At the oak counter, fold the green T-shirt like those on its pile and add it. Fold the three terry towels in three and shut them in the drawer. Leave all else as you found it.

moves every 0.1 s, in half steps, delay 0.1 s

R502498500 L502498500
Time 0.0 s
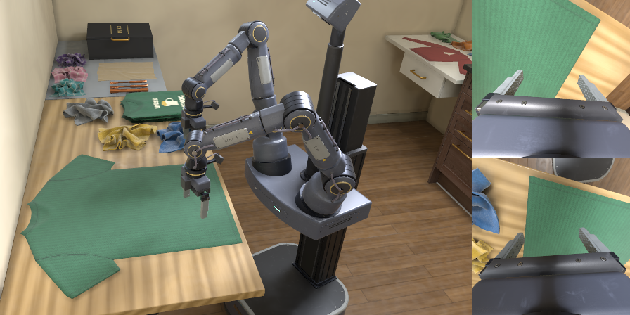C532 R472724625500600500553500415110e524627669 L480730540500600500553500415110e552639538

R507488518500508504500
R516470547500522508500
R524456569501530512500
R524452573503532514500
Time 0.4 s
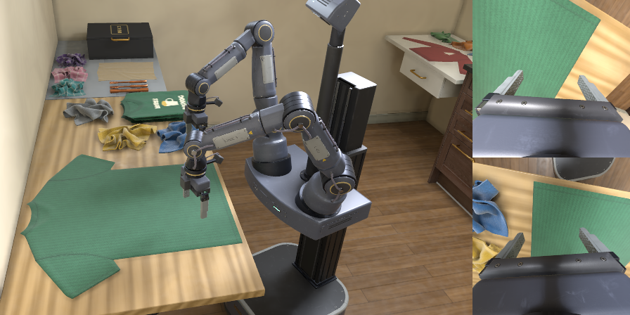C532 R474720631496600500544502410110e530626673 L480730540500600500553500415110e551639538

R524454571503532512500
R524456571503534512500
R522454573503534514500
R522454571503532512500
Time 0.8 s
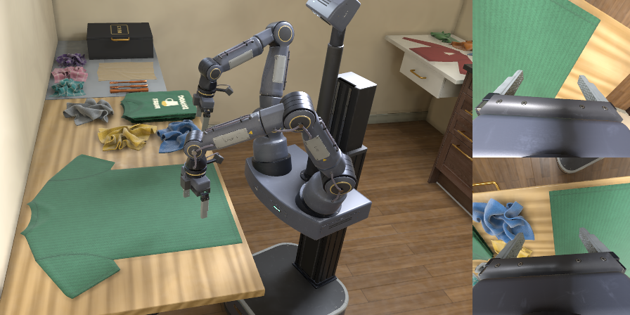C532 R479710647487599504520507402110e549629681 L480730540500600500553500415110e551639538

R524454573503532512500
R524454573503532512500
R524456571503532512500
R524456571503532512500
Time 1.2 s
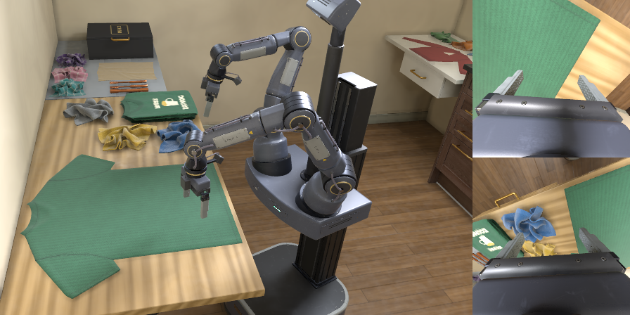C532 R484699664478597510493509401110e570635684 L480730540500600500553500415110e551639538

R524454573503532514500
R524454573503532514500
R524454573501532512500
R524454573503532512500
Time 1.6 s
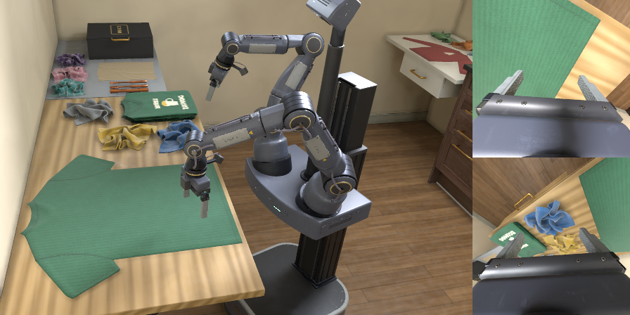C532 R489690680472595517468508405110e582639681 L480730540500600500553500415110e551639538

R524454573503534512500
R524454573503532512500
R526454573503532514500
R526454573503532514500
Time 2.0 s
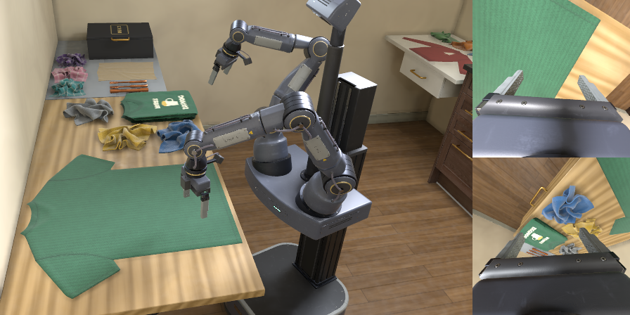C532 R494680696469592525446505416110e589641676 L480730540500600500553500415110e551639538

R526454573503532512500
R526454573503532512500
R519466555503526510500
R509484524
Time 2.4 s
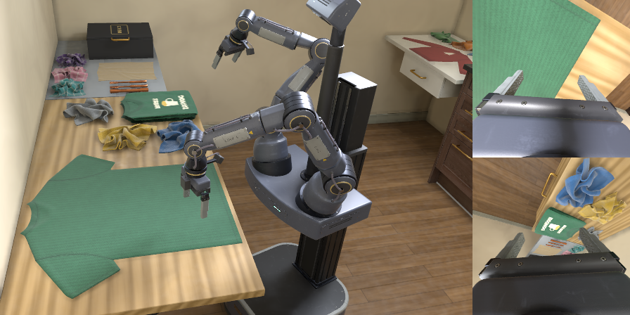C532 R498671709467589533429500429110e590640673 L480730540500600500553500415110e551639538

R502496504
hold
hold
R506516500494494500500e507512518
R514540503484484499500
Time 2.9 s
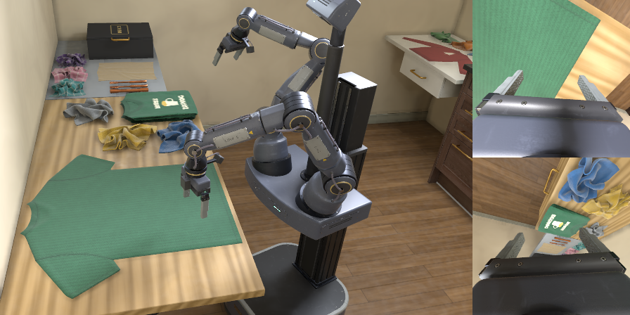C532 R498671711467588534428500431110e591641673 L480730540500600500553500415110e551639538

R518554507480478497500
R520560507478474495500
R520560505478474495500
R520558505478476497500
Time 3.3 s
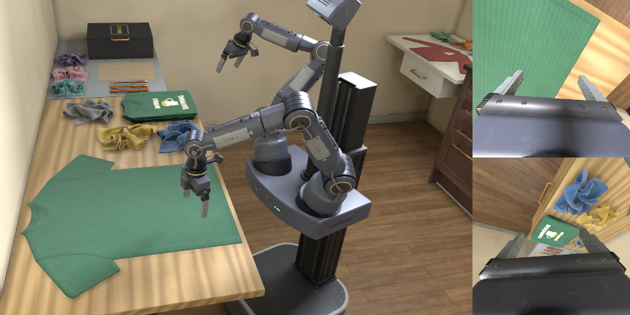C532 R502683712466593514440490420110e595648681 L480730540500600500553500415110e551639538

R522558505478476497500
R522556505478476495500
R522556505478476495500e504540546
R522556505478478497500e502544546
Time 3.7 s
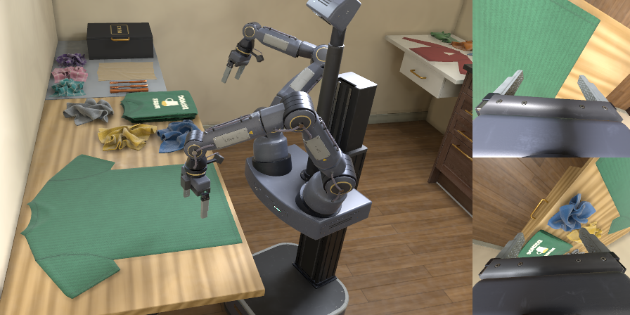C532 R506695713468594492455478414110e596656690 L480730540500600500553500415110e551639538

R522558507478476497500e500544544
R522556507478476495500e496542542
R522554505478476495500
R522554505480476495500
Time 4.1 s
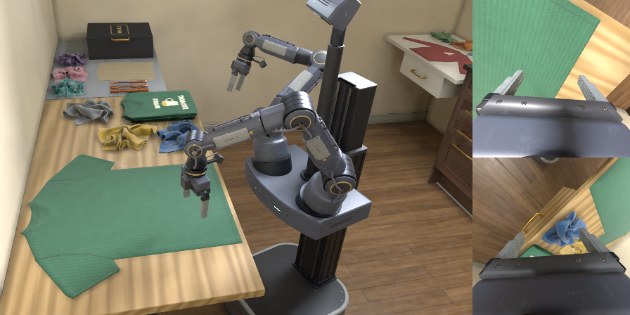C532 R511708715474592470470463412110e596665700 L480730540500600500553500415110e551639538

R524556505480476495500
R524556507478476497500
R524554507478476497500
R524554507478476495500e480530533
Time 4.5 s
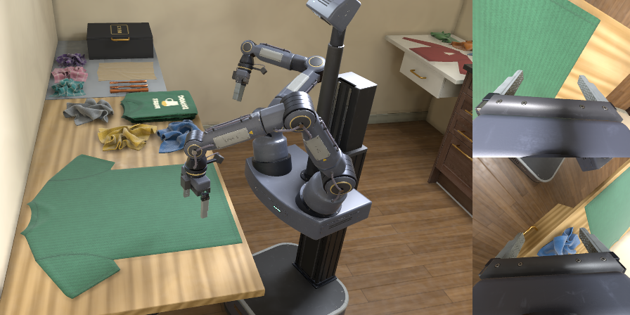C532 R515720716483586452485449415110e593675708 L480730540500600500553500415110e551639538

R524554507478476495500e471506526
R522554507480476497500e467502524
R524554507480476497500e465510528
R524552509480476495500e460510530
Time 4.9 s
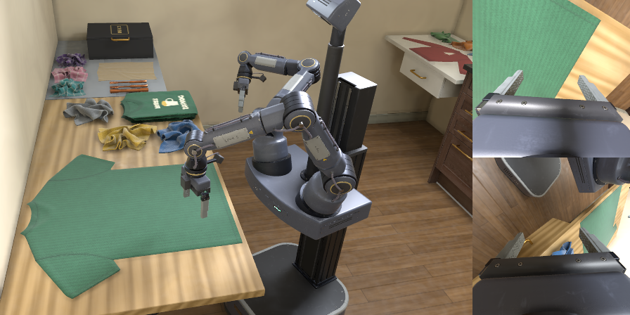C532 R520733718496577436498436423110e587677714 L480730540500600500553500415110e551639538

R526552509478476495500e454506530
R524552509478476495500e448508531
R524552509480476497500e447510529
R524552509480476497500e447518529
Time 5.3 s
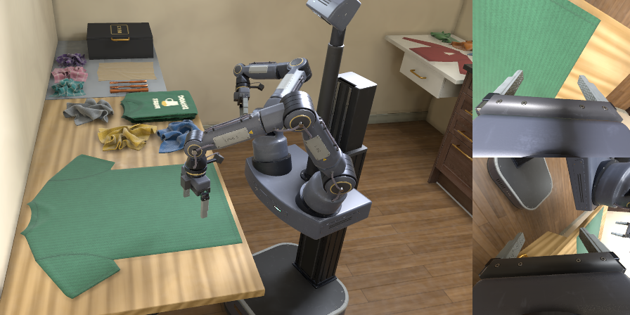C532 R525744720511564424509423436110e576680721 L480730540500600500553500415110e551639538

R520538507486482497500e459518522
R510516503e482508509
Re494500502
R502498500500500500500
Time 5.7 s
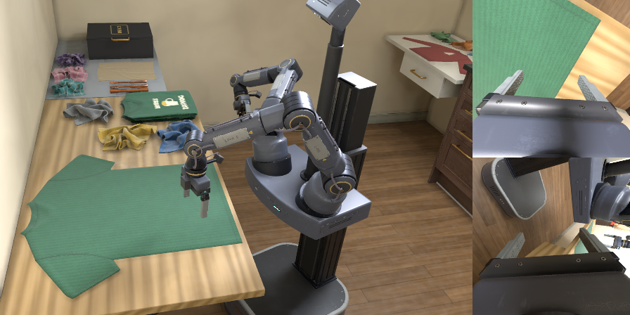C532 R528751721520557420514418445110e571682724 L480730540500600500553500415110e551639538

hold
hold
B502503494
B507511479
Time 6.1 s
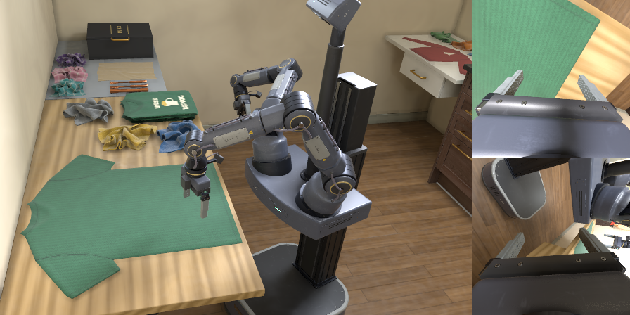C532 R528751722520557420514418445110e571682724 L480730540500600500553500415110e551639538

B514520461
R502496494 B518525451
B518525450
B513520461
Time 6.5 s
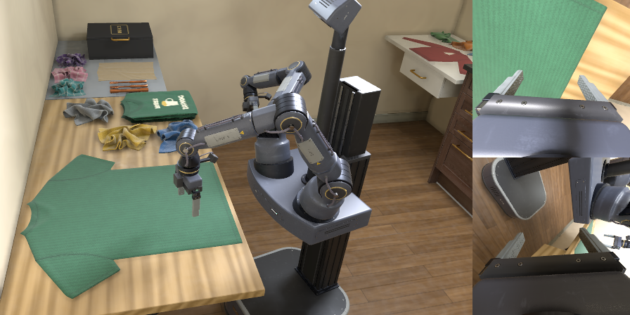C532 R539751717512557419508418444110e582682715 L473730542500600500544500410110e544639532

B507511477
hold
B500500499
B501501497
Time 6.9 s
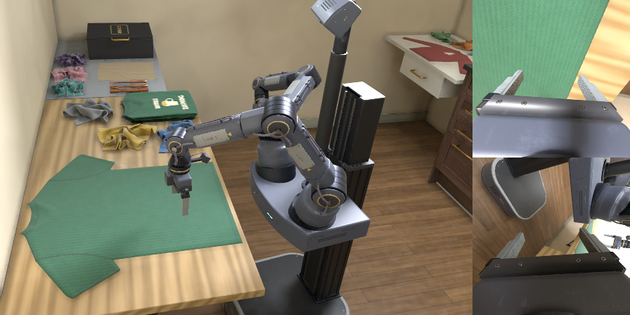C532 R547751714505557418504418443110e589682709 L468730544500600500537500407110e537639529

B502503495
B502504494
L502500498 B503504493
B503505491
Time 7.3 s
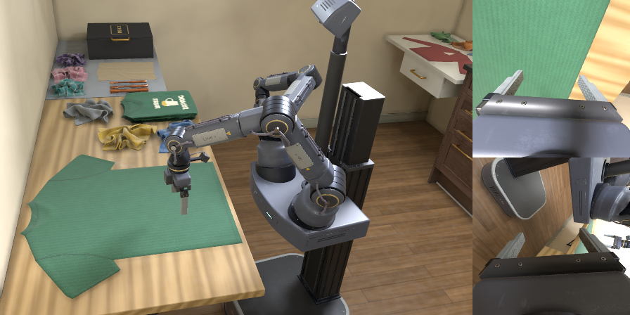C532 R548751713504557418503418443110e591682707 L467730544500600500536500407110e536639528

B504505490
B504506488
B504506487
B504507486
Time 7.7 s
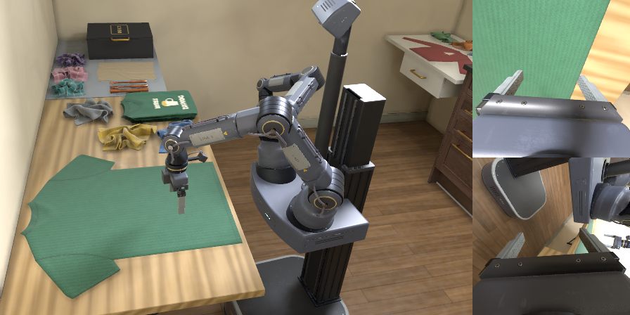C532 R551751711501557418501418443110e594682704 L464730545500600500533500406110e533639527

B505508486
B505508485
B506508484
B506509483
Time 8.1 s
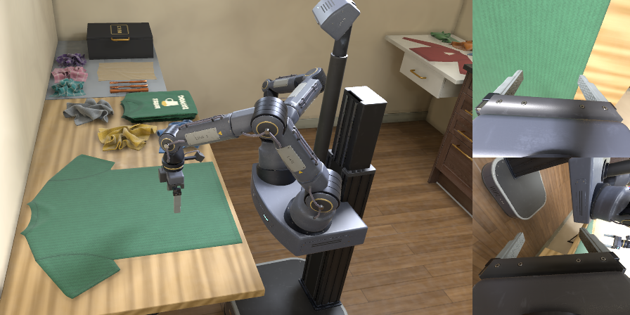C532 R556751709498557418498418443110e598682699 L462730547500600500529500404110e529639525

B506509482
B506509482
B506509482
B506509482
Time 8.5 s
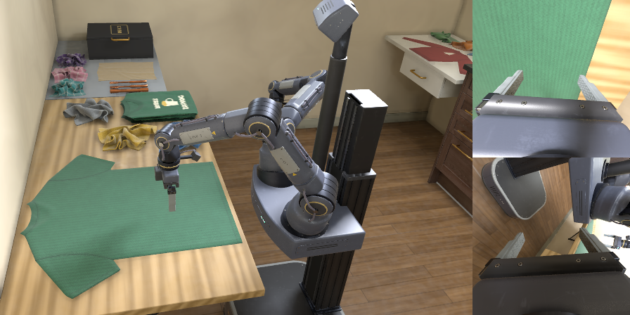C532 R561751705493557418495418443110e602682693 L458730549500600500523500403110e524639524

B506509483
B506509483
B506509483
B505508484
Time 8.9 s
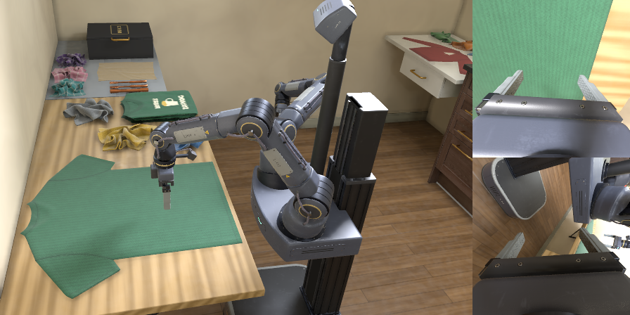C532 R565751702490557418493418444110e605682689 L455730550500600500519500402110e520639523

B505508484
B505508485
B505507486
B504507487
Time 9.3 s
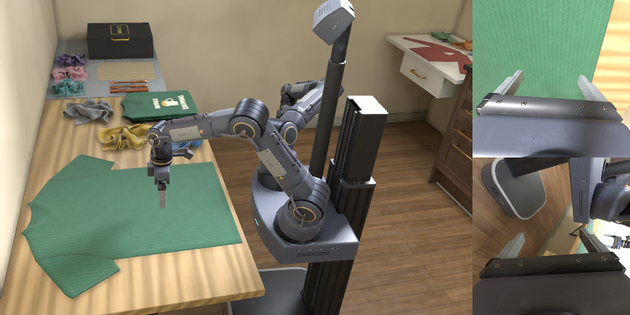C532 R569751699486557419490418444110e609682684 L452730553500600500514500401110e516639522

B504506487
B504506489
B504505490
B503504492
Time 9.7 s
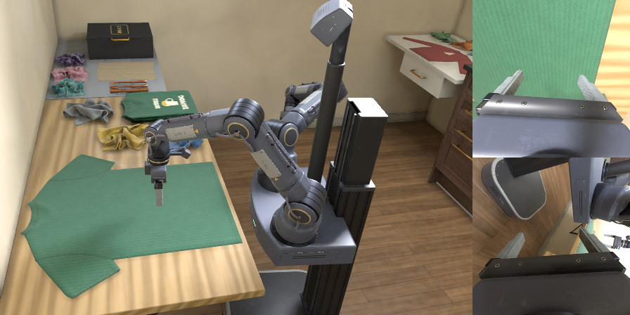C532 R573751696482557420488418444110e612682678 L450730554500600500510500401110e512639521

B502503493
B501503495
B501502496
hold
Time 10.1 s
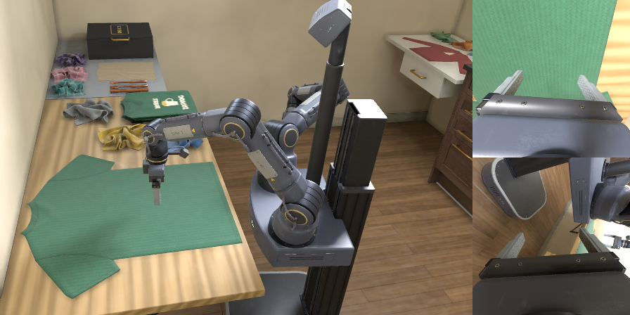C532 R574751694481557420487418445110e613682677 L449730555500600500508500400110e511639521

hold
hold
hold
hold
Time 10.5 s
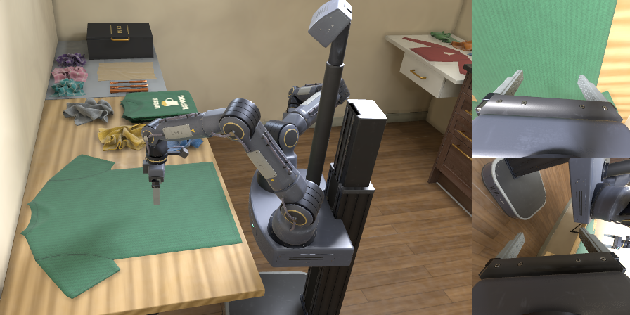C532 R574751694481557420487418445110e613682677 L448730555500600500508500400110e510639521

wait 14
R482488493506494500460 L497500486500500502460
R461478486512490499460 L493500474500498504460
R451474481516488501460 L490500466500498504460
R451474481516486501500 L490498466498498504500
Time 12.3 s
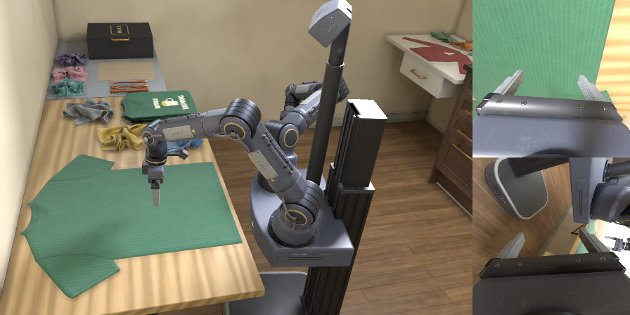C532 R569748692485562423489421439110e611677676 L447730552498600500509500400103e511638518

R451472479516486501500 L488498467498498506460
R447472477516486501460 L488500465500498506460
R447472475518484501460 L488500463500498504473
R447472473520484499473 L486500463498498504500
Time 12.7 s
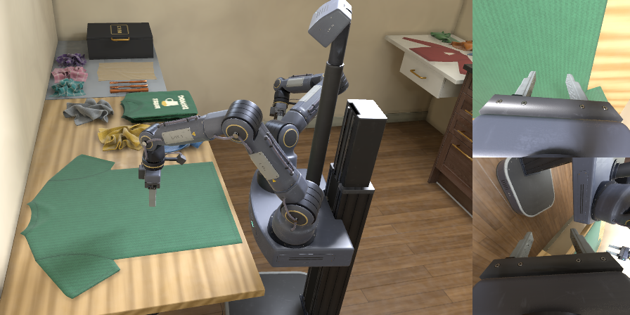C532 R558743688493571430497429429060e607668674 L445730545495600499510500401045e512638515

R444472471520484499500 L486500463498498506500
R444474471518484501500 L488500463498498506500
R442476467520482501500 L486498461498498506500
R442478467520482501500 L484498461500496506500
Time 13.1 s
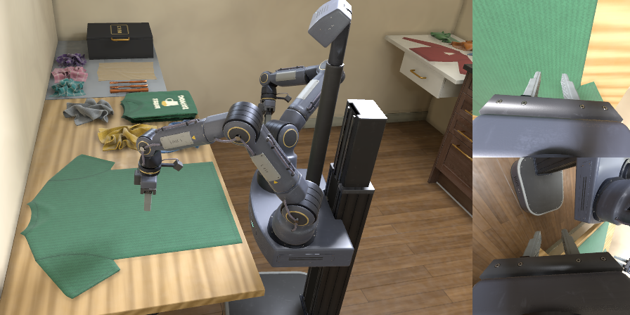C532 R547738683501579439505439421040e603661673 L442730538491600498512499401040e512638513

R440480465522482501500 L484500459500496508500
R440484463522482501500 L486500459498498508500
R438490461520484501500 L484500459498498506500
R436494457518490503500 L482500461498498506500
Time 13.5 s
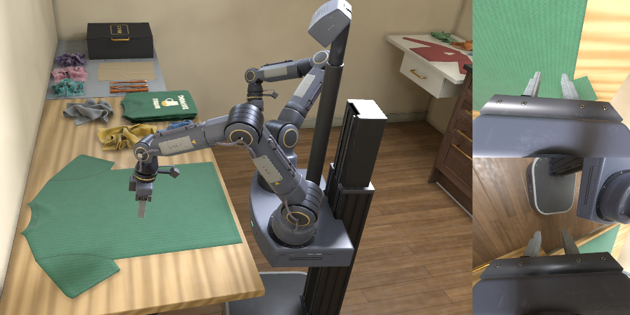C532 R532734674509589456518455413040e592650672 L438730528486599497514499401040e513638510

R435494449516496505500 L482502461498496508500
R433494439516498505500e454472498 L484500457500496508500
R436494433514500505500e452472495 L484500459500498508500
R438494423514500505500e445466487 L482500459498498508500
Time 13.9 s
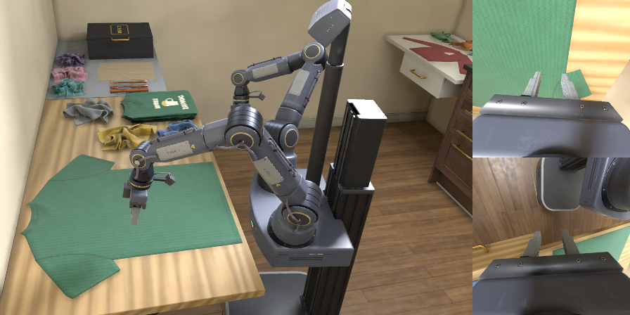C532 R517733663509594468523467408040e581644671 L433731520481598496516500401040e513638507

R441496415516500505500e437462479 L480500461498498508500
R445496411516500505500e432458469 L480500461498496506500
R449496405514502505500e428458460 L480502461498496506500
R451496402514502505500e425458450 L478502459498496508500
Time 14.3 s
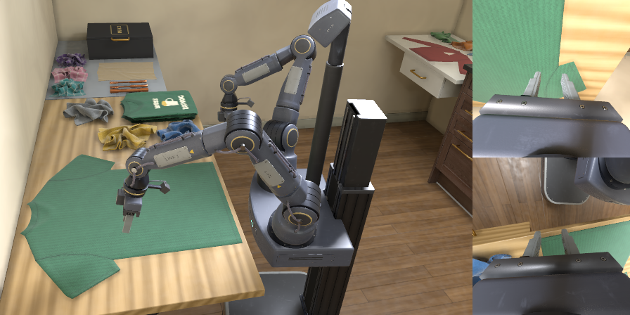C532 R504732645506598480524479405040e566634665 L429731512476597495519499402040e512640504

R459496404514500505500 L478502463498498508500
R465496404514500505500 L478500463498498508500
R471496407514500505500 L478502463498496508500
R477496413514500505500 L478502465498496508500
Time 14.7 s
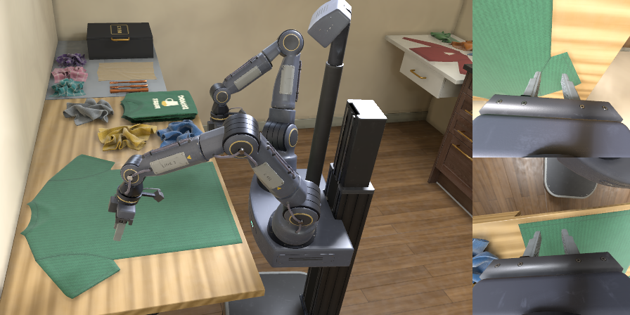C532 R496732624503600491524491403040e552627651 L424732504471595493521499402040e511641502

R486496417512500503500 L478502467498498508500
R494498420510500503500 L478500469500498508500
R500502424 L478502471500496506500
R502506424e478490433 L476502471498496506500
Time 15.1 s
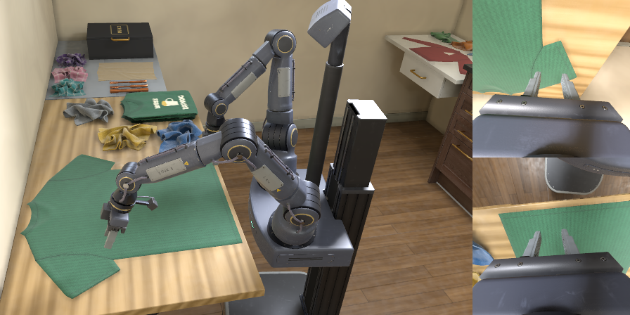C532 R493732607500600501524501403040e544623636 L419733496466594492523500403040e509644500

R504508424 L478504471
R508512419 L478506471
R512514419 L481510475500500502500
R516516421 L481516477
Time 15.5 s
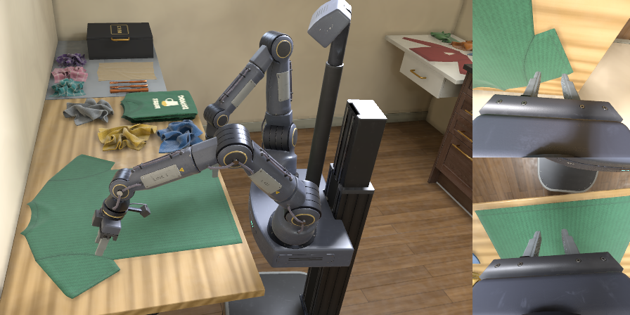C532 R494734592500600501524501403040e541622625 L414734491464593491524500403040e506646498

R518518421 L481516477
R518520423 L481518477
R522522423 L481520479
R524524425 L481522481
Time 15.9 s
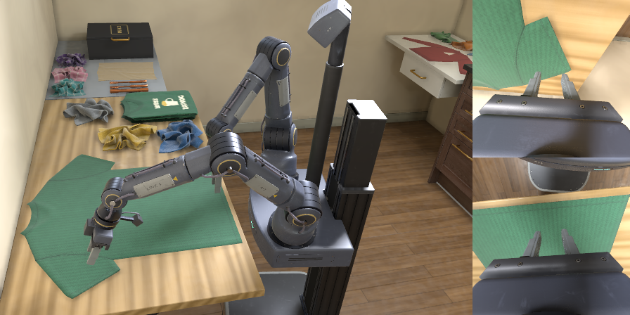C532 R497739572500600501524501403040e538624607 L409739485464593491524500403040e501653495

R526524427 L483522483
R528524428 L483522481
R531522432 L483522483
R531524432 L483522485
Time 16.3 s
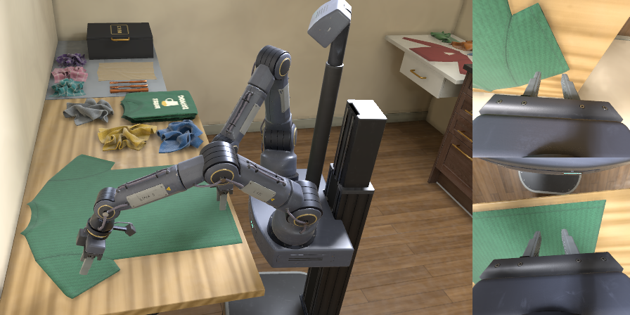C532 R502743558500600501524501403040e538627597 L405743481464593491524500403040e498657494

R531524438 L485520487
R533522442e513520447 L485518487
R535520442e517522449 L487518487
R531520448 L489518489
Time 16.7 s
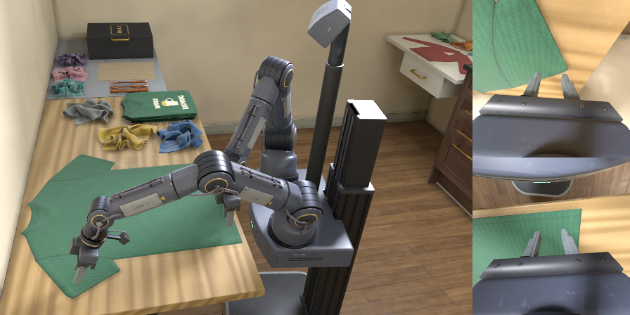C532 R509749544500600501524501403040e540631585 L401748478464593491524500403040e494663493

R521512471 L492508496
hold
L502496502
R500498502
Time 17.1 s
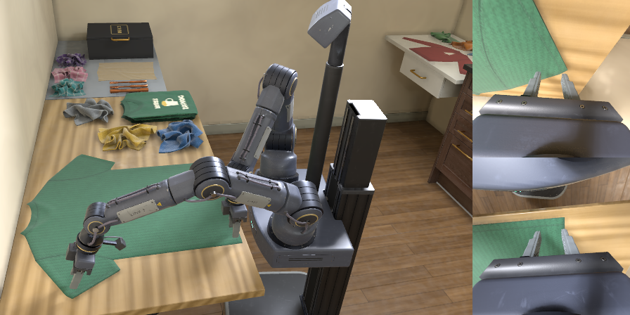C532 R513752536500600501524501403040e542634579 L399751476464593491524500403040e493667492

R500500502 L502498500
R502506502 L500504502
R502512504 L500510504
R502516504 L500514506
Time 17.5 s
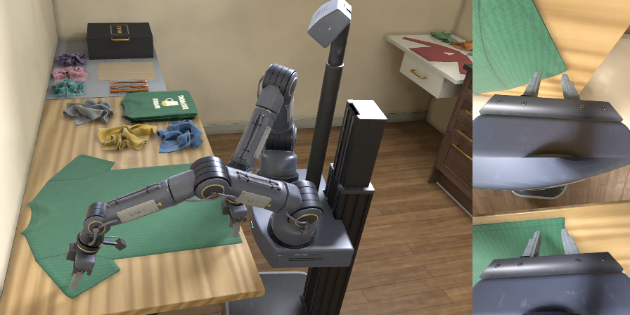C532 R513753537500600500524500403040e542634578 L399752476464593491524500403040e492667492

R502518504 L500518506
R504516504 L500516506
R502514504498502500500 L500514504
R502508504
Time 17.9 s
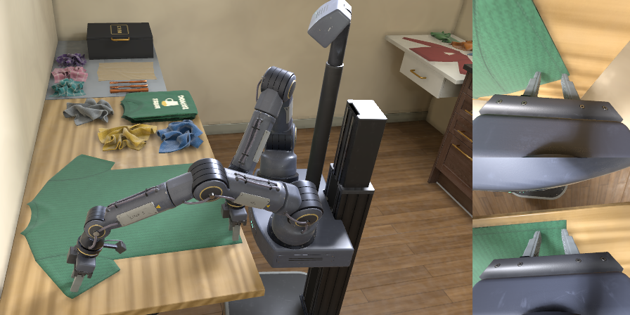C532 R513756537500600500524500403040e541635577 L399755477464593491524500403040e491669493

hold
hold
hold
L502498504
R502498502
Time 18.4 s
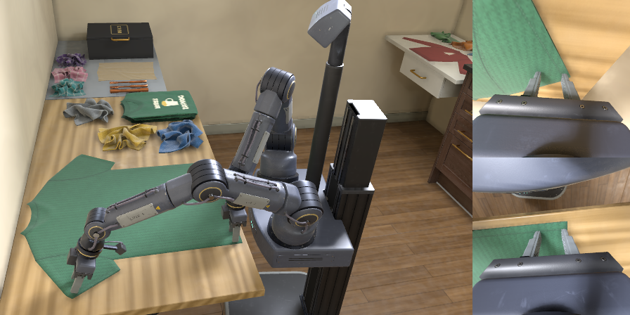C532 R513757537500600500523500403040e540636576 L399756477464593491524500403040e491669493

hold
R502498504
hold
hold
hold
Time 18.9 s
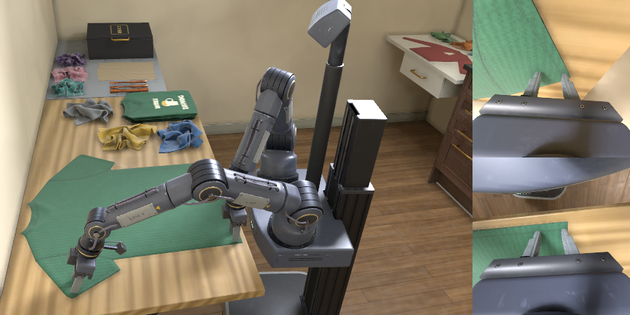C532 R514757537500600500523500403040e540635576 L399756477464593491524500403040e491669493

R502500500
R502502500 L500502500
R502504502 L498504500
R502504502 L498506502
R502504502 L500504502
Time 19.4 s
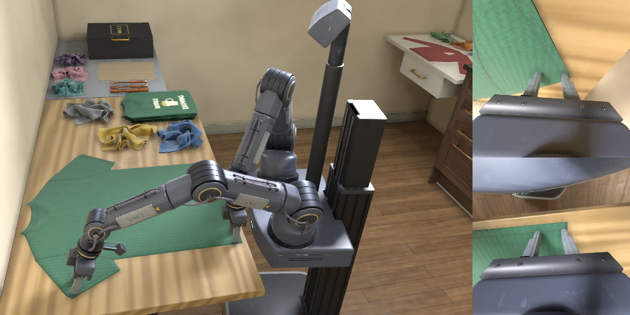C532 R514758537500600500523500403040e540636576 L398757477464593491524500403040e491670493

R500504502 L500504500
R500504502 L500506500
R502504502
hold
R500504502
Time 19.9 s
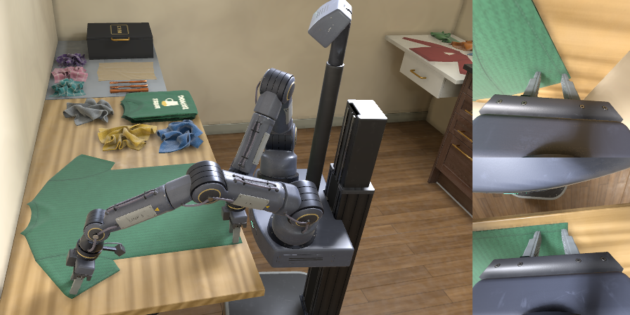C532 R514758537500600500523500403040e540636575 L398758477463593491524500403040e490671493

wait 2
R500504504500500500493 L502504502500502500493
R500504506 L500504506
R500504508500500500490 L500506508500500500490
R501504510 L500506508
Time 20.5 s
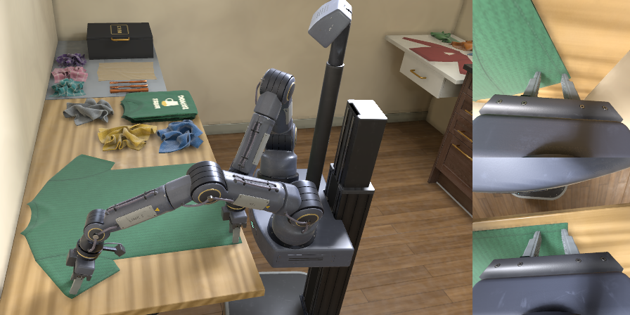C532 R514758537500600500523500403036e540636575 L398757477463593491523500403039e490671493

R500502508498500500493 L502504508500500498493
R501502510 L501506510
R500504508500500500496 L500506508500500500496
R499504510 L501506510
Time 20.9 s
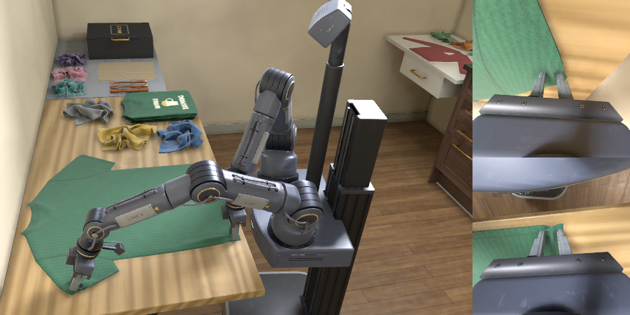C532 R513758539500600499523499403023e539636576 L398758478463593491524500403023e490671493

R499504510500500500495 L501504510500500498494
R499504510 L501506510
R501504510500500500493 L501506510500500500493
R501504514 L501506514500500500493
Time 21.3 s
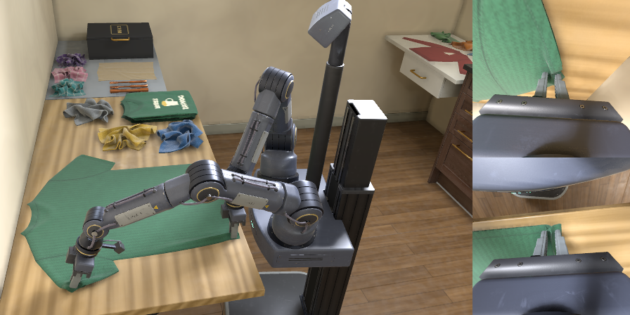C532 R513758540500600499523499403014e539635577 L397758479464593491524499403013e490671494

R499504514 L501506512
hold
R500504508 L502506508
L502506506
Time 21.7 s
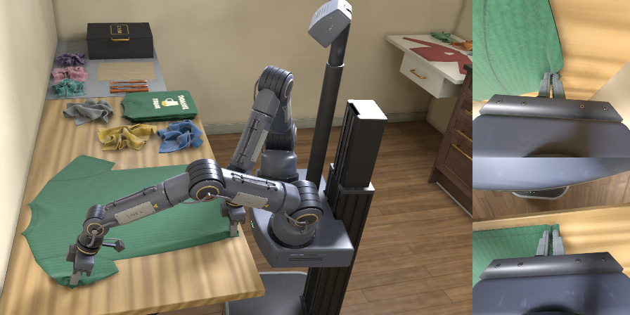C532 R513758541500600499523499403006e538635578 L397757481463593490524499403004e489671495

hold
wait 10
L502508504502500500500
hold
hold
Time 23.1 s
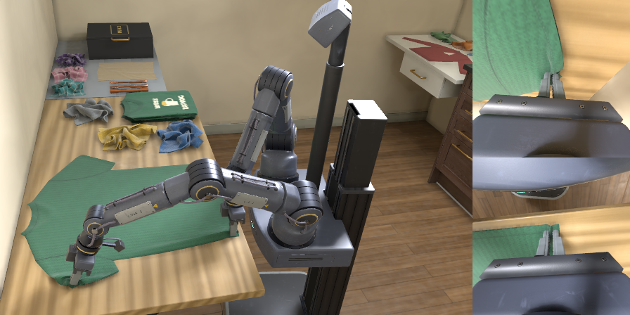C532 R513758541500600499523499403006e538635578 L397758481463593491524500403004e489671495

hold
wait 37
R500496506498498498500 L502482508500500500500
R500488508496498498500 L501458512500500502500
R500482508492500498500 L497442514500500506500
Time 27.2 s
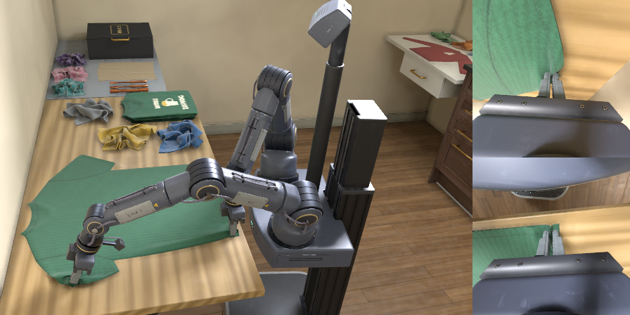C532 R512757542501600498524498403006e538634580 L397754482463592491524500403004e490668496

R502480506492500498500 L499442518500500506500
R500482508492500498500 L497444524498500506500
R501486510492500498500 L496448530498500504500
R501486510492500498500 L494450536498500504500
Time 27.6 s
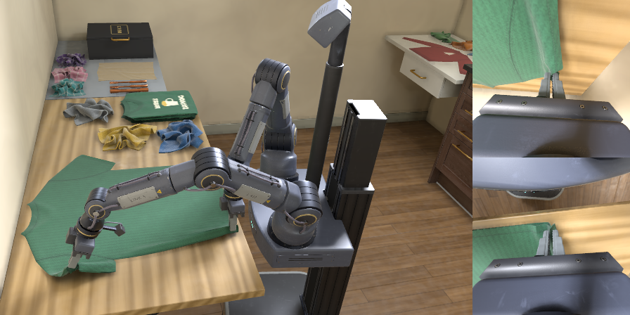C532 R512754543502600492524491403006e536631586 L396742487459591490524501403004e493662499

R499486512494500498500 L492452538500500504500
R499486514494500498500 L490458543500500504500
R499486514492500498500 L490462545498500504500
R499486514492500498500 L490466547498500506500
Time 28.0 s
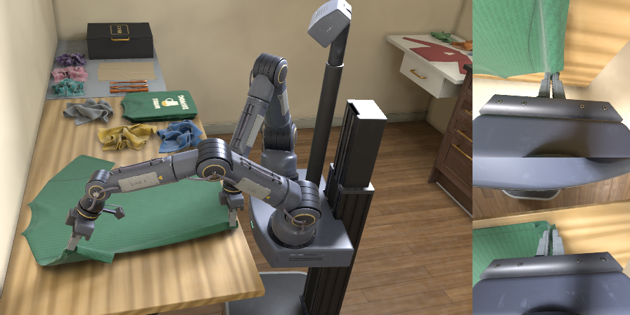C532 R512751546503599487524487404006e535629590 L394734494457590490524501403004e494659502

R499488516492500498500 L491468549498500506500
R499490518492500498500 L491470553498500504500
R497490518492500498500 L489474553498500504500
R497492518494500498500 L489478553
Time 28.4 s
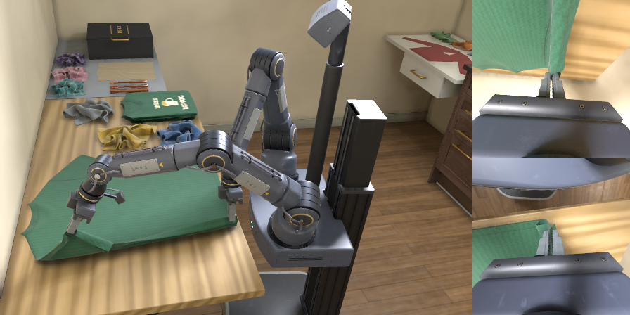C532 R511749549505598481524481405006e533627598 L391728505454588489524501403004e495656508

R497492518494500498500 L489482555498500504500
R497494520492500498500 L489484557498500504500
R497494520492500498500 L487486557500500506500
R497496522494500496500 L487490557
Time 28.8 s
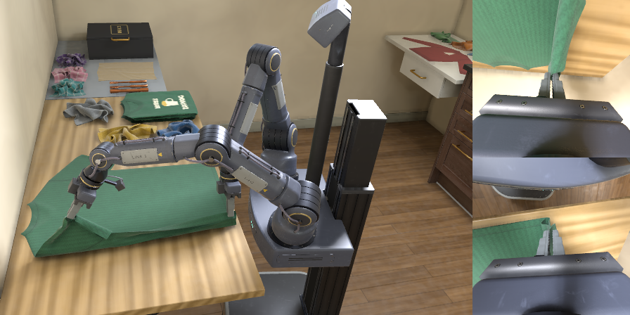C532 R510747553506597475523474406006e530626606 L388724518450586489524501403004e493657517

R497496520492500498500 L489494555498500504500
R497496520492500498500 L489496557498500504500
R497498520494500498500 L489498557498500504500
R497500520494500498500 L489500557498500504500
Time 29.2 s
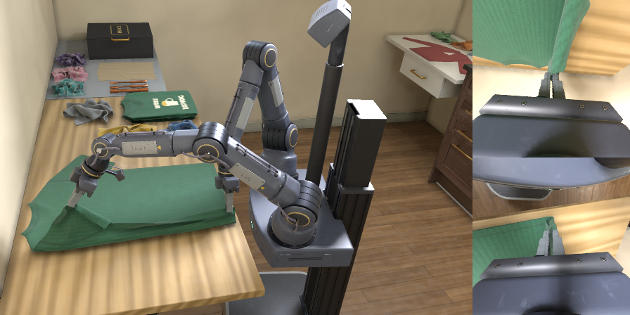C532 R509747557507595470523470408006e528626612 L385723529448585488524501403004e492658523

R497502518492500498500 L489504553500500504500
R499500512 L494504532500500504500
hold
hold
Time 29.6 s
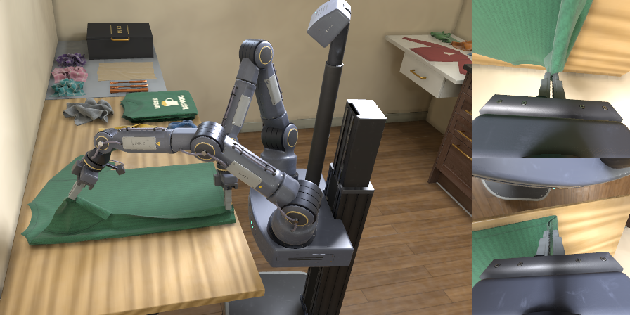C532 R508747560508594466523465409006e525627617 L383724538446583487524501403004e490662529

hold
hold
hold
R502500498 L504496500
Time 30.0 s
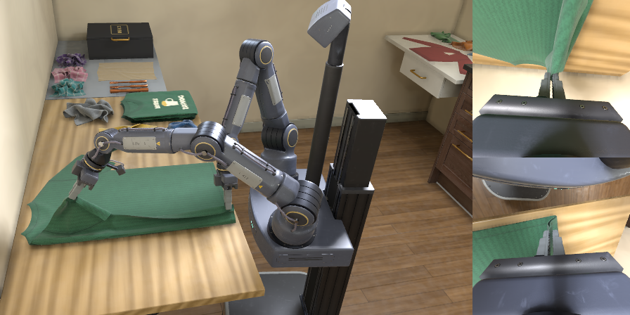C532 R508747560508594467523466409006e525626617 L383724537446583487524501403004e490661529

hold
hold
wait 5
L502500502
R500500504498500498500 L499502516
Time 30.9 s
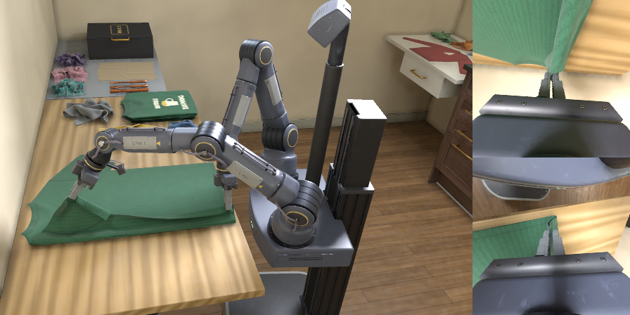C532 R508747560508594467523466409006e525627617 L383724537446583487524501403004e491661529

R501500510496500498500 L496504530498500502500
R499500514494500498500 L492508540
R499500514492500498500 L490508547498502504500
R497502514492500498500 L491514549498500504500
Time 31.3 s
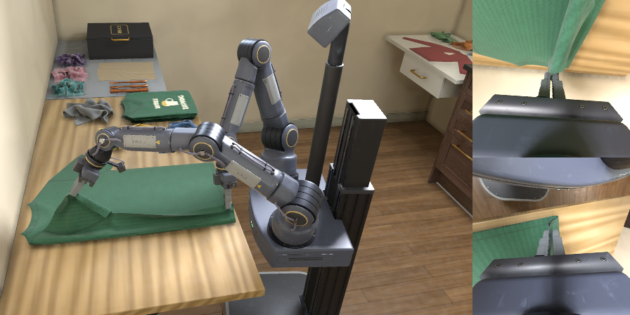C532 R507747562510592463522461410006e522627622 L381726545445582487524500403004e489665534

R499506516492500498500 L490518547498500506500
R499508516492500498500 L490522547
R497508516492502498500 L490526547498500504500
R497512516492500498500 L490532547498500506500
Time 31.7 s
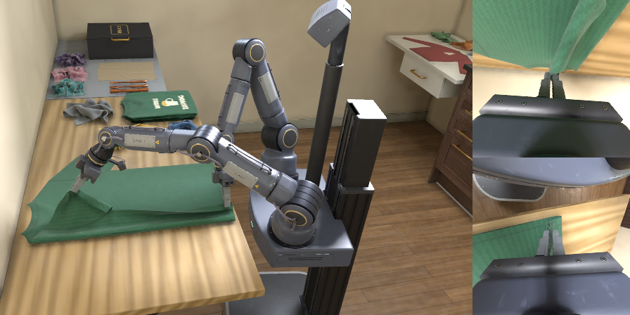C532 R507749565511590458521456413006e519629626 L379730554443581486524500403004e488670540

R499514516492500498500 L492536546
R499514512492500498500 L492540540500500506500
R501512510492500498500 L494542534498500506500
R500514508492500498500 L494542530498500506500
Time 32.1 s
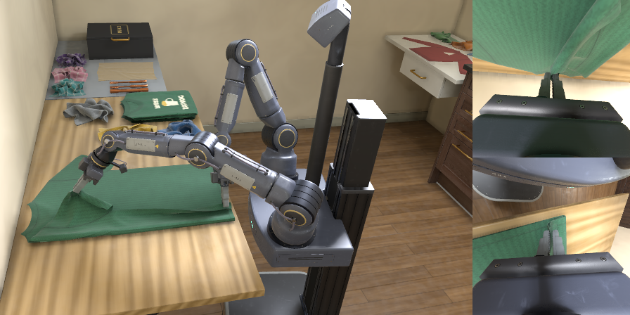C532 R506752569512587452521451415006e514632633 L377739564440578485524500403004e486679546

R500514508492500496500 L495544526500500506500
R500514506492500496500 L499546518500500506500
R500512502494500498500 L501542512
R502510500494500500500 L500540508498502504500
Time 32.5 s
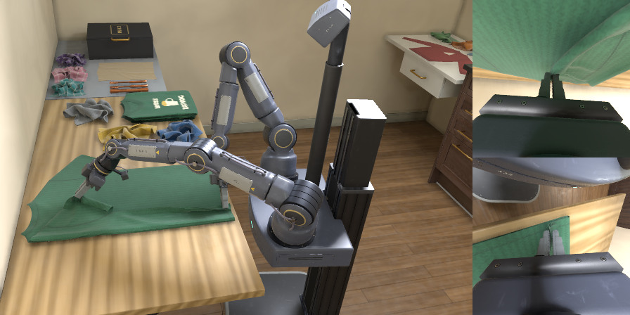C532 R506755570514583447520445419006e506639640 L376750569437576484524500403004e485689551

R502508500494500500500 L500536502498502504500
R502506500 L502520500
hold
hold
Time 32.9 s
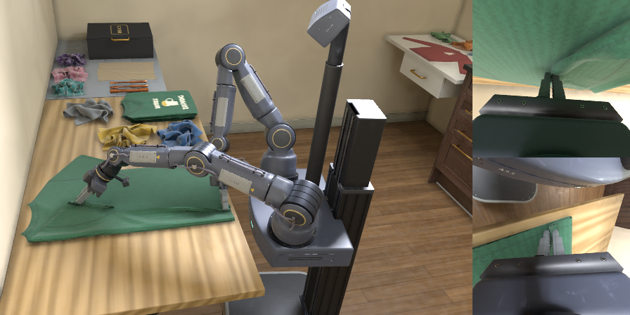C532 R506756570514582444520443420006e504642643 L375755570435575484523500403004e485692552

hold
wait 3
R502498500504500500534 L502498500500498500536
R500498502510500501500 L502498502
R500498502512500503500 L502498502
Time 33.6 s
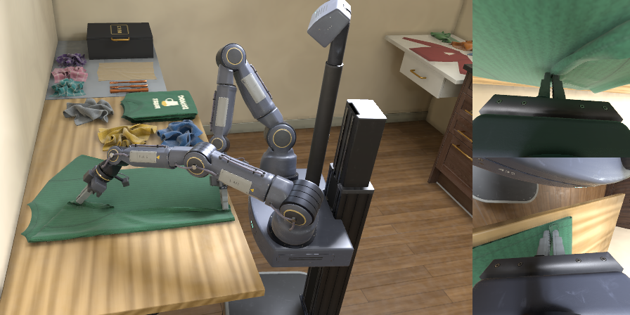C532 R506756571514584447520445419006e505639640 L375755570436575484524499403004e485693553

R500496502512500503500 L502496502
R500496504512500503500 L500496504
R500502506512500503500
R500504504512500503500 L502498502
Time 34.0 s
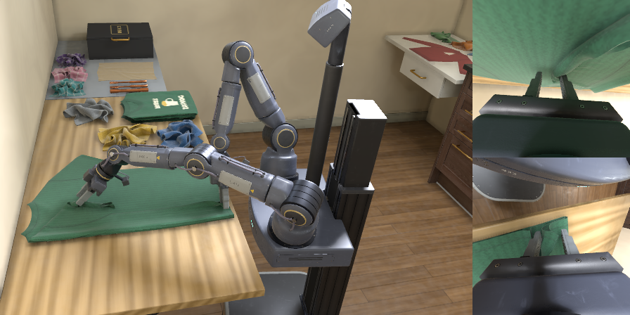C532 R505755571512588453521452415039e510635635 L375754571436575484524500403040e485694553

R500500504514500503500 L502496502
R502498504514500503500 L502494504500500502500
R502496504512500503500
hold
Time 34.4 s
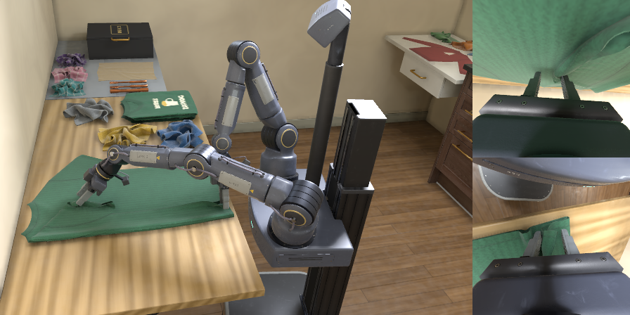C532 R505755572510592462522461411040e515631627 L375754572435574484524500403040e485694553

L502498500
hold
hold
hold
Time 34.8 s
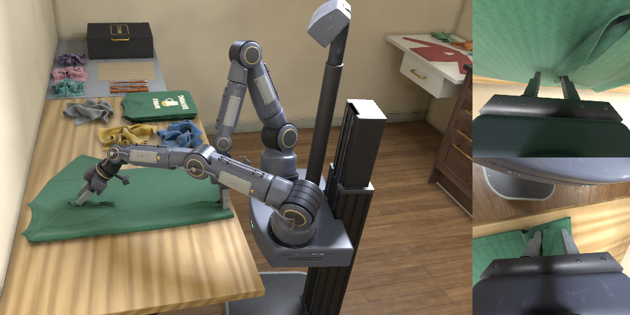C532 R505755572509593463522462410040e516630625 L375754572435574484524500403040e485695553

hold
L502496498
hold
hold
L504498498
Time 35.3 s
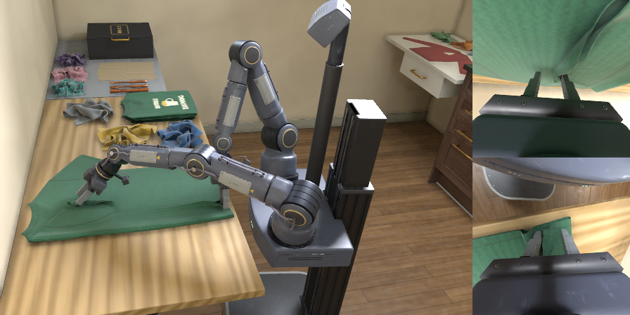C532 R505755572509593463522462410040e516630625 L375754572435574484524500403040e485695553

hold
hold
R502500496506500502500 L502498500502502500500
R504500492510500503500 L502498500502506500500
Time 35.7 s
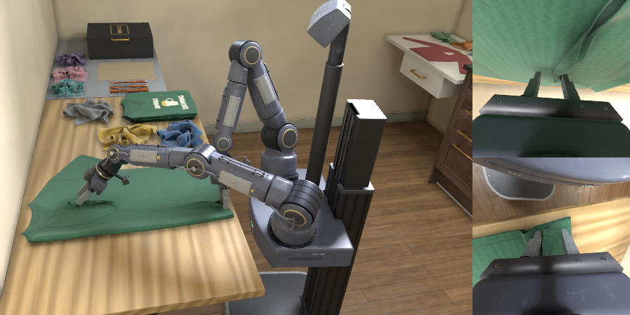C532 R505755572509593465522464410040e517630623 L375754572435574484524500403040e485694553

R505500490512500503500 L504498500500508500500
R504500492514500503500 L504500502500508500500
R502500494514500503500 L502498504500508500500
R502500494512500503500 L502498502500508500500
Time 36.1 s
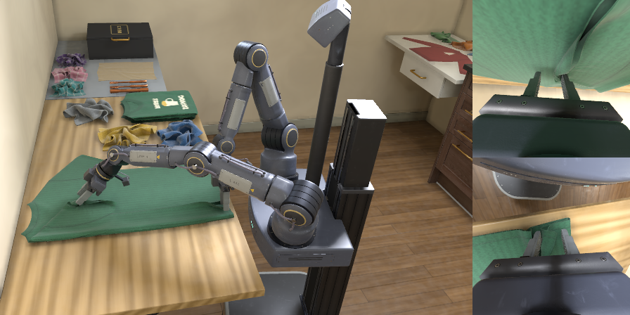C532 R505755571507596474523473406040e522628614 L375754572434575488518500402040e485691552

R504500494512500503500 L502500502500508500500
R504498496512500503500 L502500504500508502500
R502498498512500503500 L502498504500508502500
R502500498512500503500 L502496504500510500500
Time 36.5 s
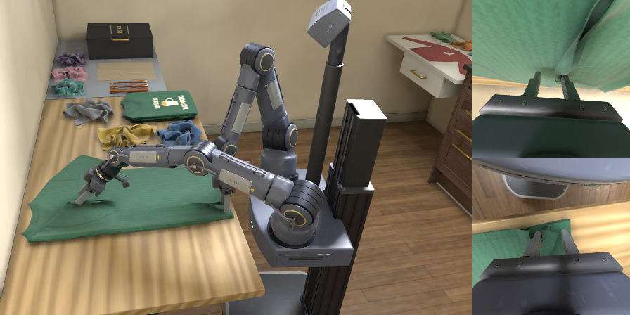C532 R506755570505598483524482404040e527627606 L375754573433574492512500401040e485689551

R502500498512500503500 L502498504500508500500
R502500498512500503500 L502500504500508500500
R502500500512500503500 L504500506500508500500
R502500500514500503500 L504498504500508500500
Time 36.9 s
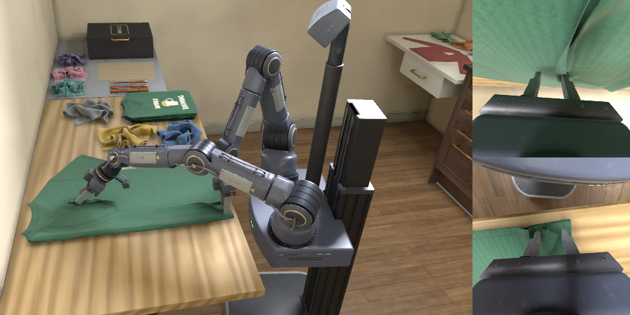C532 R506755570502600492524492403040e531627599 L375754574433574496505500400040e485688550

R502498500514500503500 L502498506500508500500
R502498502512500503500 L502498506500508500500
R500498502512500503500 L504500508500508500500
R500500502512500503500 L505500510502508500500
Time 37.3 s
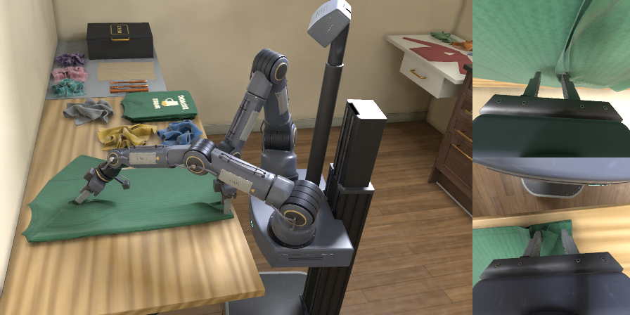C532 R505755570500600502524502403040e536628593 L375754576433574500499500400040e484687549

R502500502512500503500 L505498512502508500500
R500498502512500503500e524508469 L505498510500508500500
R500498502512500503500 L507500512500510500500
R502498504512500503500 L507500512500508500500
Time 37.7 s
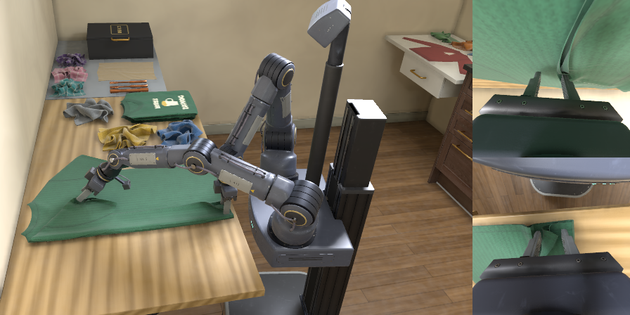C532 R505755570498599511524511403040e541630587 L376755578434575505493500400040e484686547

R500500506510500503500 L505498514500508500500
R498500508508500504500 L505496514500508502500
R497500520 L505498514500508502500
R496500534 L507498516500508500500
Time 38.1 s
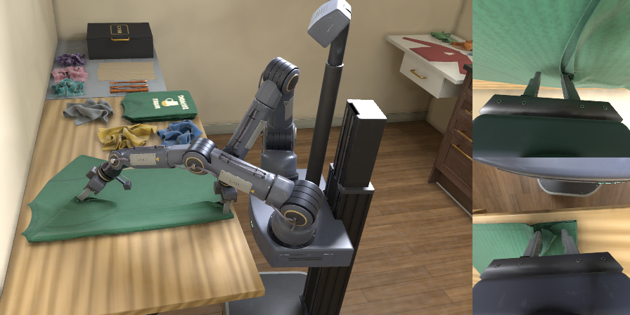C532 R505755573496598517523518404040e543631584 L377755581433574509487500401040e484686547

R492500542 L507498516500508500500
R490500543 L507498518500508500500
R492498538 L507496520500508500500
R494498538 L509496522500508500500
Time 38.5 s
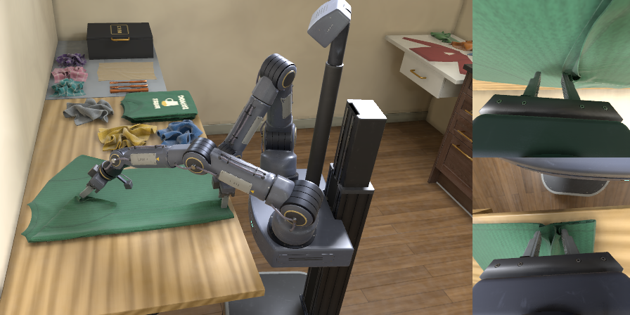C532 R503755581496598517524517404040e541630587 L377755584434574512482500402040e484686547

R492500538 L509496524500508500500
R494500534 L509496524500508500500
R497498520 L507498514500506500500
R500498506
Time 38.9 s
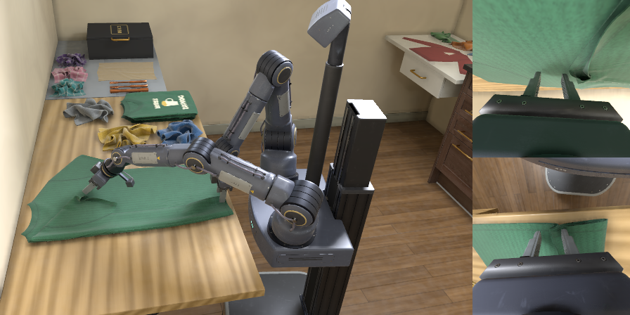C532 R501755588496599517523517404040e538628591 L379754589435574516476500403040e484686548

L502498498
hold
hold
R498474506496500498500 L512474497500494494500
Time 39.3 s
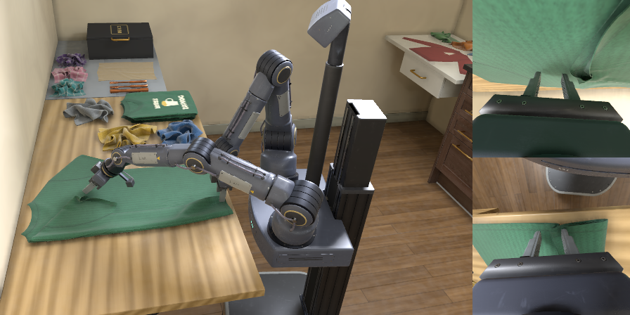C532 R501755588496598517523517404040e538628592 L379754589435574516476500403040e484686548

R495448510492500496500 L524448493499488490500
R493442516488502497500 L534438490497486488500
R489450521490502499500 L537450486497486484500
R482462531492504498500 L543462482497490484500
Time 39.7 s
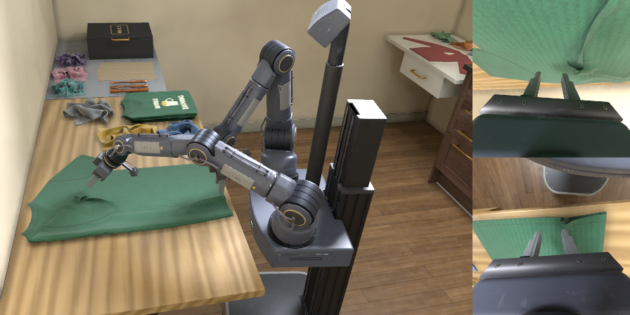C532 R499745592498600510523510403040e542623608 L385744587441580510485501401040e488676548

R474470539494506498500 L551470473497494484500
R467474550496508500500 L558476465499496482500
R457474560498508500500 L568478454499494480500
R450476569498508500500 L575480444499494480500
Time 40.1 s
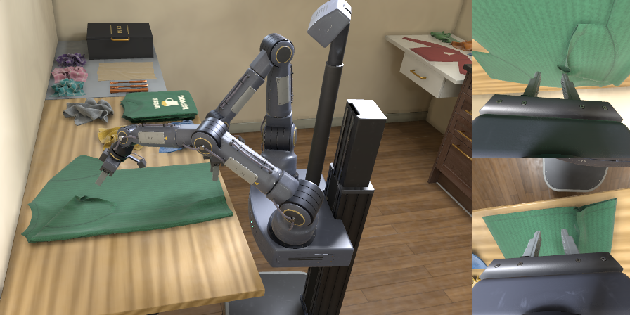C532 R493739600499600506519506402040e542622617 L395739581450586507489501401040e491667545

R444480577496510500500 L583482438497496478500
R440482579496510500500 L589482433497496478500
R438484579496510500500 L593486433499494478500
R442488573496510500500 L593488433499494478500e535450444
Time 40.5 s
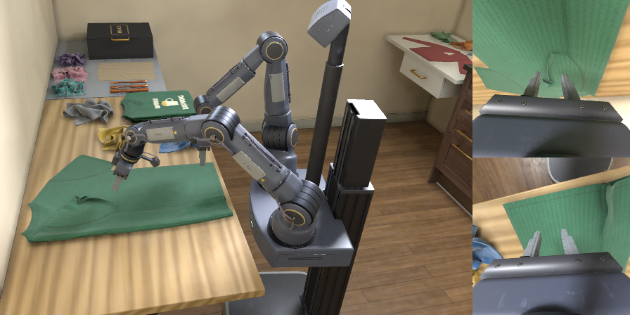C532 R480735617500600502512502401040e538623626 L412735568463593504492501400040e498652535

R442492569498510500500 L595490437499494478500e537456446
R439496559498508506500 L593494445497494478500
R437496551501508512500 L590498453497496478500
R430496546501508514500e459512490 L590498465499498480500
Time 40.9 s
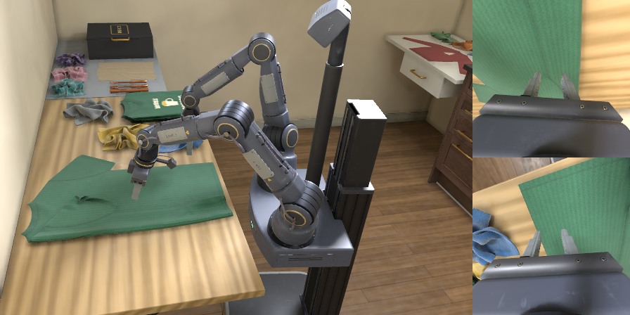C532 R465734633497600500504500400040e528626627 L434734555479598501497500400040e509640523

R424498536501506514500 L587498475499500484500
R417498528501506514500 L587500483499502488500
R417498522501506514500 L586500492499504488500
R417496518501506514500 L586500498499504488500
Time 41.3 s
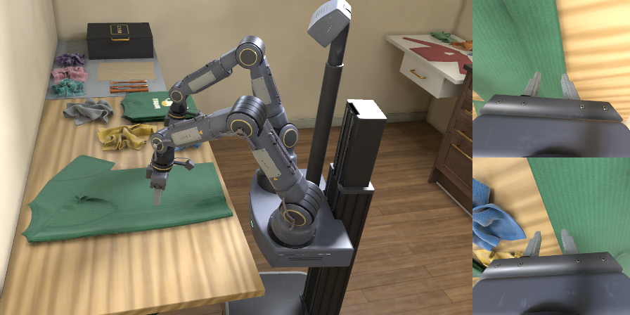C532 R450734639488599501500501400040e520628626 L451734551488599501496501400040e515635519

R417496512501506514500 L586500502499502490500
R420498508501506512500 L582500506499502490500
R426498506501506512500 L576498506499502490500
R430498504501506512500 L573500508500502492500
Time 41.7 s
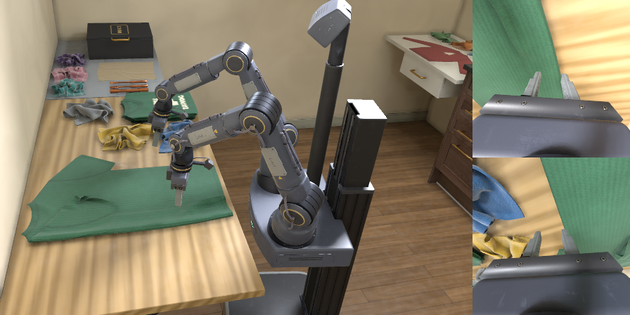C532 R430734642479598502495501400040e507635624 L470734552496600501494500400040e525630515

R438496501501504510500 L565500509500502492500
R464498500498502506500 L538500506
R488498501 L514498501
R500498500 L504498500
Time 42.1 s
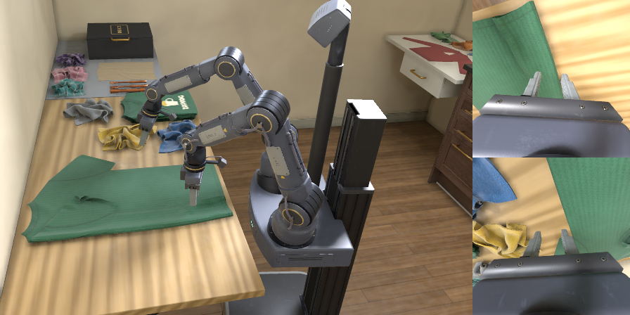C532 R421734642475597502493500400040e503639623 L479734553500600500493500400040e529628514

hold
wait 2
L500500500
R504496498
L500500500
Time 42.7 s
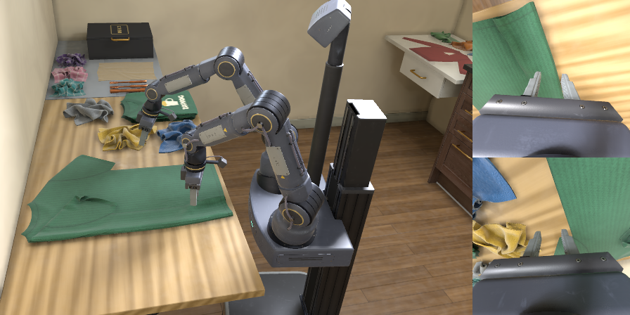C532 R421733642474597502493500400040e503639624 L479734553500600500493500400040e529628514

hold
hold
B500497502
B500488508
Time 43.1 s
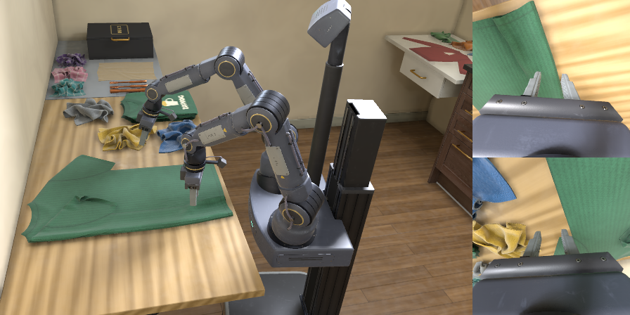C532 R421733642474597502493500400040e503638624 L479734553500600501494501400040e528629515

B500476517
R500500506 B500464525
B500453532
R502500502500500500500 B500444538
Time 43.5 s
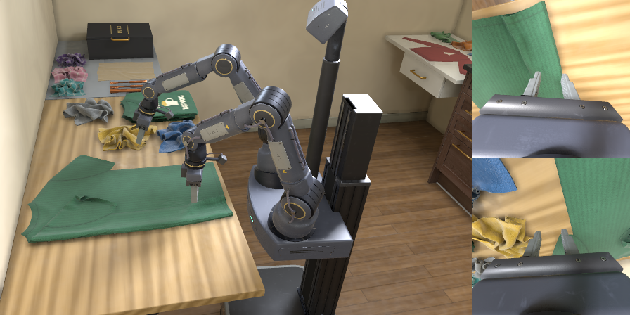C532 R416733644474597501498500400040e500638629 L479734559500600501499501400040e530629522

R502500502 B501439542
B501436544
B501436544
B501439542
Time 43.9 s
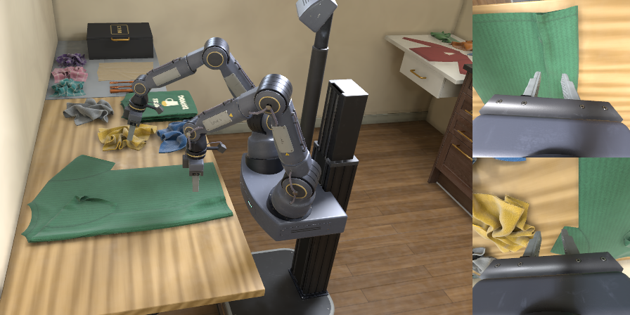C532 R405733651474597497511500401040e490638645 L478734574500600500512500401040e534629542

B501444539
B501453533
B500462526
B500474518
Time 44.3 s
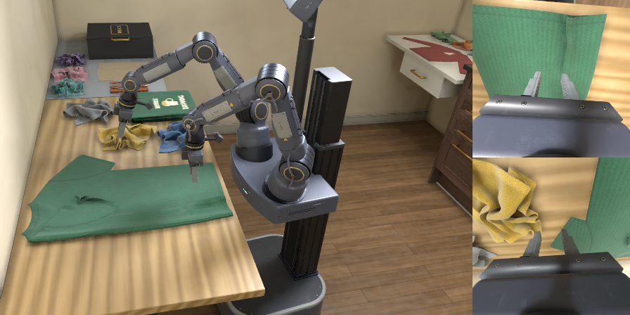C532 R394733655475597494523500403040e478638661 L475734588500600500523500403040e535629565

R504496498 B500486509
hold
hold
hold
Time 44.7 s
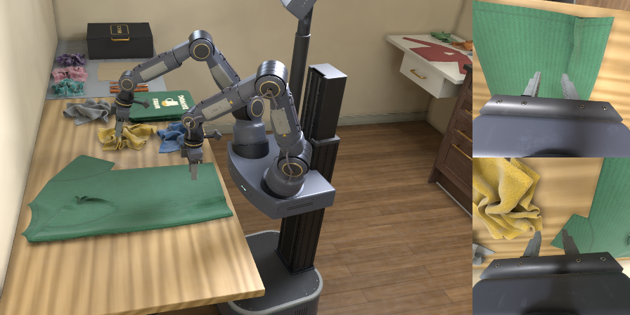C532 R393733655475597494524500403040e476638663 L475734589500600500525500403040e534629568

hold
hold
hold
hold
R484500491500500502494 L507500528500500500494
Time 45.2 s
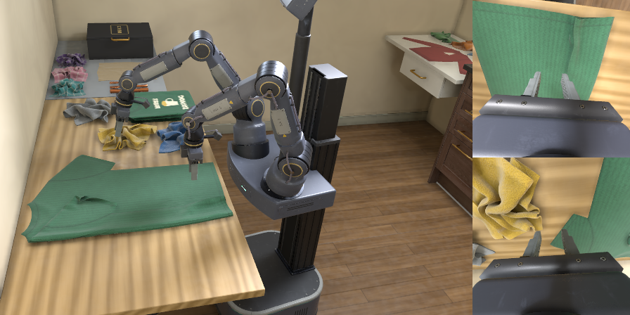C532 R393733656475597494524500403040e476638663 L475734589500600500525500403040e534629568

R463500482 L515502555
R451504479498500504500 L518504571
R447508477498500506500 L520508575500502500500
R447514477498500506500 L522512581
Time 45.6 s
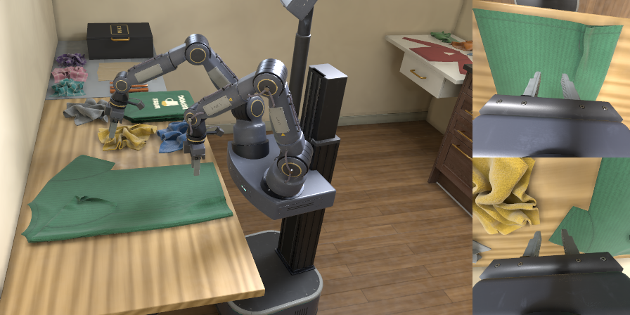C532 R386734652474596494524500403040e472642661 L477735599500600500525500403037e533628572

R447518475498502506500 L522516585
R447522475498502506500 L523518587
R451524479498500506500 L522522581
R455526478498500508500 L524526579500502500500
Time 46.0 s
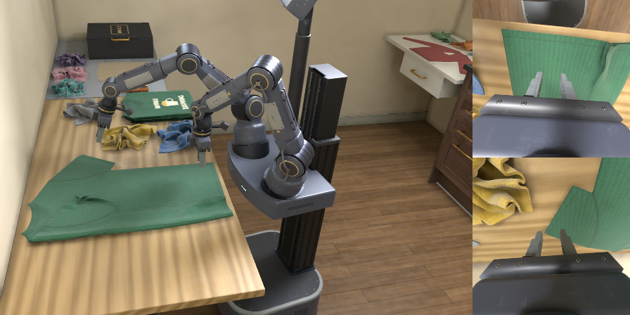C532 R372739647470595493523500403034e462654657 L482739619500600500524500403034e529629584

R459528480498500508500 L524530575
R465534484498500506500 L522536567
R471540485498500504500 L519544561
R479540489498500504500 L517546551
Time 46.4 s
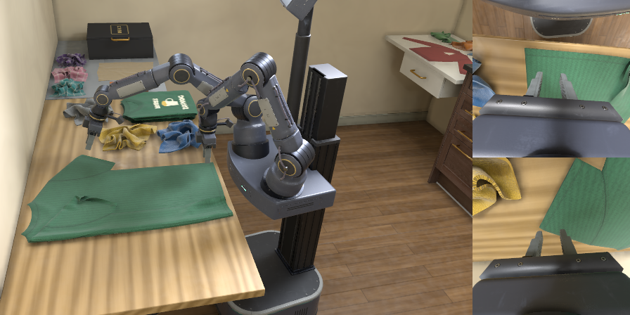C532 R364745643466594492523500403034e457661656 L486745633500600500523499403034e525631593

R484536491500500504500 L514542539
R492522494500500504500 L511524523
L506508508
hold
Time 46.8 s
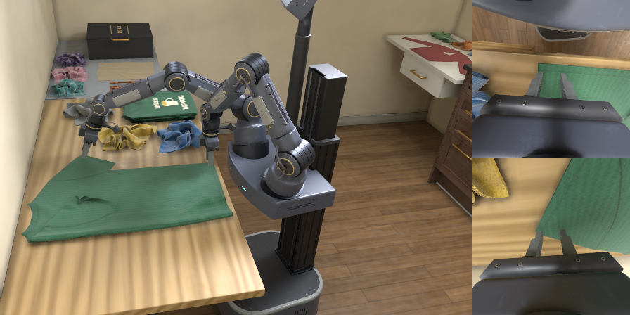C532 R360753642464593492523500403034e454667655 L488753642500600500523500403034e521635603

hold
R502498500
hold
R502500500 L500500500
R500504500 L500506500
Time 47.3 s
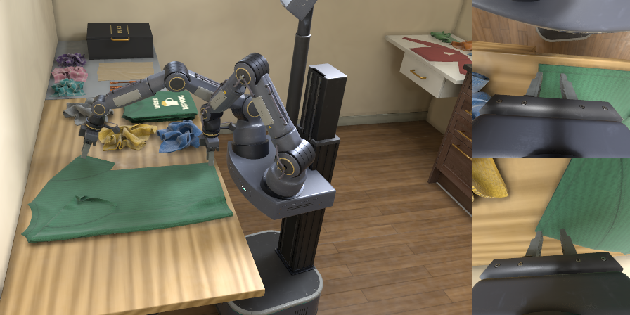C532 R360753642463593491523500403034e454667655 L488754642500600500523500403034e521635603

R498508500 L502510500
R496512500 L502512500
R496512500 L500512500
R496510502 L500510500
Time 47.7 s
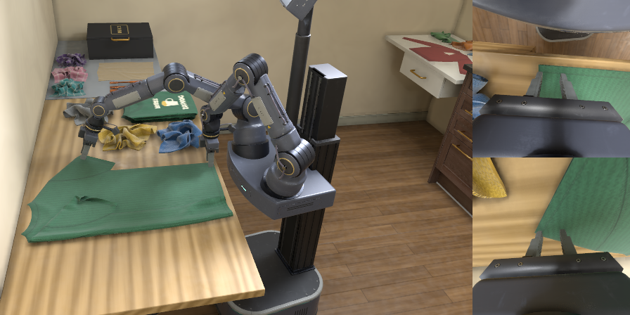C532 R359755642463593491523500403034e452670655 L488756642500600500523500403034e520637604

R498506500 L502506500
L502502500
hold
hold
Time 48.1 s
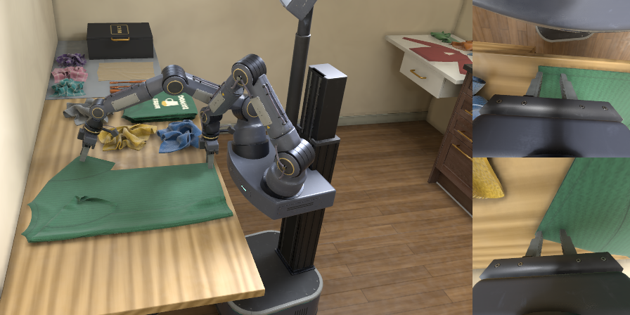C532 R358757642463593491523500403034e452671655 L488757642500600500523500403034e519637605

R502498500 L502500500
R502502500 L502502500
R500504500 L502504500
R500504498 L502504498
R500504498 L502504498
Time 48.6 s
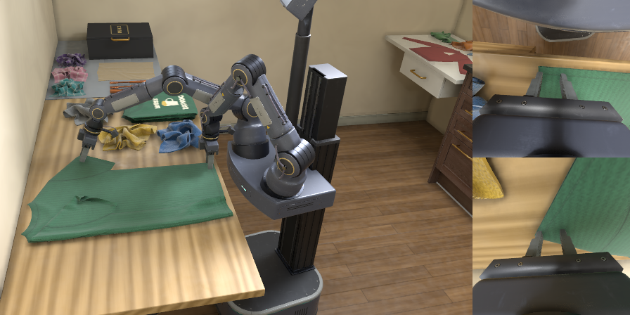C532 R358757642463593491523500403034e451671655 L488758642500600500523500403034e519638605

R500504498 L502506498
hold
hold
R502504500
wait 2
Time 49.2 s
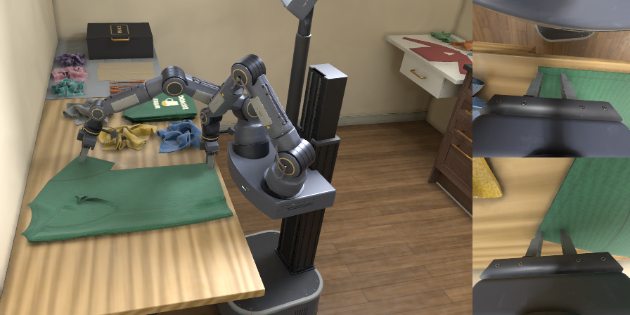C532 R358758642463593491523500403034e451672655 L488758642500600500523500403034e519638605

R502504500500500498494 L502504498500500500493
R502504498
R504504496500500500490 L504504494500500500490
R504504494 L504504492
R504506492500500500493 L506504492502500500493
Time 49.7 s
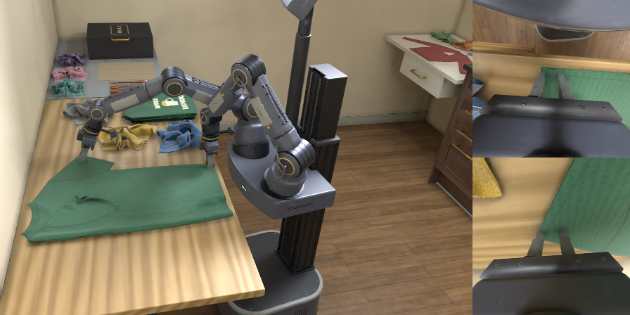C532 R358758641463593491523500403024e451672654 L488758642500600500523500403024e519638605

R506504492 L505504490
R506506492500500498496 L506504492500500500496
R506506492 L506504492
R506504492500500500493 L504504492500500500493
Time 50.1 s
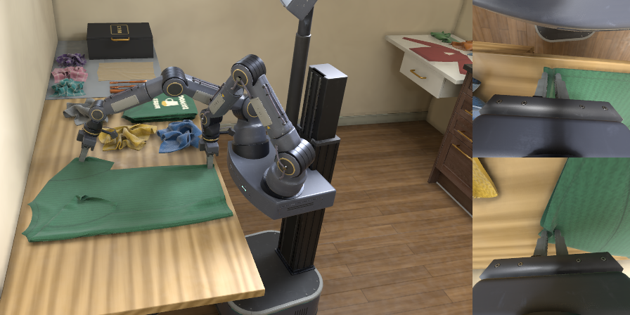C532 R358758640463593492523500403013e451673654 L488758640500600500523500403013e519637604

R505506490500500500493 L505504490500500500493
R505506490500500498495 L505504490
R505504490 L505504490
R506506492 L506504492
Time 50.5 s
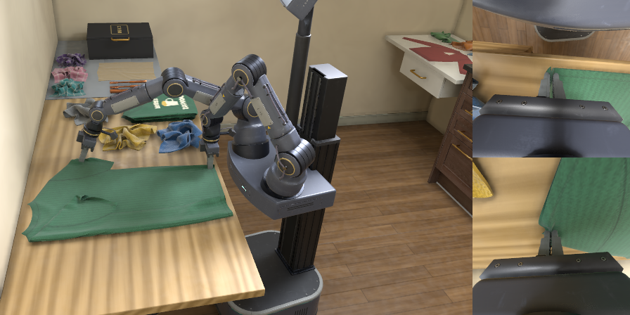C532 R358758638464593492523500403002e451673653 L489758639500600500523500403005e519637603

L504504494
hold
hold
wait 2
R506482494498498502500 L504496496
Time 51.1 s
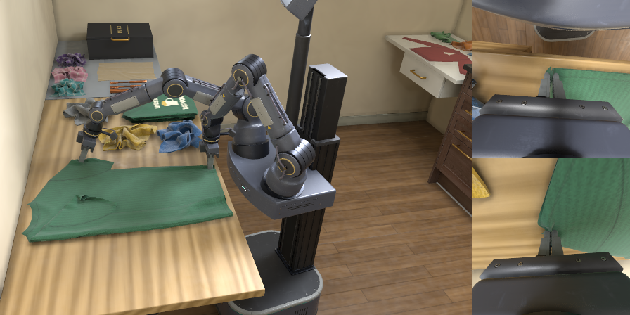C532 R358758638464593492523500403002e452673653 L489758638500600500523500403005e519637603

R505458490498496504500 L506488494
R505440486498496506500 L506482494
R509442484498498506500 L504480494
R509446478498498506500 L504480492498500500500
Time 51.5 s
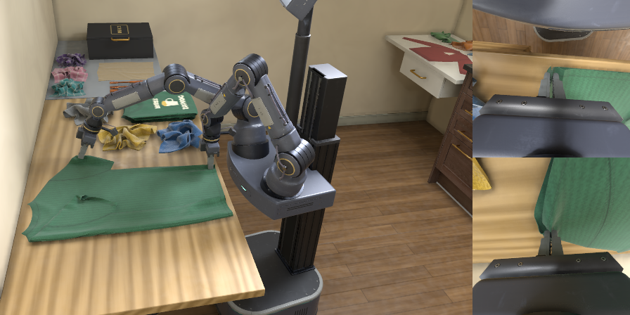C532 R359751636462592490525500403002e454668653 L489756637500600500523500403005e521636601

R508448470498498506500 L505480490
R510452465500498504500 L505482490
R512454463500496504500 L505484488
R512458459498496506500 L505486486
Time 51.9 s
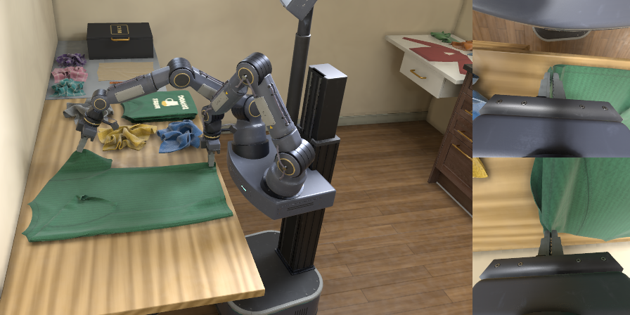C532 R361740630458590488526500404002e458661651 L490752636500600499523499403005e523633599

R512462457498498506500 L507488484
R514466453498498504500 L505488484
R515470451498498504500 L505488484
R515472449498498506500 L507488482
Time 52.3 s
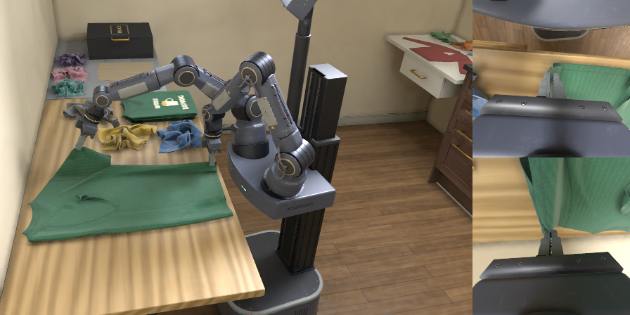C532 R363732621455588486528499404002e462658648 L490750632500600499523499403005e525632595

R515474447 L507490482
R515478445500498504500 L507492482
R513482447500496504500 L505492482
R515484447498496504500 L507494482
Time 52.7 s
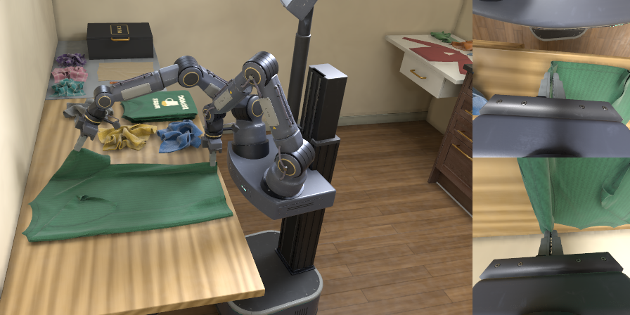C532 R366726608452587485530500405002e467657641 L491747628500600500523500403005e528630591

R517486445498498504500 L507494482
R517490445498498506500 L507494480
R515494445 L507496480
R515496445498498504500 L507498480
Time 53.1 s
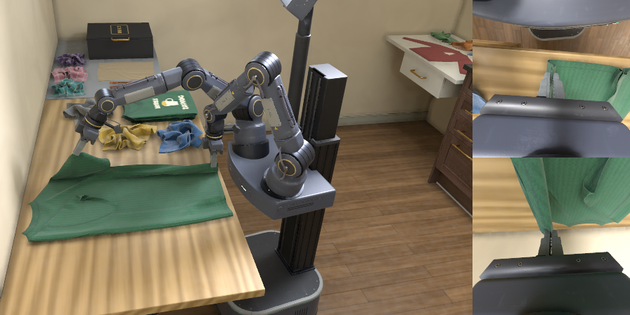C532 R369724598450585483531500405002e469657637 L492746625500600500523499403005e530629589

R515498445498498504500 L505500482
R517500443498498504500 L507500480
R515502449498498504500 L507500482
R510502469498498504500
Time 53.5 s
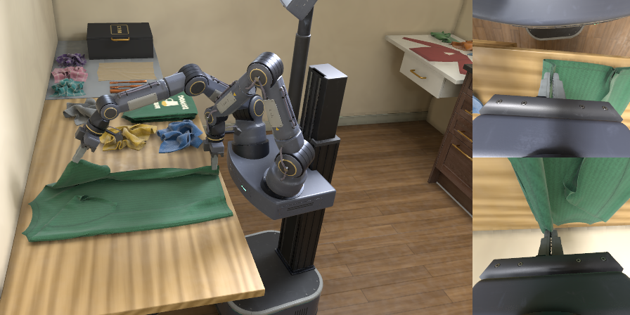C532 R372724586448584482533500405002e471660631 L493746620500600499523499403005e531628586

R505500490 L502500498
R502498500
hold
hold
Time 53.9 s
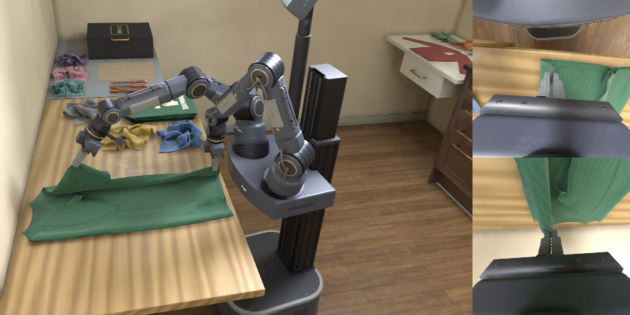C532 R373724582447582481533500406002e472661629 L494746619500600499523499403005e531628585

hold
hold
hold
L502498500
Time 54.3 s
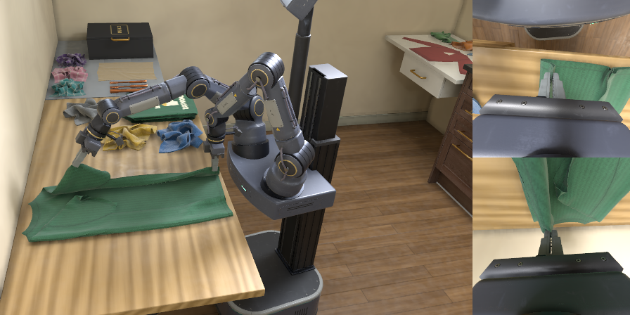C532 R373725582447582481533500406002e472661629 L494746619500600499523499403005e531628585

hold
hold
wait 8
R505500486e490508505 L502500496
R508502468500498502500e492514496 L503500490
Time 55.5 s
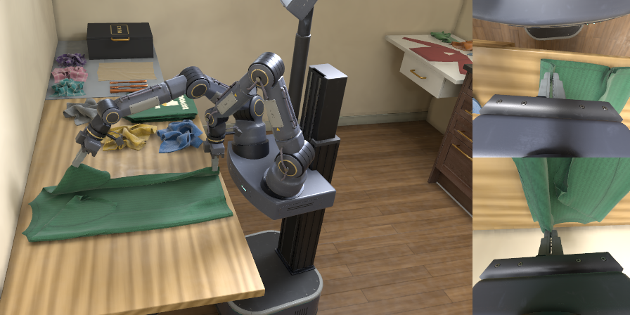C532 R373725581447583481533500406002e471661630 L494746618500600499523499403005e531628585

R510504459500498504500 L505500486
R512508457500498504500 L505500486502500502500
R512512455498498504500 L505502486
R512514453498498504500 L505504484500500500500
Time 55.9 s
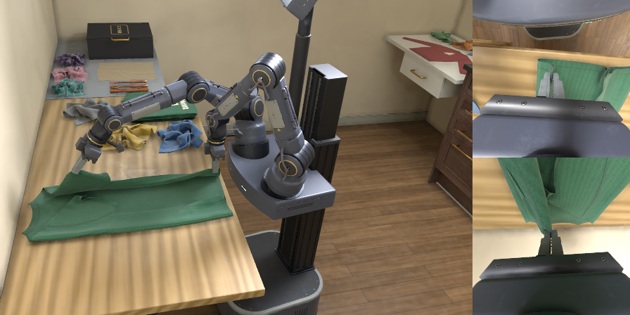C532 R375727571445581480534500406002e472666626 L494747615499600500523501403005e532628583

R514520453498498504500 L505506484
R514526453498498506500 L505508486
R514530453498496506500 L505510486
R514532455498496504500 L505510486
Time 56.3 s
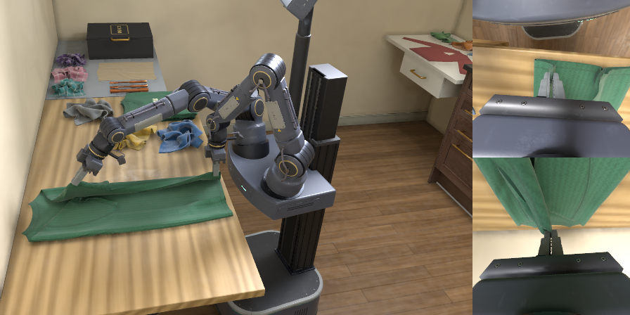C532 R377732561443579478536501407002e473672620 L495749612500600500523500403005e532628581

R512536461496496504500 L505512488
R510540465496498506500 L503512488
R509540472498498506500 L503512490
R509542476498496506500 L504512494
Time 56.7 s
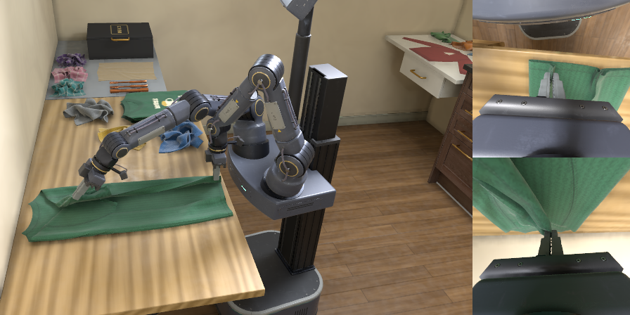C532 R379740554440577476537500407002e474677617 L496751609500600500523500403005e531628581

R507542482 L504512496
R505540488498498504500 L504514496
R504540494498498504500 L502514498
R504534496496498504500 L502510500
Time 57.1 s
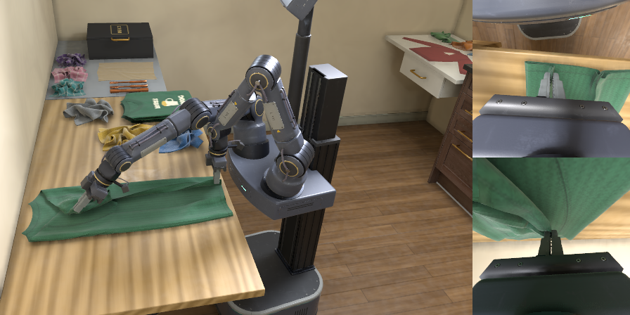C532 R380749550438574474539500408002e474684613 L496754608500600500523500403005e529629582

R504522498498498502500 L502506500
hold
hold
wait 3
R500498504
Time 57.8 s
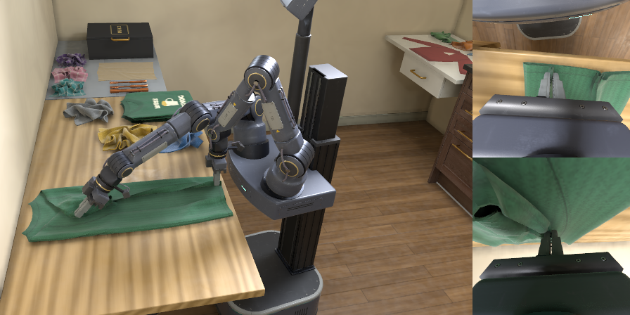C532 R380753549438574473540500408002e475686612 L496755608500600500523500403005e528630582

hold
R500498502
hold
hold
hold
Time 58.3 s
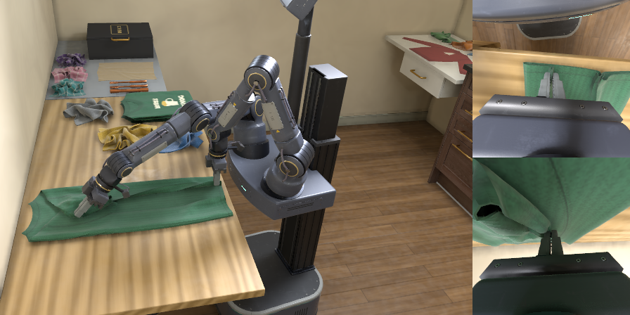C532 R380753550438574473540500408002e474686613 L496755608500600500523500403005e528630582

hold
R502498500500500500538 L502500502500500500531
R504498498500498500500
R504498496 L502500500
R502496496500498502500
R502496498500498502500 L502500500
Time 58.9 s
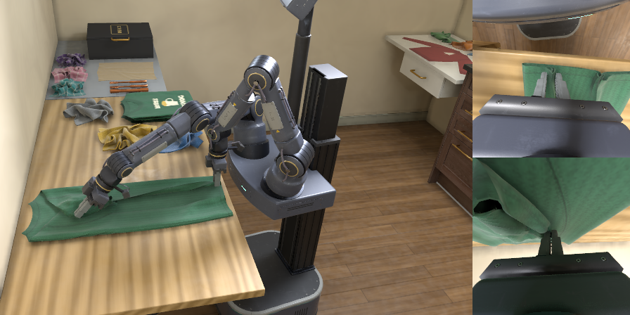C532 R380753549438573473541500409016e474686612 L496756608500600500523500403030e528630582

R504498498500496500500 L502500500
R504498496
R502496498498498500500 L502500500
R502498500
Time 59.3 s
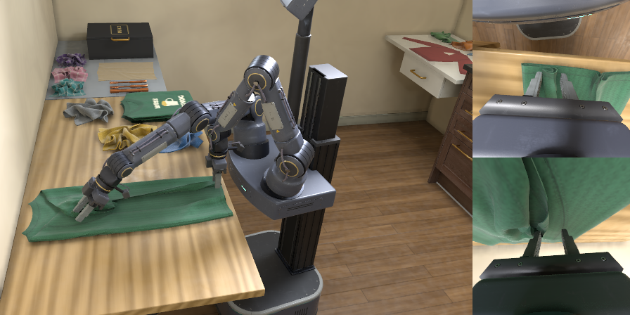C532 R381753548438573471543500410040e474686613 L496756607500600500523500403036e528630582

hold
hold
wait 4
R502498500500498500500 L502500500498500500500
R504498498500494500500 L502500500496500498500
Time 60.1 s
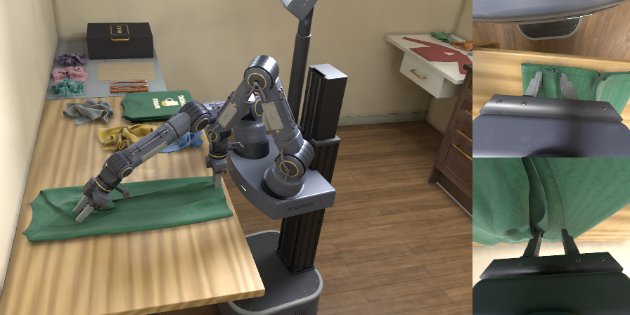C532 R381753548439573470543500410040e474686613 L497756607500600500523500403036e528630583

R504496496500494500500 L502500500494500498500
R504498496502494500500 L502500498494500500500
R506498496502494500500 L502498498494500500500
R506498496500492500500 L504498496496500498500
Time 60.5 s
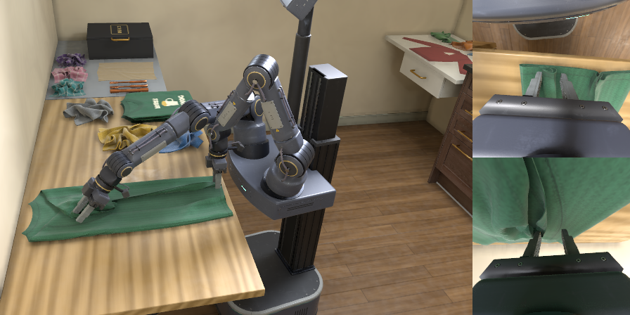C532 R381753546440574468548501412040e473686614 L497756607501600495523495403036e528630585

R506498496500494498500 L504500496496500498500
R506500494500494498500 L502500496494500498500
R508500494500494500500 L502498496
R508498494500494500500 L504498496496500500500
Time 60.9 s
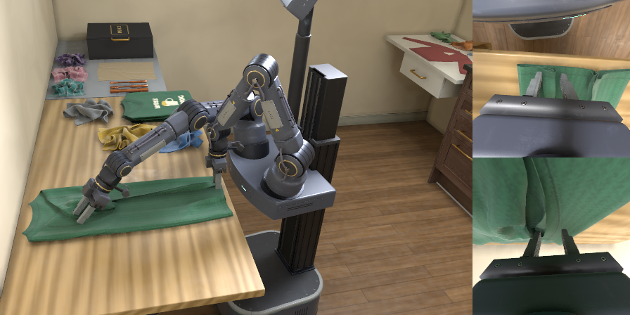C532 R382753545442574465552500414040e472685614 L497756606502600492523492403036e527630586

R508498492500492500500 L506500492496500500500
R506498494500492500500 L505500490496500498500
R508500494500494500500 L505498486496500498500
R510500491500494500500 L505498484496500500500
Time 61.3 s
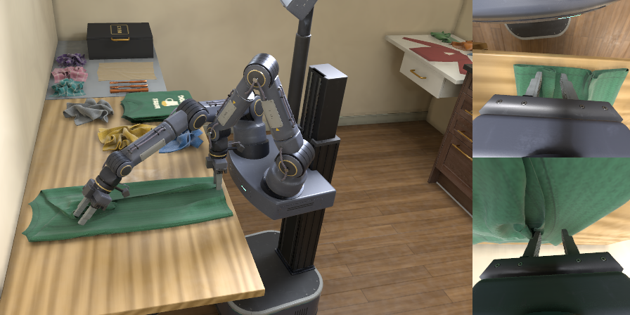C532 R383753543444574462556500417040e472685615 L498756603503599489523489403036e528630586

R509500489500494500500 L505498484496500500500
R509498489500494500500 L505498484496500498500
R509498489500494500500 L505498484496500498500
R509498489500492500500 L505498484
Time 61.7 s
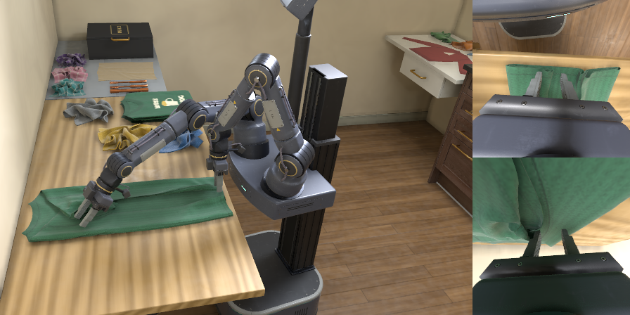C532 R385753540446574460560500420040e471686615 L499756599503599487523486404036e528629586

R511498489500492500500 L505498486498500500500
R511498489500494500500 L505500486496500500500
R513498487500494500500 L505500486
R513498487500494500500 L505498486
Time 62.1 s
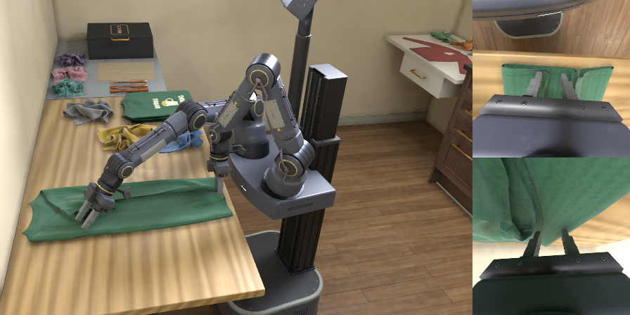C532 R387753538448574458564500423040e471686615 L499756596503599485523485404036e529629585

R513498487500494500500 L505498486498500500500
R513498487500494500500 L505500486
R515498487500492500500 L505498486496500498500
R515496487498494500500 L505498486
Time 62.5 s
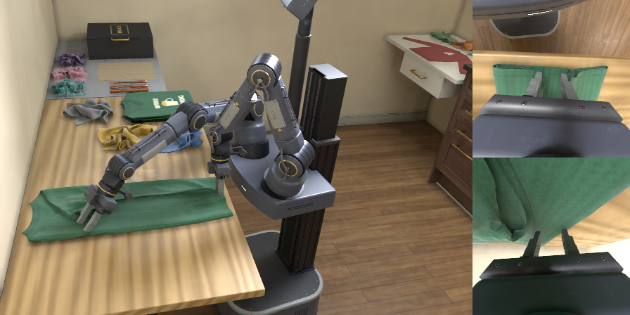C532 R390754535451575455568501426040e471687615 L500755593504599483523483404036e530629584

R510496493498496500500
R504498498
hold
hold
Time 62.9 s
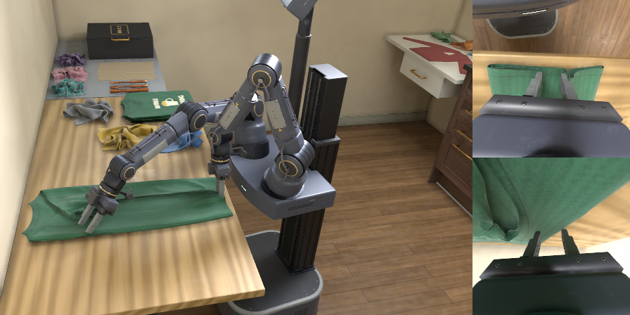C532 R391754533452574454569500428040e472687615 L500755592504598483523482404036e530629584

hold
hold
R507472510502504498500 L500490498502500502500
R511448517506510496500 L500482496504500502500
R513438523506512494500 L502476494504500502500
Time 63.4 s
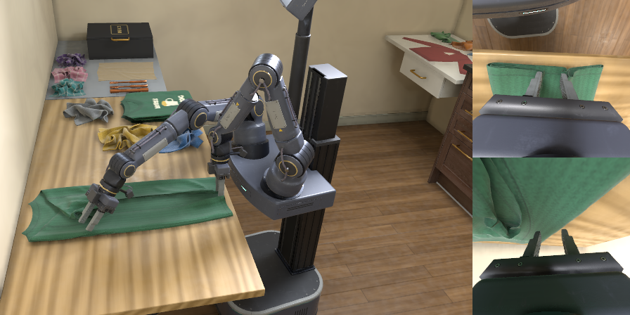C532 R391750535451575456567500426040e472685615 L500754591504599484523484404036e531628583

R514448529506512494500 L500476494504500502500
R512458539506512492500 L500476492506500502500
R512468547507512490500 L502478492506500502500
R509474564507512490500 L501480490506500502500
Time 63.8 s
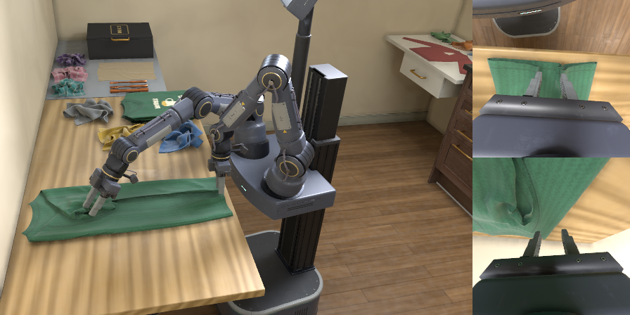C532 R394739543452581465559500420040e476672617 L500749589502599489523488403036e538626575

R508476576507512490500 L499484488506500502500
R503478590507514490500 L501488484
R499482600507514488500 L503490482504500500500
R500486608507514488500 L503492482504500502500
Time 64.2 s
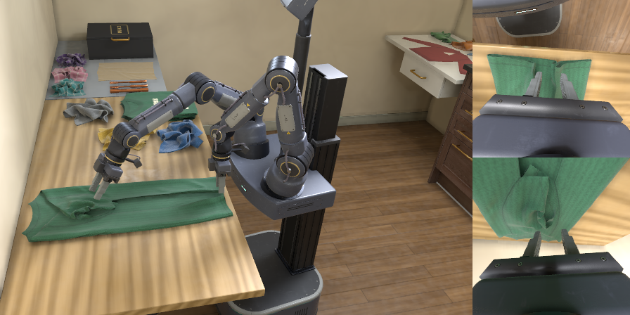C532 R395735561456586473551500414040e478660625 L500746586502600492523492403036e543625570

R500488610507514488500 L503494480504500502500
R501488604507514488500 L505494478
R503492596505514490500 L505494476502500500500
R505494594505514490500 L505494474504500502500
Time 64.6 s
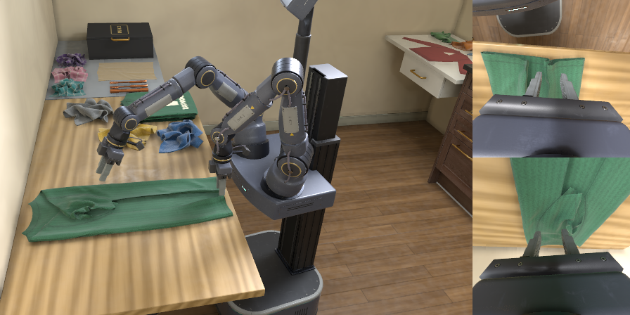C532 R395733583461590482542500409040e478650635 L501745581501600495523495403036e546625566

R507494588506514492500 L507496474504500502500
R506494586504516492500 L507496474
R506496578502514492500 L507496474502500500500
R504498578504514492500 L507498474504500500500
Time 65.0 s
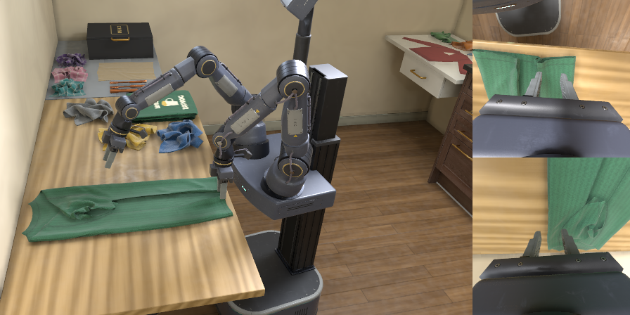C532 R396732601465593488532499405040e479644643 L502744575500600498523498403036e550625563

R506498572504512494500 L507498476
R507496566502512494500 L507498476502500502500
R507498556502510494500 L507498480
R506498536502506496500 L505500488
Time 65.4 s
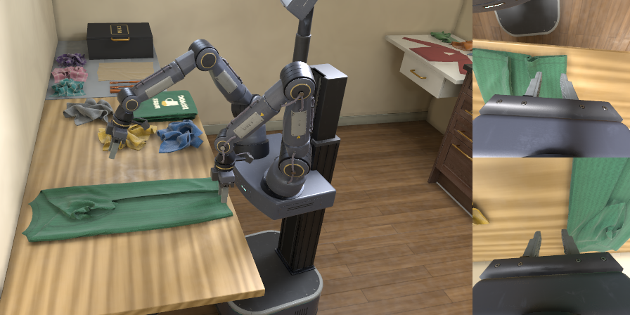C532 R397732615469595492524500403040e479641649 L503744570500600500523500403036e553625560

R503498512
hold
hold
hold
R494500466498496506504
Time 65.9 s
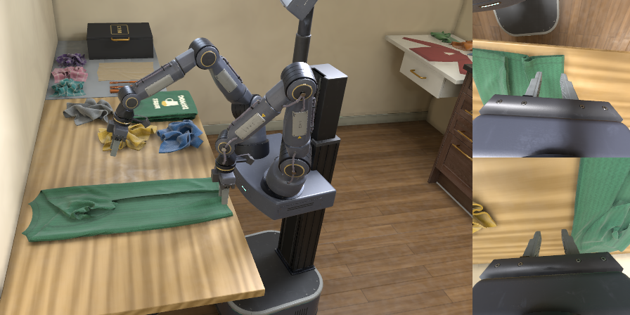C532 R397732617470595493523500403040e479641649 L503744569500600500523500403036e553626560

R486502433497492510500
R483504411497490514500
R481508403495488516500
R481514395493486518500
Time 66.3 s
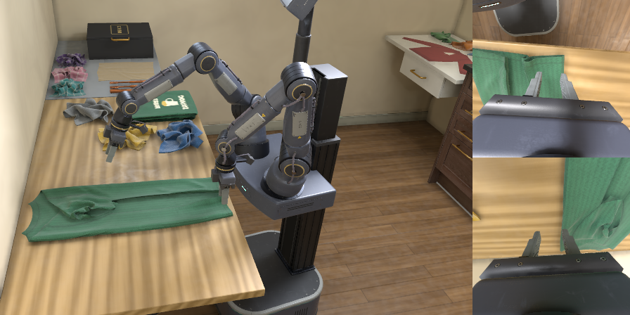C532 R394733602463592489529500404044e478646640 L503744569500600500523500403036e553626560

R478518393493486518500
R478522389493486518500
R479524397493486516500
R479530401495486514500
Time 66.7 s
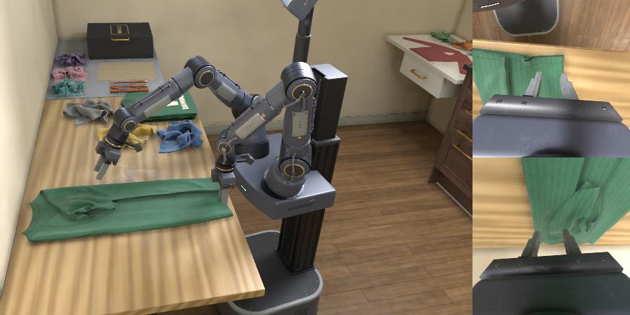C532 R389737579453586481539500408044e476657629 L503744569500600500523500403036e553626560

R479536411495488510500
R482540421494490508500
R485534439496492508500
R492522464 L502498502
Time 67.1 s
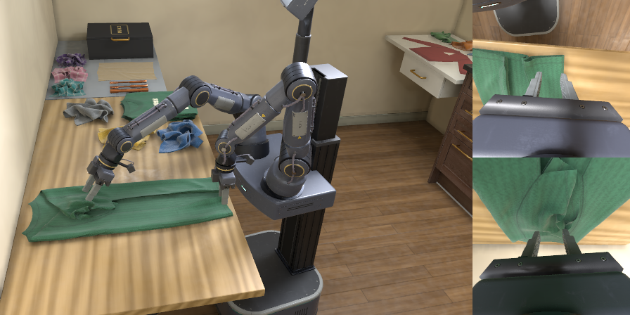C532 R385744562449582474545500411044e473668622 L503744569500600500523500403036e553626560

R499506490498498502500
hold
hold
R496504500
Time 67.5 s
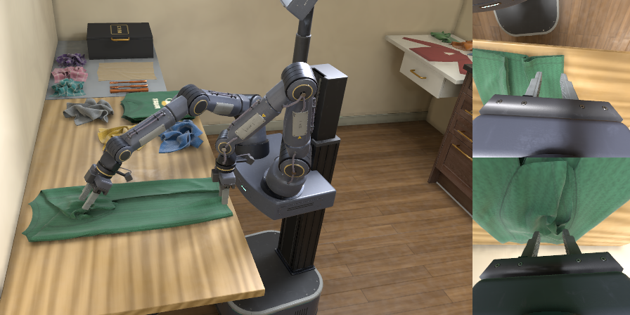C532 R384747557448581472547501412044e472674620 L503744569500600500523500403036e554625560

R494510498
R492516496498500500500
R490516497
R490518499
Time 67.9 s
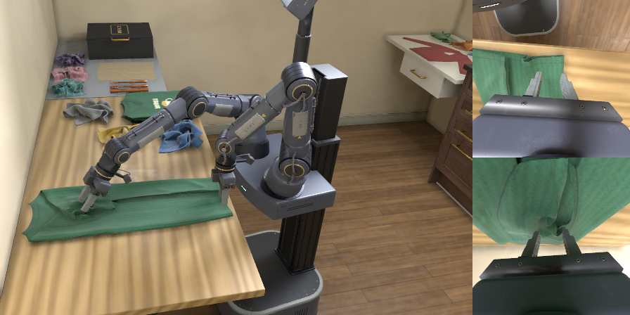C532 R382750556448581472547500412044e470678620 L503744569500600500523500403036e553625560

R492516496498500502500
R492516496
R492512498
R496506500
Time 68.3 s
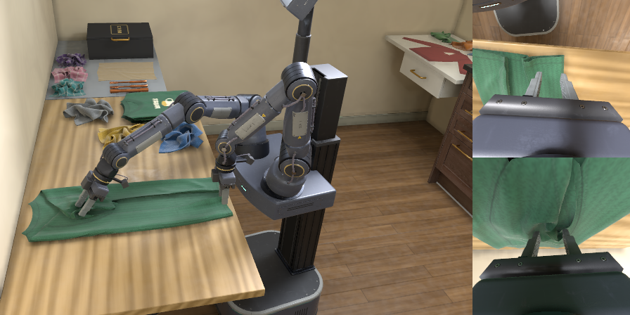C532 R380753555447580471547500412044e469681619 L503744569500600500523500403036e554625560

hold
hold
R502498502
hold
R502498502500498500490
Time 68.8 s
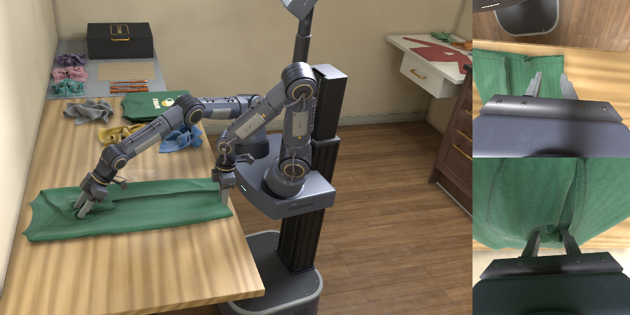C532 R380754555447580471547500412044e468683619 L503744569500600500523500403036e554625560

R502498502500498500490
R500498502500500500490
hold
R502498502500500500490
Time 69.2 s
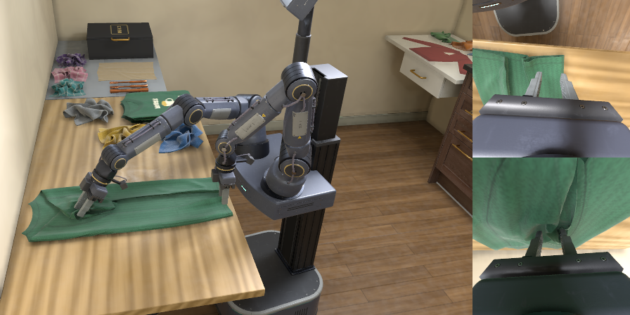C532 R380755555448580471548500412034e468683619 L503744569500600500523500403036e553625560

R502498502500500502490
R502498502500500502490
hold
R502498502498500500497
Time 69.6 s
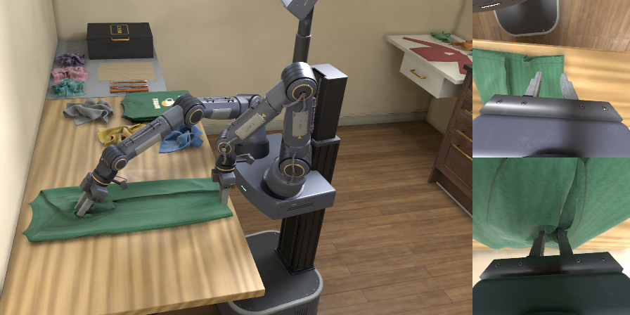C532 R380755555447580471548500412024e469683619 L503744569500600500523500403036e554625560

hold
hold
hold
R500498502500500500490
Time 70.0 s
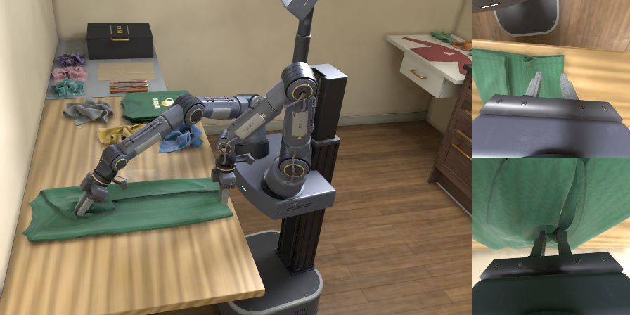C532 R380755555447580471548500412021e468682619 L503744569500600500523500403036e554625560

R500498502500500500490
R502498502500500500494
R502498502500500500494
hold
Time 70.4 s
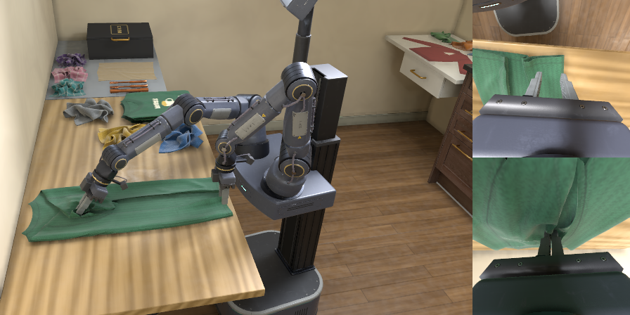C532 R380755555447580471548500412003e468682619 L503744569500600500523500403036e554625560

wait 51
R502492498
R504486492
R507484488500500502500
R507486486
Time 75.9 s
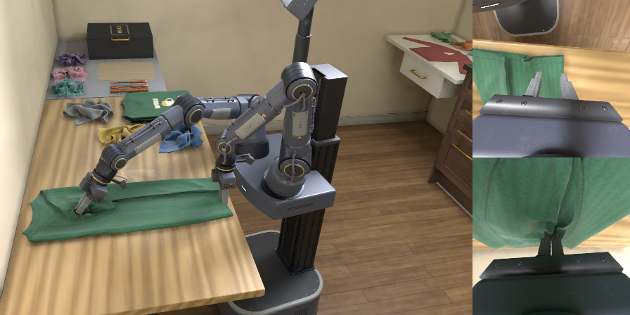C532 R380753553447580471548500412003e469683618 L503744569500600500523500403036e554625560

R507488484498500502500
R507494484
R509498484
R509498482500500502500
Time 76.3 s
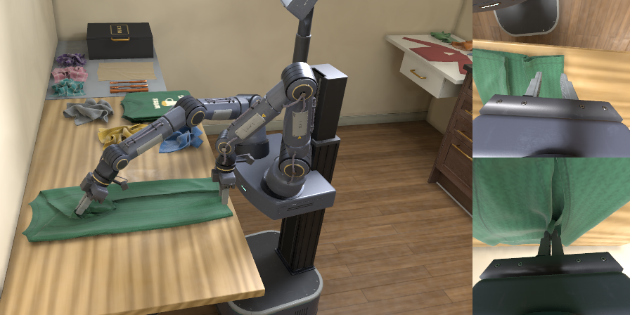C532 R381751549446579470548500412003e470685617 L503744569500600500523500403036e553625560

R509498482
R511500483498500502500
R509504485
R507502488
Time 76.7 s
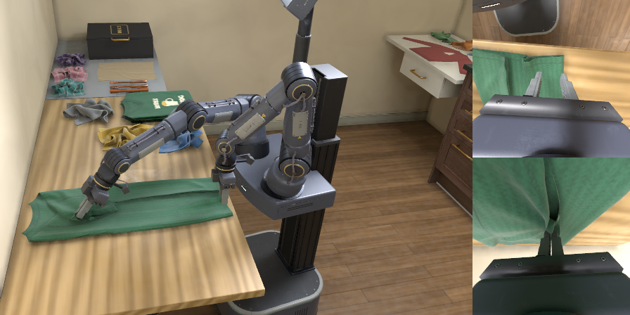C532 R383752546445578470548500412003e471687615 L503744569500600500523500403036e554625560

R504502494
hold
R502498502
hold
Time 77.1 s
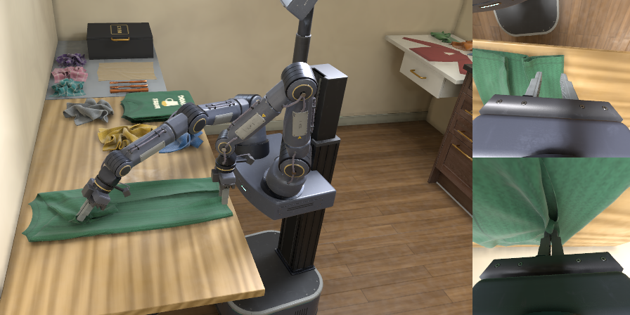C532 R384752544445578470548500412003e471689614 L503744569500600500523500403036e553625560

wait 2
R502498502500500502537
hold
R502498500
hold
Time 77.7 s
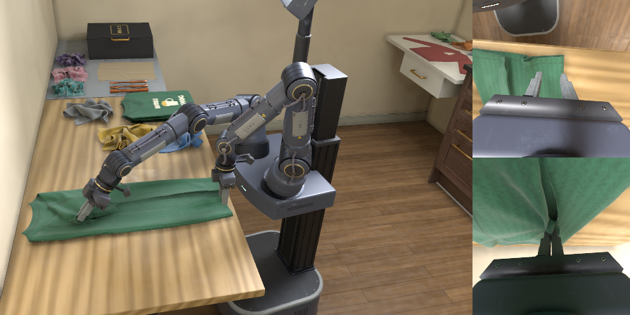C532 R384752543444578470548500412014e472689614 L503744569500600500523500403036e553625560

R502500502
R502498500498502500500
R502498500
hold
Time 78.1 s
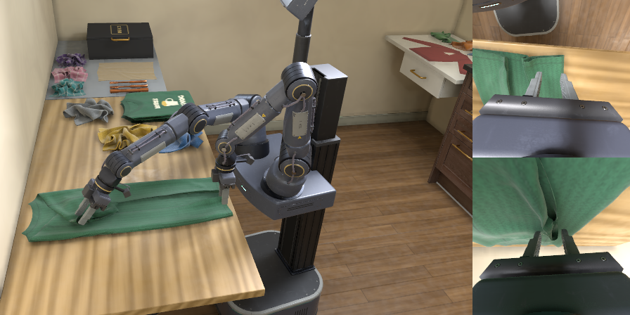C532 R384752543444577470547500412040e472689614 L503744569500600500523500403036e553625560

hold
R508472508502496496506 L500498502500506500510
R517446515506494492500 L498500502500514500500
R523438519506492492500 L498500502500518500500
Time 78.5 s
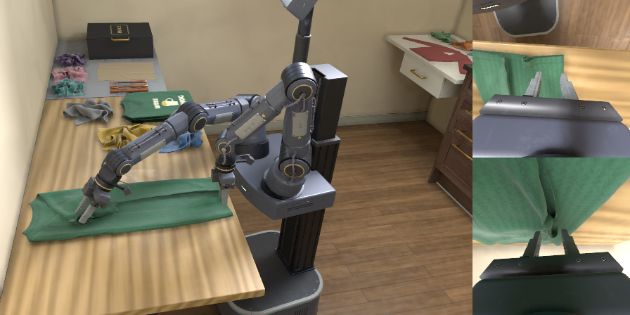C532 R385747544447579470549500413040e472684615 L503744569500600500518500402036e553626560

R527450521505492490500 L498500502500520500500
R531464526507490490500 L498500502500520500500
R536474534510486491500 L500500502500522500500
R542484542510484491500e515438523 L500500502500522500500
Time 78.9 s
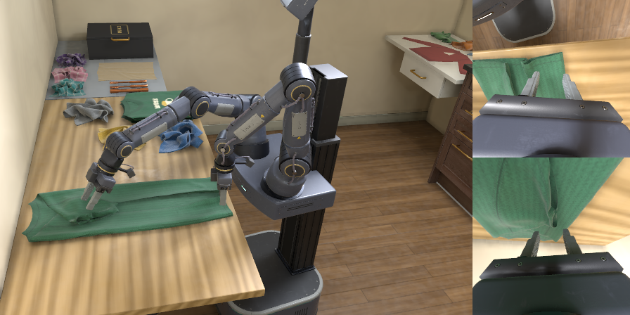C532 R391739549454584471555501416046e473675618 L502744569500600500505500400046e553626560

R551484547510482491500e518434529 L500500502500524500500
R557484557509480489500e518430539 L498502502500524500500
R561486565509480489500e516430547 L498502502500526500500
R568488573511480489500e519430553 L498502504500526500500
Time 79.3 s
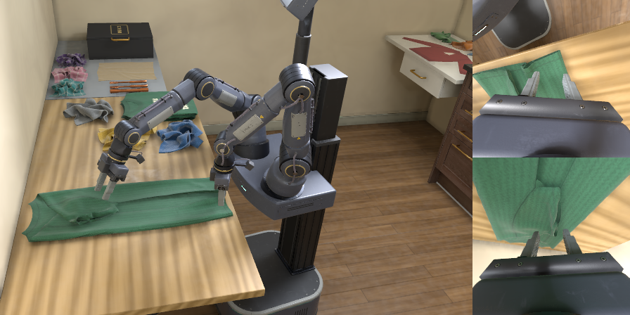C532 R403736561465589471567502426046e478656628 L502745569500600500484500401046e551626559

R572490576511480489500 L500502504500526500500
R576490580511480489500 L500502502500528500500
R580492584511480489500 L500502502500528500500
R584494582511480489500 L500502502500528502500
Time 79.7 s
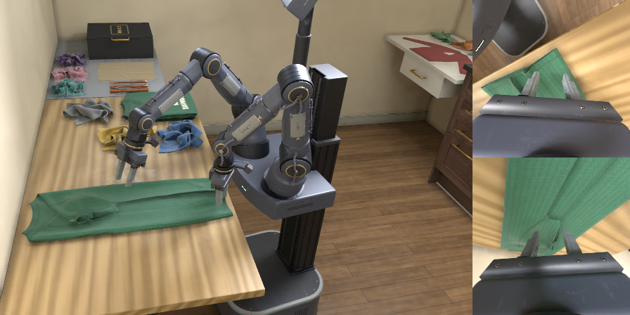C532 R420734578476593474578503438046e483642641 L502746569500600501465501407046e550627558

R584494580513478489500 L500502502500528502500
R584494576513478489500 L500504502498530500500
R580498568511478489500 L500504502498530500500
R579500560511476489500 L500504502500530500500
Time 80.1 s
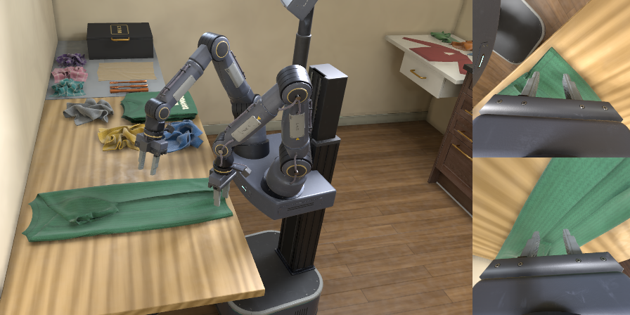C532 R438733594487597479588501452046e489633654 L501747569500600500445500417046e549627557

R577500550514474493500 L500502502500528500500
R578502542514472495500 L500504502500528500500
R580504536512470497500 L502504502500528500500
R580508534510470497500 L502504502500528500500
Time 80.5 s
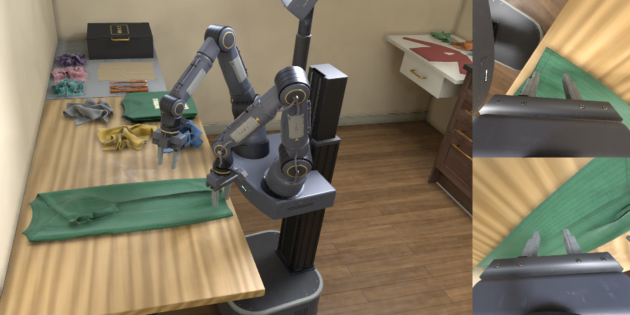C532 R455734603494599486596502471046e495628662 L501748570500600500428500431046e548628556

R578510528510470497500 L502504504500526500500
R575512524510472497500 L500506504500526500500
R573514520510472497500 L502506502500526500500
R569514516510472499500 L502504502500524502500
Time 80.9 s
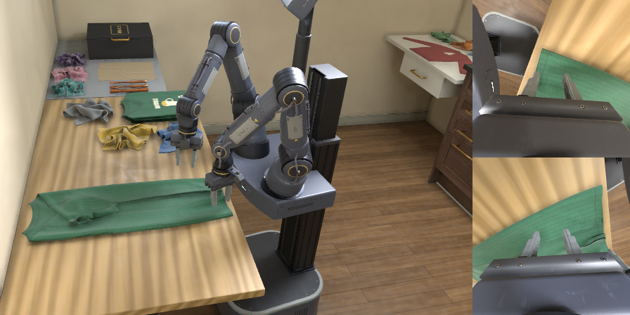C532 R469736608498600491599502490046e498627665 L501749570500600500417500444046e547628556

R567516515510474499500 L502504502500524502500
R559516513510476497500 L502504502500524500500
R553520511508476498500e513500483 L502504502500522500500
R547526510506480498500 L500504502500520500500
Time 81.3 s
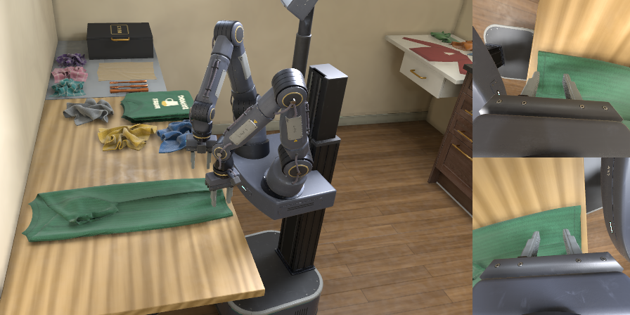C532 R482740611499600498600501510046e501626664 L502750570500600500408500460046e546629555

R542534508502484500500 L502504502500520500500
R536544504500486500500 L502504502500518500500
R530548502500488500500 L502504502500516500500
R518532501 L502502502500510500500
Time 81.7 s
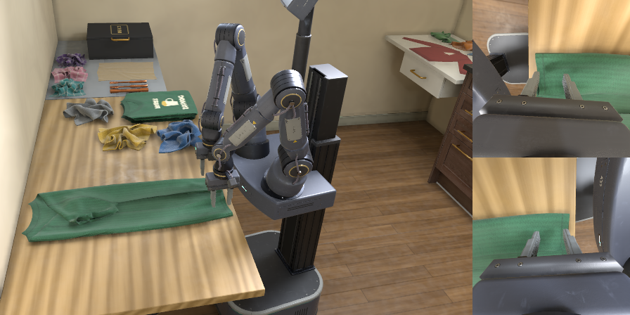C532 R491750612500600500597500523046e502627656 L502751570500600501403500475046e545629554

R508512502
hold
hold
hold
hold
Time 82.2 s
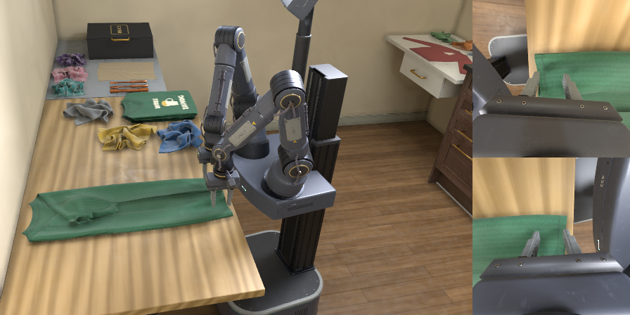C532 R492752612500600500597500523046e502628655 L502751570500600501403500476046e545630554

R500504500 L500504502
R500510500 L502510500
R500514498 L502516500498500500500
R502514498 L504516500
R502514500 L504514500
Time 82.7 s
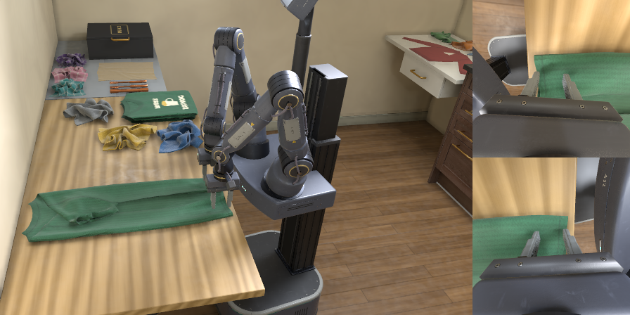C532 R492754611500600500597500523046e501629652 L502754570500600500403500476046e541630554

R502512500 L502512500
R500506500
L502502502
R502500502
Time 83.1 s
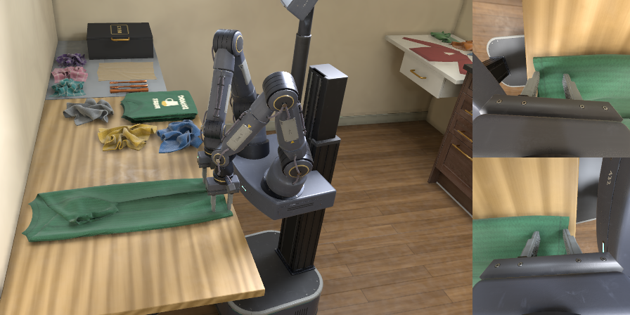C532 R492756611500600500597500523046e501630650 L502756570500600500403500476046e540631554

hold
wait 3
R500502502 L502502500
R500504502 L502504500
R502506502 L500506502
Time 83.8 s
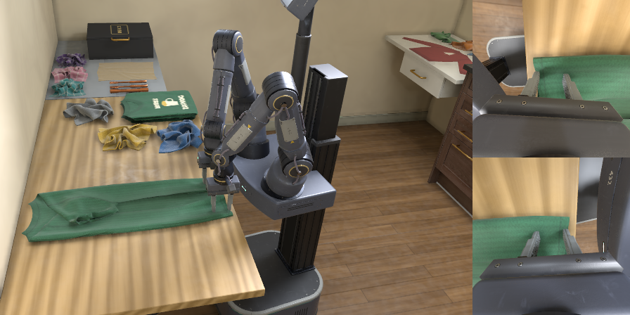C532 R492757611500600500597500523046e500630650 L502757570500600500403500476046e539631554

R502506500 L500506502
R502506500 L502506502
L502504502
R500502502
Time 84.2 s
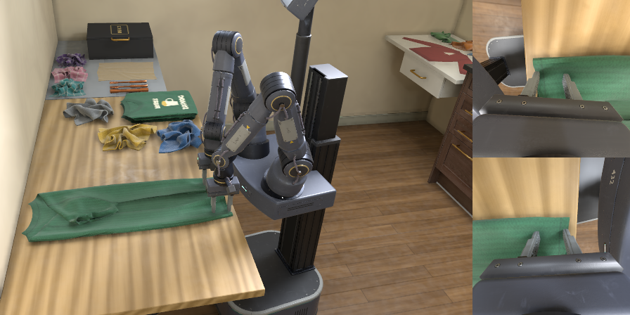C532 R492758611500600500597500523046e500630648 L502758570500600500403500476046e538631554

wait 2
R500502502500500500494 L500504500500502502494
R498502500
R496504500500500500490 L496502500500500500490
R496504500 L494504500
R494504500500500502490 L496504500500500500493
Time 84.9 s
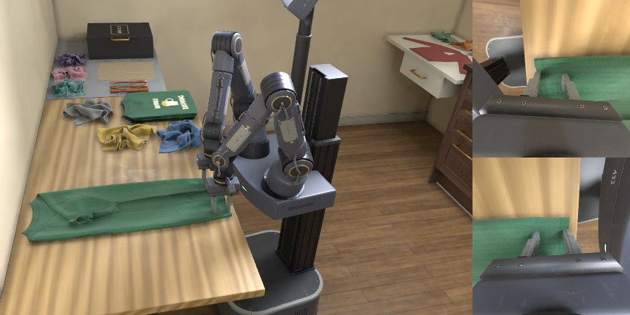C532 R492758611501600500597499523042e499631648 L502758570500600500403500477036e538632554

R494504500500500502493 L494504498
R494504498500500500492 L494504498500500502495
R494504498 L494504498
R494504500500500500495 L494504498498500500495
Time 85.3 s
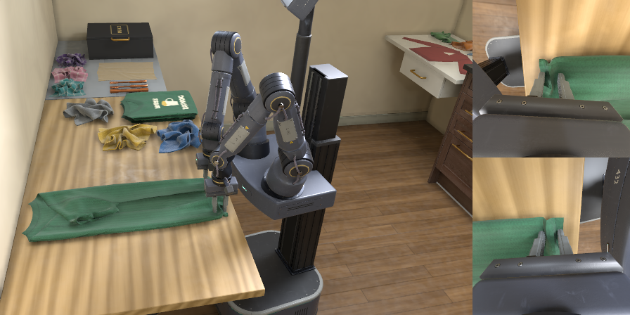C532 R490758611501600500597499523024e498631648 L500758570500600500403500477025e537632553

R494504500 L494504498
R494504500500500502495 L494504498500500500494
R494504500 L494504498
R494504500500500502492 L494504498500500502492
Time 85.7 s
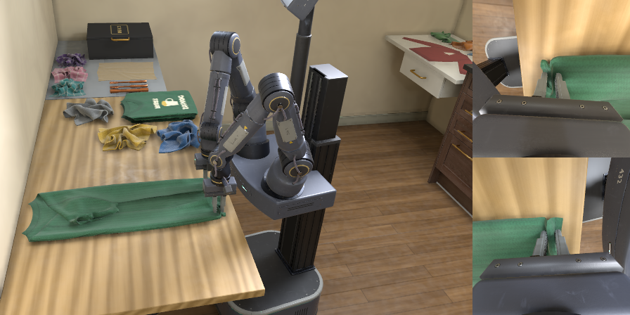C532 R489758610501600500597499523016e498631648 L499758569500600500403500477015e536632553

R490504499 L492504498
R490504499500500500500 L490504499
R492506498 L490504499
R494504500
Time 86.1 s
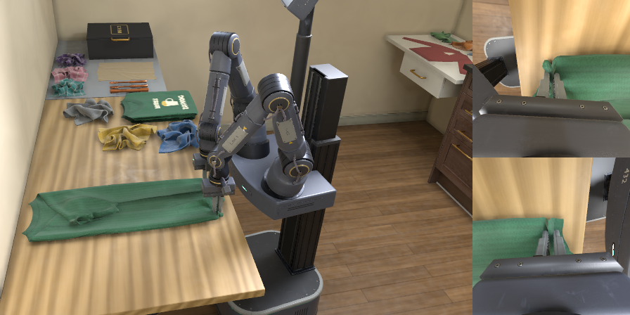C532 R487758610500600500597500524009e497632648 L498758569500600500403500477007e536633553

L496504500
L498504500
R500506502
hold
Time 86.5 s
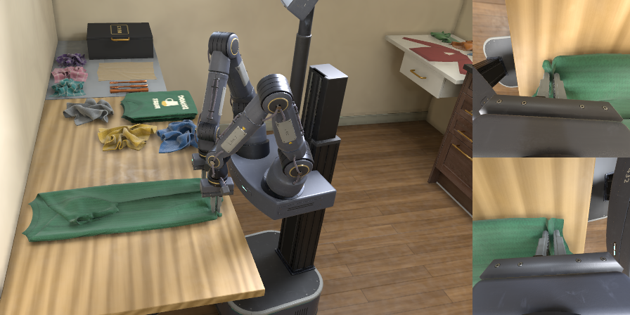C532 R487758610500600500597500524009e497632648 L497758569500600500403500477007e535633553

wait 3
R500494502 L500494500
R500482504 L502482498
R502474502 L504472496500498500500
R504468504 L504468498
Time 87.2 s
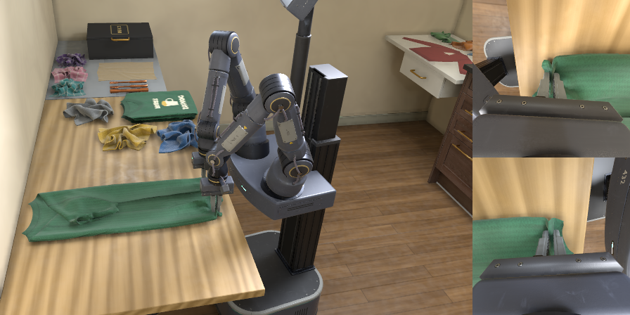C532 R487755610500600500597500524009e498630651 L497755568500600500403500476007e539632553

R504466504 L504466498
R502464504 L504464498
R502462502 L504464498
R504460502 L504462496
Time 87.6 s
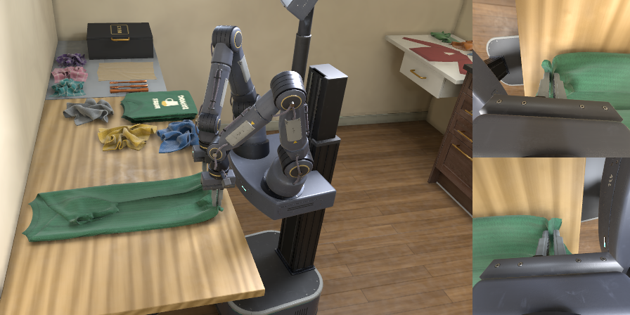C532 R487748611500600500597500523009e500628656 L498748568500600500403500476007e545630553

R506460504 L504460498
R506460504 L506458498
R506458504 L508458498
R506456504 L508456498
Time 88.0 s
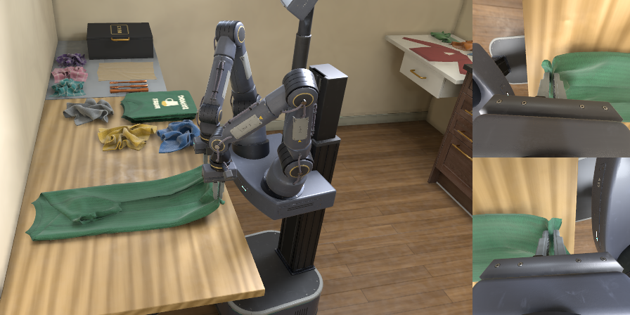C532 R488740611500600500597500523009e502626663 L499739567500600500403500476007e554628554

R506456504 L508456500
R506454504 L508454500
R506454504 L508456498
R508454504 L508454500
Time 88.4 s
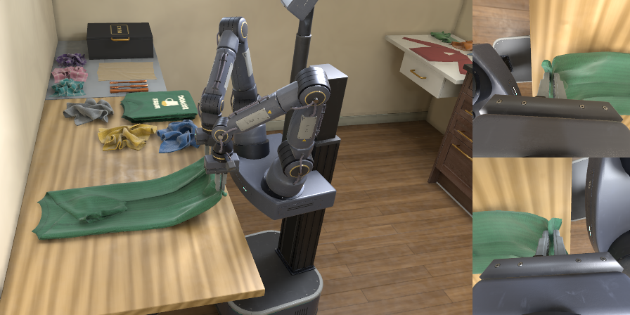C532 R489728612500600500597500524009e506624673 L500729566500600500403500476007e565626555

R508456504 L508454500
R506454502 L508454500
R506454504 L506454502
R508454504 L506454502
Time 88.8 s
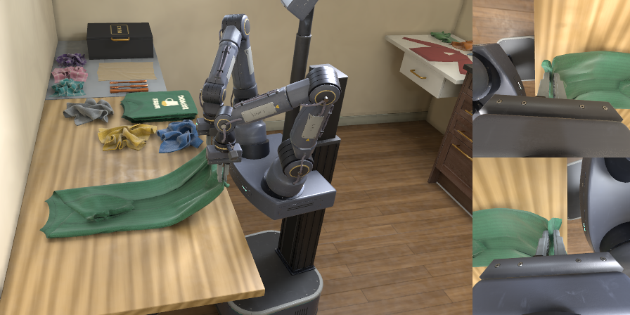C532 R490719612500600500597500524009e508623679 L502719566500600500403500476007e572626557

R508456504 L506456502
R506458504 L508456502
R506458504 L508456502
R506458502498500500500 L506458502
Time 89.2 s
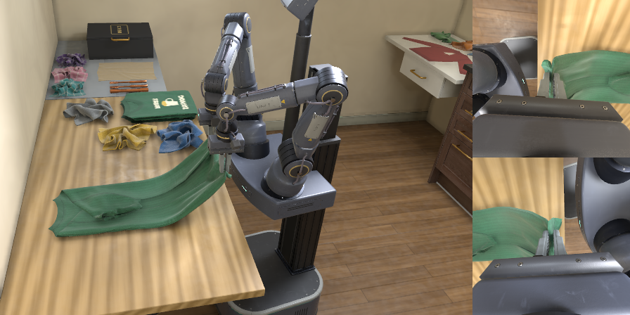C532 R492710613500600500597500523009e509623683 L503709566500600500403500476007e577627558

R506458502 L506460502
R506460502 L506462502
R506464504 L506464502
R506464504 L504464502
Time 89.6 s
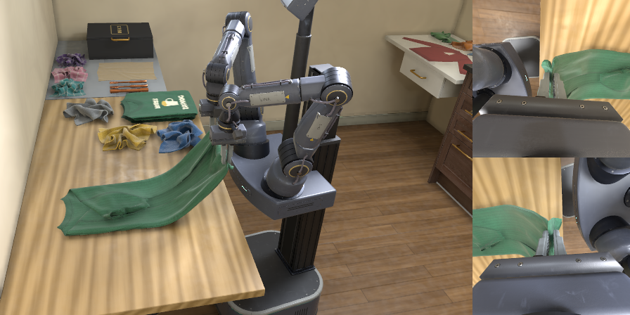C532 R493702613500600499597500523009e510623686 L504702566500600500403500476007e580627558

R506466504 L504464504
R506470502 L506468504
R504470502 L506470504
R504472502 L504474502500500498500
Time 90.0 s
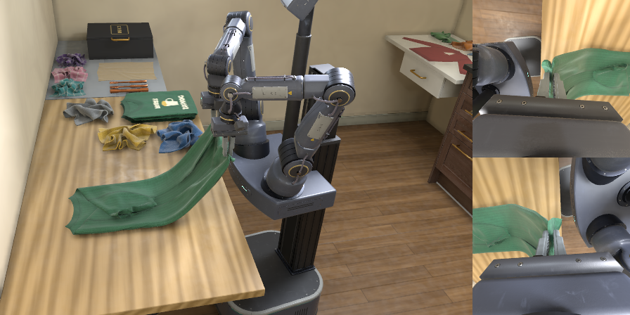C532 R494695613500600500597500523009e511623688 L505695566500600500403500476007e582627559

R504484502 L502484502
hold
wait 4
R500500502
hold
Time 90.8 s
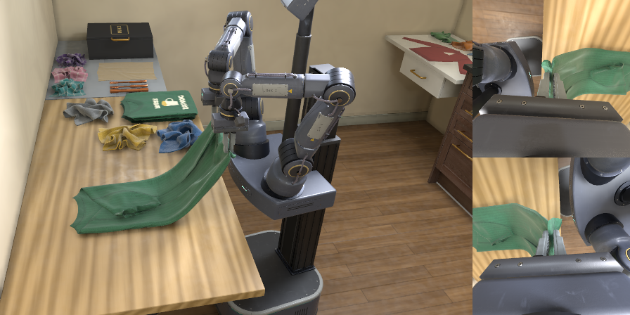C532 R494692613500600500597500523009e511623689 L505692566500600500403500476007e582627559

hold
R502500500
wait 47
R486496499500500502500 L486496497498500502500
R470494494 L470494494
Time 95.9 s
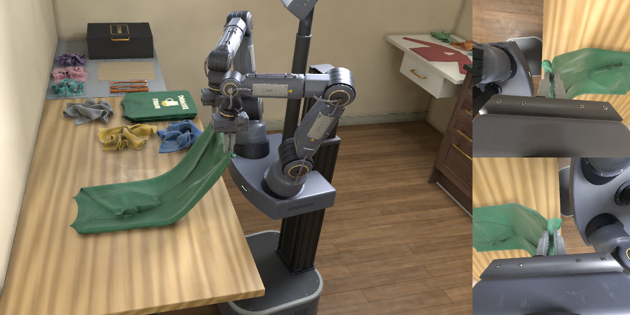C532 R494693613500600500597500523009e511623689 L505692566500600500403500476007e582627559

R460494492500500502500 L460494492500500504500
R458496492500500504500 L457496490500500504500
R457496490498500504500 L457496490498500504500
R455496490498500504500 L457496490498500504500
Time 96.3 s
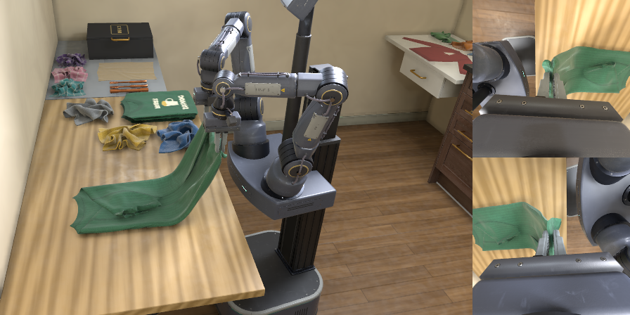C532 R486692611498600500597502523009e509623686 L497691564498600500403498476007e575627558

R453496490 L453496490498502504500
R451498491500500504500e495500474 L451498489500502504500
R449498489498500506500 L449500489500500504500
R449498487498500506500 L447500489498500506500
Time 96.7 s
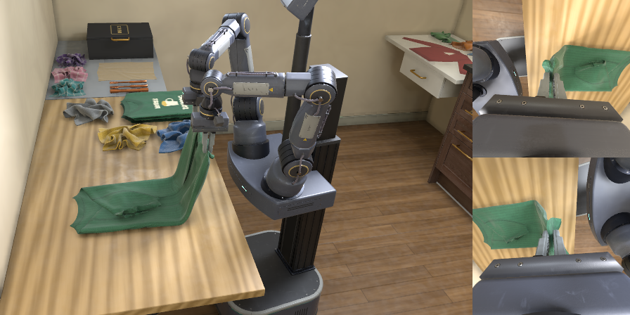C532 R474691608495600499597505523009e507623680 L485691561495600499403495477007e564626556

R445502489498500504500 L445500491498500506500
R443504489498500504500 L443502489498500504500
R441506489498500506500 L441506487498500504500
R441508487 L441508487498500506500
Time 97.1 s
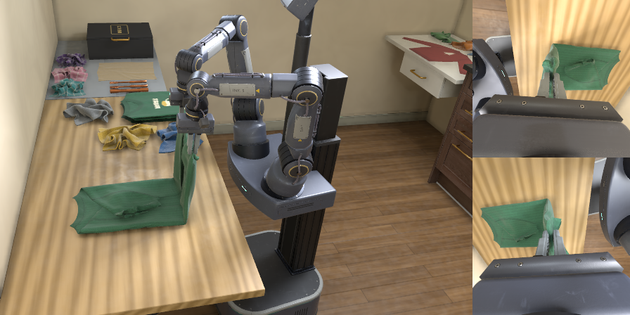C532 R462692605492600498597508523009e503624674 L473692559493600498403492477007e554627555

R441510487498500506500 L443510489498500506500
R443514489498500506500 L443514489498500506500
R443518489498500506500 L443520489498500506500
R443524487498500506500 L445524487498500506500
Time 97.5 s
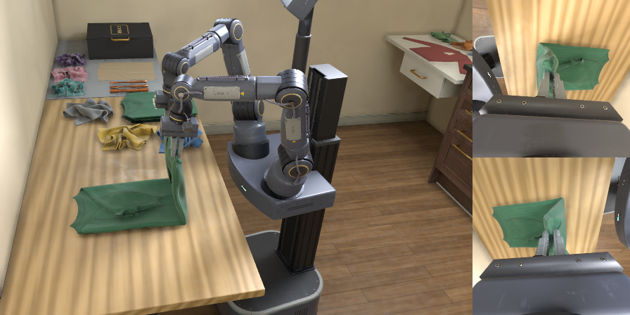C532 R451694603489599498597511524009e500626669 L461694556489599497403489477007e546629554

R445532489498500506500 L445530487498500506500
R445536489498500506500 L445534489498500506500
R445536489498500506500 L445536489498500506500
R447536489498500506500 L447536489498500506500
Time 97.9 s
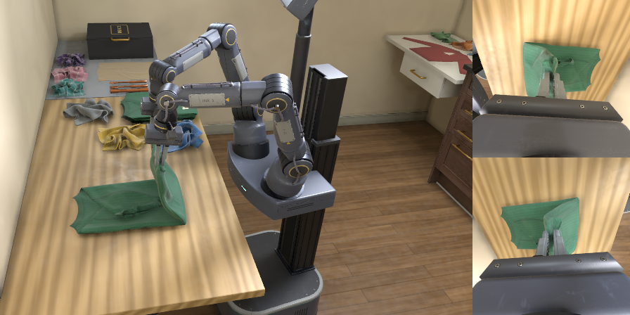C532 R437702600485599497596515523009e492630661 L447702553485599496404484477007e533634553

R447536489498500506500 L447538489498500506500
R447540489498500506500 L447538489498500508500
R449540491498500506500 L449538489
R451540491498500506500 L453540490498500506500
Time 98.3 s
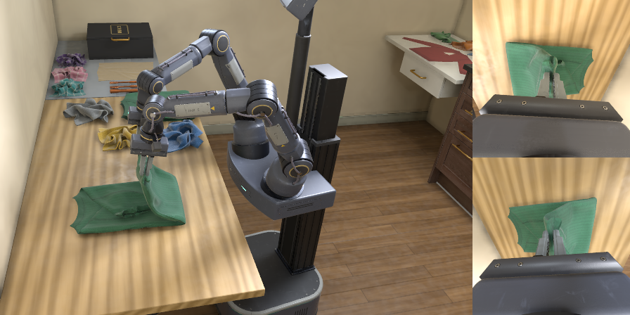C532 R426710597482598496595519523009e487633657 L437709550481598495405481477007e526638552

R453540490498500506500 L453542490498500506500
R455542488498500506500 L453542490498500506500
R453544490498500506500 L453542490498500506500
R455542490498500506500 L455540490498500506500
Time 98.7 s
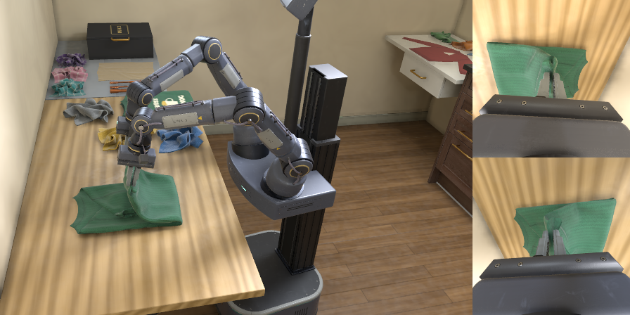C532 R415719595478597495595522523009e481639651 L426719548478597495405477477007e516644552

R458540492498500506500 L457540490498500506500
R460538492498500506500 L460540492
R460540492e477534473 L460540492498500504500
R462542492498500504500 L462542492498500506500
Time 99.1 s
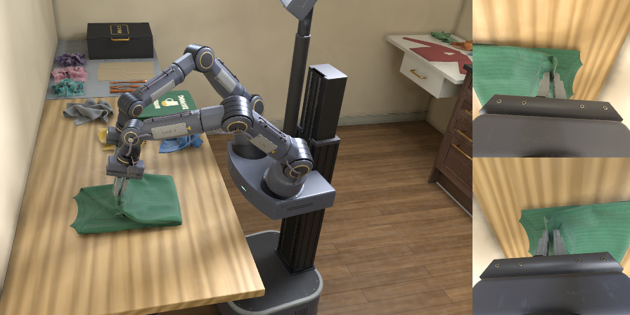C532 R406728593475597494594526523009e475645647 L417728546475597494406474478007e508652552

R464540492498500504500 L464540492
R466536494498500504500 L466536492500500504500
R466538492498500504500 L466538494498500504500
R468536494498500504500 L468536494498500504500
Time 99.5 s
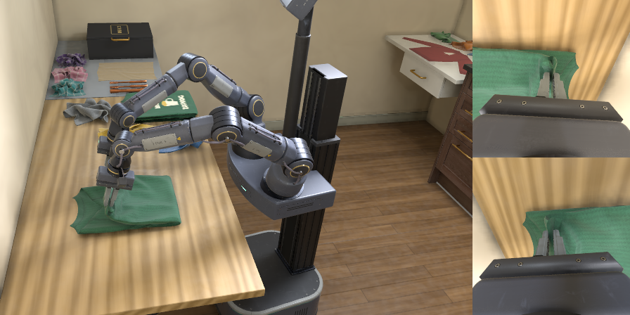C532 R396738590472596493593529523008e468655641 L407738543472596493407471478007e499663552

R470534494498500504500 L470534496498500504500
R470534496498500506500 L472534493500500504500
R474532495 L474532493498500504500
R474532495500500504500 L474530495498500506500
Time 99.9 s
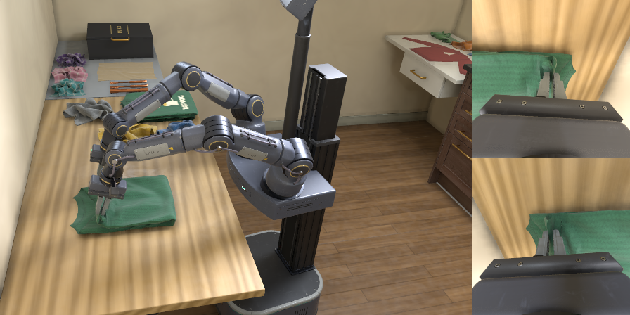C532 R390745589470595492592531522008e465660639 L401745542470595493408469478007e495669553

R476532495498500504500 L476530497
R480526495498500506500 L480528495500500504500
R488514499 L488516499
hold
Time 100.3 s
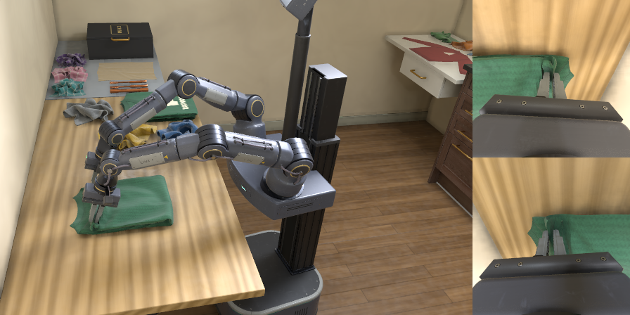C532 R384753588467594492591534522008e462667637 L395752541467594492409466478007e491678554

L502498502498500502500
hold
hold
hold
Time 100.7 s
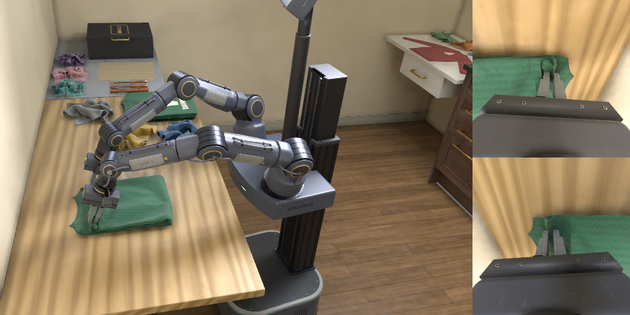C532 R384753588466594492591535522008e462667637 L395752541466594492409465478007e491677554

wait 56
R500498500500500500524 L500498500500500500525
R498496500 L498496500
R496496500
L500496502500500500500
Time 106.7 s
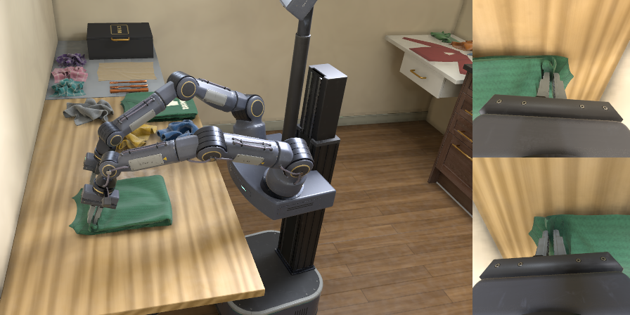C532 R383752588467594492591534522008e461668637 L394752541466594492409465478012e490678554

R498496500 L500496500
R498494500500500500500 L500494500502500500500
hold
hold
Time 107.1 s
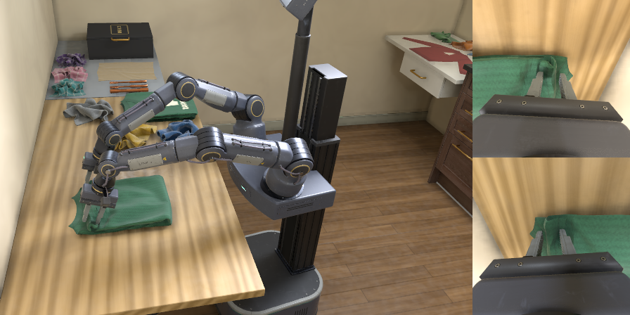C532 R383752587467594492591534522032e461669637 L394752541467594493409466478032e490679554

hold
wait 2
R504496502 L504498502
hold
L502498502
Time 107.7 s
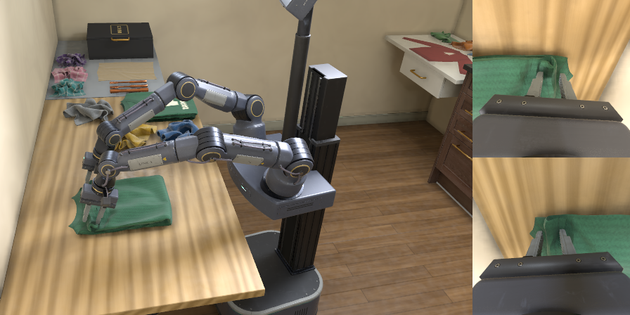C532 R383752587467594492591534522032e461668637 L394752541467594493409466478032e490679554

hold
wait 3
R494498498498502502500 L496496500498500502500
R486496497498502504500 L488496499498500504500
R484496495498500506500 L484496499498500506500
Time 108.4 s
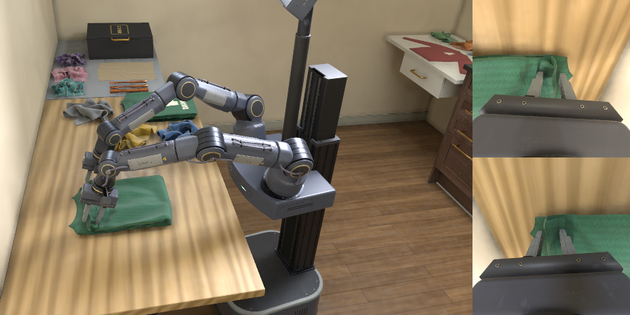C532 R382751587466594492591535521032e461669637 L393751541466594492409465478032e490680555

R484498495498500506500 L484498499498500506500
R484498497498500506500 L484496497496500506500
R482498497498500506500 L482498497498500506500
R482498497498500506500 L482498499498500506500
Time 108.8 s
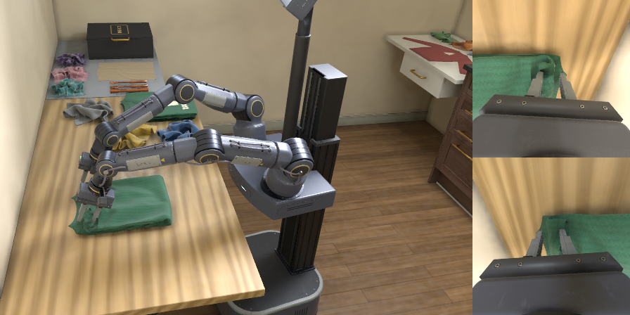C532 R379751586462592491590539521033e460671636 L390751540462592491410461479032e489682555

R484500497498500506500 L484498497498500506500
R484498497498500506500 L486498499498500506500
R486498497498500506500 L486498499498500506500
R486498499498500506500 L486498499498500506500
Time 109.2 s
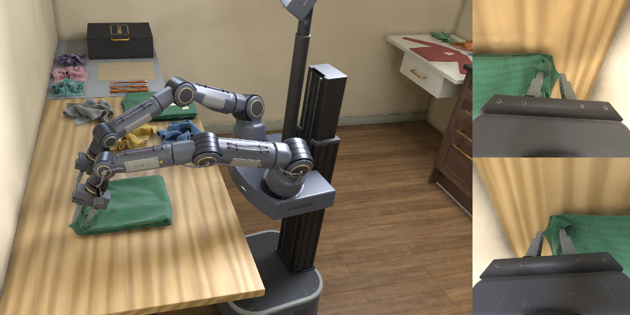C532 R374751585458590490588543520032e459674635 L385751539458590490412457479032e487686557

R488500499498500506500 L488498499498500506500
R488500499498500506500 L488498499498500506500
R488498497498500506500 L490498499498500506500
R488496499498500508500 L490498501498500508500
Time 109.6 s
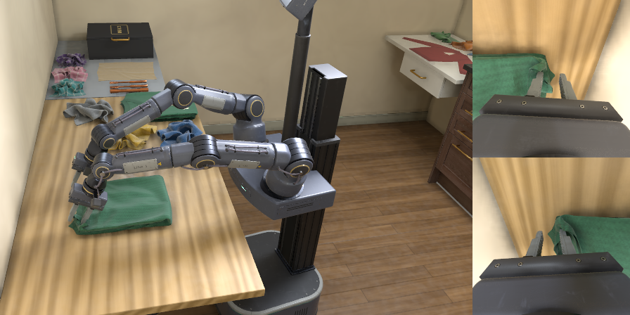C532 R371751584454588489586547520032e459676635 L382751539455588489414453480032e486689558

R490496499498500508500 L490498499498500508500
R492496498498500506500 L492498498498500506500
R490498499498500506500 L492498498498500506500
R490498499498500506500 L492496498498500506500
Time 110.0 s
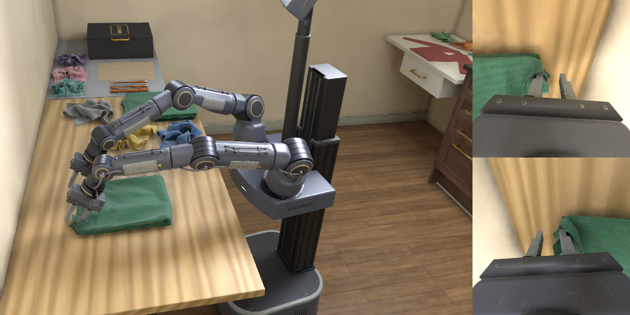C532 R369751584451586488584551519032e459676634 L379751539451586488416449480032e485690558

R494498498500500506500 L494498500498500506500
R498498500500500504500
hold
L502496500
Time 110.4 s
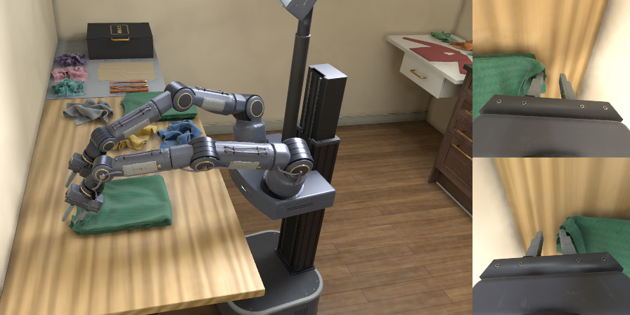C532 R367751583447584488582554519032e459677634 L377751538447584487418446481032e485690558

hold
hold
hold
hold
R496498500498500504500 L500500502500500504500
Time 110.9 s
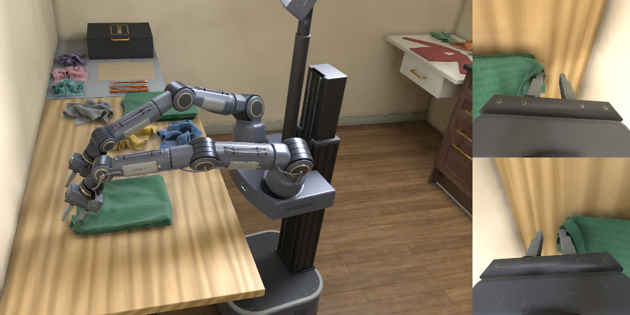C532 R367751583447584488582554519032e459677634 L377751538447584487418446481032e485691558

R492498498498500508500 L494500500498500508500
R492498498498500508500 L492498498497500510500
R490496499499498510500 L492496498499500510500
R490496499497500510500 L492496498499500510500
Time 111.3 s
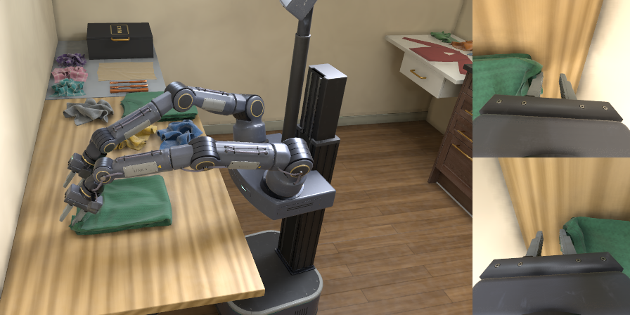C532 R364751583442580486578559519032e459677633 L375751538442580486422440481032e486689557

R490496497497500510500 L492496498499500510500
R490496499498500508500 L492496498498500508500
R490496499498500508500 L490496499496500508500
R490494499499500510500 L490496501497500510500
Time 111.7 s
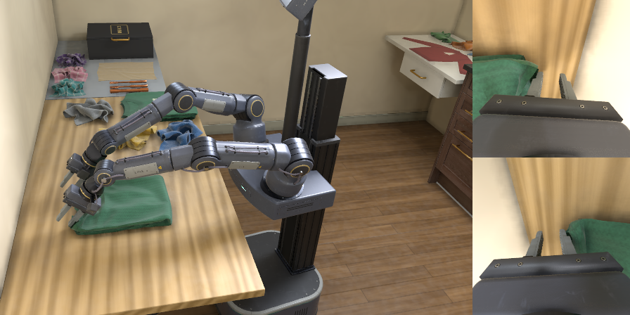C532 R361751582437576485574565518032e460678632 L372751537437576485426435482032e486690557

R490494497497500510500 L490492501499500510500
R490492497497500510500 L490492499499500510500
R490494499498500508500 L490494499498500508500
R494496500498500506500 L496496500498500506500
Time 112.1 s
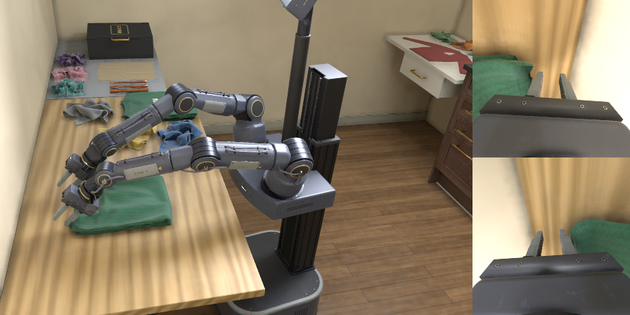C532 R359750581432572484570570516032e460678630 L370750537432572484430430483032e486690557

hold
hold
hold
hold
R516472505504504492474 L506486502500500498475
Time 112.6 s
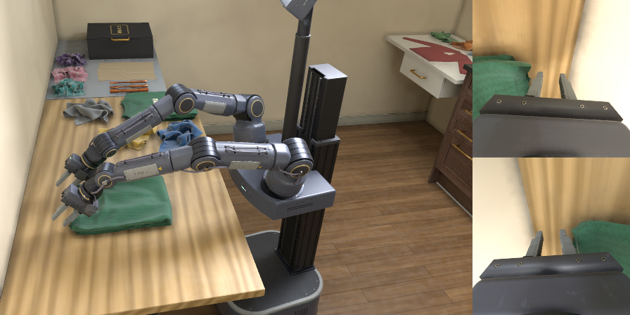C532 R358749581431571483569571516032e461678630 L369750537431571484431429483032e486690557

R530446508505508482500 L510474503502498494500
R543442510505510478500 L514466505502498492500
R551460513503514476500 L514468507502498492500
R561476515501518476500 L516470507501496490500
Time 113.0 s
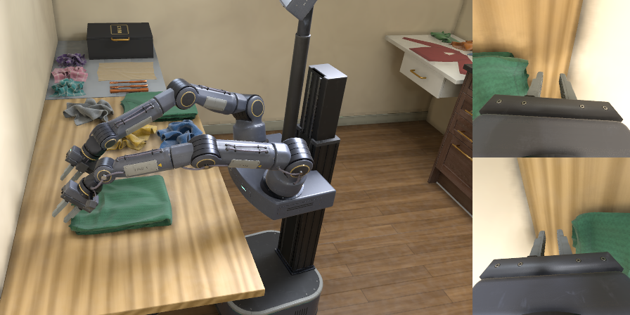C532 R365740583440579489578561514008e463671632 L371745537434574484428432482020e486686558

R567488517501522478500 L518474507503496490500
R575492516501524476500 L520484507503496490500
R583494518499526474500 L522492505503496490500
R591496521499528474500 L522496507505496490500
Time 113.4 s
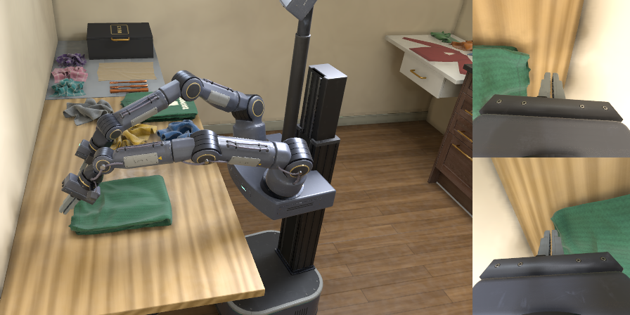C532 R380738586454589498589546500003e468662633 L374740538441579483424438478003e487684559

R595498523499528474500 L524498509506496492500
R597498521499528474500 L525502511506496492500
R597498521499528474500 L527504511507494490500
R591502519497528476500 L527504511507494490500
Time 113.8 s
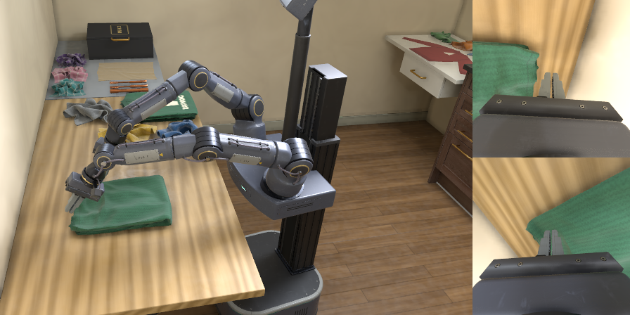C532 R397738590470595504594531482003e473655635 L378741540446583485421444474003e488681559

R589506517495530478500 L527506511508494492500
R583514518493528480500e522474509 L527510513506496492500
R577520516491528484500e520478509 L527510511506496492500
R571526514493526486500 L525510511506496494500
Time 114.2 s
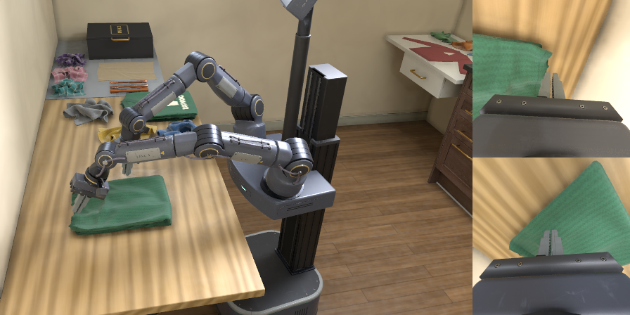C532 R418740594488599505590513459003e480646638 L384743542453587488419452468003e489678558

R569530514493526486500 L524514509506496494500
R563528513493522486500 L522514509504496494500
R555526511493520488500 L520512509504496494500
R532516506 L512506505
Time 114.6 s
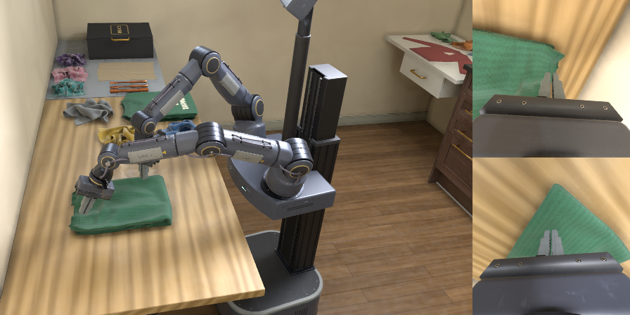C532 R432746597498600501582502443003e482643641 L389746544458590489418457463003e490676557

R512504503500504498500 L506502502
R502498500
hold
R500500502
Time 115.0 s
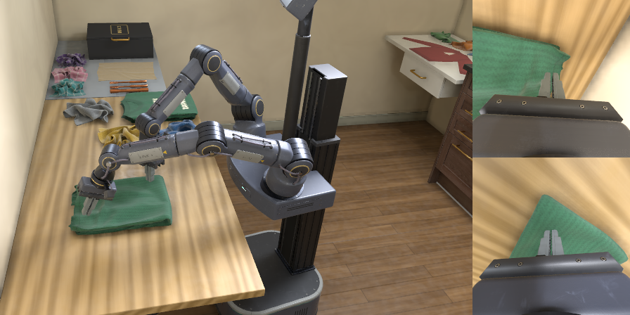C532 R435747597500600500580500440003e482643641 L390747544459591490417458462003e490676557

R500504502 L502504502
R502510502 L502510502
R502514500 L502516500
R500516500 L502516500
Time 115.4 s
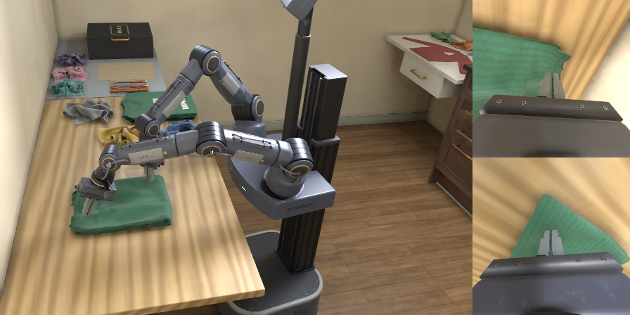C532 R435749597500600500580500440003e481644640 L390748544459591490417458463003e490676557

R500516500 L504516500
R500516500498498498500 L504516502
R502516500 L502514502500500498500
R500514502500500500500 L502512502
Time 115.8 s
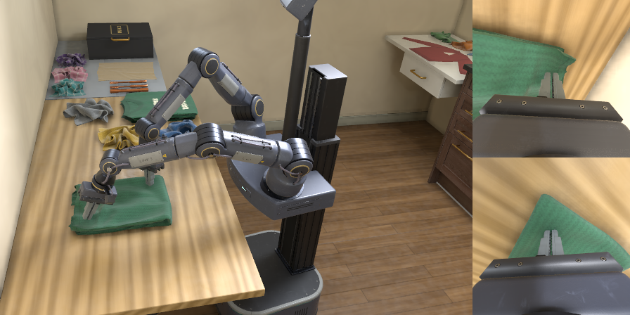C532 R434753597501600500581499441003e479646639 L390752544459591490417458463003e489678557

L502506500
hold
hold
hold
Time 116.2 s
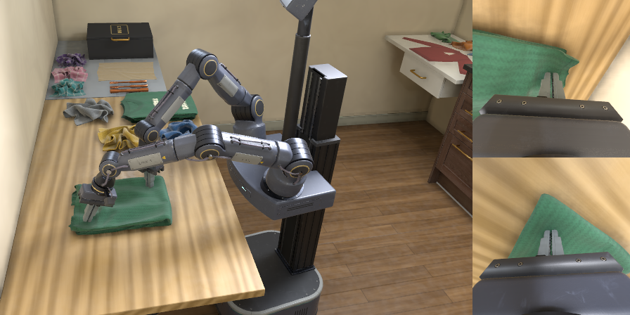C532 R434754597500600500581500441003e479646639 L390754544460591490417459463003e489679557

hold
R502500500 L502500502
R502504500 L500502502
R502504502 L500504500
R502504502 L500504500
R502504502 L500504500
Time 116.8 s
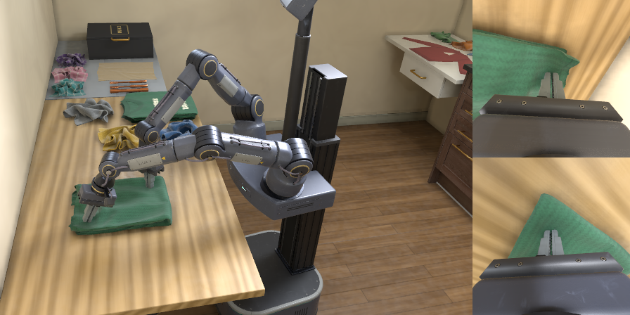C532 R434755597500600500581500441003e479647638 L389754544460591490417459463003e489680557

hold
L500500500
R502500500
L502500502
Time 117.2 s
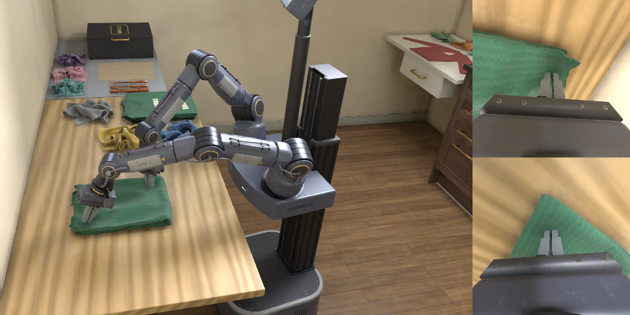C532 R434756597500600500581500441003e479647638 L389755544460591490417459463003e488681557

hold
hold
R498500504500496500500 L504500500502498500500
R493502510500488502500 L514502493506490500500
R487502519500482502500 L523502489508482500500
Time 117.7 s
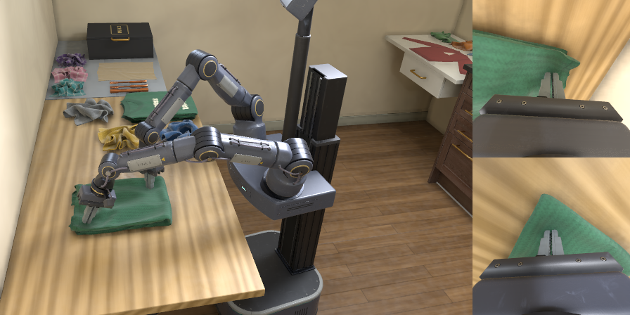C532 R434756598500600500582500443003e478647639 L389755544460591490417459461003e489680557

R487500521498478502500 L529502488510480497500
R485502521498478502500 L530506490510480497500
R483502519500478504500 L529508488510480497500
R483502519500478504500 L530510490510478497500
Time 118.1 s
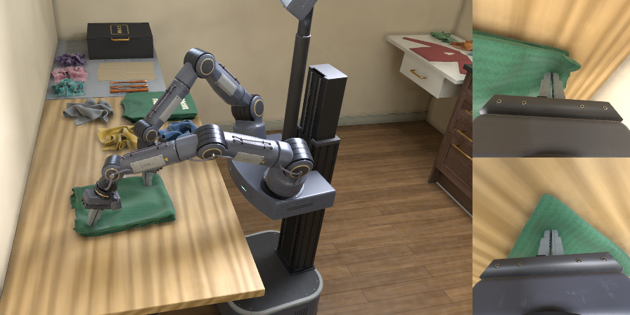C532 R430756602499600499590501456003e476647643 L395756541462592491424463446003e491676554

R485502517500478502500 L532510490510478495500
R483502515500478502500 L534512492508480496500
R481502513500478504500 L536514492508480496500
R481502515502478504500 L538516494510478495500
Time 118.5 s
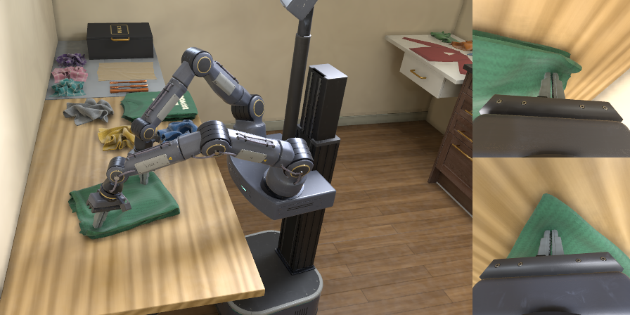C532 R427757604497600499595502470003e474647645 L400756540464593491432468434003e493672553

R481502513502478504500 L538516494510478495500
R479502511500476504500 L538516496508480494500
R478502509500478504500 L540516498508480494500
R478502509500478504500 L540518500510478493500
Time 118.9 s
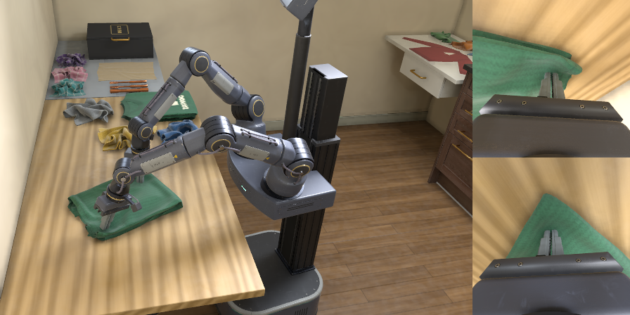C532 R423757607495600499599505486003e471648648 L406756539466594492443473423003e496668552

R480502509502478504500 L540518502510478493500
R480502507502478502500 L540518502508480494500
R480502505502478502500 L542518504508480494500
R480502505500480504500 L538518504506482494500
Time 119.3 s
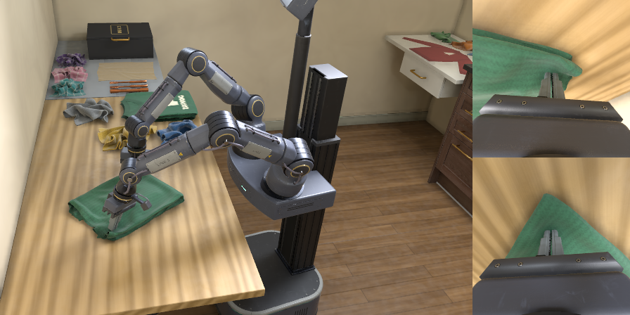C532 R419757608493600498600507503003e469649650 L413756539469595493455479413003e499663551

R488502503 L526518503504488494500
R496500500500496502500
R500502500
hold
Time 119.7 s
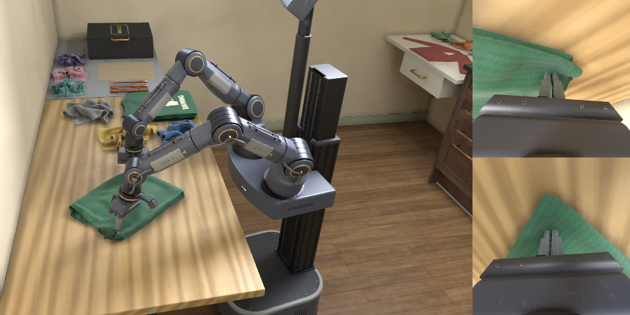C532 R416757609492600498599508512003e467650651 L417756539471596493463483409003e501661552

hold
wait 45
R498502500500498500500 L512516503500498498500
R490502501500490502500 L526514505504490496500
R482502501502482504500 L536514508506484494500
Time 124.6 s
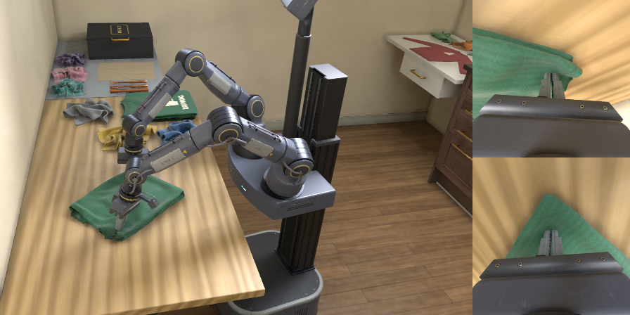C532 R415757609492600497598509516003e467651651 L419756539472596494467484407003e502659552

R480502499502478504500 L539516510506480494500
R480502499502478504500 L539516512508478494500
R480502499502478504500 L541516512508478494500
R482502497502478504500 L541516512506480494500
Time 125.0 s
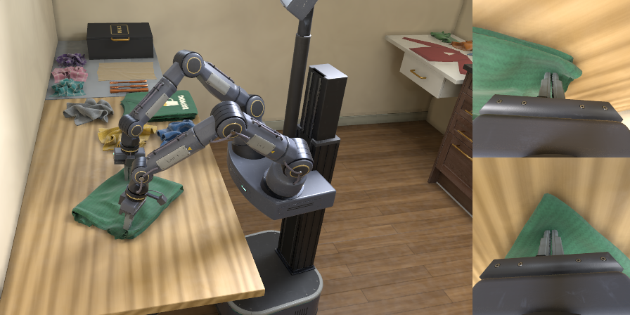C532 R411757609490599498594510532003e465653652 L425757541475597494481489402003e504655553

R482500495500478504500 L539516514506480494500
R480502495502478504500 L539516516506478494500
R482502493502478504500 L539516516506478494500
R484502491502478504500 L539516518506478494500
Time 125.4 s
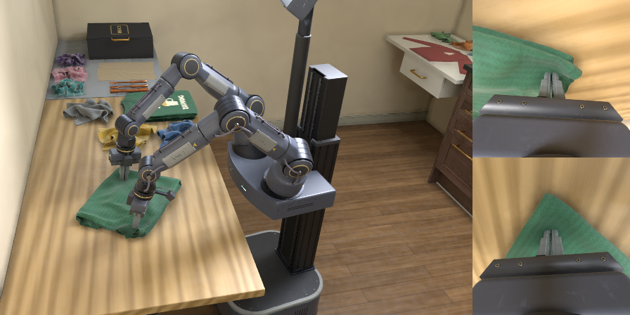C532 R407757608488599497588512545003e463654653 L431757543478597494495493400003e506652555

R482500491502478504500 L539514520508478494500
R483502489502478504500 L539514520506480494500
R483502487502478504500 L537514520506478494500
R485500487502478504500 L535514522506478494500
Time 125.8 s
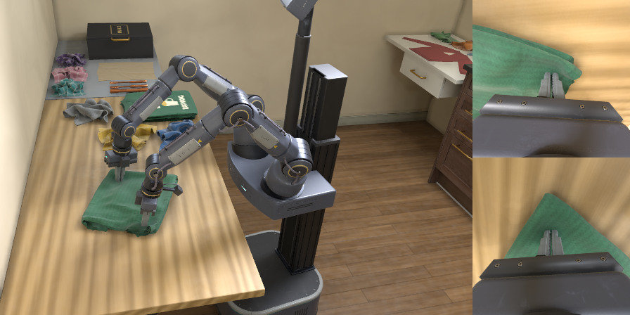C532 R403756605486599497578513561003e461658652 L439757547481598495514498401003e509648558

R485500487502478504500 L535512524506478494500
R485500485502478504500 L535512526506480494500
R487502485502476504500 L533512526506478494500
R487502485502478504500 L531510526504478494500
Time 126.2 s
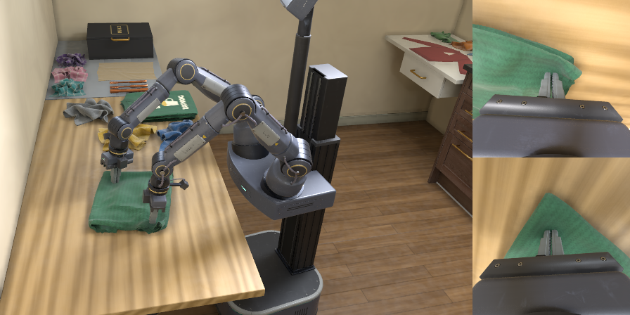C532 R399756603484599496567513573003e459660651 L445757551484599497529501404003e510645562

R489500483502478504500 L532510528504478494500
R489500483502478504500 L529510527504478494500
R491502480502478504500 L530510529504478494500
R491502478502478504500 L528510531504478496500
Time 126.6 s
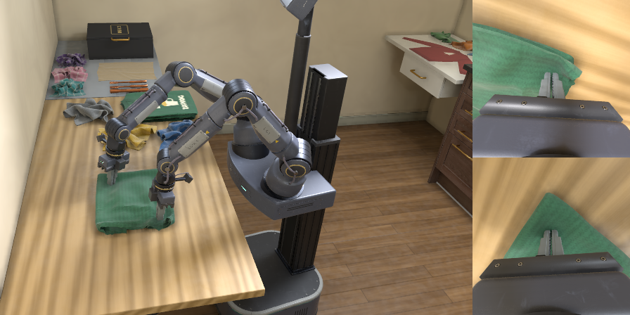C532 R397756599483598496553513584003e458663650 L450757556488599497545502411003e512642566

R493500478504478504500 L526508531506478496500
R495500478504478504500 L526508531504478494500
R495502476502478504500 L524508531504478494500
R497502478502478504500 L524506533504480496500
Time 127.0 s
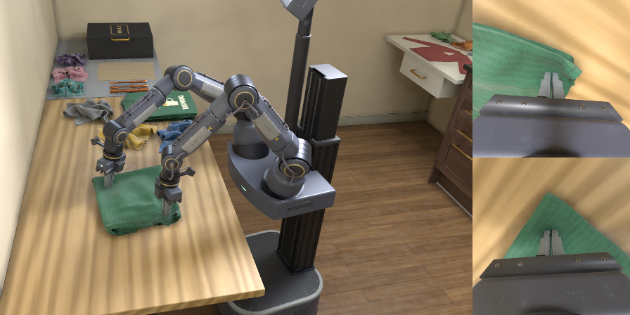C532 R395756595481598495539512591003e457666648 L455757562491600498560503420003e512641571

R497500476504478506500 L522506533504480496500
R499502476504478506500 L520506533504478494500
R499502476502478504500 L518506531502478494500
R501502476502478504500 L518506533502478496500
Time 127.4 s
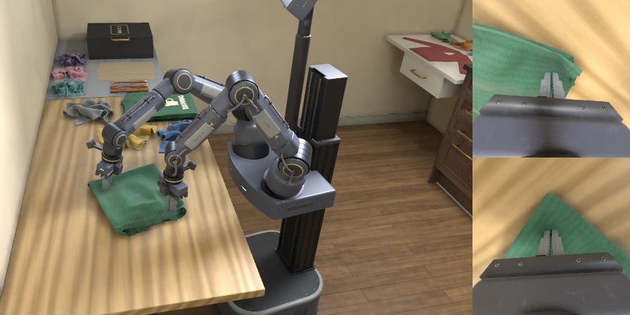C532 R394756590478598495523510597003e457668645 L458757568494600498572503431003e513639576

R503502474504478504500 L516506535502478496500
R503502472504478504500 L516506535504478494500
R505502474504478504500 L514506533502478494500
R505502476504478504500 L512504533502478496500
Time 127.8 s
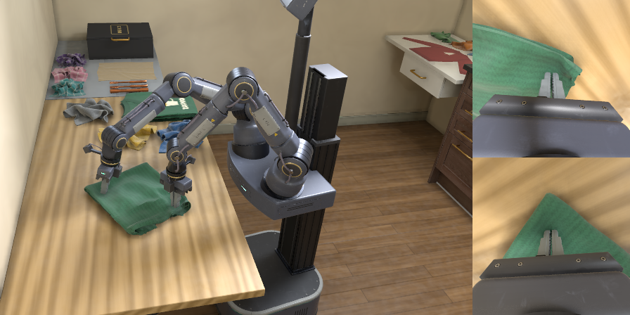C532 R394756586477597495509507599003e457670643 L461757574497600499581502442003e513639579

R507504474504478504500 L512504535502478496500
R507504476502480504500 L510506532502480496500
R507502486502488502500 L507504520
R506502494
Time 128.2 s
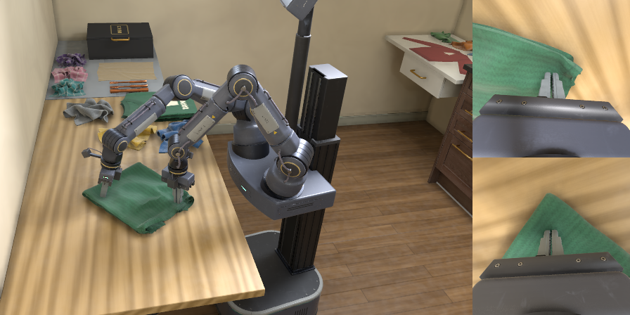C532 R394756582475597494494505600003e457672641 L462757579500600500589500455003e513639585

hold
hold
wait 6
R512504497500498498500 L510504507500498498500
R526504497500496496500 L523504513500496498500
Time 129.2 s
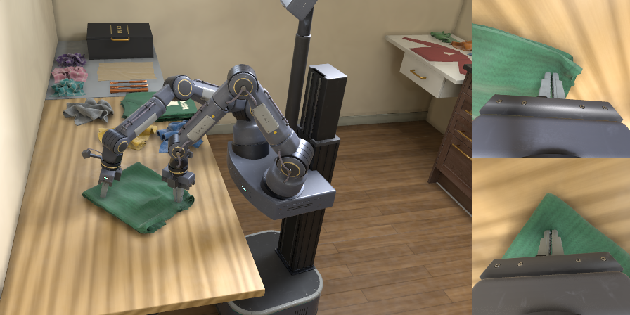C532 R395756581475597495492504600003e457672640 L463757580500600500590500456003e514638586

R534506498502496496500 L533504518500496500500
R538508500502494494500 L537504518500496500500
R538508500502494494500 L537504516500494498500
R538510500504494494500 L535504516500494498500
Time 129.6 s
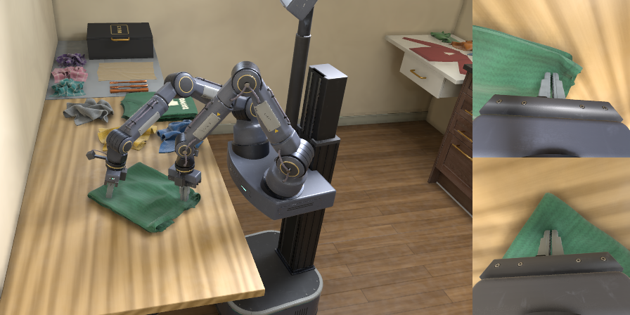C532 R401757581478597494488503599003e458669641 L470757583500600500592500460003e517636587

R540510498504494494500 L535504518500496500500
R540510500504494492500 L537504518500496500500
R540510500504496492500 L537502516500494498500
R540510500504496492500 L535504516500494498500
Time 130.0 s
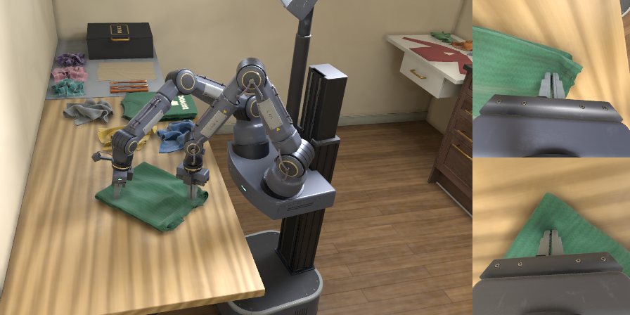C532 R408757581482598496484501599003e460666642 L476757587500600500593500464003e521634589

R542510500502494492500 L535504518500494498500
R542510502502494494500 L535502518500494498500
R532510502502496494500 L527502513
R518510501502498496500 L514504505
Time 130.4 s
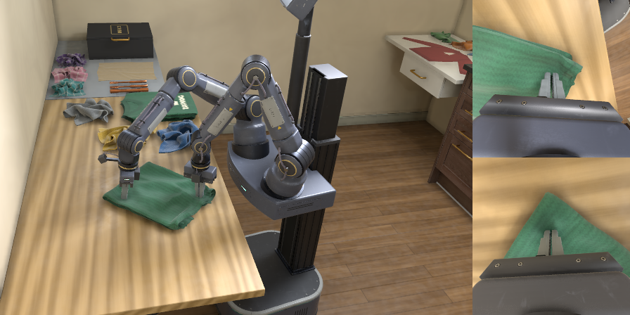C532 R414757581486599496480501598003e461664643 L483757590500600500595500468003e524632592

hold
R508510500
hold
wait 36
R510496501502502498500 L502490500
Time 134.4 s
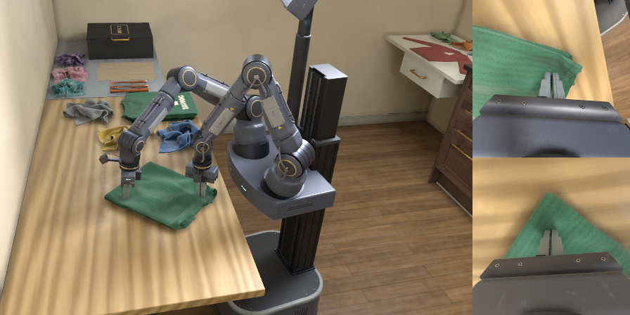C532 R415757581486599496480501598003e461664643 L483757590500600500595500468003e524632592

R510482503502504496500 L502476500
R510472501500506496500 L500468500
R506468502500506496500 L498468500500500502500
R504478500 L500482500
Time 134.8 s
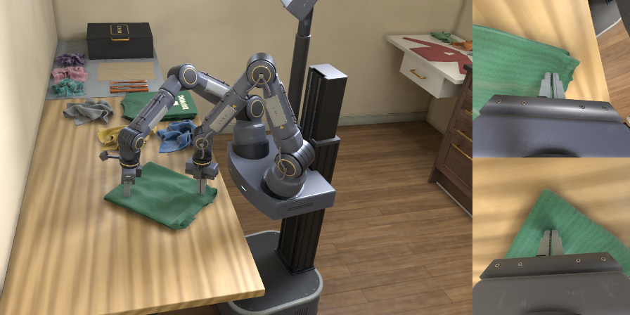C532 R416752582489599497483501599003e462662644 L483751589500600500595500468003e529629591

hold
L502500500
R502500502
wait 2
L500500500
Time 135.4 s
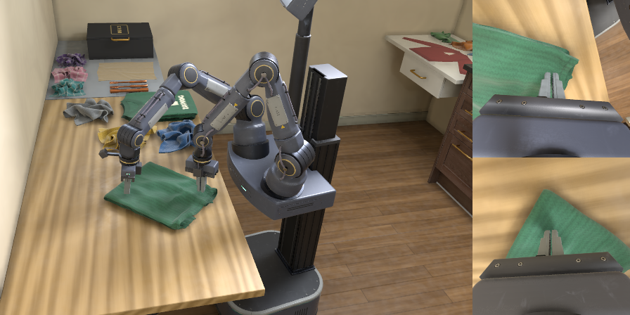C532 R416751582489599498484501599003e462662644 L483751589500600500595500468003e530629590

hold
hold
hold
R503494516500508500540 L490492495498502500540
R504486530500518498540 L479486487498502500540
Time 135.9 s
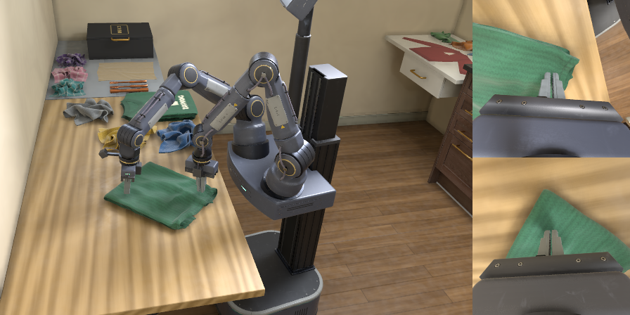C532 R416751582489599498484501599003e462661644 L482751589500600500595500468003e530629590

R504482538500524498540 L473484483496502500540
R504484540500524498540 L471484483496502500539
R504482542498526498540 L471484483496502500500
R504482544498528498531 L469484484496502500500
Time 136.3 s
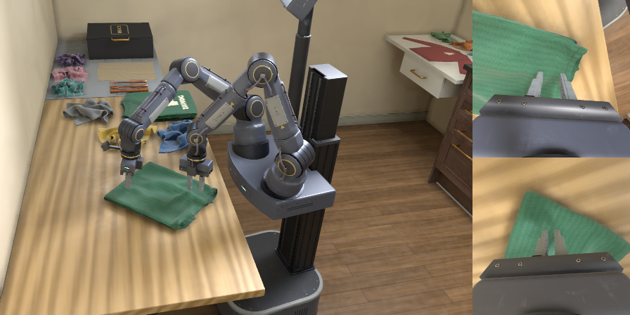C532 R416748589490599499499501600019e463657648 L477748586500600498594499466039e528630590

R504482546500528496500 L467484482494502500500
R504484546500530496500 L465484482494502502500
R504484546500532498500 L463484484496502502500
R506484544500532498500 L463484486496502500500
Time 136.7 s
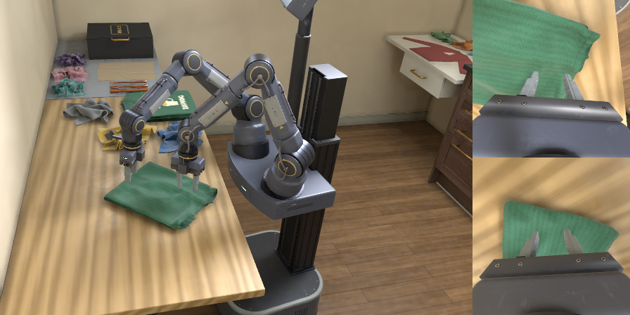C532 R417744600492600500523502597050e465650656 L469744582500600494594498465049e525631590

R506484542498532496500 L463486486494504500500
R506484544498534496500 L461486484494504500500
R508486544500534496500 L459486484494502502500
R508488540500534496500 L459488486494502502500
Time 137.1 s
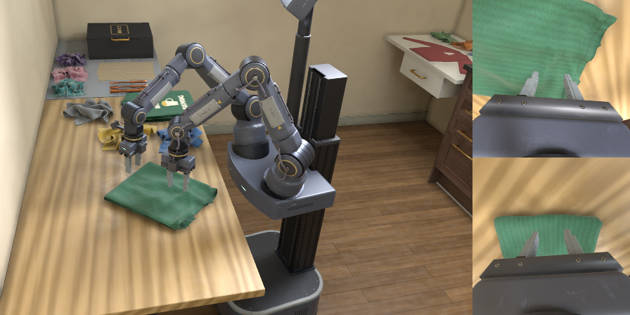C532 R418742608494600500544502590050e467647660 L461741579500600491593497463049e522633591

R508490534500536496500 L461490488494504500500
R510490532500536496500 L459492490494504500500
R512492529500538496500 L457494490494504500500
R511494525498536496500 L459494490494502502500
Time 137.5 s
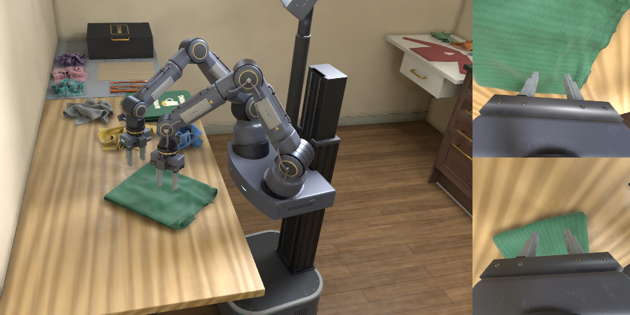C532 R420739616498600501569501573050e470643665 L451739576499599486592495461049e515638593

R513496519498538496500 L459494490494502502500
R515496515500538498500 L461496490494504502500
R515498513500538498500 L460500492494504502500
R515500511500536496500 L460500494494502502500
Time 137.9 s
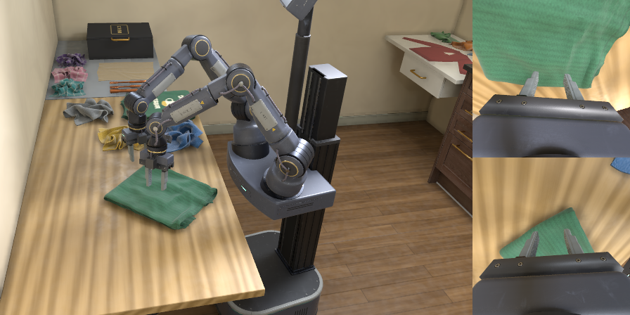C532 R422739620500600500584500553050e472641666 L443739574498598482591495459049e511641594

R515502511500536496500 L458502498492502502500
R513502509500536496500 L460502502492502502500
R513504509500536496500 L460504504492502502500
R515506509502536496500 L458504504494502502500
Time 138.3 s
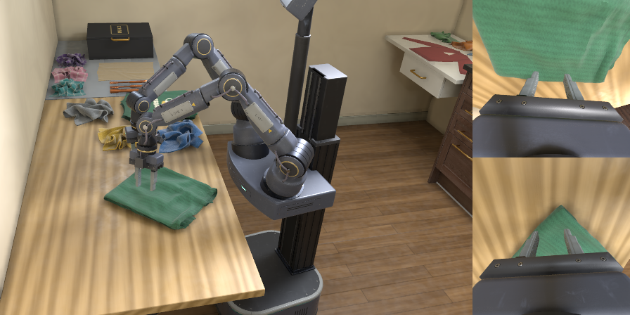C532 R425740623503600499597497525050e474640667 L432739574496597476590493458049e504648596

R514506507502534496500 L458506506494502502500
R512506507500534498500 L458506508494504502500
R510508507500534498500 L459508512492504502500
R510508505500532496500 L461508514492502502500
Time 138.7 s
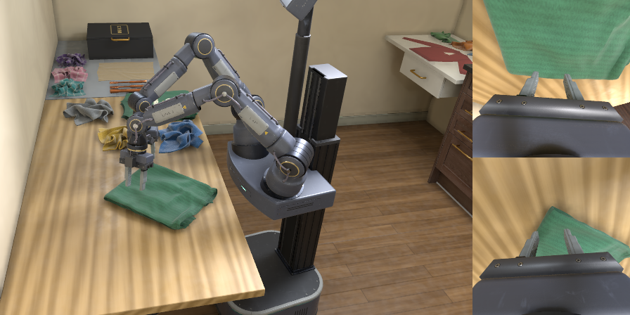C532 R427741625505600499600495499050e475639666 L423741575495596472590492456049e498656599

R510510505500530496500 L463510514494502502500
R508510506500530498500 L465510512494502502500
R508510504500528498500e501500486 L467510512494502502500
R508510502500526498500e499502486 L467510514496502502500
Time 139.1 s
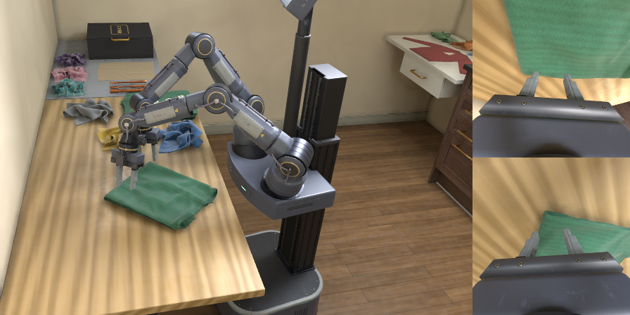C532 R428744626507600497597492476050e475639665 L414743578493594467589491456049e493664601

R508512502500526498500 L469510516496502502500
R506512502500524498500 L471512514496502502500
R506510502500524498500 L473510513496502502500
R504508500500520498500 L477510511496502502500
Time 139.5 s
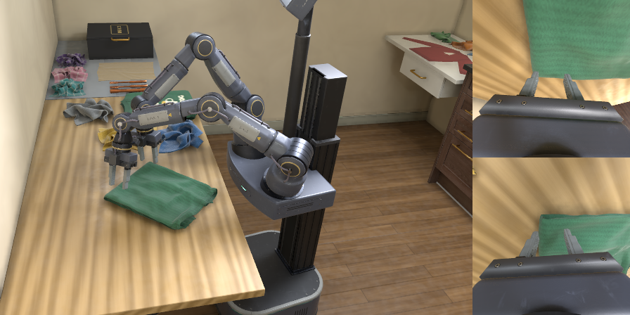C532 R429746626508600496591491460050e475639664 L408745581492593464589491455049e489671602

R504504500500512498500 L486506509
L496502502498500500500
hold
hold
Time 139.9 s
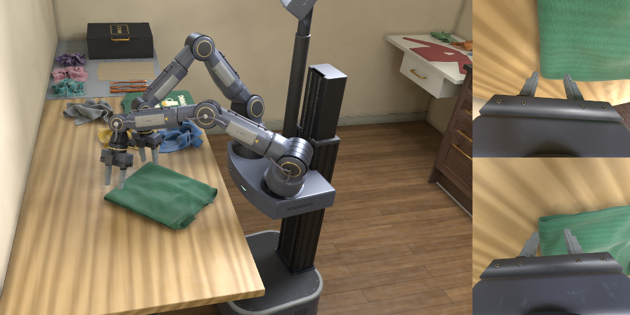C532 R430748627509599495587489451050e475639664 L404747583491592462588490454049e487678602

hold
hold
R502498498 L504496498
L504494498
hold
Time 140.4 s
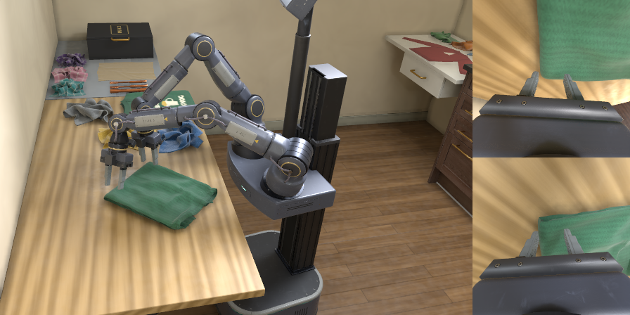C532 R430748626509599495587490451050e475639663 L404747583491592462588490454049e487677602

hold
hold
R502504498 L502504498
R500510498 L500510496
R498514498 L498514496
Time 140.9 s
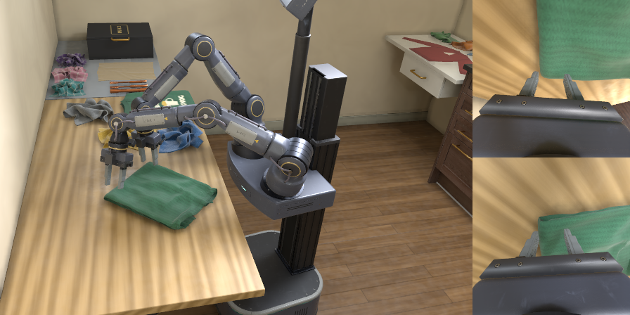C532 R430748626509599495587490451050e474640663 L404747583491592462588490454049e486678602

R496514498 L498514496
R496514498 L500516498
R496516500 L500516496
R498516500 L498516496
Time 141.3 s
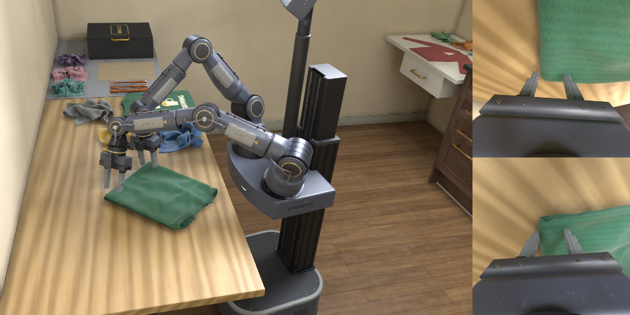C532 R428752626509599495587490451050e472642662 L403751582491592462588490454049e485681601

R498514498500502500500 L496514496
R498512498 L498514498
R498510498 L500510498
L502504498
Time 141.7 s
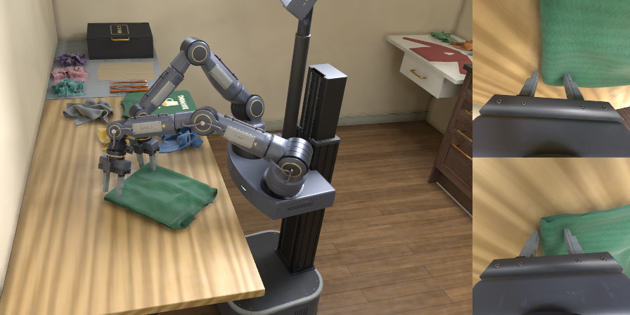C532 R427755626509599495586489451050e470644661 L402754582491592462588490454049e484684601

L502500498
R502498500
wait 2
R502500500
R502502500 L502502498
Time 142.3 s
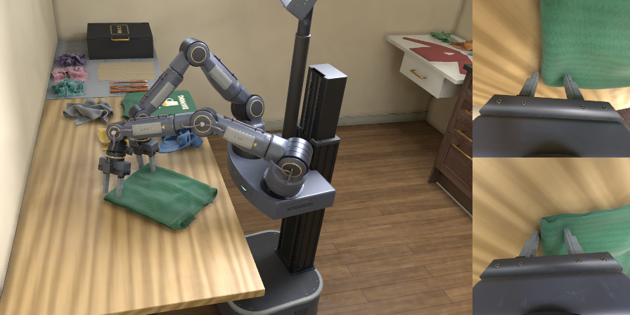C532 R427756626509599495586489451050e470644661 L402755581491592462588490454049e484684601

R502506500 L502506496
R502506500 L502508496
R502506498 L504508496
R502506498 L504508496
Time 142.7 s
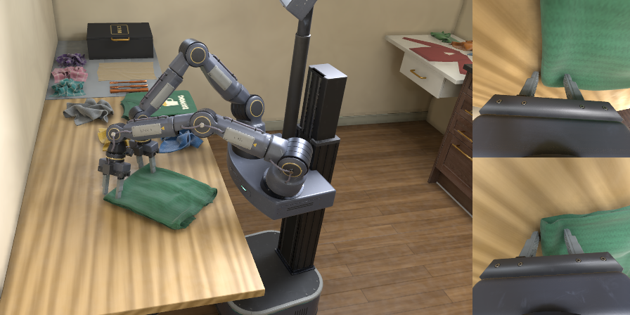C532 R427757626509599495586489451050e470645660 L402756581491592462588490454049e484685600

R502504498 L502508494
R502504500 L502508494
hold
R504504498 L502508496
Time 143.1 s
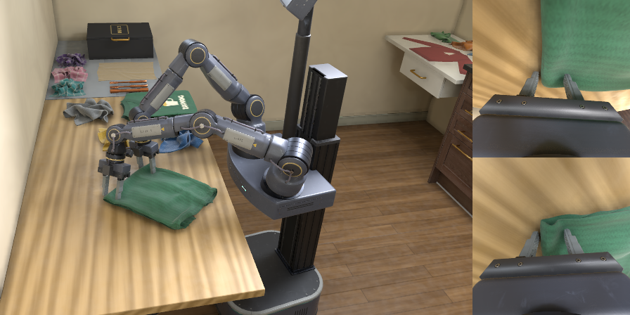C532 R427758626509599495586489451050e469645660 L402757581491592462588490454049e484686600

hold
R502506500 L504508496
R502506500
L502508496
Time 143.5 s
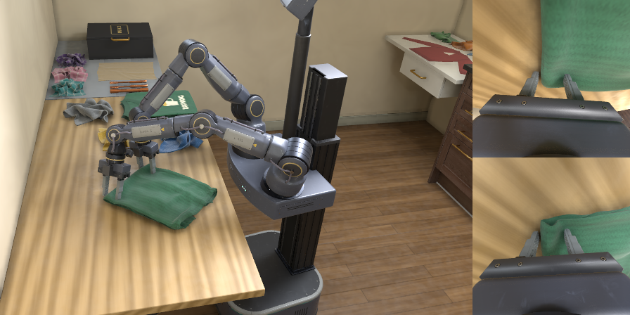C532 R427758626510599494586489451050e469645660 L402757581491592462588490454049e484686600

hold
hold
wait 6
R504504498502500502495 L504508496502500502495
L504508494
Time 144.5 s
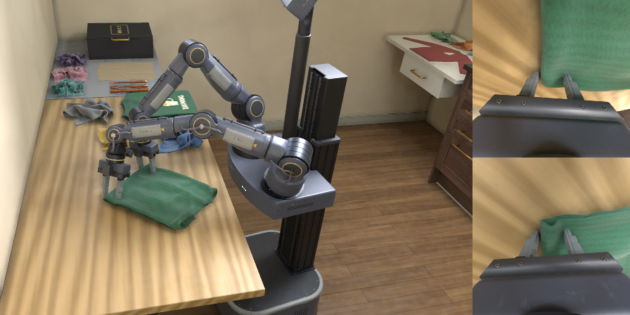C532 R427758626510599494586489451050e469645660 L402757581491592462588490454049e484686600

R506504498502500502490 L506508494500500502490
R508504496 L508506494500500500500
R508504498500500502490 L506508496500500500493
R506504498 L508508496
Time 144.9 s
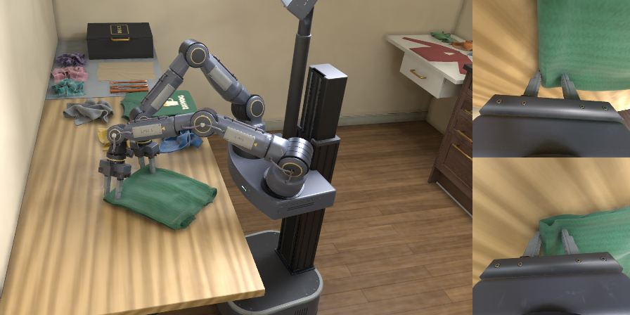C532 R428758625509599495586489451034e470645660 L403757580491592462588490455034e484684600

R506504498500500500496 L506508498502500502496
L506508496
R506504498502500502494 L508506496500500500493
R508504498 L508506496500500500500
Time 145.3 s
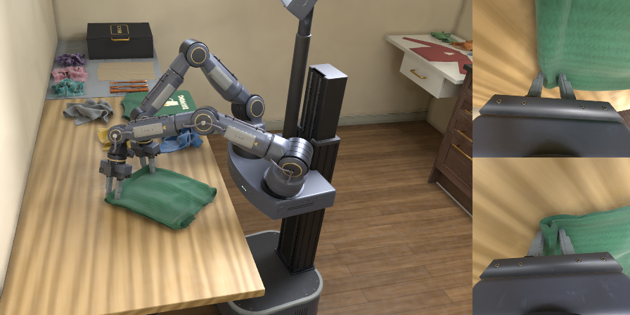C532 R429757625510599494586489451025e470644659 L403757579491592462589490455025e485682601

R506504500500500500494 L508508498500500500494
R508504498500500500500 L508508498
R508504498500500500494 L508508498502500500494
R510504497 L510506495
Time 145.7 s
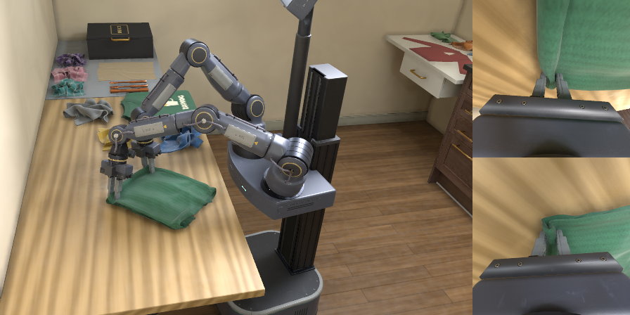C532 R430757624509599495586489450019e470644659 L404756579491592462588490454019e485681601

R508504498502500500493 L508506496500500500493
R510504497 L510506493
R510504497500500502495 L512508493
R510504497500498500495 L510506493
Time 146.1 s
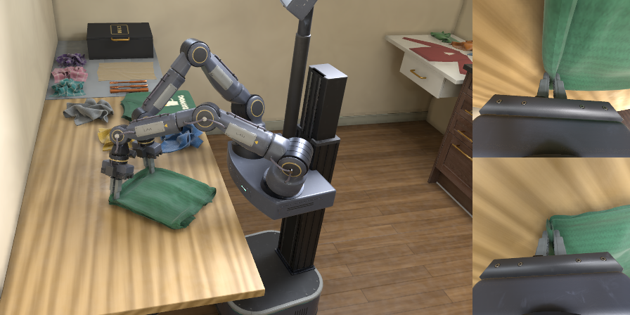C532 R431757624509599495586490450009e471644659 L405756579490592462588491454007e486679601

L510506495
R506504500 L508508496
R506504500
hold
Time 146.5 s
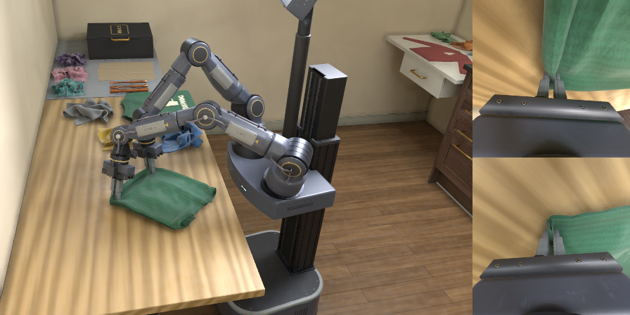C532 R431757623509599495587490451007e471643659 L406756578490592462588491454007e486678601

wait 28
R510490499502500502500 L508492494504500500500
R512474497504500506500 L512476491508500500500
R514462495506500506500 L514464491510502501500
R514458493504500506500 L514458493512502503500
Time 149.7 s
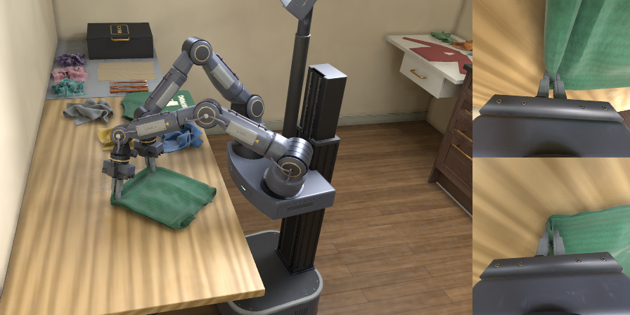C532 R432754623507600496587492451007e474641659 L407754577490593465588492454007e487675600

R516456493504500506500 L516456493510502503500
R518454491504500508500 L518454491510502503500
R519452489504500508500 L520452491510502503500
R521452487504500506500 L521450489508502504500
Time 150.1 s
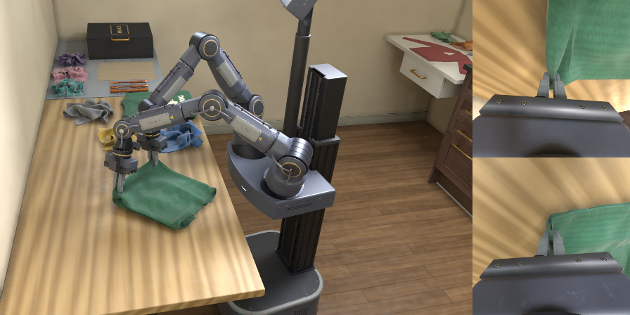C532 R436744621502600499587498451007e483635660 L410744576487596474588498452007e493662595

R523450487504500506500 L523450489508502504500
R525450487504500508500 L525448487508502504500
R527448487504500508500 L527448485508502504500
R529448484504500506500 L529448484510502503500
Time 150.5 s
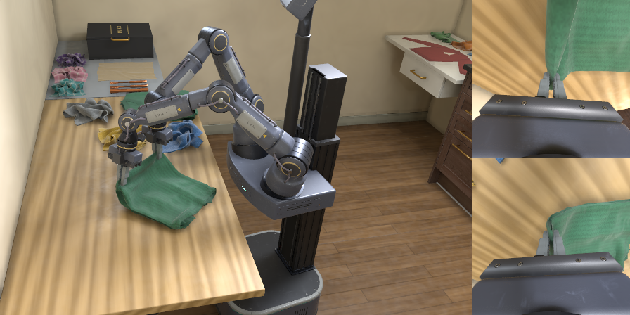C532 R440734618497600502587504451007e491630662 L415733573484597480587504450007e500652591

R531448482504500506500 L529448482510502501500
R531448482504500508500 L531448482508502502500
R533450482504500508500 L533448482508502504500
R535448482504500506500 L535448482510500503500
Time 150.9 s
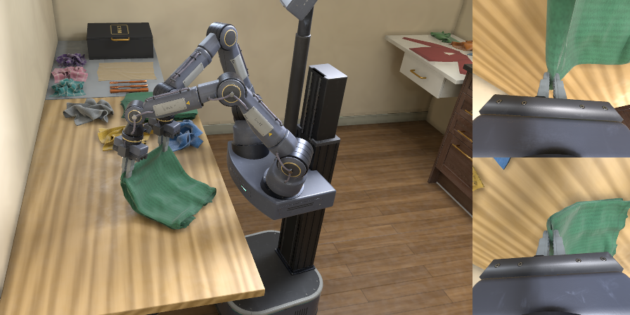C532 R446722614492600505587510451007e498627664 L421722569482598487586509449007e508643585

R535448480504500506500 L537448480510500503500
R535448480504500506500 L537448480510502503500
R537448480504500508500 L537446480510502503500
R537448480504500508500 L537448480508502504500
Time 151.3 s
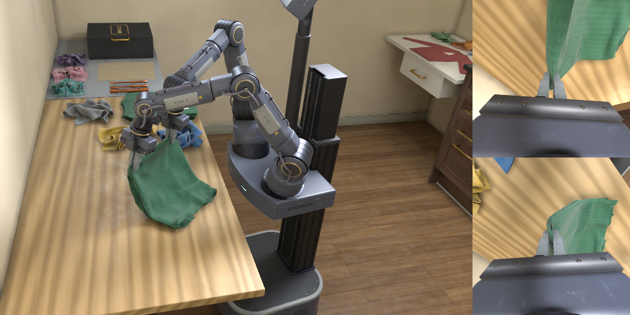C532 R454711610487599508586515451007e503625666 L429711565479598495585515450007e518636579

R539448480504500508500 L537448480508500504500
R539450480504500508500 L537448480510500503500
R539452478504500508500 L539450480510500505500
R541450478504500508500 L539450478508500506500
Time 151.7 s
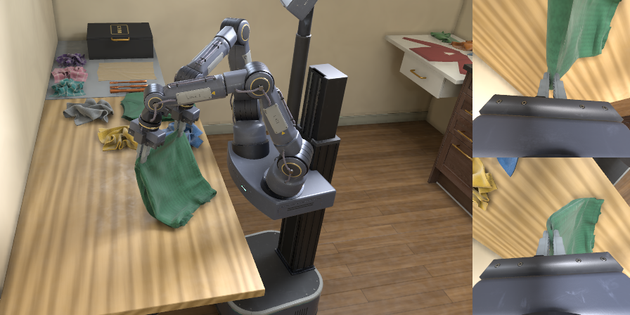C532 R462700606482598511585522452007e508624667 L436700561476597502584521451007e528630573

R539452480506500508500 L537450480508502506500
R535452482504500508500 L533452482508502504500
R529454484504500508500 L529452486508500504500
R525452489504500508500e521498489 L527450489508500506500
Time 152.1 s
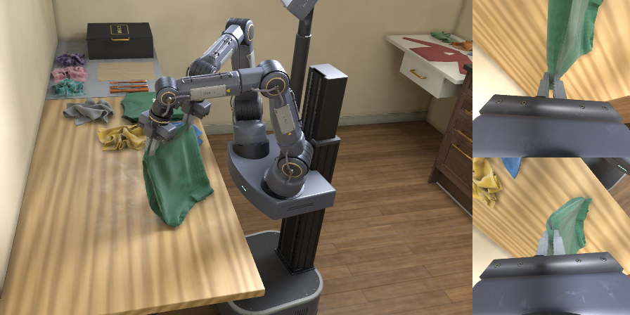C532 R469692602477596514584527453007e511623665 L443691557473596507583527451007e535628570

R522452491504498508500 L523452489508500506500
R518452493504498508500 L520452491508498506500
R514452495507498510500 L518452493508498506500
R512452495507498510500 L516452495508498506500
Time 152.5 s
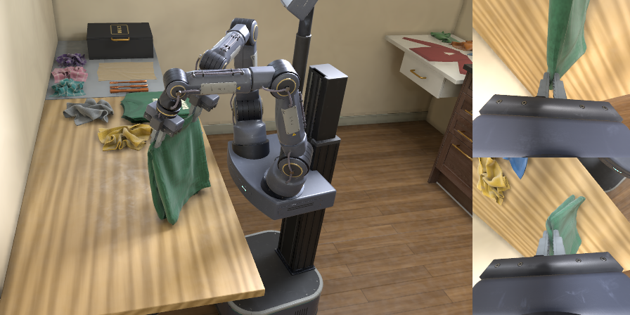C532 R473680599471594517582534454007e515623663 L448680554469594514582534454007e543626566

R512452495504498508500 L514452493506498506500
R508454498504498508500 L512454495506498506500
R506456500504498508500 L510456497506498506500
R506462500504498506500 L508462498506498506500
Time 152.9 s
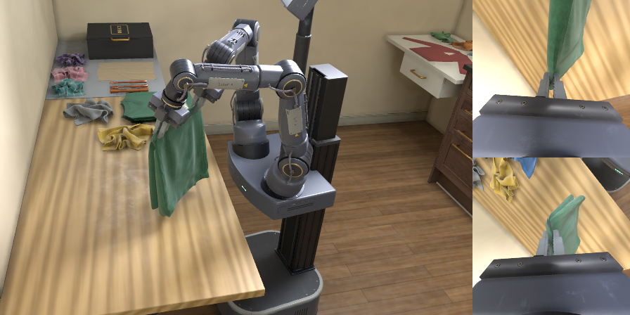C532 R475670598465592520581540457007e517623661 L451670552465592518581540457007e546626564

R504476502502498504500 L506476500
hold
hold
L500498502
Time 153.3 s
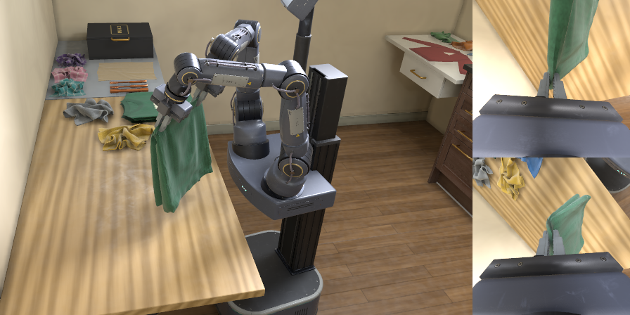C532 R476666597463591520580542458007e517623661 L451666552463591520581542458007e547626564

hold
hold
R500498504
R500500506 L500498504
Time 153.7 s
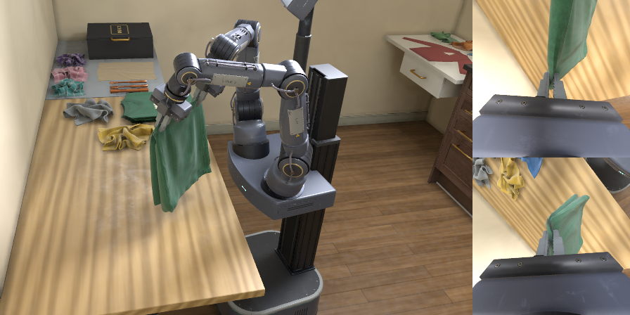C532 R476666598463591520580542458007e517623661 L451666552463591520581542458007e547626564

hold
hold
R502498502
hold
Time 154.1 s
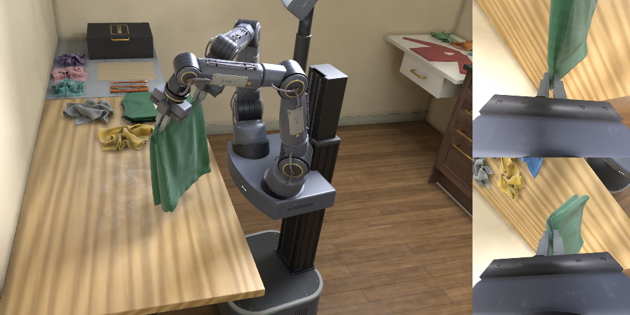C532 R475666598463591520580542458007e517623661 L451666552463591520581542458007e547626564

hold
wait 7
R494490506500494504500 L504490504500494502500
R487480513500488506500 L506480506502488504500
R483474517502486506500 L506474506502486506500
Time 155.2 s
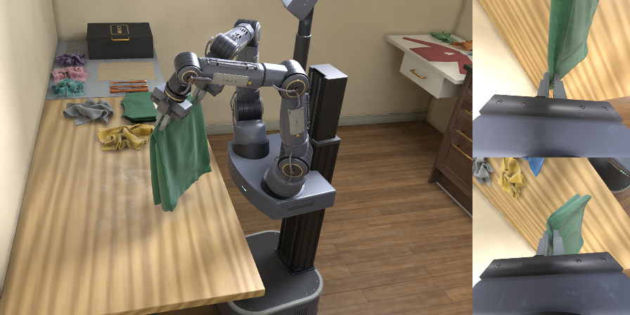C532 R474664599460590519581544462007e517623663 L452664552461590519582543462007e548625564

R479472517502484506500 L506474506500484506500
R477472515502482508500 L506474508500482508500
R477472517500482508500 L506472508502482508500
R475474517500482508500 L508472508502482508500
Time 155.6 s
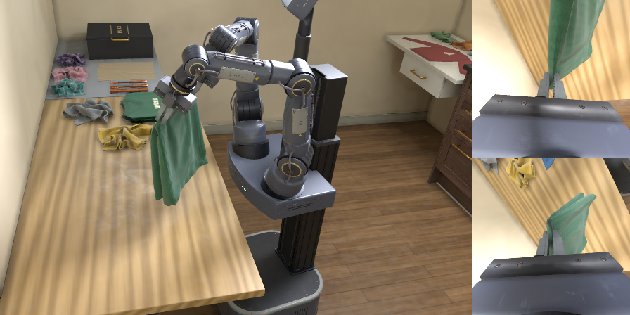C532 R469659602454588514583548473007e516622667 L453659553454588514583548473007e554624565

R471472518503480510500 L508472508502480508500
R473474517503478510500 L511472511502478508500
R471474520503476510500 L511472509502478508500
R469476520503478510500 L511476511500478508500
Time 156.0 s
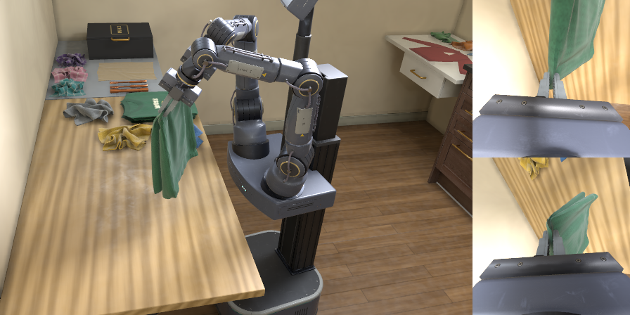C532 R463654605448585509583553485007e516622672 L454654555448585509584553485007e558624564

R469478518500478508500 L509480512500478508500
R469480518500476508500 L511482511500476508500
R469482518500476508500 L511482511500476508500
R471484516500476506500 L511484515500478506500
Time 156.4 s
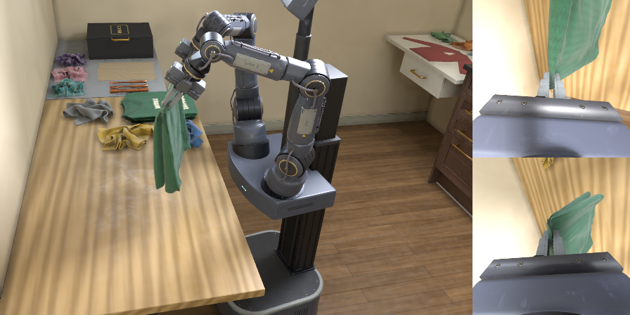C532 R455649609442581499581558501007e514622681 L456650557442582498582558502007e565624563

R469486516500478506500 L509486518500478506500
R469486516500478506500 L507486520498478506500
R471488516498478506500 L509486520498478504500
R473488513498478506500 L509488522500478504500
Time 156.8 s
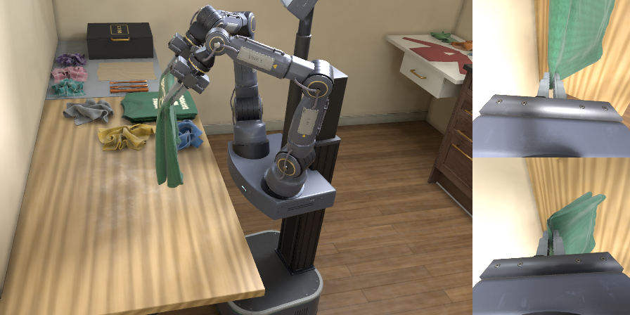C532 R448647612440579489578561514007e513623687 L458647561440579488578561514007e567624564

R473490513500480504500 L507490522500480504500
R475492511500482504500 L505494520498482504500
R474492509498482504500 L505494520498482504500
R478494509498482504500 L507494522500484504500
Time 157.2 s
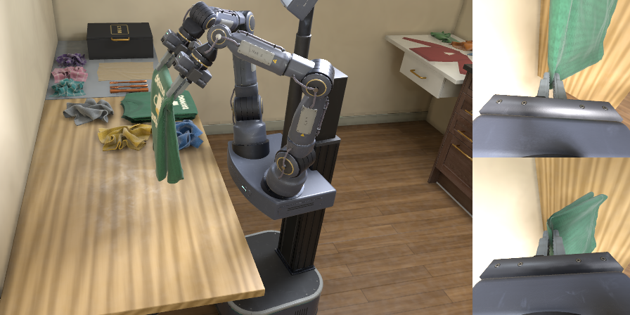C532 R442645614440577480573563525007e512624692 L458646565440577479573563525007e567624565

R482496509500486504500 L507496518500486502500
R490498507500492504500 L505498510498492502500
hold
hold
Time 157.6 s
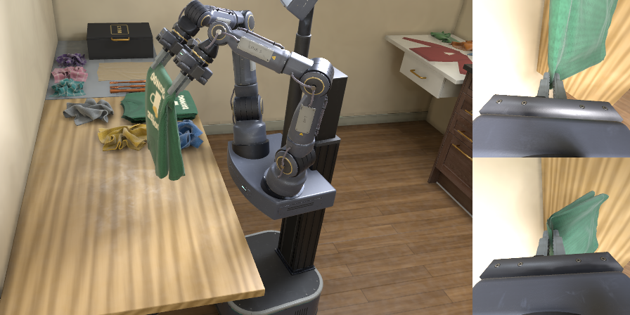C532 R439645615440576475570565529007e512624694 L459645567440576475571565529007e567623566

hold
hold
hold
R504498500 L504500500
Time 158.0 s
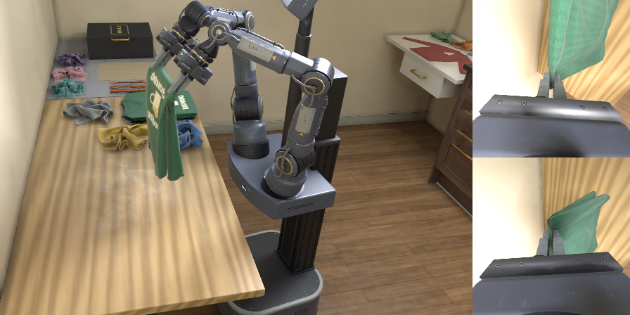C532 R439645615440576475570565529007e512624694 L459645567440576475571565529007e567623566

hold
hold
hold
hold
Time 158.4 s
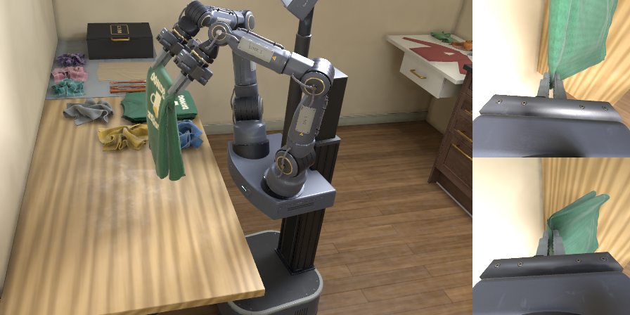C532 R439645615440576475570565529007e512624694 L459645567440576475571565529007e567624565

hold
B499496499
B497489498
R502498504500498500500 B496481497
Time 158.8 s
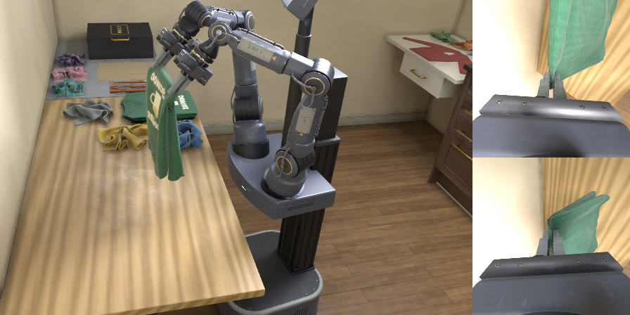C532 R439645616440576476571565529007e512624696 L459646569440576476571565529007e567624567

B494474496
R500498506 B493468495
B491463495
B490457494
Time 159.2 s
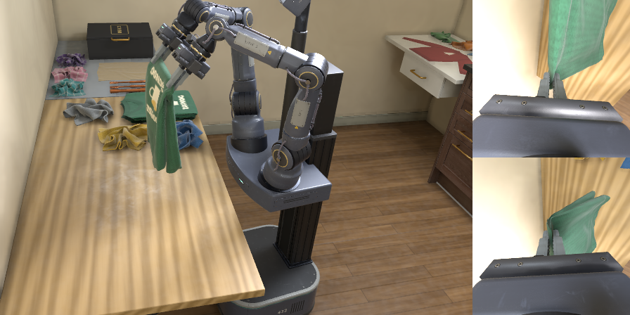C532 R437645629440576476571565528007e511624705 L456645582440576476571565528007e564624576

B488451493
B487446491
B487442491
B486437490
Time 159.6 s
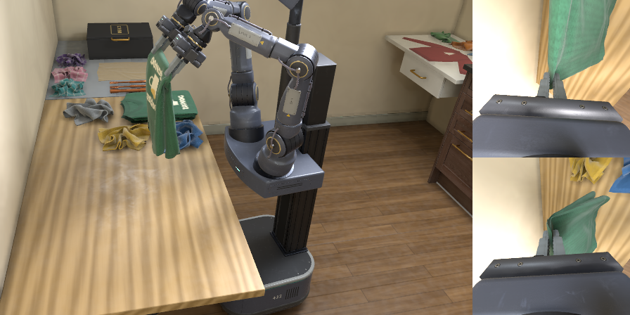C532 R433645654439576477572565527007e509624727 L451645606439576478572565526007e560624597

B485436490
B484432490
B484432490
B483429489
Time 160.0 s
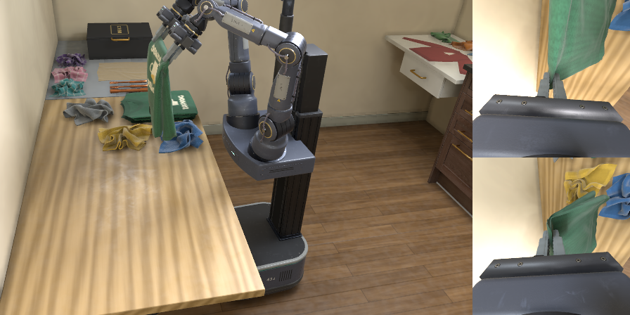C532 R429645691439576479572565524007e507624765 L445645642439576480572565524007e552624633

B483429489
B483430489
B483429489
B484432490
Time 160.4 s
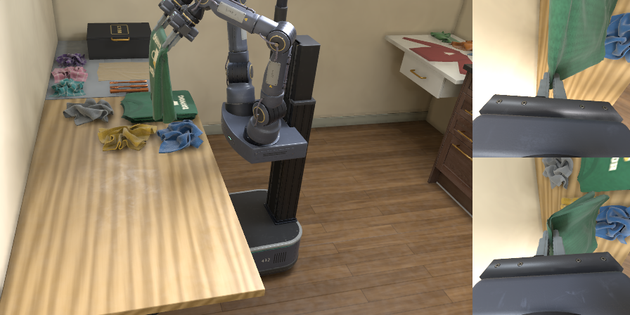C532 R426645727438576481573565522007e506624797 L440645677438576481573565521007e547624664

B484434490
B485438490
B486441491
B487445492
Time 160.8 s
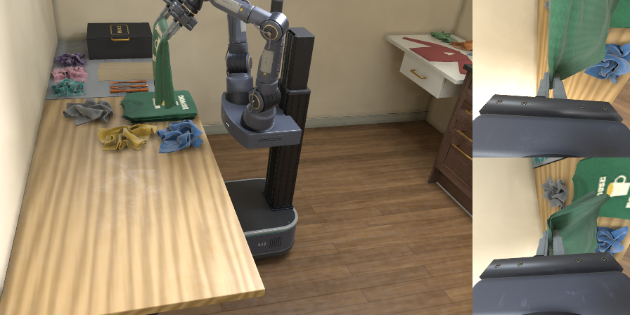C532 R424645758438576483574565520007e506624826 L437645709438576483574565519007e544623692

B488449492
B490455493
B491460494
B492466495
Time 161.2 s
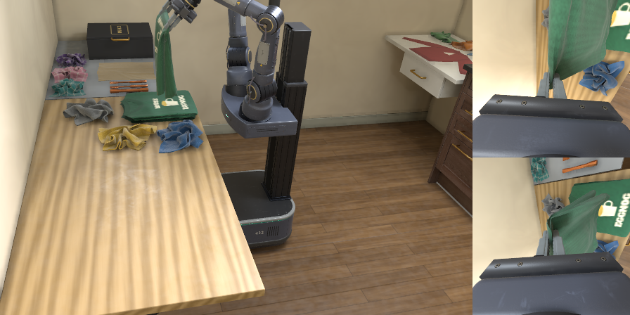C532 R423645782437576484574565518007e507624848 L435645732437576485574565518007e542623713

L504498498 B494473496
B496480497
B497487498
B498494499
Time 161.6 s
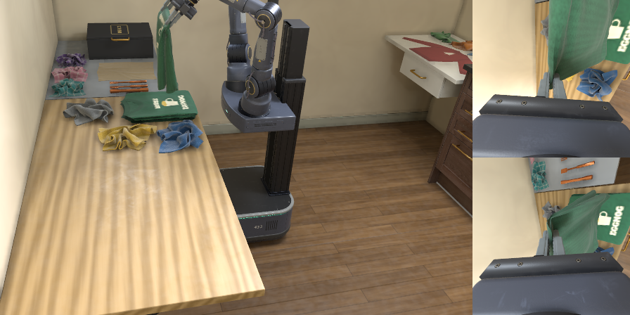C532 R423645792437576485574565517007e508624858 L434645742437576485574565517007e541624723

hold
hold
hold
hold
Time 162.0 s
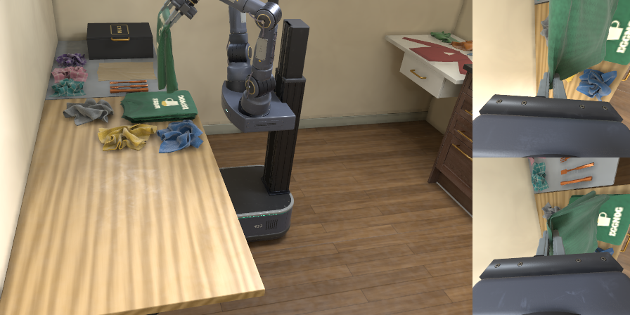C532 R423645792437576485574565518007e508624858 L434645742437576485574565517007e541624723

hold
hold
hold
hold
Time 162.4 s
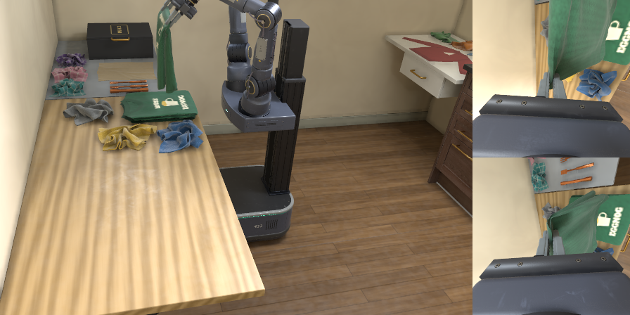C532 R423645792437576485574565518007e508624858 L434645742437576485574565517007e541624723

hold
hold
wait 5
R490500497 L490500497
R476504493 L476504493
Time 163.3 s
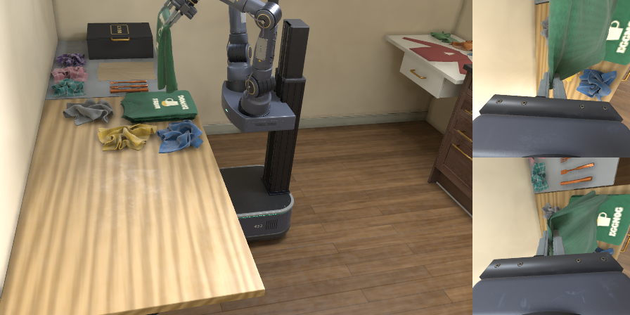C532 R423645792437576485574565518007e508624858 L434645742437576485574565517007e541624723

R466506492 L466506492
R462506492 L464506492
R462506492 L461506490
R458508492 L459506490
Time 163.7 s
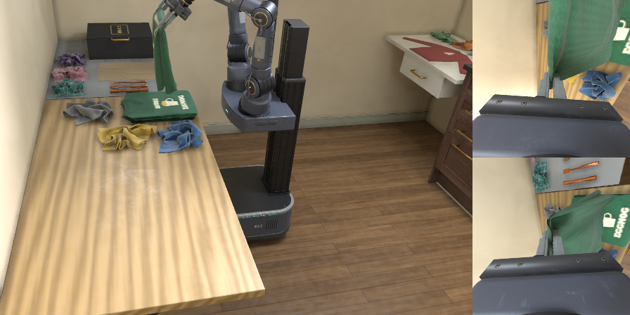C532 R415647790437577485574564518007e504623852 L426647740437577485575564517007e535623728

R455508490 L457508490
R455508488 L455510488500498500500
R453510488 L453510488
R451512489 L451510489
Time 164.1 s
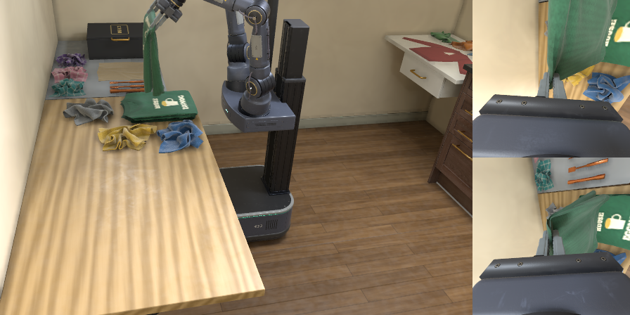C532 R406649788437577485575564518007e500624847 L418649738438577485575564517007e529623731

R449512489 L449510489
R449512489 L449512489
R449512489500498502500 L449512489
R451512487 L451512489500500502500
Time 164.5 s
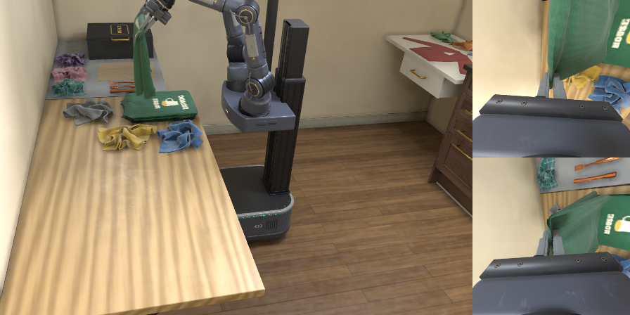C532 R393652785437577485575564518007e491626838 L405652735438577485575564518007e516625736

R451514489 L453512486
R451514489500500502500 L453514486500500504500
R453514488500500504500 L453514488
R455514488 L455514490
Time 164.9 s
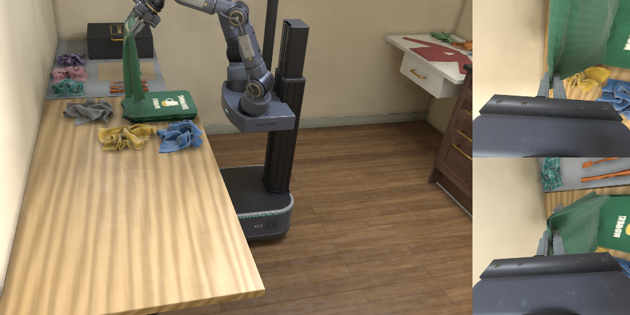C532 R382656783437576485574565518007e483629832 L394656732437576485574565518007e507629738

R457514490498500504500 L457514490498500502500
R457514490 L459514490498500504500
R463512490 L463512490
R465512490500500502500 L465512490
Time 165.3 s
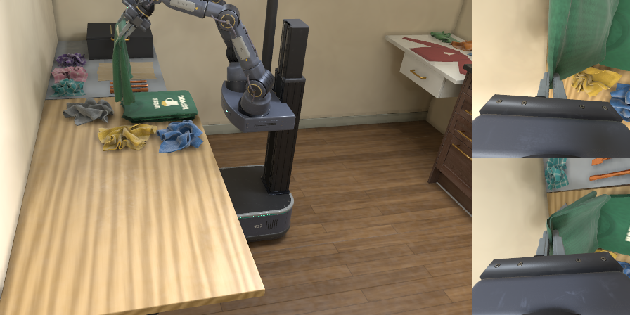C532 R372659780436575484573566518007e476634827 L384659730436575484573566517007e498633739

R468510492 L468512492500500502500
R472510495500500504500 L474510493
R486506497 L486504497
hold
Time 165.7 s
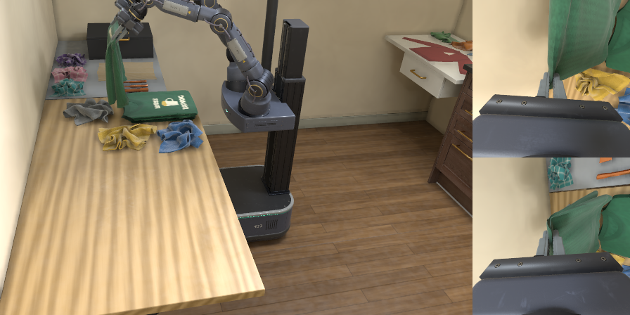C532 R365662779435574484572567518007e471637824 L377662728435575484573567517007e492637739

R502496500
hold
hold
hold
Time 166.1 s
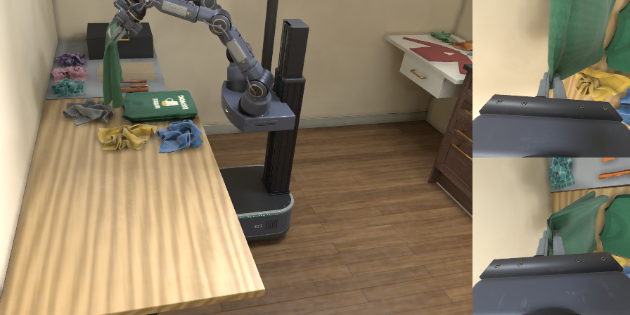C532 R365662778435574484572567517007e471638824 L377662729435574484572567517007e492637739

L502498500
hold
hold
hold
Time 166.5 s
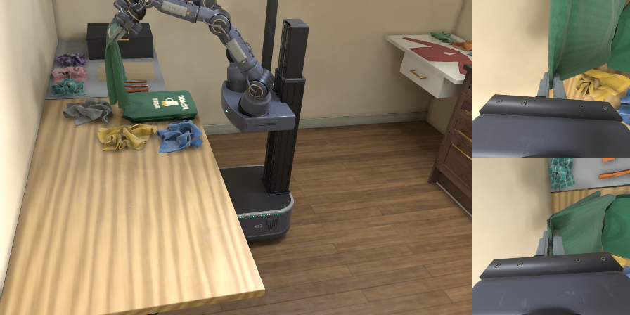C532 R365662778435574484572567517007e471638824 L377662728435574484572567517007e492637739

hold
hold
hold
hold
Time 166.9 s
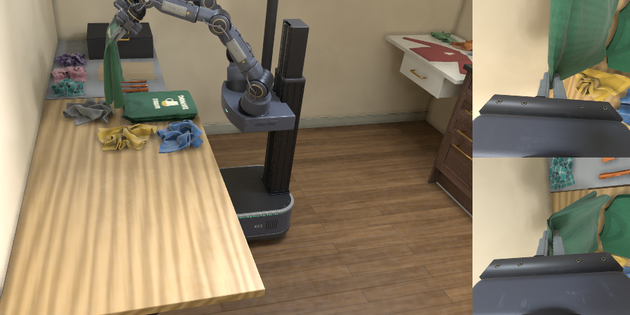C532 R365662778435574484572567517007e471638824 L377662728435574484572567517007e492637739

hold
hold
hold
hold
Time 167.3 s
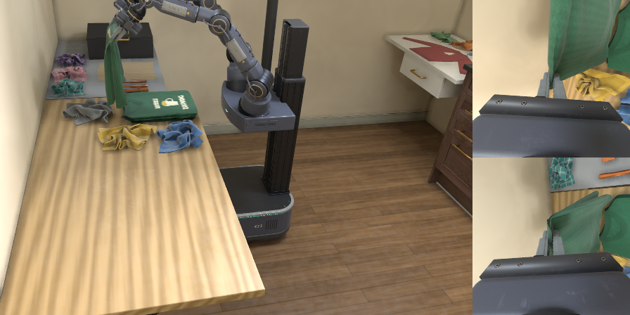C532 R365662778435574484572567517007e471638824 L377662728435574484572567517007e492637739

hold
R518508505 L518508503
R532518508 L532518506
R543520510500500500500 L543520510
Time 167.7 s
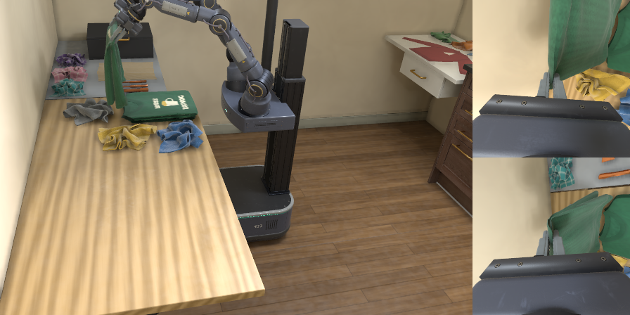C532 R366663779435574484572567517007e472637825 L378663729435575484572567517007e493636739

R543524510 L543524510
R541530510 L541530510
R541532510500498500500 L541534510
R541534510 L541536510
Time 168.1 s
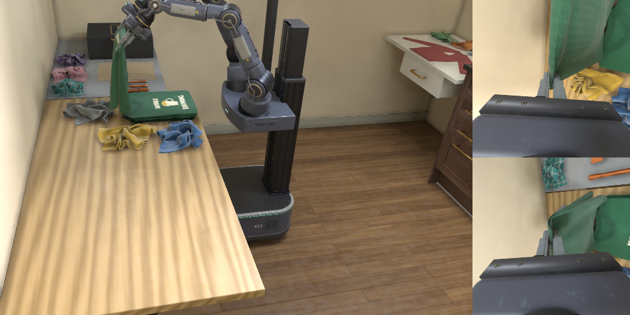C532 R376670781435574484572567517007e482630832 L388670731435574484572567517007e506629738

R541538512e531484514 L543540510
R543542510 L543542510
R545546510 L543546510
R545546512 L545546510
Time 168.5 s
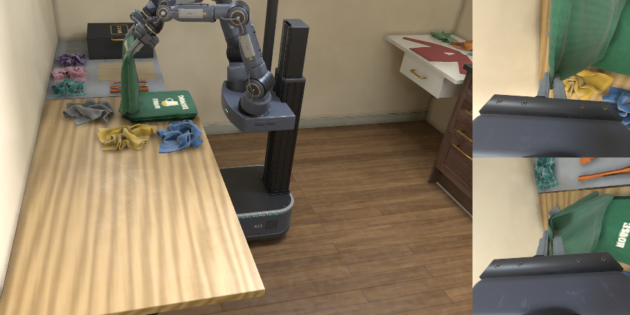C532 R383677783435574484572567518007e487627835 L395678733435574484572567517007e512627737

R547546512 L547546512
R551546511 L549548511
R551546511 L551548511
R551548513 L553548513
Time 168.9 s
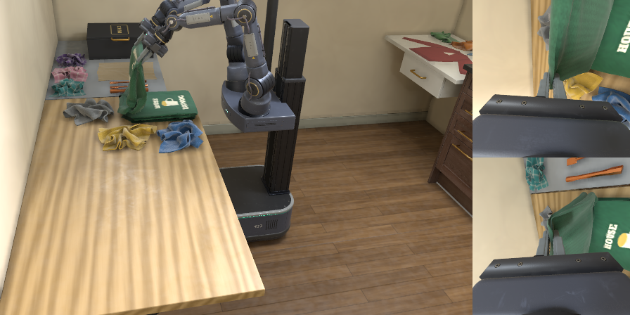C532 R393688785435574484572567518007e493625839 L405688735435574484572567517007e519624737

R553548513 L553548513
R555550513 L553550513
R555550513 L553550513
R553550511 L553548513
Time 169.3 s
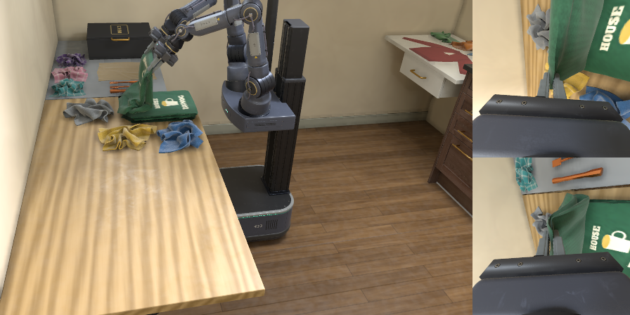C532 R404699788435574484572567518007e499624842 L415699738435574484572567517007e525623738

R553548511 L553548511
R551548513 L553550511
R553550513 L553552513
R551550511 L551550513
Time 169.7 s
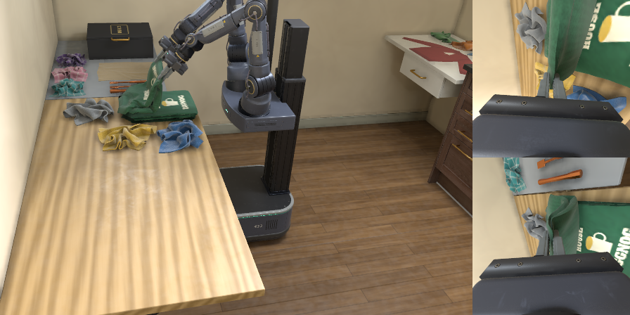C532 R415710790435574484572567518007e503623842 L426710740435574484572567517007e529622742

R551548511e526498467 L551548511e512506569
R549546511e532498454 L549546511e510510582
R547544512e537500438 L545544512
R539540510e542506424 L540540508
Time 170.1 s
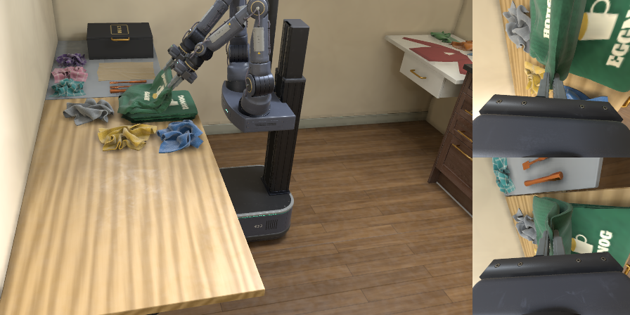C532 R425720793435574484572567518007e509622835 L437721743435574484572567517007e532623756

R532534508e537508434 L534534506
R532532508500502498500e497502490 L530530506
R535532510 L532532508
R537536510500500500500 L539538510
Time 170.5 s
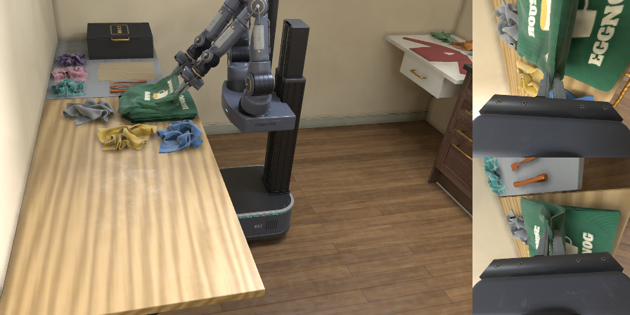C532 R434729795436575484573566517007e511622827 L445729745435574484572567517007e532627771

R538538508 L541540510
R538536506 L539540510e493524550
R536536508 L536538508e490524545
R534534508 L534534506e490524539
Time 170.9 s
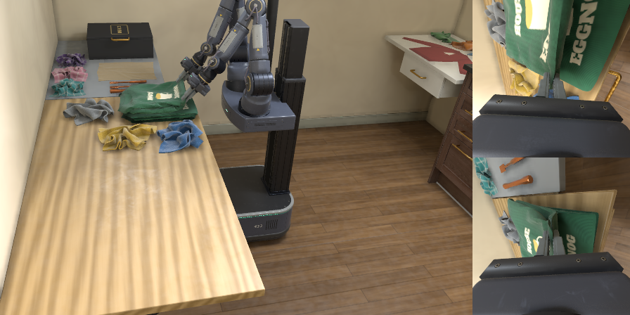C532 R442738797436575484573566518007e503623829 L453738747435574484572567517007e531633783

R532532506 L532532506e488522533
R530530506 L530530506500500500500e488522531
R520520503 L518520503e491516520
R508506502 Le496506506
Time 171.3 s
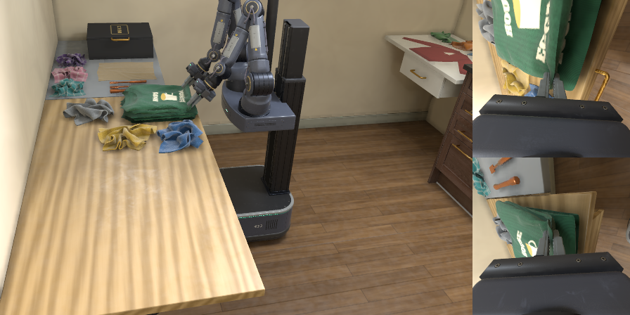C532 R448745798436575484573566518007e498625823 L459745748435574484572567517007e528637790

L504500500
hold
hold
hold
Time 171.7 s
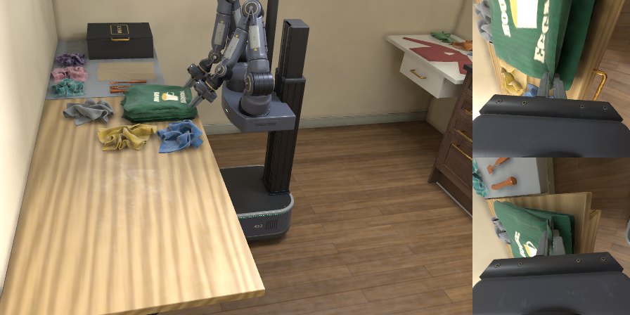C532 R448745798436575484573566518007e498625824 L459745748435574484572567517007e529637790

hold
L502500500
hold
R502500500
R502504500500500498500 L504504502502500496500
R502508500502500494500 L506508502502500492500
R502510500504500492500 L506508500501500490500
R502510500502500492500 L506508500501500490500
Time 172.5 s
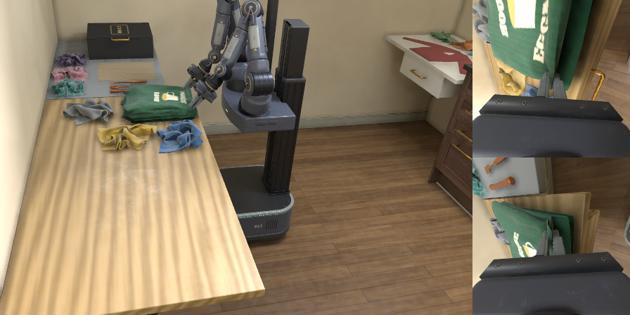C532 R448746798437576484574565518007e498626823 L460746749437576485574565518007e528636788

hold
hold
L502504500502500498500
R500500500500500500500 L500500500500500500500
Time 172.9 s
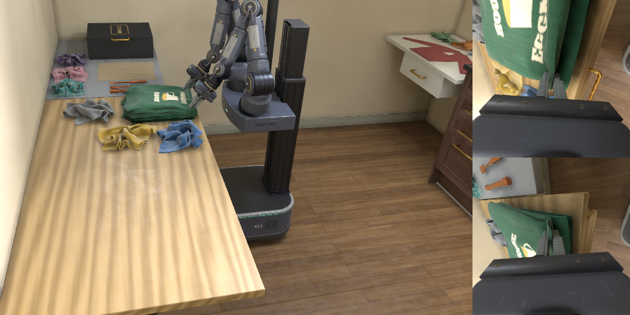C532 R448746798439578485576563518007e497626823 L460747749440578485576562518008e527634785

hold
hold
R502502500
R502498500500500500500 L502500500500500500500
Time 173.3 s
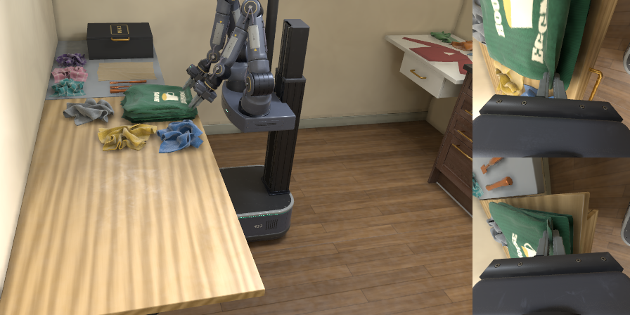C532 R448746798439577485575563518007e498626824 L460746749439578485576563518008e527635785

hold
L502500500
R500502500
hold
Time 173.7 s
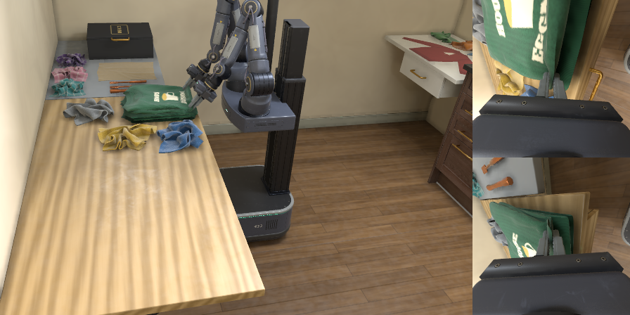C532 R448746798438577485575563518007e498625824 L460746749439577485575563518007e528635786

R502500500500500500519 L502502500500500500519
hold
hold
hold
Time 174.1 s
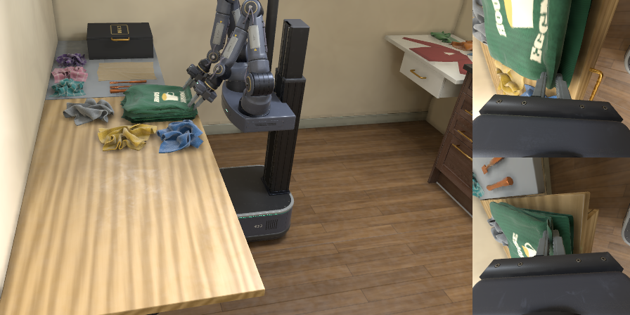C532 R448746798438577484575563517018e497625824 L460746749439577484575563518026e528635786

hold
hold
hold
hold
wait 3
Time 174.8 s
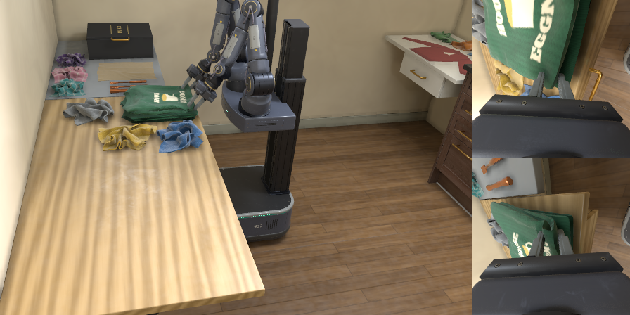C532 R448746798439577485575563518026e497625824 L460746749439578485576563518026e528635786

R500500500
hold
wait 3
L498500500500500500500
R500500498502500498500 L496502498502500496500
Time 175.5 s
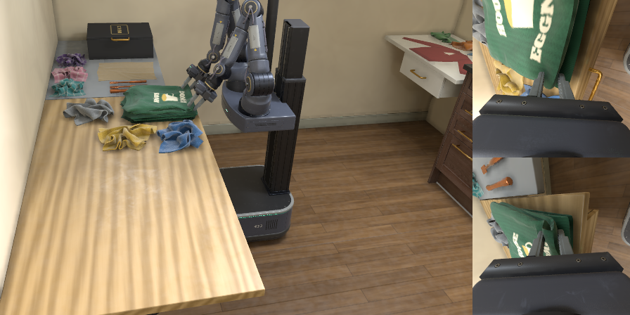C532 R448746799439577485575563518026e497626824 L460746749439578485576563518026e528635785

R500500498502500496500
hold
hold
hold
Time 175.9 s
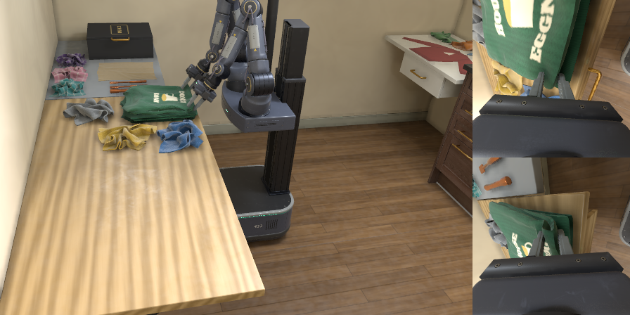C532 R448746798440579485576562518026e498625824 L460747749441579485577561518026e526633783

hold
hold
Re492500508
Re483502517
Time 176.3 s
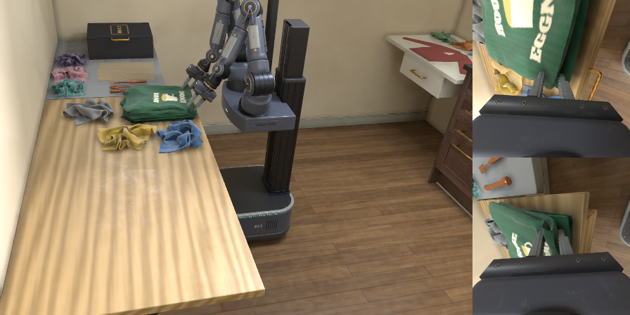C532 R448746798440579485576562518026e497625825 L460747749440579485577561518026e526634783

R502500502502500500500e485500521 L502500500502500500500
R512496505504500496500e503496522 L512494503502500496500
R520492507504500492500e521490527 L522488505502498492500
R522486507503500488500e535486526 L524482505503498488500
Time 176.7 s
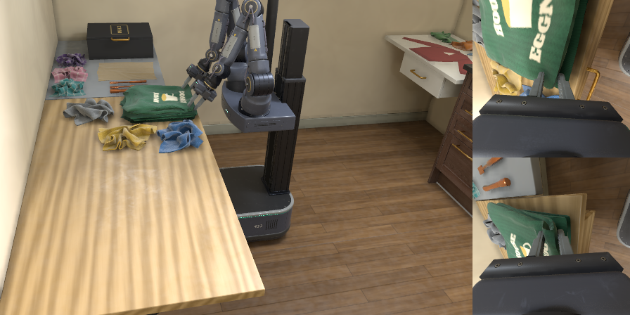C532 R449746799442580487578560519026e496625828 L461746749442580486578559519027e528632781

R518480505503500488500 L518478503503500488500
R510478501505500486500 L510478501503500488500
R506478500503500486500 L508478500503500486500
R502476498501500486500e512498543 L504478500503500484500
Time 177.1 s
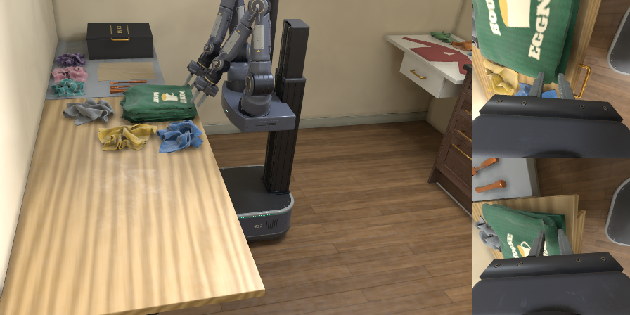C532 R452742800450586489583551521026e504623834 L465742750450586488583551521026e534626767

R504476498503500484500e501500550 L504476500503500484500
R506476500505500482500 L504476502505500484500
R508474502505500482500 L504472500505500484500
R506472502505498484500 L504470500503500484500
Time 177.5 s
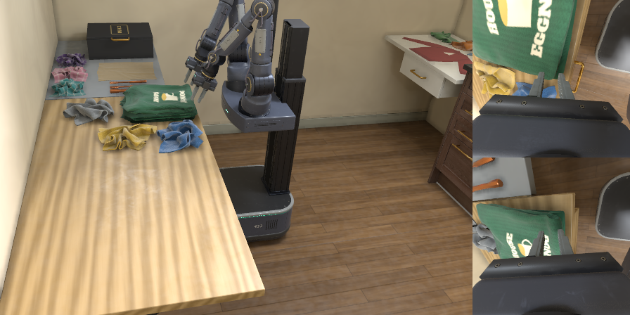C532 R453737800461592491589540521026e505623844 L465736750461592491589540522026e536622749

R504468500503498484500 L502468500503500486500
R498466498503500486500 L496466500503500486500
R490464497503500488500 L490464499503500488500
R484464497503500488500 L484464495503500488500
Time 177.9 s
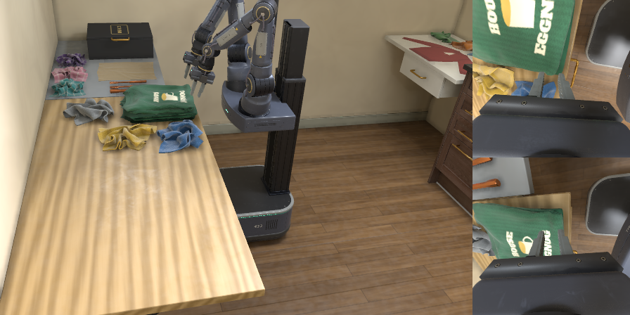C532 R452729799472596494593529523026e504624852 L464728749472596494593528523026e538622736

R480464495503500488500 L478464493503500488500
R474464493503500488500 L474464493501500490500
R470462492503500488500 L470464494501500490500
R468464492501500490500 L470464494503500490500
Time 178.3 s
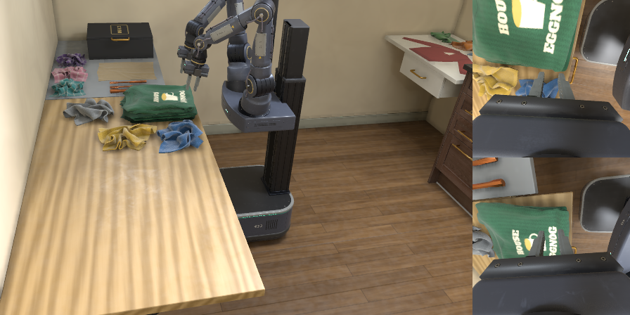C532 R446721798482598496595519524026e502624851 L458721748481598495595520523026e535622736

R468466494502500492500 L470466492503500490500
R468464492504500492500 L468466492501500490500
R470466492504500492500 L468468494502500492500
R470470494502500492500 L470468492502500494500
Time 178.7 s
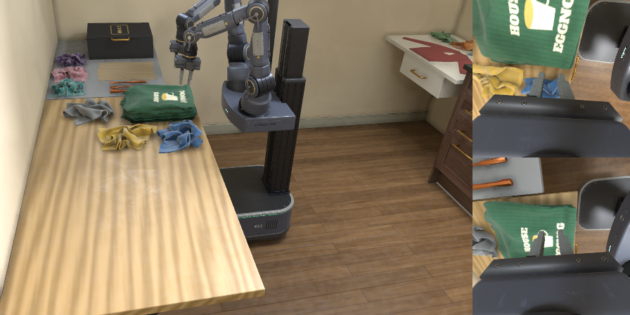C532 R439713796488599498596512524026e498624847 L451713746488599497596512524026e529623739

R474474493502500494500 L476472493502500494500
R486484497 L486484497
R498494498500500498500
R502498500
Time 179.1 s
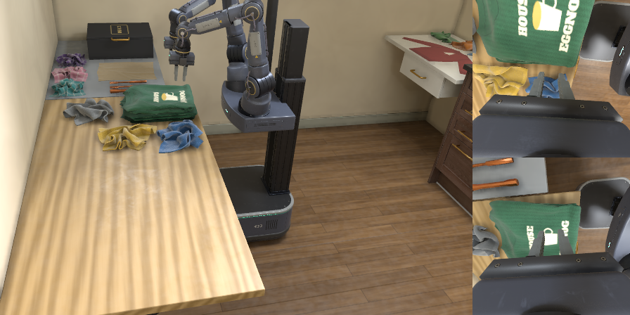C532 R435710795492600499597509524026e496625844 L447710745491600498597509524026e525623740

hold
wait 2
L504498500
hold
hold
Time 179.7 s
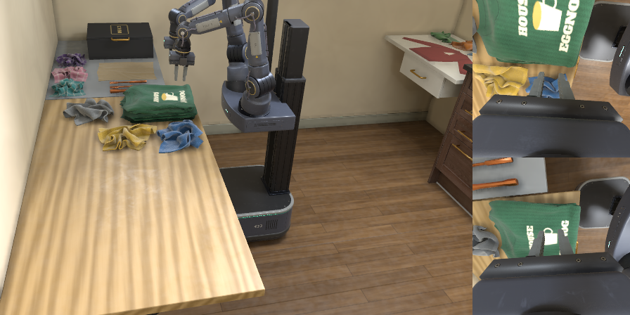C532 R435710795492600498597508524026e496625844 L447710745491600498597509524026e526623740

hold
B505500500
B518500500
B533500500
B542500500
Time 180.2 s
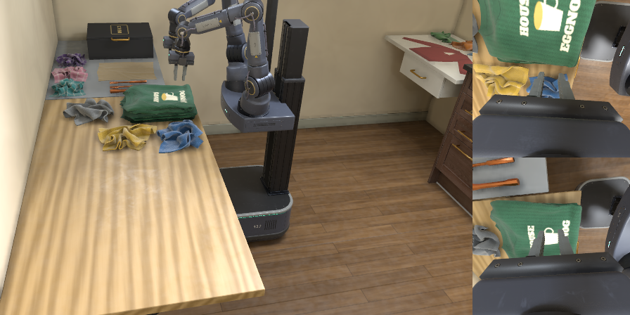C532 R433709795492600498597509524026e493625844 L446709745491600498597510524026e523623739

B541500499
B530500499
B514500500
hold
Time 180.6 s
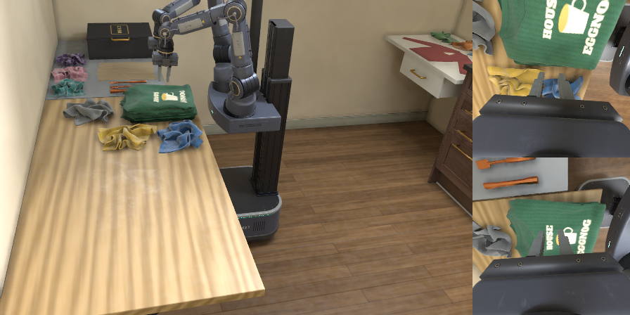C532 R415710791492600498597508524026e476625840 L427710740491600498597509524026e506623735

hold
hold
hold
hold
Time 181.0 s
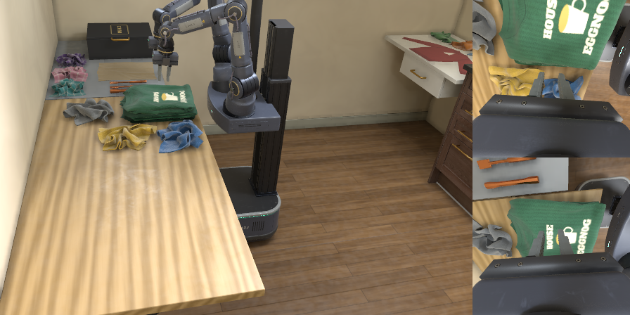C532 R416710791492600498597508524026e477625840 L428710741491600498597509524026e506623735

hold
L504498502
hold
hold
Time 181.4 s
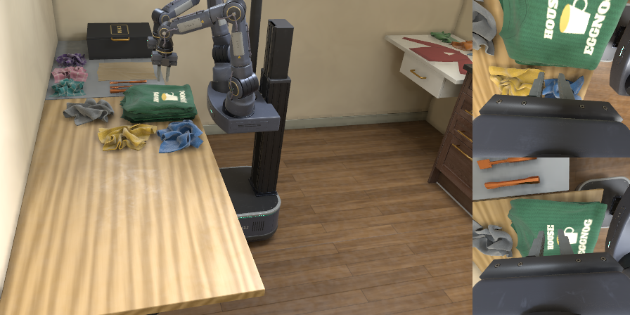C532 R416710791492600498597508524026e477625840 L428710741491600498597509524026e506623735

R492502498500504500524 L496500496500510500523
R482504497500506500500 L488502493498518500500
R478506497500508500500 L484504491498522500500
R476506497498508500500 L484506491498524500500
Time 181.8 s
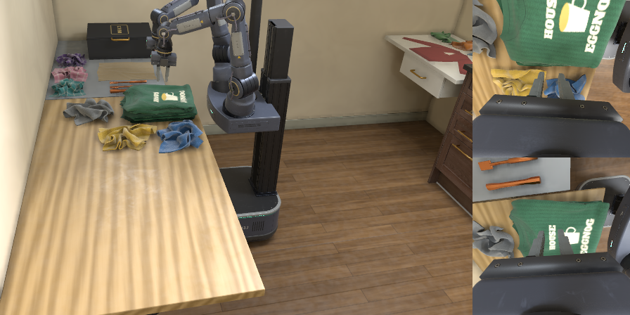C532 R414710790492600498597508522026e475625838 L427710740491600498598509517031e505623735

R476506497498508500500 L483506489498526500500
R474506497500508500500 L481504489498528500500
R474506495500510500500 L479504489498528498500
R474508495498510502500 L479506489496528498500
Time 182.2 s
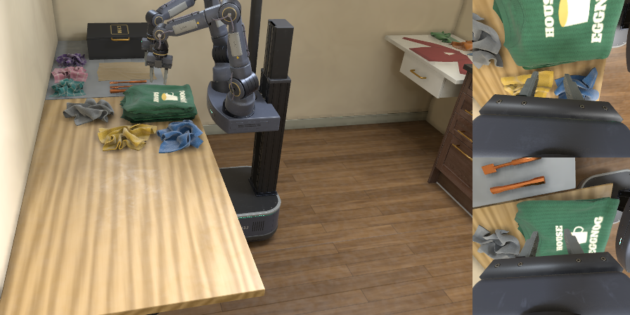C532 R407712790492600498599508515050e470626834 L422712737491600499599509495049e500625735

R472508495498510502500 L477506487496530500500
R470506496500510500500 L477506487498530500500
R470508496500510500500 L477506485498532500500
R470510494498512500500 L475508487496532500500
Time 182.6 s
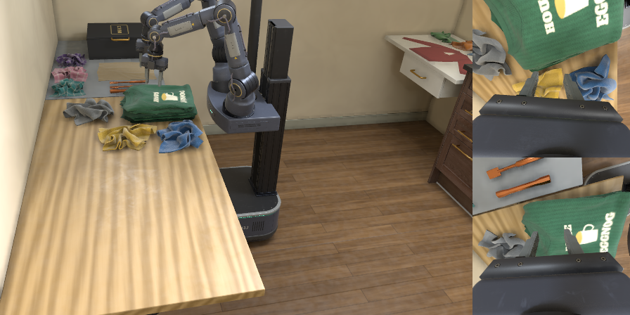C532 R401714788492600499599508507050e466628829 L417713734492600498596508473049e494626734

R470508494498512500500 L475508487496534500500
R470508494498512500500 L473508487498534500500
R470508492498512500500 L473508485498534500500
R468508492500512502500 L473508485496536500500
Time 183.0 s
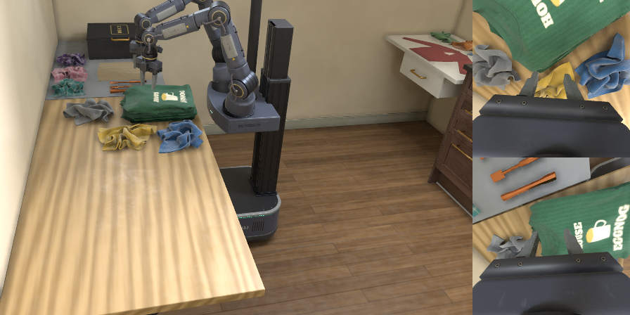C532 R394716787492600498600508499050e462630826 L412715732491600498588507452049e490628733

R469510490500512502500 L473508485496536500500
R469510490498512500500 L471508485496536500500
R467510490498512502500 L471510485496538498500
R469510490496512504500 L471510485496538498500
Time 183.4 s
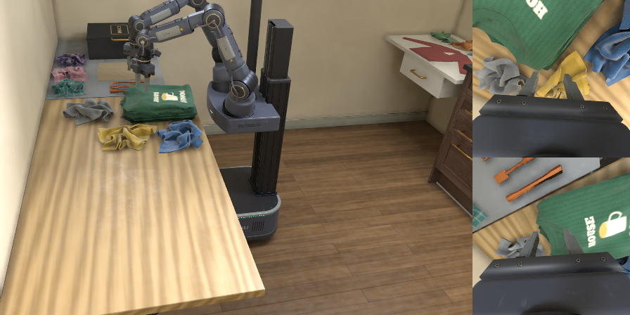C532 R386719785492600498599508489050e456635821 L404717728491600498569504428049e482632731

R471508489496512504500 L471508485496538500500
R469508490496512504500 L469508486496538502500
R467510490498512504500 L469510484494536504500
R469510490496512504500 L467510484492536504500
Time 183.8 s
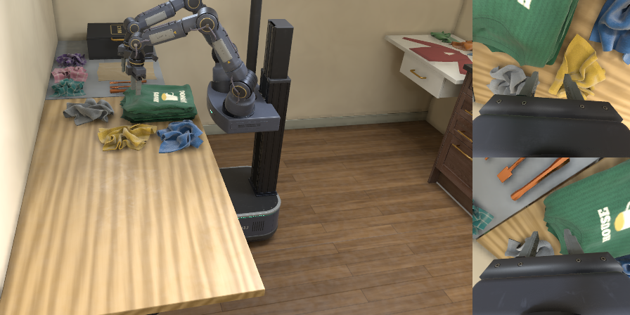C532 R379721782489599497597511480050e452638818 L397720725491600497546502411049e476635729

R471508489496512504500 L469510488492536504500
R471508489496512504500 L469510486492536504500
R471510489498512504500 L469510486494534502500
R471510489498512504500 L469510488494534502500
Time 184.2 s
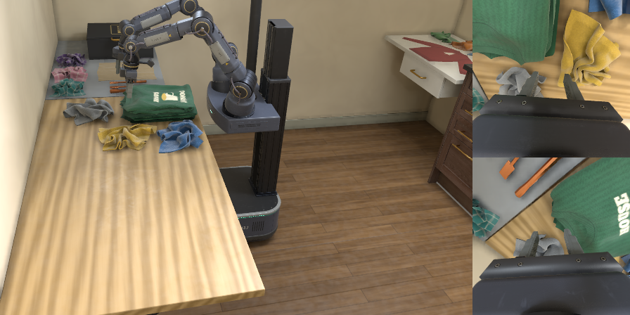C532 R372723780486599496595512471050e448642815 L390722722487599495520498402049e471639727

R473508489496512504500e487518479 L471510487492534504500
R475508489496512504500 L471510487492534504500
R477506489496510504500 L471508487494532504500
R477508489498510504500 L471510489494530502500
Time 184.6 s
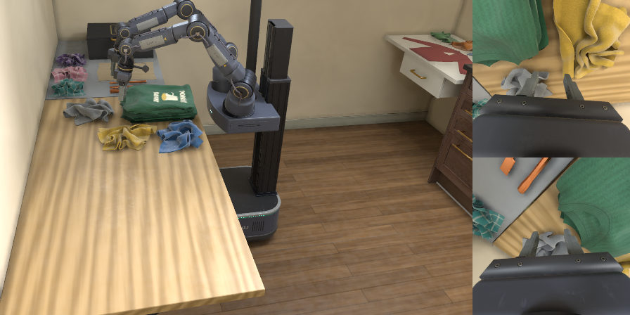C532 R367725778483598495592514463050e446644811 L384724719484598494498493400049e468642725

R479508489498510504500 L474508491494528502500
R479508489498510504500 L473510489494530502500
R480506491496508504500 L475508489494528504500
R482506491496508502500 L476508491494526504500
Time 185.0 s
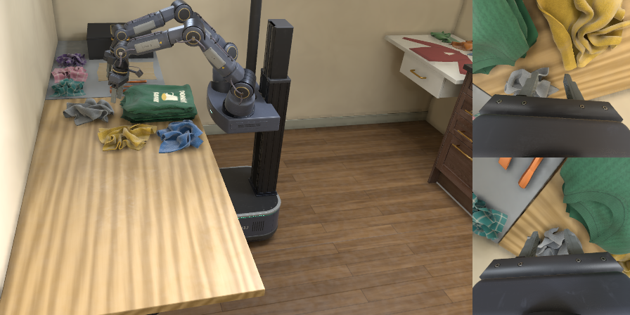C532 R361728775480598495588516455050e442649808 L377727716480598494473489404049e463647722

R484506493498508502500 L478506493496524502500
R484506493498508504500 L478508493496524502500
R484504493498508504500 L480508491496524502500
R488504493498508502500 L482504495496520502500
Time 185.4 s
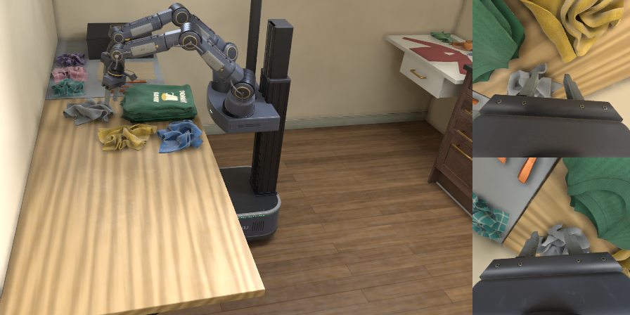C532 R358729773478597494585517451050e441651807 L372729715478597494458485410049e461650721

R494502496 L490502497496512502500
L498500500
hold
hold
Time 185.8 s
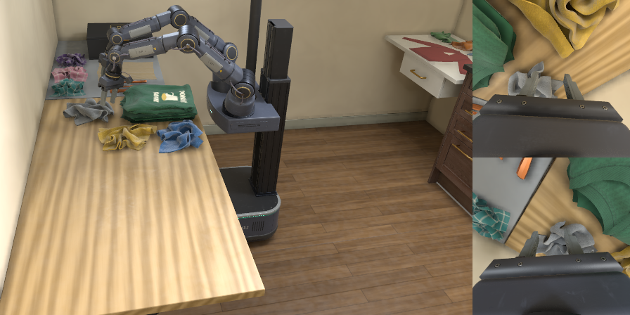C532 R355730772477597494583517447050e440653806 L369730714476597494450483415049e459652720

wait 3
R502498502
hold
hold
R502504498498510500480 L500506504498510498486
R502512494496520498500 L496512506496520496500
R501518490494526498500 L494518506496526496500
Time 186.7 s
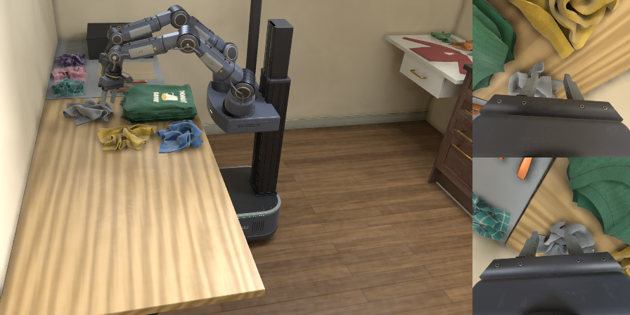C532 R356730772477597495581516443049e439654805 L369731714477597494445482418049e458653720

R499516490494528498500 L494520508496528496500
R501518490494530498500 L494522508494530496500
R501520490492532496500 L494524508494532496500
R499520488492534496500 L495524510494532496500
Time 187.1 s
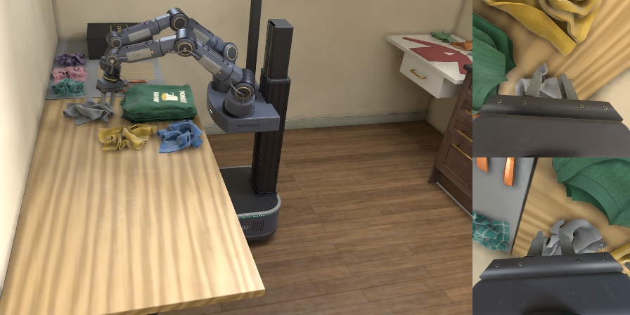C532 R355734770477597495569513429030e439656802 L368735716479598495431482430035e456656719

R499522488492534496500 L493522510494534496500
R501522488492534498500 L493526510494534496500
R499520488492532498500 L492524508494532496500
R499520488494532496500 L495522510494532496500
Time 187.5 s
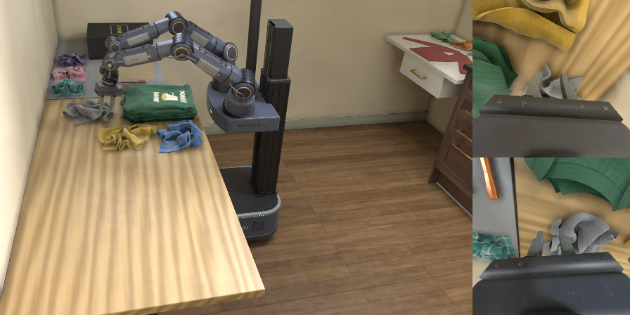C532 R355740767478597495546506411030e437661798 L366741718481598496414481453035e452662719

R501518490494530496500 L494520508494530496500
R502516492494526498500 L496518508494526496500
R502514494494522498500 L496514506496522496500
L498508504498514498500
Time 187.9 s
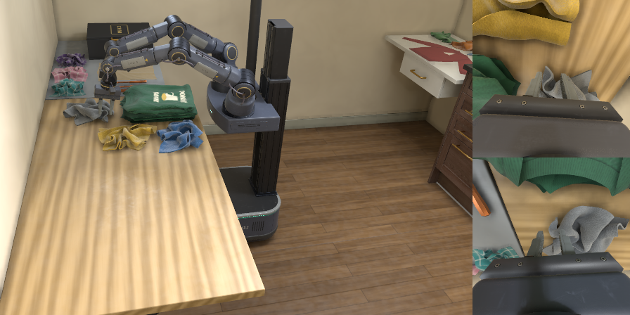C532 R355743765479598495529501404030e437664796 L364745719483598496406482471035e450665719

R500500500500504500500
R502498500
hold
hold
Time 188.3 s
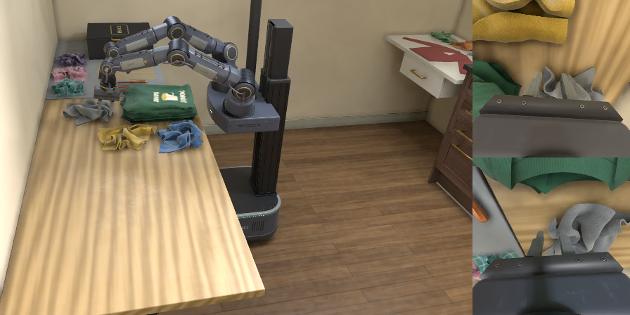C532 R354745764480598495523500403030e436665796 L364746719484599496404483477035e449667719

R500502502 L502502502
R500508502 L500506502
R500510500 L500508502
R502510500 L500508502
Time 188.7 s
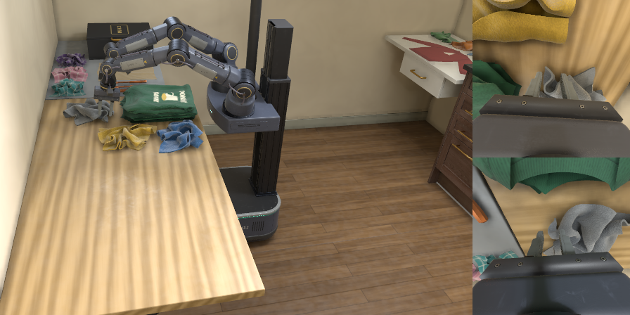C532 R354746764480598495523500403030e436666795 L363748720484599496404483477035e449667720

R502510502 L502508502
R500510502 L502508500
R500510502 L500508500
R500508500 L500508502
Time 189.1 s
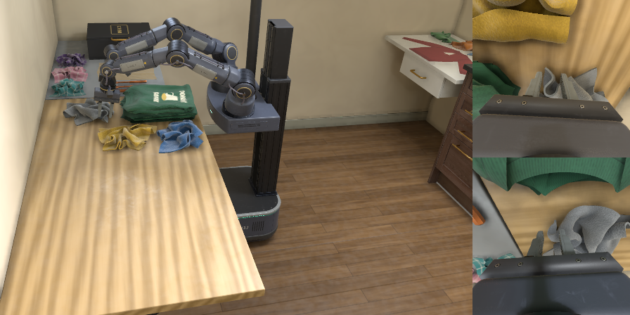C532 R354748764480598495523500403030e435667795 L363750720484599496404483477035e448669720

R500510500 L500506502
R500510500 L502508502
R500510500 L502508502
R500508500 L502508502
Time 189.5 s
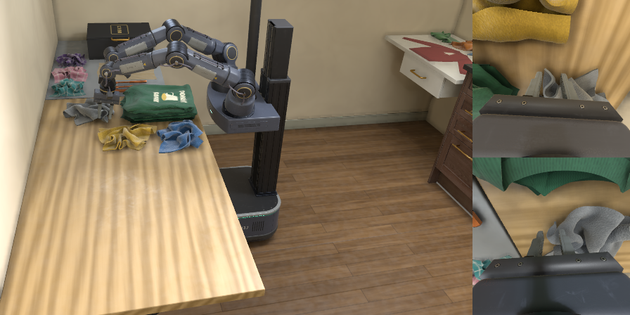C532 R354751764480598495523500403030e435668795 L363751720483599496404483477035e448669720

R502510502 L500506502
R502510502 L500508502
R500510502 L500508502
R498508500 L500508500500500502500
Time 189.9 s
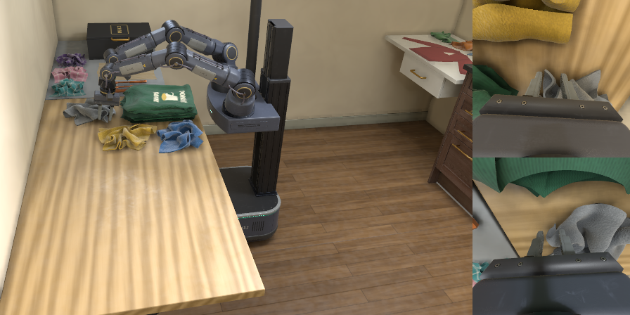C532 R353753764480598495523500403030e434670795 L363754720484599496404483477035e447671720

R500510500 L500506500
R502510502 L502506502
R502512502 L500508502
R500510502 L500508502
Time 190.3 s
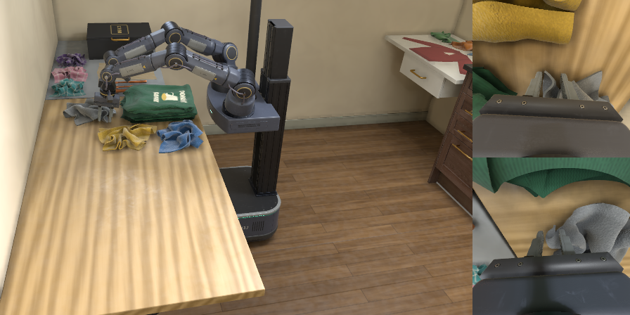C532 R353756764480598495523500403030e433671795 L362756720483598496404482477035e447672720

R500508500 L500508502
R500504502
R502502502
hold
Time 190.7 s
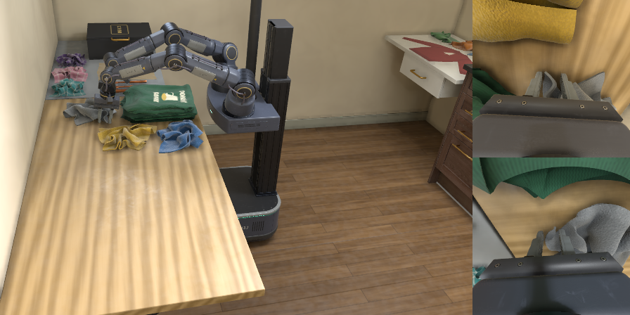C532 R353757764480598495523500403030e433672795 L362757720483598496404482477035e446672720

hold
hold
hold
L502496502
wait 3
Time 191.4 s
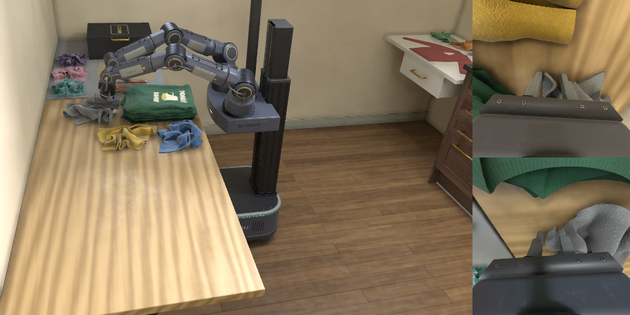C532 R353757764479598495523500403030e433672795 L362757720483598496404482477035e446672720

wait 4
R504502498500500500492 L502498502500500500491
R504502494500500500484 L502498502500500500481
R506500492
R506500492500500500482 L502500500500500500472
R504502492
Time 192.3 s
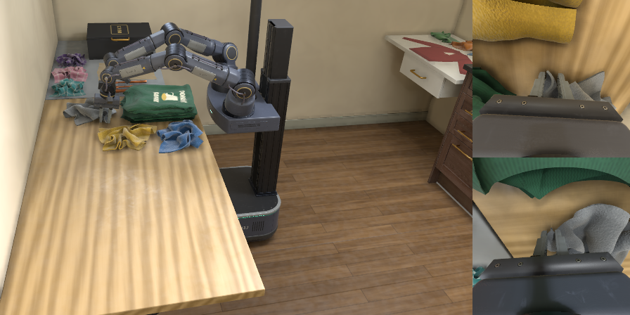C532 R353757762479598495523500403007e433672794 L362757721483598496404482477010e446672720

R504502492
hold
hold
hold
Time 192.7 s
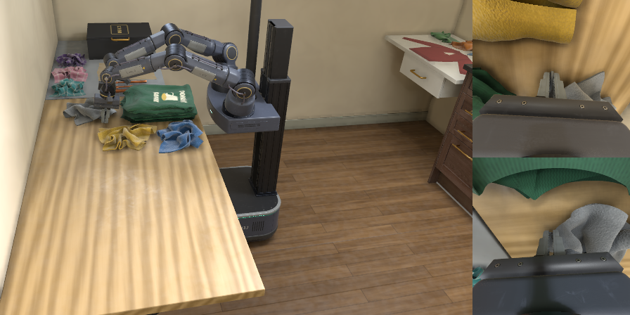C532 R353757761479598495523500403007e433673793 L362757720483598496404483477006e446672720

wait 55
R502486500 L502486500
R500472500 L500472500
R500462502 L500462500498500500495
R500458504500498500495 L500458498
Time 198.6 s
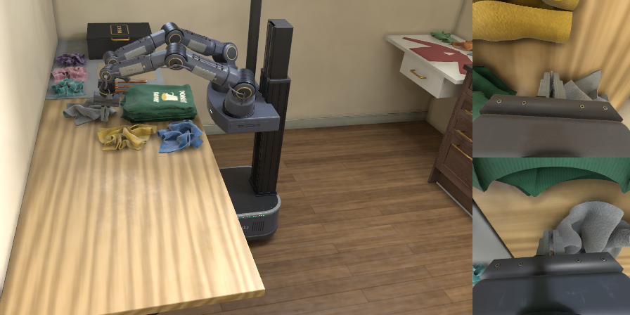C532 R353753761480598495523500403007e434671794 L362752720483598496404483477005e447671720

R498454504 L500454498
R498452504 L500452498
R498450506502494502500 L502452498500498502500
R498448506502490504500 L502450496
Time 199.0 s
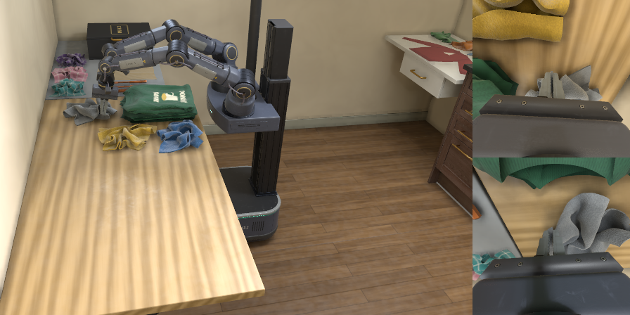C532 R352744762480598495525500403005e435668795 L362744720483598495404482477002e448668720

R500448508502486504500 L504450494498500504500
R499448510502484504500e508484506 L504450494498502504500
R499450512502484506500 L504452492498500504500
R499452512502486506500 L503454490500500504500
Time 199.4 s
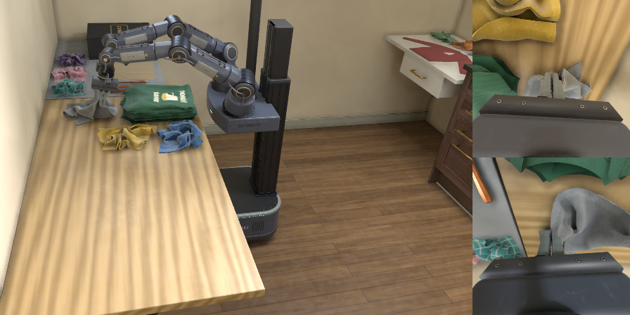C532 R352732763477597494536503407003e437662797 L362732718480598495405479477002e451662720

R499456514504486504500 L505456490500500504500
R501460514502488504500 L507460490498500504500
R501464514502488504500 L508462492498500504500
R501468512502490504500 L508470494498500504500
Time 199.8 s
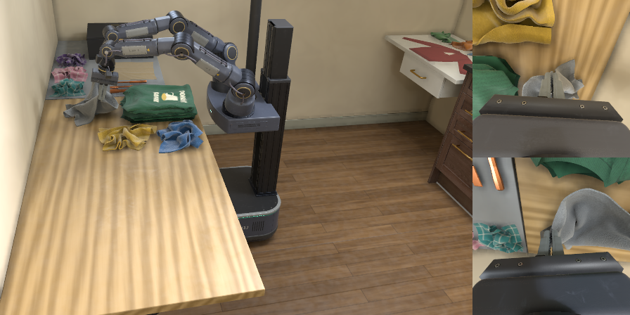C532 R351723766474596494545506411003e439658800 L363724716477597494406477477002e455658719

R502480508 L504480496
R502492504500498502500
hold
hold
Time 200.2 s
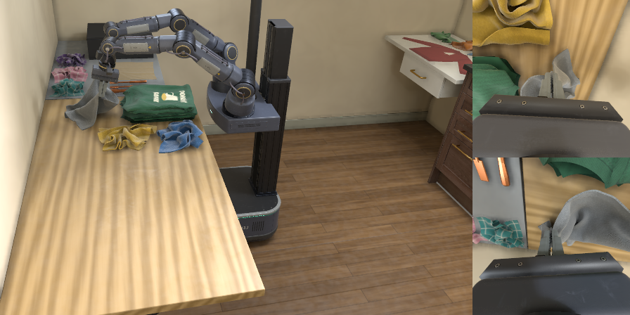C532 R351721767473596494547507412003e439657801 L363721715477597494406476477002e455657719

hold
hold
hold
hold
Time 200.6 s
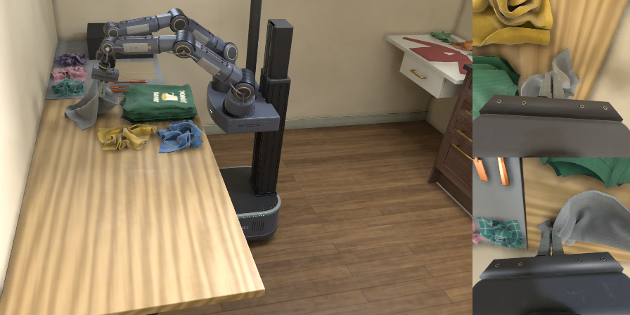C532 R351721767473596494547507412003e439656801 L363721715476597494406476477002e455657719

hold
hold
hold
hold
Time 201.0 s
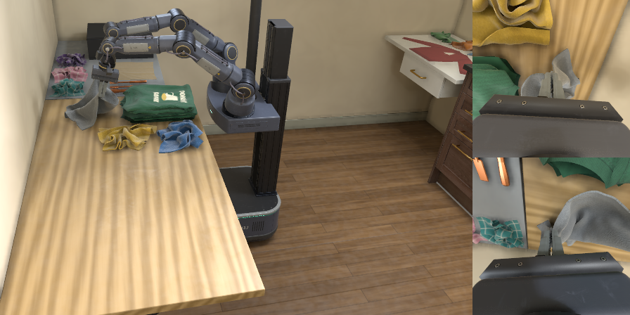C532 R351721767473596494547507412003e439656801 L363721715476597494406476477002e455657719

hold
hold
hold
hold
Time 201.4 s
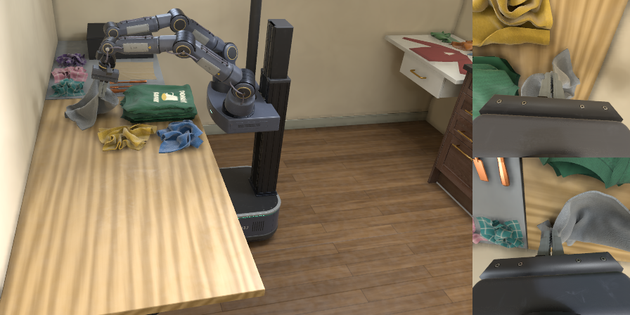C532 R351721767473596494547507412003e439657801 L363721715476597494406476477002e455657719

hold
hold
hold
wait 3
R500488504502492502500 L502486500500500502500
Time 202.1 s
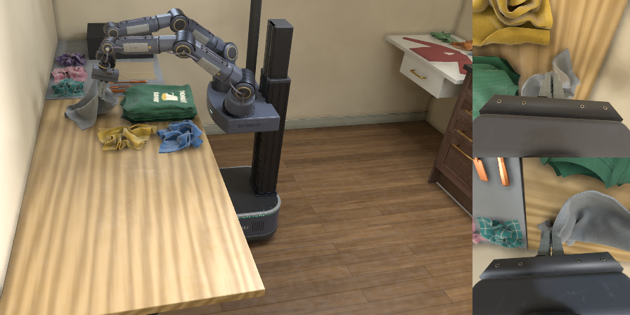C532 R351721767473596494547507412003e439657801 L363721715476597494406476477002e455657719

R498478508504484504500 L504474498500500504500
R497474512506482504500 L504466498498500506500
R497472514506480504500 L504466496498500506500
R497470514506478506500 L504464496498500506500
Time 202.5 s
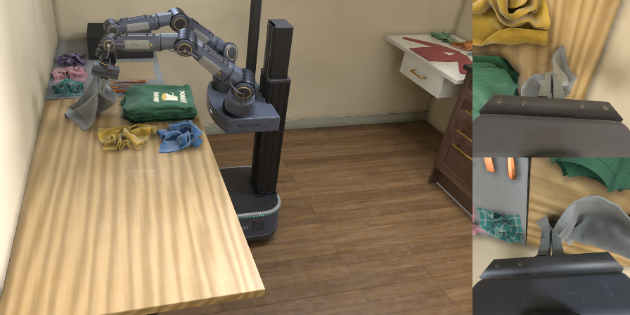C532 R350716769472596494558512419003e440655803 L363715714473596493407472477002e458654718

R497468514506478506500 L506462496
R499464516506476506500 L506458498498500506500
R499462518506474506500 L504456496498500506500
R501460518508474508500 L506454496498500508500
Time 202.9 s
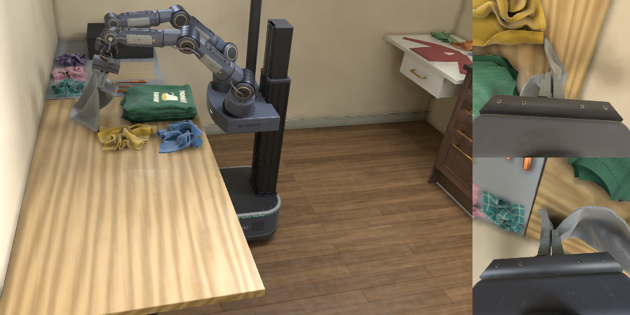C532 R349710772469595493569517429003e440653805 L364708713470595492408469477002e460652718

R499458518508474508500 L506454494500500508500
R501458516508472506500 L506454494498500508500
R501456518508472506500 L506454496498500506500
R503456518508472508500 L508452496498500508500
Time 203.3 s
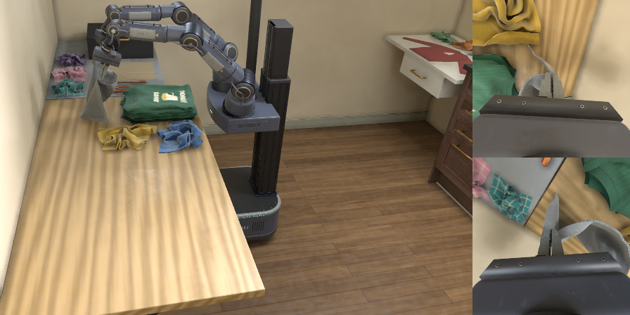C532 R349700776466594492582525448003e442649809 L365697712465593492409464478002e464647718

R503454516508472508500 L508452496498500508500
R503452516509472510500 L508450496498500508500
R503452518511472511500 L508452496497500510500
R505450518511474513500 L510450495497500510500
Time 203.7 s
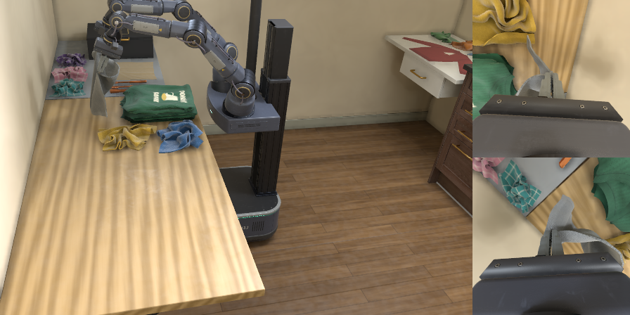C532 R349690779461592491588534468003e445645813 L366687711459591490412458478002e468644718

R507450518511476513500 L512452497499500510500
R507450520511476513500 L512454497499500510500
R507450520511476513500 L514456499497500510500
R509452520511476511500 L514456499496500508500
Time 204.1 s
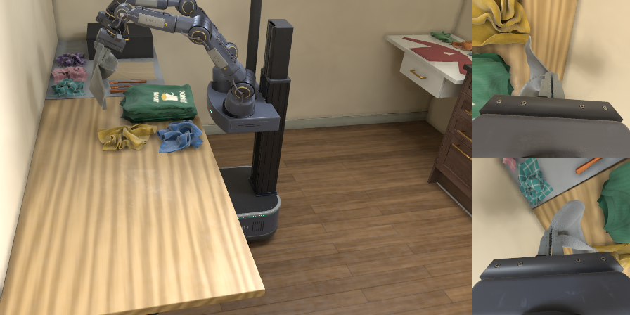C532 R350680783454588490589545487003e449640817 L368677710453588489415452479002e473640717

R511454517511478511500 L514456499498500508500
R511454515509478512500 L514460499498500508500
R513454515509480512500 L514460499498500508500
R511456517509482510500 L514464499498500508500
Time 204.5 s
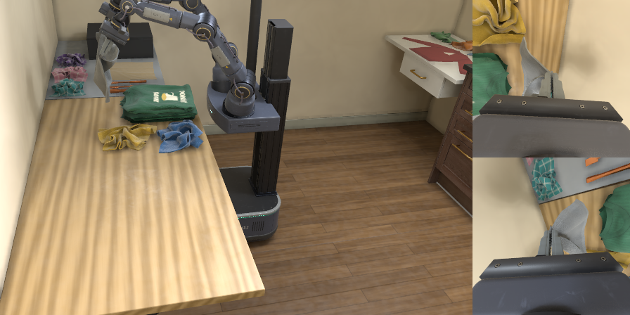C532 R351671786449586489586551503003e453637821 L371670710449585488417447480002e477637717

R511458515509482510500 L512464499498500508500
R511462513507482510500 L512468501498500506500
R511466511506484508500 L512472501498500506500
R508478508504490506500 L508482500
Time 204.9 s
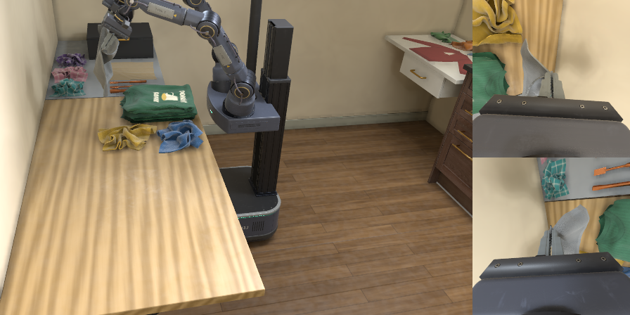C532 R354662790445582487580557518003e457633826 L373662710444582487420443480002e482634717

hold
R502500500500500500500
hold
R502498502
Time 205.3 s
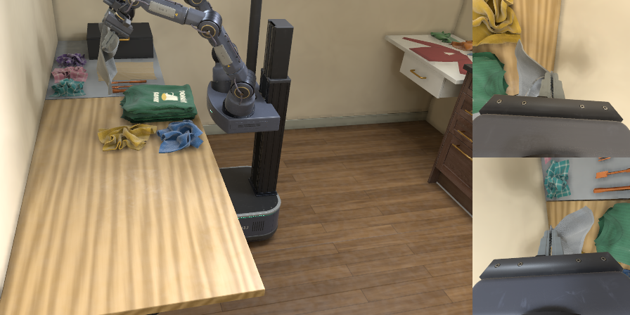C532 R354662790445582486580557520003e457633826 L373662709444582487420443480002e482634717

hold
hold
hold
hold
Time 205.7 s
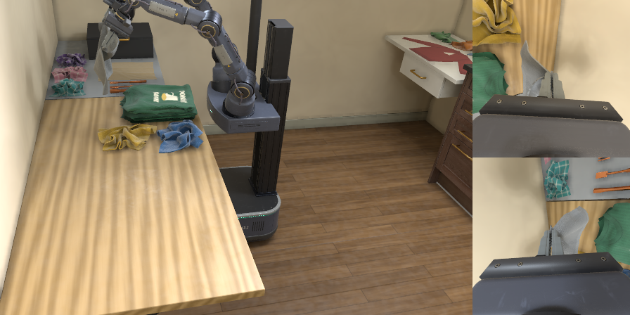C532 R354661790445582486580557519003e457633826 L373662709444582487420443480002e482634717

hold
hold
hold
hold
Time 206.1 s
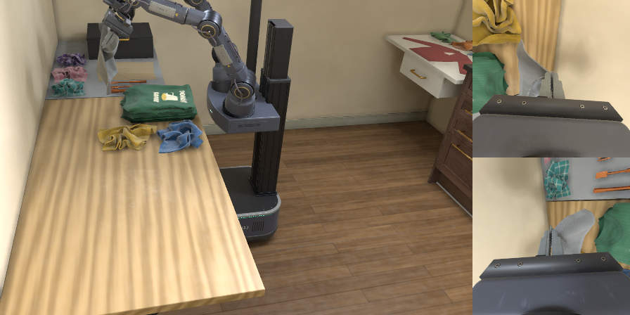C532 R354661790445582486580557519003e457633826 L373662709444582487420443480002e482634717

hold
hold
R514490507 L516488501
R525482515 L530480500
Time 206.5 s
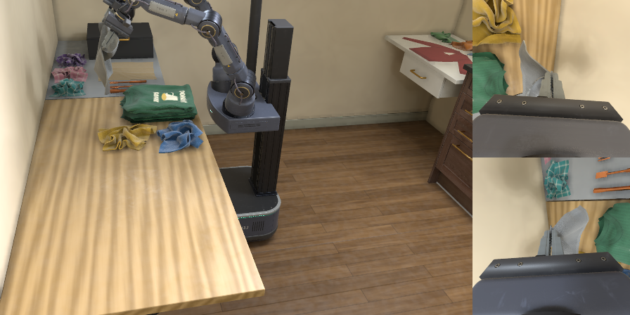C532 R354661790445582486580557519003e457633826 L373662709444582487420443480002e482634717

R535474522 L542474502
R537474524 L542474502
R539470526e533484516 L544470500
R541470524 L546470500
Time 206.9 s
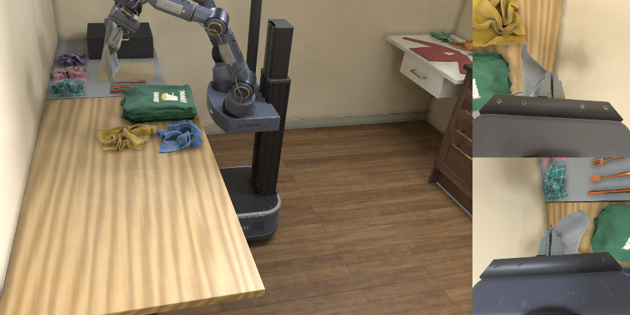C532 R362656795444582486580557519003e465629831 L383656709444582487421443480002e491630716

R543470526 L550468499
R544470528 L550468501
R539470526 L546470502
R537472524 L542472502
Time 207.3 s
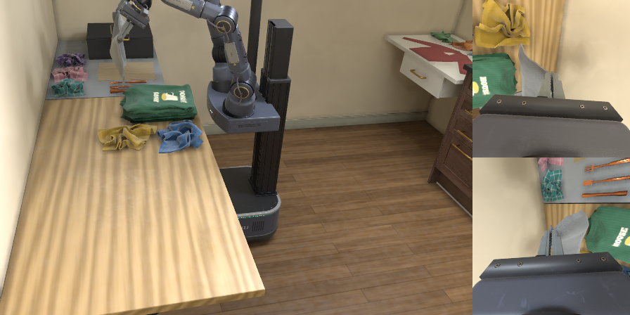C532 R371649800444582486580557519003e472626837 L393649709444582487421442480002e499628715

R533476522 L538476500
R529480519 L534480500
R518488509 L520486499
L508494500
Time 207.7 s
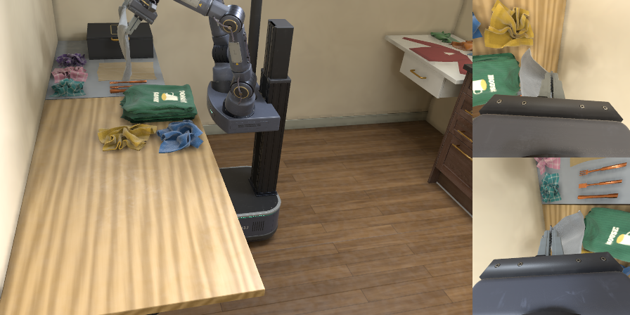C532 R376646804444582486580557519003e476625841 L399645709444582487421443480002e504627714

L502498500498500500500
R500498502
L502498500
hold
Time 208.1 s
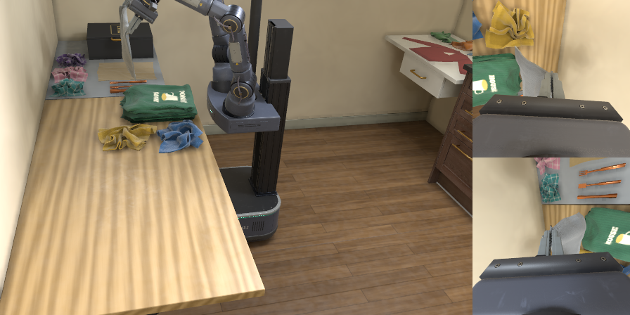C532 R376645804445582486580557519003e476625841 L399645709444582487420443481002e504627714

B500503500
B500508500
B500514500
B501520500
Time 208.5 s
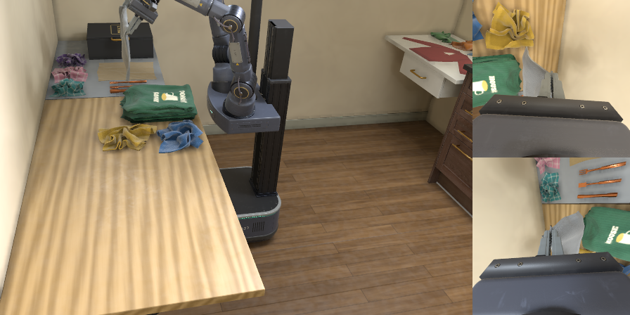C532 R376645802445582486580557519003e476625840 L399645708444582486420443481002e505627713

B501525500
B501530500
B501534500
B501538500
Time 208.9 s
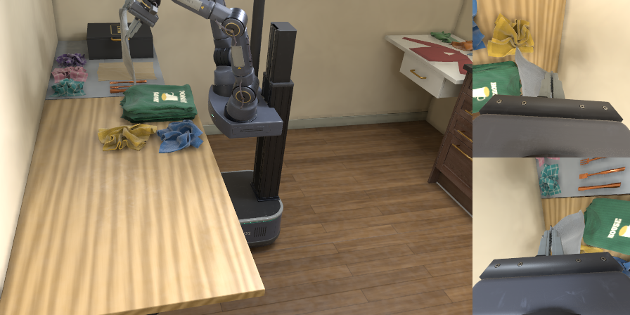C532 R379645789445582486580557519003e479625826 L402645694444582486420443481002e508627699

B501542500
B501548500
B501552500
B502555500
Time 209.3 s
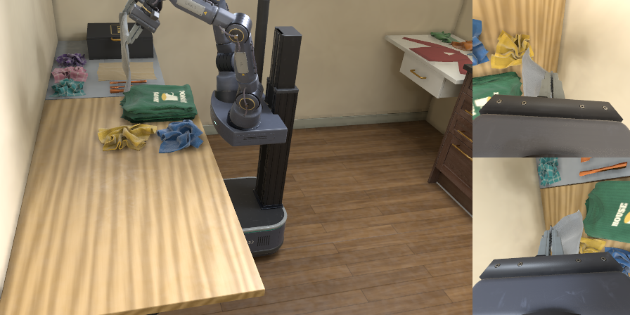C532 R383645772445582486580557519003e482625812 L406645678444582486420443481002e511627685

B502560500
B502562500
B502564500
B502566500
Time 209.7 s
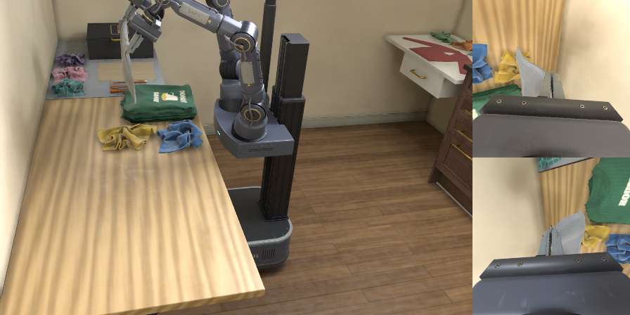C532 R389645743445582486580557519003e489625780 L412645648444582487420443481002e517627653

B502571500
B502570501
B502573501
B502575500
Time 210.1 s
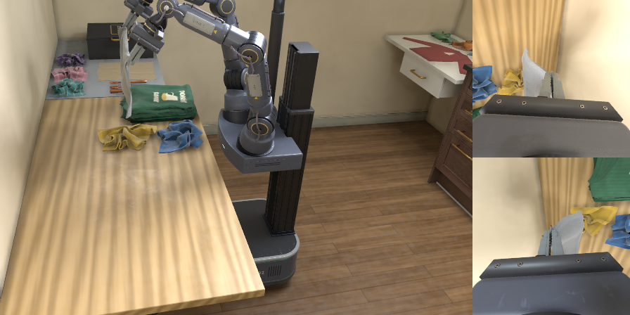C532 R394645717445582486580557519003e493625758 L417645623444582486420443481002e522627631

B502575500
B502574500
B502575500
B502575500
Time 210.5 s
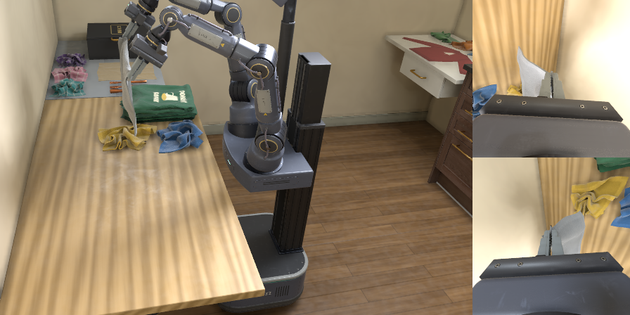C532 R401645681445582486580557519003e501625718 L424645587444582486420443481002e530627591

B502575500
B502574500
B502571500
B502569500
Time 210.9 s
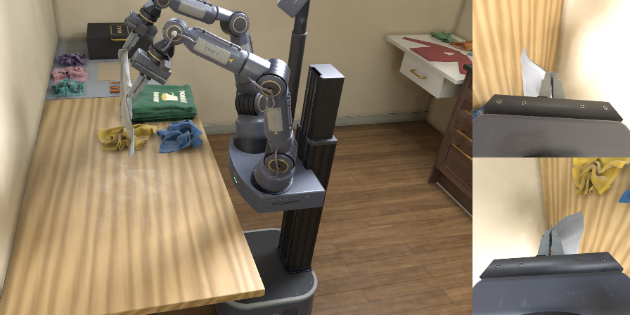C532 R408645650445582486580557519003e508625687 L431645555444582487420443481002e536627560

B502567500
B502564500
B501561500
B501559500
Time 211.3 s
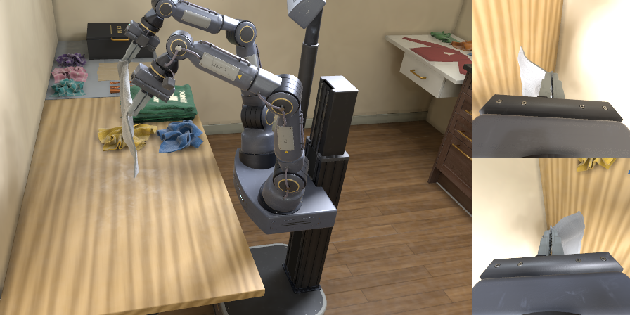C532 R413645623445582486580557519003e514625660 L437645528444582487420443481002e542627533

B501555500
B502551500
B502546500
B501543500
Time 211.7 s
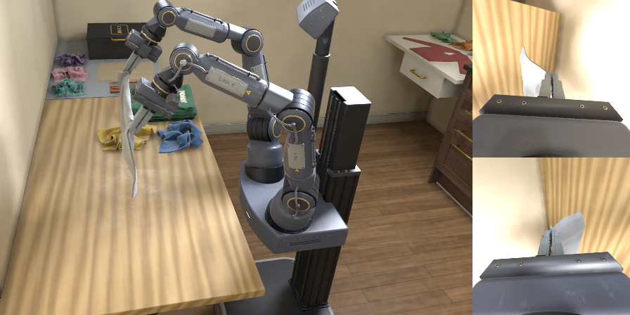C532 R418645600445582486580557520003e518625638 L441645506444582487420443481002e547627511

B501539500
B501535500
B501529501
B500523500
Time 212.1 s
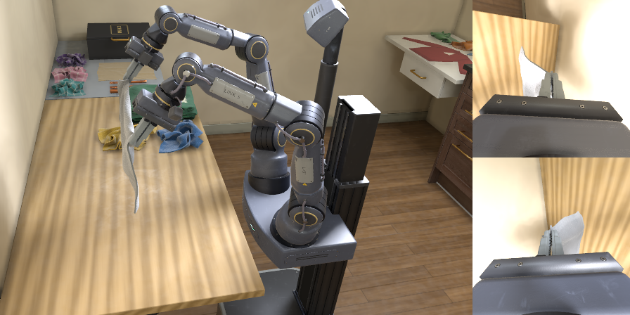C532 R421645585445582486580557520003e521625623 L445645491444582487420443481002e550627496

B500518500
B500513500
B501508500
hold
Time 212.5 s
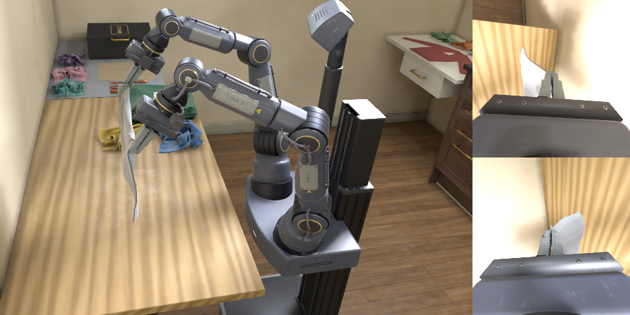C532 R423645580445582486580557520003e523625618 L446645485444582487420443481002e551627491

hold
hold
hold
hold
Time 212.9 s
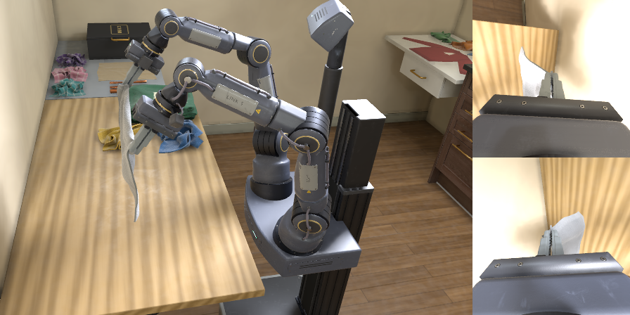C532 R422645580445582486580557519003e522625617 L446645485444582486420443481002e551627490

hold
hold
hold
hold
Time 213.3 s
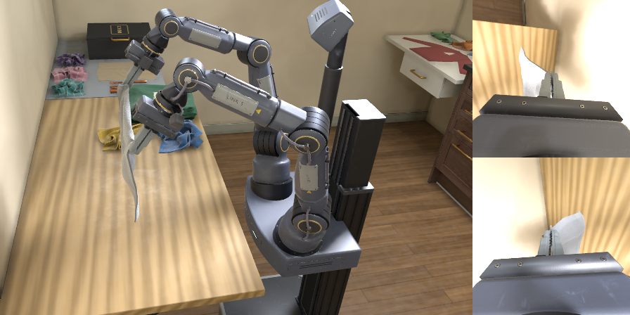C532 R422645580445582486580557519003e522625617 L446645485444582486420443481002e551627490

hold
hold
hold
hold
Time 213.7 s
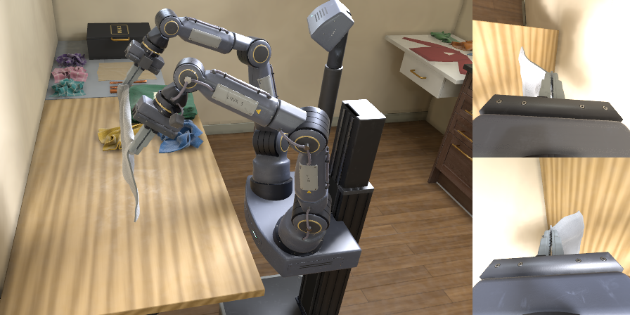C532 R422645580445582486580557519003e522625617 L446645485444582486420443481002e551627490

hold
hold
hold
hold
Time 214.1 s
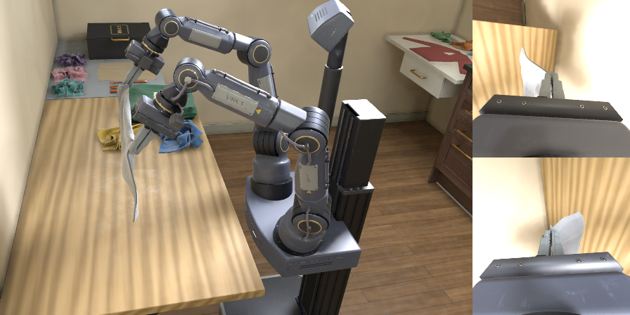C532 R422645580445582486580557519003e522625617 L446645485444582486420443481002e551627490

hold
hold
hold
hold
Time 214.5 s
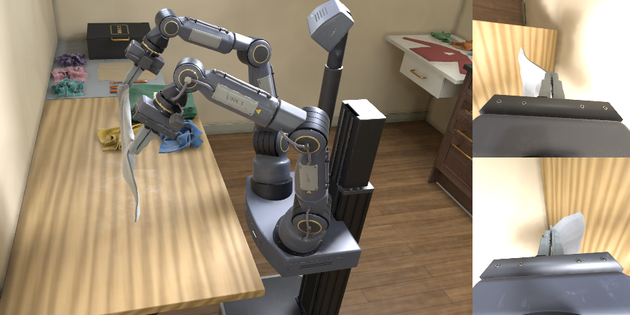C532 R422645580445582486580557519003e522625617 L446645485444582486420443481002e551627490

hold
hold
hold
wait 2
R490510495 L490510495
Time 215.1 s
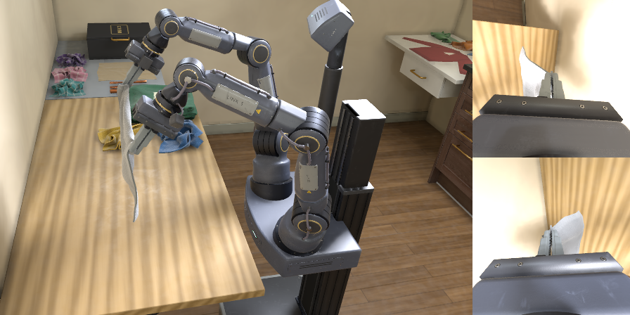C532 R422645580445582486580557519003e522625617 L446645485444582486420443481002e551627490

R477522489 L477522489
R471530485 L469530486
R473532487 L471532487
R475532489 L475532489
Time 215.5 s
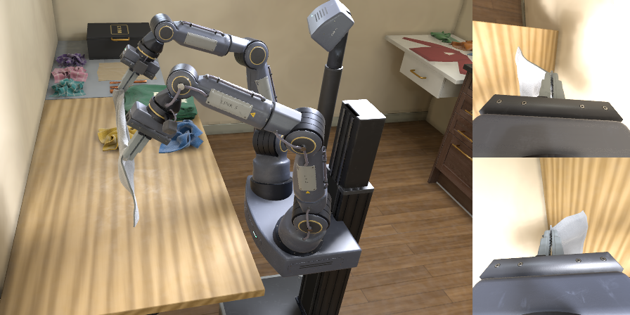C532 R417650577445582486580557520003e519626614 L440650483444582486420443481002e547628490

R475534489 L475534489
R477538489 L477538489
R482542491 L480542491
R488542495 L486542493
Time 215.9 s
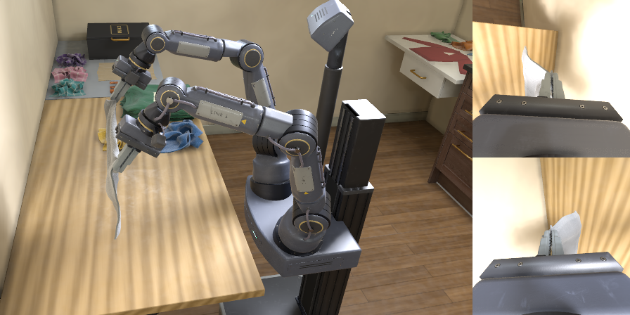C532 R412659575445582486580557520003e515627611 L435659481444582486420443481002e544629489

R494544496 L492544494
R498548500 L498546498
R500554502 L502552500
R502554502 L502554500
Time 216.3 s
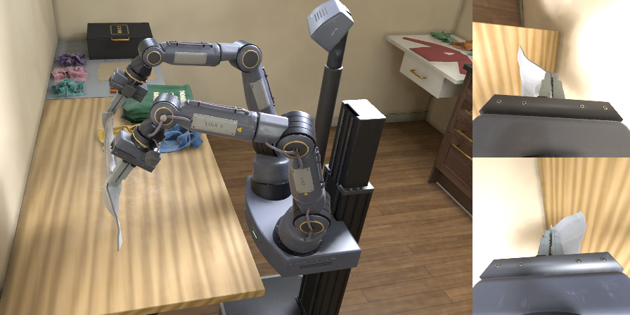C532 R410668574445582486580557520003e515627612 L433668480444582486420443481002e543629488

R504554502 L504556500
R514552503 L514552503500500500500
R526550507 L526550507500500498500
R541546510502500498500 L539546510
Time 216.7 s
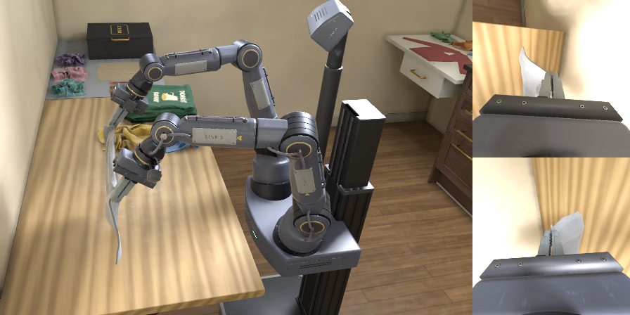C532 R411681574445582486580557520003e517626614 L434681480444582486420443481002e546629487

R547546514 L547546512500500498500
R549546511502500496500 L549544511502500498500
R549546511502500496500 L549546511502500496500
R549542511502500496500 L549544511500500494500
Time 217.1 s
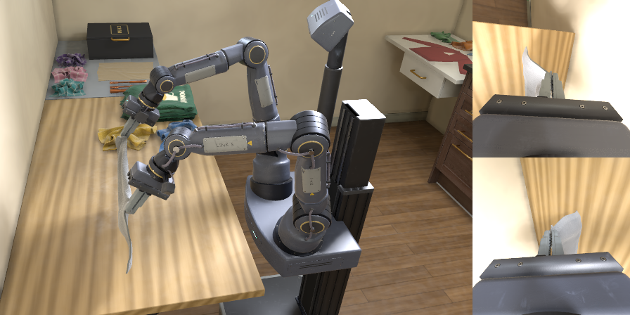C532 R421692576446583487581555520003e522625618 L444691482446583487419445480002e553627486

R549542513502500494500 L551544511500500494500
R551542513502500494500 L551542513502500496500
R553544513502500494500 L551542513502500496500
R551544513502498494500 L551542511502500494500
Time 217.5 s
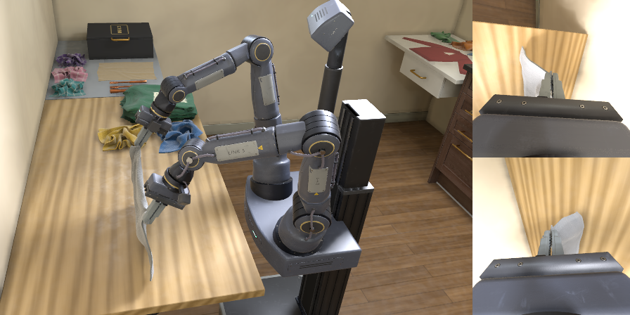C532 R431701579449585488583552520003e526624622 L454701485449585488417448480002e559627486

R551544513502498494500 L553544511502500494500
R551542513502500494500 L551544511502500494500
R553544513502500494500 L551544511502500494500
R551544511502500492500 L551542511500500492500
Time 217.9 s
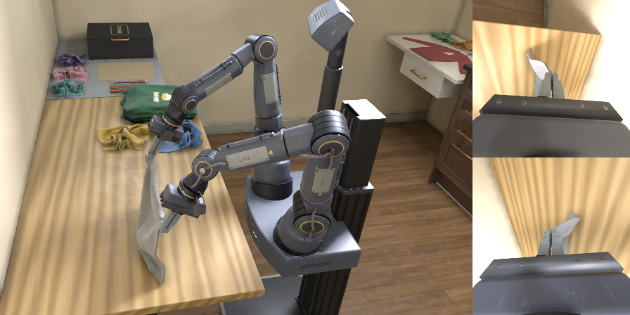C532 R441710581453587488585549521003e529624625 L464710487452587489415451479002e563626486

R551544511502500492500e510498501 L551544511500500492500
R549542513502500494500 L549542513502500494500
R549540511502500494500 L549542511502500494500
R549544511502500492500 L549544511502500492500
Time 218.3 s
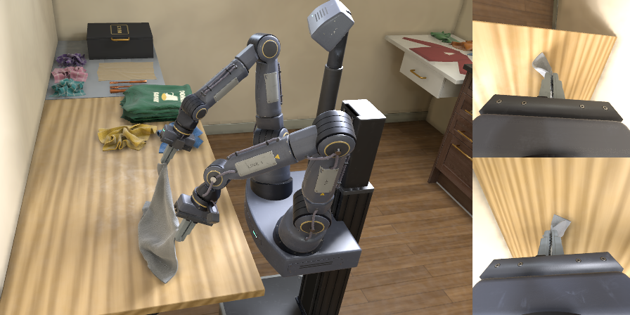C532 R451719584457590489587545521003e531624627 L474719490457589490413455479002e566626486

R547544512504500492500 L547542512502500492500
R545542512504500492500 L547542512502500492500
R545540512502500494500 L547540510502500492500
R545540512502500494500 L543540510502500492500
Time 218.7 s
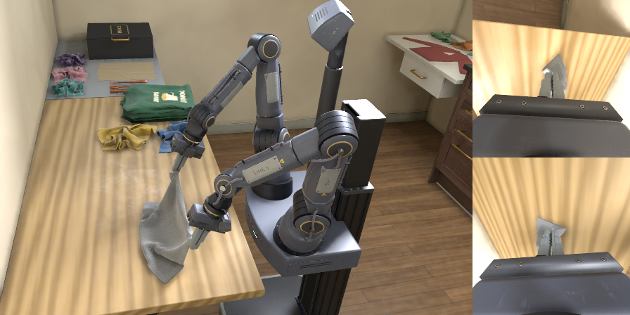C532 R462730586462592491590539522003e531624627 L485730492462592491410461479002e566626485

R543538510502500492500 L541538510502500492500
R541538510502500492500 L541540510502500494500
R539538510502500494500 L541538510502500494500
R537536510502500494500 L539536510502500492500
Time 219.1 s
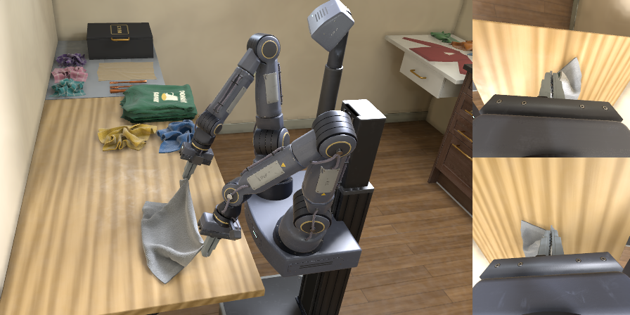C532 R470739588467594492591534522003e530624624 L493739494466594492409465478002e564626486

R536536508502500494500 L536536508
R534534508502500494500 L534536508502500494500
R532534508502500494500 L532534508502500494500
R530534508502500494500 L530532508500500494500
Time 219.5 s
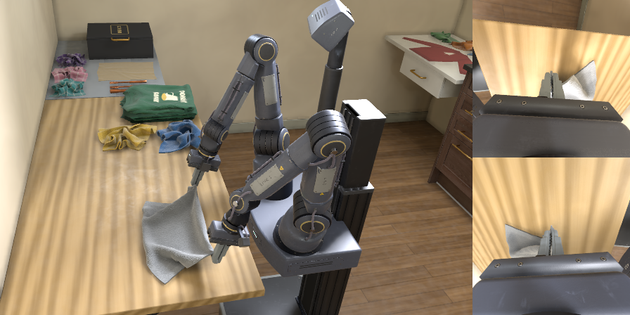C532 R477746590470595493592531522003e528624620 L500746496470595493407469478002e561626486

R528532509 L528530507500500496500
R528530507502500496500 L528532507502498496500
R524526507502500496500 L524528507502498496500
R516516505 L516518505500500496500
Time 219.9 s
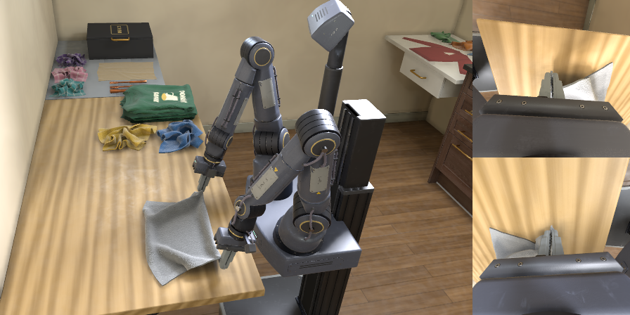C532 R483753591473596494593528523003e524624611 L506753497473596494407472477002e555627487

R508504502500500498500
hold
hold
hold
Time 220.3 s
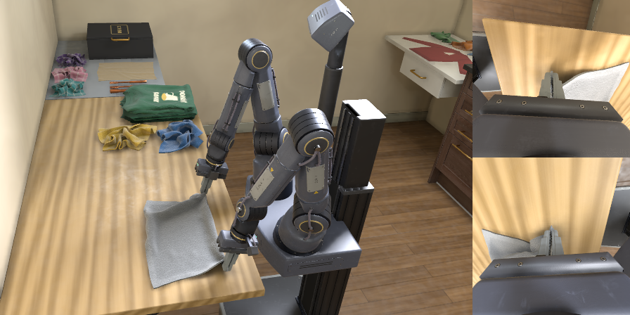C532 R485755592475597494594526523003e523624608 L508755498474596494406474477002e552627488

hold
L502500500
L502502498
hold
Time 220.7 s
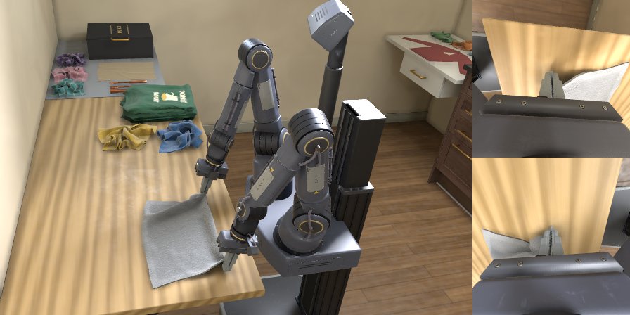C532 R485755592475597494594526523003e523624608 L508755498474596494406474477002e552627488

hold
R502500502
hold
R502500502502500494500 L500500500500500494500
R502500502503500486500 L500500498503500486500
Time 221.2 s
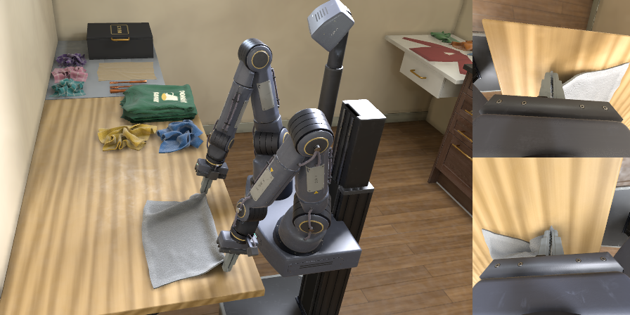C532 R485755592476597494594525523003e522625609 L507755497476597494406475477002e551627488

R500500502505500480500 L502500500505500478500
R502500502507500476500 L504498502505500474500
R502498502507500472500 L504498502507500472500
R504498502506500470500 L504500500509500472500
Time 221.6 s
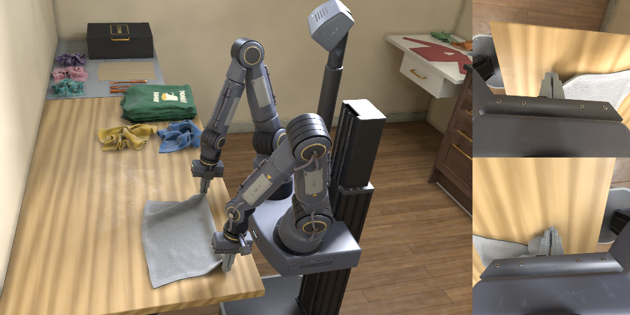C532 R485755592490600498597510523003e517626617 L507755497491600497403490477002e550629485

R506498502508500470500 L506500500508500468500
R506500502508500468500 L508498502508500466500
R506498504508500466500 L508498502508500466500
R508498504508500466500 L508498502508500466500
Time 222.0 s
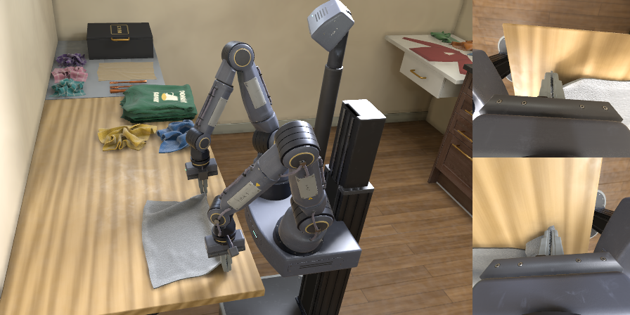C532 R485755592514599503596485523003e509630618 L508755498514599504404515477002e543632481

R510498503508500466500 L510498503508500466500
R510498503508500466500 L510498503506500468500
R510500503508500468500e457526474 L510500501506500468500
R510502503508500470500 L510500501508500468500
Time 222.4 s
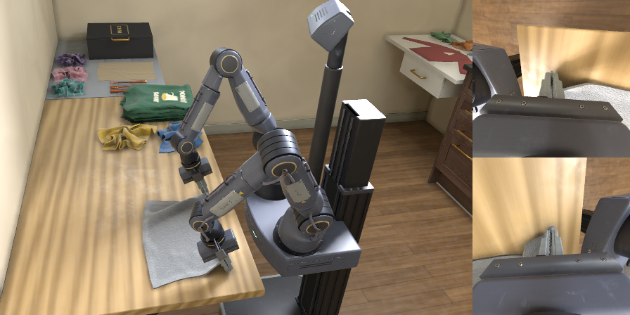C532 R487755593541590510588457521003e497636614 L510755498541591510412542479002e531639478

R510502503507500472500 L510502501506500470500
R508502504507500472500 L510502501507500472500
R508502504507500474500 L508502502507500474500
R508502504507500476500 L508502500505500476500e462528502
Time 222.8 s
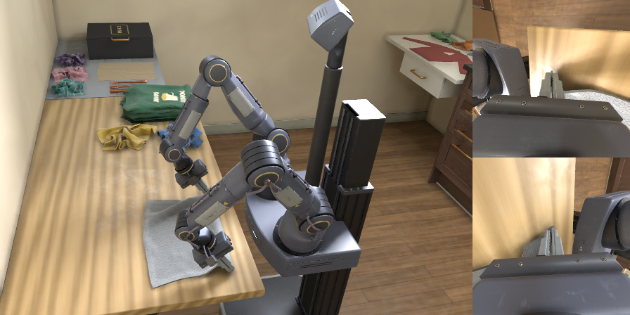C532 R489755593557581514578441519003e491641611 L512755498558581514422559481002e524644477

R506500504505500484500 L508500500503500482500
R504500502502500492500
hold
L502500500
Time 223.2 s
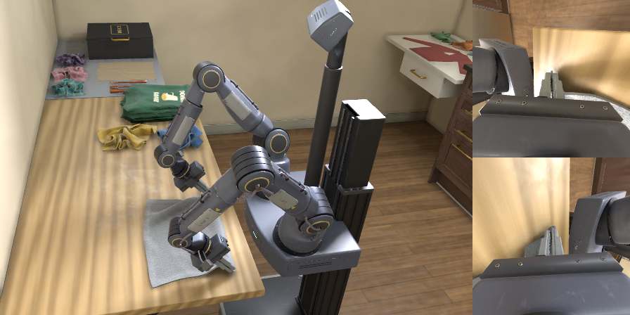C532 R489755594565574515572433518003e486646609 L513755498565574516428567482002e518648477

hold
R502498502500500502513 L502500500500500500513
R502496504 L502498500
R502496504502500500500 L502496500
L502496500500502502500
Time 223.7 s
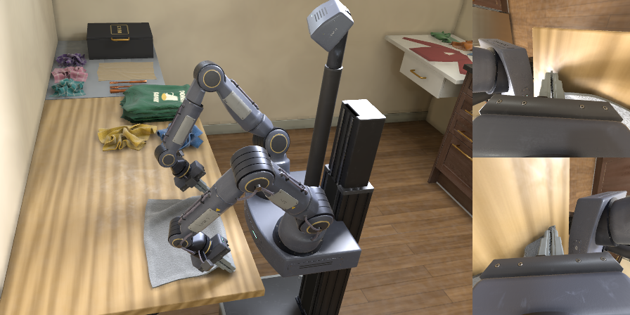C532 R490755594565575515572433517014e486645609 L513755498565574516428567482002e519648477

R500498500
L502498500
hold
hold
hold
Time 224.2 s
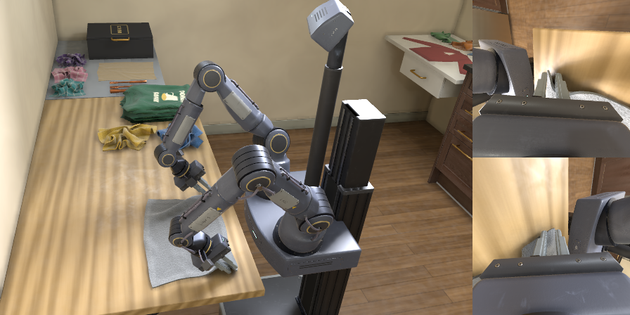C532 R489755594565574516572433517016e486645609 L513755498565575516427567483015e519648477

hold
R495498528500500504500 L509498474498500502500
R489496555498500506500 L515496447
R489494555498500506500 L513494447496498504500
R490492543501502510500 L506492460494496508500
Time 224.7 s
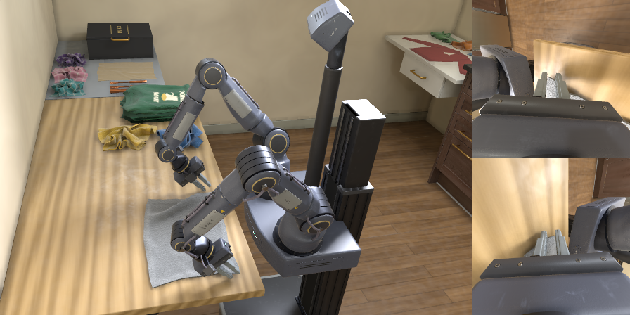C532 R487754602563576515574435517016e488644614 L515754490563576515426565482015e523646475

R493490526501508514500 L497488474493490512500
R497486514503514518500 L489486487489486515500
R496480508505518522500 L486480493485482517500
R496476506505518522500 L486476495485482517500
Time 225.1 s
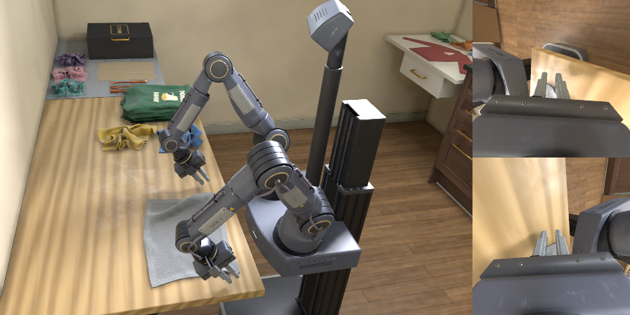C532 R486752606555582512582443511016e493640617 L513752486555582514423557472015e528643474

R498470504505518522500 L488470495485484517500
R496468504505516522500 L490468497487484517500
R496466502505516520500 L492466496487484517500
R498464502505514518500 L494464496487486515500
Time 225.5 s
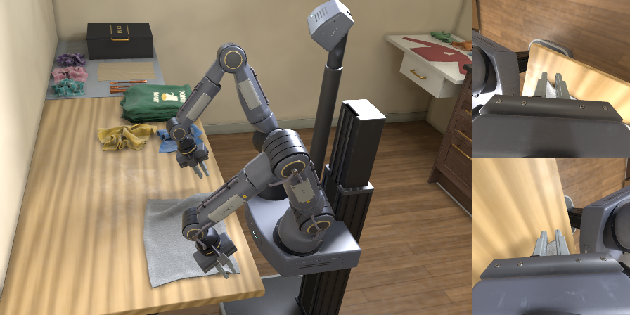C532 R485746607543590509590458498016e504633621 L510746485543590512421543456015e537636477

R498464500503514516500 L494464498489486513500
R500468500503512514500 L496470500491488511500
R500480502 L498482500
hold
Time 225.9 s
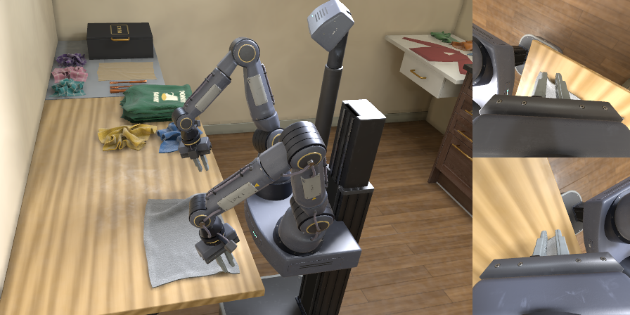C532 R485739607533594508594468488016e516628626 L509739484534594508422532446015e547631480

R500500500500500500500 L500498500500500500500
hold
R502500500500500500528 L500498504500498502528
R502500498502508504500 L481496519498492504500
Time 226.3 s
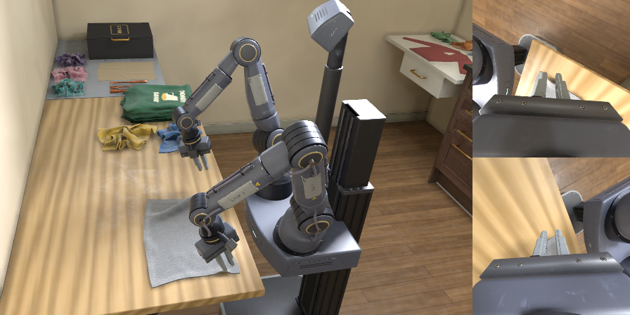C532 R484739607533594508594468488016e516628626 L508739485533594508423532445015e547631480

R502500496502516508500 L458494538494484508500
R502500496503520510500 L445492551493480510500
R504500496503522510500 L441492555493478512500
R504500494505524510500 L439494559493476512500
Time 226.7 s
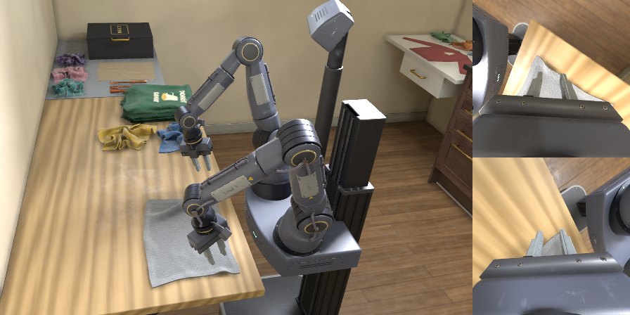C532 R484739606529596506593474476040e517628627 L499737493527596507428525436041e544631482

R504502494505524512500 L435494563493472514500
R504502492505526512500 L432496570493470516500
R504502492505528512500 L432496572493470516500
R504502492505528514500 L432496576491470516500
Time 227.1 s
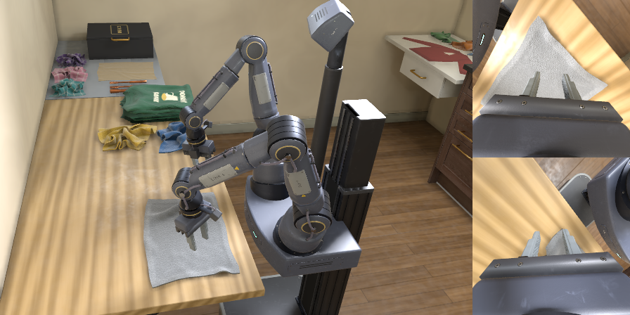C532 R485740604521598505588484455044e522627628 L483737509513599506443512419043e536632489

R505504490505528514500 L432498580491470516500
R505504490505530514500 L436498583491468516500
R505504490505530514500 L438500585493468514500
R505504490505530514500 L442502585495468510500
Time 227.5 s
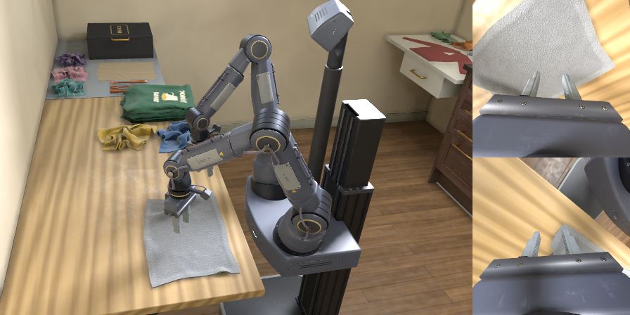C532 R486741602511599505577495437044e525626629 L468736527502600500462501407043e527633501

R507506488505532512500 L444506587496468504500
R507508486500532508500 L448512587496470502500
R509512484496532504500 L449520591496470500500
R509516484492532502500 L452524587498470500500
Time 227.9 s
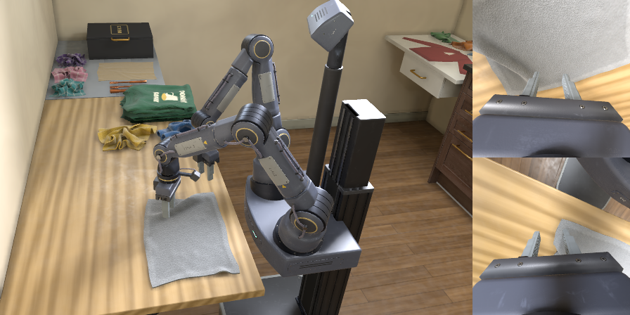C532 R487743599506600504560499420044e525626628 L456739546500600497485497401043e516640517

R509520484492530502500 L454526582498470502500
R509522484494528502500 L458528580498472502500
R509522482494528502500 L462530576498474502500
R509522482494526502500e485500475 L466530572498476500500
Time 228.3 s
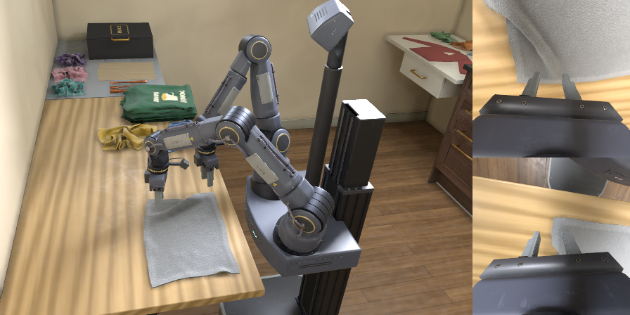C532 R488748596504600497541496409044e523626625 L446746564501600495506495400043e507651532

R507522484496524502500 L470530570498478500500
R507520484496522502500 L473528565498480502500
R505518486496520502500 L479524555498482502500
R505510490498512502500 L488514533
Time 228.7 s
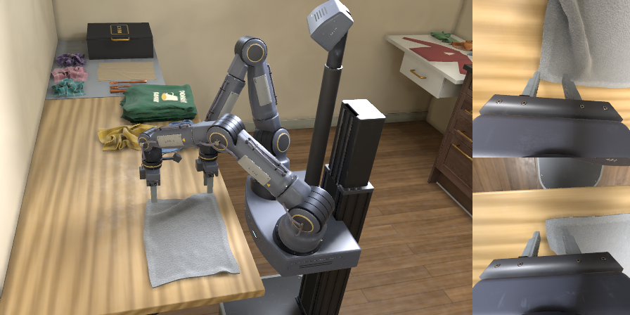C532 R489752593502600494527494404044e520626621 L441751576502600493520493402043e503661542

L497504510500496500500
hold
hold
hold
hold
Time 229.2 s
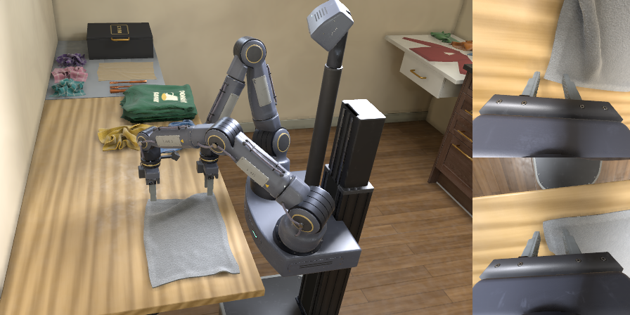C532 R490753592502600494523493403044e519626619 L440753579502600493523493403043e501666545

hold
R502498498
L502498498
hold
R502500498
hold
R502502498 L502500498
R502506498 L504506496500500502500
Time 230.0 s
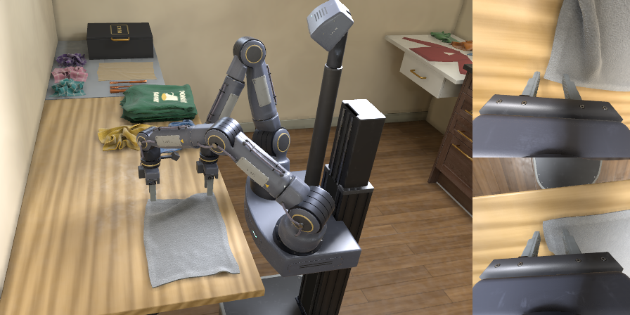C532 R490753592502600494523493403044e519626619 L440753579502600493523493403043e501666545

R502510498 L504510496
R504512496 L504512496
R504512496498500500500 L504514496
R502512496 L504514494
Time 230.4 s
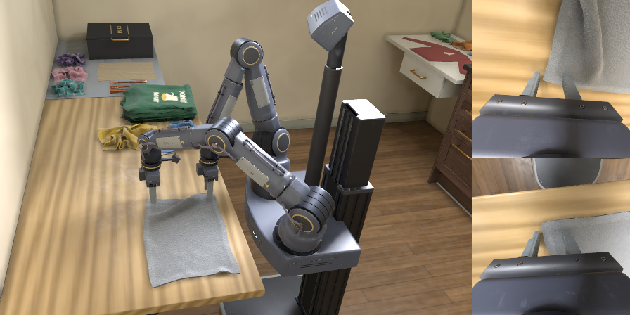C532 R490756591502600493523493403044e516627617 L440755578501600493523493403043e501666545

R502508498 L502508496
L502502498
hold
hold
hold
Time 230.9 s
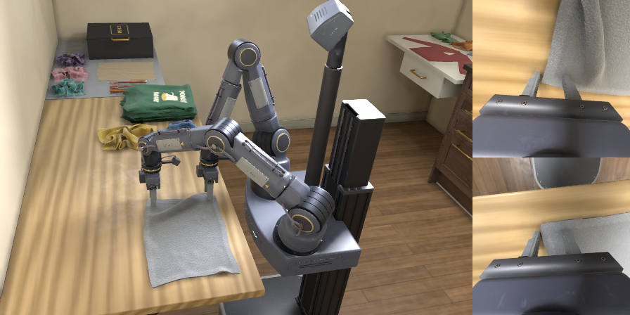C532 R490757591502600493523492403044e514627616 L440757578501600493523493403043e501666545

hold
R502500498 L502502498
R502502498 L502504498
R502504500 L502506498
R502504500 L502504498
R502504498 L502504498
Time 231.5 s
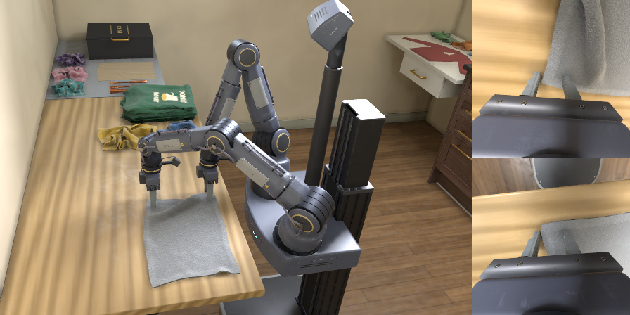C532 R490758591502600493523492403044e513628616 L440758578501600493523493403043e501667545

L504506498
R502502498 L504506498
L504508498
R502504500
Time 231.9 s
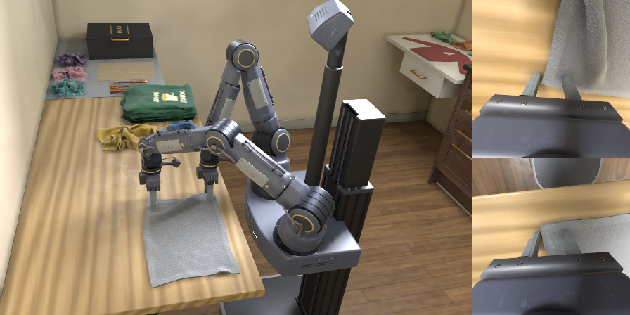C532 R490758591502600493523492403044e513628615 L440758578501600493523493403043e501667545

L504506498
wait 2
R502502498500500500494 L504506498500500500495
R502502496 L504506496
R504502494500500500490 L504506494498500500490
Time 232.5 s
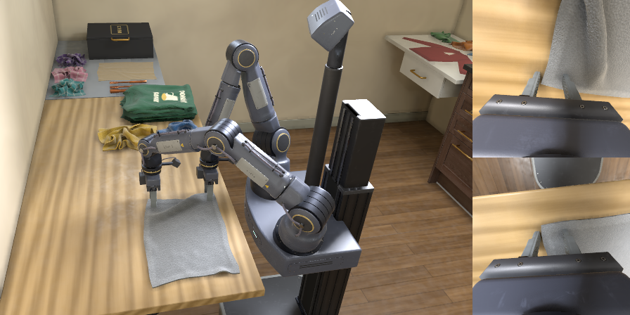C532 R490758591502600493523493403044e513628615 L440758578501600494524494403043e501667545

R504502492 L506504492
R504500492500500500490 L505504490500500498490
R504500494500500500493 L504504492
R504502494500500500490 L504504494500500500494
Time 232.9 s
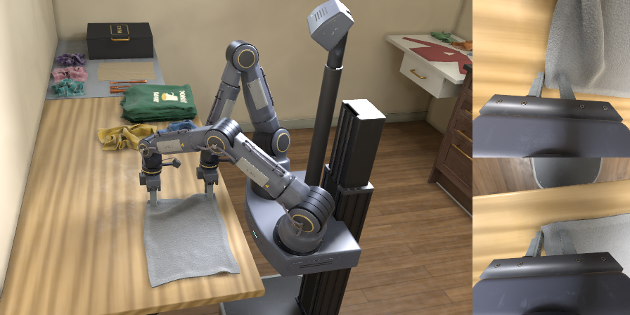C532 R490758590502600493523493403034e513628614 L440758577501600494524493403028e501666544

R504502494 L504504492
R504502494500500502490 L504506494500500500496
R504502494500500502494 L504506492
R504502494500500500490 L504506492500500500494
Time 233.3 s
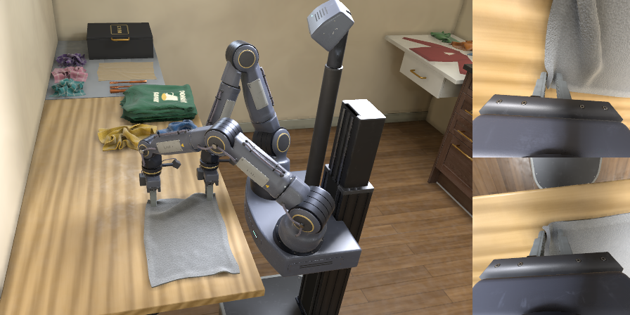C532 R490758589501600493523493403023e513628613 L440758576501600493524493403018e501666544

R504502496 L506504492
R504502494500500500493 L506506492500500500495
R504502492 L505506490
R504502494 L504504492
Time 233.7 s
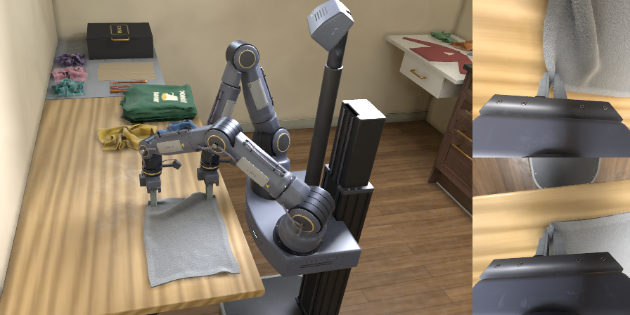C532 R490758588501600492523492403006e513628613 L441758575501600493524493403007e501665543

R504502494 L504504492
hold
R502502498500500500490 L504506494
hold
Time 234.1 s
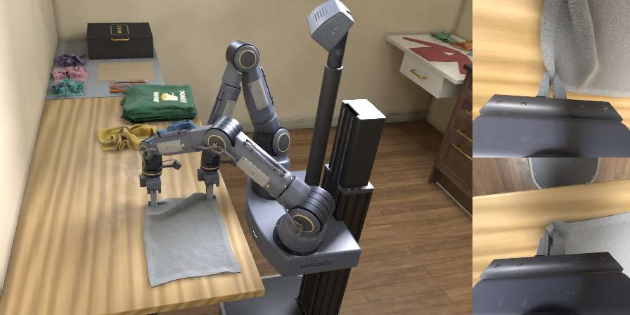C532 R491758587501600493523492403006e513628612 L441758574501600493524493403006e501664543

R502504500502500500500
hold
hold
R504490498504500500500 L504492496504500500500
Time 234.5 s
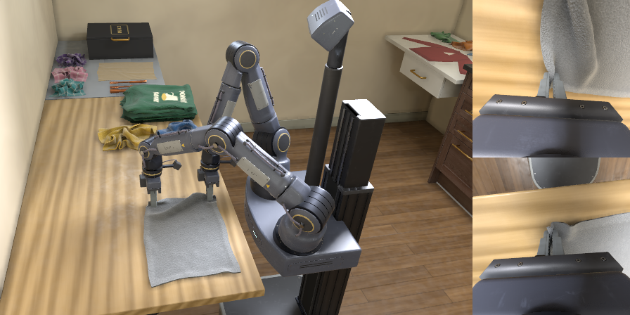C532 R491758587501600493523493403004e513628612 L441758574501600493524493403006e501664543

R504476496508500502500 L504478492506500500500
R504468492510500501500 L503470490508500500500
R505466490510500501500 L503466490508500500500
R505468486508500502500 L503468486508500502500
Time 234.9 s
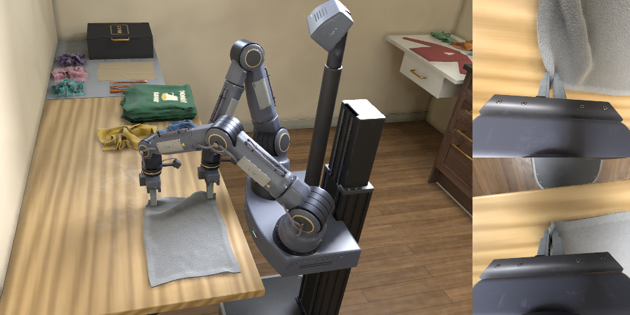C532 R491753586501600498523498403004e520625612 L441754572501600498523498403006e502660538

R505470482508500502500 L503468482508500502500
R507472478508500502500 L503470478508500502500
R509472474508498504500 L503472474508500502500
R510474469508498504500 L504472470508500504500
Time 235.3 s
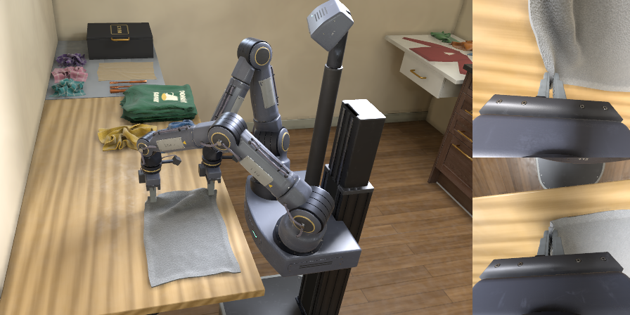C532 R492747582500600504523504403004e525624611 L441748568500600503523503403006e504654532

R510478469510500501500 L506476468508500502500
R510480467510500501500 L504480468508500502500
R510482465508500502500 L504482464508500502500
R510484463508500502500 L506482462508500502500
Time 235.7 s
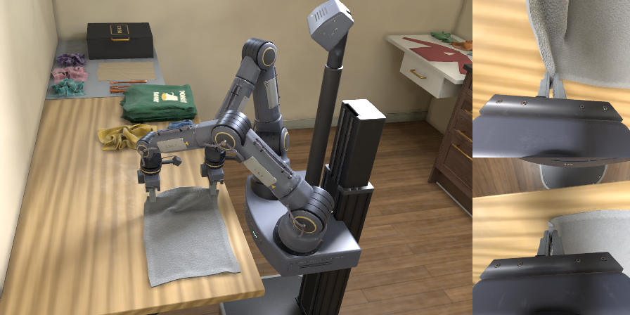C532 R494742575498599510524510403004e527623607 L442743562498600509523510403006e507649524

R510488461508500502500 L506486462508500502500
R512490459508500502500 L506490462508500502500
R512492461508500504500 L506492460508500502500
R512496461508500504500 L504494460508500504500
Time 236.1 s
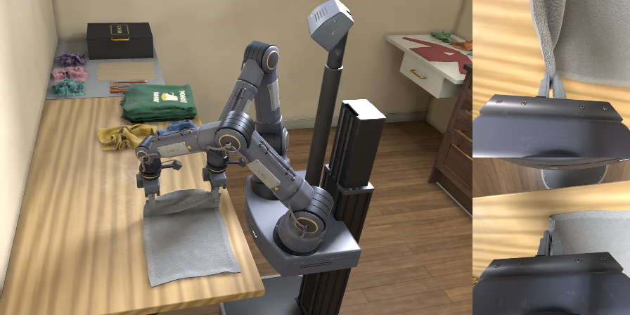C532 R496740567497599516523516404004e529624599 L443740553497599516523516404006e509646515

R512500461508500502500 L506498460508500504500
R512502461508500502500 L506500460508500502500
R510504461508500502500 L506502462508500502500
R512506461508500502500 L504506460508500502500
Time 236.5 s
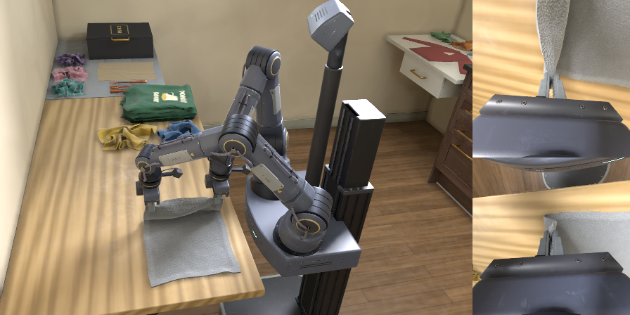C532 R498740560495598521523521405004e529625592 L444740546496598521523521405006e510645509

R510508463508500502500 L506508462508500502500
R510512465508500504500 L504510464508500502500
R510514467508500504500 L504514468508500502500
R510516469510500503500 L504518468508500504500
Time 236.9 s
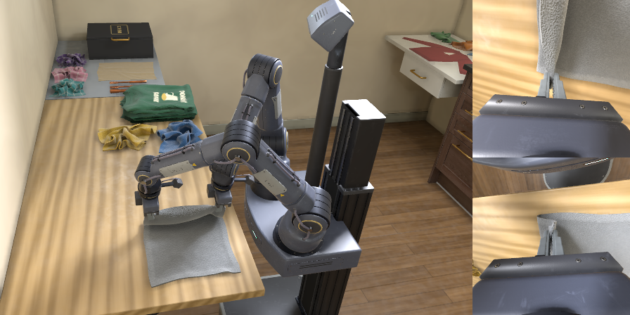C532 R500742551494596527523528407004e530628582 L444742537494596527522527406006e512645501

R509520474508500502500 L505518472508500504500
R509522476508500502500 L505520474508500502500
R507524480508500502500 L503524478508498502500
R507526484510500501500 L503526482508498502500
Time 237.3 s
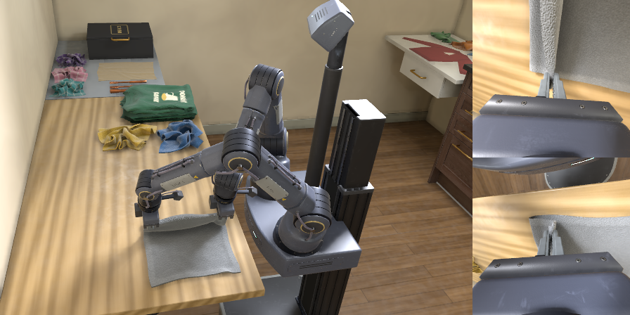C532 R501747544492594534522535409004e531634569 L445747530493594533522534409006e511647493

R505528488510500503500 L503526488510500503500
R504528494508500504500 L502528492510500503500
R504528496508500502500 L502528494508500504500
R502516498 L500516498
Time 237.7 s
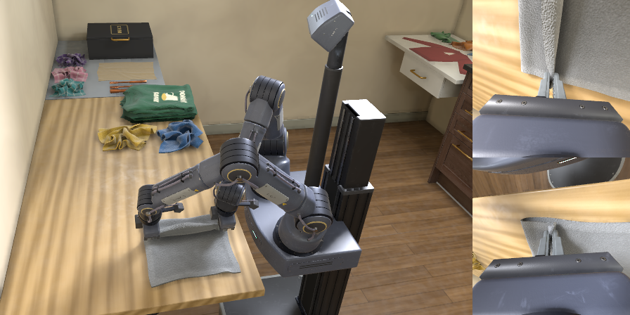C532 R502752542491591539522540411004e532638563 L446752527491592539522540411006e510650488

hold
hold
R502500504
R502500504500500500526 L502498502500500500524
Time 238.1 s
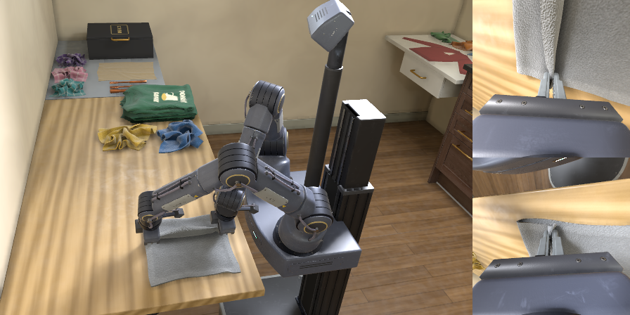C532 R502754541491591541521542412004e531640560 L445755527490591541521542412006e509652486

R502498502 L502498502498500500500
R502496502498500500500 L500496500496500500500
R502496500496500500500 L500494500496500498500
R500496500494500500500 L502494502496500498500
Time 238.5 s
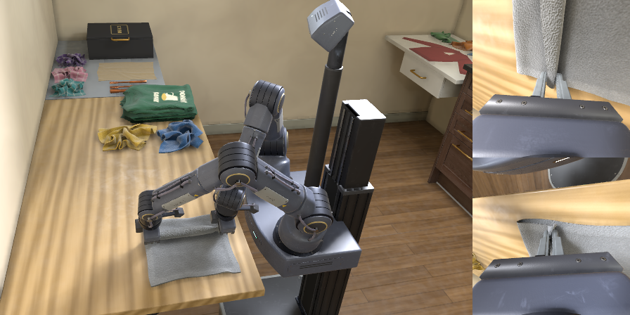C532 R502754541491591540522541411013e531639561 L445754527491591539521541411030e510651487

R500496500 L502496502496500500500
R502496502496500500500 L502496500496500500500
L502496500
L502496502498500500500
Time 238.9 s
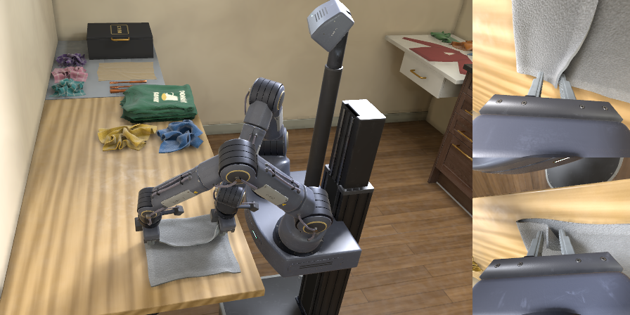C532 R502754541491592537522538410030e531638563 L445754526491592537522538410030e510650489

R500498500
hold
hold
R502500502
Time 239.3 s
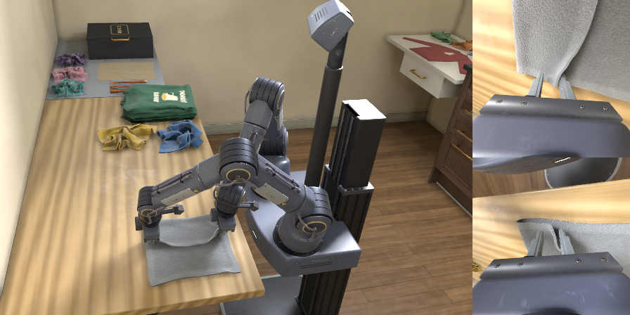C532 R502753541491592537522538410030e531638563 L446753526491593537522538410030e510650489

R502500504 L500500504
hold
R500500504
hold
R502500502
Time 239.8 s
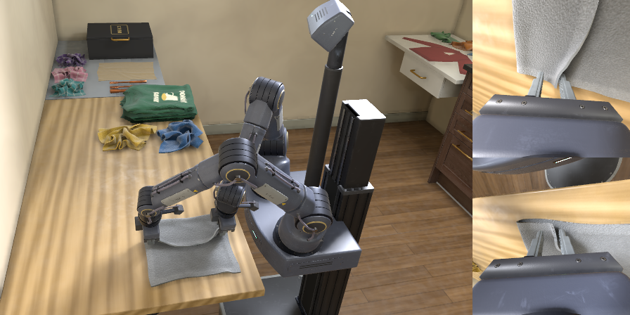C532 R502754541491592537522538410030e531638563 L445754527491593537522538410030e510650489

hold
R502500498498500500500 L504500500498500500500
R504500492494500498500 L504500492494500498500
R505500486490500497500 L505502486490500499500
R505500484490500497500 L505502486490500499500
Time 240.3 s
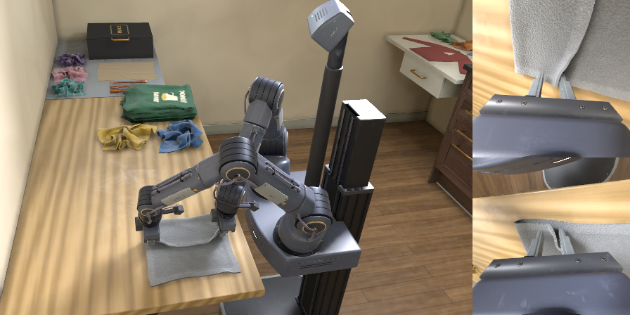C532 R503754539492594533522534409030e530638564 L446754525492594533522534409030e510649491

R505500484490500499500 L505500486490500497500
R505500482490500499500 L505500484490500497500
R505500482488500497500 L507500482488500497500
R505500482488500497500 L507500482488500499500
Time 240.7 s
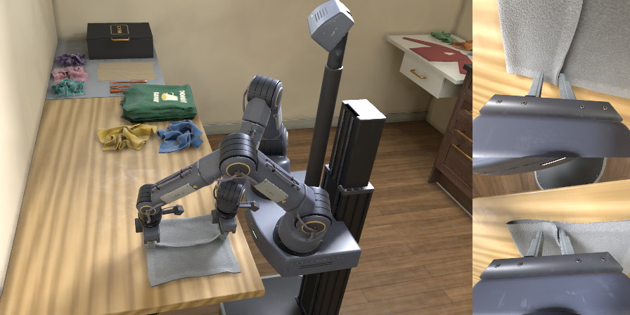C532 R504754535494596526523527406030e529637565 L447754521494597525523526406030e510648493

R505500484488500497500 L505498484488500499500
R507500482488500497500 L507500482488500497500
R507498482488500497500 L507498482488500497500
R507498480488500499500 L507498478488500497500
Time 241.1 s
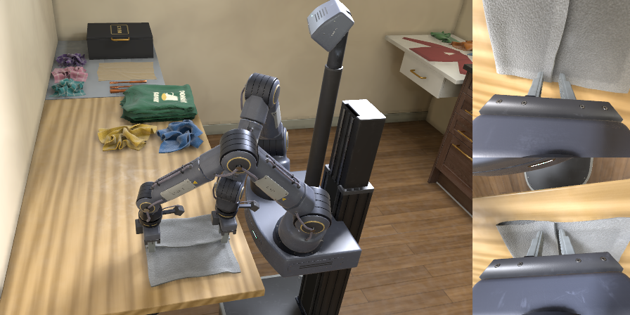C532 R505754531496598517523518404030e528636567 L448754517496598517523517404030e510647496

R507498480488500499500 L507496480488500497500
R507498478488500497500 L507498478488500497500
R507496476490500497500 L509496474490500499500
R509494472494500498500 L511494471
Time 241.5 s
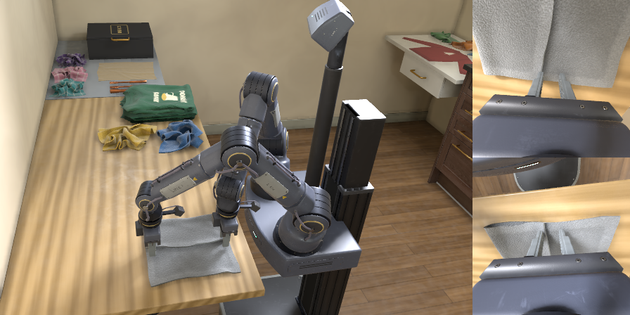C532 R506754527498600510523510403030e527636568 L449754512498600509523510403030e510646498

R510492467496500500514 L510490467498500500514
R510490465 L510488465498500500500
R510488465 L510488465498500500500
R510490465 L512490465
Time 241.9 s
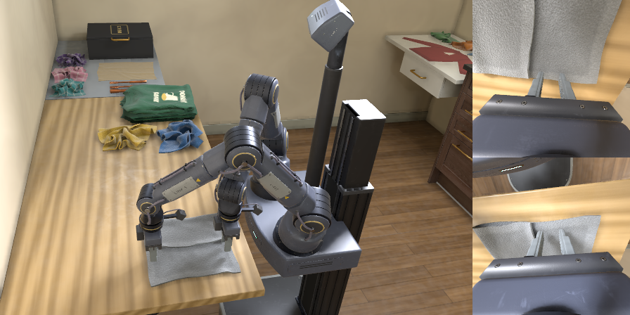C532 R508752518498600507523508403037e528637565 L451752504498600507523508403031e513644495

R510494465498500500500 L510492465498500500500
R510496467 L510496465
R510498469 L510498467
R508498470 L510498469
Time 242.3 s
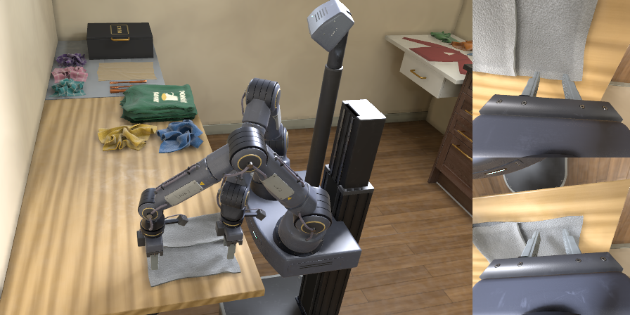C532 R510751511498600507523507403044e529639562 L453751496498600507523507403044e516644491

R508498470 L510498469
R509500472 L509500472
R509498474 L509500472
R509498476 L507498474
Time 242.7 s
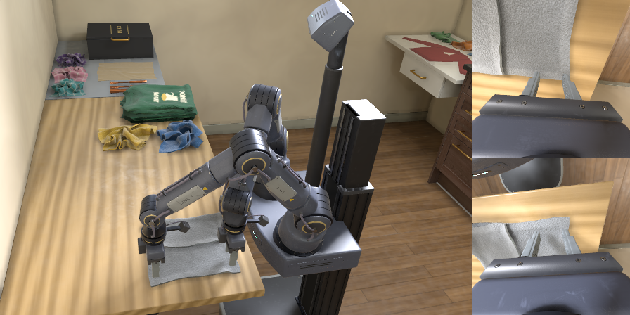C532 R511751504498600507523507403044e530642558 L455752490498600507523507403044e517644488

R507498482 L507498482
R504500492
hold
L500496502
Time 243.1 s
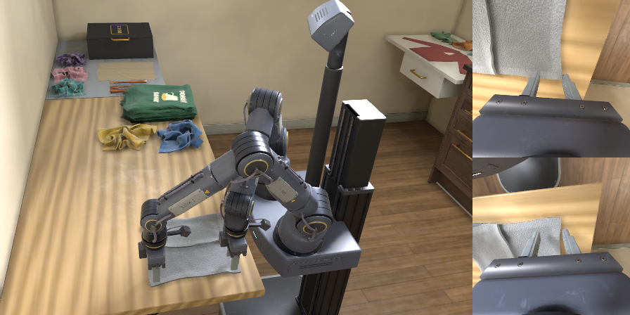C532 R512751502498600507523507403044e530643556 L456752487498600507523507403044e518644487

hold
R502498502
hold
R500496502
R500496502
hold
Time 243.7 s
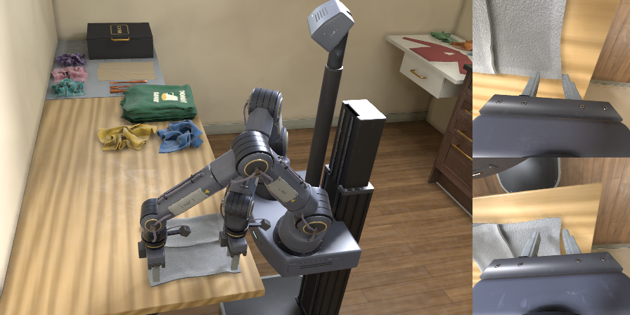C532 R512751502498600507523507403044e530643557 L456751487498600507523507403044e518644487

hold
R502506502 L502506502
R504514502 L502512502
R504518504 L502516502
R504518504 L502518500
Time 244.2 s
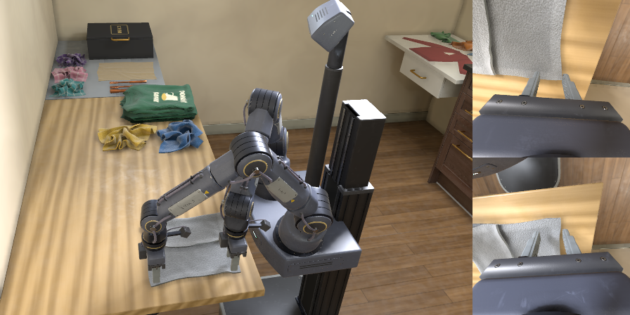C532 R512753502498600507523507403044e530644555 L456753487498600507523507403044e517645487

R504516502 L504518500
R504514502 L504514500500500498500
R504508502 L502506502
R502502502 L500500502
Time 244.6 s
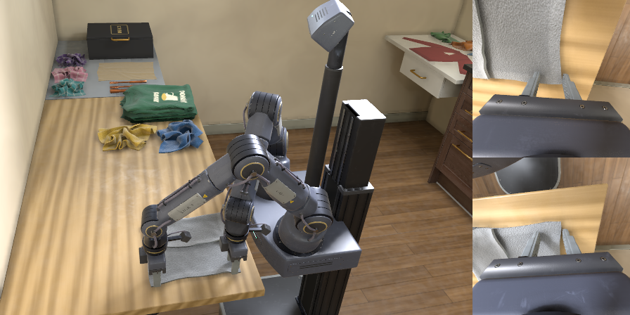C532 R513757502498600507523507403044e530646554 L456757487499600507523507403044e515646486

hold
hold
R500500502 L500500502
R500502502 L500502502
R500504502 L502504502
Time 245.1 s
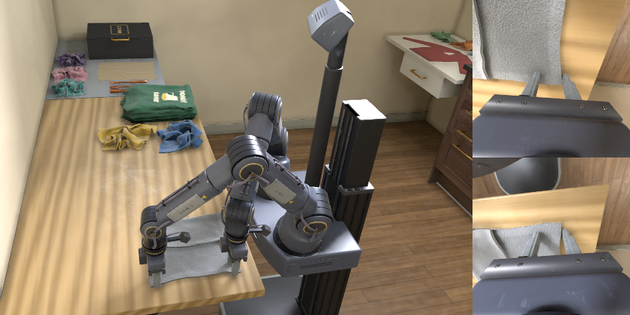C532 R513757502498600507523507403044e530646554 L456757487499600507523507403044e515646486

R502504502 L502504502
R502504502 L502504502
R502506504 L502506504
hold
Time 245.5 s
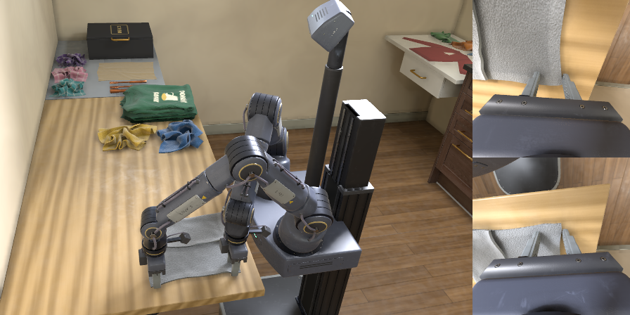C532 R513758502498600506523507403044e530646553 L456758487499600506523507403044e515647486

R500502502 L502504502
R500502502
hold
R500504502
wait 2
R500504504500500500493 L502504504502500500494
R500502506 L500504506
R500502508500500500490 L500504508500500500490
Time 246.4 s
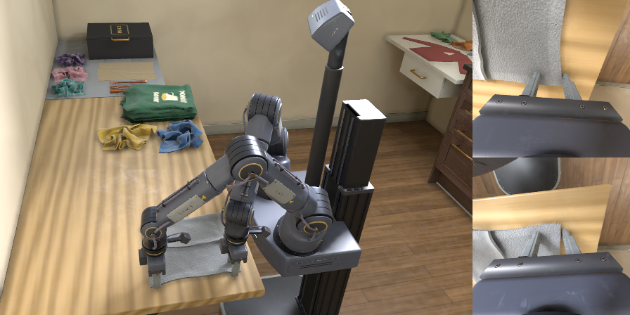C532 R513758502499600506523507403042e529646553 L456758487499600507524507403044e514647486

R498502506
R498504506500500500493 L500502508502500500490
R498504508 L501502510
R500502508500500500496 L501504510502500500490
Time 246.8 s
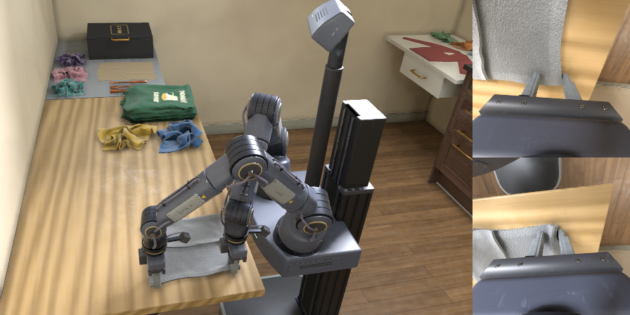C532 R513758503499600507523507403027e529646554 L456758488499600507524507403034e514647487

R501502510 L501502510500500500490
R500504508500500500495 L503502510500500500490
R498504508 L502504508500500500490
R498504508500500500495 L500504508
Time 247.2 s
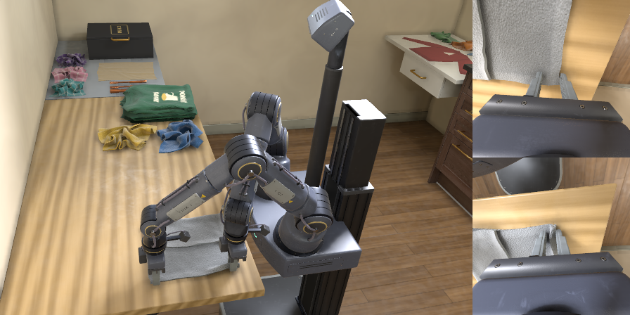C532 R512758504499600507523507403018e529646554 L455758489498600506524506403027e514646487

R499504510 L500502508502500500490
R498504508500500500493 L501502510502502500490
R499502510 L501504510500502500490
R499506512 L501504510500500500493
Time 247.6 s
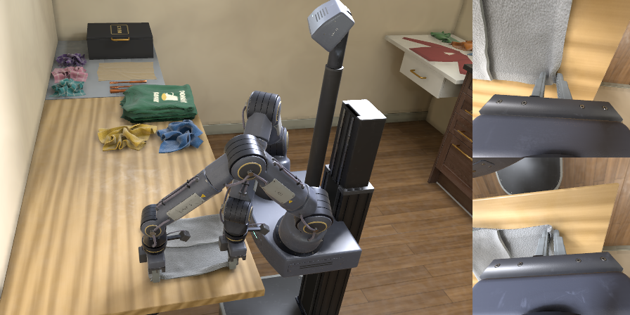C532 R512758505499600507523507403007e529645555 L455758490498600507523507403014e514647488

R499506510 L500502508500500498493
R500504508 L500502508
L502504506500500500500
hold
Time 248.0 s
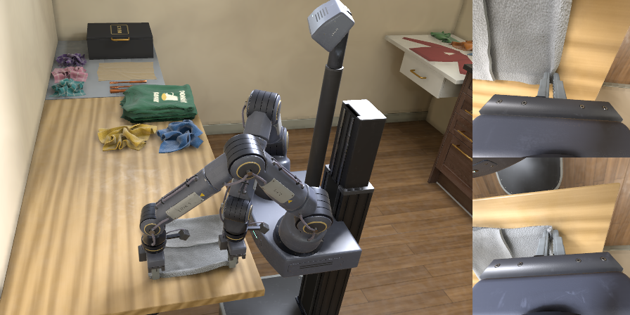C532 R512758505499600507523507403007e529645555 L455758491499600506523506403006e514647488

hold
L502502504
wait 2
R498492508498500500500 L502490506498500498500
R499478510494500498500 L500476508496500498500
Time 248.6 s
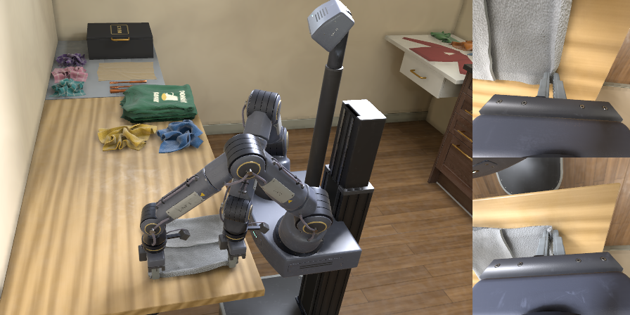C532 R512758505499600507523507403007e529645555 L455758491498600506524507403006e514646488

R499472512492500498490 L499466510492500498495
R499470514492500498500 L499466512492500498500
R499468516492500498500 L499468514492500496500
R497468518492500498500 L497468518492500496500
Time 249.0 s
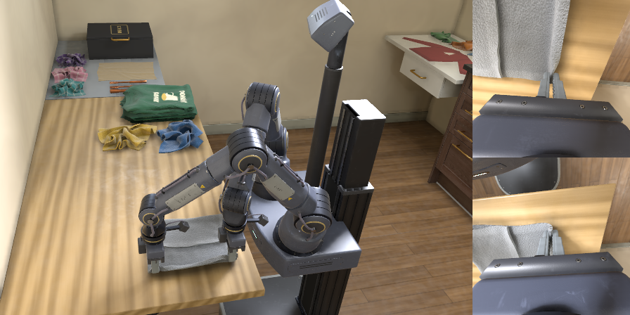C532 R511752508500600501523501403004e528639563 L454752493500600501524501403004e516643493

R495470520492500498500 L495470524492500498500
R495472524492500498500 L495470526492500498500
R495474528492500498500 L495474528492500498500
R494476530490500499500 L494476530492500498500
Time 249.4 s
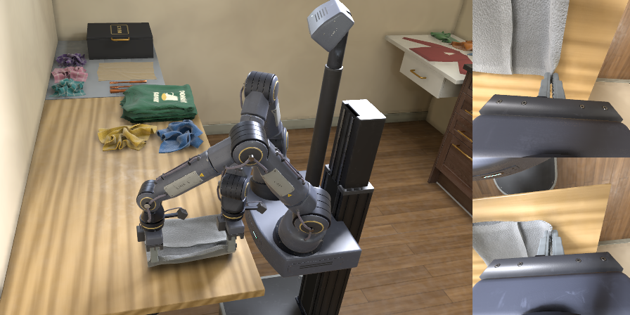C532 R510746512501600495523495403004e527634572 L453745497502600496524495403004e516641498

R494478532490500499500 L494478532490500499500
R494480532492500498500 L492480536490500499500
R492482534492500496500 L492482538492500498500
R492486536492500496500 L494486536492500496500
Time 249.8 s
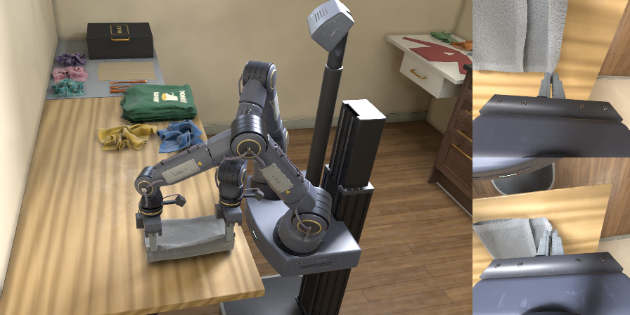C532 R508741519502599489523489403004e525629582 L451741504503599489523489403004e516640505

R492490538492500498500 L492488538492500496500
R492490538492500498500 L492490540492500498500
R490494541492500498500 L492494540492500498500
R492498538492500498500 L492498538492500498500
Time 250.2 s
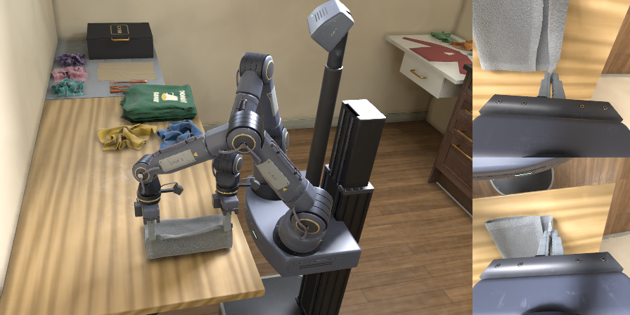C532 R506739527504598483523483404004e523627591 L449739513505599484523483404004e513642512

R492500538492500498500 L492500540490500499500
R490502539492500498500 L492502540490500499500
R492504536492500498500 L492504538492500498500
R492506536490500499500 L492506536492500498500
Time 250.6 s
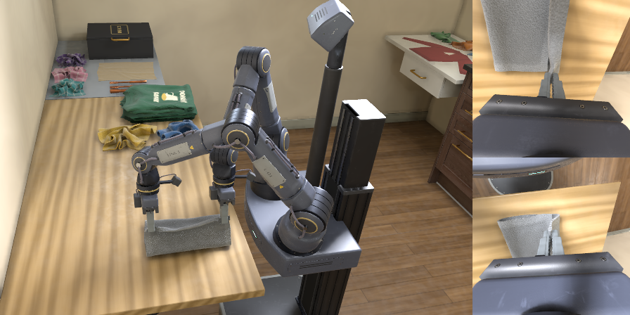C532 R504739535505597478523477405004e521626600 L447739521506597477523477406004e510645519

R492510534490500499500 L494508536492500498500
R492514534492500498500 L494512536492500498500
R494516532492500496500 L494516532490500499500
R495518528490500497500 L493518528490500499500
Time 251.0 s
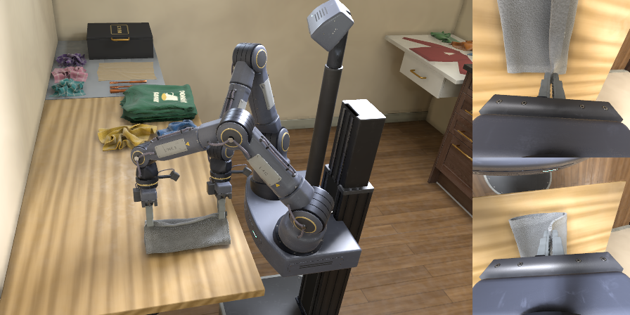C532 R502742543507596471523471407004e517626607 L445741529507596472523471407004e507649527

R495520524490500499500 L495522526492500496500
R495522522492500498500 L497522524492500498500
R497526518492500498500 L497524520490500499500
R499526514490500499500 L499526514490500499500
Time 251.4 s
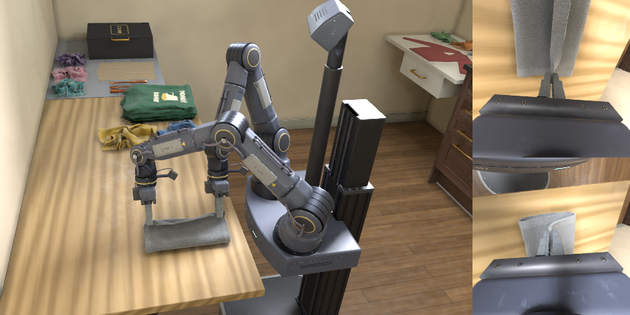C532 R501746548508594466522465409004e513628610 L444746534509594466522465409004e505654532

R499528510490500499500 L499530510490502497500
R500526506492500498500 L500526506492502498500
R502516502494500498500 L502516502494500498500
R502504500 L502504500
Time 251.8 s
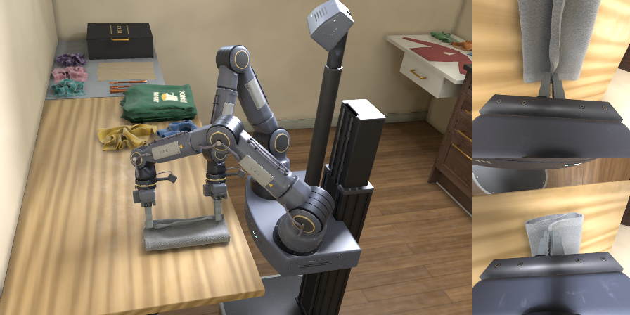C532 R500753550510591460522458412004e503632613 L444752537510591460521458411004e502660538

hold
hold
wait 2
R502500496 L502498498
L504498496
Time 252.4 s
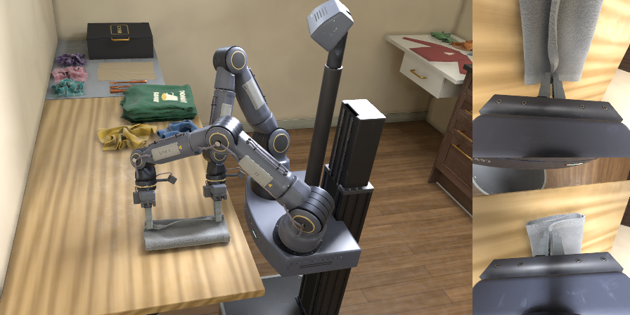C532 R500753550510591459522458412004e503633613 L443753537511591459521458412004e502660538

hold
hold
hold
R500496500502500500526 L500498500502500502526
R500494500506500502500 L500496502506500504500
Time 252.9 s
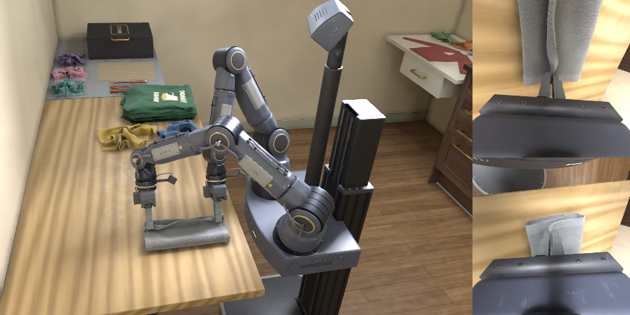C532 R500753550510591459521458412004e504632613 L444752536511591459521458412004e502660537

R502494498508500504500 L500494502508500504500
R504494500508500502500 L500494502508500504500
R502494502508500502500 L500496502506500502500
R502494502506500502500 L500496502506500502500
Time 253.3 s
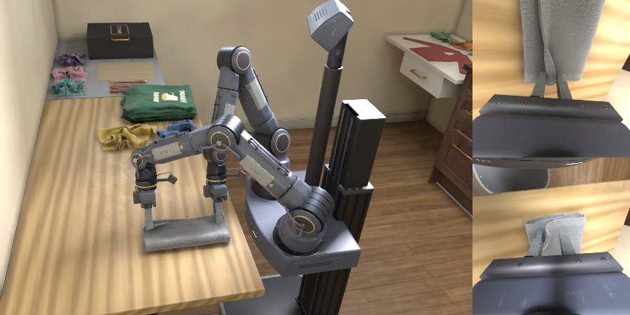C532 R500752550509593464522463410030e508630609 L443752537508593464522464410030e502658535

R502496500504500502500 L502496502
hold
hold
hold
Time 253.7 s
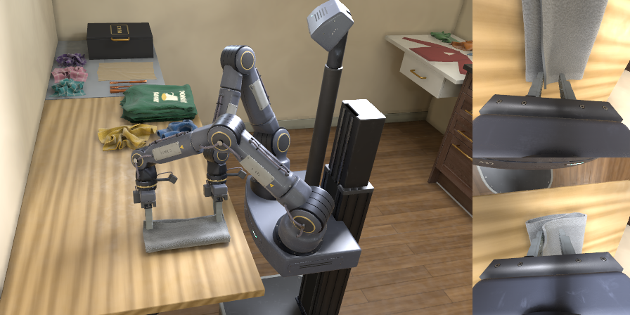C532 R500751550508594467522466409030e509629608 L443751537508594467522466409030e503657534

R502500502506500502500 L500498502506500502500
R500500506510500501500 L500498506512500503500
R500498508512500503500 L500498508514500503500
R499498514514500503500 L499498512512500503500
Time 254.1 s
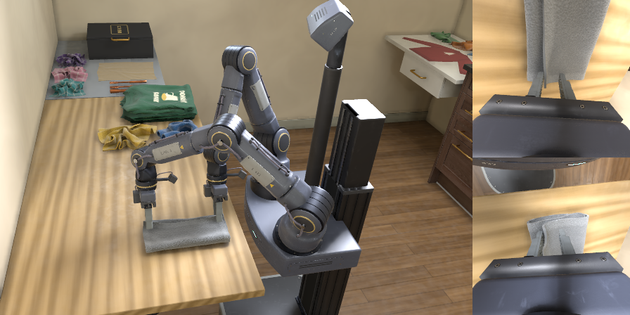C532 R500751551507595471522470407030e512628605 L443751538507596472523471407030e503655532

R499500516514500503500 L497498516512500503500
R499500518512500503500 L497498518514500503500
R497498520512500503500 L497498520514500503500
R497496522512502503500 L497498522512500503500
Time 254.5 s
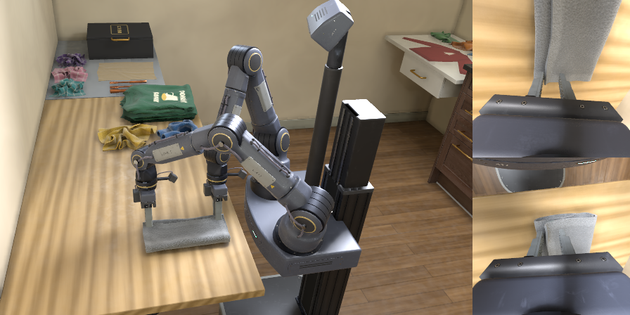C532 R499751555505598481523480405030e516627602 L442751542504598481523481405030e503654529

R495496528514500503500 L495496528512500503500
R494496534514500503500 L494494532514500503500
R492496538512500503500 L492494538514500503500
R492496538512500503500 L492496538512500503500
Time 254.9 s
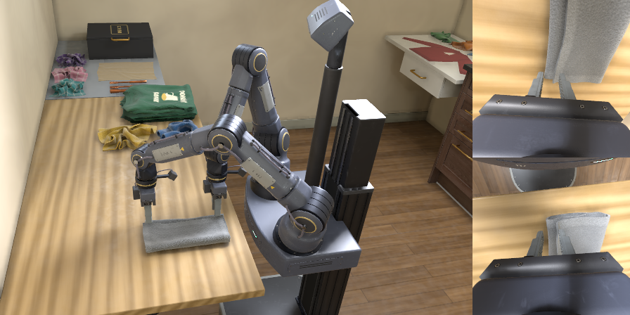C532 R498751560503599489523489403030e519626601 L441751547503599489523489403030e503654528

R495498526 L495498524
L500498508
hold
hold
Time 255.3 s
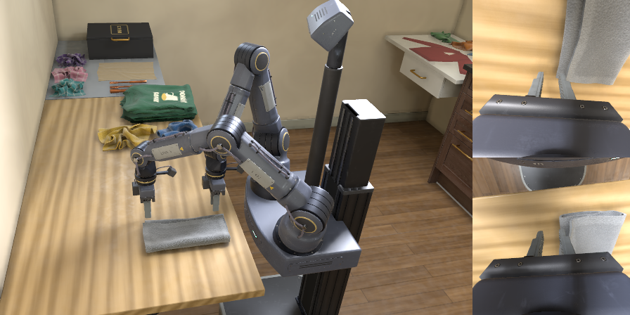C532 R496751566502600494523494403030e520626602 L440750552501600495523495403030e503655528

R501466510504492502514 L508466496504508500514
R497434520506482502500 L516434493506516502500
R495422526506478504500 L523420489506522502500
R489428529508476504500 L527430485506524502500
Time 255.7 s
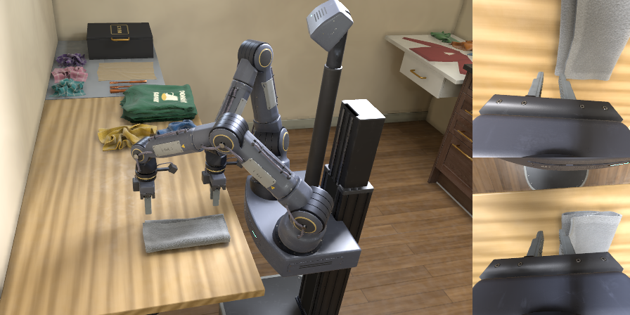C532 R496744568501600497529497404030e525624609 L441743552500600497518497402030e506651525

R485442527506472502500 L529442476506528500500
R483454525502468500500 L535454472502532500500
R483464525502464500500 L538464468500536500500
R481466525502464500500 L544466462500536500500
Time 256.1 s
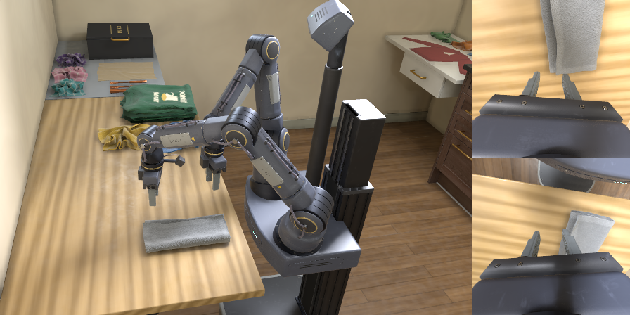C532 R493731574500600500548500413044e530623622 L447731547500600501497501400044e513642517

R479468525500464500500 L550468455500536500500
R475470523500462500500 L554470451500538500500
R473474521500460500500 L555472447500538500500
R471478518500462500500 L557478443498536500500
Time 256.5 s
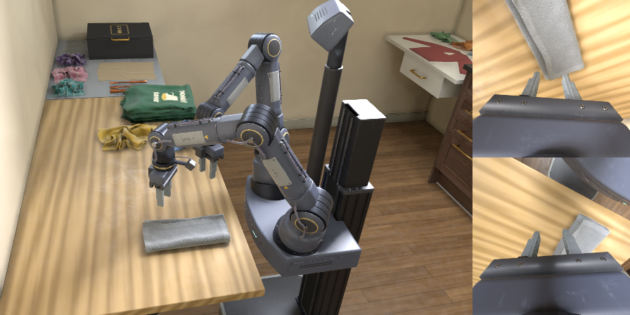C532 R487723580500600500573500432044e532624630 L459723537499600501466501406044e526633504

R473482515502464500500 L559482441498536498500
R473484513502466502500 L559486441500534498500
R471488512500468502500 L557490441500530500500
R470492510500470500500 L557492441500530500500
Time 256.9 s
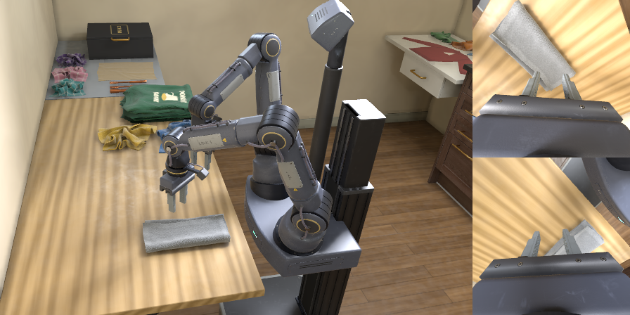C532 R480720583500600501589500454044e531625630 L471720524500600501442500418044e539629494

R474494507500474500500 L553494445500528500500
R476496505500478500500 L547496449500524500500
R488498505500486500500 L529498470
R496500502 L511498489498504498500
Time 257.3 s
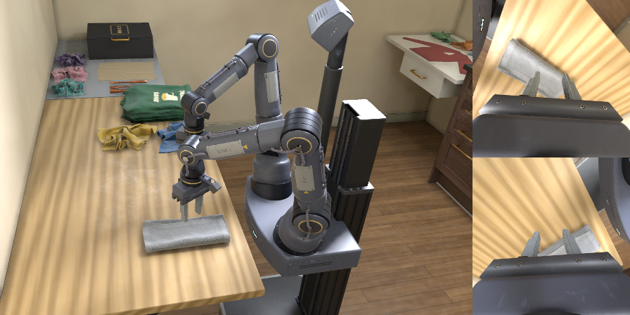C532 R475719585500600500595500470044e529625628 L480719514499600501429500430044e548627489

R500500500500500502500
hold
hold
hold
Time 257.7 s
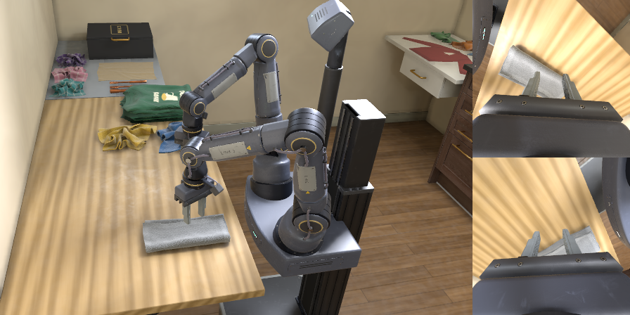C532 R474719585500600500596500472044e529625628 L482719512500600500427500431044e549627489

hold
L500500502
hold
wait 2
B500498500
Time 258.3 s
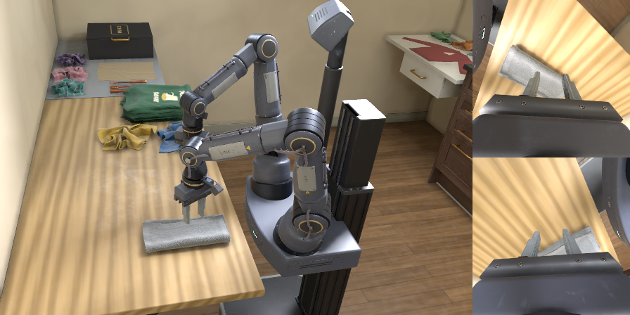C532 R474719585500600500596500472044e529625628 L481719513500600500428500431044e548627489

B500493500
L502498502 B499486500
B499479500
B499472500
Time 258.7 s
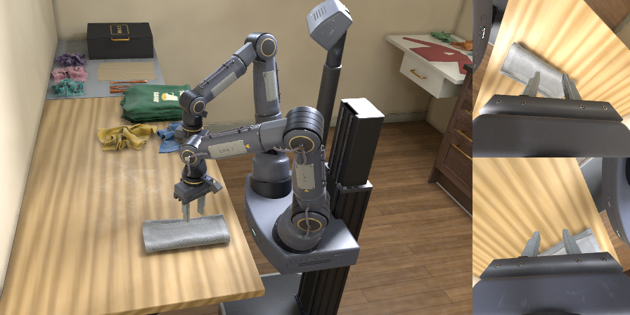C532 R473719588500600501596501472044e529625631 L481719516500600500428500431044e548627492

B499464500
B498458501
B498453501
B498447500
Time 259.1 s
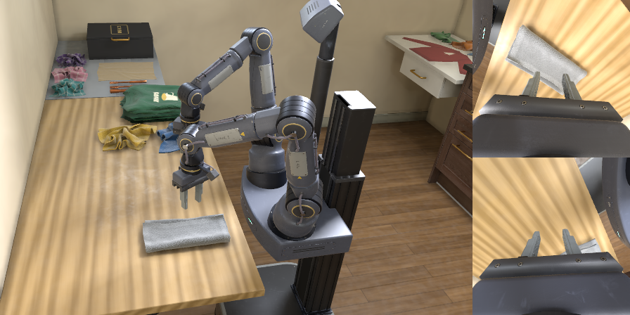C532 R470719607500600501596501472044e525625650 L477719535500600500428500431044e544627512

B498442500
B497437501
B497435501
B497431500
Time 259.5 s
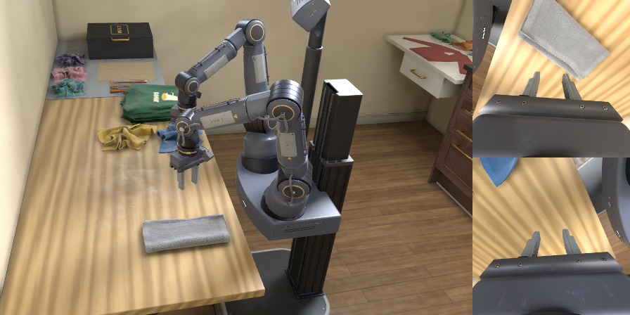C532 R465719633500600501596501472044e520625676 L472719560500600500428500431044e539627538

B497431500
B497429501
B497427501
B497427500
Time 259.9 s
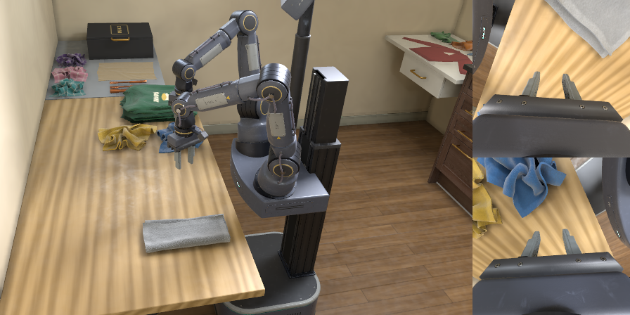C532 R459719663500600501596500472044e514625706 L466719591500600500428500431044e533627568

R502498502 B497428500
B497431501
B497433501
B498435500
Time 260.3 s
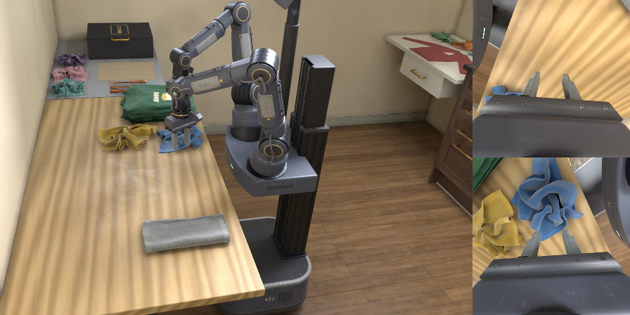C532 R453719693500600501596500472044e508625736 L460719620500600500428500431044e528627598

B498441500
B498444500
B498450501
B498455501
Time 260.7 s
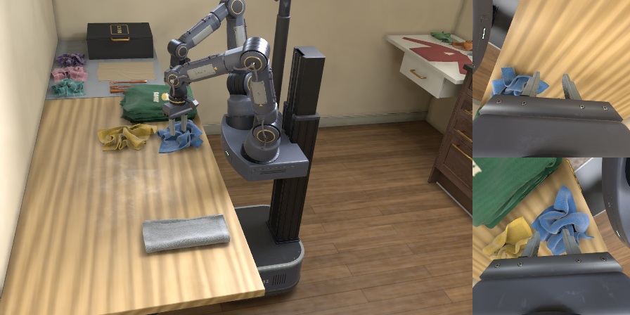C532 R448719717500600500596500472044e503625760 L455719644500600500428500431044e523627621

B498461500
B499468500
B499475500
B499482500
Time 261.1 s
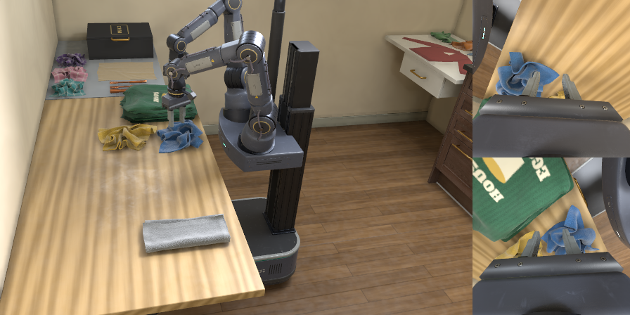C532 R445719731500600500596500473044e500625774 L453719659500600500428500430044e520627635

B499489500
hold
hold
R491498488500490500500 L508502502500500500497
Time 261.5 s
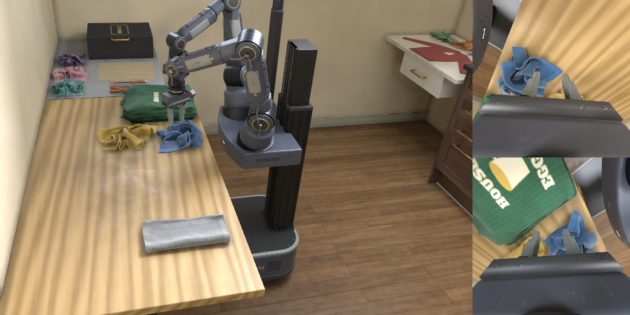C532 R445719733500600500596500473044e499625777 L452719661500600500428500430044e520627638

R479500483500480500500 L514502507
R475500479500476500500 L516502509
R475500475500474500500 L516504509
R475500473500472500500 L517506511
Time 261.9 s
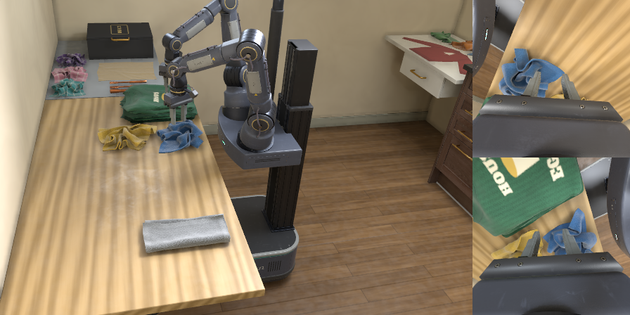C532 R440719729500600500599500487044e496625773 L455720662500600500428500430041e521627638

R474500471500472500500 L519506511
R474500471500470502500 L519506511
R476500467500468502500 L519506511
R476502465498468500500 L519506511
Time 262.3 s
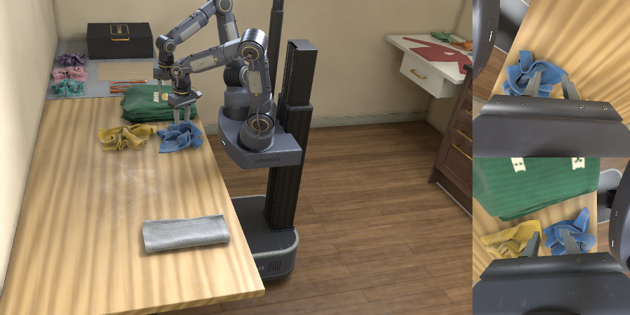C532 R433719722500600501599500512044e489626765 L459722665500600500428500430041e523627638

R476502465498468500500 L519508511
R478502463500464500500 L521510511500502500500
R482502463500464500500 L521510511
R484504461500462500500 L521510513
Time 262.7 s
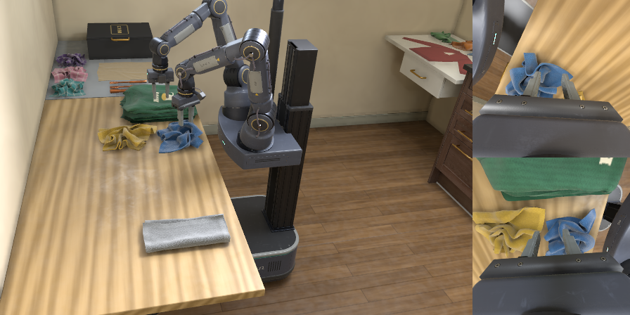C532 R429720715500600501594500534044e484627761 L462724667500600500428500431041e524626638

R486504461500462502500 L519512513
R488504461500462502500 L519512511
R492504462498462500500 L518512509
R494504462500462500500 L517512511
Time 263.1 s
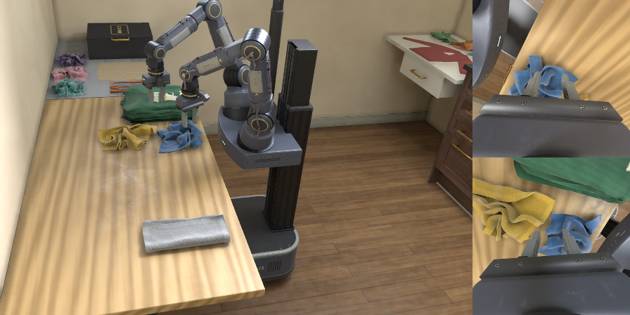C532 R425721705500600500578500562044e477630755 L466727669500600500428500431041e525626639

R496504462502462500500 L517514511
R500506458502460500500 L516514509
R504508456500460500500 L516514509
R506510454502462500500 L517516511
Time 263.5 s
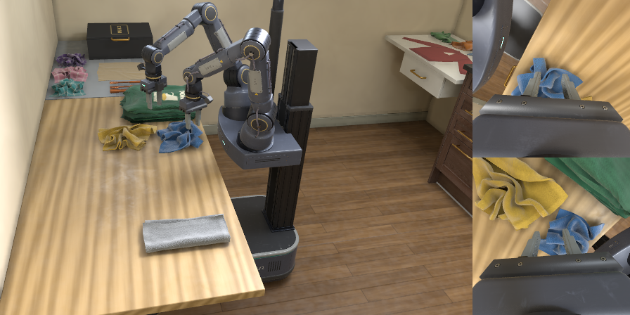C532 R425722698500600501560499580044e474633751 L469730671500600500428500431041e525626639

R509512451502464500500e486516463 L515516511
R511514451502464498500e488516463 L513516509
R513514451502464498500 L513516511
R514518453502466500500 L511518511
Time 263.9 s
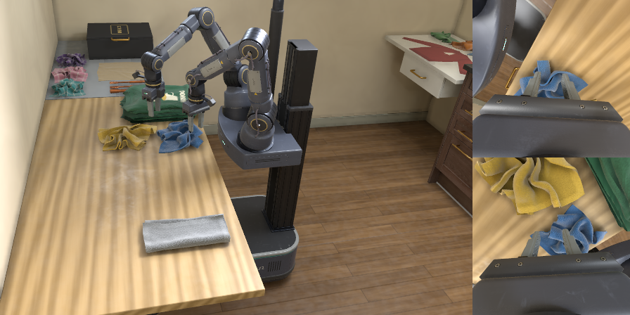C532 R427726686501600504532496595044e470637741 L472734674500600500428500431041e523626640

R516520453500466500500 L511518509
R518520455500466500500 L511518509
R518522459502468500500 L509516510
R520524463502470500500 L507516510
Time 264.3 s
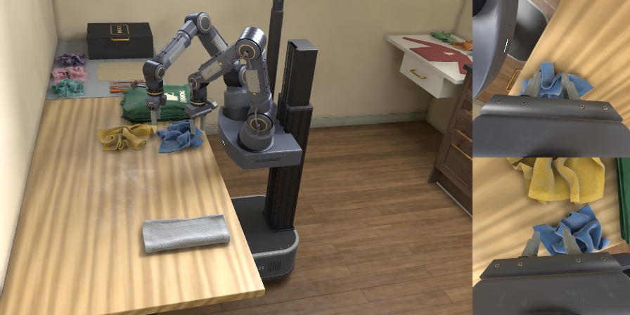C532 R430730677500600505510495599044e468640736 L474737675500600500428500431041e521626641

R520528467500470500500 L507516510
R523538471500472500500 L509516510
R525550477502476500500 L506516508
R527560479502476500500 L504514506
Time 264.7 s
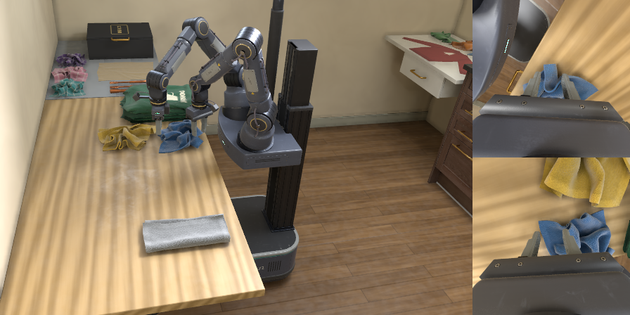C532 R435739669499600506487494599044e466645728 L475742677500600500428500431041e517627643

R525560485502480500500 L504512506
R518540491500488502500 L504508506
hold
R502498502500500500500
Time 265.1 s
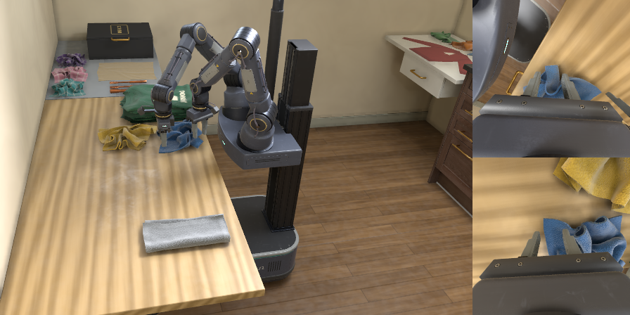C532 R438748667498600507477493597044e465648725 L475744678500600500428500431041e515627644

R500498502
hold
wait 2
R500498504
R500498506 L500498504
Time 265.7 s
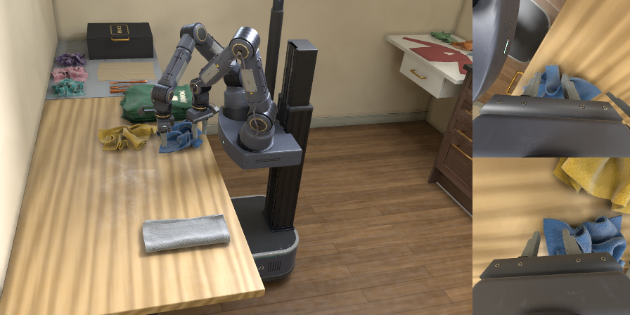C532 R438748667498600507477493597044e465648725 L475744678500600500428500431041e515627644

hold
hold
hold
R502502500 L502506500
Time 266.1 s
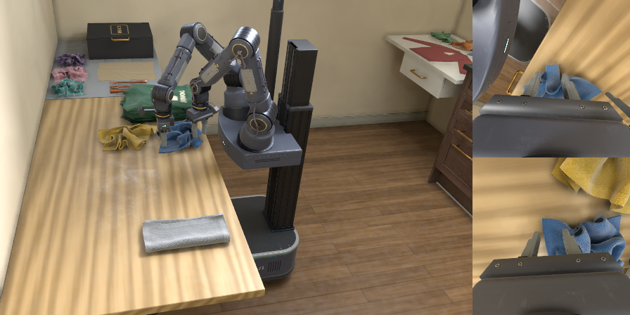C532 R438748667498600507477493597044e465648725 L475743678500600500428500431041e515627644

R502508500 L504512500
R500512502 L504514502
R500514502 L504516502
R500516502 L504518502
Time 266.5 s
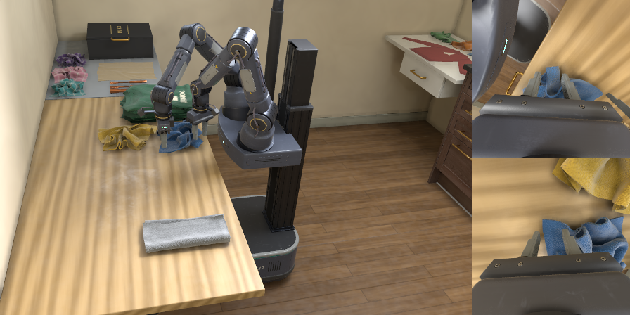C532 R438750667498600507477493597044e464649724 L476746678500600500428500431041e514627644

R500516502 L504518500
R500516502 L504518500
R500516502 L504520502
R500514502 L502518502500502502500
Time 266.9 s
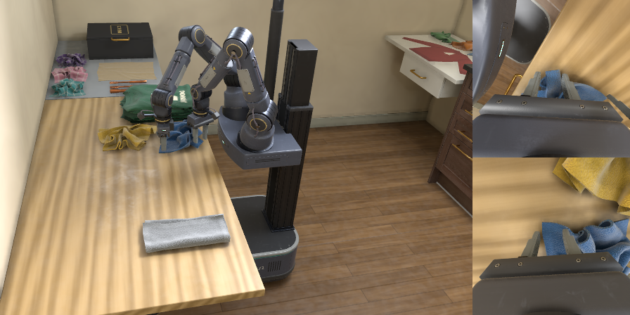C532 R438754667498600507477493597044e463651723 L476750678500600500428500431041e510628646

R500514502 L502518500
R500512500 L504514502
R500510500 L504512502
hold
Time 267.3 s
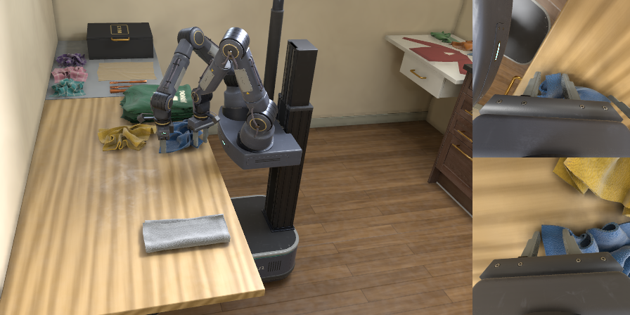C532 R437757667498600507477493597044e462653722 L477755678499600500427500432041e506630648

hold
hold
L500500502500500500489
hold
hold
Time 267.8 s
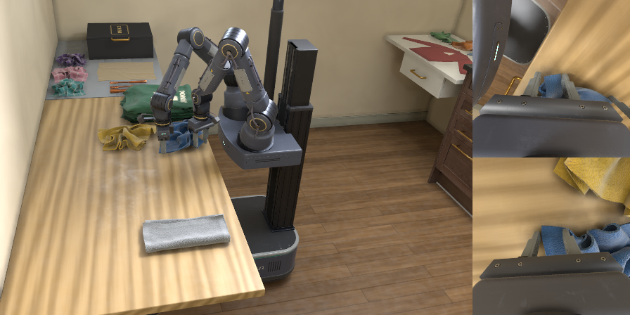C532 R437757667498600507477493597044e462653722 L476755678500600500427500432031e506630648

L502498500
L502498500500500500490
hold
hold
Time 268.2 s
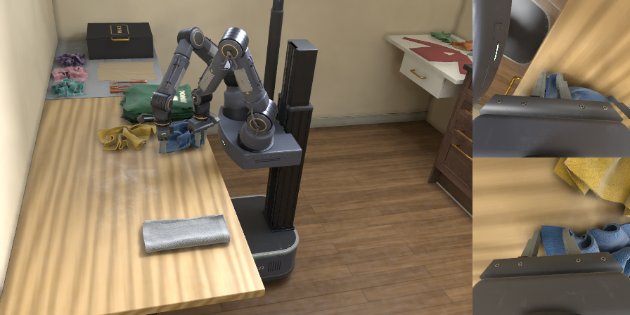C532 R437757667498600507477493597044e462653722 L477755678500600500427500432020e506630648

hold
L502498502500500500490
hold
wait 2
L502500502500500500495
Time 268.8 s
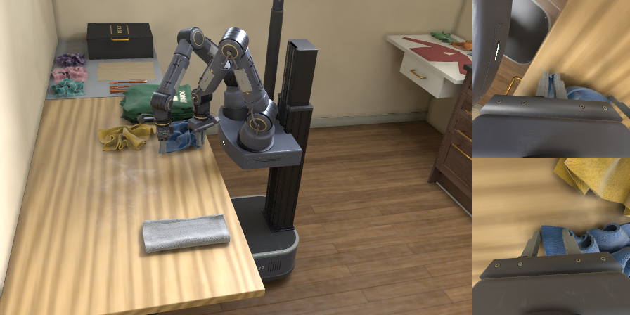C532 R437757667498600507477493597044e462653722 L477755678500600500427500432009e506630648

L502500502500500500495
hold
hold
hold
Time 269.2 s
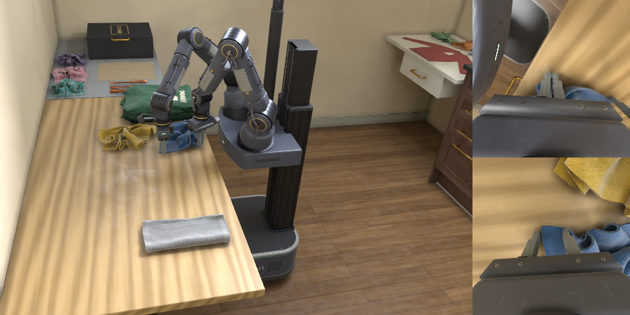C532 R437757667498600507477493597044e462653722 L477755678500600500427500432003e506630648

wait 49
R502500502
R502502502
R500504502
R500506502
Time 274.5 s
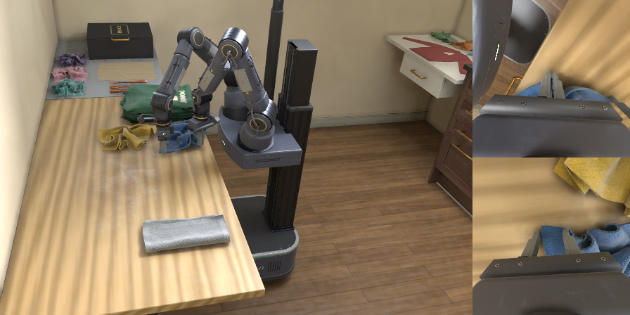C532 R437757667498600507477493597044e462653722 L477755678500600500427500432003e506630648

R500506502
R502504502
R502504502
hold
hold
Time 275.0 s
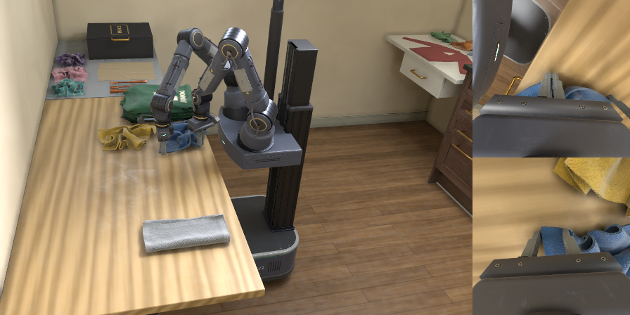C532 R437758667498600507477493597044e462653722 L477755678500600500427500432003e506630648

hold
R502504502500500500493
R500504504
R500502506500500500490
R500504508
R500504508500500502490
R500502506500500500493
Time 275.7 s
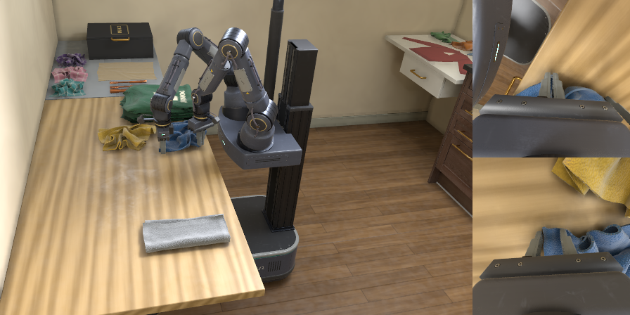C532 R437758668498600507477493597030e462653722 L477755678500600500427500432003e506630648

R500504506500500500492
R500504506
R500504506500500500496
R500504506
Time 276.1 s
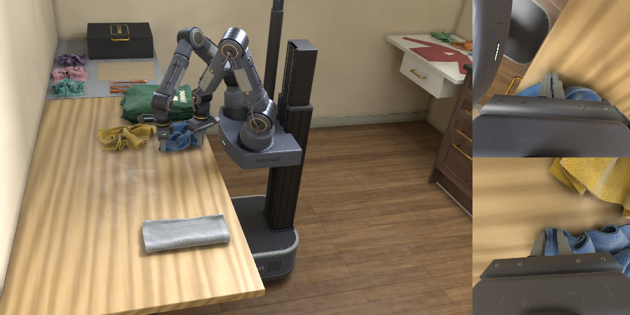C532 R437758669498600507477493597018e461652723 L477755678500600500427500432003e506630648

R500504506500500500494
R500504508
R500504508498500500494
R501504510
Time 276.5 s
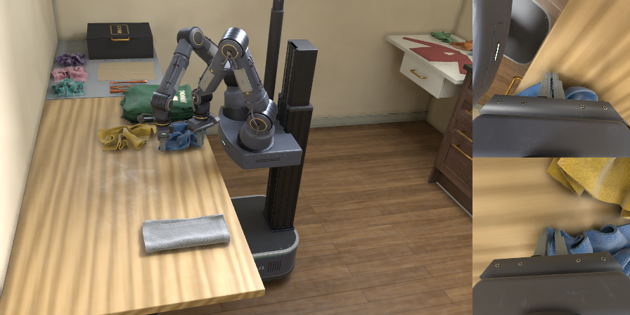C532 R436758670498600507477493597007e461652724 L477755678500600500427500432003e506630648

R500504508
R500504508
hold
R502502506500500500490
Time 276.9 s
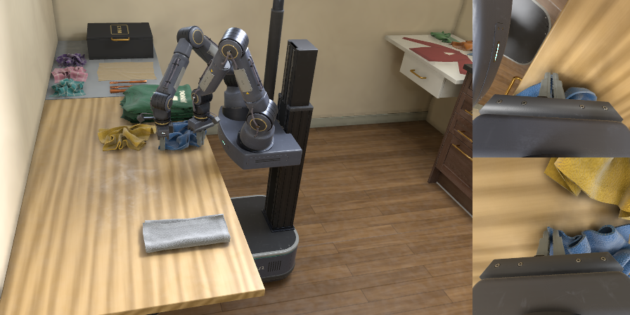C532 R436758670498600506477493597006e461652724 L477755678500600500427500432003e506630648

hold
R502504504
hold
hold
R500482502500502498500 L500482500
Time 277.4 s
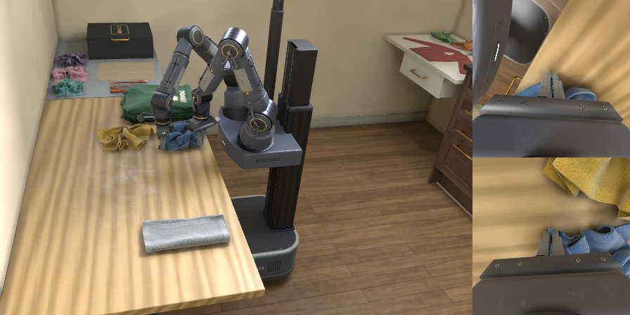C532 R436758671498600506477493597004e461652725 L477755678500600500427500432003e506630648

R498460500500504498500 L500466500
R496444500500506500500 L500458500
R494440500500506500500 L500456500498498500500
R492442500498508498500 L500454498
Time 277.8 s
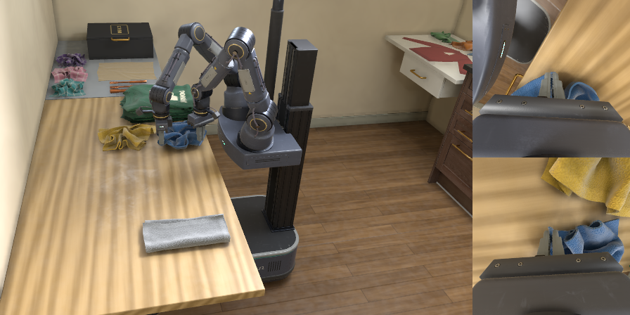C532 R435750671499600507480493598004e463649727 L476748678500600500427500432003e511628645

R490442503498510498500 L500452498
R490446507498516500500 L500452496
R488446509496522500500 L498450494500502500500
R485448513496524500500 L495450488500504500500
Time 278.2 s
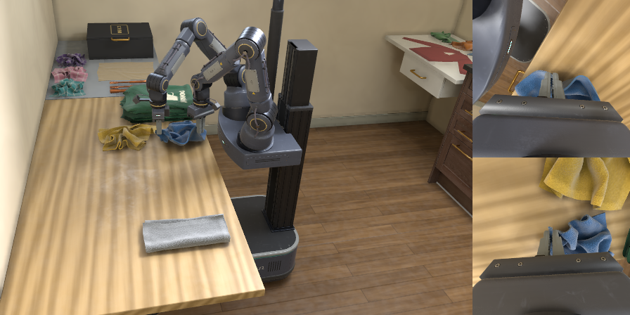C532 R433736672500600504492496600004e465644732 L476736677500600500427500432003e523626641

R481448517498524500500 L495450484500506500500
R479446521498526500500 L493448478500506500500
R479450523498528500500 L491448474500504500500
R477448525496528500500 L489444473500504500500
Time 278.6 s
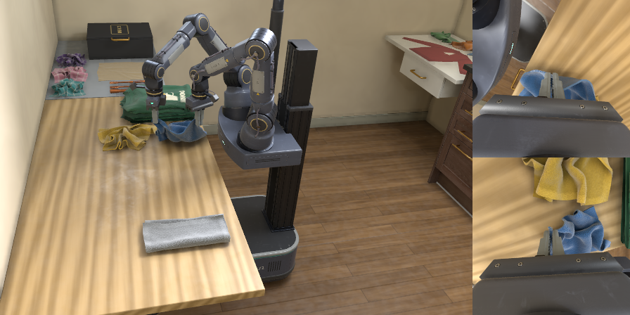C532 R428725676500600502511498599004e467641737 L474725672500600500425500434003e531626638

R479448525496528500500 L487442475498506500500
R479444525496528504500 L485442477498508502500
R483446525496528506500 L483444481498508504500
R487446527494528508500 L479440483496510508500
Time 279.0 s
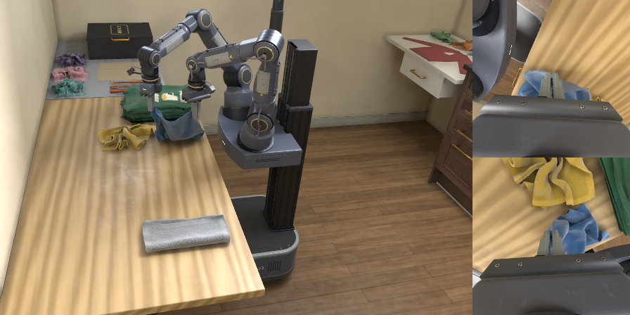C532 R424715680499600500528500596004e469638741 L471714667499600500422499438003e536626636

R489448529494528508500 L475440483495512512500
R492448532493528510500 L475440483493512514500
R494448534493528510500 L473440483493512514500
R496448534493528510500 L473438485495512514500
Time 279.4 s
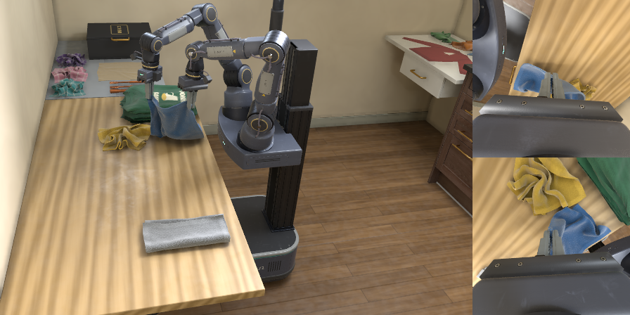C532 R421703687491599495549509587004e476632750 L465700663489599496417488446003e542626635

R498450534495528510500 L473440483495512514500
R500450534495528510500 L473440483495512514500
R504448534493528510500 L475440483495512514500
R506448534493526510500 L475440485495512514500
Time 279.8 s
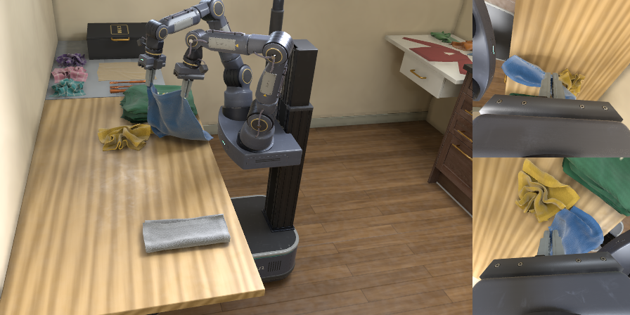C532 R421692694482598493565517574004e483628757 L459687659478597494414478454003e545626634

R506446530495526510500 L477440487493510512500
R507446526495526510500 L479440489493510512500
R507444524493526510500 L477440489493510514500
R509444522493524510500 L482442491493510514500
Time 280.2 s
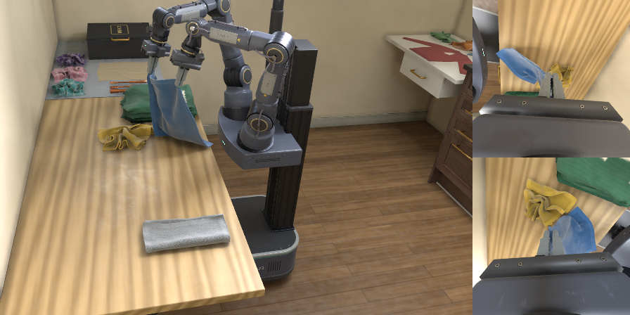C532 R422681700473596493576526560004e490626763 L453674656468594492413468462003e545626634

R511442517491522513500 L482442491493508514500
R511440513489520513500 L482444491495506512500
R511438513489520513500 L482444493493506512500
R511438513489518515500 L484446495493508512500
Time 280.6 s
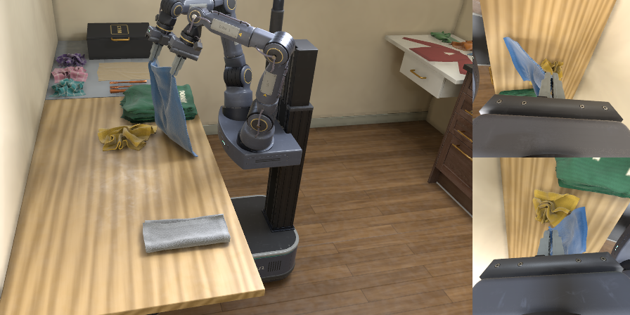C532 R424668703463593490581537545004e495624769 L449662654459591489415458469003e545626634

R513438511489516515500 L486448497495508512500
R513440511489516513500 L486450497495506512500
R511440511489516513500 L486452497493506510500
R513442511489514511500 L486454497495506510500
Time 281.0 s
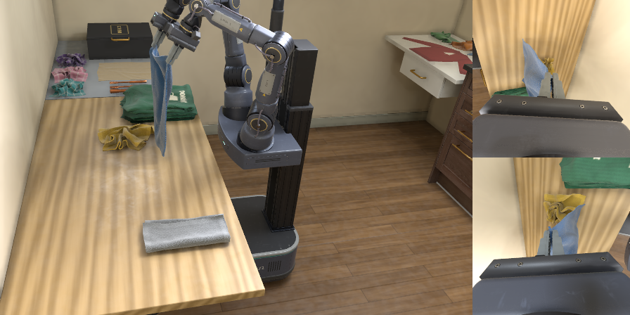C532 R426656706454588488582547533004e498624772 L446652653452587488417450474003e544626635

R513442511491512511500 L488456499495506510500
R513444509491512511500 L490456499495504510500
R513450509493512510500 L492460498494504508500
R508470506494508506500 L496476500
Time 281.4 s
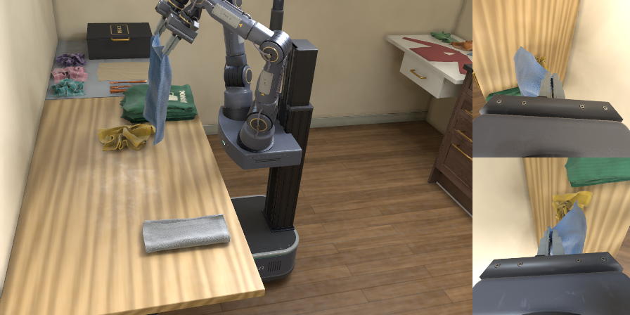C532 R428643708446583487580556521004e501624775 L443642652445583486420444480003e542626635

R504488502 L500490502498502504500
hold
hold
L502500500
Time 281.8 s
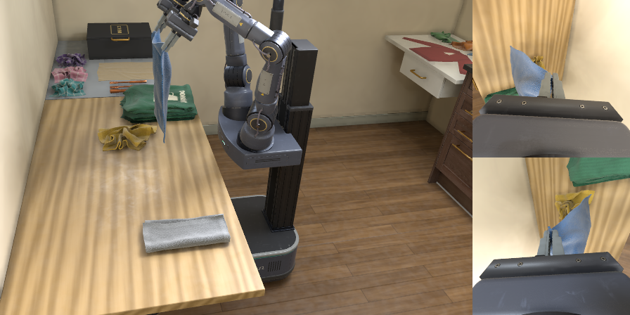C532 R428642708445582487580557520004e502624775 L442641653444582486421442481003e542626635

hold
hold
hold
hold
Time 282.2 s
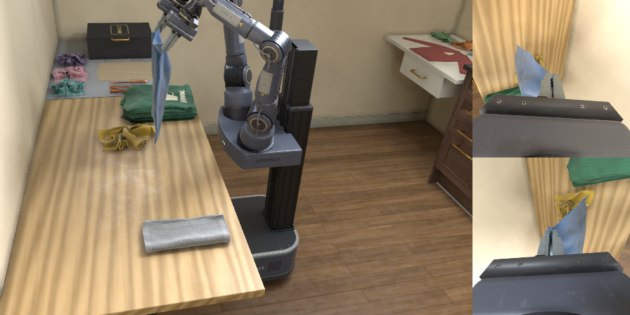C532 R428642708445582487580557520004e502624775 L442641652444582486421442481003e542626635

hold
hold
hold
hold
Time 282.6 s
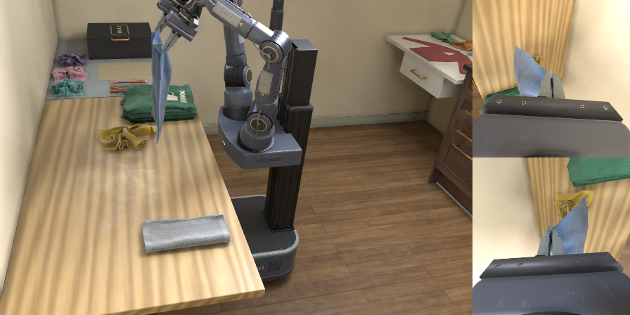C532 R428642708445582487580557520004e502624775 L442641652444582486421442481003e542626635

hold
hold
hold
hold
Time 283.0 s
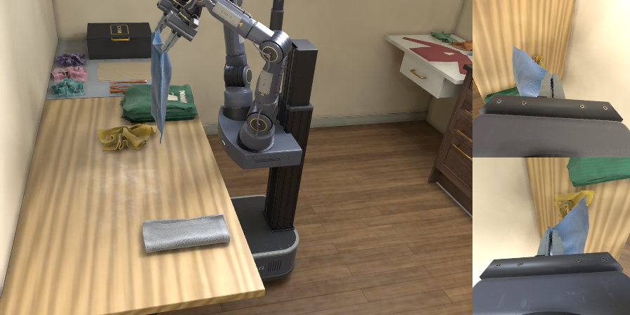C532 R428642708445582487580557520004e502624775 L442641652444582486421442481003e542626635

hold
hold
hold
hold
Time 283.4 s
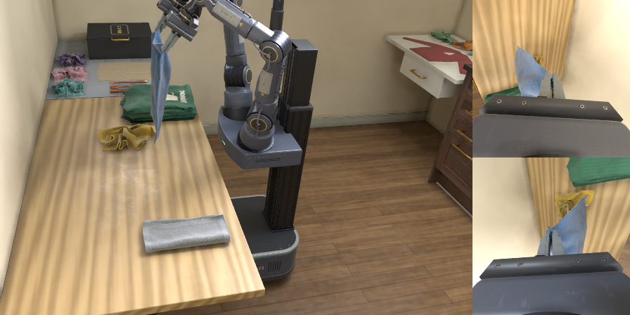C532 R428642708445582487580557520004e502624775 L442641652444582486421442481003e542626635

hold
hold
hold
hold
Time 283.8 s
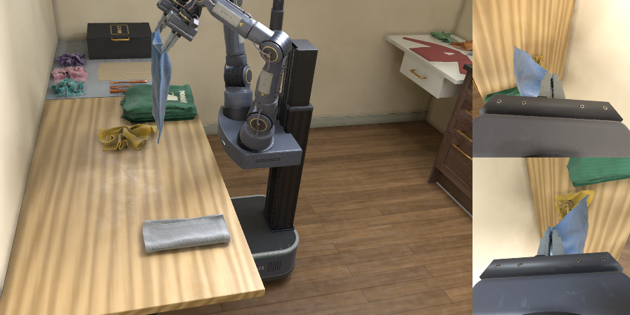C532 R428642708445582487580557520004e502624775 L442641652444582486421442481003e542626635

hold
hold
hold
hold
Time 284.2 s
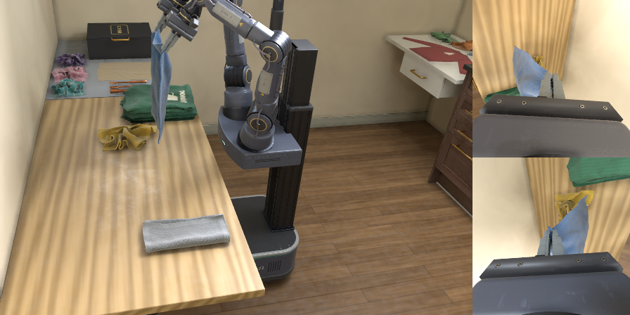C532 R428642708445582487580557520004e502624775 L442641652444582486421442481003e542626635

hold
hold
hold
hold
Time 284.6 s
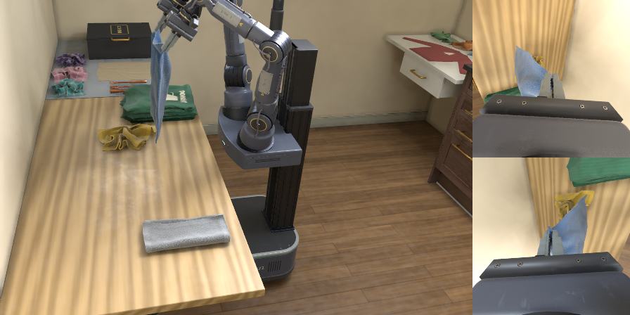C532 R428642708445582487580557520004e502624775 L442641652444582486421442481003e542626635

hold
hold
hold
hold
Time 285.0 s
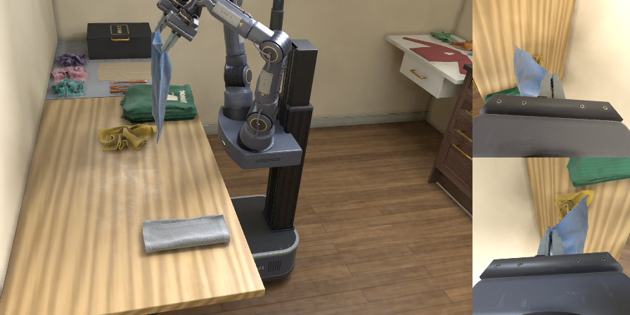C532 R428642708445582487580557520004e502624775 L442641652444582486421442481003e542626635

hold
hold
hold
B500501500
B501508500
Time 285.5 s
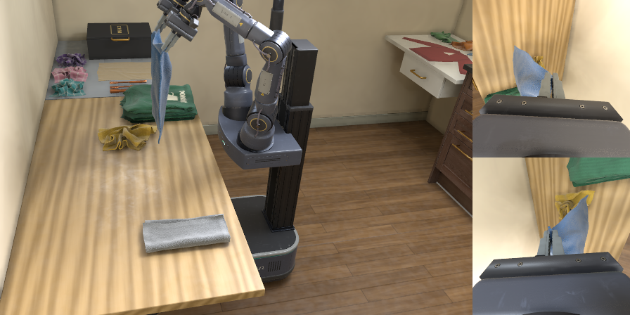C532 R428642708445582487580557520004e502624775 L442641652444582486421442481003e542626635

B501519500
B502530500
B503541500
B504550501
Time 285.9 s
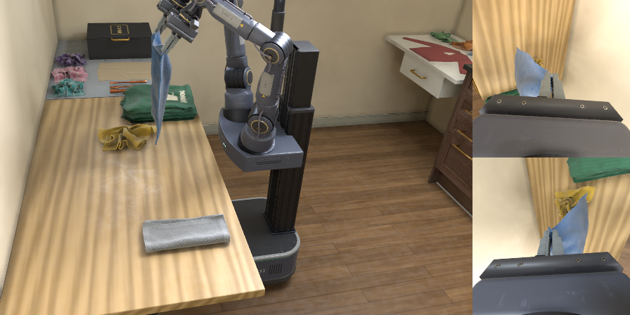C532 R430642699445582486580557520004e504624763 L444641644444582486421442481003e544626623

B504557501
B504562500
B505565500
B505567500
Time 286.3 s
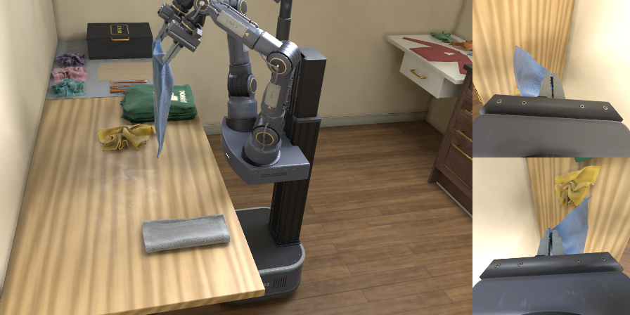C532 R434642674445582486580557520004e508624738 L448641619444582486421442481003e548626598

B505567501
B505563501
L502498504500500500500 B504559501
L502498504 B504552500
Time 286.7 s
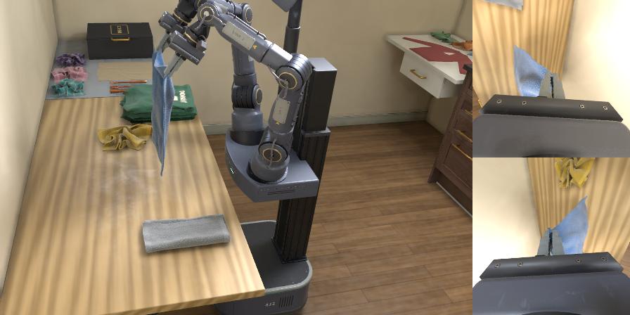C532 R439642646445582487580557520004e512624711 L453641590444582486421442481003e553626571

B503544500
B503535500
B502523500
B501511500
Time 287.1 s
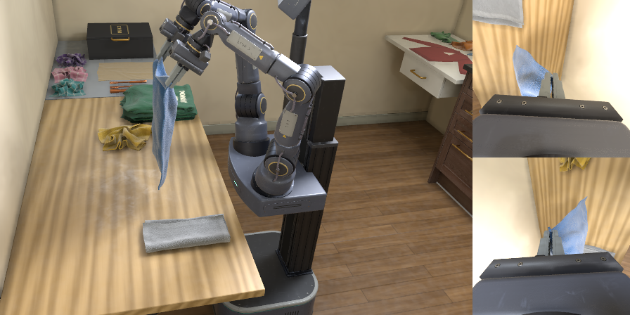C532 R442642628445582487580557520004e515624695 L456641572444582486421442480003e556626555

hold
hold
hold
hold
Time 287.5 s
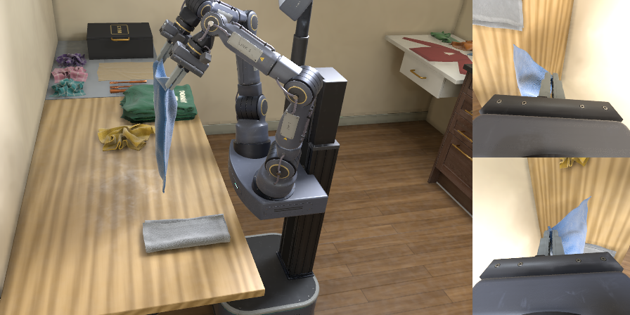C532 R442642627445582486580557520004e515624695 L456641572444582486421442481003e556626555

R502498500 L504498500
hold
L502498504
R492500504 L492498504
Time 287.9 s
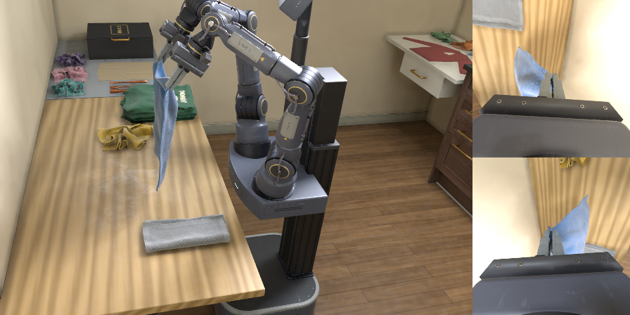C532 R442642627445582486580557520004e515624695 L457641572444582486421442481003e556626555

R476502509498500504500 L476498507500500502500
R465504512 L462500510498500504500
R463504512498502504500 L458500510498500504500
R458506510498502506500 L458502510498502506500
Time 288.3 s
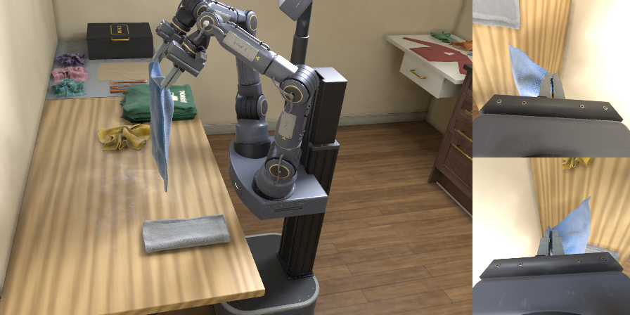C532 R437643629444582486579558520004e514624694 L452641573443581486421441481003e552626556

R456506510498500508500 L456502508
R456506508498500506500 L456502506500500506500
R454506506498502506500 L452502504500500506500
R452508504498502506500 L452504502498500506500
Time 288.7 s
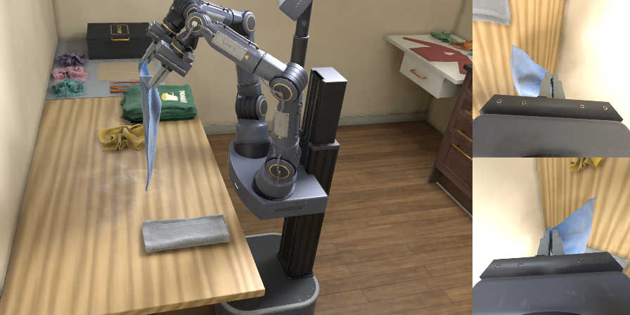C532 R426645631441579486577561519004e512624692 L440642575440579486423438481003e543625558

R452508502498500506500 L452504500498500506500
R450508501498500506500 L450504499
R448510495498500506500 L448506495498500504500
R441510491 L441508489
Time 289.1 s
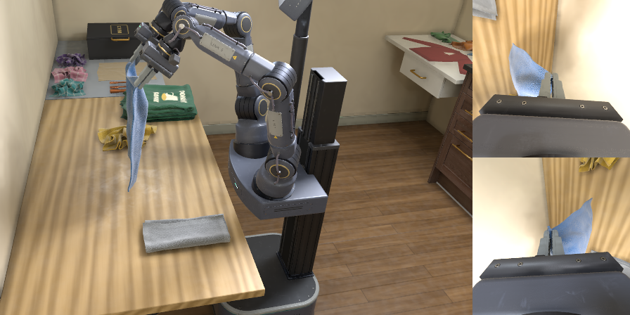C532 R415647631438577485575564518004e507625688 L429644574438577485425436482003e534626561

R435510487498500504500 L435508485500500504500
R431510484 L431512484500500504500
R431512482498500504500 L431514484
R437514483 L439516483498500504500
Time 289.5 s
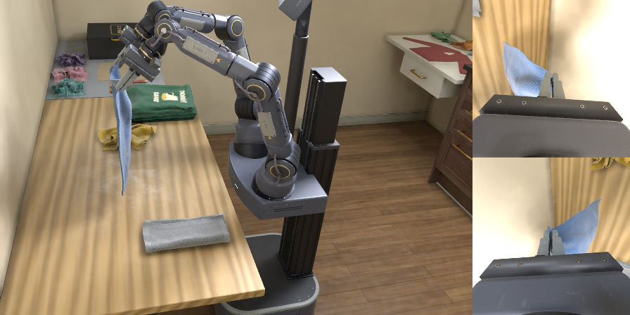C532 R401650628437576485574565518004e497628680 L415646571436576485426435482003e521630563

R449518485498502504500 L451518487
R469524490 L474524491
R490534497500500502500 L492536496500500500500
R510546503502500498500 L512548501502500498500
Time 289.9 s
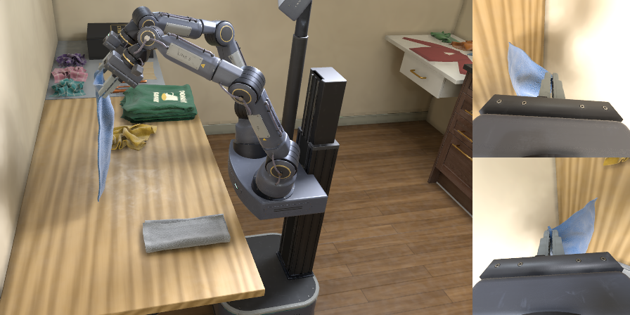C532 R391654625435575485573566517004e492630676 L405651569436575484427434483003e516632564

R524556507502500494500 L526556507502500496500
R534558508500500494500 L534558508502500494500
R541554510500500494500 L541554510502500492500
R547548512502500492500 L547548512502500492500
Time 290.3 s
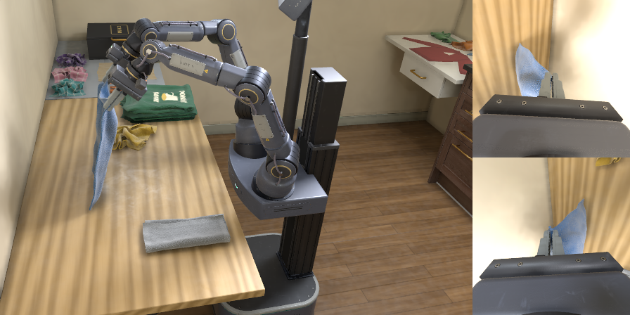C532 R396667626438577485575564518004e497628681 L410664570439578485425437482003e523630560

R551546511504500492500 L551546511502500492500
R555546511502500492500 L555546513502500492500
R555544513502500492500 L553544513502500492500
R551546513501500490500 L551544513502500492500
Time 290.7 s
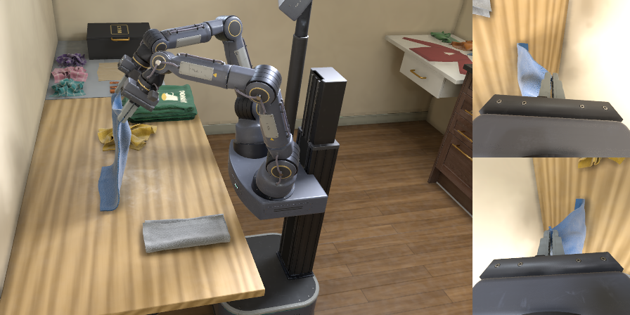C532 R405676628442580486578560519004e501626685 L420673572443581486422441481003e529628559

R549548511501500490500 L551548511503502490500
R549546511501500490500 L549546511503502490500
R549546511503500490500 L547546512503500490500
R547546512503500490500 L545544512501500490500
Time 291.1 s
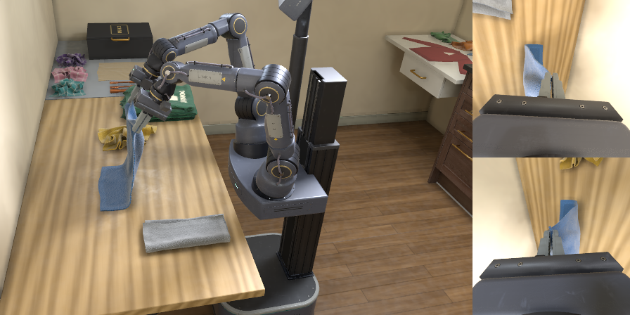C532 R415687631448584487582554519004e505626689 L430683574448585488418447481003e535627557

R545546512501500490500 L545546512501500490500
R545544512501500490500 L545544512502500492500
R543544510503500490500 L543542510502500492500
R543542510503500490500 L543542510503500490500
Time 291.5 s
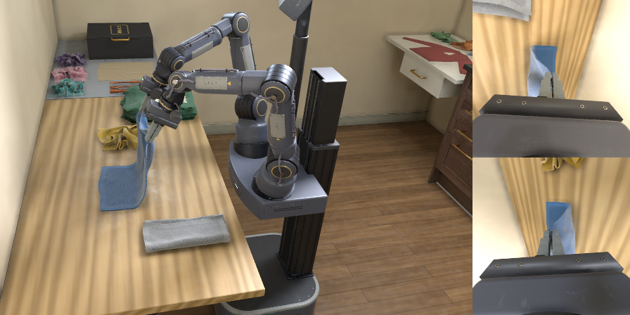C532 R426698633454588489586547520004e508625692 L440695577454588489414453480003e539627557

R543542510501500490500 L543542510503500490500
R541540510501500490500 L541540510502500492500
R541540510503500490500 L539540510502500492500
R538540508503500490500 L536540508501500490500
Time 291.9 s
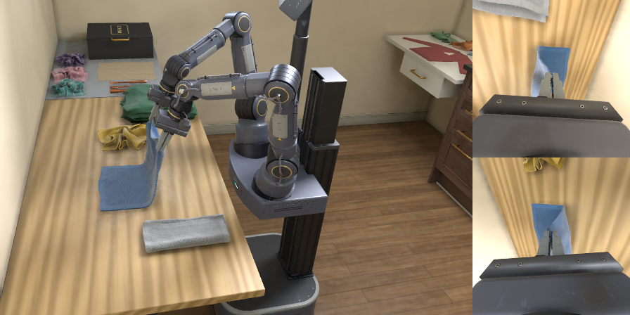C532 R433706635459591490588542521004e509625693 L448703579459591490412458479003e541626556

R536538508502500492500 L536536508501500490500
R534536508501500490500 L536536508504500492500
R534534508501500490500 L534534508504500492500
R532534508502500492500 L532534506502500492500
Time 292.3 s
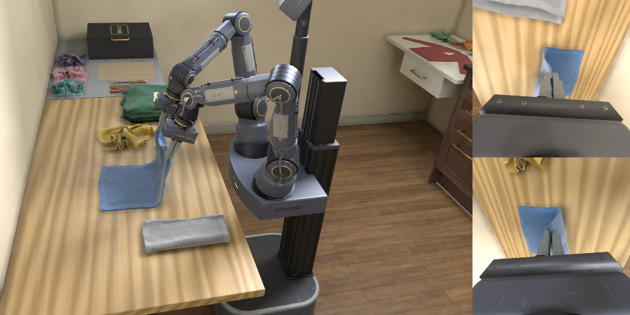C532 R441715637466593492591535522004e509625693 L455711581465593492409464478003e542626556

R530532508502500492500 L530532508502500492500
R528530507502500492500 L528530509502500492500
R528530507504500492500 L528530507502500492500
R522522505 L520522503
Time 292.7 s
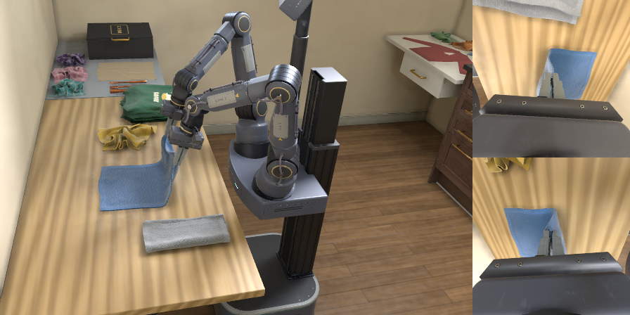C532 R448723638472596493593529522004e508625693 L462719582472596493407471478003e541626556

L510508501
R504500502500500498500
hold
hold
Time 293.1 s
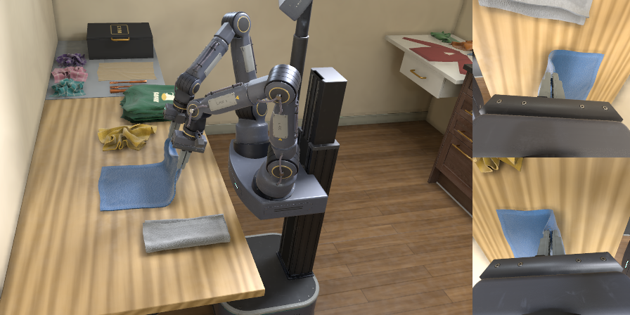C532 R450725639473596494593528522004e508625692 L464722583473596493407472478003e541626556

hold
hold
R502500498 L502498500
hold
hold
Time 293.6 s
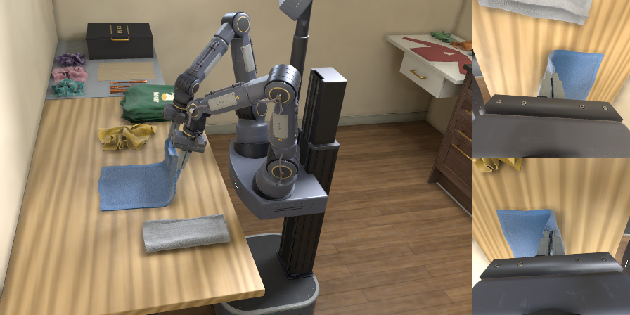C532 R450725639473596494594527522004e507625692 L464721583473596493407472478003e541626556

R504498500
hold
hold
R510510505500500496500 L512510499502500496500
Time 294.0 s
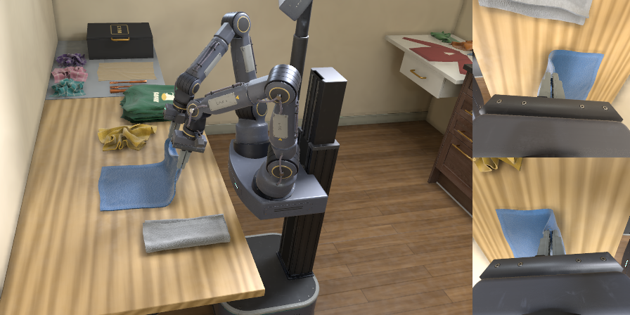C532 R450725639473596494594527522004e508625692 L464721583473596493407472478003e541626556

R519520511502500492500 L522520499502500492500
R523524511503500490500 L526526497503500490500
R520524509503500490500 L524526497503500488500
R518524509503500490500 L522524497503500488500
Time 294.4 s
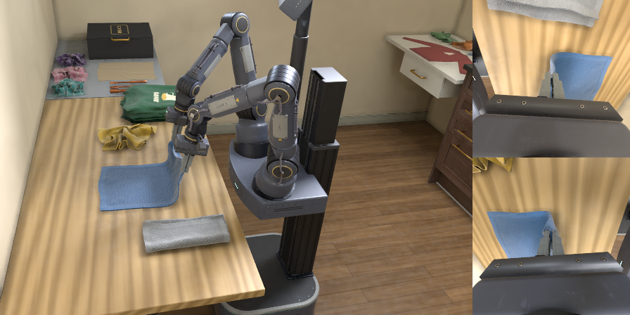C532 R454730641479598495595521523004e506625691 L469727582480598495405479477003e540627556

R516522509501500488500 L518522499503500488500
R512516505501500486500 L512518499503500488500
R506512502503500486500 L504512500503500486500
R498510500503500486500e481504477 L496508498503500486500
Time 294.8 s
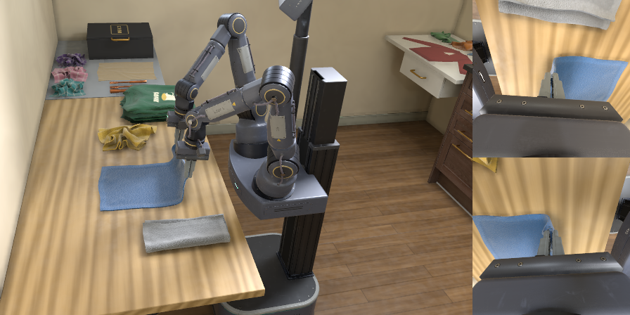C532 R456734642488599497597512523004e503626689 L471731582489599498403489477003e535628555

R494508498503500486500e479504477 L490508499503500486500
R490506497503500488500 L484506497503500486500
R486506499503500486500 L480506495503500484500
R484506497505500486500 L478508493503500484500
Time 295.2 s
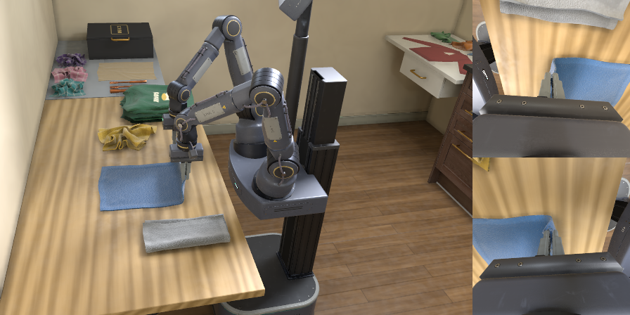C532 R454735641497600499597503523004e499627686 L468732581499600500403499477003e530629555

R482506495505500486500 L476510495503500486500
R480510495503500486500 L474514493503500486500
R476512495503500484500 L470516492503500486500
R472516493503500484500 L466520492503500486500
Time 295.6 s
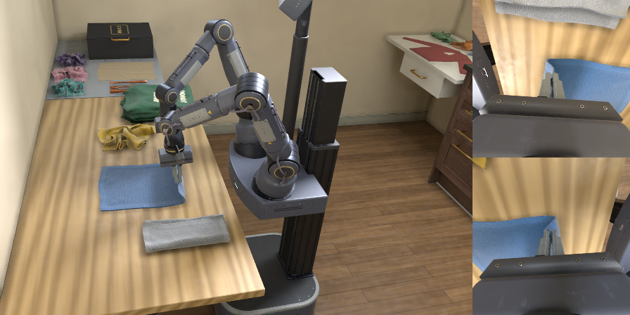C532 R448738640509600502597491523004e489631680 L461735579511599503403512477003e517635555

R470518492503500486500 L462524492503500486500
R468520494503500486500 L462526492503500486500
R468520494503500486500 L465524490503500488500
R468520494503500486500 L468522492503500488500
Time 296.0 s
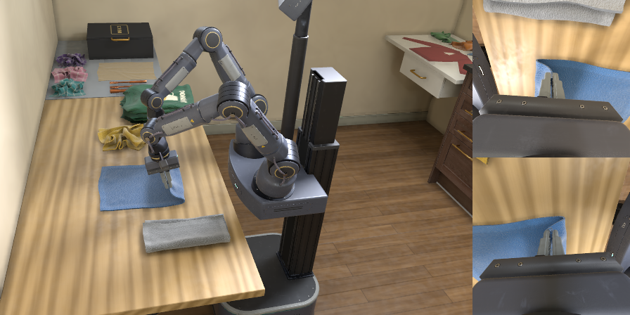C532 R441742638520598505595479523004e479638674 L453741577522597505405522477003e504643555

R470520494503500486500 L470522494503500488500
R474520493503502488500 L470524494503500488500
R476520493503500488500 L472524493501500488500
R478518493503500488500 L476522493501500490500
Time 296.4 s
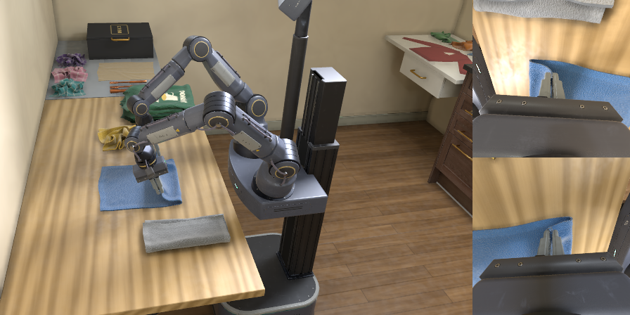C532 R435746637528596507593471522004e472644671 L447745576530595508407531478003e496649555

R478518495503500488500 L478520495501500490500
R480518495501500490500 L480520495503500490500
R482518495501500490500 L480520495504500492500
R484516497503500490500 L480518495502500492500
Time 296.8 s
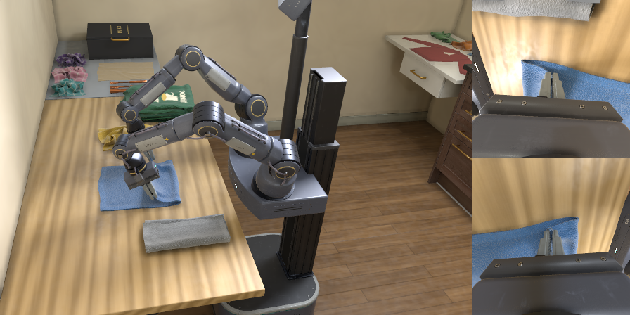C532 R430751635537592509590462521004e464654666 L441751574538592510410539479003e487660556

R486514497504500492500 L484516497502500492500
R492508498502500494500 L492510498
hold
hold
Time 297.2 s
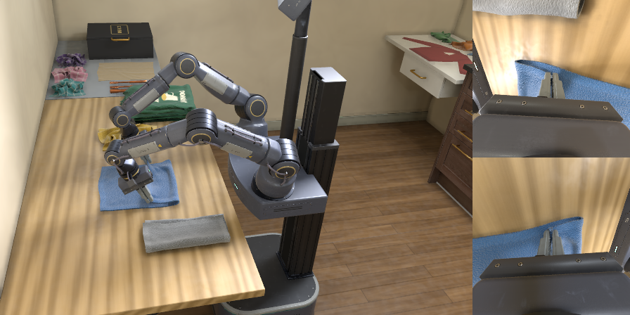C532 R427753635541591510588458521004e461658664 L438753574541590510412543479003e484665557

hold
hold
R500500500500500500500 L500500496
R496500498498500502500 L498500492498500502500
R494502498 L497500488
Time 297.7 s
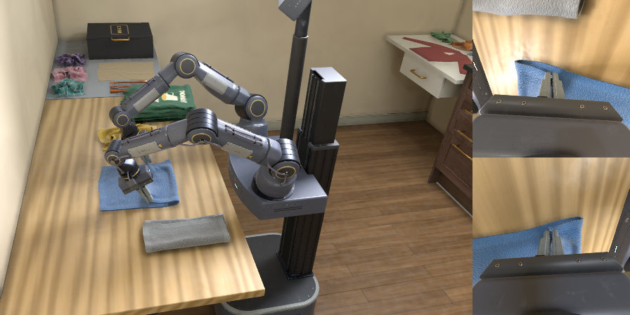C532 R427753635541591510588458521004e461658664 L438753574541591510412542479003e484665557

R496500500 L497498490498500502500
R498500500 L500500494
hold
hold
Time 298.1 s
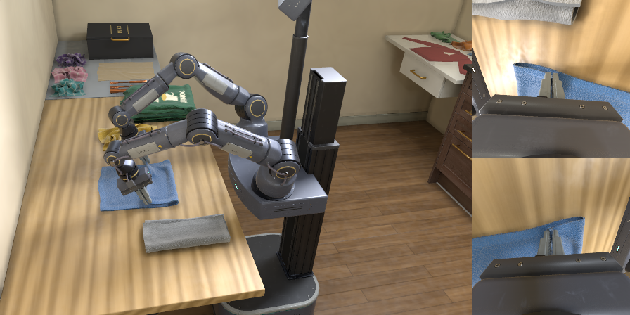C532 R426753635540591509589459521004e460659664 L437754572540591509411541479003e484665556

L502498500
R504498502500500502526 L502498500500500502527
hold
R502498500500500504500 L502498500500500502500
R500498500 L500498500500500504500
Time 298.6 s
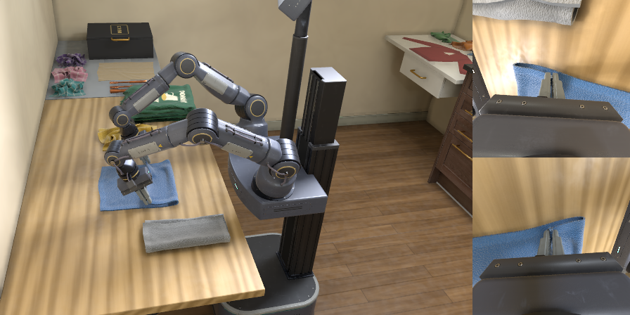C532 R426753635539592509589460521008e461658665 L437753571539592509411540479006e484665556

R500498500500500504500 L500496500
L500496500498500504500
R502498500500500502500
R502498500500500502500 L502498500500500502500
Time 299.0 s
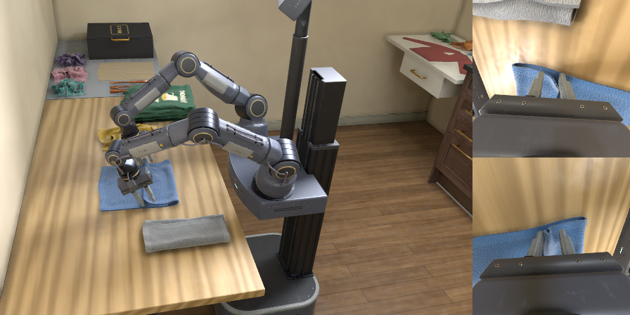C532 R426753635537593509590462521030e461657665 L437753571537593509410538478030e485663556

hold
hold
hold
R498498500498500504500 L498500502498500504500
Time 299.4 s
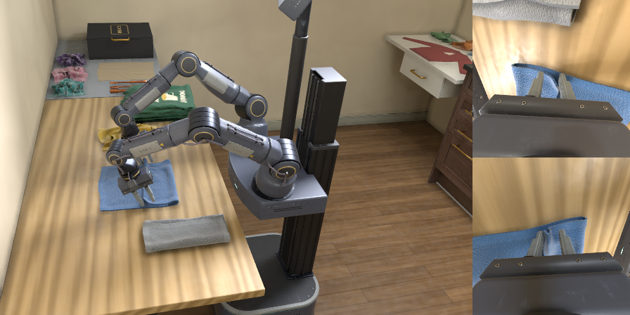C532 R426753635536593509590463521030e462657665 L437753571536593509410537479030e485663556

R496500500496500508500 L496500502498500508500
R496500500497500510500 L496500500498500508500
R494500498497500510500 L494500500499500510500
R490500497497500510500 L490500501497500510500
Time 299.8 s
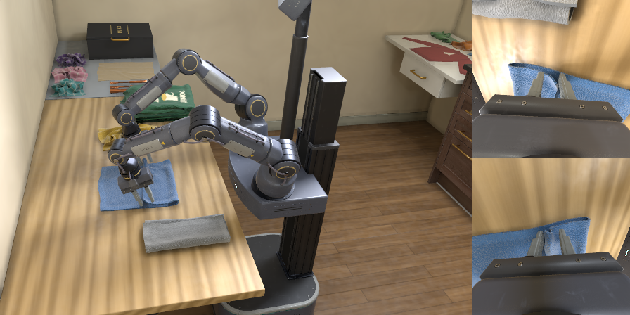C532 R424754634530595507593470522030e463655666 L436754571530595508408531478030e487661556

R486500497499500510500 L488500501497500510500
R484498499499500512500 L486500501497500510500
R482498497497500512500 L484500499497500510500
R480498497497500512500 L482498501497500512500
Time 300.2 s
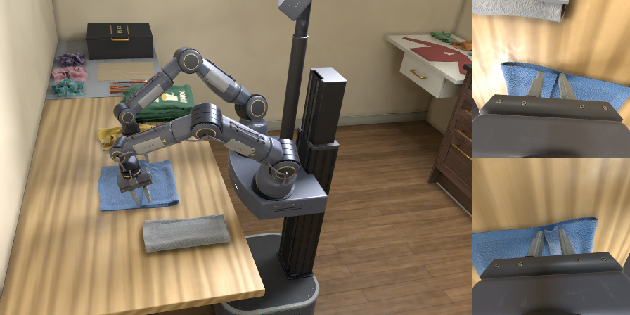C532 R421754634523597506595477523030e464654666 L433754571524597506406525478030e487660556

R476500497497500510500 L478498501499500512500
R468500496497500512500 L474498499499500512500
R462498492497500512500 L468500500497500512500
R460496492497500512500 L466498500497500512500
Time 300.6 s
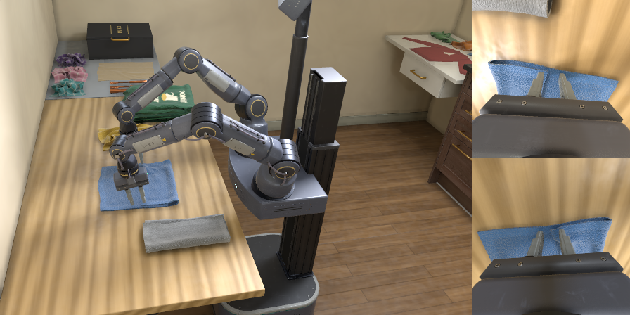C532 R414754632514599503596486523030e463654666 L426754571515599503404515477030e487660557

R462496494497500512514 L464496500497500512514
R464496494 L466494498498500508500
R466492494500500504500 L466494498498500506500
R466490492 L468492496
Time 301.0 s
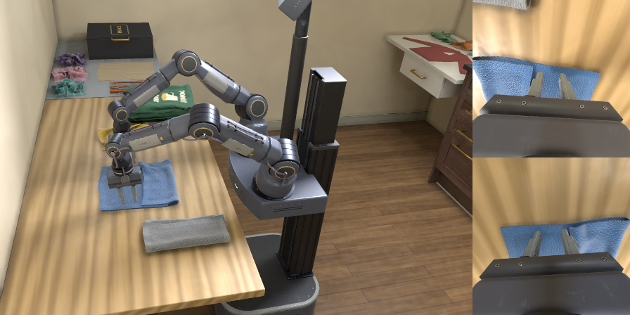C532 R405753631508600501597492523044e461658665 L418753571508600502403508477044e485662559

R468490494500500502500 L470490496
R470492494 L470490498500500502500
R470494494 L470492498
R470496494 L470496496
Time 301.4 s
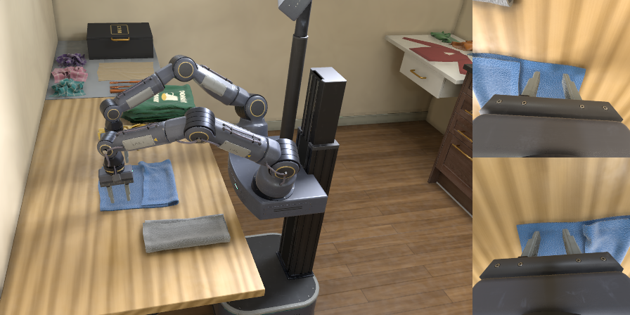C532 R399751629507600502597492523044e459661663 L412752570507600502403507477044e482666560

R472498493 L470498494
R474500493 L474498495
R472498493 L474498495
R474498493 L474500495
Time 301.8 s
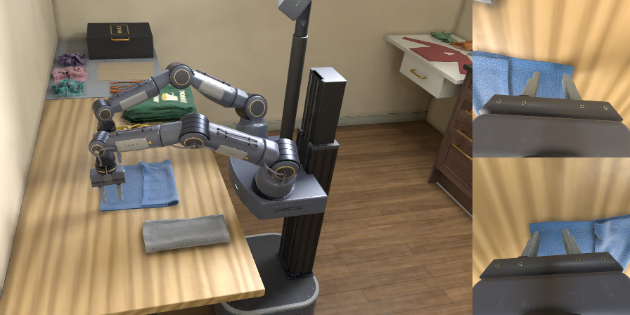C532 R392751628507600502597493523044e455670660 L405751569507600502403507477044e477674563

R476498493 L478500493
L490498497
R498498500
R502498502
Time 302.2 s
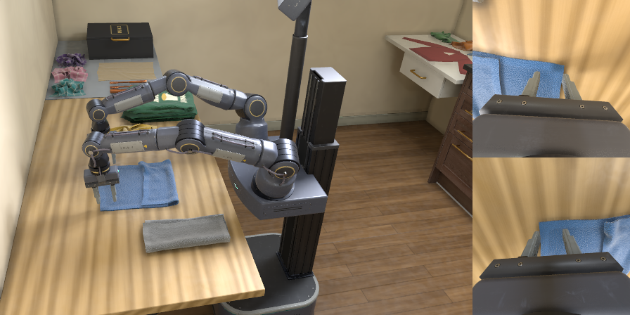C532 R388751627507600501597492523044e453674658 L401751568507600502403507477044e475679565

L502498500
hold
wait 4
L504498500
hold
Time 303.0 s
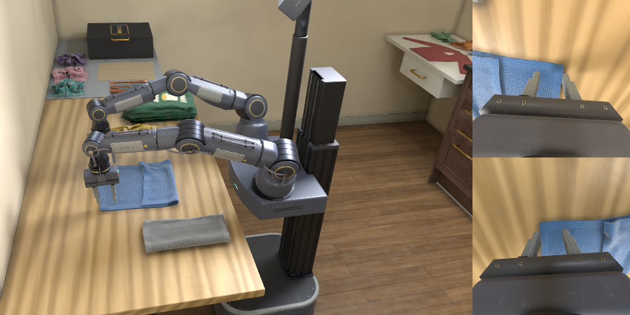C532 R388751627507600502597493523044e453674658 L401751568507600502403507477044e475679565

hold
hold
R502506500 L502506502
R500512498500500502500 L500514502
R498518498 L498518500
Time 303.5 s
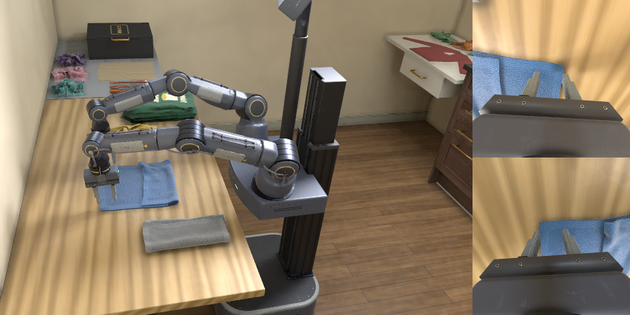C532 R388752627507600501597493523044e453675658 L401752568507600502403507477044e475679565

R498518498 L498518498
R498518498 L498518498
R498514498 L498516500
R500508500
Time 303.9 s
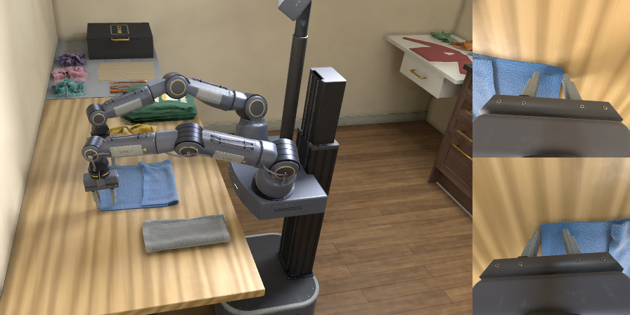C532 R387756626507600502597493523044e452678657 L400757568507600502403507477044e473684566

hold
hold
R502498500
hold
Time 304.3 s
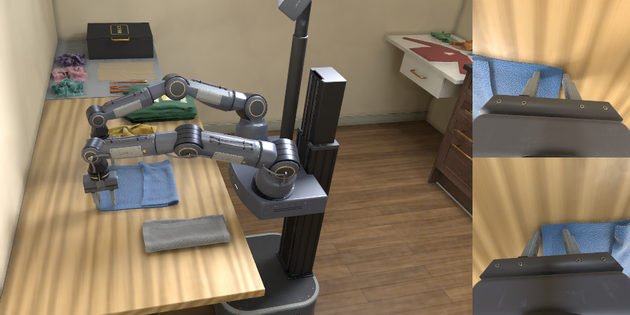C532 R387757626506600502597493523044e452678657 L400757568507600502403507477044e473684566

hold
L504500500
R504502502 L504502500
R504504502 L504504500
R502504502 L504506502
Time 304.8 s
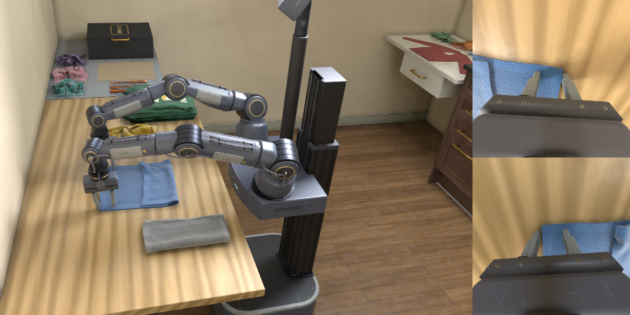C532 R387758626507600502597493523044e452678657 L400758568507600502403507477044e473684566

R502504500 L504506502
R502506500 L504506500
R502506500 L504506500500500500500
R502506500
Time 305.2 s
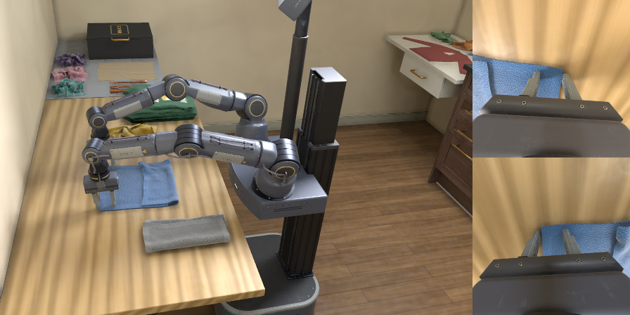C532 R387758626506600502597493523044e452679657 L400758568506600502403507477044e473684566

hold
hold
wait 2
R504506502500500500493 L504506502500500498493
R506504502 L506506502
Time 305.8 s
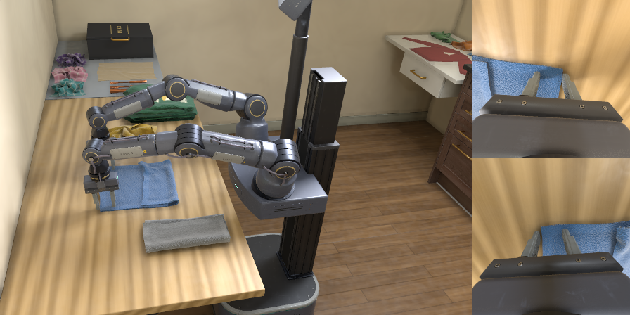C532 R387758626506600502597494523044e452679657 L400758568506600502403506477044e473683565

R506504502500500500490 L508504502500500500490
R508504502 L510504501
R510504501500500500490 L510504501500500498493
R508504502500500500493 L510504501
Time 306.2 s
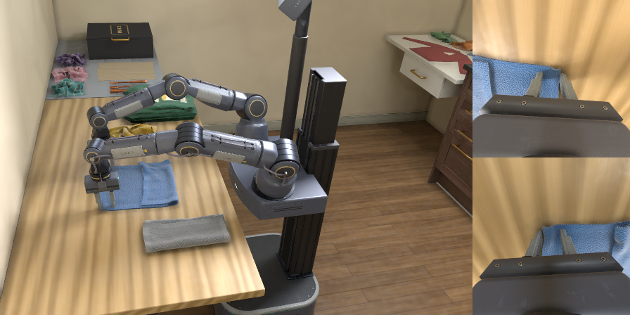C532 R388758626506600501597494523032e452678658 L401758568506600501403506477027e474682565

R508504502500500500490 L510504501500500498496
R506504502 L510504501
R506504502500500500496 L508504502500500500494
R508504502 L510506501
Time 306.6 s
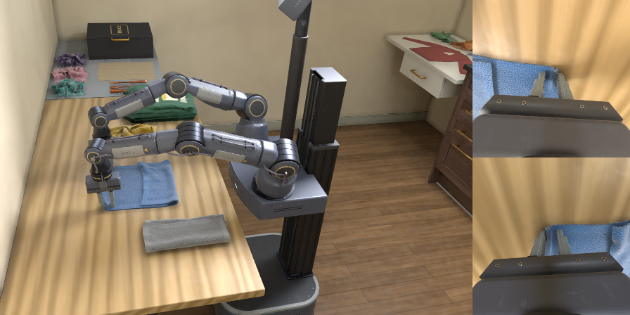C532 R389758627507600501597493523018e453676658 L402758568506600501403506476017e475680564

R508504502500500500495 L510506501500500498495
R508504502 L510504501
R508506502500500500493 L510504503500500498493
R510504503500500500493 L512506503500500500493
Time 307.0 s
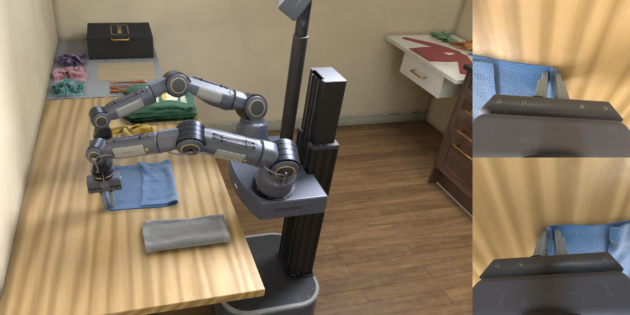C532 R389758627506600501597493523006e453675659 L403758568506600501403506476005e475679564

R510504503 L510504503
R510504501 L508504502
hold
R504504502500500500490 L506506502
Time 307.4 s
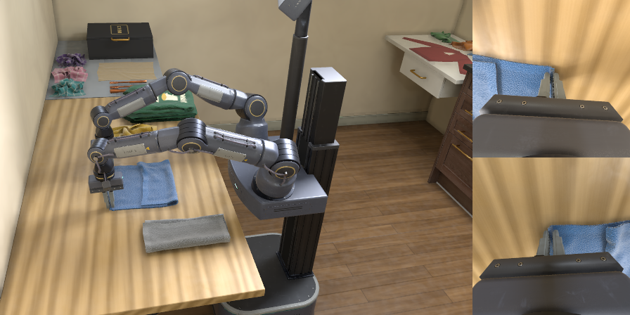C532 R390758627506600501597494523006e453674659 L404758569506600501403506476005e476677563

R504506502
hold
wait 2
R506492502500500502500 L508490502500502500500
R508478502498502506500 L510476501500502504500
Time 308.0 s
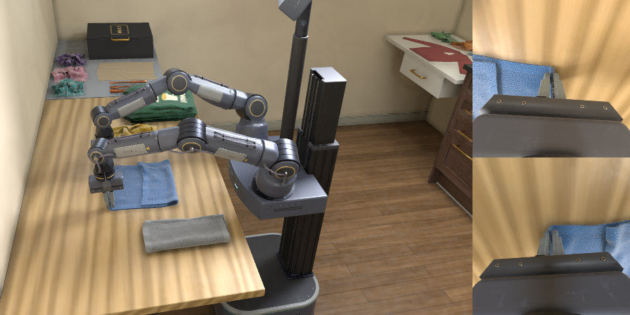C532 R390758627506600501597494523004e454673659 L404758569506600501403506476005e476676563

R512468503498502508500 L510466501498502506500
R514464503498500508500 L512464503498500506500
R514464503498500508500 L516466505498500508500
R518468503498500508500 L518468505498500508500
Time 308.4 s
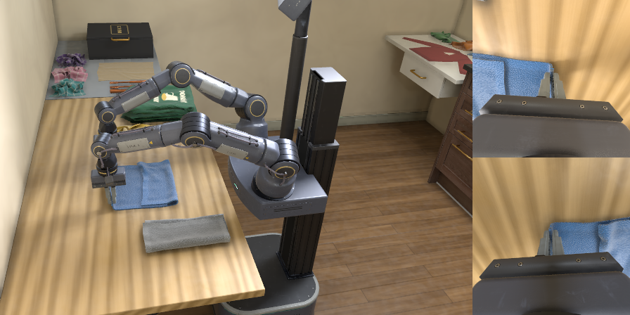C532 R393752628501600500597499523004e458663662 L406752569502600500403502477005e481668562

R524468505498500508500 L522468505498500508500
R526470507498500508500 L526470505498500508500
R528472507498500508500 L530472506498500508500
R532474506498500508500 L532474506498500508500
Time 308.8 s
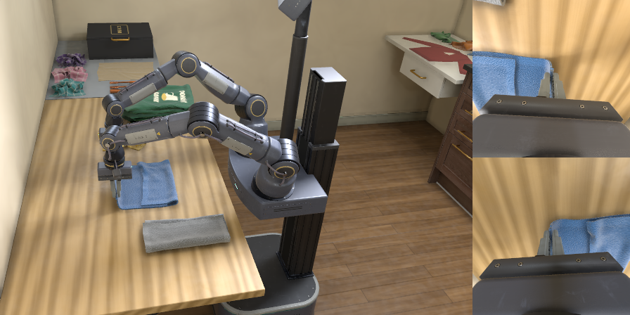C532 R398745629495600499597505523004e464654665 L411745570496600499403496477005e488657560

R536478508498500508500 L534478506498500508500
R538478508498500508500 L538478508498500508500
R539482510498500508500 L541482510498500508500
R538484508498500508500 L541484510498500508500
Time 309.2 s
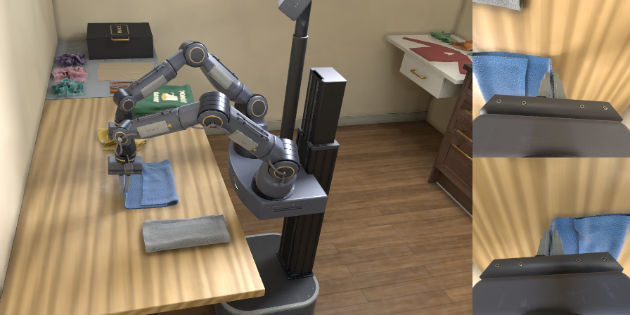C532 R404741630490599498597510523004e470647668 L417741572490600498403490477005e494650559

R540488508498500508500 L540488508498500506500
R543490510498500508500 L540490508498500506500
R543494510496500508500 L543494510498500508500
R543496510496500508500 L543496510496500508500
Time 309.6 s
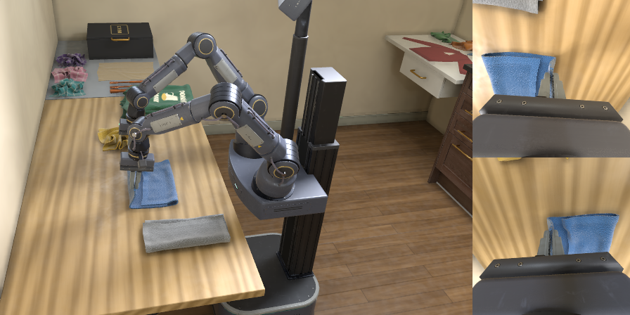C532 R414739632483599496596517522004e479638673 L427738574484599497404484477004e504641559

R543500510498500508500 L543500510496500508500
R543502510498500508500 L543500510498500508500
R540504508499500510500 L542502508498500508500
R540504508499500510500 L540506508498500508500
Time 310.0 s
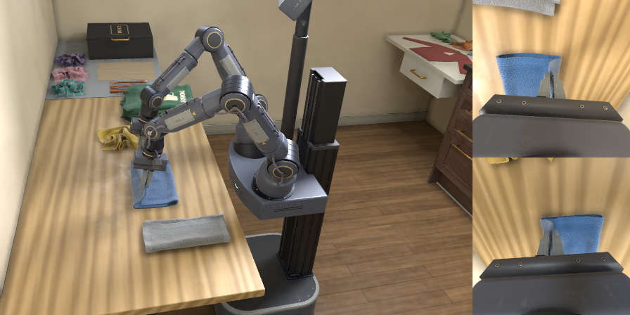C532 R422739634478597495595523522004e486633675 L436739576478597495405477477004e511636559

R540508508498500508500 L539510510498500508500
R538512508498500508500 L536512508498500508500
R534518508499500510500 L536516508498500508500
R532518506499500510500 L534518506498500508500
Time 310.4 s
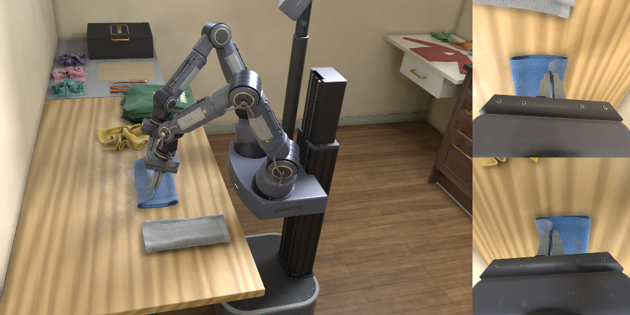C532 R430741635472596494593528522004e490631675 L443741577473596494407472478004e515634561

R530520506496500508500 L530522508496502508500
R526524507496500508500 L526524507497500510500
R520526507499500510500 L520526505497500510500
R516528503499500512500 L516526503499500510500
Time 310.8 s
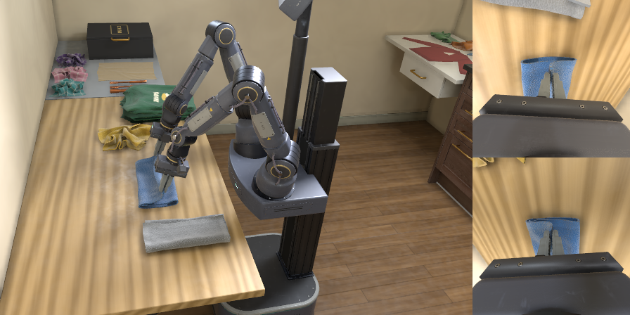C532 R436746637466594492591535521004e494629672 L449745579467594492408466479004e517632565

R512530501499500510500 L512528501498500508500
R510528501499500510500 L512530501498500508500
R504516502 L506516502
L504504502
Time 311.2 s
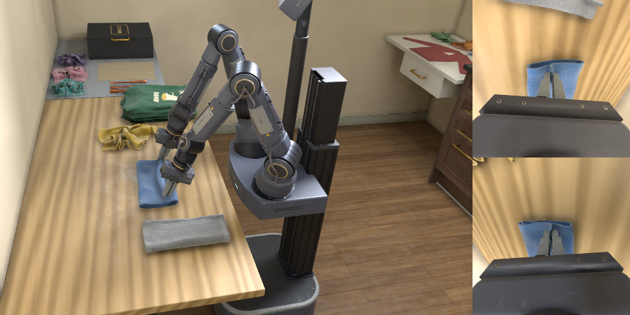C532 R438753637459591491588542521004e497631657 L452752579460591491411459479004e514631576

hold
hold
hold
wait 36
R502498502500500500526 L502498500500500500525
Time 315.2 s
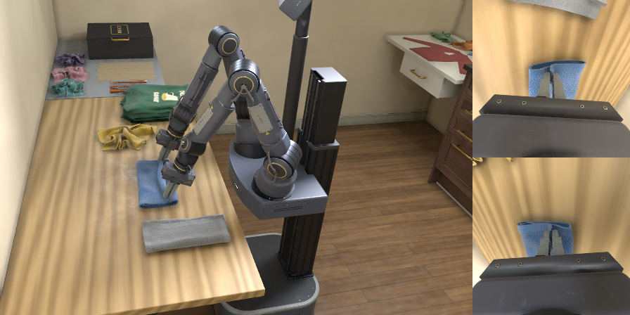C532 R438753637459591491588542521004e497631657 L452752579460591491411459479004e514631576

R502496502500500496500 L502496502500500498500
R502494500500500494500 L502496502500500496500
R502494502500500494500 L502496502502500494500
R504496500502500494500 L502496500502498494500
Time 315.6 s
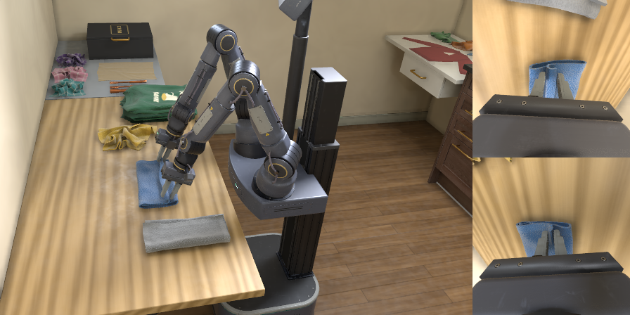C532 R439752637463592491590538521025e494630663 L452752579463592491410462479029e514632572

R502496500502500494500 L502496500
R502496502 L502496502500500496500
R502496502500500496500 L502496502500500496500
hold
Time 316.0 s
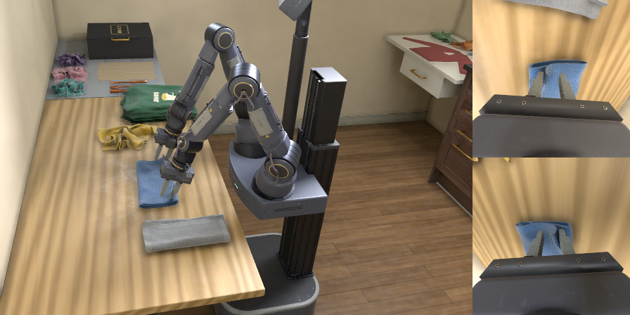C532 R439752638466594492591535521030e493631667 L452751579466594491409465478029e514632570

R502498500
hold
R502498500
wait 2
L500500500
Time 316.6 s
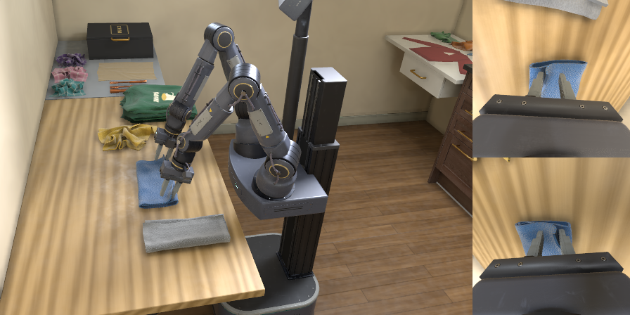C532 R439752637467594492591534521030e492631668 L452751579466594491409465478029e514632569

hold
hold
hold
R512496503502498494500 L510496501502500492500
R522494505505498486500 L520494505505500486500
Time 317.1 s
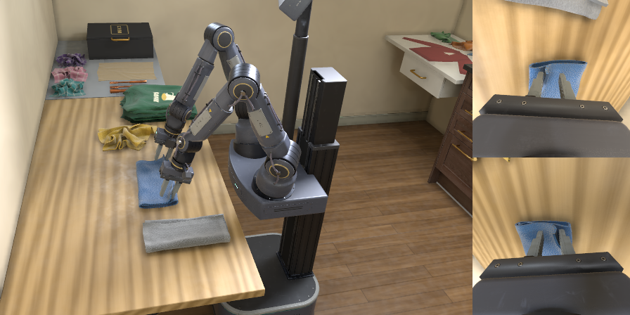C532 R439752637467594492592534521030e492631670 L452752579467594491409466478029e514632568

R530494506505500482500 L530494506505500482500
R536496508505500480500 L536496508505500480500
R543498510505500478500 L543498512507500478500
R549500511505500476500 L549500513507500476500
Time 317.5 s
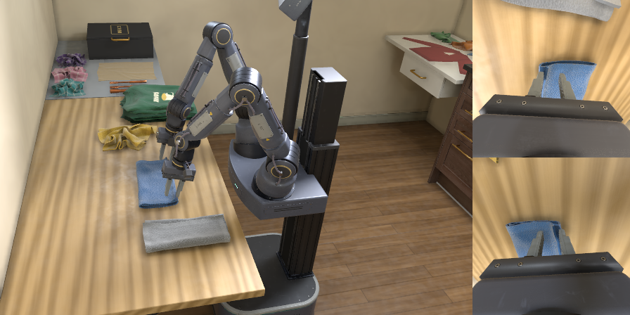C532 R446751639480598495595520523030e490631676 L459751581480598495405480477029e516633561

R553494513505500478500 L553494513505500478500
R551482513505500484500 L553482511505500482500
R539458510503500490500 L541460510
R524438507 L524440509
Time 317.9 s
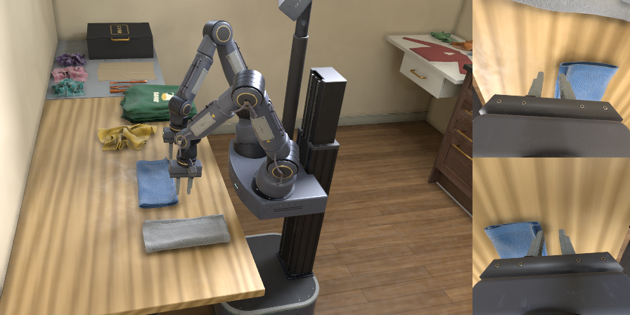C532 R456748642494600499597506523030e494629682 L469748583495600499403495477029e521632558

R512434507 L514434507
R506436506 L506434506
R502442506 L502440506
R500448506 L500446506
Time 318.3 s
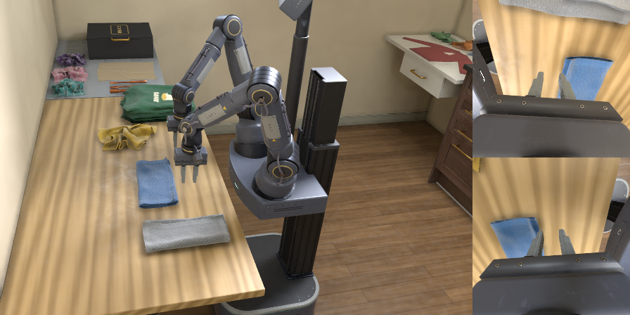C532 R458734643495600499597505523030e502626690 L471734585495600499403495477029e531628557

R500468504 L500468504
hold
hold
hold
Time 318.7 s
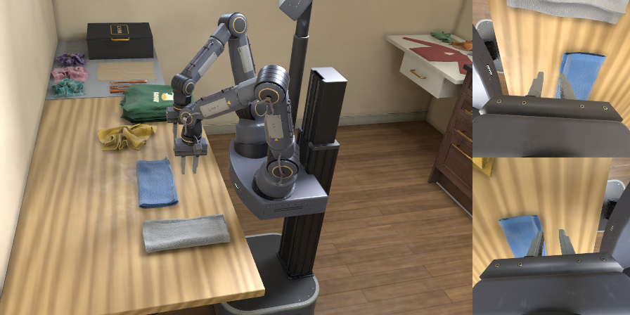C532 R458729644495600499597505523030e504626692 L471729585495600499403495477029e533628557

B500499500
B499492500
B498480499
B496466499
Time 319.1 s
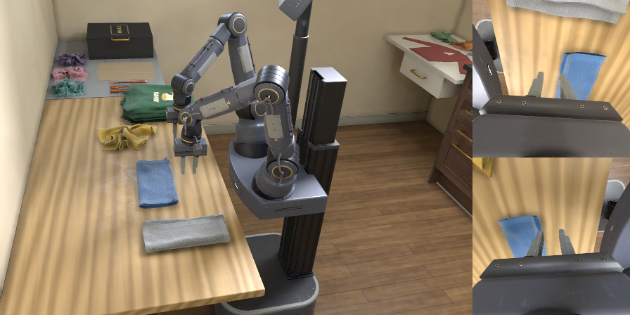C532 R458729645495600500597505523030e504626695 L471729587495600500403495477029e533628560

B495453498
B494445498
B493442498
B493440498
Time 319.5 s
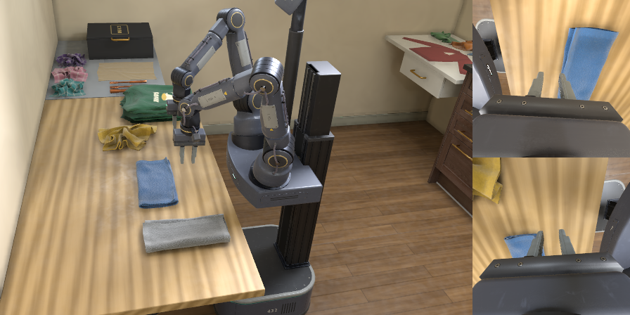C532 R455729667495600499597505523030e501626718 L468729609495600499403495477029e529628583

B494443498
B494450498
B495462498
B497473499
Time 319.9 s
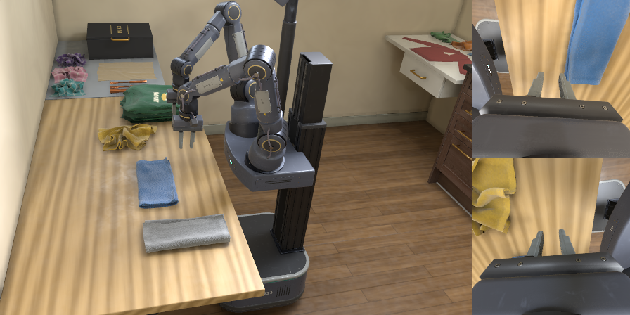C532 R452729691496600499597505522030e499626740 L465729633495600499403495478029e526628605

R504498496 B499488500
hold
hold
hold
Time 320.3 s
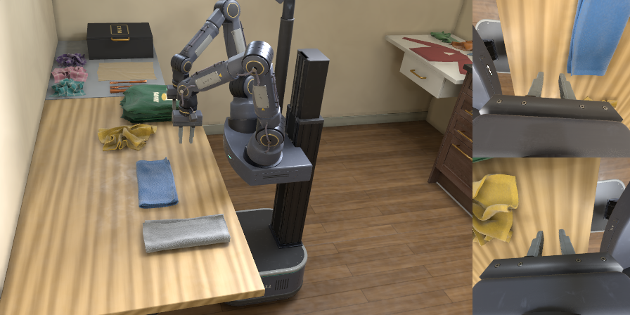C532 R452729695495600499597505522030e498626743 L464729637495600499403495478029e526628608

hold
hold
hold
hold
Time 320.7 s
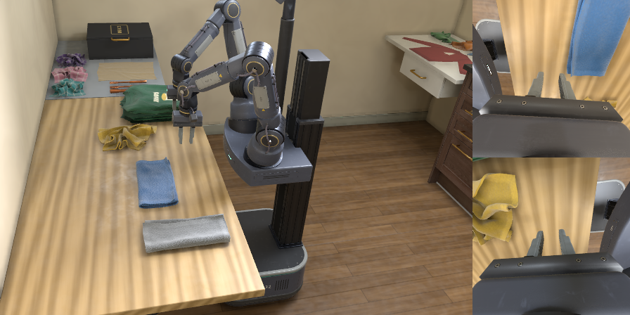C532 R452729695495600499597505522030e499626743 L464729637495600499403495478029e526628608

R494496502500500500514 L496498500500490500510
R484494505 L490496503500482498500
R478492505 L486496505500478498500
R478492505 L484496505500476498500
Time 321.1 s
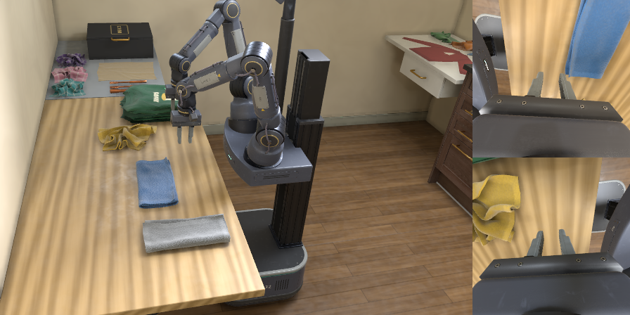C532 R449728696496600499597504522041e498626743 L462729638496600499406496467039e524628609

R478492505 L486496503498474498500
R476492505500500498500 L484498503498474498500
R476492505 L484498503500472498500
R474492503 L482496505500470498500
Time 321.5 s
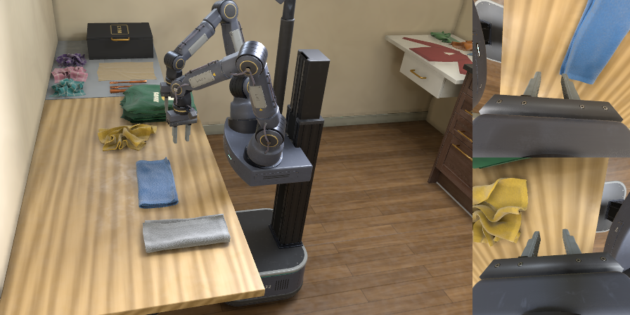C532 R443727697497600499597503522044e495627742 L458728638498600498414497449039e520629611

R474492503 L482496505500470498500
R474492505 L484498505500470498500
R472492505 L482498505500470498500
R470492504500498500500 L480498505498468498500
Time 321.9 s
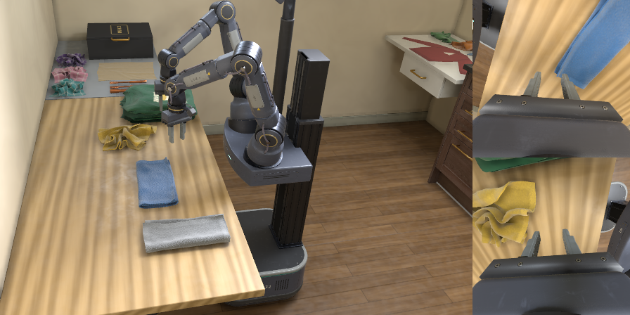C532 R437725698497600499597503522044e493628741 L454728639501600497428499431039e515630613

R470494504 L482498505498466496500
R470494502502500498500 L480498507500466496500
R468494502 L478498507500466498500
R468494502 L480498507500464498500
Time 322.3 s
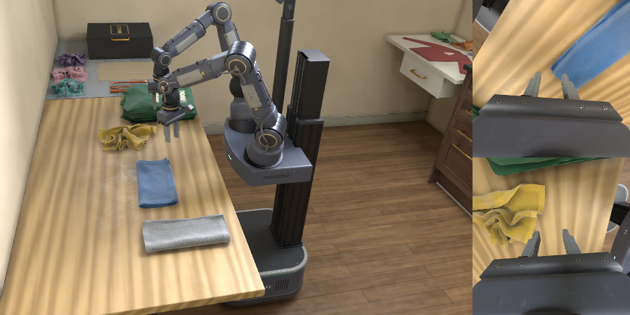C532 R430724698498600500597502523044e488629739 L449728640504600497448500415039e510631616

R468494502 L480498507500464498500
R468494502500500500500 L480498507500464496500
R468496500500500498500 L478500507500464496500
R468496500 L478500507498464498500
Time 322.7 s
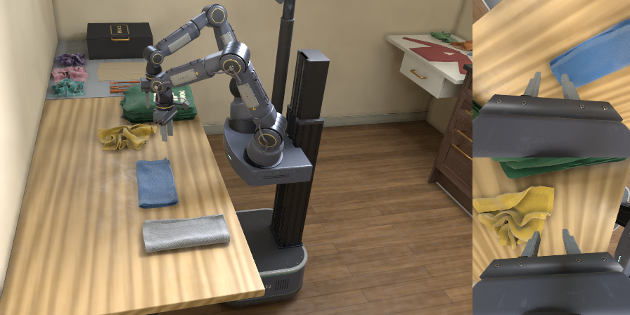C532 R423723699499600500597501523044e484631737 L444728642507600498473500404039e506633619

R468496498 L480498509500462496500
R468496498 L481498511502462494500
R468498496500498500500 L480500509504464494500
R468498496 L481502511506464492500
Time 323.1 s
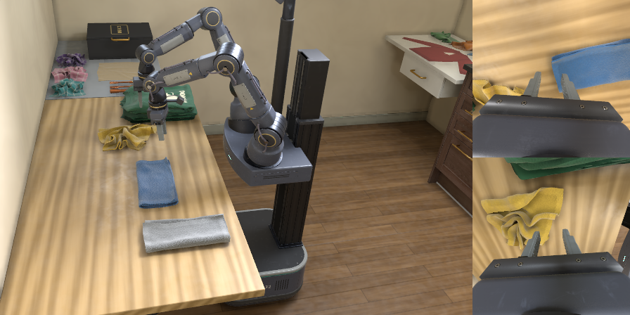C532 R415723698500600500597500523044e479634734 L440728644512599502501502400039e501635622

R468498496500500500500 L481502511506464492500
R468500496 L481504511506464492500
R468500496 L481504511506464492500
R468500494 L481504511506464492500
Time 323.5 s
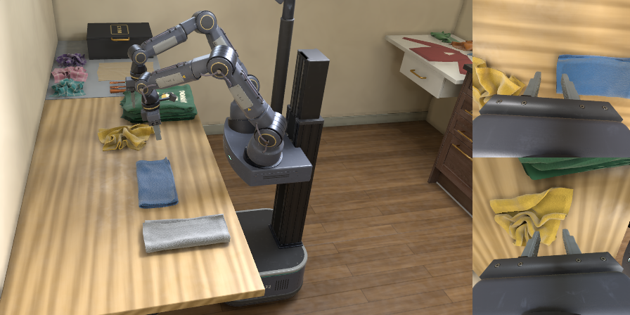C532 R409723697500600500597500523044e475637732 L436728646516598509524504403039e496638624

R468502494 L481506513506464494500
R470502494 L481506513506466494500
R472502493 L481506511506466492500
R472502493 L481508511506466492500
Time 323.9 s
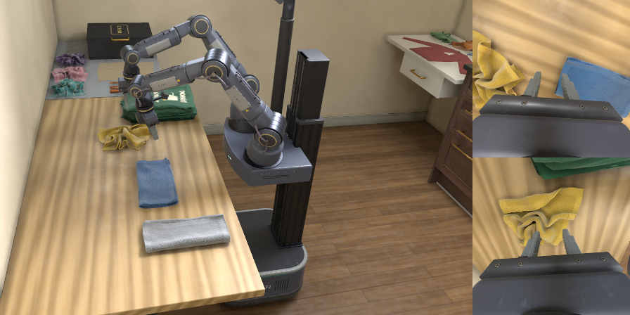C532 R401723696500600500597500523044e469640730 L431730649518597517549506413039e492642625

R470502494 L483508511506468494500
R472504491 L483508511506468494500
R474504491 L483508511504470494500
R474504493 L485508511504470494500
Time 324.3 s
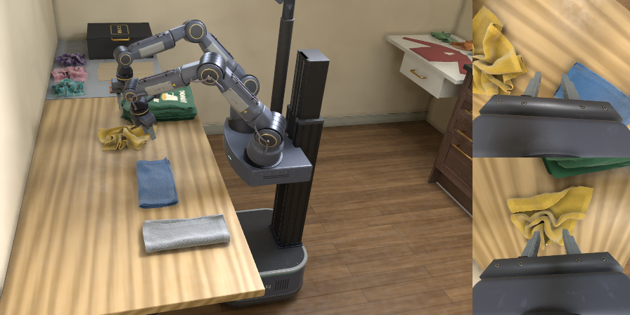C532 R395724694500600500597500523044e465645727 L426732651519595526569506428039e488645625

R474504493 L485508511506470494500
R476506491 L485508511506472494500
R476504491 L485510511504474494500
R478504493 L485508511504474494500
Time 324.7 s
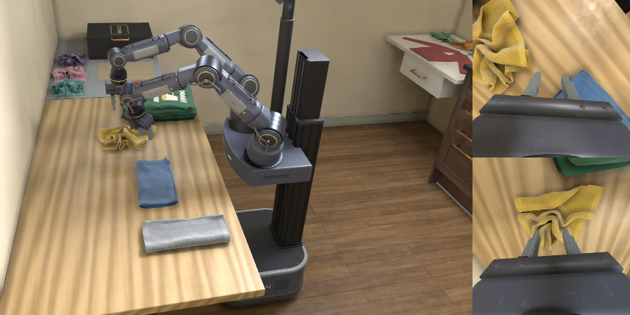C532 R389726693500600500597500523044e460650724 L423734654518593532583504445039e485648626

R480504493 L486508509504474494500
R480506493 L486508509504476496500
R480504491 L488506509504478496500
R484504493 L490506509504480496500
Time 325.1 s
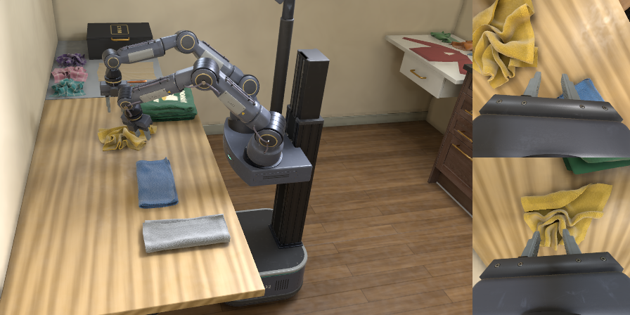C532 R383727691500600500597500523044e455656721 L419736656515591538593501463039e482651626

R492502496 L494504504502488498500
hold
hold
hold
hold
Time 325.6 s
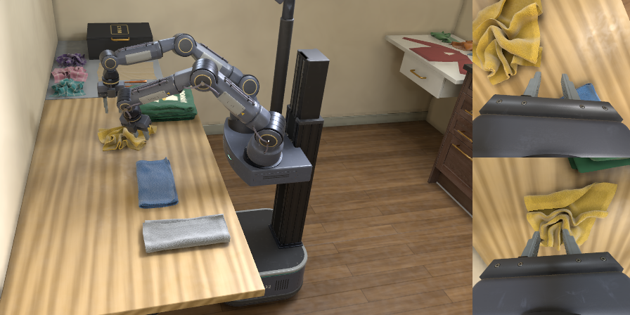C532 R382728691500600500597500523044e454658720 L418737657514591540595500468039e482652626

R498498502 L486500507492500502491
R492496504 L471504514484500505500
R488496507 L463512520480500507500
R488496507 L463518520476500509500
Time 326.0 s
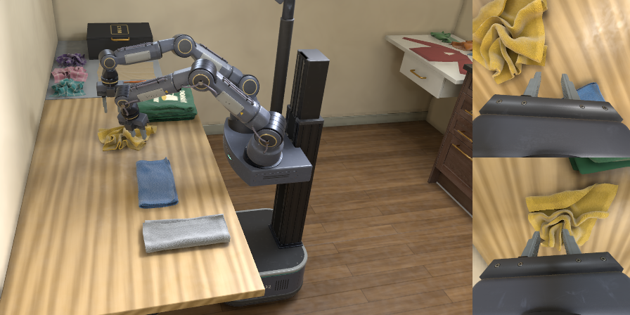C532 R380727691500600500597500523044e453660719 L412738659511594531595500468039e479655632

R488496507 L465524520474500509500
R488496507 L471528522474500509500
R488496507 L479534519474500509500
R488496507 L485536517476500509500
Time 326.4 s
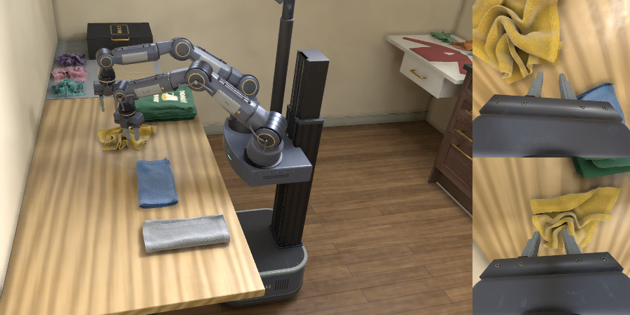C532 R377727693500600500597500523044e452662719 L406744663506599515595500468030e477659641

R490496507 L493540514480500507500
R492496504 L497540512482500507500
R496496500 L500524508488500505500
hold
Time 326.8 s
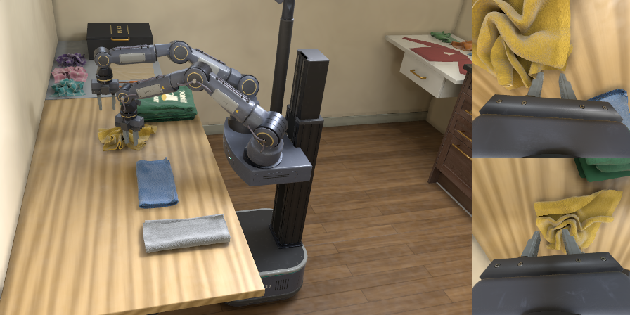C532 R374726694500600500597500523044e449666718 L404752666500600500595499468030e475664652

L502498498
R504498500
hold
hold
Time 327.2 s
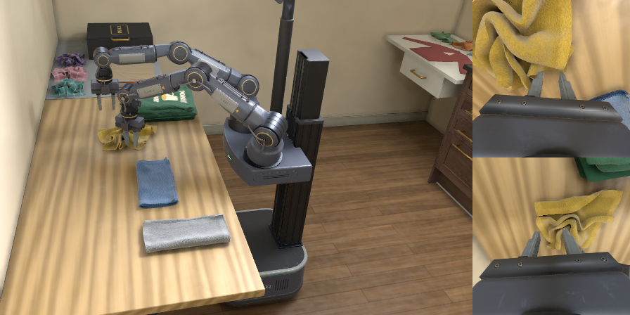C532 R374726694500600500597500523044e449666718 L404752666500600500595500468030e475664652

hold
hold
R502498498
L504498498
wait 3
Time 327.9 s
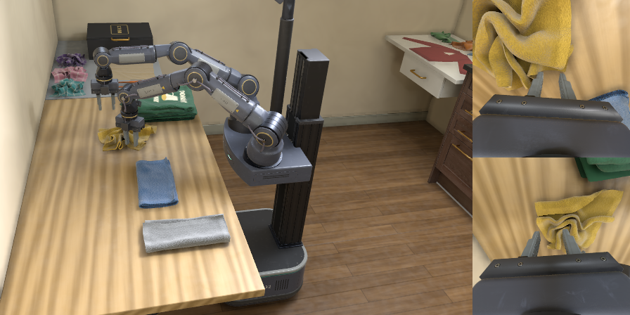C532 R374726694500600500597500523044e449666718 L404752666500600500595500468030e476664652

L502502500
L502506500
L502508500
L504510500
L504510500
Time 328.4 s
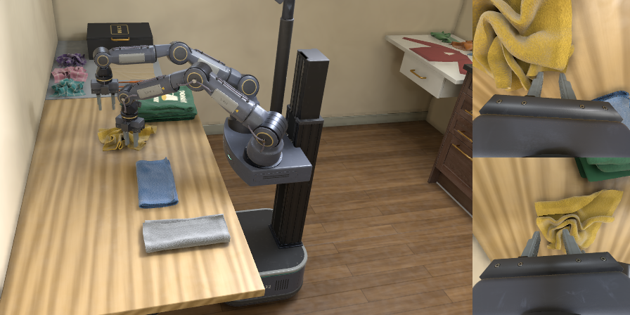C532 R374726694500600500597500523044e449666718 L404753666500600500595500468030e475664652

L504508500
L504506502
L504506504
L504506506
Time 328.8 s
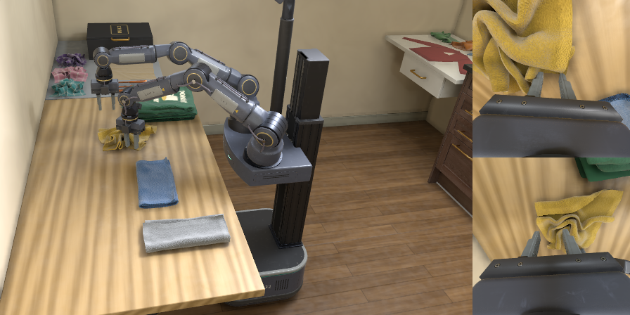C532 R374726694500600500597500523044e449666718 L405756667500600500595500468030e475665652

L506504506
L506500506
L504500506
hold
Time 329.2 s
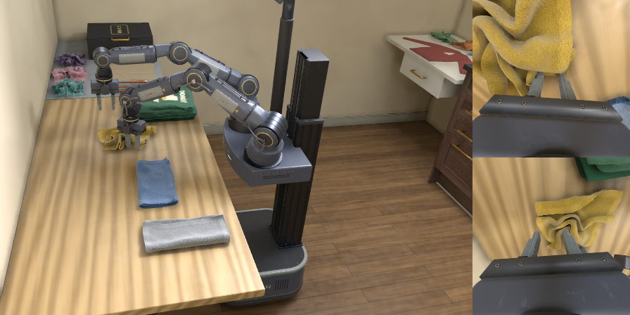C532 R374726694500600500597500523044e449666718 L405757668500600500595500468030e475665653

L502498502
hold
L502498500
hold
L502502498
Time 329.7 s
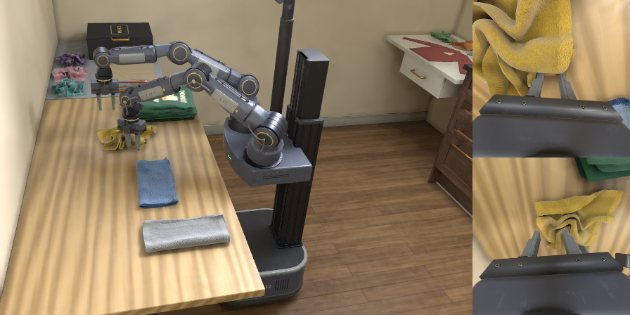C532 R374726694500600500597500523044e449666718 L405757668500600500595500468031e475665653

L502504498
L502506500
L502506500
L502506500
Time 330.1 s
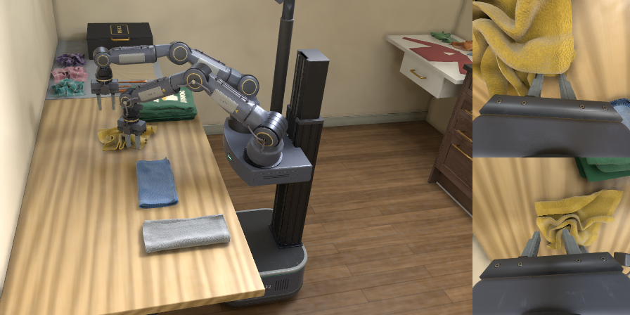C532 R374726694500600500597500523044e449666718 L405758668500600500595500468031e475666653

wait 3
L504506498
hold
hold
L502506500500498502495
hold
L502504500500500500500
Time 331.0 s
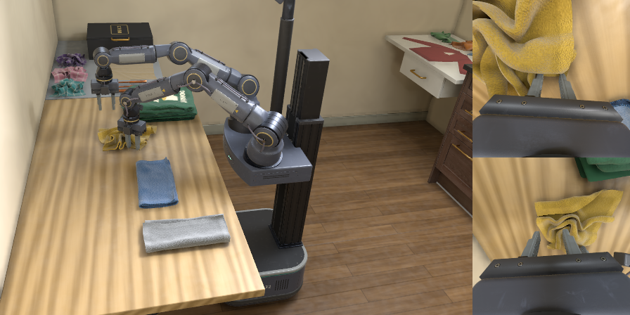C532 R374726694500600500597500523044e449666718 L405758668500600500595500469031e475665653

hold
hold
hold
L502504500500500500496
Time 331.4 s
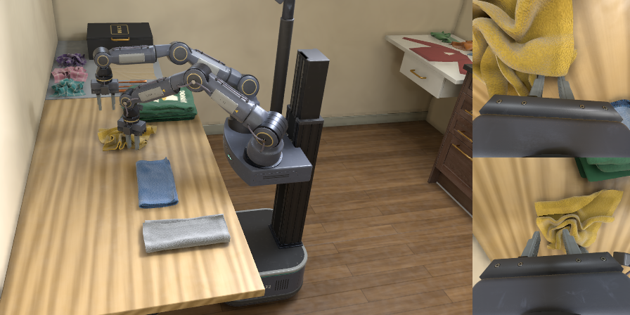C532 R374726694500600500597500523044e449666718 L405758668500600500595500468026e475666653

L502506500
hold
hold
L502504498500500500496
hold
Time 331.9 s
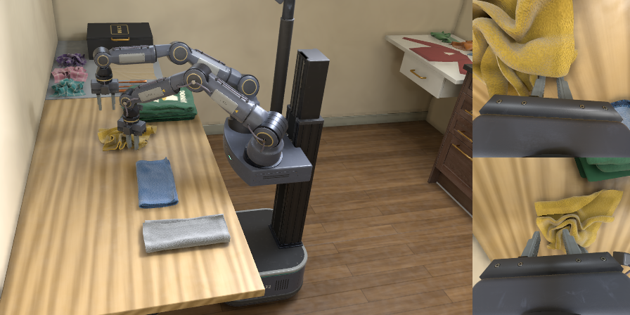C532 R374726694500600500597500523044e449666718 L405758669500600500595500468018e475666653

L502506500500500500496
hold
L502506498500500500493
L502506500
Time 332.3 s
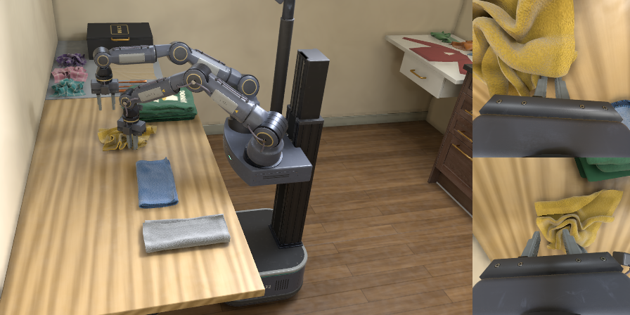C532 R374726694500600500597500523044e449666718 L405758669500600500595500468006e475666653

L500506500500500500495
hold
hold
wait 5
R505506484 L511496485498504500500
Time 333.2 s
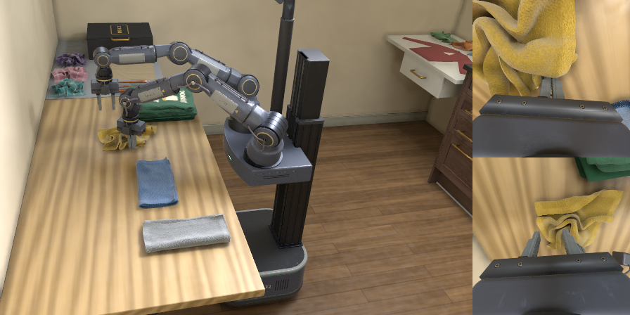C532 R374726694500600500597500523044e449667718 L404758669500600501595501468002e474666653

R506516468 L519488473496510500500
R508520458502500498500 L523484471496516502500
R508520454 L525484479496518506500
R507520448 L529488484497520510500
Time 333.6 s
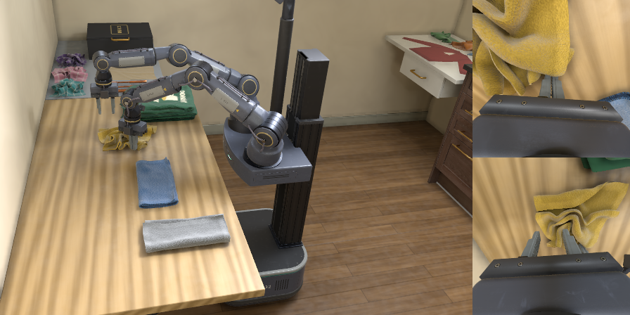C532 R375730687501600501597499523044e448671713 L408756664498600499592501460002e478659651

R507518446 L532490490497520510500
R507522446500500498500 L532490492496520508500
R509524445 L530492492496522508500
R509524449500500498500 L528494495496520508500
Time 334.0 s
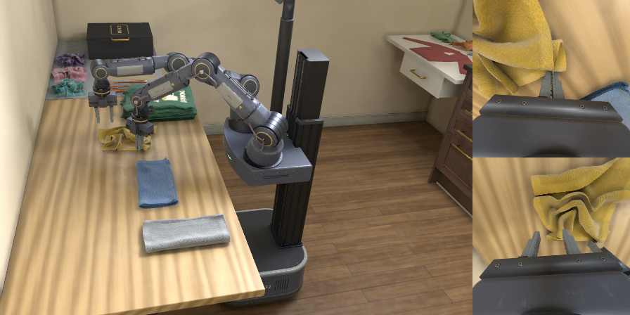C532 R376735675502600501597498523044e447679704 L414754662491600497584506447002e484651650

R510524453500500498500 L528494497496520508500
R514528461 L524494499494518506500
R514524469e501540474 L520496499496514506500
R511512483500500500500e499532482 L514496499498508504500
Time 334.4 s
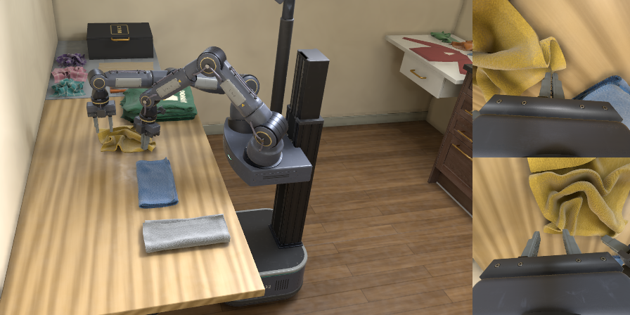C532 R377740666503600501597497523044e447690697 L419753661485599495576509435002e489647649

L506498500
hold
R504498504
hold
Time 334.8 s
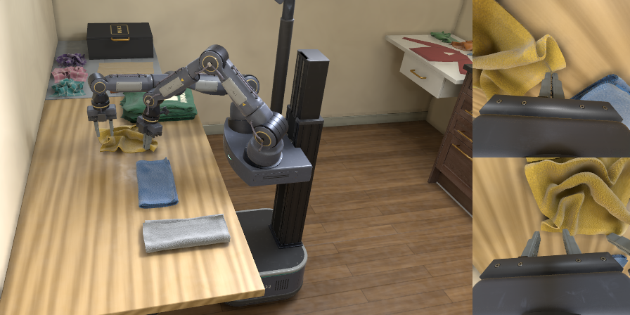C532 R378742664503600501597496523044e447692696 L420753661484599495574509434002e489646649

R504498502
hold
hold
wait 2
R510500497500506498500 L518498501502496500500
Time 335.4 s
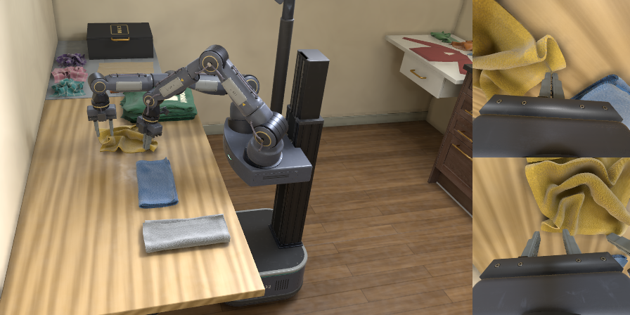C532 R378741664503600501597497523044e447691697 L420753661484599496574509434002e489646649

R516502495500512498500 L536496504502490498500
R524504493502516498500 L548494503504486498500
R528502495502516498500 L550494503504484498500
R526506495502516498500 L548496503504484498500
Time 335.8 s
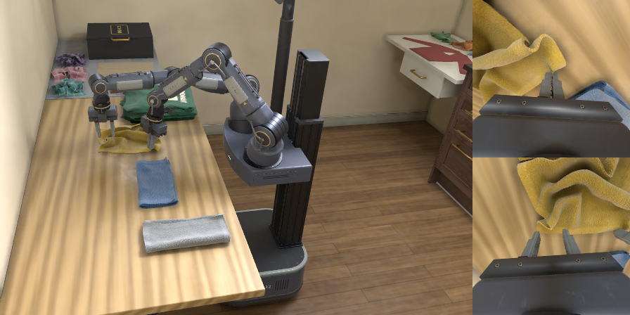C532 R380742663505600501599495516044e448685698 L426753662485599496579510439002e493643650

R520504497500514500500 L540496504502486498500
R514502497500508500500 L524498503
L510498501
hold
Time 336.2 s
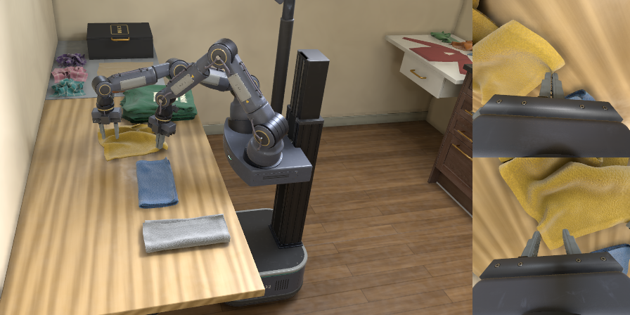C532 R384743662506600502600494506044e449679699 L434752663486599496584510447002e497640651

L502500498502498500500
hold
L502498500500500500500
hold
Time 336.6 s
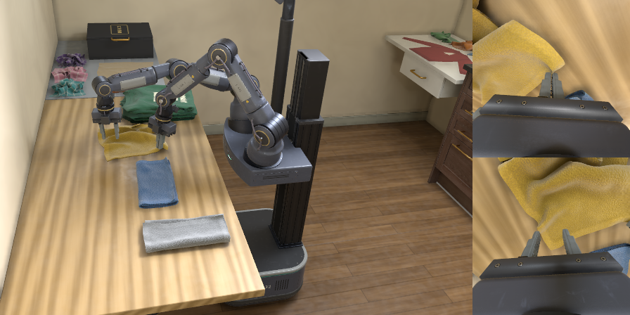C532 R384743662506600502600494506044e449679699 L434752663487599497585510447002e497640650

hold
hold
hold
R502498502
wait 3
R504500496498494500500 L502500500502500502500
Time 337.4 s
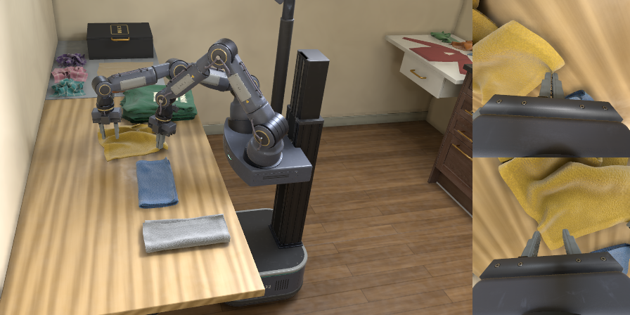C532 R384743662506600501600494506044e449679699 L434752663487599497584510447002e497640650

R504500492496488500500 L502500500506500502500
R505502486496482498500 L502498498508500502500
R505504482496480498500 L500498500508500504500
R505510478494478500500 L500498500508500504500
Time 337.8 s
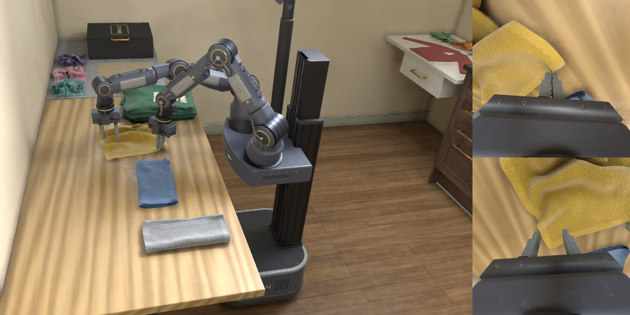C532 R384744660507600500598494516044e449681698 L434752662486599501584513448002e497639647

R507512474494478500500 L502498500508500504500
R509514472494476498500 L502498500508500502500
R508518470494478498500 L502500498510500501500
R506524468496484500500 L500498500510500503500
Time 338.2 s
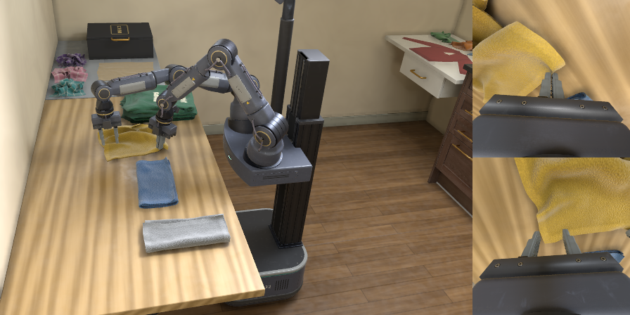C532 R385746655508600497595494531044e449685696 L434752662484599506584517448002e497639644

R508532468496490500500 L502498500508500504500
R509540478 L502500500506502502500
R505540490500498500500 L502500500506502502500
R504526498 L500498500504500502500
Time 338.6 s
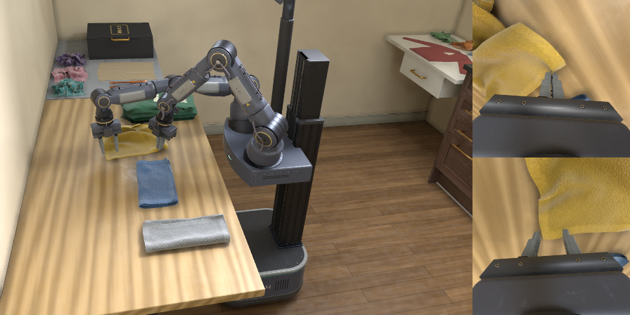C532 R386753649508600495592495539044e449694692 L434752662483598512583521449002e496638639

R502508500
hold
hold
hold
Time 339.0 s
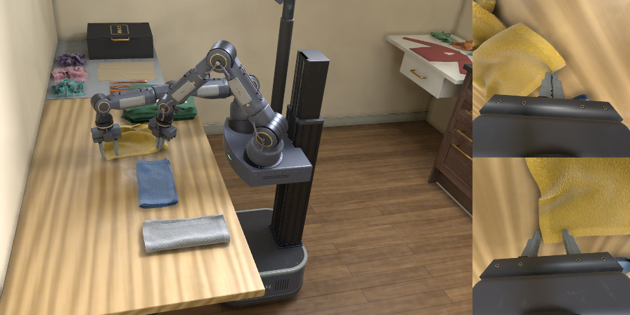C532 R386757648508600495592494540044e449699690 L434752662482597514583523449002e496638638

hold
L502498502
R506498504e498480508
L502500502
hold
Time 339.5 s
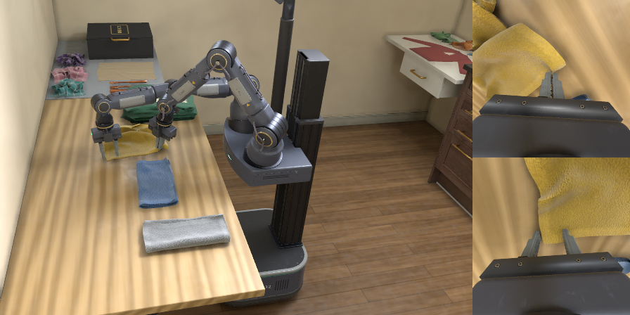C532 R386757648508600495592494540044e449696691 L434752662482597514583523449002e496638638

hold
hold
R504500500
R504502500
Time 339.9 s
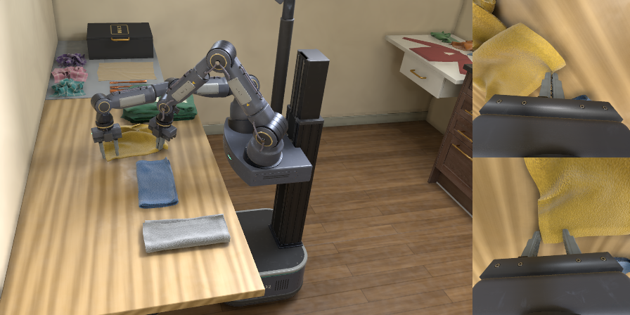C532 R386757648508600495592494540044e449697691 L434753662482597514583522449002e496638638

R504506502
R504504502
R504504502
R506506502
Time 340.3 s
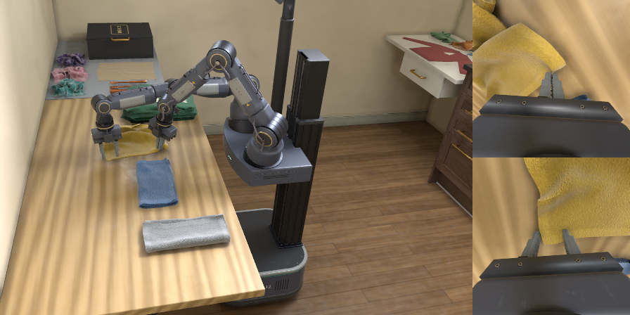C532 R386758648508600495592494540044e449697691 L434753662482597514583523449002e496638638

hold
hold
R504506502
hold
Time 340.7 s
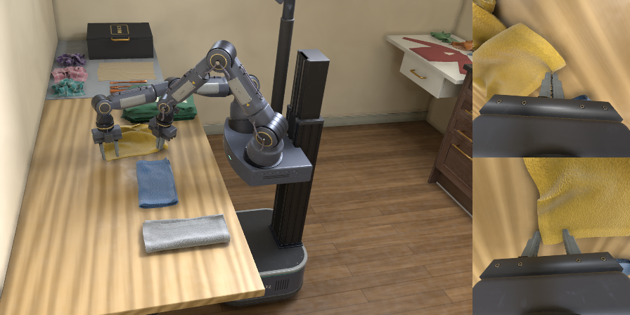C532 R386758648508600495592495540044e449696691 L434753662482597514583523449002e496638638

hold
hold
R506506502500500500494
R508506504
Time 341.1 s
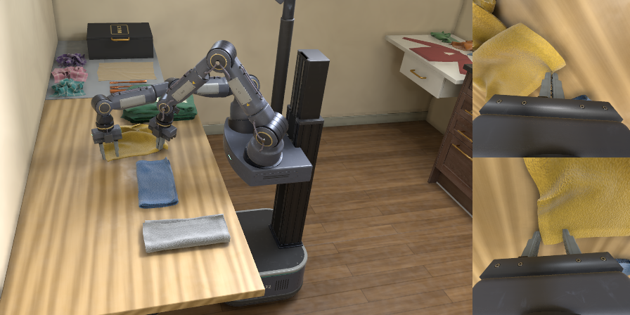C532 R386758648508600495592495540044e449695691 L434753662482597514583522449002e496638638

R508504504500500498490
R510504503
R510504503500500498493
R512506503
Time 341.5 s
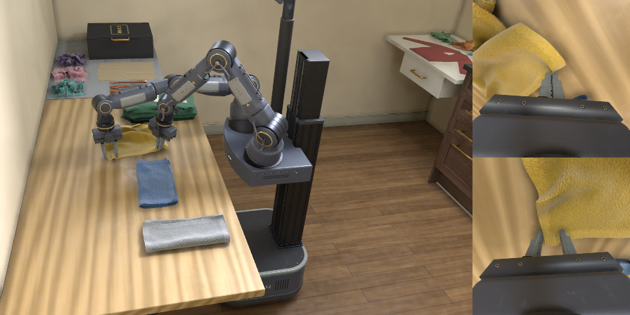C532 R387758648508600495592495540028e449693692 L434753662482597514583522449002e496638638

R510504503500500500496
R510504503
R508504504500500500494
R510504503
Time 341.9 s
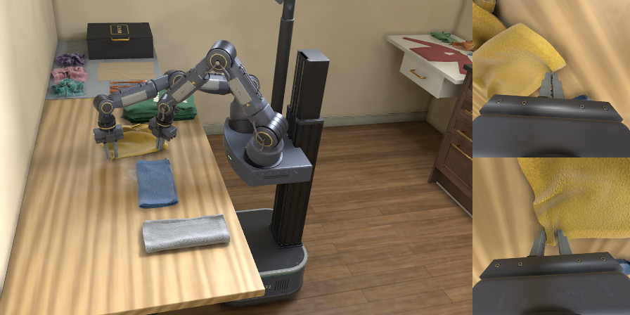C532 R388758649508600495592495540018e449689694 L434753662482597514583523449002e496638638

R508504504500500498495
R508504504
R508506504500500500493
R510506505500500500493
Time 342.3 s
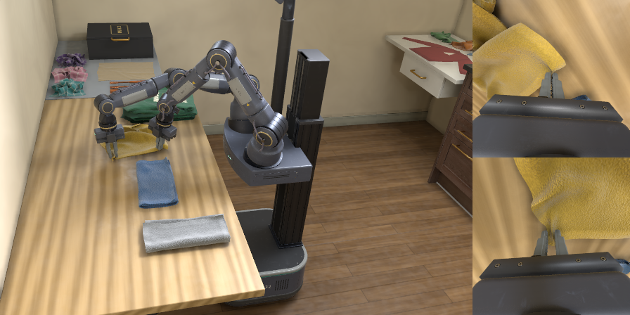C532 R389758649508600494592495540006e449686695 L434753662482597514583523449002e496638638

R510506505
R508506504
R508506504
hold
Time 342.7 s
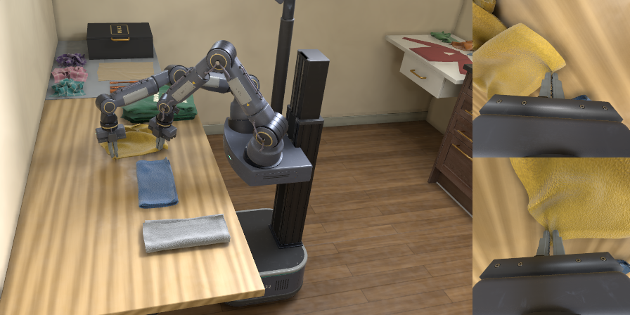C532 R390758650508600494592495540006e449683696 L434753662482597514583523449002e496638638

R506504502
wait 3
R504488508502504500500 L502484502498502500500
R503470512504510502500 L504470502
R503456516504512504490 L506464502498502500500
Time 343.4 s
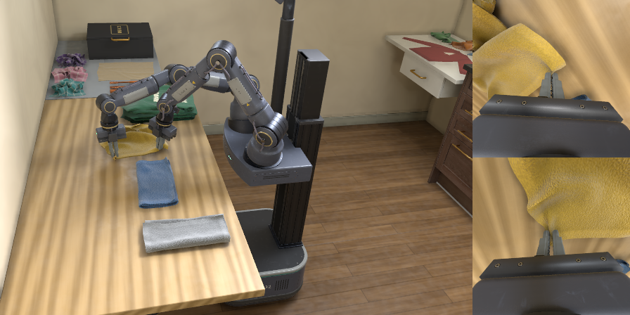C532 R390756651507600495592495538006e450681697 L434750663482598513583522449002e498637638

R503454518502512504500 L506464502496504500500
R501454520500514504500 L504462502496506500500
R501456520498516504500 L504462500496506502500
R501456522498518504500 L504460500494506504500
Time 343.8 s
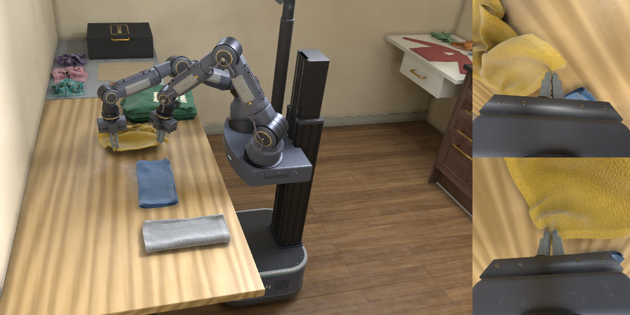C532 R390748654504600496595497530005e451674699 L434744663483598512582521446002e501635638

R503456526498518506500 L504458500494506504500
R504456530496520506500 L504454502496508502500
R504456532496520506500 L504454500496508502500
R504458532496520506500 L504454500494508504500
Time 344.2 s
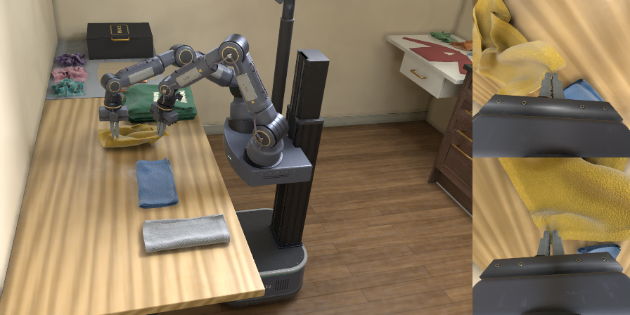C532 R390737660499600493599502515004e456661707 L435733663481598509578521441002e508631637

R504456532496522506500 L504452498494508504500
R504454534496522506500 L502448498494508504500
R504454536496522506500 L502450500494508504500
R504452534496524506500 L500450500492510506500
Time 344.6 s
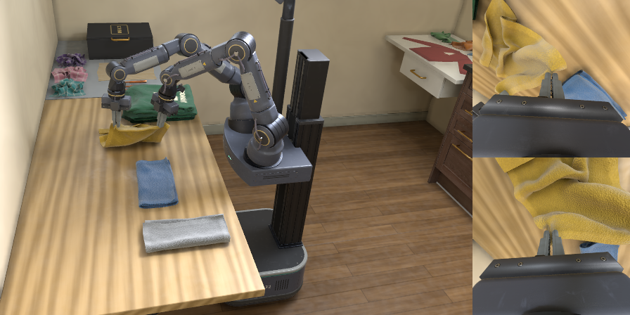C532 R390728667493599491600507499004e461652713 L435723662478597506574520436002e514628636

R504450532496524506500 L498448498492512506500
R504450532496524506500 L494444496492512506500
R504450532494524506500 L492446496492512506500
R506450530494524506500 L490446497492512508500
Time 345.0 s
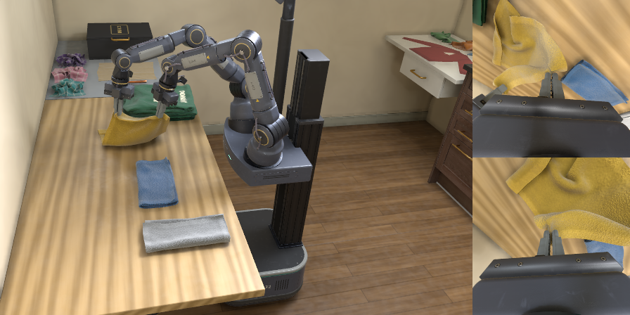C532 R391719673488599490598511484004e465646717 L434713662475597503568520429002e517627635

R506450530494524506500 L488444497492512508500
R506450530492526504500 L484444497492512508500
R506450532492526504500 L482444497492514508500
R506452530492524506500 L484446495490514507500
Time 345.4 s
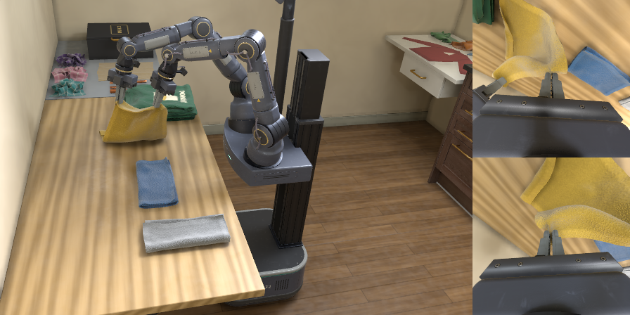C532 R391709680481597488593513466004e471639723 L431702661469595500560520423002e520626634

R508450530492524506500 L482444495490512507500
R507450528494524504500 L482446495492512508500
R505450528494526504500 L482446495492512508500
R503450524494526506500 L482446495492512508500
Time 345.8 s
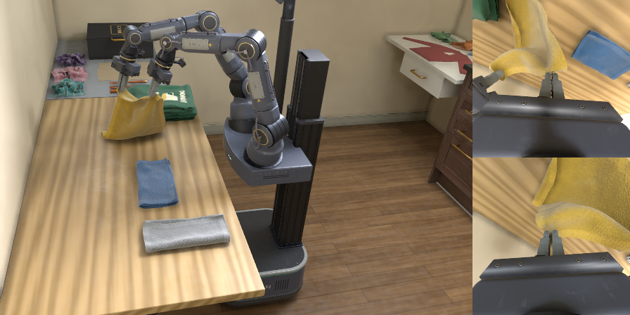C532 R392697687475596486584515447004e479634728 L426688660463593497550517415002e521625633

R503448524492524506500 L482448495492512506500
R503446522492524506500 L480448495492510506500
R503448520492524504500 L480450497492508506500
R503446518492524504500 L482448497492508506500
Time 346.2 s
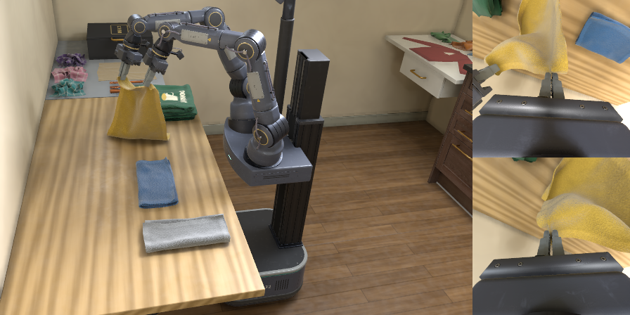C532 R393686692468594486572515432004e484631731 L422677659458591495543514411002e519626635

R503448516492522506500 L482450495492508506500
R503446512492520506500 L482452495492508506500
R501444512490520507500 L480452497492508506500
R501444512490520507500 L480454497492508504500
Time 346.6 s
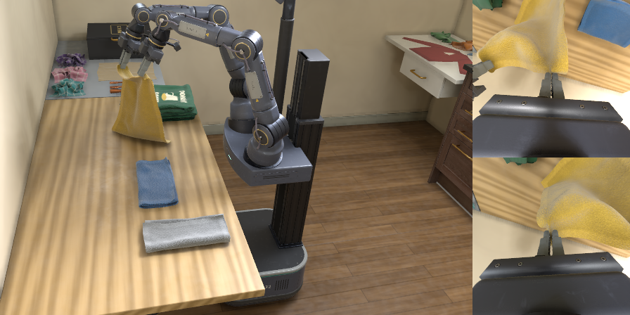C532 R393676695463592486561513422004e487629732 L418668659455589492538511408002e517627636

R501448510490520507500 L480456497492506504500
R501448510490520507500 L480456495492506506500
R503446510490518507500 L480458495494506506500
R502448508492518506500 L480460497494506504500
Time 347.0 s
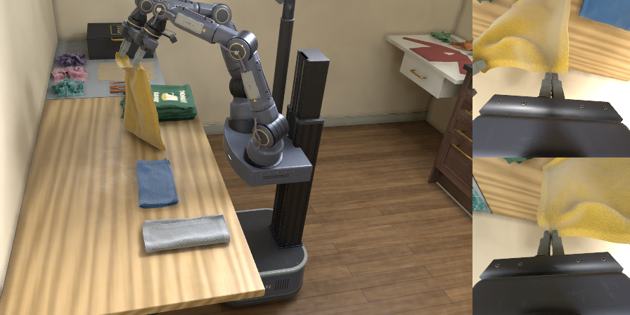C532 R392664698456588485547509412004e490628734 L412657658451586490532507406002e512629639

R500448506492518506500 L480460497492508504500
R500452506492518506500 L482462495492506504500
R500454506492516506500 L482464495494506504500
R502452506492516504500 L482466497494506504500
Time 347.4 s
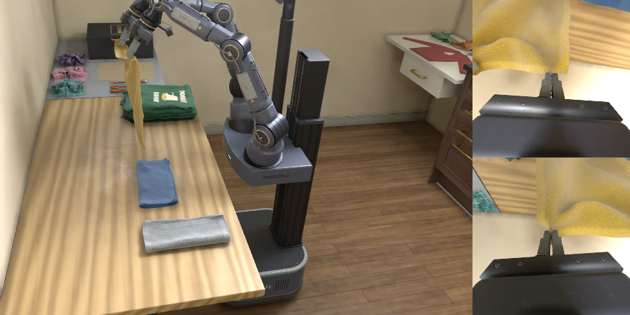C532 R392653699450585486535505406004e492628733 L407649657448584488528503404002e505633642

R500454504492514504500 L482468497494506504500
R500456502492514504500 L484468497496504504500
R502462502494512504500 L486472497496504504500
R502476502496508504500 L492482498
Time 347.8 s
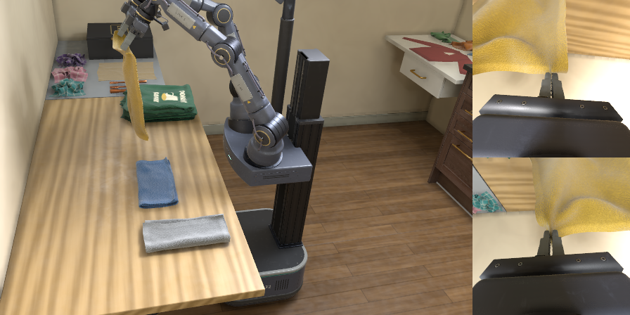C532 R392645700446583487526501404004e491628732 L404643657445583487524501403002e499637645

hold
R502498500500502500500
hold
hold
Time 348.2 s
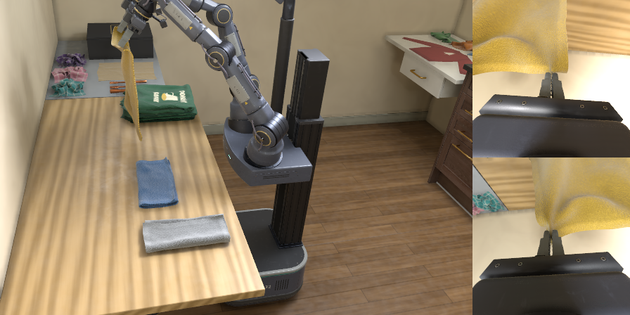C532 R392642701445582487523500403004e491628731 L402641657444582487523500403002e495640647

hold
hold
hold
R502498496 L506498498
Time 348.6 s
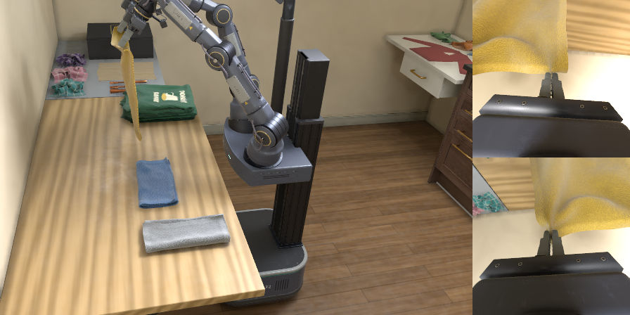C532 R391642701445582487523500403004e491628731 L402641657444582487523500403002e495640647

hold
hold
hold
hold
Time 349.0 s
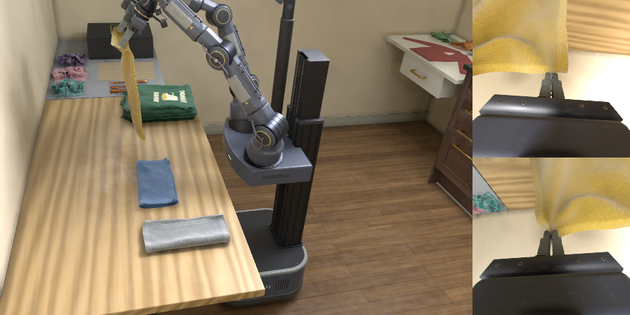C532 R391642700445582487523500403004e490628731 L402641657444582487523500403002e496640646

hold
hold
hold
hold
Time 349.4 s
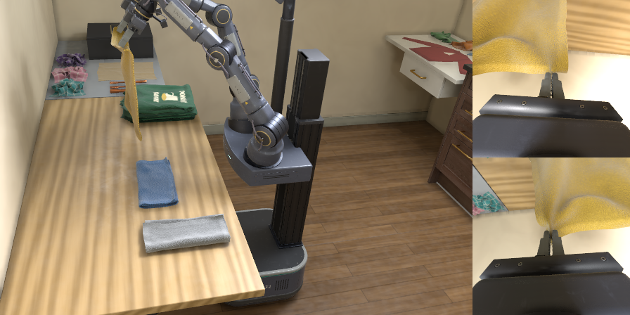C532 R391642700445582487523500403004e490628731 L402641657444582487523500403002e496640646

hold
hold
hold
hold
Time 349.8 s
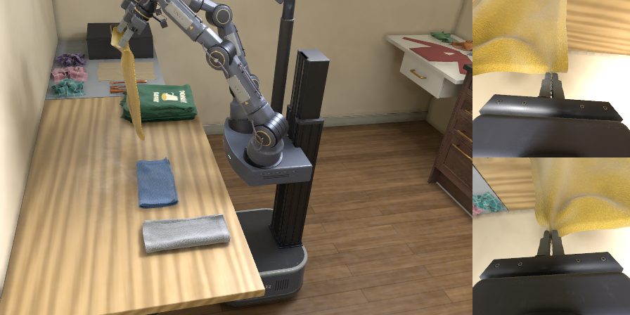C532 R391642700445582487523500403004e490628731 L402641657444582487523500403002e496640646

hold
hold
hold
hold
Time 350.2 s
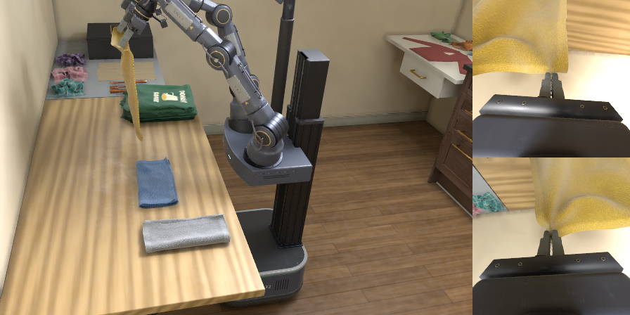C532 R391642700445582487523500403004e490628731 L402641657444582487523500403002e496640646

hold
hold
hold
hold
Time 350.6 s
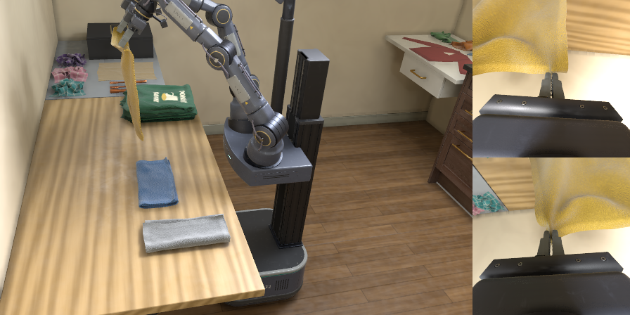C532 R391642700445582487523500403004e490628731 L402641657444582487523500403002e496640646

hold
hold
hold
hold
R500504500 L500504496
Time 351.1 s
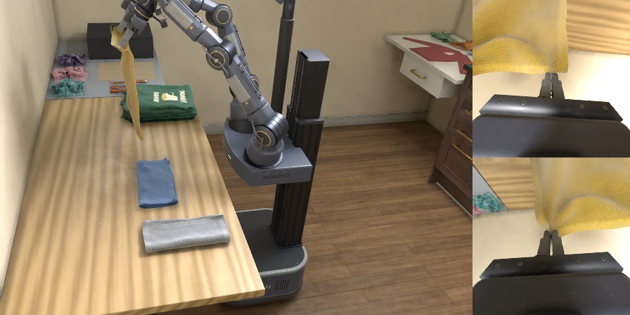C532 R391642700445582487523500403004e490628731 L402641657444582487523500403002e496640646

R496510502 L496508494
R494512502 L494510492
R492514502 L494510494
R492516500498500502500 L494510492
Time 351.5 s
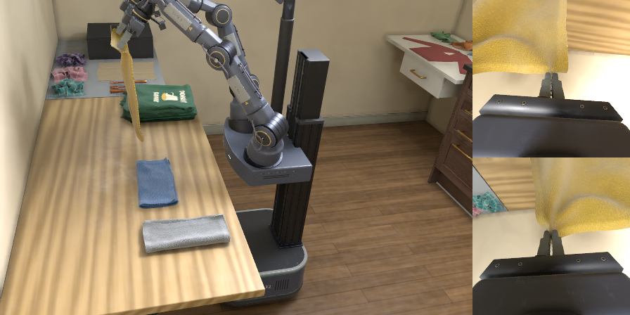C532 R390645701445582487523500403004e490628731 L401643655444582487523500403002e496639645

R492516500 L494510492
R494514502 L494508494500502500500
R496510502 L496508494
R498506500 L498506496
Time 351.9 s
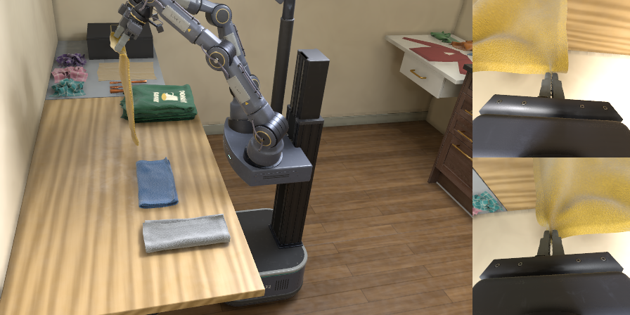C532 R387648701444582487523500403004e490628732 L399645654444582487523500403002e495640644

L502500498
hold
hold
hold
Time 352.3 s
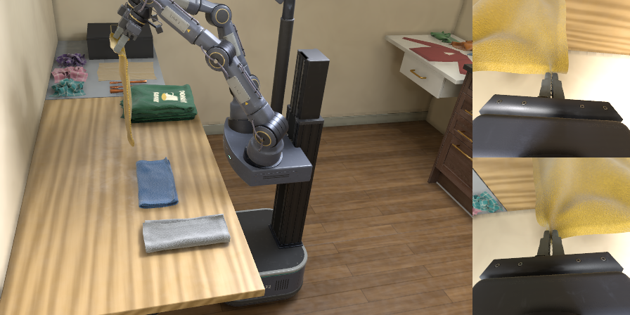C532 R387649701444582487523500403004e490628732 L398646654444582487523500403002e495640644

hold
hold
hold
hold
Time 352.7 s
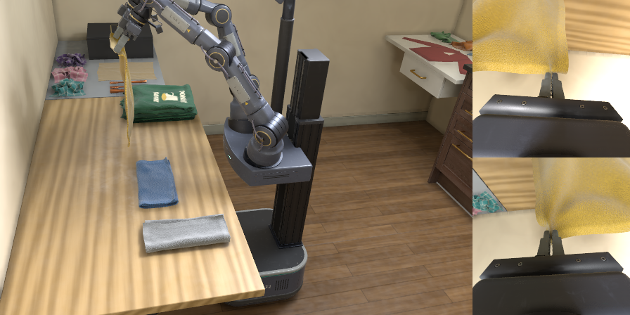C532 R387649701444582487523500403004e490628732 L398646654444582487523500403002e495640644

hold
hold
hold
hold
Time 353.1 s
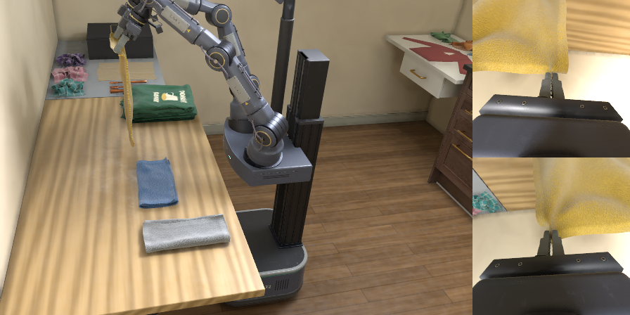C532 R387649701444582487523500403004e490628732 L398646654444582487523500403002e495640644

hold
hold
hold
hold
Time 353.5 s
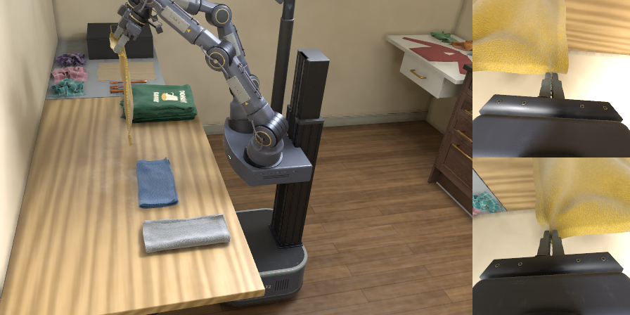C532 R387649701444582487523500403004e490628732 L398646654444582487523500403002e495640644

hold
hold
R508520502 L508520500500500498500
R514540503500502498500 L514542499
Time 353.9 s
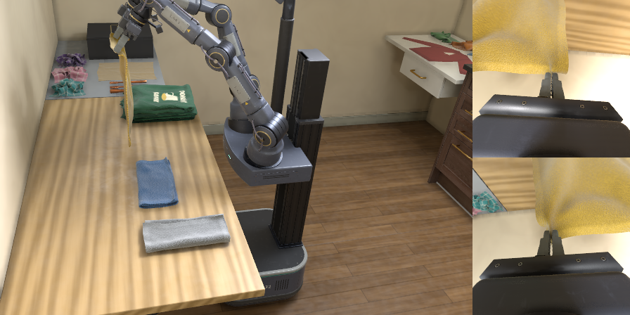C532 R387650701444582487523500403004e491628733 L399647654445582487523500403002e497638644

R520550505 L524552501500500498500
R524552505502500496500 L528552503500500496500
R532552506502500496500 L534552506
R541552510502502494500 L542554508502500494500
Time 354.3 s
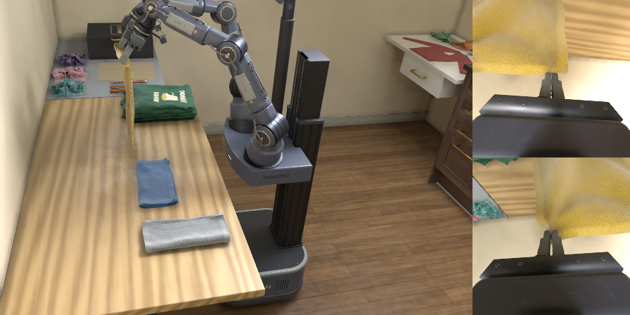C532 R391660702446583487523500403004e495627736 L403658655446583487523499403002e505633641

R551552511502502494500 L555552511502500494500
R557552511502500494500 L559552511502500494500
R561556513502500494500 L565554515502500494500
R561556513502500492500 L565556515502500492500
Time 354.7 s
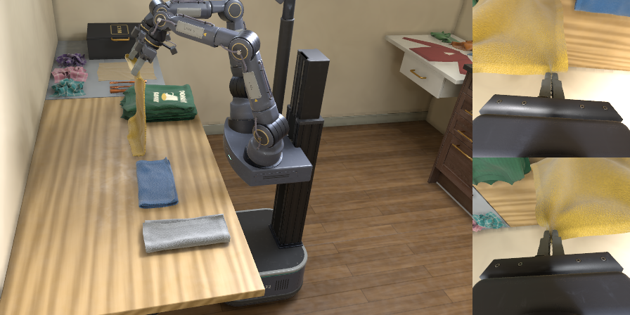C532 R402672705449585488523500403004e502625743 L414669657450585488523500403002e515627637

R563560513501500490500 L565560515501500490500
R559558513501502490500 L561560513501500490500
R561562513501502490500 L563562513503500490500
R559560513503500490500 L561560513503500490500
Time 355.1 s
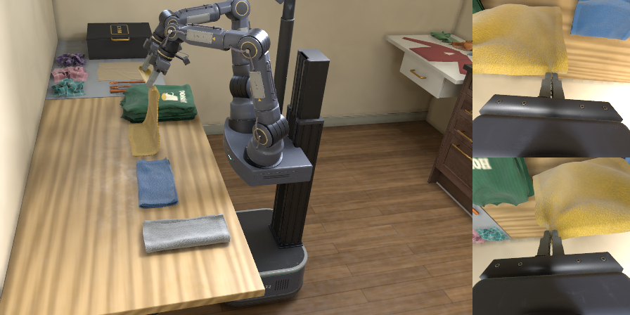C532 R414685708455589489523500403004e509625750 L427683660455589489524499403002e523625634

R561562513503500490500 L561562513503500488500
R557560513501500490500 L559562513501500490500
R555558513501502490500 L557560513501502490500
R555558513503502490500 L557558513501502490500
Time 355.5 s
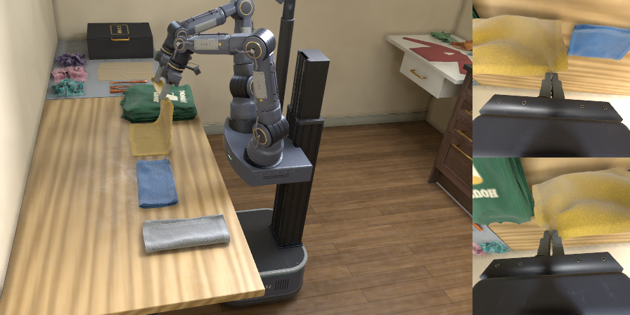C532 R428700711462592491523500403004e514626757 L441698664463592490523499403002e528623631

R553556511503500488500 L553556511503500490500
R549552509501500488500 L551554509503500490500
R545550510501500490500 L549550509503500488500
R542546508502500492500 L545546510501500490500
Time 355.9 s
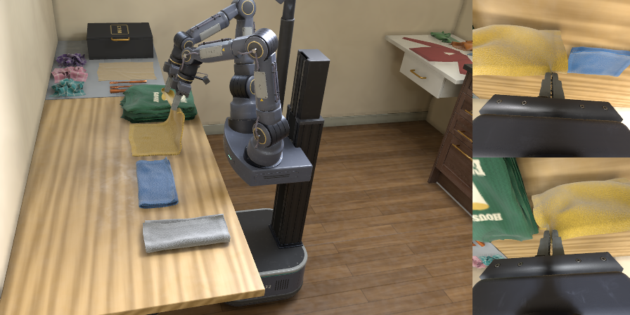C532 R438712714470595493523500403004e516627758 L451710666470595493524500403002e529623631

R538542508502502492500 L538544508502500492500
R534536508504502492500 L534538506502500492500
R522522505502500494500 L522522503
hold
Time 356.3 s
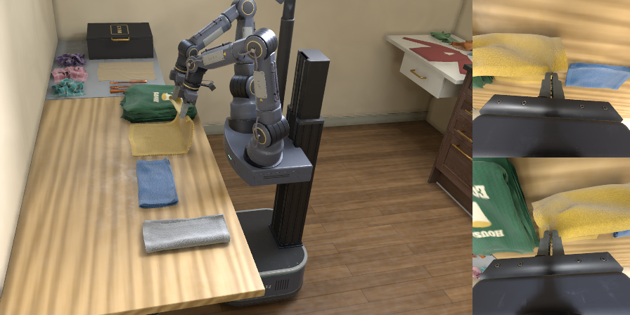C532 R445720715475597494523500403004e516627758 L458718668475597493524499403002e529623632

hold
hold
hold
hold
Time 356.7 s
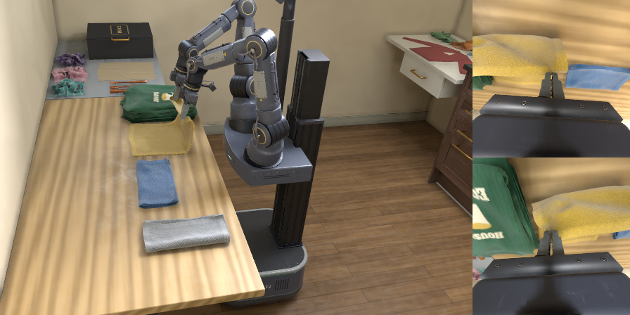C532 R445720715475597494523500403004e516627758 L458718668475597493524500403002e529623632

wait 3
R516508503502500498500 L516510505502502496500
R532518508502500494500 L533520510502502494500
R541524512502500492500 L545526514502500492500
R547526516503500490500 L551528515503500490500
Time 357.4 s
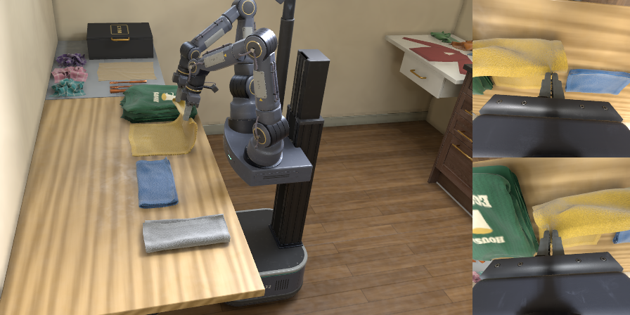C532 R450723717478597495523500403004e517627760 L463721669479598495523500403002e529623632

R553528517503500488500 L557530519503502486500
R555528517503500486500 L557530519505500484500
R547528516505502484500 L535526512505500480500
R533528512505502482500 L500522502505500478500
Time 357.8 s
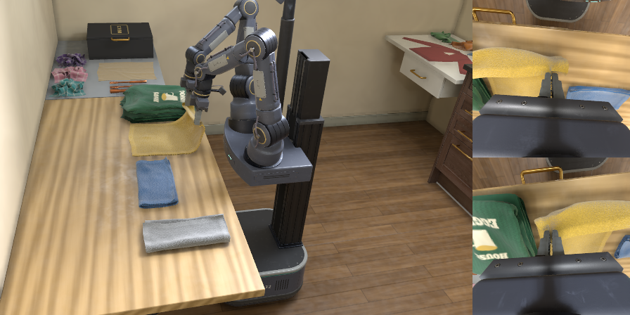C532 R460730721488599498523500403004e518627761 L473728673491600498523500403002e527624633

R498526504505500480500 L468524494505500480500
R468524496505500480500 L449526491505500484500
R452526493503500484500e424492420 L441530487503500488500e437524521
R447530491503500490500 L439536487502502492500
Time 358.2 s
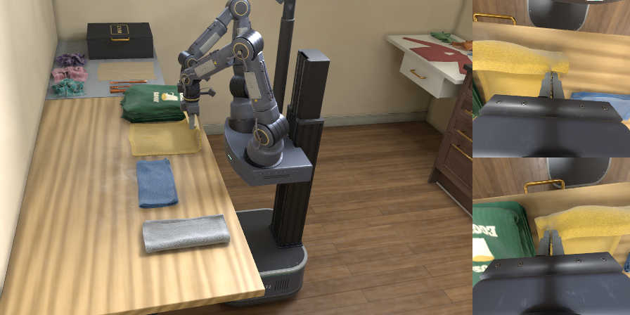C532 R457735721502600501523500403004e510625753 L465733672503600501523500403002e517627635

R447532491504500492500 L443538489502502494500
R447536491502500492500 L447538489502500494500
R451536491500500494500 L451538491502500494500
R458534492502502496500 L457538490502500496500
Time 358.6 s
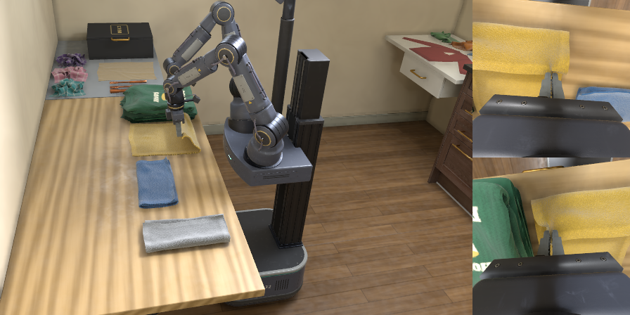C532 R444744719509600502523500403004e490628735 L452742669510600502523500403002e501635640

R462532494502500496500 L462538492502500496500
R466532494502500496500 L464538492500500496500
R470532494 L468536494500500496500
R476528493500500498500 L472530495
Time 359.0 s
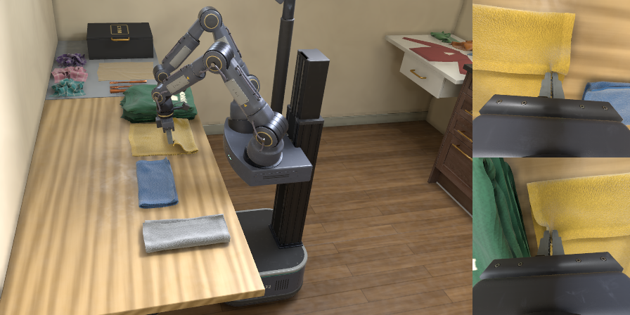C532 R437750718512599504523501403004e481633731 L444750668513599503523500403002e493641641

R486516497500500498500 L486518497
L496506498
hold
hold
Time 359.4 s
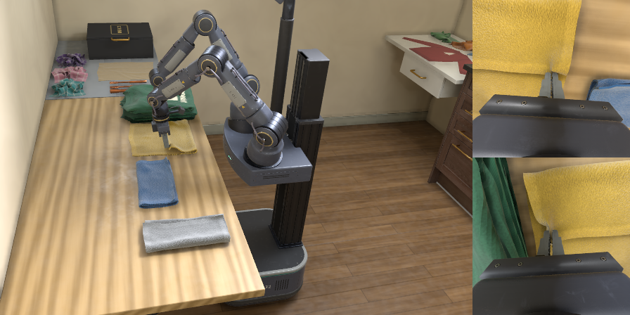C532 R434753717513599503523500403004e476636728 L441753668513599503523500403002e489645642

R502498500500500500540 L502498498500500500540
R502498502 L502496498500500500540
L502496500500500500540
R500498502 L502498500500500500540
R500498504 L502498500500500500527
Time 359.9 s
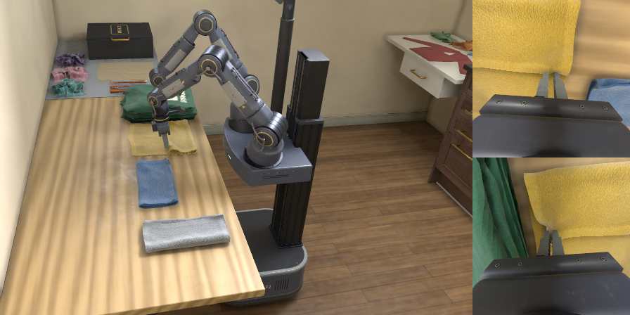C532 R434753717513599503524500403008e476636729 L441753668513599503523500403024e489644641

L502498498
R502498502 L502496498
hold
hold
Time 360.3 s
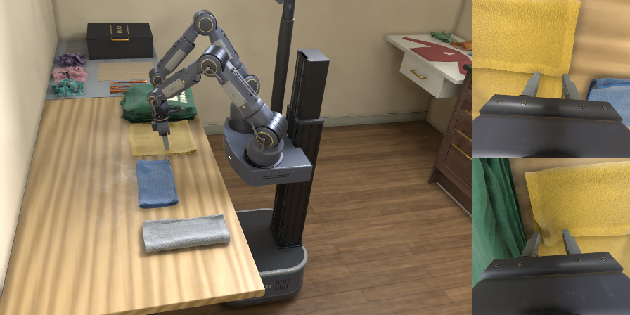C532 R434753718513599503523500403044e476636729 L441752667513599503523500403044e489644641

hold
R494470502500492500500 L496472498502510498500
R486444505500484500500 L488448497502520498500
R482446503498478500500 L486450495502526502500
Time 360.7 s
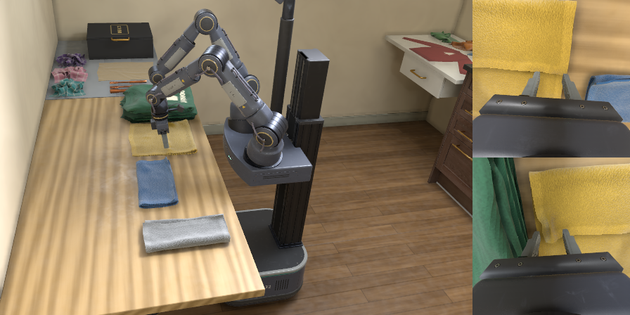C532 R432747719513599504529500404044e478634731 L440747667514599503516501401044e490643640

R480466503498474500500 L486468495502526502500
R478476501496470500500 L484476493502528502500
R476476499496470500500 L482478491502530504500
R476476499496468502500 L481478489504532504500
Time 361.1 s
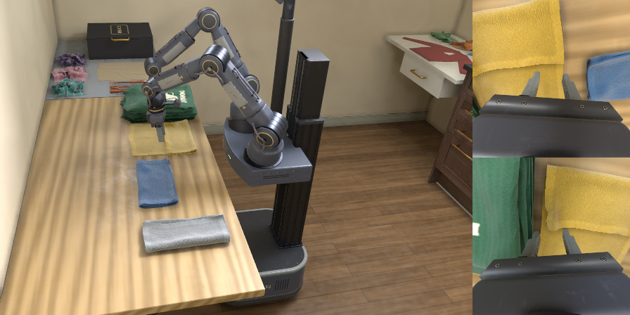C532 R427741719512599504548497412044e479634733 L436741666513599502495502400044e490643637

R474480497496466502500 L481480489504534504500
R472482495494464502500 L481482489504534504500
R472486497494464502500 L481484489504536504500
R472488497494464500500 L479488489504538504500
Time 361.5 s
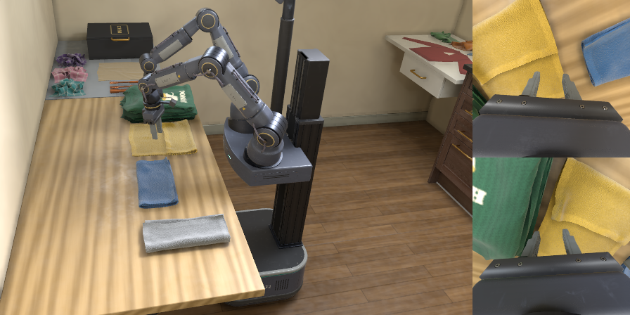C532 R421737719510599503570495428044e477635735 L431737664511599502469505405044e489644634

R470492496496464500500 L479492487504538504500
R470494496496462502500 L477496489504538504500
R472496495496462502500 L477498489504538504500
R472500497496462500500 L480500493504538502500
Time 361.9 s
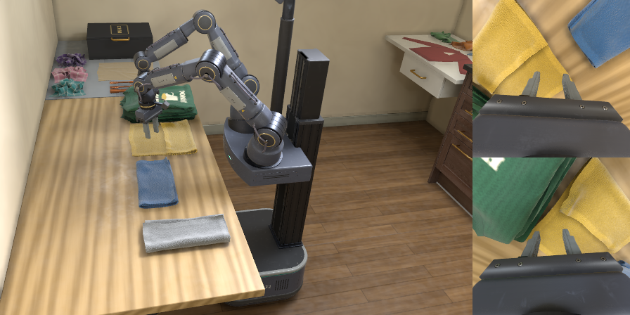C532 R414736718509600502587494451044e474638736 L426736661509600502444507418044e487646631

R472504497496462500500 L478504493502536502500
R472506497496462502500 L478506493502536502500
R472508497496462502500 L478510493502536502500
R474510497498464500500 L478512495504536502500
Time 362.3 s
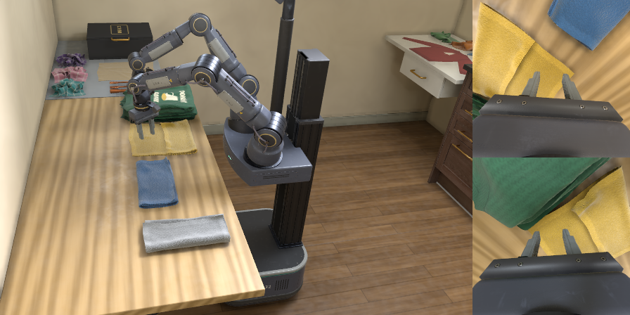C532 R407738717508600502597493477044e469641737 L421738660508600502423508436044e483650630

R476514497498466500500 L478514497504534502500
R476516497498468500500 L480514497502532502500
R478516499498470500500 L482516497502530502500
R480516497496472500500 L480516497502530502500
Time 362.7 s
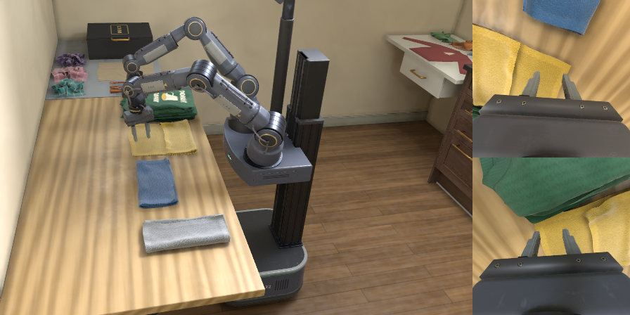C532 R402741717508600502600492499044e465645737 L416741660508600502411508455044e480654629

R482516497496474502500 L482518497502528502500
R482518497498474502500 L484518501502524502500
R486516499500478500500 L486518499502522502500
R492510498500486500500 L492510498
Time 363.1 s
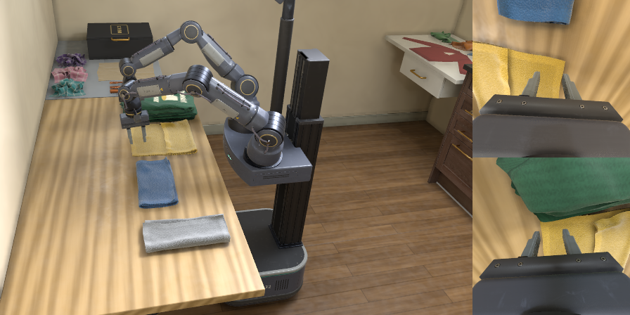C532 R397746717507600502598492521044e460650737 L412746659508600502403508476044e475660629

L500502498500504500500
hold
hold
R534498494498502502472
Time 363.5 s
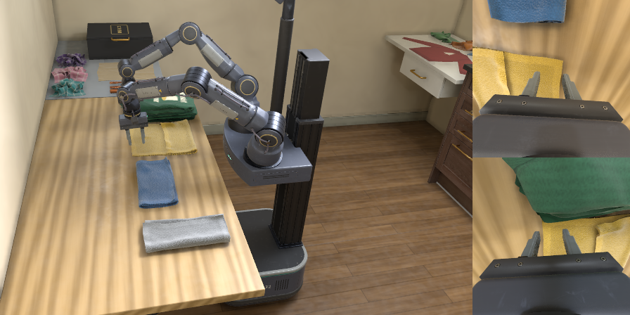C532 R397746717507600502597493523044e459651737 L411746659508600502403508478044e475661629

R566500491498502506500
R586498492498500508500
R594498493498500508500
R594502495498500506500
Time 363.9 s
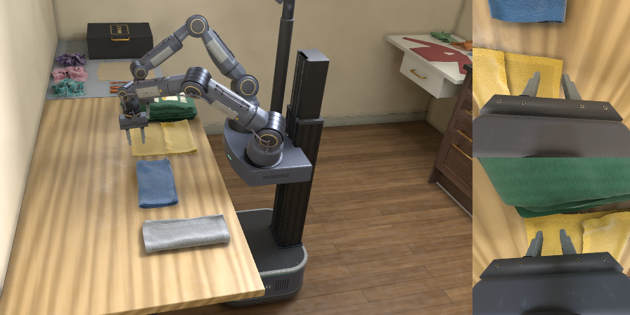C532 R414746715502600500597498523018e470641740 L412746659508600502403508477044e475661629

R592506497498500504500
R584516502
R570522504
R540516502
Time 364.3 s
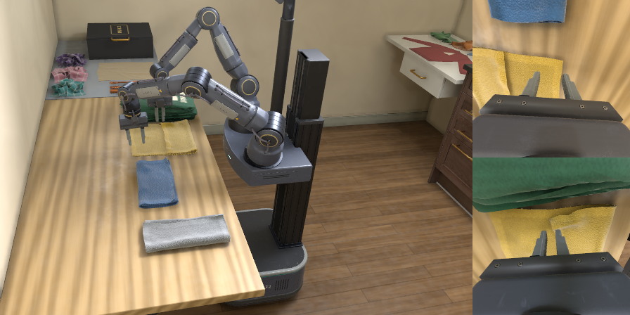C532 R431750715500600500597500522016e479635743 L411746659508600502403508477044e475661629

hold
R504500500
hold
L502498500
R500502502e496500492
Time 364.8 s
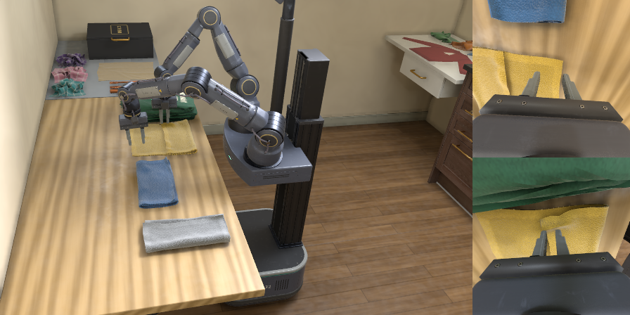C532 R433751716500600500597500523016e479635743 L411746659508600502403508477044e475661629

R500508506
R500512508
R501512510500498500500
R501512512
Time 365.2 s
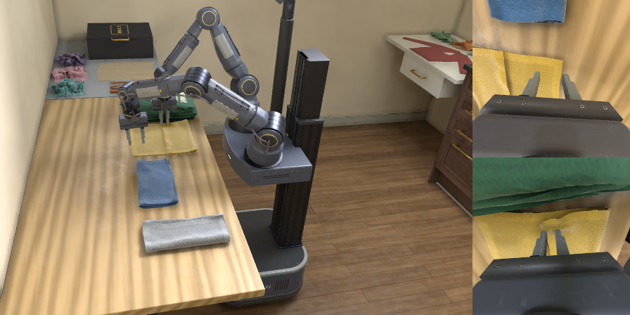C532 R432753717500600500597500523016e478635742 L411746659508600502403508477044e475661629

R499510514
R499508516
R497506518
R497504518
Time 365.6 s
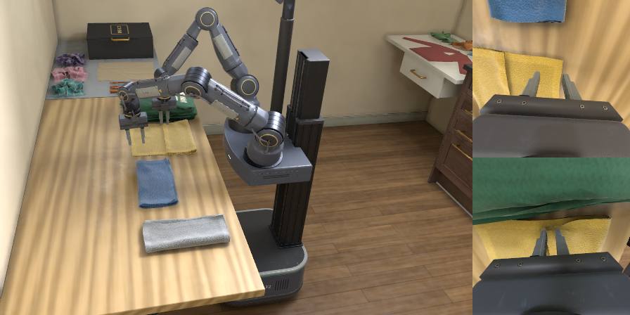C532 R432755721500600500597500523016e477636744 L411746659508600502403508477044e475661629

R497502516
R499500514
R499498512
R500498508
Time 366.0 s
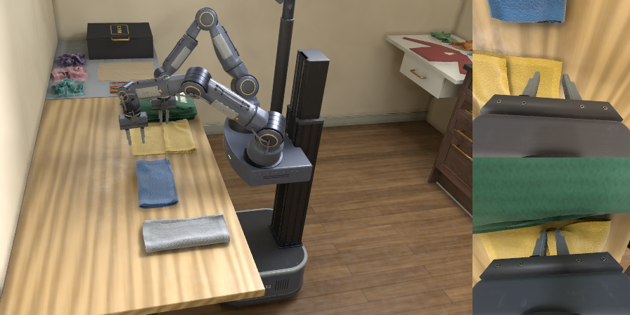C532 R431756724500600499597500523016e477637745 L411746659508600502403508477044e475661629

hold
hold
hold
R496476498502500502500 L502502500
R486454497502500502528 L502506498
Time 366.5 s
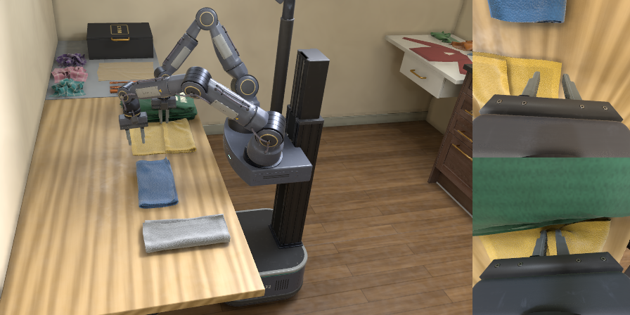C532 R431754724500600500597500523016e478636745 L411746659508600502403508477044e475661629

R465456490502500500500 L502510498500500502500
R443472483502500496500 L502512498
R421484478502500494500 L502512498
R407490477 L502512498
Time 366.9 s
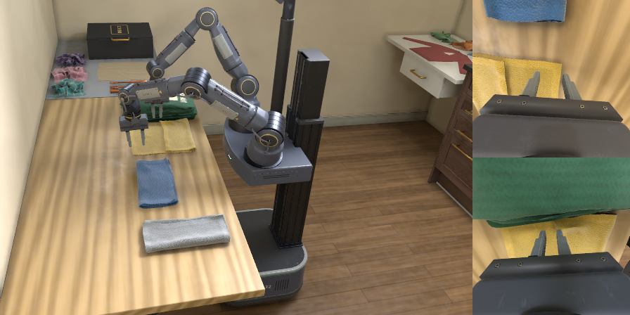C532 R418747721502600501597498523035e474638743 L411749659507600502403507477044e474661629

R415504476502500496500 L502512498
R425514478502500496500 L502512498
R437524483500500496500 L502510498500498502500
R449528487500500498500 L502508500
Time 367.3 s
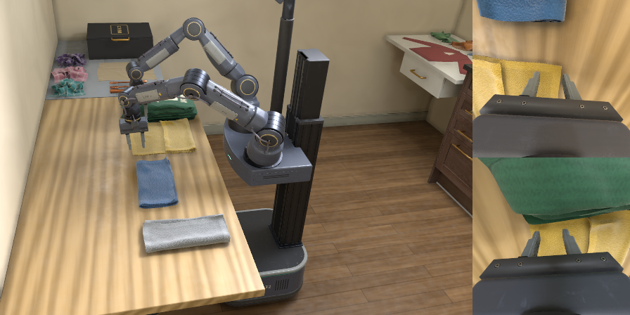C532 R401750717506600502597494523044e461649738 L411752659507600502403507477044e474662629

R472520491
R492506496500500500500
hold
hold
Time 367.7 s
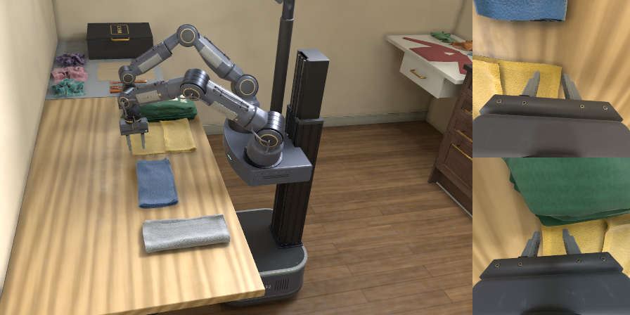C532 R397752716507600502597493523044e457653736 L411752659506600502403506477044e474662629

R502504500 L502504500
R500510500 L502510500
R500514500 L502514500
R500514498 L502516500
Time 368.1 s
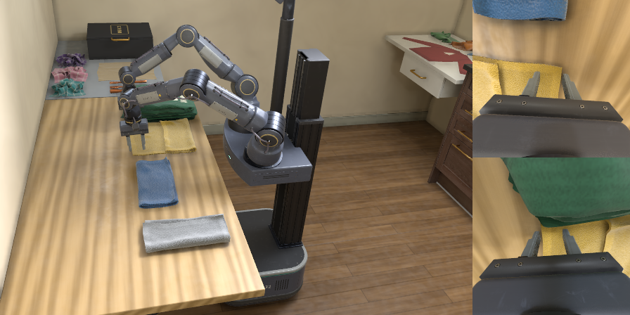C532 R397755716507600502597493523044e456654736 L411754659506600502403506477044e473663629

R502512498 L502514500500502498500
R502510500 L502512502
L502506502500500500500
hold
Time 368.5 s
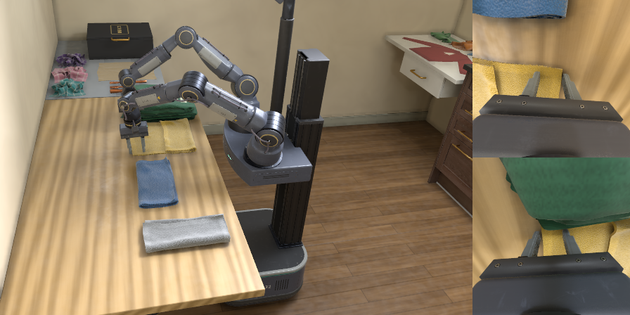C532 R397757716507600502597493523044e456655736 L411757659507600502403507477044e472665629

R502498498
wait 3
R502500500 L502500498
R502502500 L502504498
R502504500 L502506500
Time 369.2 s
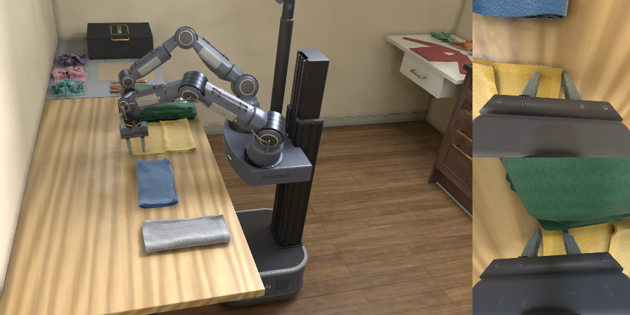C532 R397757716507600502597493523044e455655736 L411757659507600502403507477044e472665629

R502504500 L502506500
R502504500 L502506500
R502506500
R502506500
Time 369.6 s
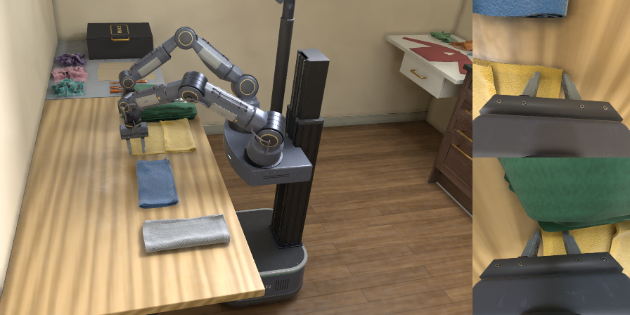C532 R397758716507600502597493523044e455656736 L411758659507600502403507477043e472665629

hold
L502506500
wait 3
R504504500500500500494 L504506500500500500494
R506504500 L506506500
R508502502500500500490 L508504500500500498490
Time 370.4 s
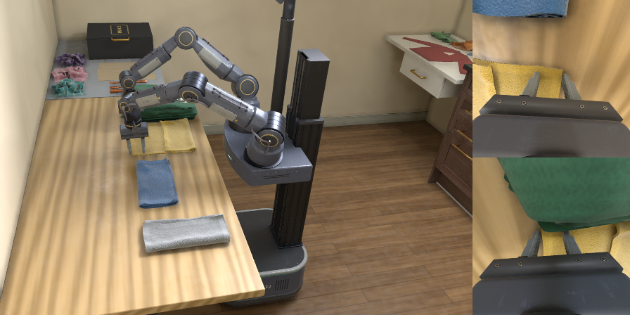C532 R397758716506600502597494523044e455656736 L411758659506600502403506477044e472665629

L508504502
R510504501502500500490 L510504501500500498493
R508504500500500500493 L510504501
R508502500500500500490 L510504501500500498495
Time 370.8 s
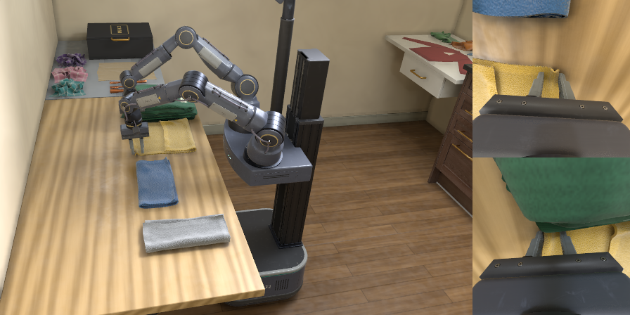C532 R398758716506600502597493523028e456655736 L412758660506600501403506477027e472665629

R506504500
R506504502500500500495 L508504502500500500495
R508504502 L510504501
R508504502500500500495 L510504501500500498495
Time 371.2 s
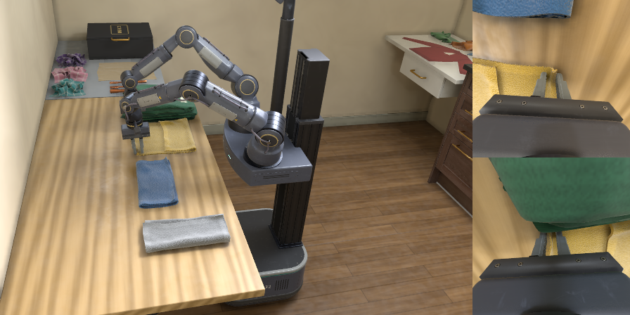C532 R399758716506600502597493523018e456654736 L413758660506600501403506477018e473664629

R510504501 L510504501
R508504502500500500493 L510506501500500498493
R510502501500500500493 L512504501500500500493
R510504501 L510504501
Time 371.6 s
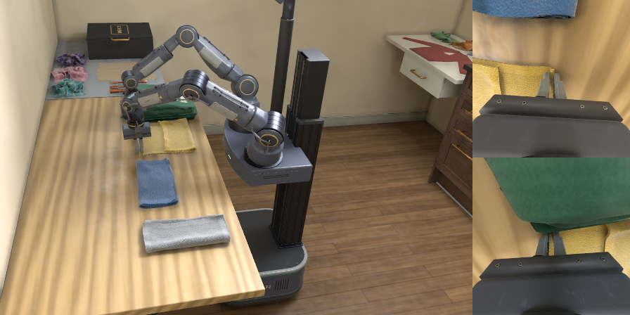C532 R400758717506600502597493523007e457654737 L414758660507600501403507477005e473663629

R510504501 L508504502
hold
L506504500
hold
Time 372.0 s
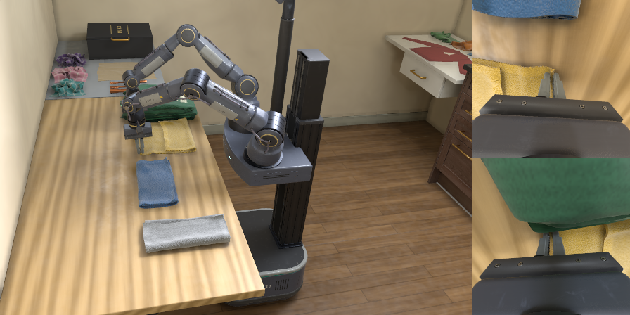C532 R401758717506600502597494523006e457653737 L415758660506600502403506477005e474663629

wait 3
R510486499498500502500 L510488499500500502500
R514468499498502506500 L514470499498500506500
R518456499499502510490 L516456499498500508500
R522454499497500510500 L520452497499500510500
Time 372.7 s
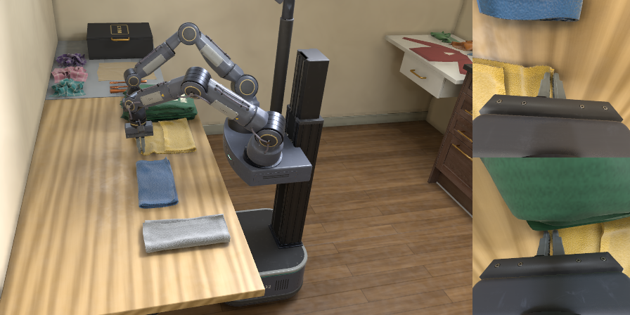C532 R402755717504600501597496523005e460650738 L416755660504600501403504477005e476659628

R530454498497500510500 L530456496497500512500
R538456500497500512500 L538458500497500512500
R546458504499500512500 L546460504497500512500
R552464507499500512500 L552464505497500510500
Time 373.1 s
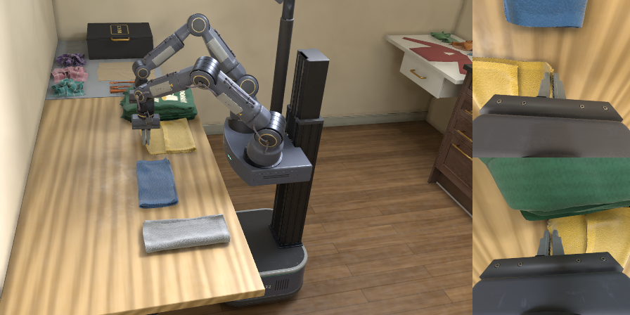C532 R409745717495600499597506523004e473639742 L423745660495600499403495477005e487646627

R557472509497500512500 L557470509497500510500
R563476511497500512500 L561476511497500512500
R565484513497500512500 L565484513497500512500
R565490513497500512500 L567490515497500512500
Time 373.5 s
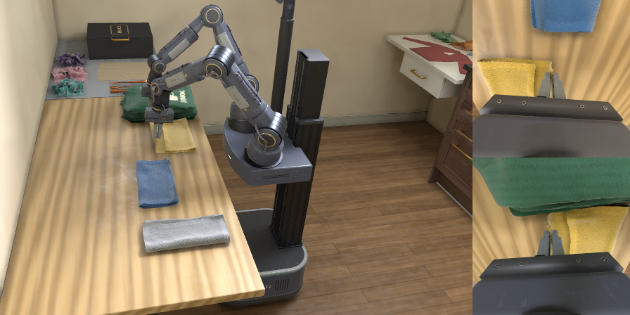C532 R421739719486599497596515522004e487631748 L435739662486599496404486477005e498636627

R565496515497500512500 L565496515497500512500
R565502517497500512500 L565502515499500512500
R565510515497500514500 L563510515499500512500
R561516513499500514500 L559516515497500512500
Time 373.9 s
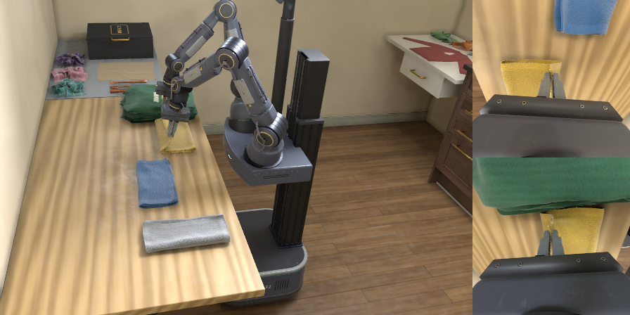C532 R433739722478597494595523522004e497628752 L447739665478597495405477477005e506631629

R553522513499500512500 L553522513497500512500
R547528516499500512500 L549528511497500512500
R537532512497500514500 L539534510497500512500
R528534509497500514500 L528534509497500512500
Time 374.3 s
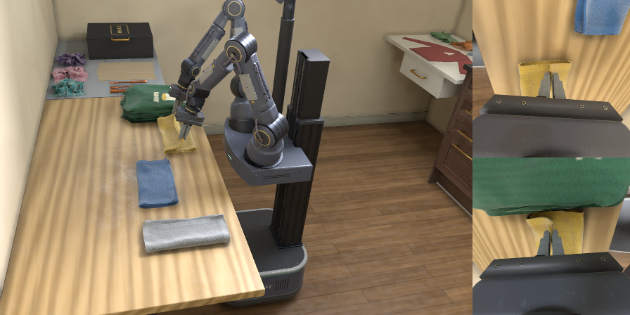C532 R445744725469595493592532522004e505627754 L458743668469595493408468478005e513628636

R518528505499500512500 L518528505499500510500
R510518501498500508500 L512520501498500506500
R508514500 L508516500498500504500
R508514504500500504500e482506495 L506516500498500506500
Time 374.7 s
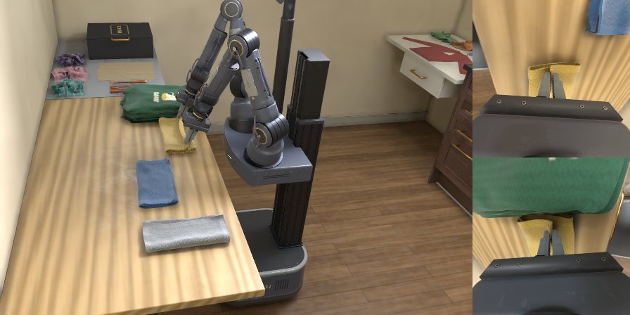C532 R449750727461592491589540521004e501627750 L463750670462592491410461479005e515629648

R504512502500500506500e482508503 L506514502
R502506498498500504500e488506507
L502502498500500502500
hold
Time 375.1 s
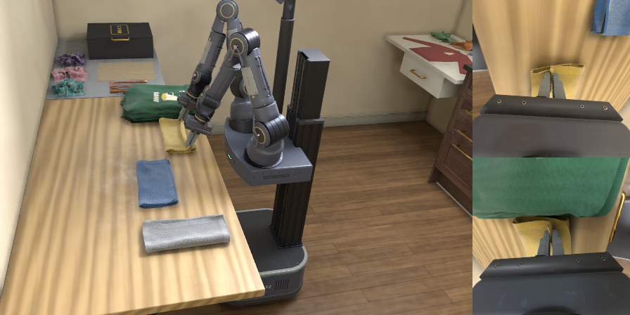C532 R450753727460591490589541521004e498628750 L463753670460591490411459479005e516630653

R500496500500500502500
L502498500
hold
hold
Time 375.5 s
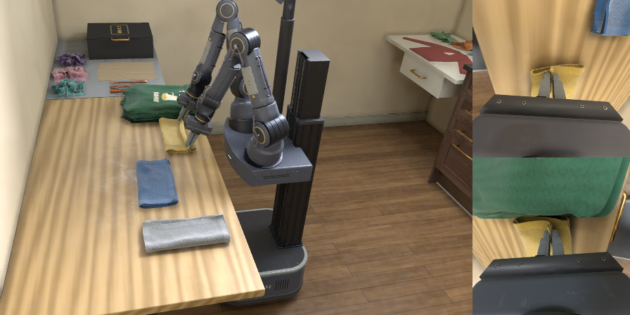C532 R450753727459591490588542521004e498628751 L463753670460591490411459479005e516630653

hold
R502496498
hold
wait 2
R502498498500500498526 L502498498500500498525
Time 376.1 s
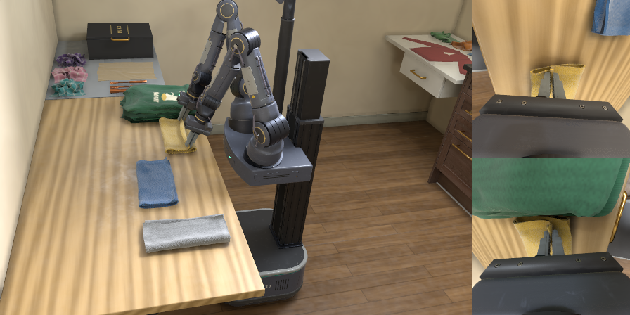C532 R450753727459591490588542521004e499628750 L463753670460591490411459479005e516630653

R502498498502500494500 L502496498502500496500
R506498498502500492500 L502496500502500494500
R504494498502500494500e506486426 L502496500502500494500
R502496498502500494500e502490392 L502494500502500494500
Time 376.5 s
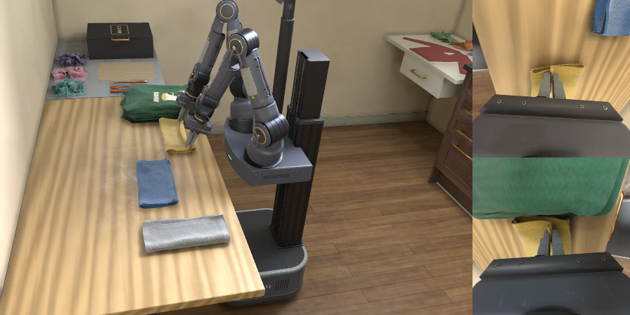C532 R450753727464593491590537521016e499625740 L463752670463592491410462479016e513630649

R498492498502500496500e505496370 L502494498502500494500
R496488500502500498500e508504391 L502496498502500494500
R498490502502500496500e508506429 L504498500502500494500
Re502504468
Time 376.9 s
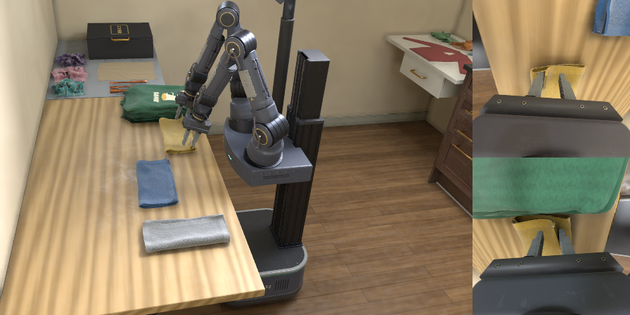C532 R450751726467594492591534522030e500626718 L463751670467594492408466478030e511630644

hold
hold
hold
hold
hold
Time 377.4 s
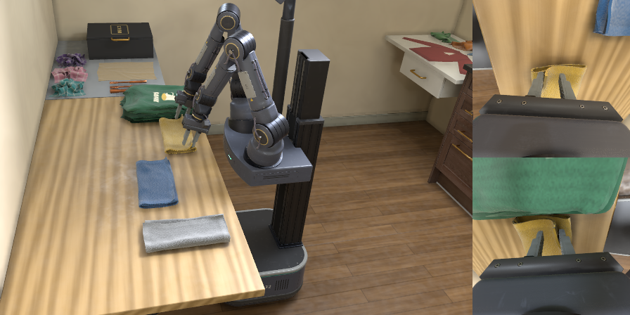C532 R450751727468595492592533522030e500626717 L463751670468595492408467478030e511630644

R504500500
hold
L502498500
hold
R502498500
R506496502502498494500 L508498502502500494500
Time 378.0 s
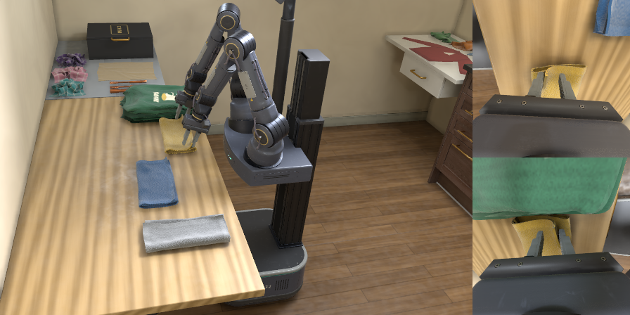C532 R450752727468595492592533522030e500626717 L464751670468595492408467478030e511630644

R516494503503498488500 L516496503503500486500
R524494505505500482500 L524494505505500482500
R532496508505500478500 L532494506507500480500
R543498512507500476500 L541498510507500478500
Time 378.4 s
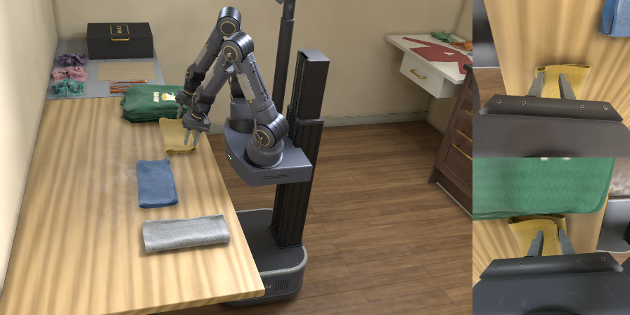C532 R453751728478597495595523523030e501629702 L467751671478597495405478477030e509630636

R551500511507500476500 L549500511507500476500
R551492511507500478500 L551494511505500476500
R549480511505500480500 L549482511505500480500
R532458506503500488500 L532458508503500486500
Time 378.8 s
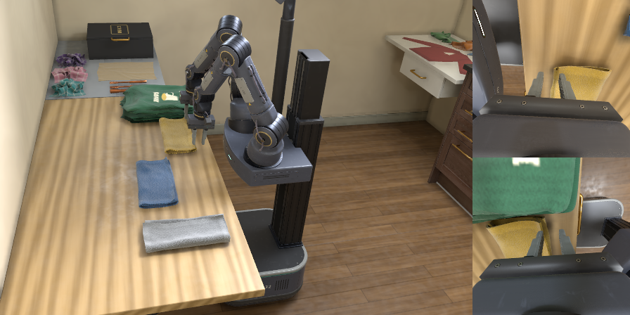C532 R463750730495600499597505524030e504633692 L477750673495600499403495477030e507631630

R516436501502500494500 L516434501
R504426494 L502426498
R498432492 L496432498
R489440491 L488440499
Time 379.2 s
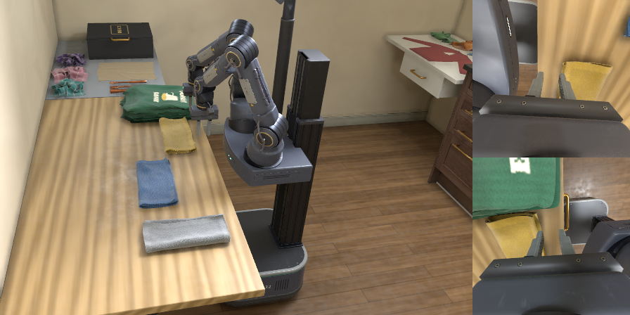C532 R466736730499600500597500524030e517634687 L480736673500600500403500477030e515628623

R485448489 L484448497
R490468493e514500499 L490468497
R498488496
R502498500
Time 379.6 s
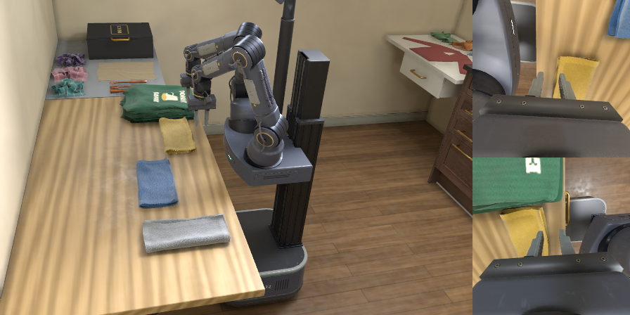C532 R464728728500600501597500524030e520635685 L477728673500600500403500477030e518627621

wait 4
L502500502
hold
hold
hold
B498499500
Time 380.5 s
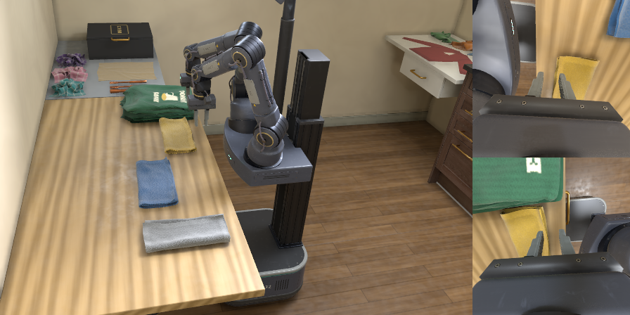C532 R464728728500600500597500524030e520635686 L477728673500600500403500477030e518627621

B493497500
B484493500
B475489500
B466485500
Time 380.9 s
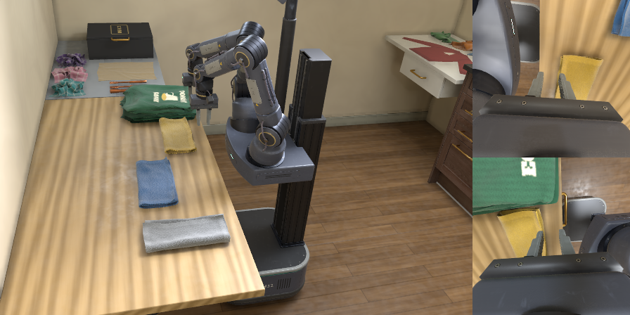C532 R468728731500600501597500524030e523635688 L481728676500600500403500477030e521627623

B459481500
B452478500
B446475500
B444474500
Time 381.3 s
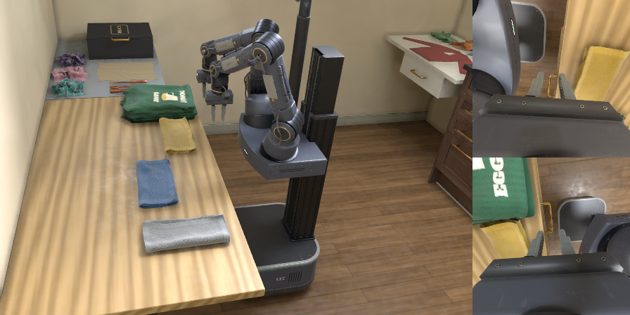C532 R487728746500600500597500524030e543635703 L500728691500600500403500477030e541627639

B440473501
B438472501
B435471500
B438472500
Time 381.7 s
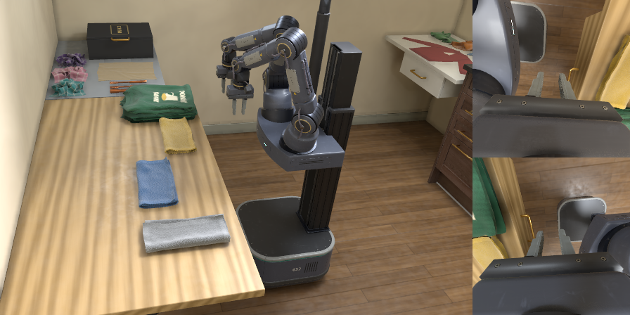C532 R510727764500600500597500524030e566635721 L523728709500600500403500477030e564627657

B439472500
B445475500
B447476500
B453479501
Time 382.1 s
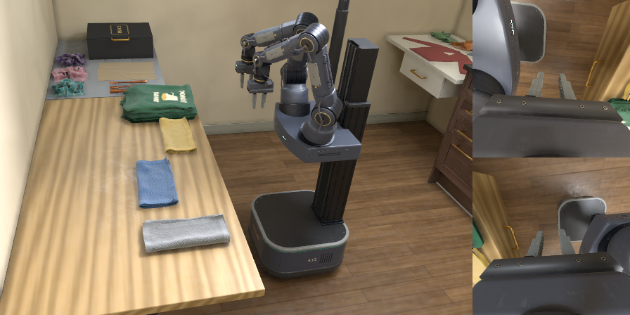C532 R531728780500600500597500524030e588635738 L544728725500600500403500477030e585627673

B460482501
B469485500
B477489500
B485493500
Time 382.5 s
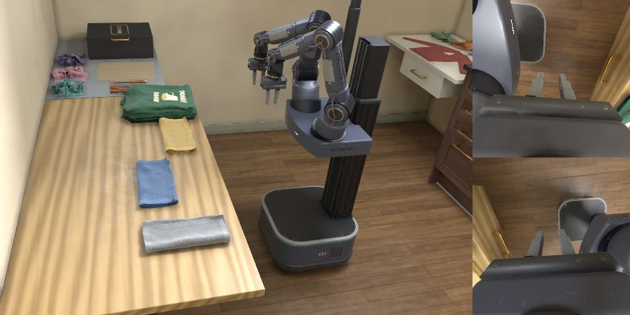C532 R543727789500600500597500524030e598635746 L556728734500600500403500476030e596627681

hold
hold
hold
L497494488500490502520 B499500500
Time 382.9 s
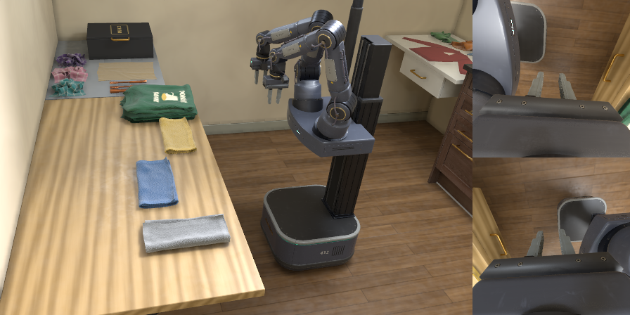C532 R545728791500600500597500524030e601635749 L558728736500600500403500476030e599627684

L495490476500480502500
L492486468502476502500
L488486465502474504500
L486486463502472504500
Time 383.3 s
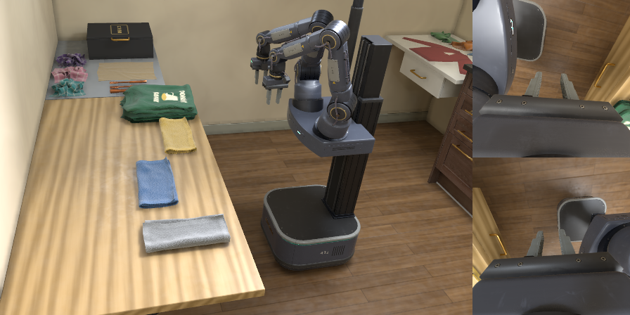C532 R545728791500600500597500524030e602635749 L556726731498600501407499463044e602627682

L488484461502470504500
L488484459502468502500
L488484455502466502500
L486482455502464504500
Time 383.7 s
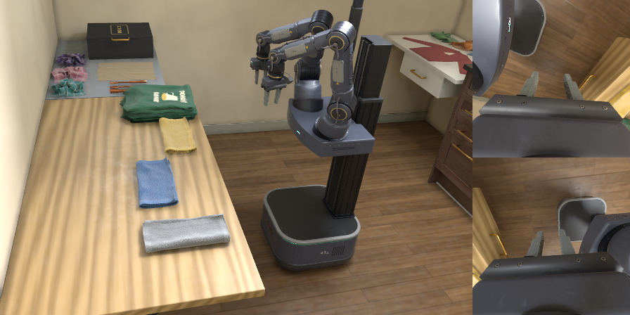C532 R545728791500600500597500524030e602635749 L553722721496600502420498440050e609626677

L484482453502464504500
L483480451500464504500
L483480451500462504500
L483480451502462504500
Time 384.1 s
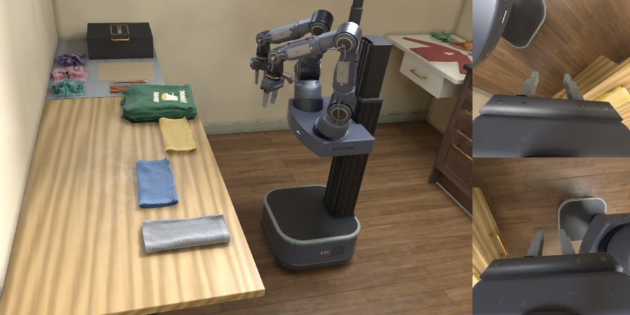C532 R545728791500600500597500524030e602635749 L549718710492600502440497420050e614626674

L483482451502462504500
L483482451502462506500
L483480451502464506500
L486480453502464504500
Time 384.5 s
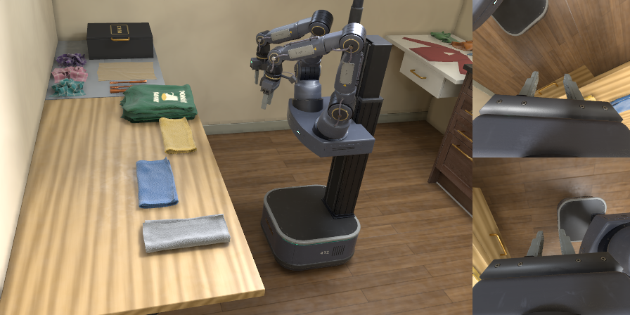C532 R545728791500600500597500524030e602635749 L545714699488599501465497407050e619626671

L486482453502464504500
L486482455500464504500
L486482457500466504500
L488484457502468504500
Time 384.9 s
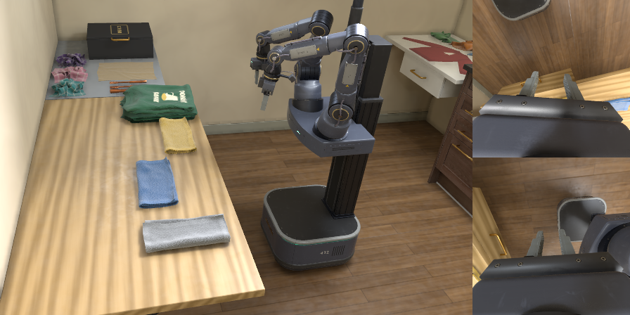C532 R545728791500600500597500524030e602635749 L542711690486599499488498401050e620626670

L488484459502470504500
L488484463502470502500
L488486467500474502500
L490488466500476502500
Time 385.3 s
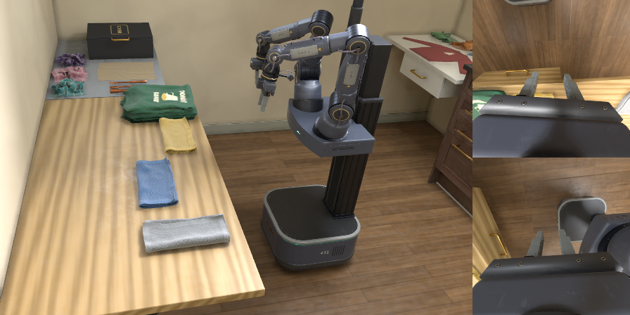C532 R545728791500600500597500524030e602635749 L538708680484599497513499401050e621626670

L492488470500478504500
L497492484500486502500
hold
hold
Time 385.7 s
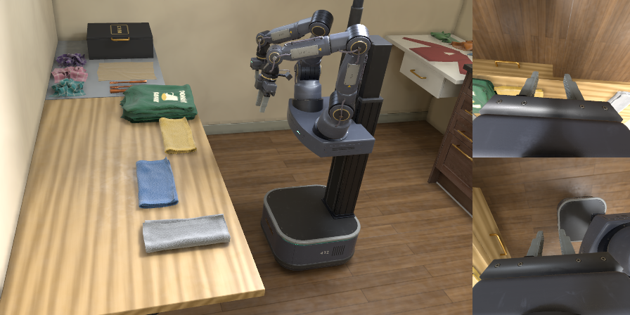C532 R545728791500600500597500524030e602635749 L537706676483599496524500403050e621626670

hold
hold
hold
L500498504
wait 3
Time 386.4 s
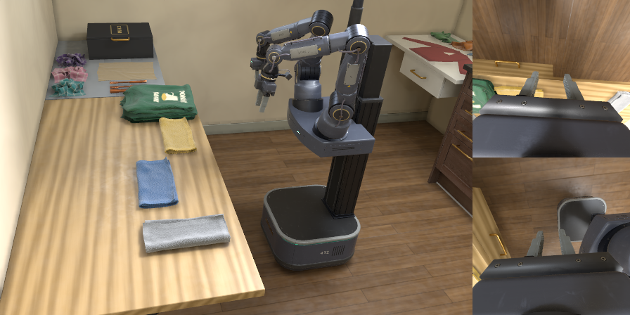C532 R545728791500600500597500524030e602635749 L537706676483599496523500403050e621626670

R500500500
R494502496498498502500
R484506491498494506500
R469512484497490510500
R457516476495488514500e482496507
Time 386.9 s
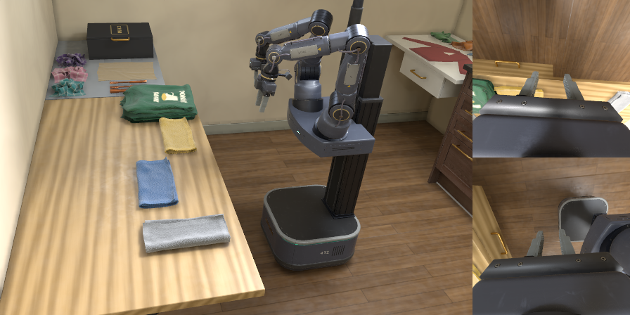C532 R542729789497600499596503527030e600634750 L537706676483599496523500403050e621626670

R444520467493486518500e476496509
R436520457491484520500e475496513
R431522452489484525500e471494518
R425522442487484529500
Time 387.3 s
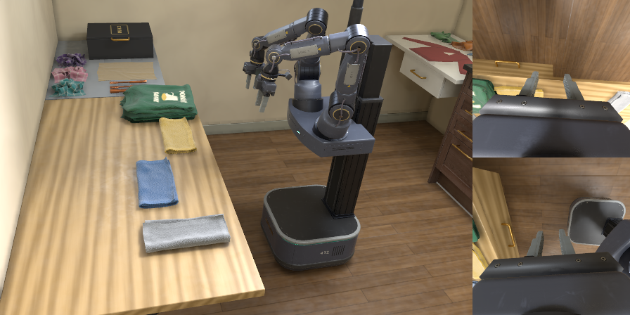C532 R532733782486599494592515535030e596633751 L537706676483599496523500403050e621626670

R421520436488486531500
R420516432488490531500
R426512432488494531500
R430508432490498531500e466492536
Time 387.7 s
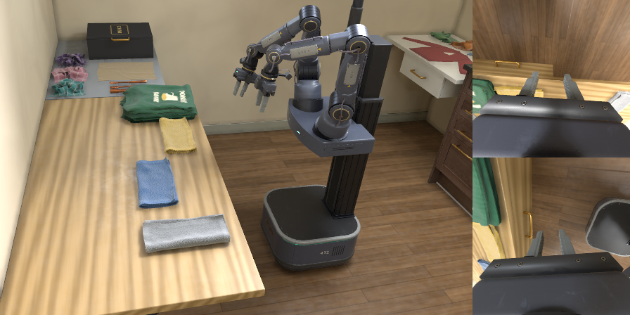C532 R515737769467593484583536542030e589632756 L537706676483599496523500403050e621626670

R441504437491502526500e466492540
R451500440491506522500e466494540
R461500446493510518500e468494542
R472498453495514514500e470494542
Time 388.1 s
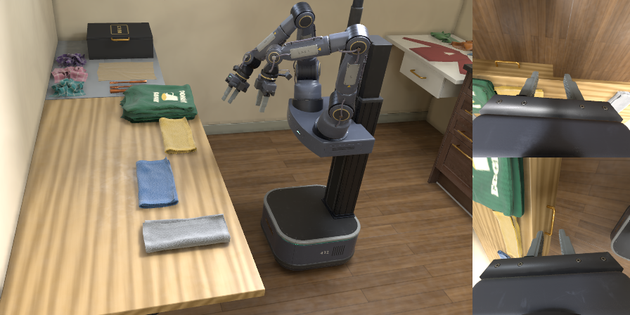C532 R501739755450584478575554538030e582631763 L537706676483599496523500403050e621626670

R486496461496516508500e474496539
R498498466498516502500e476496537
R508498470500514496500e478498535
R517498473500512492500e482498533
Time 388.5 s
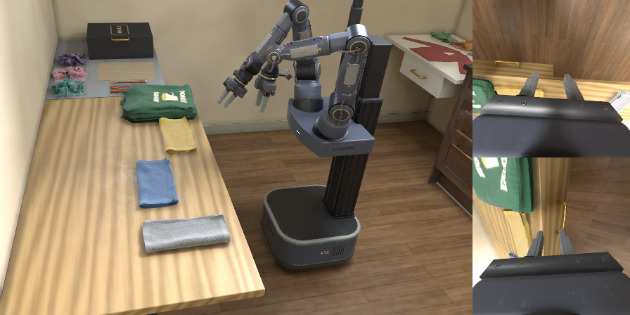C532 R498739745443580483575560528030e575629773 L537706676483599496523500403050e621626670

R527500477499510488500
R529500480499510488500
R529498482501508488500
R529498484501504488500
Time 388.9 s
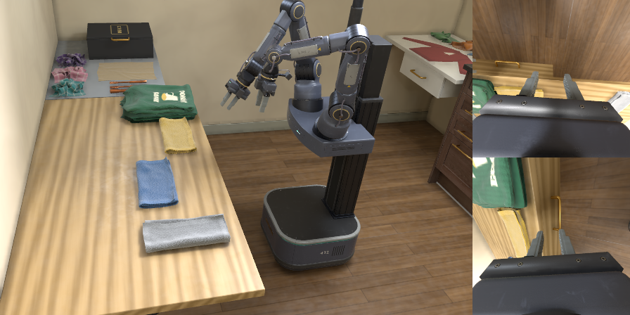C532 R502739741448584487581554522030e572629778 L537706676483599496523500403050e621626670

R525498489499502490500
R520498493500502494500
R512498495500500496500
R506498498500500498500
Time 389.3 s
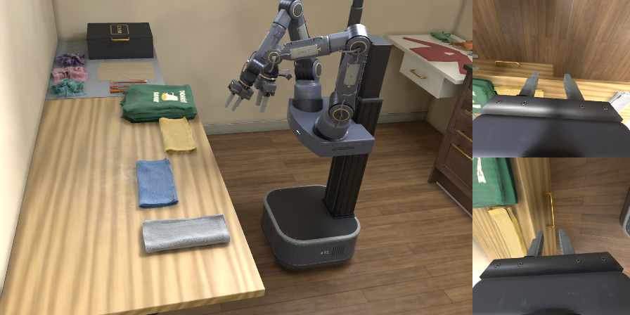C532 R507739738454588489586548520030e571629782 L537706676483599496523500403050e621626670

hold
hold
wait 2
R500500504
hold
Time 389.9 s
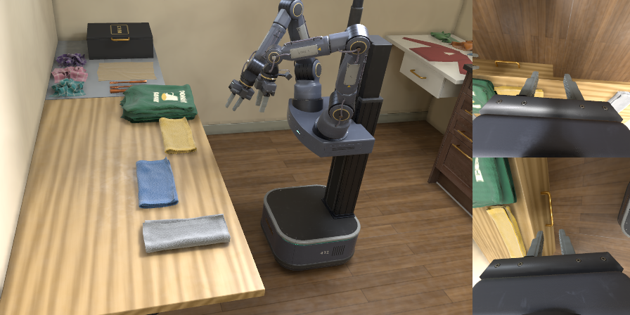C532 R508739737454588489586547520030e571629782 L537706676483599496523500403050e621626670

R500498502
hold
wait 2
R502506502e500508498 L502506502e500508500
R502520502e500522498 L502518502e500522500
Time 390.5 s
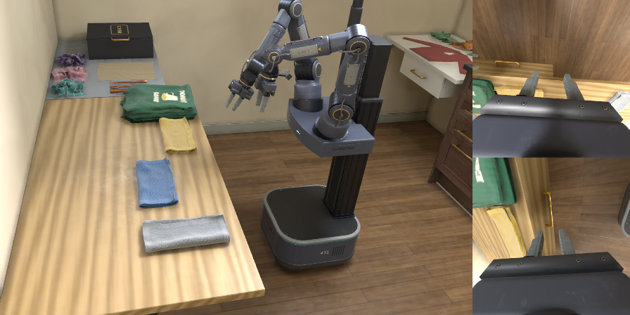C532 R507739738454588489586547520030e571629782 L537706676483599496523500403050e621626670

R502536500e498536498 L502534500e500536500
R500546500e496544494 L502546500e498542502
R500552502e495546490 L502552502e496542502
R502546502e498542494 L500544502e498542500
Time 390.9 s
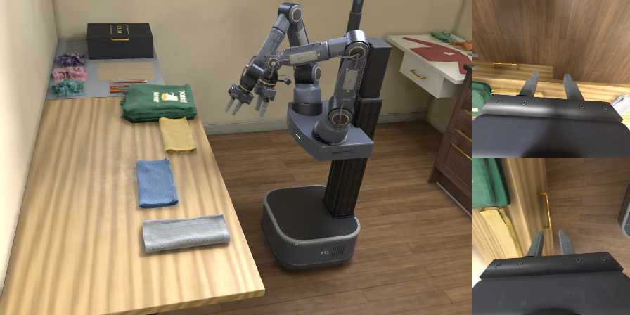C532 R507746738454588489586547520030e571636781 L537714676483599496523500403050e621632670

R504540500e500542500 L502540500e500542500
R502538500e500542500 L502540500e500542500
R502538502e498542502 L502540502e500542500
R502540502e498542500 L502540502e500542500
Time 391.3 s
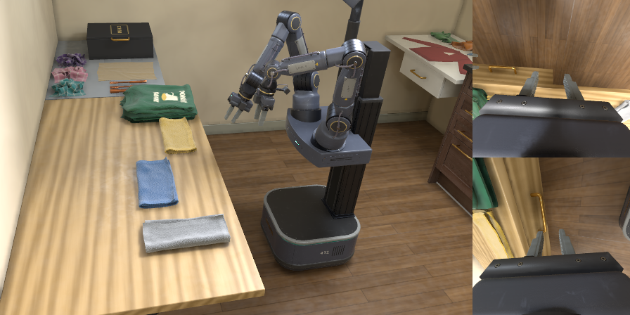C532 R507756738454588489586547520030e571645780 L537723676483599496523500403050e621641670

R502538500e500540500 L502536502e500540500
R502540500e498542498 L502540502e500542500
R500536500e500540502 L500536500e500540500
R500528502e503540510 L502528500e502542500
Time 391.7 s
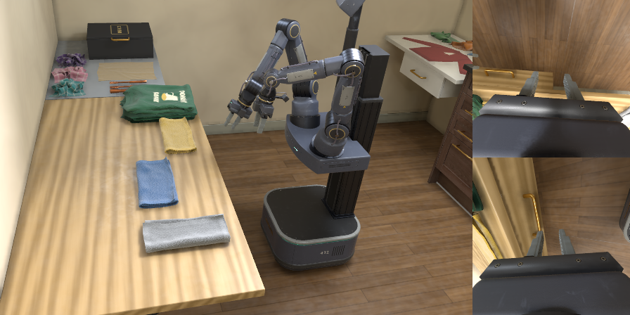C532 R507766738454588489586547520030e571656780 L537733676483599496523500403050e621653670

R500514502e503524512 L502512502e504528500
R502502502
hold
hold
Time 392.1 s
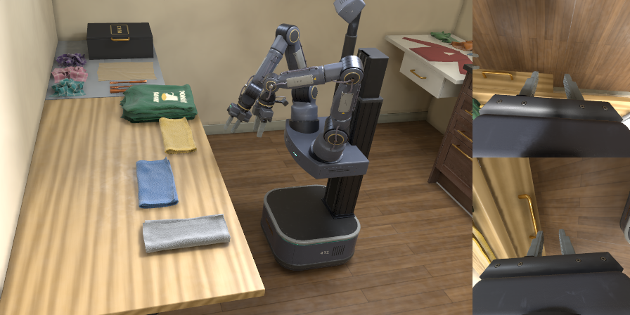C532 R507769738454588489586547520030e571659782 L537736676483599496523500403050e622656670

hold
R468508492498500508500
R435518483497500518500
R425530480495500522500
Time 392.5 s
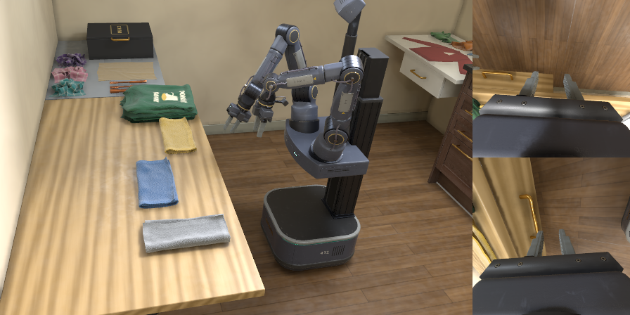C532 R502770737451586488584551520030e569661775 L537736676483599496523500403050e621656670

R429540480493500524500
R441550483495500522500e542584304
R453550486495498518500e543608318 L502500500
R468532494497498514500e526586384
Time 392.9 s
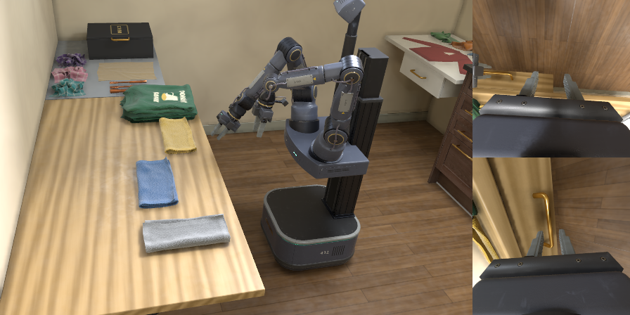C532 R490779733440579486577562518030e573671750 L537736676483599496523500403050e621656670

R488512499e511542451
Re503510488
R502500502
hold
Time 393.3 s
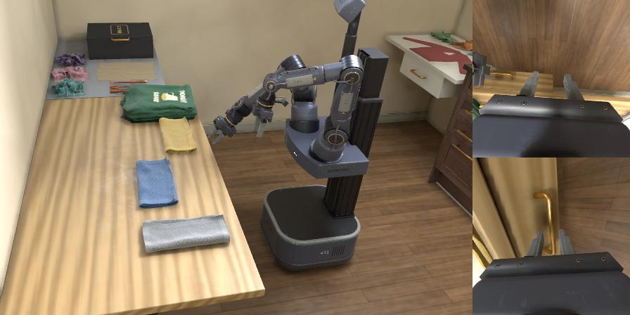C532 R486783732435575485573566518030e577682735 L537736676483599496523500403050e621656670

R496504500
R492510498
R488514499
R486516499
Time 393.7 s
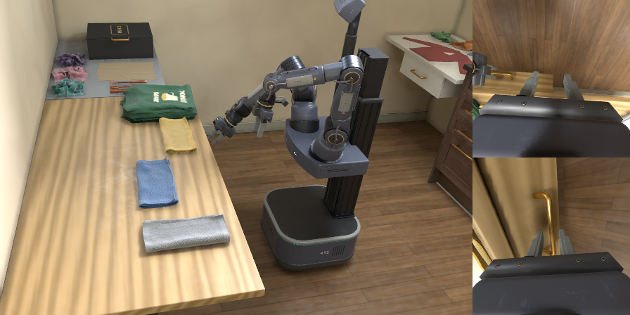C532 R485784732435575485573566518030e576683734 L537736676483599496523500403050e621656670

R486518499498502502500
R486518497
R486514497
R488512499
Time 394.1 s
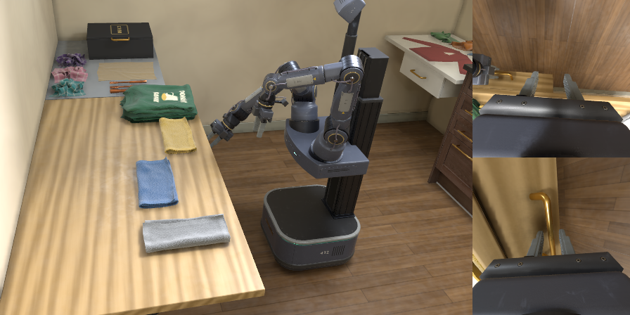C532 R481788731435574485572567517030e573688731 L537736676483599496523500403050e621656670

R492508498
hold
hold
hold
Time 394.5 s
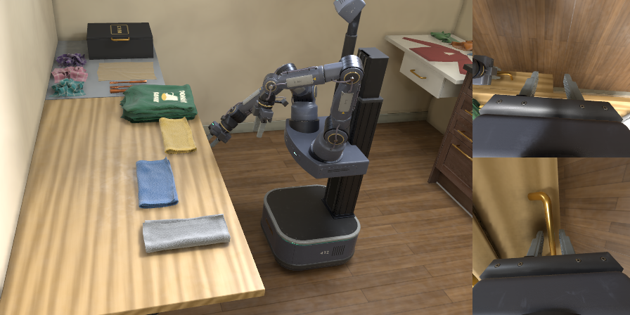C532 R480790731435574485572567517030e571690731 L537736676483599496523500403050e621656670

R502498502500500500470
hold
hold
hold
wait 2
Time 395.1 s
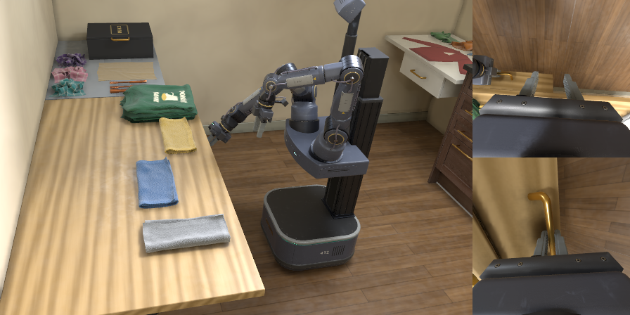C532 R480790731435574485572567517012e571690731 L537736676483599496523500403050e621656670

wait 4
R502498504
R504498504498502498500
R506498506
R510498505
R516498507498502496500
R520498509
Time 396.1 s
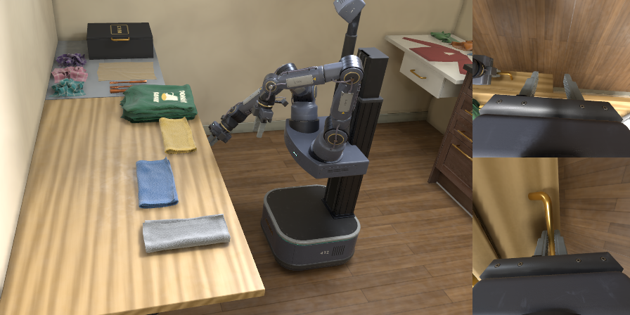C532 R480790731435574485572567518012e572690731 L537736676483599496523500403050e621656670

R526498509498502494500
R533498510500502492500
R533498510
R533498510498502494500
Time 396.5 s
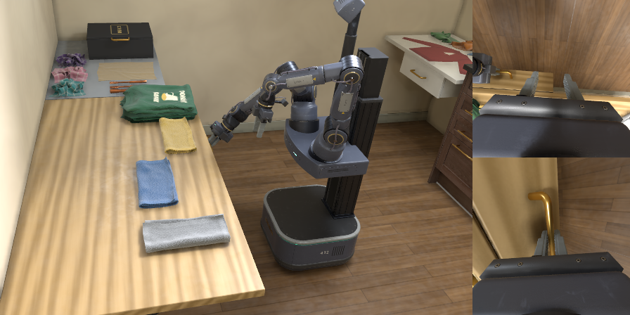C532 R483790731437576485574565518012e572687732 L537736676483599496523500403050e622656670

R531498510498502492500
R531498510500502492500
R531498510500502492500
R531498510498502492500
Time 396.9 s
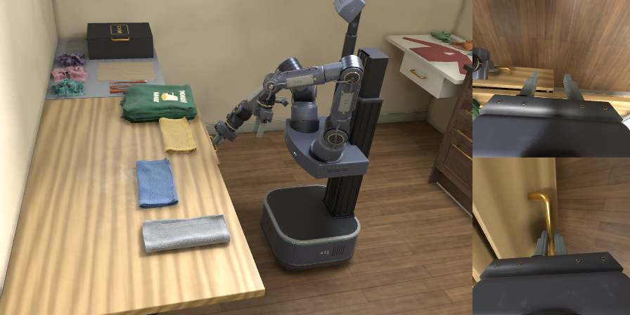C532 R490790733440579486576562519012e575683735 L537736676483599496523500403050e621656670

R520498507
hold
hold
hold
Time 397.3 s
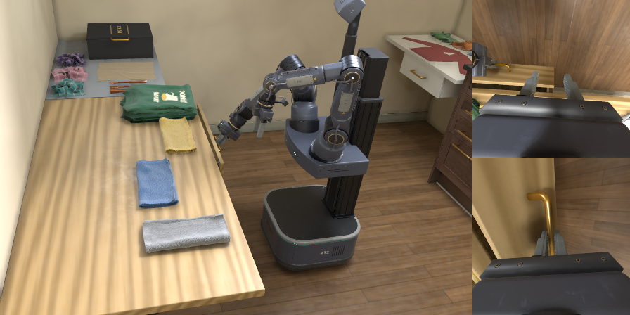C532 R493790734442580486578560519012e575682736 L537736676483599496523500403050e621656670

R516498505498504496500
R530498508500504492500
R541498512499504490500
R543498512497502488500
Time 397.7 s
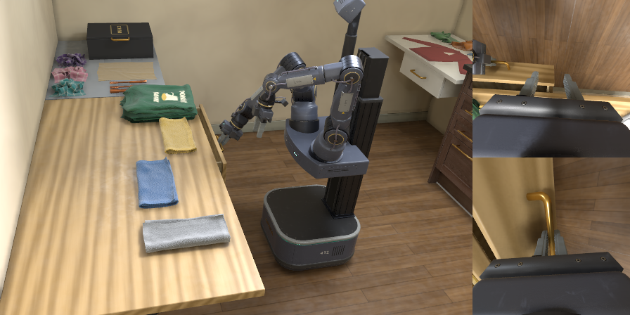C532 R498790735444582488580557520012e576678738 L537736676483599496523500403050e621656670

R547498512497502488500
R549498511497504488500
R553498511497504488500
R555498511497504488500
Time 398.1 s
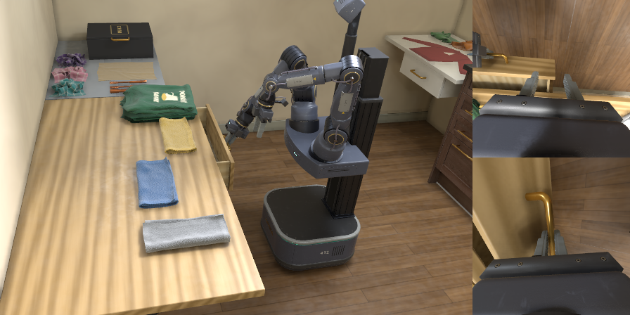C532 R506790737450586489583551521012e576674743 L537736676483599496523500403050e621656670

R553498511497504490500
R553498511495504490500
R553498509496504492500
R551498509496504494500
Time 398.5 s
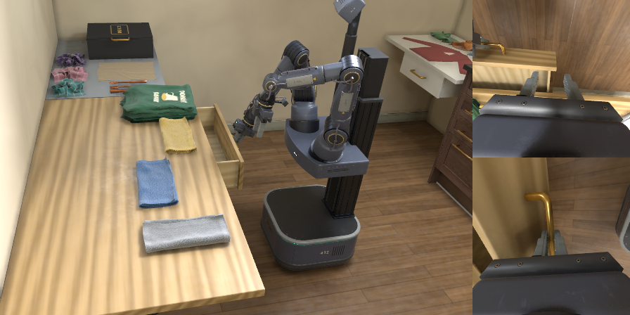C532 R518790740455589490586546521012e581669748 L537736676483599496523500403050e621656670

R546498508496504494500
R542498506496504492500
R538498504
R534498504496502494500
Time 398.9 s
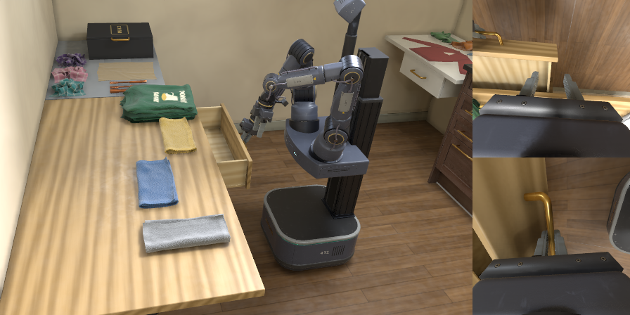C532 R526790742458590491588543521012e585668748 L537736676483599496523500403050e621656670

R522498501
hold
R504498496496504498500
hold
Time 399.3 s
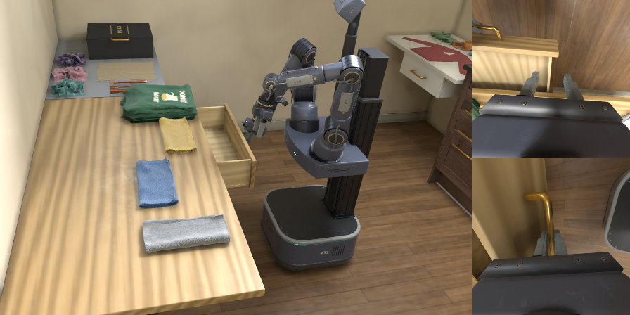C532 R529790743459591491588542522012e587667748 L537736676483599496523500403050e621656670

hold
hold
R508498496
R512498497
R514498497
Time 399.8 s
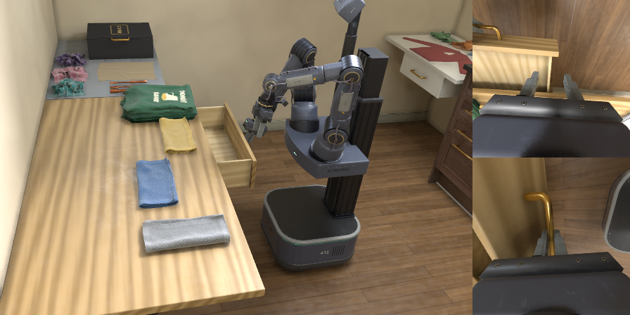C532 R530790743459591491588542522012e587667748 L537736676483599496523500403050e621656670

R514498497
R514498497
R514498497
R514498497
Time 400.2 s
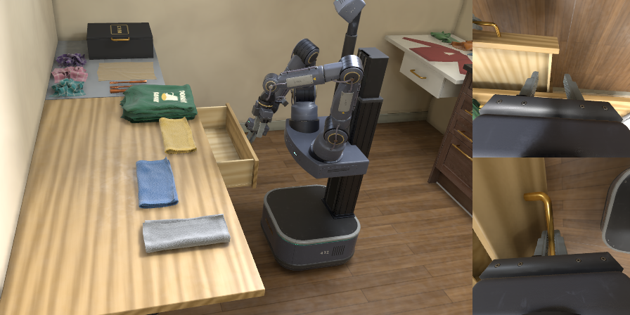C532 R533790744459591491588542522012e591667747 L537736676483599496523500403050e621656670

R514498497
R514498497
R514498497
R514498497
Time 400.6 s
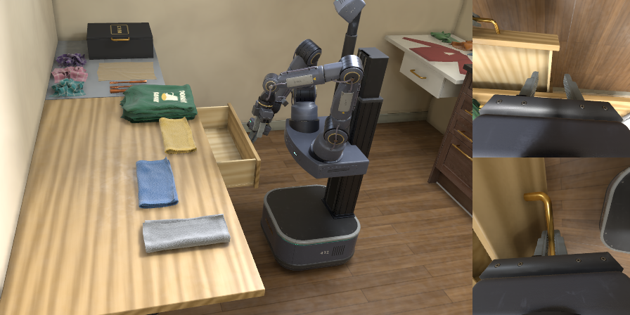C532 R535790744459591491588542522012e593667746 L537736676483599496523500403050e621656670

R516498497
R516498497
R514498497494504498500
R512498497
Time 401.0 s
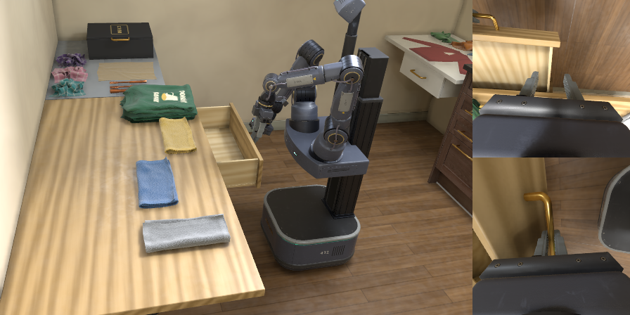C532 R538790745459591491588542521012e596667745 L537736676483599496523500403050e621656670

R514498497
R514498497
R514498497
R514498497
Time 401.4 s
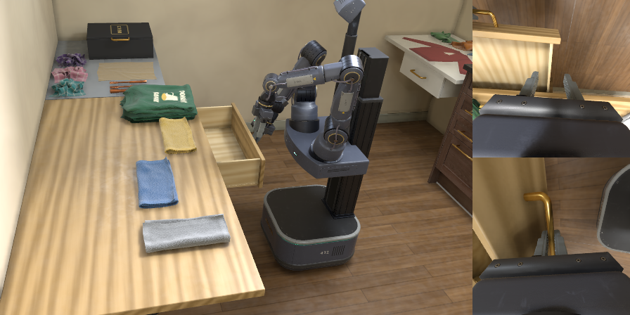C532 R540790746459591491588542521012e599667744 L537736676483599496523500403050e621656670

R514498497
R514498497
R514498497
R514498497
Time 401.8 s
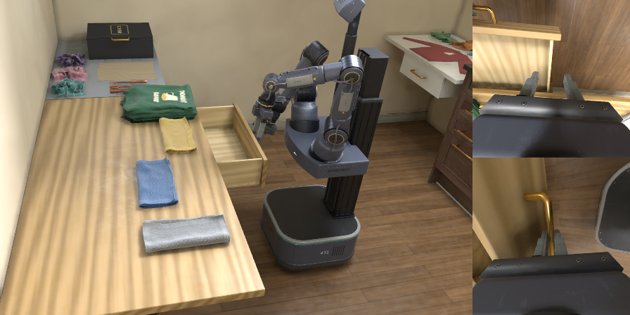C532 R542790746459591491588542521012e601668744 L537736676483599496523500403050e621656670

R510498495
R506498496
hold
R504498494
hold
R502498500500500500500
hold
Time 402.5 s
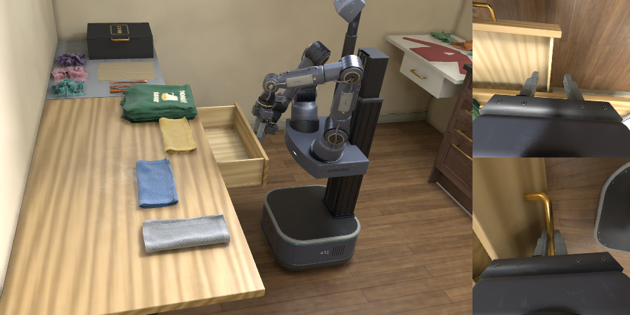C532 R544790747459591491588542521012e602668744 L537736676483599496523500403050e621656670

hold
R500498500
R502498502500500500500
hold
hold
hold
R502498502500500500518
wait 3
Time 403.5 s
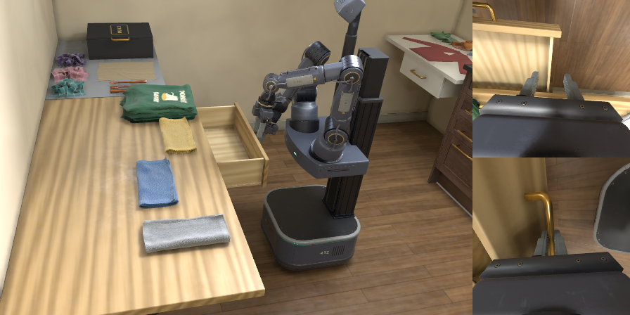C532 R544790747459591491588542523017e602668744 L537736676483599496523500403050e621656670

hold
R500500500
hold
hold
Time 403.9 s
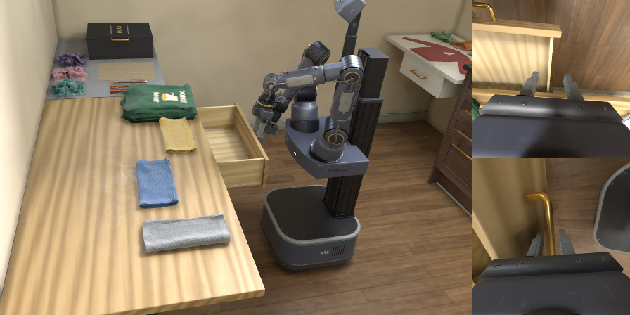C532 R544790747459591491588542522030e602668744 L537736676483599496523500403050e621656670

hold
R512476501492508498500
R522452503
R526444507498504494500
R524446509501502488500
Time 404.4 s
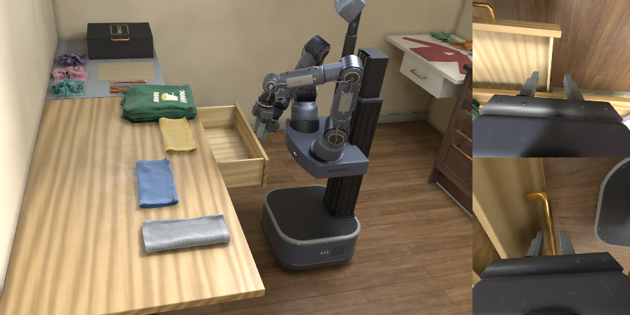C532 R547784747460591489589541518030e601658762 L537736676483599496523500403050e621656670

R517442511503502484500e433460682
R511438509503506482500
R506438508501512480500
R498442508501518478500
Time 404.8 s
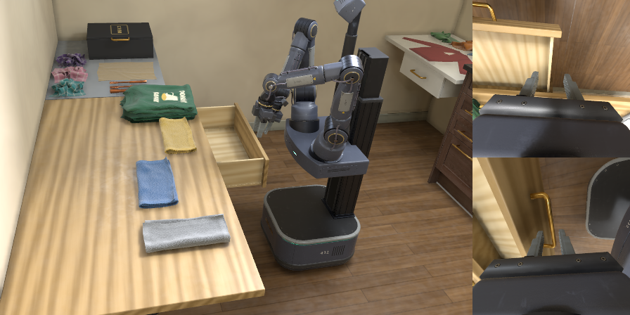C532 R550771748471595492594530515030e591652796 L537736676483599496523500403050e621656670

R488450507501522478500
R482454505499524478500
R478460505499526480500
R478468505499530484500
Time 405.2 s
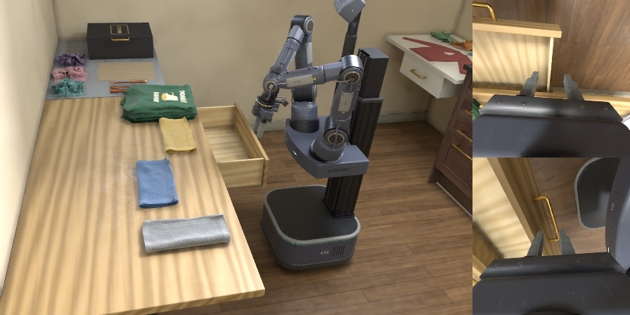C532 R547762750484599494599516501030e590653802 L537736676483599496523500403050e621656670

R476476503499532488500
R476478503500532492500
R474480503500532494500
R474482501500532494500
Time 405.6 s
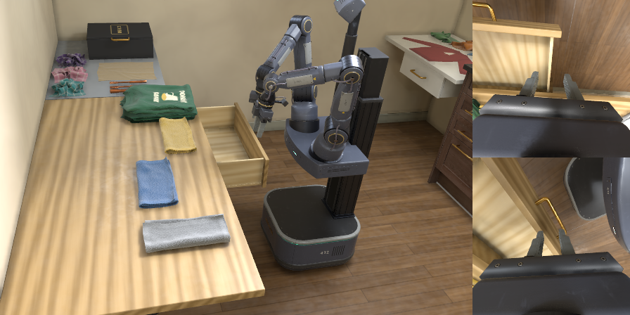C532 R541755750493600496597506476030e588653801 L537736676483599496523500403050e621656670

R474486501500530494500
R476488501500530494500
R476490501500528496500
R476492499500526496500
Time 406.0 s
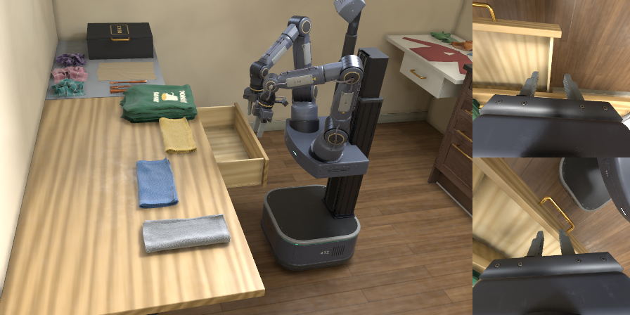C532 R536753751497600497590501457030e586653799 L537736676483599496523500403050e621656670

R478494499500524496500
R480496499500522496500
R484498501500516496500
R492498500500508498500
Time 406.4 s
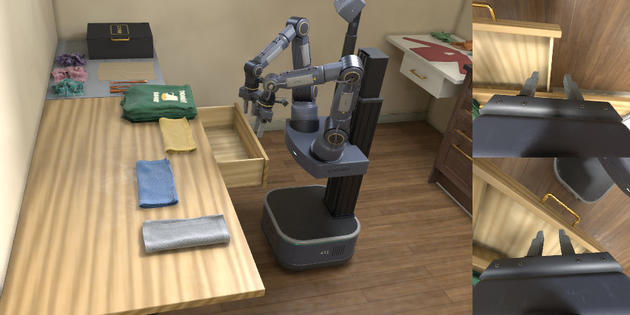C532 R531752750500600497580498440030e583654794 L537736676483599496523500403050e621656670

hold
hold
hold
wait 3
R504500500
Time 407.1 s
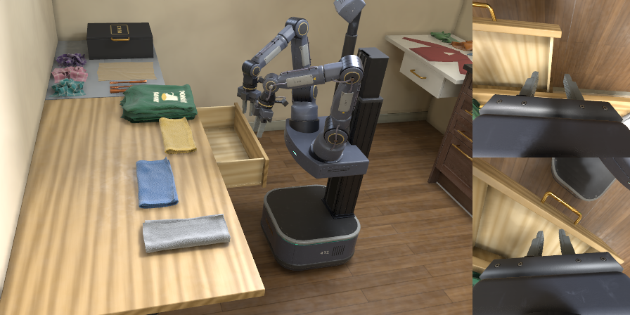C532 R530751750501600497579498438030e583654794 L537736676483599496523500403050e621656670

hold
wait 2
R500496502 L502496500
R500488502e504490496 L502488500e500490500
R502476500e502476496 L502476502e500476500
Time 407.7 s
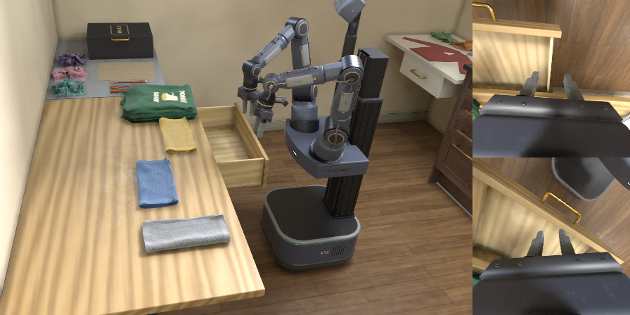C532 R530751750501600497579498438030e583653794 L537736676483599496523500403050e621655670

R502464500e500464498 L502464502e498464500
R502454502e502458502 L502454502e500458500
R502446500e504456504 L500446500e502458500
R502448500e502458504 L502448500e502458500
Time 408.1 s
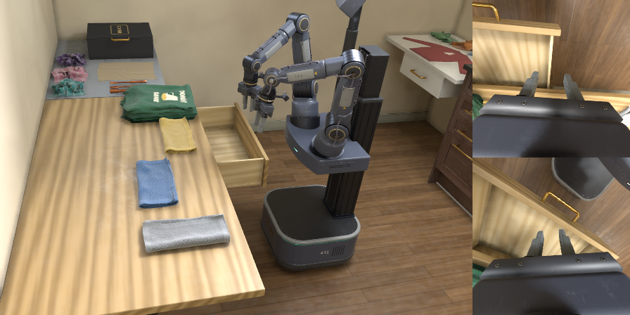C532 R530744750501600497579498438030e584647794 L537729676483599496523500403050e621649670

R500456502e500460500 L502456500e500460500
R500460502e498458498 L502460502e498458500
R502460500e498458498 L502460502e498458500
R502460500e500458500 L502458502e498458500
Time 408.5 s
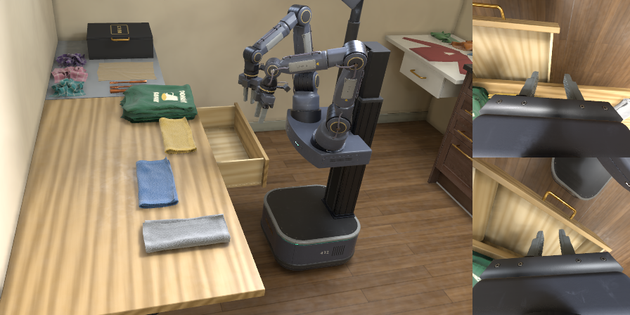C532 R530733750501600497579498438030e584636795 L537718676483599496523500403050e622638670

R502458502e500458500 L500458500e500458500
R502458502e500458500 L500458500e498458500
R502456500e500458500 L502458500e500458500
R502456500e500458500 L502456502e500458500
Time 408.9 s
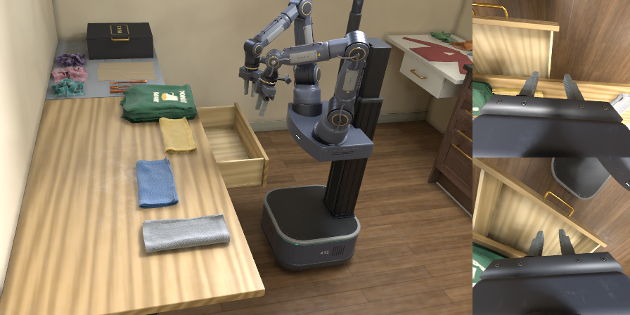C532 R530725750501600497579498438030e584629795 L537710676483599496523500403050e622631670

R502458502e500458498 L502458502e500458500
R502460502e500458498 L502458502e500458500
R500462500e498458498 L502460500e498458500
R500468500e496458494 L502466500e496458500
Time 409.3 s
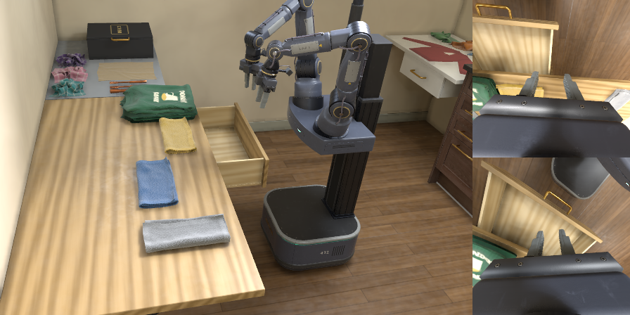C532 R530715750501600497579498438030e584618794 L537699676483599496523500403050e622619670

R502480502e498472494 L502482502e496470500
L502492502
hold
hold
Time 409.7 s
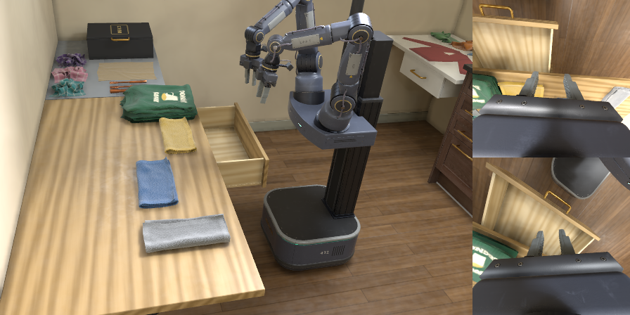C532 R530712750501600498579498438030e583614794 L537696676484599496523500403050e621616670

hold
hold
B502500500
B512501500
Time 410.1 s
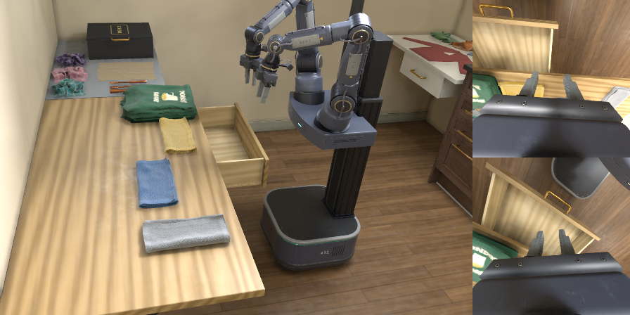C532 R530711750501600497579498438030e583614794 L537696676483599496523500403050e621616670

B527502499
B541503499
B550503499
B552503499
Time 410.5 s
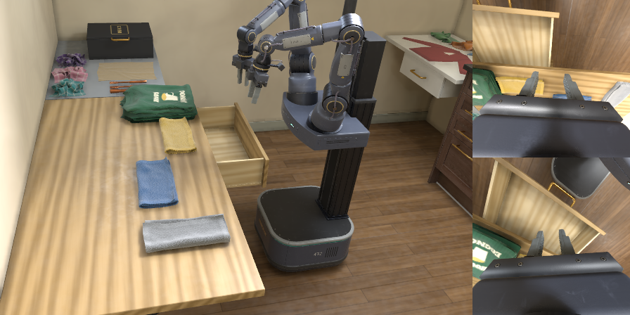C532 R515711746500600497579498438030e568614789 L522696672483598496523500403050e606616665

B546503499
B533503499
B516501499
hold
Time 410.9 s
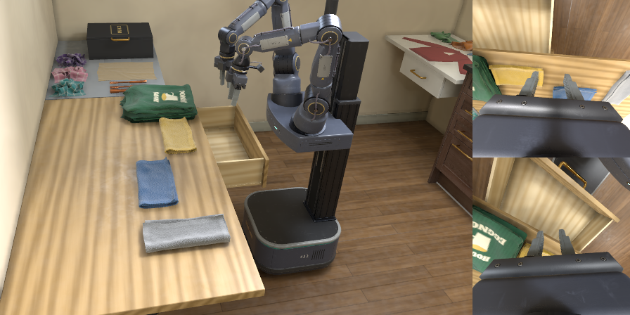C532 R500712741501600498578498438030e556614785 L507697667484599496523500403050e593616661

hold
hold
hold
hold
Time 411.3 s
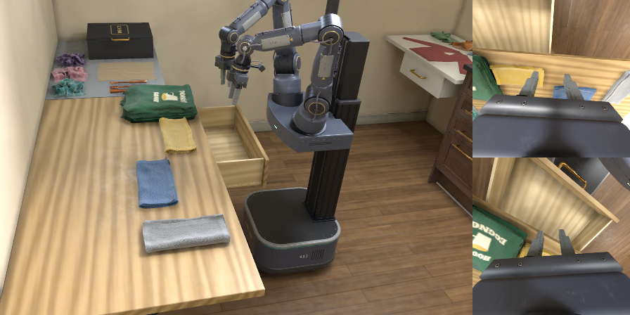C532 R501711742501600497578498438030e555614785 L508696668483599496523500403050e592616661

hold
hold
R477502487498510500520 L480518505502500498500
R451506473496520500500 L456538508504500498500
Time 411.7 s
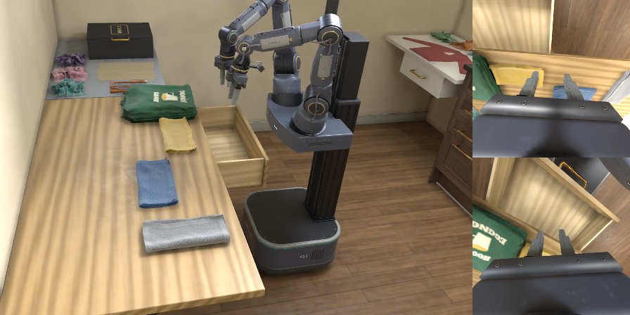C532 R500712741500600497577498436030e553614783 L506697668484599497523500403050e589616661

R432510463496524500500 L438554507506500496500
R428512462496528500500 L434556507506500496500
R420516458496530502500 L430562508506500496500
R416522458494532502500 L428566508508500496500
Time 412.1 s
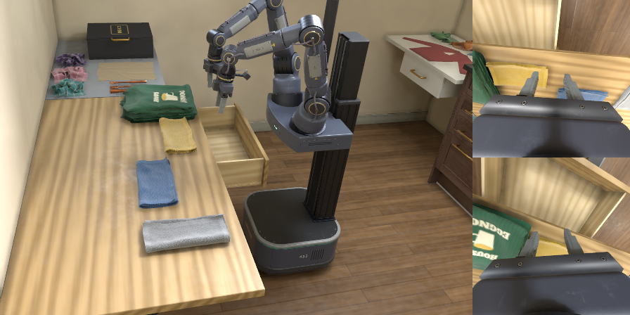C532 R483715732500600494562496422050e543619771 L492710670488599501523504403050e570620663

R414526458494534502500 L424572506508500496500
R416528462494534500500 L422572504508500498500
R418530464494530498500 L426570502508500496500
R422534466494526496500 L428568500508500496500
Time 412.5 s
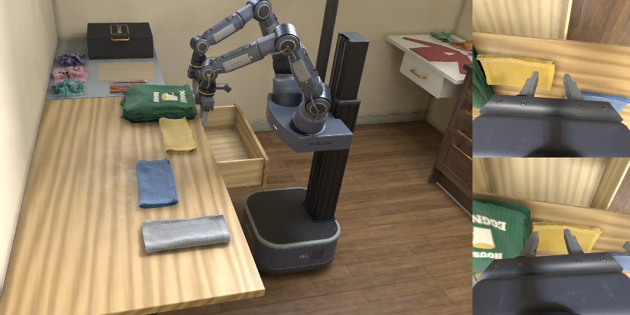C532 R465721724499600491541492409050e530629760 L475726670492599507523509403050e549631664

R426538470494522494500 L432566500508500496500
R435540475496518494500 L438560499508502496500
R441540479496516494500 L444556497506502496500
R451534483496514494500 L454548496504500498500
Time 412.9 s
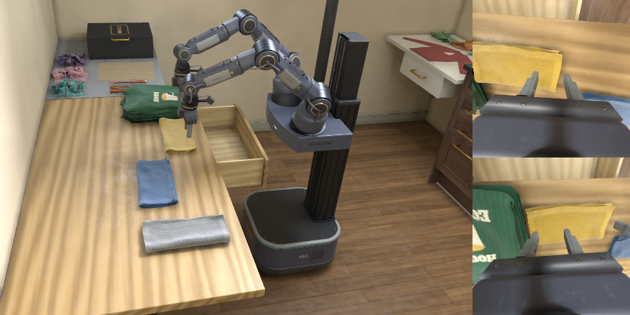C532 R450730718502599488527487405050e516644754 L460740670496599512523513403050e534647663

R472520491498508496500 L476526499
L494506500502500500500
hold
hold
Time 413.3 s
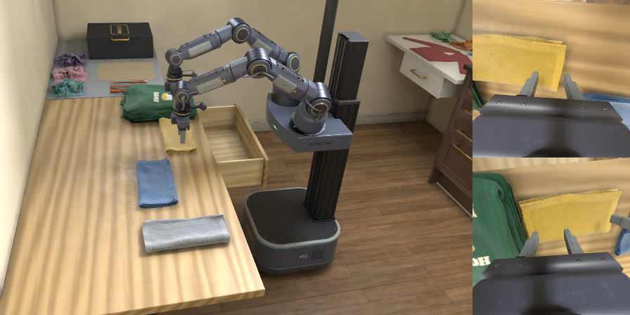C532 R446733716504599487523486404050e513649753 L457743669497599514523514404050e530652663

L498522502
L494546502502500502500
L496556500
L500550500
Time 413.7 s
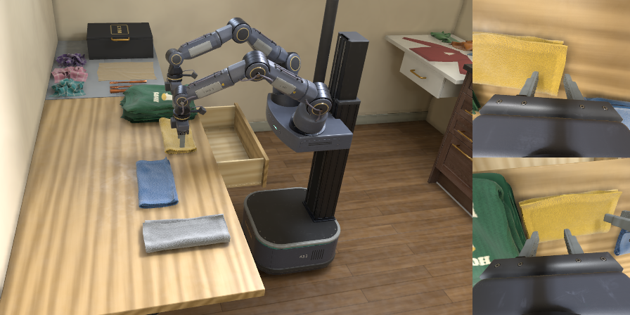C532 R446733716503599487523486404050e513649753 L456751669496599515523515404050e528656662

L502530502
hold
hold
hold
hold
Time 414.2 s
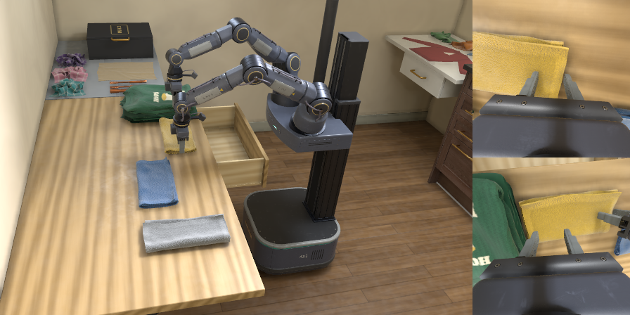C532 R446733716503599487523486404050e513649753 L456755670496599515523515404050e527658662

L502498500
L502498498
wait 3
L500500502
L500502502
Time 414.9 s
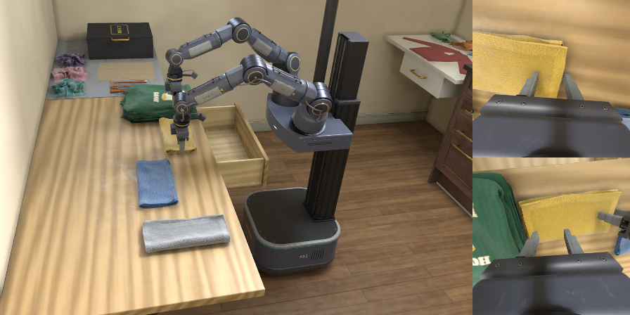C532 R446733716503599487523486404050e513649753 L456755669496599515523515404050e527658662

L502506502
L502508502
L502508504
L502508504
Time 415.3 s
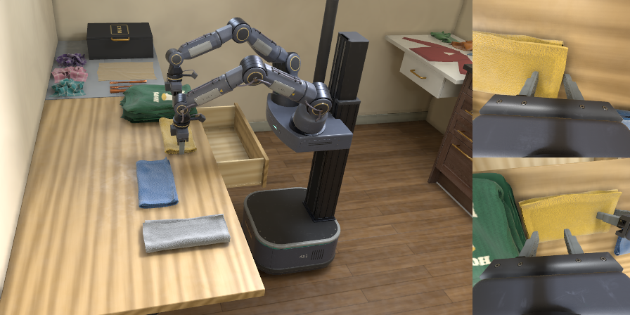C532 R446733716503599487523486404050e513649753 L456757669496599515523515404050e526659662

L502508504
L502508502
hold
hold
hold
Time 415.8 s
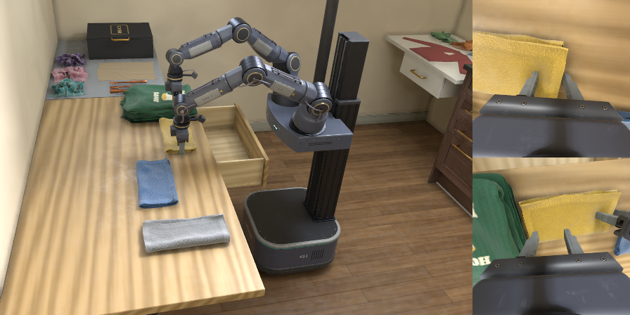C532 R446733716503599487523486404050e513649753 L456758670496599515523515404049e526660662

L502506502
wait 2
L502506504500500500495
hold
L500506506502500500490
L500506508
L502506506500500500494
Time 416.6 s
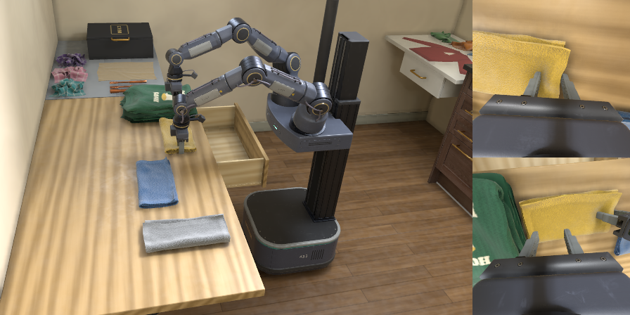C532 R446733716503599487523486404050e513649753 L456758670496599516523516404040e526660662

L502506508
L502506506498500500495
L502508508
L502508506498500500495
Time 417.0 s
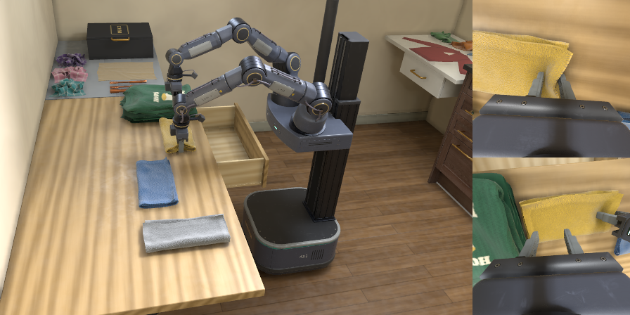C532 R446733716503599487523486404050e513649753 L455758671496599515523516404028e526660663

L502506506
L502508504500500498495
L502508506
L502506506498500500494
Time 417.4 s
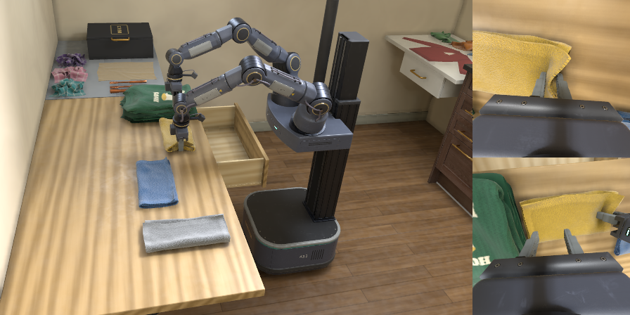C532 R446733716503599487523486404050e513649753 L455758672496599516523516404019e525660663

L502506506
L502506506498500498492
L502506508
L502506508500502500495
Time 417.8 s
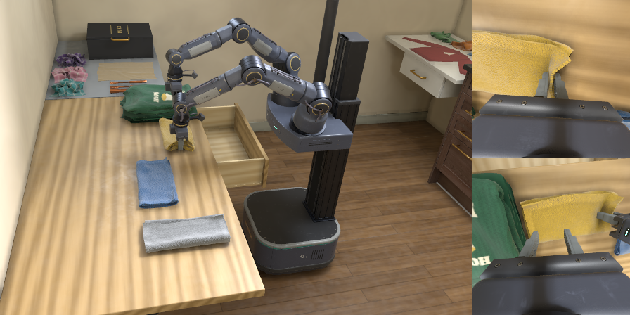C532 R446733716503599487523486404050e513649753 L455757673496599515523516404010e525660664

L502506508500502500495
L504508506500500500495
L504506506
hold
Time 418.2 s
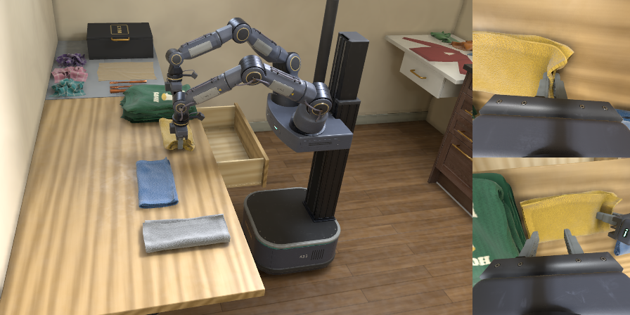C532 R446733716503599487523486404050e513649753 L455757674496599515523516404008e525660664

L504508504500500498500
hold
hold
R500514498498502500500 L508498494
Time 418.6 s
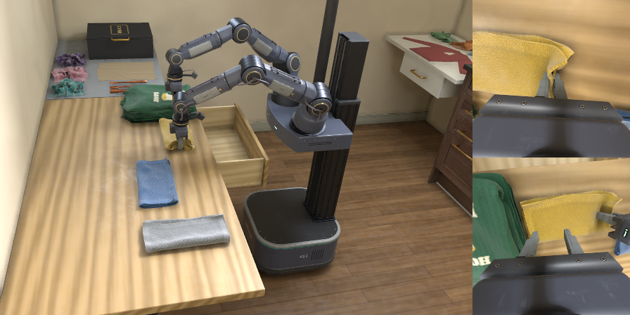C532 R446733716503599487523486404050e513649753 L455757674496599515523516404008e525660664

R498532496e491520490 L511488481500500498500
R498544494498500500500e489526487 L514490465
R502544492 L516494455
R504544492498500500500 L515496449
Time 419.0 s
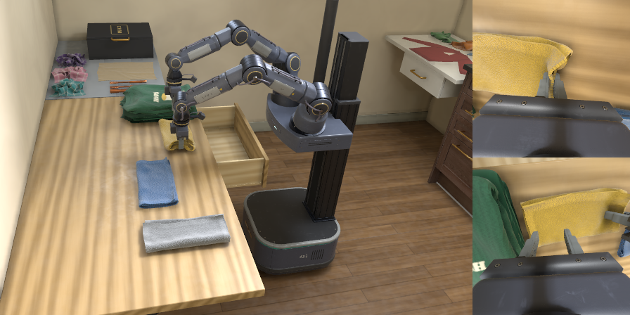C532 R445740715503599485523485404050e511653751 L456755669497599515523516404008e527658661

R504538494 L512496453
R502522498 L507498472
L504498492
hold
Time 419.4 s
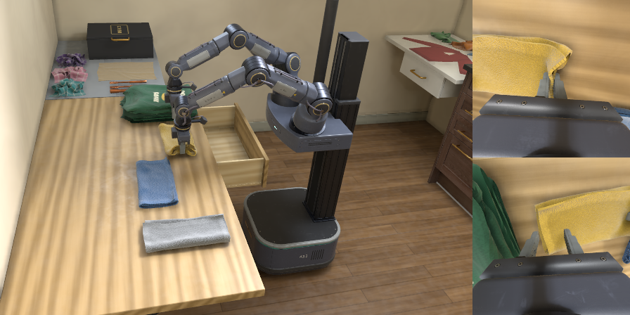C532 R445746714504599485523484404050e510655750 L458755661497599515523516404008e528658658

hold
R490514503500504500500
R480532503500510498500
R482544503
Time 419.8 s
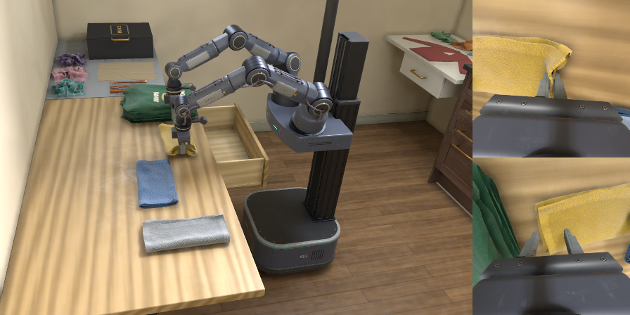C532 R443750714504599485519484403050e508659750 L458755661497599515523515404008e529658658

R494542500500504500500
R502524500
hold
hold
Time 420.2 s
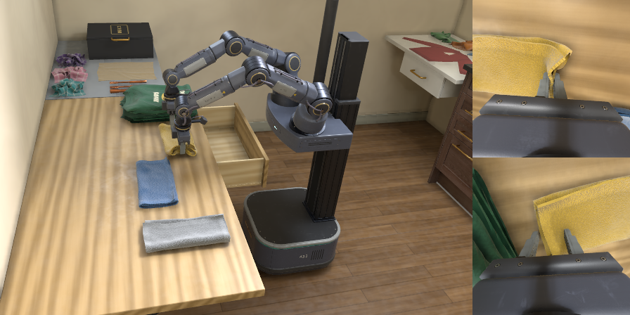C532 R442756714503599485517484403050e506663749 L458755661497599515523515404008e529658658

hold
R502500502
R502504502
R502506500
R502508500
R502508500
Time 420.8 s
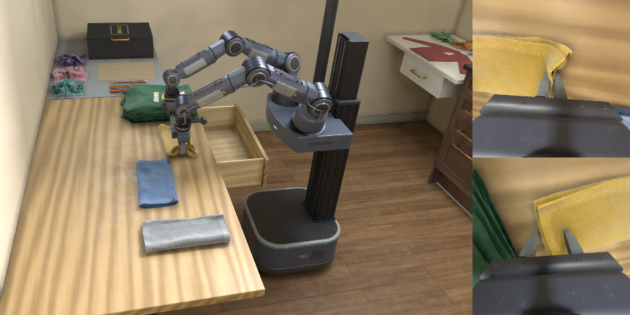C532 R442757714503599485518484403050e506664749 L458755661497599515523515404008e529658658

R502506500
R502504500
R502504500
hold
R502506500
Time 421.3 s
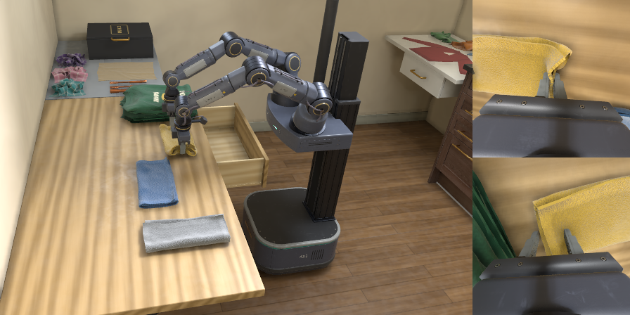C532 R442758714503599485517484403050e506664749 L458755661497599515523515404008e528658658

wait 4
R502506500500500500495
R504506498
R504506496500500500490
R504506496
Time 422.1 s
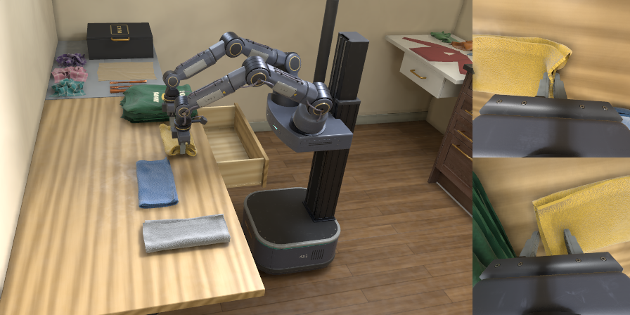C532 R442758713503599484517484403040e506664748 L458755661497599515523515404008e528658658

R504506498500500500494
R504506496
R504506498502500500495
R504506498
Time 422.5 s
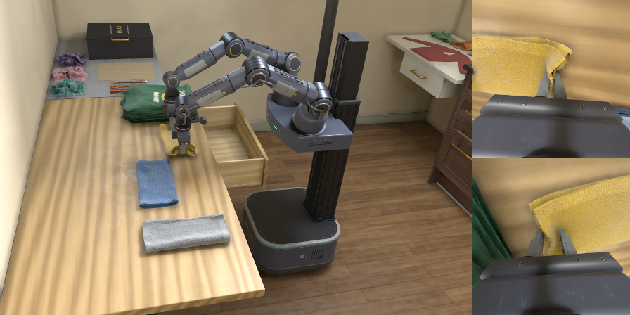C532 R442758712503599484517483403030e506665748 L458755661497599515523516404008e528658658

R504508498502500500495
hold
R504508498502500500494
R504506498
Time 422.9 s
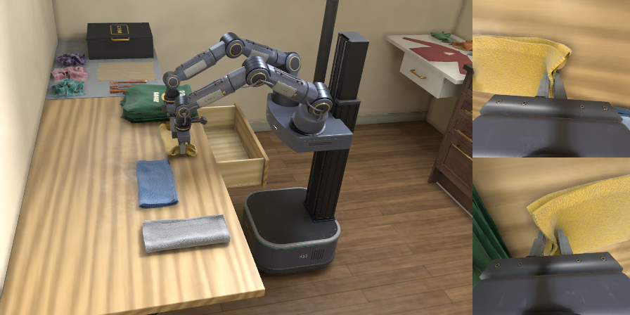C532 R443757711503599484517484403020e506665748 L458755661497599515523516404008e528658658

R504506500502500500494
R504506498
R504508498502500500492
R506506494
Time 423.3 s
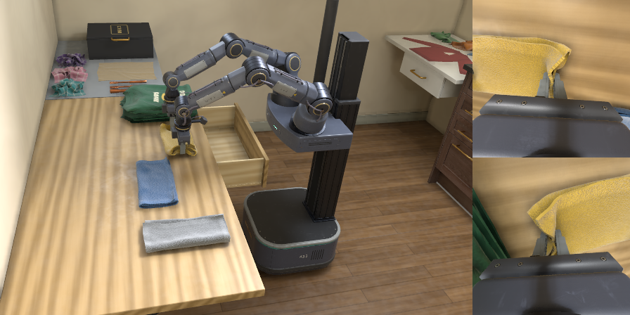C532 R442757710503599484517484403012e506665747 L458755661497599515523516404008e528658658

R508508496502500498494
R506508498502500498494
R506508500500500500495
R506508500500500500495
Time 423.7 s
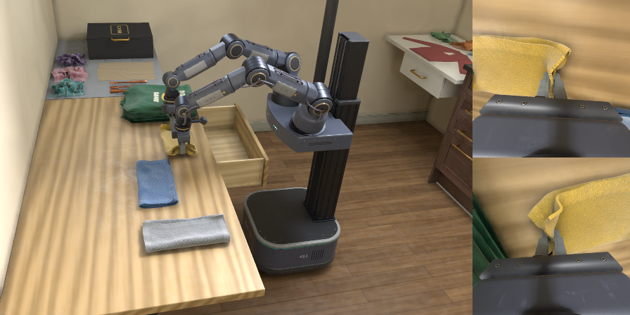C532 R443757709503599485518484403009e506665747 L458755661497599515523516404008e528658658

R506508502502500498495
hold
hold
R506506502500502500500
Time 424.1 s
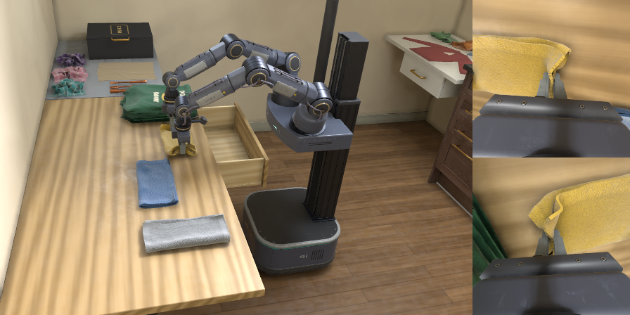C532 R443757709503599485518484403009e506666747 L458755661497599515523516404008e528658658

hold
hold
hold
R506490502498494498500 L500482500502498500500
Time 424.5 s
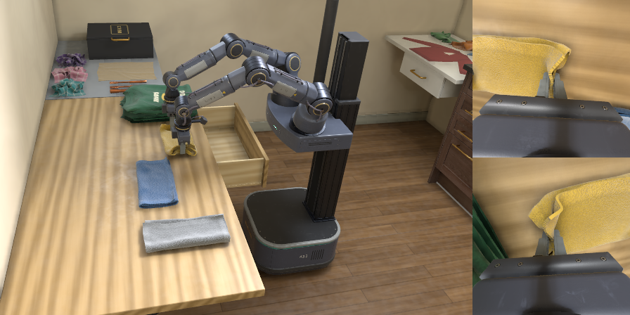C532 R443757709503599484518484403009e506665747 L458755661497599515523516404008e528658658

R506472502496490498500 L498466498504496502500
R506462504496488498500 L498456500506494504500
R508454506494488498500 L502456502508494502500
R510454507494492498500 L508456508508496502500
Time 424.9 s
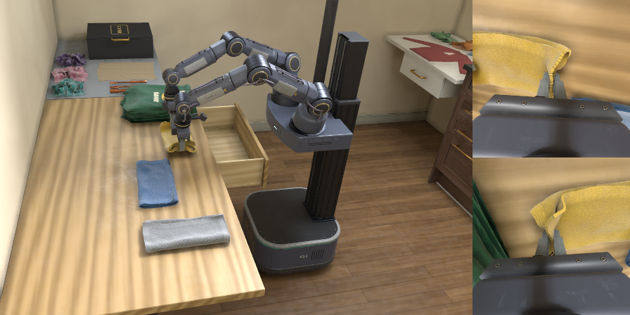C532 R444751709505598482524481405009e507661749 L458748661495598518526519405008e531654656

R515454511492496498500 L515454513508500502500
R527456517492500498500 L527456521508504502500
R535456524492502498500 L535460526508504502500
R542466528494502498500 L538472530506502502500
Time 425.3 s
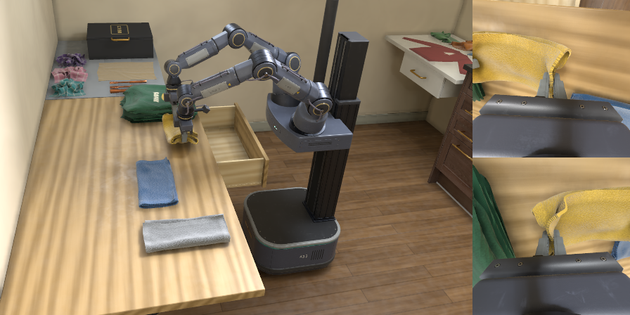C532 R448741712506597477525476406009e511650755 L462739664494597524525525406008e537647655

R546478532494502496500 L540486534506502502500
R546490536 L540496536
R544496540496502498500 L542498540
R546498542 L544498544502502502500
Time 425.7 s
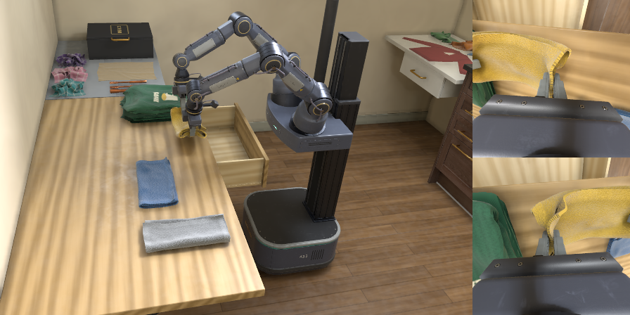C532 R457738719508596474524473407009e516641762 L470737671493596527523528407008e543640656

R546498546 L546498546504502502500
R549496550498500500500 L547498550
R549498550496500500500 L545498550
R549498552496500498500 L545498550502502500500
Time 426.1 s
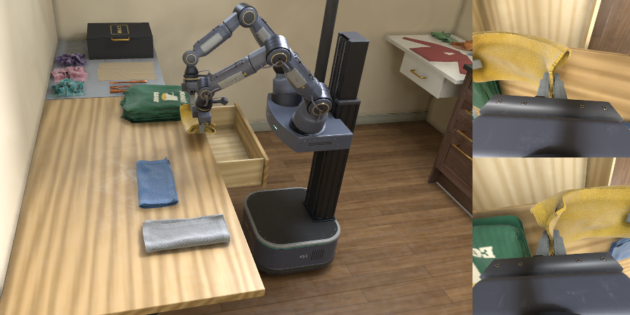C532 R467737729507596472523472407009e521633770 L479737681493596528522529407008e548634658

R545498550e522476531 L543498548504502500500
R545498548498502498500 L542500546
R544500546 L540500544
R540504544 L540504544
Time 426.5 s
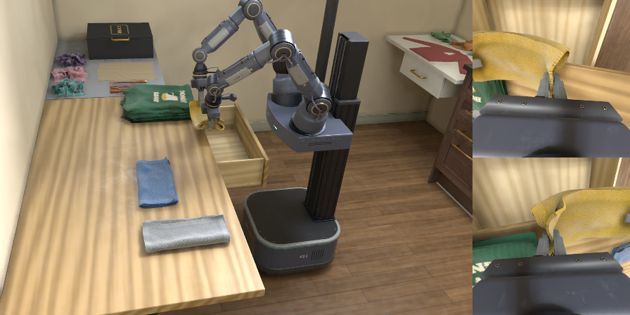C532 R475737738508595471522470407009e525628775 L487737690493595529522530407008e551631659

R538508544 L538510542
R538512542 L536514538
R536516540 L534516538
R534518538 L534518536
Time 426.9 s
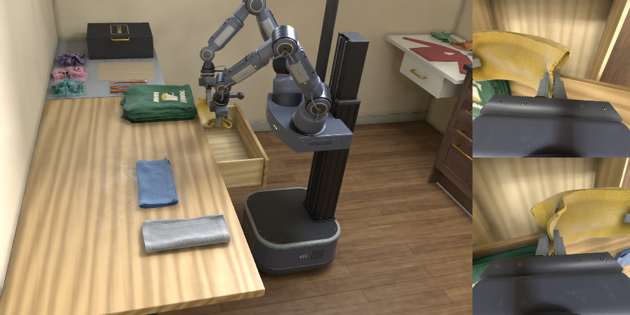C532 R484740748508595471522470407009e529625783 L496739700493595529522530407008e553629663

R532520536 L532520534
R530520534 L530518532
R528518533 L526518531
R528518531 L524518529
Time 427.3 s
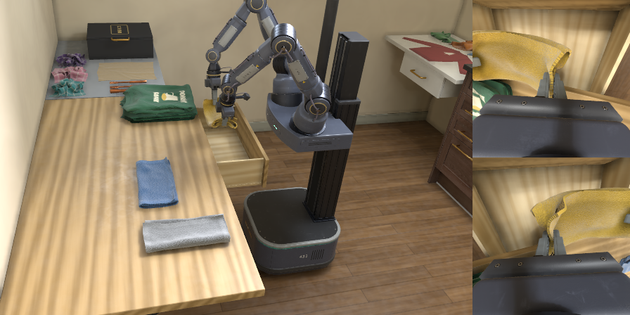C532 R490744755508595471522470407009e530625787 L502743706494595529522530407008e552628666

R523516527 L521516525
R515508515 L515508515
hold
hold
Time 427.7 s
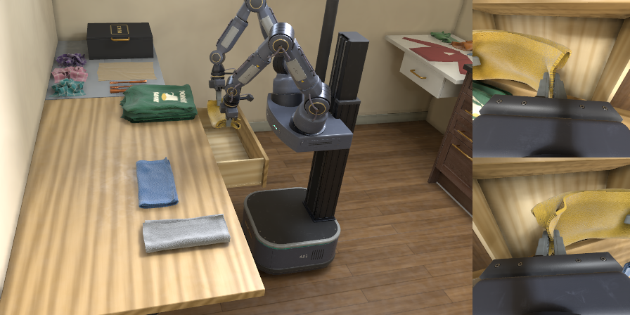C532 R494747760508595471522470407009e530625790 L505746712493595529522530407008e551629669

R502500500
R502500500498500500500
hold
hold
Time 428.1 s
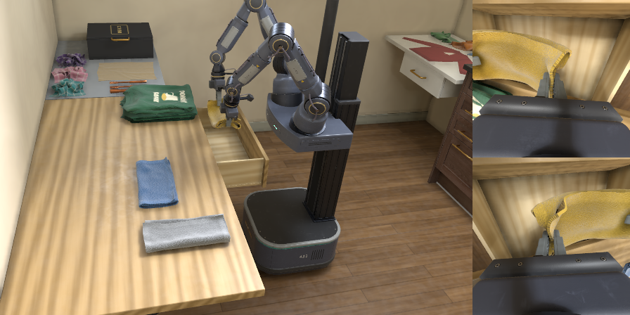C532 R494747760508595470522469407009e530625790 L505746711494595530522530407008e551629669

hold
hold
R502516500 L504518500
R502536500500500498500 L504540502502500500500
R500552500 L502554502
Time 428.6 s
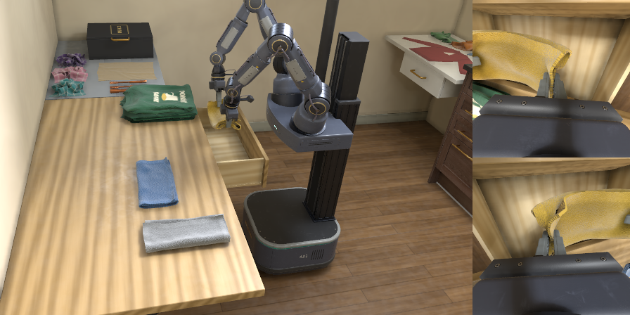C532 R494751760508595471522469407009e527627789 L506751712494595530522530407008e547631669

R500556498498500498500 L500556500502500498500
R504560498498500498500 L502560500502500498500
R504562500 L504564502
R502568500500500498500 L504568502502500500500
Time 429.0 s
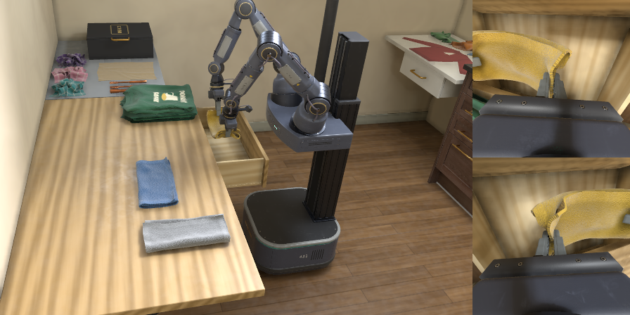C532 R494764760510595470522469407009e516636789 L506764712495595530522531407008e538640669

R502568500 L502568500502500498500
R502566500 L502568500
R504566502498502498500 L504568500
R502562502 L504564500502498500500
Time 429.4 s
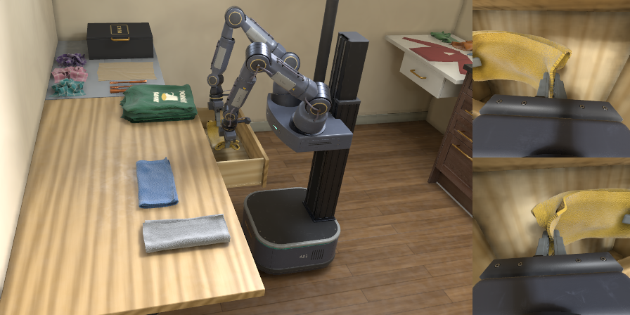C532 R494777760511595471521469407009e508645790 L506777712497595531523531408008e530649669

R502558500500500498500 L502558500
R502550500 L502550500502500500500
R504544500 L504544500
R504524500 L502526500
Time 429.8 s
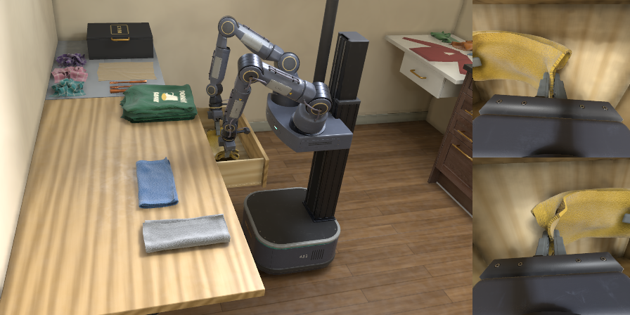C532 R495791760512595471520469407009e500659791 L506791712497595532523531408008e523662669

L502508500500500500500
R502498500
hold
hold
hold
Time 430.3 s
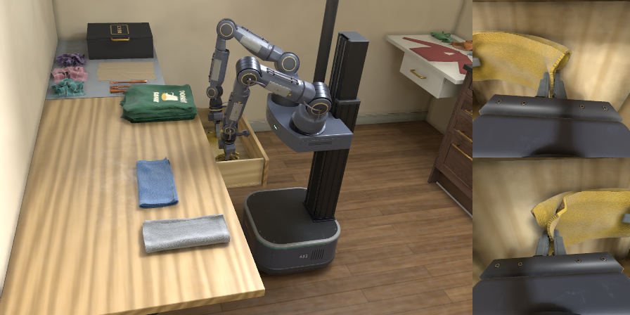C532 R495792760512595471520469407009e499660792 L506792712497595531523531408008e522663669

R502504500 L500502500
R502510500 L502510500
R500514502 L502514498
R500516502 L502516498
R500514502 L502516498
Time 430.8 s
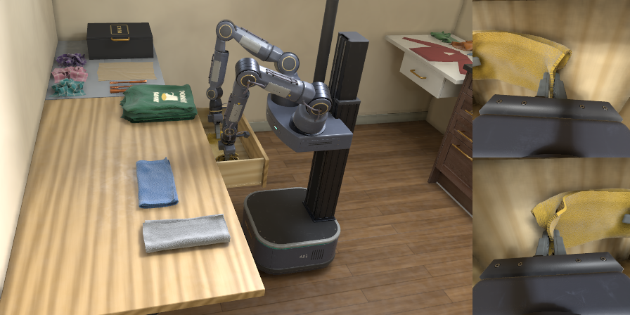C532 R495795761512595471520469407009e498663792 L506794712497595531523531408008e521666669

R502512502 L502512498
L502506498
hold
R500498500
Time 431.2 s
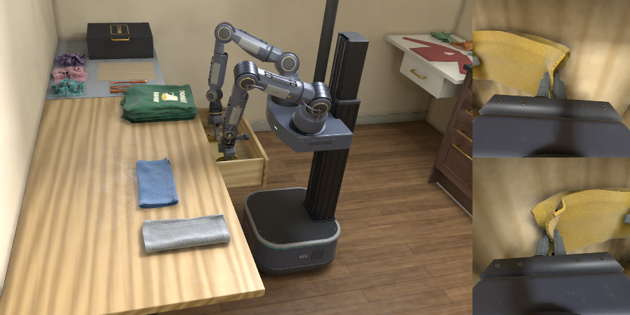C532 R495797761512595471520469407009e497665793 L506797711497595531523531408008e521668669

hold
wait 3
R502498502504500500523 L502498498498500498524
R500496504508500502500 L502496496494500498500
R500496504510500501500 L502496494492500498500
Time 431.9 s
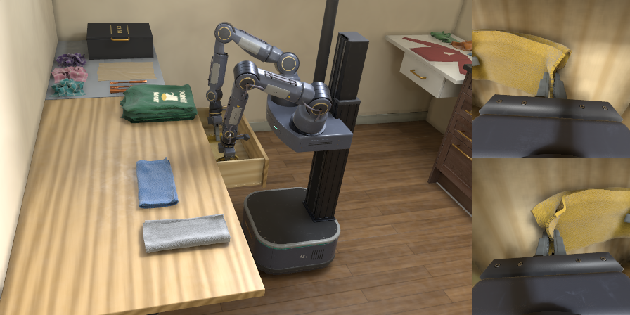C532 R495797761512595473521471407009e497664790 L506797711498595530524529407009e520667671

R500496506510500501500 L504496494490500497500
R502496504510500501500 L504496494490500497500
R502496506510500503500 L504496494490500499500
R500496504510498503500 L504498494490500499500
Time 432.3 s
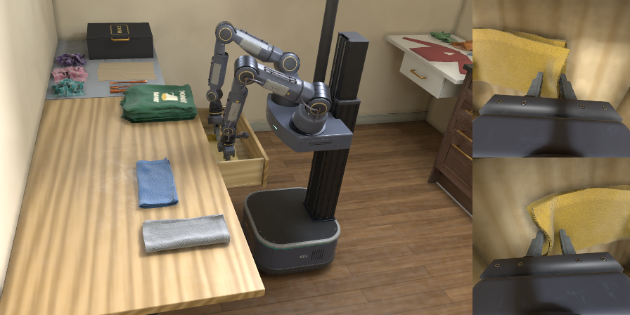C532 R494796762511597479521477405032e498662784 L507796710500597524524523406032e520664677

R500496504508498502500 L504498496492500498500
R500496502
L502498498
hold
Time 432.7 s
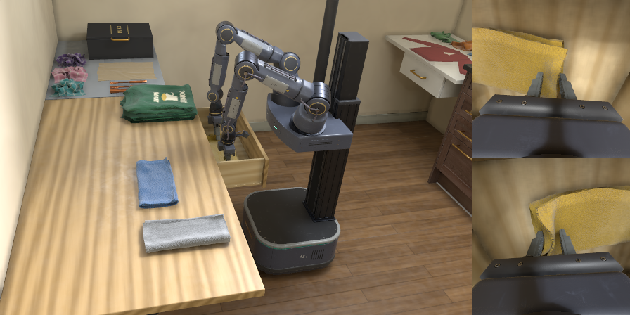C532 R494796763510598485522483404032e499661779 L507796709501598519524518405032e521663683

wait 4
L502500500
hold
hold
hold
R500500508506500504500 L504498492494502498500
R499500518514500505500 L505498484486502497500
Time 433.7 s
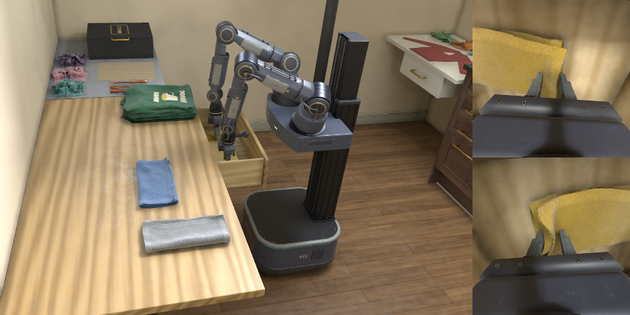C532 R494796763509598485522483404032e499661779 L507796709501598518524517405032e521663682

R496498530518500505500 L509498472482502497500
R492496540518500505500 L510496461482502497500
R489494549514498505500 L511494451484500497500
R487486549510498505500 L511488447486500499500
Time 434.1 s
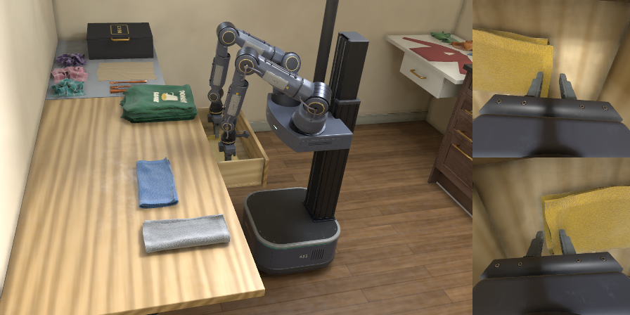C532 R492795772505600498523497403032e500659771 L509795700504600504523503403032e522660692

R492462532506500504500 L506464464
R497438512502500504500 L501438484496500504500
R498432498500500506500e537442488 L500430498498500506500
R500438496e537448486 L500436504
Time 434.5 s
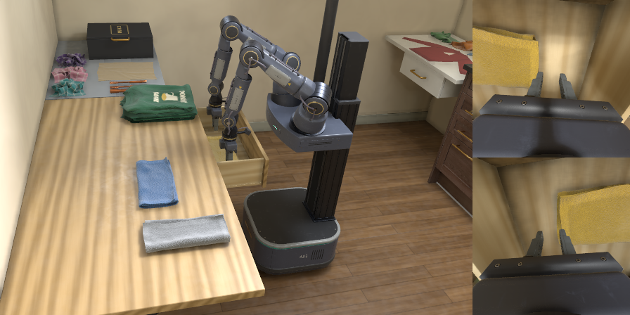C532 R491785776501600501523500403032e506649771 L509785696502600500523500403032e528650692

R502446492498500502500e535456488 L498446504498500502500
R502452492498500502500e534462490 L498454506
R504472496500500502500e520478493 L500472506500500502500
Re506494498
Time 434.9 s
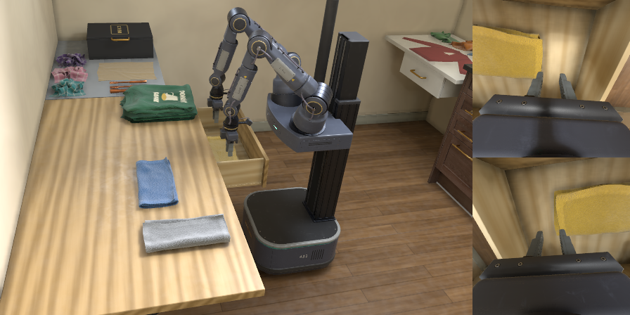C532 R491775775500600500523500403032e513641769 L509775697500600500523500403032e533642693

R502500500
hold
R502494500500500500518 L502494500500500500518
R502470498498500500500 L500472502502500500500
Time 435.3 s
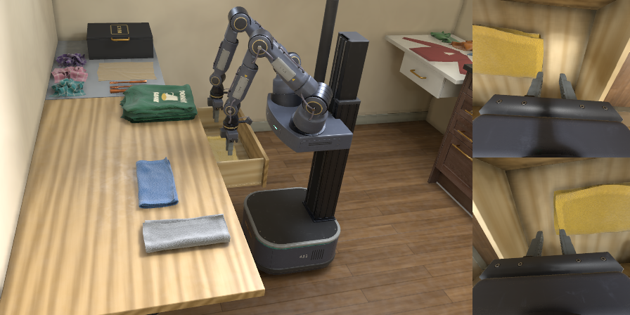C532 R491775775500600500523500403032e513641769 L509775697500600500523500403032e534642693

R500442496496500500500 L498446504504500502500
R499422490494500498500 L498426506504500502500
R497414486494500498500 L494416508506500502500
R493410482494500498500 L490412509506500502500
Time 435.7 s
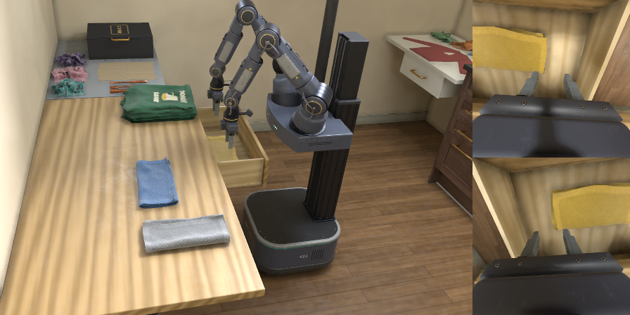C532 R490760773501600496523496403050e524631770 L508761698499600503523503403050e543632688

R491410476494500498500 L486410509508500502500
R486414469492500498500 L478412509508500502500
R484418461492500496500 L472418505508500502500
R480430459494500498500 L468428506506500502500
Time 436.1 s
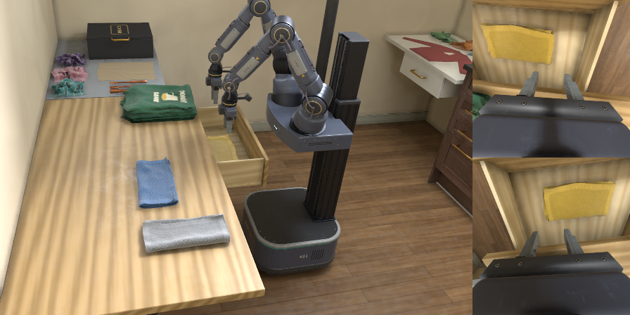C532 R487742767502600491523490403050e536622773 L503742700498600509523509403050e554624682

R482442463496500498500 L470440504506500502500
R491468478 L482466503
R498488492498500500500
hold
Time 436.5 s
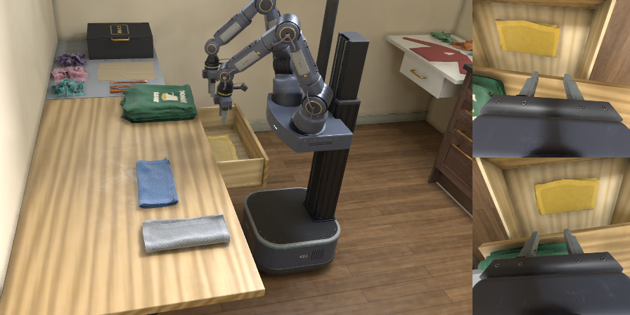C532 R485734761503599489523488403050e539621773 L499734701497599512523512403050e557623680

hold
L502498500
B501505500
B503513500
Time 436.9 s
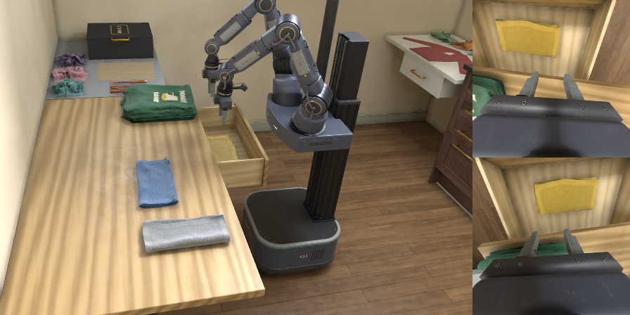C532 R485734761503599488523488403050e539621772 L499734700497599511523512403050e557623680

B506522500
B508530500
B510538501
B512546501
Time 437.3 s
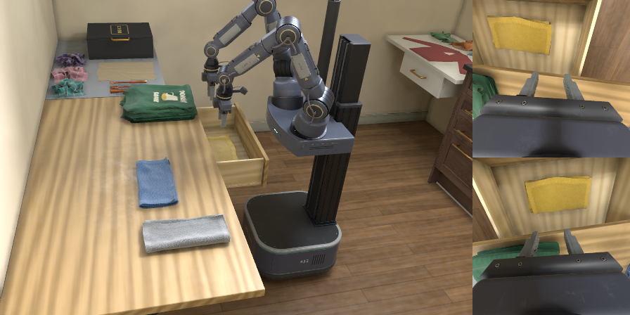C532 R484734748503599488523488403050e539621759 L499734687497599511523512403050e557623667

B514553500
B516558500
B517562501
B517565501
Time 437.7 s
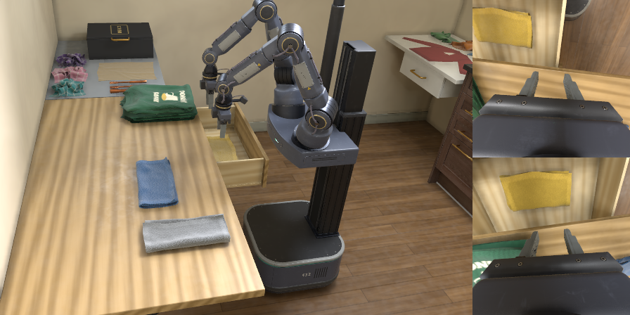C532 R484734726503599488523488403050e538621741 L498734666497599512523512403050e556623649

B518568501
B518567501
B518567501
B517565500
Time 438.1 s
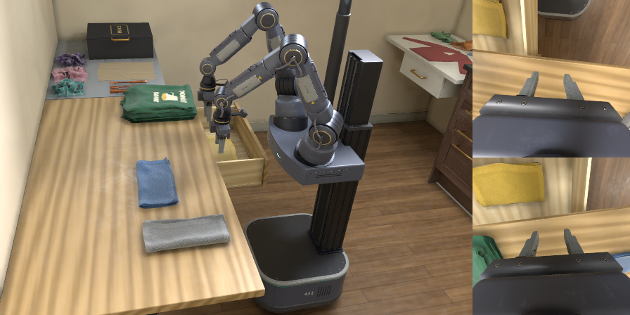C532 R482734692503599488523488403050e537621704 L497734631497599512523512403050e555623611

B516561500
B515557501
B514552501
B512546501
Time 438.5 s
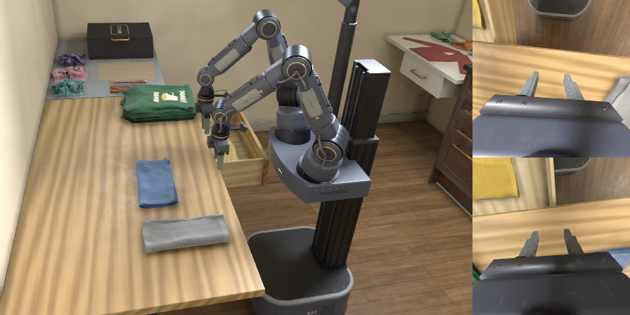C532 R482734669503599488524488404050e536621684 L497734608497599512523512404050e555623591

B510538500
B508530500
B506522500
B504513500
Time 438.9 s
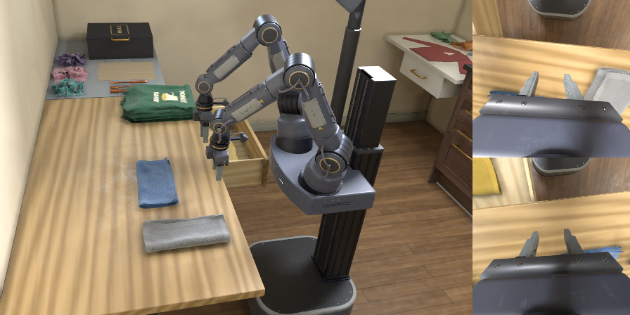C532 R482734652503599489524488404050e536621666 L496734592497599512523512404050e555623573

hold
hold
hold
hold
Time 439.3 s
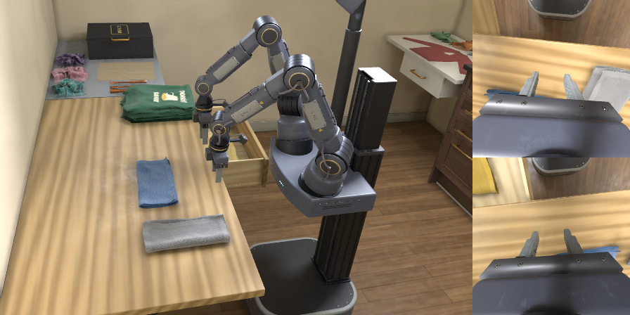C532 R481734651503599488523488404050e536621662 L496734590497599512523512404050e554623570

hold
R474498491 L474498493
R445498483498500500500 L443498487502500500500
R427500476 L425500482
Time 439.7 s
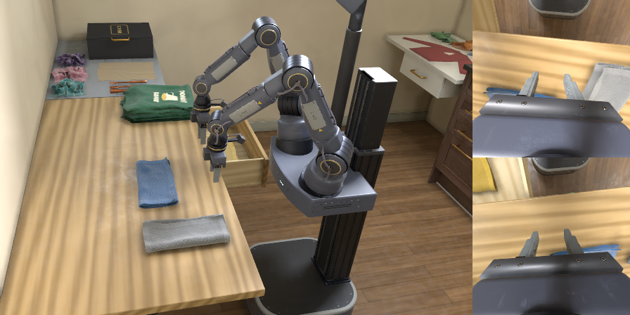C532 R478734649503599488524488404050e534622661 L492734589497599512523512404050e553623570

R420500472498500500500 L419500480504500502500
R414498472496502500500 L413498481
R412498473496502500500 L409500479502500502500
R410502473496500500500 L409502479502500502500
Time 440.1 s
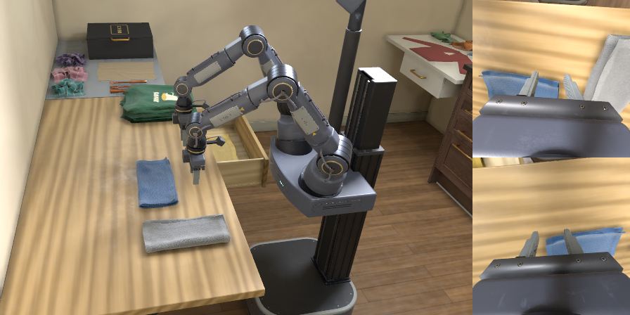C532 R457734643503599486523486404050e520632656 L471734584497599514523514404050e539634569

R415506474e441562477 L413506479
R419518476 L417518480502500502500
R425532480 L423532482
R435540483 L435540483
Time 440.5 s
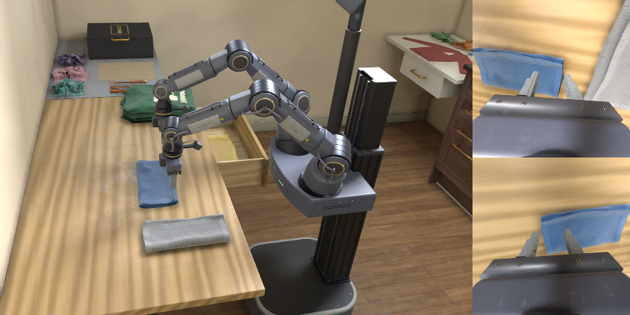C532 R439738638504599485523485404050e508646652 L453738580497599515523516404050e527648568

R447538487 L447538489
R470522492 L470522494
hold
hold
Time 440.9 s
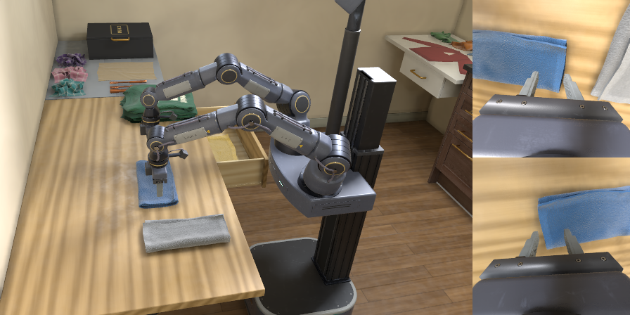C532 R432744636504599485523484404050e502654651 L445744578496599515523516404050e521657568

hold
R500522498 L500522496
R498546498 L498546494500502500500
R498558498 L500558494
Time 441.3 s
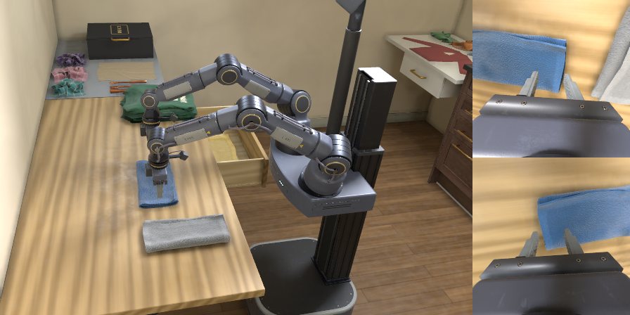C532 R432747636503599485523484404050e502655651 L446747578496599515523516404050e521657568

R500552500500500500500 L502552498
R502530500 L504532500
hold
R502498500 L502498500
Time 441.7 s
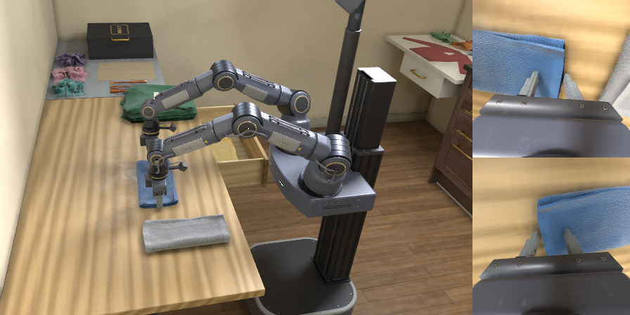C532 R431756635504599485523484404050e499661651 L445756577496599515522516404050e518663568

hold
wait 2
L502500500
R502502500 L502504500
R502506500 L502506502
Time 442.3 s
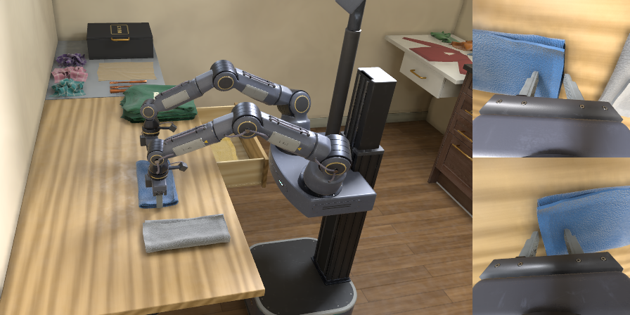C532 R431756635504599485523484404050e499661651 L445756577496599515522516404050e518663568

R504508498 L502506502
R504506498 L502508502
R502506498 L502508502
R502506500 L502510502
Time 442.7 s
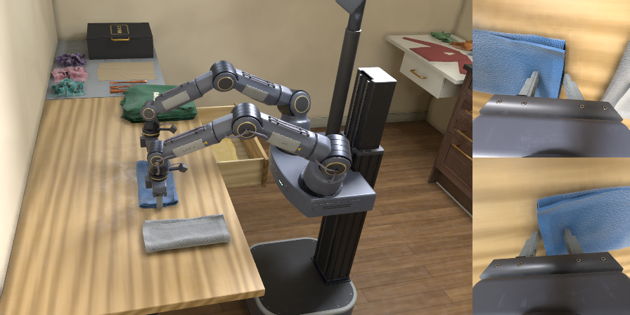C532 R431757635503599485523484404050e498662651 L445757577496599515522516404049e518664568

R502506500
L502508502
R502506498
hold
L502506502500500500500
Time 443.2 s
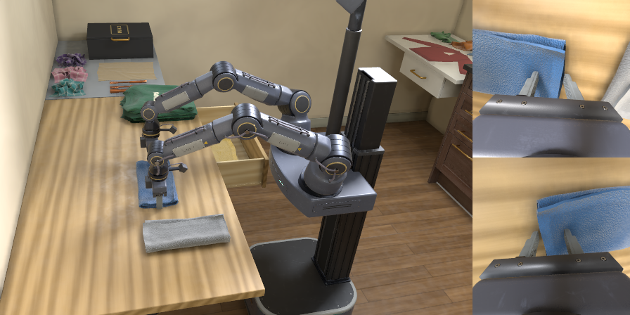C532 R431758635504599485523484404050e498663651 L445757577496599515522515404049e518665568

hold
hold
R504506498500500500495 L502506502502500500494
R504506496 L502508504
R504506494500500500490 L502508506500500500490
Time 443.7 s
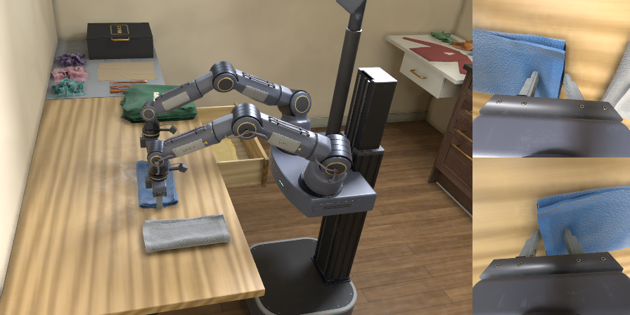C532 R431758635504599485523485404050e498663650 L445757577496599515523515404050e518665568

R504506492 L500506508
R506506492498500500485 L502506506500500500493
R504506498 L502506506
R504506500500500500493 L502506504500500500496
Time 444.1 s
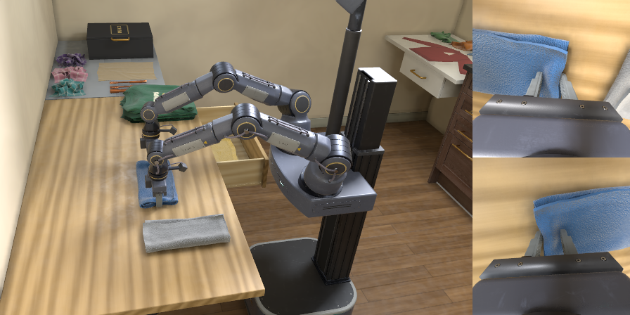C532 R432758634503599484523484404035e498662650 L445757579496599515523516404033e518665569

R504506498 L502506506
R504508500502500500495 L502506504500500498494
R504506498 L502508506
R504508500504500500494 L502508504498500500495
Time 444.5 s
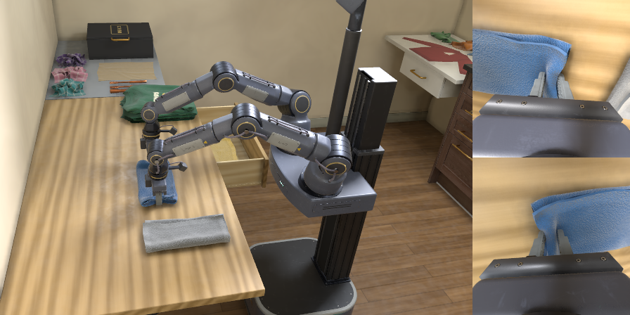C532 R432758632503599483523483404024e499662650 L444757580496599516523516404024e517665569

R504508500 L502506504
R504506502502500500494 L502506504500500498493
R504506500 L502506506500500498500
R504508498502500500492 L502508506498500500492
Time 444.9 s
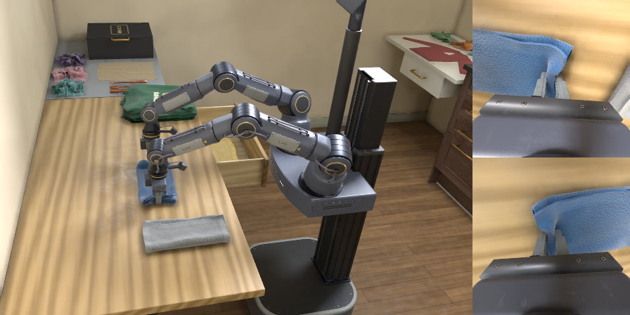C532 R432757632503599484523484404016e499662649 L444757581496599516522516404016e517665570

R506506496 L502506508
R506506496502502500494 L502506508500500498493
R506506496502502498494 L502508506500500498493
R504508498502500498494 L504508506500500500494
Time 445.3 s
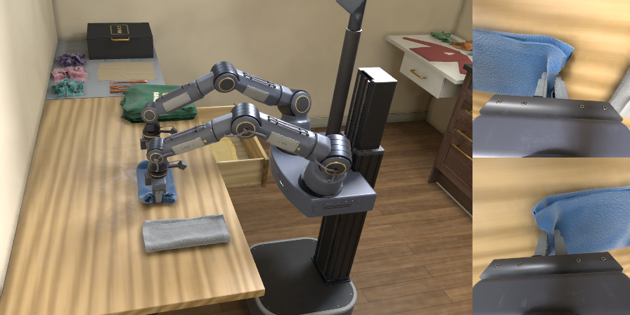C532 R432757631503599484522484404011e499662648 L444757582496599515523516404013e517666570

hold
R504506500500500500500
hold
hold
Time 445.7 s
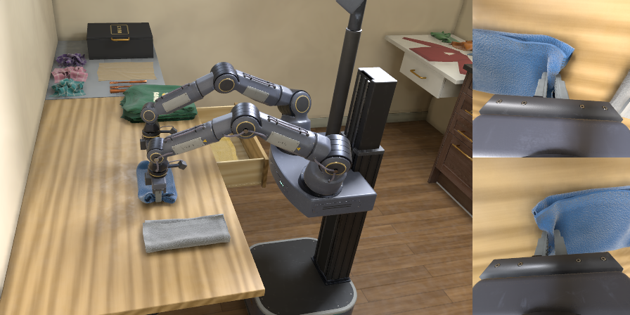C532 R432757631504599485523484404011e499662648 L444757582495599515523516404013e517665570

hold
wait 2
R506488500498500500500 L504488504502500498500
R508468500496500498500 L506468504504500498500
R510456501494500498500 L508456504506500500500
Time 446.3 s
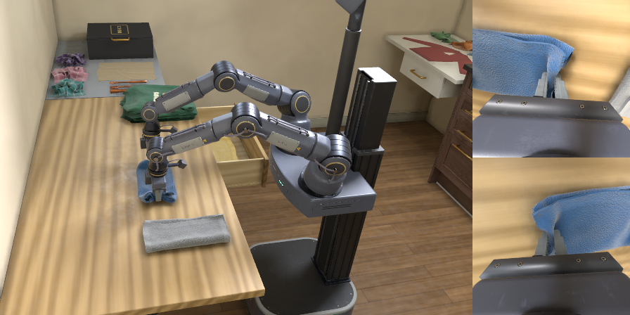C532 R433755631504599483523483404010e499661649 L444755582496599516523517404012e518665570

R512450503494502498500 L512450503506500502494
R518448505494502498500 L518448505508500502494
R524448509494500498500 L524450507508500500494
R537450514494500498500 L537450510506500500500
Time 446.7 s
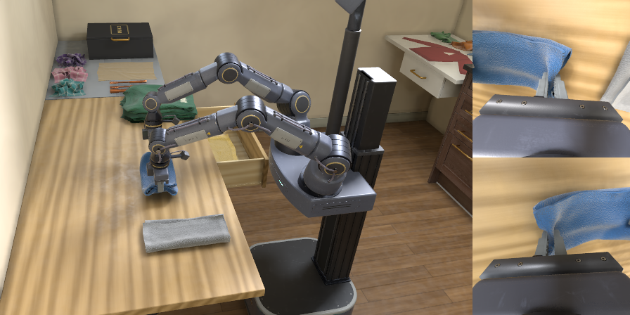C532 R435745631505598479522478405010e502654652 L447745583496598521523522405010e521657568

R549454517494500498500 L549452517506500502500
R557464519494500498500 L555464521506500502500
R557480519494500496500 L557480521506500502500
R557492519 L559492521
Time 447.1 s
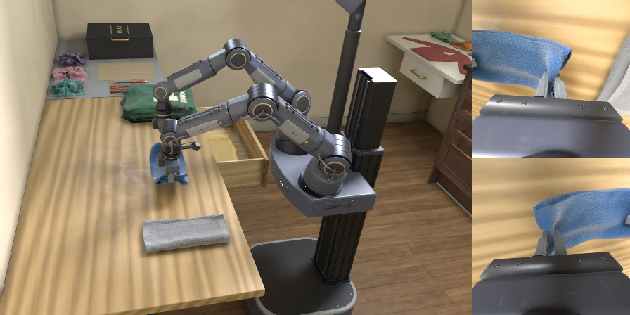C532 R446737635506596474522474406010e509642657 L457737587495596526522526406010e529646566

R559496521e531466512 L559496521502500500500
R561498523498500500500e531466512 L561498521
R561498521 L561498521502502500500
R561500523 L561498521
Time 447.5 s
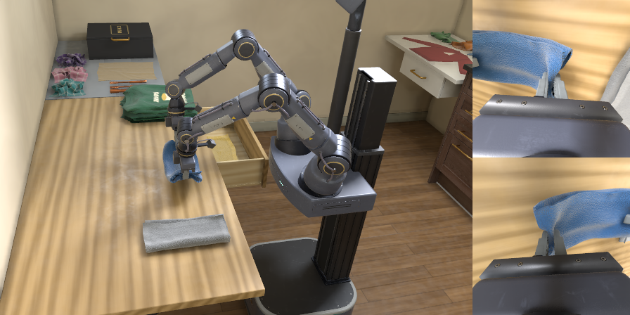C532 R458736640507596472522472407010e516634661 L469736591494596527522528407010e536637565

R563500523 L563500523502500500500
R563500523498500498500 L563500521
R561500521 L561500521502500500500
R559500521 L559500521
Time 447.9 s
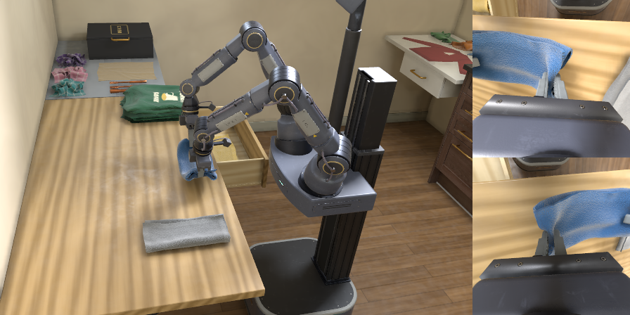C532 R471736644507596472522471407010e524627666 L483736596494596528522529407010e544630564

R557500519498500500500 L557500521
R557500519 L557500519
R555502519 L555502519502500500500
R551502517 L551502517
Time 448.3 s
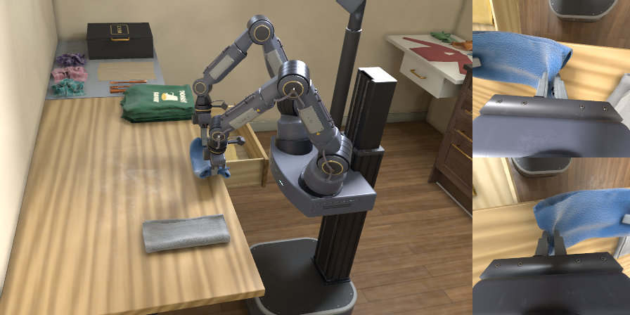C532 R483737649507595471522470407010e530623672 L495737601494596529522530407010e550626564

R545502514 L545500516
R528500509 L527500511
L510500503
R502498500498500498500
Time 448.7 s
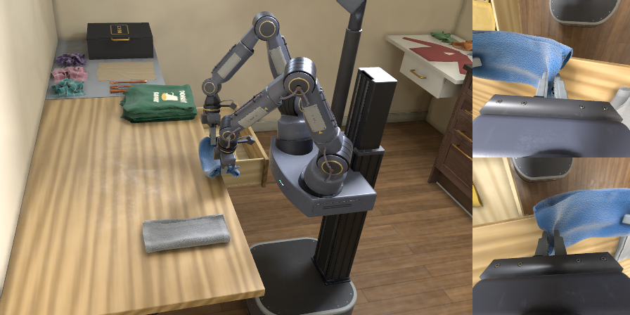C532 R491737651507595471522470407010e535620676 L502737603494595530522530407010e554623564

hold
hold
hold
B500499500
B499495500
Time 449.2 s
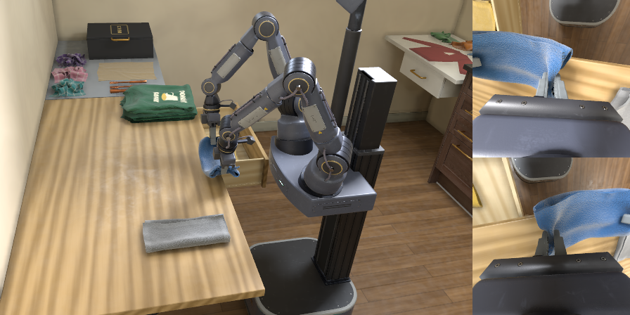C532 R491737651508595470522469407010e535620676 L502737603494595530522530407010e554623565

B496487500
B494477500
B491468500
B489460500
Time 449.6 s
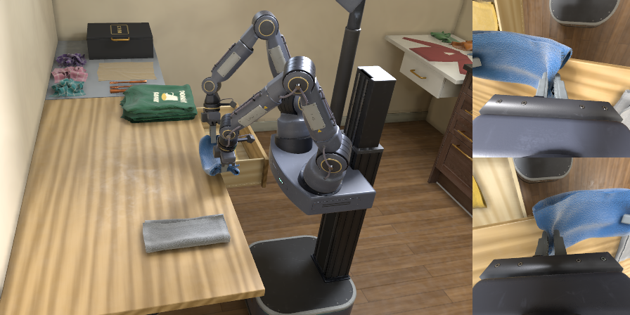C532 R491737656508595470522469407010e535620682 L502737608494595530522531407010e554623570

B487453500
B486448499
B485442499
B484437500
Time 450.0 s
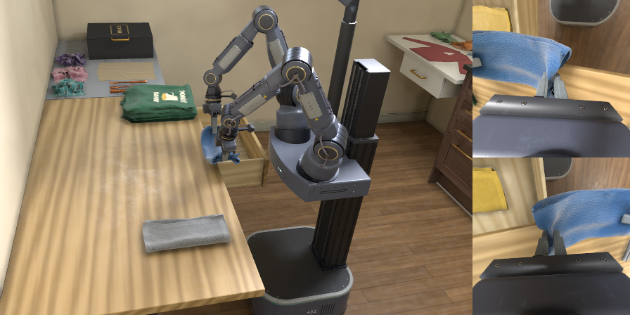C532 R492737677508595470521469407010e536620702 L503737629494595530522531407010e555623590

B483435500
B482433499
B482433499
B482432500
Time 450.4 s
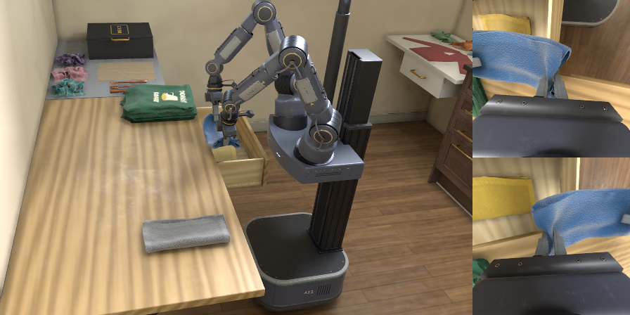C532 R492737706508595470521469407010e536620731 L503737658494595530522530407010e555623619

B483437500
B483438500
B484442499
B486449499
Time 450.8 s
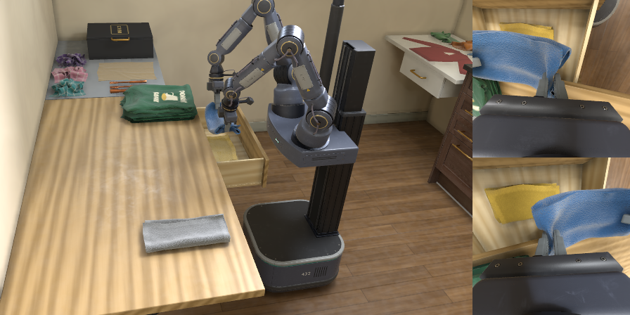C532 R493737738508595470521469407010e537620766 L504737690494595530522530407010e556623655

B488456500
B490462500
B492471500
B495480500
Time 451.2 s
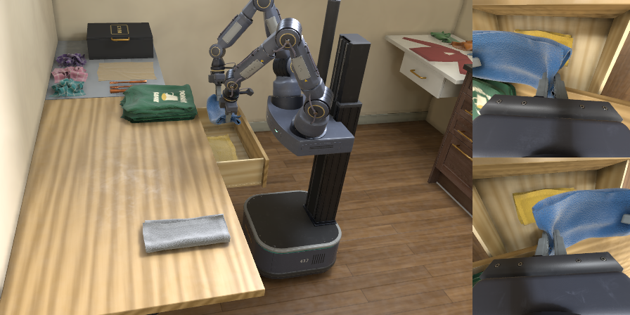C532 R494737758508595470521469407010e538620784 L505737710494595530522530407010e557623672

B497489500
hold
hold
hold
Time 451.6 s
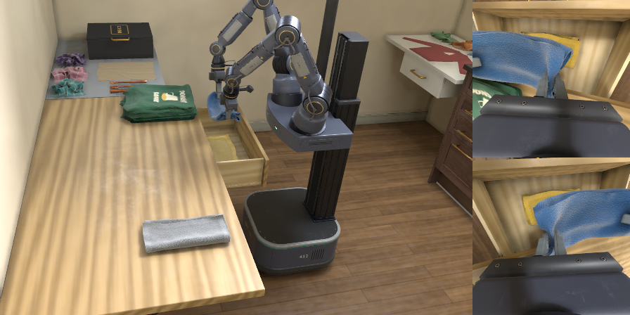C532 R494737762508595470521469407010e538620786 L505737714494595530522530407010e557623674

hold
R502516502 L502516502
R502534502 L504534502
R502546502500500498500 L504546502
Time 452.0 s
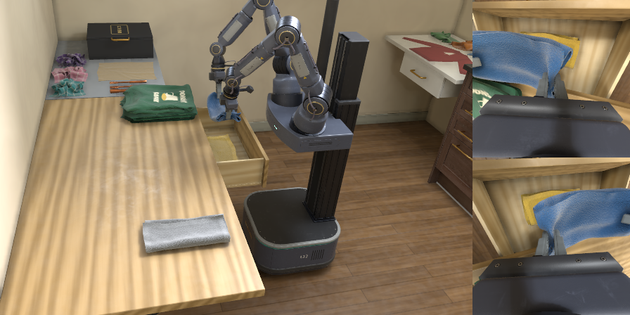C532 R494740762508595470521469407010e535622786 L505740714494595530521530407010e554625675

R502550504 L504550502502498498500
R502554504500500498500 L502556502
R502558502 L502558502
R502560502 L502560502500500500500
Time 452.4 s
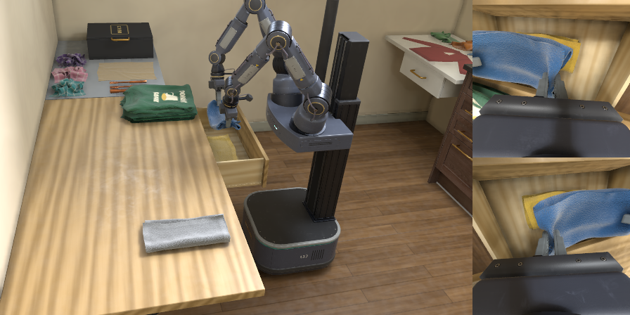C532 R494750762509595470521469407010e528626785 L505750714495595531523531408010e547629675

R502564504500500498500 L504564502500500498500
R502562504 L504564500
R504566502 L504566500
R504566500502500500500 L504566500502500500500
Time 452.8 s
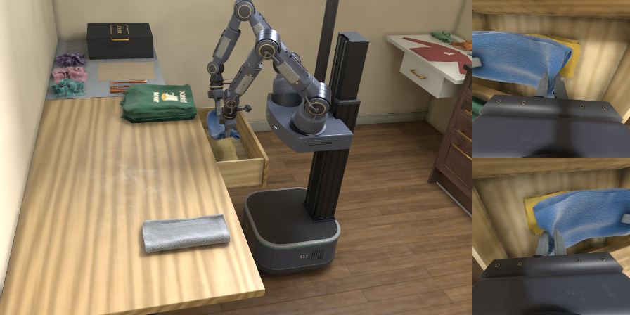C532 R494765763511595470521468407010e514638785 L506765715496595531523531408010e535641675

R502564500502500498500 L504564500
R502562500 L502562498500500498500
R504560502 L504560498
R504556502 L504556498
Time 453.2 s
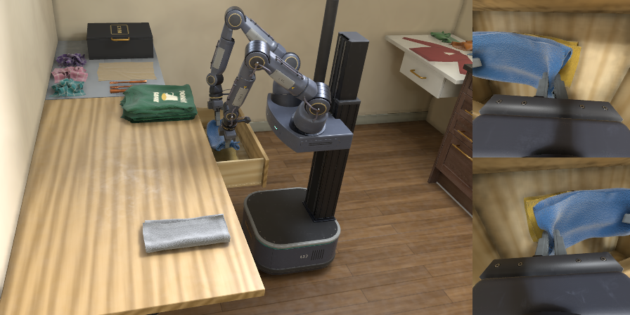C532 R494780763512595471521469407010e505649787 L506779715498595531523531408010e527653674

R502550502e472548503 L502550498
R500544502e476544501 L502546498
R500538502e480538505 L502540498
R502522500e488522505 L502522498
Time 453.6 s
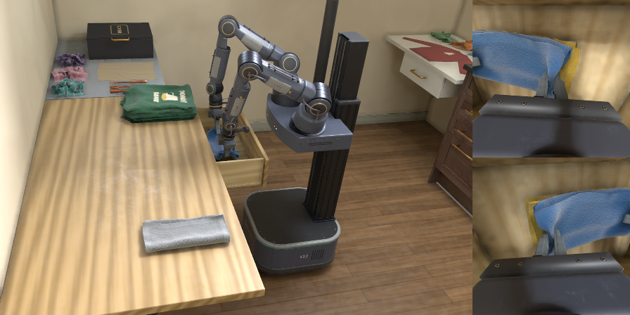C532 R494790763512595471521469407010e500659788 L506791714498595531523531408010e522662674

R502506500e496510502 L502506500
R502498500e498502500
Re498502498
hold
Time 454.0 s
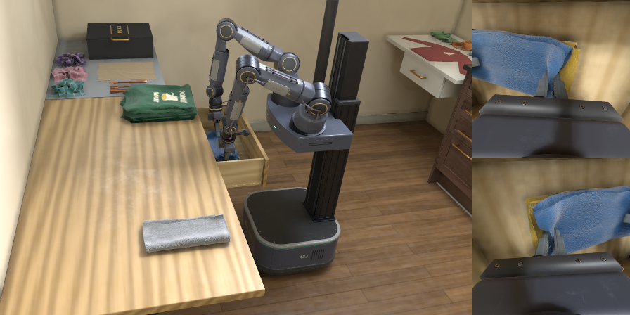C532 R494792763511595471521469407010e499660788 L506792714498595531523531408010e522663674

hold
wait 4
R500498498
hold
R502498500
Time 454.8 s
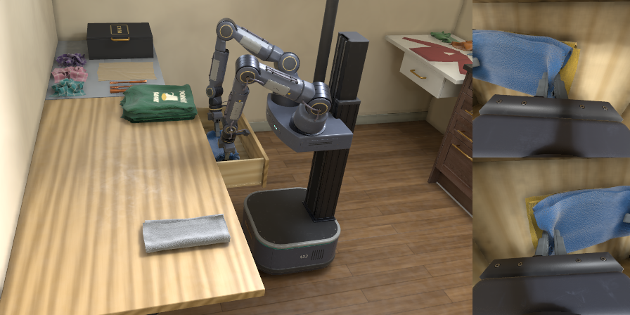C532 R494792763511595471521469407010e499660788 L506793714498595531523531408010e522663674

hold
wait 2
R500498502502500500530 L502498496498500498530
R500496504506500500500 L502496494496500498500
R500496504508500502500 L502496494492500498500
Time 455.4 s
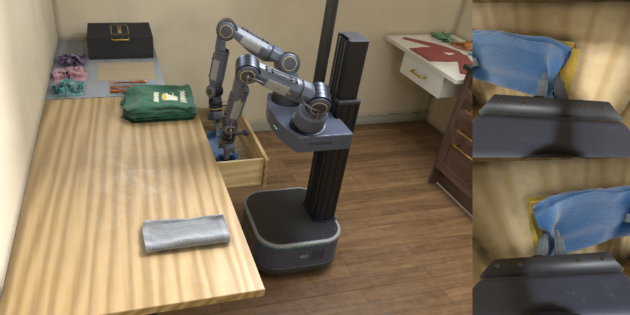C532 R494792764512595472521470407010e499659788 L506792714498595530523530407010e522663674

R500496506508500502500 L504496492490500499500
R500494506508500502500 L504496494492500498500
R502494506510500501500 L504494492492500498500
R502494506510500503500 L502494492490500497500
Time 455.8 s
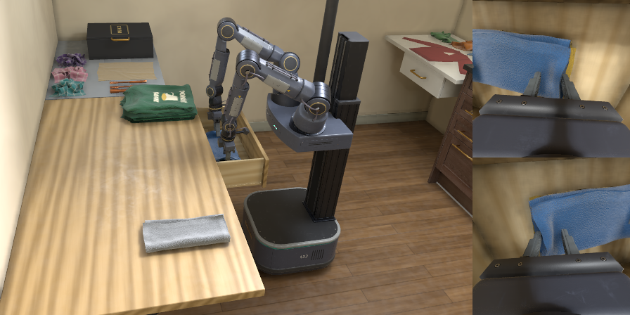C532 R494791765511597478521476405040e500657782 L507792712500597524524524406040e522660680

R500496506510500503500 L502496494490500497500
R498496506508500502500 L502496496492500498500
R500496504506500500500 L504496494494502498500
R502496502504500502500
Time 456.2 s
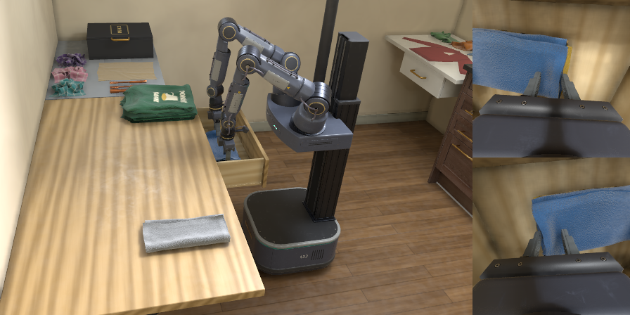C532 R494791766509598485521483404040e501656775 L507791711502598517524516404040e523658688

hold
hold
hold
R499500510506498500500 L503498490494500500500
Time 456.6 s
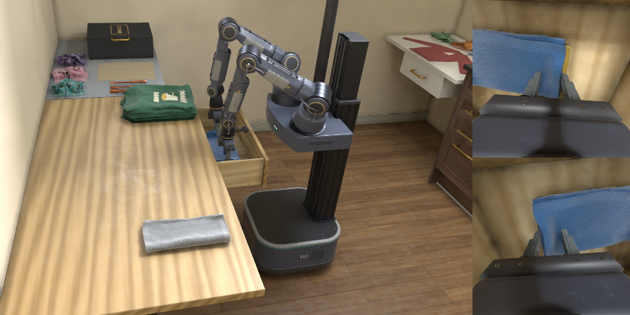C532 R494791766508599486521484404040e502655775 L507791711502599517523516404040e523658688

R495500522512498501500 L507498480486500499500
R492498534516498503500 L510498467484500497500
R490496545516498505500 L512496457484500497500
R489490549514500505500 L513492449486500499500
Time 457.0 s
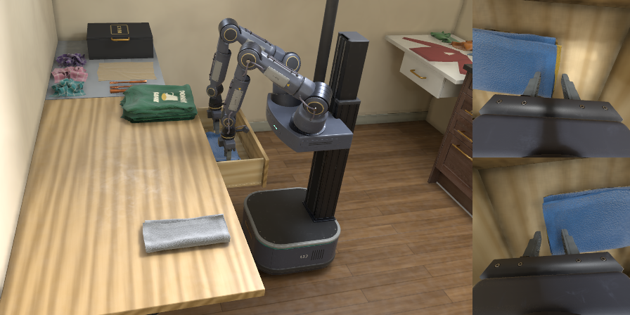C532 R492791773507600496523495403040e503655769 L508791704504600506524505403040e524656695

R488482545510500505500 L512482453488500501500
R491460526504500506500 L506460470492500502500
R496440508500500504500 L499442490496500504500
R500434496500500504500 L498434500
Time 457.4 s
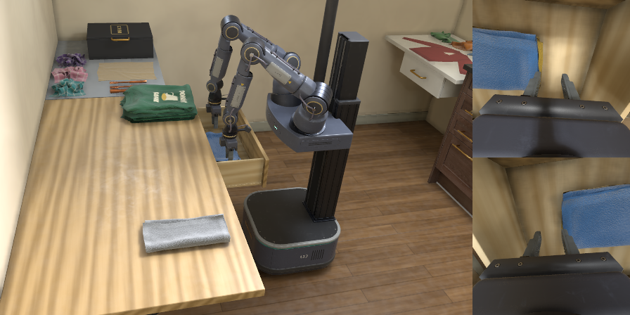C532 R490785780503600500523499403040e505652770 L509785698503600500523500403040e527652696

R500440492500500504500 L498438504500500504500
R499448488 L494446508
R501456490500500502500 L497456510498500502500
R502472492 L496474506
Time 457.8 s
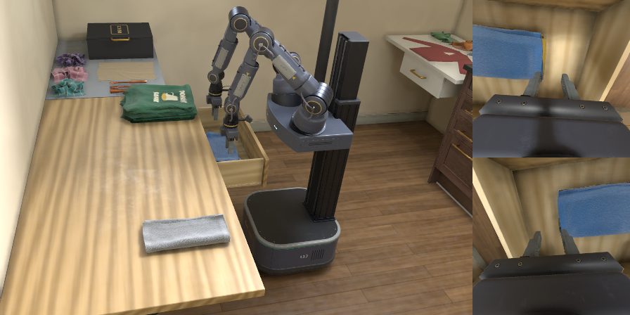C532 R490771778501600500523500403040e515639767 L508771699500600500524500403040e537639698

L500492502
hold
hold
R502462496496500500510 L500466502504502502510
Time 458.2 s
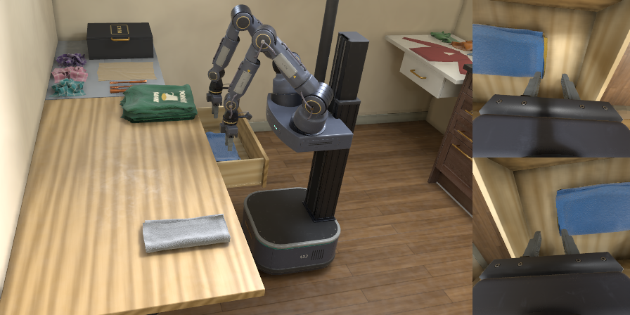C532 R489770777501600500523500403040e516639766 L508770699500600500524500403040e537639698

R502424492494500500500 L496432506506502502500
R501402482492500500500 L496410506508500502500
R499402474492500498500e574448496 L492408504508500502500
R492402458492500498500e572456492 L482404499508502502500
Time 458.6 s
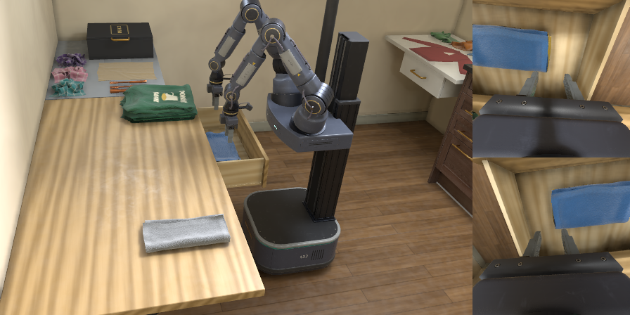C532 R489755775501600495523495403040e525630768 L507756701499600504523504403050e545631694

R487408445492500498500e560466493 L476406493510502501500
R483422435492500498500e544478490 L469416488510500501500
R483438435492500498500e529490486 L469430486508498502500
R490464458 L480460491
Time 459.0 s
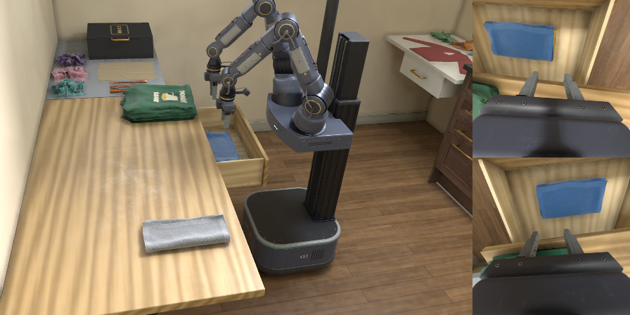C532 R486735761502599489523489403050e540622765 L500736699497599512522512403050e557622684

hold
hold
hold
L502498500
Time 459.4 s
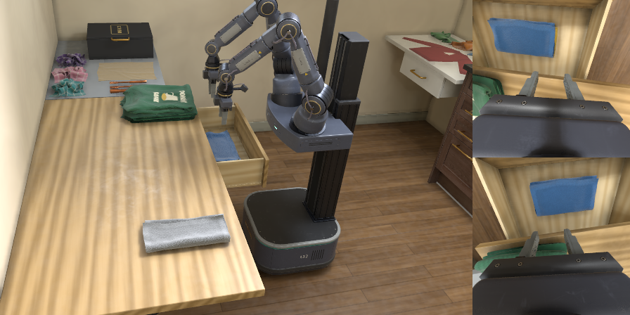C532 R485734759502599488523488403050e541621765 L499734698497599512523512403050e558622684

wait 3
B501502500
B503507500
B505515500
B508523500
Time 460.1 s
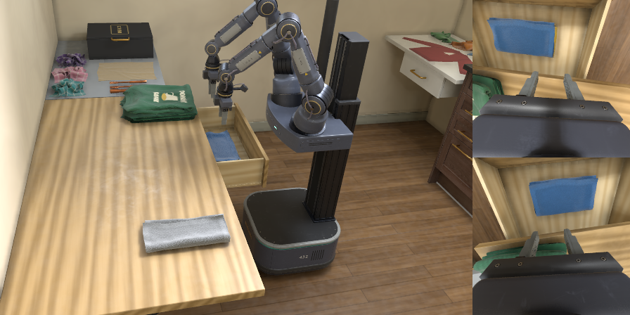C532 R485734758502599488523488403050e540621762 L499734697497599512523512403050e557622681

B511530500
B513537501
B515544501
B518549501
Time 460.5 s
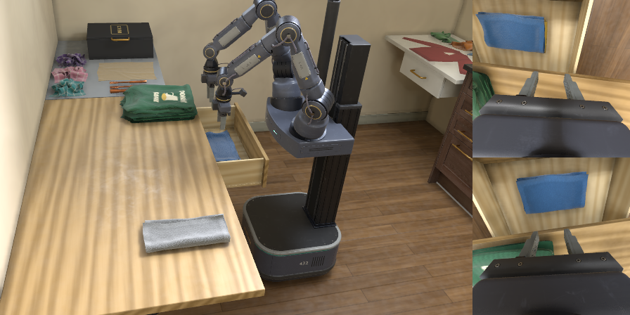C532 R483734743502599488523488403050e539621746 L497734681497599512523512403050e556622664

B520555500
B521557501
B523562501
B523564501
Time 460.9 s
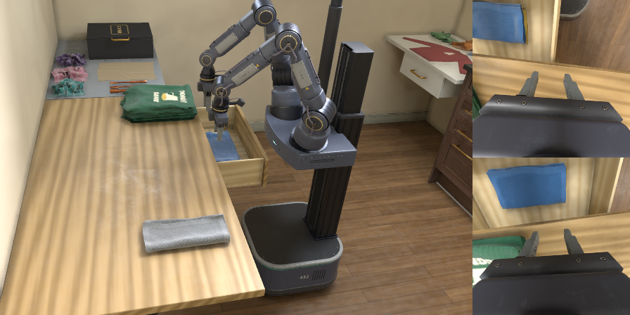C532 R481734720502599488523488403050e536621726 L495734659497599512523512403050e554622645

B523566501
R502498500 B524568501
B524567501
B524567501
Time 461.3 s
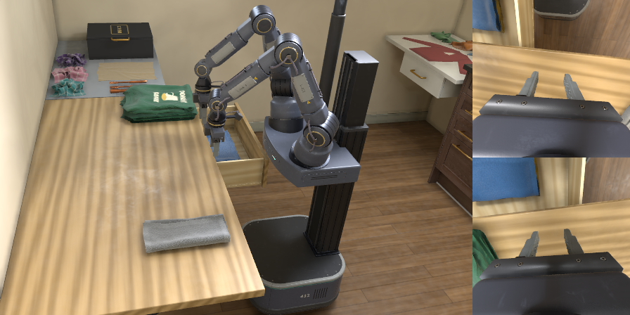C532 R477734686502599488524488404050e532621688 L492734625497599512523512404050e550622607

B523564501
B523562501
B521557500
B519552500
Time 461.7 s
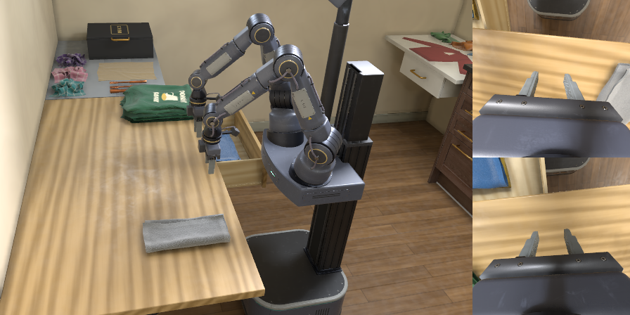C532 R474734656502599488524488404050e529621660 L488734595497599512524512404050e547622579

B517547501
B515541501
B512534500
B510528500
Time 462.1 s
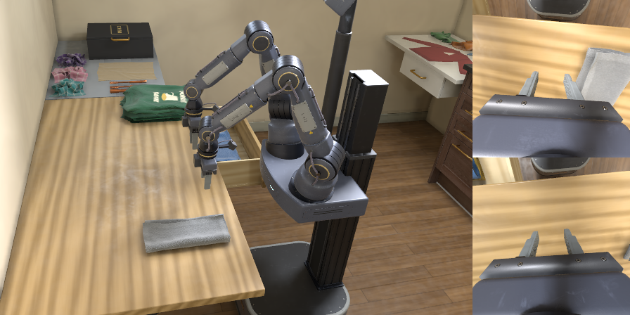C532 R472734636502599488524488404050e527621641 L486734575497599512524512404050e545622560

B507521501
B504512501
hold
hold
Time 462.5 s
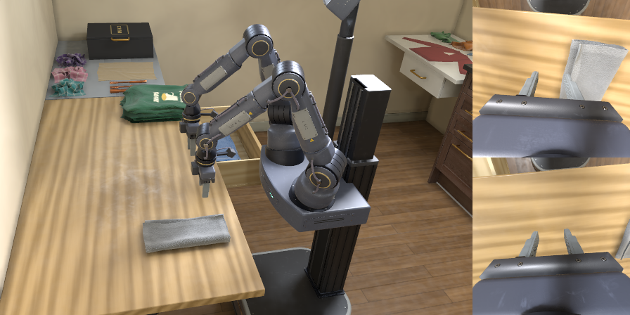C532 R471734627502599488524488404050e526621634 L486734566497599512524513404050e545622553

hold
hold
hold
hold
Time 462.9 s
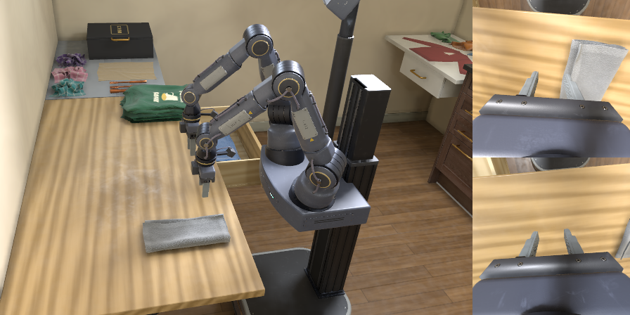C532 R471734628502599488524488404050e526621635 L486734567497599512524512404050e544622553

Le497502480
Le496506462
Le496508456
Le496508456
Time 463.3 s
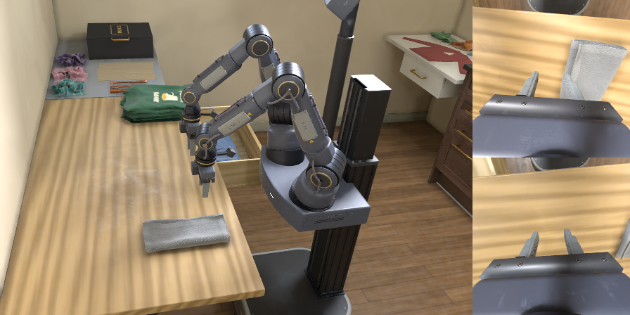C532 R471734628502599488524488404050e526622634 L486734567497599512524512404050e544623547

Le496510456
Le494512458
R504498498500502500500 L500498498500502500500e494512458
R511498483500510500500 L489498481500510500500e490514462
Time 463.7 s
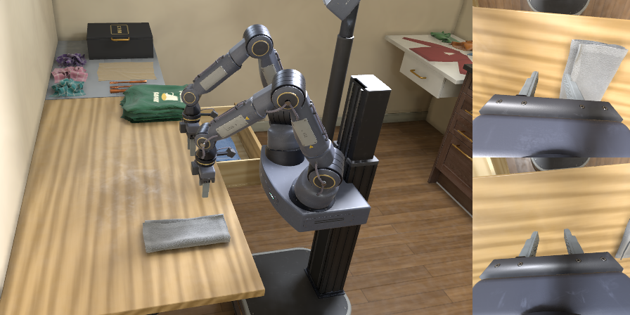C532 R471734628502599488524488404050e526621634 L486734567497599512524512404050e543624540

R518500469500518500500 L476500461500518500500
R524500457500524500500 L469500448502524500500
R526498455498528500500 L467500446502528500500
R527498451498530500500 L465498444502530502500
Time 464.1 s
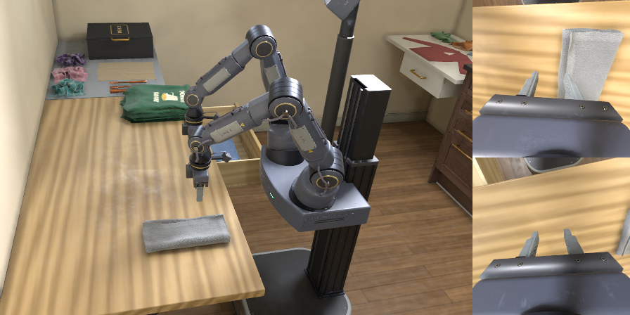C532 R475734621501599488510488401050e531621630 L480734559499599513510513401050e540629531

R527498447498530500500 L463498446500530502500
R531500442498532500500 L461500448500532500500
R531500440498534500500 L459500452500534500500
R531498440498534500500e541510450 L460500460502534500500
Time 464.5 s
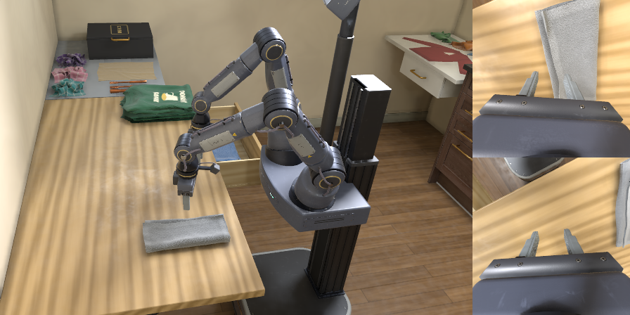C532 R480734609498599487486487402050e539621622 L472734547502599513486514402050e535635526

R533498436498536500500e545514448 L458500464500536500500
R533500434498536500500e548516451 L456500468500538500500
R533502432498538500500 L454502470500538500500
R533504432498538500500 L457502474500538500500
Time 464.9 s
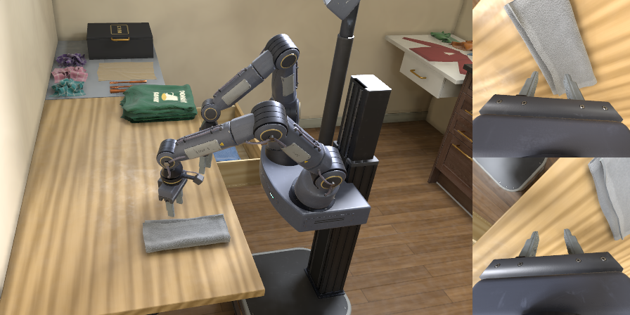C532 R487734595494599487460486409050e550624611 L462734539506599513460515410050e528644523

R532504430498538500500 L461504476500538500500
R530506430498538500500 L465506478502538502500
R530506430498538500500 L469506480502538502500
R527508435498538500500 L475508485500536500500
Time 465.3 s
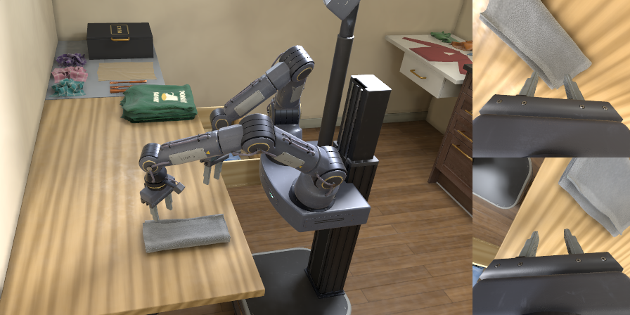C532 R494736579490599489436485424050e561631600 L453736533510599512436516425050e521652522

R525508437498538500500e548546453 L479508489500536500500
R523510441498536500500 L482510495500536500500
R521512439500534500500 L484512497498534500500
R517514441500532500500 L484514503498534500500
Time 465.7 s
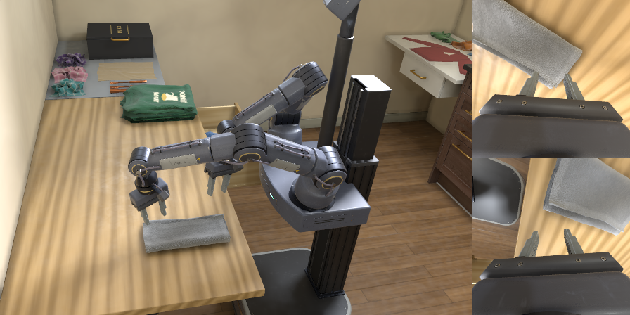C532 R499738565487599491418484445050e571641591 L449738531513599509418516445050e516660524

R515516447498530500500 L484514505500532502500
R515516449498530500500 L486516509500530502500
R512516453500528500500 L489516511500526500500
R510516455500526500500 L489514511500524500500
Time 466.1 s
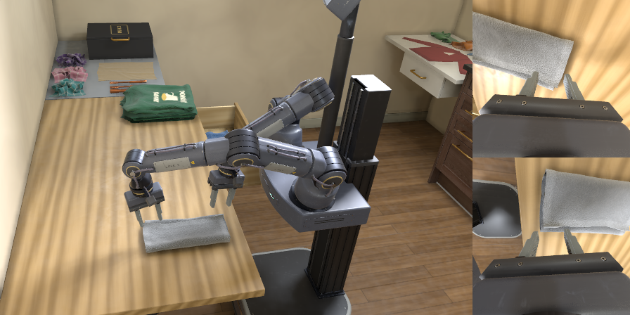C532 R502741553485599495408485465050e575650585 L445741531515599506408516465050e512665527

R508514462498522500500 L493514510500522500500
R505506478498514500500 L498508506498514500500e494514500
hold
hold
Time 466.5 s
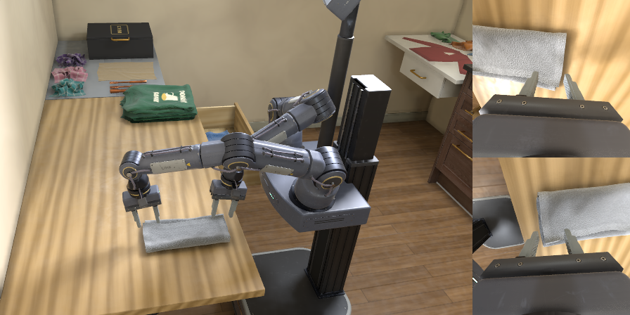C532 R503744546485599497404485477050e575655582 L444744533516599504404516478050e511667528

hold
hold
hold
R500500504 L500496504
hold
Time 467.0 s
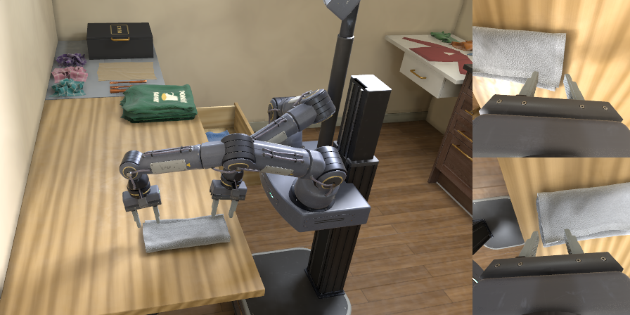C532 R503744546485599496404485478050e575654582 L444744533516599503404516477050e511667527

R500498504
R502498504
Re504506498
hold
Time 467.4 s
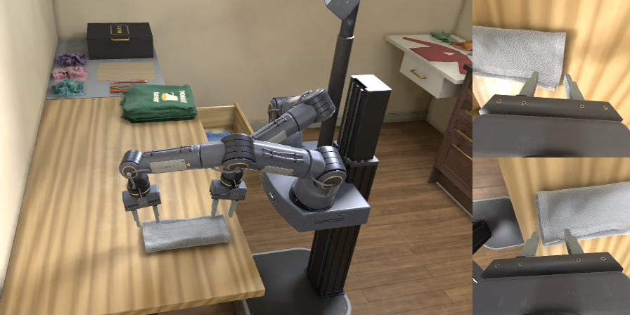C532 R503744547485599496404485478050e575654582 L444744533516599503404516477050e511667528

R502510498 L504510500
R504530492 L508532496
R506548492 L508550494
R504552496 L504552496
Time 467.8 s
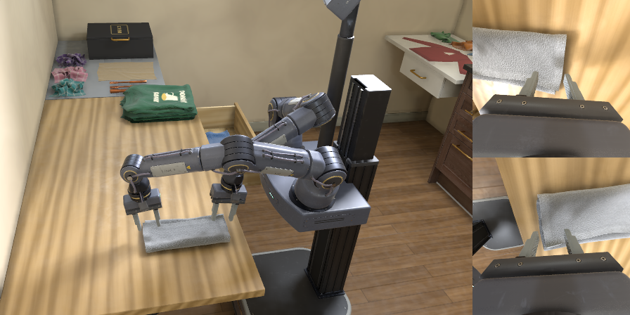C532 R503750545485599497404485478050e575658580 L444750532515599504404516477050e511670526

R500540502 L502540500500500502500e495526488
R500520504 L502520502
hold
R502498502 L500496502500500500500
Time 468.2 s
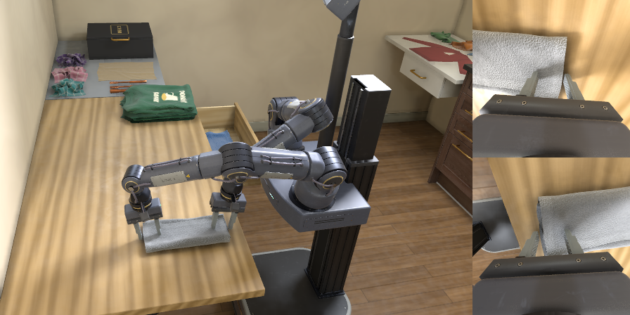C532 R503756545485599497404485478050e574661579 L445756532515599504404515477050e510673525

L500496502
hold
L502500502
R500502502 L502502502
R500506502 L504506502
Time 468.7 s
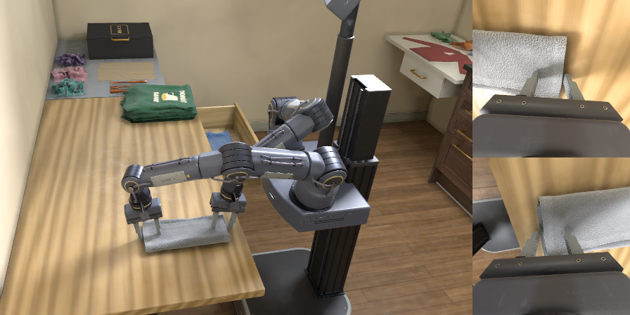C532 R503756545485599496404485478050e574661579 L444756532515599504404515477050e510673525

R500506502 L504508502
R500506502500498502500 L502508502
R500506502 L502506502
R500506502500500500500 L504506502
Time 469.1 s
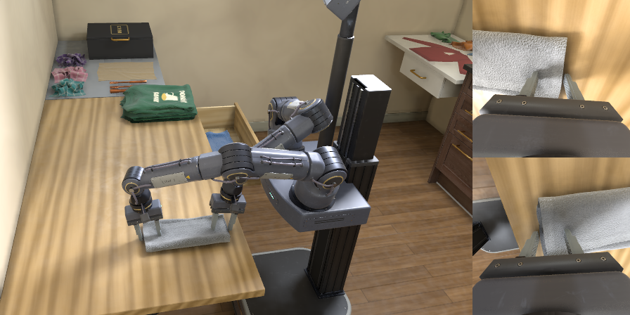C532 R503757545484599496404484477050e574661578 L445758532515599504404515477050e510674525

R500506502
hold
L504506502
L504508502
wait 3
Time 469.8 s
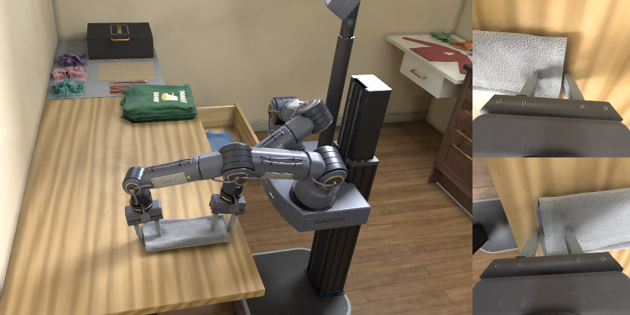C532 R503758545485599497404484477050e573662578 L445758532514599504404515477050e510674524

R500506502500500500494 L504506502500500498495
R498506502 L506506504
R496506500500500500490 L508506504500500500490
R494504500 L510508503
R498504502500500500493 L510506503500500498487
R496504502 L508506504
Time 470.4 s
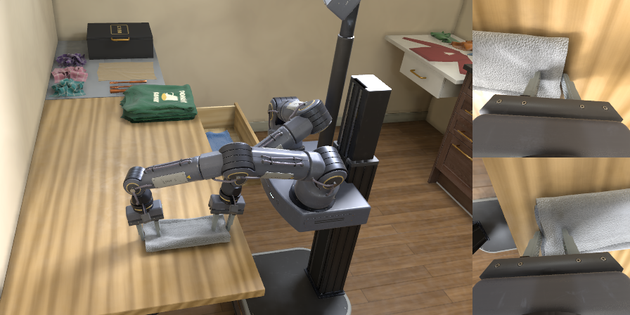C532 R502758545484599497404484477034e572662578 L446758532515599504404515477036e510673524

R498504502500500500496 L506506502500500500492
R496506502 L506506504
R498506502500500498494 L504508502500500502495
R496504502 L504506502
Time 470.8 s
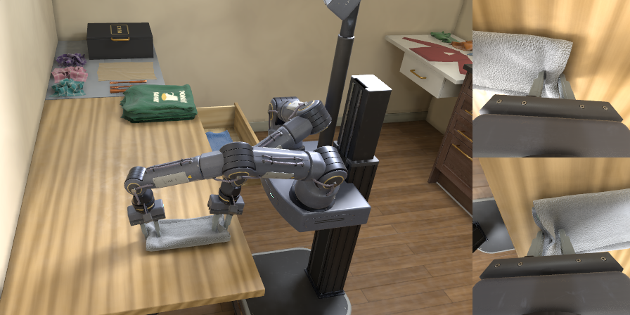C532 R501758545483599496404483477025e572662577 L447758532516599504404517477024e511672524

R498506502500500498494 L504506502498500502494
R498506502
R500506502500500498494 L504506502500500502494
R498504502 L506506502
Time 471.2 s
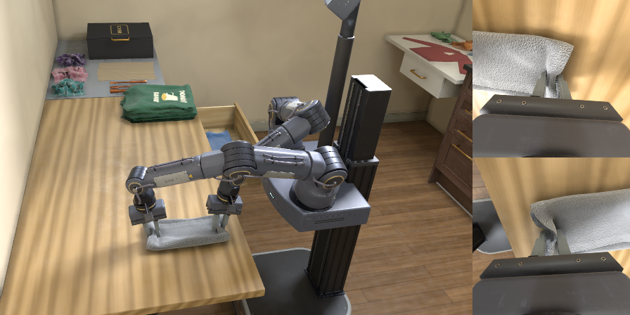C532 R500757544483599496404483477017e571662577 L448757532516599504404516477016e511671523

R498506502502502498492 L506506504500500502492
R494504500 L508506504
R496508502500500498494 L510508503500500500494
R496506502500500498494 L508506504500500500494
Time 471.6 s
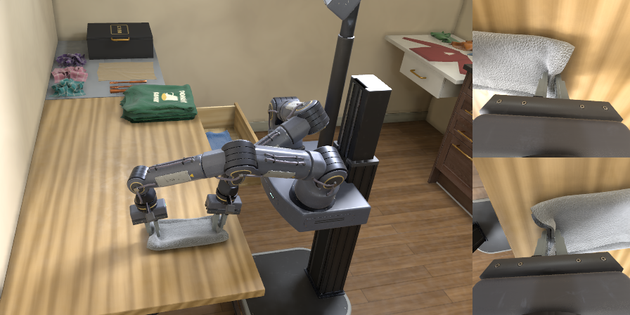C532 R499757544484599497404484477012e570662577 L449757533515599504404515477012e512670522

R498508504500500500495 L508506504500500500494
R498508504500500500495
R500506506500500500495
L504506502500500498500
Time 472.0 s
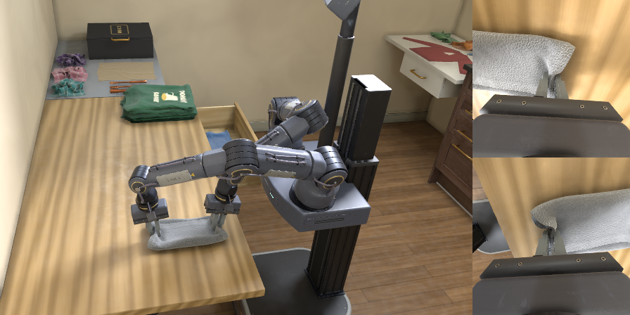C532 R498756544484599496404484477009e569662577 L449757533514599504404515477011e513669522

hold
hold
hold
R500486506502498502500 L504486502500498498500
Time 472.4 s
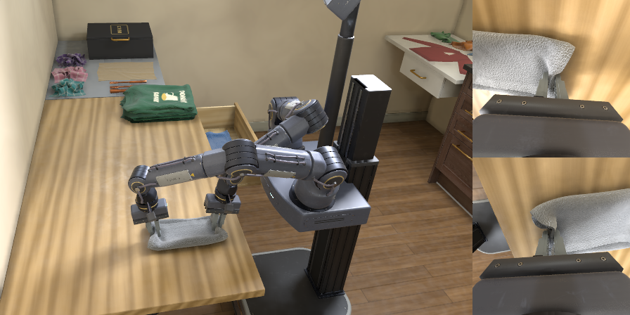C532 R498756544484599496404484477009e569662577 L449757533515599504404515477011e513669522

R500466508 L504464500500496496500
R501454510500496504500 L504454500500496496500
R499452512498494504500 L504452502500496494500
R499460516498488504500 L504458502500490494500
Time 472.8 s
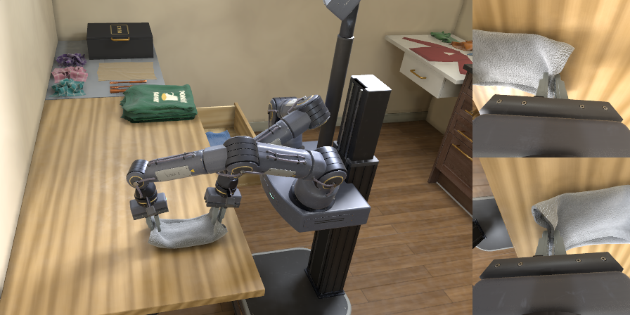C532 R498748545482598496405482474009e572657580 L450748532518598505405519475010e513666523

R497466522498484504500 L504464500502484496500
R495468528498480504500 L506468502502480498500
R496470534500478504500e501468522 L510468503502478498500
R494474540500476504500e499466522 L512472503500478496500
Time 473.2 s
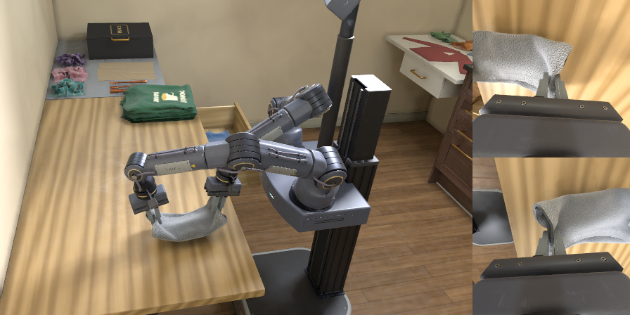C532 R497742550481598492409480464009e572651584 L451742532520598508409521464010e514664523

R492476544498476504500 L510476503502478496500
R492482544498476504500 L510484507502478496500
R492488546500476504500 L513488509502476498500
R492492546500476504500 L515492511500474498500
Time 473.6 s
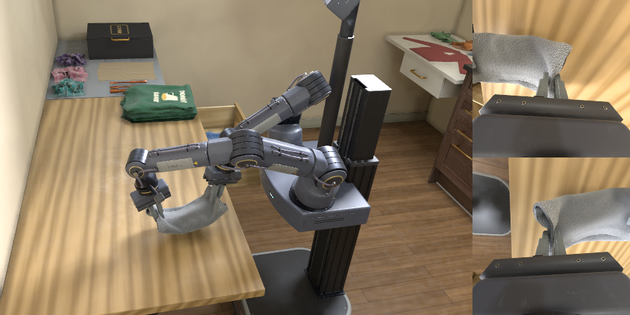C532 R495738560480597488418476448009e570641591 L453738533521597513418524449010e517660522

R491494549498474502500 L515492513502474498500
R489494553498474500500 L515494517502474498500
R489494555500474500500 L519494519502474498500
R491494555500472502500e462468540 L523496523500474498500
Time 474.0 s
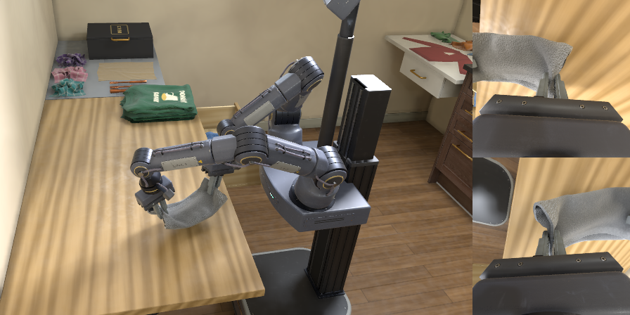C532 R493737569482597483428475436009e565634597 L456737536519597517428526436010e519657521

R491496553498472502500e460470542 L523496525500474500500
R489496557498472502500 L523496525502474500500
R487496557500472502500 L523496525502474498500
R487498555500472502500 L525498527502472498500
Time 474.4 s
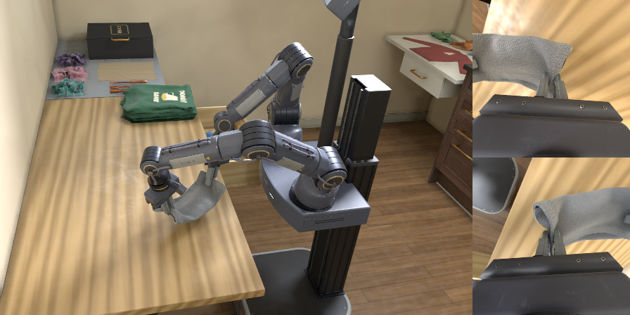C532 R490736582484596479444474422009e554625609 L461736541516596522444527422010e524651519

R489500555498472500500 L526498531500472500500
R489500555498472500500 L528498533500474500500
R489500557500472500500 L528498535502474500500
R487498555500474502500 L528498535502474500500
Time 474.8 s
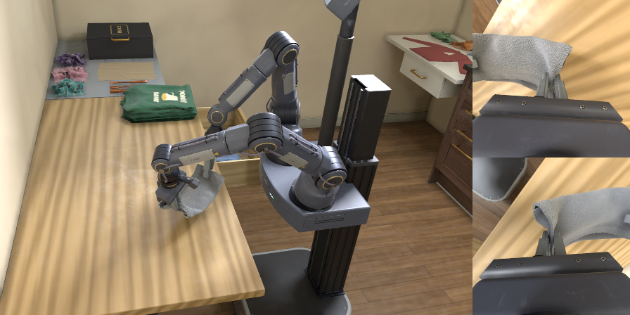C532 R487736594489596475460473412009e544620621 L467736548512596525460528413010e529645519

R487500555500474502500 L530500538500474500500
R489500553500474500500e464494538 L532500540500474498500
R491500551500474500500e468496534 L532500538502474498500
R491500551500474500500e470498536 L532500538502474500500
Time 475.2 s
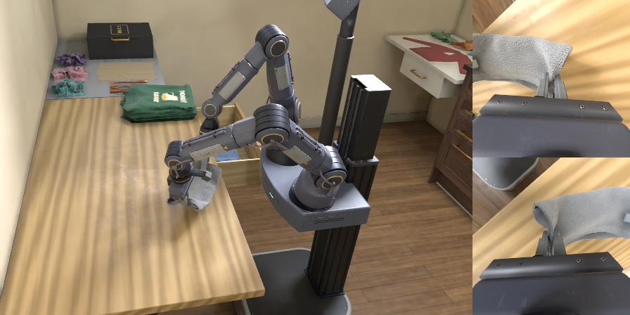C532 R484736605494596473477472407009e536619630 L473737556507596528478529407009e533639521

R491500551500474500500e472500536 L530500540500476500500
R490500547498474500500e476502533 L530498542500478500500
R492500544498476502500e477502529 L530500540502478500500
R494500544500476502500e479502527 L532500540502478500500
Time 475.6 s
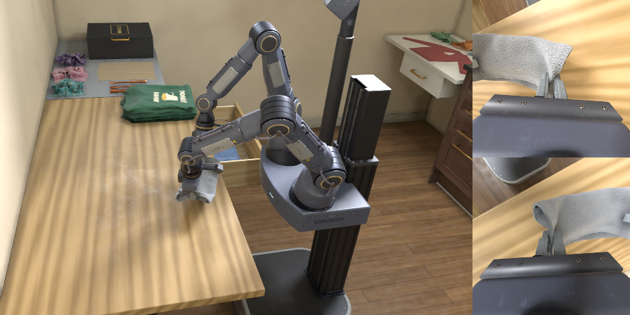C532 R482737615499596471494471405009e531619638 L479737565502596529494530405009e537634524

R496500540500478500500 L530500540500478500500
R496500538500480500500 L530500542500478500500
R496500538500480500500 L528500541502480500500
R496500536500480500500 L528498539502482500500
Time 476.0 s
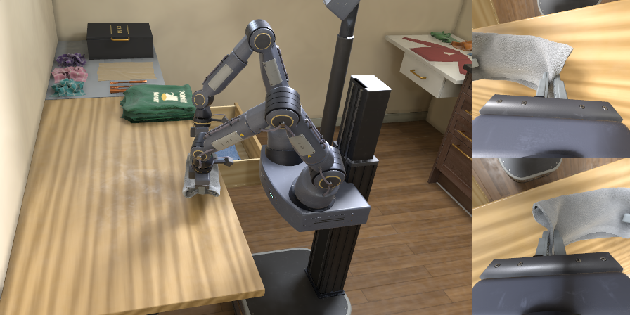C532 R481737623503596471508470405009e528619643 L485737573497595530509530405009e540630528

R496500534500480500500 L528500539500482500500
R498500532498482500500 L526500539500482500500
R497500528498484500500 L524500533500486500500
R499498518 L515500519500490500500
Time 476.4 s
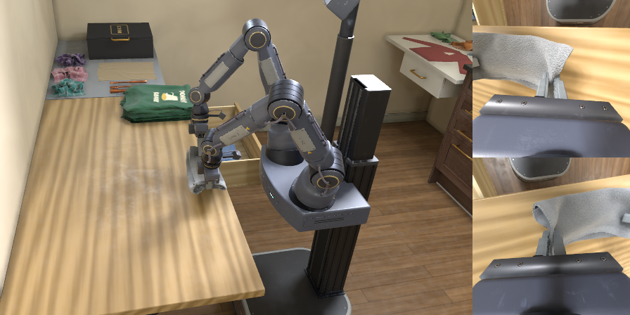C532 R480737629507595470519470407009e525620646 L490738580494595530519530407009e541628532

L506498506
R502498500500498502500 L504498500
hold
hold
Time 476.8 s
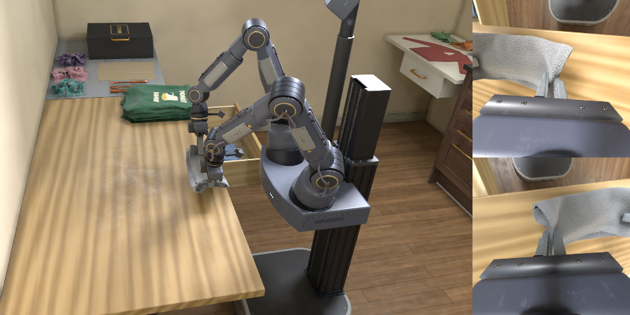C532 R479737631507595470521469407009e525620648 L491738582493595530522530407009e542627534

hold
hold
R502500500
R502500498 L502500498
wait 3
B499498500
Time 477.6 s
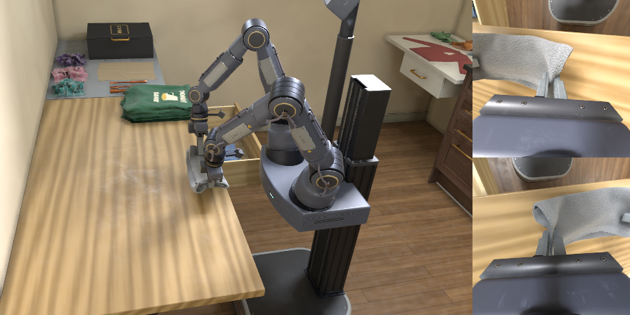C532 R479737630507595470521469407009e524620648 L491738582493595530522530407009e542627534

B498493500
B495486500
B492478499
B489470499
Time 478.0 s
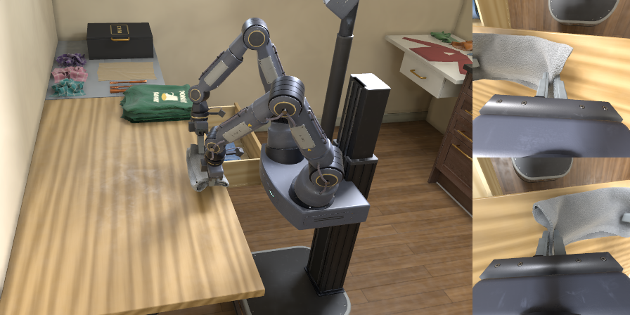C532 R480737636507595471521470407009e525620653 L492738587493595530522531407009e543627540

B486463499
B484457499
B482452499
L500500502 B480447499
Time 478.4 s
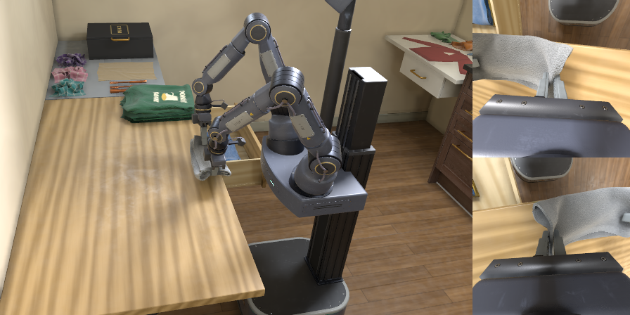C532 R482737656507595470521470407009e527620673 L494738607493595530521530407009e545627559

B479443499
B477439499
B476437498
B476434498
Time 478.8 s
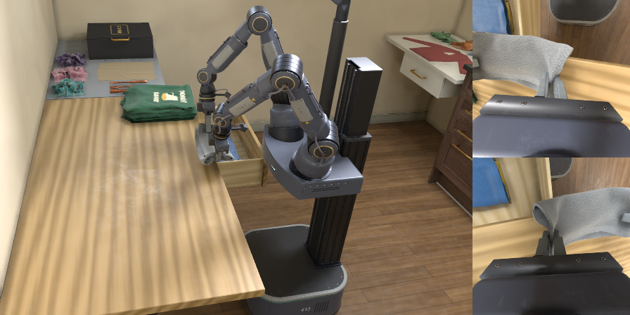C532 R486737684507595470521469407009e531620701 L497738635493595530521530407009e548627587

B476433498
B475433499
B475434499
B476436498
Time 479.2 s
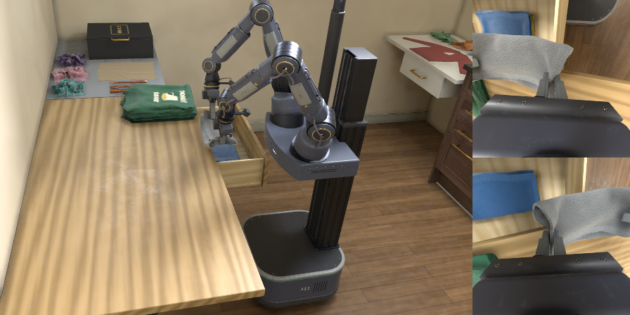C532 R489737711507595470520469407009e534620724 L500738663494595529521530407009e550627610

B477438498
B478441498
B480447499
B482451499
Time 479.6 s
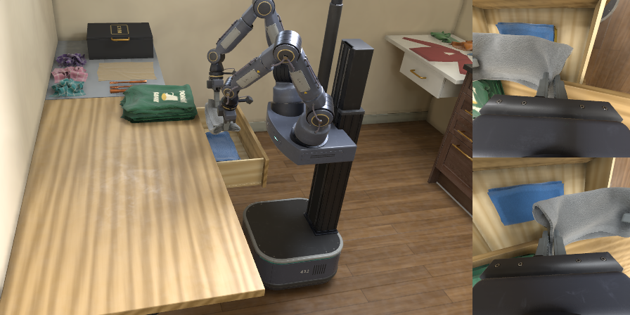C532 R493737743507595470520469407009e538620759 L504738694494595530520530407009e554627645

B484458499
B487464499
B489469499
B492477500
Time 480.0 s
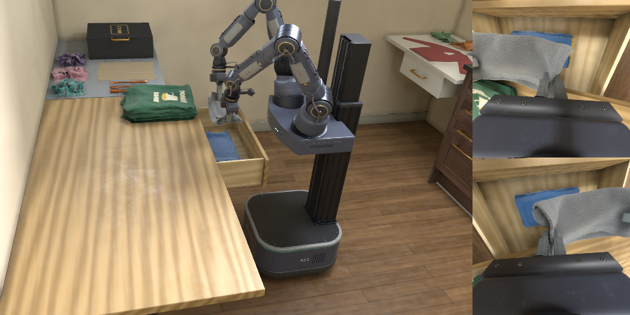C532 R495737760506595470520469407009e540620776 L506738712494595530520530407009e556627662

B494486500
B497493500
hold
hold
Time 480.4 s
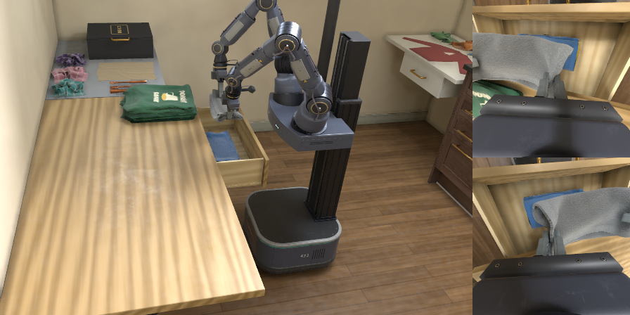C532 R496737764506595470520469407009e541620780 L507738716494595530520530407009e556627667

hold
hold
R502518500500498500500 L502516500
R500536498 L502536500500498498500
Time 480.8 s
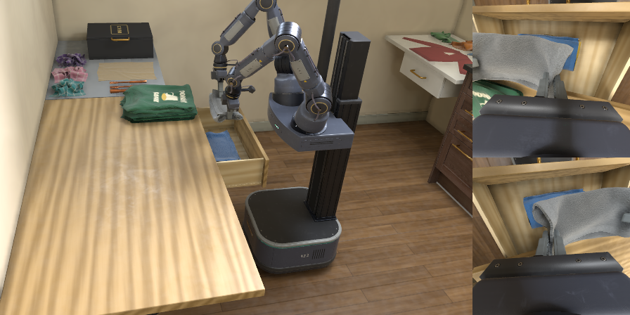C532 R496738764507595470520470407009e540621780 L507739716494595530520530407009e555627667

R498550498500498498500 L500550498
R498552500 L500552498502498498500
R498556500500496498500 L502556500
R500562498 L502562500502498498500
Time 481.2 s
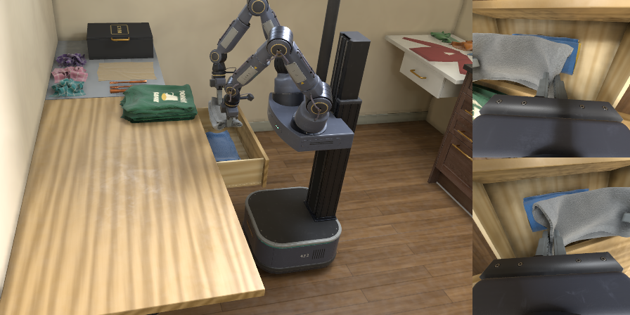C532 R495750764509595470520469407009e530627778 L506751715495595530521531407009e547633667

R500566498 L500564500
R500566500500498498500 L502566498500496498500
R500568502e446550493 L502568500
R502566502 L502566500500498498500
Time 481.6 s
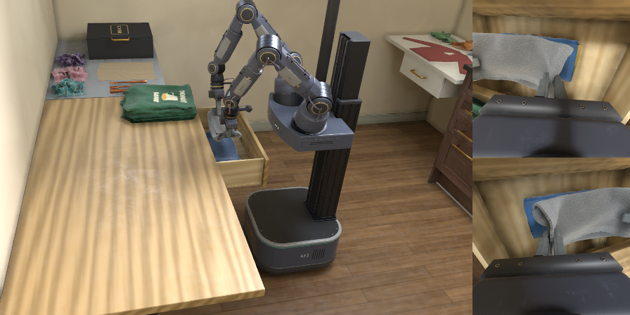C532 R495765764511595470520469407009e518637777 L506765715496595531523531408009e537642669

R504566502502498500500 L502564500
R502564500 L502562500
R502558500500498500500 L502558498502500500500
R502554502 L504556498
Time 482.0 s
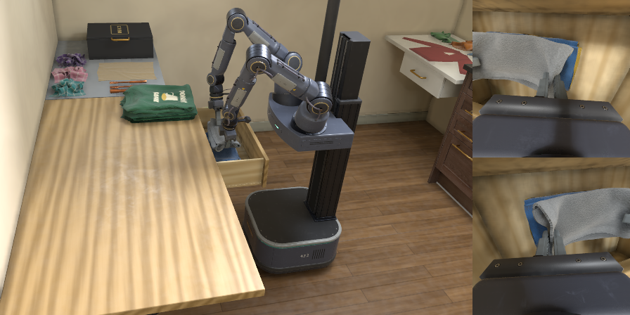C532 R495778764512595471520469407009e510645778 L506778715497595531523531408009e531650670

R500548502 L504548498
R500542502 L502540498
R502524502 L502524498
R502506500
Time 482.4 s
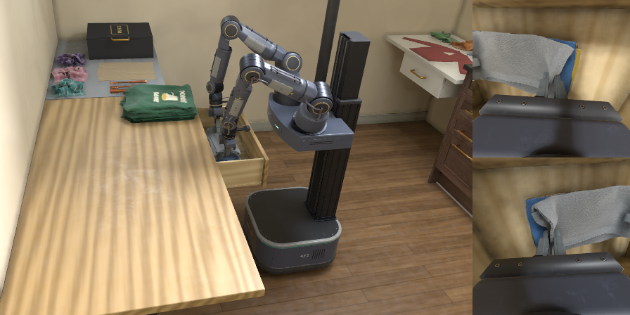C532 R495788764512595471520469407009e503655781 L507788715498595532523531408009e525661670

hold
L502498500
hold
hold
R502498502502500500532 L502498498496500498531
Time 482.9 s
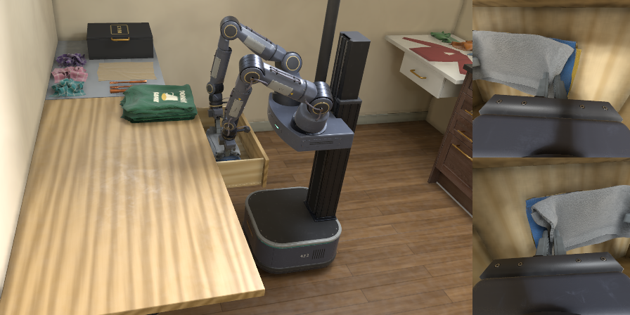C532 R495788764512595471520469407009e503655781 L507788715497595532523531408009e525661670

R500496504506500502500 L502496496494500498500
R500496506508498502500 L502494494492500498500
R500494506508498502500 L504494492492498498500
R500494506510498501500 L504494494490500499500
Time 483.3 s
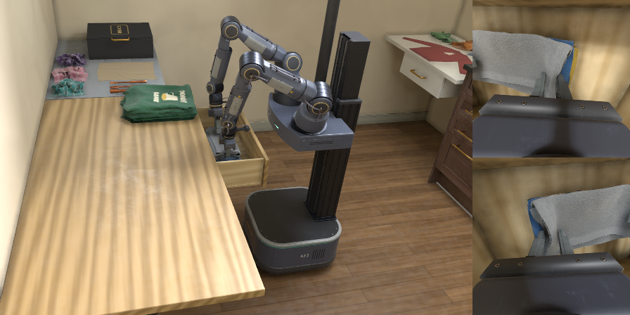C532 R495788765511596476520474406040e504654777 L507788714499596526523526406035e525658674

R500494506510498503500 L504494494490500497500
R500496508510500503500 L502494494490500497500
R500494506508500502500 L502496494490500499500
R500494504508500502500 L504496494492500498500
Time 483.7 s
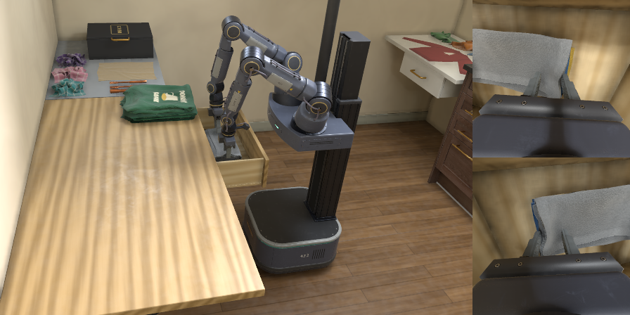C532 R494787767510598483522481404041e506653772 L507787712501598519524518405040e526656682

R500496504508500502500 L504496496494500498500
hold
L502498500
hold
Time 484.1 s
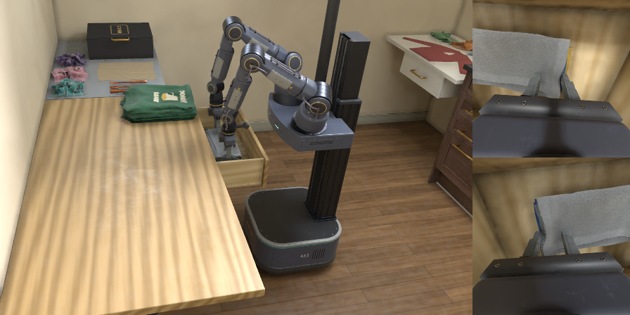C532 R494786767509599486522485404041e507652769 L507786712501599516524516404040e526655684

hold
R501498510506500502500 L505498490494502498500
R497496522510498503500 L507498480488502497500
R494496532514498505500 L508498468484502497500
R492498538514500505500 L510498459484502497500
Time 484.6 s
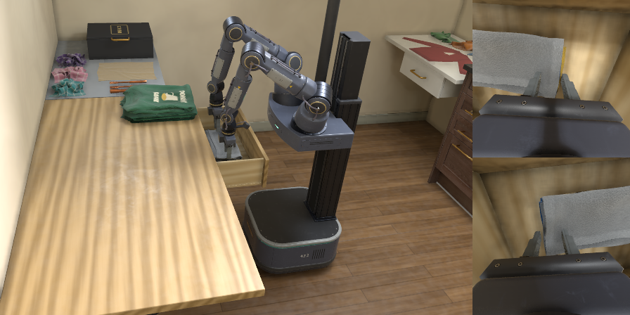C532 R493786770507599491523490403041e508652767 L508786709503599511523510403040e527654687

R490498547514500503500 L513498451486500497500
R491492549512498503500e503502488 L511492451488500499500
R492468530506500504500e516480491 L506468468492500502500
R495442512500500506500e532456494 L501442486
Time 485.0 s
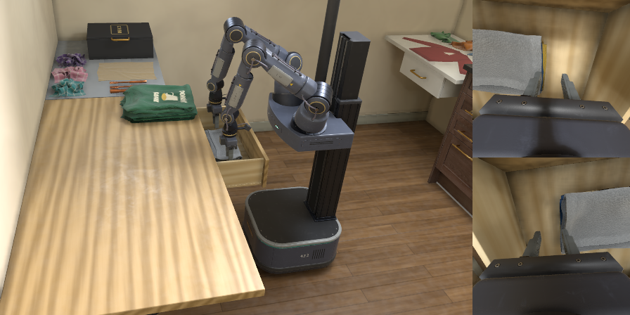C532 R491785780505600501523500403041e508652764 L510785699505600501523500403040e528652690

R498432502e540450492 L500432498500500504500
R500438496500500504500 L500438500500500504500
R500440492 L498440504
R500446492500500502500 L498446506498500502500
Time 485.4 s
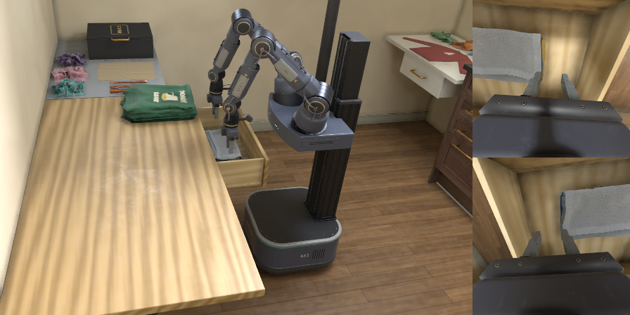C532 R490770780501600500523500403041e519640762 L510770699502600500523500403040e538639688

R502452492 L496452508
R504458492500500502500 L494458508498500502500
R502474494 L496474506500500502500
hold
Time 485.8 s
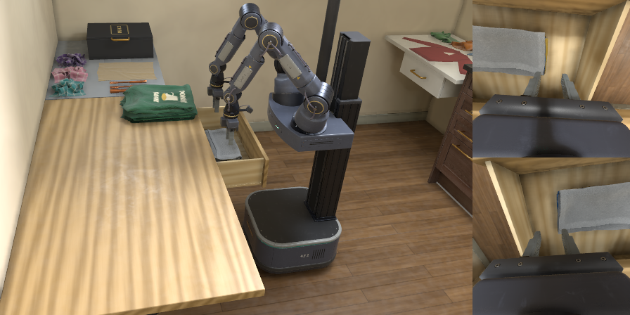C532 R490761778500600500523500403041e525635761 L508762700500600499523499403040e542634688

hold
hold
R508470494498490502490 L502484498
R511440487498480502500 L502470496500500502500
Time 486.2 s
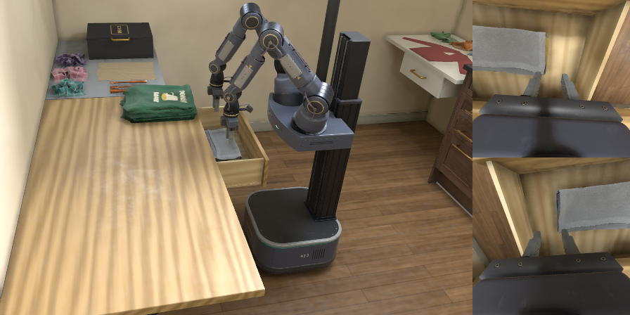C532 R490759778500600500526500403041e527633761 L508760700500600500523500403040e544633688

R515426483500476504500 L504460496
R515430481500474504500e566458499 L504458494498500504500
R517438479500472504500 L504456492
R519450477500470504500 L504454492500500504500
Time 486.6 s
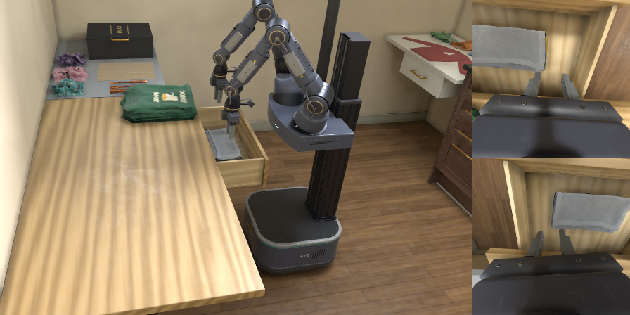C532 R493746774497600499541500409031e538625762 L509753699498600499523500403040e549629686

R521460475500466504500 L503452490
R523466473502466504500 L505450488498500502500
R525468471502466506500 L505450488498500504500
R526472469502466506500 L503450488
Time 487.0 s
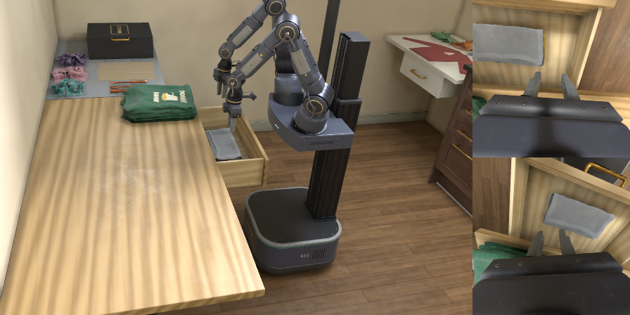C532 R497738769494600499563503422031e549619764 L509742697496600499523500403040e557623683

R528474468502464506500 L503448484500500504500
R530476466502462506500 L503448482498500504500
R530480466502462506500 L507448478498500504500
R530484466502460506500e539490514 L505448478498500504500
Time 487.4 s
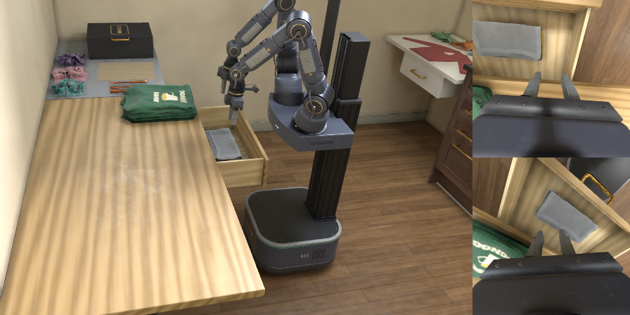C532 R503732762490599498581507442031e560615768 L510732693493600498523500403040e567619679

R530486466502462508500e535492512 L503450476498500504500
R530488468502462508500e533492514 L503450474498500504500
R531490470502464506500 L505450472498500504500
R529492472504466506500 L504452470498500504500
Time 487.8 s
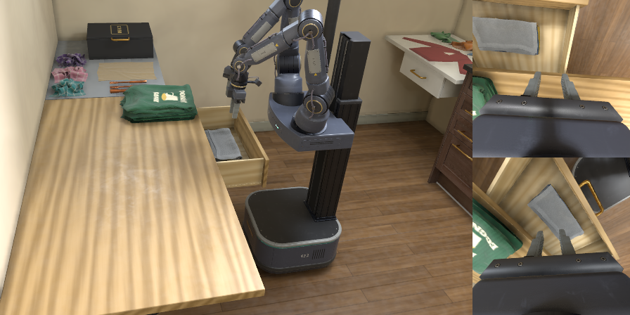C532 R509730755485599497594513468031e567613771 L510721688490599497523500403040e576616674

R529492474504466508500 L502454470498500504500
R529494476504466508500 L502458468500500504500
R527494479504468508500 L504460470500500504500
R525496479504470506500 L502462470498500504500
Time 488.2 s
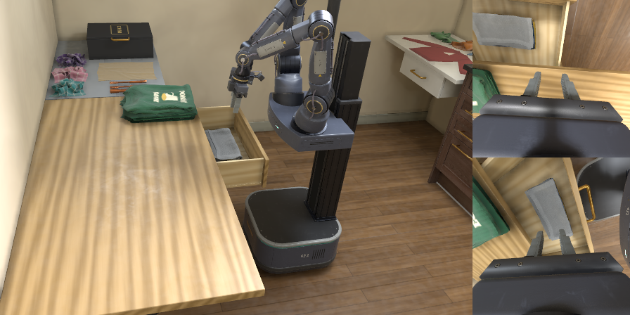C532 R516728749480598496598520496031e574612774 L511710680486599497523500403040e587615668

R525496479504472506500 L503462472498500504500
R525496481504472506500 L503466472498500504500
R523496485504476506500 L505470474
R519498487502478504500 L503474478500500502500
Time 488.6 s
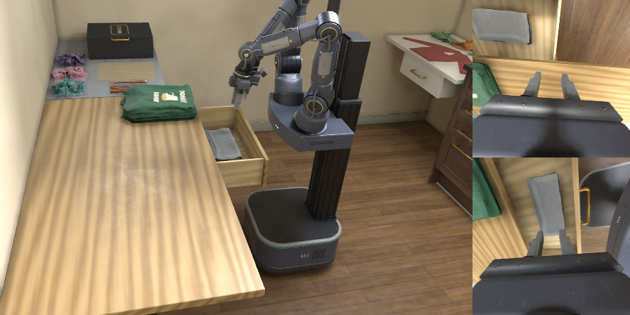C532 R521728744477597495596523516031e578612776 L511703674484599496523500403040e592615665

R512498491502486502500 L501482486500500502500
L502494496
hold
R502500502
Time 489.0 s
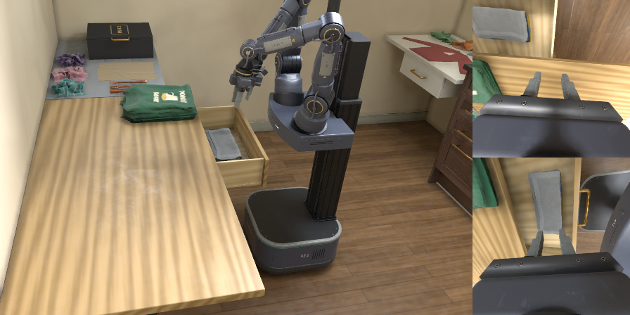C532 R522728743477597494594524522031e578612776 L511701672483598496523500403040e594615665

hold
hold
hold
R502500502 L502498502
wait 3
B496500500
B484499501
B468497503
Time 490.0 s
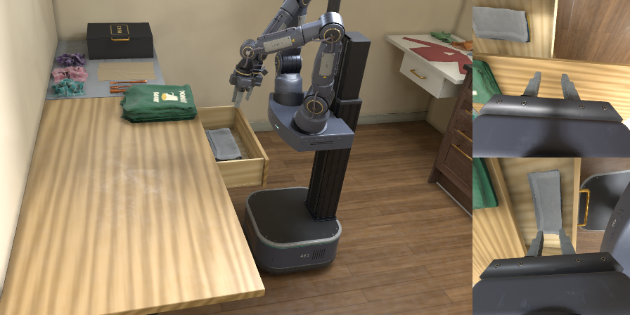C532 R522728743477597494595524522031e579612776 L511701672483599496523500403040e594615665

B455496504
L508496506 B450496504
B452496503
B463497503
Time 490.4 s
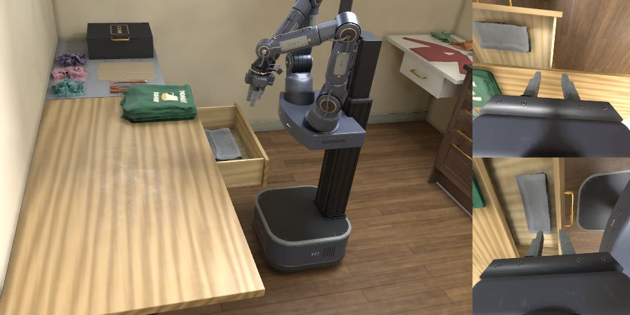C532 R542728749477597494594524523031e600612783 L532701677483598496524500403040e617615672

B478498502
hold
hold
hold
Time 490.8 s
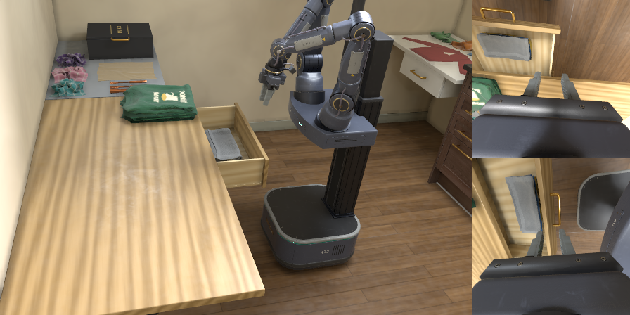C532 R550728751476597494594524524031e605612785 L540701680483598496524500403040e622615673

hold
hold
hold
hold
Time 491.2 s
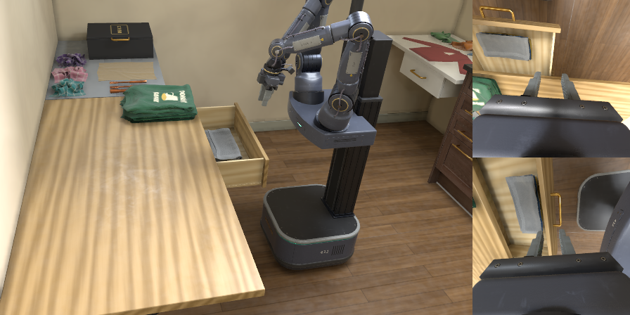C532 R549728751477597494594524524031e605612784 L539701679483598496524500403040e622615673

hold
R502504502e500506500 L502504502
R502516502e500516500 L502516502e500516500
R502528502e500530500 L502528502e500530500
R500540500e498538498 L502538500e500538500
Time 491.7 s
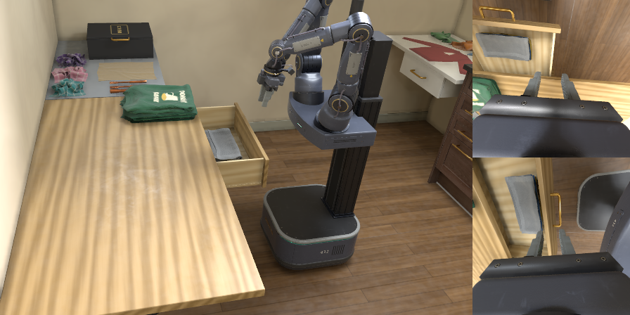C532 R549730751477597494594524524031e605614784 L539703679483598496524500403040e622617673

R500548500e496542492 L502548500e496542500
R502548502e496542492 L502548502e496542500
R502542502e498540498 L502542502e498540500
R502540502e500540500 L502538502e500540500
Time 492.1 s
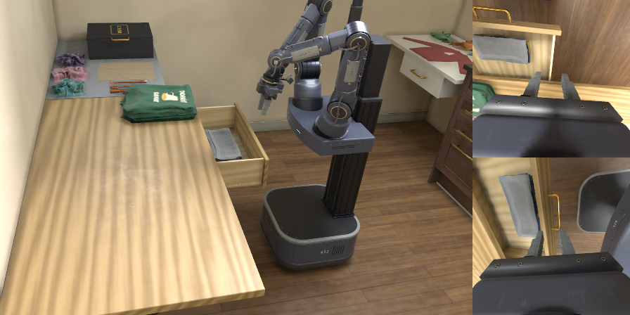C532 R549739751477597494594524524031e604622783 L539713679483599496524500403040e621625673

R502540500e500542500 L500540502e500542500
R502540500e500542500 L500540502e500542500
R502542502e500542500 L502542500e500542500
R500540502e500540500 L502538502e500540500
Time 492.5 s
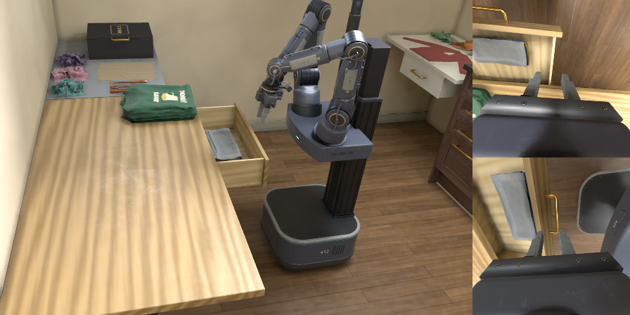C532 R549750751477597494594524524031e604634783 L539723679483598496524500403040e621636673

R502540502e500540500 L502538502e500540500
R502538500e502542502 L502538502e500542500
R502538500e502542502 L502538500e502542500
R500540502e500542502 L502538500e500542500
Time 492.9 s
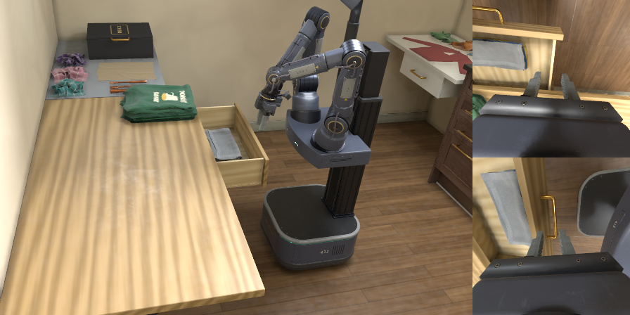C532 R549758751477597494594524524031e604642783 L539732679483598496524500403040e621645673

R500540502e500540500 L500538502e500540500
R502536502e502540504 L500536502e500540500
R502526500e509540514 L502526500e506540500
R502512500e507524512 L502512502e506526500
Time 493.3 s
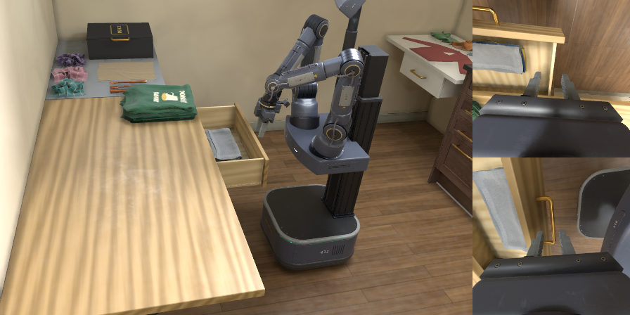C532 R549767751477597494594524524031e604651784 L539740679483598496524500403040e622654674

L502502502
hold
hold
hold
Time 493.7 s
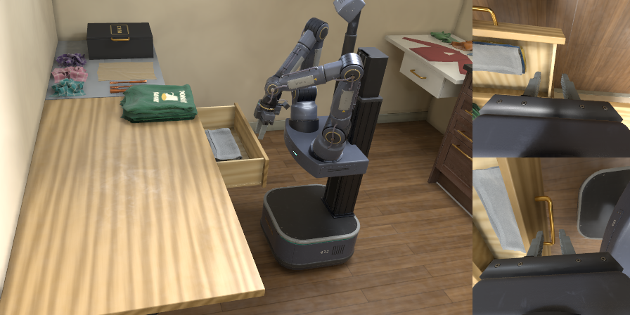C532 R549768751477597494594524524031e605652785 L539741679483598496524500403040e622655673

R502502500
R504516496498500508500
R503530490497502514500
R503542490495502520500
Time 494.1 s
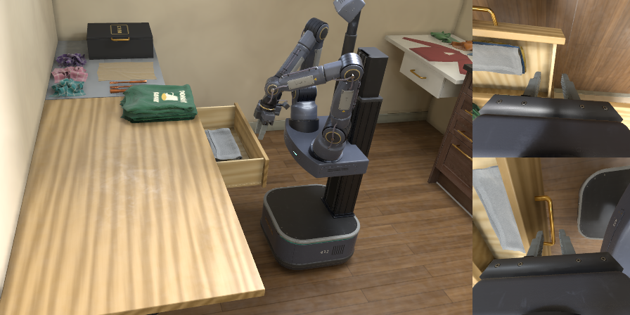C532 R549770750473596493593527523031e606653780 L539741679483598496524500403040e622655673

R498550492495502520500
R492552494495502518500
R486546497497500512500
R490526501498500506500
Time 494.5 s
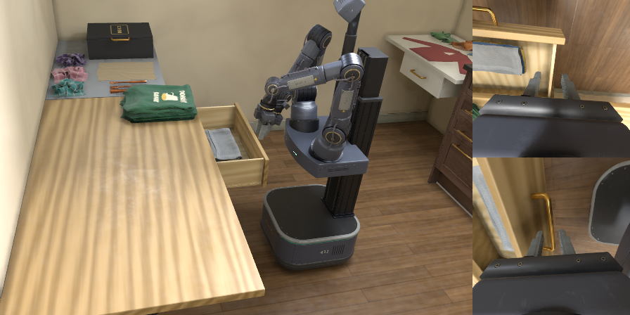C532 R548781748460591491589541521031e604658762 L539741679483598496524500403040e622655673

R498510502
hold
hold
R498504500
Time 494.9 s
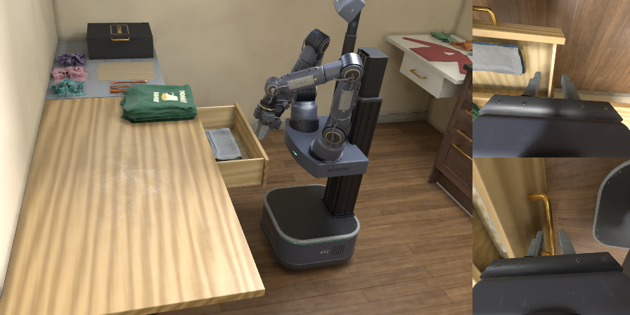C532 R547783748459591491588542521031e603659760 L539741679483598496524500403040e622655673

R494512498
R492516498
R492518498
R490518499
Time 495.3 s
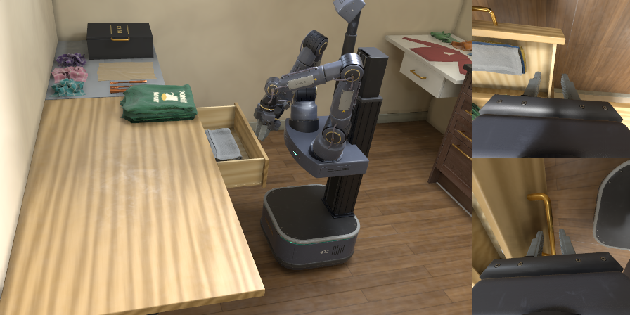C532 R546785748459591491588542521031e600660758 L539741679483598496524500403040e622655673

R492518498498498500500
R492516498
R494514500
R496508500
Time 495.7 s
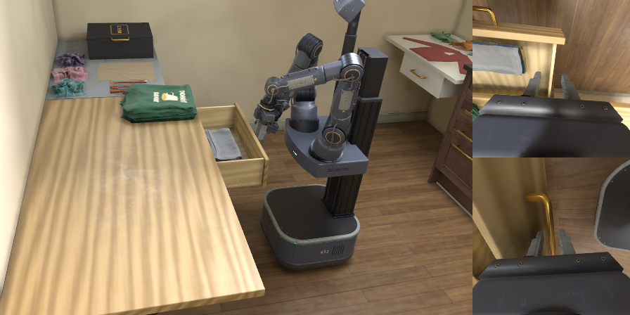C532 R544790747459591490588542521031e593663753 L539741679483598496524500403040e622655673

hold
hold
R502498502500500500497
hold
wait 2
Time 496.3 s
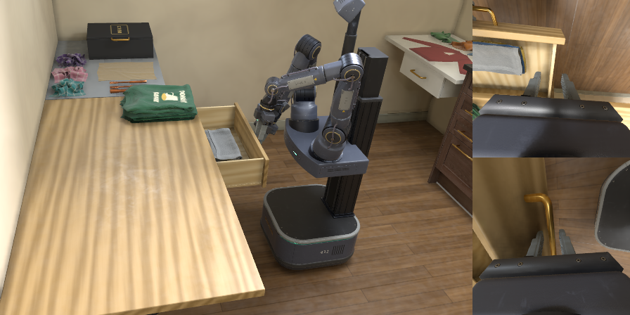C532 R543790747459591490588542521031e593663753 L539741679483598496524500403040e622655673

hold
R502500502500500500497
hold
R502500502500500502497
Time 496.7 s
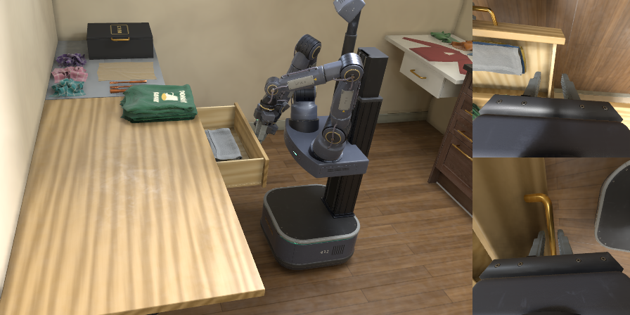C532 R543791747459591490588542521025e593663753 L539741679483598496524500403040e622655673

hold
R500498500500500500497
hold
R502500500500500500497
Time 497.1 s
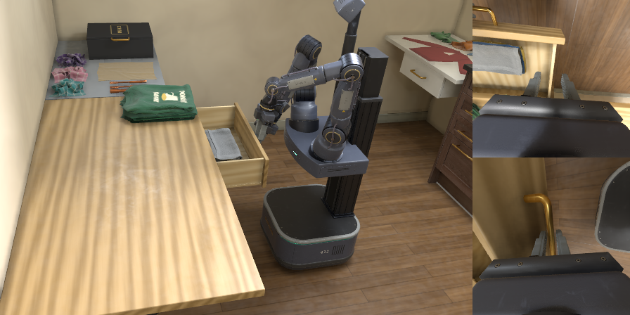C532 R543791747459591490588542521019e593663752 L539741679483598496524500403040e622655673

R502500502
R502498502500500500497
hold
R500498500498500500497
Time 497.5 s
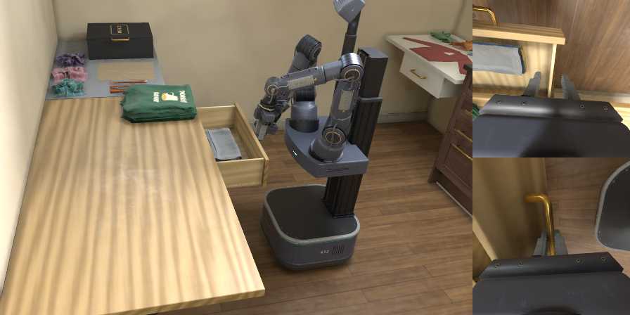C532 R543791747459591490588542521013e593663753 L539741679483598496524500403040e622655673

hold
hold
R500498502500502500500
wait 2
R494498500
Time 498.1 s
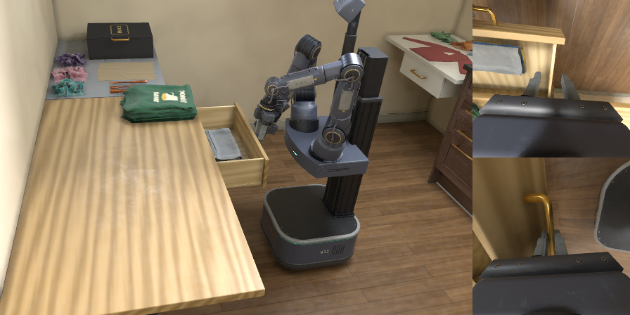C532 R543791747459591490588542522012e593663753 L539741679483598496524500403040e622655673

R488498499
R482498497498502502500
R478498497
R474498495
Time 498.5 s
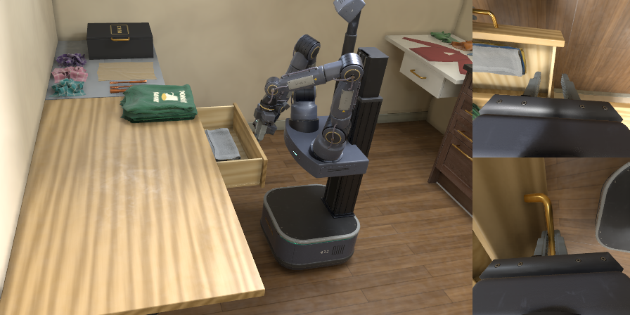C532 R541791746459590490588543521012e590664753 L539741679483598496524500403040e622655673

R470498494
R464498494500502502500
R460498492
R458498492498504502500
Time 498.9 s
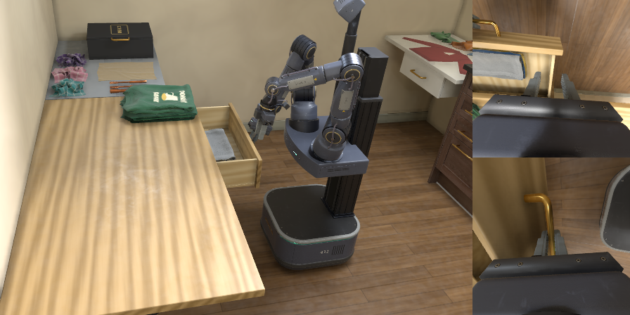C532 R535791745458590490588543522012e587664753 L539741679483598496524500403040e622655673

R453498490498504504500
R449498491498502506500
R447498489498502508500
R445496489496502508500
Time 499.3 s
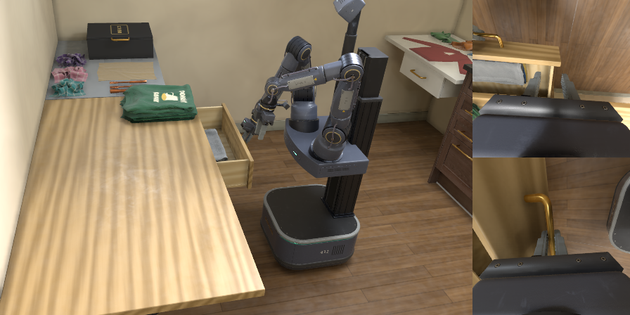C532 R525791742456589489587545521012e581666753 L539741679483598496524500403040e622655673

R443496489496502508500
R443496489497502510500
R445496491499502510500
R445496491499502510500
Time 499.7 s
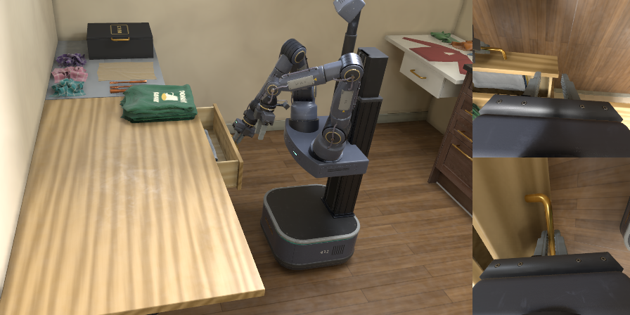C532 R513790739451586488584550520012e575669751 L539741679483598496524500403040e622655673

R445496491497502510500
R447496491497502510500
R452496493497502510500
R454496492497504512500
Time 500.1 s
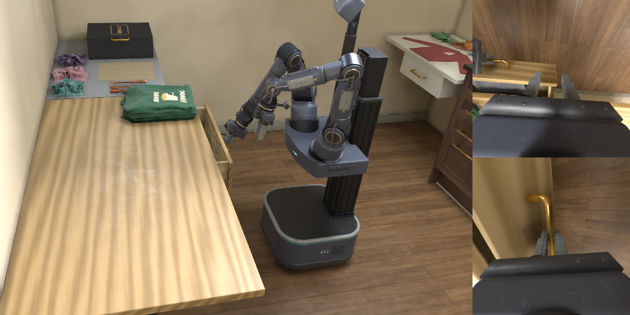C532 R500790736445582486580557519012e570674748 L539741679483598496524500403040e622655673

R458496494497504510500
R460496494498502508500
R464496496498502508500
R470496498498502508500
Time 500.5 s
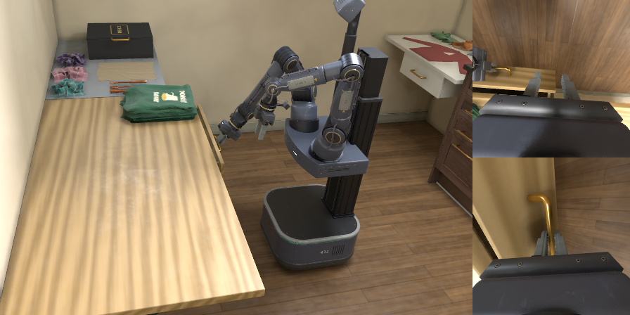C532 R491790734440578485576562518012e567678746 L539741679483598496524500403040e622655673

R476496497496502506500
R480496499498502504500
R484496501498502504500
hold
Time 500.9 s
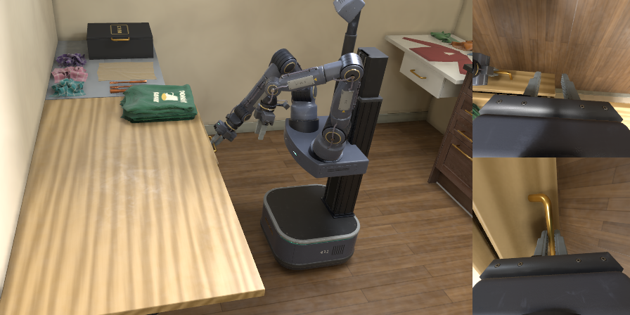C532 R486790733437576485574565518012e566679745 L539741679483598496524500403040e622655673

hold
hold
R498496504
R496496504
R492496502498504502500
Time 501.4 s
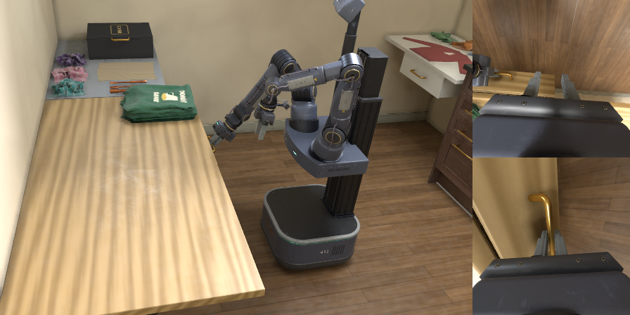C532 R485790733436576484573566518012e565680745 L539741679483598496524500403040e622655673

R492496502
R492496502
R492496502
R494496502
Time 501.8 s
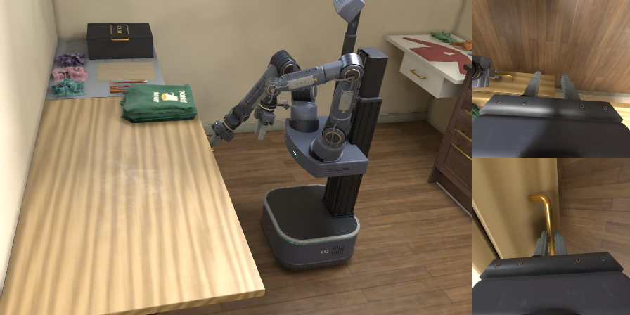C532 R483790732436575485573566517012e564681744 L539741679483598496524500403040e622655673

R496496504
R498496504
R500496506
R502498506500502500500
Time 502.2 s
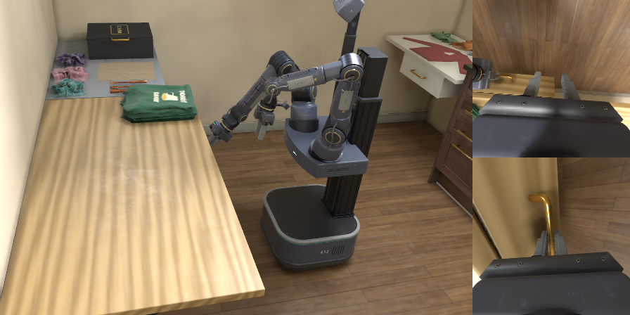C532 R481790732435575484573567517012e563681745 L539741679483598496524500403040e622655673

R506498504
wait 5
R506498506
hold
R504498506
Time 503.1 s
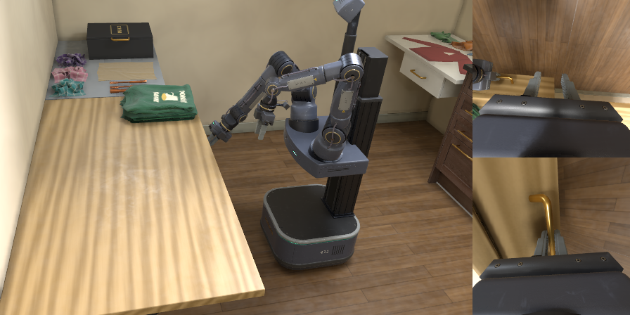C532 R480790731435574485572567517012e563682744 L539741679483598496524500403040e622655673

hold
R502500506
R502500504
R502500504
R500500504
hold
R498500504
hold
R496500504
hold
R494500502
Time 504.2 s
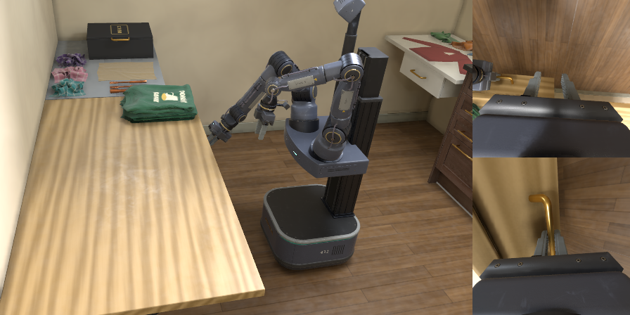C532 R480790731435575485573566517012e563682745 L539741679483598496524500403040e622655673

hold
R492500502
hold
R492500502
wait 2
R496498502498504502516
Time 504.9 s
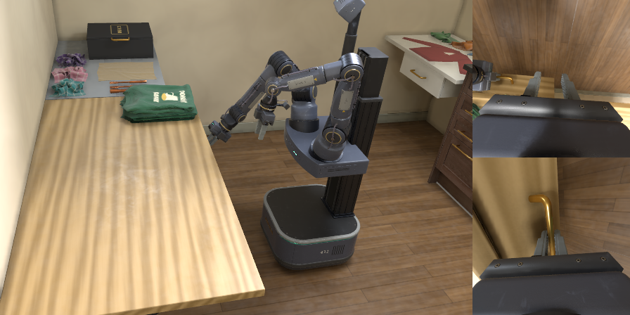C532 R480790732436575485573566518012e562682745 L539741679483598496524500403040e622655673

R500498504
hold
hold
hold
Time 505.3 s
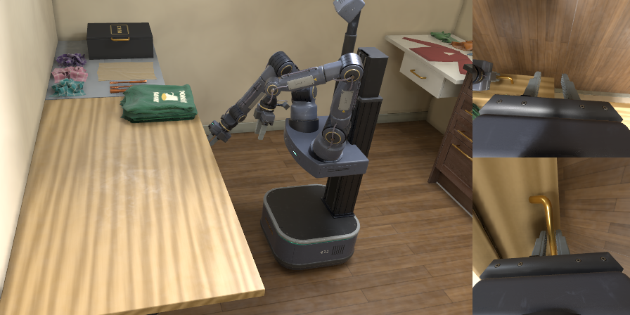C532 R479790732435574485573567516028e563682744 L539741679483598496524500403040e622655673

hold
hold
hold
hold
R518484503500498500500
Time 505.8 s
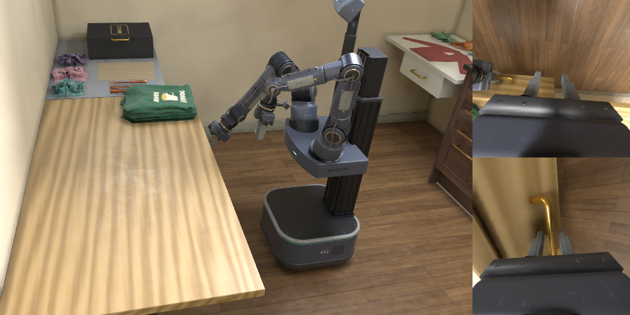C532 R479790732435574486573567516028e563682744 L539741679483598496524500403040e622655673

R534466506
R542452508500498496500
R542448508502498492500
R536450508502498492500
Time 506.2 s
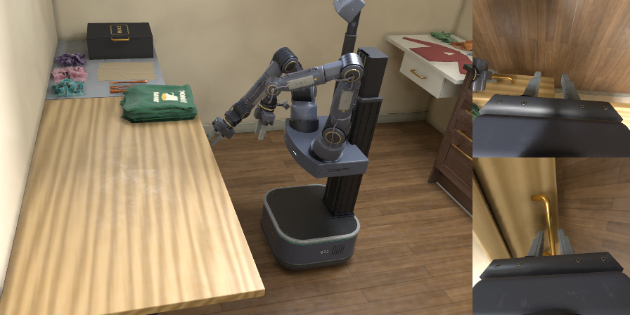C532 R486782733436576485574565517028e570673750 L539741679483598496524500403040e622655673

R531458510502500492500
R518474507502500494500
hold
R502498500
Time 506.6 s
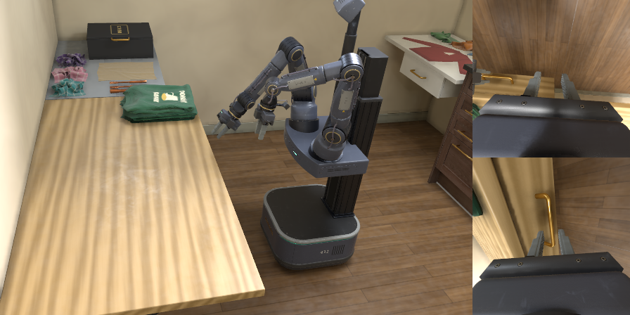C532 R491775734440579485577562518028e574668755 L539741679483598496524500403040e622655673

hold
R504496502500502500540
R515484513496508494540
R525468525493514488540
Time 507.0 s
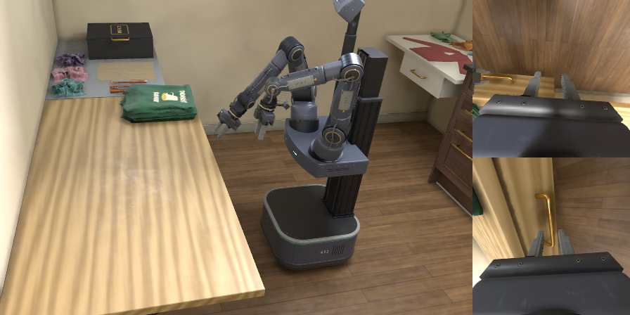C532 R492775734441579486577561517028e575666757 L539741679483598496524500403040e622655673

R532458530493518484540
R536456534493520482532
R538458534491520482500
R538458534489522483500
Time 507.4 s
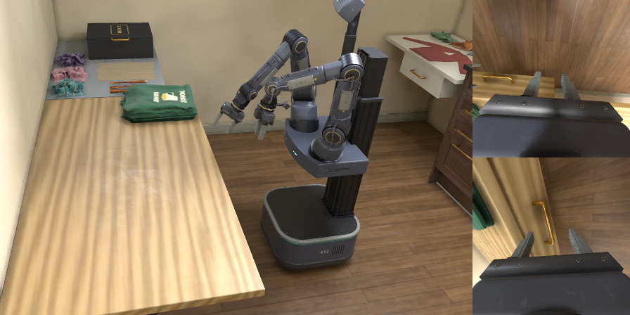C532 R499766741449585489585552503080e581659769 L539741679483598496524500403040e622655673

R534458534489524481500
R530460534491526480500
R526462535491530484500
R524464533489534489500
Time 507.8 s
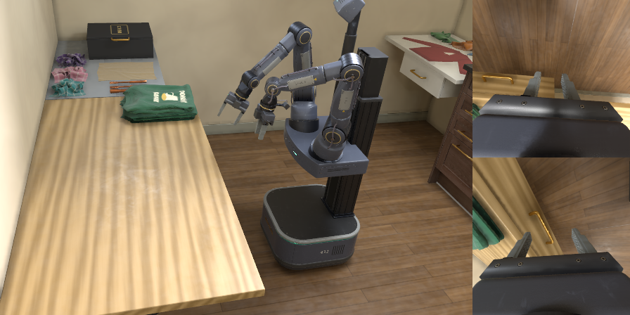C532 R505758748458590490590541486080e585655777 L539741679483598496524500403040e622655673

R522464533489536489500
R522466533489534489500e529492519
R520468533489534491500
R518468531491534490500
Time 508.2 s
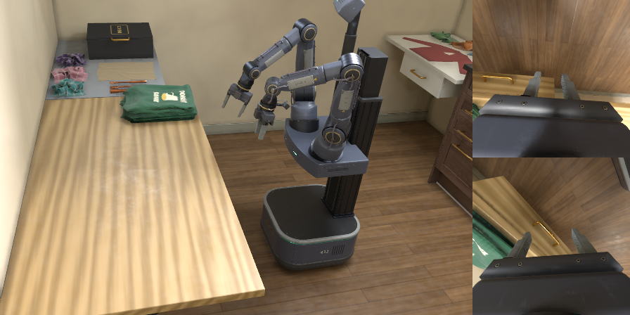C532 R510750755464593493585529457080e593653784 L539741679483598496524500403040e622655673

R514472529491534490500
R511476527491532490500
R511478527489532491500
R507482526491530490500
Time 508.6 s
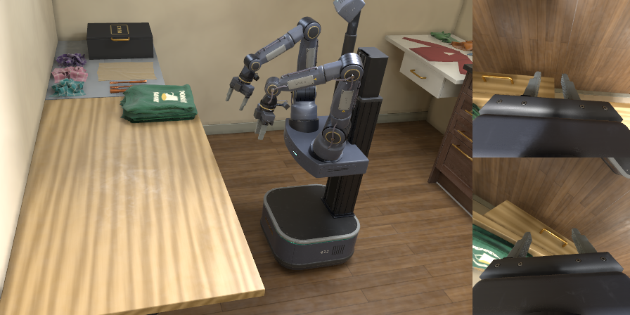C532 R513745761469595495575521437080e596652787 L539741679483598496524500403040e622655673

R505484522492528492500
R503488518494526492500
R501490518494524492500
R499492514494520494500
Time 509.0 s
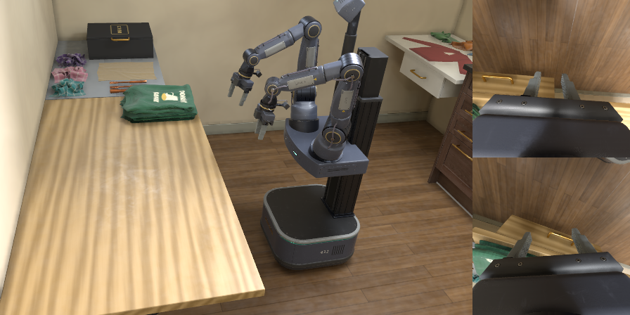C532 R514741766475597495559511420080e597652789 L539741679483598496524500403040e622655673

R498496508496512496500
hold
R502500502
hold
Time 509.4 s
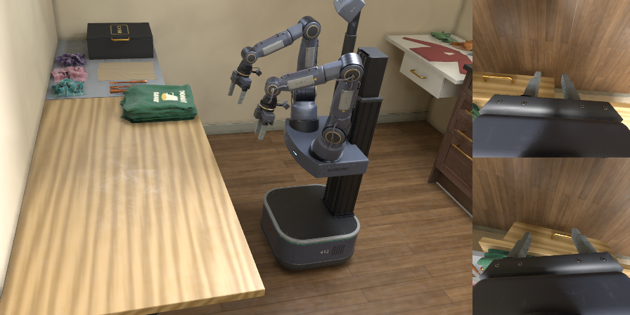C532 R513741767477597494554508416080e596652789 L539741679483598496524500403040e622655673

R502498500
R502490500e502492496 L502490500e500492500
R502478500e502480496 L502478500e500480500
R502464500e502466498 L502464502e500466500
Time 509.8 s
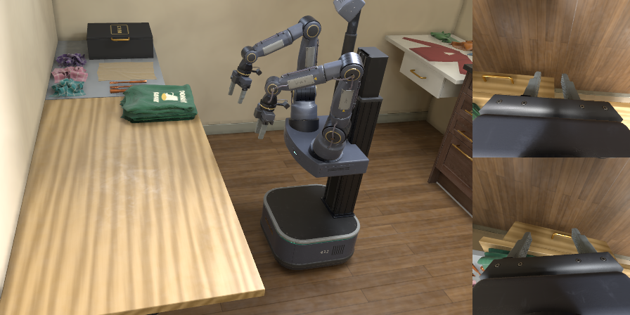C532 R513739767476597494554508416080e597650788 L539739679483598496524500403040e622653673

R502452502e502460502 L500452502e500460500
R502444502e504456506 L500444500e502456500
R502452502e502458502 L502452500e502458500
R500458500e500460498 L502458502e500460500
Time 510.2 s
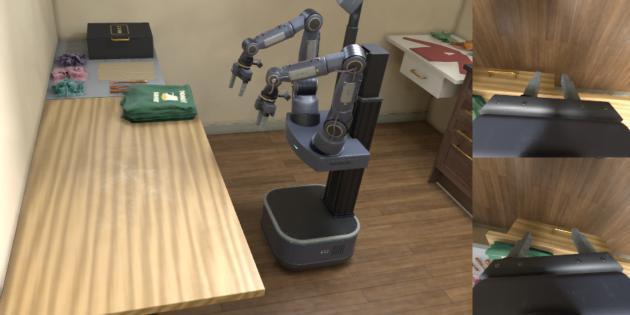C532 R514729767476597494554508416080e597643789 L539729679483598496524500403040e622646673

R500460500e498460498 L502460502e498460500
R502460500e500458500 L502460500e498458500
R502460502e500458500 L502460500e498458500
R502456502e500458500 L502456502e498458500
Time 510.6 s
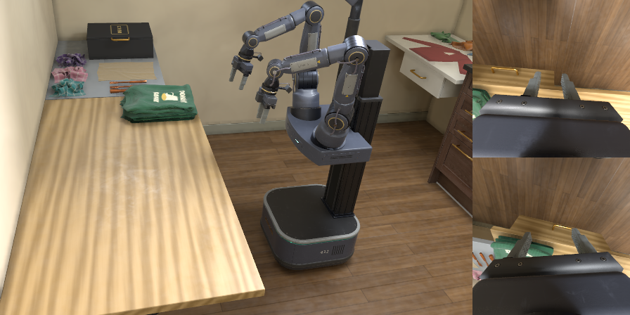C532 R513720767476597494554508416080e597632789 L539720679483598496524500403040e623635673

R502456502e500458500 L502456502e498458500
R502460500e500458498 L502460500e498458500
R502470500e496460494 L502470500e494458502
R502482500e496472494 L500482500e494472502
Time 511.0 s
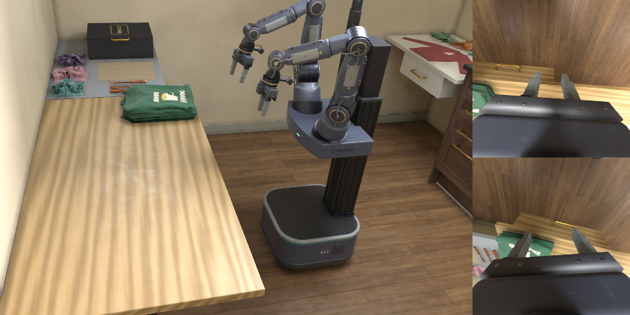C532 R513712767476597494554508416080e597626789 L539712679483598496524500403040e622629673

L500494502
R502500502
hold
hold
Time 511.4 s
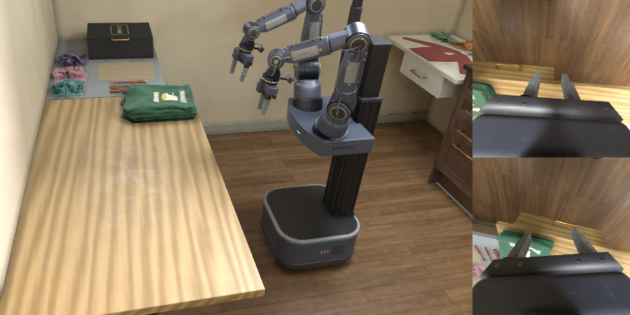C532 R513711767476597494554508416080e597622788 L539711679483598496524500403040e622625673

hold
hold
hold
hold
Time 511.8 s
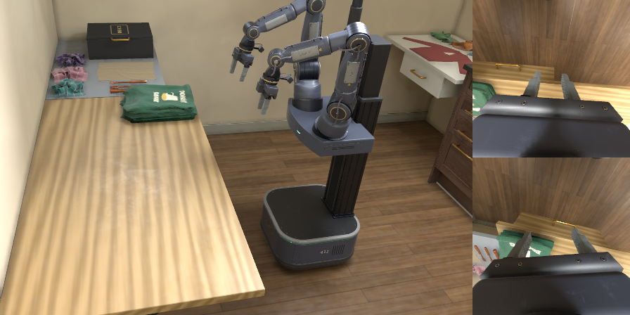C532 R513711767476597494554508416080e597622788 L539711679483598496524500403040e622625673

hold
hold
hold
hold
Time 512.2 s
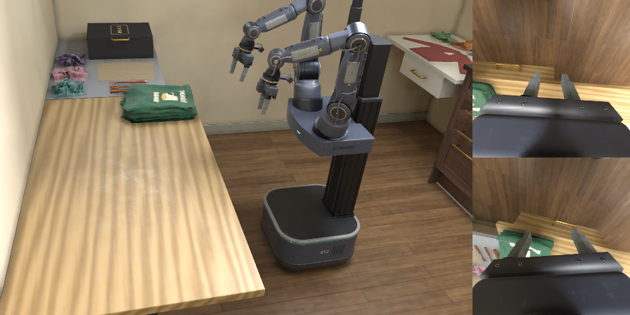C532 R513711767476597494554508416080e597622788 L539711679483598496524500403040e622625673

done
